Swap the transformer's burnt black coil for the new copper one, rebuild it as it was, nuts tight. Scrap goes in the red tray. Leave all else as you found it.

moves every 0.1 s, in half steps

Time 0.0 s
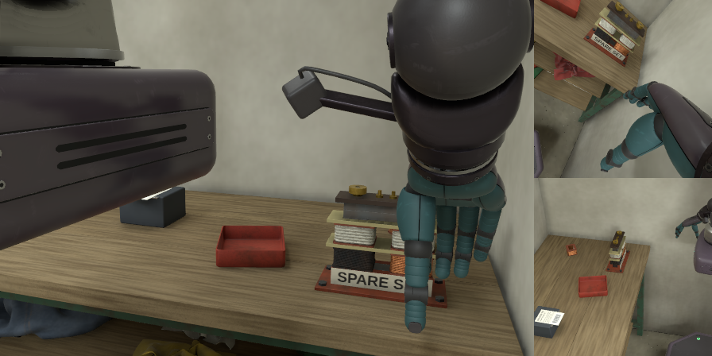C512 R537546351500600500541500591096t515488623i521606624m504606625r487607622l472604602e514409310

hold
B503503500
B512509500
R498500503 B523518500
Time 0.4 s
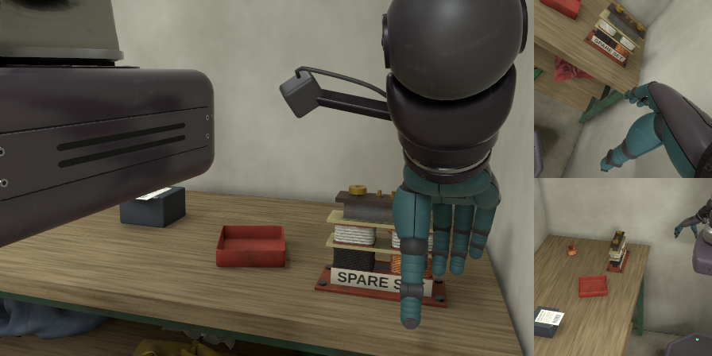C512 R536546354500600500541500591096t515488623i521606624m504606625r487607622l472604602e513409313

B533526500
B541532501
B546535501
B547536500
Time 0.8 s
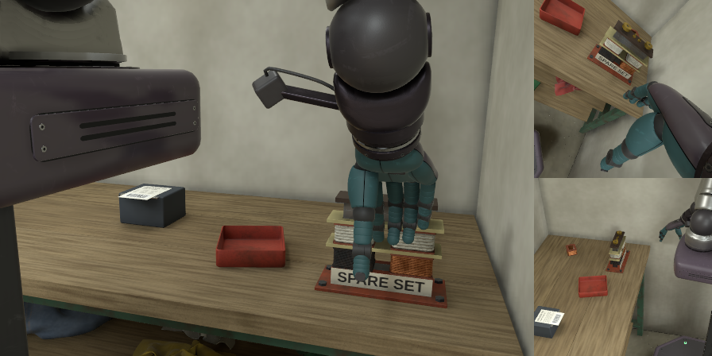C512 R530546378500600500540500592096t515488623i521606624m504606625r487607622l472604602e508409334

B545535500
B540532500
B533526500
B523518500
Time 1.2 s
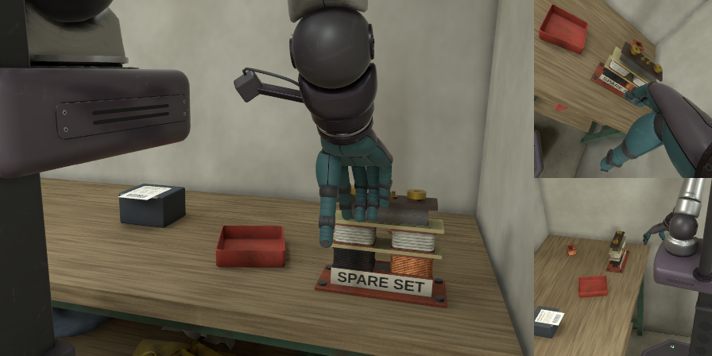C512 R524546399500600500540500591096t515488623i521606624m504606625r487607622l472604602e502410356

B512510501
hold
hold
hold
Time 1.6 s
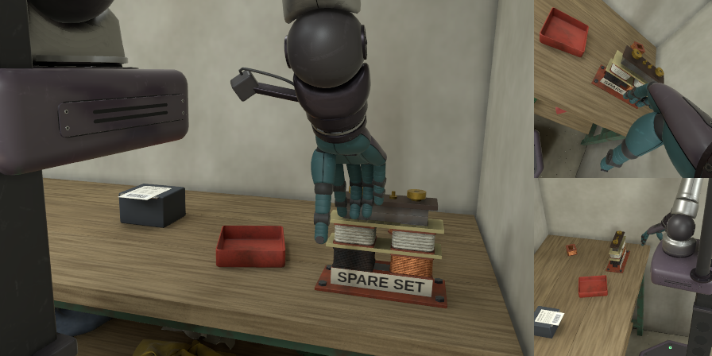C512 R524546400500600500540500592096t515488623i521606624m504606625r487607622l472604602e501409359

hold
hold
hold
hold
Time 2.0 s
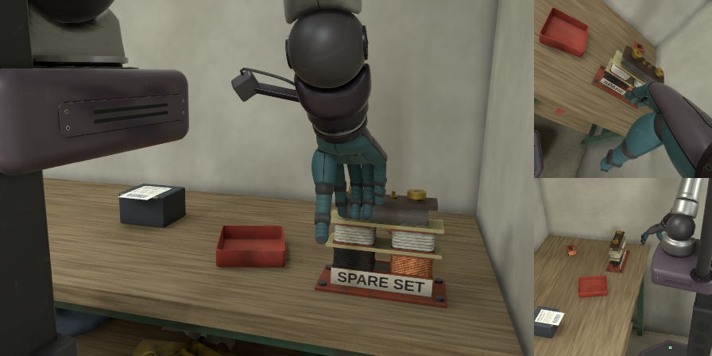C512 R524547401500600500540500592096t515488623i521606624m504606625r487607622l472604602e501410359

hold
R500496500
R500484500e500484500
R497466500e500466500
R497448500e499450502
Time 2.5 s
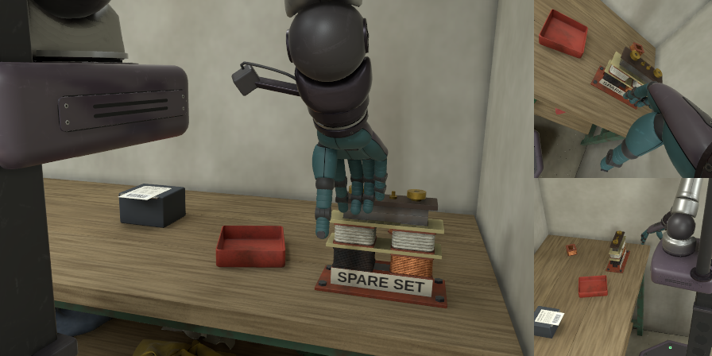C512 R524544401500600500540500592096t515488623i521606624m504606625r487607622l472604602e501407360

R497436500e491438506
R500436500e491438506
R500442500e495442504
R500448500e500448500
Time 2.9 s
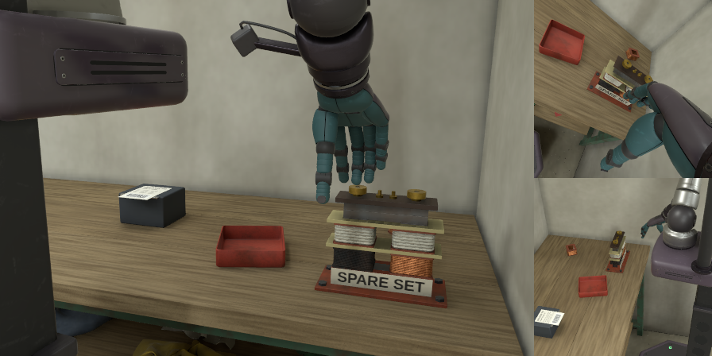C512 R524534401500600500540500592096t515488623i521606624m504606625r487607622l472604602e500396361

R500452500e503452500
R498452499e504454498
R497460500e511460491
hold
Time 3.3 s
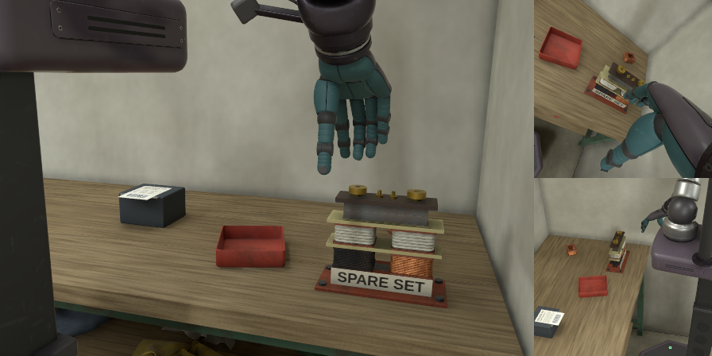C512 R524525401500600500540500592096t515488623i521606624m504606625r487607622l472604602e500388360

hold
R500498500
hold
hold
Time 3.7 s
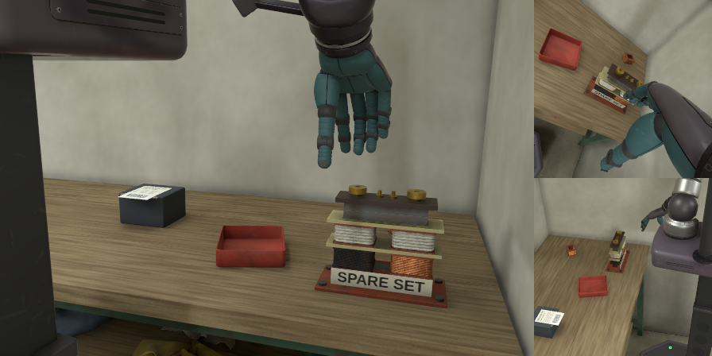C512 R524524401500600500540500592096t515488623i521606624m504606625r487607622l472604602e501387359

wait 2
Rr500499500
Ri501500500m501500500r500482501l500495503
Ri502500500r501452490l503467506
Rm502500500r502437461l507440489
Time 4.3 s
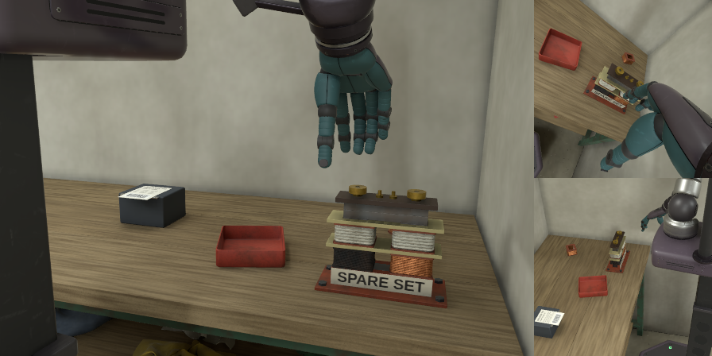C512 R524524401500600500540500592096t515488623i522605624m505606625r488587622l472596607e501387360

Ri502500500r502454449l507441461
Rr502480458l502468454
Rr501497482l501493467
Rl501501490
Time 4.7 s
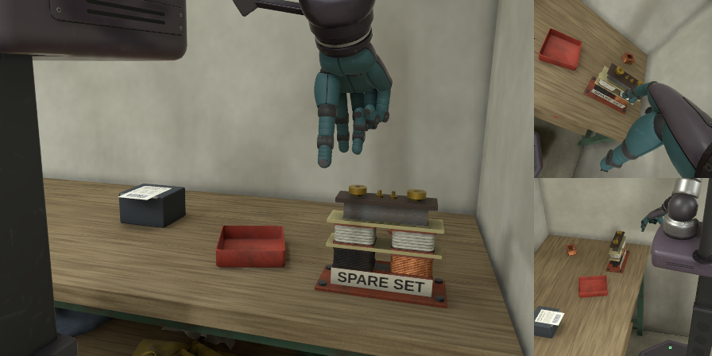C512 R524524401500600500540500592096t515488623i524605624m506606625r490540571l478539564e501387360

Rr500500495l501500496
R499500502
R496502505500498500500r500500498
R496502509502496501500r500500499e509502514
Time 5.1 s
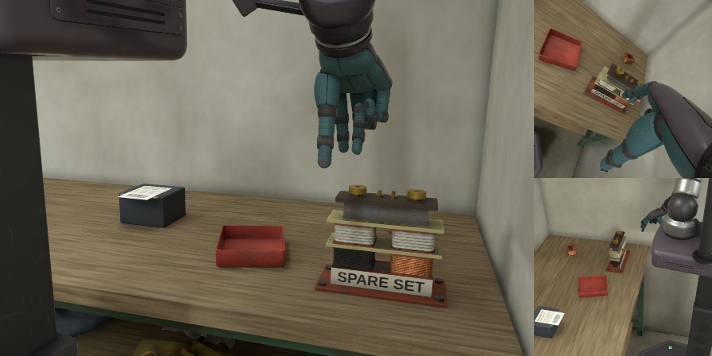C512 R524524401500600500540500592096t515488623i524605624m506606625r490540567l479539560e501387360

R497504515502494501500e517502525
R496506519502492501500e521504535
R494510525502490501500e525506543
R493512530502488504500e527508554
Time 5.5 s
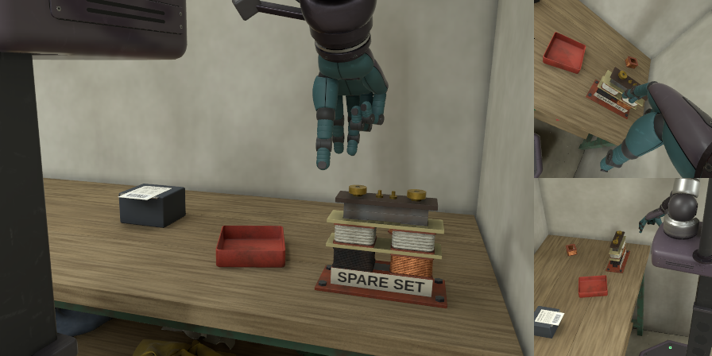C512 R523525404499600501536500593096t515488623i524605624m506606625r490540566l479539560e505388365

R491512533502486504500e527508564
R491512536502482504500e527508574
R489512539500480503500e526510583
R488512541502478501500e523510591
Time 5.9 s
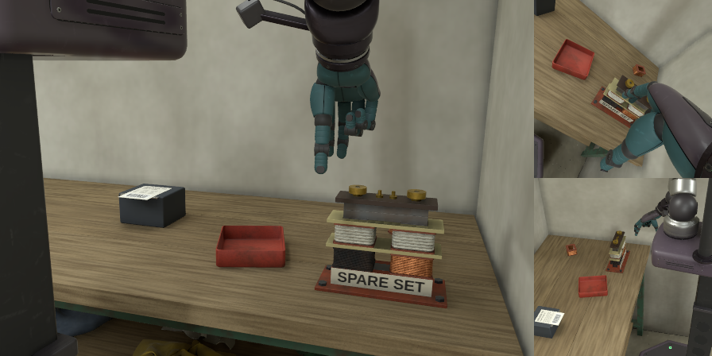C512 R522528410496600502526499596096t515488623i524605624m506606625r490540566l479539560e510389377

R488510543502478501500e517512599
R488508543502478501500e511512604
R488506543499476502500e503512608
R488504543500474500500e495512612
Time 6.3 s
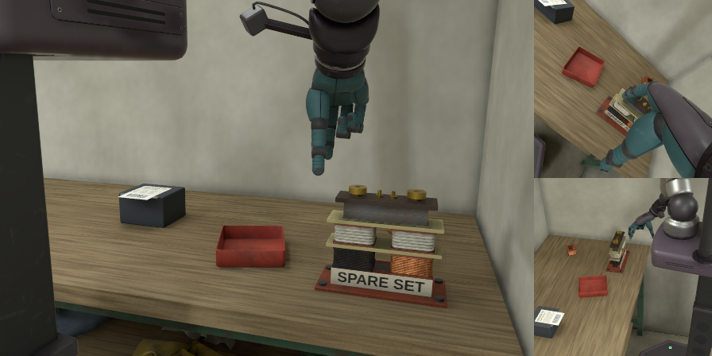C512 R520529418495600502513499599096t515488623i524605624m506606625r490540566l479539560e512391394

R491502543498474499500e486514614
R490498545498474499500e477514610
R491496546500474497500e469514606
R491492546500472497500e464514600
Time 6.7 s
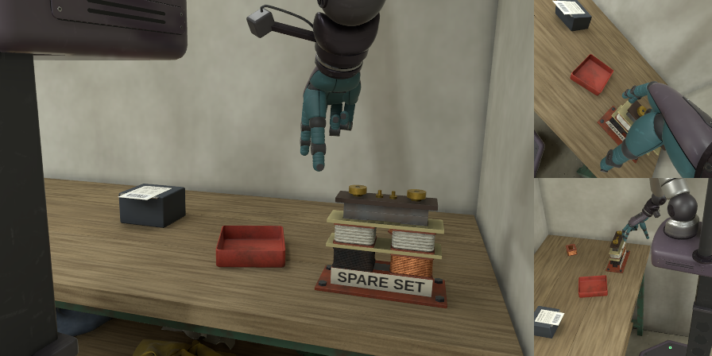C512 R519529426496600500497499600096t515488623i524605624m506606625r490540566l479539560e509394414

R491490543500474497500e459512594
R491488540500476497500e455512586
R492488539501478496500e455512576
R491486536501480496500e454510566
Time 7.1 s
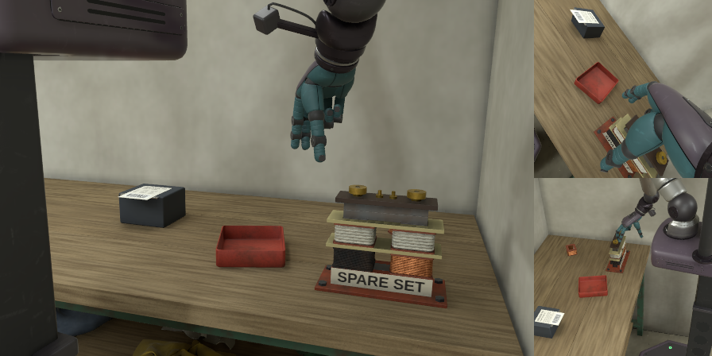C512 R518528433497600500482500598096t515488623i524605624m506606625r490540566l479539560e502396429

R492486531501482496500e459508557
R493488527500484497500e464508546
R495490521501486498500e471506536
R495492516501490498500e477506525
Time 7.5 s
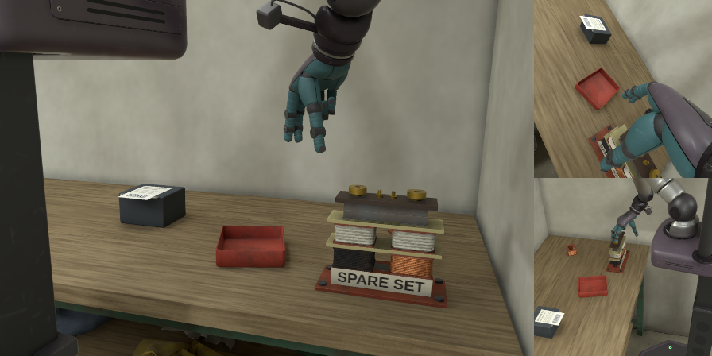C512 R517526439500600500472500596096t515488623i524605624m506606625r490540566l479539560e495397438

R496494509e484502515
hold
hold
hold
hold
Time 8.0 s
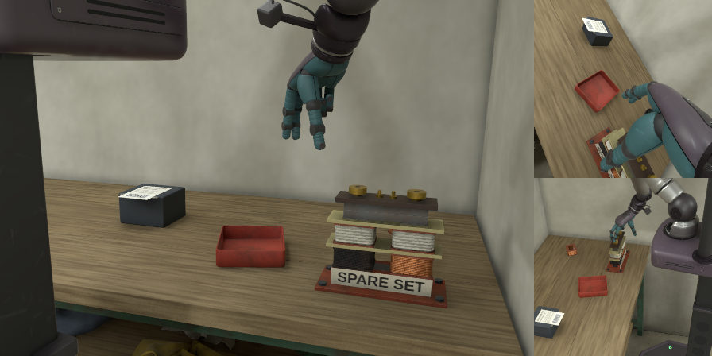C512 R517525440500600500470500595096t515488623i524605624m506606625r490540566l479539560e493397440

hold
R498498496
hold
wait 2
R503494500500506500500t500505501i500493501m500494500
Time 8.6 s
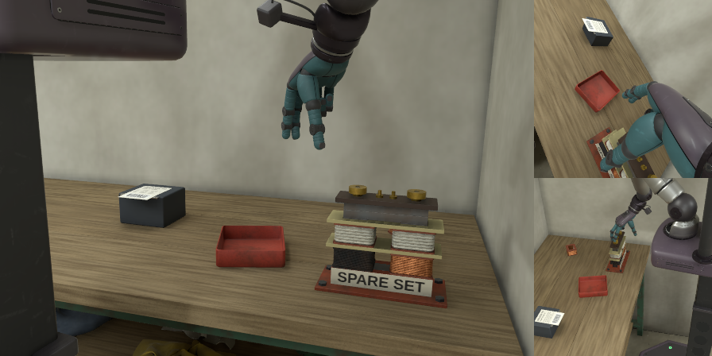C512 R516525440500600500470500596096t515488623i524605624m506606625r490540566l479539560e493397439

R509492501500512500500t500512501i500485501m500488500
R516496505500524500500t500512501i500486501m500488500
R521502508500534500500t500513500i500489500m500488500
R523508509500542500500t500512500i500489500m500488500
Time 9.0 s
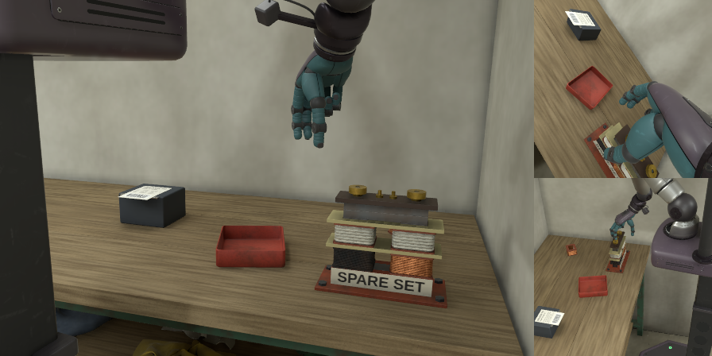C512 R519524441500600500485500599073t515503624i524589626m506592625r490540566l479539560e493396439

R523508509500544500500t500513500i500489500m500488500
R521508508500546500500t500513500i500489500m500488500
R520508507500546500500t500510500i500495500m500489500
R517508507500546500500t500503500i500495500m500495500
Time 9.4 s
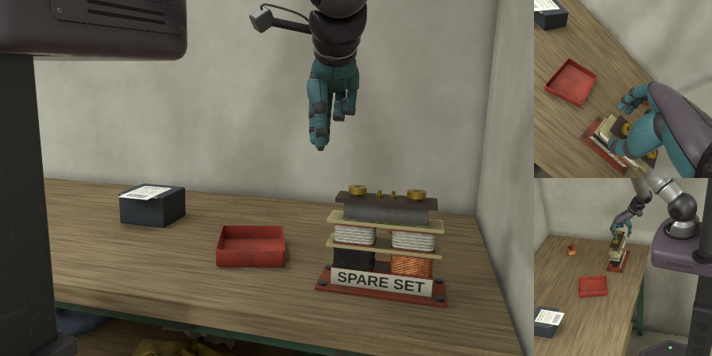C512 R523526443499600500513500599046t515517624i524577626m506577625r490540566l479539560e493397439

R517508507501546498500t500502500m500496500
R517506507500546497500t500503499i500497499m500498499l500500499
R515506506498546499500t501520496i499490498m500490497r500501498l500501498
R515506506500546500500t500506499i500496499m500496499r500500499l500500499
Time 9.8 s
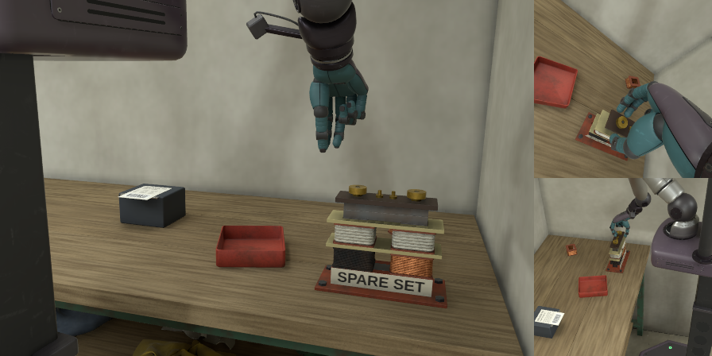C512 R526527444500600500536500593036t515522623i524573625m506573624r490540566l479539559e491396440

R515506506500546500500t500497501i500502501m500502501
R516508505500546500500r500500501l500500501
R517508507500546500500
R517506507501546498500i500501500
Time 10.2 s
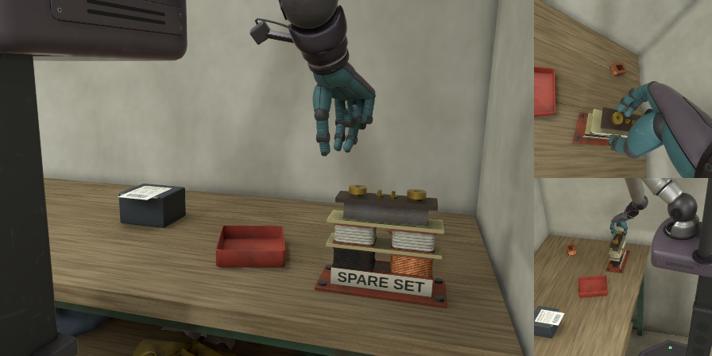C512 R529529446499600500563500578040t515519624i524574626m506575625r490540566l478539559e489397443

R517506507501546498500e469510529
R515506506498546499500e465510531
R517508507498546499500
R520506507498546499500
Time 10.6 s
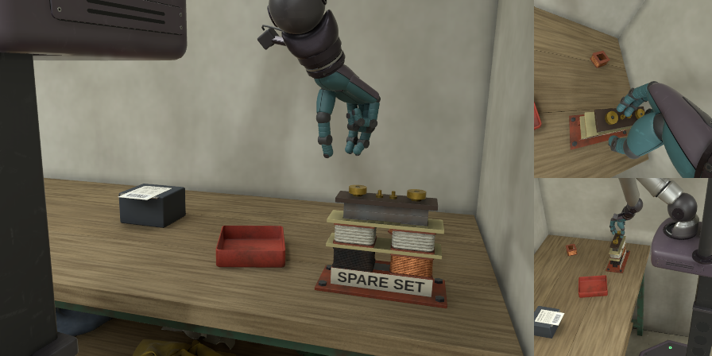C512 R532530447500600500582500557041t515519624i524574626m506575625r490540566l478539560e483398447

R520508507500546500500
R520508507500546500500
R521508508501546498500
R523510509500544497500
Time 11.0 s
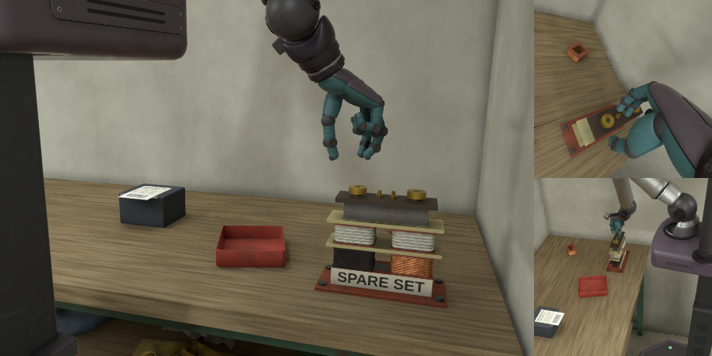C512 R536532449500600500595500532041t515519624i524574626m506575625r490540566l478539560e478401452

R525512510500542500500
R520516510500534500500
R517520507500526500500
hold
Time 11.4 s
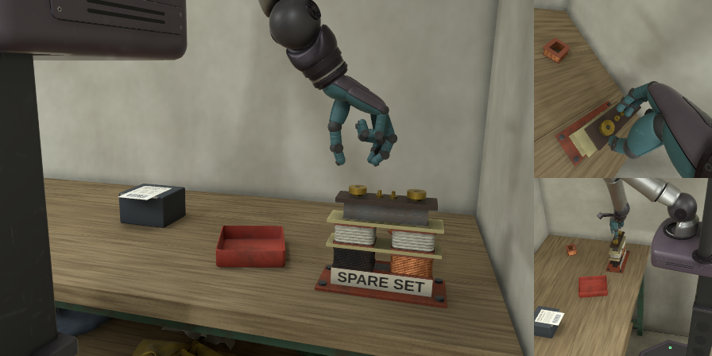C512 R540535451500600500599500513041t515519624i524574626m506575625r490540566l478539560e474405457

R503508500
R501502498
hold
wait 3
R501498498
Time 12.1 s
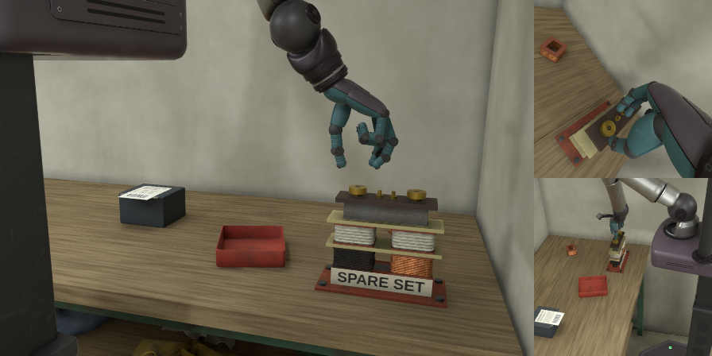C512 R540536451500600500599500512041t515519624i524574626m506575625r490540566l478539560e473407459

R502498497
hold
hold
hold
R500514497
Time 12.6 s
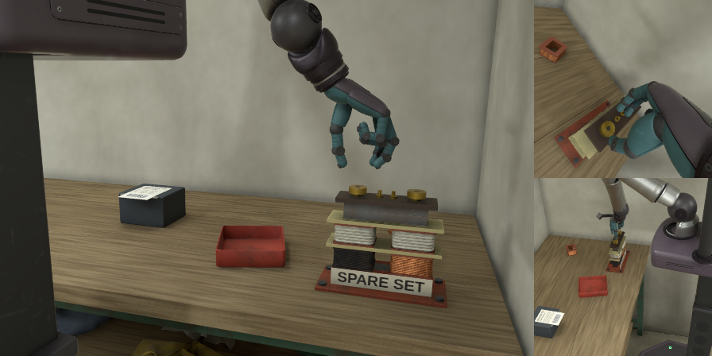C512 R540536451500600500599500512041t515519624i524574626m506575625r490540566l478539560e474407458

R500530497
R500548497
R500556497500502500500t500506500i500495500m500495500
R500548497
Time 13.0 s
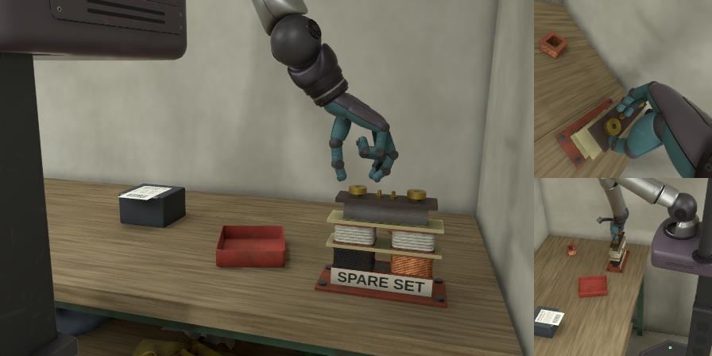C512 R540543451500600500599500512040t515519624i524574626m506574625r490540566l478539560e475414461

R500532497i500495500m500495500
R500516497t500505500i500494500m500495500
Rt500504500i500494500m500495500
Rt500504500i500494500m500496500
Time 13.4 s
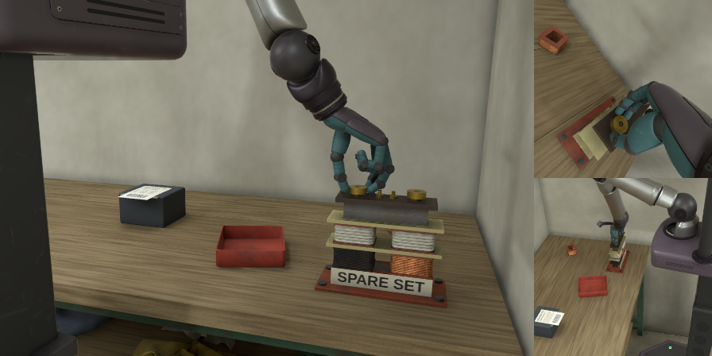C512 R540547451500600500599500511026t515526625i524566626m506567625r490540566l478539560e476418463

R502500497t500499500i500494500m500501500
Rt500505499i500497499m500498499
Rt501514496i499495498m500495498r500500497l501500498
R500500497t502522493i498492497m500492497
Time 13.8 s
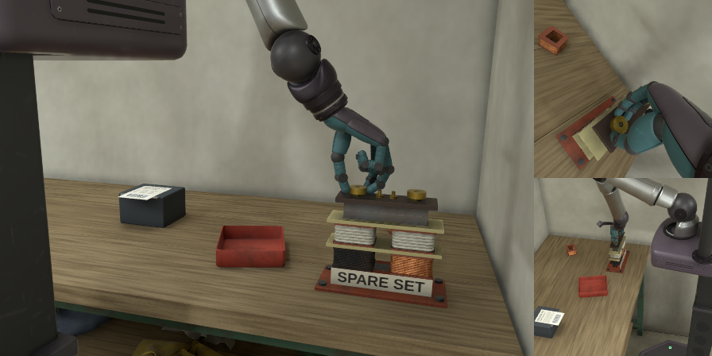C512 R540547451500600500599500511024t515526625i524564626m506566625r490540566l478539560e476418463

Rt501519494i499493497r500500497l501500497
Rt501520494i499491497m500492497r500500497l501500497
Rt502520494m500491497r500500497
Rt501514496i499494498m500494498r500500497l500500498
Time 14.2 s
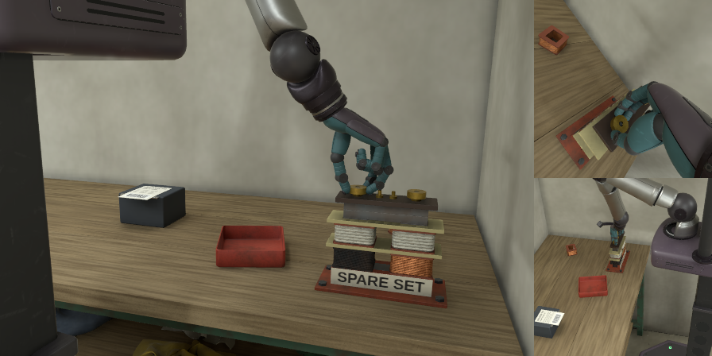C512 R540547450500600500599500511021t516528624i524563625m506565625r490540562l479539556e476418463

Rt501516495i498493498m499493498r500500497l500500498
R502498497500478500500t501514496i498494498m499495498l500500498e518498493
R502498497500442500500r500501497l500501498
R502498497500408500500t501517495i499493498m500494498l500501498
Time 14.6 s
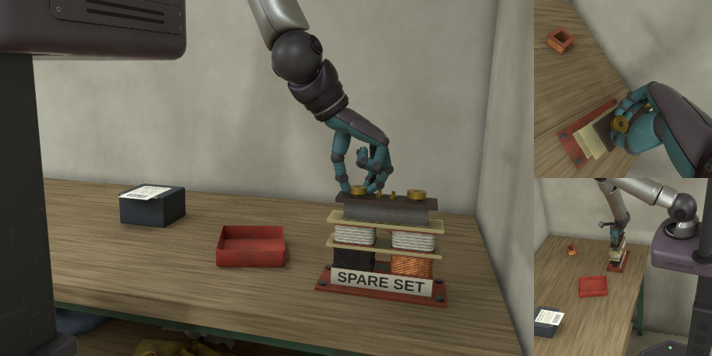C512 R540547450500600499597500523022t517527624i523563625m506564624r490540559l479540553e479418462

R501498498502390501500t500519495i499492498m500493498
R501498498503384500500t499521493i499491497r499501499l500501499e601502443
R501498498503382500500l500501499
R501500498502382501500t498521493e570522462
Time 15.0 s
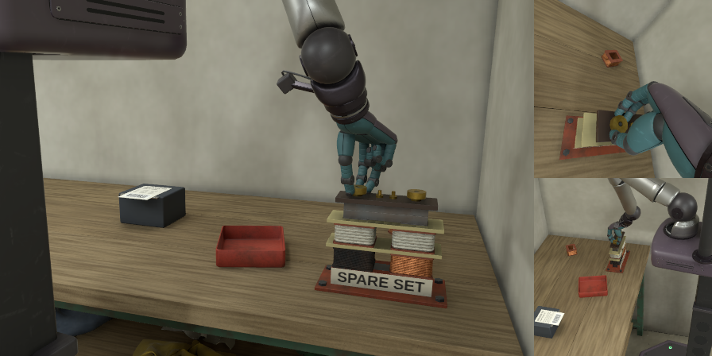C512 R540547451501600499562500578021t518527624i524563625m506564624r490541557l478541552e496417453

R501498498502382501500r500501499
R501498496500404503500
R501498496502440501500
hold
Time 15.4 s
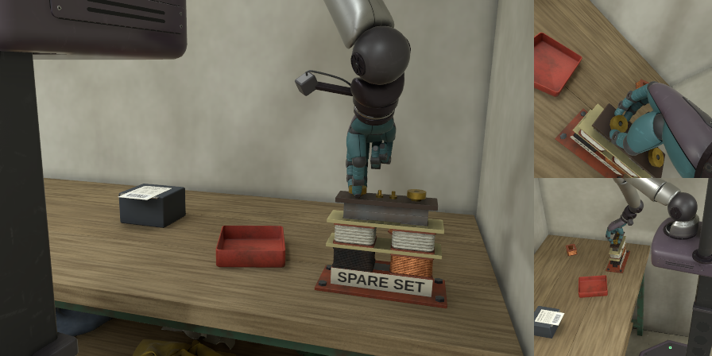C512 R540547450500600500510500600021t518528624i524564625m506564625r490542556l478541551e503421449

Rt497520494m500493497r500501499
hold
hold
R502500501t498510498i499495499m500496499
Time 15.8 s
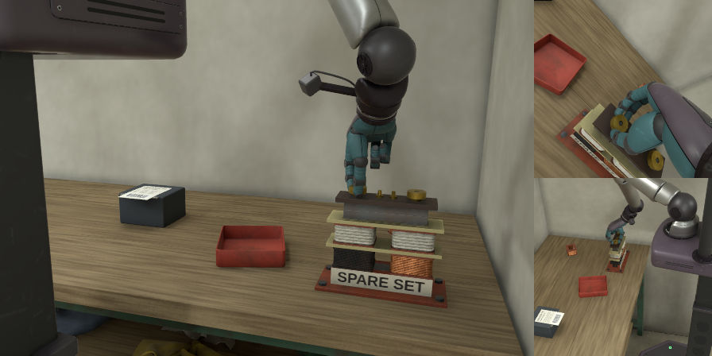C512 R540547450500600500506500600021t517529624i524564625m506565625r490543556l478541551e504421449

R502500504t501500500i500499500m500499500r500499500
R502500507t501498500i500502500m500502500
R504500508t500496500i500504500m500504500
R509500511t499493499i500510500m500509500r500499502l500499501
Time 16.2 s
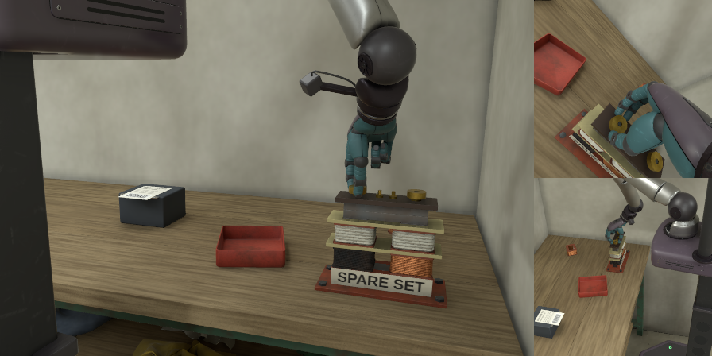C512 R541547451500600500506500600027t518524625i524566625m506566625r490542556l478541551e503421449

R515500513t497493499r500499503l501497503
R523498519500502500500t496495499r500499507l501498505
R527498527500506500500t496498500r500499506l500499503
R518498536500508500500i499501500m501501500l500500502
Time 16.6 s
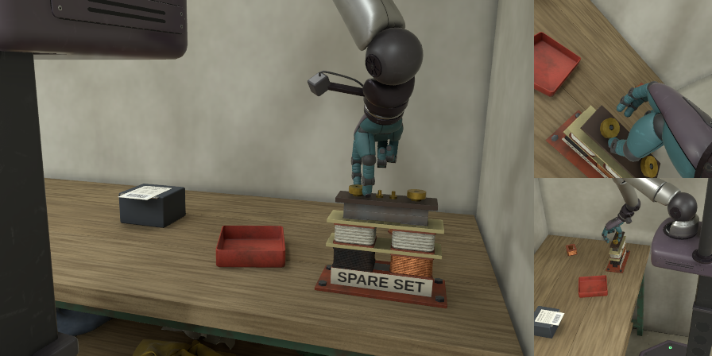C512 R544547454500600500508500600043t515516624i524574625m506574625r490540562l479539555e504422449

R504498542500508500500r500500502l500500502
R485498538500508500500t500502500r500500502
R469498529500510500500t501503500r500500502
R457500511500510500500t504504500r500500502l500500502
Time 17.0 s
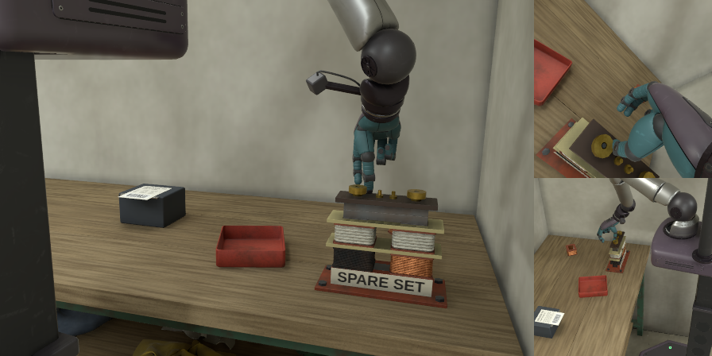C512 R544547461500600500513500599044t508516624i523575625m507574625r490540565l478539557e501421451

R453500493500510500500t507504501
R460500473500510500500t510500501
R475502457500510500500t510495502l501500501
R497502450500510500500t507491502e509506494
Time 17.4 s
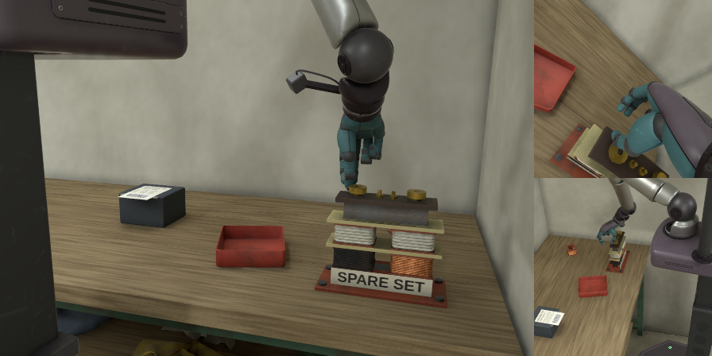C512 R538547460500600500518500598033t517527623i523575625m507574625r490540566l478539559e498419452

R517502453500510500500t503489502
R532500466500510500500t498489501
R541500481500510500500t495491500
R542500501500508500500t492495500
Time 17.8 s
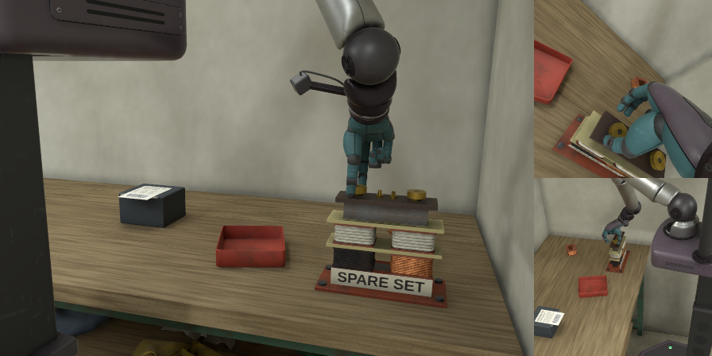C512 R541547454500600500524500597046t523514625i523575625m507574625r490540566l479539559e501420450

R537500517500508500500t491500499
R522498531500508500500t493505499
R506498536500508500500t496506499
R485498534501508498500t499507500
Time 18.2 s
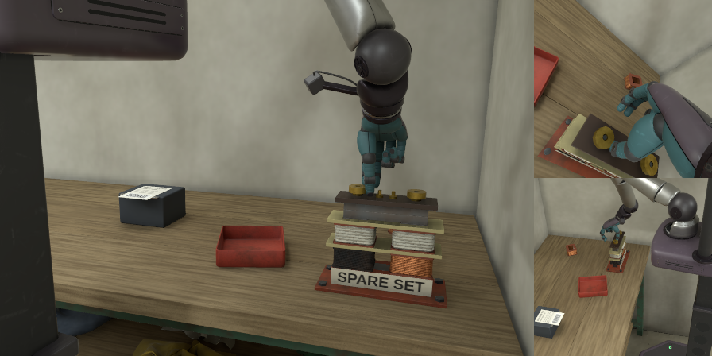C512 R547547458500600500529500596047t511512624i523575625m507574625r490540566l479539559e501421450

R471498526501510498500t502507500
R461498509500510500500t506508500
R456500493500510500500t510505501
R460502473500510500500t511500501
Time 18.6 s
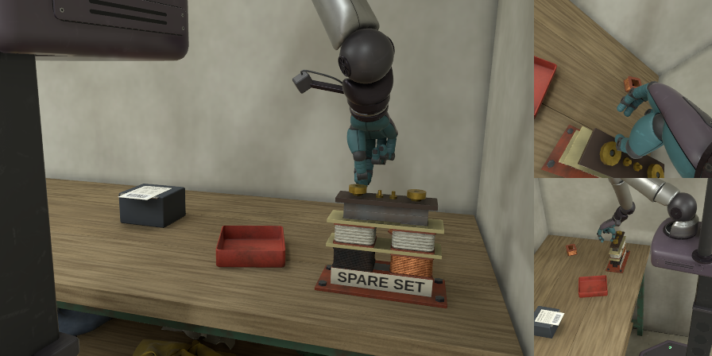C512 R542547461500600500533500594033t508527622i523575625m507574625r490540566l479539559e497419452

R472502460500510500500t511493502
R493504452500510500500t507488502
R514502453500510500500t502486502
R532502464499510502500t498487502
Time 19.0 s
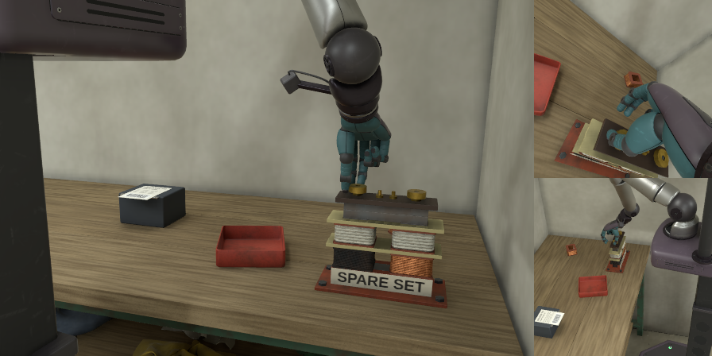C512 R539547455500600500538499592037t523523624i523575625m507574625r490540566l479539559e498418451

R543500479500510500500t495490501e518510493
R543500499500510500500t492495500
R537500517498508499500t491501500
R523498529498508499500t492506500
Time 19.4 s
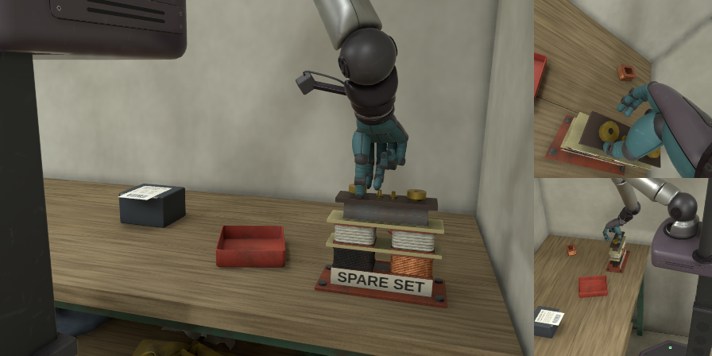C512 R546547454500600500544500590052t518508625i523575625m507574625r490540566l479539559e500420450

R506498536501508498500t494510499
R487498535501510498500t498512499
R473498527501510498500t503512499
R461498513500510500500t508511500
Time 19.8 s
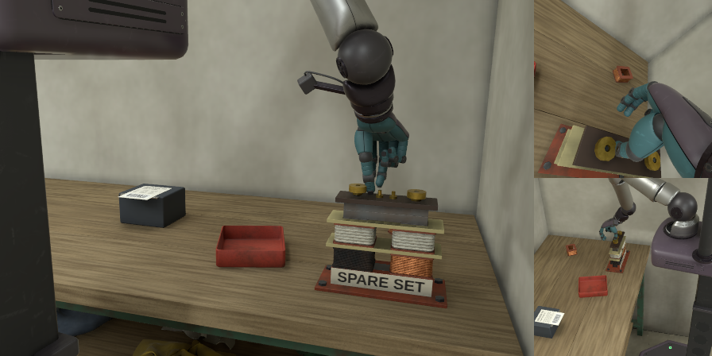C512 R547547459501600500549500587042t504518623i523575625m507574625r490540566l479539559e498419452

R455500494500510500500t512506501
R459502475500510500500t512499502
R473502458500510500500t510493502
R494502451500510500500t506488502
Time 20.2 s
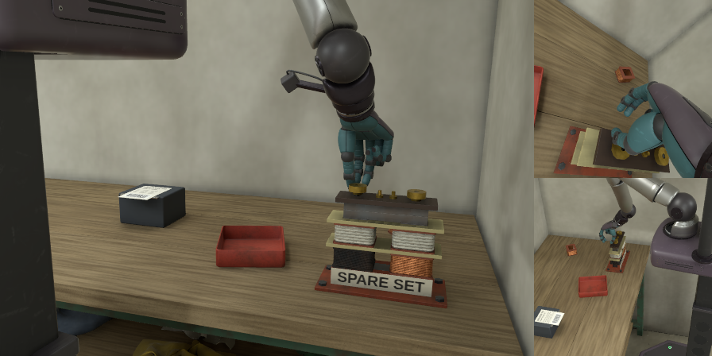C512 R540547459500600500553500585029t519530623i523575625m507574625r490540566l479539559e494417454

R515502452500510500500t501487502
R532502464500510500500t497487501
R541500478500510500500t493490501
R543500499500508500500t491496500e512506494
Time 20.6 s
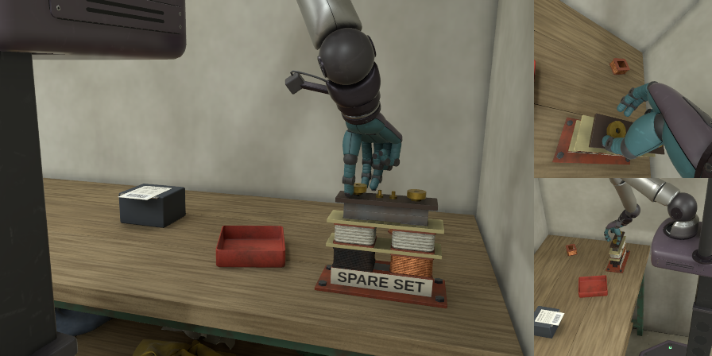C512 R544547453500600500558500581048t523512625i523575625m507574625r490540566l479539559e498418452

R537498517500508500500t490502500e502506501
R523498529500508500500t492507499
R507498538500508500500t495511499
R487498535500510500500t500512499
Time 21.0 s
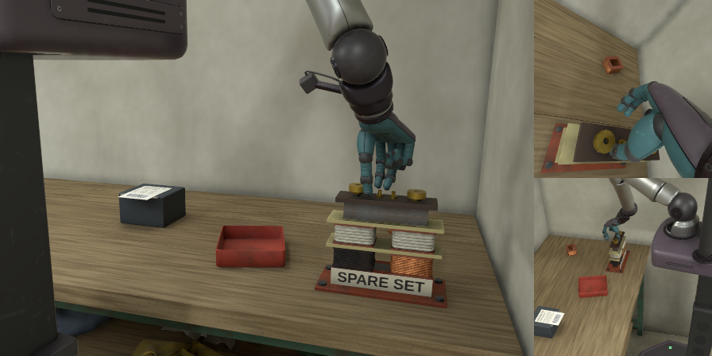C512 R549547456500600500562500578049t508510624i523575625m507574625r490540566l479539559e497419452

R470498528501510498500t505512500
R459498512501510498500t510510501
R453500493500510500500t512503501
R464502471498510499500t510496502
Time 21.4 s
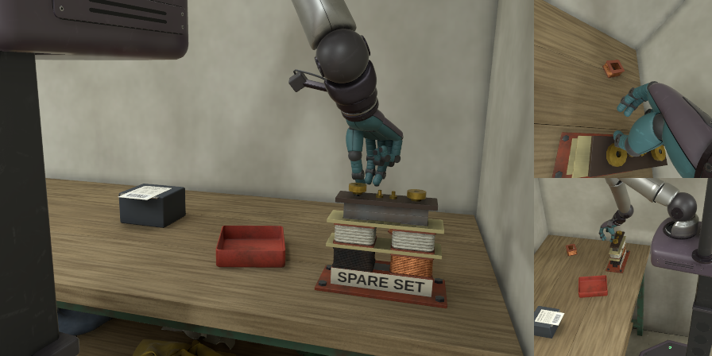C512 R544547460500600500566500575031t514529623i523575625m507574625r490540566l479539559e492417455

R477502456500510500500t505492502
R500500453500510500500t502491501
R517500456500510500500t498492501
R531500468500508500500t495495500
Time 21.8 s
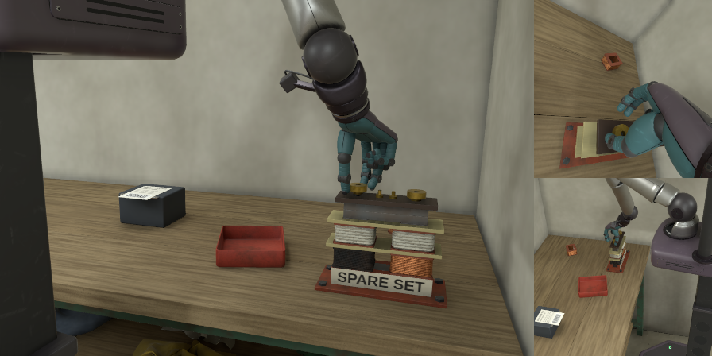C512 R542547453500600500570500571042t522517625i523575625m507574625r490540566l479539559e493418455

R539500484500508500500t494499500
R540500502500508500500t494503499
R536500519500510500500
R519498531500508500500t499506499
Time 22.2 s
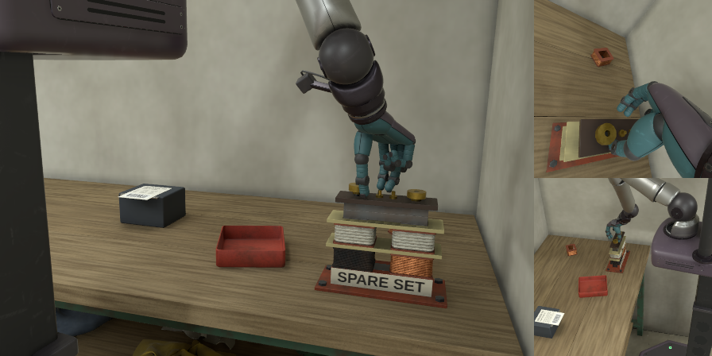C512 R549547452500600500574500567045t512515624i523575625m507574625r490540566l479539559e496418453

R503498537500508500500t502505500
R482498534500510500500t504505500e466502522
R470500528501510498500t507503501
R459500509500510500500t508498501
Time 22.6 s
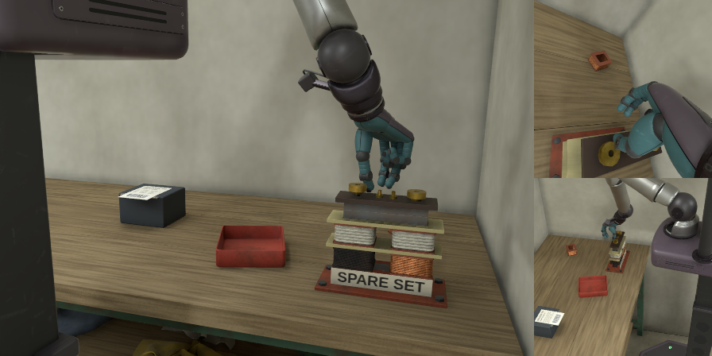C512 R548547458500600500577500564033t511526623i523575625m507574625r490540566l479539559e492417455

R455502490500510500500t507494502
R465502470500510500500t503491501
R478500459500508500500t500491501
R486496455500506500500t497493500
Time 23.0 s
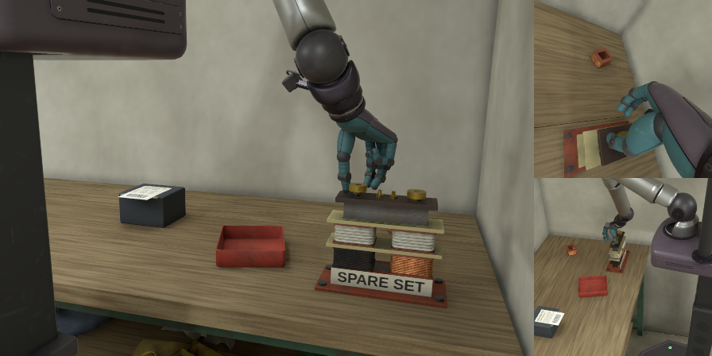C512 R542547457500600500580500560039t520521625i523575625m507574625r490540566l479539559e488418458

R488494459t496496500
R492494474t496500500
R495496486t498502500
Rt499503500
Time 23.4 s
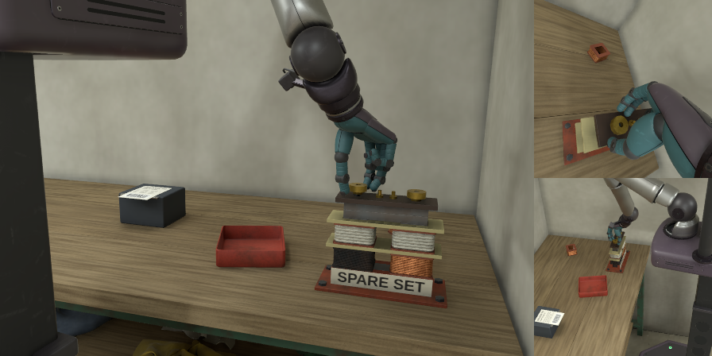C512 R541546451500600500582500558043t516517625i523575625m507574625r490540566l479539559e489417457

hold
hold
Rt500505499i500496500m500496500
Rt500505499
Rt500505500i500496500m500496500
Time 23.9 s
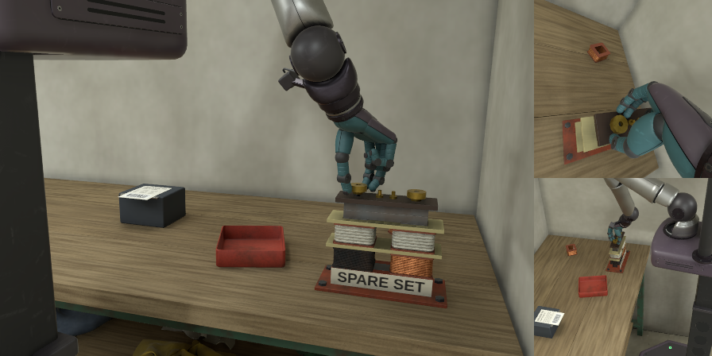C512 R541546450500600500581500558034t516522624i523571625m507571625r490540566l479539559e489417457

Ri500496500m500496500
Rt499503500i500496500m500496500
Rt499504500i500496500m500496500
Rt500504500i500496500m500496500
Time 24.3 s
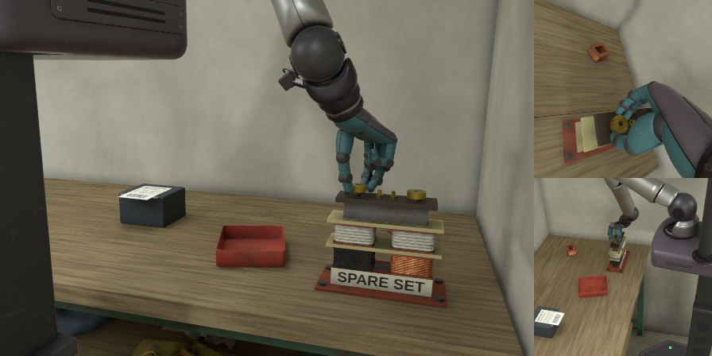C512 R540546450500600500581500558027t515525624i523567625m507567625r490540566l479539559e489417457

Rt500499500i500496500m500496500
Ri500496500m500496500
Ri501500500m500495500
Rt501507499i500499500m499500500
Rt501513498i500497499m499499499r500500497l500500498
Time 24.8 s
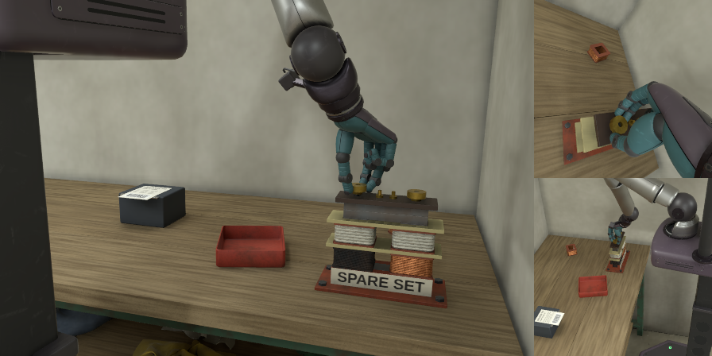C512 R541546450500600500581500558025t515524624i524564625m507563625r490540566l479539559e489417457

R498500499500492500500t500509499i499498500
R500500500500456500500i499497499m500497498l501500497e527508487
R500498500501418498500t500507498i499496498m500496498r500500497l501500497
R500498497500410500500t501509498
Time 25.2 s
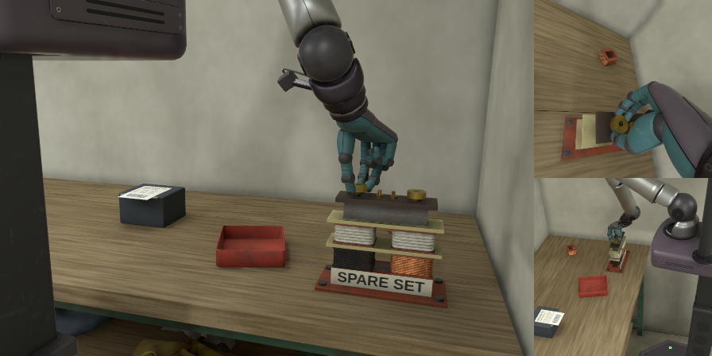C512 R540546451500600500567500574023t514526624i523564625m506563624r490540563l479539556e492418455

R500496497500424500500t501511497i500496499m500496499r500500497l500500498
R500492497500440500500t502513497i500495499m500496499r500500497l500500498
R500488497502448501500t501514497i499494499m500495499l500500498
R500484497502452501500t501513497m500494498r500501497l500501498e515506493
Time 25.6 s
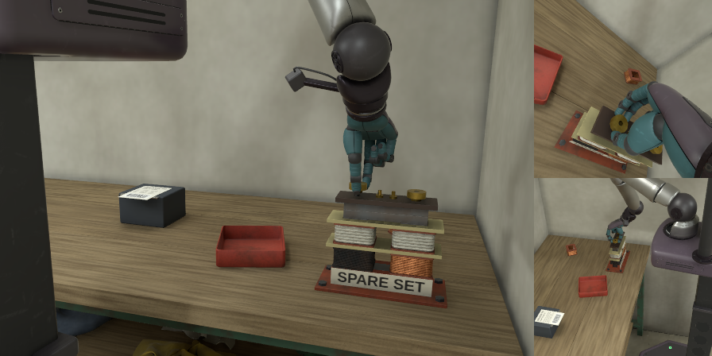C512 R540545451500600500532500595022t515527624i524564625m506563625r491540559l479539553e498419452

R500478497502456501500t501511497
R498470499500468500500t500509498m500495498l500501499
R499462502r499501499l500501499
R501452516500500500500
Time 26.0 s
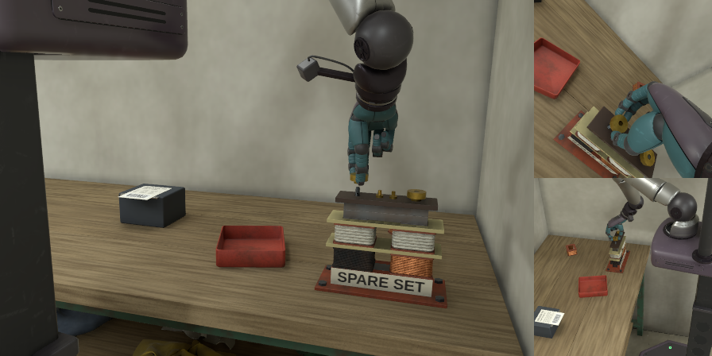C512 R541541451500600500512500599022t515527624i523564625m506563625r490541557l479540552e499418451

R504450532500510500500r499501499l500501499
R507478548500516500500t501512497m500495498r500501499l500501499
R509516556500520500500t501513497i499493498m500494498
R512556568500530500500t501514496r500501499
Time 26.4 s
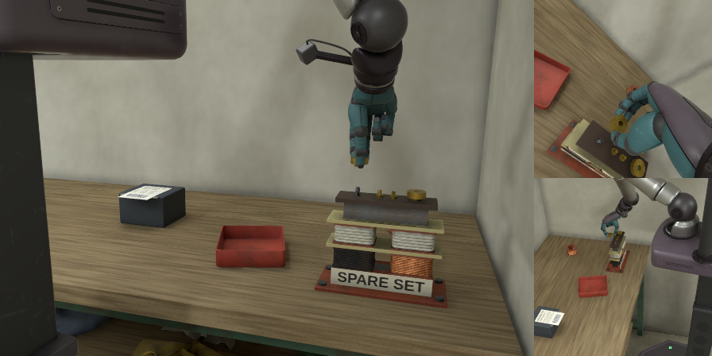C512 R542537458500600500519500598022t514527624i523564625m506563625r490542556l478542551e494414452

R514584579500538500500
R515600585500542500500
R515608585501544498500e487590542
R513610584501544498500e482598541
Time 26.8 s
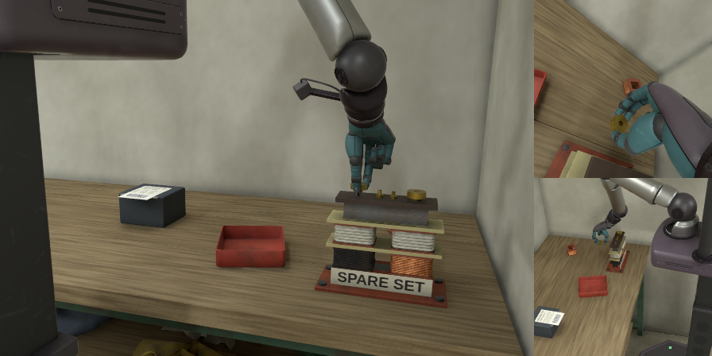C512 R545553472500600500541501591021t514527624i523564625m506563625r490543556l478542551e493426458

R513610581501544498500e480602537
R512610583501540498500e479604532
R514610579501536498500e482610524
R512604568501528498500
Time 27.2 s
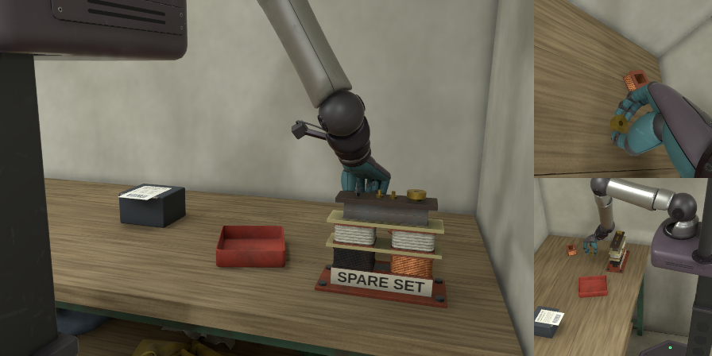C512 R548572487500600500562500579021t514527624i523564625m506563625r490543556l478542551e490443464

R508594553501520498500
R505568531
R501544513t501510497i499494498m500495498
R500520503t500503499i500498499m500498499
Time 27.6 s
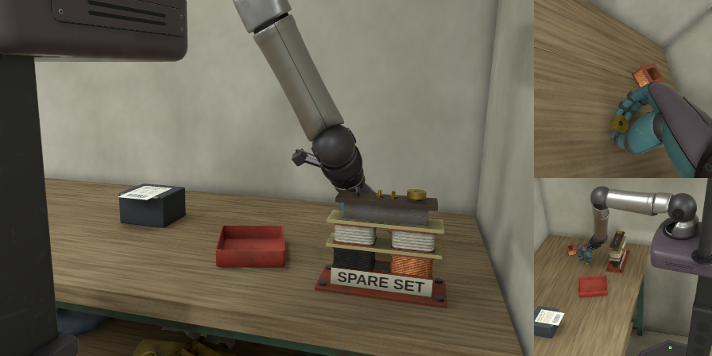C512 R549585494500600500569500573022t514527624i523564625m506563625r490543556l478542551e490457464

Rt500499500i500501500m500501500
R501500498500500500500t500497500i500504500m500504500
Rt500496500i500505500m500505500
Rt500491500i500510500m500511500r500500503l500499504
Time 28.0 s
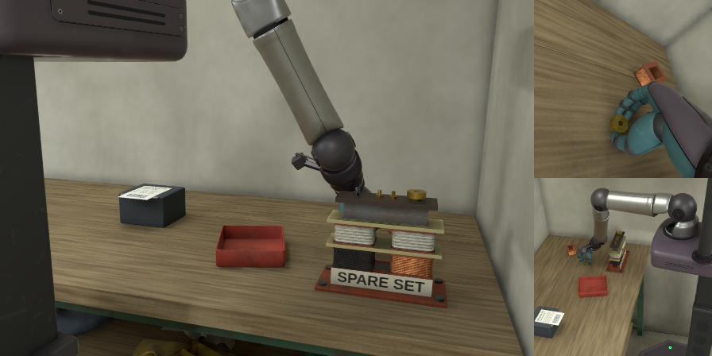C512 R549586494500600500569500573028t514524624i524567625m506566625r490543556l478542551e490458464

Rt501494500i500507500m500509500r500499503l500499503
Rt501497500m500506500r500498507l501498506
Rr500499504l500499502
Rr500500504l500500502
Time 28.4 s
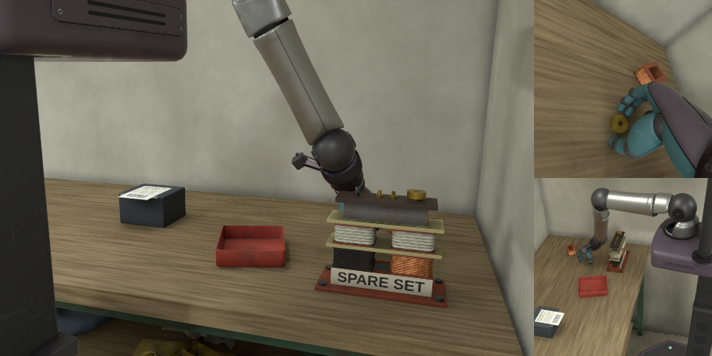C512 R549586494500600500569500573041t515519624i524574625m506575625r490541562l478540556e490458464

Rr500500503l500500502
Rr500500502
Rr500500502
Rr500500502l501500502
hold
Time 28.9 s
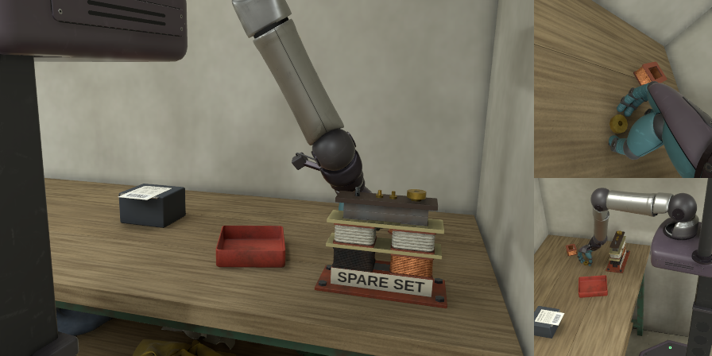C512 R549586494500600500569500573041t515519624i524574625m506575625r490541566l479540559e490458464

Rr500499501
Rl500499501
R498496499
R498488499
R498474499
R500458497
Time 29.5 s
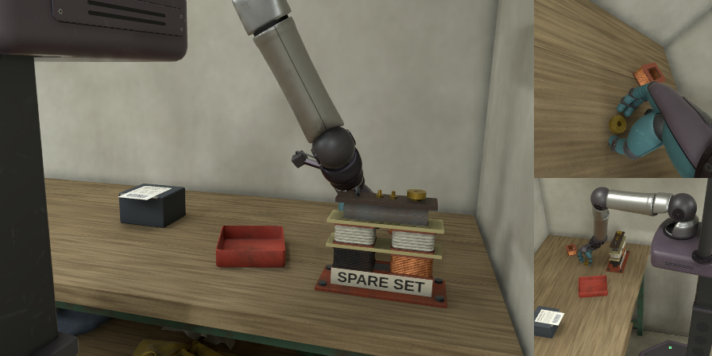C512 R549585494500600500569500573041t515519624i524574625m506575625r490540566l478539560e490456464

R502442487500502500500
R509430467500508500500e494432501
R515418442500516500500e493426500
R522410419500526500500
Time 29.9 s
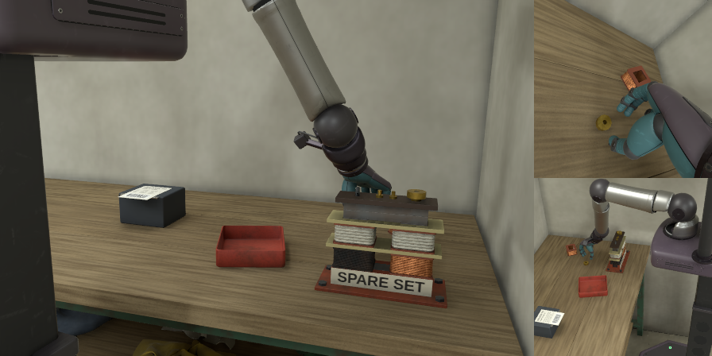C512 R550574489500600500571500570041t515519624i524574625m506575625r490540566l478539560e489446465

R526406407500536500500
R527404401500542500500
R527406398500546500500
R527406398499548502500
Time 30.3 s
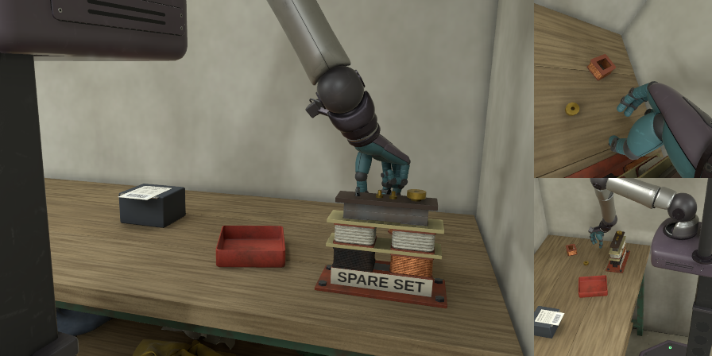C512 R555557473501600500586499552041t515519624i524574625m506575625r490540566l478539560e488430463

R527406398499548502500
R527406398499546502500
R526414403500542500500
R524426413500534500500
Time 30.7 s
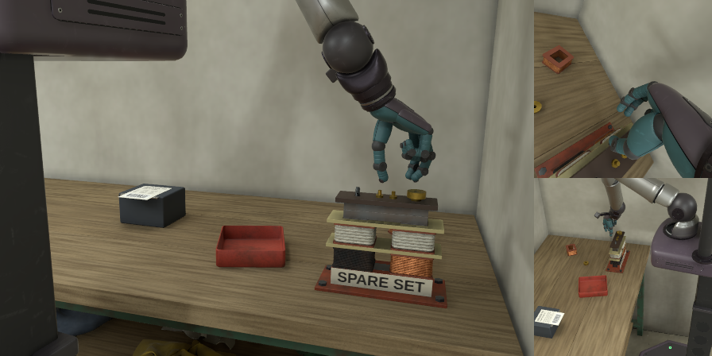C512 R559541456500600500597500526041t515519624i524574625m506575625r490540566l478539560e488415456

R519460427500526500500
R516504437500520500500e515508496
R511540454499514502500e518544516
R507556473e515560523
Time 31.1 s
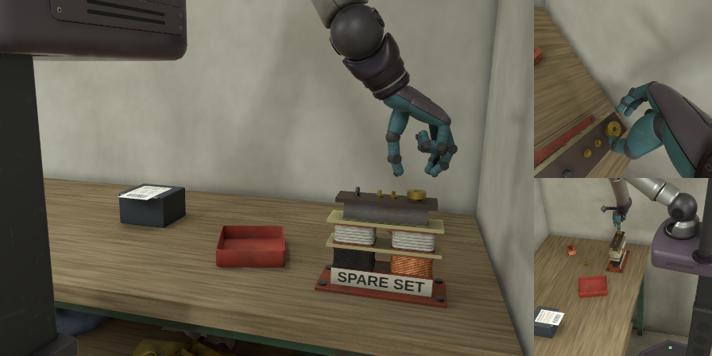C512 R562539445500600500599500512041t515519624i524574625m506575625r490540566l478539560e491413454

R503552490t500504500i500496500m500496500e511556523
R500538497e505542516
R498522496t500504500i500496500m500496500e503524510
Rt500503500i500496500m500496500e502514504
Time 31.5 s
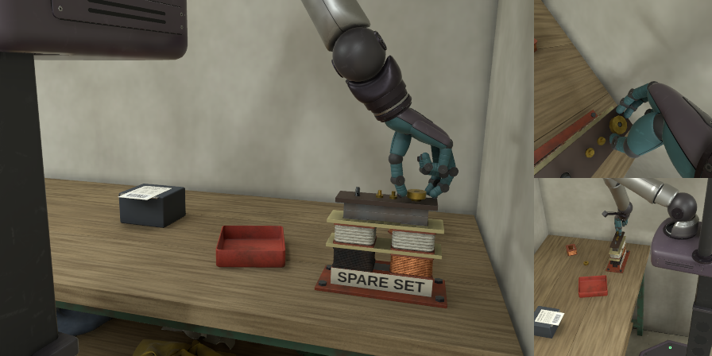C512 R563547443499600500599501511034t515522624i524571625m506571625r490540566l478539560e492421457

Rt500503500i500496500m500496500
R500498500t500503500i500496500m500496500
Rt500503500i500496500m500496500
Rt500503500i500496500m500496500
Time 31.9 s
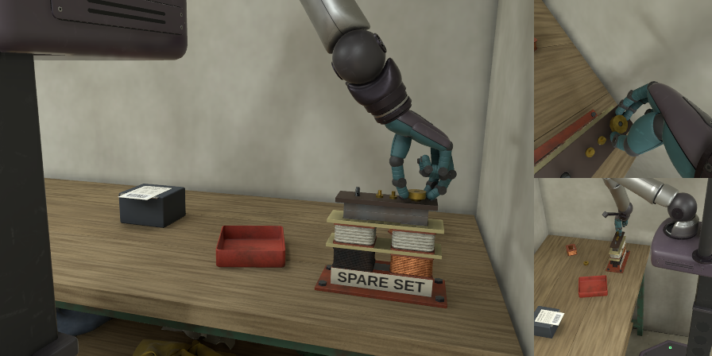C512 R563547443499600500599501511026t515525624i524566625m506566625r490540566l478539560e492422457

Rt500499500i500496500m500496500
Rt499500500i500501500m500501500
Rt501508498i499497499m500497499r500500499l500501499
Rt502517496i499494498m500494497r500500497l501500497
Rt502522494i499490497m500490496
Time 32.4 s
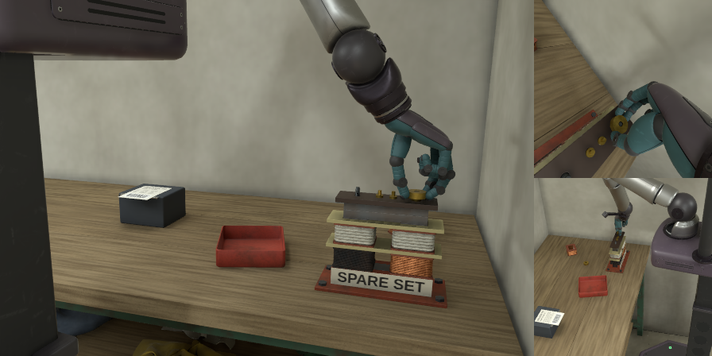C512 R563547443499600500599501511023t515527624i523565625m506564625r490540564l479539558e492421457

Ri499490497r500500497l501501497
R498498499501494498500i499489497m499490496r500500497l501501497
R500498500501460498500i498490497
R501498498500424500500t502520494r500500497l500500498
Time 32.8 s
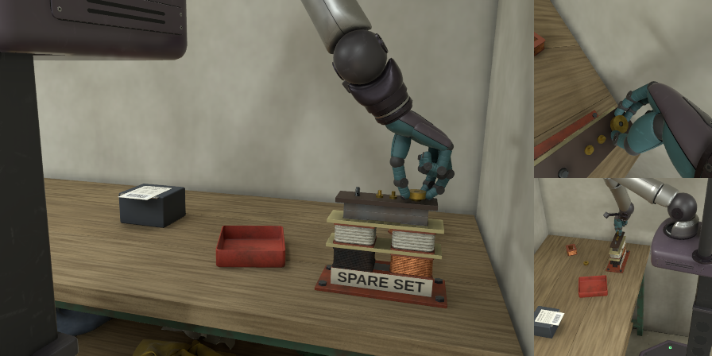C512 R563547443500600500597500524021t515527624i524563625m505564625r490540561l479540555e493422456

R501498498500398500500r500500497l500500498
R501498498500386500500e576504439
R501498498503384500500r500501497l500501498
R498498499502382501500
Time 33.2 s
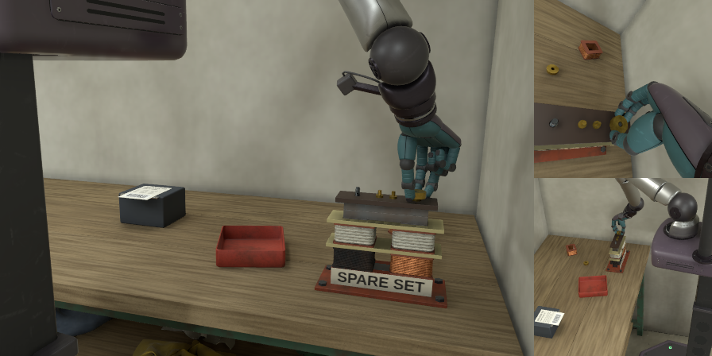C512 R563547444500600500562500578021t517527624i523563625m505563624r490540558l479540553e506422446

R500498497502382501500e553540464
R498500496502388501500t498521493m501493497r499501499l500501499
R498498496502422501500
R498500496500458500500
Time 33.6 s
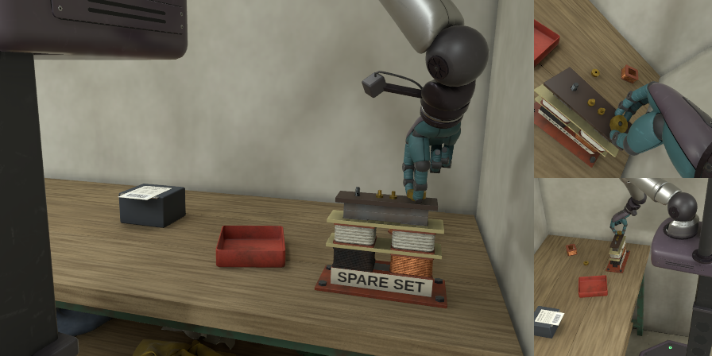C512 R563547443500600500509500600021t517528624i524564625m506564625r490541557l478542551e513428441

R498500496500486500500r500502499
hold
R500498497
Rt498513497i499493499m500493498
Rt499506498i500497499m500496499
R500500500t500501500i500499500m500499500
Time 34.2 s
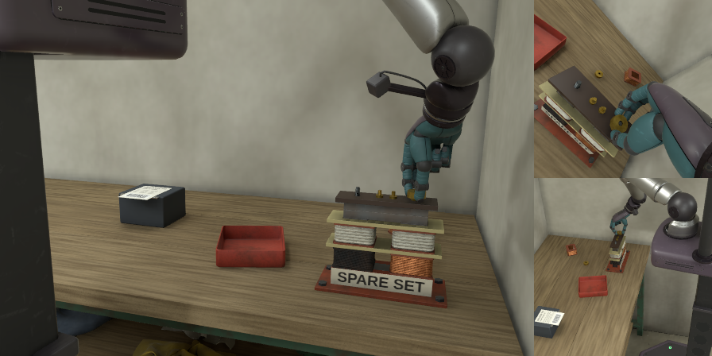C512 R563547443500600500506500600022t516527624i524565625m507565625r490543556l478542551e514429441

R500500503t500498500i500502500m500502500
R500500507t500496500i499504500m500504500
R503500510t499492500i499509500m500510500r500499502l500499501
R511500513t499492500i500509500r500497504l500498504
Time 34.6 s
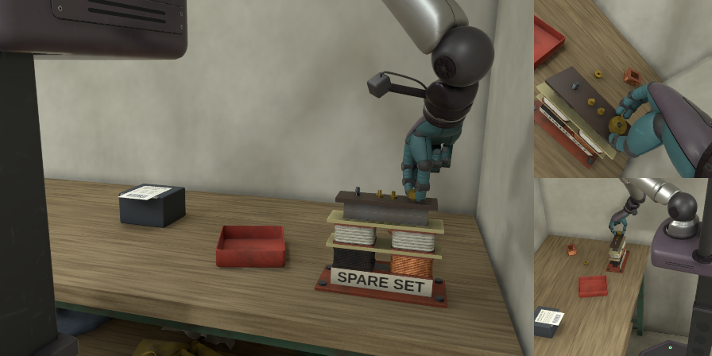C512 R563547445500600500506500600035t516521624i523571625m507571625r490542557l478541552e514429441

R518498516t498494500i500506500r500499505l500499503
R525498523500504500500t498496500r500499503l501499505
R524498532500508500500r500501504l501499504
R512498541500508500500t500501500l501499504
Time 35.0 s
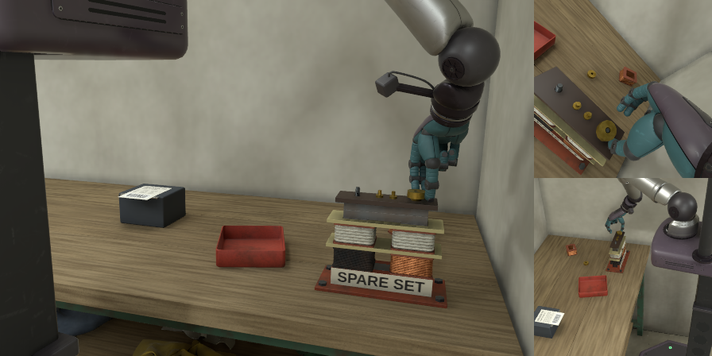C512 R568547449500600500509500600046t514514624i523575625m507575625r490541562l479539557e514430442

R493498540500508500500t500503500r500501503
R475498534501508498500t502505500r500500502l500500502
R460498521501510498500t503505500
R453500503500510500500t506505500r500499501
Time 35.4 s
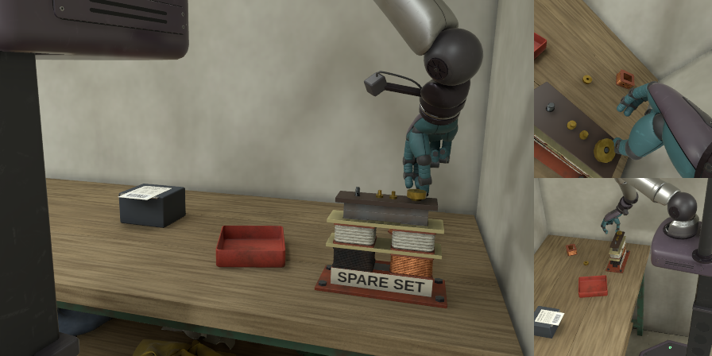C512 R565547455500600500514500599039t508521623i523575625m507575625r490541565l478539560e511429444

R455500484500510500500t509502501r500499501
R467502464500510500500t510497501
R485502452500510500500t508493502r500499501
R507502450500510500500t504490501
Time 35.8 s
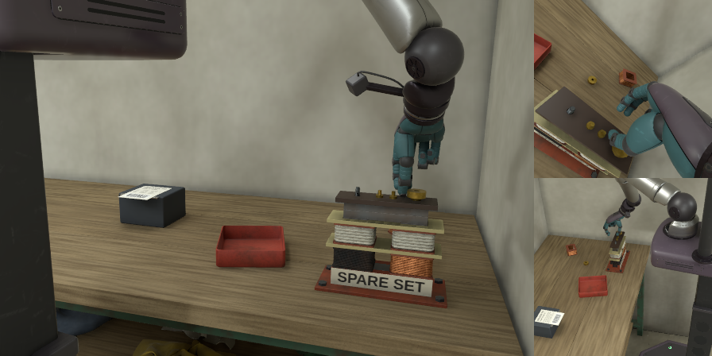C512 R560547450500600500519500598035t521525624i523575625m507575625r490540566l478539560e510426445

R524500460500510500500t500489501
R536500474500510500500t496491501
R542498493500510500500t494495500
R540498509500508500500t493499500
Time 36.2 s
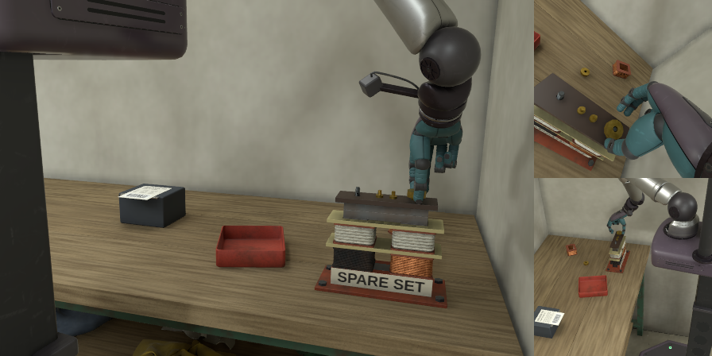C512 R566547446500600500525500597048t518512625i523575625m507575625r490540566l479539560e512427442

R527498524500508500500t494502499
R511498535500508500500t496505500
R493500537500510500500t498506500
R476498532500510500500t501508500
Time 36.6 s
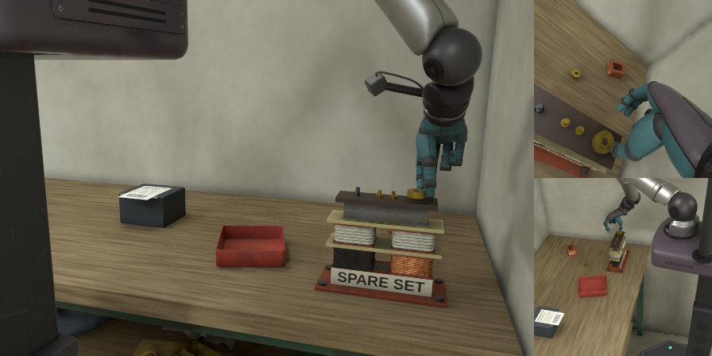C512 R569547452500600500530500595047t508512624i523575625m507575625r490540566l479539560e512428443

R463498520500510500500t504509500
R455500504500508500500t508508500
R456500485500510500500t512503500
R465502467500510500500t513497501
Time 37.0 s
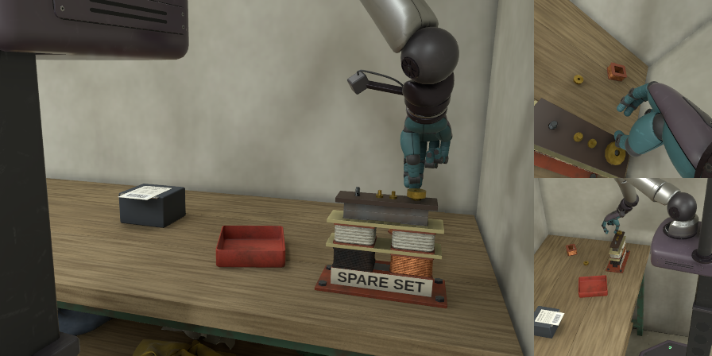C512 R563547453500600500534500594030t513530622i523575625m507575625r490540566l479539560e508425446

R483504455500510500500t510491502
R503502452500510500500t505488502
R522502459500510500500t500487502
R536500472500510500500t496489501e514514491
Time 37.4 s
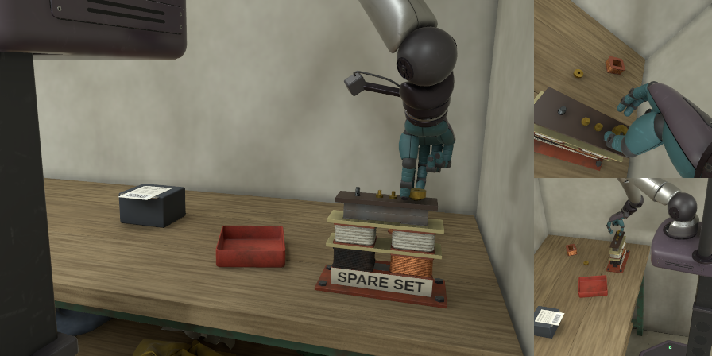C512 R563547447500600500540500592041t525518624i523575625m507575625r490540566l479539560e510424444

R543500489500510500500t493492501
R541498508500508500500t491497500
R530498524498508499500t490502500
R514498535500508497500t492507499
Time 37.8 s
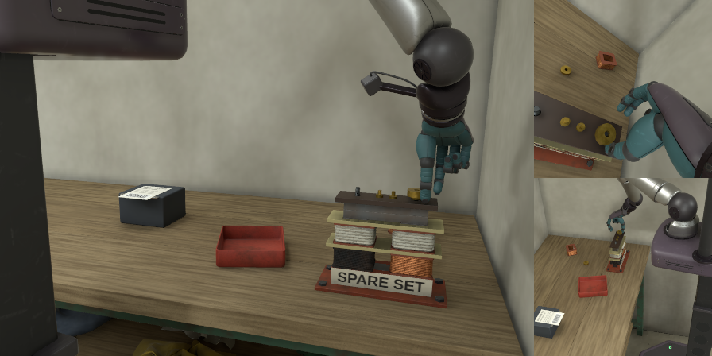C512 R570547448499600500545500589052t514508625i523575625m507575625r490540566l479539560e511427443

R495498538501510498500t495510499
R478498533501510498500t500512500
R466498520500510500500t505512500
R455498504500508500500t510509501
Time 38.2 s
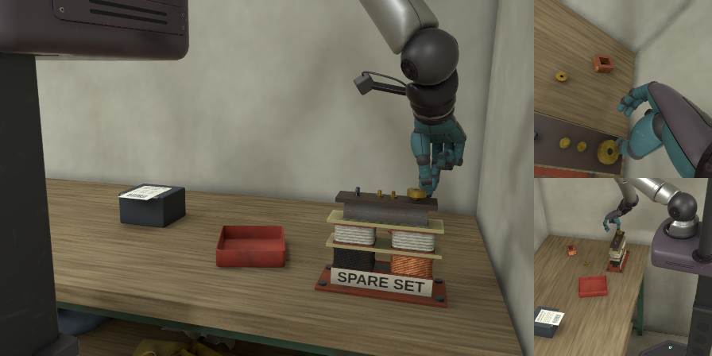C512 R568547453500600500549500587036t504524623i523575625m507575625r490540566l479539560e508425446

R453500486500510500500t513504501
R465502467500510500500t513496502
R481504454500510500500t510489502
R504504451500510500500t505486502
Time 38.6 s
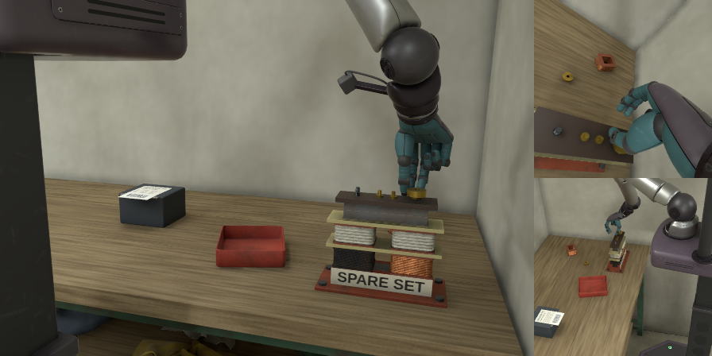C512 R563547450500600500554500584032t522528623i523575625m507575625r490540566l479539560e506423447

R522502457500510500500t500486501
R537502470500510500500t496488501
R541500488500510500500t493492500
R541498508500508500500t491498500
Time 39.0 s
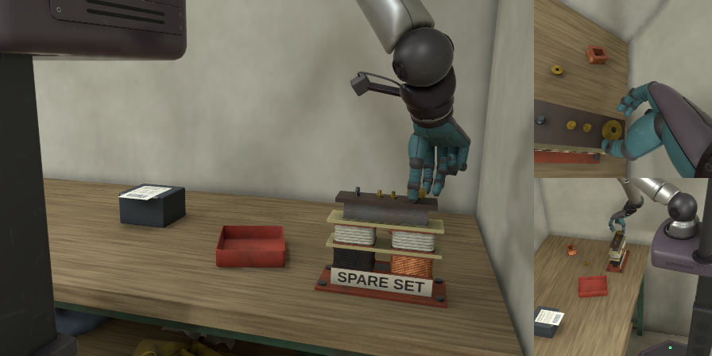C512 R568547445500600500559500581051t522509624i523575625m507575625r490540566l479539560e509424444

R530498524500508500500t490504500
R514498535500508500500t492509500
R495498538500510500500t496512500
R476498532500510500500t501514500e471494526
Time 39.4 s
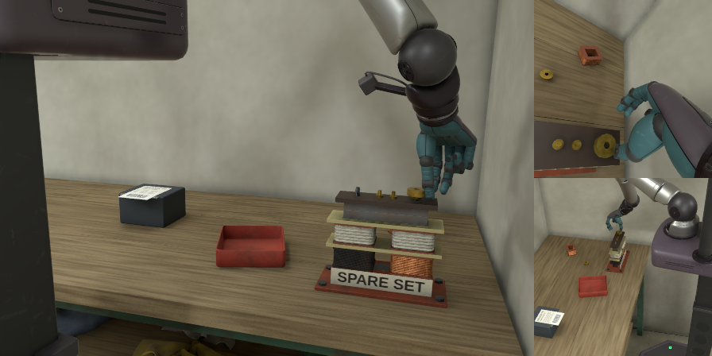C512 R571547450500600500563500578048t505512624i523575625m507575625r490540566l479539560e509424445

R465498521501510498500t506513500
R454498506501510498500t512509501
R455500487500510500500t515502501
R463502466500510500500t514494502
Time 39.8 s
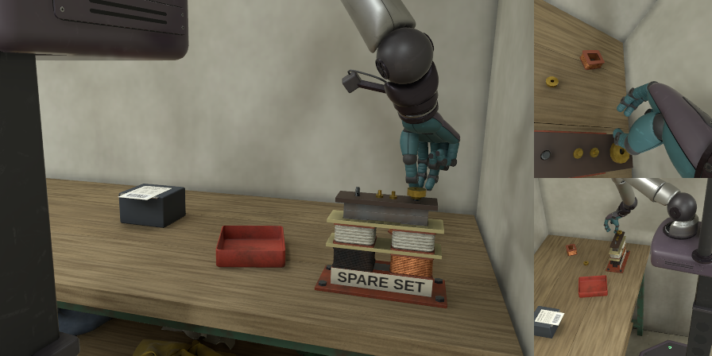C512 R565547452500600500567500575029t516530623i523575625m507575625r490540566l479539560e504423449

R484504454498510499500t508489502
R505502452500510500500t502489501
R523500462500510500500t498491501
R536500474500510500500t495494500
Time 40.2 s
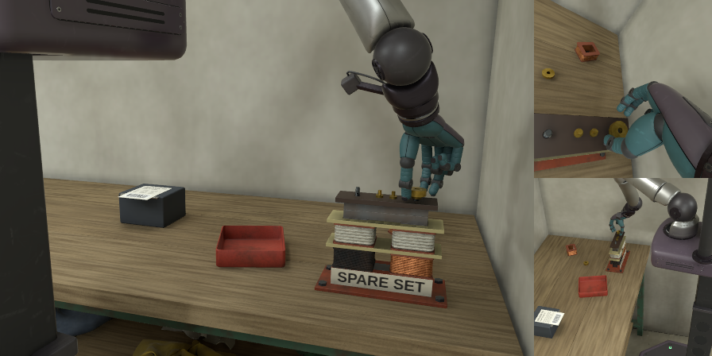C512 R566547445500600500571500570045t522515625i523575625m507575625r490540566l479539560e506423447

R540500492500508500500t494499500
R539500511500508500500t494503500
R526498526500508500500t496507500
R510498537500510500500t499508500
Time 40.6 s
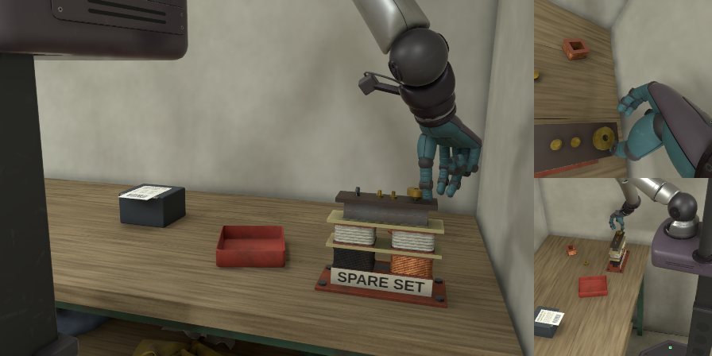C512 R572547446500600500574500567045t511515624i523575625m507575625r490540566l479539560e508423445

R492498539500510500500t502508500
R475498531500510500500t504505500
R463500517500510500500t507501500
R456500500500510500500t506496500
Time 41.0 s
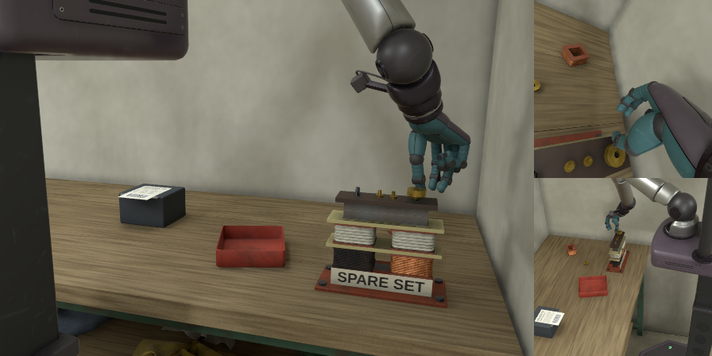C512 R569547452500600500578500563033t515527623i523575625m507575625r490540566l479539560e504422448

R461500479500510500500t504493501e474500523
R470500463498508499500t501491501e484504515
R480498456498508499500t499492501
R486494455t496494500
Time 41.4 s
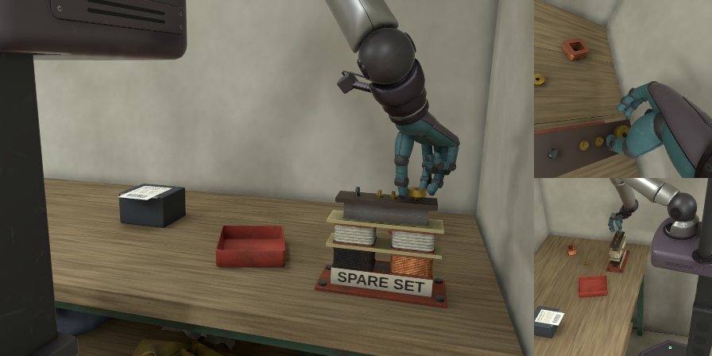C512 R564547447500600500581500558043t519517625i523575625m507575625r490540566l479539560e501422451

R489494465t496497500
Rt497501500
Rt498503500
Rt499503500
Rt500502500
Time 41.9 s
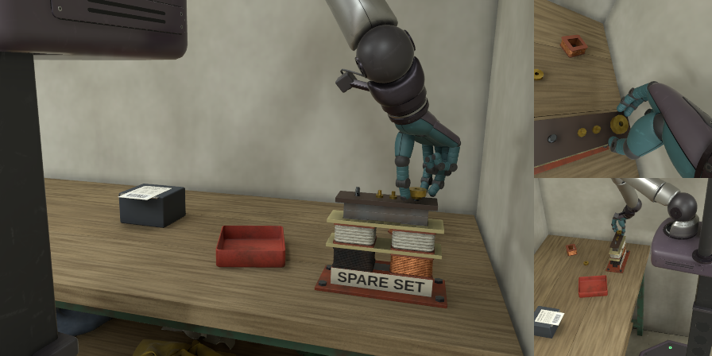C512 R563546443500600500582500558041t515519624i523575625m507575625r490540566l479539560e501421450

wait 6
R497498498t500505500i500495500m500495500
hold
Rt500505500i500495500m500495500
Rt500504500i500495500m500495500
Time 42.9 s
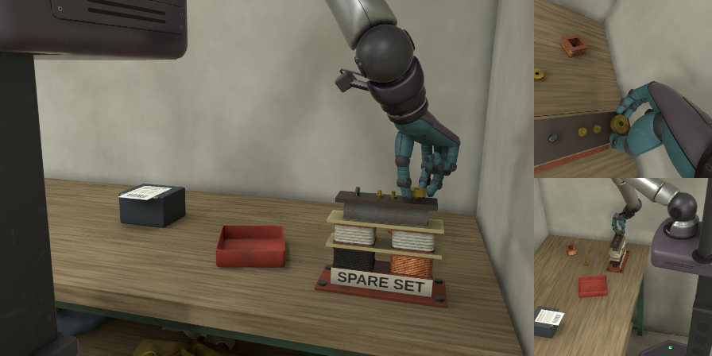C512 R563546443500600499582500558032t515523624i523570625m507570625r490540566l479539560e501421450

Rt500504500i500495500m500495500
Rt500504500i500495500m500495500
Rt500505500i500495500m500495500
Rt500500499i500499500m500495500
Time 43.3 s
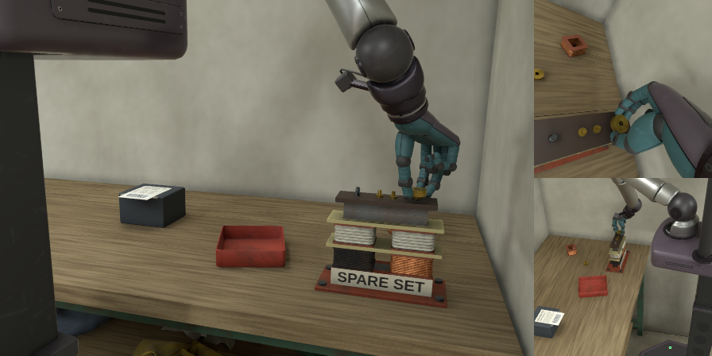C512 R563546443500600500581500558024t515526625i524565626m507565626r490540566l479539560e501421450

R498500499t500505499i500498499m500498499
Rt501511497i499495498m500496498r500500497l500500497
Rt501513498l501500497
Rt501511497r500500497
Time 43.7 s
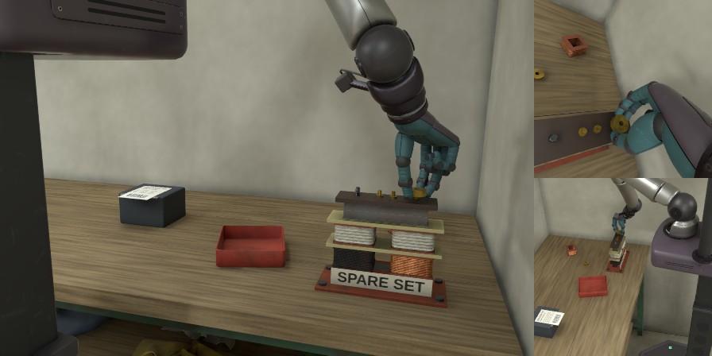C512 R563546443500600499582500558023t515527624i523564625m507564625r490540563l479539557e501421450

R500498500502476501500r500500497l501501497
R500498500502432501500r500500497e539518474
R498498499503410500500
R498496499500416500500t501512497m499496498r500500497l500500498
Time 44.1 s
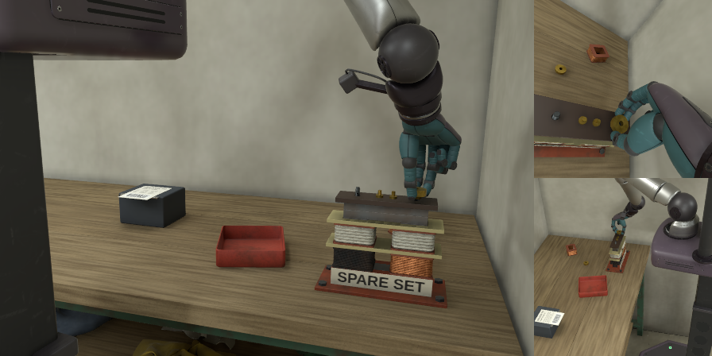C512 R563546443500600500556500583023t515526624i523564625m507564625r490540561l479540555e506423447

R498494499500434500500t501513497i500495499m499495498l500500498
R498490499500446500500t501515497i499494499r500501497
R498486499502450501500i499493498m500495498l500501498
R498482499502452501500t501513497i499494498
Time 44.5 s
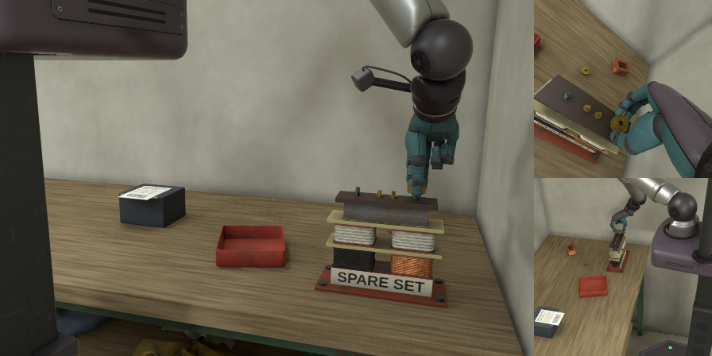C512 R563545443500600500525500597022t515527624i523564625m506564625r490541558l479541552e510426444

R498474499502460501500t501511497m500496498r499501499
R498466499t500510498i499495499m500497499l500501499
R500456507500492500500r499501499
R502448521500506500500m500496499r500501499
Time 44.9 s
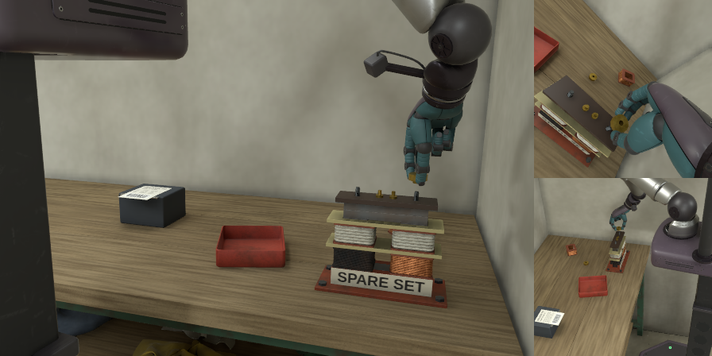C512 R563539444500600500512500599023t515527625i523565626m506565625r490542557l478542551e510424443

R503458537500514500500t501511497r500502499
R504486545500518500500t501512497i499493498m500495498
R508524553500526500500t501513497i499492498m500494498
R510556564500534500500t501514496m500493497
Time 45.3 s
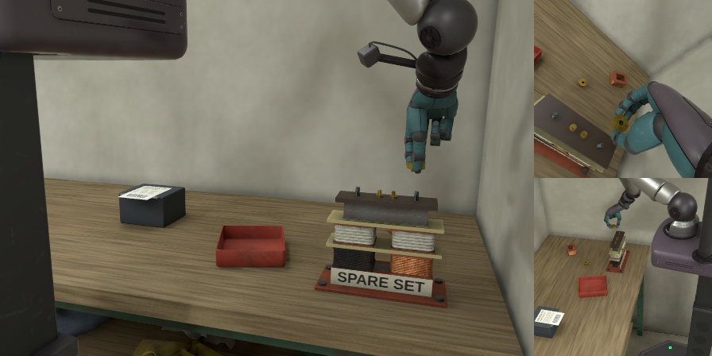C512 R564538453500600500524500597022t515528624i523565626m506564625r490543556l478542551e506421446

R512574568500540500500
R510584571500542500500
R511588570501544498500m500494498e483566537
R511590570501546498500e484574535
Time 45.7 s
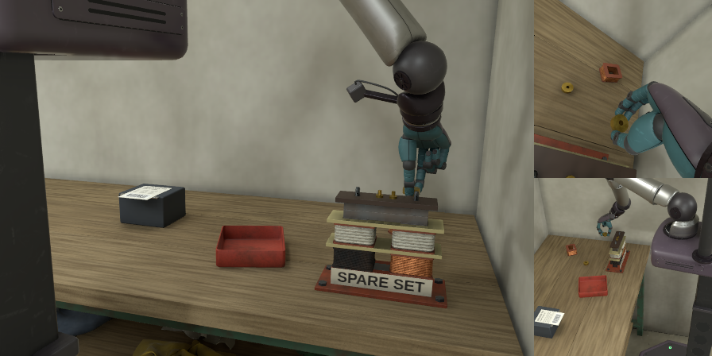C512 R567553465499600500547500588022t515528624i523565626m506564625r490543556l478542551e505430451

R511594570500546497500
R511596573500544497500
R511598573498542499500
R512600575500540500500
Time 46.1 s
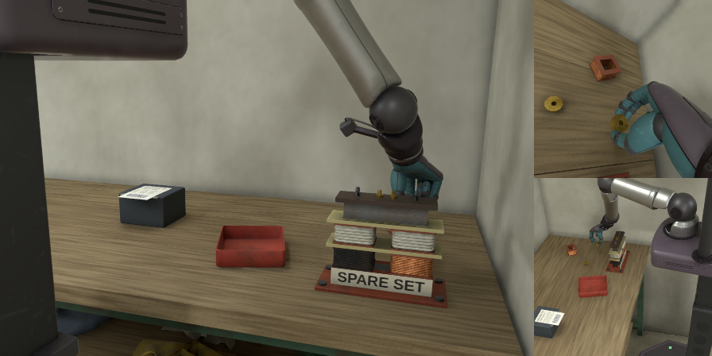C512 R569569478499600500568501573022t515528624i523565626m506564625r490543556l478542551e503444456

R510596567501532498500
R507588552501522498500
R504570532501514498500
R502548514
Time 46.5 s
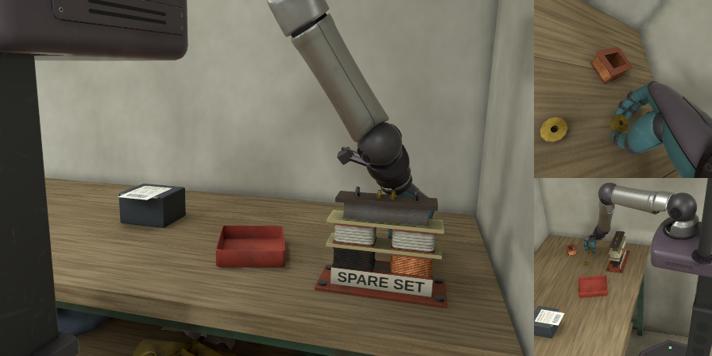C512 R571584486499600500577501563022t515528624i523565626m506564625r490543556l478542551e503459456

R502526504t500507499i500496499m500497499
Rt500499500i500499500m500499500
Rt500498500i500502500m500502500
Rt500497500i500505500m500505500
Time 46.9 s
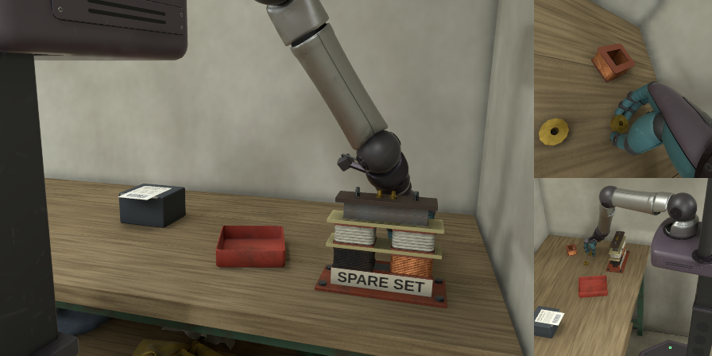C512 R571586487500600500578500563026t515525625i524566626m506565625r490543556l478542551e503462455

Rt500492500i500511500m500510500r500499502l500499501
Rm500509500r500497503l500500503
Rt500495500i500505500r500499505l500499503
Rm500502500r500499503l501498506
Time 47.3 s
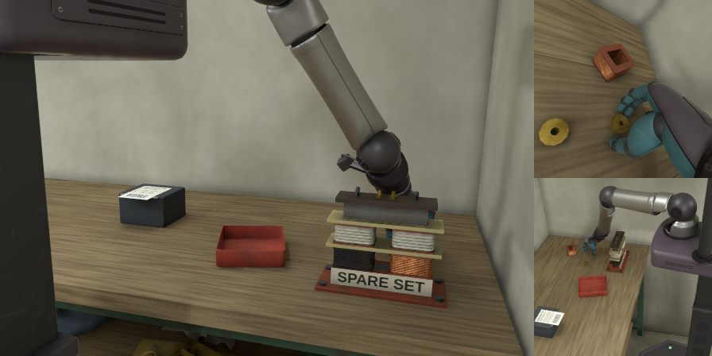C512 R571586487500600500578500563042t515518625i524575626m506575625r490541560l478541554e503462455

Rr500500502
Rr500501504l500500503
Rr500500504l500500502
hold
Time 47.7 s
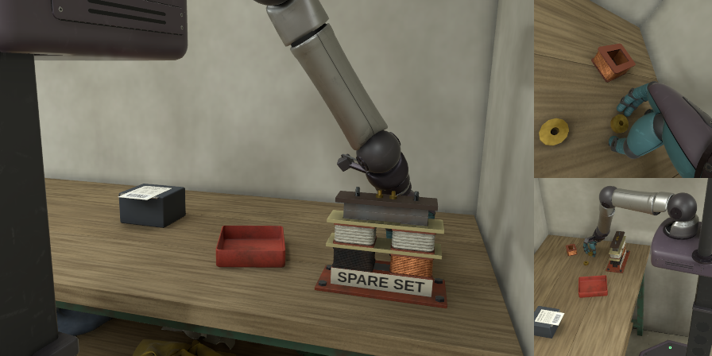C512 R571586487500600500578500563042t515518625i524575626m506575625r490541564l478540558e503462455

hold
R498490499r500499501l501500501
R498482499
R498464499r500499501
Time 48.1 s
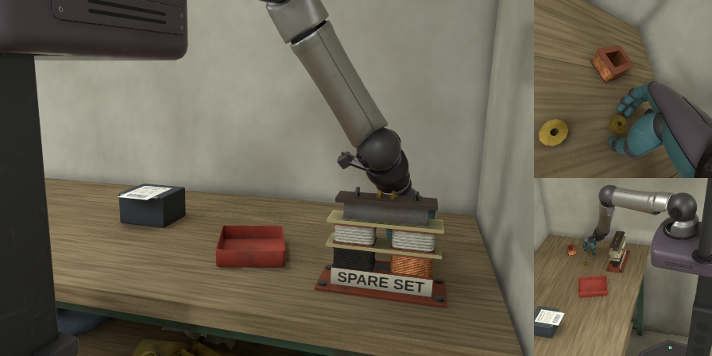C512 R571585487500600500578500563042t515518625i524575626m506575625r490540565l479539559e503461456

R496450495500498500500t500495500i500505500m500505500r500500501e492458511
R490432483500496500500t500490500i500510500m500510500e488436513
R483420465500490500500
R473408448500484500500
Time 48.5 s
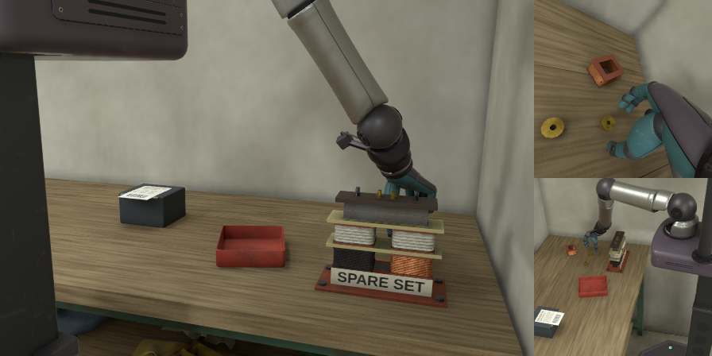C512 R569573484500600500576500566059t515510625i524584626m506584625r490540566l479540560e501451458

R468400435500476500500
R465396430500472500500e490402493
R464396427499468502500e489404487
R463398428499466502500
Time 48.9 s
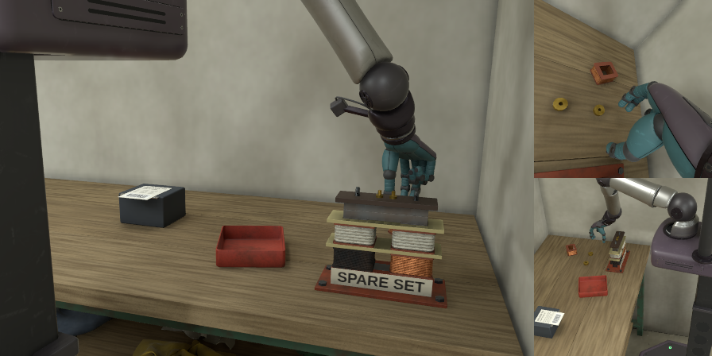C512 R564555472501600500563499577061t515509625i524585626m506585625r490540566l479540560e498434457

R464402427499464502500
R464416424499462502500
R462432420499460502500
R460450419500462503500
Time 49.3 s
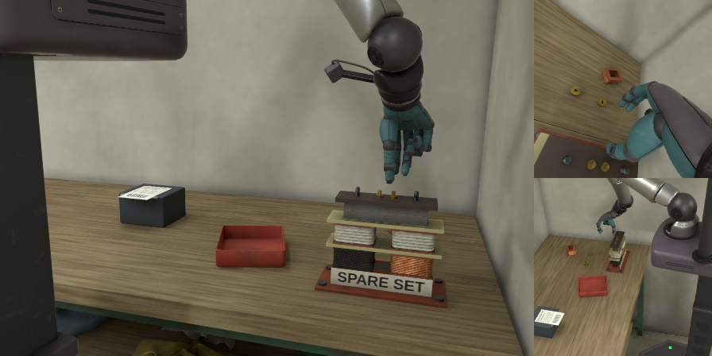C512 R557541459501600500545500590061t515509625i524585626m506585625r490540566l479540560e498421453

R462466423502466501500
R468500432502474501500
R474532444500482500500e528530493
R484556464e530552500
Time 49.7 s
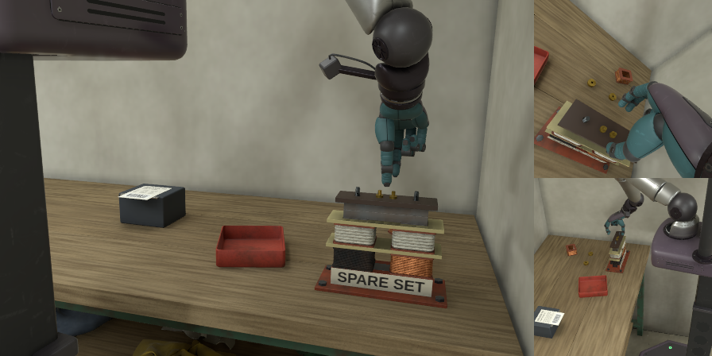C512 R552542448501600500531500595061t515509625i524585626m506585625r490540566l479540560e502419449

R492562484t500506500i500496500m500495500e524556505
R496552495
R497534498m500495500
R498516496t500504500i500495500m500495500
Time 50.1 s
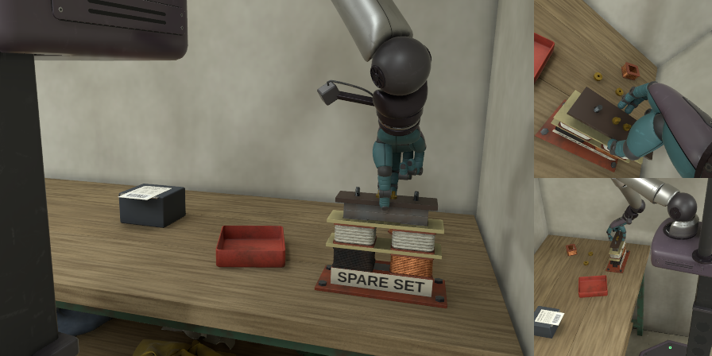C512 R551551447500600500530500595052t515514625i524581626m506580625r490540566l479540560e505427450

R498506499500500500500t500504500i500495500m500495500
Ri500495500m500495500
R498500499t500499500i500494500m500500499
Rt501505499i500497499m500498499
Rt501511499i499496499m500496499r500500497l500500498
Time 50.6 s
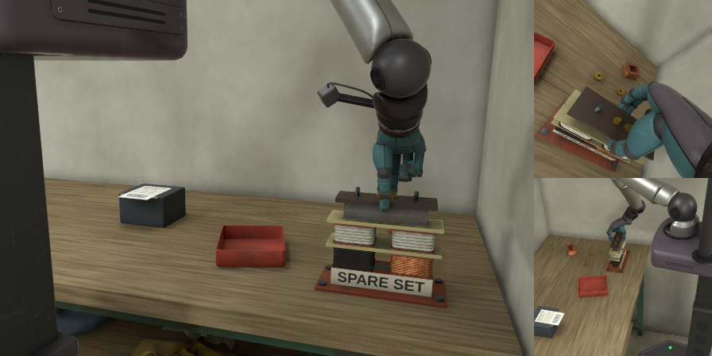C512 R551551447500600500530500595048t515514625i524576626m506577625r490540566l479540560e506428450

Rt501517498i499495499m500493499
Rt501515498i499494499r500500497l501500497
Rt501515498i500492499m500492499r500500497
Rr500500497l501500498
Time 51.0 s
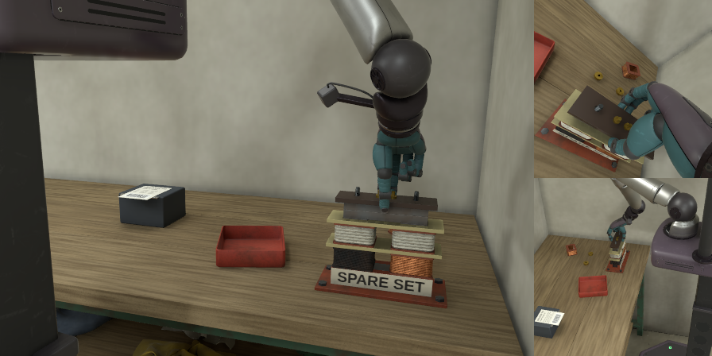C512 R551551447500600500530500595045t515516625i524576625m507576625r490540562l479540556e506428450

Rl500500498
Ri499492499m499492498r500500497l500500498
R498492499
R498478499r500501497l500501498
R500458500
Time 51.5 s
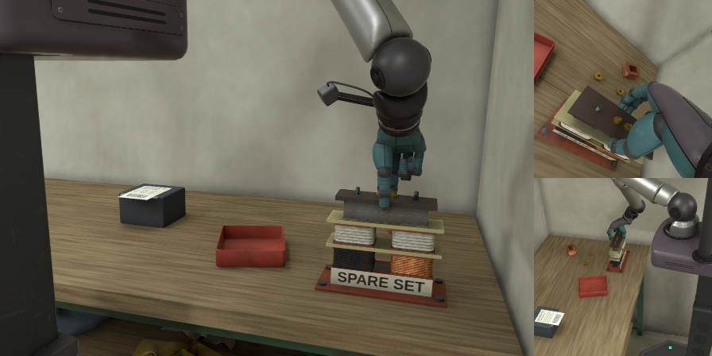C512 R551550447500600500530500595045t515516625i524576625m506576625r490540559l479540554e505427449

R500438500
R500428507r500501498l500501498
R502428521
R506450536
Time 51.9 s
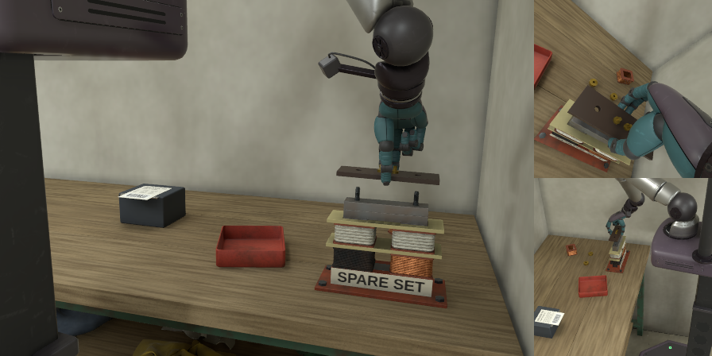C512 R552539449500600500530500595045t515516625i524576625m506576625r490541557l478541552e501418449

R507486545r499502499
R509526556
R510560567e502560528
R514580579
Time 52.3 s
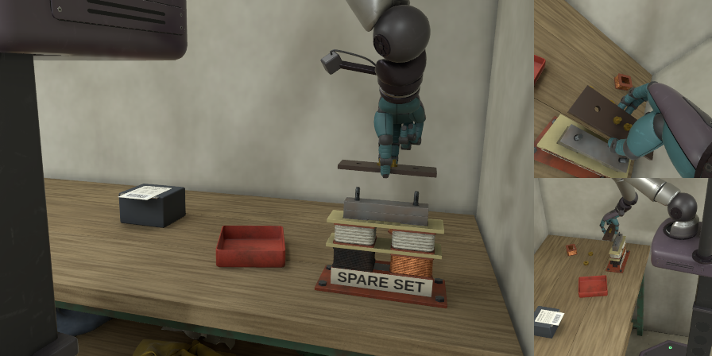C512 R554541458500600500530500595045t515516625i524576625m506576625r490543556l478542551e499420451

R513592584
R515594585
R515594585
R515594585
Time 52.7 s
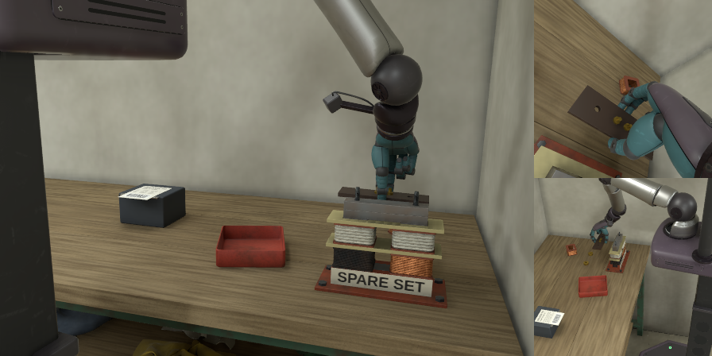C512 R556557473500600500530500595045t515516625i524576625m506576625r490543556l478542551e501435456

R514594587
R513592581
R512590568
R507582548
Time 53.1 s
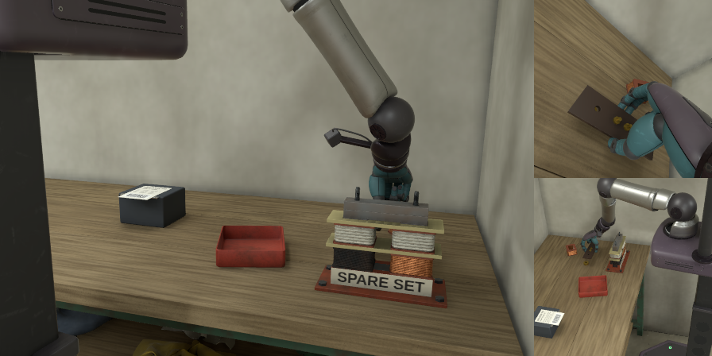C512 R559574487500600500530501595045t515516625i524576625m506576625r490543556l478542551e502451457

R504566525
R501546508
R500528500t500515497m500492498
R498516499t500508499i500496500m500496499
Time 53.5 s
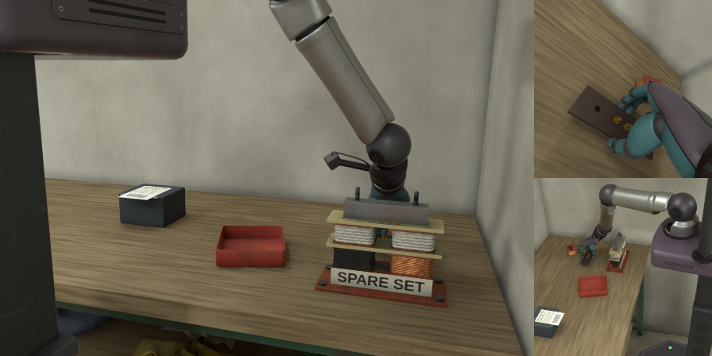C512 R560584490500600500530500595045t515516625i524576625m506576625r490543556l478542551e503461455

Rt501500500i500500501m500499500
R500500500500498500500t500498500i500502500m500502500
Rt500496500i500504500m500505500
Rt500493500i500509499m500509500r500499502l500499501
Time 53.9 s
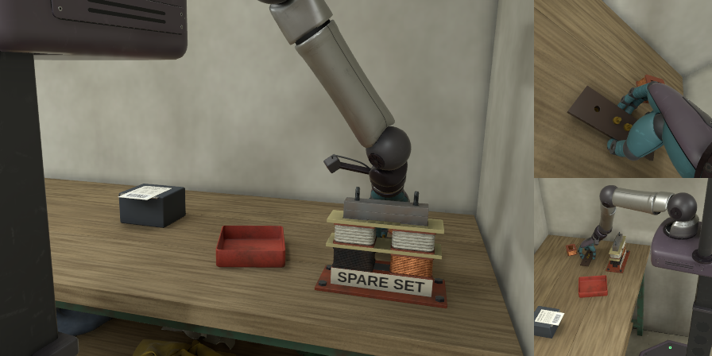C512 R560585491500600500529500596050t515513625i524578626m506578625r490543556l478542551e503462455

Rr501497503l500499504
Rt500497500i500505500m500504500r500499505l500499503
Ri500501500r500499503l501499505
Rr499501505
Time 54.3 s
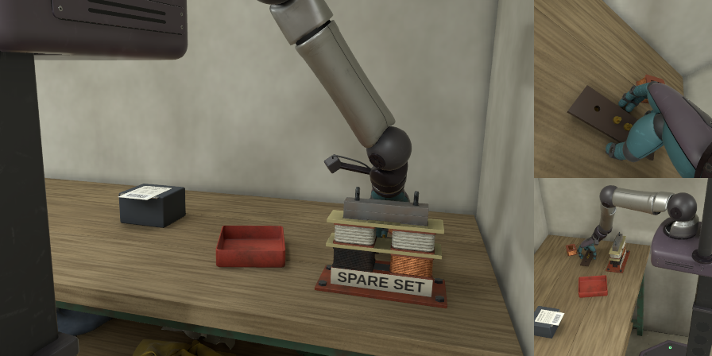C512 R560585491500600500529500596062t515508625i524586626m506585625r490541560l478540555e503462455

Rr500499505l500500503
Rr500499505l500500502
hold
hold
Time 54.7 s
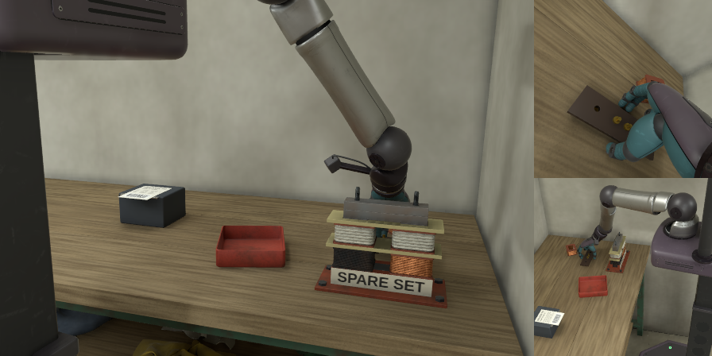C512 R560585491500600500529500596062t515508625i524585625m506585625r490540566l478540558e503462455

R500490497l501500501
R498480496
R498462499
R496446495t500506500i500494500m500494500l500499501
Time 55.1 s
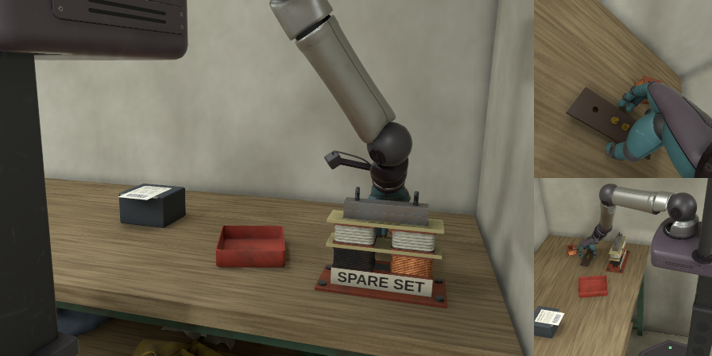C512 R560582490500600500529500596062t515508625i524585625m506585625r490540566l479540559e503459455

R494428478t500502500i500499500m500499500e487436515
R490418456t501511499i499495500m500495499r500500498l500500499
R486408431500500497500t500504500i500495500m500495500r500501500l501500500
R484402414t500504500i500495500m500495500r500501500
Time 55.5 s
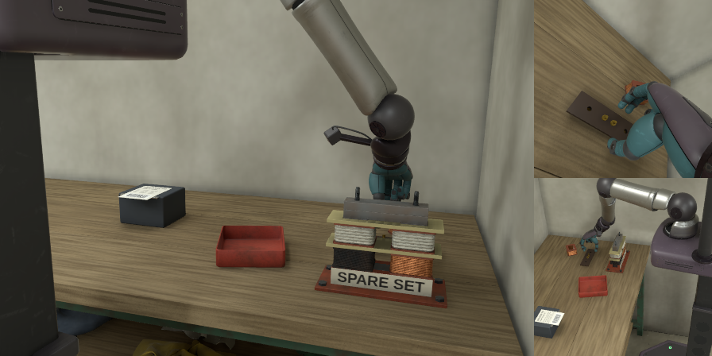C512 R559569484501600500529500596049t516516624i523580626m506580625r490540565l479539559e501446457

R481398404498500496500t499503500i500495500m500496500r500500501l500500501
R480400401t500506499
R479406400500500497500t501517497i499492499m500493498r500500497l500500498
R480416399500500497500t500504500i500497500m500497500r500500499l500500499e491426481
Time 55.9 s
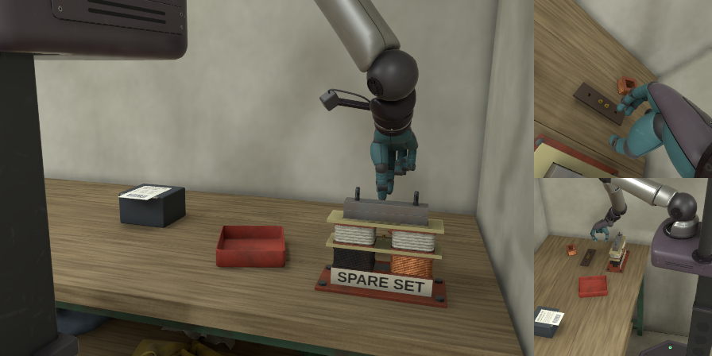C512 R555551468503600500530499596037t515523624i523574625m506575625r490540566l478539559e499429455

R480430401t500496501i501500500m500500501r500500501l501500500
R481450407497500498500i501503500r500500502l500500501
R485488419
R488526435
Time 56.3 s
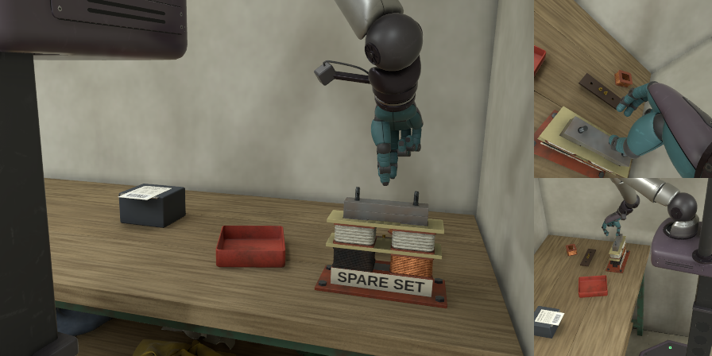C512 R552542452505600499530500595040t515519624i524574625m506575626r490540566l479539559e499421452

R493550458
R495556479t500506500i500496500m500494500
R498544493
R498528499t500506500
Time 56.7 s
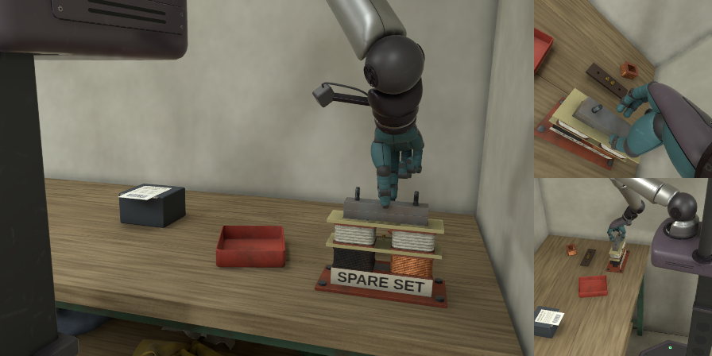C512 R551551447505600498530500596034t515523625i524572625m506571626r490540566l478539559e504428451

R498512499t500505500i500496501m500494500
Rt499500500i500496501m500494500
Rt500499500i500495500m500494500
Ri500493499m500500499
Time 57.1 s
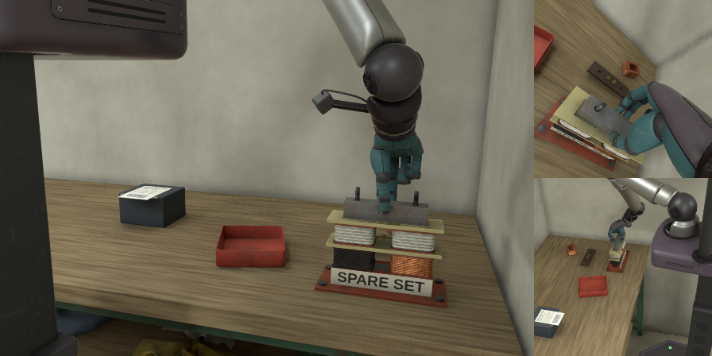C512 R551552447505600498530500596028t515524625i524568626m506567626r490540566l478539559e504429451

R500500497i500493499
Rt500503500i500499500m500497499
Rt501514497i499495498m500492498r500500498l501500499
Rt502524493i498490497m500487496r500500497l501500497
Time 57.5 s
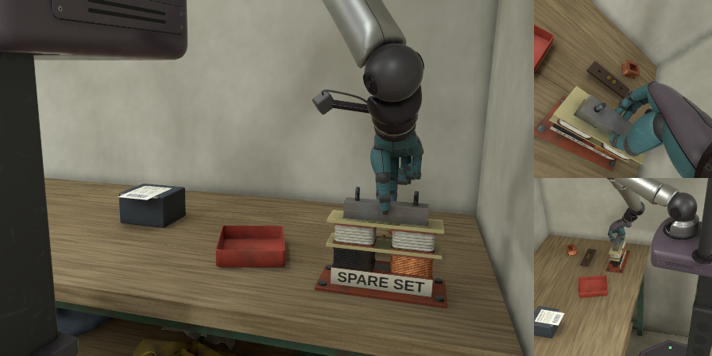C512 R551553447505600498530500596027t515524625i524566626m506565625r490540566l479539559e504429451

Rt503530490i497485495m499485494
Rr500500497
Rm499484494r500500497l501500498
Rl501501498
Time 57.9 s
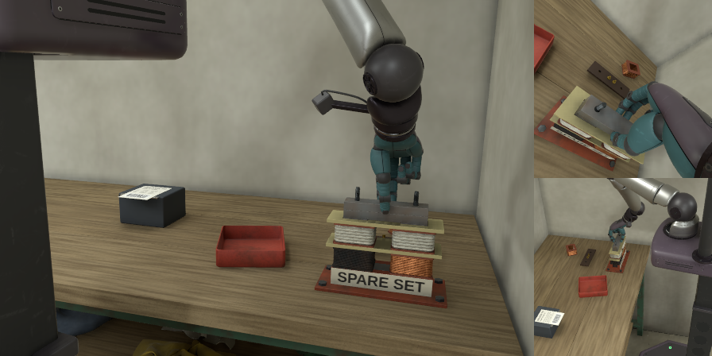C512 R551553447505600498529500596024t515526624i523565625m506565625r490540562l479539556e505429451

R498494499r500500497l500501498
R498484499r500500497l500500498
R498468499
R500448497r500501497l500501498
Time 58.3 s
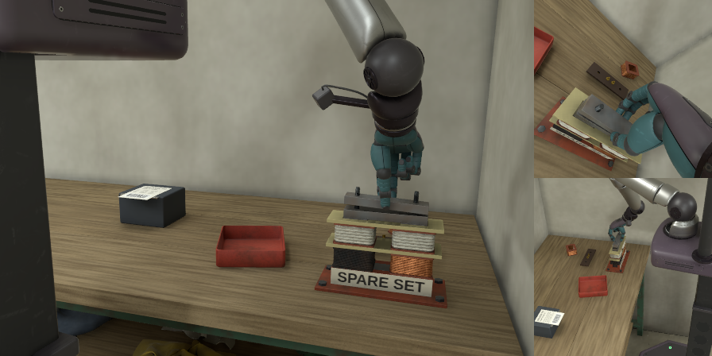C512 R551550447505600498530500596024t515525624i523565625m507565626r490540559l479540553e504428451

R500436497e476452500
R498430499
R488428496m499484493r499501499l500501499
R474426496
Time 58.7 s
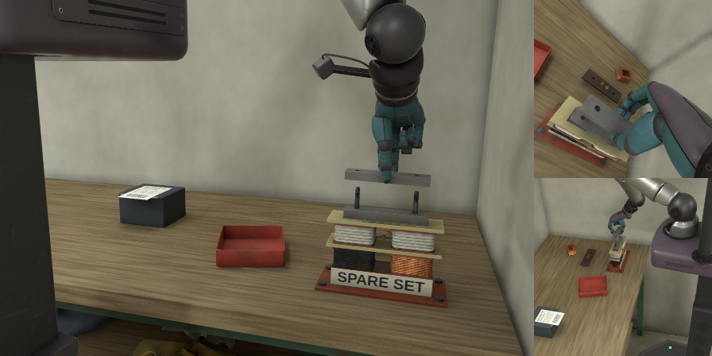C512 R551538447505600498530500596024t515525625i523565625m507564626r490541557l478541552e500419450

R453448493
R437482491t502529490r500501499l500500499
R421518487
R408542487
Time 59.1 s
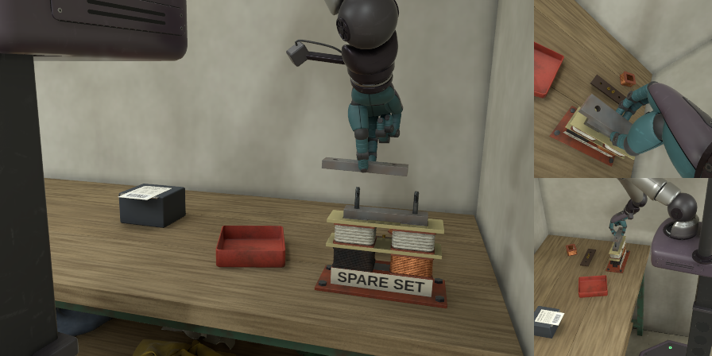C512 R540536446505600498530500596024t515525625i523565625m506564626r490542556l478542551e495413451

R400558484e485544534
R399572483
R401580483
R406586483
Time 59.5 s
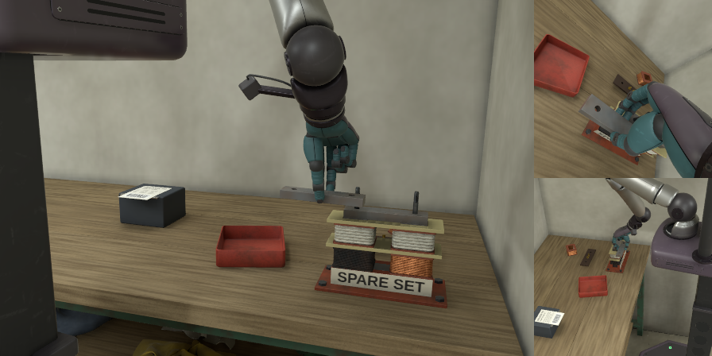C512 R523549443505600498530500596024t515525625i523565625m506564626r490542556l478542551e493422457

R410590484
R415596485
R416598486e490612527
R416600486
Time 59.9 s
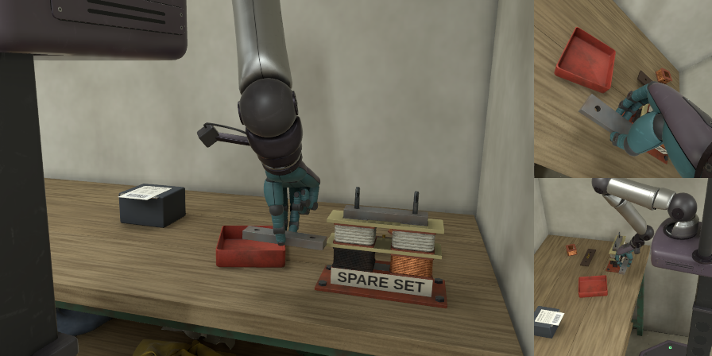C512 R508566441505600498530500596024t515525625i523565625m506564626r490542556l478542551e493440462

R422598488
R432596488
R453580490
R473556493
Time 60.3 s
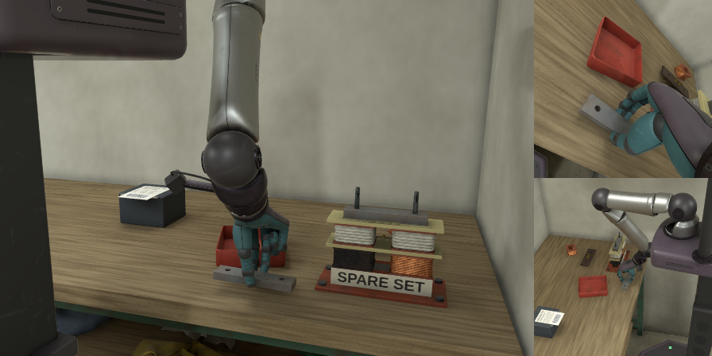C512 R497583440505600498530500596024t515525625i523565625m506564626r490542556l478542551e491459464

R491534496
R498518499
R501512498t500515496i500493498m499492496
R500504500t500499500i500499500m500499500
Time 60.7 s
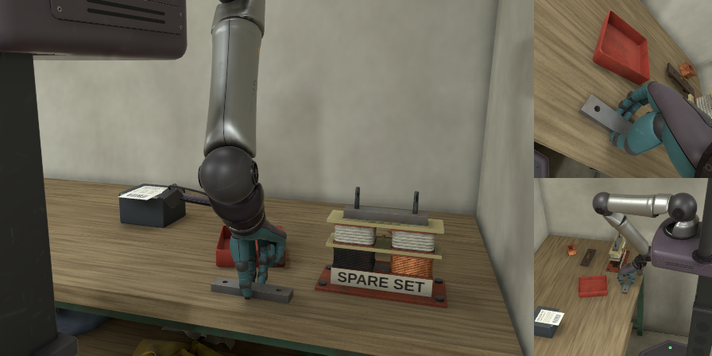C512 R497586440505600498530500596025t515525625i524565625m506564625r490542556l478542551e491463463

Rt500498500i500502500m500502500
Rt500496500i499505500m500504500
Rt500493500i500511500m500512500r500499502l500499501
R500500497i500512500r500497503l501497503
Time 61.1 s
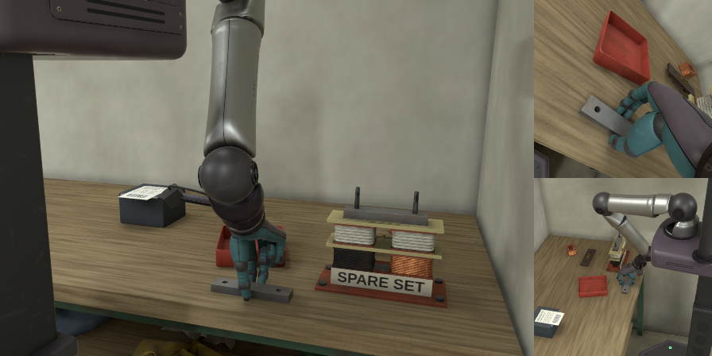C512 R496586440505600498530500596033t515521625i523569625m506569626r490542556l478541551e491463463

Rt500496500i500511500m500506500r500499506l501498505
Rt500501500i500507500r500499504
Rr500500503
Ri501502500r500500502l500501503
Ri501500500r500500502
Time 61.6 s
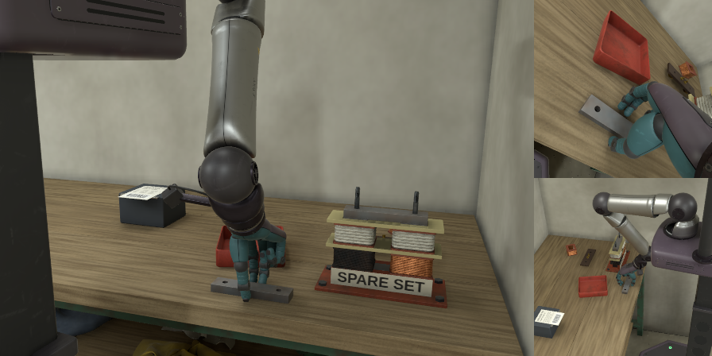C512 R496586440505600498530500596044t515518625i523579625m506575626r490540562l478539556e491464463

Ri501498500r500500504l500500503
Rt500508499i500497500m500496499r500500502
Rt501516497i499493500m500492498r500501499l501500499
Rt501521495i499490499m500490497r500500497l501500497
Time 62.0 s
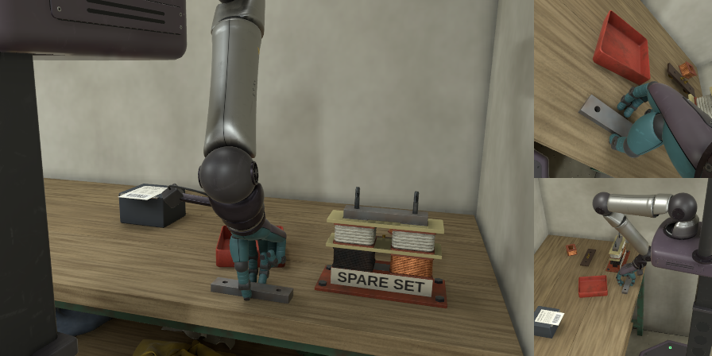C512 R496586440505600498530500596036t515524624i524577625m506572625r490540565l478540559e491463463

R500492497t500495500i500498500m500503500r500500501l501500501
R501484498t499489501m500506501l500500502
R500470500t499487502m500506501r500500502l500500502
R498476499t500494501m500503501r500500501
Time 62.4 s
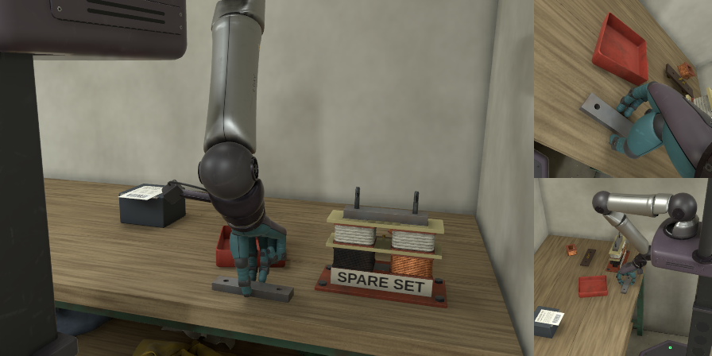C512 R497584440505600498530500596041t515519624i524574625m506575625r490540565l479540559e491462463

Rt500499500m500500501
R500496497t500502500m500499500
hold
R500498497t500501500
R500488497
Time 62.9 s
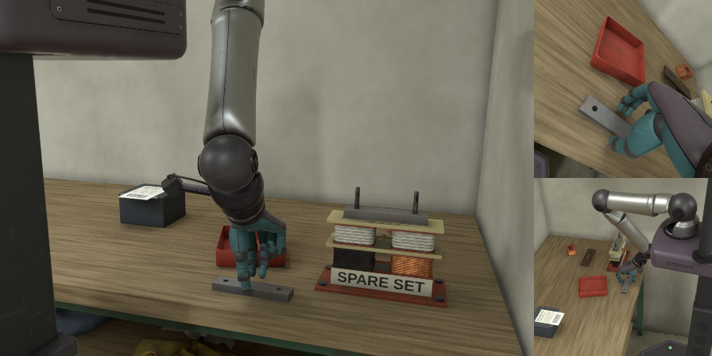C512 R496583440505600498530500596041t515519625i524575625m506575625r490540566l479540559e491460464

R501476498
R514456501
R532438504
R557422507
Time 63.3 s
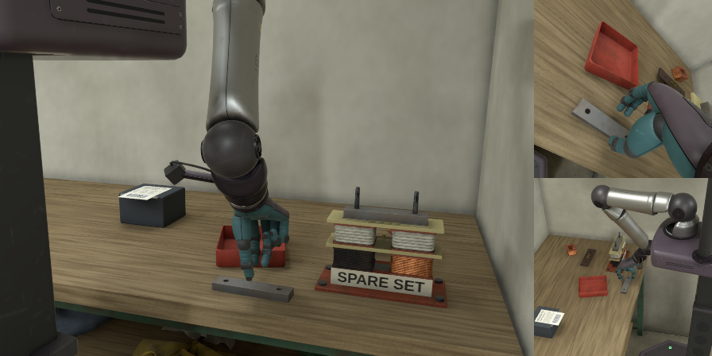C512 R498576440505600498530500596041t515519625i524575625m506575625r490540566l479540559e491454464

R573414509
R583410508
R587408509e509396477
R587406509e504398474
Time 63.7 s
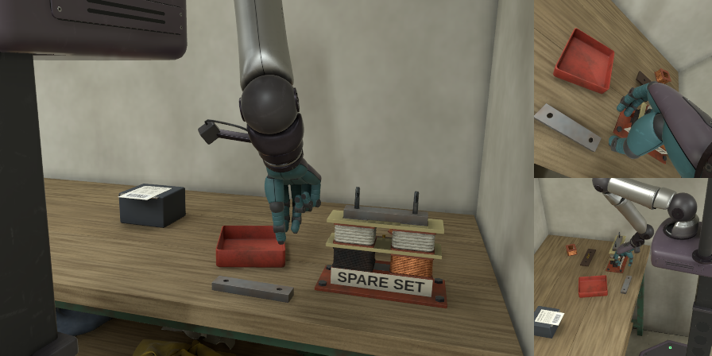C512 R512561442505600498530500596041t515519625i524575625m506575625r490540566l479540559e494436461

R587408509e501402471
R586410511
R586414511
R589432510
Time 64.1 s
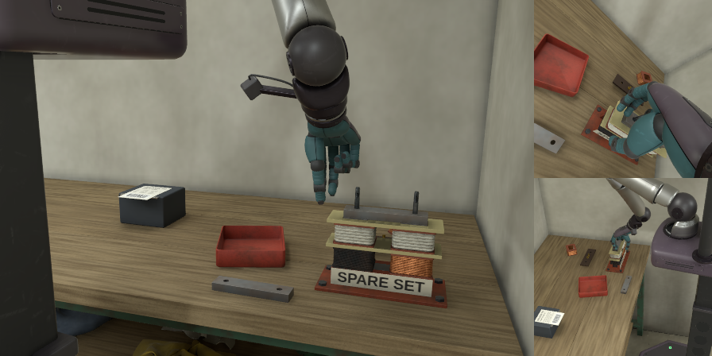C512 R527546444505600498530500596041t515519625i524575625m506575625r490540566l479540559e494420455

R592456510
R592490510
R589516510
R577542509e541556495
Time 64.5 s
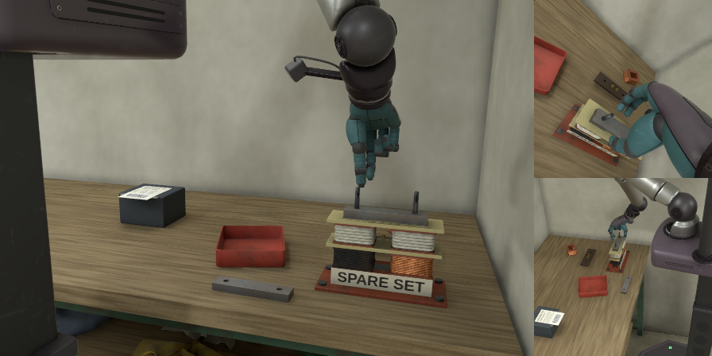C512 R543542446505600498530500596041t515519625i524575625m506575625r490540566l479540559e499417451

R563558509e541570498
R538564505501502498500e534570500
R519560501t500505500i500496500m500495500e523556502
R504546498
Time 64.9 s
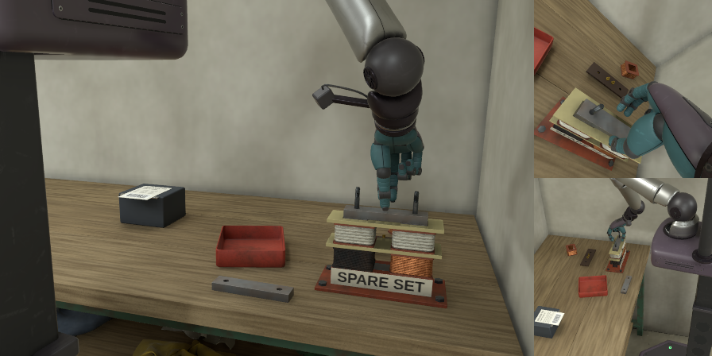C512 R552552447505600498530500595040t515519625i524574625m506574625r490540566l479540559e505428451

R498530499t500505500i500496500m500495500
Rt500505500i500496500m500495500
Rt500505500i500496500m500495500
R498500499t500502500i500496500m500495500
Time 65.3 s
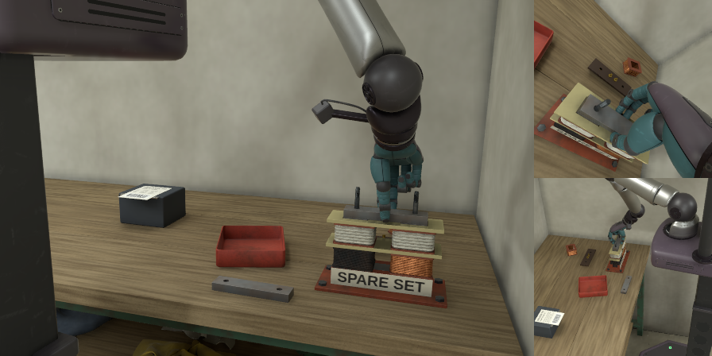C512 R552556447505600498530500595028t515525625i524569625m506568626r490540566l479540559e506432451

Rt500499500i500496500m500499500
Rt500502499i500501500m500498499
Rt501513497i499497499m500495498r500500499
Rt502524493i499492498m500490496r500500497l500500498
Rt503531489i498487496m499486494
Rt503529490r500500497l501500497
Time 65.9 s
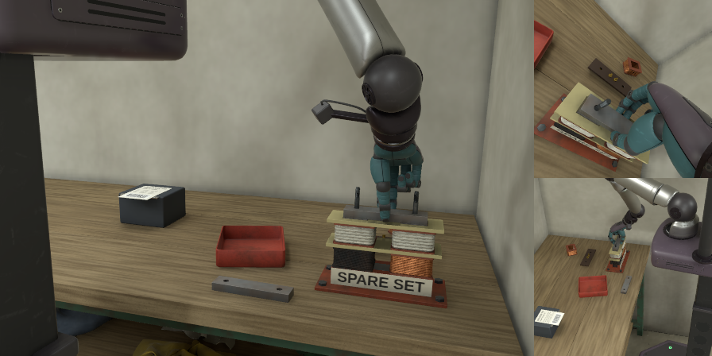C512 R552556447505600498530500595025t515527624i524567625m507566625r490540563l479540558e506432451

Ri498487496m499485494r500500497
Rl501501498
Rr500500497l500500498
hold
Rr500501497l500500498
R498488499
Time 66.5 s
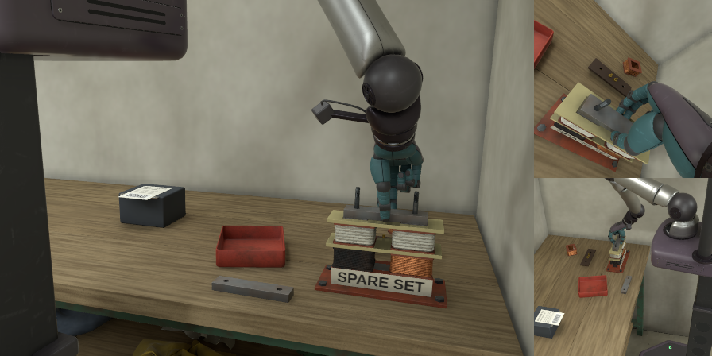C512 R552556447505600498530500595024t515527624i523566625m506566625r490540559l479540554e506432451

R500474497r500501498l500501498
R500452497
R498432499m499486494r499501498l500501498
R498418499
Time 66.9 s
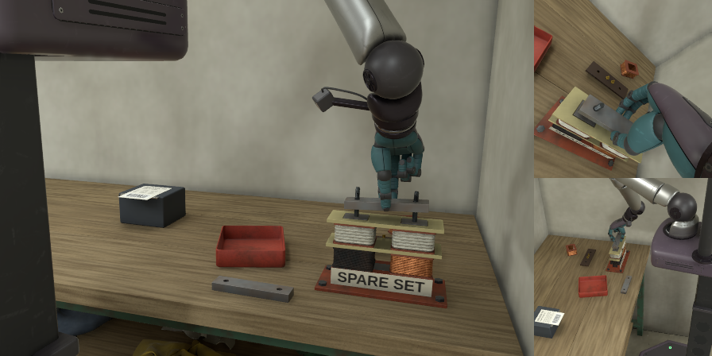C512 R552550447505600498530500595024t515527624i523566625m506566625r490541557l478541552e504426450

R498408499
R485412497t502528490r500502499l500501499e462430495
R470422493
R450462491t501514494i500495499m500491497
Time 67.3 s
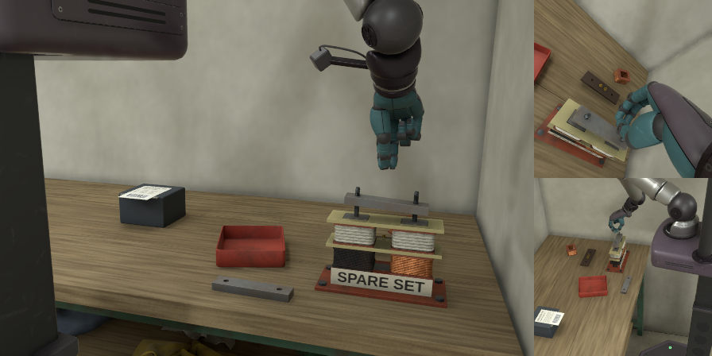C512 R550535447505600499530500595000t516548618i522557622m505554620r490543555l478542551e498414449

R435498490t501508497i500494499
R419528488t498488507i502503503m501504505r500497511l501497509
R431528489t498489506i501502502m501503504
R456518493t498492505i501500502m500501504
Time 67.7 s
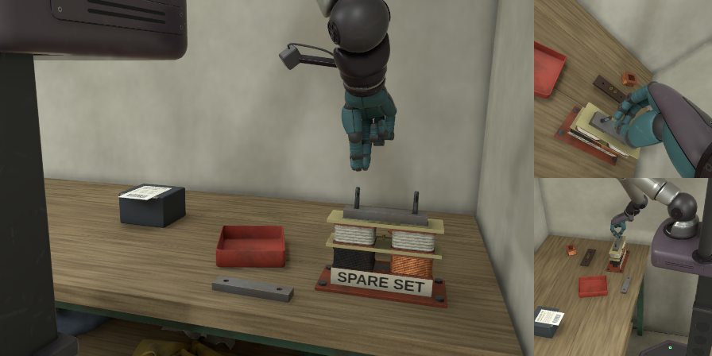C512 R538537445505600499530500595001t515541623i524559625m506556624r490540563l479539557e494413451

Rt500501501i500497500m500497501
Ri500496500m500496500
Rt500504500i500495500m500495500
R501500498t500494500i500505500m500508500
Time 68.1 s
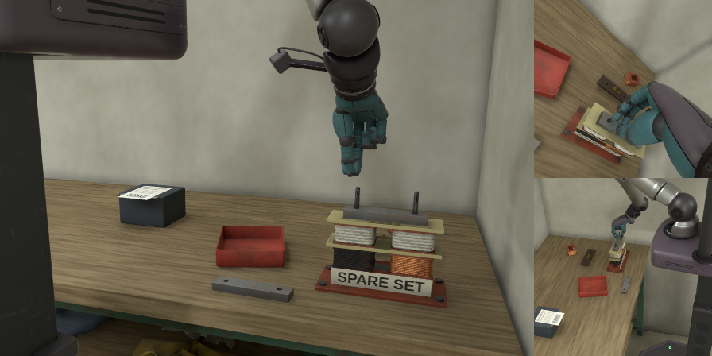C512 R536538445505600498530500595000t515541624i524555625m506552625r490540566l479539560e494413452

R508500499t500479500i500518500m500521500
R517502500t500478500i500520500m500522500
R524506500
R529510501
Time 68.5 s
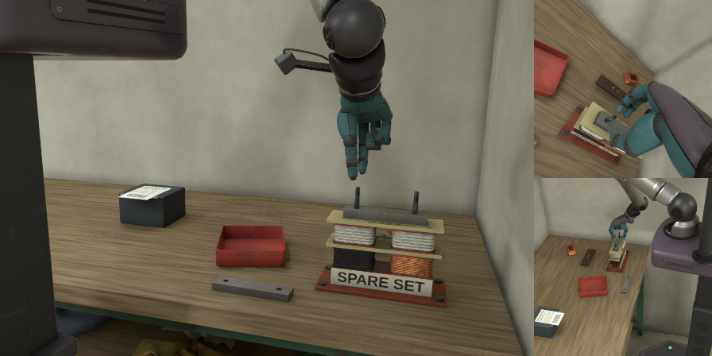C512 R538538445505600498530500595037t515521624i524573625m506573626r490540566l479539560e495414451

R530512502
R531512505
R529514504
R528518503
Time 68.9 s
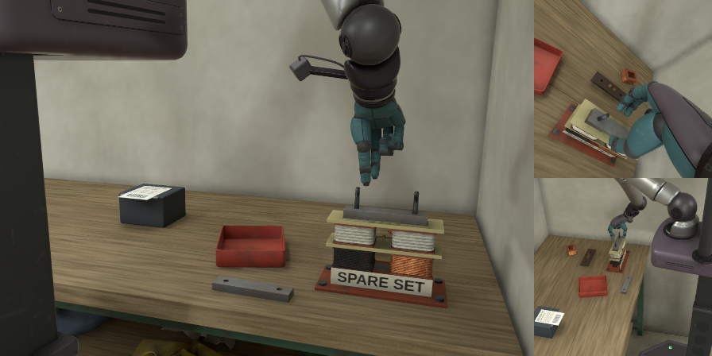C512 R544541446505600498530500595041t515519624i524575625m506575626r490540566l479539560e498417451

R528520503
R526522502
R526522502
R524522500
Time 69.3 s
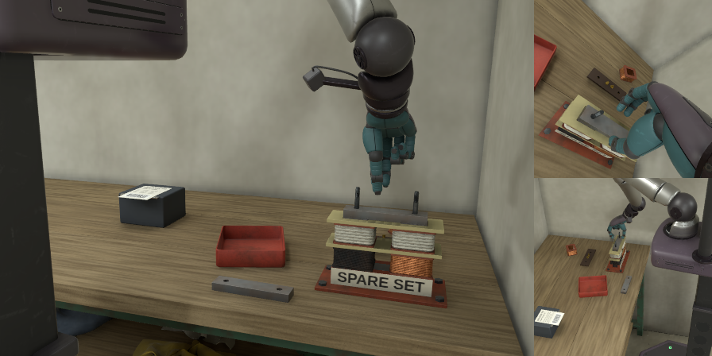C512 R549545447505600498530500595041t515519624i524575625m506575626r490540566l479539560e502421450

R519526501
R514528501
R507530500
R501528498
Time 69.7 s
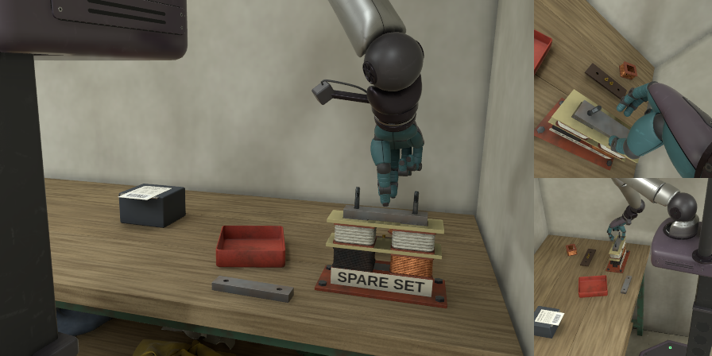C512 R552550447505600498530500595041t515519624i524575625m506575626r490540566l479539560e504426450

R498528499
R498526499t500506500i500495500m500494500
R498524499
R498518499i500495500
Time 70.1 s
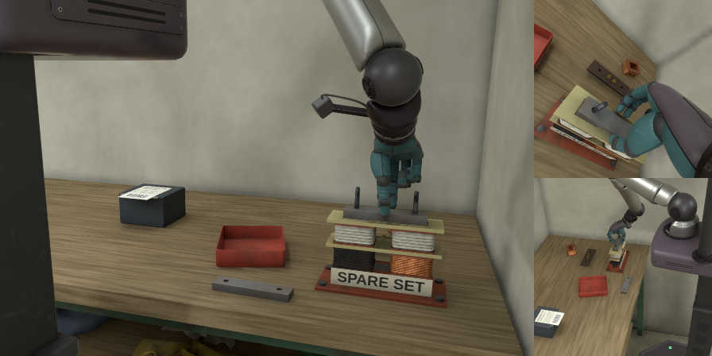C512 R552555447505600498530500595033t515523624i524571625m506571626r490540566l479539560e506430450

R498510499t500504500i500495500m500494500
Rt500499500i500495500m500494500
Ri500495500m500494500
Ri500494500m500499500
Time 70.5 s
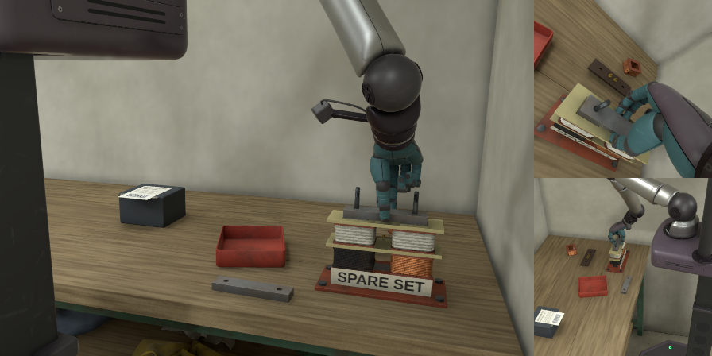C512 R552556447505600499530500595028t515523625i524566626m506566626r490540566l479539560e506431450

Rt501509498i499497499m500496498
R498500496t502524494i498492497m499490496r500500497l500500498
Rt504536487i497486494m499484492l501500497
Rt504537486i498483494m499482492r500500497
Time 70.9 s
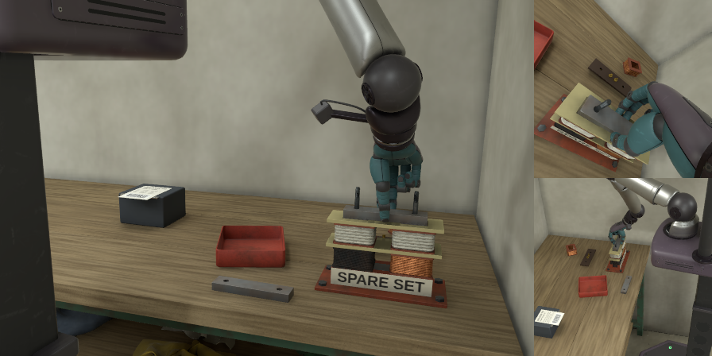C512 R551556447505600498530500595025t515525624i523565625m506565626r490540564l479539558e506431450

Ri498482494r500500497l501501497
Rm499481492r500500497
Rl500500498
Rr500500497l500500498
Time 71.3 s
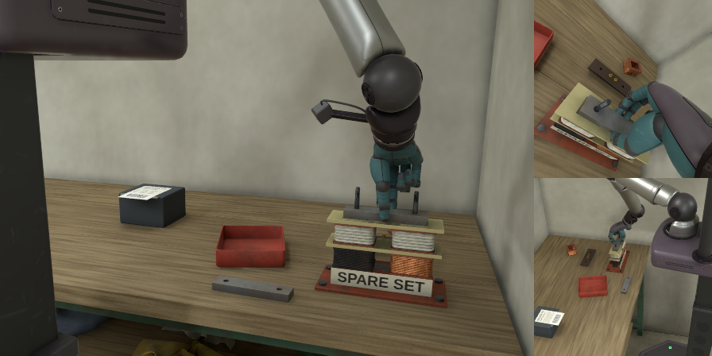C512 R552556447505600498530500595024t515526624i524564625m506564626r490540560l479540554e506431450

hold
R498496499
R498490499r500501498l500501498
R498484499
R500474497e490486503
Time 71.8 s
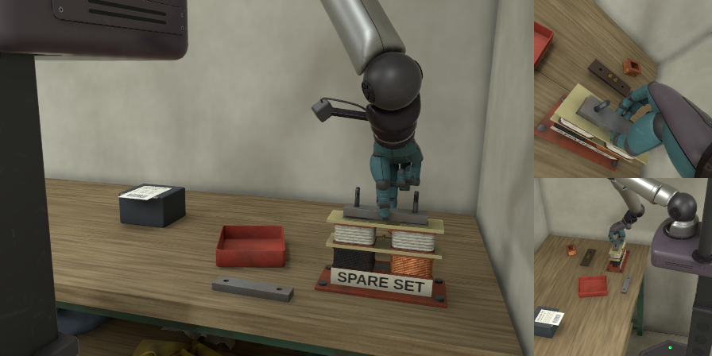C512 R551555447505600498530500595024t515526624i524564625m506565626r490541558l478541552e506430450

R500468497t504536485r500501499l500501499
R498462499
R498454499
R498452499r499501499
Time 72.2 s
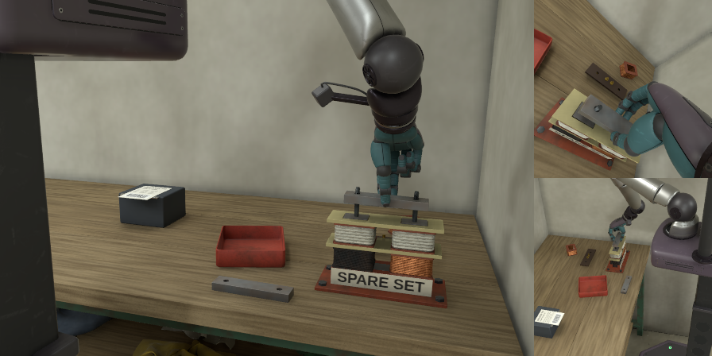C512 R552549447505600499530500595024t515526624i524565625m506565626r490542557l478542551e504426450

R500454497
R498464499
hold
hold
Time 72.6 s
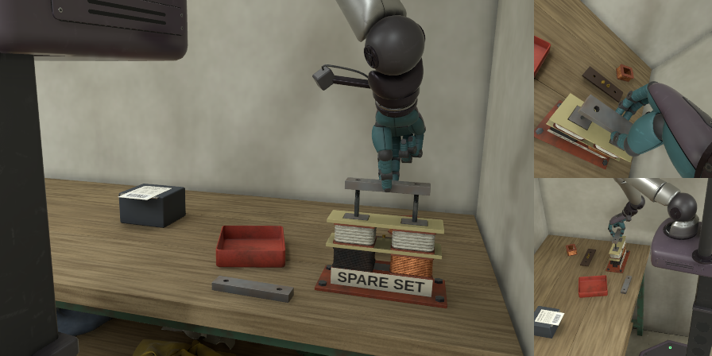C512 R552544447505600498530500595024t515526624i524565625m506565626r490542556l478542551e502421449

hold
hold
R498490499
R498482499
R498470499
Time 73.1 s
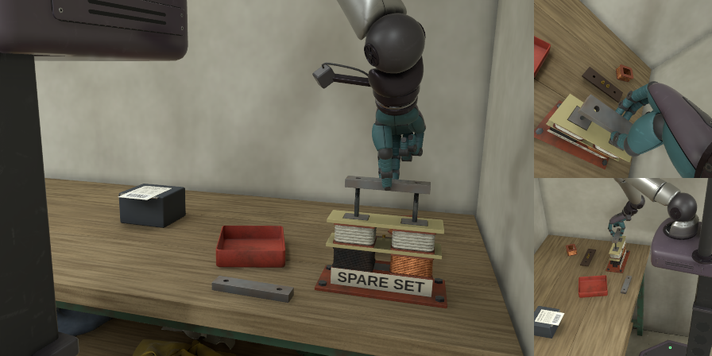C512 R552543447505600498530500595024t515526624i524565625m506565626r490542556l478542551e502420449

R497460498
R484448495
R468446494
R449466492
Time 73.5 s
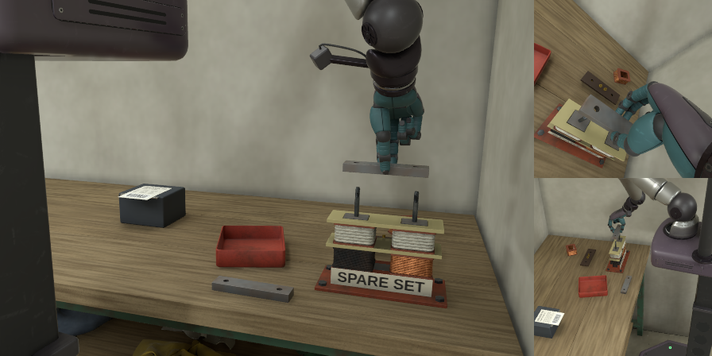C512 R550535447505600498530500595024t515526624i524565625m506565626r490542556l478542551e498413448

R435494490e472484512
R417524489e476508522
R405544488500502500500e480526530
R399558486
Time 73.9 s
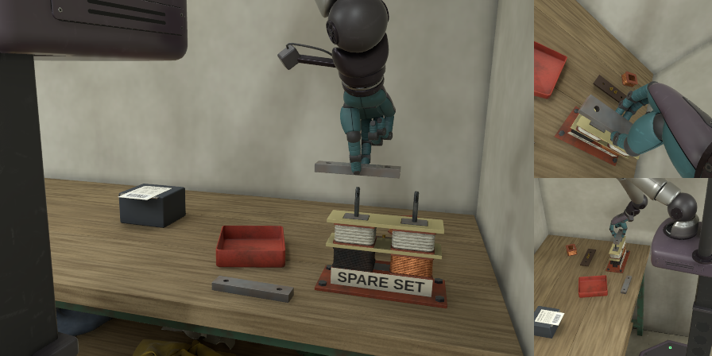C512 R537538446505600499531500595024t515526624i524565625m506565626r490542556l478542551e494413451

R402568485
R405576485499502502500
R406580486
R409582486t503535486m500481491r500501499e490592537
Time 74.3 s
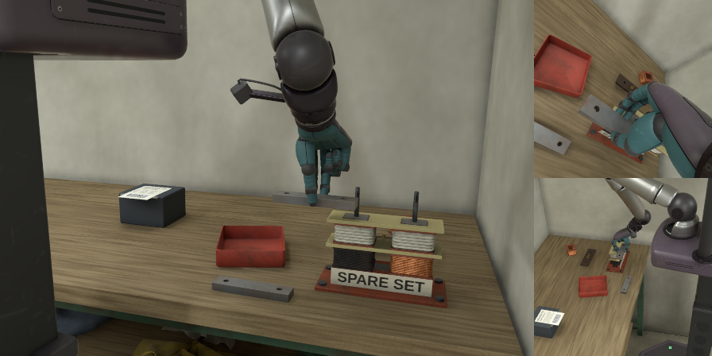C512 R520551444505600498532500595024t515526624i524565625m506565626r490542556l478542551e493424458

R411586487500502500500
R413588486
R415588488
R425586487
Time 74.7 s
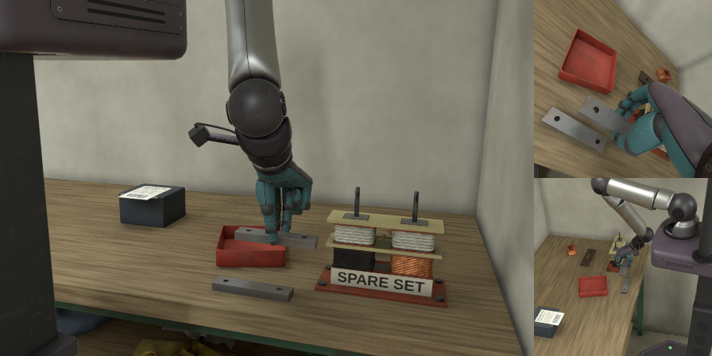C512 R505566442505600498533500595024t515526624i524564625m508565626r490543556l478542551e491442463

R438582490
R463570493
R484556495
R497536498e494536501
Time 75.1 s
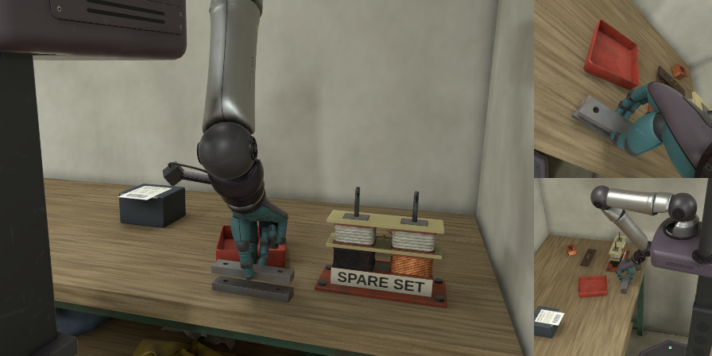C512 R497580441505600498533500595024t515526624i524564625m508565626r490543556l478542551e490457464

R498524499498500499500t503527491i498487496m498485494
R498510499t501510498i499496499m499495498
Rt500499500i500501500m500501500
Rt500497500i500503500m501503500
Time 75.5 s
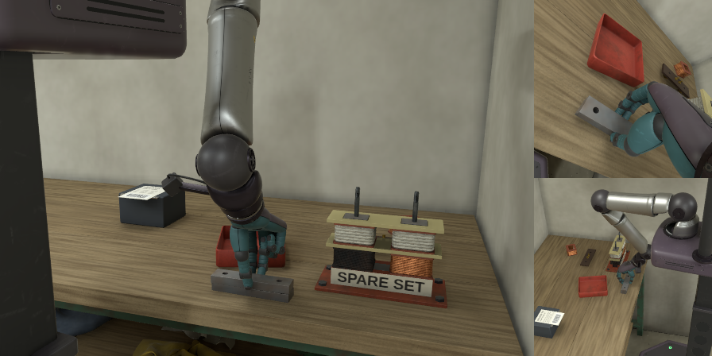C512 R497583441506600497533501594026t515524625i524565625m508565626r490543556l478542551e489459465

Rt500496500i500505500m501505500
Rt500492499i500511499m499511499r500498504l501498502
Rt500494500i500508500m498508500r500499504l500499503
Rt500498500r500498507l501498506
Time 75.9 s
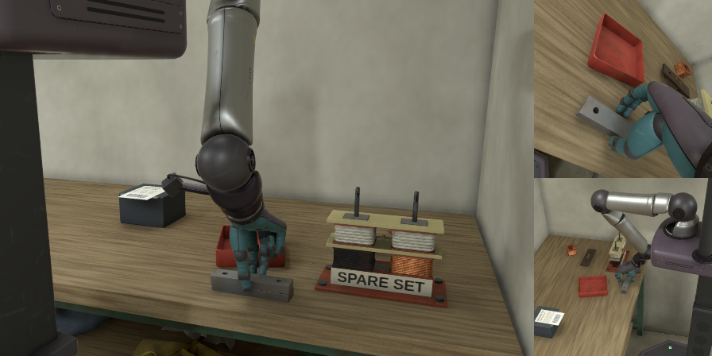C512 R497583441506600497533501595042t514517624i524574625m507575625r490541559l478540553e489459465

Rm499500500
Rr500500504l500499502
Rr500500502l500500502
Rt500501500r500500502
hold
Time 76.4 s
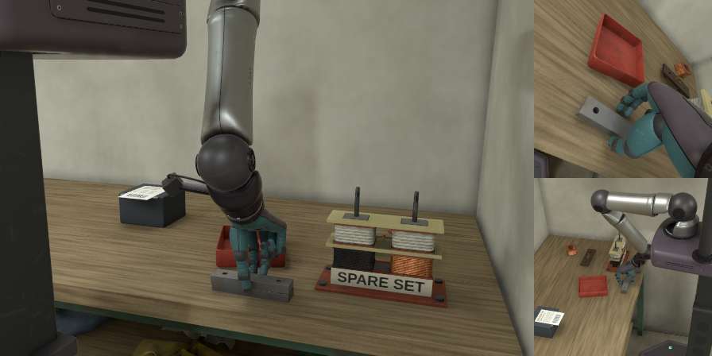C512 R497583441506600497533501595042t515518624i524575625m507575626r490541565l478539558e489459465

Rr500500502l501500502
hold
R500496497
R500488497
R500476497
R501462498
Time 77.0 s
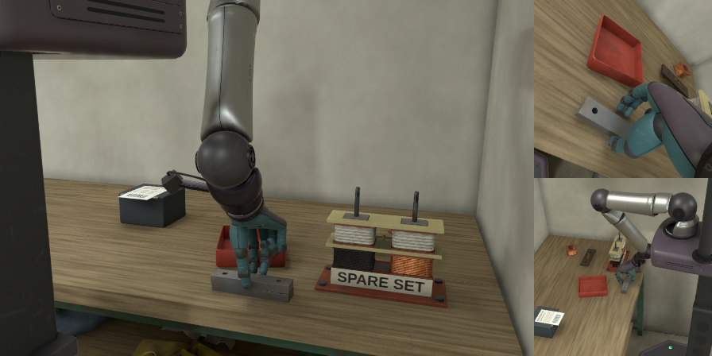C512 R497581441506600497533501595042t515519624i524575625m507575626r490541566l479539560e489458465

R510448500t500488500i500512500m500512500
R526436502t500486500i500514500m500514500
R546426504502500501500
R570420506
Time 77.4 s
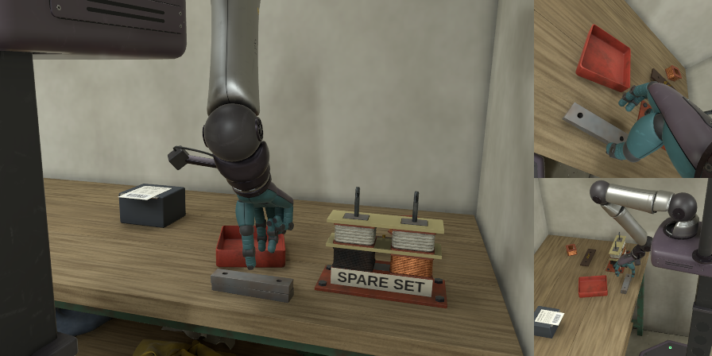C512 R500571441505600497533501595066t515507625i524588625m507587626r490541566l479539560e490447464

R583416508
R589414508
R590412509502498501500e514402468
R592412510e509406464
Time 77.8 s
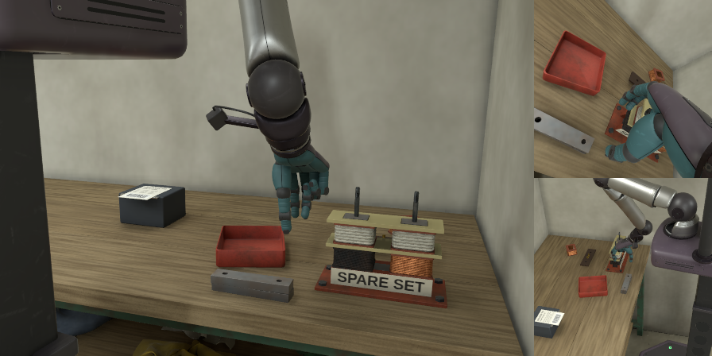C512 R515556443505600498532500595069t515505624i524589625m507589625r490541566l479539560e493430460

R589414510502498501500e504414464
R586418508
R587434509500498500500
R593458511500498503500
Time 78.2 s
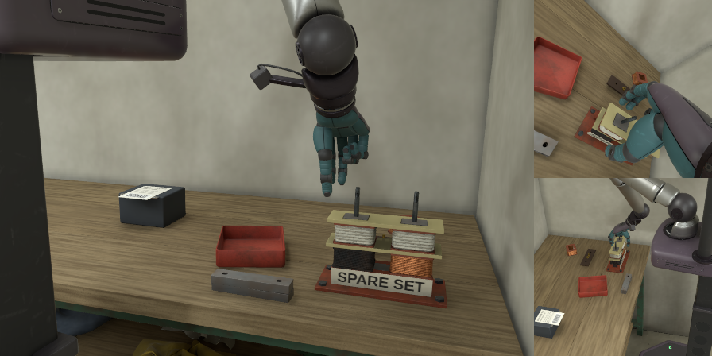C512 R530543445504600499531500595069t515505624i524589625m507589625r490541566l479539560e494416453

R593490511
R583520508
R567546507
R552568506501498498500
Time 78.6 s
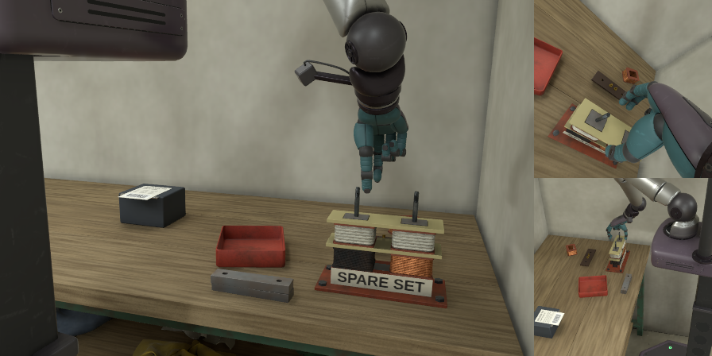C512 R545544447503600499530500595069t515505624i524589625m507589625r490541566l479539560e501419450

R536578504e538580503
R520576503e529574504
R507560500t500505500i500495500m500495500e520560503
R501540498e510538503
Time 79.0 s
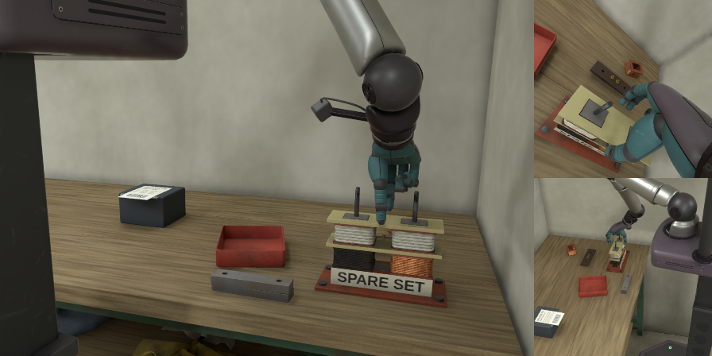C512 R551557448503600499530500596068t515505624i524588625m507588626r490541566l479539560e507432450

R497522498t500505500i500495500m500495500
Rt500505500i500495500m500495500
R498502499t500504500i500495500m500495500
Rt500504500i500495500m500495500
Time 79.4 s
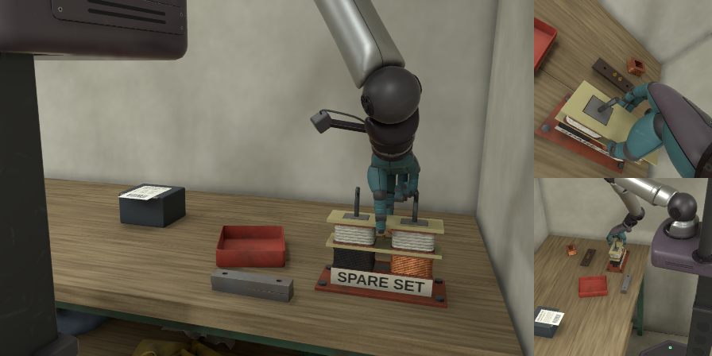C512 R550560447504600499530500595056t515511624i524581625m507581626r490541566l479539560e507435450

Rt500501500i500499500m500499500
Rt501506500i499498500m500498499r500500499l500500499
Rt501512499i499496500m500496499r500500497l500500497
Rt501514499i499494500m500494499
Rr500500497
Rt501514498i500492499m500492498r500500497l501501498
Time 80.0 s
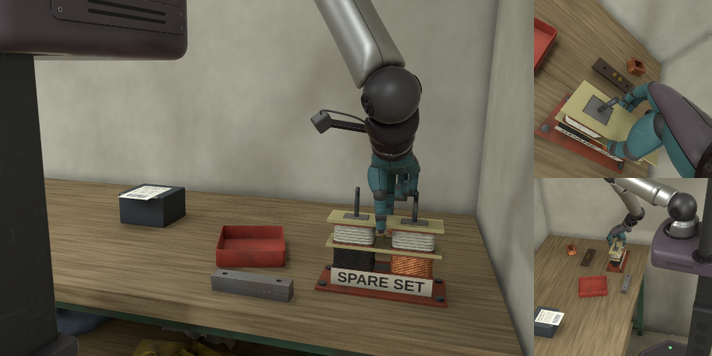C512 R551560447504600499530500596054t515512624i524581626m507581625r490541563l479539557e507435450

Rl501501498
Rr500500497l501501498
R498496499t500514499i499493499m499493499r500500497l500500498
R498484499
R498468499r500501497l500500498
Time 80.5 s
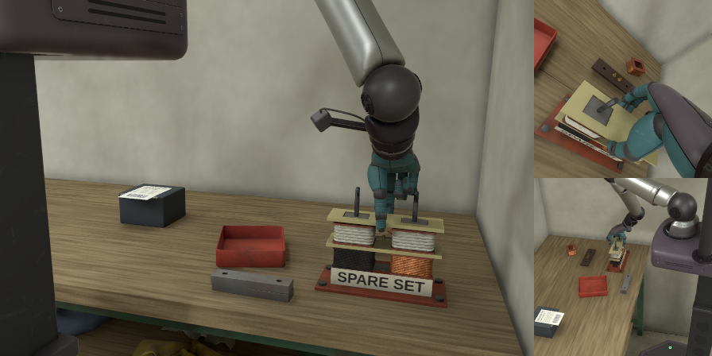C512 R551559447504600499530500595053t515512624i524580625m506580625r490541559l479540554e507434450

R498448499
R498430499
R498414499i500494500r500501498l500501498
R497406498
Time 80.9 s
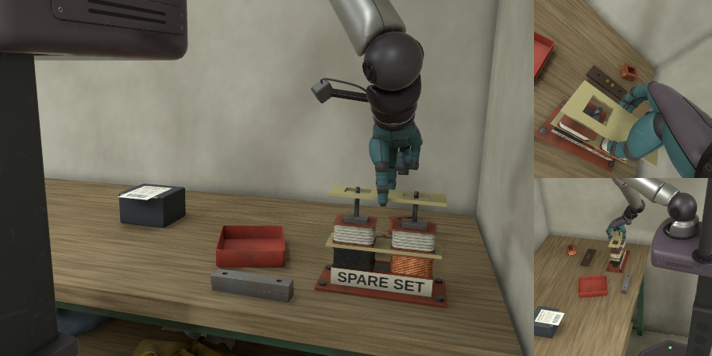C512 R551547448504600499530500596053t515512624i524580625m506580625r490542557l478541552e504425450

R484414495
R466430492
R443462490e461458506
R424490489e467482515
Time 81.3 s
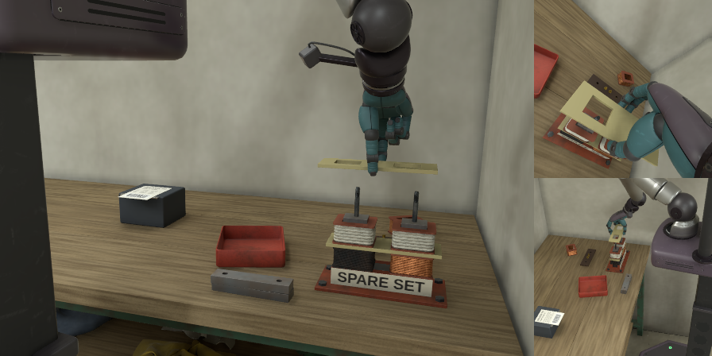C512 R544536447504600499530500595053t515512624i524580626m506580625r490542556l478541551e498413449

R403516486
R391528483
R390538481
R396544483
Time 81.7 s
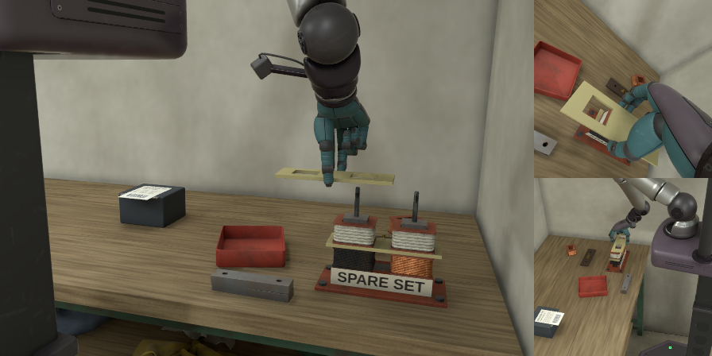C512 R526541444504600499530499595053t515512624i524580626m506580625r490542556l478541551e493414453

R403560486
R409574486e493580540
R413580486499498502500e496592536
R418582487e492600534
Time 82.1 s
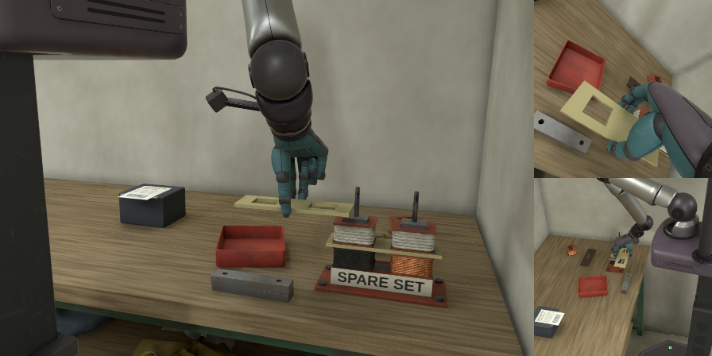C512 R511554443503600499529500596053t515512624i524580626m506580625r490542556l478541551e492426459

R422588488
R428594487
R437598488
R448594489
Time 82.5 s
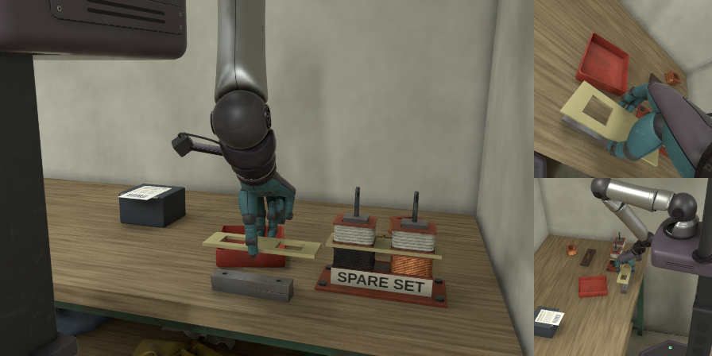C512 R498570441503600499529500596053t515512624i524580626m506580625r490542556l478541551e491445463

R468580494
R484560495
R497538498
R500522497501500498500t500511499i500495499m500495499r500501500
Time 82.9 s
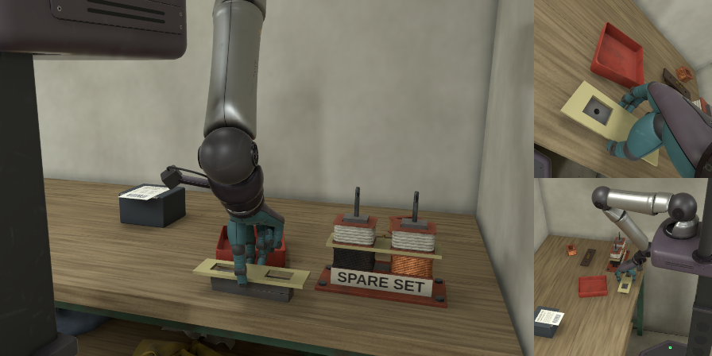C512 R495580440503600499529500596053t515512624i524580626m506580625r490542556l478541551e492457463

Rt500504500i500498500m500498500
Rt500499500i500501500m500501500r500499500
Rt500497500i500503500m500503500r500499500
R498500499t500495500i500505500m500505500
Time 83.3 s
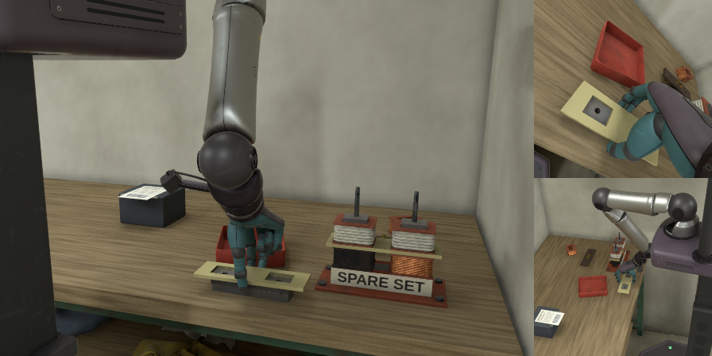C512 R496581440504600499529500596058t514510624i524582626m506582626r490542556l478541551e492458463

Rt500492500i500509500m500508500r500499504l500500503
Rt500495500i500506500m500506500l500499503
Rr500499507l501498506
Rl500499504
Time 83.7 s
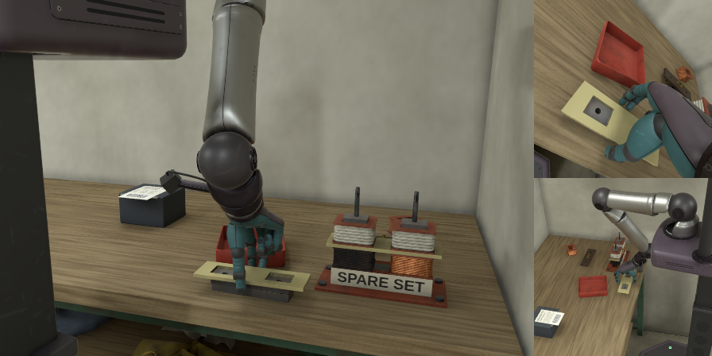C512 R495581441504600499529500596070t514504625i524589626m506589626r491540562l479540555e491459463

Rt501501500r500500504l500500503
Rl500500502
Rr500500502
hold
Rl500500501
hold
R501496498
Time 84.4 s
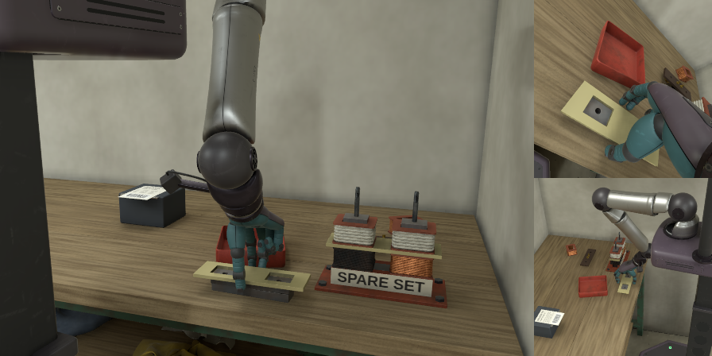C512 R495581441504600499529500596070t515505625i524589626m506589626r491540565l478540559e491458463

R501488498l501500501
R500476497
R500462497
R510450500
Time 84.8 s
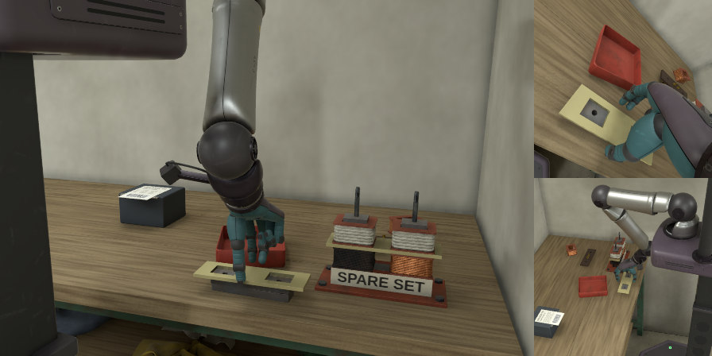C512 R495578440504600499529500596070t515505625i524589626m506589626r491540565l479539559e491455464

R526440504
R553434512502500501500e509424491
R581434517500500503500e512414487
R601434521
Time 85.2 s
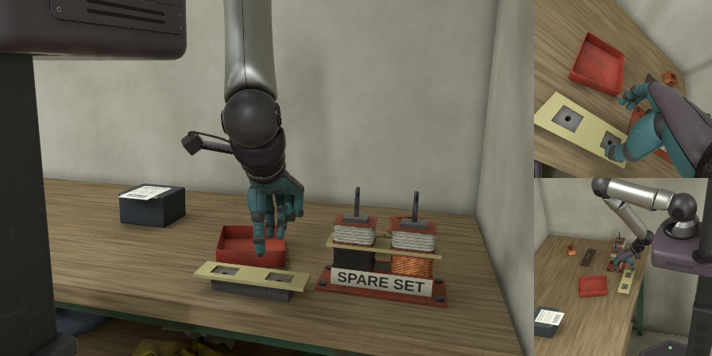C512 R505566443503600500529500596070t515505625i524589626m506589626r491540565l479539560e493443463

R611436524500502503500
R614434524500502503500
R614434524500502503500
R606440521
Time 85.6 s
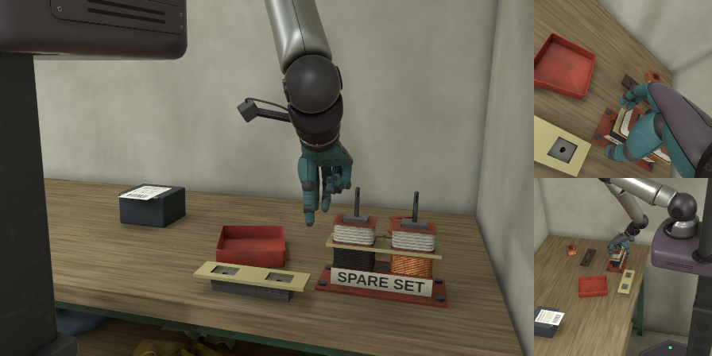C512 R525555447501600500530500595070t515505625i524589626m506589626r491540565l479539560e497429457

R595450520502500501500
R577476517502500501500e519490481
R562512513
R544546507
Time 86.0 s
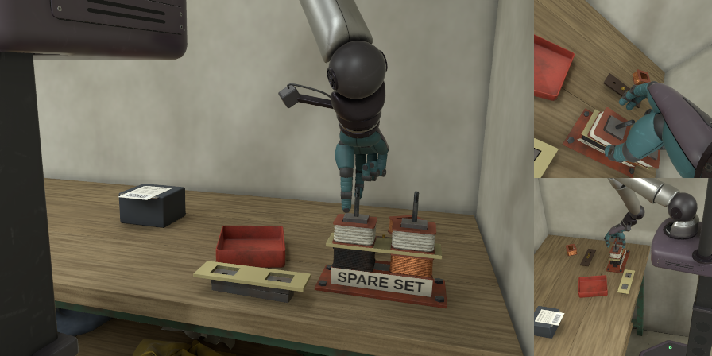C512 R538553450500600500530500595070t515505625i524589626m506589626r491540565l479539560e500425453

R525564503
R509562501t500504500i500496500m500495500
R500546500
R498528499t500504500i500496500m500495500
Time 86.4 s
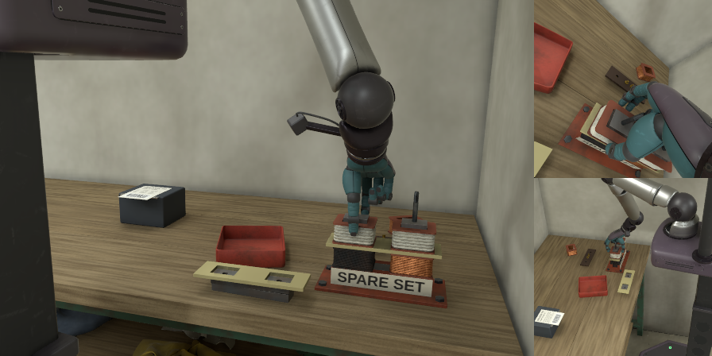C512 R540562451500600500530500595063t515508625i524586626m506585626r491540565l479539560e504434453

Rt500504500i500496500m500495500
R498504499500500500500t500504500i500495500m500495500
Rt500504500m500495500
Rt500499500i500495500m500495500
R498498499i500495500m500500499
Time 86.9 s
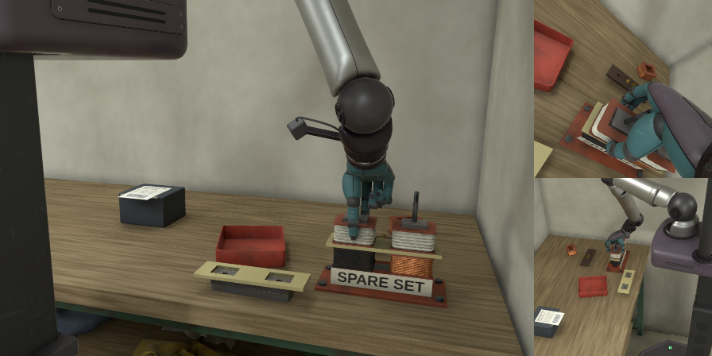C512 R540563451500600500530500595056t515510625i524581626m506580626r491540565l479539560e505436453

Rt500501500i499500500m500499500
Rt500509500i499498500m500497499l500500499
Rt501516499i499495500m500493499r499500497l500500497
Rt501519498i500492499m500491498
Rm500490498
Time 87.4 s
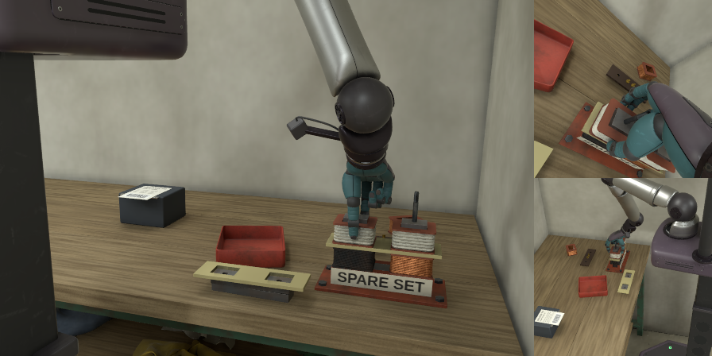C512 R540563451500600500530500595054t515512625i524580626m506580625r490540563l479540557e505436453

Rt501518498i500490499m500489498r500500497l501500498
R498496499l501501498
R498486499r500500497l501501498
R498474499r500501497l500500498
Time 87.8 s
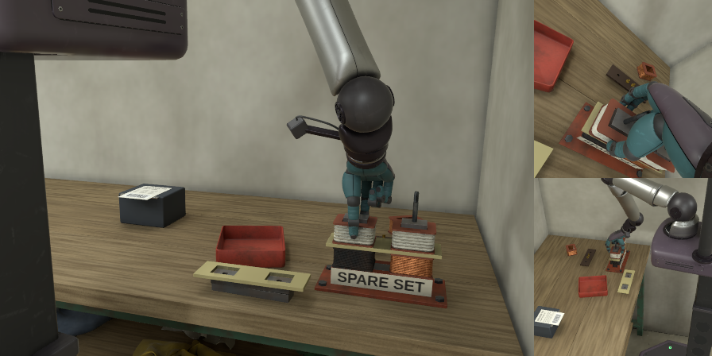C512 R540563450500600500530500595053t515511625i524579626m507579626r490540560l479540555e505435453

R498452499
R498434499r500501497l500500498
R498422499e475434497
R498410499e469426495
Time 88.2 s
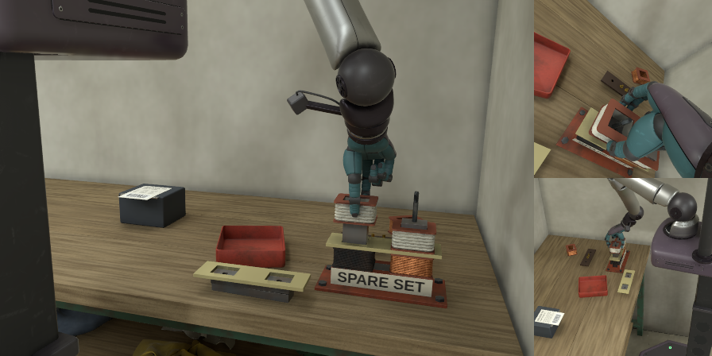C512 R540552451500600500530500595053t515511625i524579626m507579626r490541557l479540552e502427452

R498396499r500501499l500501498
R497386498
R481396499
R461420499r499501499
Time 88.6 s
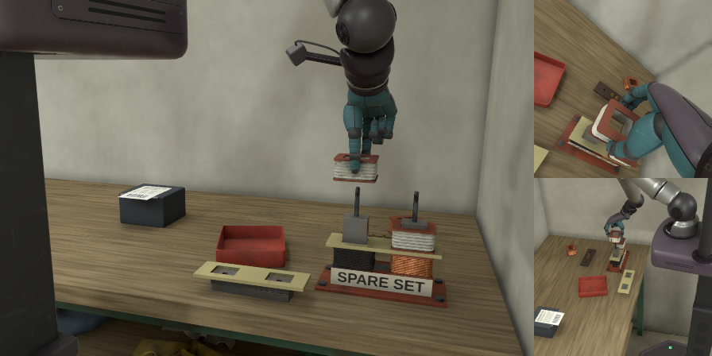C512 R539534451500600500530500595053t515511625i524579626m507579626r490542557l478541551e495411450

R436462503
R418502504
R398532507e462516532
R385548505e457534545
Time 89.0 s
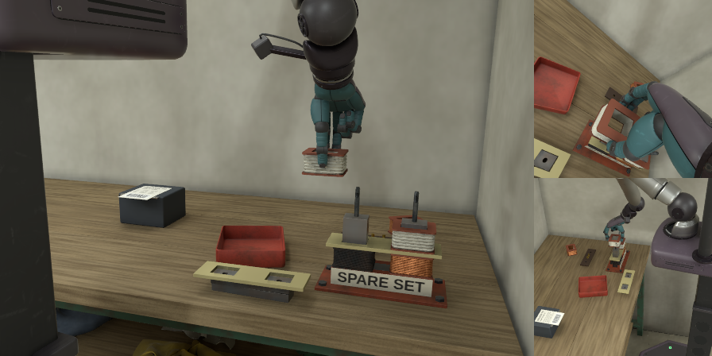C512 R524535452500600500530500595053t515511625i524579626m507579626r489543556l478541551e488407451

R375554505
R373556504
R372554506
R373554504
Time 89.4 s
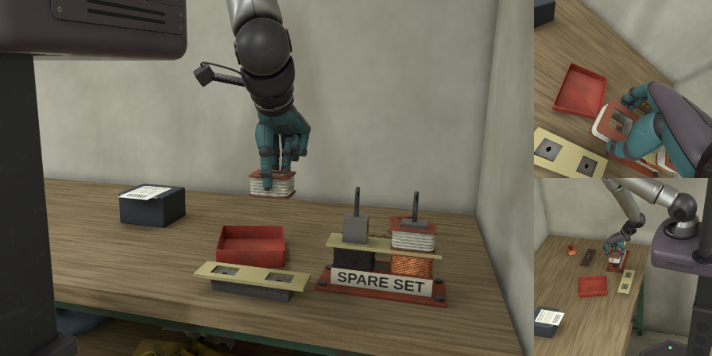C512 R503545454500600500530500595053t515511625i524579626m507579626r489543556l478541551e480415460

R373556504
R373556504e423574548
R375556505e415570545
R373554504500498500500
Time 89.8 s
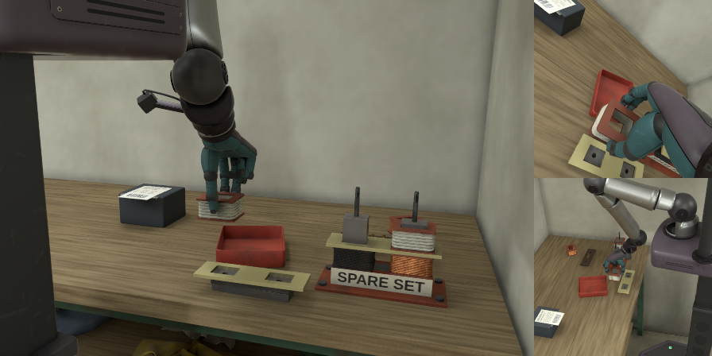C512 R481556455500600500530500595053t515511625i524579626m507579626r489543556l478541551e468427469

R375554505t502519497
R374554507
R375556505
R375556505
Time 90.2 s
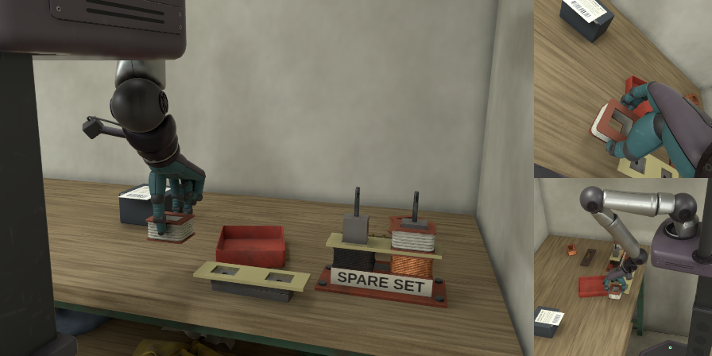C512 R459566457500600500529500596053t516511624i524579626m507579626r489543556l478541551e452438474

R376554504
R382554506
R406560503
R434564502
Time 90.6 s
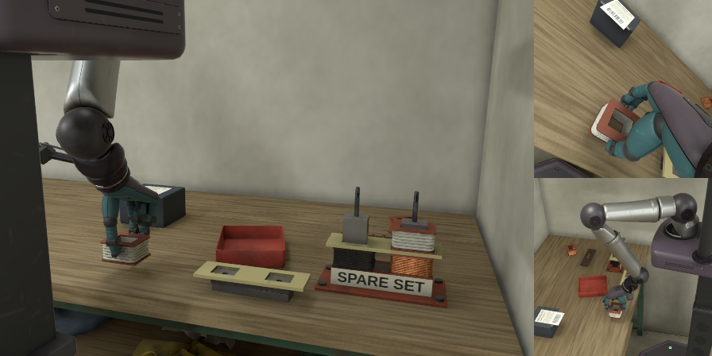C512 R440577458501600500529500596053t516511624i524579626m507579626r489543556l478541551e438448474

R467552498
R487536498t500514499i499494499m499493498
R497518498t500505500i500498500m500497500
Rt500499500i500501500m500501500
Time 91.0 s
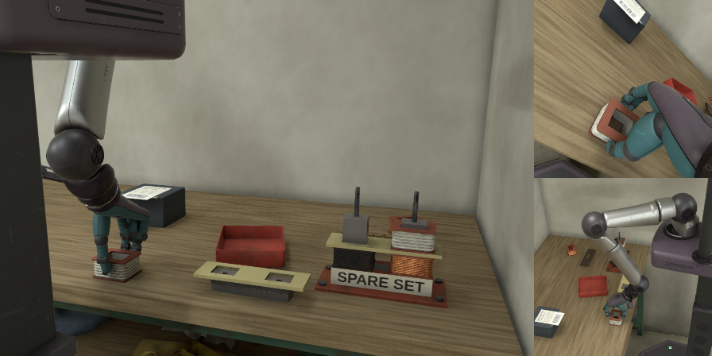C512 R437583458500600500529500596054t516510625i524580626m506579626r489543556l478541551e435456473

Rt500497500i500503500m500503500
Rt500495500i500505500m500505500
Rt500492500i500510500m500511500r500500503l500500503
Rt499495500i500507500m500508500r500499504l500499503
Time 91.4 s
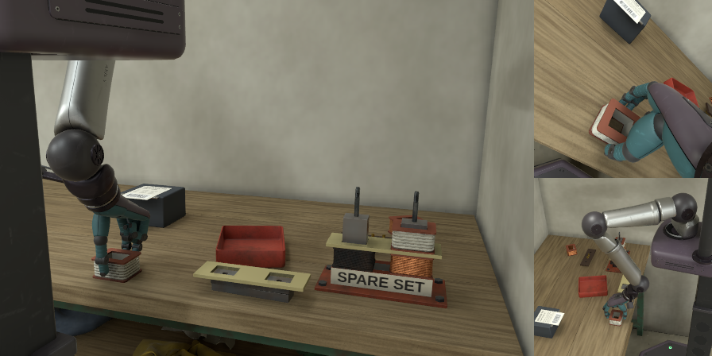C512 R436583458500600500529500596068t516504625i524587626m506587626r489543557l478541552e435456473

Rt499499500r501498507l501498506
Rr500499504l500499503
Rm500499500r500501504l501498503
Rr500500502l501499503
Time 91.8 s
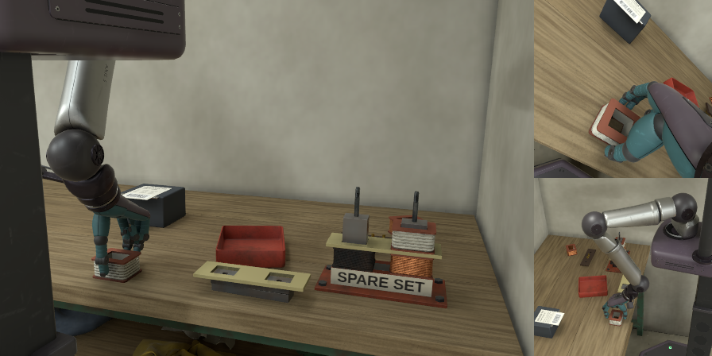C512 R436583458500600500529500596070t515504625i524589626m506589626r490542563l478539557e435456473

Rr500500502
hold
Rr500499501
Rr500499501l500501501
hold
Rr500500501
R504498498
hold
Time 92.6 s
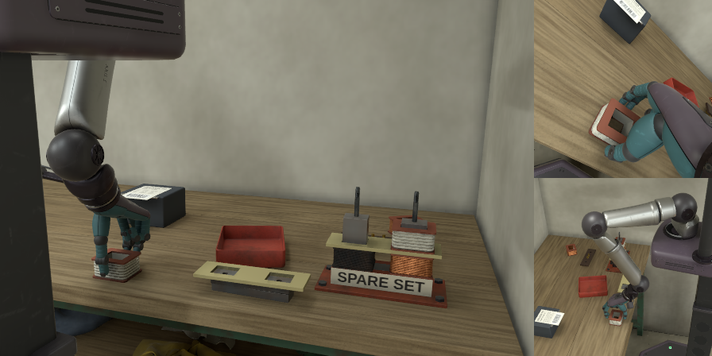C512 R437583458500600500529500596070t515504625i524589626m506589626r490541566l479539560e435456473

hold
hold
hold
R501490498
R500478497
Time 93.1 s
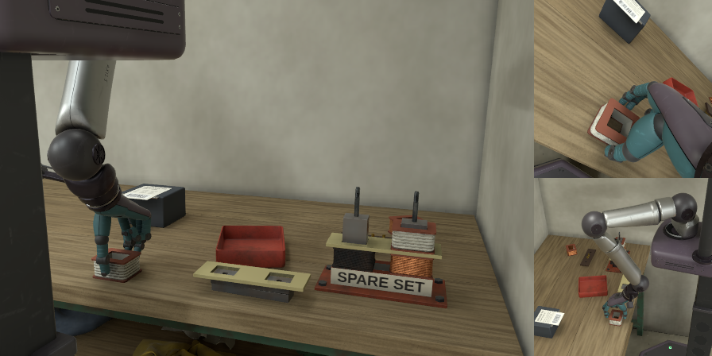C512 R437583458500600500529500596070t515504625i524589626m506589626r490541566l479539560e436455474

R500458497
R504442495
R520434497
R541434495
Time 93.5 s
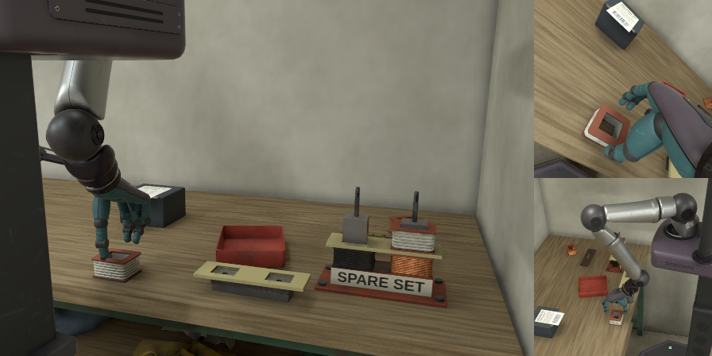C512 R438574458500600500529500596070t515504625i524589626m506589626r490541566l479539560e437447474

R573444491
R599454486
R618460484
R625462482
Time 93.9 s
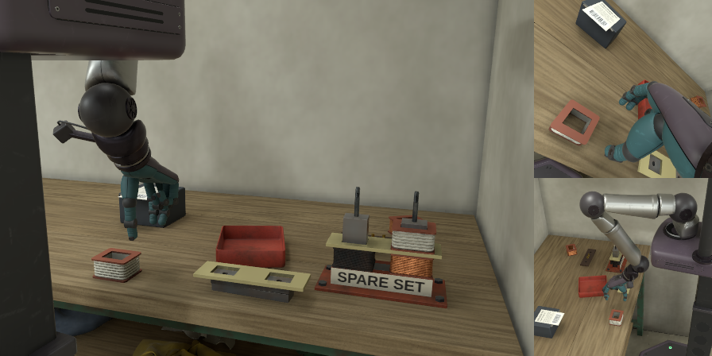C512 R452565457500600500529500596070t515504625i524589626m506589626r490541566l479539560e447439474

R626462483
R626464483e587468486
R626464483e585464482
R627462482e584462477
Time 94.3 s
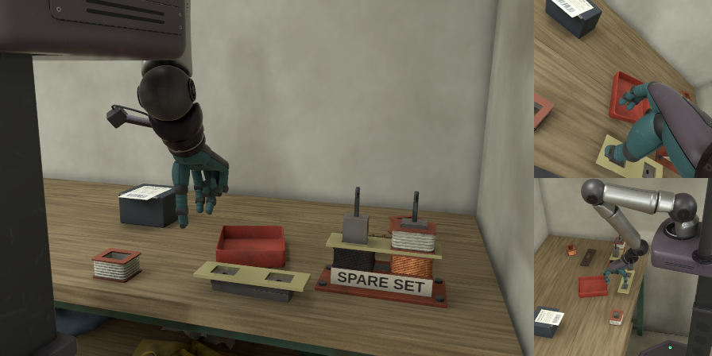C512 R474559454500600500529500596070t515504625i524589626m506589626r490541566l479539560e463434472

R627462482500502500500
R628462484
R626464483
R628462484e570460462
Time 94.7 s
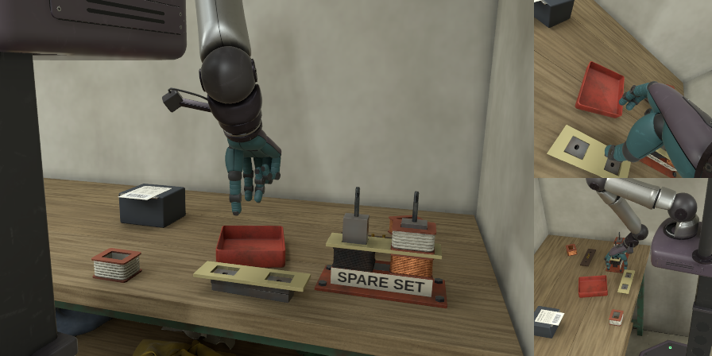C512 R493554452500600500530500596070t515504625i524589626m506589626r490541566l479539560e477426466

R627462482e564464460
R626462483e558468461
R626462483e557472460
R623464484e553476462
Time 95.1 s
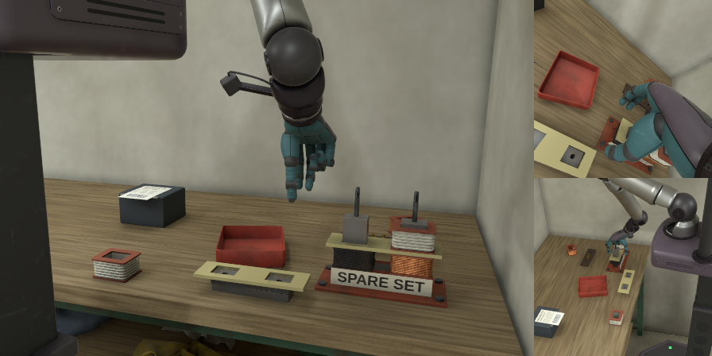C512 R518547449500600500530500596070t515504625i524589626m506589626r490541566l479539560e488421459

R616470483e549486464
R608480485e544496470
R608500487e552520473
R613518488e562542473
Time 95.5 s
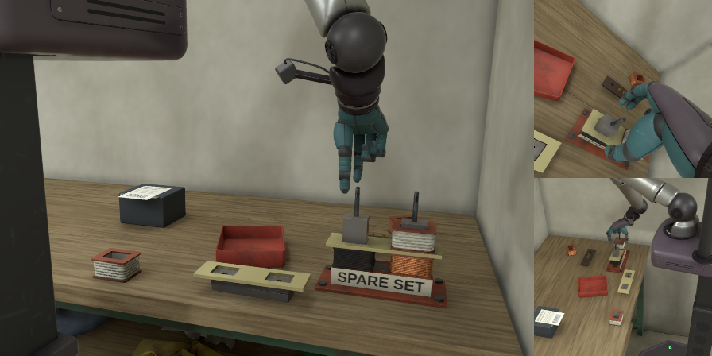C512 R538543446500600500529500596070t515504625i524589626m506589626r490541566l479539560e497420453

R617534486e567560472
R615540485
R597548486
R571556490
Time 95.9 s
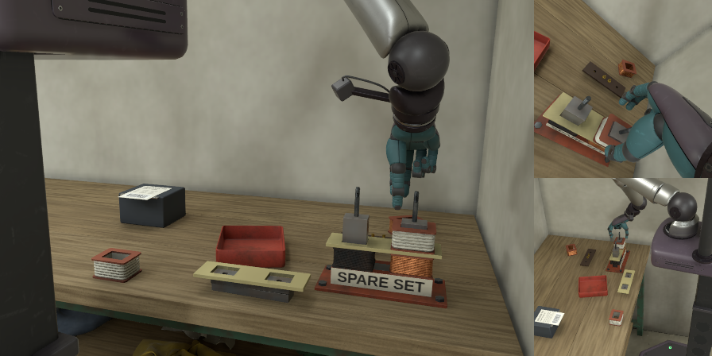C512 R558550444500600500530500596070t515504625i524589626m506589626r490541566l479539560e508430448

R541566495
R517568497t500504500i500497500m500495500
R504554498
R498536499t500504500m500495500
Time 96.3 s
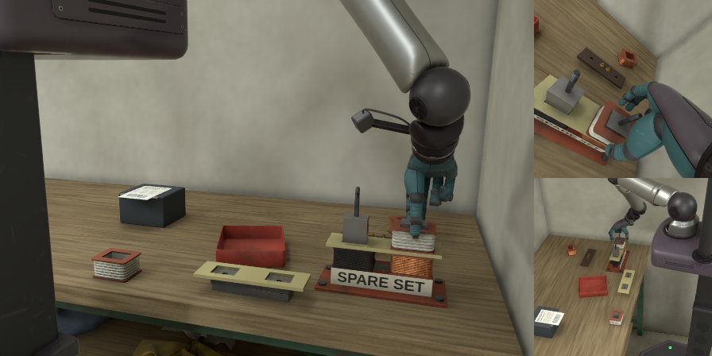C512 R563561443500600500529500596064t515507625i524587626m506585626r490541566l479539560e513441445

R497518500t500504500i500497500m500495500
Rt500504500i500496500m500494500
Rt500504500
Rt500499500i500496500m500499500
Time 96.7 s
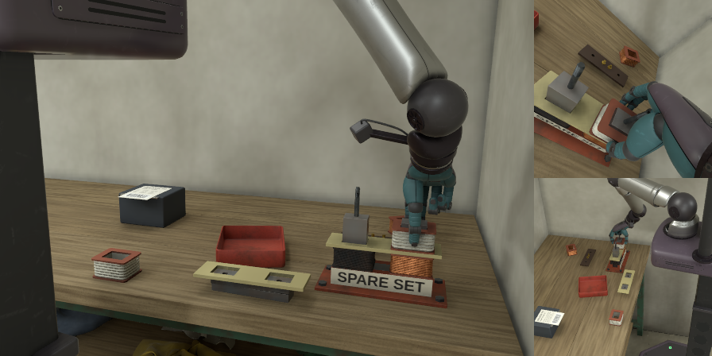C512 R563564444500600500530500596057t515510625i524583626m506580626r490541566l479539560e514442445

Ri500496500
Ri500496500
Ri500495500
Rt500503500i499499500m500497499
Rt500511499i499496499m500494498r500500498l500500498
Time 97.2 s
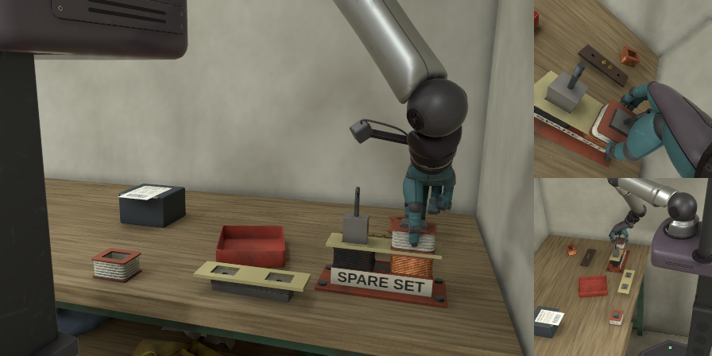C512 R563564444500600500530500596056t515508625i524579626m506580626r490541566l479539560e514442445

Rt501518499i499493499m500491498r500500497
Rt501518498i499492499l501500497
Rt501519498i499490499m500490498r500500497
Rr500500497l501501498
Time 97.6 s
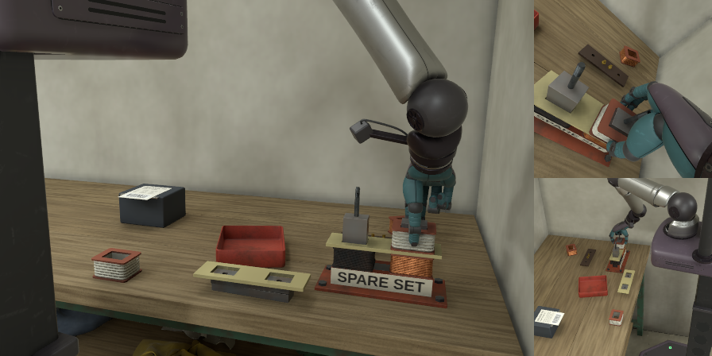C512 R563564444500600500530500596053t515511625i523579625m507579625r490541562l479539557e514442445

Rl501500498
R498496499r500500497l500500498
hold
Rr500501497l500500498
hold
Rt500518498i500491499r500501498l500501498
hold
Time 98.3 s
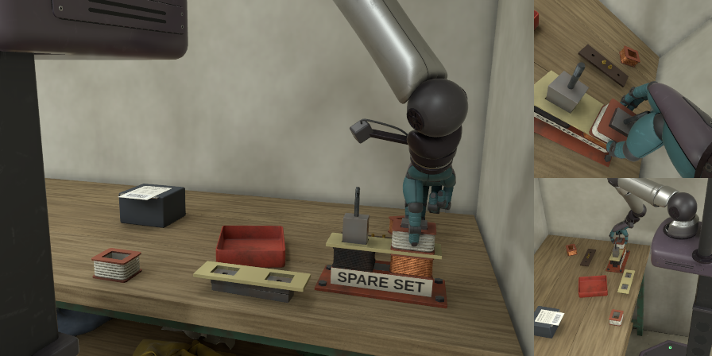C512 R563564444500600500530500596053t515511625i524579626m507579625r490541558l479540553e514442445

Rm499490498r500501498l500501498
R496490499
R496480499
R497462500
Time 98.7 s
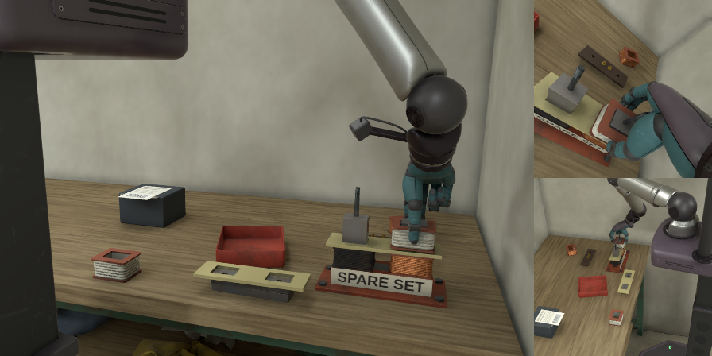C512 R563562444500600500530500596053t515511625i524579626m506579625r490542556l478541551e514442445

R498442499
R498424499
R498414499e478442506
R498404499
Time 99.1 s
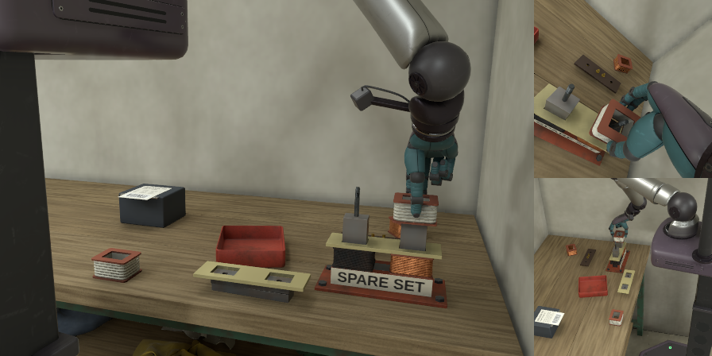C512 R563550444500600500530500596053t515511625i524579626m506579625r490542556l478541551e511433446

R498392499
R488392499
R471406499
R447436501
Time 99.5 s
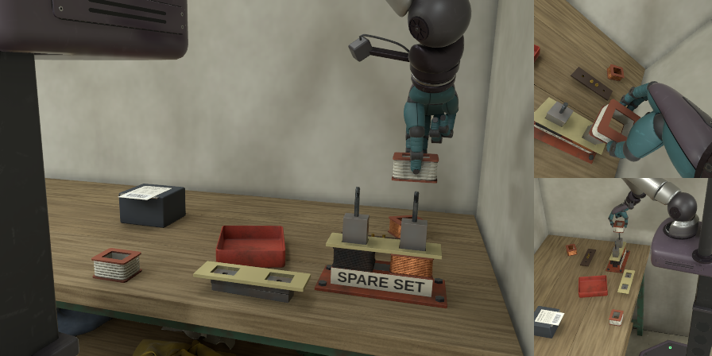C512 R561535444500600500530500595053t515511625i524579626m506579625r490542556l478541551e505419447

R423472503
R402498505e454476523
R385514505
R376520506
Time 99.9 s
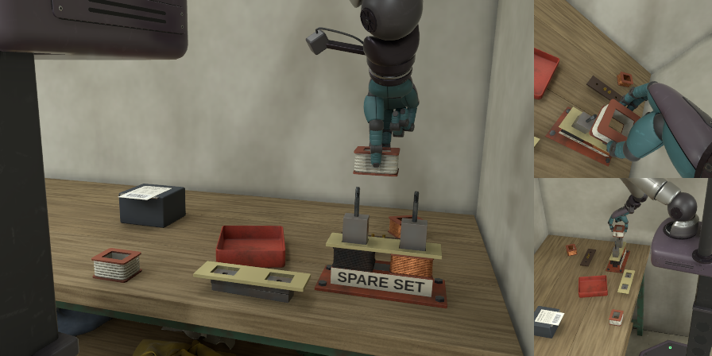C512 R544533445500600500530500595053t515511625i524579626m506579625r490542556l478541551e497413450

R375522505
R376526504
R380536504e458518534
R383546504e462536539
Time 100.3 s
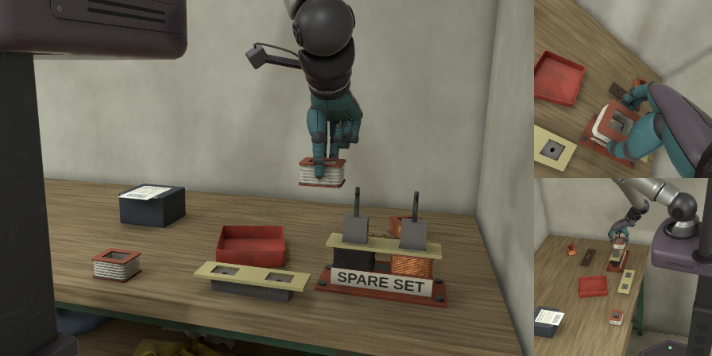C512 R523539446500600500530500595053t515511625i524579626m506579625r490542556l478541551e489413455

R383552504e458548544
R382554506
R383554504
R383554504
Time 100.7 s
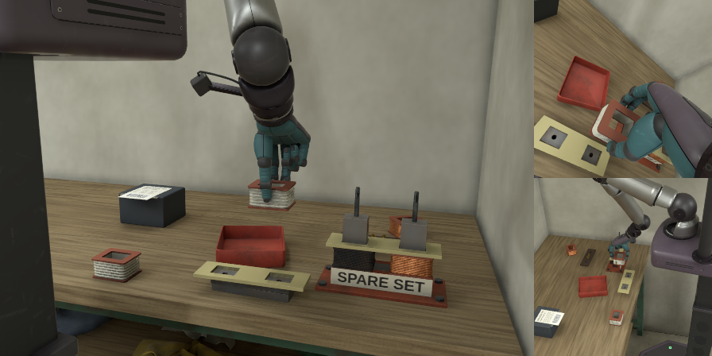C512 R502549448500600500530500596053t515511625i524579626m506579625r490542556l478541551e482422463

R383554504
R383554504
R383554504t502518498r499501500l500501500e432572535
R383554504
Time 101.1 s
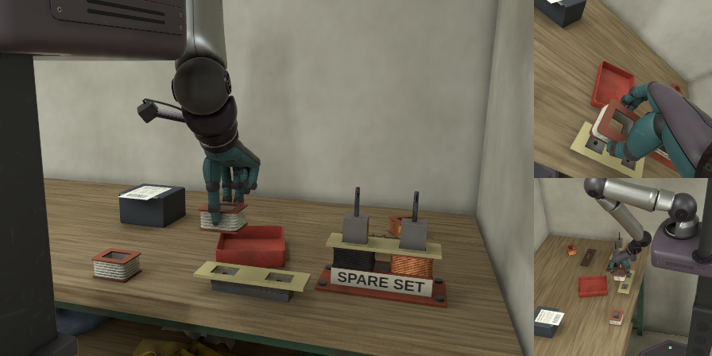C512 R482559449500600500530500596053t515511625i524579626m506579625r490542556l478541551e473434469

R383554504
R396558503
R417564502
R446574500
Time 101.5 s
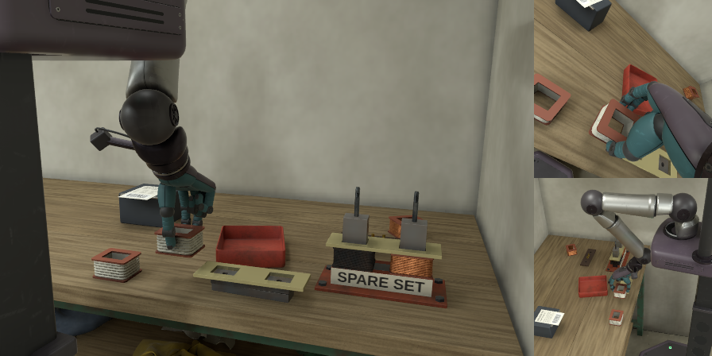C512 R465570450500600500530500596053t516511625i524579626m506578625r490543556l478542551e461446474

R474582498
R491576499
R500554497
R501530498t500509499i499495499m500495499
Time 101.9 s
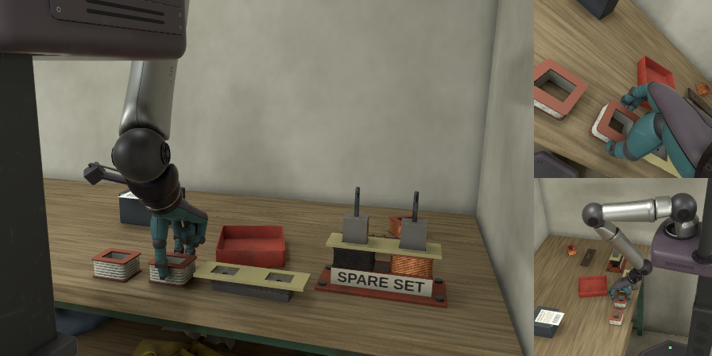C512 R463582450500600500530500596053t516511625i524579626m506578625r490543556l478542551e460459474

Rt501500500i500499500m500499500
Rt500498500i500502500m500502500
Rt500496500i500505500m500505500
Rt500493500i500511500m500511500r500499502l500499501
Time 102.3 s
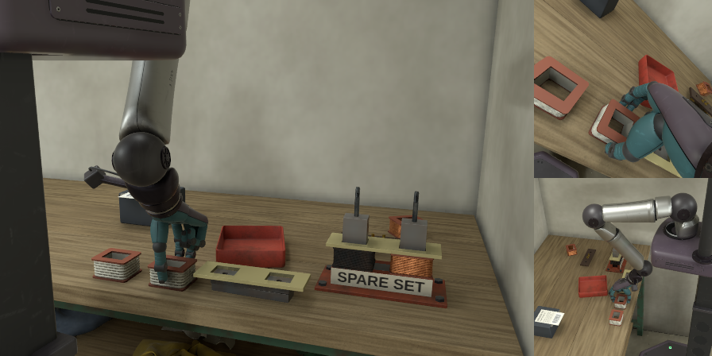C512 R463583451500600500530500596060t516507625i524582626m506582626r490543556l478542551e460461473

Rt499493500r500498504l501498505
Rt499498500i500506500m500506500r500499503l500499503
Ri500501500r500499506l501499506
Rt500503500l501499504
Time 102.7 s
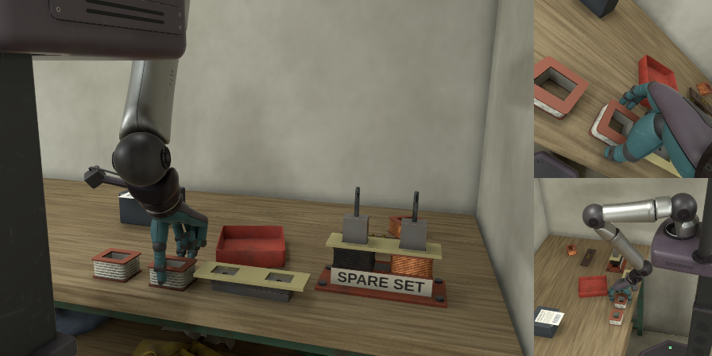C512 R463583451500600500530500596071t515503625i524590626m506589626r490541562l478540556e460461473

Rr500499505
Rt500501500l500500502
Rr500500502l500500501
hold
Rr500500501
hold
hold
R502500497
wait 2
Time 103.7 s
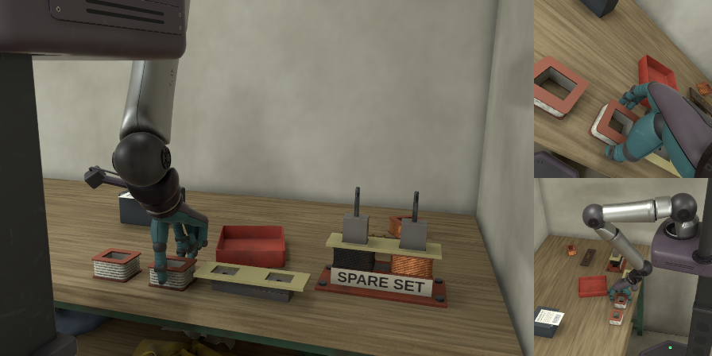C512 R463583450500600500530500596070t515504625i524589626m506589626r490540566l478539559e460461473

R502500497
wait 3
R500490497
R500476497
R500456497
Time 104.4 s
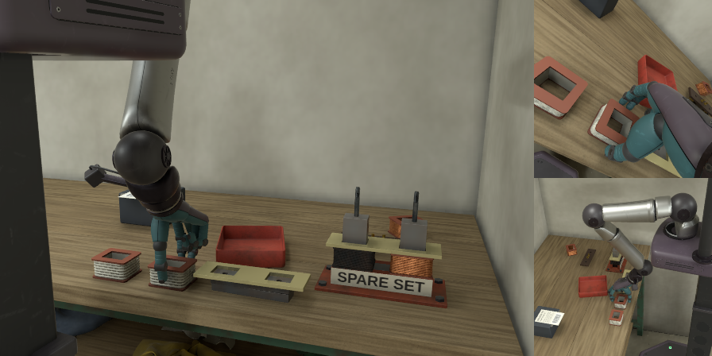C512 R463582450500600500530500596070t515504625i524589626m506589626r490540566l478539559e460460474

R504440498
R520434497
R541434498
R572440496500500497500
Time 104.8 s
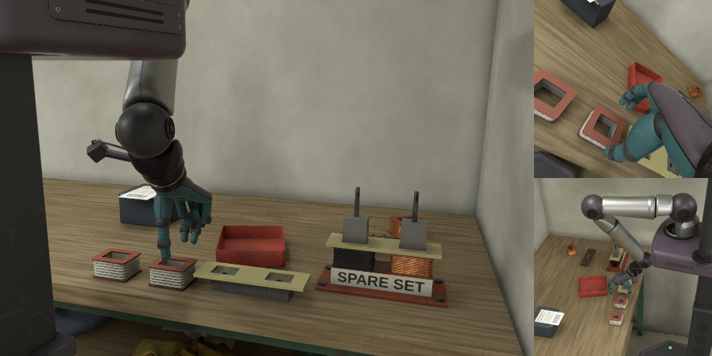C512 R466571450500600500530500596070t515504625i524589626m506589626r490540566l478539559e462449474

R598446495
R614452494499500494500e553444484
R621454494498500493500e551444481
R621452494498500493500e548444478
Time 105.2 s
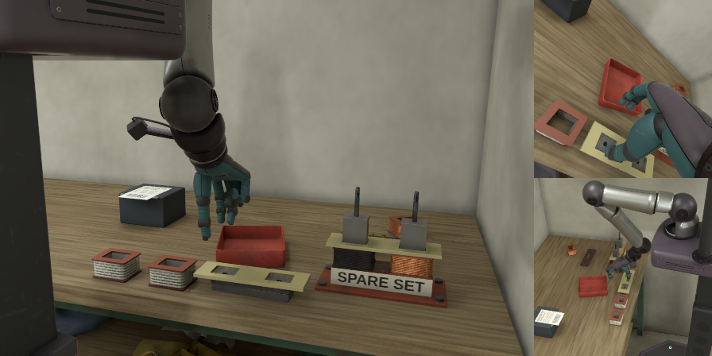C512 R484563450503600499529500596070t515504625i524589626m506589626r490540566l478539559e470439471

R622452495498500493500e552444473
R624452494498500493500e550446472
R622452495499500492500e547448470
R621452494499502492500e542452469
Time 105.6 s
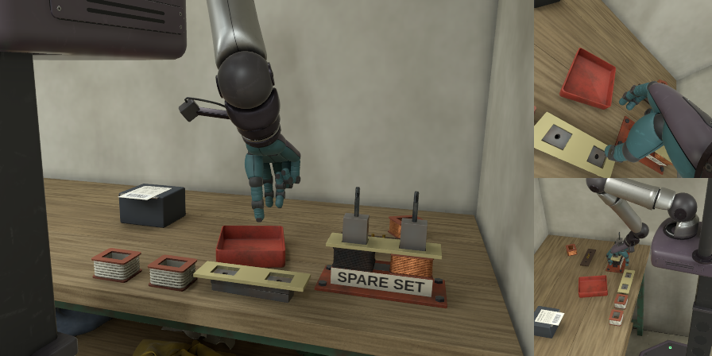C512 R505554449507600498529500596070t515504625i524589626m506589626r490540566l478539559e479430466

R621452494499502492500e540454469
R621452494498500493500e538458468
R618456494498500493500e537466470
R604470494
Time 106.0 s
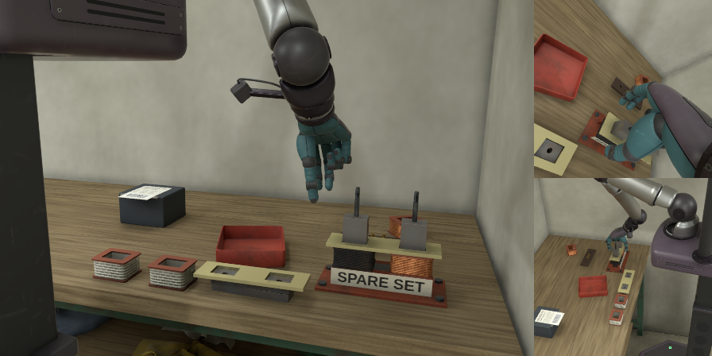C512 R526546448511599497530500595070t515504625i524589626m506589626r490540566l478539559e486422461

R588490495499500494500
R585522495499500494500
R588548498
R581566497500500497500
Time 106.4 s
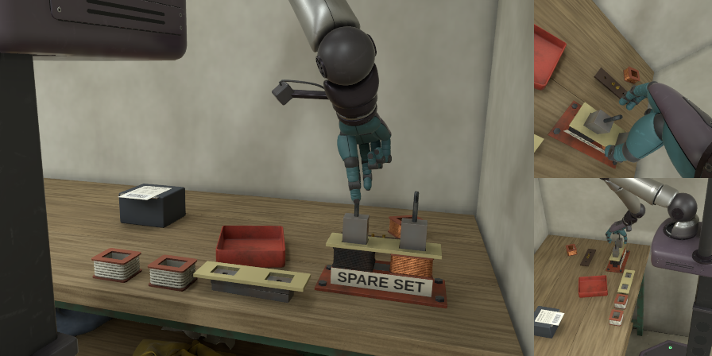C512 R542548448514599496530500595070t515504625i524589626m506589626r490540566l478539559e494426457

R567572497500500497500
R540576497e531578498
R517576497
R503570500
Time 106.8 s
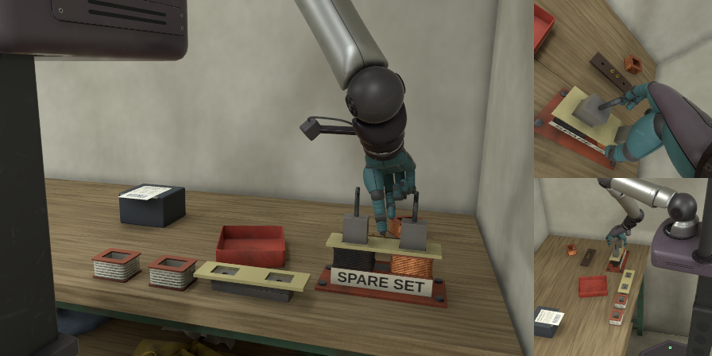C512 R551562447514599495530500596070t515504625i524589626m506589626r490540566l478539559e501439456

R498556499t500504500i500496500m500495500
R498538499
R498524499t500504500i500496500m500495500
Rt500504500i500496500m500495500
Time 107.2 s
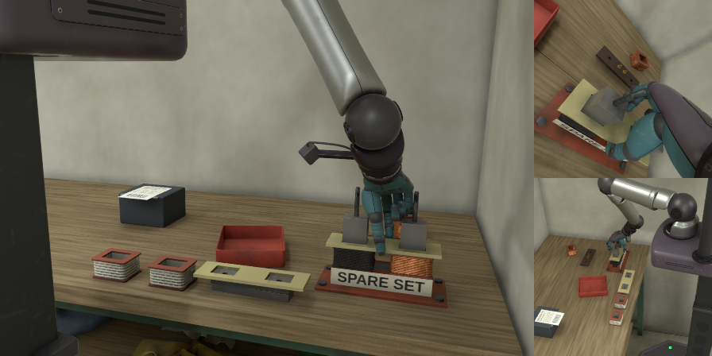C512 R551569448515599496529500596062t515508625i524586626m506585626r490540566l478539559e503446456

Rt500504500i500496500m500495500
Rt500504500i500496500m500495500
Rt500504500i500495500m500495500
Rt500499500i500495500m500500499
Rt499500500i500500499m500499500
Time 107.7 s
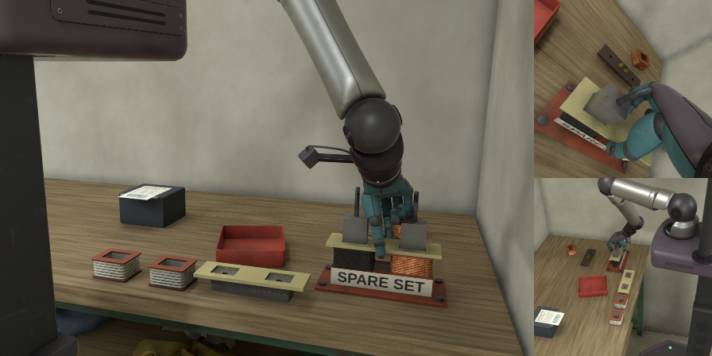C512 R551570447515599496530500596056t515510625i524580626m506580626r490540566l478539559e503447456

Rt500506500i500499500m500497499r500500499
Rt500512499i499497499m500494499r500500497l501500498
Rt501515499i499494500m500493499
Rr500500497l501501497
Rt501514499i500493500m500492499r500500497
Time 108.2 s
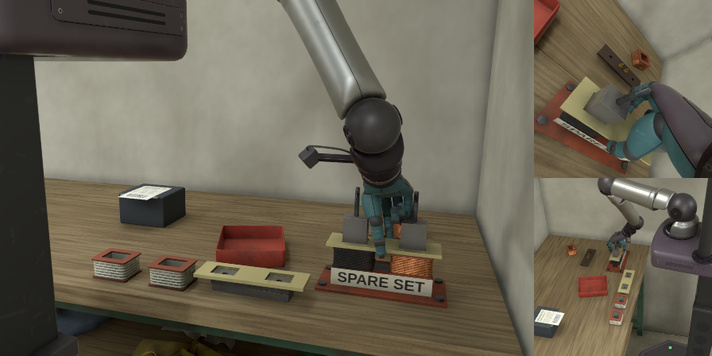C512 R551570447515599496529500596054t515511625i524580626m506580626r490540562l479540556e503447456

Rm500492498l501500498
R500492497r500500497l500500498
R500480497l500500498
R500460497
R500440497i499494499r500501497l500501498
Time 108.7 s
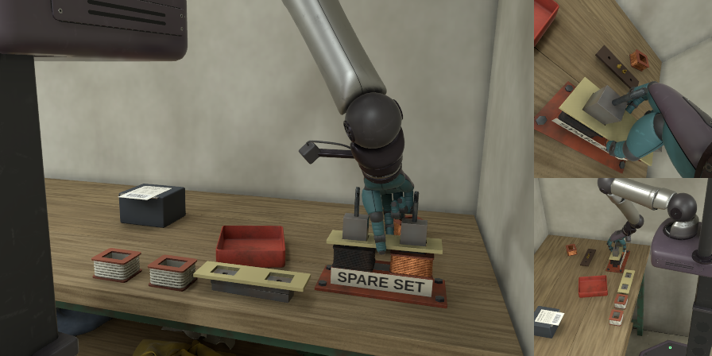C512 R551567447515599496530500596053t516511625i524580626m506579625r490540560l479540554e502444456

R498426499
R498414499e475426504
R498400499t500514498r500501498l500501498
R498384499
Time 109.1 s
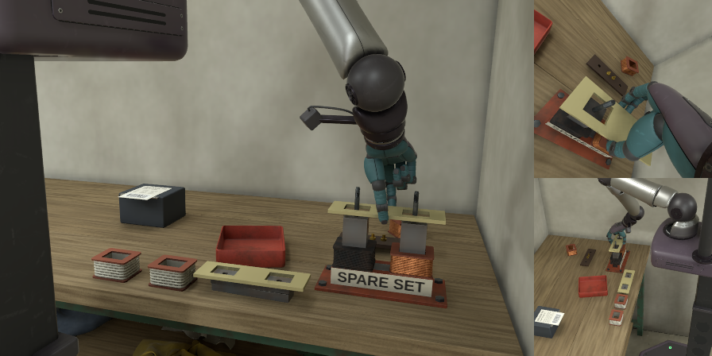C512 R551553447515599496530500595053t516511625i524580625m506579625r490541557l478541552e499432456

R490386500
R473404500r500501499
R447438501
R422474502e447466516
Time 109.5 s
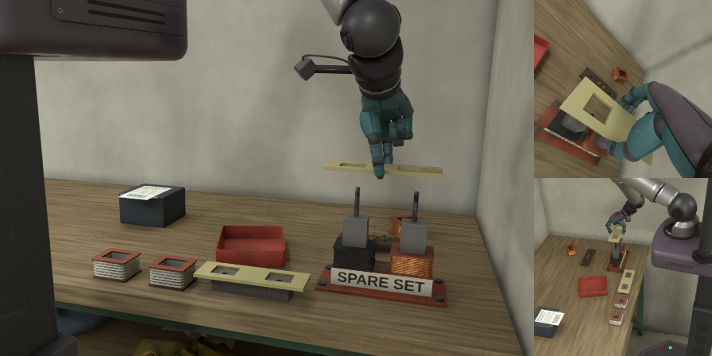C512 R547537447515599496530500595053t516511624i524580625m506579625r490542556l478542551e492416455

R400500504
R383514504
R375520505
R370522505e431510534
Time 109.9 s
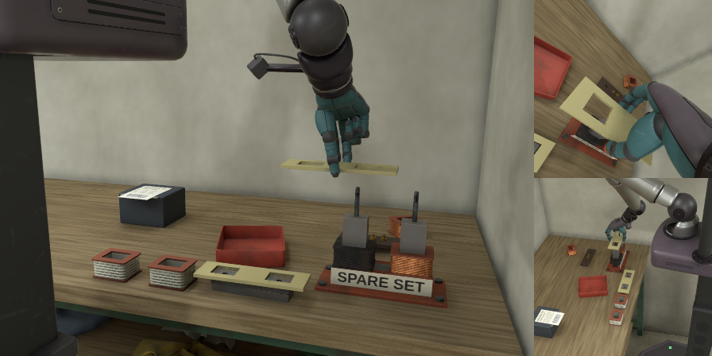C512 R529538449515599496530499595053t516511624i524580625m506579625r490542556l478542551e482414459

R372526506e426520537
R378534505
R380542504499498502500
R383548504
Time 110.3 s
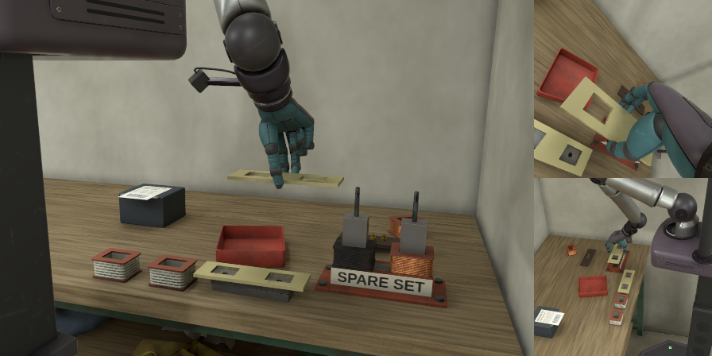C512 R507543450515599496530500596053t516511624i524580625m506579625r490542556l478542551e470419466

R382550503
R380552504e413560531
R380552504
R380552504500498500500
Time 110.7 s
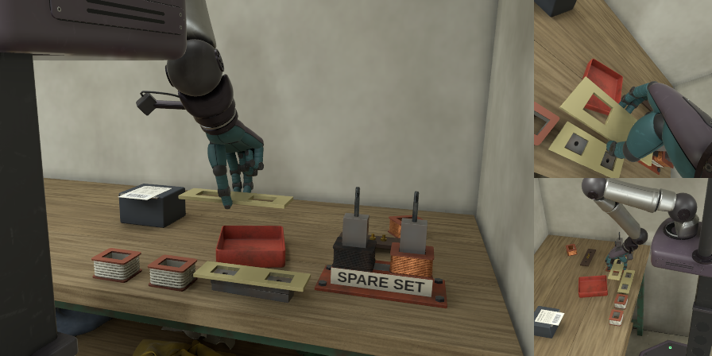C512 R486553452514599495529500596053t516511624i524580625m506579625r490542556l478542551e456429471

R380552504
R380552504
R382552506
R383552504
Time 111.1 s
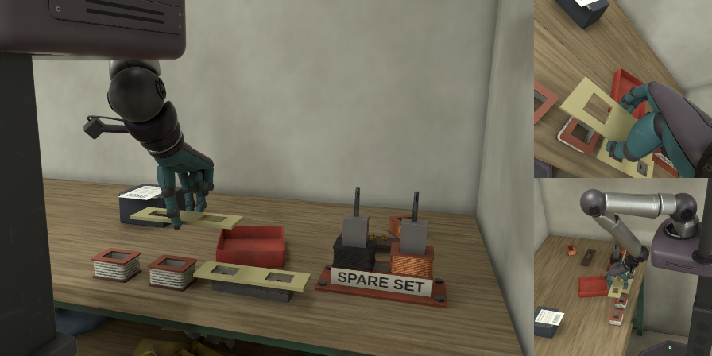C512 R468561453515599495528500596053t516511624i524580625m506579625r490542556l478542551e440437473

R394556502
R417564502
R446566500
R473558500
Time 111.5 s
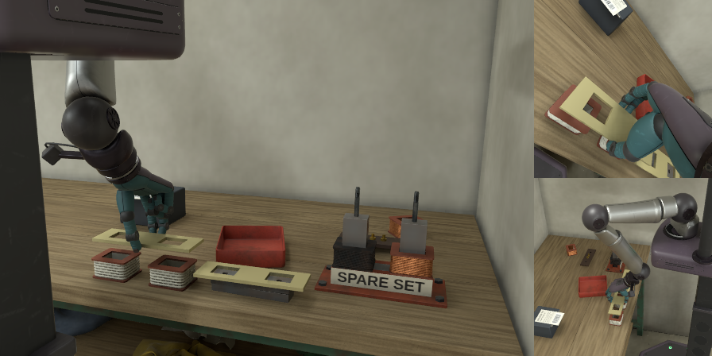C512 R450573454515599495528500596053t516511624i524580625m506579625r490542556l478542551e428446472

R491544499
R498528499
R501516498t500507500i500497500m500496500
Rt501500500i500499500m500499500
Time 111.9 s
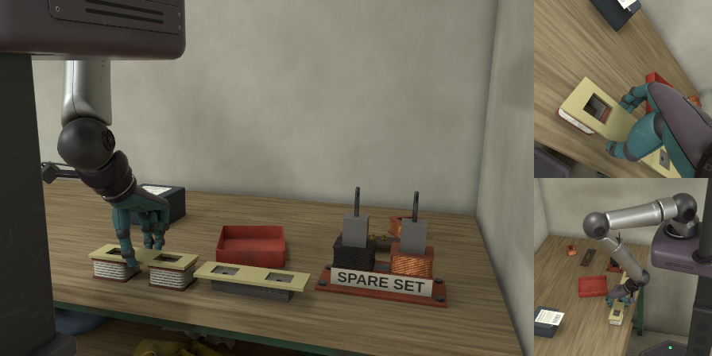C512 R449579454515599495528500596054t516511624i524580625m506579625r490542556l478542551e427452472

Rt500498500i500502500m500502500
Rt500496500i500504500m500504500
Rt500493500i500509500m500510500r500499502l500499501
Rt499494500r500498506l501497503
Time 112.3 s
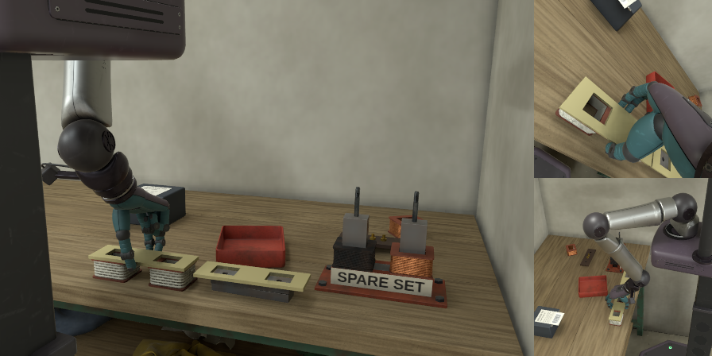C512 R449579454515599495528500596062t516507624i524584625m506584626r490542556l478542551e428452472

Rt499497500m500505500r500499505l500499504
Rt499500500r500499503l501499503
Rt500501500r500500502l500501504
Rt500501500r500500502l501499504
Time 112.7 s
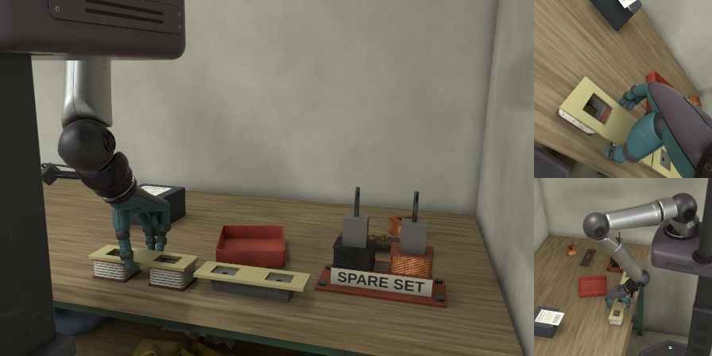C512 R449579454515599495528500596070t515504624i524589625m506589625r490541561l478540555e428452472

Rr500500502l501499504
Rr500500502
Rr500500502
Rr500500502l500500501
Rr500500502
R500492497
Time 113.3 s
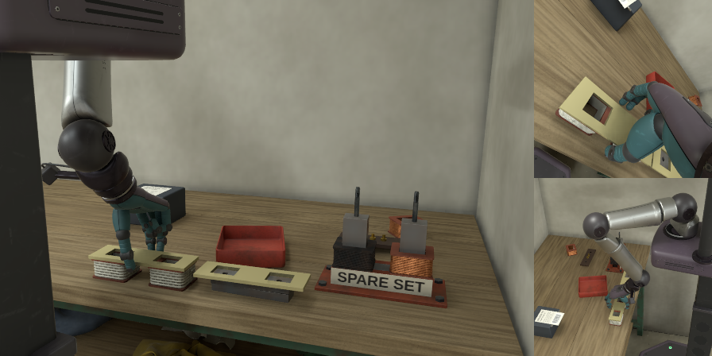C512 R449579454515599495528500596070t515504624i524589625m506589626r490540565l479539560e428452472

R500482497
R500468497
R505456496
R520446497500500497500
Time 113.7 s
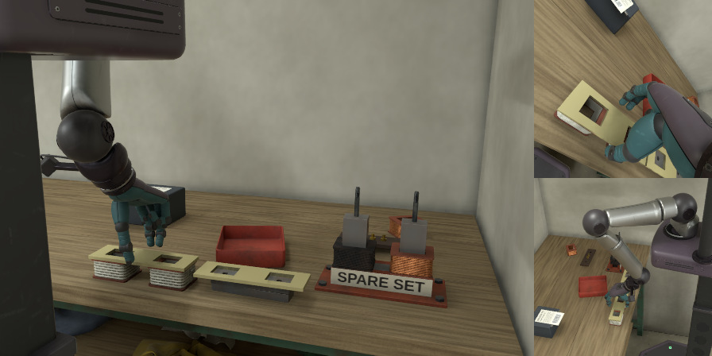C512 R448575454515599495528500596070t515504624i524589625m506589626r490540566l479539560e428448472

R542440496501500496500
R572444496499500492500
R598450495497500488500
R616456493496500485500
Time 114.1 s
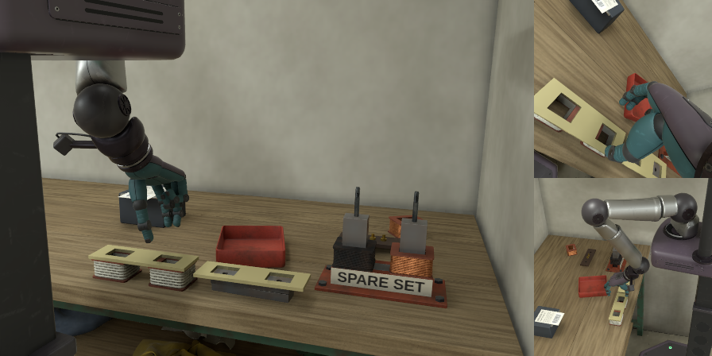C512 R459565454519598495528500596070t515504624i524589625m506589626r490540566l479539560e432439472

R622458495496502482500
R624460494494502481500e539476501
R624458494494502478500
R624458494492500477500
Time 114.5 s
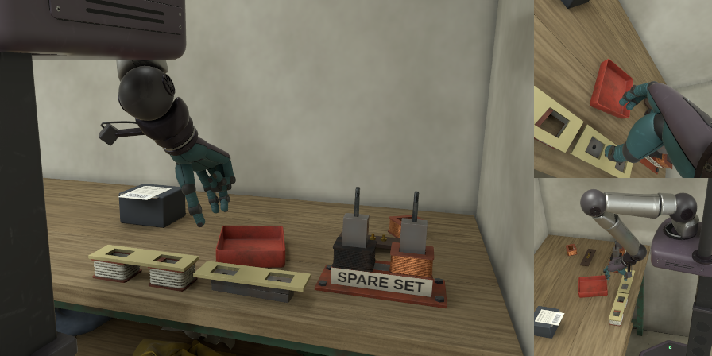C512 R481558453529595491529500596070t515504624i524589625m506589626r490540566l479539560e440435473

R624458494493500475500
R625460495493500475500
R625460495493502475500
R625458495493502475500
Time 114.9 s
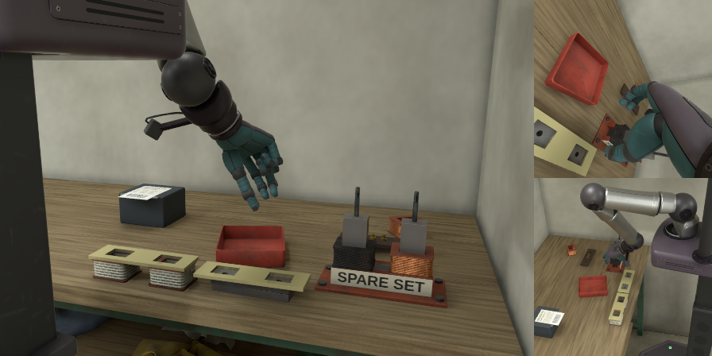C512 R503551452543589487529500596070t515504624i524589625m506589626r490540566l479539560e447432472

R624458494495502476500
R624460494494500478500
R624460494494500481500
R614464494496500485500
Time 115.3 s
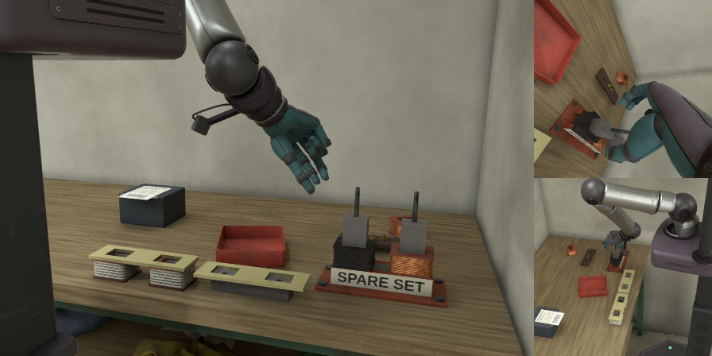C512 R525544451554583483529500596070t515504624i524589625m506589626r490540566l479539560e455430472

R599472493497502488500e542502496
R571492495499502492500
R547510497499500494500
R521516498
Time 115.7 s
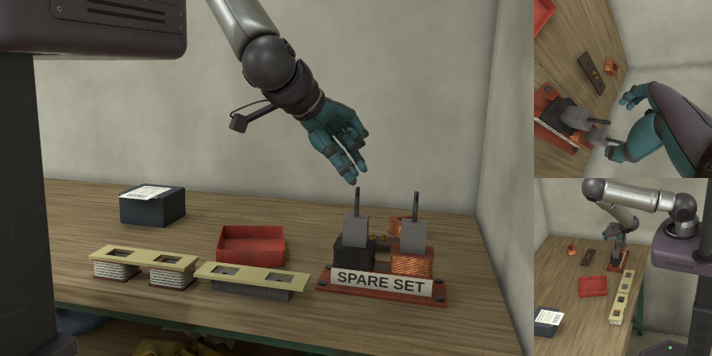C512 R539542451558579482530500595070t515504624i524589625m506589626r490540566l479539560e462432471

R510510497
hold
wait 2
Ri500501500
Rt500496500i499505500m500503500r500499505l500500501
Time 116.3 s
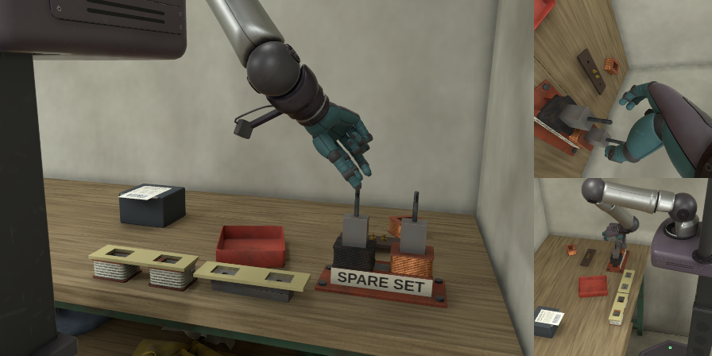C512 R540543451559579482530500595070t515504624i524589625m506589626r490540566l479539560e463434472

Rt500490500i498511500m499509500r499501526l501497513
Rt500486499i498513499m498514500r496527551l499509538
Rt500487499m498514500r496560550l494541547
Ri499506499r498561530l491563531
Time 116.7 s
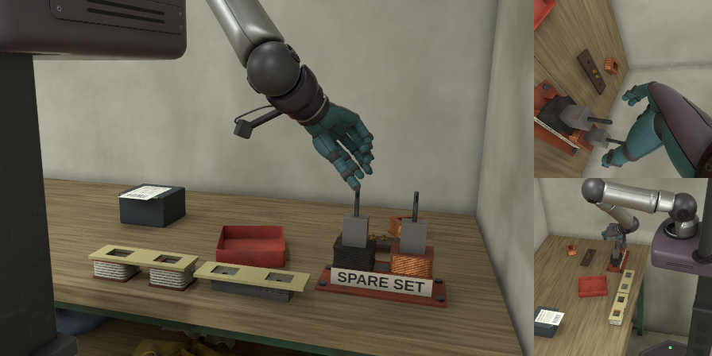C512 R540543451559579482530500595096t515491624i522602625m505602626r487562616l478546597e463434472

Rr501538507l494553508
Rr501517498l498528495
Rr500508498l501511495
R500506497t500511501i500489501m500489499r500492499l501494503
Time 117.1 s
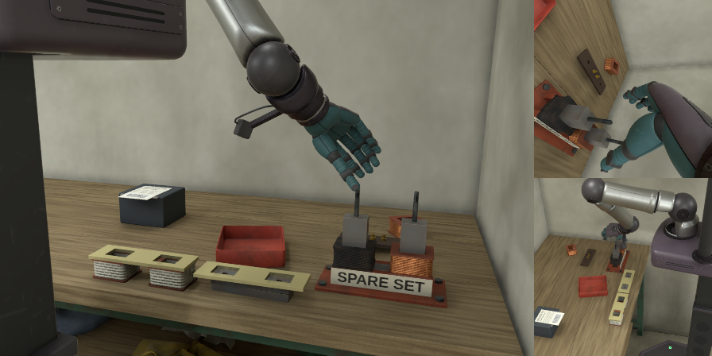C512 R540543451559579482530500595096t515488623i521606624m504606626r488604622l472600604e463434472

R500522497t500516501i500488501r500489500
R500540497t500515501i500487500m500489500r500488500
R501556498t500503500i499500500m500499500r500496500l500498501
R501564498t500508500i500495500m500495500r500496500l500499501
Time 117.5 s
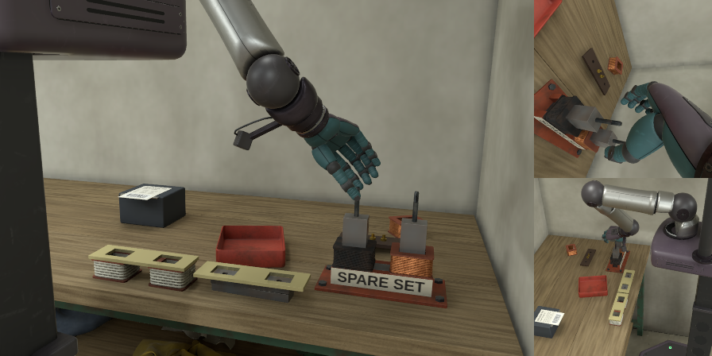C512 R540549451559579482530500595075t515503624i521592625m504594625r488592622l473592608e464439473

R500570497t500504500i500498500m500499500
R498570499t500511500i500493500m500497500
R500572497t500498500i500499500m500497500
R500572497
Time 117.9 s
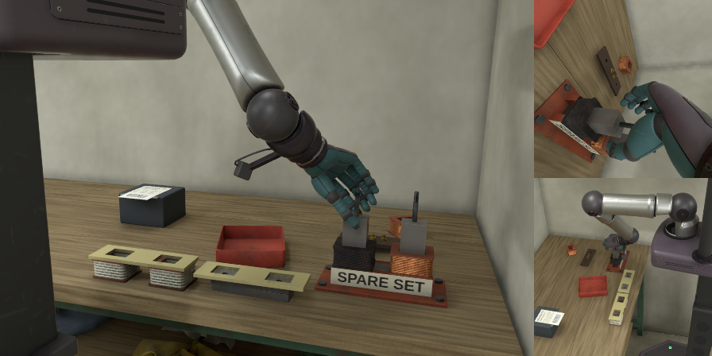C512 R540561451559579482530500595065t515510624i521588626m504592625r488590622l473591608e466451473

R500570497
R498562499t500504500i500496500m500495500r500496500l500493501
R501548498t500505500m500495500
R501532498i500496500m500495500r500496500l500494500
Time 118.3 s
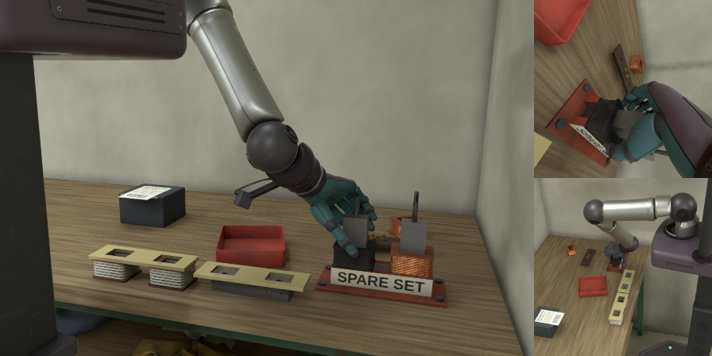C512 R540572451559579482530500595063t515508624i521586626m504586625r488587622l473586609e467461472

Rt500504500i500496500m500495500r500495500l500496500
Rt500504500i500495500m500495500r500495500l500496500
Rt500499500m500495500r500495500l500495500
Ri500495500m500495500r500495500l500495500
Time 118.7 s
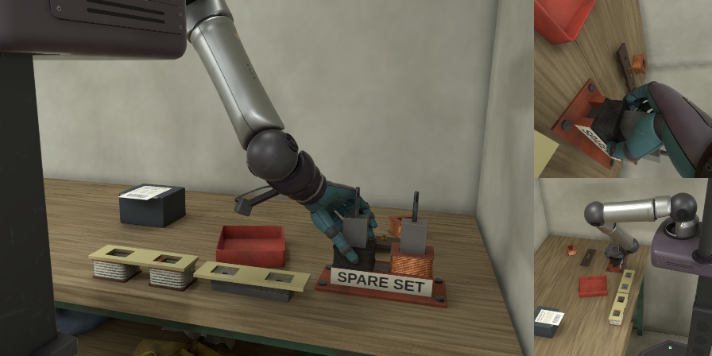C512 R540574451559579482530500595056t515510624i521581626m504581625r488581622l473580609e467462472

Rt500501500i500499500m499500500r500495500l500498500
Rt501509500i500498500m499500500
Rt501516499i500495500m500499500
Rt501520498i500492499m500496499
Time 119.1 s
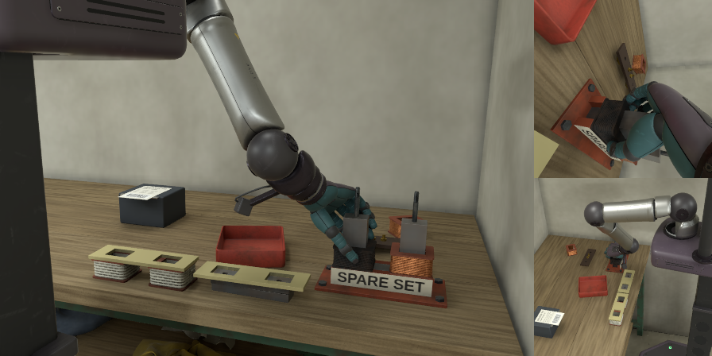C512 R540574451559579482530500595055t515511625i521581626m504581625r488577622l472578609e467462472

Rt501517498i500491499
Rt501518498i500489499m500493499r500497500l500498500
hold
R498498499
R500488497r500497499e490494503
R500474497
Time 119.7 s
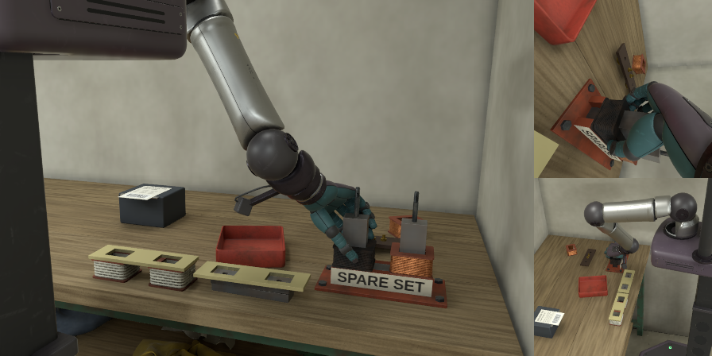C512 R540574451558579482530500595053t515512625i521580626m504581625r488575622l472576609e467462472

R501452498
R500436500
R500424497t498519497r500499500
R498416499
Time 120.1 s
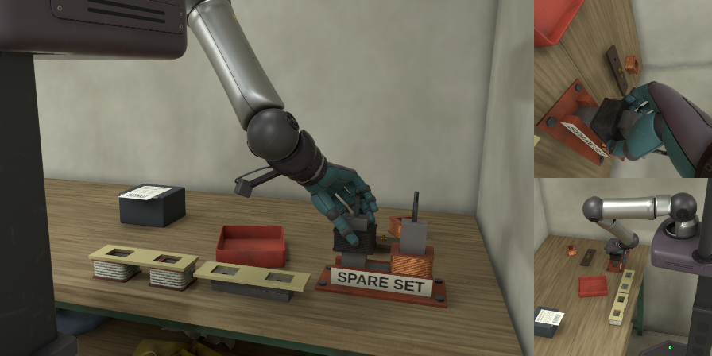C512 R540567451559579482530500596053t517512625i521580626m504580625r487575621l472576609e466455473

R498396499
R500382497
R500374497
R498378499
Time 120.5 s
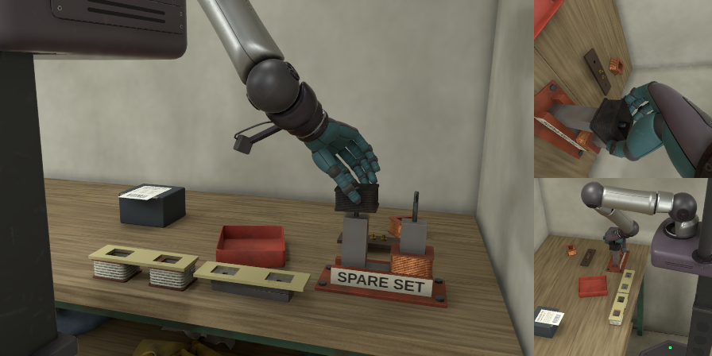C512 R540546451559579482530500596053t516512625i521580626m504580626r487575622l472576609e464437472

R485396507500498500500
R474422516500494500500
R461462526500488500500t498518497e454464491
R451500533500484500500
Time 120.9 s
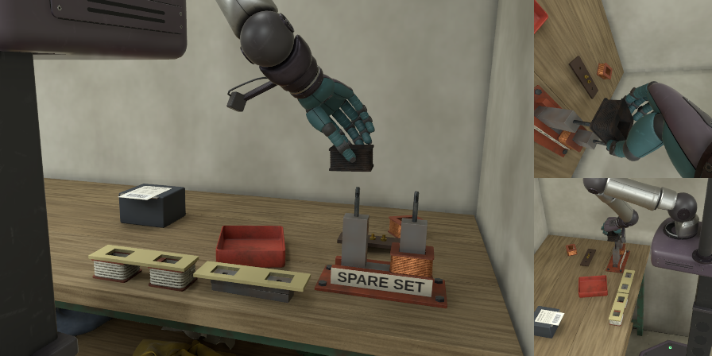C512 R536532453559579484526500596053t516512625i521580626m504580626r487575622l472576609e458422469

R438534541500478500500
R426556550500470500500
R418568554500464500500
R417572556500460500500
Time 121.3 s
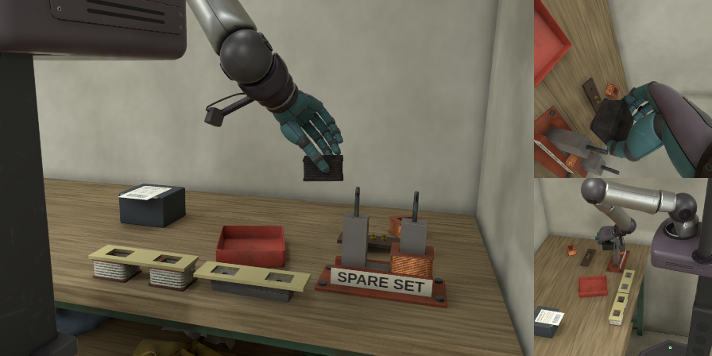C512 R525540462561579493511500599053t515512624i521580626m504580626r487575622l472576609e450430472

R417572556500458500500
R417574556502456501500
R416572558502458501500
R417572556502460501500e456566503
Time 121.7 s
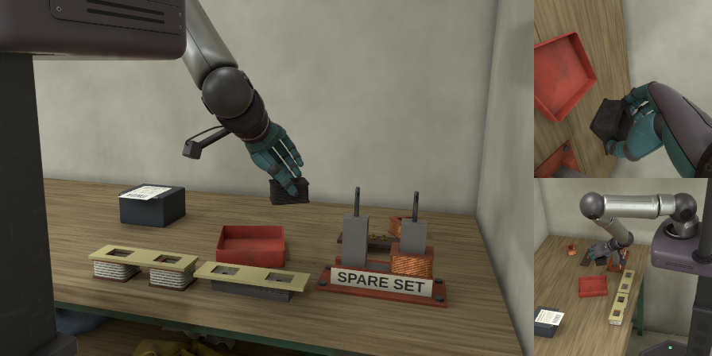C512 R510553473561579509485500599053t515512624i521580626m504580626r487575622l472576609e443442474

R420570555502466501500e454562499
R424568553500472500500
R441556541500480500500
R461544526500488500500t497518497i499490498m501494498
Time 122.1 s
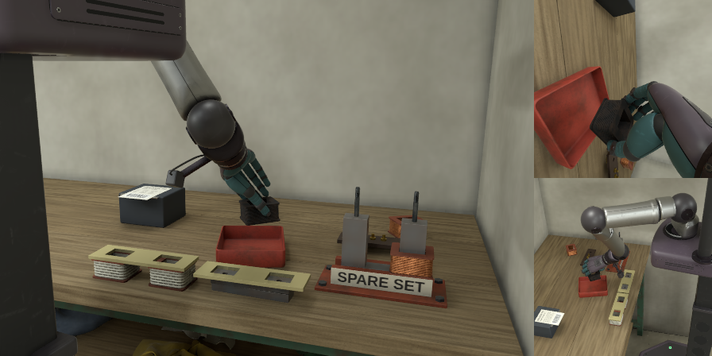C512 R497566484558579520468500595053t515512624i521580626m504580626r487575622l472576609e435452474

R483524510
R493510502502498501500
hold
hold
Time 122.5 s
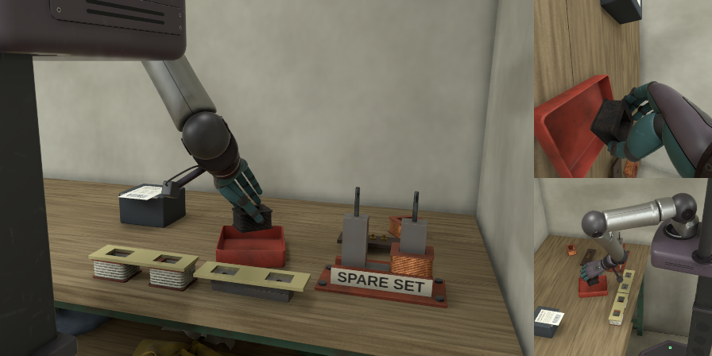C512 R495569485558579522465500594053t514512624i521579625m505580625r487576622l472576609e434454473

hold
R502504497502502504500t500519498m500494499r501498500
R504514495502504507500
R504534495
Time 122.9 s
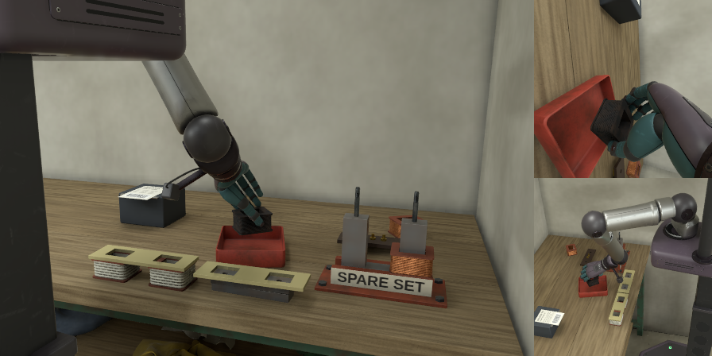C512 R495571485556580522467498594053t514512624i521580625m505580625r488576622l472576609e436455474

R502550497
R501554496
R500544497
R500530497
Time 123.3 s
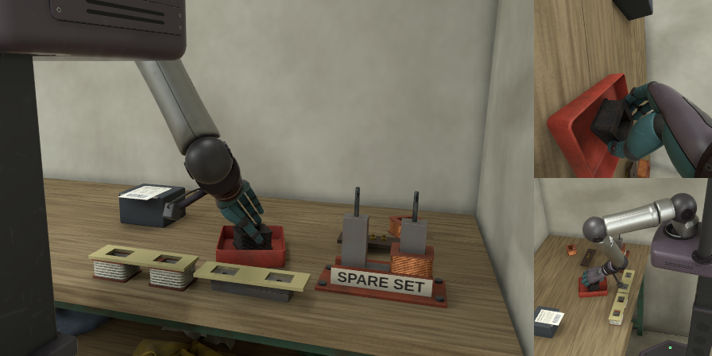C512 R495580485556580521467498594053t514512624i521580625m505580625r488576622l472576609e438463473

R501520498t500514498i499493499m500495499
Rt500505500i500498500m500498500r500499500
Rt500499500i500501500m500501500r500501500l500501500
Rt500497500i500503500m500503500r500504500l500504500
Rt500495500i500505500m500505500r500506500l500506500
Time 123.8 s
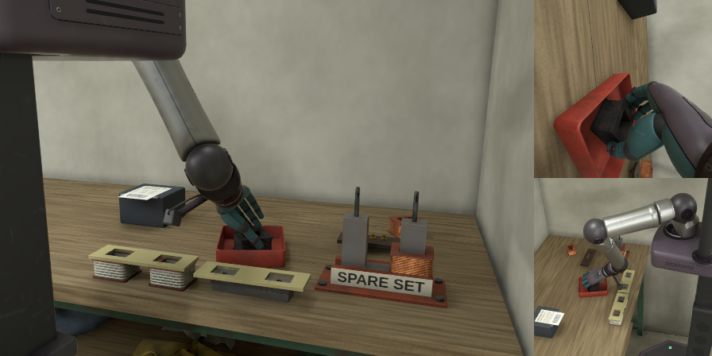C512 R495582485556580521467498594057t514510624i521581625m505582625r488577622l472578609e439465473

Rt500492500i500509500m500509500r500513500l501512500
Rt501495500i500507500m500506500
Ri500504500
Rl500503499
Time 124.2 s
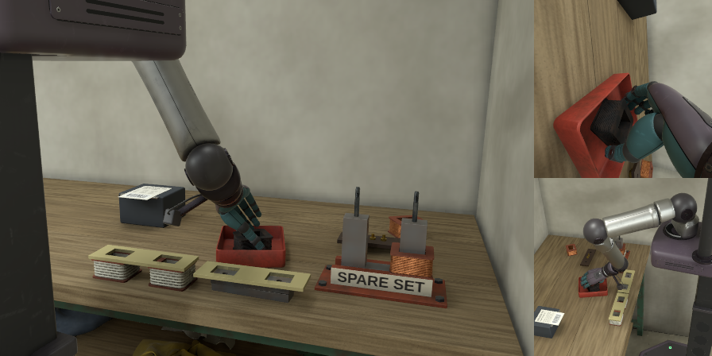C512 R495582485556580521467498594070t515504624i521589625m505589625r488589622l473590609e439465473

Rt500501500
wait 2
R500490497
R500478497
R501458498
R504442498
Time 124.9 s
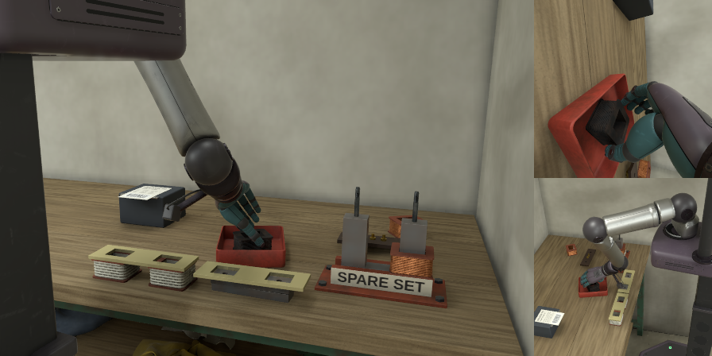C512 R495579485556580522467498594070t515505625i521589625m505589625r488589622l473590609e438462473

R518434503
R536438509500502500500
R565458520
R589480530500502500500e551492505
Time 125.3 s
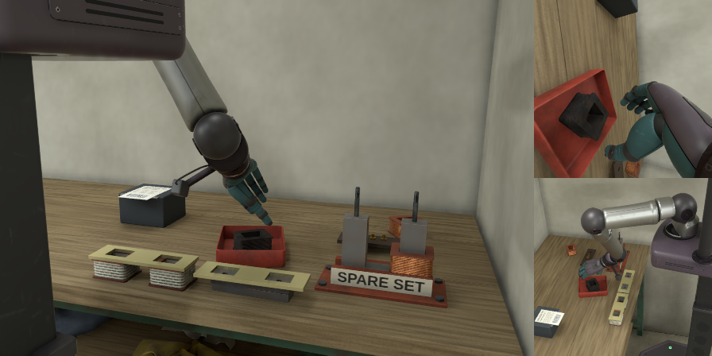C512 R500569487556580521468498595070t515505625i521589625m505589625r488590622l473590609e440454474

R609496537500504500500
R617502540
R618504542500504497500
R621504541500506497500
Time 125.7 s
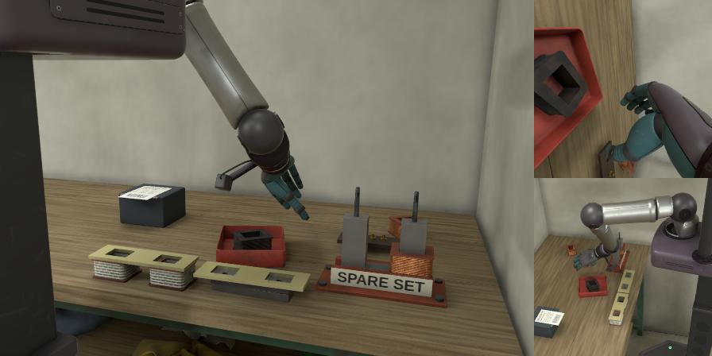C512 R520569494556580520469498595070t515505625i521589625m505589625r488590622l473590609e453455474

R621504541500506497500
R621502541501506498500
R620502543501506498500
R621502541500506497500
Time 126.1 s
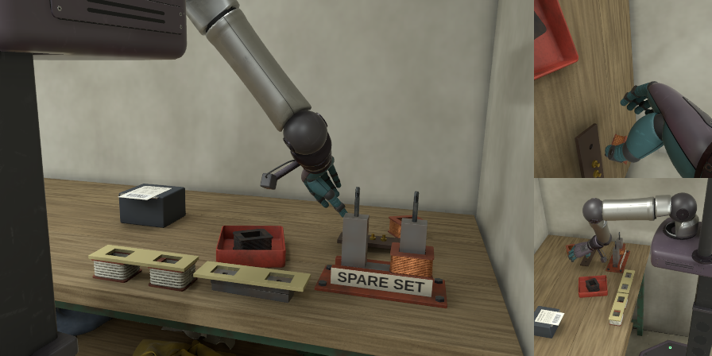C512 R541570502558580518473499596070t515505625i521589625m505589625r488590622l473590609e467458472

R621502541e579532476
R620502543498504499500
R620502543500504500500
R618502542501504498500
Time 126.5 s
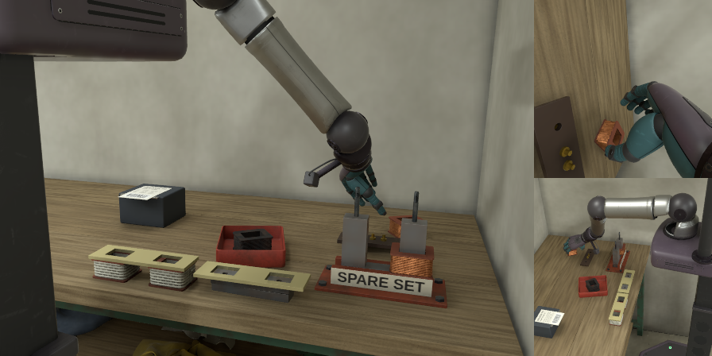C512 R562571509559580515476500597070t515505625i521589625m505589625r488590622l473590609e481463468

R612502537501504498500
R597506534501504498500
R568516525
R539522514
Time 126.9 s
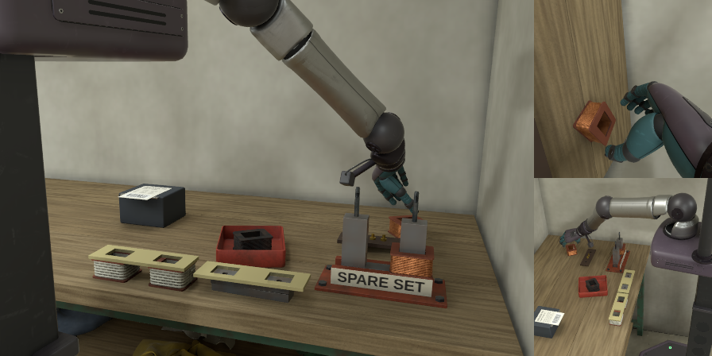C512 R580572515560579513478500598070t515505625i521589625m505589625r488590622l473590609e495471459

R515520506
hold
hold
hold
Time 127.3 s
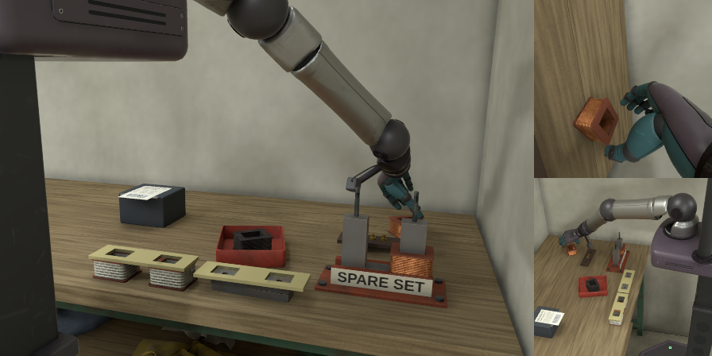C512 R582575516560579514478500598070t515505625i521589625m505589625r488590622l473590609e497476456

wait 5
R497500498
R497506498
R497524498
R497540498t500504500i500495500m499495500r499496500l500496500
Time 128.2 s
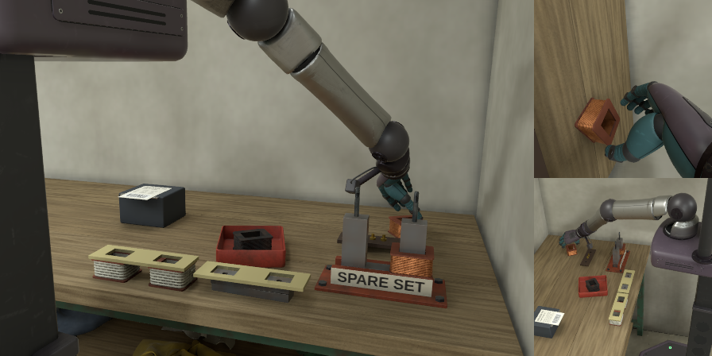C512 R581576516560579514478500598070t515505625i521589625m505589625r488590622l473590609e498477455

R498544496l500496500
R500534497t500504500i500495500m500495500l499497500
Rt500504500i500495500m500495500r500496500l499501499
Rt500504500i500495500m500495500r500495500
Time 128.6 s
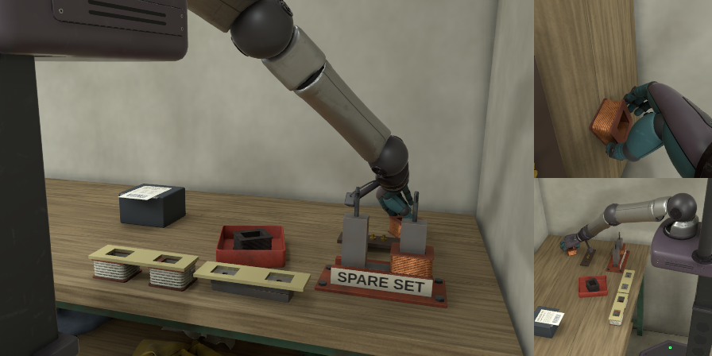C512 R581583516560579514478500598060t515509625i521584625m504584625r487585622l473583611e499483451

Rt500504500i500495500m500495500l499503498
Rt500499500i500495500m500495500r500495500l499508498
R497498498t500503500i500499500m500499500r500494500
Rt501510499i500496499m500498499
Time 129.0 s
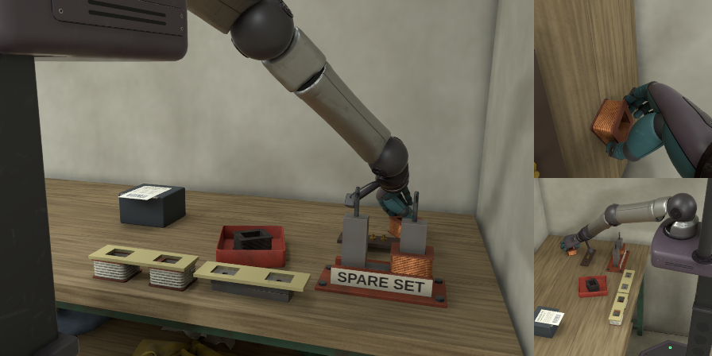C512 R581583516560579514478500598056t515509625i521580625m504580626r487579622l473588610e499484451

Rt501518498i500494499m500497499l500502499
Rt501519498i500492499m500496499
Rt501518498i500490499m500493499r500498499l500499500
Rt501518498i499489499l500498501
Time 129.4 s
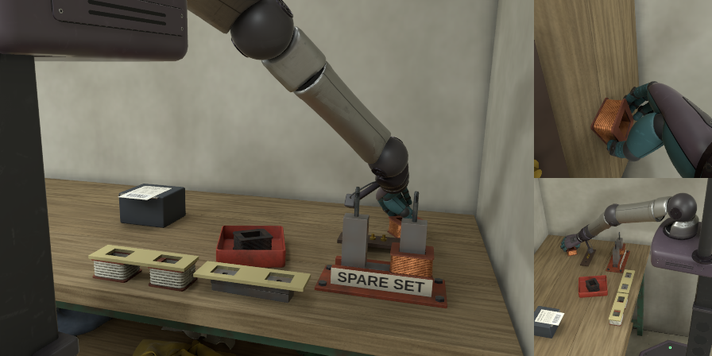C512 R581583516560579514478500598053t515512624i521580625m504581625r487576622l472589609e499484451

Rr500498500
R498498499r500498500
Rl500501500
hold
R500490497
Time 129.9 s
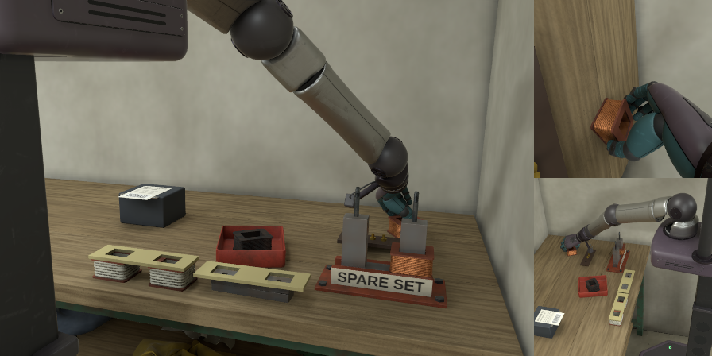C512 R581583516560579514478500598053t515512624i521580625m504580625r487575622l472588609e499484451

R500478497
R492460487
R480444470500504500500
R463430446500508500500t498518498i500489499r500498500
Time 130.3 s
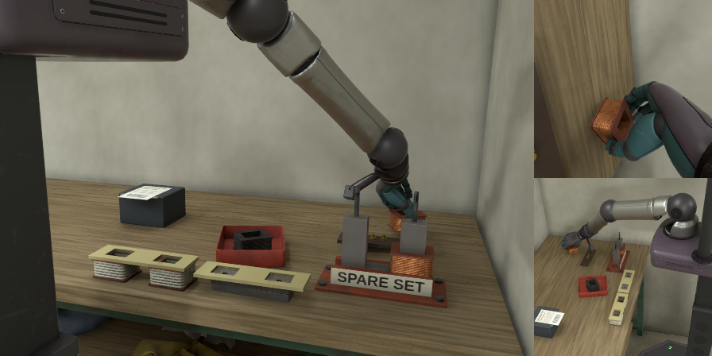C512 R580577513560579513479500598053t517512624i521580625m504580625r487575622l472588609e497477456

R448424425500514500500e434398566
R440422409500518500500e424406561
R437424402500522500500e422408549
R437424402498524499500
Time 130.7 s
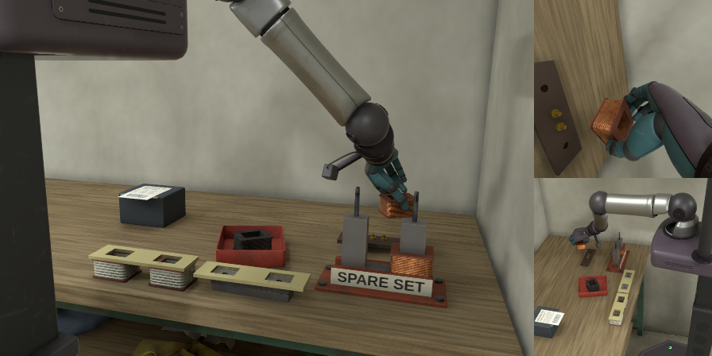C512 R570564498561579507489499599053t516512625i521580625m504580625r487575622l472588609e485460466

R437426402498526499500
R437426402498528499500
R439426401500528500500
R440426402499528502500t497518497r501497499
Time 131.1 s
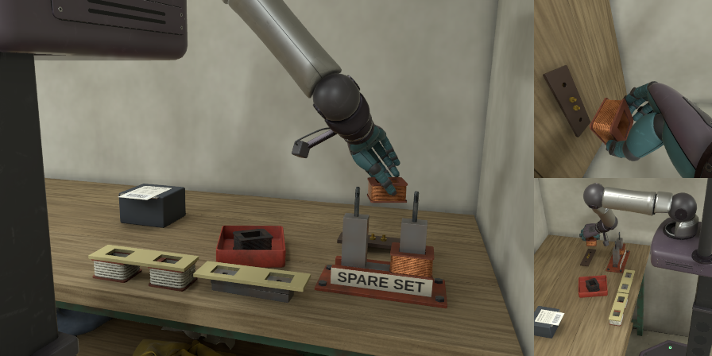C512 R559552482562579497505499600053t516512625i521580625m504580625r487575622l472588609e474446471

R440426402499528502500e442432505
R440428402499526502500
R439428401500524500500
R441430405500522500500
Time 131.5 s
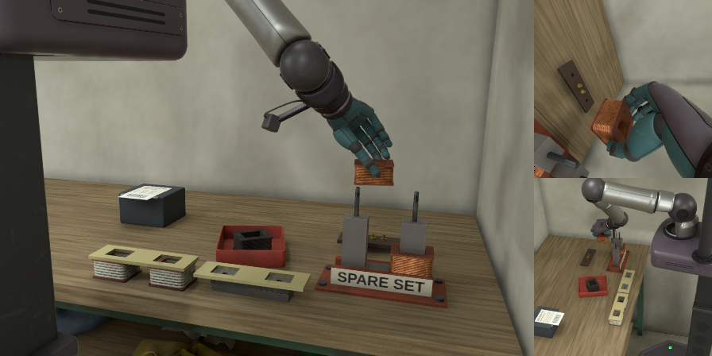C512 R548540465560579488520499598053t515511624i521579625m504580625r488575622l472588609e464434471

R446436411500520500500i500491499r500498500
R454458424499516502500
R465490440
R476532458500506500500e493544512
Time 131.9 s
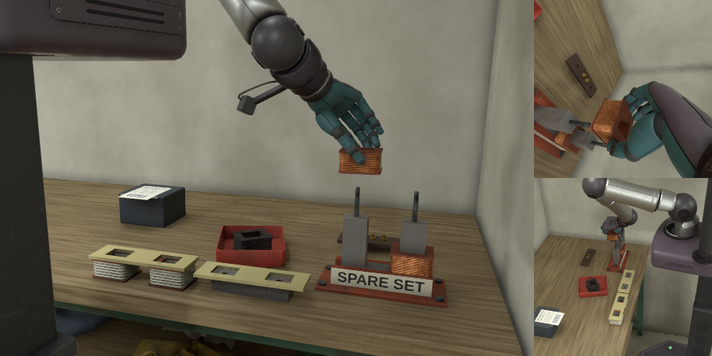C512 R540534452559579483528499596053t515511624i521579625m504580625r488575622l472588609e459427470

R488572476
R495588489
R498582496
R500556497
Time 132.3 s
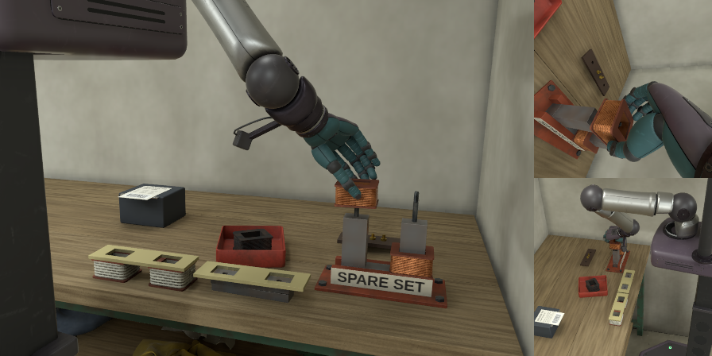C512 R540549451559579483529499596053t515512624i521579625m504580625r488575622l472588609e460441473

R500528497
hold
hold
hold
R501498498500500503500t500519498m501494499
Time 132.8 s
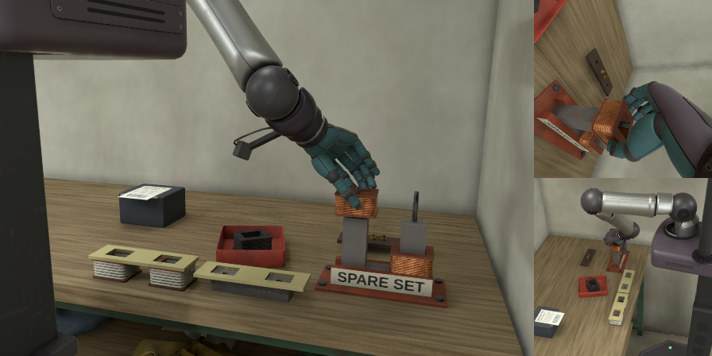C512 R540551451559579483529499596053t515512624i521579625m504580625r488575622l472588609e461445474

R501500498502502504500
R501506498
R500512497
R500522497
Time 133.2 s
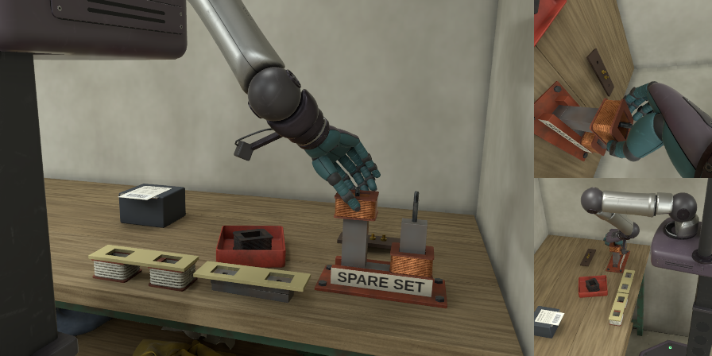C512 R540552451557580483530499595053t515512624i521579625m505580626r488575622l472588609e462445473

R498534499
R500556500
R498574499
R500582497
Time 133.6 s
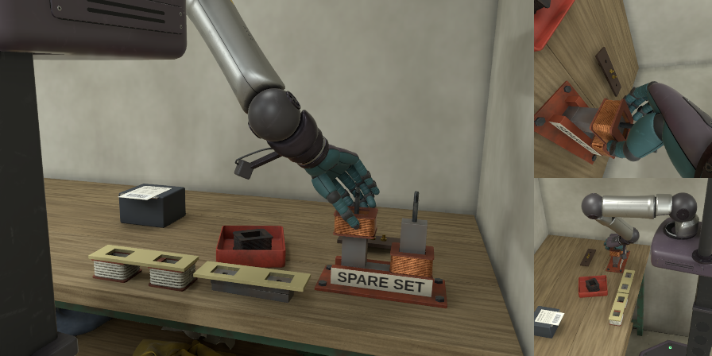C512 R540561451557580483530499595053t515512625i522579625m505580626r488575622l472588609e464453473

R500578497e505574494
R500560497e499558494
R498538499
hold
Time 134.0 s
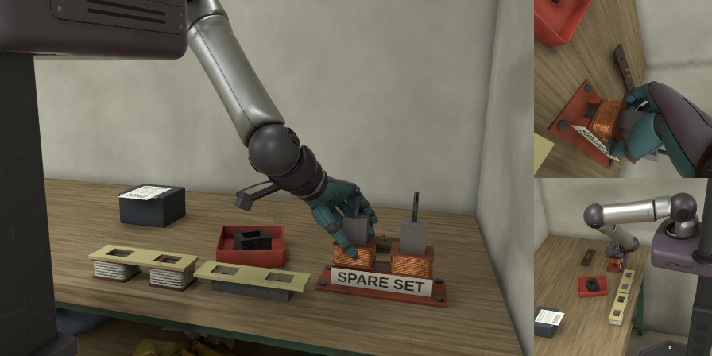C512 R540573451557580483530499595053t515512625i522580625m505580626r488575622l472588609e464464472

R498504499
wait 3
R500500497t500514498i499493499m500495499
Rt500505500i500497500m500498500r500499500
Rt500499500i500501500m500501500r500501500
Rt500497500i500503500m500503500r500504500l500503499
Rt500495500i500505500m500505500r500506500l500505498
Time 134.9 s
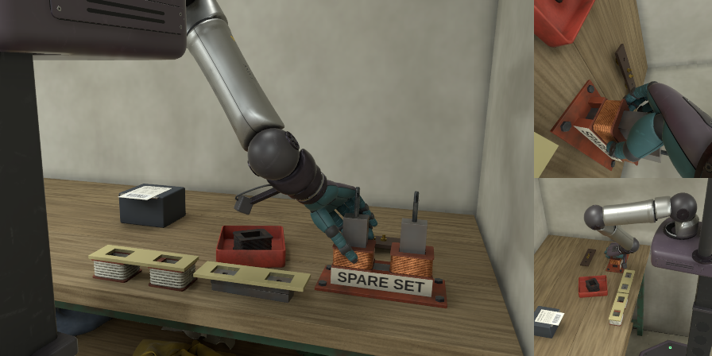C512 R540574451557580483530499595057t515510624i521581626m504582626r488576622l472589609e464465472

Rt500492500i500509500m500509500r500514500l500506498
Rt500495500i500507500m500507500l500503499
Rt500498500m500504500l499500500
R501496498r500502499l500498501
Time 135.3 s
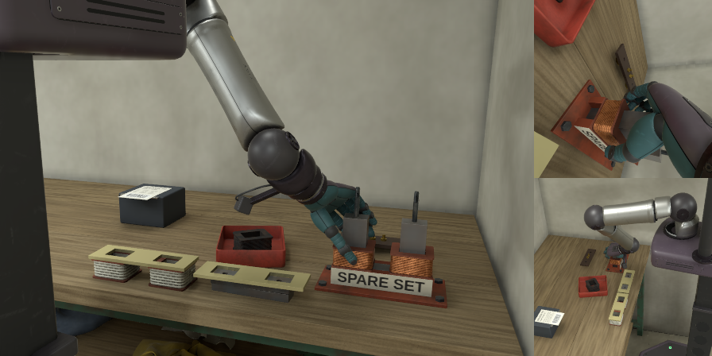C512 R540574451557580483530499595071t515504625i521589626m504590626r488589622l472593608e464465472

R501480498
R500458497
R500424497
R497402498
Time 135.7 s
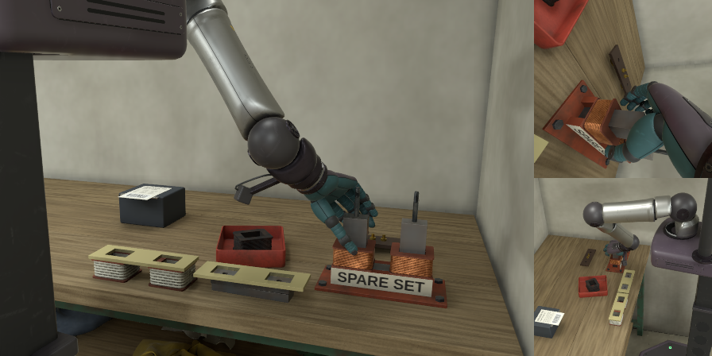C512 R540568451557580483530499595070t515504625i521589626m504590626r488589621l472591609e464459473

R484402498500500503500
R464422498
R438456500502500507500
R416488500503500510500
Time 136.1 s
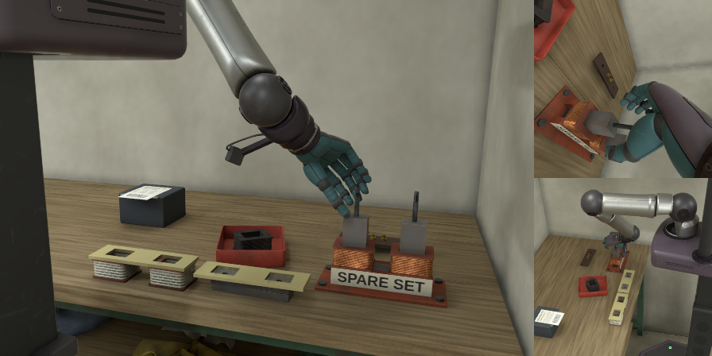C512 R534554451556581483530499595070t515504625i521589626m504590626r487589621l472591609e459445474

R396510501503500512500e443484503
R383520501503500517500e440490501
R376522501506500519500
R376524501506500522500
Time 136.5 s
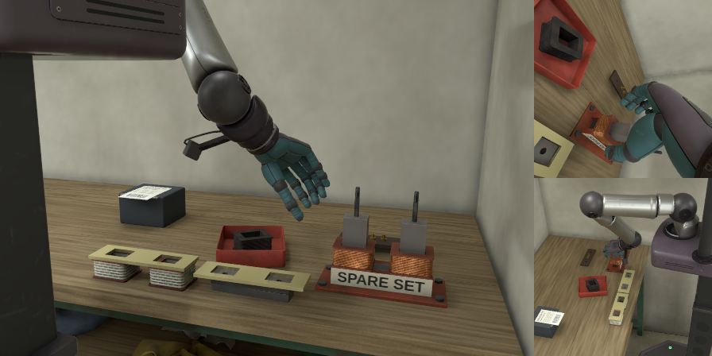C512 R515556452549586485530499595070t515504625i521589626m504590626r487589621l472591609e450443474

R376524501506500522500
R376524501505500524500
R375524498507498525500
R376524501507498525500
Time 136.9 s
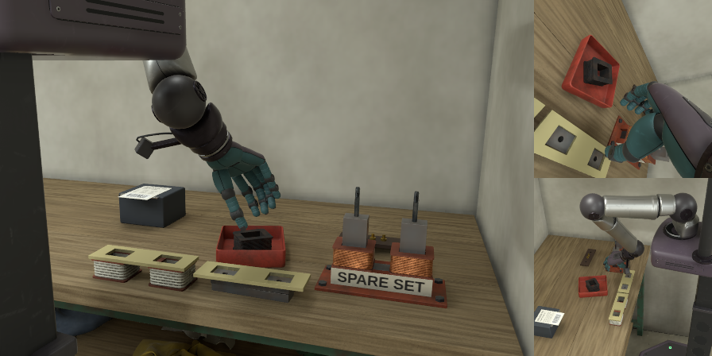C512 R492561453537592489530500595070t515504625i521589626m504590626r487589621l472591609e442441474

R377524499508500523500
R376526501506500522500e452504495
R376526501505500521500e449504492
R377524502506500519500
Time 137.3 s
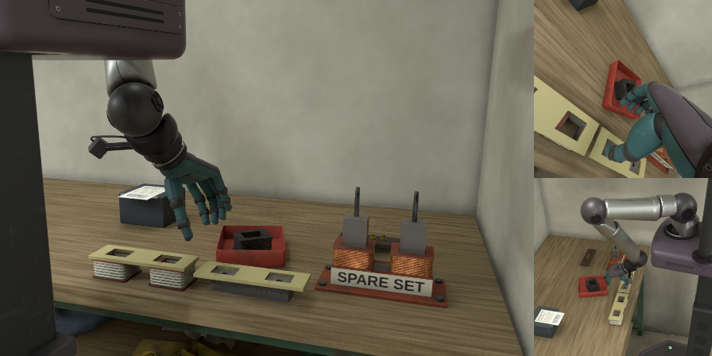C512 R473565453526596492530500595070t515504625i521589626m504590626r487589621l472591609e434442473

R381524500504500518500
R392522498504500515500
R420526498
R451528499
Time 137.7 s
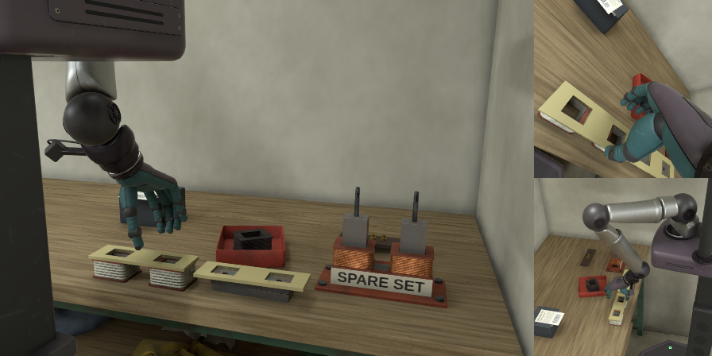C512 R451570454516599495530500595070t515504625i521589626m504590626r487589621l472591609e426443471

R478522499500500503500
hold
hold
hold
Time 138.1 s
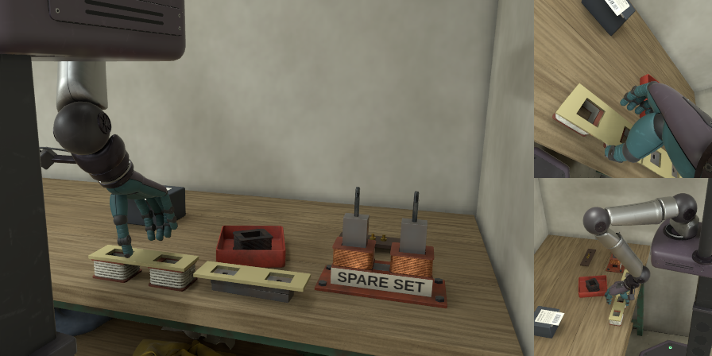C512 R448573454515599495530500595070t515504625i521589626m504590626r487589621l472591609e425446471

hold
hold
hold
R504500498
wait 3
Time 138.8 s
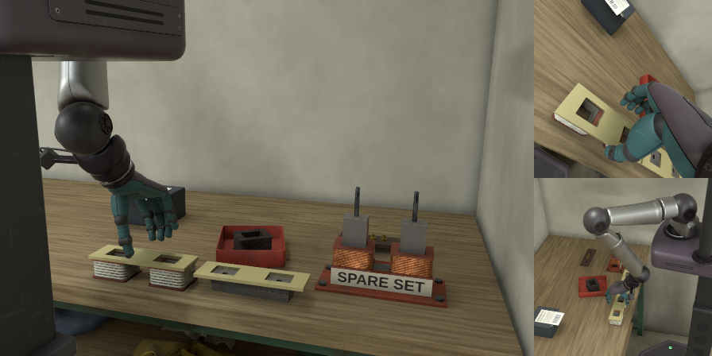C512 R448573454515599495530500595070t515504625i521589626m504590626r487589621l472591609e425446471

hold
Rt500499500i500502500r500499500
Rt500494500i501508500m500505500r500484497l501493502
Rt500488500i502511500m501511500r501459479l504467498
Rt500486499i502511500m502515500r502455459l507448477
Rt500489498i501509498m502512499r503467453l505457456
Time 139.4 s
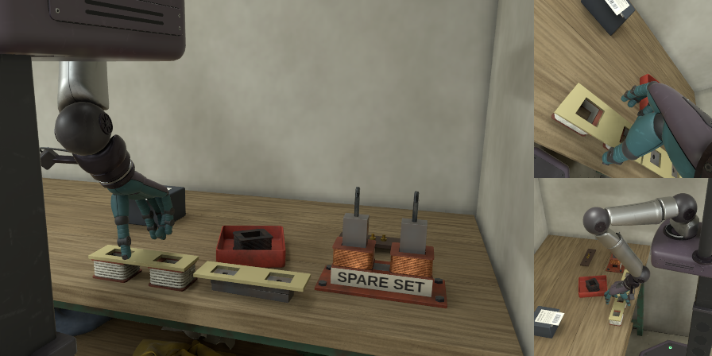C512 R448573454515599495530500595092t515493624i523601626m505599626r488551602l476558607e425446471

Ri501505499r502488468l502480455
Rr501498486l500499472
Rm500501500r500500496l500502489
Rt500508501i500494501m500495500r500501495
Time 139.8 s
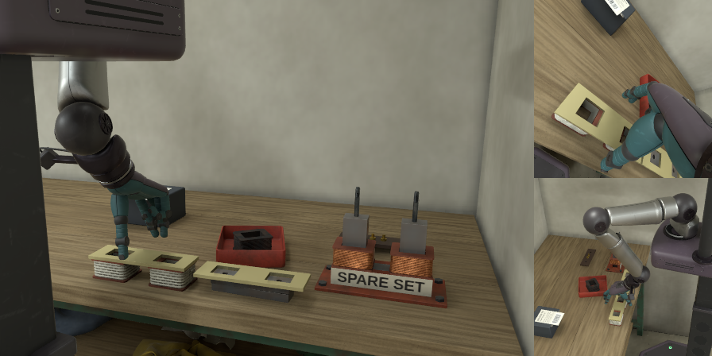C512 R448573454515599495530500595096t515488623i524606624m506606625r490539570l479539561e425446471

Rt500517501i500488501m500487500
R501502496t500516501i500487500
R501510496t500506500i500490500m500488500
R501516498t500503500m500495500
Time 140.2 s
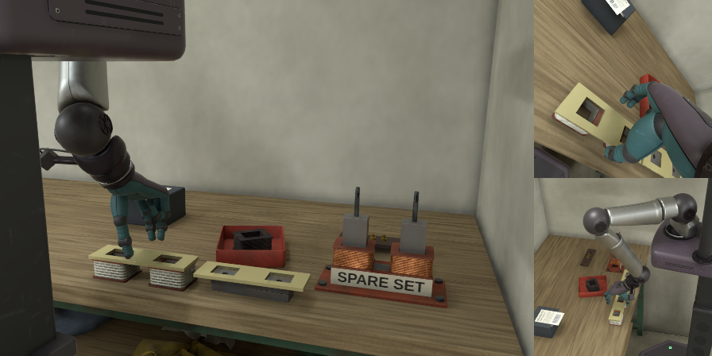C512 R448574454515599495530500595074t515504624i524592625m506593625r490540566l478539560e425447471

R501520498i500497500m500496500
R501522498t500507500i500495500m500496500
R502522497i500495500m500495500
R501518498t500506500i500495500m500495500
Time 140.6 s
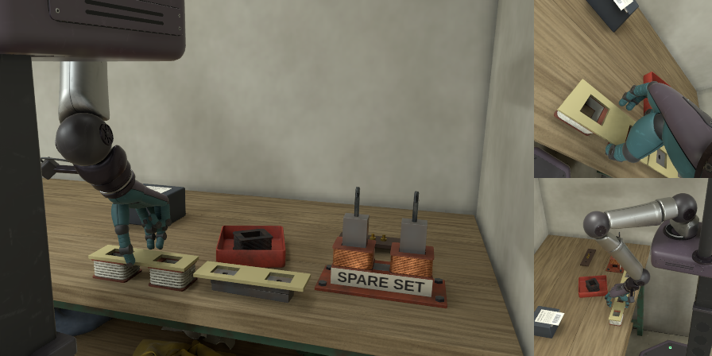C512 R448578454515599495530500595064t515508624i524586625m506587625r490540566l478539560e425450471

R501512498t500505500i500495500m500495500
Rt500505500i500495500m500495500
Ri500495500m500495500
Rt500499500i500499500m500495500
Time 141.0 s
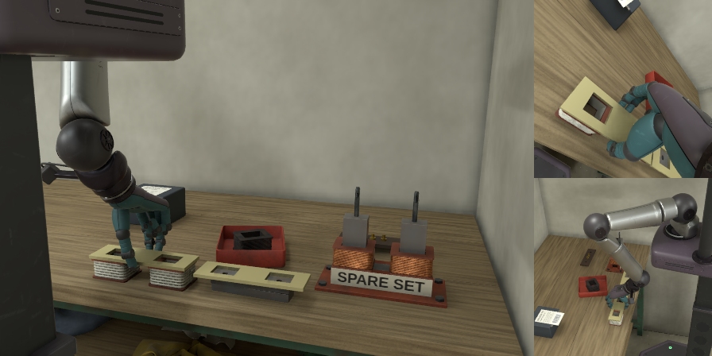C512 R449579454515599495530500595056t515511624i524581625m506581625r490540566l478539560e425452471

Rt500503500i500499500m500499500
Rt501509500i500497500m500498500r500500498l501500498
Rt501515499i499494500m500496499r500500497
Rm500495499l501500497
Rt501514499i499492500m500493499r500500497l501500497
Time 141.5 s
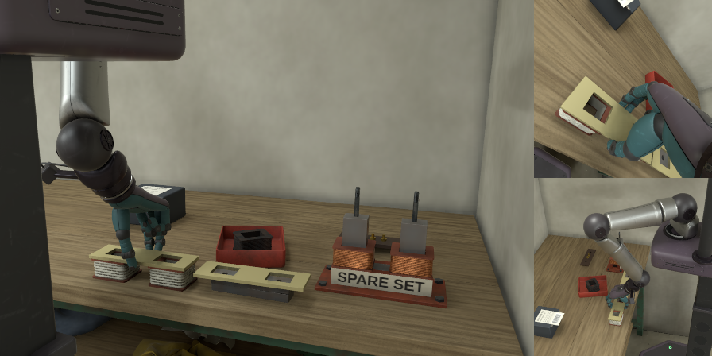C512 R449579454515599495530500595054t515513624i523581626m506581625r490540563l479539557e425452471

Ri500492499r500500497
Rr500500497l501500497
Rr500500497
hold
Rr500501497l500500498
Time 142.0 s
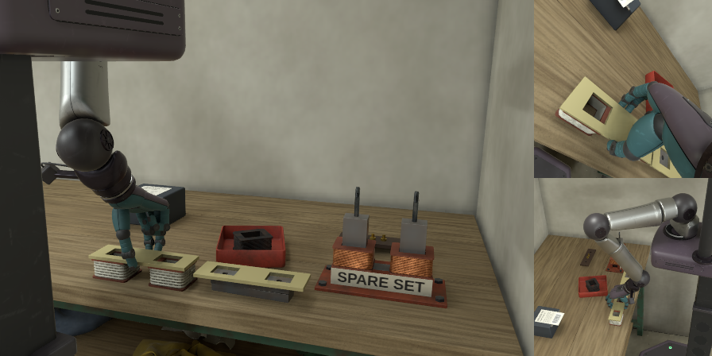C512 R449579454515599495530500595053t515512625i524581625m507581625r491540559l480539554e425452471

hold
hold
R500494497r499501499l500501499
R500488497
R500474497
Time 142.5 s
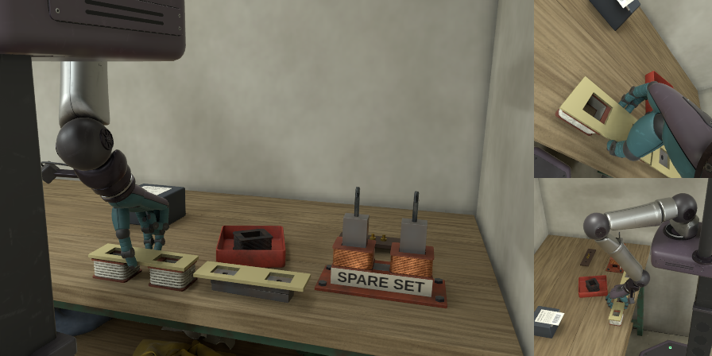C512 R448578454515599495530500595054t515512625i524580625m507581625r490541557l479540552e425451471

R505462496r500501499l500501499
R520450497
R541442495
R572440493r500501499l500501500
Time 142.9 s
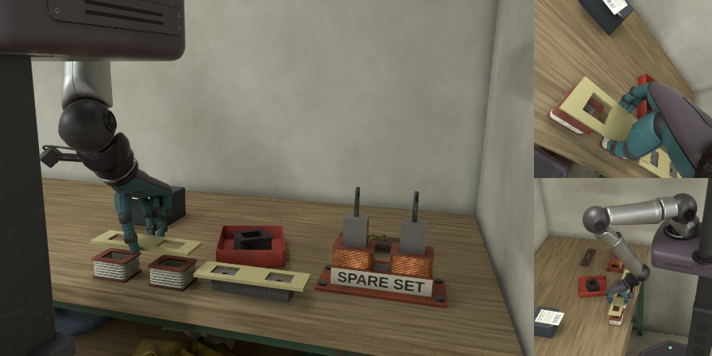C512 R451571454515599495530500596053t515512625i524580625m507581625r490542556l478541551e427444472

R598440492
R613442491
R619442490e586460504
R620444488e587458499
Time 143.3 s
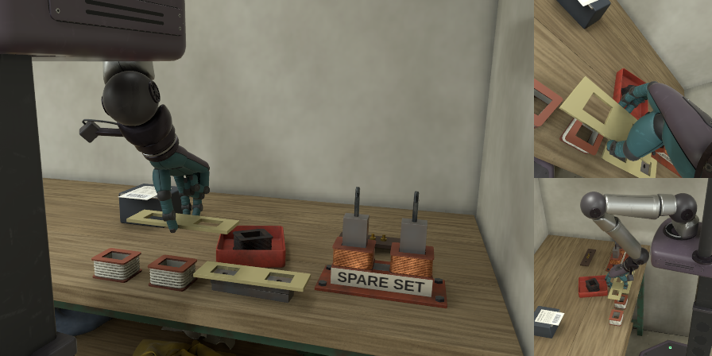C512 R469561453515599495530500596053t515512625i524580625m507581625r490543556l478542551e441436473

R620444488e588452495
R620444488e591450487
R620442488e591444480
R621442490e589440473
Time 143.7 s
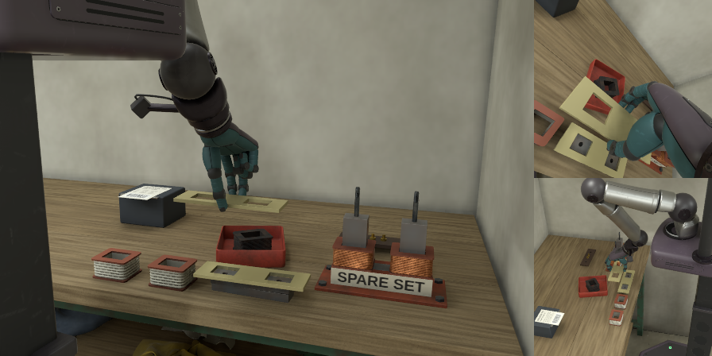C512 R489551451515599495530500596053t515512625i524580625m507581625r490543556l478542551e456428471

R621444490e582442468
R617446489
R613452488
R614462489
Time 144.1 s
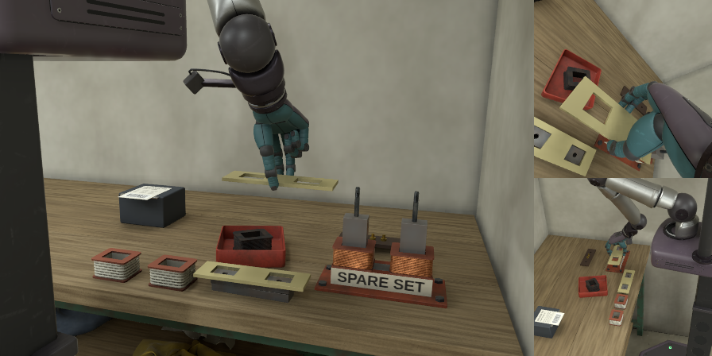C512 R510542450515599495530500595053t515512625i524580625m507581625r490543556l478542551e470418465

R619474490
R626480490500502500500e571494470
R629484490e570502472
R627484489e564508473
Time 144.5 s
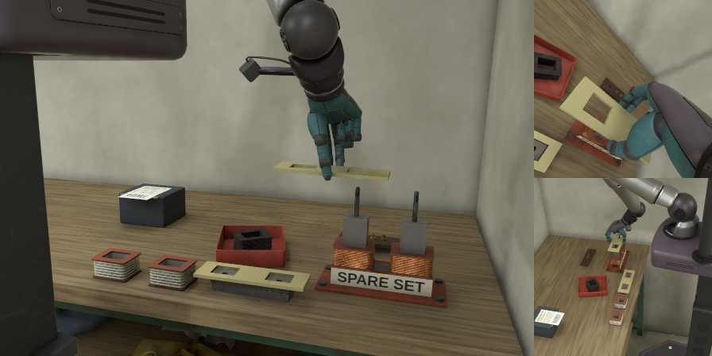C512 R528539449514599495530500595053t515512625i524580625m507581625r490543556l478542551e483416459

R620488488
R596502491
R569524493
R537560497
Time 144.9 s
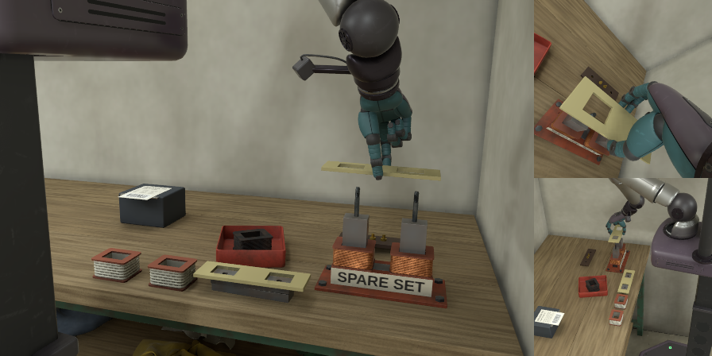C512 R549539447514599495530501595053t515512625i524580625m507581625r490543556l478542551e493419455

R516586499
R504588498
R498572499
R498542499
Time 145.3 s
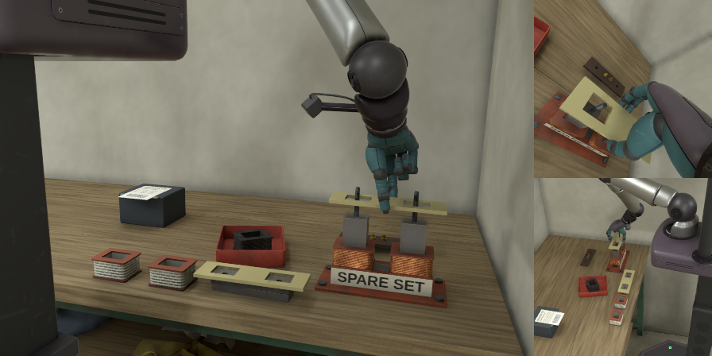C512 R551553447514599495530501595053t515512625i524580625m507581625r490543556l478542551e499431456

hold
R498504499
hold
hold
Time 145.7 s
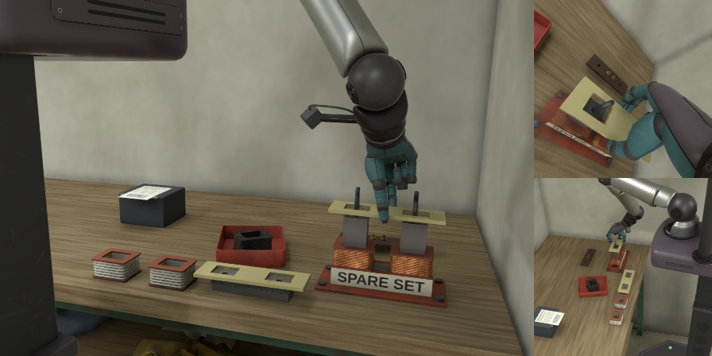C512 R551556447515599495530500595053t515512625i524580625m507581625r490543556l478542551e500434456

hold
hold
hold
R497498498
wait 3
R497500500498500499500
R497502500497500498500
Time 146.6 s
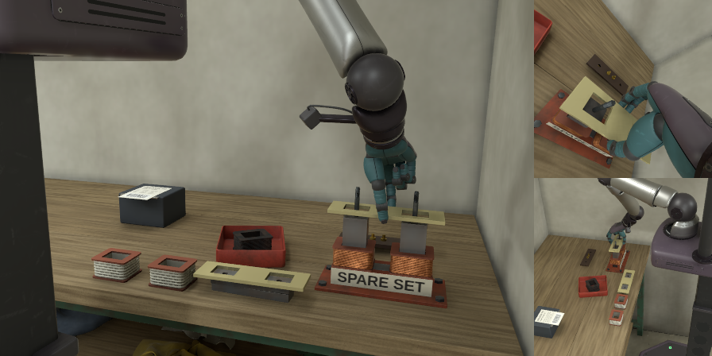C512 R551556447515599495530501595053t515512625i524580625m507581625r490543556l478542551e499434456

R497510500e489514512
R498518499e497522508
R500528497
R500534497
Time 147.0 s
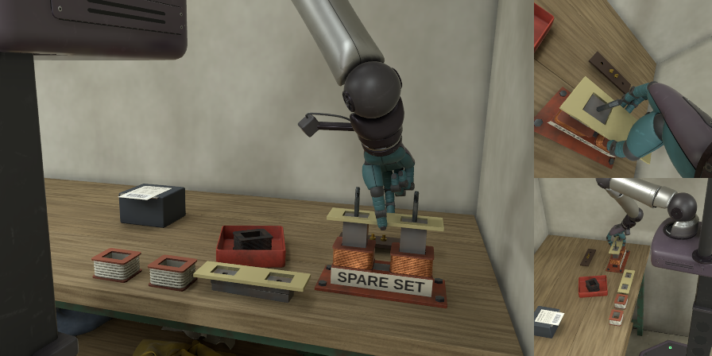C512 R551559447515599494530501595053t515512625i524580625m507581625r490543556l478542551e499436458

R500548497
R498558499
R498552499
R498536499
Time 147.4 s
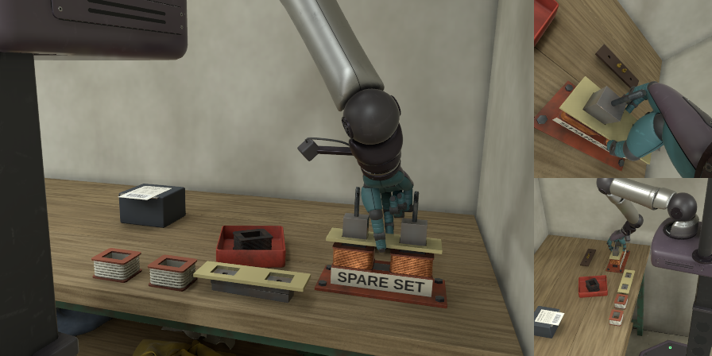C512 R551568447515599493530502595053t515512625i524580625m507581625r490543556l478542551e501444457

hold
R498508496
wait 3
Rt500507500i499497500m500497500
Rt501500500i500499500m500499500
Rt500498500i500502500m500502500
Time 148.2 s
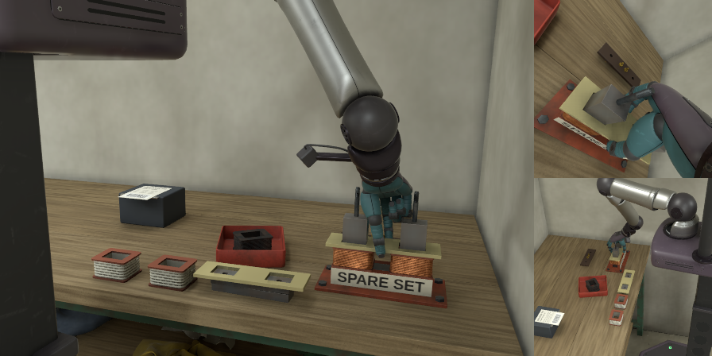C512 R551570447516599494530501595055t515511625i524581625m507581626r490543556l478542551e501446457

Rt500496500i500504500m500504500
Rt500493500i500508500m500508500r500499502l500499501
Rr500497504l500500503
R501498498t500496500r500498508l500499503
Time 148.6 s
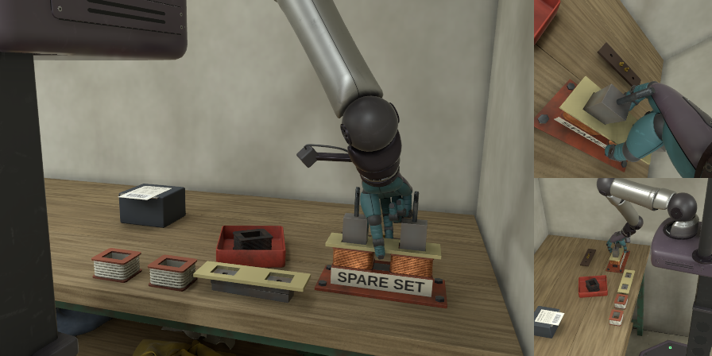C512 R551570447516599493530502595068t515505625i524588625m507588626r490541558l478541552e501446457

Rt500499500l501498506
R500490500r500499506
R500478500r500500507
R498454499r500501507l500500502
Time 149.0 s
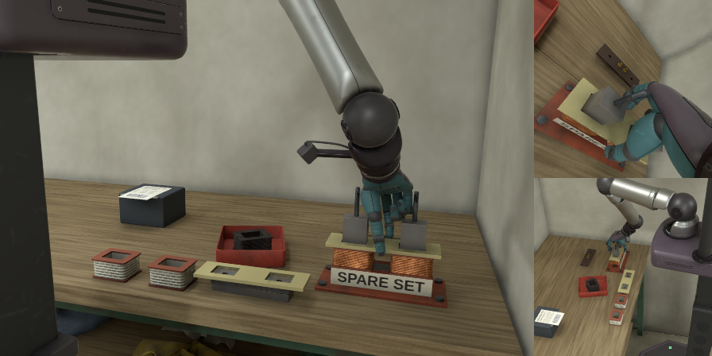C512 R551568447516599494530501595070t515504625i524589625m507589626r490539567l479539558e501445457

R500430497e481442506
R487414498r500500499l500500501
R468412499r500501497
R443416500500500503500r500500496
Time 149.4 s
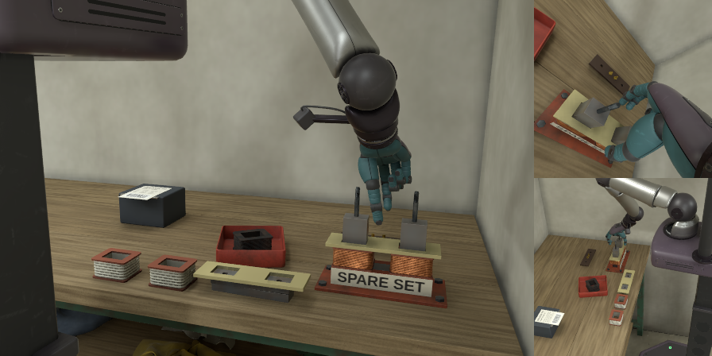C512 R549556447516599494531501595070t515504625i524589625m507589626r490540568l479539559e497434458

R420420501
R408436500502500504500
R408464500502500504500
R406498500502500507500e457490518
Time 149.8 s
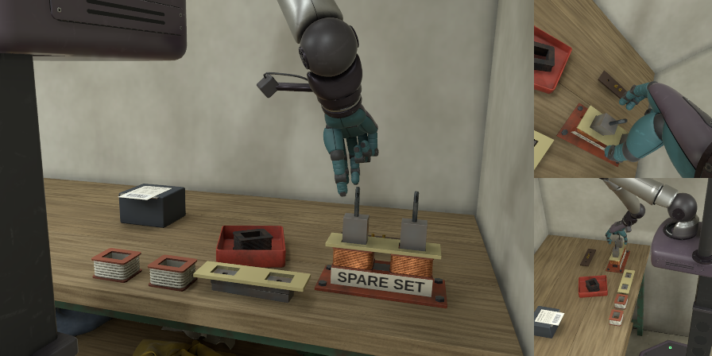C512 R533544448514599495530501595070t515504625i524589625m507589626r490541566l479539559e488421459

R396526501502500507500
R383542501502500507500
R376548501502500507500
R374550500503500510500
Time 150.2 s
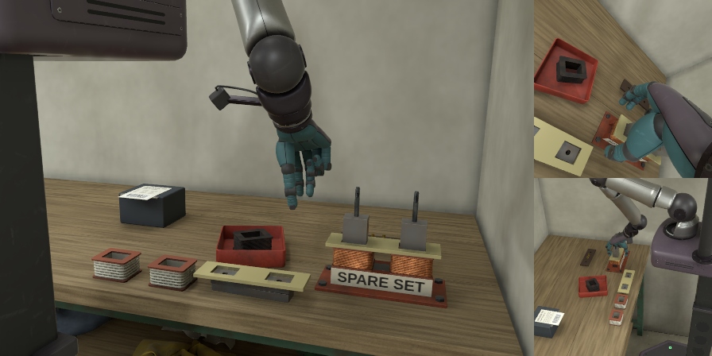C512 R513551449510599496531501595070t515504625i524589625m507589626r490541566l479539559e481425464

R374552500503500510500e454556533
R374552500504500508500
R374552500504500508500
R374552500504502508500
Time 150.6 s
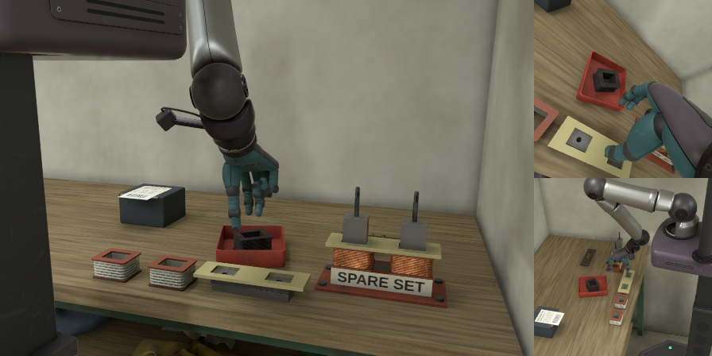C512 R491560449505600498531500595070t515504625i524589625m507589626r490541566l479539559e473435470

R374552500502500507500
R377550499502500507500
R381548500502500507500e435556517
R400546499
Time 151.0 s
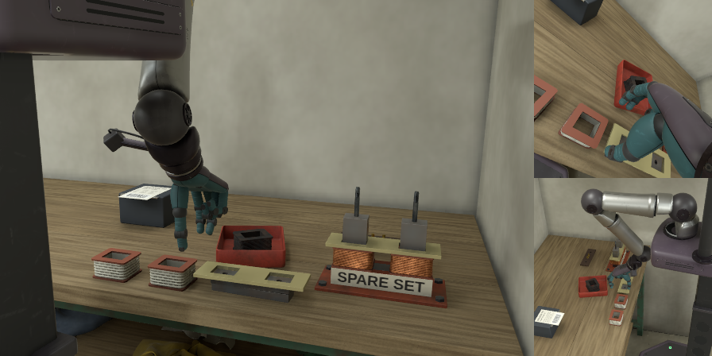C512 R469569450501600500531500595070t515504625i524589625m507589626r490541566l479539559e463446473

R428542500
R460532498
R484518498
hold
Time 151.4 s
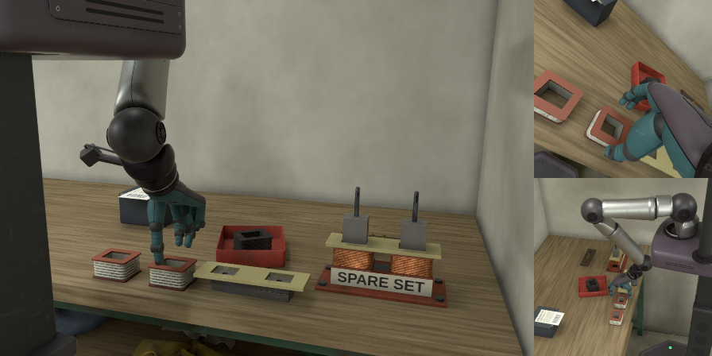C512 R462575450500600500531500595070t515504625i524589625m507589626r490541566l479539559e457453474

hold
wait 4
R504500498
hold
hold
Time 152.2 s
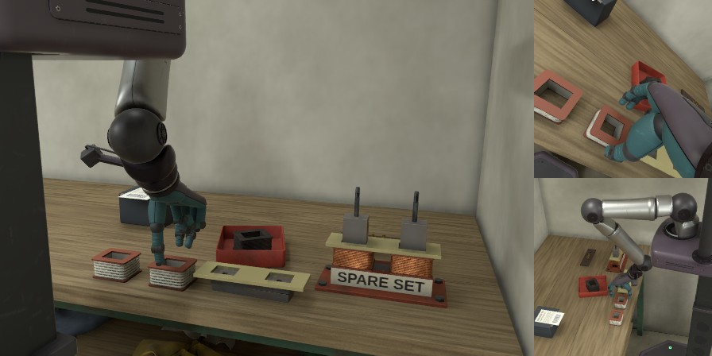C512 R462575450500600500531500595070t515504625i524589625m507589626r490541566l479539559e457453474

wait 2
R501502498
R501506498
R501524498
R500540497t500503500i500495500m500495500
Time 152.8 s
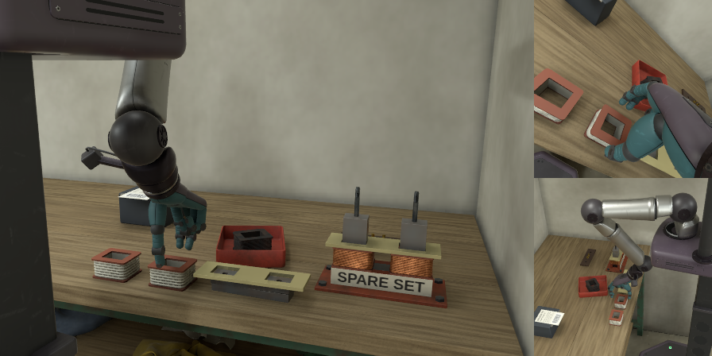C512 R462576450500600500531500595070t515504625i524589625m507589626r490541566l479539559e458454474

R500544497
R500534497i500495500m500495500
R501518498t500503500i500495500m500495500
Rt500503500i500495500m500495500
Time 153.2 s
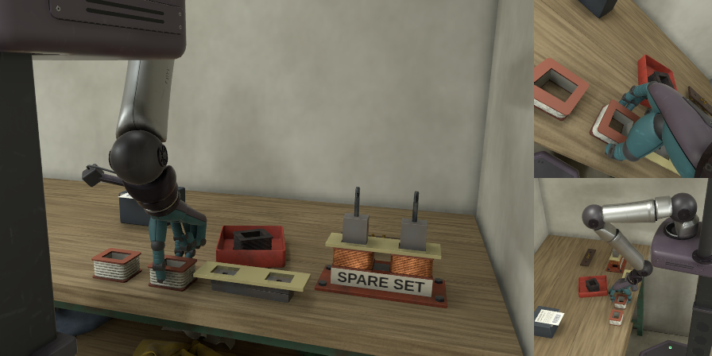C512 R462583450500600500531500595062t515507625i524583625m507584626r490541566l479539559e458460474

Ri500495500m500495500
Rt500503500i500495500m500495500
Rt500503500i499500500m500499500
Rt500500499i500499500m500499500
Rt500507500i499497500m500496499r500500498l500500499
Rt500514499i500493499m500493498r500500497l501500497
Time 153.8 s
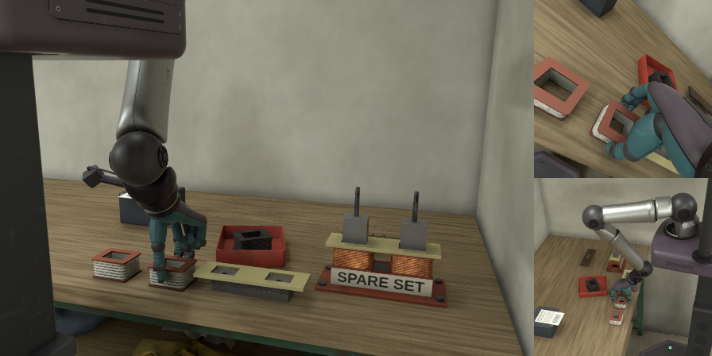C512 R462583450500600500531500595056t515509624i524580626m507580626r490541566l478539559e458461474

Rt501518499i499491499m499491498
Rr500500497
Rt501518498i499490499m499490498r500500497l501501498
Rm500490498l501501498
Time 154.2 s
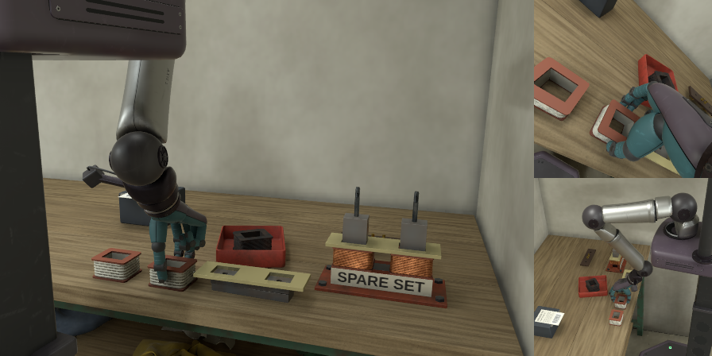C512 R462583450500600500531500595053t515511625i523579625m506579625r490540562l479540556e458461474

R501494498r500500497l500500498
R500482497r500500497l500500498
R500462497
R501442498r500501497l500501498
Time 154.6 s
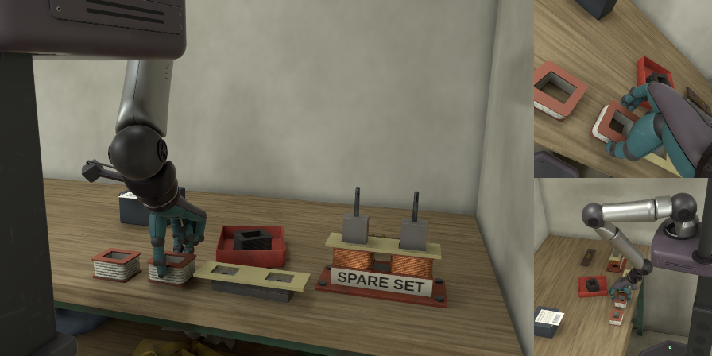C512 R462579450500600500531500595053t515510625i524578625m506578625r491540559l479540553e458459474

R511428498
R528424496
R556428494r499501499l500501499
R585432492
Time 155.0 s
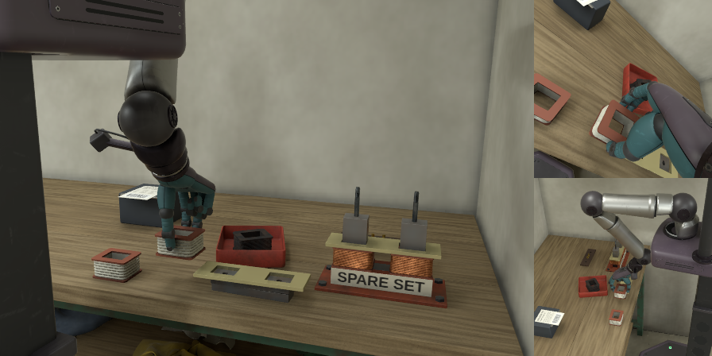C512 R468567450500600500531500595053t515510625i524578625m506578625r490542557l479541552e460447474

R606436491
R614436489t500518498r500501499e565432476
R617436489e560432472
R616436490500498500500
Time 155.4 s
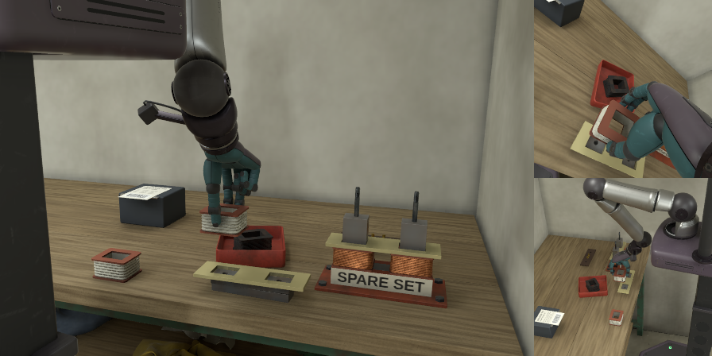C512 R487557449500600500531500595053t515510625i524578625m506578625r490542556l478541551e471435470

R616436490
R617436492
R619436490
R619434490e543438455
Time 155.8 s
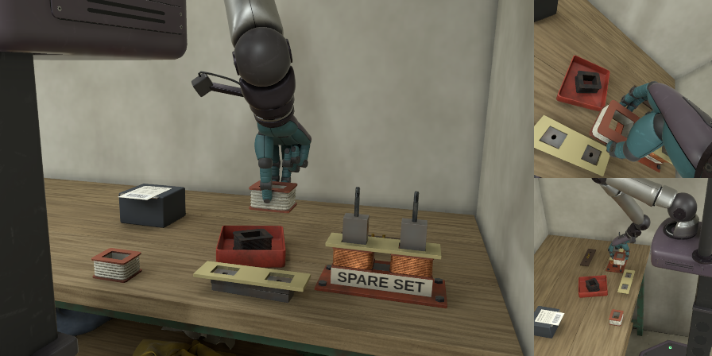C512 R508546448500600500530500595053t515510625i524578625m506578625r490543556l478541551e482423463

R616436490
R611436490
R610446491
R612460493
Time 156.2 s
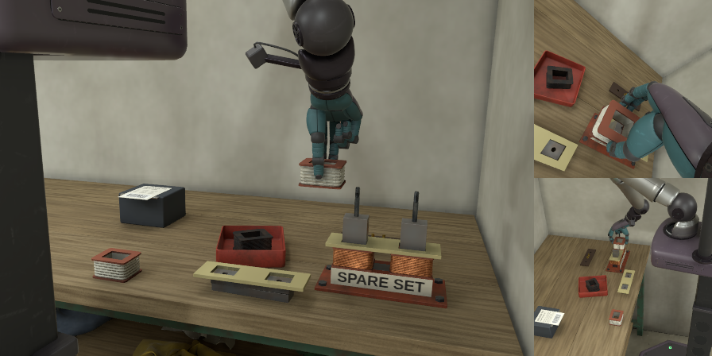C512 R527537446500600500530500595053t515510625i524578625m506578625r490543556l478541551e488414456

R616472493500500497500e542500473
R623478491e546516477
R623482491
R621482490
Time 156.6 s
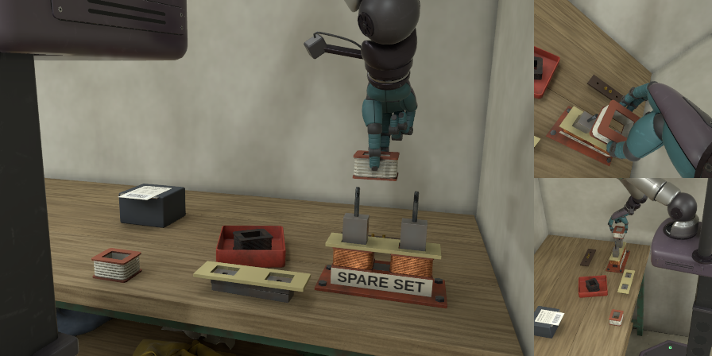C512 R549534445501600500530500595053t515510625i524578625m506578625r490543556l478541551e496415451

R606492491
R582508493
R552538496
R526572499
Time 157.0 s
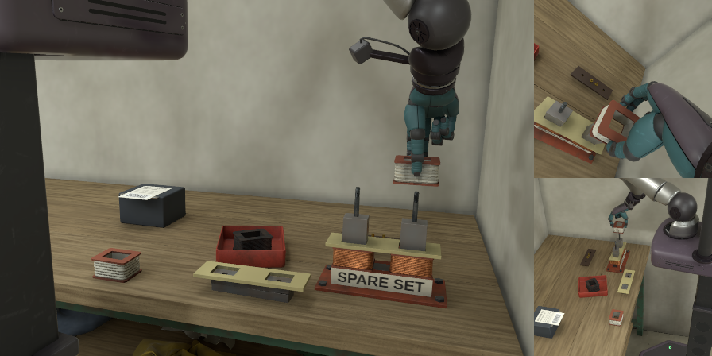C512 R562537444501600500530500595053t515510625i524578625m506578625r490543556l478541551e504421447

R508586499
R498580499
R498554499
R496526499
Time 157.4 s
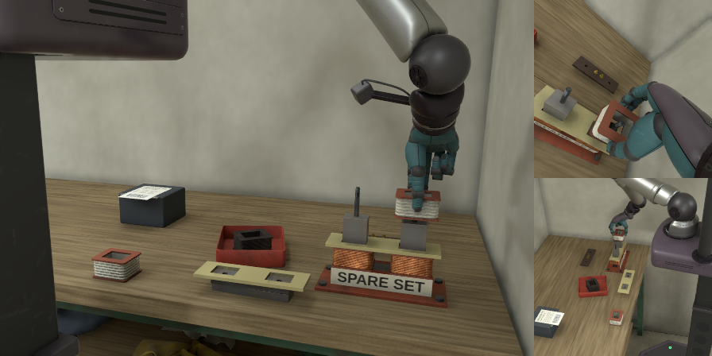C512 R563550444501600500530500595053t515510625i524578625m506578625r490543556l478541551e510431447

R497506498500498500500
hold
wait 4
R497494500
R494494501
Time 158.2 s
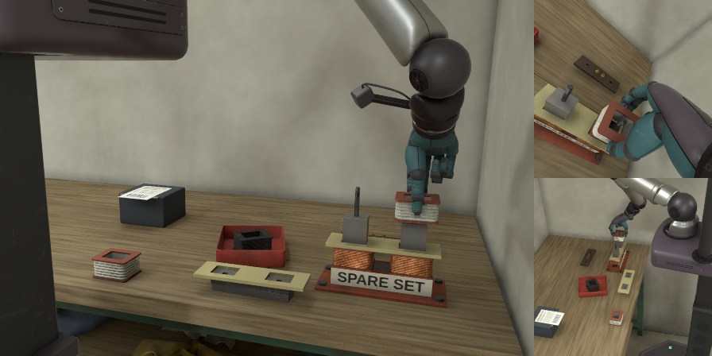C512 R563551444500600500529500596053t515510625i524578625m506578625r490543556l478541551e510432447

hold
hold
hold
hold
R498498499e496506505
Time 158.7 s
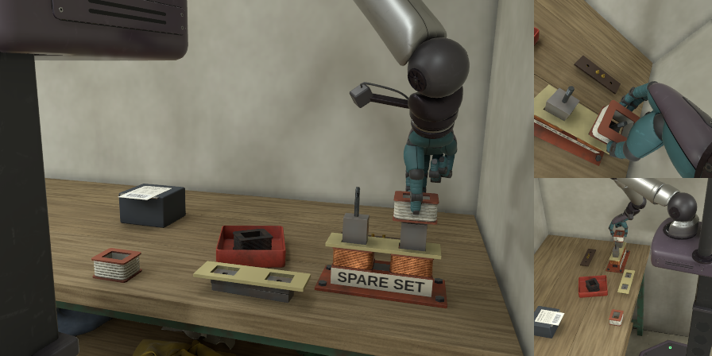C512 R563551444501600500529500596053t515510625i524578625m506578625r490543556l478541551e510432447

R498500499501502498500
R498506499
R498510499
R498520499
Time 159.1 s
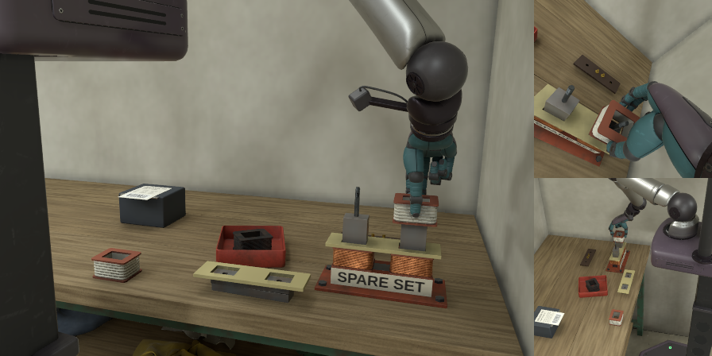C512 R563552444501600500530499595053t515510625i524578625m506578625r490543556l478541551e510434447

R498528499
R498542499
R498548499
R497542498
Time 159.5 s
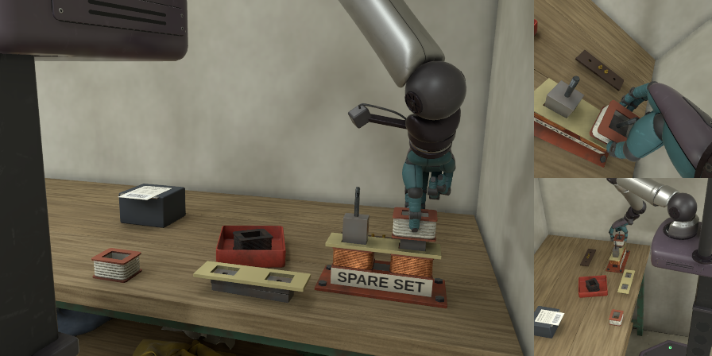C512 R563559444501600500530499595053t515510625i524578625m506578625r490543556l478541551e512439447

R498528499t502519498
R498512499
hold
hold
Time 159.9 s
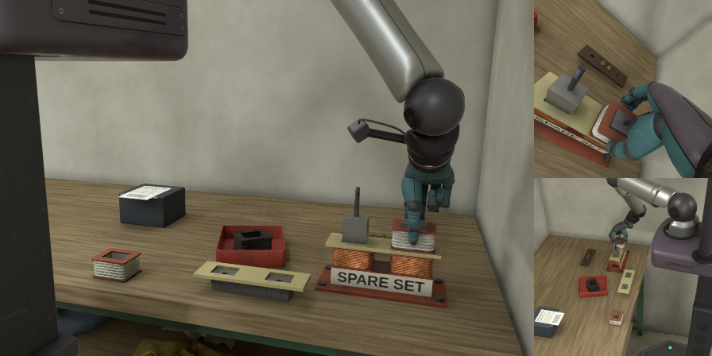C512 R563563444501600500530499595053t515510625i524578625m506578625r490543556l478541551e513442446

hold
R498500499t500509499i500495499m500495499
Rt500499500i500499500m500499500
Rt500498500i500502500m500502500
R497498498t500496500i500504500m500504500
Rt500493500i500511500m500511500r500499502l500499502
Rt500494500r500499504l500499504
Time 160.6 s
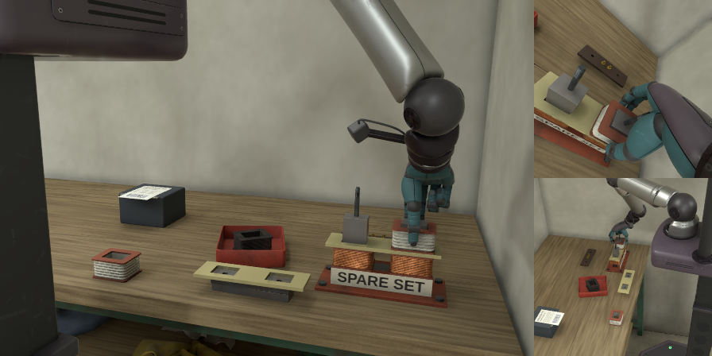C512 R563563444501600500530499595059t515507625i524581625m506581626r490543556l478541551e513442446

Rt500498500i500506500l500499503
Rt500501500m500502500r500499506l501499505
R498494499t500502500r500499505
R498484499r500499505l501499504
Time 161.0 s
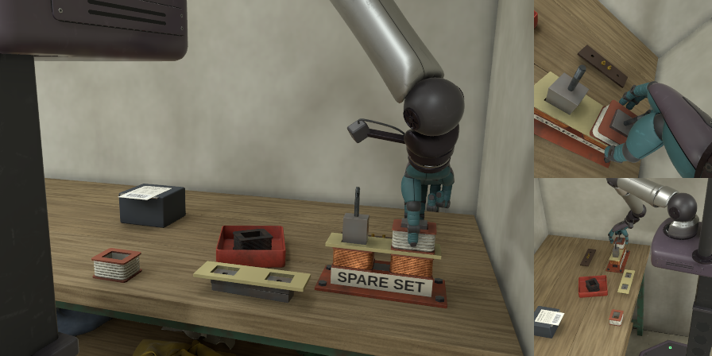C512 R563563444501600500530499595071t515504625i524589626m506590626r490541563l479540557e513442446

R498468499r500500502l500500502
R498450499r500500502l500500502
R487436501l500500501
R470432500
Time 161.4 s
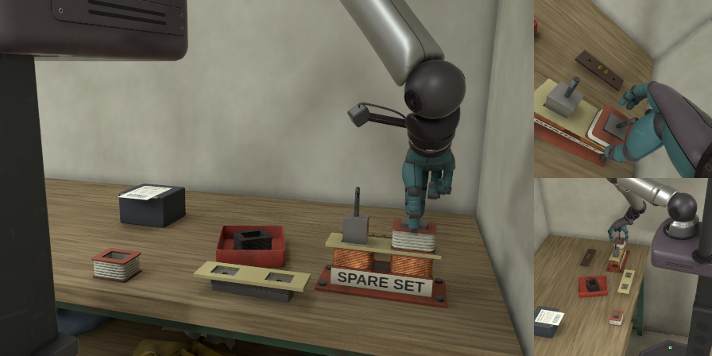C512 R562556444501600500530499595070t515504625i524589626m506590626r490540566l479539560e511436447

R440436504e455438524
R410446508
R386454511
R376460511
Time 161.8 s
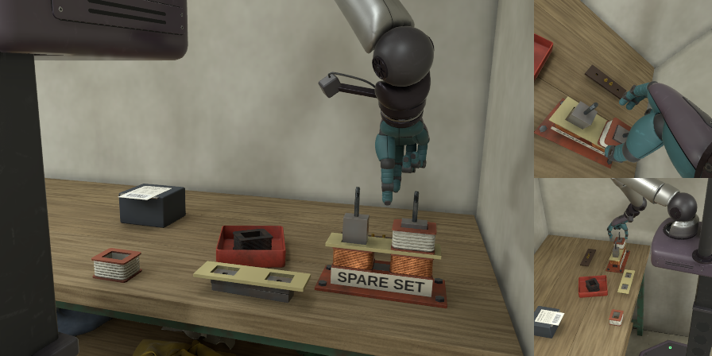C512 R549546446502600500530499595070t515504625i524589626m506590626r490540566l479539560e502425451

R379472510499500502500
R386492511e439474530
R387512509e446498533
R381528510e448514537
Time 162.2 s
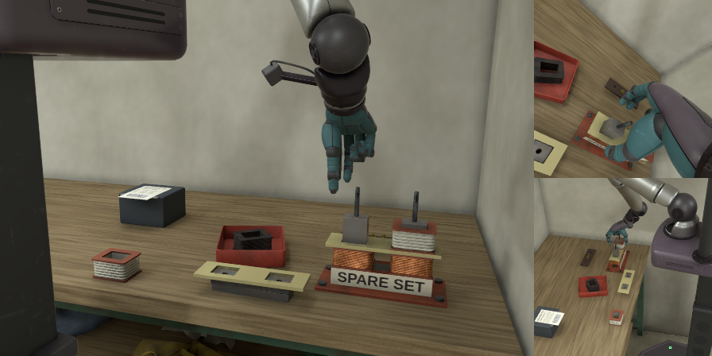C512 R529544448501600500530500595070t515504625i524589626m506590626r490540566l479539560e492419456

R376536511e447524538
R370538512e441532541
R369538511
R369538511
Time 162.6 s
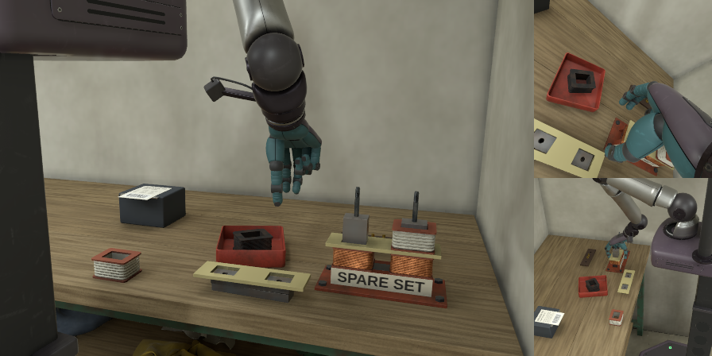C512 R507550451501600500530500595070t515504625i524589626m506590626r490540566l479539560e482424463

R370540509
R371540510
R370538512e415546532
R369538511502500501500e412546530
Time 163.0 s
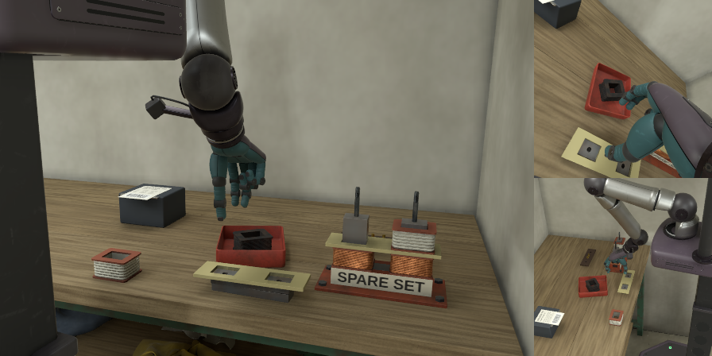C512 R487556453501600500530500595070t515504625i524589626m506590626r490540566l479539560e469431470

R369538511e408544524
R370538509e410540518
R371538510e405536512
R371540510e407530509
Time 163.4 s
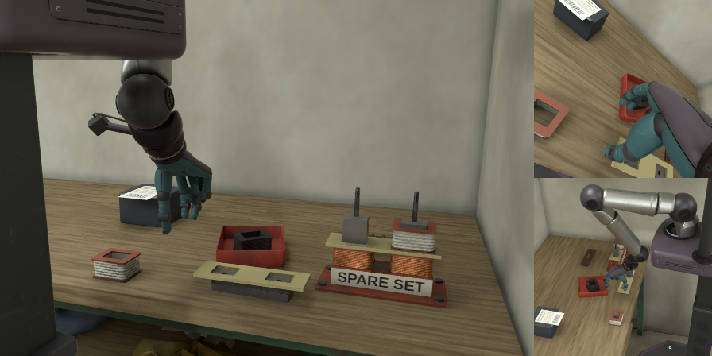C512 R462564456501600500530499595070t515504625i524589626m506590626r490540566l479539560e453438474

R374538510e407530502
R379536510e414528496
R398536507e428524497
R430536504
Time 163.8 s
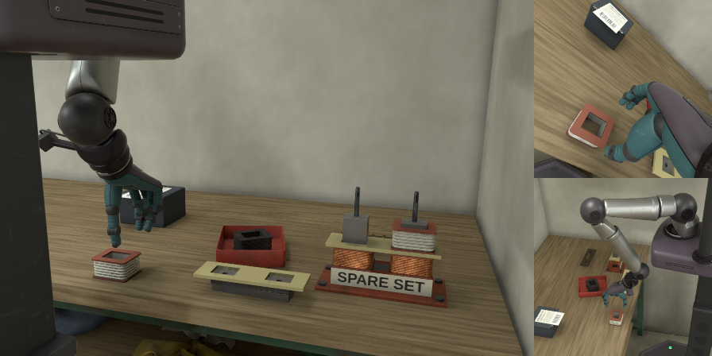C512 R443570458501600500530499595070t515504625i524589626m506590626r490540566l479539560e438444474

R462530502
hold
hold
hold
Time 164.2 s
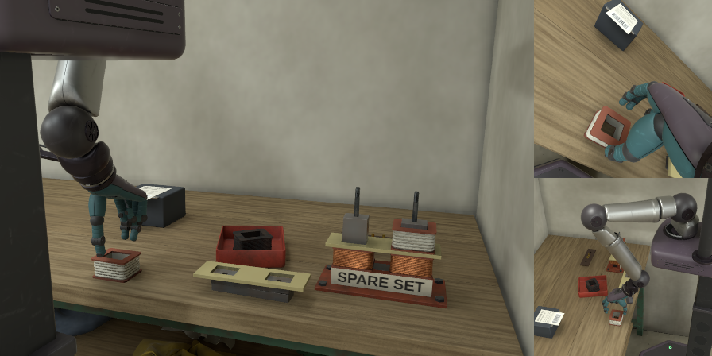C512 R436574458501600500530499595070t515504625i524589626m506590626r490540566l479539560e434447473

hold
hold
hold
R504500498
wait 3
R502502497
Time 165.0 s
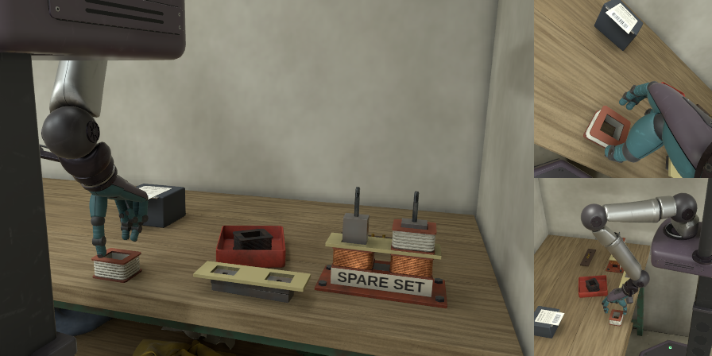C512 R436575458500600500530499595070t515504625i524589626m506590626r490540566l479539560e434447473

R501508496
R501524496
R500540497t500504500i500496500m500495500
R501542498
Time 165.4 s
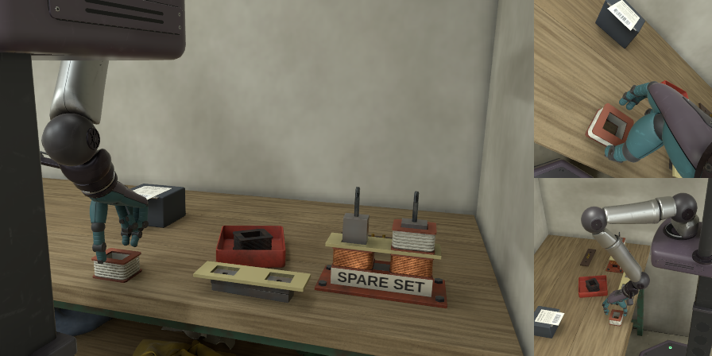C512 R436578458501600500530499595069t515505625i524588626m506589626r490540566l479539560e434451473

R501534498t500504500i500496500m500495500
Rt500504500i500496500m500495500
Rt500504500i500495500m500495500
Rm500494500
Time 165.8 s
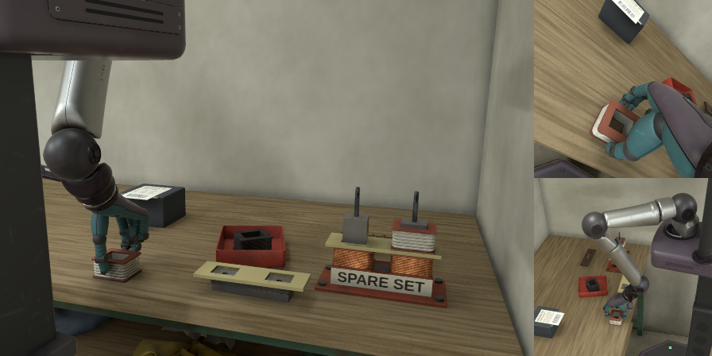C512 R436583458501600500530499595058t515510625i524583626m506582626r490540566l479539560e434455473

R501500498t500499500i500495500m500494500
Ri500495500m500499500
R501500496499500502500t500501500i500499500m500499499
R501500496t500509500i500498500m500496499r500500499l500500499
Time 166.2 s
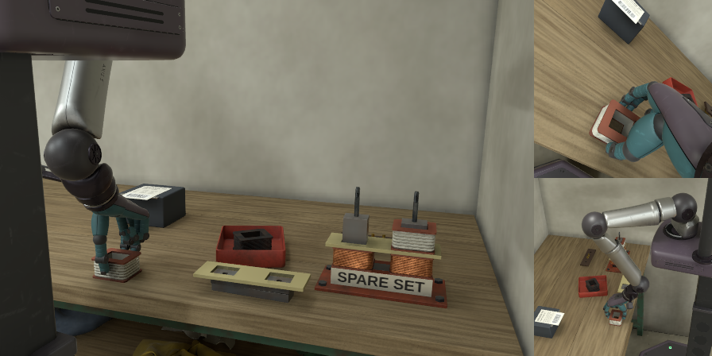C512 R436583459501600500530499595056t515508625i524579626m506580626r490540566l479539560e434455473

Rt501515499i499494499m500492498r500500497l500500497
Rt501518498i499491499m500490498l501500497
Rr500500497
Rt501518498i499491499m499490498r500500497l501501497
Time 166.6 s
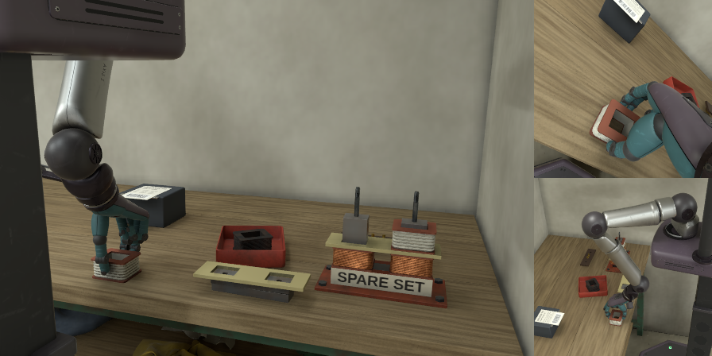C512 R436583458500600500530500595053t515511625i524579625m507579625r490540563l479539557e435455473

hold
R501492498r500500497
R501480498m500490498r500500497l500500498
R514464498
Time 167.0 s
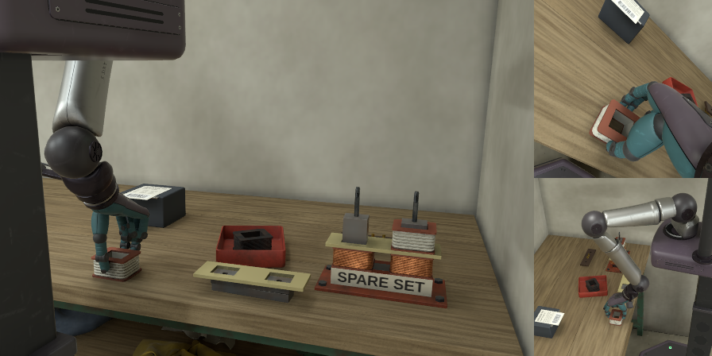C512 R436581458500600500530500595053t515511625i523579625m506579625r490540559l479540554e435455473

R536448494t500518498r500501497l500500498
R566438494
R596436491
R613438491i500491499r499501499l500501499
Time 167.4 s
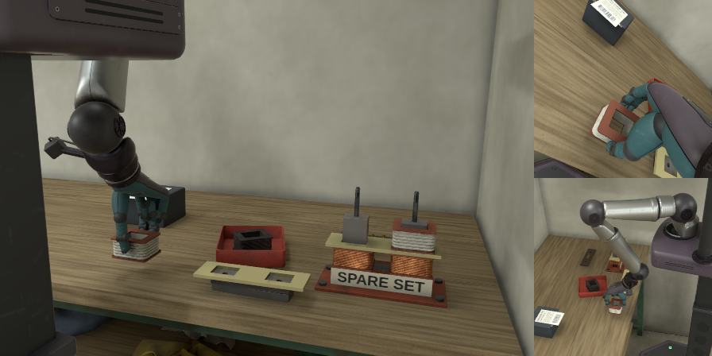C512 R448572457500600500530500595053t515511625i523579625m506579626r490541557l479540552e441446474

R621440490
R624442489
R624442489r500501499l500501499
R625442488e581446480
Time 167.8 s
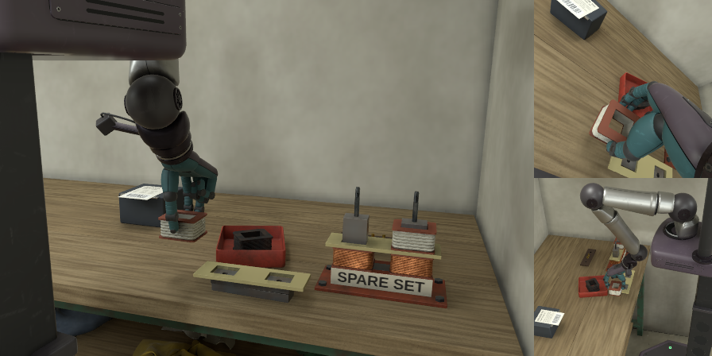C512 R469562456500600500530500595053t515511625i524579625m506579626r490542556l478542551e457437473

R625442488e578442475
R624442489e578440468
R624442489
R624442489
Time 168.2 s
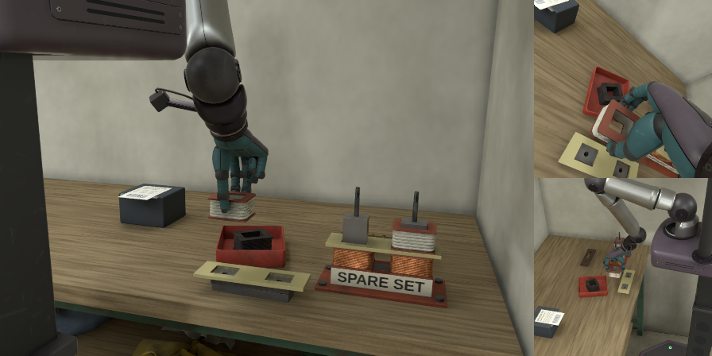C512 R491553454500600500530500595053t515511625i524579625m506579626r490542556l478542551e470427468

R624442489
R624442489e559442454
R623442488e551448453
R624442489500498497500e546452454
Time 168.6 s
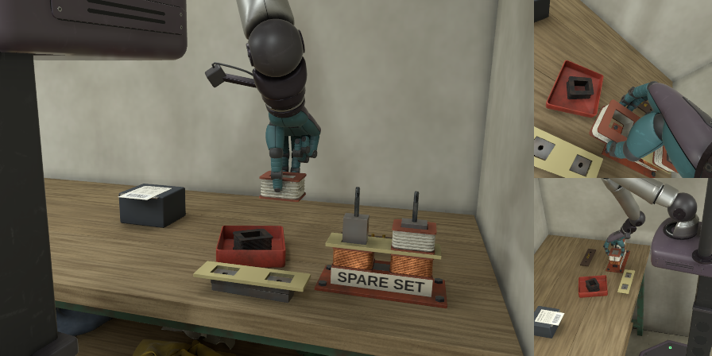C512 R512543453500600500530500595053t515511625i524579625m506579626r490542556l478542551e482416460

R624442489
R619442490
R611446490
R595464492
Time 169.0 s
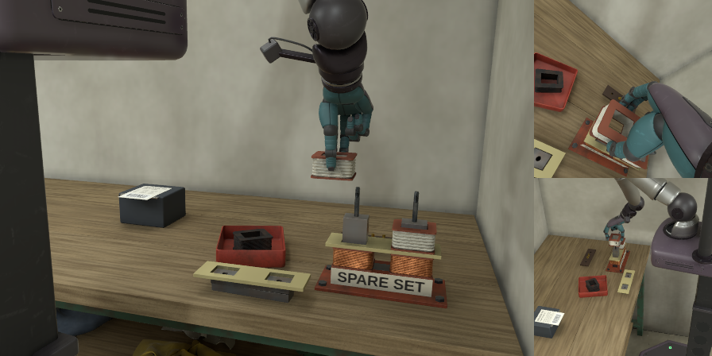C512 R532534451500600500529500596053t515511625i524579625m506579626r490542556l478542551e489409452

R574492494
R547532497
R522572497e539572514
R507588498e535586520
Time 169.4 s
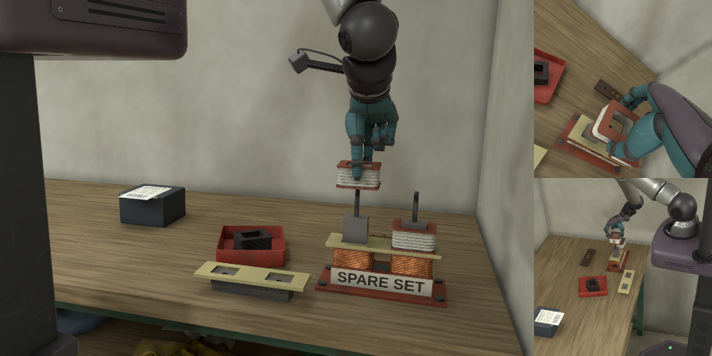C512 R541541451500600500529500596053t515511625i524579625m506579626r490543556l478542551e496414451

R500580497e527576517
R498554499
hold
hold
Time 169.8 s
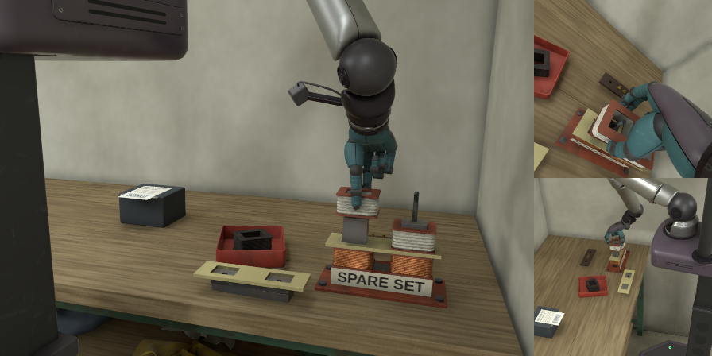C512 R541551451501600500529500596053t515511625i524579625m506579626r490543556l478542551e500425453

hold
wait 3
R496496499
hold
hold
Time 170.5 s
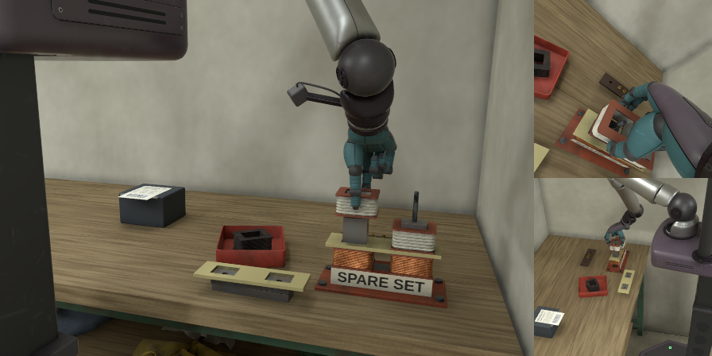C512 R540551451501600500530500596053t515511625i524579625m506579626r490543556l478542551e500425453

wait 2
R498498499
R498500499500502500500
R498506499
R498512499
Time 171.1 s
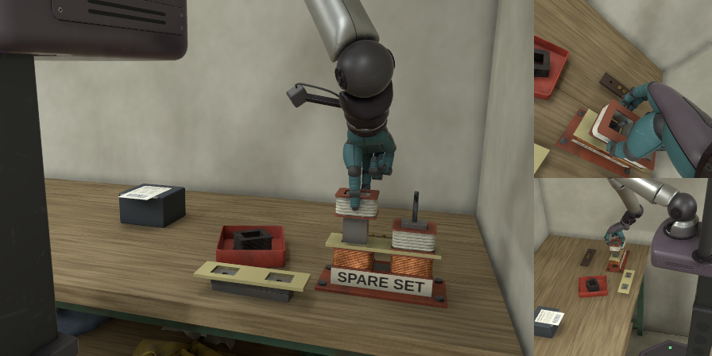C512 R540551451501600500530500595053t515511625i524579625m506579626r490543556l478542551e500425453

R498520499
R498528499
R498540499501500498500
R498548499
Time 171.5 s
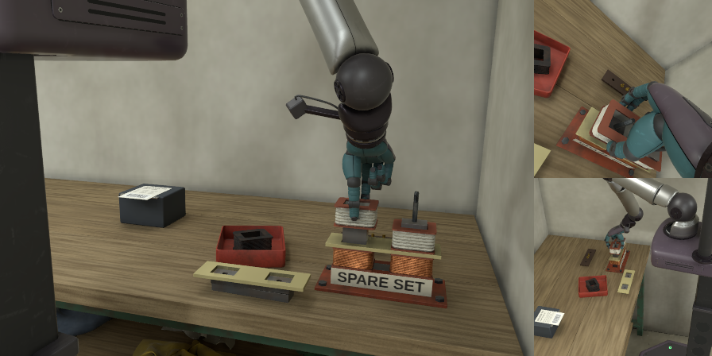C512 R540557451501600500530500595053t515511625i524579625m506579626r490543556l478542551e502430454

R498542499
R498528499t502519498
R500512497
hold
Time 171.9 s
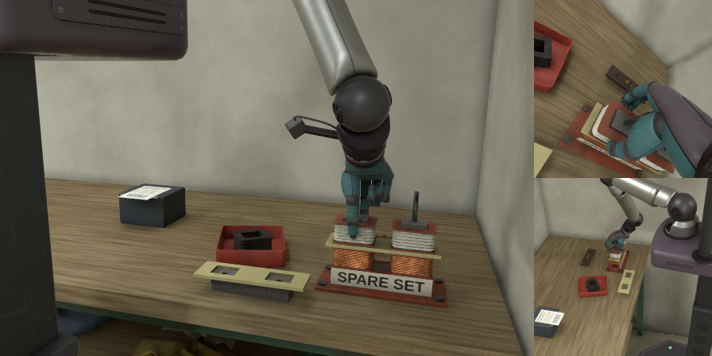C512 R540563451501600500530500595053t515511625i524579625m506579626r490543556l478542551e503436454

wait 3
R498500499t500514498i499494499m500493498
Rt500505500i500498500m500498500
Rt500499500i500501500m500501500
Rt500497500i500503500m500503500
Rt500495500i500505500m500505500
Rt500492500i500510500m500511500r500500503l500498504
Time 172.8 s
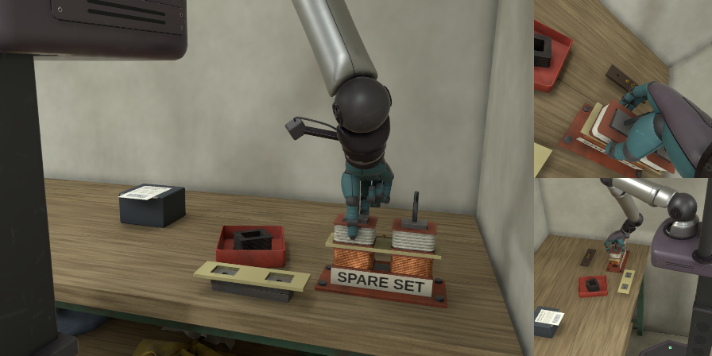C512 R540563451501600500530500595061t515506625i524583625m507583626r490543556l478542551e504436454

Rt500496500i500508500m500508500r500499504l500499503
Rt500499500r500498507l501498506
R500496497i500501500r500499504l500500503
R500488497r500500504l500500503
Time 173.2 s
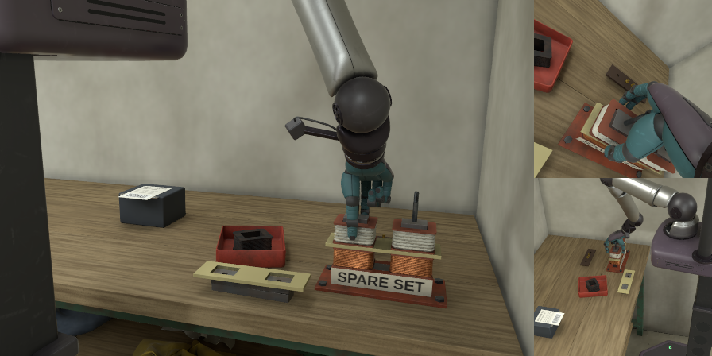C512 R540563451501600500530500595071t515504625i524589625m507589626r490541562l478540556e504436454

R500478497r500500502l500500502
R498458499t500501500r500500502
R496442499r500500502
R479434495r500500502l501500501
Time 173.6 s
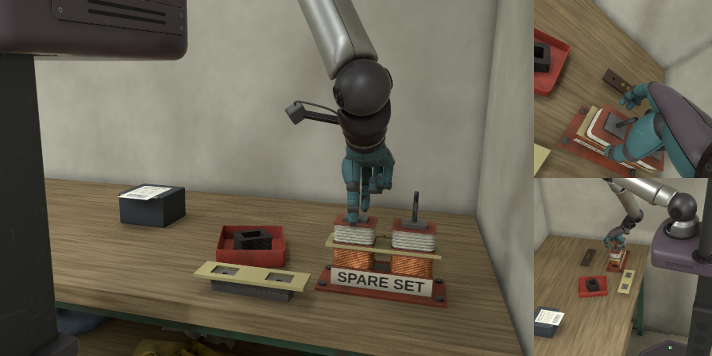C512 R540556451501600500530500595070t515504625i524589626m507589626r490541565l478540558e502430453

R461440489e466446505
R440472484r500499501
R423508481l500499501
R405542478498498499500
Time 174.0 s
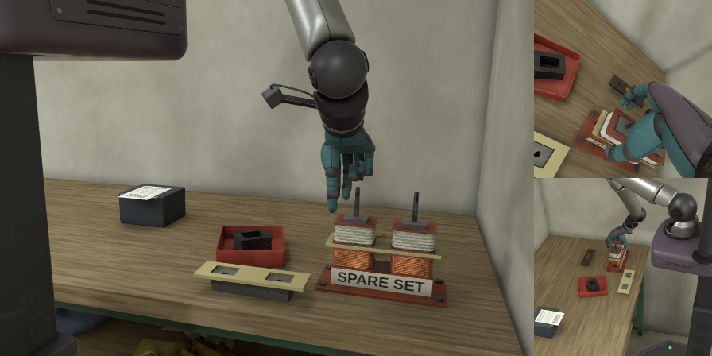C512 R530552449501600500530500595070t515505625i524589626m507589626r490540566l479539559e497424455

R393560474
R385570471
R382570468500498497500e478590533
R384570470e472594534
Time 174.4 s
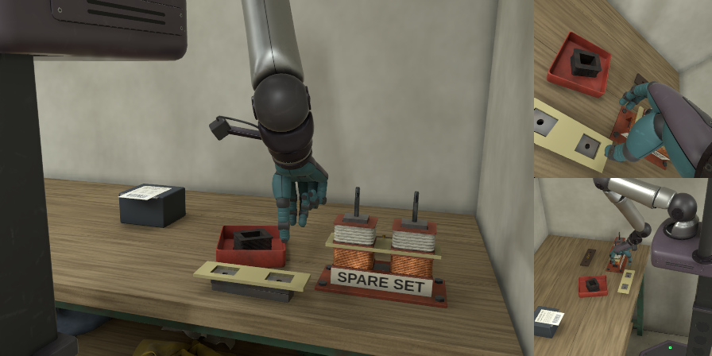C512 R510564444503600499529500596070t515505625i524589626m507589626r490540566l479539560e494436460

R390568471e470594530
R415560478
R443548483
R471530492
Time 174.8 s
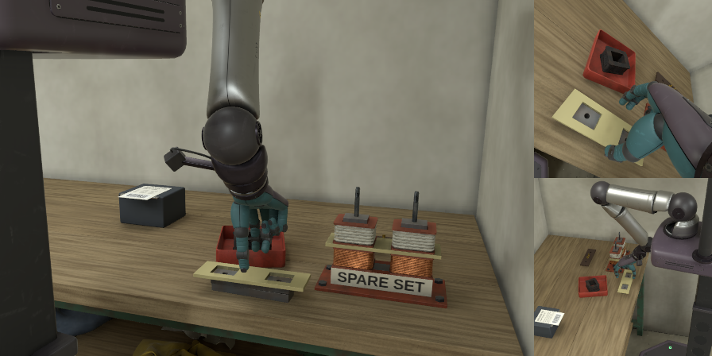C512 R496574441503600499529500596070t515505625i524589626m507589626r490540566l479539560e490451464

hold
hold
R500500497
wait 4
R501500498
hold
hold
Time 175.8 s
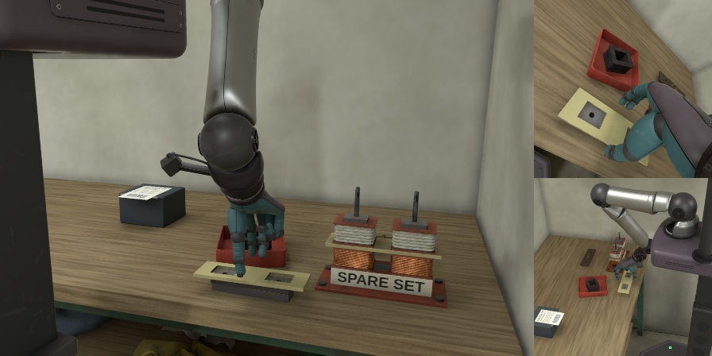C512 R495575441503600499529500596070t515505625i524589626m507589626r490540566l479539560e490453464

hold
R500502497
R500506497
R501518498
R501530498t500504500i500496500m500495500
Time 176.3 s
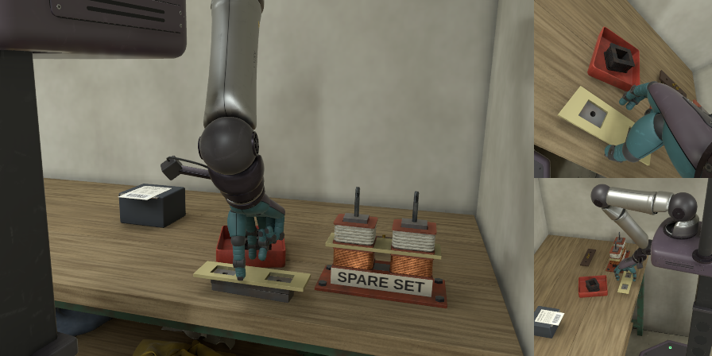C512 R496577441503600499529500596070t515505625i524589626m507589626r490540566l479539560e490454464

R501532498
R500524497t500504500i500496500m500495500
R501512498t500504500i500496500m500495500
R500506497t499504500i500495500m500495500
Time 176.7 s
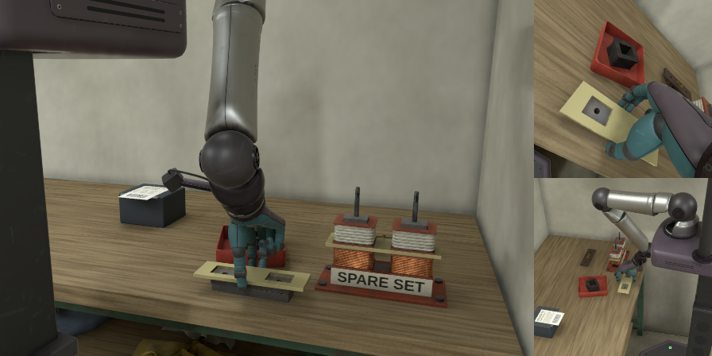C512 R496581440503600499529500596059t516509625i524584626m507583626r490540566l479539560e491458463

Rt499504500m500495500
Rt500504500i500495500m500494500
Rt500499500i500495500m500500499
Rt500501500i500499500m500498499
Rt500507500i499498500m500497499r500500498l500500499
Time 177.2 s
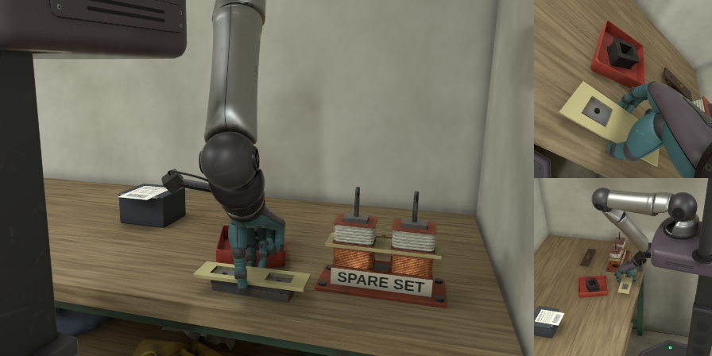C512 R496581441503600499529500596056t515509625i524580626m507580625r490540566l479539560e491459463

Rt501514499i499497499m500494499r500500497l501500497
Rt501515499i499495499m500494499
Ri500494500m500493499r500500497l501501497
Ri500493500m500492499r500500497l501501497
hold
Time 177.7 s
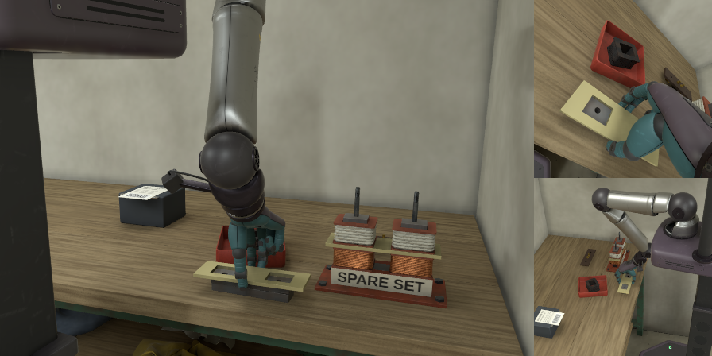C512 R496581440503600499529500596054t515512625i524580626m507580625r490540562l479540556e491459463

R498496499r500500497l500500498
R500490497t500514498r500500497l500500498
R500482497
R501470498r500501497l500501498
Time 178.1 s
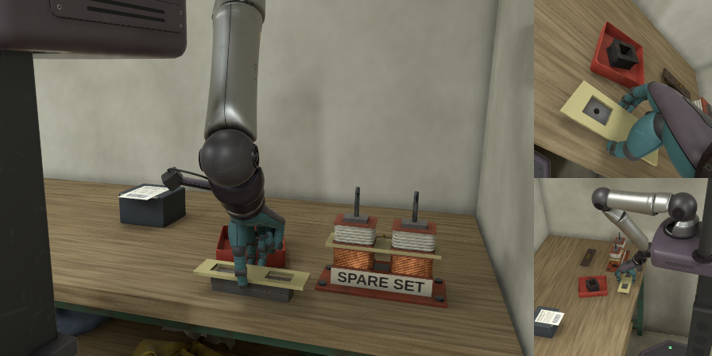C512 R496580440503600499529500596053t515511624i524580626m507580626r490540559l479540553e491458464

R507454500
R523434502
R538416503
R552404503r499501499l500501499
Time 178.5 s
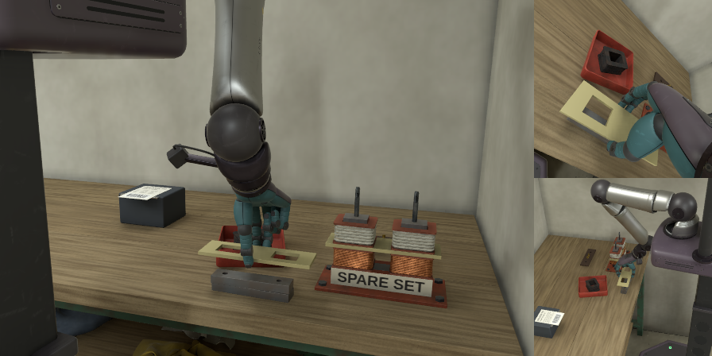C512 R499570441503600499529500596053t515511624i524580626m507580626r490541557l479541552e491447463

R561402505e499392484
R567410507
R574414507r500502499
R580416509
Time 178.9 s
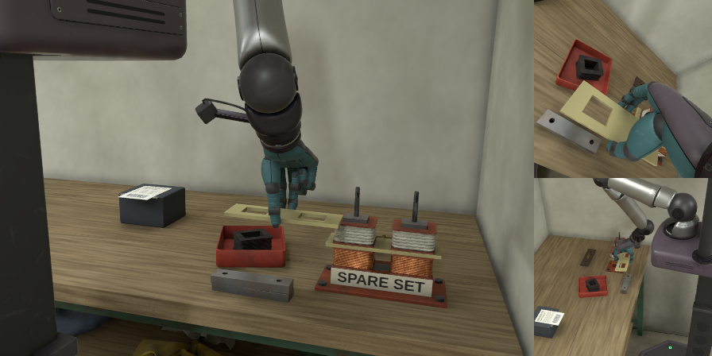C512 R510554442503600499529500596053t515512624i524580626m507580626r490542556l478542551e492429460

R587420509
R592430510
R599444510
R608460512
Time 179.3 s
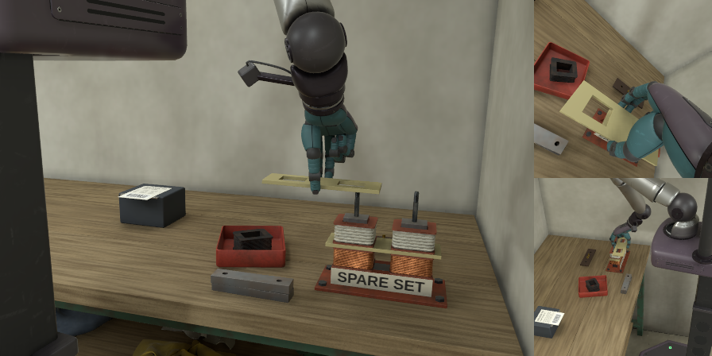C512 R526542444503600499529500596053t515512624i524580626m507580626r490543556l478542551e493416453

R612470513e526492477
R609476513500502500500
R596488511
R573508509
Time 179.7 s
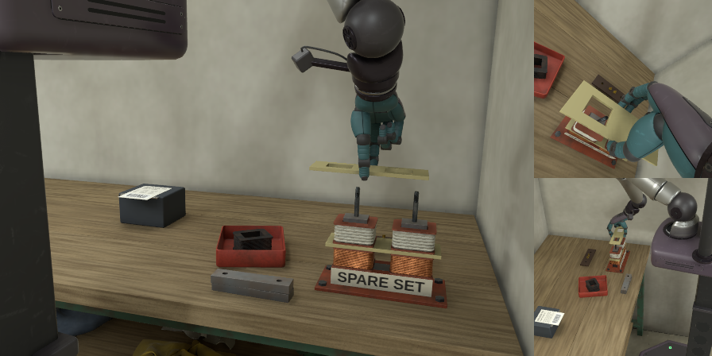C512 R542538446502600499529500596053t515512624i524580626m507580626r490543556l478542551e498415450

R546540504
R522576501
R507590500
R500582500
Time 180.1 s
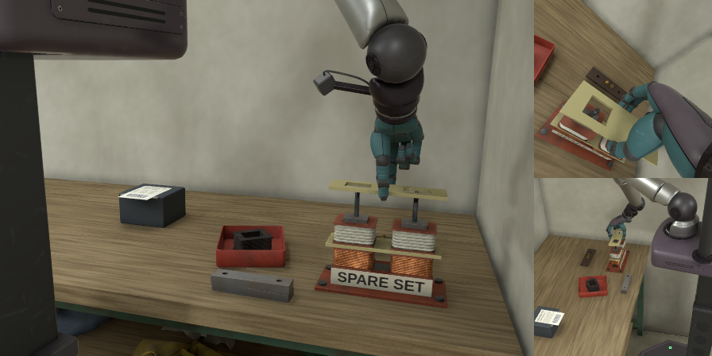C512 R551546447502600499529500596053t515512624i524580626m507580626r490543556l478542551e504425449

R498556499
R497530498
hold
hold
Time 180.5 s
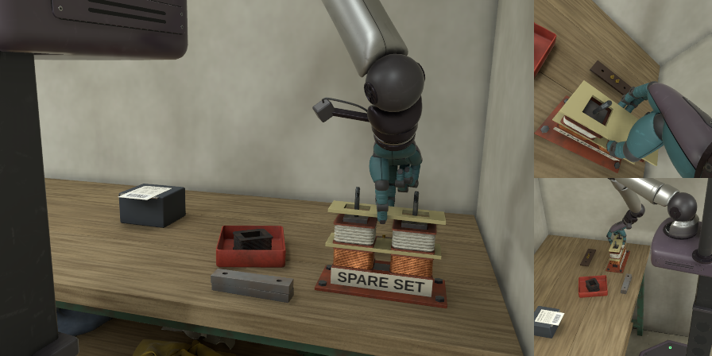C512 R551556447503600499530500596053t515512624i524580626m507580626r490543556l478542551e507431449

hold
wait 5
R496500499500500497500
R496502499501502496500
R496510499
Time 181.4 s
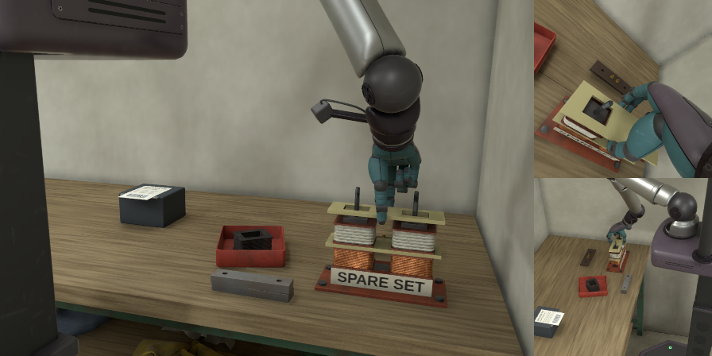C512 R551556447503600499530500595053t515512624i524580626m507580626r490543556l478542551e507431450

R498516499
R500518500
R500516500
hold
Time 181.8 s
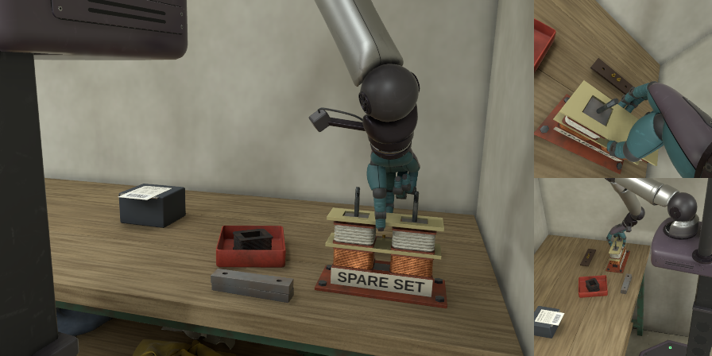C512 R550559448504600499530499595053t515512624i524580626m507580626r490543556l478542551e507434450

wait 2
Rt501510499i500495499m499494499
Rt500503500i500498500m500498500
Rt500499500i500501500m500501500
Rt500497500i500504500m500503500
Rt500495500i500505500m500505500
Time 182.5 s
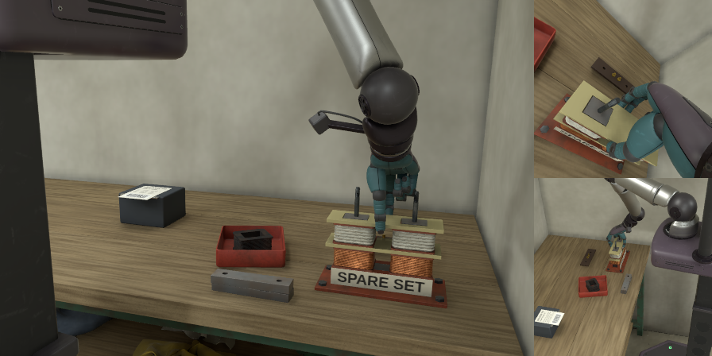C512 R550560448505600499530499595057t515509624i524581626m507581626r490543556l478542551e507434450

Rt500493500i500509500m500509500r500498504l500498504
Rt500496500i500506500m500507500l500499503
Rr500498507l501498506
hold
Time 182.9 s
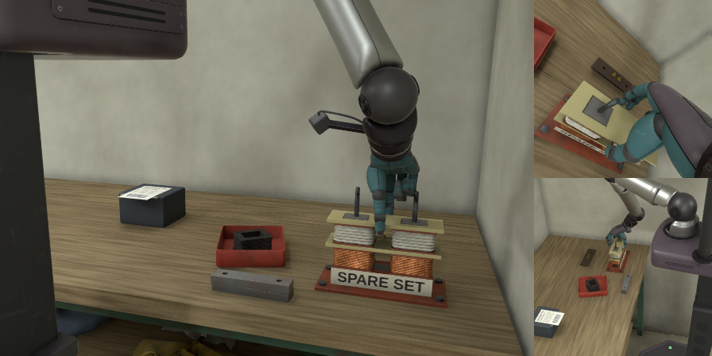C512 R550560448505600499530499595070t515504624i524589626m507589626r490541560l478540554e507434450

R500492497r500500504l500500503
R500482497r500500502l500500502e492490504
R498464499r500500502l500500502
R494448498t500507500i500495500m500494500r500499502l501499502
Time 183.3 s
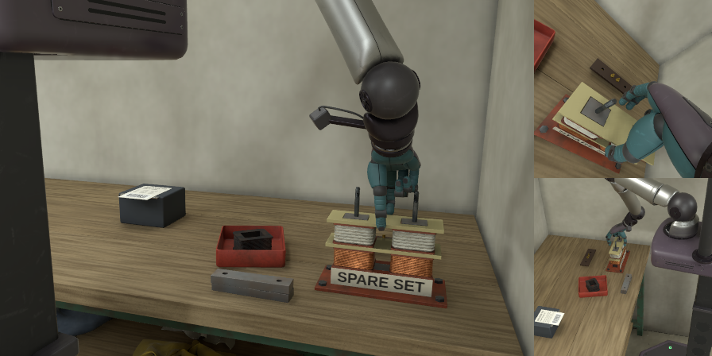C512 R551557447505600499530499595070t515504624i524589626m507589626r490541564l478539558e506432450

R481428496t500513500i500489500m500488500
R465416494i500489500m500488500r500500501
R447422491t500501500i500498500m500497500
R431440489t500504500i499498500m500498499l500500499
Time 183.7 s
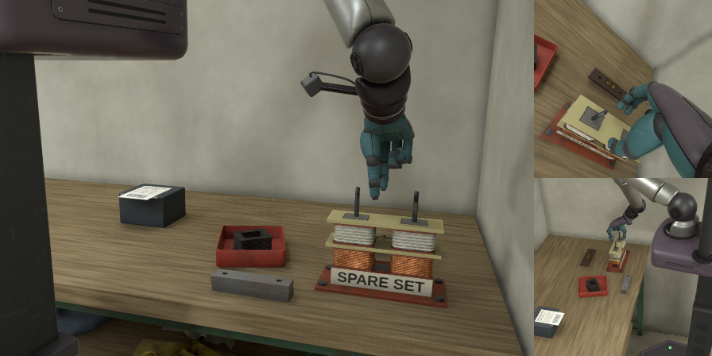C512 R546544447505600499531499595048t515515624i524579626m507578626r490540566l479539559e501420450

R415470488i500496500m500496500l500501500e458466514
R405500485t500504500
R402534485t500501500i500499500m500499500l500500501
R405564485t500507499i499497499m500497499r500500499l500500499
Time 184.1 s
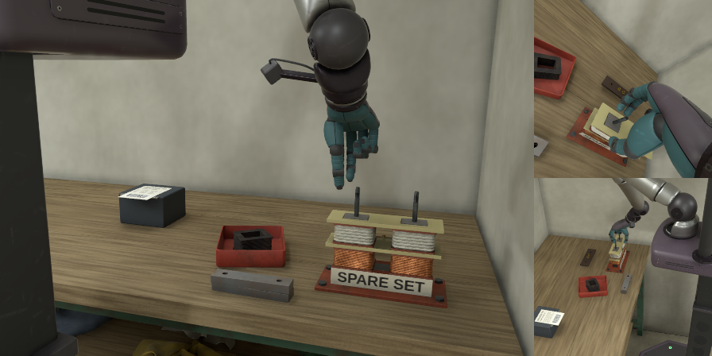C512 R530543445505600500531499595043t515518624i524576626m507575626r490540566l479539559e495417453

R407582484498498499500t500502500r500499500l500499500
R407590484t501506499i500495499m500496499r500500498l500500499
R405590485t500498500i501500500m500501500r500500501l500500501e490600537
R405590485e485608534
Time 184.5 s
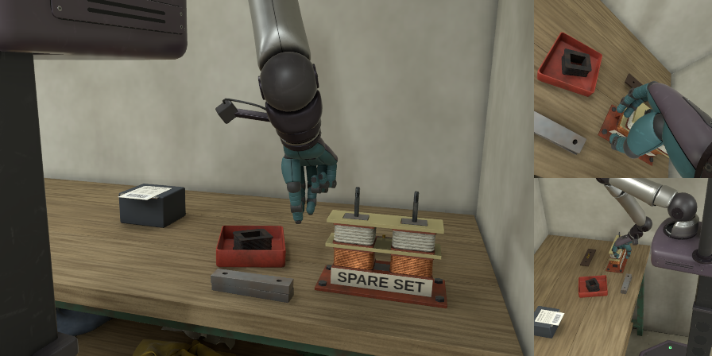C512 R514558443505600499530499595035t515522624i524572625m507572625r490540565l478539559e494431459

R406590483e483608530
R412586485e483602523
R432572488e485584517
R454554491
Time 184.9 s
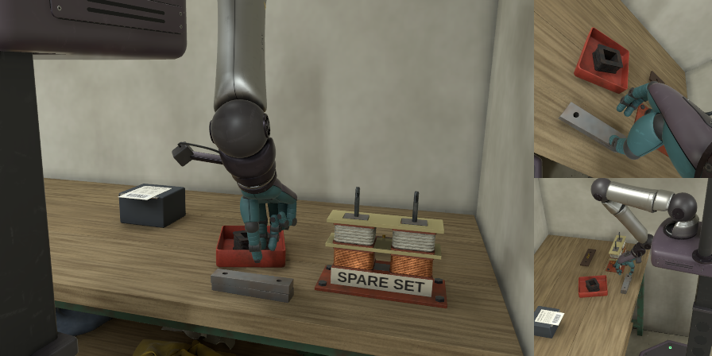C512 R499572441505600499530500595040t515520624i524574625m507575625r490540566l478539560e491449464

R476532495
hold
hold
hold
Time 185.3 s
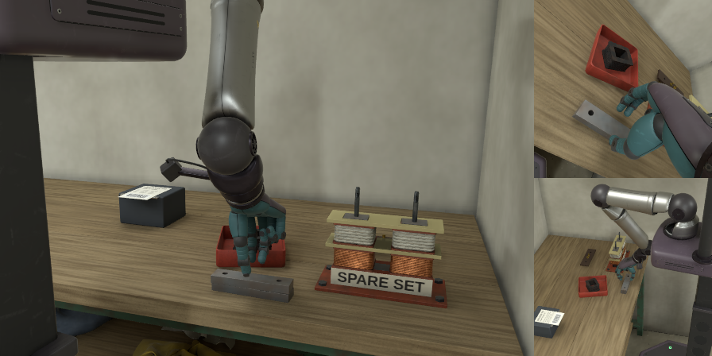C512 R496577440505600499530500595040t515520624i524574625m507575625r490540566l478539560e491454464

hold
hold
hold
R501500498
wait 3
R501502498
R501508498
R501520498
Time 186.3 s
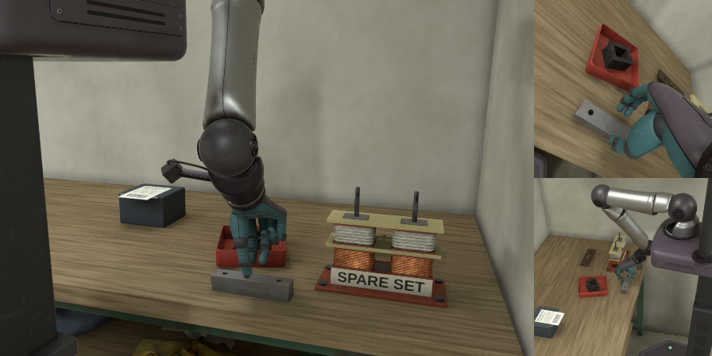C512 R497577440505600499530500595040t515520624i524574625m507575625r490540566l478539560e491455464

R500532497t500504500i500496500m500496500
R500532497
R500524497m500496500
Rt500503500i500496500m500496500
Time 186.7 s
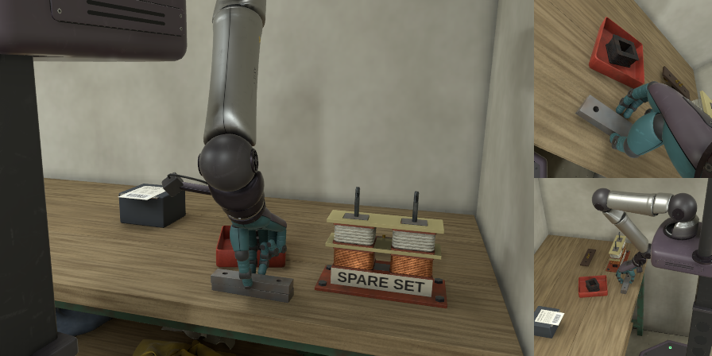C512 R497582440505600499530500595032t515523624i524570625m507570625r490540566l478539560e491459463

Rt500503500m500496500
Ri500496500m500496500
Rt500498500i500496500m500496500
Ri500499500m500501500
Rt501511498i499496499m499496499r500500499l501500499
R500500497t502524494i498491497m499490496r500500497l501500497
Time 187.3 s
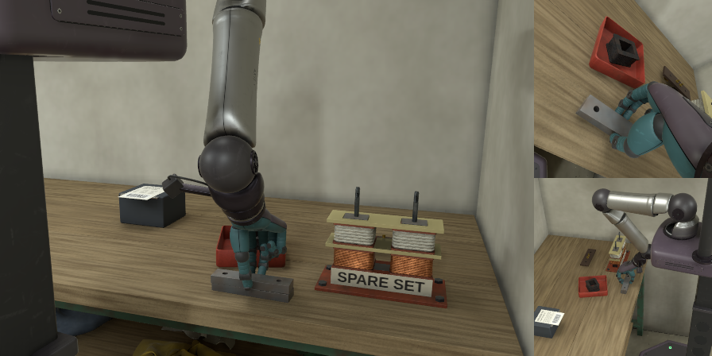C512 R497583440505600499530500595028t515524624i524566625m506567625r490540566l478539560e491460463

Rt503532489i498486495m499485494
Ri498485495r500500497
Rt503530489i498484495m500485494r500500497l501500497
Rr500500497
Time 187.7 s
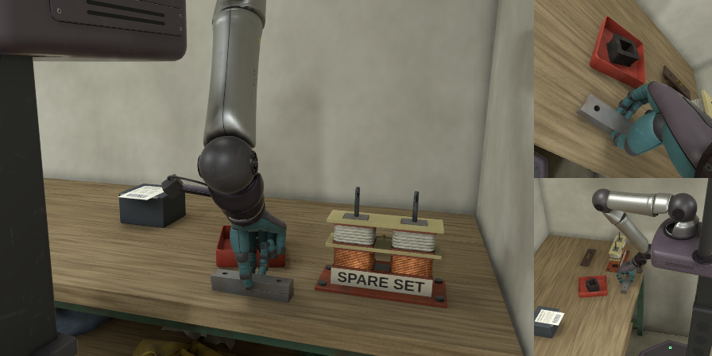C512 R497583440505600499530500595024t515527624i524566625m506566625r490540563l479539557e491460463

Rr500500497
R500496500r500500497l500500498
R498490499
R500480497r500501497l500500498
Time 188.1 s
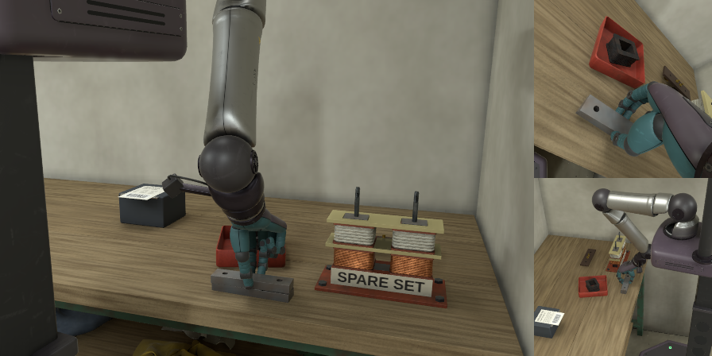C512 R497583440505600499530500595024t515527624i524566625m507566625r491540559l479539554e491459463

R500466497
R511450498
R528428503r499501499l500501499
R551412505
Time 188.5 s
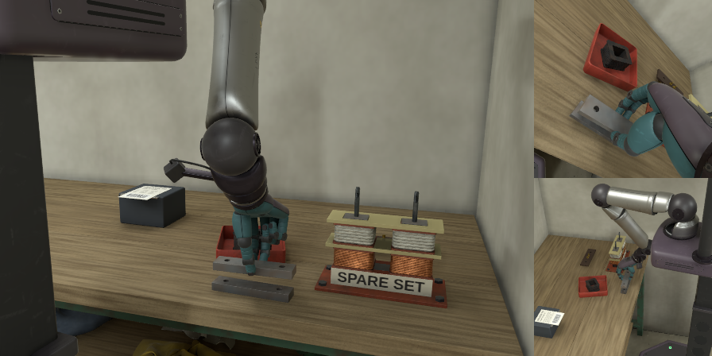C512 R498575441505600499530500596024t515527624i524565625m507566625r490541557l479539552e492452464

R570402506
R581398507i498485495r500501499l500501499e508384479
R587396506e506384472
R592398510e502390467
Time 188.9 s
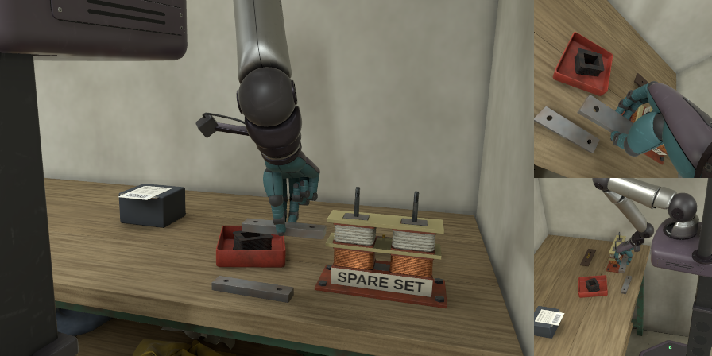C512 R511558442505600499530499596024t515527624i524565625m507566625r490542556l478541551e493433460

R596404511
R601410511
R602418510
R605430509
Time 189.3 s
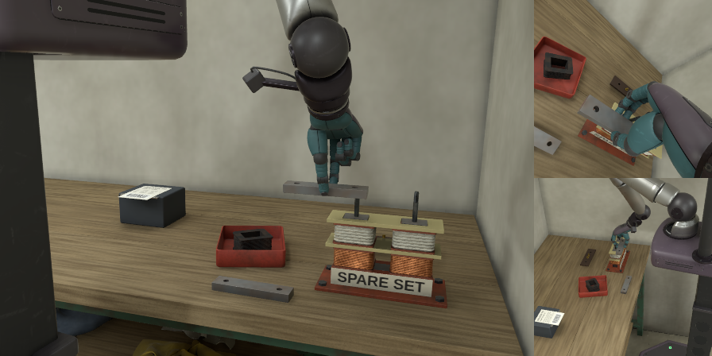C512 R528543444505600499530499596024t515527624i524565625m507566625r490542556l478541551e494416453

R611444511
R608462512e521490478
R592482510
R564504507
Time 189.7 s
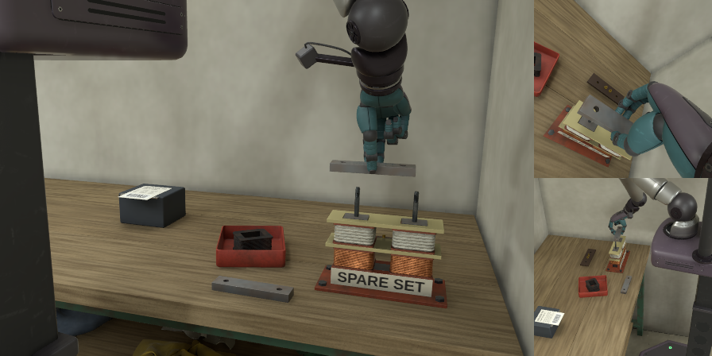C512 R547536446505600499530500596024t515527624i524565625m507566625r490542556l478541551e498413449

R535524503
R514528501
R503520500
hold
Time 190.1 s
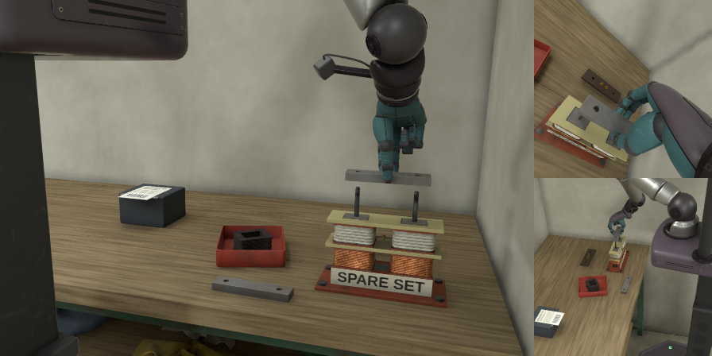C512 R552540447505600499530500596024t515527624i524565625m507566625r490542556l478541551e501418448

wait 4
R497496498
Rt504531488r500501500l500501500
hold
hold
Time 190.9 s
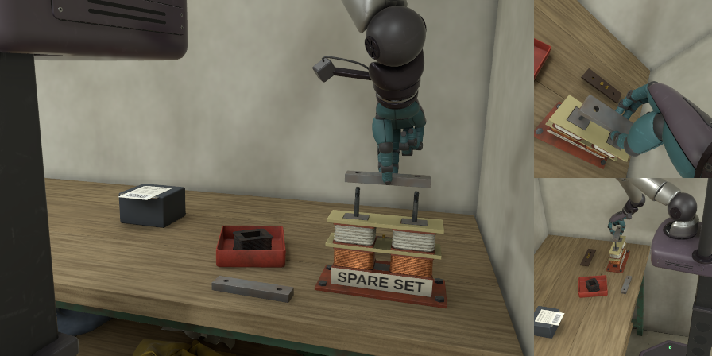C512 R552541447505600499530500595024t515527624i524566625m507566625r490543556l478542551e502418449

R498498499497504500500
R498500499
R498510499497504500500
R497518500499502502500
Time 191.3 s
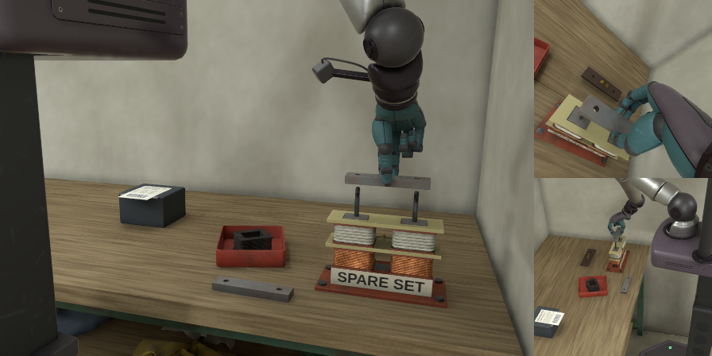C512 R552542447505600497532501595024t515527624i524566625m507566625r490543556l478542551e501418449

R498528499
R498536499
R498550499
R498558499
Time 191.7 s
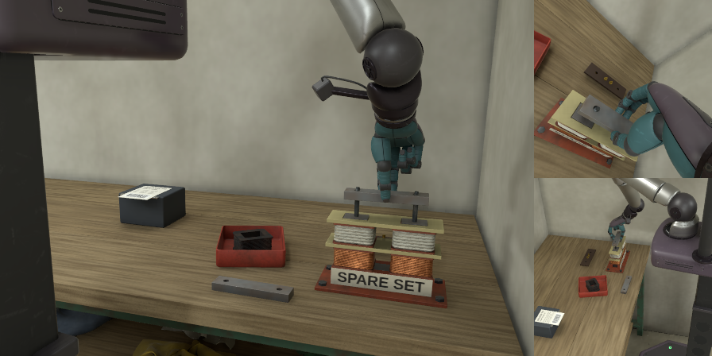C512 R551550447504600497532502595024t515527624i524566625m507566625r490543556l478542551e504424450

R498552499
R498536499
hold
hold
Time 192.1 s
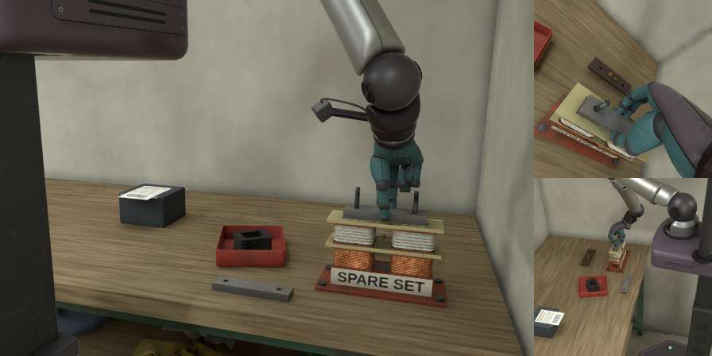C512 R552556447504600497532502595024t515527624i524566625m507566625r490543556l478542551e506430450

hold
R498500499t503524492i498489497m498488495
Rt501508498i499496499m499496499
Rt500499500i500501500m500501500
Rt500497500i500503500m501503500
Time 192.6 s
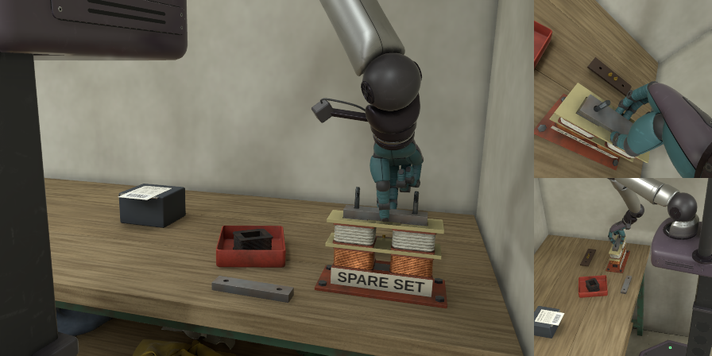C512 R552556447504600497532501595026t515525624i524566625m506566625r490543556l478542551e506430450

Rt500496500i500505500m501505500
Rt500493500i500509500m500509500r500499502l501498502
Ri500506500m500506500r500498506l500499503
Rt500497500r500499504l501498506
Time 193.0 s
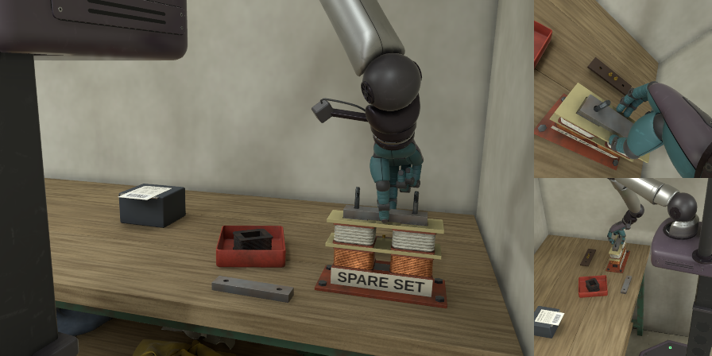C512 R552556447504600497532501595041t515519624i524574625m507574625r490542558l478541553e506430450

R500496497m499500500r500499503l500499503
R500492497r500500502
R498484499l500500502
R498470499r500500502
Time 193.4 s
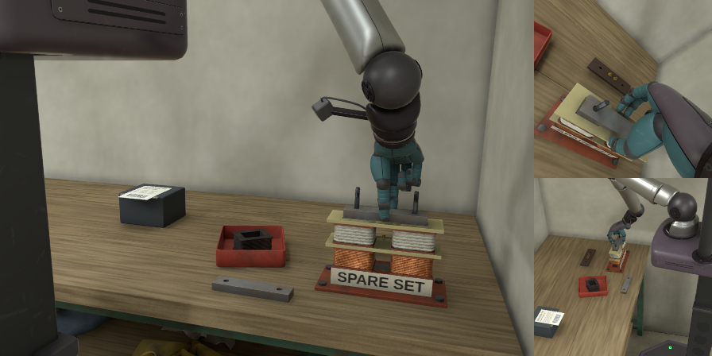C512 R552555447504600497532501595041t515518624i524575625m506575625r490541562l478540556e506429450

R494456498r500500502
R479440495r500500502l500500502e472452504
R458432494r500500502
R433436490
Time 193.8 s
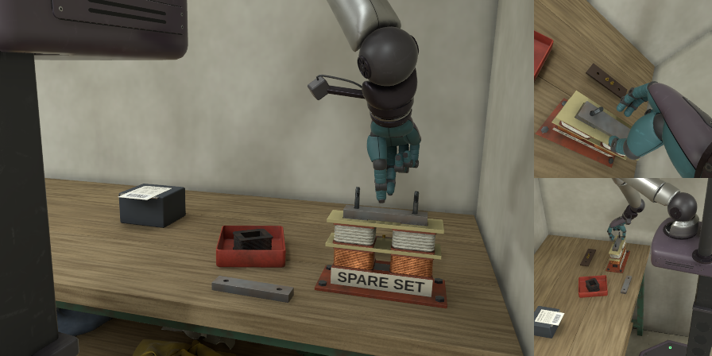C512 R549546447505600497532501595041t515518624i524575625m506574625r490541564l478540559e502422450

R414454489r500499501l501499501
R406480486r500499501
R405510485500502500500
R406544486
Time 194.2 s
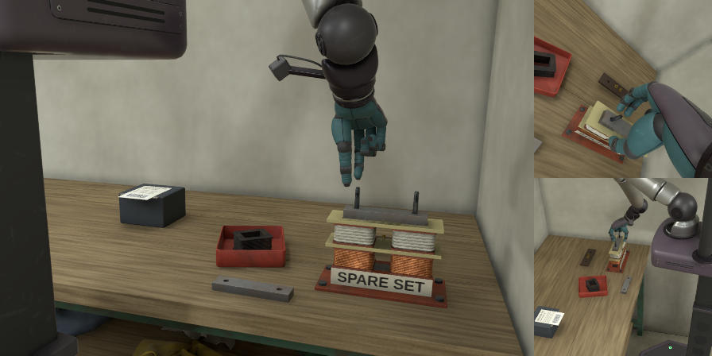C512 R534541445505600497532501595041t515518624i524575625m506574625r490540566l479539560e495415452

R408572487
R411590487503500500500e501596540
R409596486e498610540
R409598486
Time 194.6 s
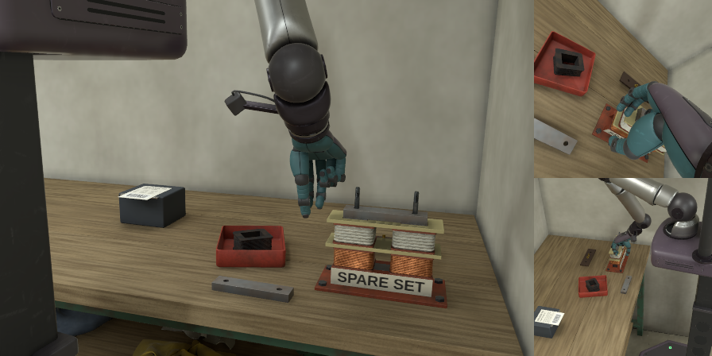C512 R518555443505600498533500594041t515518624i524575625m506574625r490540566l479539560e494428459

R409598486
R412598485
R416594486
R434578489
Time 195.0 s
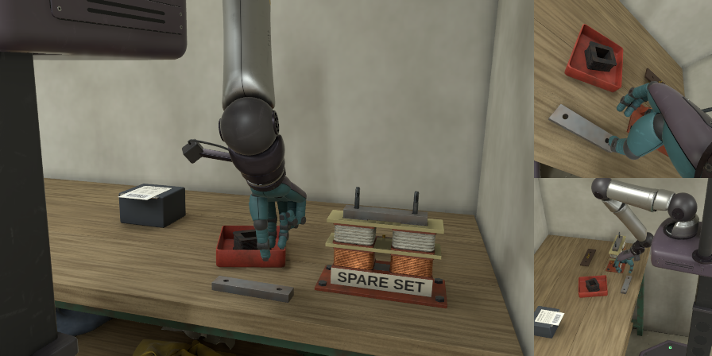C512 R503572441505600498533500594041t515518624i524575625m506574625r490540566l479539560e492448463

R454558491
R476534495
hold
hold
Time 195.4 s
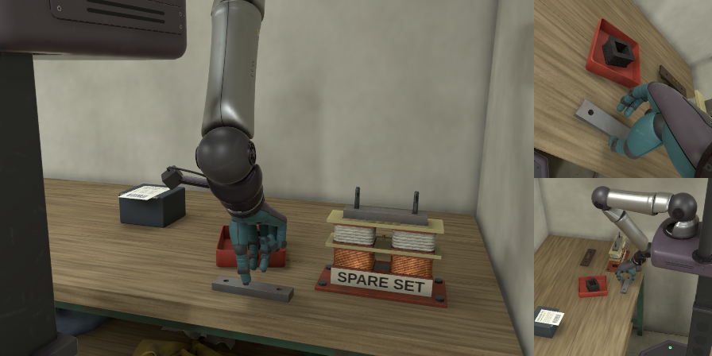C512 R497580440505600498533500594041t515518624i524575625m506574625r490540566l479539560e491457464

hold
hold
R501498498500502500500
R501500498
R501504498
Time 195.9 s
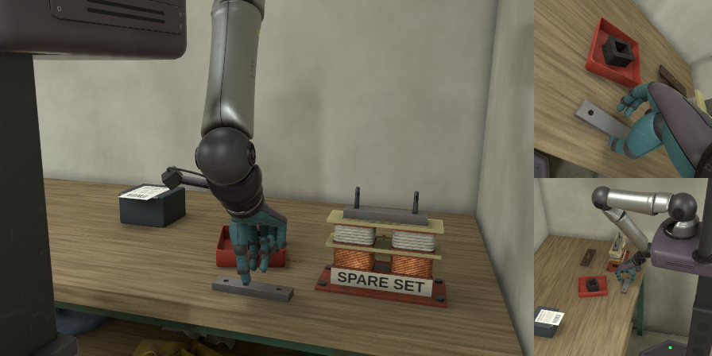C512 R497580440505600498533500594041t515518624i524575625m506574625r490540566l479539560e491457464

R500514500
R500526500e496526499
R500532497t500505500i500496500m500496500e494530501
R500528497
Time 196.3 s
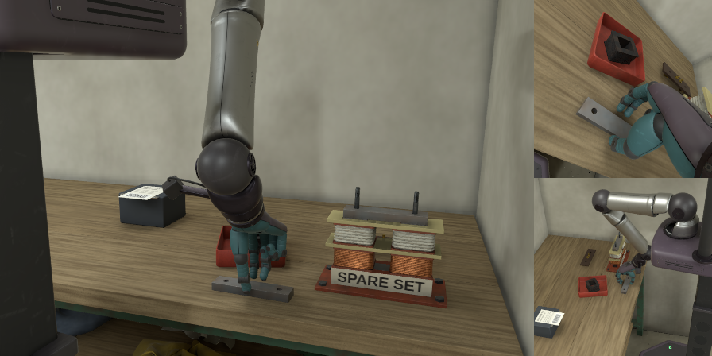C512 R497585441505600498534500594037t515520624i524573625m506573625r490540566l479539560e491460463

R500518497i500496500m500496500
Rt500504500i500496500m500496500
Ri500496500m500496500
Rt500503500i500496500m500496500
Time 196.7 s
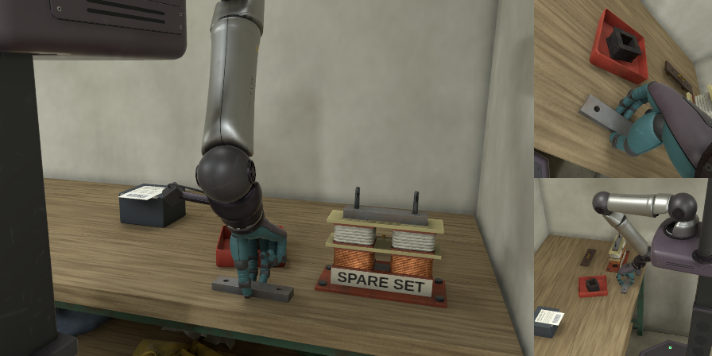C512 R497586440505600498534500594029t515524624i524568625m506568625r490540566l479539560e491463463

Rt500498500i500496500m500496500
Ri500496500m501500500
Rt501511497i499496499m500496498r500500499l500501499
Rt502524493i498491497m500490496r500500497l500500497
Rt503533489i497486495m499485494l501500497
Ri498485495r500500497l501500497
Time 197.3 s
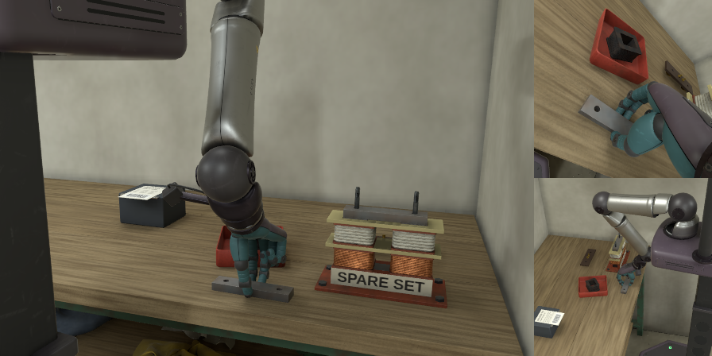C512 R497586440505600498534500594025t515526624i523566625m506566625r490540563l479539558e491463463

Ri498484495m499485494r500500497l501501497
hold
Rr500500497l500500498
Rr500500497l500500498
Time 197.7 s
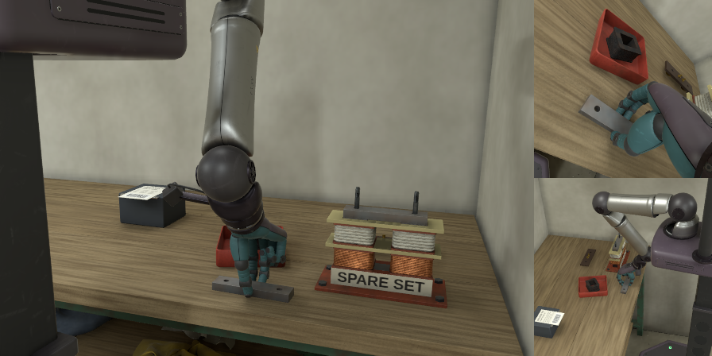C512 R497586440505600498534500594024t515526624i523566625m506566625r491540560l479540554e491463463

R501500498
hold
Rr499501498l500501498
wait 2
R500486497r500502499l500501499
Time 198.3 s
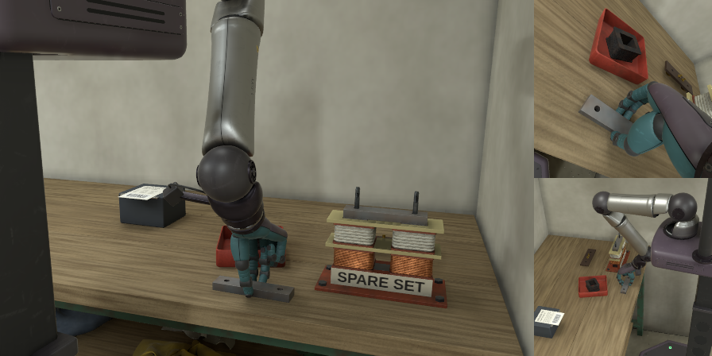C512 R497586441505600498534500594024t515526624i523566625m506566625r490541557l479541552e491463463

R502470497
R517444500
R534422505
R552402506500498500500
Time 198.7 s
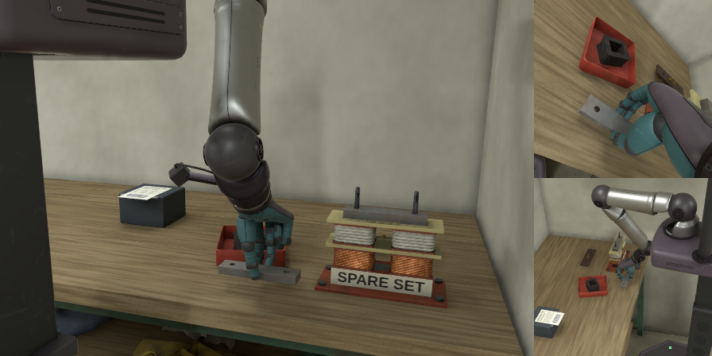C512 R500577441505600498533500594024t515526624i523565625m506565625r490542556l478541551e491455464

R562394506
R570390506
R572392506e503386475
R577396507500498500500
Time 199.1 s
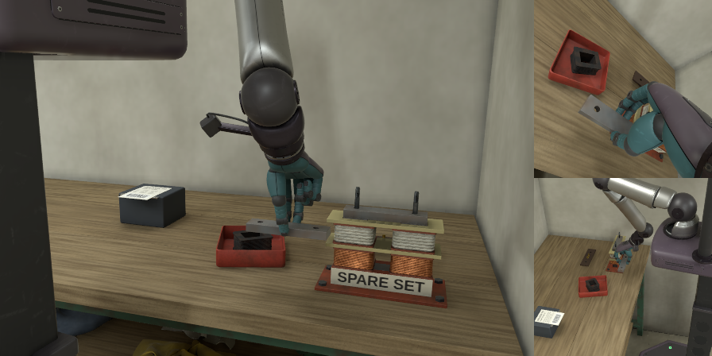C512 R513559442505600498532500595024t515526624i523565625m506565625r490542556l478541551e493435461

R581402507
R589408510
R595412510500498500500t502531488i498485495r500501500
R599424510e508440461
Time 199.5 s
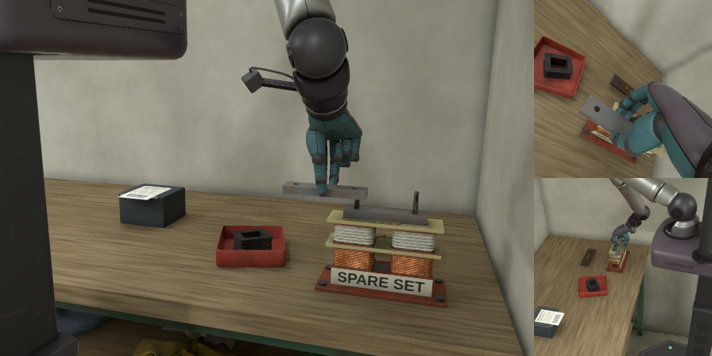C512 R528543444505600498531500595024t515526624i523565625m506565625r490543556l478541551e494418454

R602438510
R603452511500498500500
R599462510
R581486507500498497500
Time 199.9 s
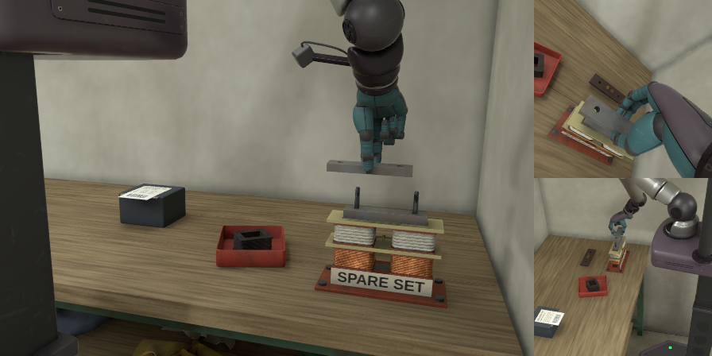C512 R546536446504600498530501595024t514527624i523565625m506566625r490543556l478541551e497412449

R560510506
R532526504
R513526502
R501516498
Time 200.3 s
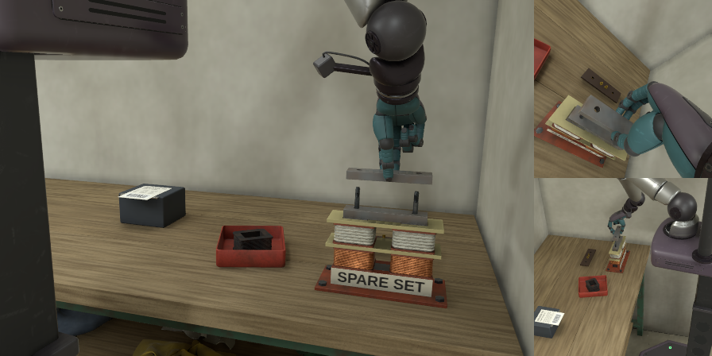C512 R552540447505600498530501595024t514527624i523565625m506566625r490543556l478541551e501416448

R498506499
hold
hold
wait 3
R496496499
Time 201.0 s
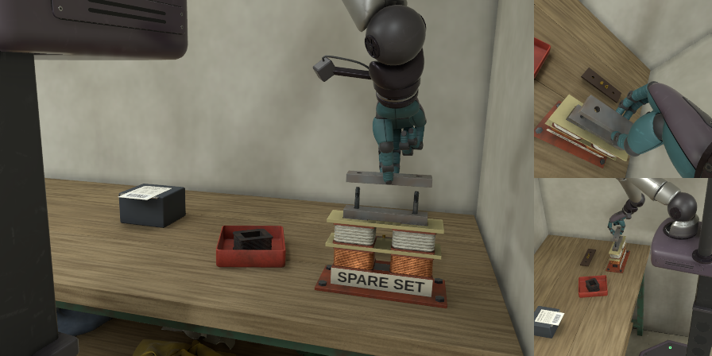C512 R552541447506600498530500595024t514527624i523565625m506566625r490543556l478541551e501417448

hold
hold
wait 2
R498498499499502502500
R498502499
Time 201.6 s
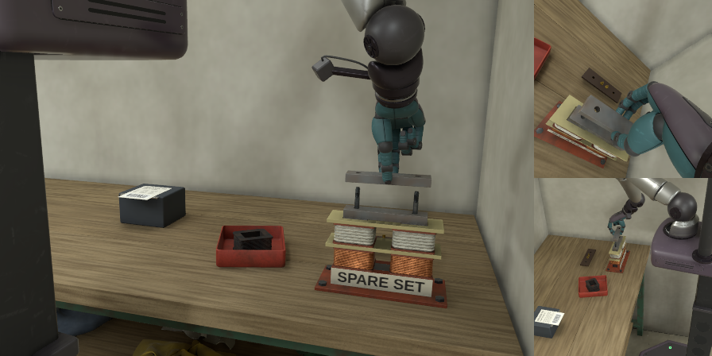C512 R551541447505600498530500595024t514527624i523565625m506566625r490543556l478541551e501417448

R498510499499502502500
R498518499
R498524499
R498528499
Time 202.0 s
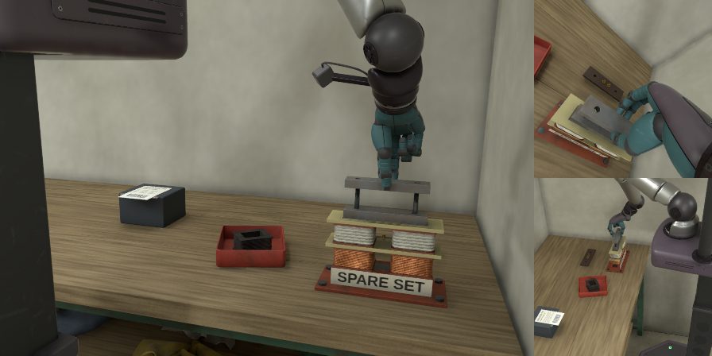C512 R551544447504600497531501595024t514527624i523565625m506566625r490543556l478541551e502420449

R498536499
R498540499
R498534499e506536509
R498522499e501526508
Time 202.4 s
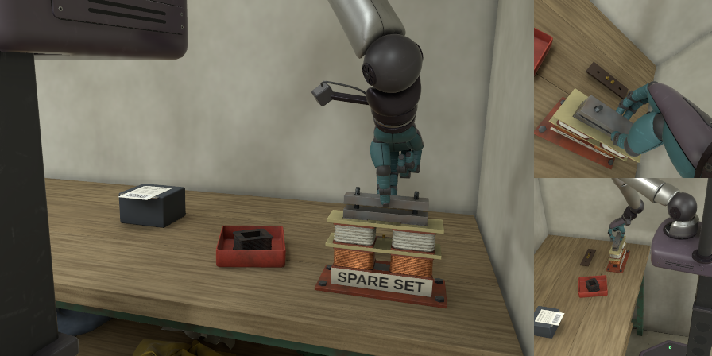C512 R551550447504600497531502595024t514527624i523565625m506566625r490543556l478541551e505426450

R498510499e502516504
hold
hold
hold
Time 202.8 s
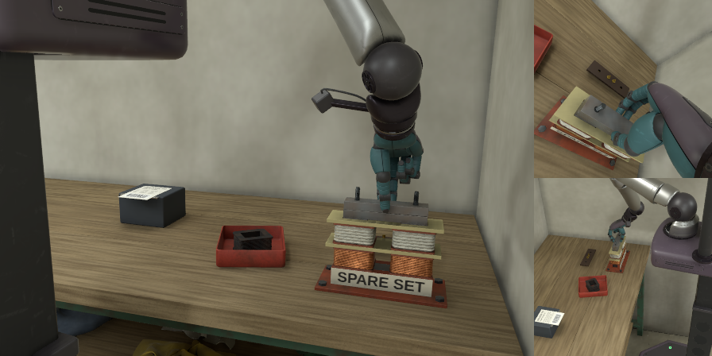C512 R551552447504600497531501595024t514527624i523565625m506566625r490543556l478541551e505428450

hold
R497498498t501516496i499492498m500492497
Rt501500500i500499500m500499500
Rt500498500i500502500m500502500
Rt500496500i500504500m500504500
Rt500493500i500509500m500509500r500499502l500499501
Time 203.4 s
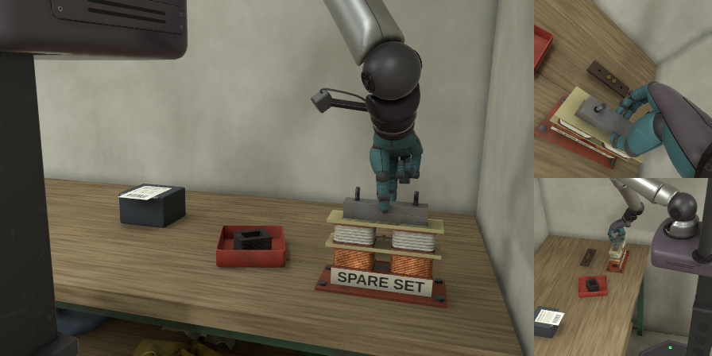C512 R551552447505600497531501595031t515523624i523568625m506569625r490543556l478541551e505427450

Rt500493500i500508500m500508500r500498504l501497503
Rt500496500i500505500m500505500r500499503l500498505
Rm500501500r500499506
R498496499t501501500r500499505l500500502
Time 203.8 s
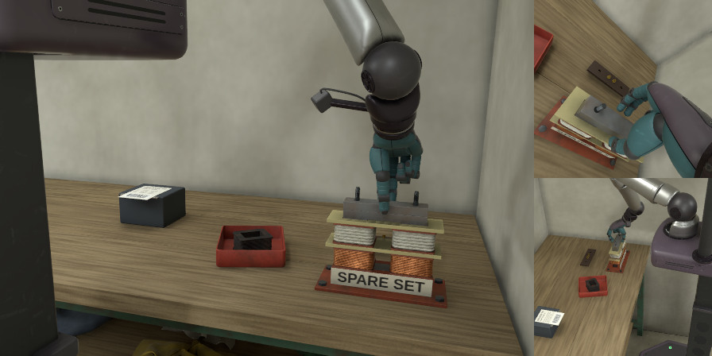C512 R551552447504600497531501595042t514518624i523575625m506575625r490541562l478539556e505427450

R500490497r500499505l500501503
R500478497
R498464499r500500502
R501450508t500490500i500510500m500510500l501500502
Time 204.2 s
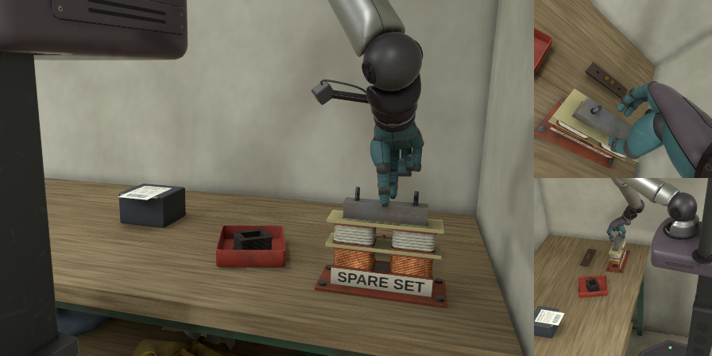C512 R551548447505600497531501595042t515518624i523575625m506575625r490540566l478540558e504425450

R503442522
R508456540
R509484556l500499501
R511516570500500503500
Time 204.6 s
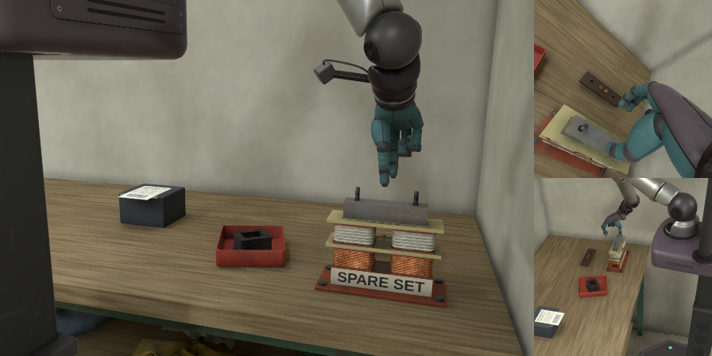C512 R553542454504600497531502595061t515509624i524585625m506585625r490540566l479539560e500419450

R515540581502500504500
R515558588
R516572591503500502500e505574524
R514582589503500502500e509586521
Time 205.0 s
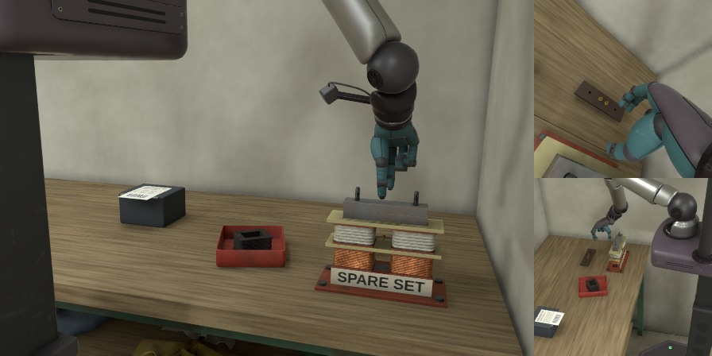C512 R556553470502600498531501595061t515508624i524585625m506585625r490540566l479539560e500427454

R515586588503500502500e509592519
R515586585503498502500
R515584585
R513574571
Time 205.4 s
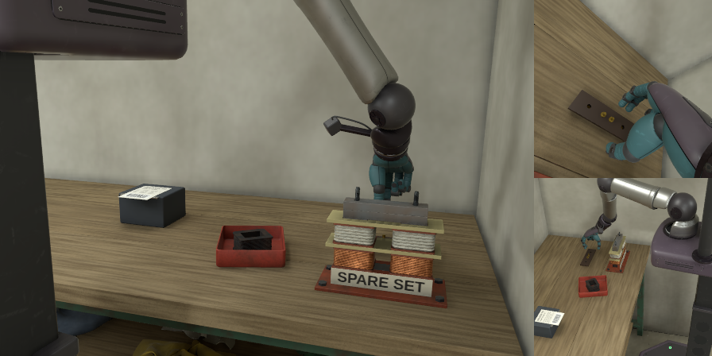C512 R559568485500600499530501595061t515508624i524585625m506585625r490540566l479539560e502443456

R509558551503500500500
R505538531
R502520514
hold
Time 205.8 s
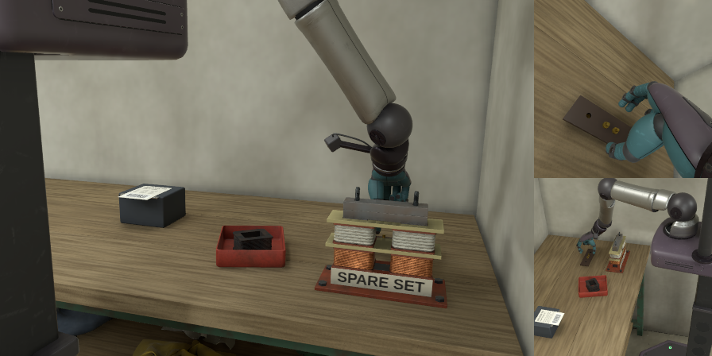C512 R560575491500600500530500595061t515508624i524585625m506585625r490540566l479539560e503452456

hold
hold
R498500499
R498506499
R498528499
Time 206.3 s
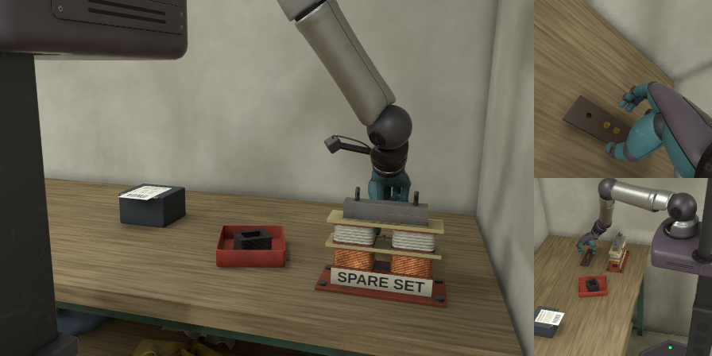C512 R560576491500600500530500595061t515508624i524585625m506585625r490540566l479539560e503453456

R500548497t500506500i500495500m500495500
R500550497
R500538497t500506500i500495500m500495500
R498520499t500504500i500495500m500495500
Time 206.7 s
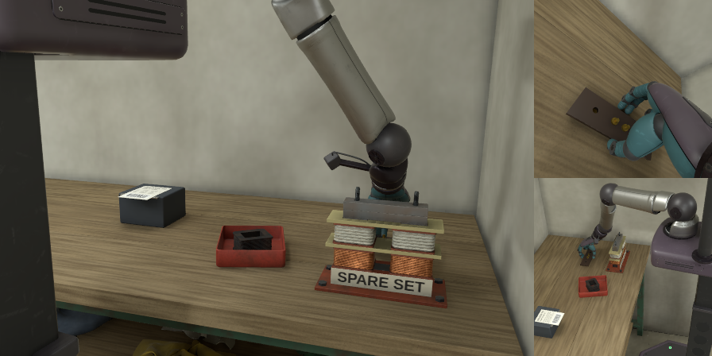C512 R560584491500600500530500595051t515514624i523580625m506580625r490540566l479539560e504460454

Rt500499500i500495500m500495500
R498502499i500495500m500495500
Rt500501500i501500500m500500501
Rt500508500i500499500m500499500r500500499l500500499
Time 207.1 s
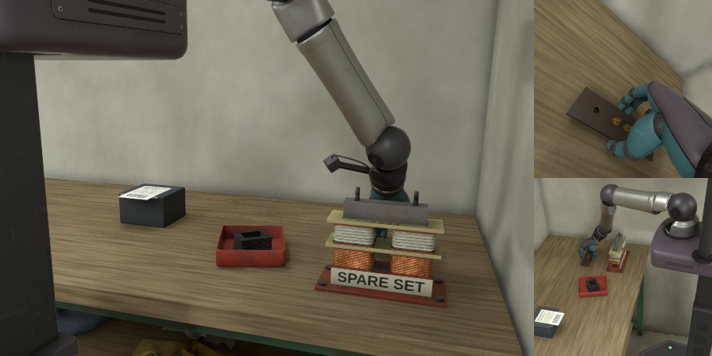C512 R560584491500600500530500595049t515513624i524576625m506576626r490540566l479539560e504461454

Rt501515499i500498500m500498499r500500497l501500497
Rt501515498i499493499m500493498
Rr500500497
Rt501513498i499490499m500490498r500500497l501500497
hold
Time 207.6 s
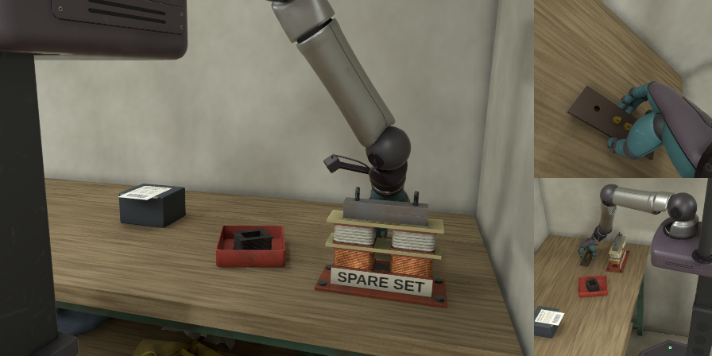C512 R560584491500600500530500595045t515516624i524576625m507576625r491540562l479539557e504461454

Rt501514498r500500497
Rt501515498m499492498r500500497l500500498
R498496499
R498490499r499501497l500501498
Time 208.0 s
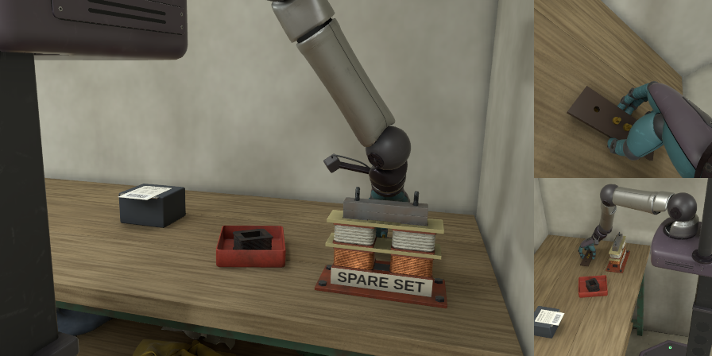C512 R560584491500600500530500595045t515515624i524575626m506575625r491540559l479539554e504461454

R498480499
R500468500
R498454489m500493498r500501499l500501499
R494438474
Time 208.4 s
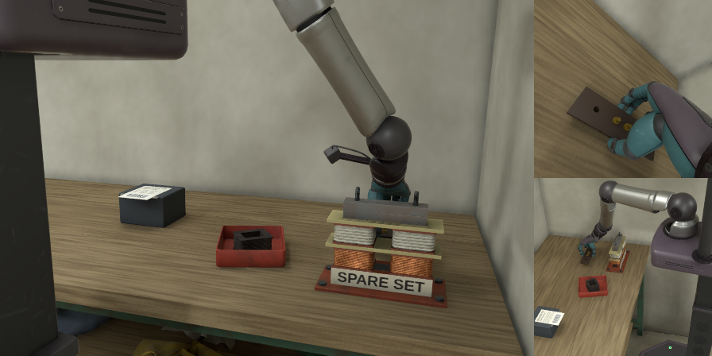C512 R560579490500600500530500595045t515515624i524575626m506575625r490541557l479540552e504457455

R490424453
R487414433r500501499l500501499
R483410421
R484408414e490410493
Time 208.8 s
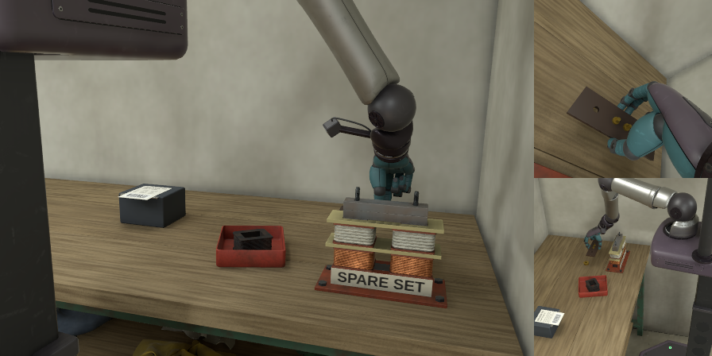C512 R558564479501600500530499595045t515515624i524575626m506575625r490542556l478541551e503442455

R484408414
R484408414
R482408413
R483408411
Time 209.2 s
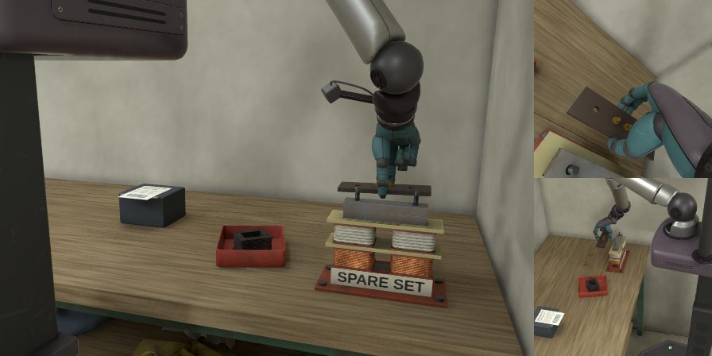C512 R555548464501600500530499595045t515515624i524575626m506575625r490542556l478542551e502427452

R484416414
R486430418
R485458429t500516497r499501500
R488492442
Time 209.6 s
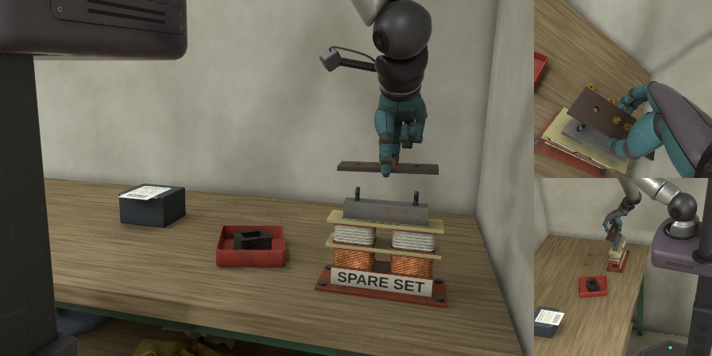C512 R552538451501600500530499595045t515515624i524575626m506576625r490542556l478542551e501416447

R491520459499498502500
R495532476
R497526490
R498514496
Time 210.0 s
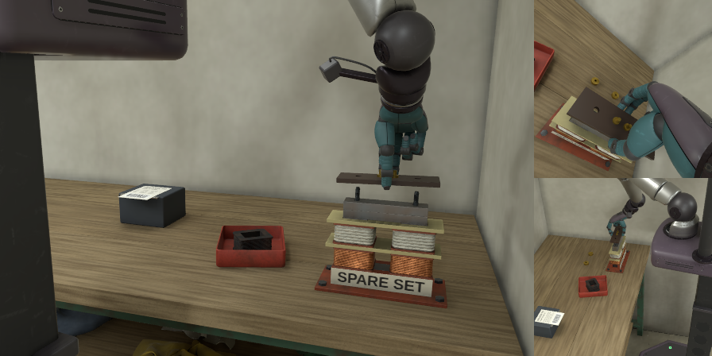C512 R551542447500600500529500596045t515515624i524575626m506576625r489543556l478542551e504419446

R498504499
hold
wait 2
R498500499500502503500
R500504500502502504500
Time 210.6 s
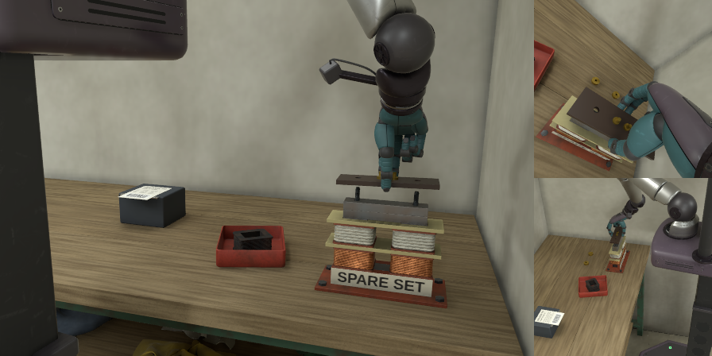C512 R551543447499600500530500595045t515515624i524575626m506576625r489543556l478542551e505419446

R500510500502502504500e506516502
R500518500
R498526499
R497532498
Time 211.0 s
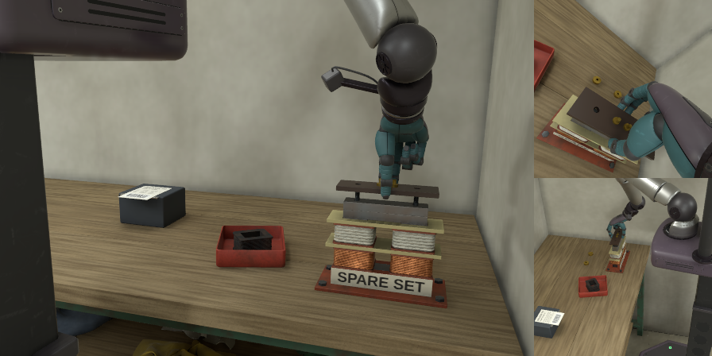C512 R551547447498600501530500595045t515515624i524575626m506576625r489543556l478542551e506422447

R497530498
R498524499
R498514499
hold
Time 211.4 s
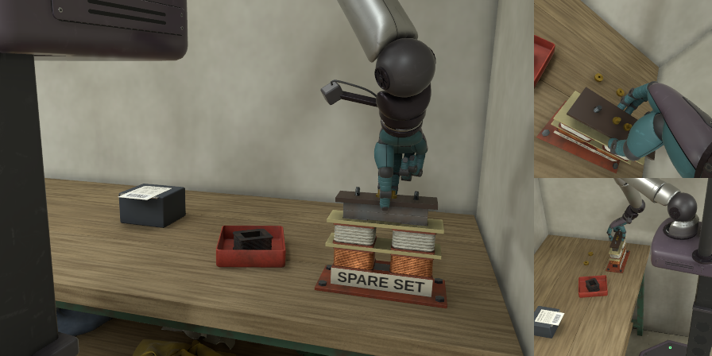C512 R551551447498600501530500595045t515515624i524575626m506576625r489543556l478542551e508426447

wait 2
Rt501508499i500496499m500496499
Rt501500500i500499500m500499500
Rt500498500i500502500m500502500
Rt500496500i500505500m500505500
Rt500493500i500511500m500510500r500499502l500499501
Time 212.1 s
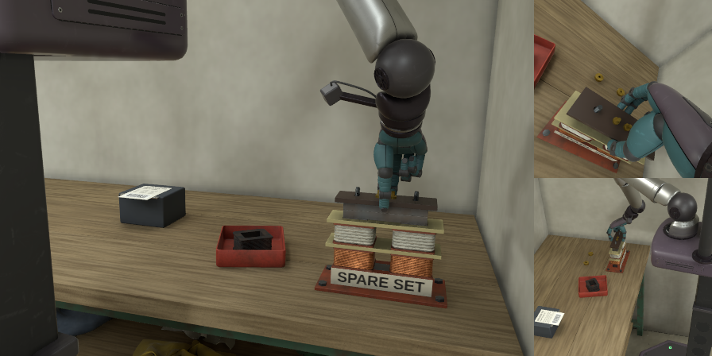C512 R551551447498600501530500595052t515512624i524579626m506579625r489543556l478542551e508426447

Ri500509500m500508500r500498504l501497503
Rt500497500i500505500r500499503l501498505
Rm500501500r500499506
R500490497t500501500i500499500l500500502
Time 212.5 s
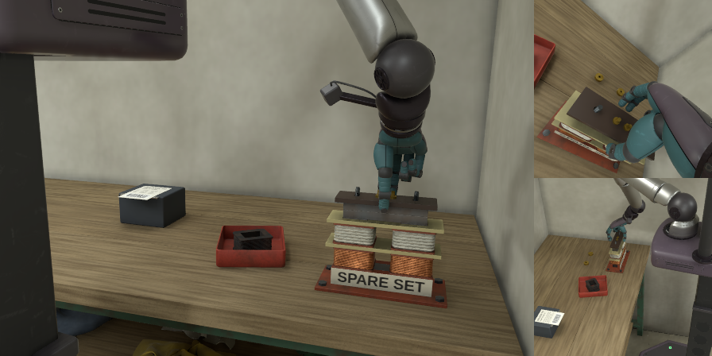C512 R551551447498600501530500595063t515508624i524586626m506585625r490541562l479539556e508426447

R500478497t500501500r500499505l500500502
R498458499
R498434499l501500502
R500426500r500500501
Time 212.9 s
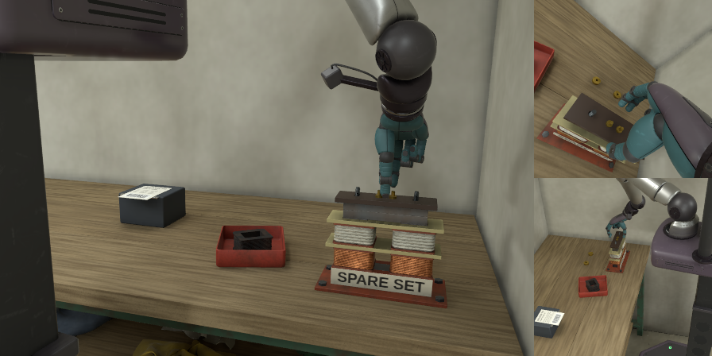C512 R551543447498600501530500595062t515508624i524585626m506585625r490540565l479539558e506421446

R498434499l501500502
R498456499l500500502
hold
hold
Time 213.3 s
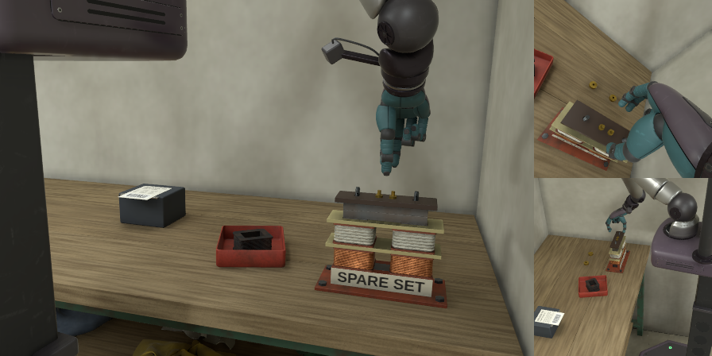C512 R551536447498600501530500595062t515508624i524585626m506585625r490540566l478539560e503414445

R498496499
hold
R498498499
hold
R502500504499502502500
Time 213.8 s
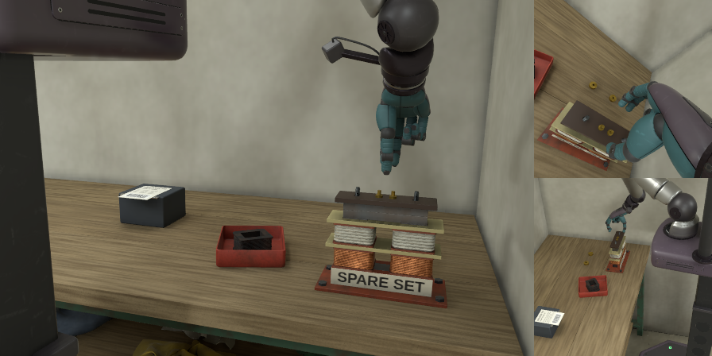C512 R551536447498600501530500595062t515508624i524585626m506585625r490540566l478539560e503414445

R511504515496508502500
R524510535492518504500
R539514555490528503500
R551512579489536502500
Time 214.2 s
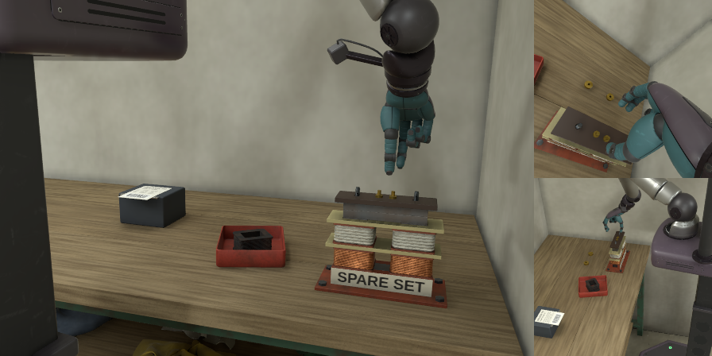C512 R555537452495600497538504592062t515508624i524585626m506585625r490540566l478539560e501415447

R557508598491544499500
R558502614494548495500
R555494622500550493500e461524541
R547486619505548489500e460522538
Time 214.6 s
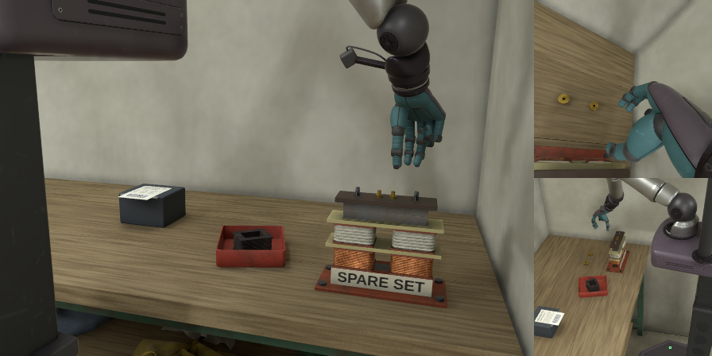C512 R565539470495600494562508578062t515508624i524585626m506585625r490540566l478539560e496419454

R535482605508542489500e465518531
R524484579509532491500e475512521
R512488548506518495500
hold
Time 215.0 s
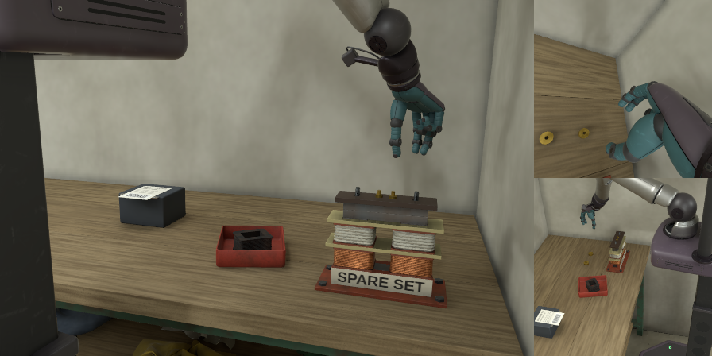C512 R571536486499600499577501564062t515508624i524585626m506585625r490540566l478539560e491421458

hold
R500498500501502498500
hold
R500500497
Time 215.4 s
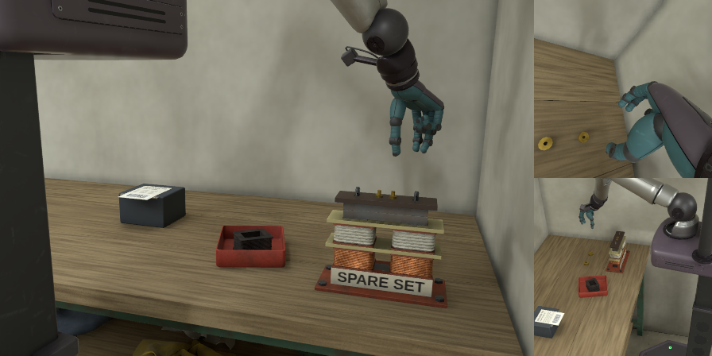C512 R571536487500600500578500563062t515508624i524585626m506585625r490540566l478539560e490421458

hold
R500514497
R500532497
R500568497
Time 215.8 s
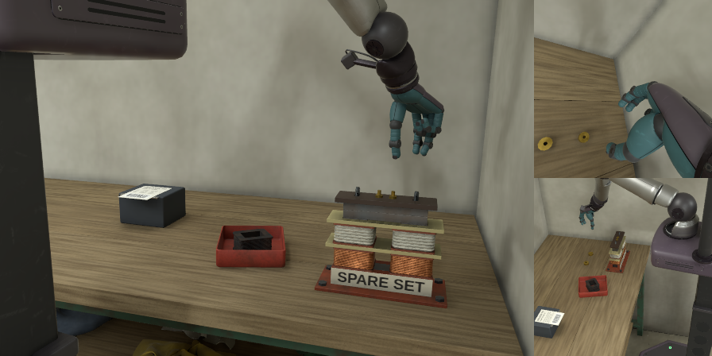C512 R571537487500600500578500563062t515508624i524585626m506585625r490540566l478539560e491423458

R500598497
R498622499e515612521
R498630499e510620517
R498632499e510626510
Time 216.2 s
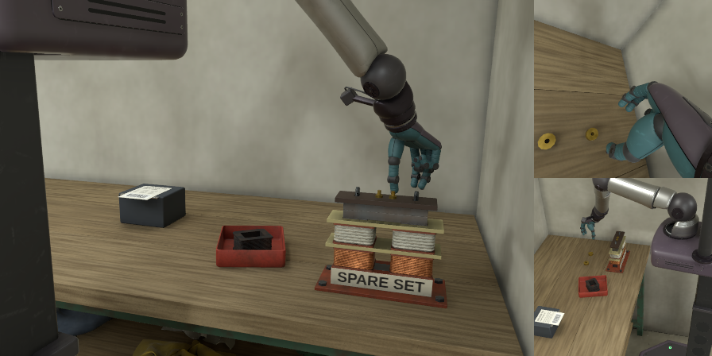C512 R571557487500600500578500563062t515508624i524585626m506585625r490540566l478539560e494439461

R500628497t500504500i500497500m500496500
R500610497t500502500
R500582497t500506500i500498500m500497500r500500499l501500499
R498548499t500505500i500496500m500495500r501500500l501500500
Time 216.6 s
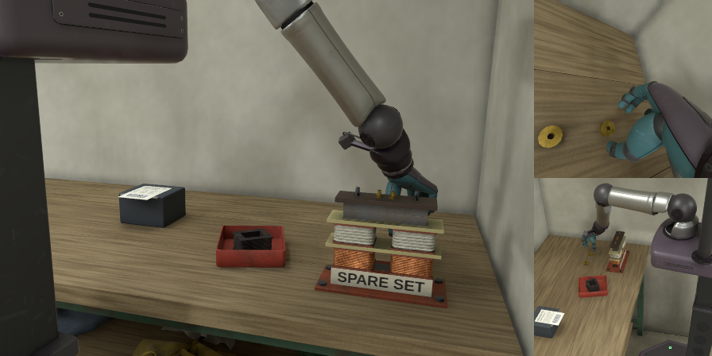C512 R571577487500600500578500563056t515511624i524582626m506582625r490540566l478539560e496457461

R498522499i500496500m500495500
Rt500504500i500496500m500495500r500500501
Rt500504500i500495500m500496500
Rt500500501i500499500m500499500
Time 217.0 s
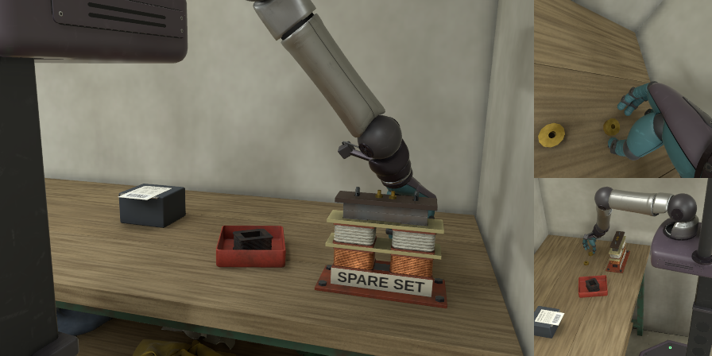C512 R571580487500600500578500563046t515516624i524578626m506576625r490540566l479539560e496460460

Rt500505499i500496499m500496499r500500499l500500499
R498500499t500501500m500499500l499500500
R497504498t500507499i500495499m500496499r500500498l500500499
R497510498t500499500i500500501m500501500r500500501l500500501
R498522499t500499500r500500501
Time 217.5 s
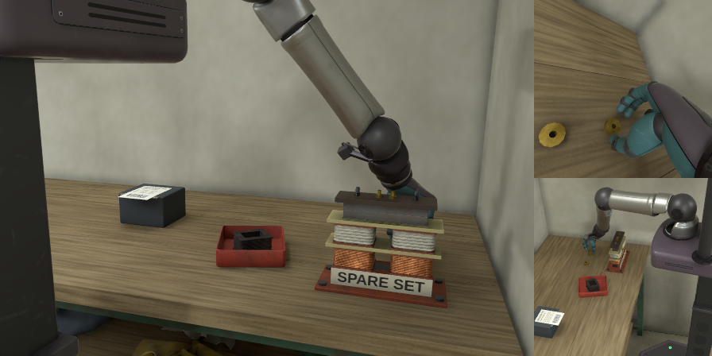C512 R571581487500600500578500563037t515521624i524573625m506573625r490540565l479539559e496461460

R498530499t500503500i500496500m500496500
R500530497i500494499m500496500
R498518499i500493499
Rt500504500i500495500m500496500
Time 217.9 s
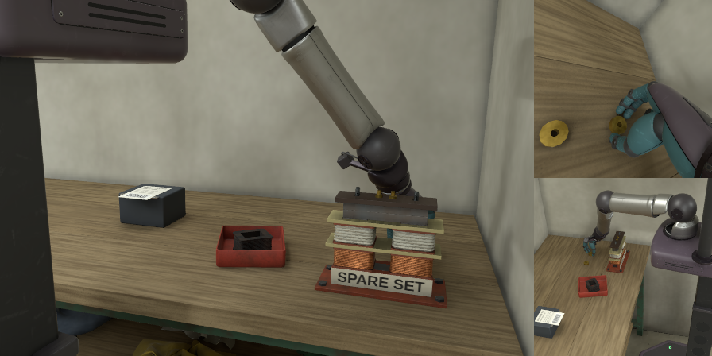C512 R571586487500600500578500563031t515523624i524569625m506570625r490540566l479539560e497465459

R498502499
Rt500503500i500496500m500496500
Rt500503500i500496500m500496500
Rt500499500i499500500m500496500
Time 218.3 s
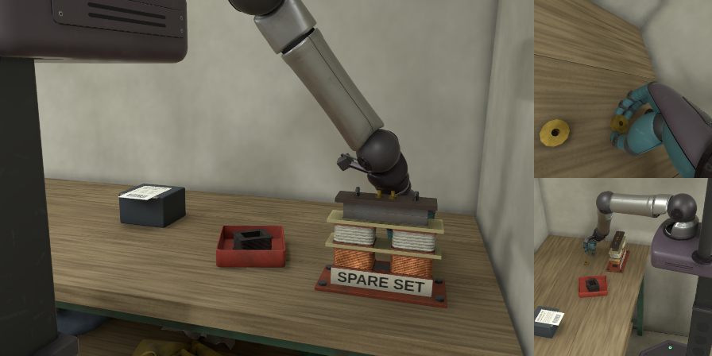C512 R571586487500600500578500563025t515525624i524565625m506566625r490540566l479539560e497466459

Ri500501500m500496500
Rt500504500i500498500m500500499l500500499
Rt501511498i500495499m500499499r500500497l500500498
Rt500509498i500496499l501500497
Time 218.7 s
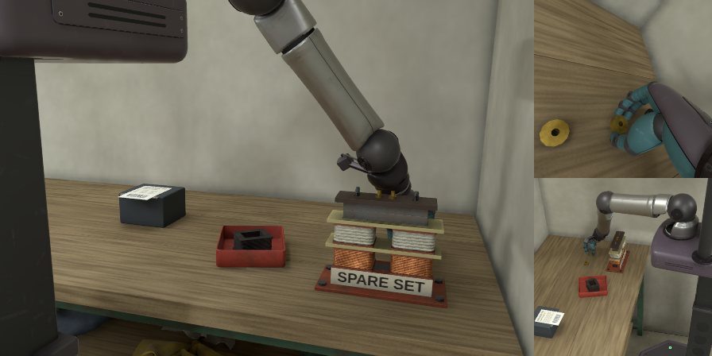C512 R571586487500600500578500563024t515526624i524565626m506565625r490540566l478539559e497466459

Ri499496499m500498499r500500497
Rt501508498i499495498m500496499r500500497l501501497
Rt501509498i499494498r500500497
R500488497r500500497l501500498e495498504
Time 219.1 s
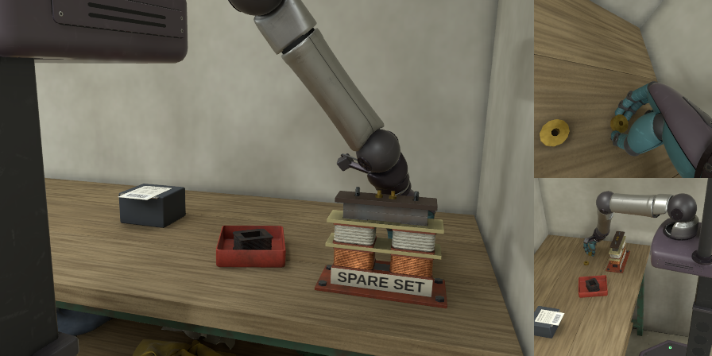C512 R571586487500600500578500563023t515527624i524564625m506564625r490540562l479540556e497466459

R498474496r500500497l500500498
R496450482500496500500l500500498
R491428461500490500500r500501497l500500498
R488410442500482500500l500501498
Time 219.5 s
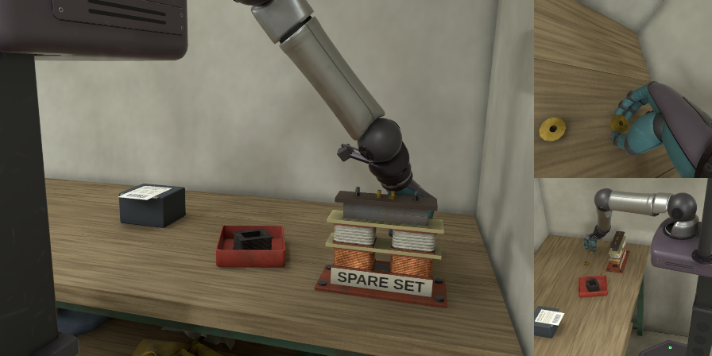C512 R571579484500600500576500565023t515527624i524564625m506564625r490540559l479540553e495460461

R486400428500478500500
R483396421502472501500t502511498i499494499m500496499r499501499e496418502
R483394418502470501500t502513497i499493498m500495498r499501499l500501499e500426497
R483394418499466502500i499492498e504426491
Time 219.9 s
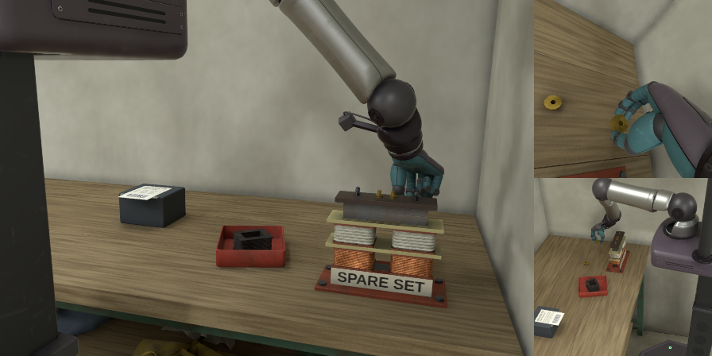C512 R568562472501600501566499575022t515527624i524565625m506564625r490541557l478541552e494446462

R486394418499464502500t501514497i498491498m500493498r500501499l500501499
R485402415499464502500m500494498r500502499
R485410412500464503500
R482422413500466503500
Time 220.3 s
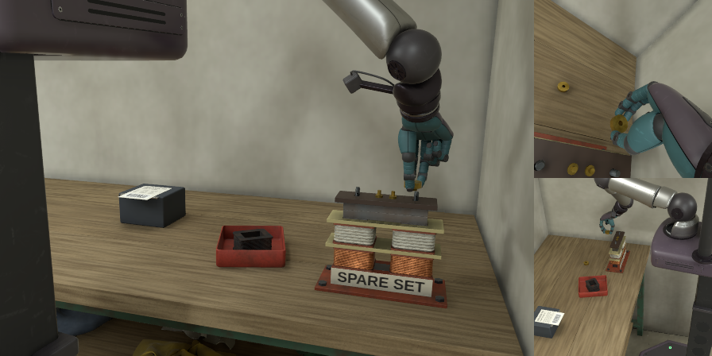C512 R566545458500600500549500587022t515527625i523564626m506564625r490543556l478542551e496434459

R484434417500470500500e523466475
R486466428500478500500
R488500442500484500500
R493524462
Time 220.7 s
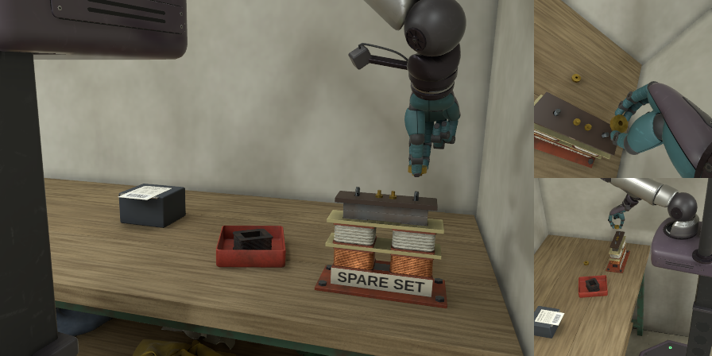C512 R563537446501600500536499593022t515527625i523564626m506564625r490543556l478542551e500430455

R497530480
R499522492499498502500
hold
Rt501513497i499492498
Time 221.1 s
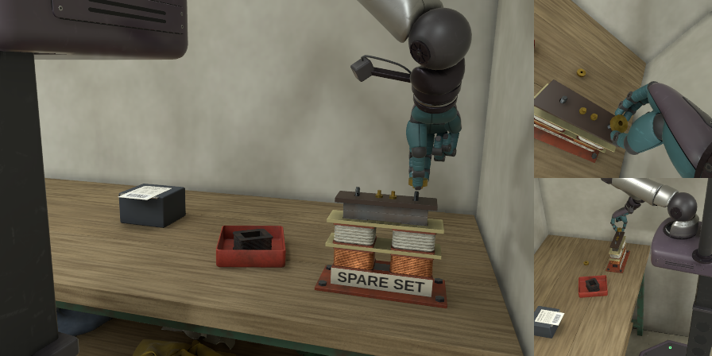C512 R563542443500600500533500594022t515527625i523564626m506564625r490543556l478542551e503433454

Rt500510497i500494498m500497499
hold
hold
R499502502
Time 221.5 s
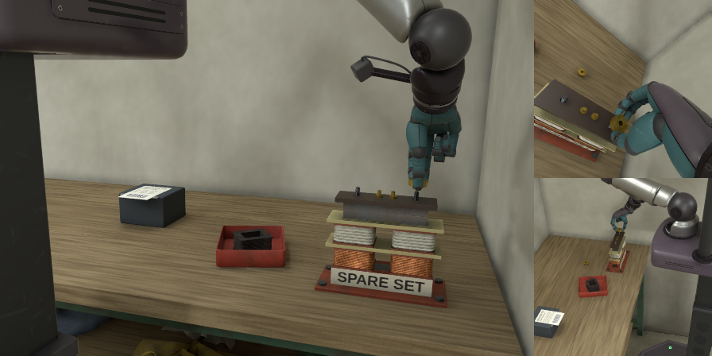C512 R563542443500600500533500594022t515527624i524564625m506564625r490543556l478542551e503433454

R499504502
R499508502
R498512499
R498514499
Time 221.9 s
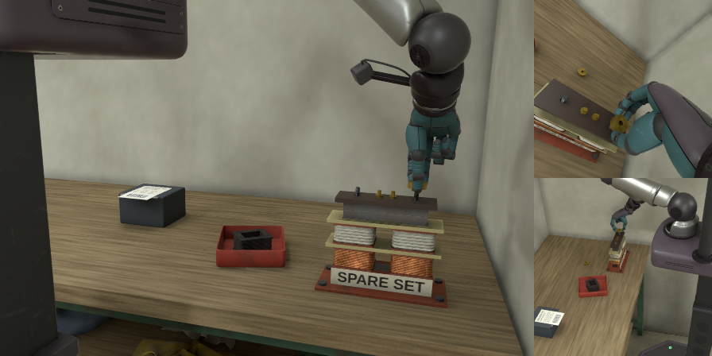C512 R563543443499600500533500594022t515527624i524564625m506564625r490543556l478542551e503434454

R498514499
R498512499t502510498m499496499
R498510499
hold
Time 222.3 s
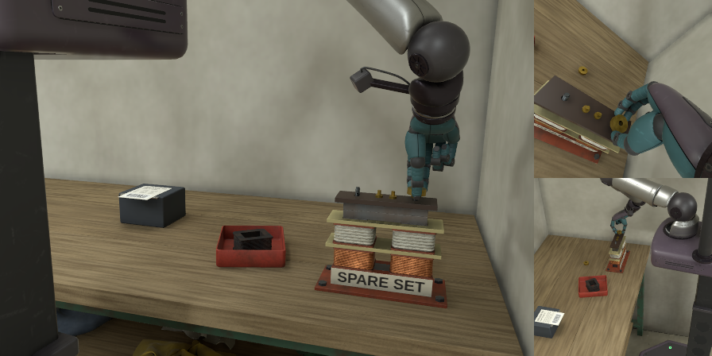C512 R563546443500600500533500594022t515527624i524564625m506564625r490543556l478542551e504436454

hold
hold
R498500499500546500500
R500500500500592500500e448468531
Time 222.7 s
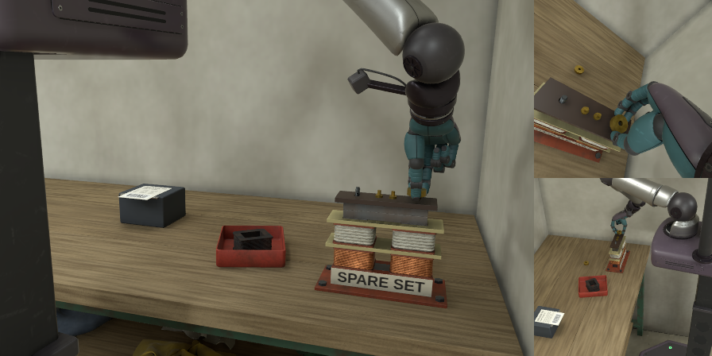C512 R563546443499600500545500589022t515527624i524564625m506563625r490543556l478542551e503435454

R498500499500626500500t502512497i498494498m500496498
R498500499500628500500t501510498i499495499m500497499
R498500499500592500500t501504499i500499500m500499500e443470528
R500500500t500499500i501502500m500502500
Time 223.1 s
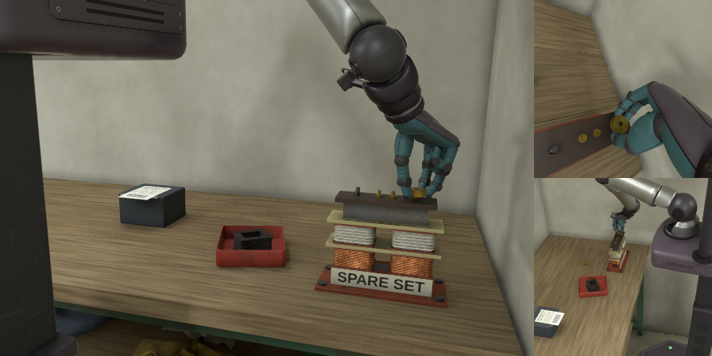C512 R563546443499600500590501544023t514526624i524564625m506563625r490543556l478542551e493429459

R504500501498518499500t501497500i500504500m500504500
R508500503t501495500i500506500m500505500
R507502510t501492500i500510500m500510500r500498504l500498504
R507504520501500498500r500499503l500499503
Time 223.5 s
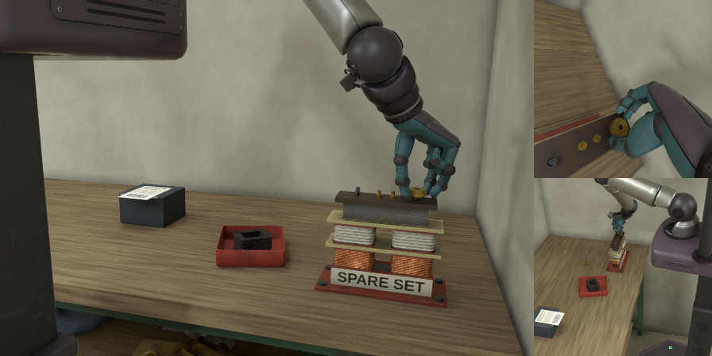C512 R564547445500600500592500540039t515518625i525572625m506571625r490542558l478541553e491428460

R510504530501496498500t501495499i499505500m501506500r500498507l501498506
R515500533501492498500r500499504
R524498528500490500500t501500499r500500504l500500503
R533498516500488500500t500503500r500500502l500500502
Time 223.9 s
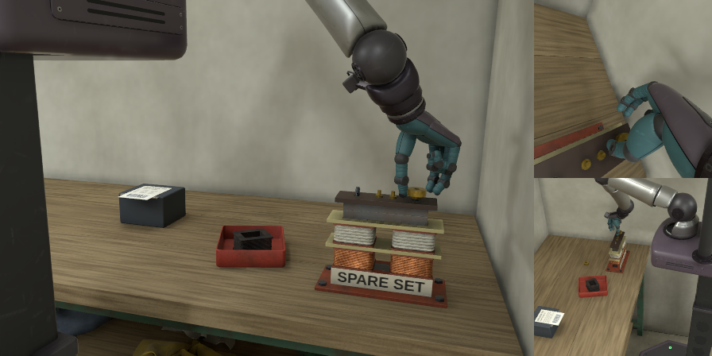C512 R567547450500600500590500544047t517512624i524575625m506575625r490541563l478540557e492429460

R537498500500488500500t499505500r500500502l500500502e528508486
R535498483500488500500t497506500e532514484
R525498466500488500500t495508500r500500502e528512486
R513500455500488500500t490507500r500499501e525510486
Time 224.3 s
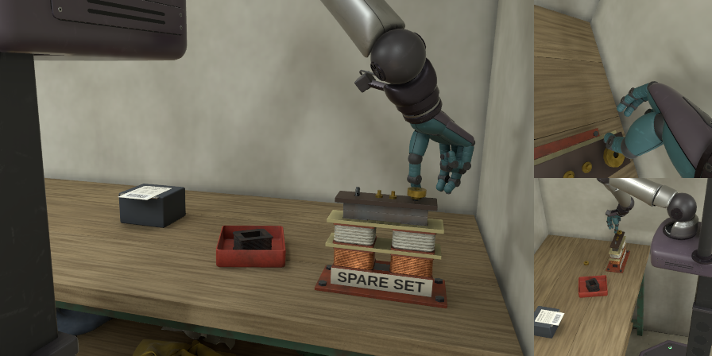C512 R572547450500600501587500550037t524522624i524575625m507575625r490541565l478540559e496430458

R494502451498488499500t487502500r500499501e516508492
R476504455498488499500t486494501e506508499
R460504473500488500500t489488501e492506507
R454502496500488500500t496485502
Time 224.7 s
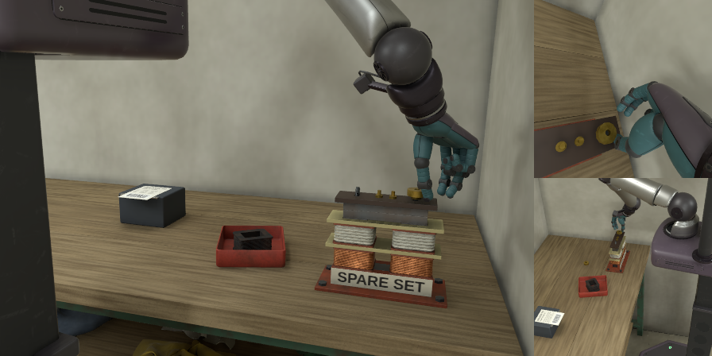C512 R569547443500600500583500555038t509521624i524575625m507575625r490540566l478540559e498430457

R458500517500488500500t500489501
R469498529500488500500t502493501
R487500538500488500500t504497500
R503500537500488500500t505500500
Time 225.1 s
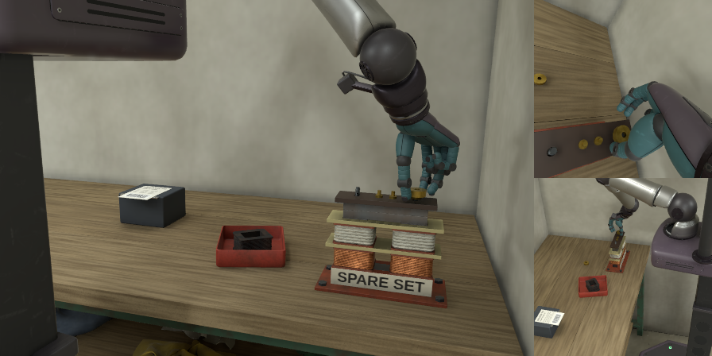C512 R564547448500600500579500561049t510511625i524575625m507575625r490540566l478540559e494430459

R519498531501488498500t505503500
R532498521501488498500t504506500
R538498503503488500500t502510500
R538498485500488500500t499513499
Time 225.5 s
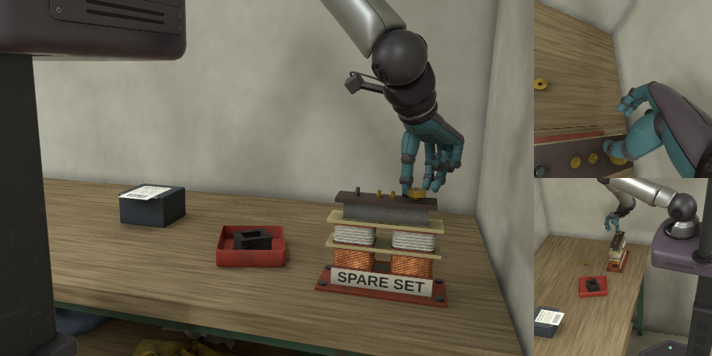C512 R568547453500600501574499567049t522511625i524575625m507575625r490540566l478540559e496431458

R529498467500490500500t495512499
R517498456498490499500t490510499
R497502450500488500500t487503500e516510492
R476504455500488500500t487495501
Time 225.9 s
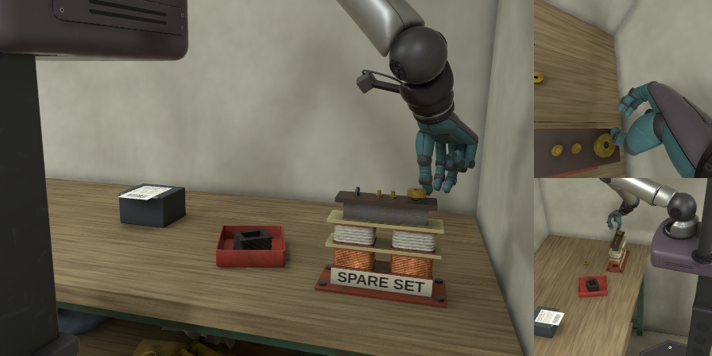C512 R571546447500600501570499571028t515532622i524575625m507575625r490540566l478540559e501431455

R462504470500488500500t491489501
R454504491500488500500t496485502
R456502513500488500500t500486502
R464500528500488500500t505489501
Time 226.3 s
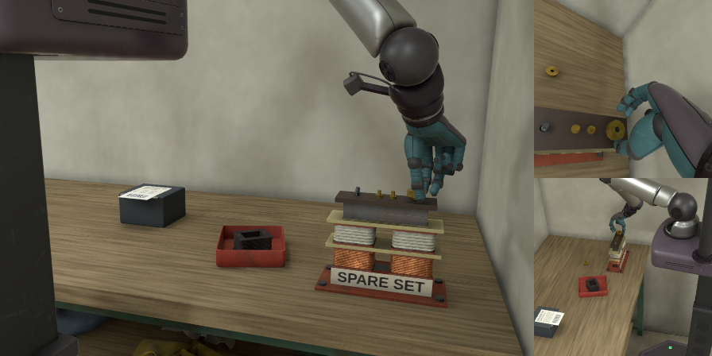C512 R565547446501600500565500576044t506515624i524575625m507575625r490540566l478540559e500432456

R482498539500488500500t508494501
R499498539500488500500t508499500
R518498533500488500500t507504501
R530500520500488500500t504508500
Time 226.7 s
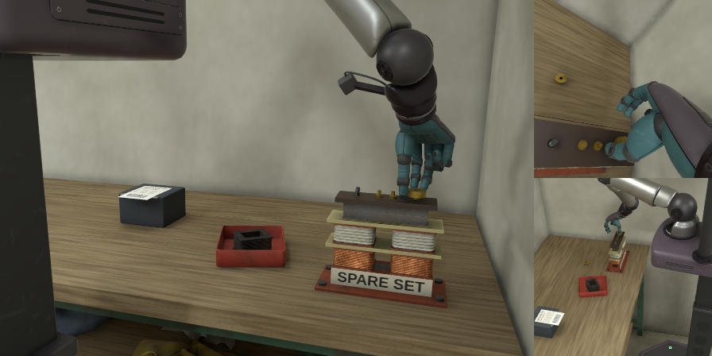C512 R564547453500600500559500581053t518507625i524575625m507575625r490540566l478540559e498431457

R538498503500490500500t501510500
R538498485500490500500t497512500
R531498468500488500500t492511499e526516484
R517500456500488500500t490506500
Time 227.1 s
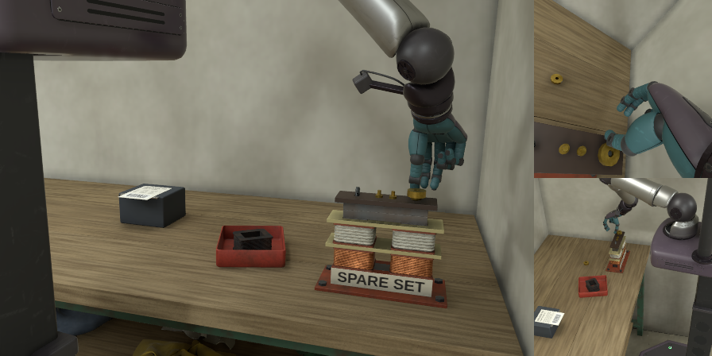C512 R570546452500600500554500584033t523526623i524575625m507575625r490540566l478540559e501433455

R498502449500488500500t487499500
R479504455500488500500t489492501
R462504467500488500500t492486501
R452504485500488500500t498484502
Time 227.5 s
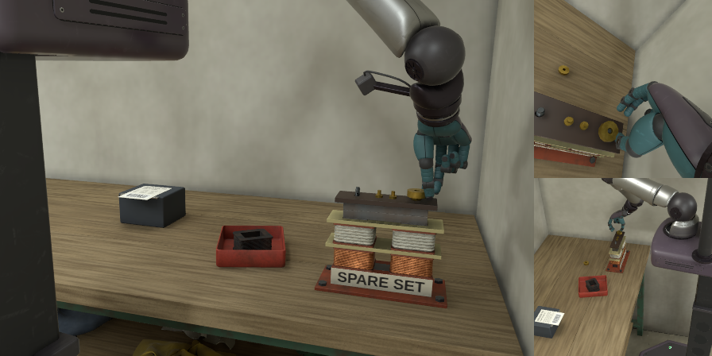C512 R567547446500600500548500588036t507523623i524575625m507575625r490540566l478540559e504434453

R451502509500488500500t502486501
R460500528500488500500t506491501
R479498539500488500500t506496501
R497498542500488500500t506501501
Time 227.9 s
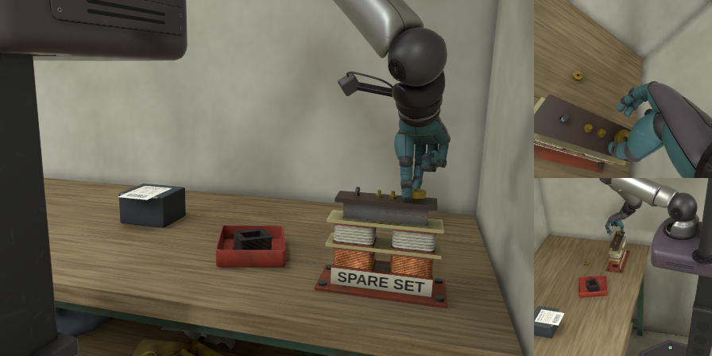C512 R561547450500600500541500591051t513509624i524575625m507575625r490540566l478540559e501433455

R518498536500490500500t504503500
R534498525500490500500t502507500
R541498505500490500500t499508500
R543498485500488500500t495509500
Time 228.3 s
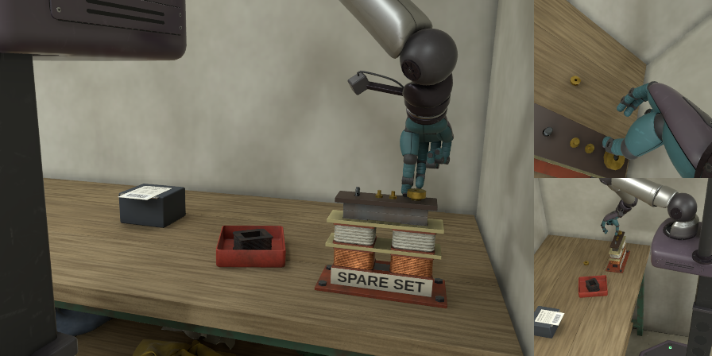C512 R565547455500600500536500593043t524516625i524575625m507575625r490540566l478540559e502434455

R534500463500488500500t491507499e533522479
R521502448500488500500t489501499
R497502446500488500500t490496500
R475502452500488500500t494492501
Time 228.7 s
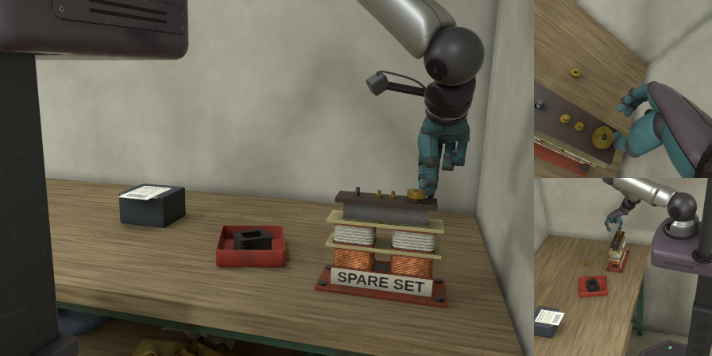C512 R569547448500600500529500596036t511524623i524575625m507575625r490540566l478540559e506436451

R458502469500488500500t498490501
R451498489501488498500t501493501
R452498512500488500500
R460498528500488500500t504499500
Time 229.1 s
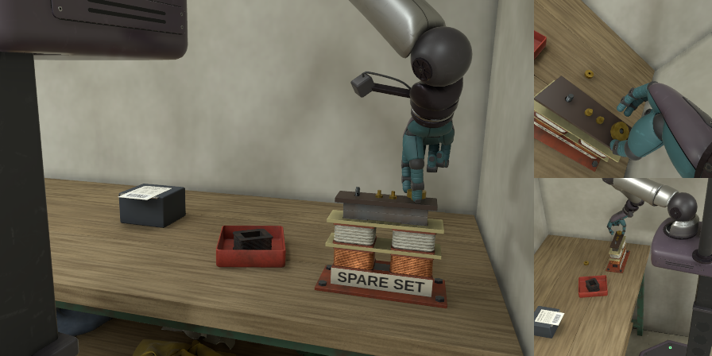C512 R561547447500600500522500598046t511514625i524575625m507575625r490540566l478540559e505435452

R479498539500488500500t504502500
R498498543500488500500t504504500
R519498539500490500500t502506500
R533498526500490500500
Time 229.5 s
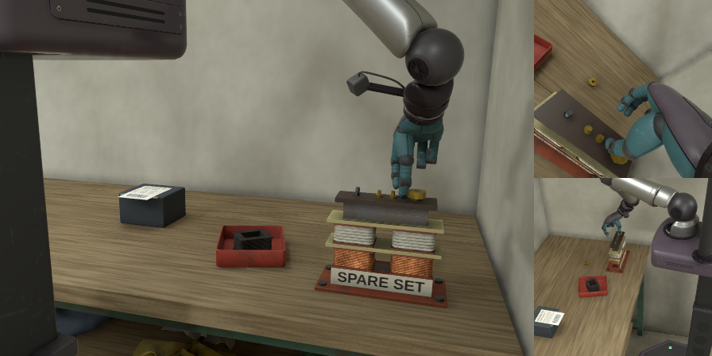C512 R560547454500600500516500599045t520514625i524575625m507575625r490540566l478540559e503435454

R542498506500488500500t497507499
R545498486500488500500t494505499
R535500466500488500500t493501499e530526480
R520502453500488500500t493497500
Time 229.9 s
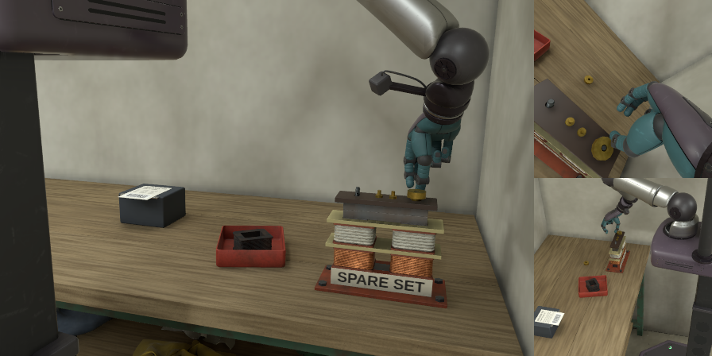C512 R567547453500600500509500600034t516526623i524575625m507575625r490540566l478540559e507438452

R498502449500488500500t495493501
R479500450500490500500t497491501
R469500458500492500500t500490501
R469498468t502493501
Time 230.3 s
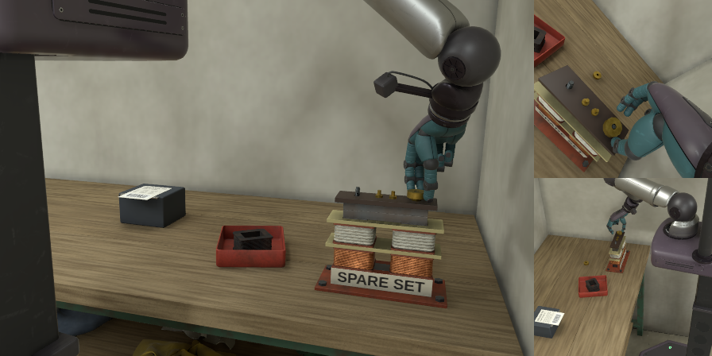C512 R564547445500600500503500600043t511517624i524575625m507575625r490540566l478540559e509439450

R480498480t503497501
Rt503502500
hold
hold
Rt501505500i500495500m500495500
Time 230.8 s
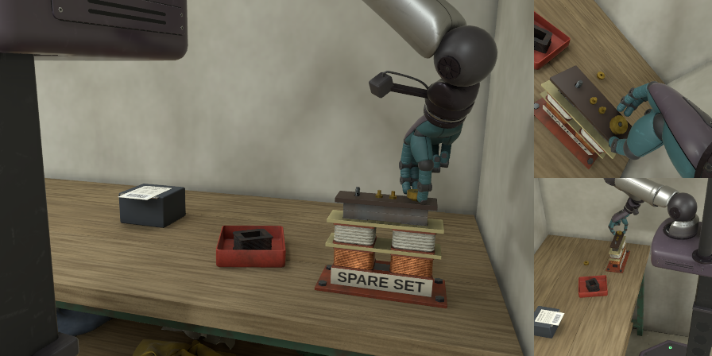C512 R563547444500600500502500600042t514518624i524575625m507575625r490540566l478540559e509438450

hold
Rt500504500
Rt500504500i500495500m500495500
Rm500495500
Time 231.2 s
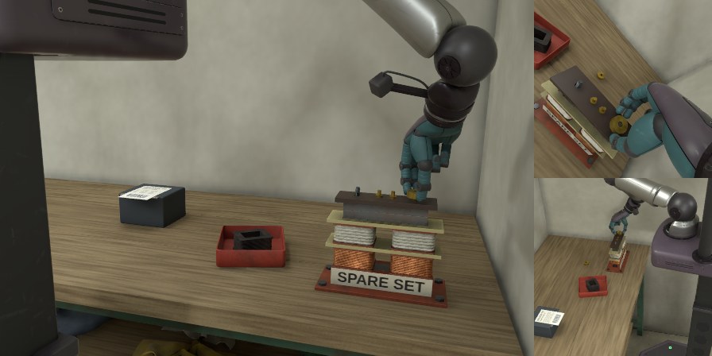C512 R563547444500600500502500600032t515522624i524569625m506569625r490540566l478540559e509438450

Rt500504500i500495500
Rt500504500i500495500m500495500
Rt500499500i500495500m500495500
Ri500495500
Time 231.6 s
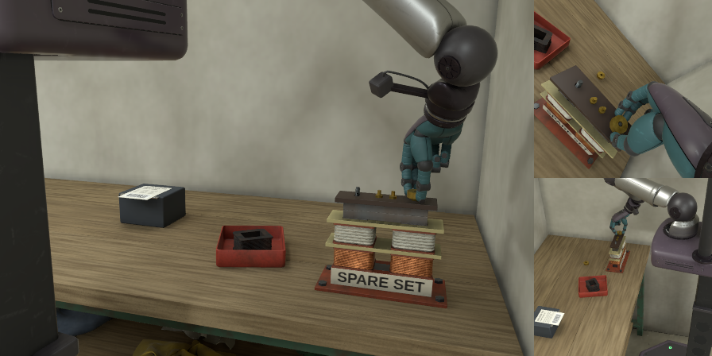C512 R563547444500600500502500600025t515524624i524564626m507564625r490540566l478540559e509438450

R497500498t500505499i500498499m500499499
Rt501515497i499496498m500497498r500500498l501500499
R498500496t502523494i499493497m499493496r500500497l501500497
R498498499500508500500t503522494i498490497m499491496
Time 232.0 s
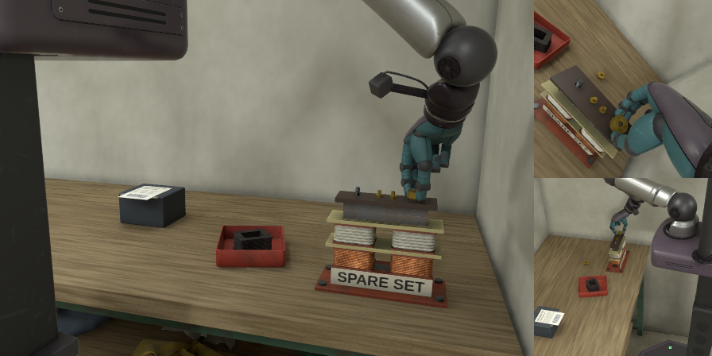C512 R563547443500600500502500600022t514527624i524564625m506563625r490540564l479540558e509438450

R498498499500546500500m499490496r500500497
R499498502500590500500i498489497r500500497l501500498
R498498499501622498500l501500498e446452533
R498498499500636500500t503521494m500492497r500500497l500500498
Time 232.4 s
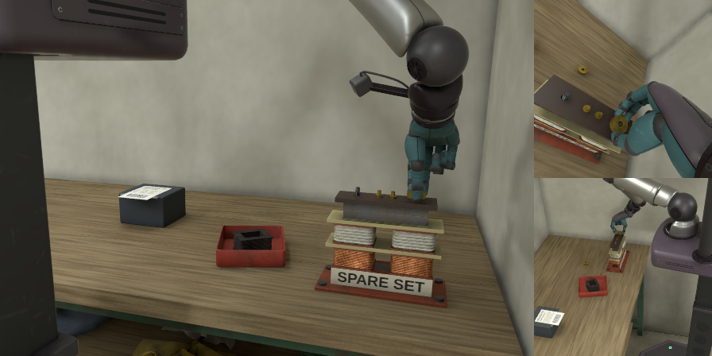C512 R563547444500600500543500590021t513526624i523562625m506562624r490540561l479540555e504433452

R498498499500640500500
R498498499500640500500t507522494i499491497r500501497l500500498e415464545
R500498497500640500500
R497498498500632500500
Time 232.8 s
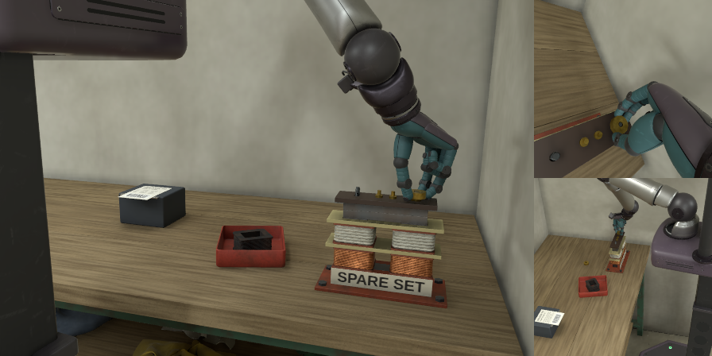C512 R563547443500600501595500530021t512526624i524562625m506562625r490540558l479540553e492426459

R496498499500594500500t507522493r500501498l500501499
R494498501500550500500
hold
R497498500498506499500t509520494i497490497m499489496r499502499l500501499
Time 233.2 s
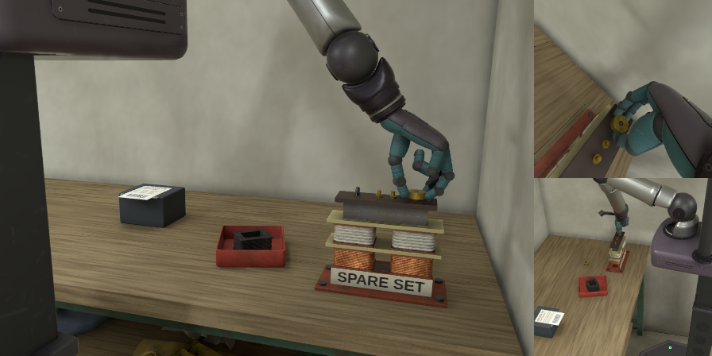C512 R563547443500600501600500490021t512528624i525563625m506564625r490541557l478541552e486425462

hold
hold
hold
Rt504510498i499494498m500494498
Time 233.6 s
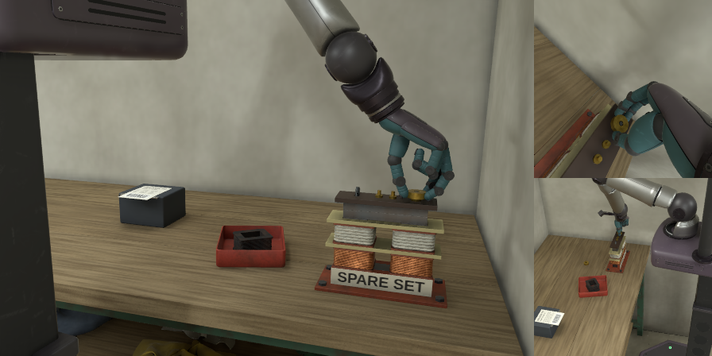C512 R562547443500600500599500489021t513528624i524563625m505564625r490543556l478541551e485425463

Rt499500500i501500500m501500500
Rt497497500i500502500m500502500
Rt497495500i500504500m500504500
R500500497t499490500i500511500m500509500r500499502l500499501
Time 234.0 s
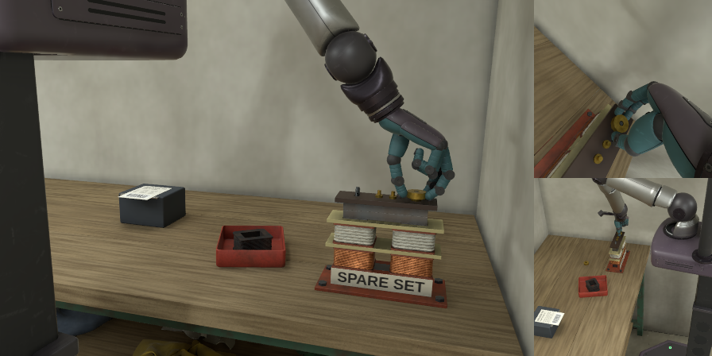C512 R562547444500600500599500489026t513525624i524566626m506567626r490543556l478541551e485425463

Rt501493500i499512499m500510499r501497504l501497503
Ri500507499m500506499r500499505l501498505
Rt502498500i500501500m500502500r500499503l501499503
R500498500500476500500t503499500r499501505l500500502
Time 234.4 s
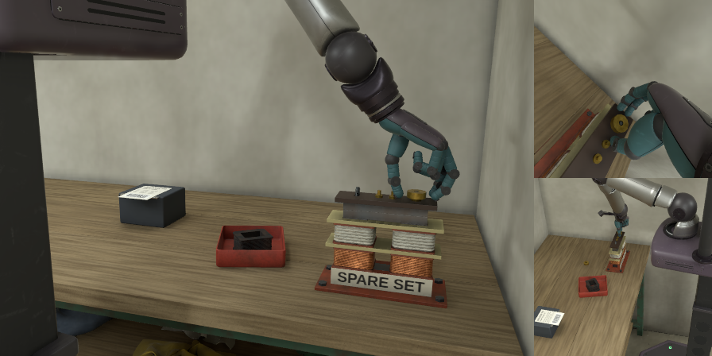C512 R562547443500600500599500489042t513519624i524576625m506576625r490541560l479539555e485425462

R500498500500430500500m501499500l500500502e533504485
R501498498500392500500t503499501r500501503
R499500494500370500500r500500502e571522467
R496500495502388501500t500501500l501500502
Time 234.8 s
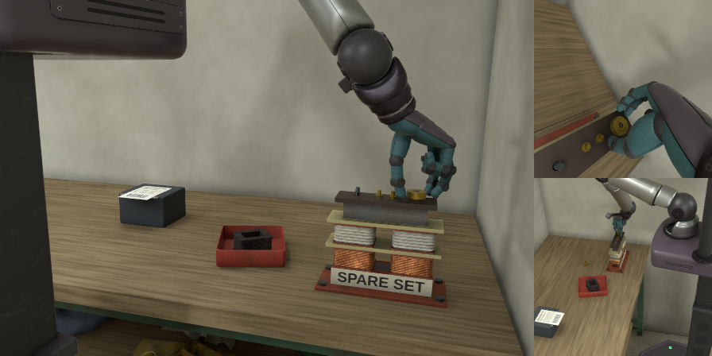C512 R563547444501600499592500540042t516518625i524575626m507575625r490542564l478539557e492426459

R494500495502430501500t499501500
Rr500499501
Rl500500501
R498498499502498501500t500505500i500494500m500496500
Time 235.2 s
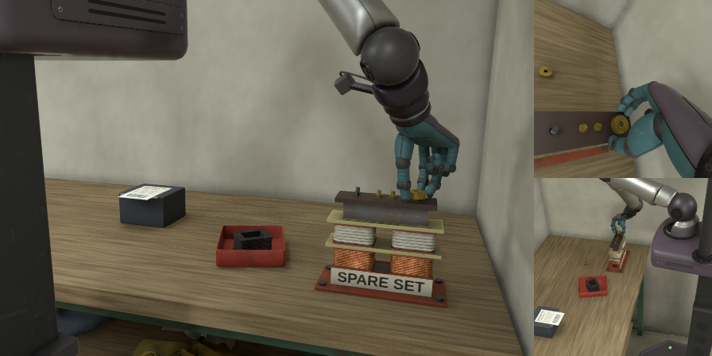C512 R562547444500600500575500566041t515519625i524575626m507575625r490541566l479539559e498429456

hold
Rt500505500i500494500m500496500
Rt500505500i500494500m500496500
Rt500504500i500494500m500496500
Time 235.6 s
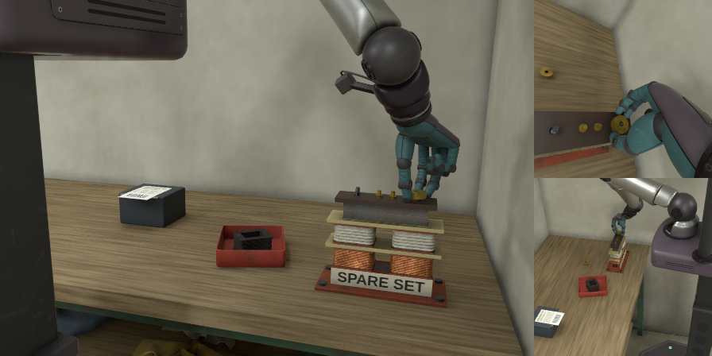C512 R562547444500600500575500566030t515524625i524568626m507570625r490540566l478539559e498428456

Rt500505500i500494500m500496501
Rt499500500i500494500m500496501
Rt500499500i500499500m500495500
R500500497m500494499
Rt500504499i499496499m500498499
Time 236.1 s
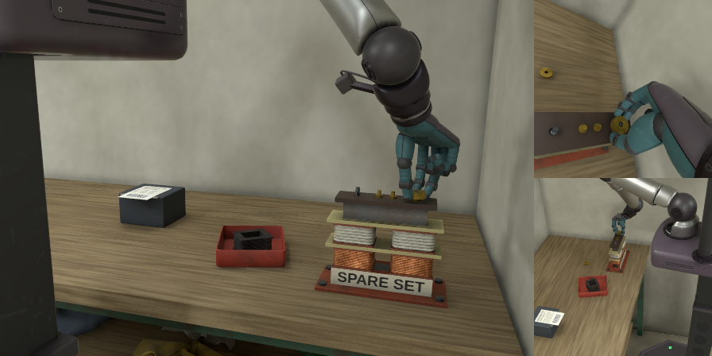C512 R563547444500600500575500566025t515524625i524563626m507564626r490540566l478539559e498428456

Rt500512497i499492498m499496498r500500499l501500499
Rt501518495i498489497m499493497r500500497l501500497
R500500497500524500500
R501498498500568500500r500500497e454486526
R501498498500608500500t501518495i498489497m500492497r500500497l501501497
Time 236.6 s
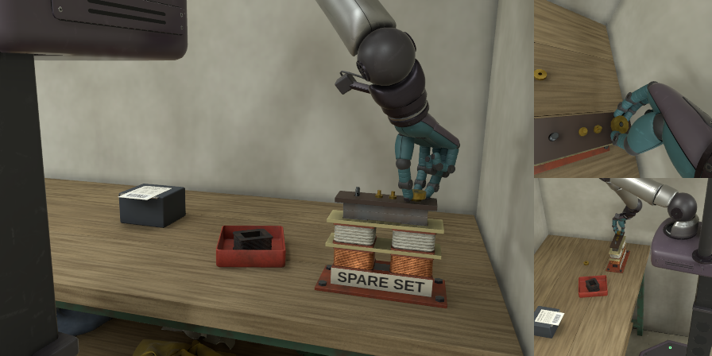C512 R563547444500600501584500555021t514527624i524561626m506564625r490540563l479539557e496428457

R500498497500632500500t503521494i498489496m500491496
R498498496500614500500t506523493m499490496r500500497
R496498495500572500500t508523493m499489496r500501497l500500498
Rt510522493m499487495l500500498
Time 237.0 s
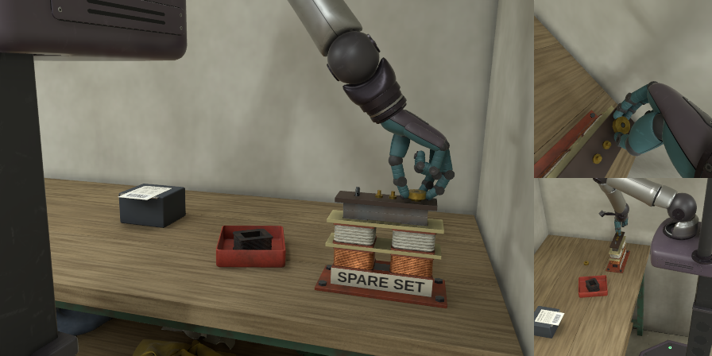C512 R563547444500600501600500493019t509528624i525558625m506566626r490540560l479540554e486425462

Rr500501497
R498498493497502500500t512521494l500501499
hold
Rt513521494m499485494r500501499l500501499
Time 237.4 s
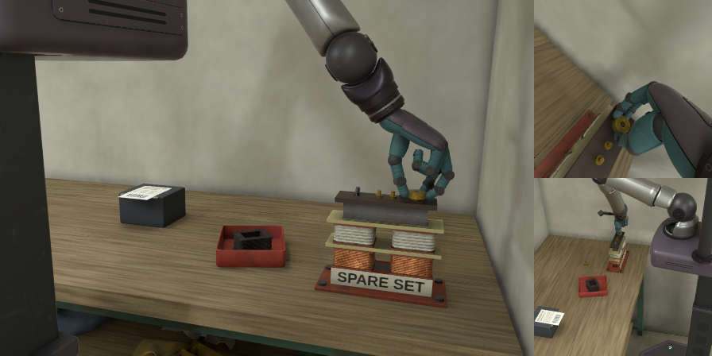C512 R563547444500600501599500489019t510528624i525559625m507566626r490541557l479541552e485425462

Rt510516496i497493498m499489496
Rt503505499i499498499m500496499
Rt499499500i500501500m500501500r500499500l500499501
Rt499497500i500503500m500503500
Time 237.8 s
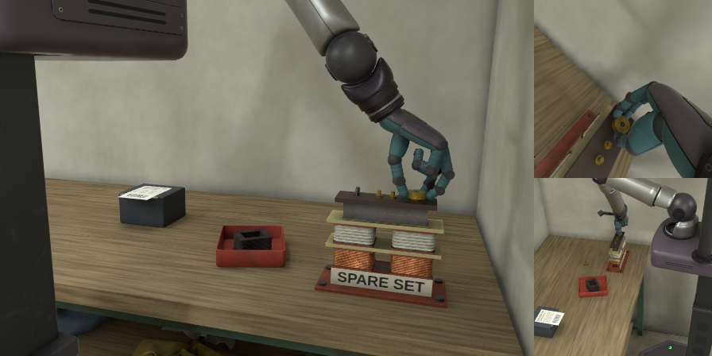C512 R562547444500600501599500489023t510527624i526561625m507568626r490542557l478540552e485425462

Rt499495500i500504500m500505500
Rt502489500i499515499m500510499r500499504l501499503
Rt504493500i499515499m500506499
Ri498513499r499501505
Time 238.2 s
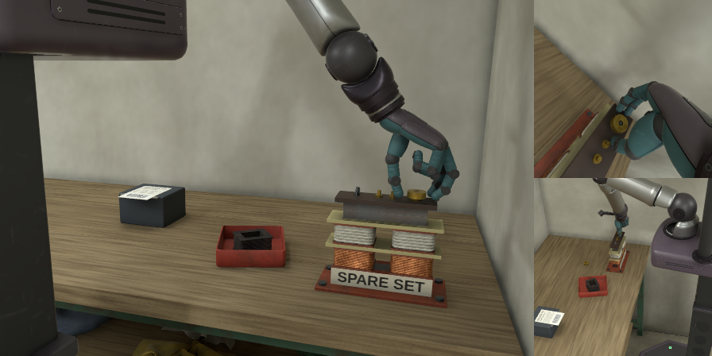C512 R562547443500600500599500488043t512518624i525576625m507576625r490540560l479539555e485425462

Rt503500500i499503500r500500505l500501504
Ri499498501m500499500l500500503
R500498500t503500501r500499503l500500503
R500492500i500498500r500500502l500500502
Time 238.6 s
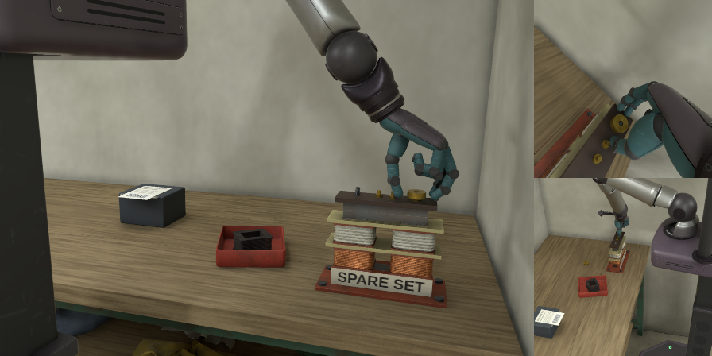C512 R562547443500600500599500489042t513519624i524576626m507575625r490540565l479539558e485425462

R500484500
R498468499t504500500i500499500
R497456500
R493446512500496500500t501500500
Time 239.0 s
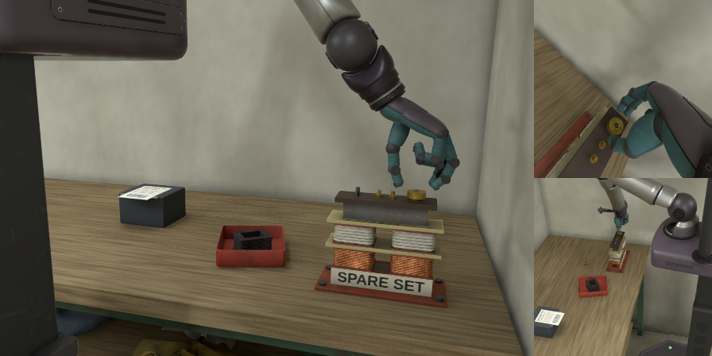C512 R562541444500600500599500489041t517519624i524575626m507575625r490540566l478540559e485420461

R492446529500490500500t499500500l501499501
R487472542500482500500
R484506553500478500500
R481540563500470500500t499500500
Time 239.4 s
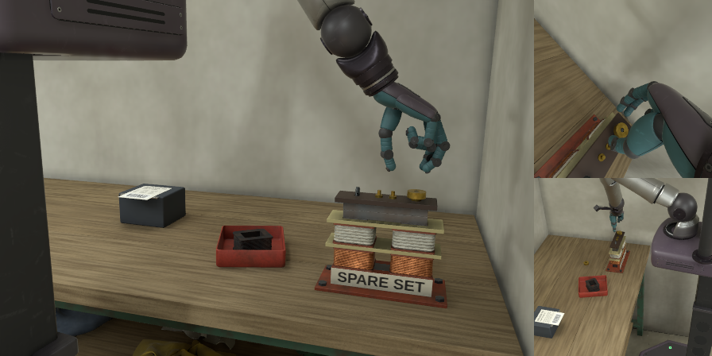C512 R560538452500600500600500499041t516519624i524574626m507575625r490540566l479539560e482415459

R479560569500462500500
R478568571500456500500e488572533
R478570571500456500500
R479566569500456500500
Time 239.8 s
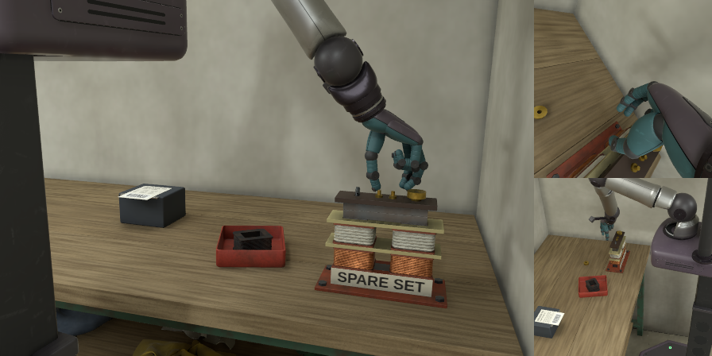C512 R557550464500600499597500524041t515519624i524574626m507575625r490540566l479539560e480426465

R479564569503456500500
R479564566503454500500
R479566566503454500500
R478570571500454500500
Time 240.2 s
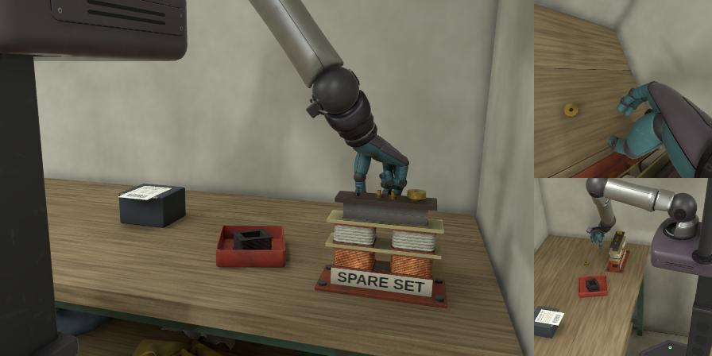C512 R553561477500600500587500550041t515519624i524574626m507575625r490540566l479539560e480437468

R477572575500456500500
R478576578500458500500e504576505
R478576578501462498500
R481568560503474500500
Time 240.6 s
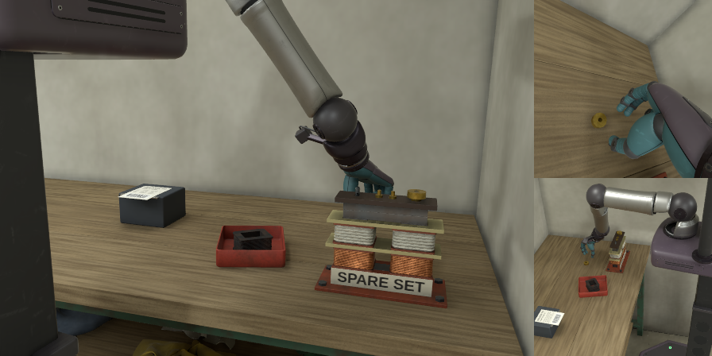C512 R550574490500600500572500570041t515519624i524574626m507575625r490540566l479539560e481450469

R485552541502484501500
R494530518
hold
R500504500
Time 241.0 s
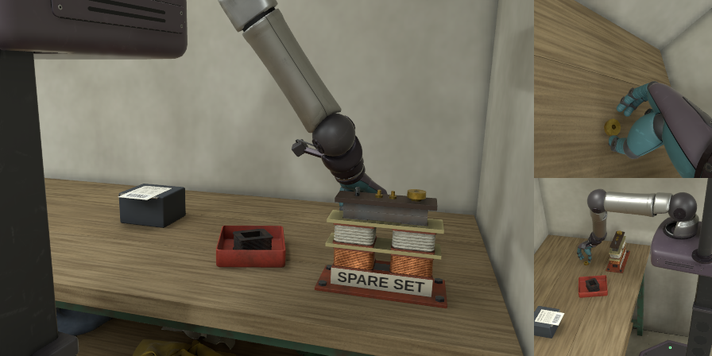C512 R549580494500600500569500573041t515519624i524574626m507575625r490540566l479539560e482456468

R500500500501500498500
hold
hold
hold
R500502497
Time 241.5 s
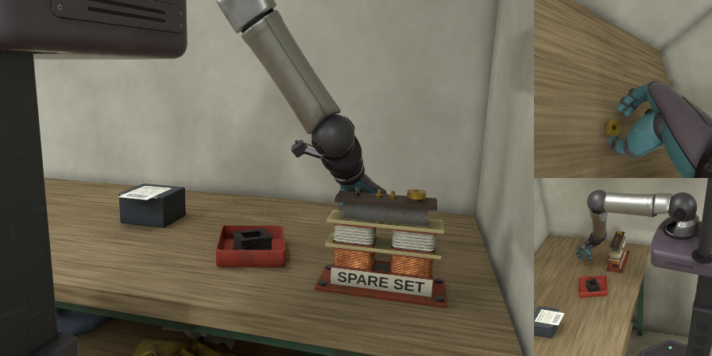C512 R549580494500600500569500573041t515519624i524574626m507575625r490540566l479539560e482457468

R501510496
R501522496
R501530496t500505500i500494500m500495500
R498530496
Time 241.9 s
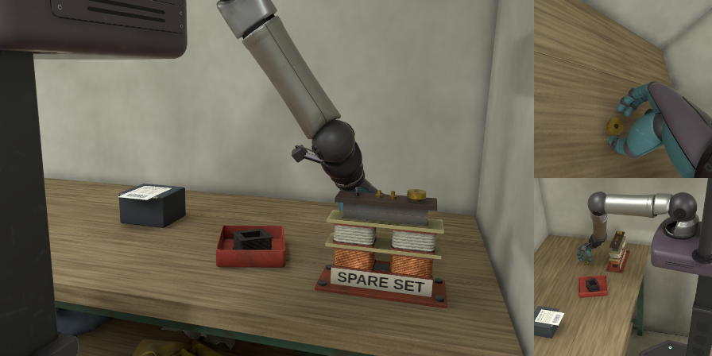C512 R549583494500600500568500573039t515520624i524574626m507574625r490540566l479539560e482460468

R500520497t500505500i500494500m500495500
R500510497t500504500i500494500m500495500
Rt500504500i500494500m500495500
Rt500504500i500494500m500495500
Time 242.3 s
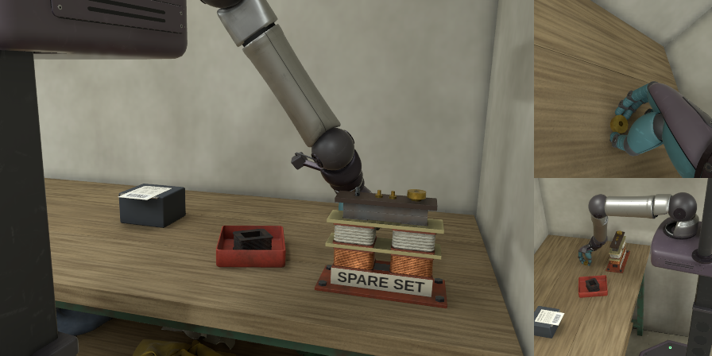C512 R549586494500600500569500573026t515525625i524565626m507567625r490540566l479539560e482462467

Rt500500499m500495500
Ri500499500m500495500
Rt500503499i500497499m500499499
Rt501510499i499496499m499499499r500500499l500501499
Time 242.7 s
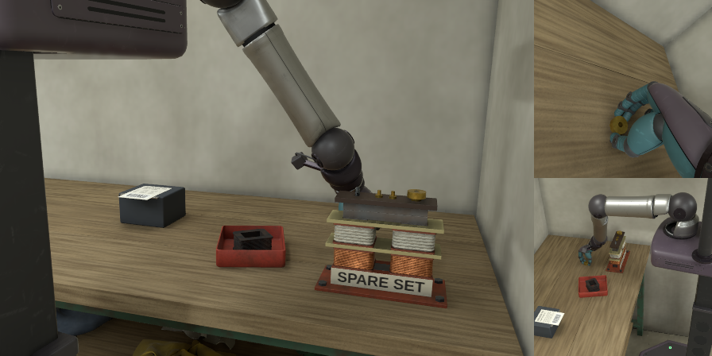C512 R549586494500600500569500573025t515523624i524564626m507563626r490540566l479539560e482462467

Rt501515497i499493498m499497498r500500497l500500497
Rt501513498l501500497
Rr500500497l501500497
Rr500500497l501500497
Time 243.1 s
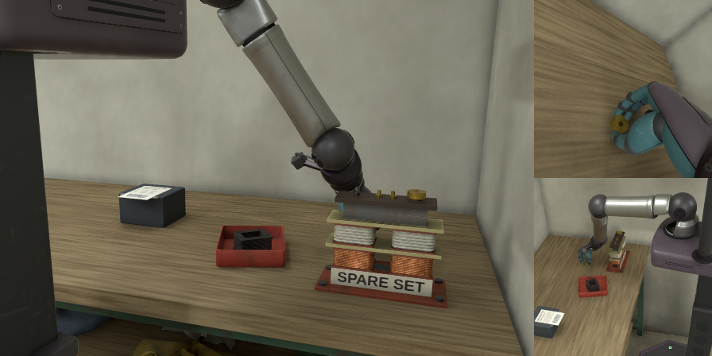C512 R549586494500600500569500573022t515527624i524563626m506564625r490540563l479539557e482462467

Ri499492498
Rr500500497l500500498
Rt502512497m500495499r500500497l500500498
R498488499i498492497m500495498l500500498
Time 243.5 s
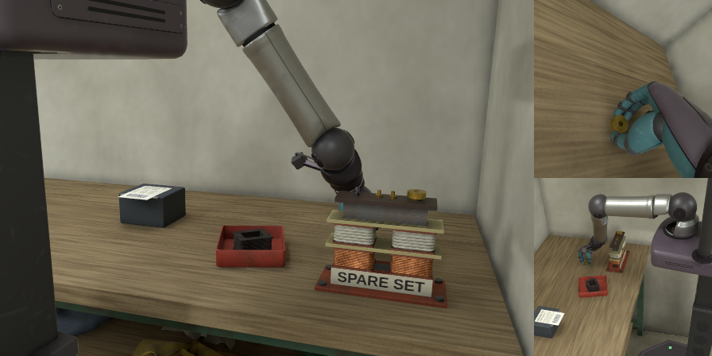C512 R549586494500600500569500573022t515527625i525563626m506564625r491540560l479539554e482462467

R499472494r500501497l500501498
R495446479500496500500t502513496i498491497
R492426457500492500500l500501499e491434509
R488408439500486500500t501515496r499501499l500501499
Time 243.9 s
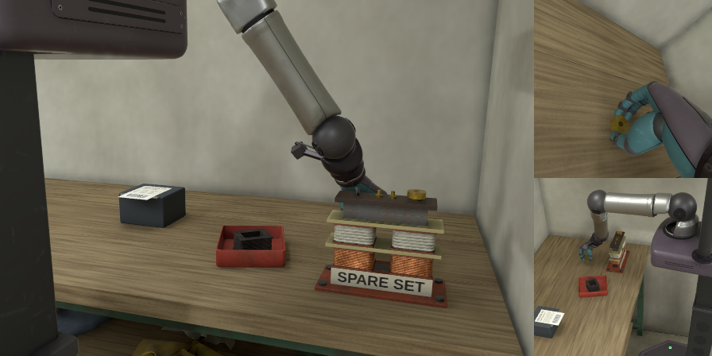C512 R548579491501600500567499574022t515526624i524563626m506563625r491541557l479540552e481455468

R484400427500482500500e492414501
R485394422499478502500r499501499l500501499e499410494
R485394419499476502500r500501499e503414490
R486394418500474503500e505420486
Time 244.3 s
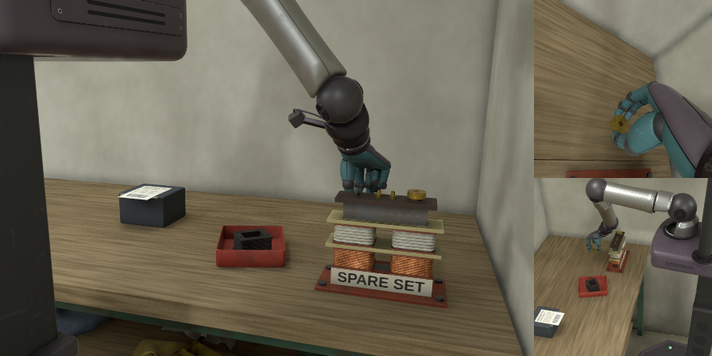C512 R546561479501600500558499582022t514527624i524563626m506563625r490542556l478541551e480440468

R484396417502474501500e509422481
R484402414502474501500
R482412413500474500500
R484424414499476502500
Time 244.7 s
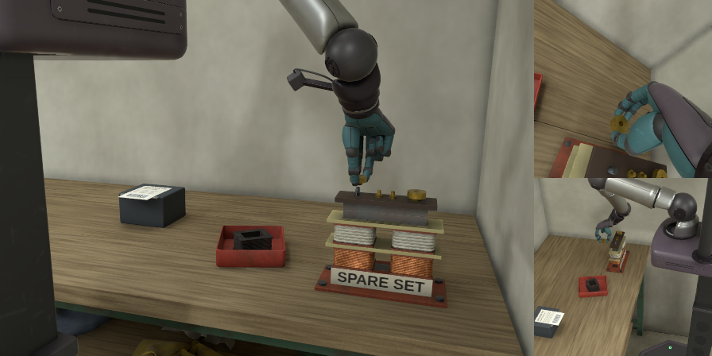C512 R543544464501600501545499590022t514527624i524563626m506563625r490542556l478541551e482427465

R485438419499478502500
R488472432499484502500
R492504447500488500500
R495526466
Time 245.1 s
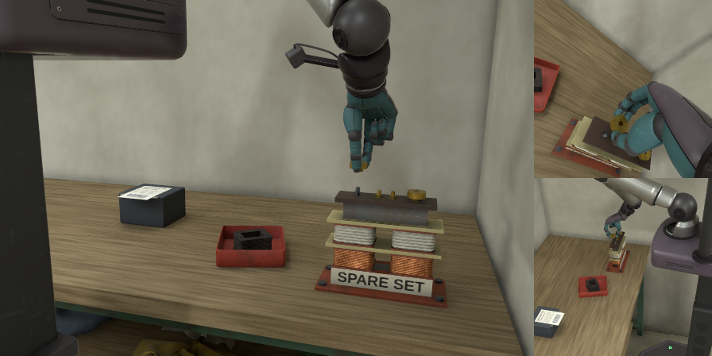C512 R540538452501600501535499594022t514527624i524563626m506563625r490542556l478541551e486423461

R497530483e519534501
R499522494e506524505
hold
R498502499
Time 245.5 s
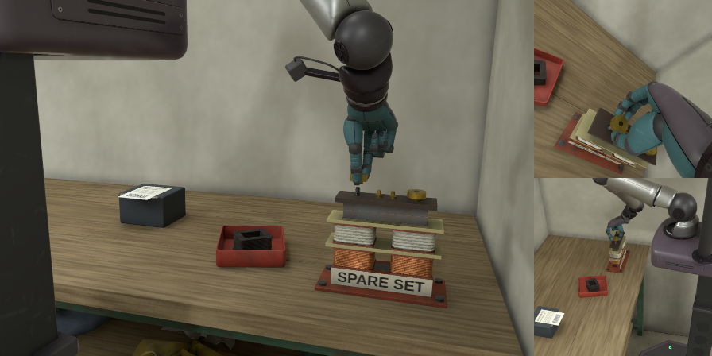C512 R540542450500600501534499594022t514527624i524563626m506563625r490542556l478541551e488427462

hold
hold
R498500499
R500504500502500501500
R500508500
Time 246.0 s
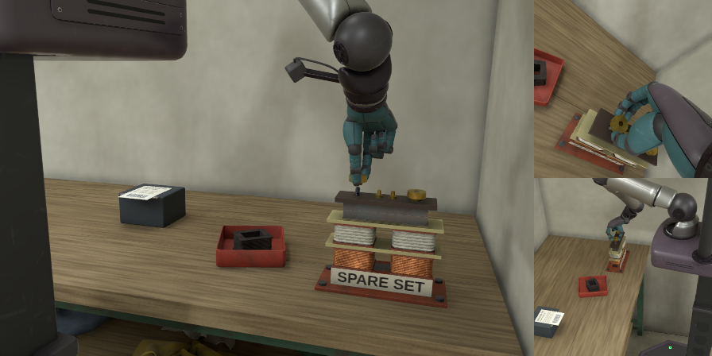C512 R540542451500600501533499594022t514527624i524563626m506563625r490542556l478541551e488428462

R500512497t503515496i498490497r500501500
R500514497
R500516497
R500514497
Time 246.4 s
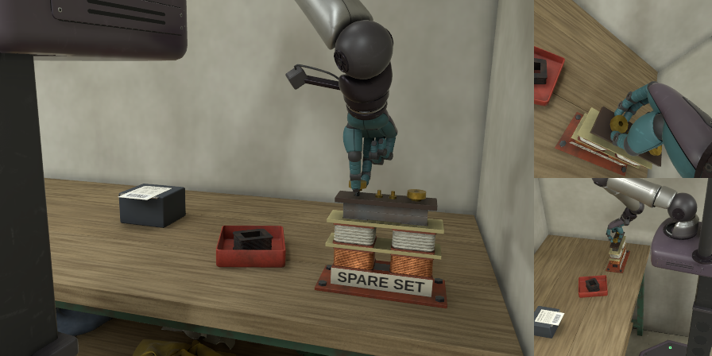C512 R540545451500600501533499594022t515527624i524563626m506563625r490543556l478541551e489430462

R500510497
hold
R498502499
hold
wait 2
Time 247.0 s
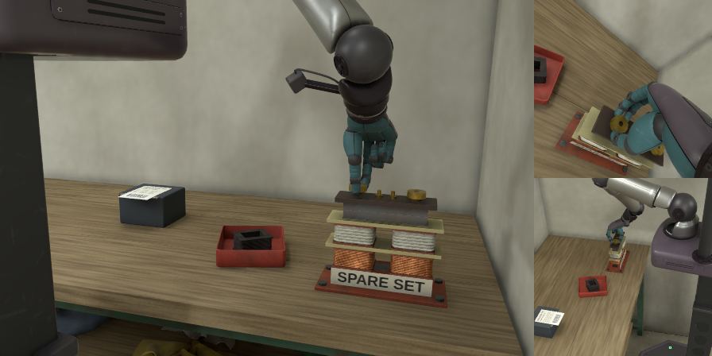C512 R540546451500600501534499594022t515527624i524563626m506563625r490543556l478541551e490431462

R498500499499544502500
R500500500499590502500e449468515
R498500499500624500500
R498500499500628500500t501511498i499493498m500497499e414464524
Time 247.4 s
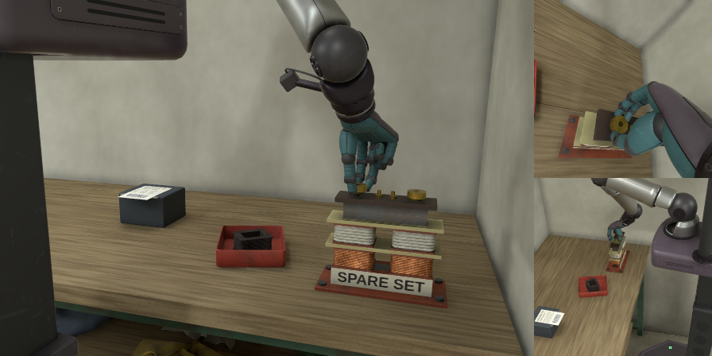C512 R540546451500600501568500573022t515526624i524562625m506563624r490543556l478541551e483426464

R498500499500594500500t501504500i500498500m500499500
R500500500t501499500i500502500m500501500
R503500500t502498500i500504500m500503500
R506500502t502496500i500506500m500505500
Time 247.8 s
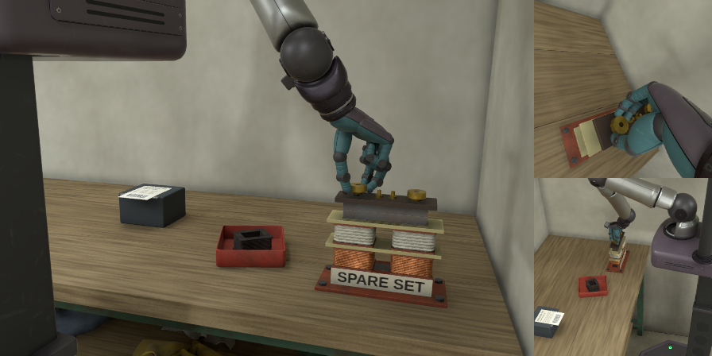C512 R540546451500600501591500541026t514524625i524564626m506564625r490543556l478541551e476423465

R509502509t501492500i500511500m500511500r500498503l500500503
R511504518t501493500r500498506l500499503
R513504527498498499500t501494500r500499505l501498506
R516500532498494499500t500499500m500502501r500499503l500499504
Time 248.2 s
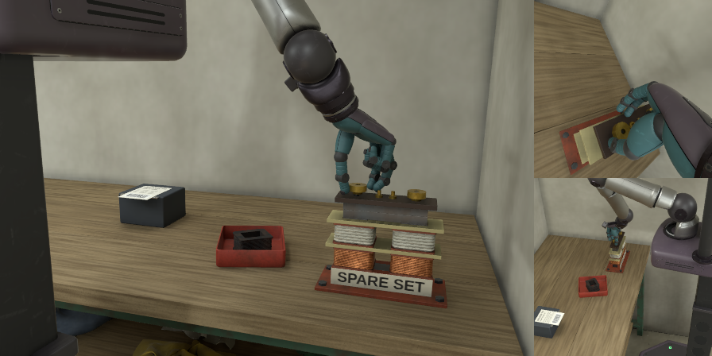C512 R542547454500600501591500540045t515515625i524574626m506575625r490541561l478540554e476423465

R524498528500490500500r500500502l500500503
R534498518500488500500t500504500r500500502l500500502
R540498499500488500500t499505499r500500503
R537498483500488500500t498506499e539506487
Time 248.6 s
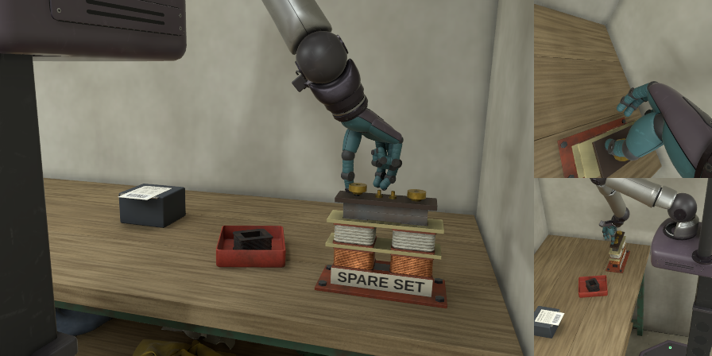C512 R547547458500600500589500546048t520512625i524575626m506575626r490541563l478540558e480423464

R526498467500488500500t495507499r500500502l500500501
R513500455500488500500t491506499r500500502
R494502451500488500500t488501500
R476504455500488500500t487494501
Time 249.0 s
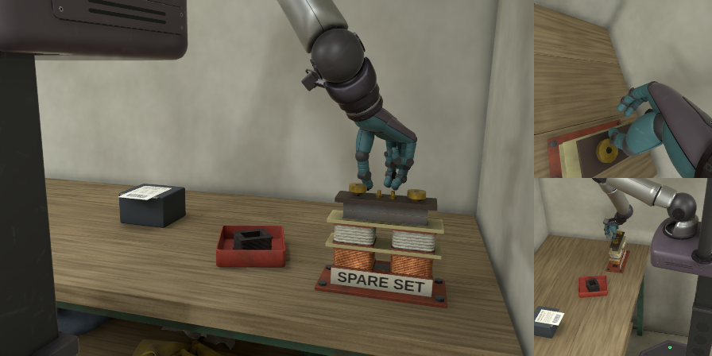C512 R550546454500600501586499552030t519530622i524575626m506575626r490541566l478540559e485423462

R460504473498488499500t489487502l501499501
R453502493500488500500t495485502
R458500517500488500500t500488501
R472498529500488500500t503492501
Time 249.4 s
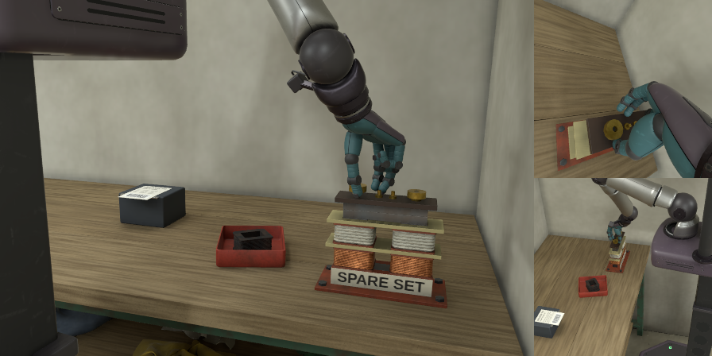C512 R543547451500600500582500558044t508516624i524575626m506575626r490541566l479539560e482424463

R488498536500488500500t505497501
R505498538500488500500t505501500
R520500530500488500500t505504500e510502497
R532500521500488500500t504506500e520504493
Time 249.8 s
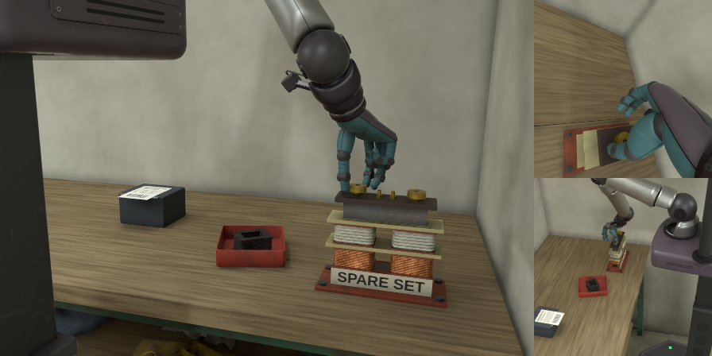C512 R542547457500600500578500563051t513509625i524575626m506575626r490541566l479539560e481423464

R538498503500488500500t502510500e530506490
R538498485500490500500t499512499
R529498467500488500500t494512499
R519500454500488500500t490508499
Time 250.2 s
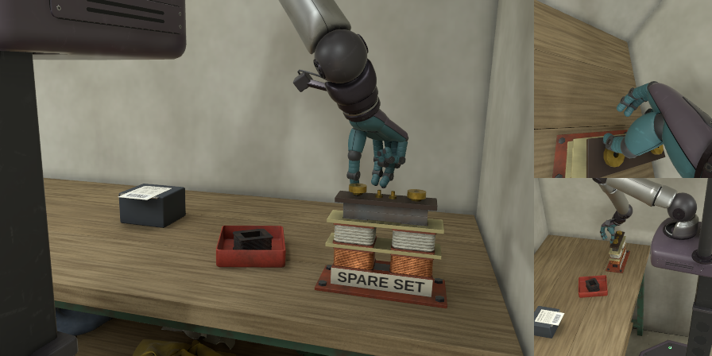C512 R548547459500600500573500568039t525522624i524575626m506575626r490541566l479539560e486424462

R498502452500488500500t488501500
R479502455500488500500t487493501
R461504472500488500500t491487501
R454502489500488500500t496484502
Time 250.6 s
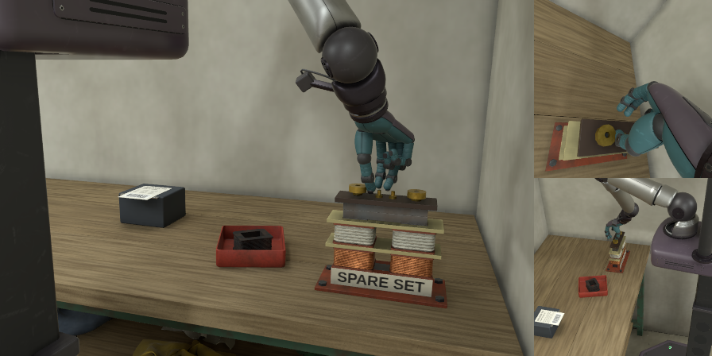C512 R547547452500600500568500573032t509528623i524575626m506575626r490541566l479539560e488425461

R457502511500488500500t500485501
R466500527500488500500t505489501
R483500537500488500500t506495501e477500511
R502498538500488500500t507499501
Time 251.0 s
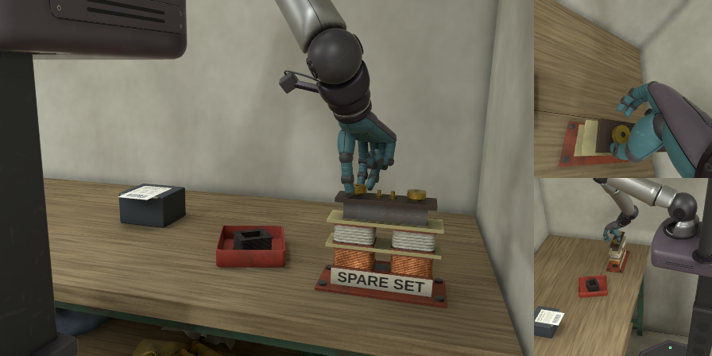C512 R541547456500600500563500578050t511510624i524575626m506575626r490541566l479539560e485424462

R519498531500488500500t505503501
R532498521500490500500t504506500
R538498503500490500500t501510500
R537498487500488500500t497513500
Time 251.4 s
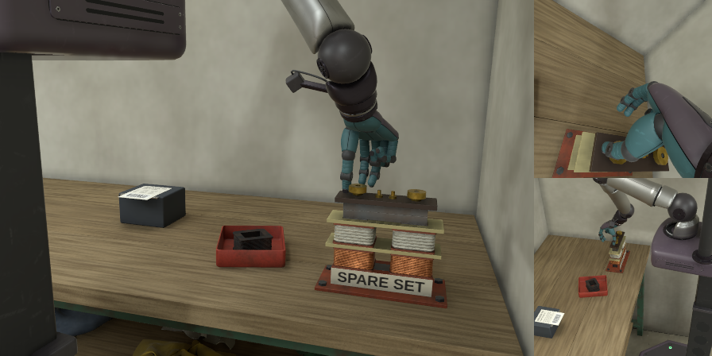C512 R544547460500600500557500582052t523508625i524575626m506575626r490541566l479539560e486425462

R532498469501488498500t492513499
R520500455501488498500t490509499
R502502450500488500500t487501500
R481504451500488500500t486493501
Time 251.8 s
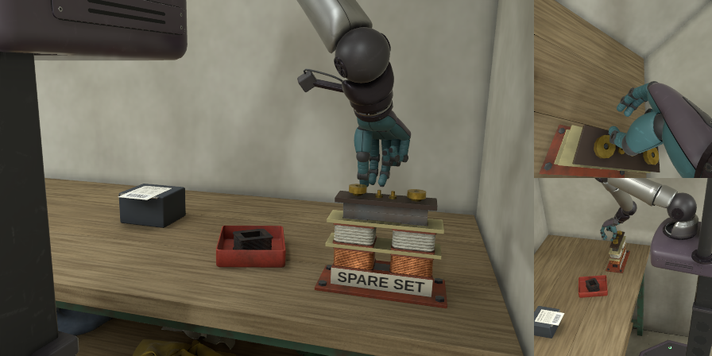C512 R547546457500600501552499585028t520532622i524575626m506575626r490541566l479539560e491426459

R463504466497488500500t488486502e496510505
R451504482500488500500t493482502
R452502507500488500500t500483502
R460502525500488500500t505488501
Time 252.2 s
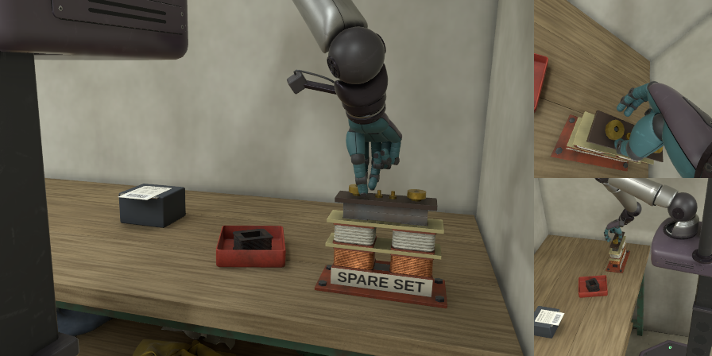C512 R541547453500600500546500589044t506516623i524575626m506575626r490541566l479539560e490426460

R479500539500488500500t506494501
R498500543500488500500t507499501
R518498536500488500500t506502501
R534498525500488500500t504507500
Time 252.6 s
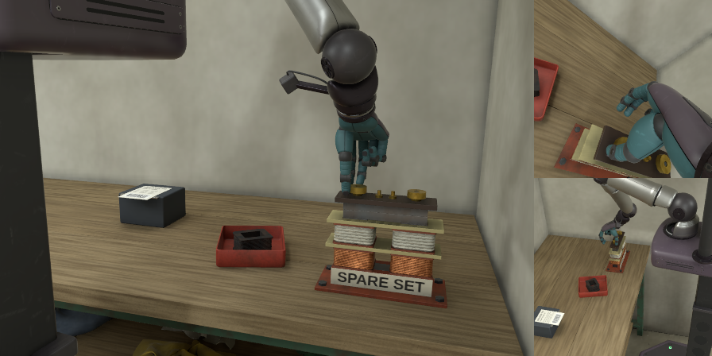C512 R539547460500600500539500592055t515505625i524575626m506575626r490541566l479539560e487426461

R542498506500490500500t501511500
R545500486500488500500t496513500
R538500465501488498500t491512500e535520486
R527500450501488498500t486508500e531518488
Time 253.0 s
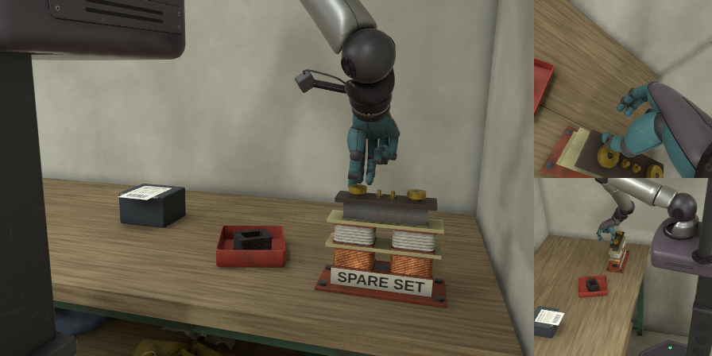C512 R545547461500600500533500594037t526523624i524575626m506575626r490541566l479539560e491427460

R501502444500488500500t486498500
R479502447500488500500t489491500
R459502465500488500500t494488501
R450502483500488500500t498488501
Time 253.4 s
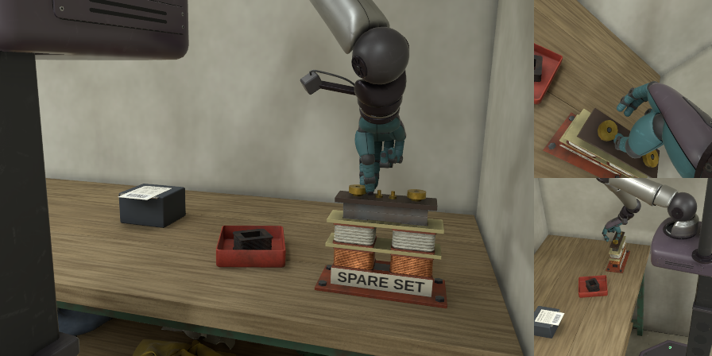C512 R544547453500600500527500596038t508522623i524575626m506575626r490541566l479539560e494428458

R451500509500488500500t502491501
R463500527500488500500t504495500
R479500539500488500500t505498500
R498500543500488500500t505502500
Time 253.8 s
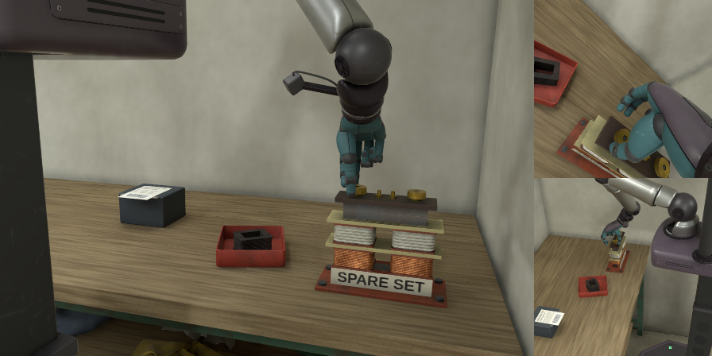C512 R537547457500600500519500598050t512510624i524575626m506575626r490541566l479539560e491427460

R517498537500490500500t504505500
R533498529500490500500t501508500
R543498509500488500500t497510500
R548498488500488500500t493509500e527520490
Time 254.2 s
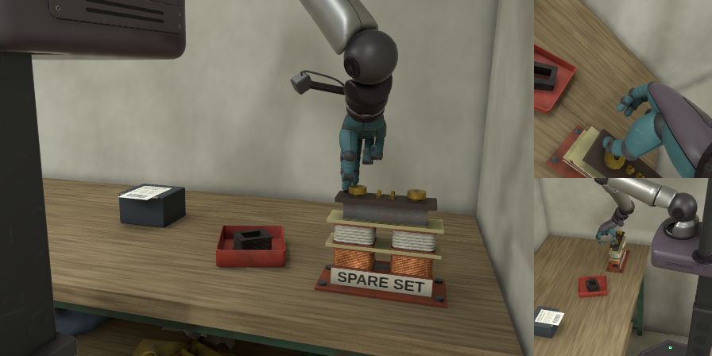C512 R540547463500600500513500599044t523517624i524575626m506575626r490541566l479539560e491428460

R538498465500488500500t490504500
R524500450500488500500t490498500
R499500447500488500500t493494500
R481502449500490500500t496491501
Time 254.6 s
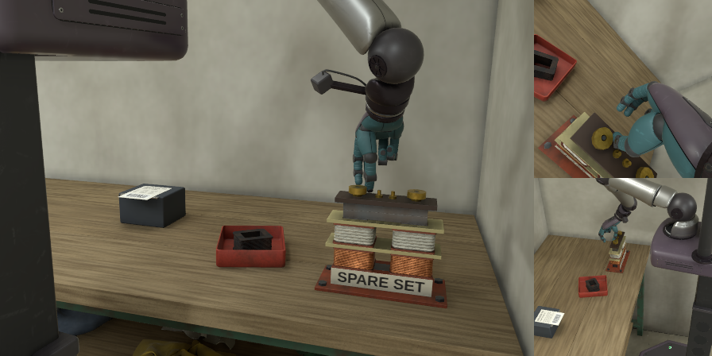C512 R545547457500600500506500600037t511523624i524575626m506575626r490541566l479539560e496431458

R471500459501492498500t500492501
R472498467t502494501
R483498480t504500500
Rt504502500
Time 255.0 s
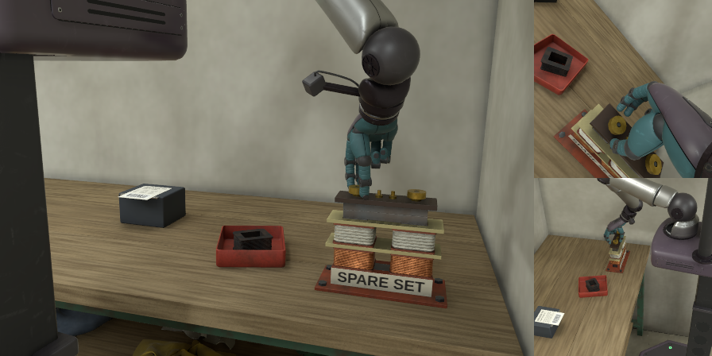C512 R540547451501600500502500600044t512516625i524575626m506575626r490541566l479539560e496430458

hold
hold
Rt501505500i500495500m500494500
hold
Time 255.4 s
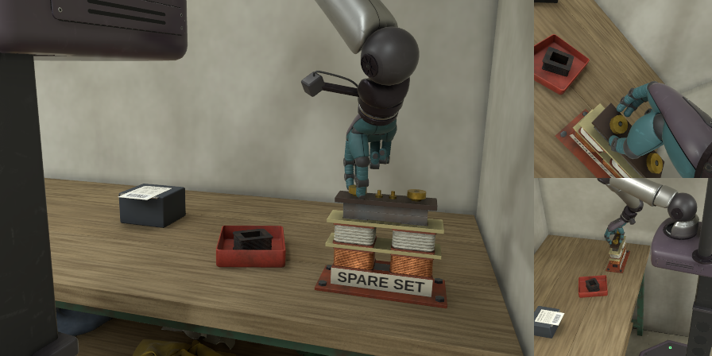C512 R540547451500600500503500600038t515520624i524573626m506572626r490541566l479539560e496430457

Rt500505500i500494500m500494500
Rt500504500i500494500m500494500
Rt500504500i500494500m500494500
Rt500504500i500494500m500494500
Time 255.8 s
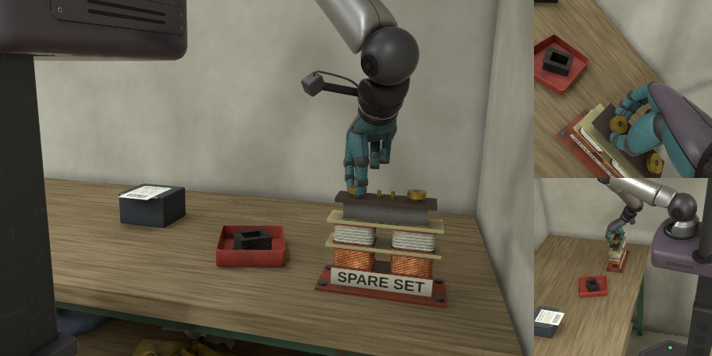C512 R540547451500600500503500600026t515525625i524566626m506565626r490541566l479539560e496430457

Rt500505500i500494500m500494500
Rt500501500i500498500m500498499
Rt501509497i499496498m500495497r500500498l500500499
Rt501518495i498493497m500492496r500500497l500500497
R500500497500508500500t502522493i498490496m500489495l501500497
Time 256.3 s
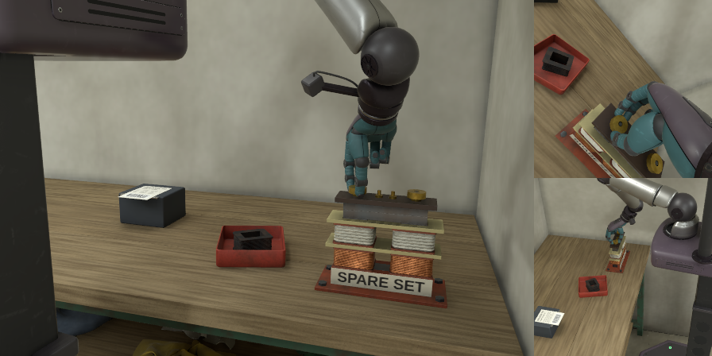C512 R540547451500600500503500600022t515527624i524564625m506564625r490541564l479539558e496430458

R498498499500546500500r500500497
R498498499500590500500i498489497r500500497l501501497e463468513
R498498499500622500500m499489496
R498498499500634500500t503521494i498490497r500500497e426460527
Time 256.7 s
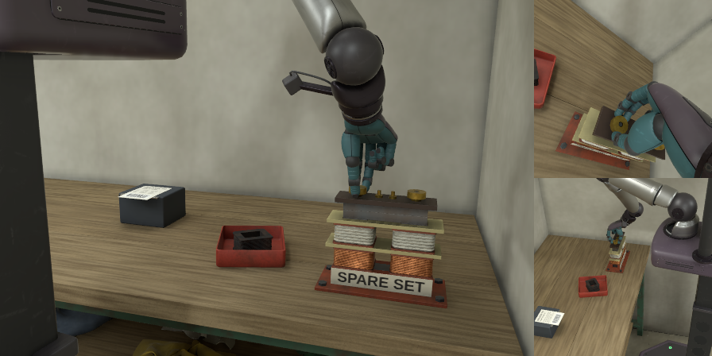C512 R540547451500600500552500585021t513527624i524563625m506563625r491541561l479540555e492426459

R500498497500638500500r499500497l500500498
R500498497500638500500e397476536
R498498499500640500500t509522493r500501497l500500498
R496498499500632500500
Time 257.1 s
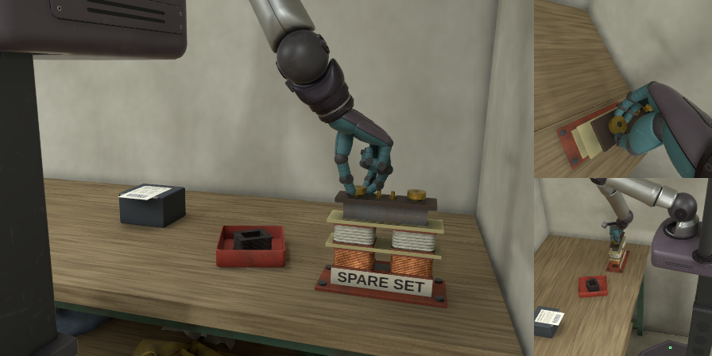C512 R541547450500600500598500520018t508528623i524562625m506560624r490541558l479540553e477421464

R493498502500594500500t513521494m500493497r500501498l500501498
R493498502500550500500
Rt516518495i498487496r499501499
hold
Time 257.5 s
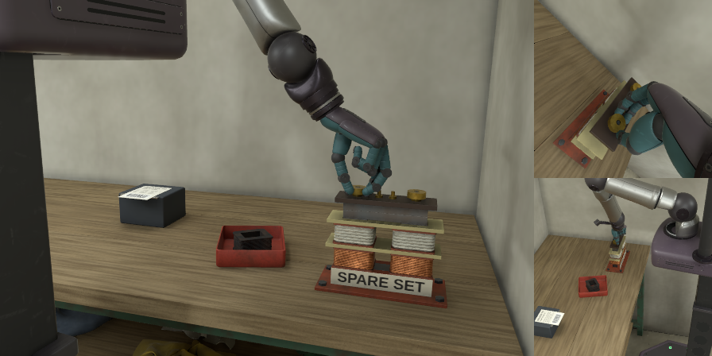C512 R540547449500600500599500488015t508532623i525564625m506559624r490542557l479541551e466423468

Rt517517495l500501500
hold
Rt509508498i498493498m500497499
Rt499500500i499500500m500499500l500499500
Rt500498500i500502500m500502500
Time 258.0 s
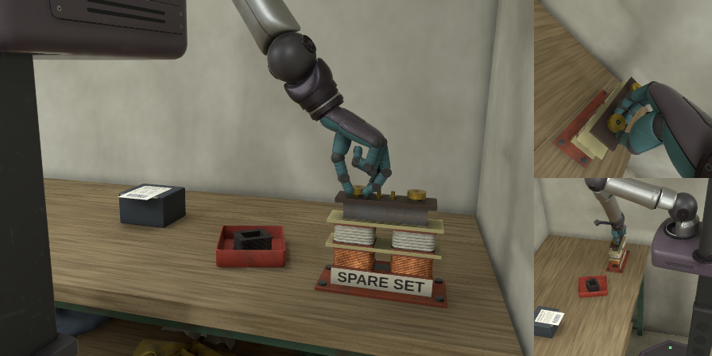C512 R540547449500600500599500488016t507531623i525565626m506560624r490542556l478541551e466423468

Rt501496500i500504500m500504500
Rt504489501i500510500m500512500r500500502l501500502
Rt507487501i499511499m500514500r500499504l501499504
Rt507491501i499506500m500513500l501498504
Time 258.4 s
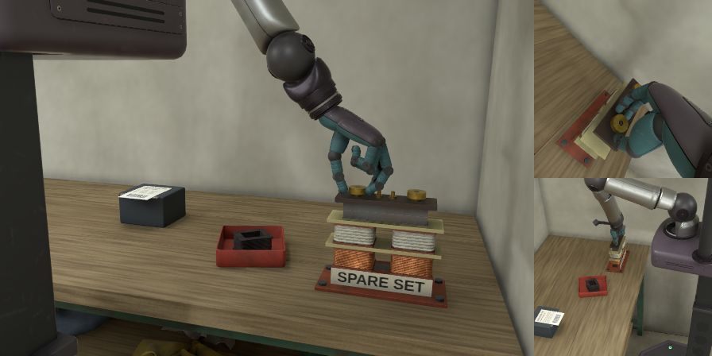C512 R540547451500600500599500488034t510522624i524574626m506568624r490542558l478540553e465423468

Rt505497501m501513501r500499506l500499505
Ri500498500m501511501
Rm501511502r500499505
R506498499r500500502l501500502
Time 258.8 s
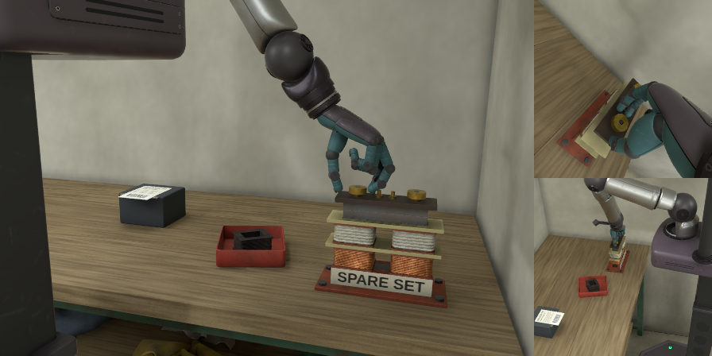C512 R539546451500600500599500488040t515519625i524575625m506573623r490541564l478539558e465423468

R506492499r500500502
R504480498m501510503
R505464496l500500501
R497442490t500490500i500510500m500518501
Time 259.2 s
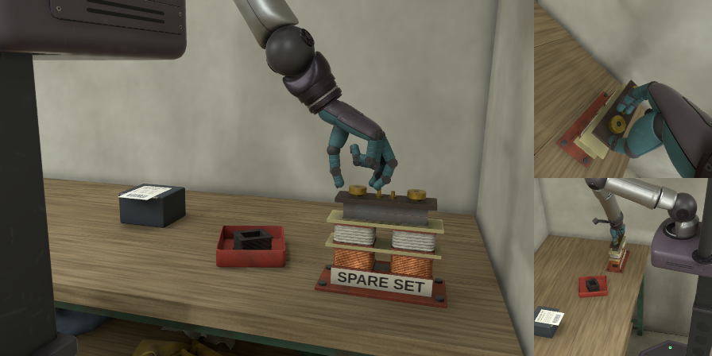C512 R540544451500600500599500488045t515519625i524574625m507582626r490541566l479539559e465420467

R484418478m499507499
R468398466m499501499
R459388458m500494499
R458398459
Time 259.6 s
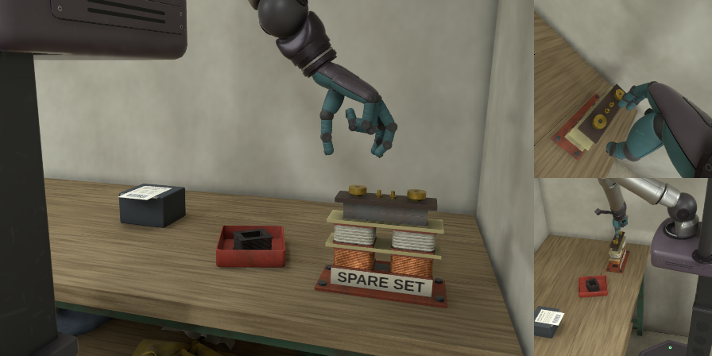C512 R536528446500600500599500489061t515509625i524584625m506587625r490541566l478539560e459404460

R466422465m500498500
R478452476
R488476486
hold
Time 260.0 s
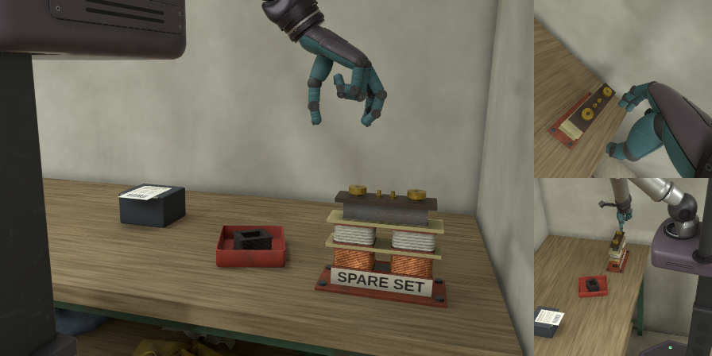C512 R531517442500600500599500489061t515509625i524584625m506585625r490541566l478539560e453394453

hold
hold
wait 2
R502500497
hold
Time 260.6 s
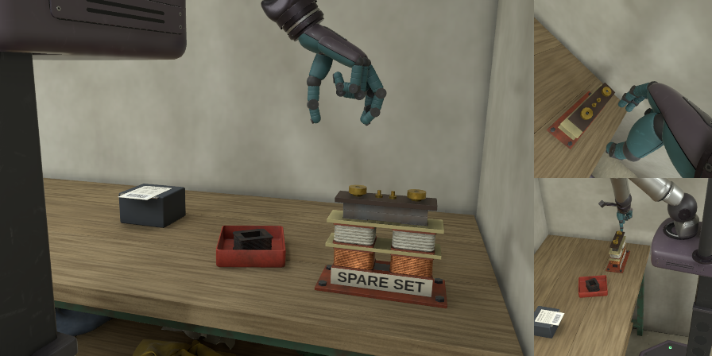C512 R531517442500600500599500489061t515509625i524584625m506585625r490541566l478539560e453393453

R504500498
hold
hold
hold
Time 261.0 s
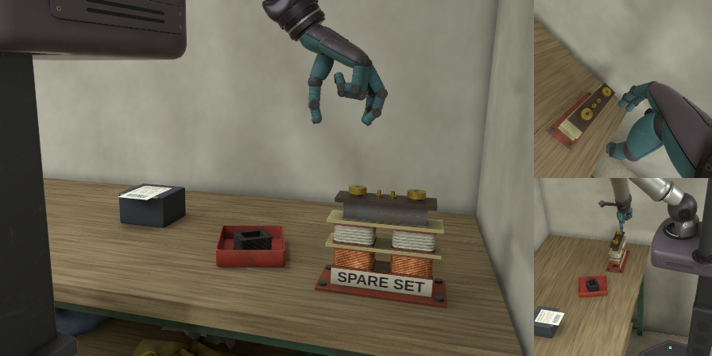C512 R531517442500600500599500489061t515509625i524584625m506585625r490541566l478539560e454393453

hold
hold
hold
hold
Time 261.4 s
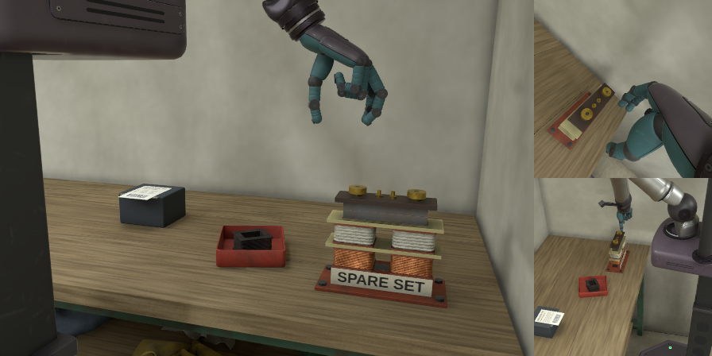C512 R531517442500600500599500489061t515509625i524584625m506585625r490541566l478539560e454393453

hold
hold
hold
hold
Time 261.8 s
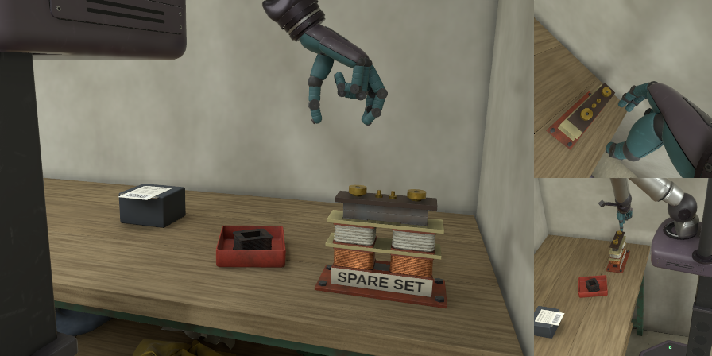C512 R531517442500600500599500489061t515509625i524584625m506585625r490541566l478539560e454393453

done
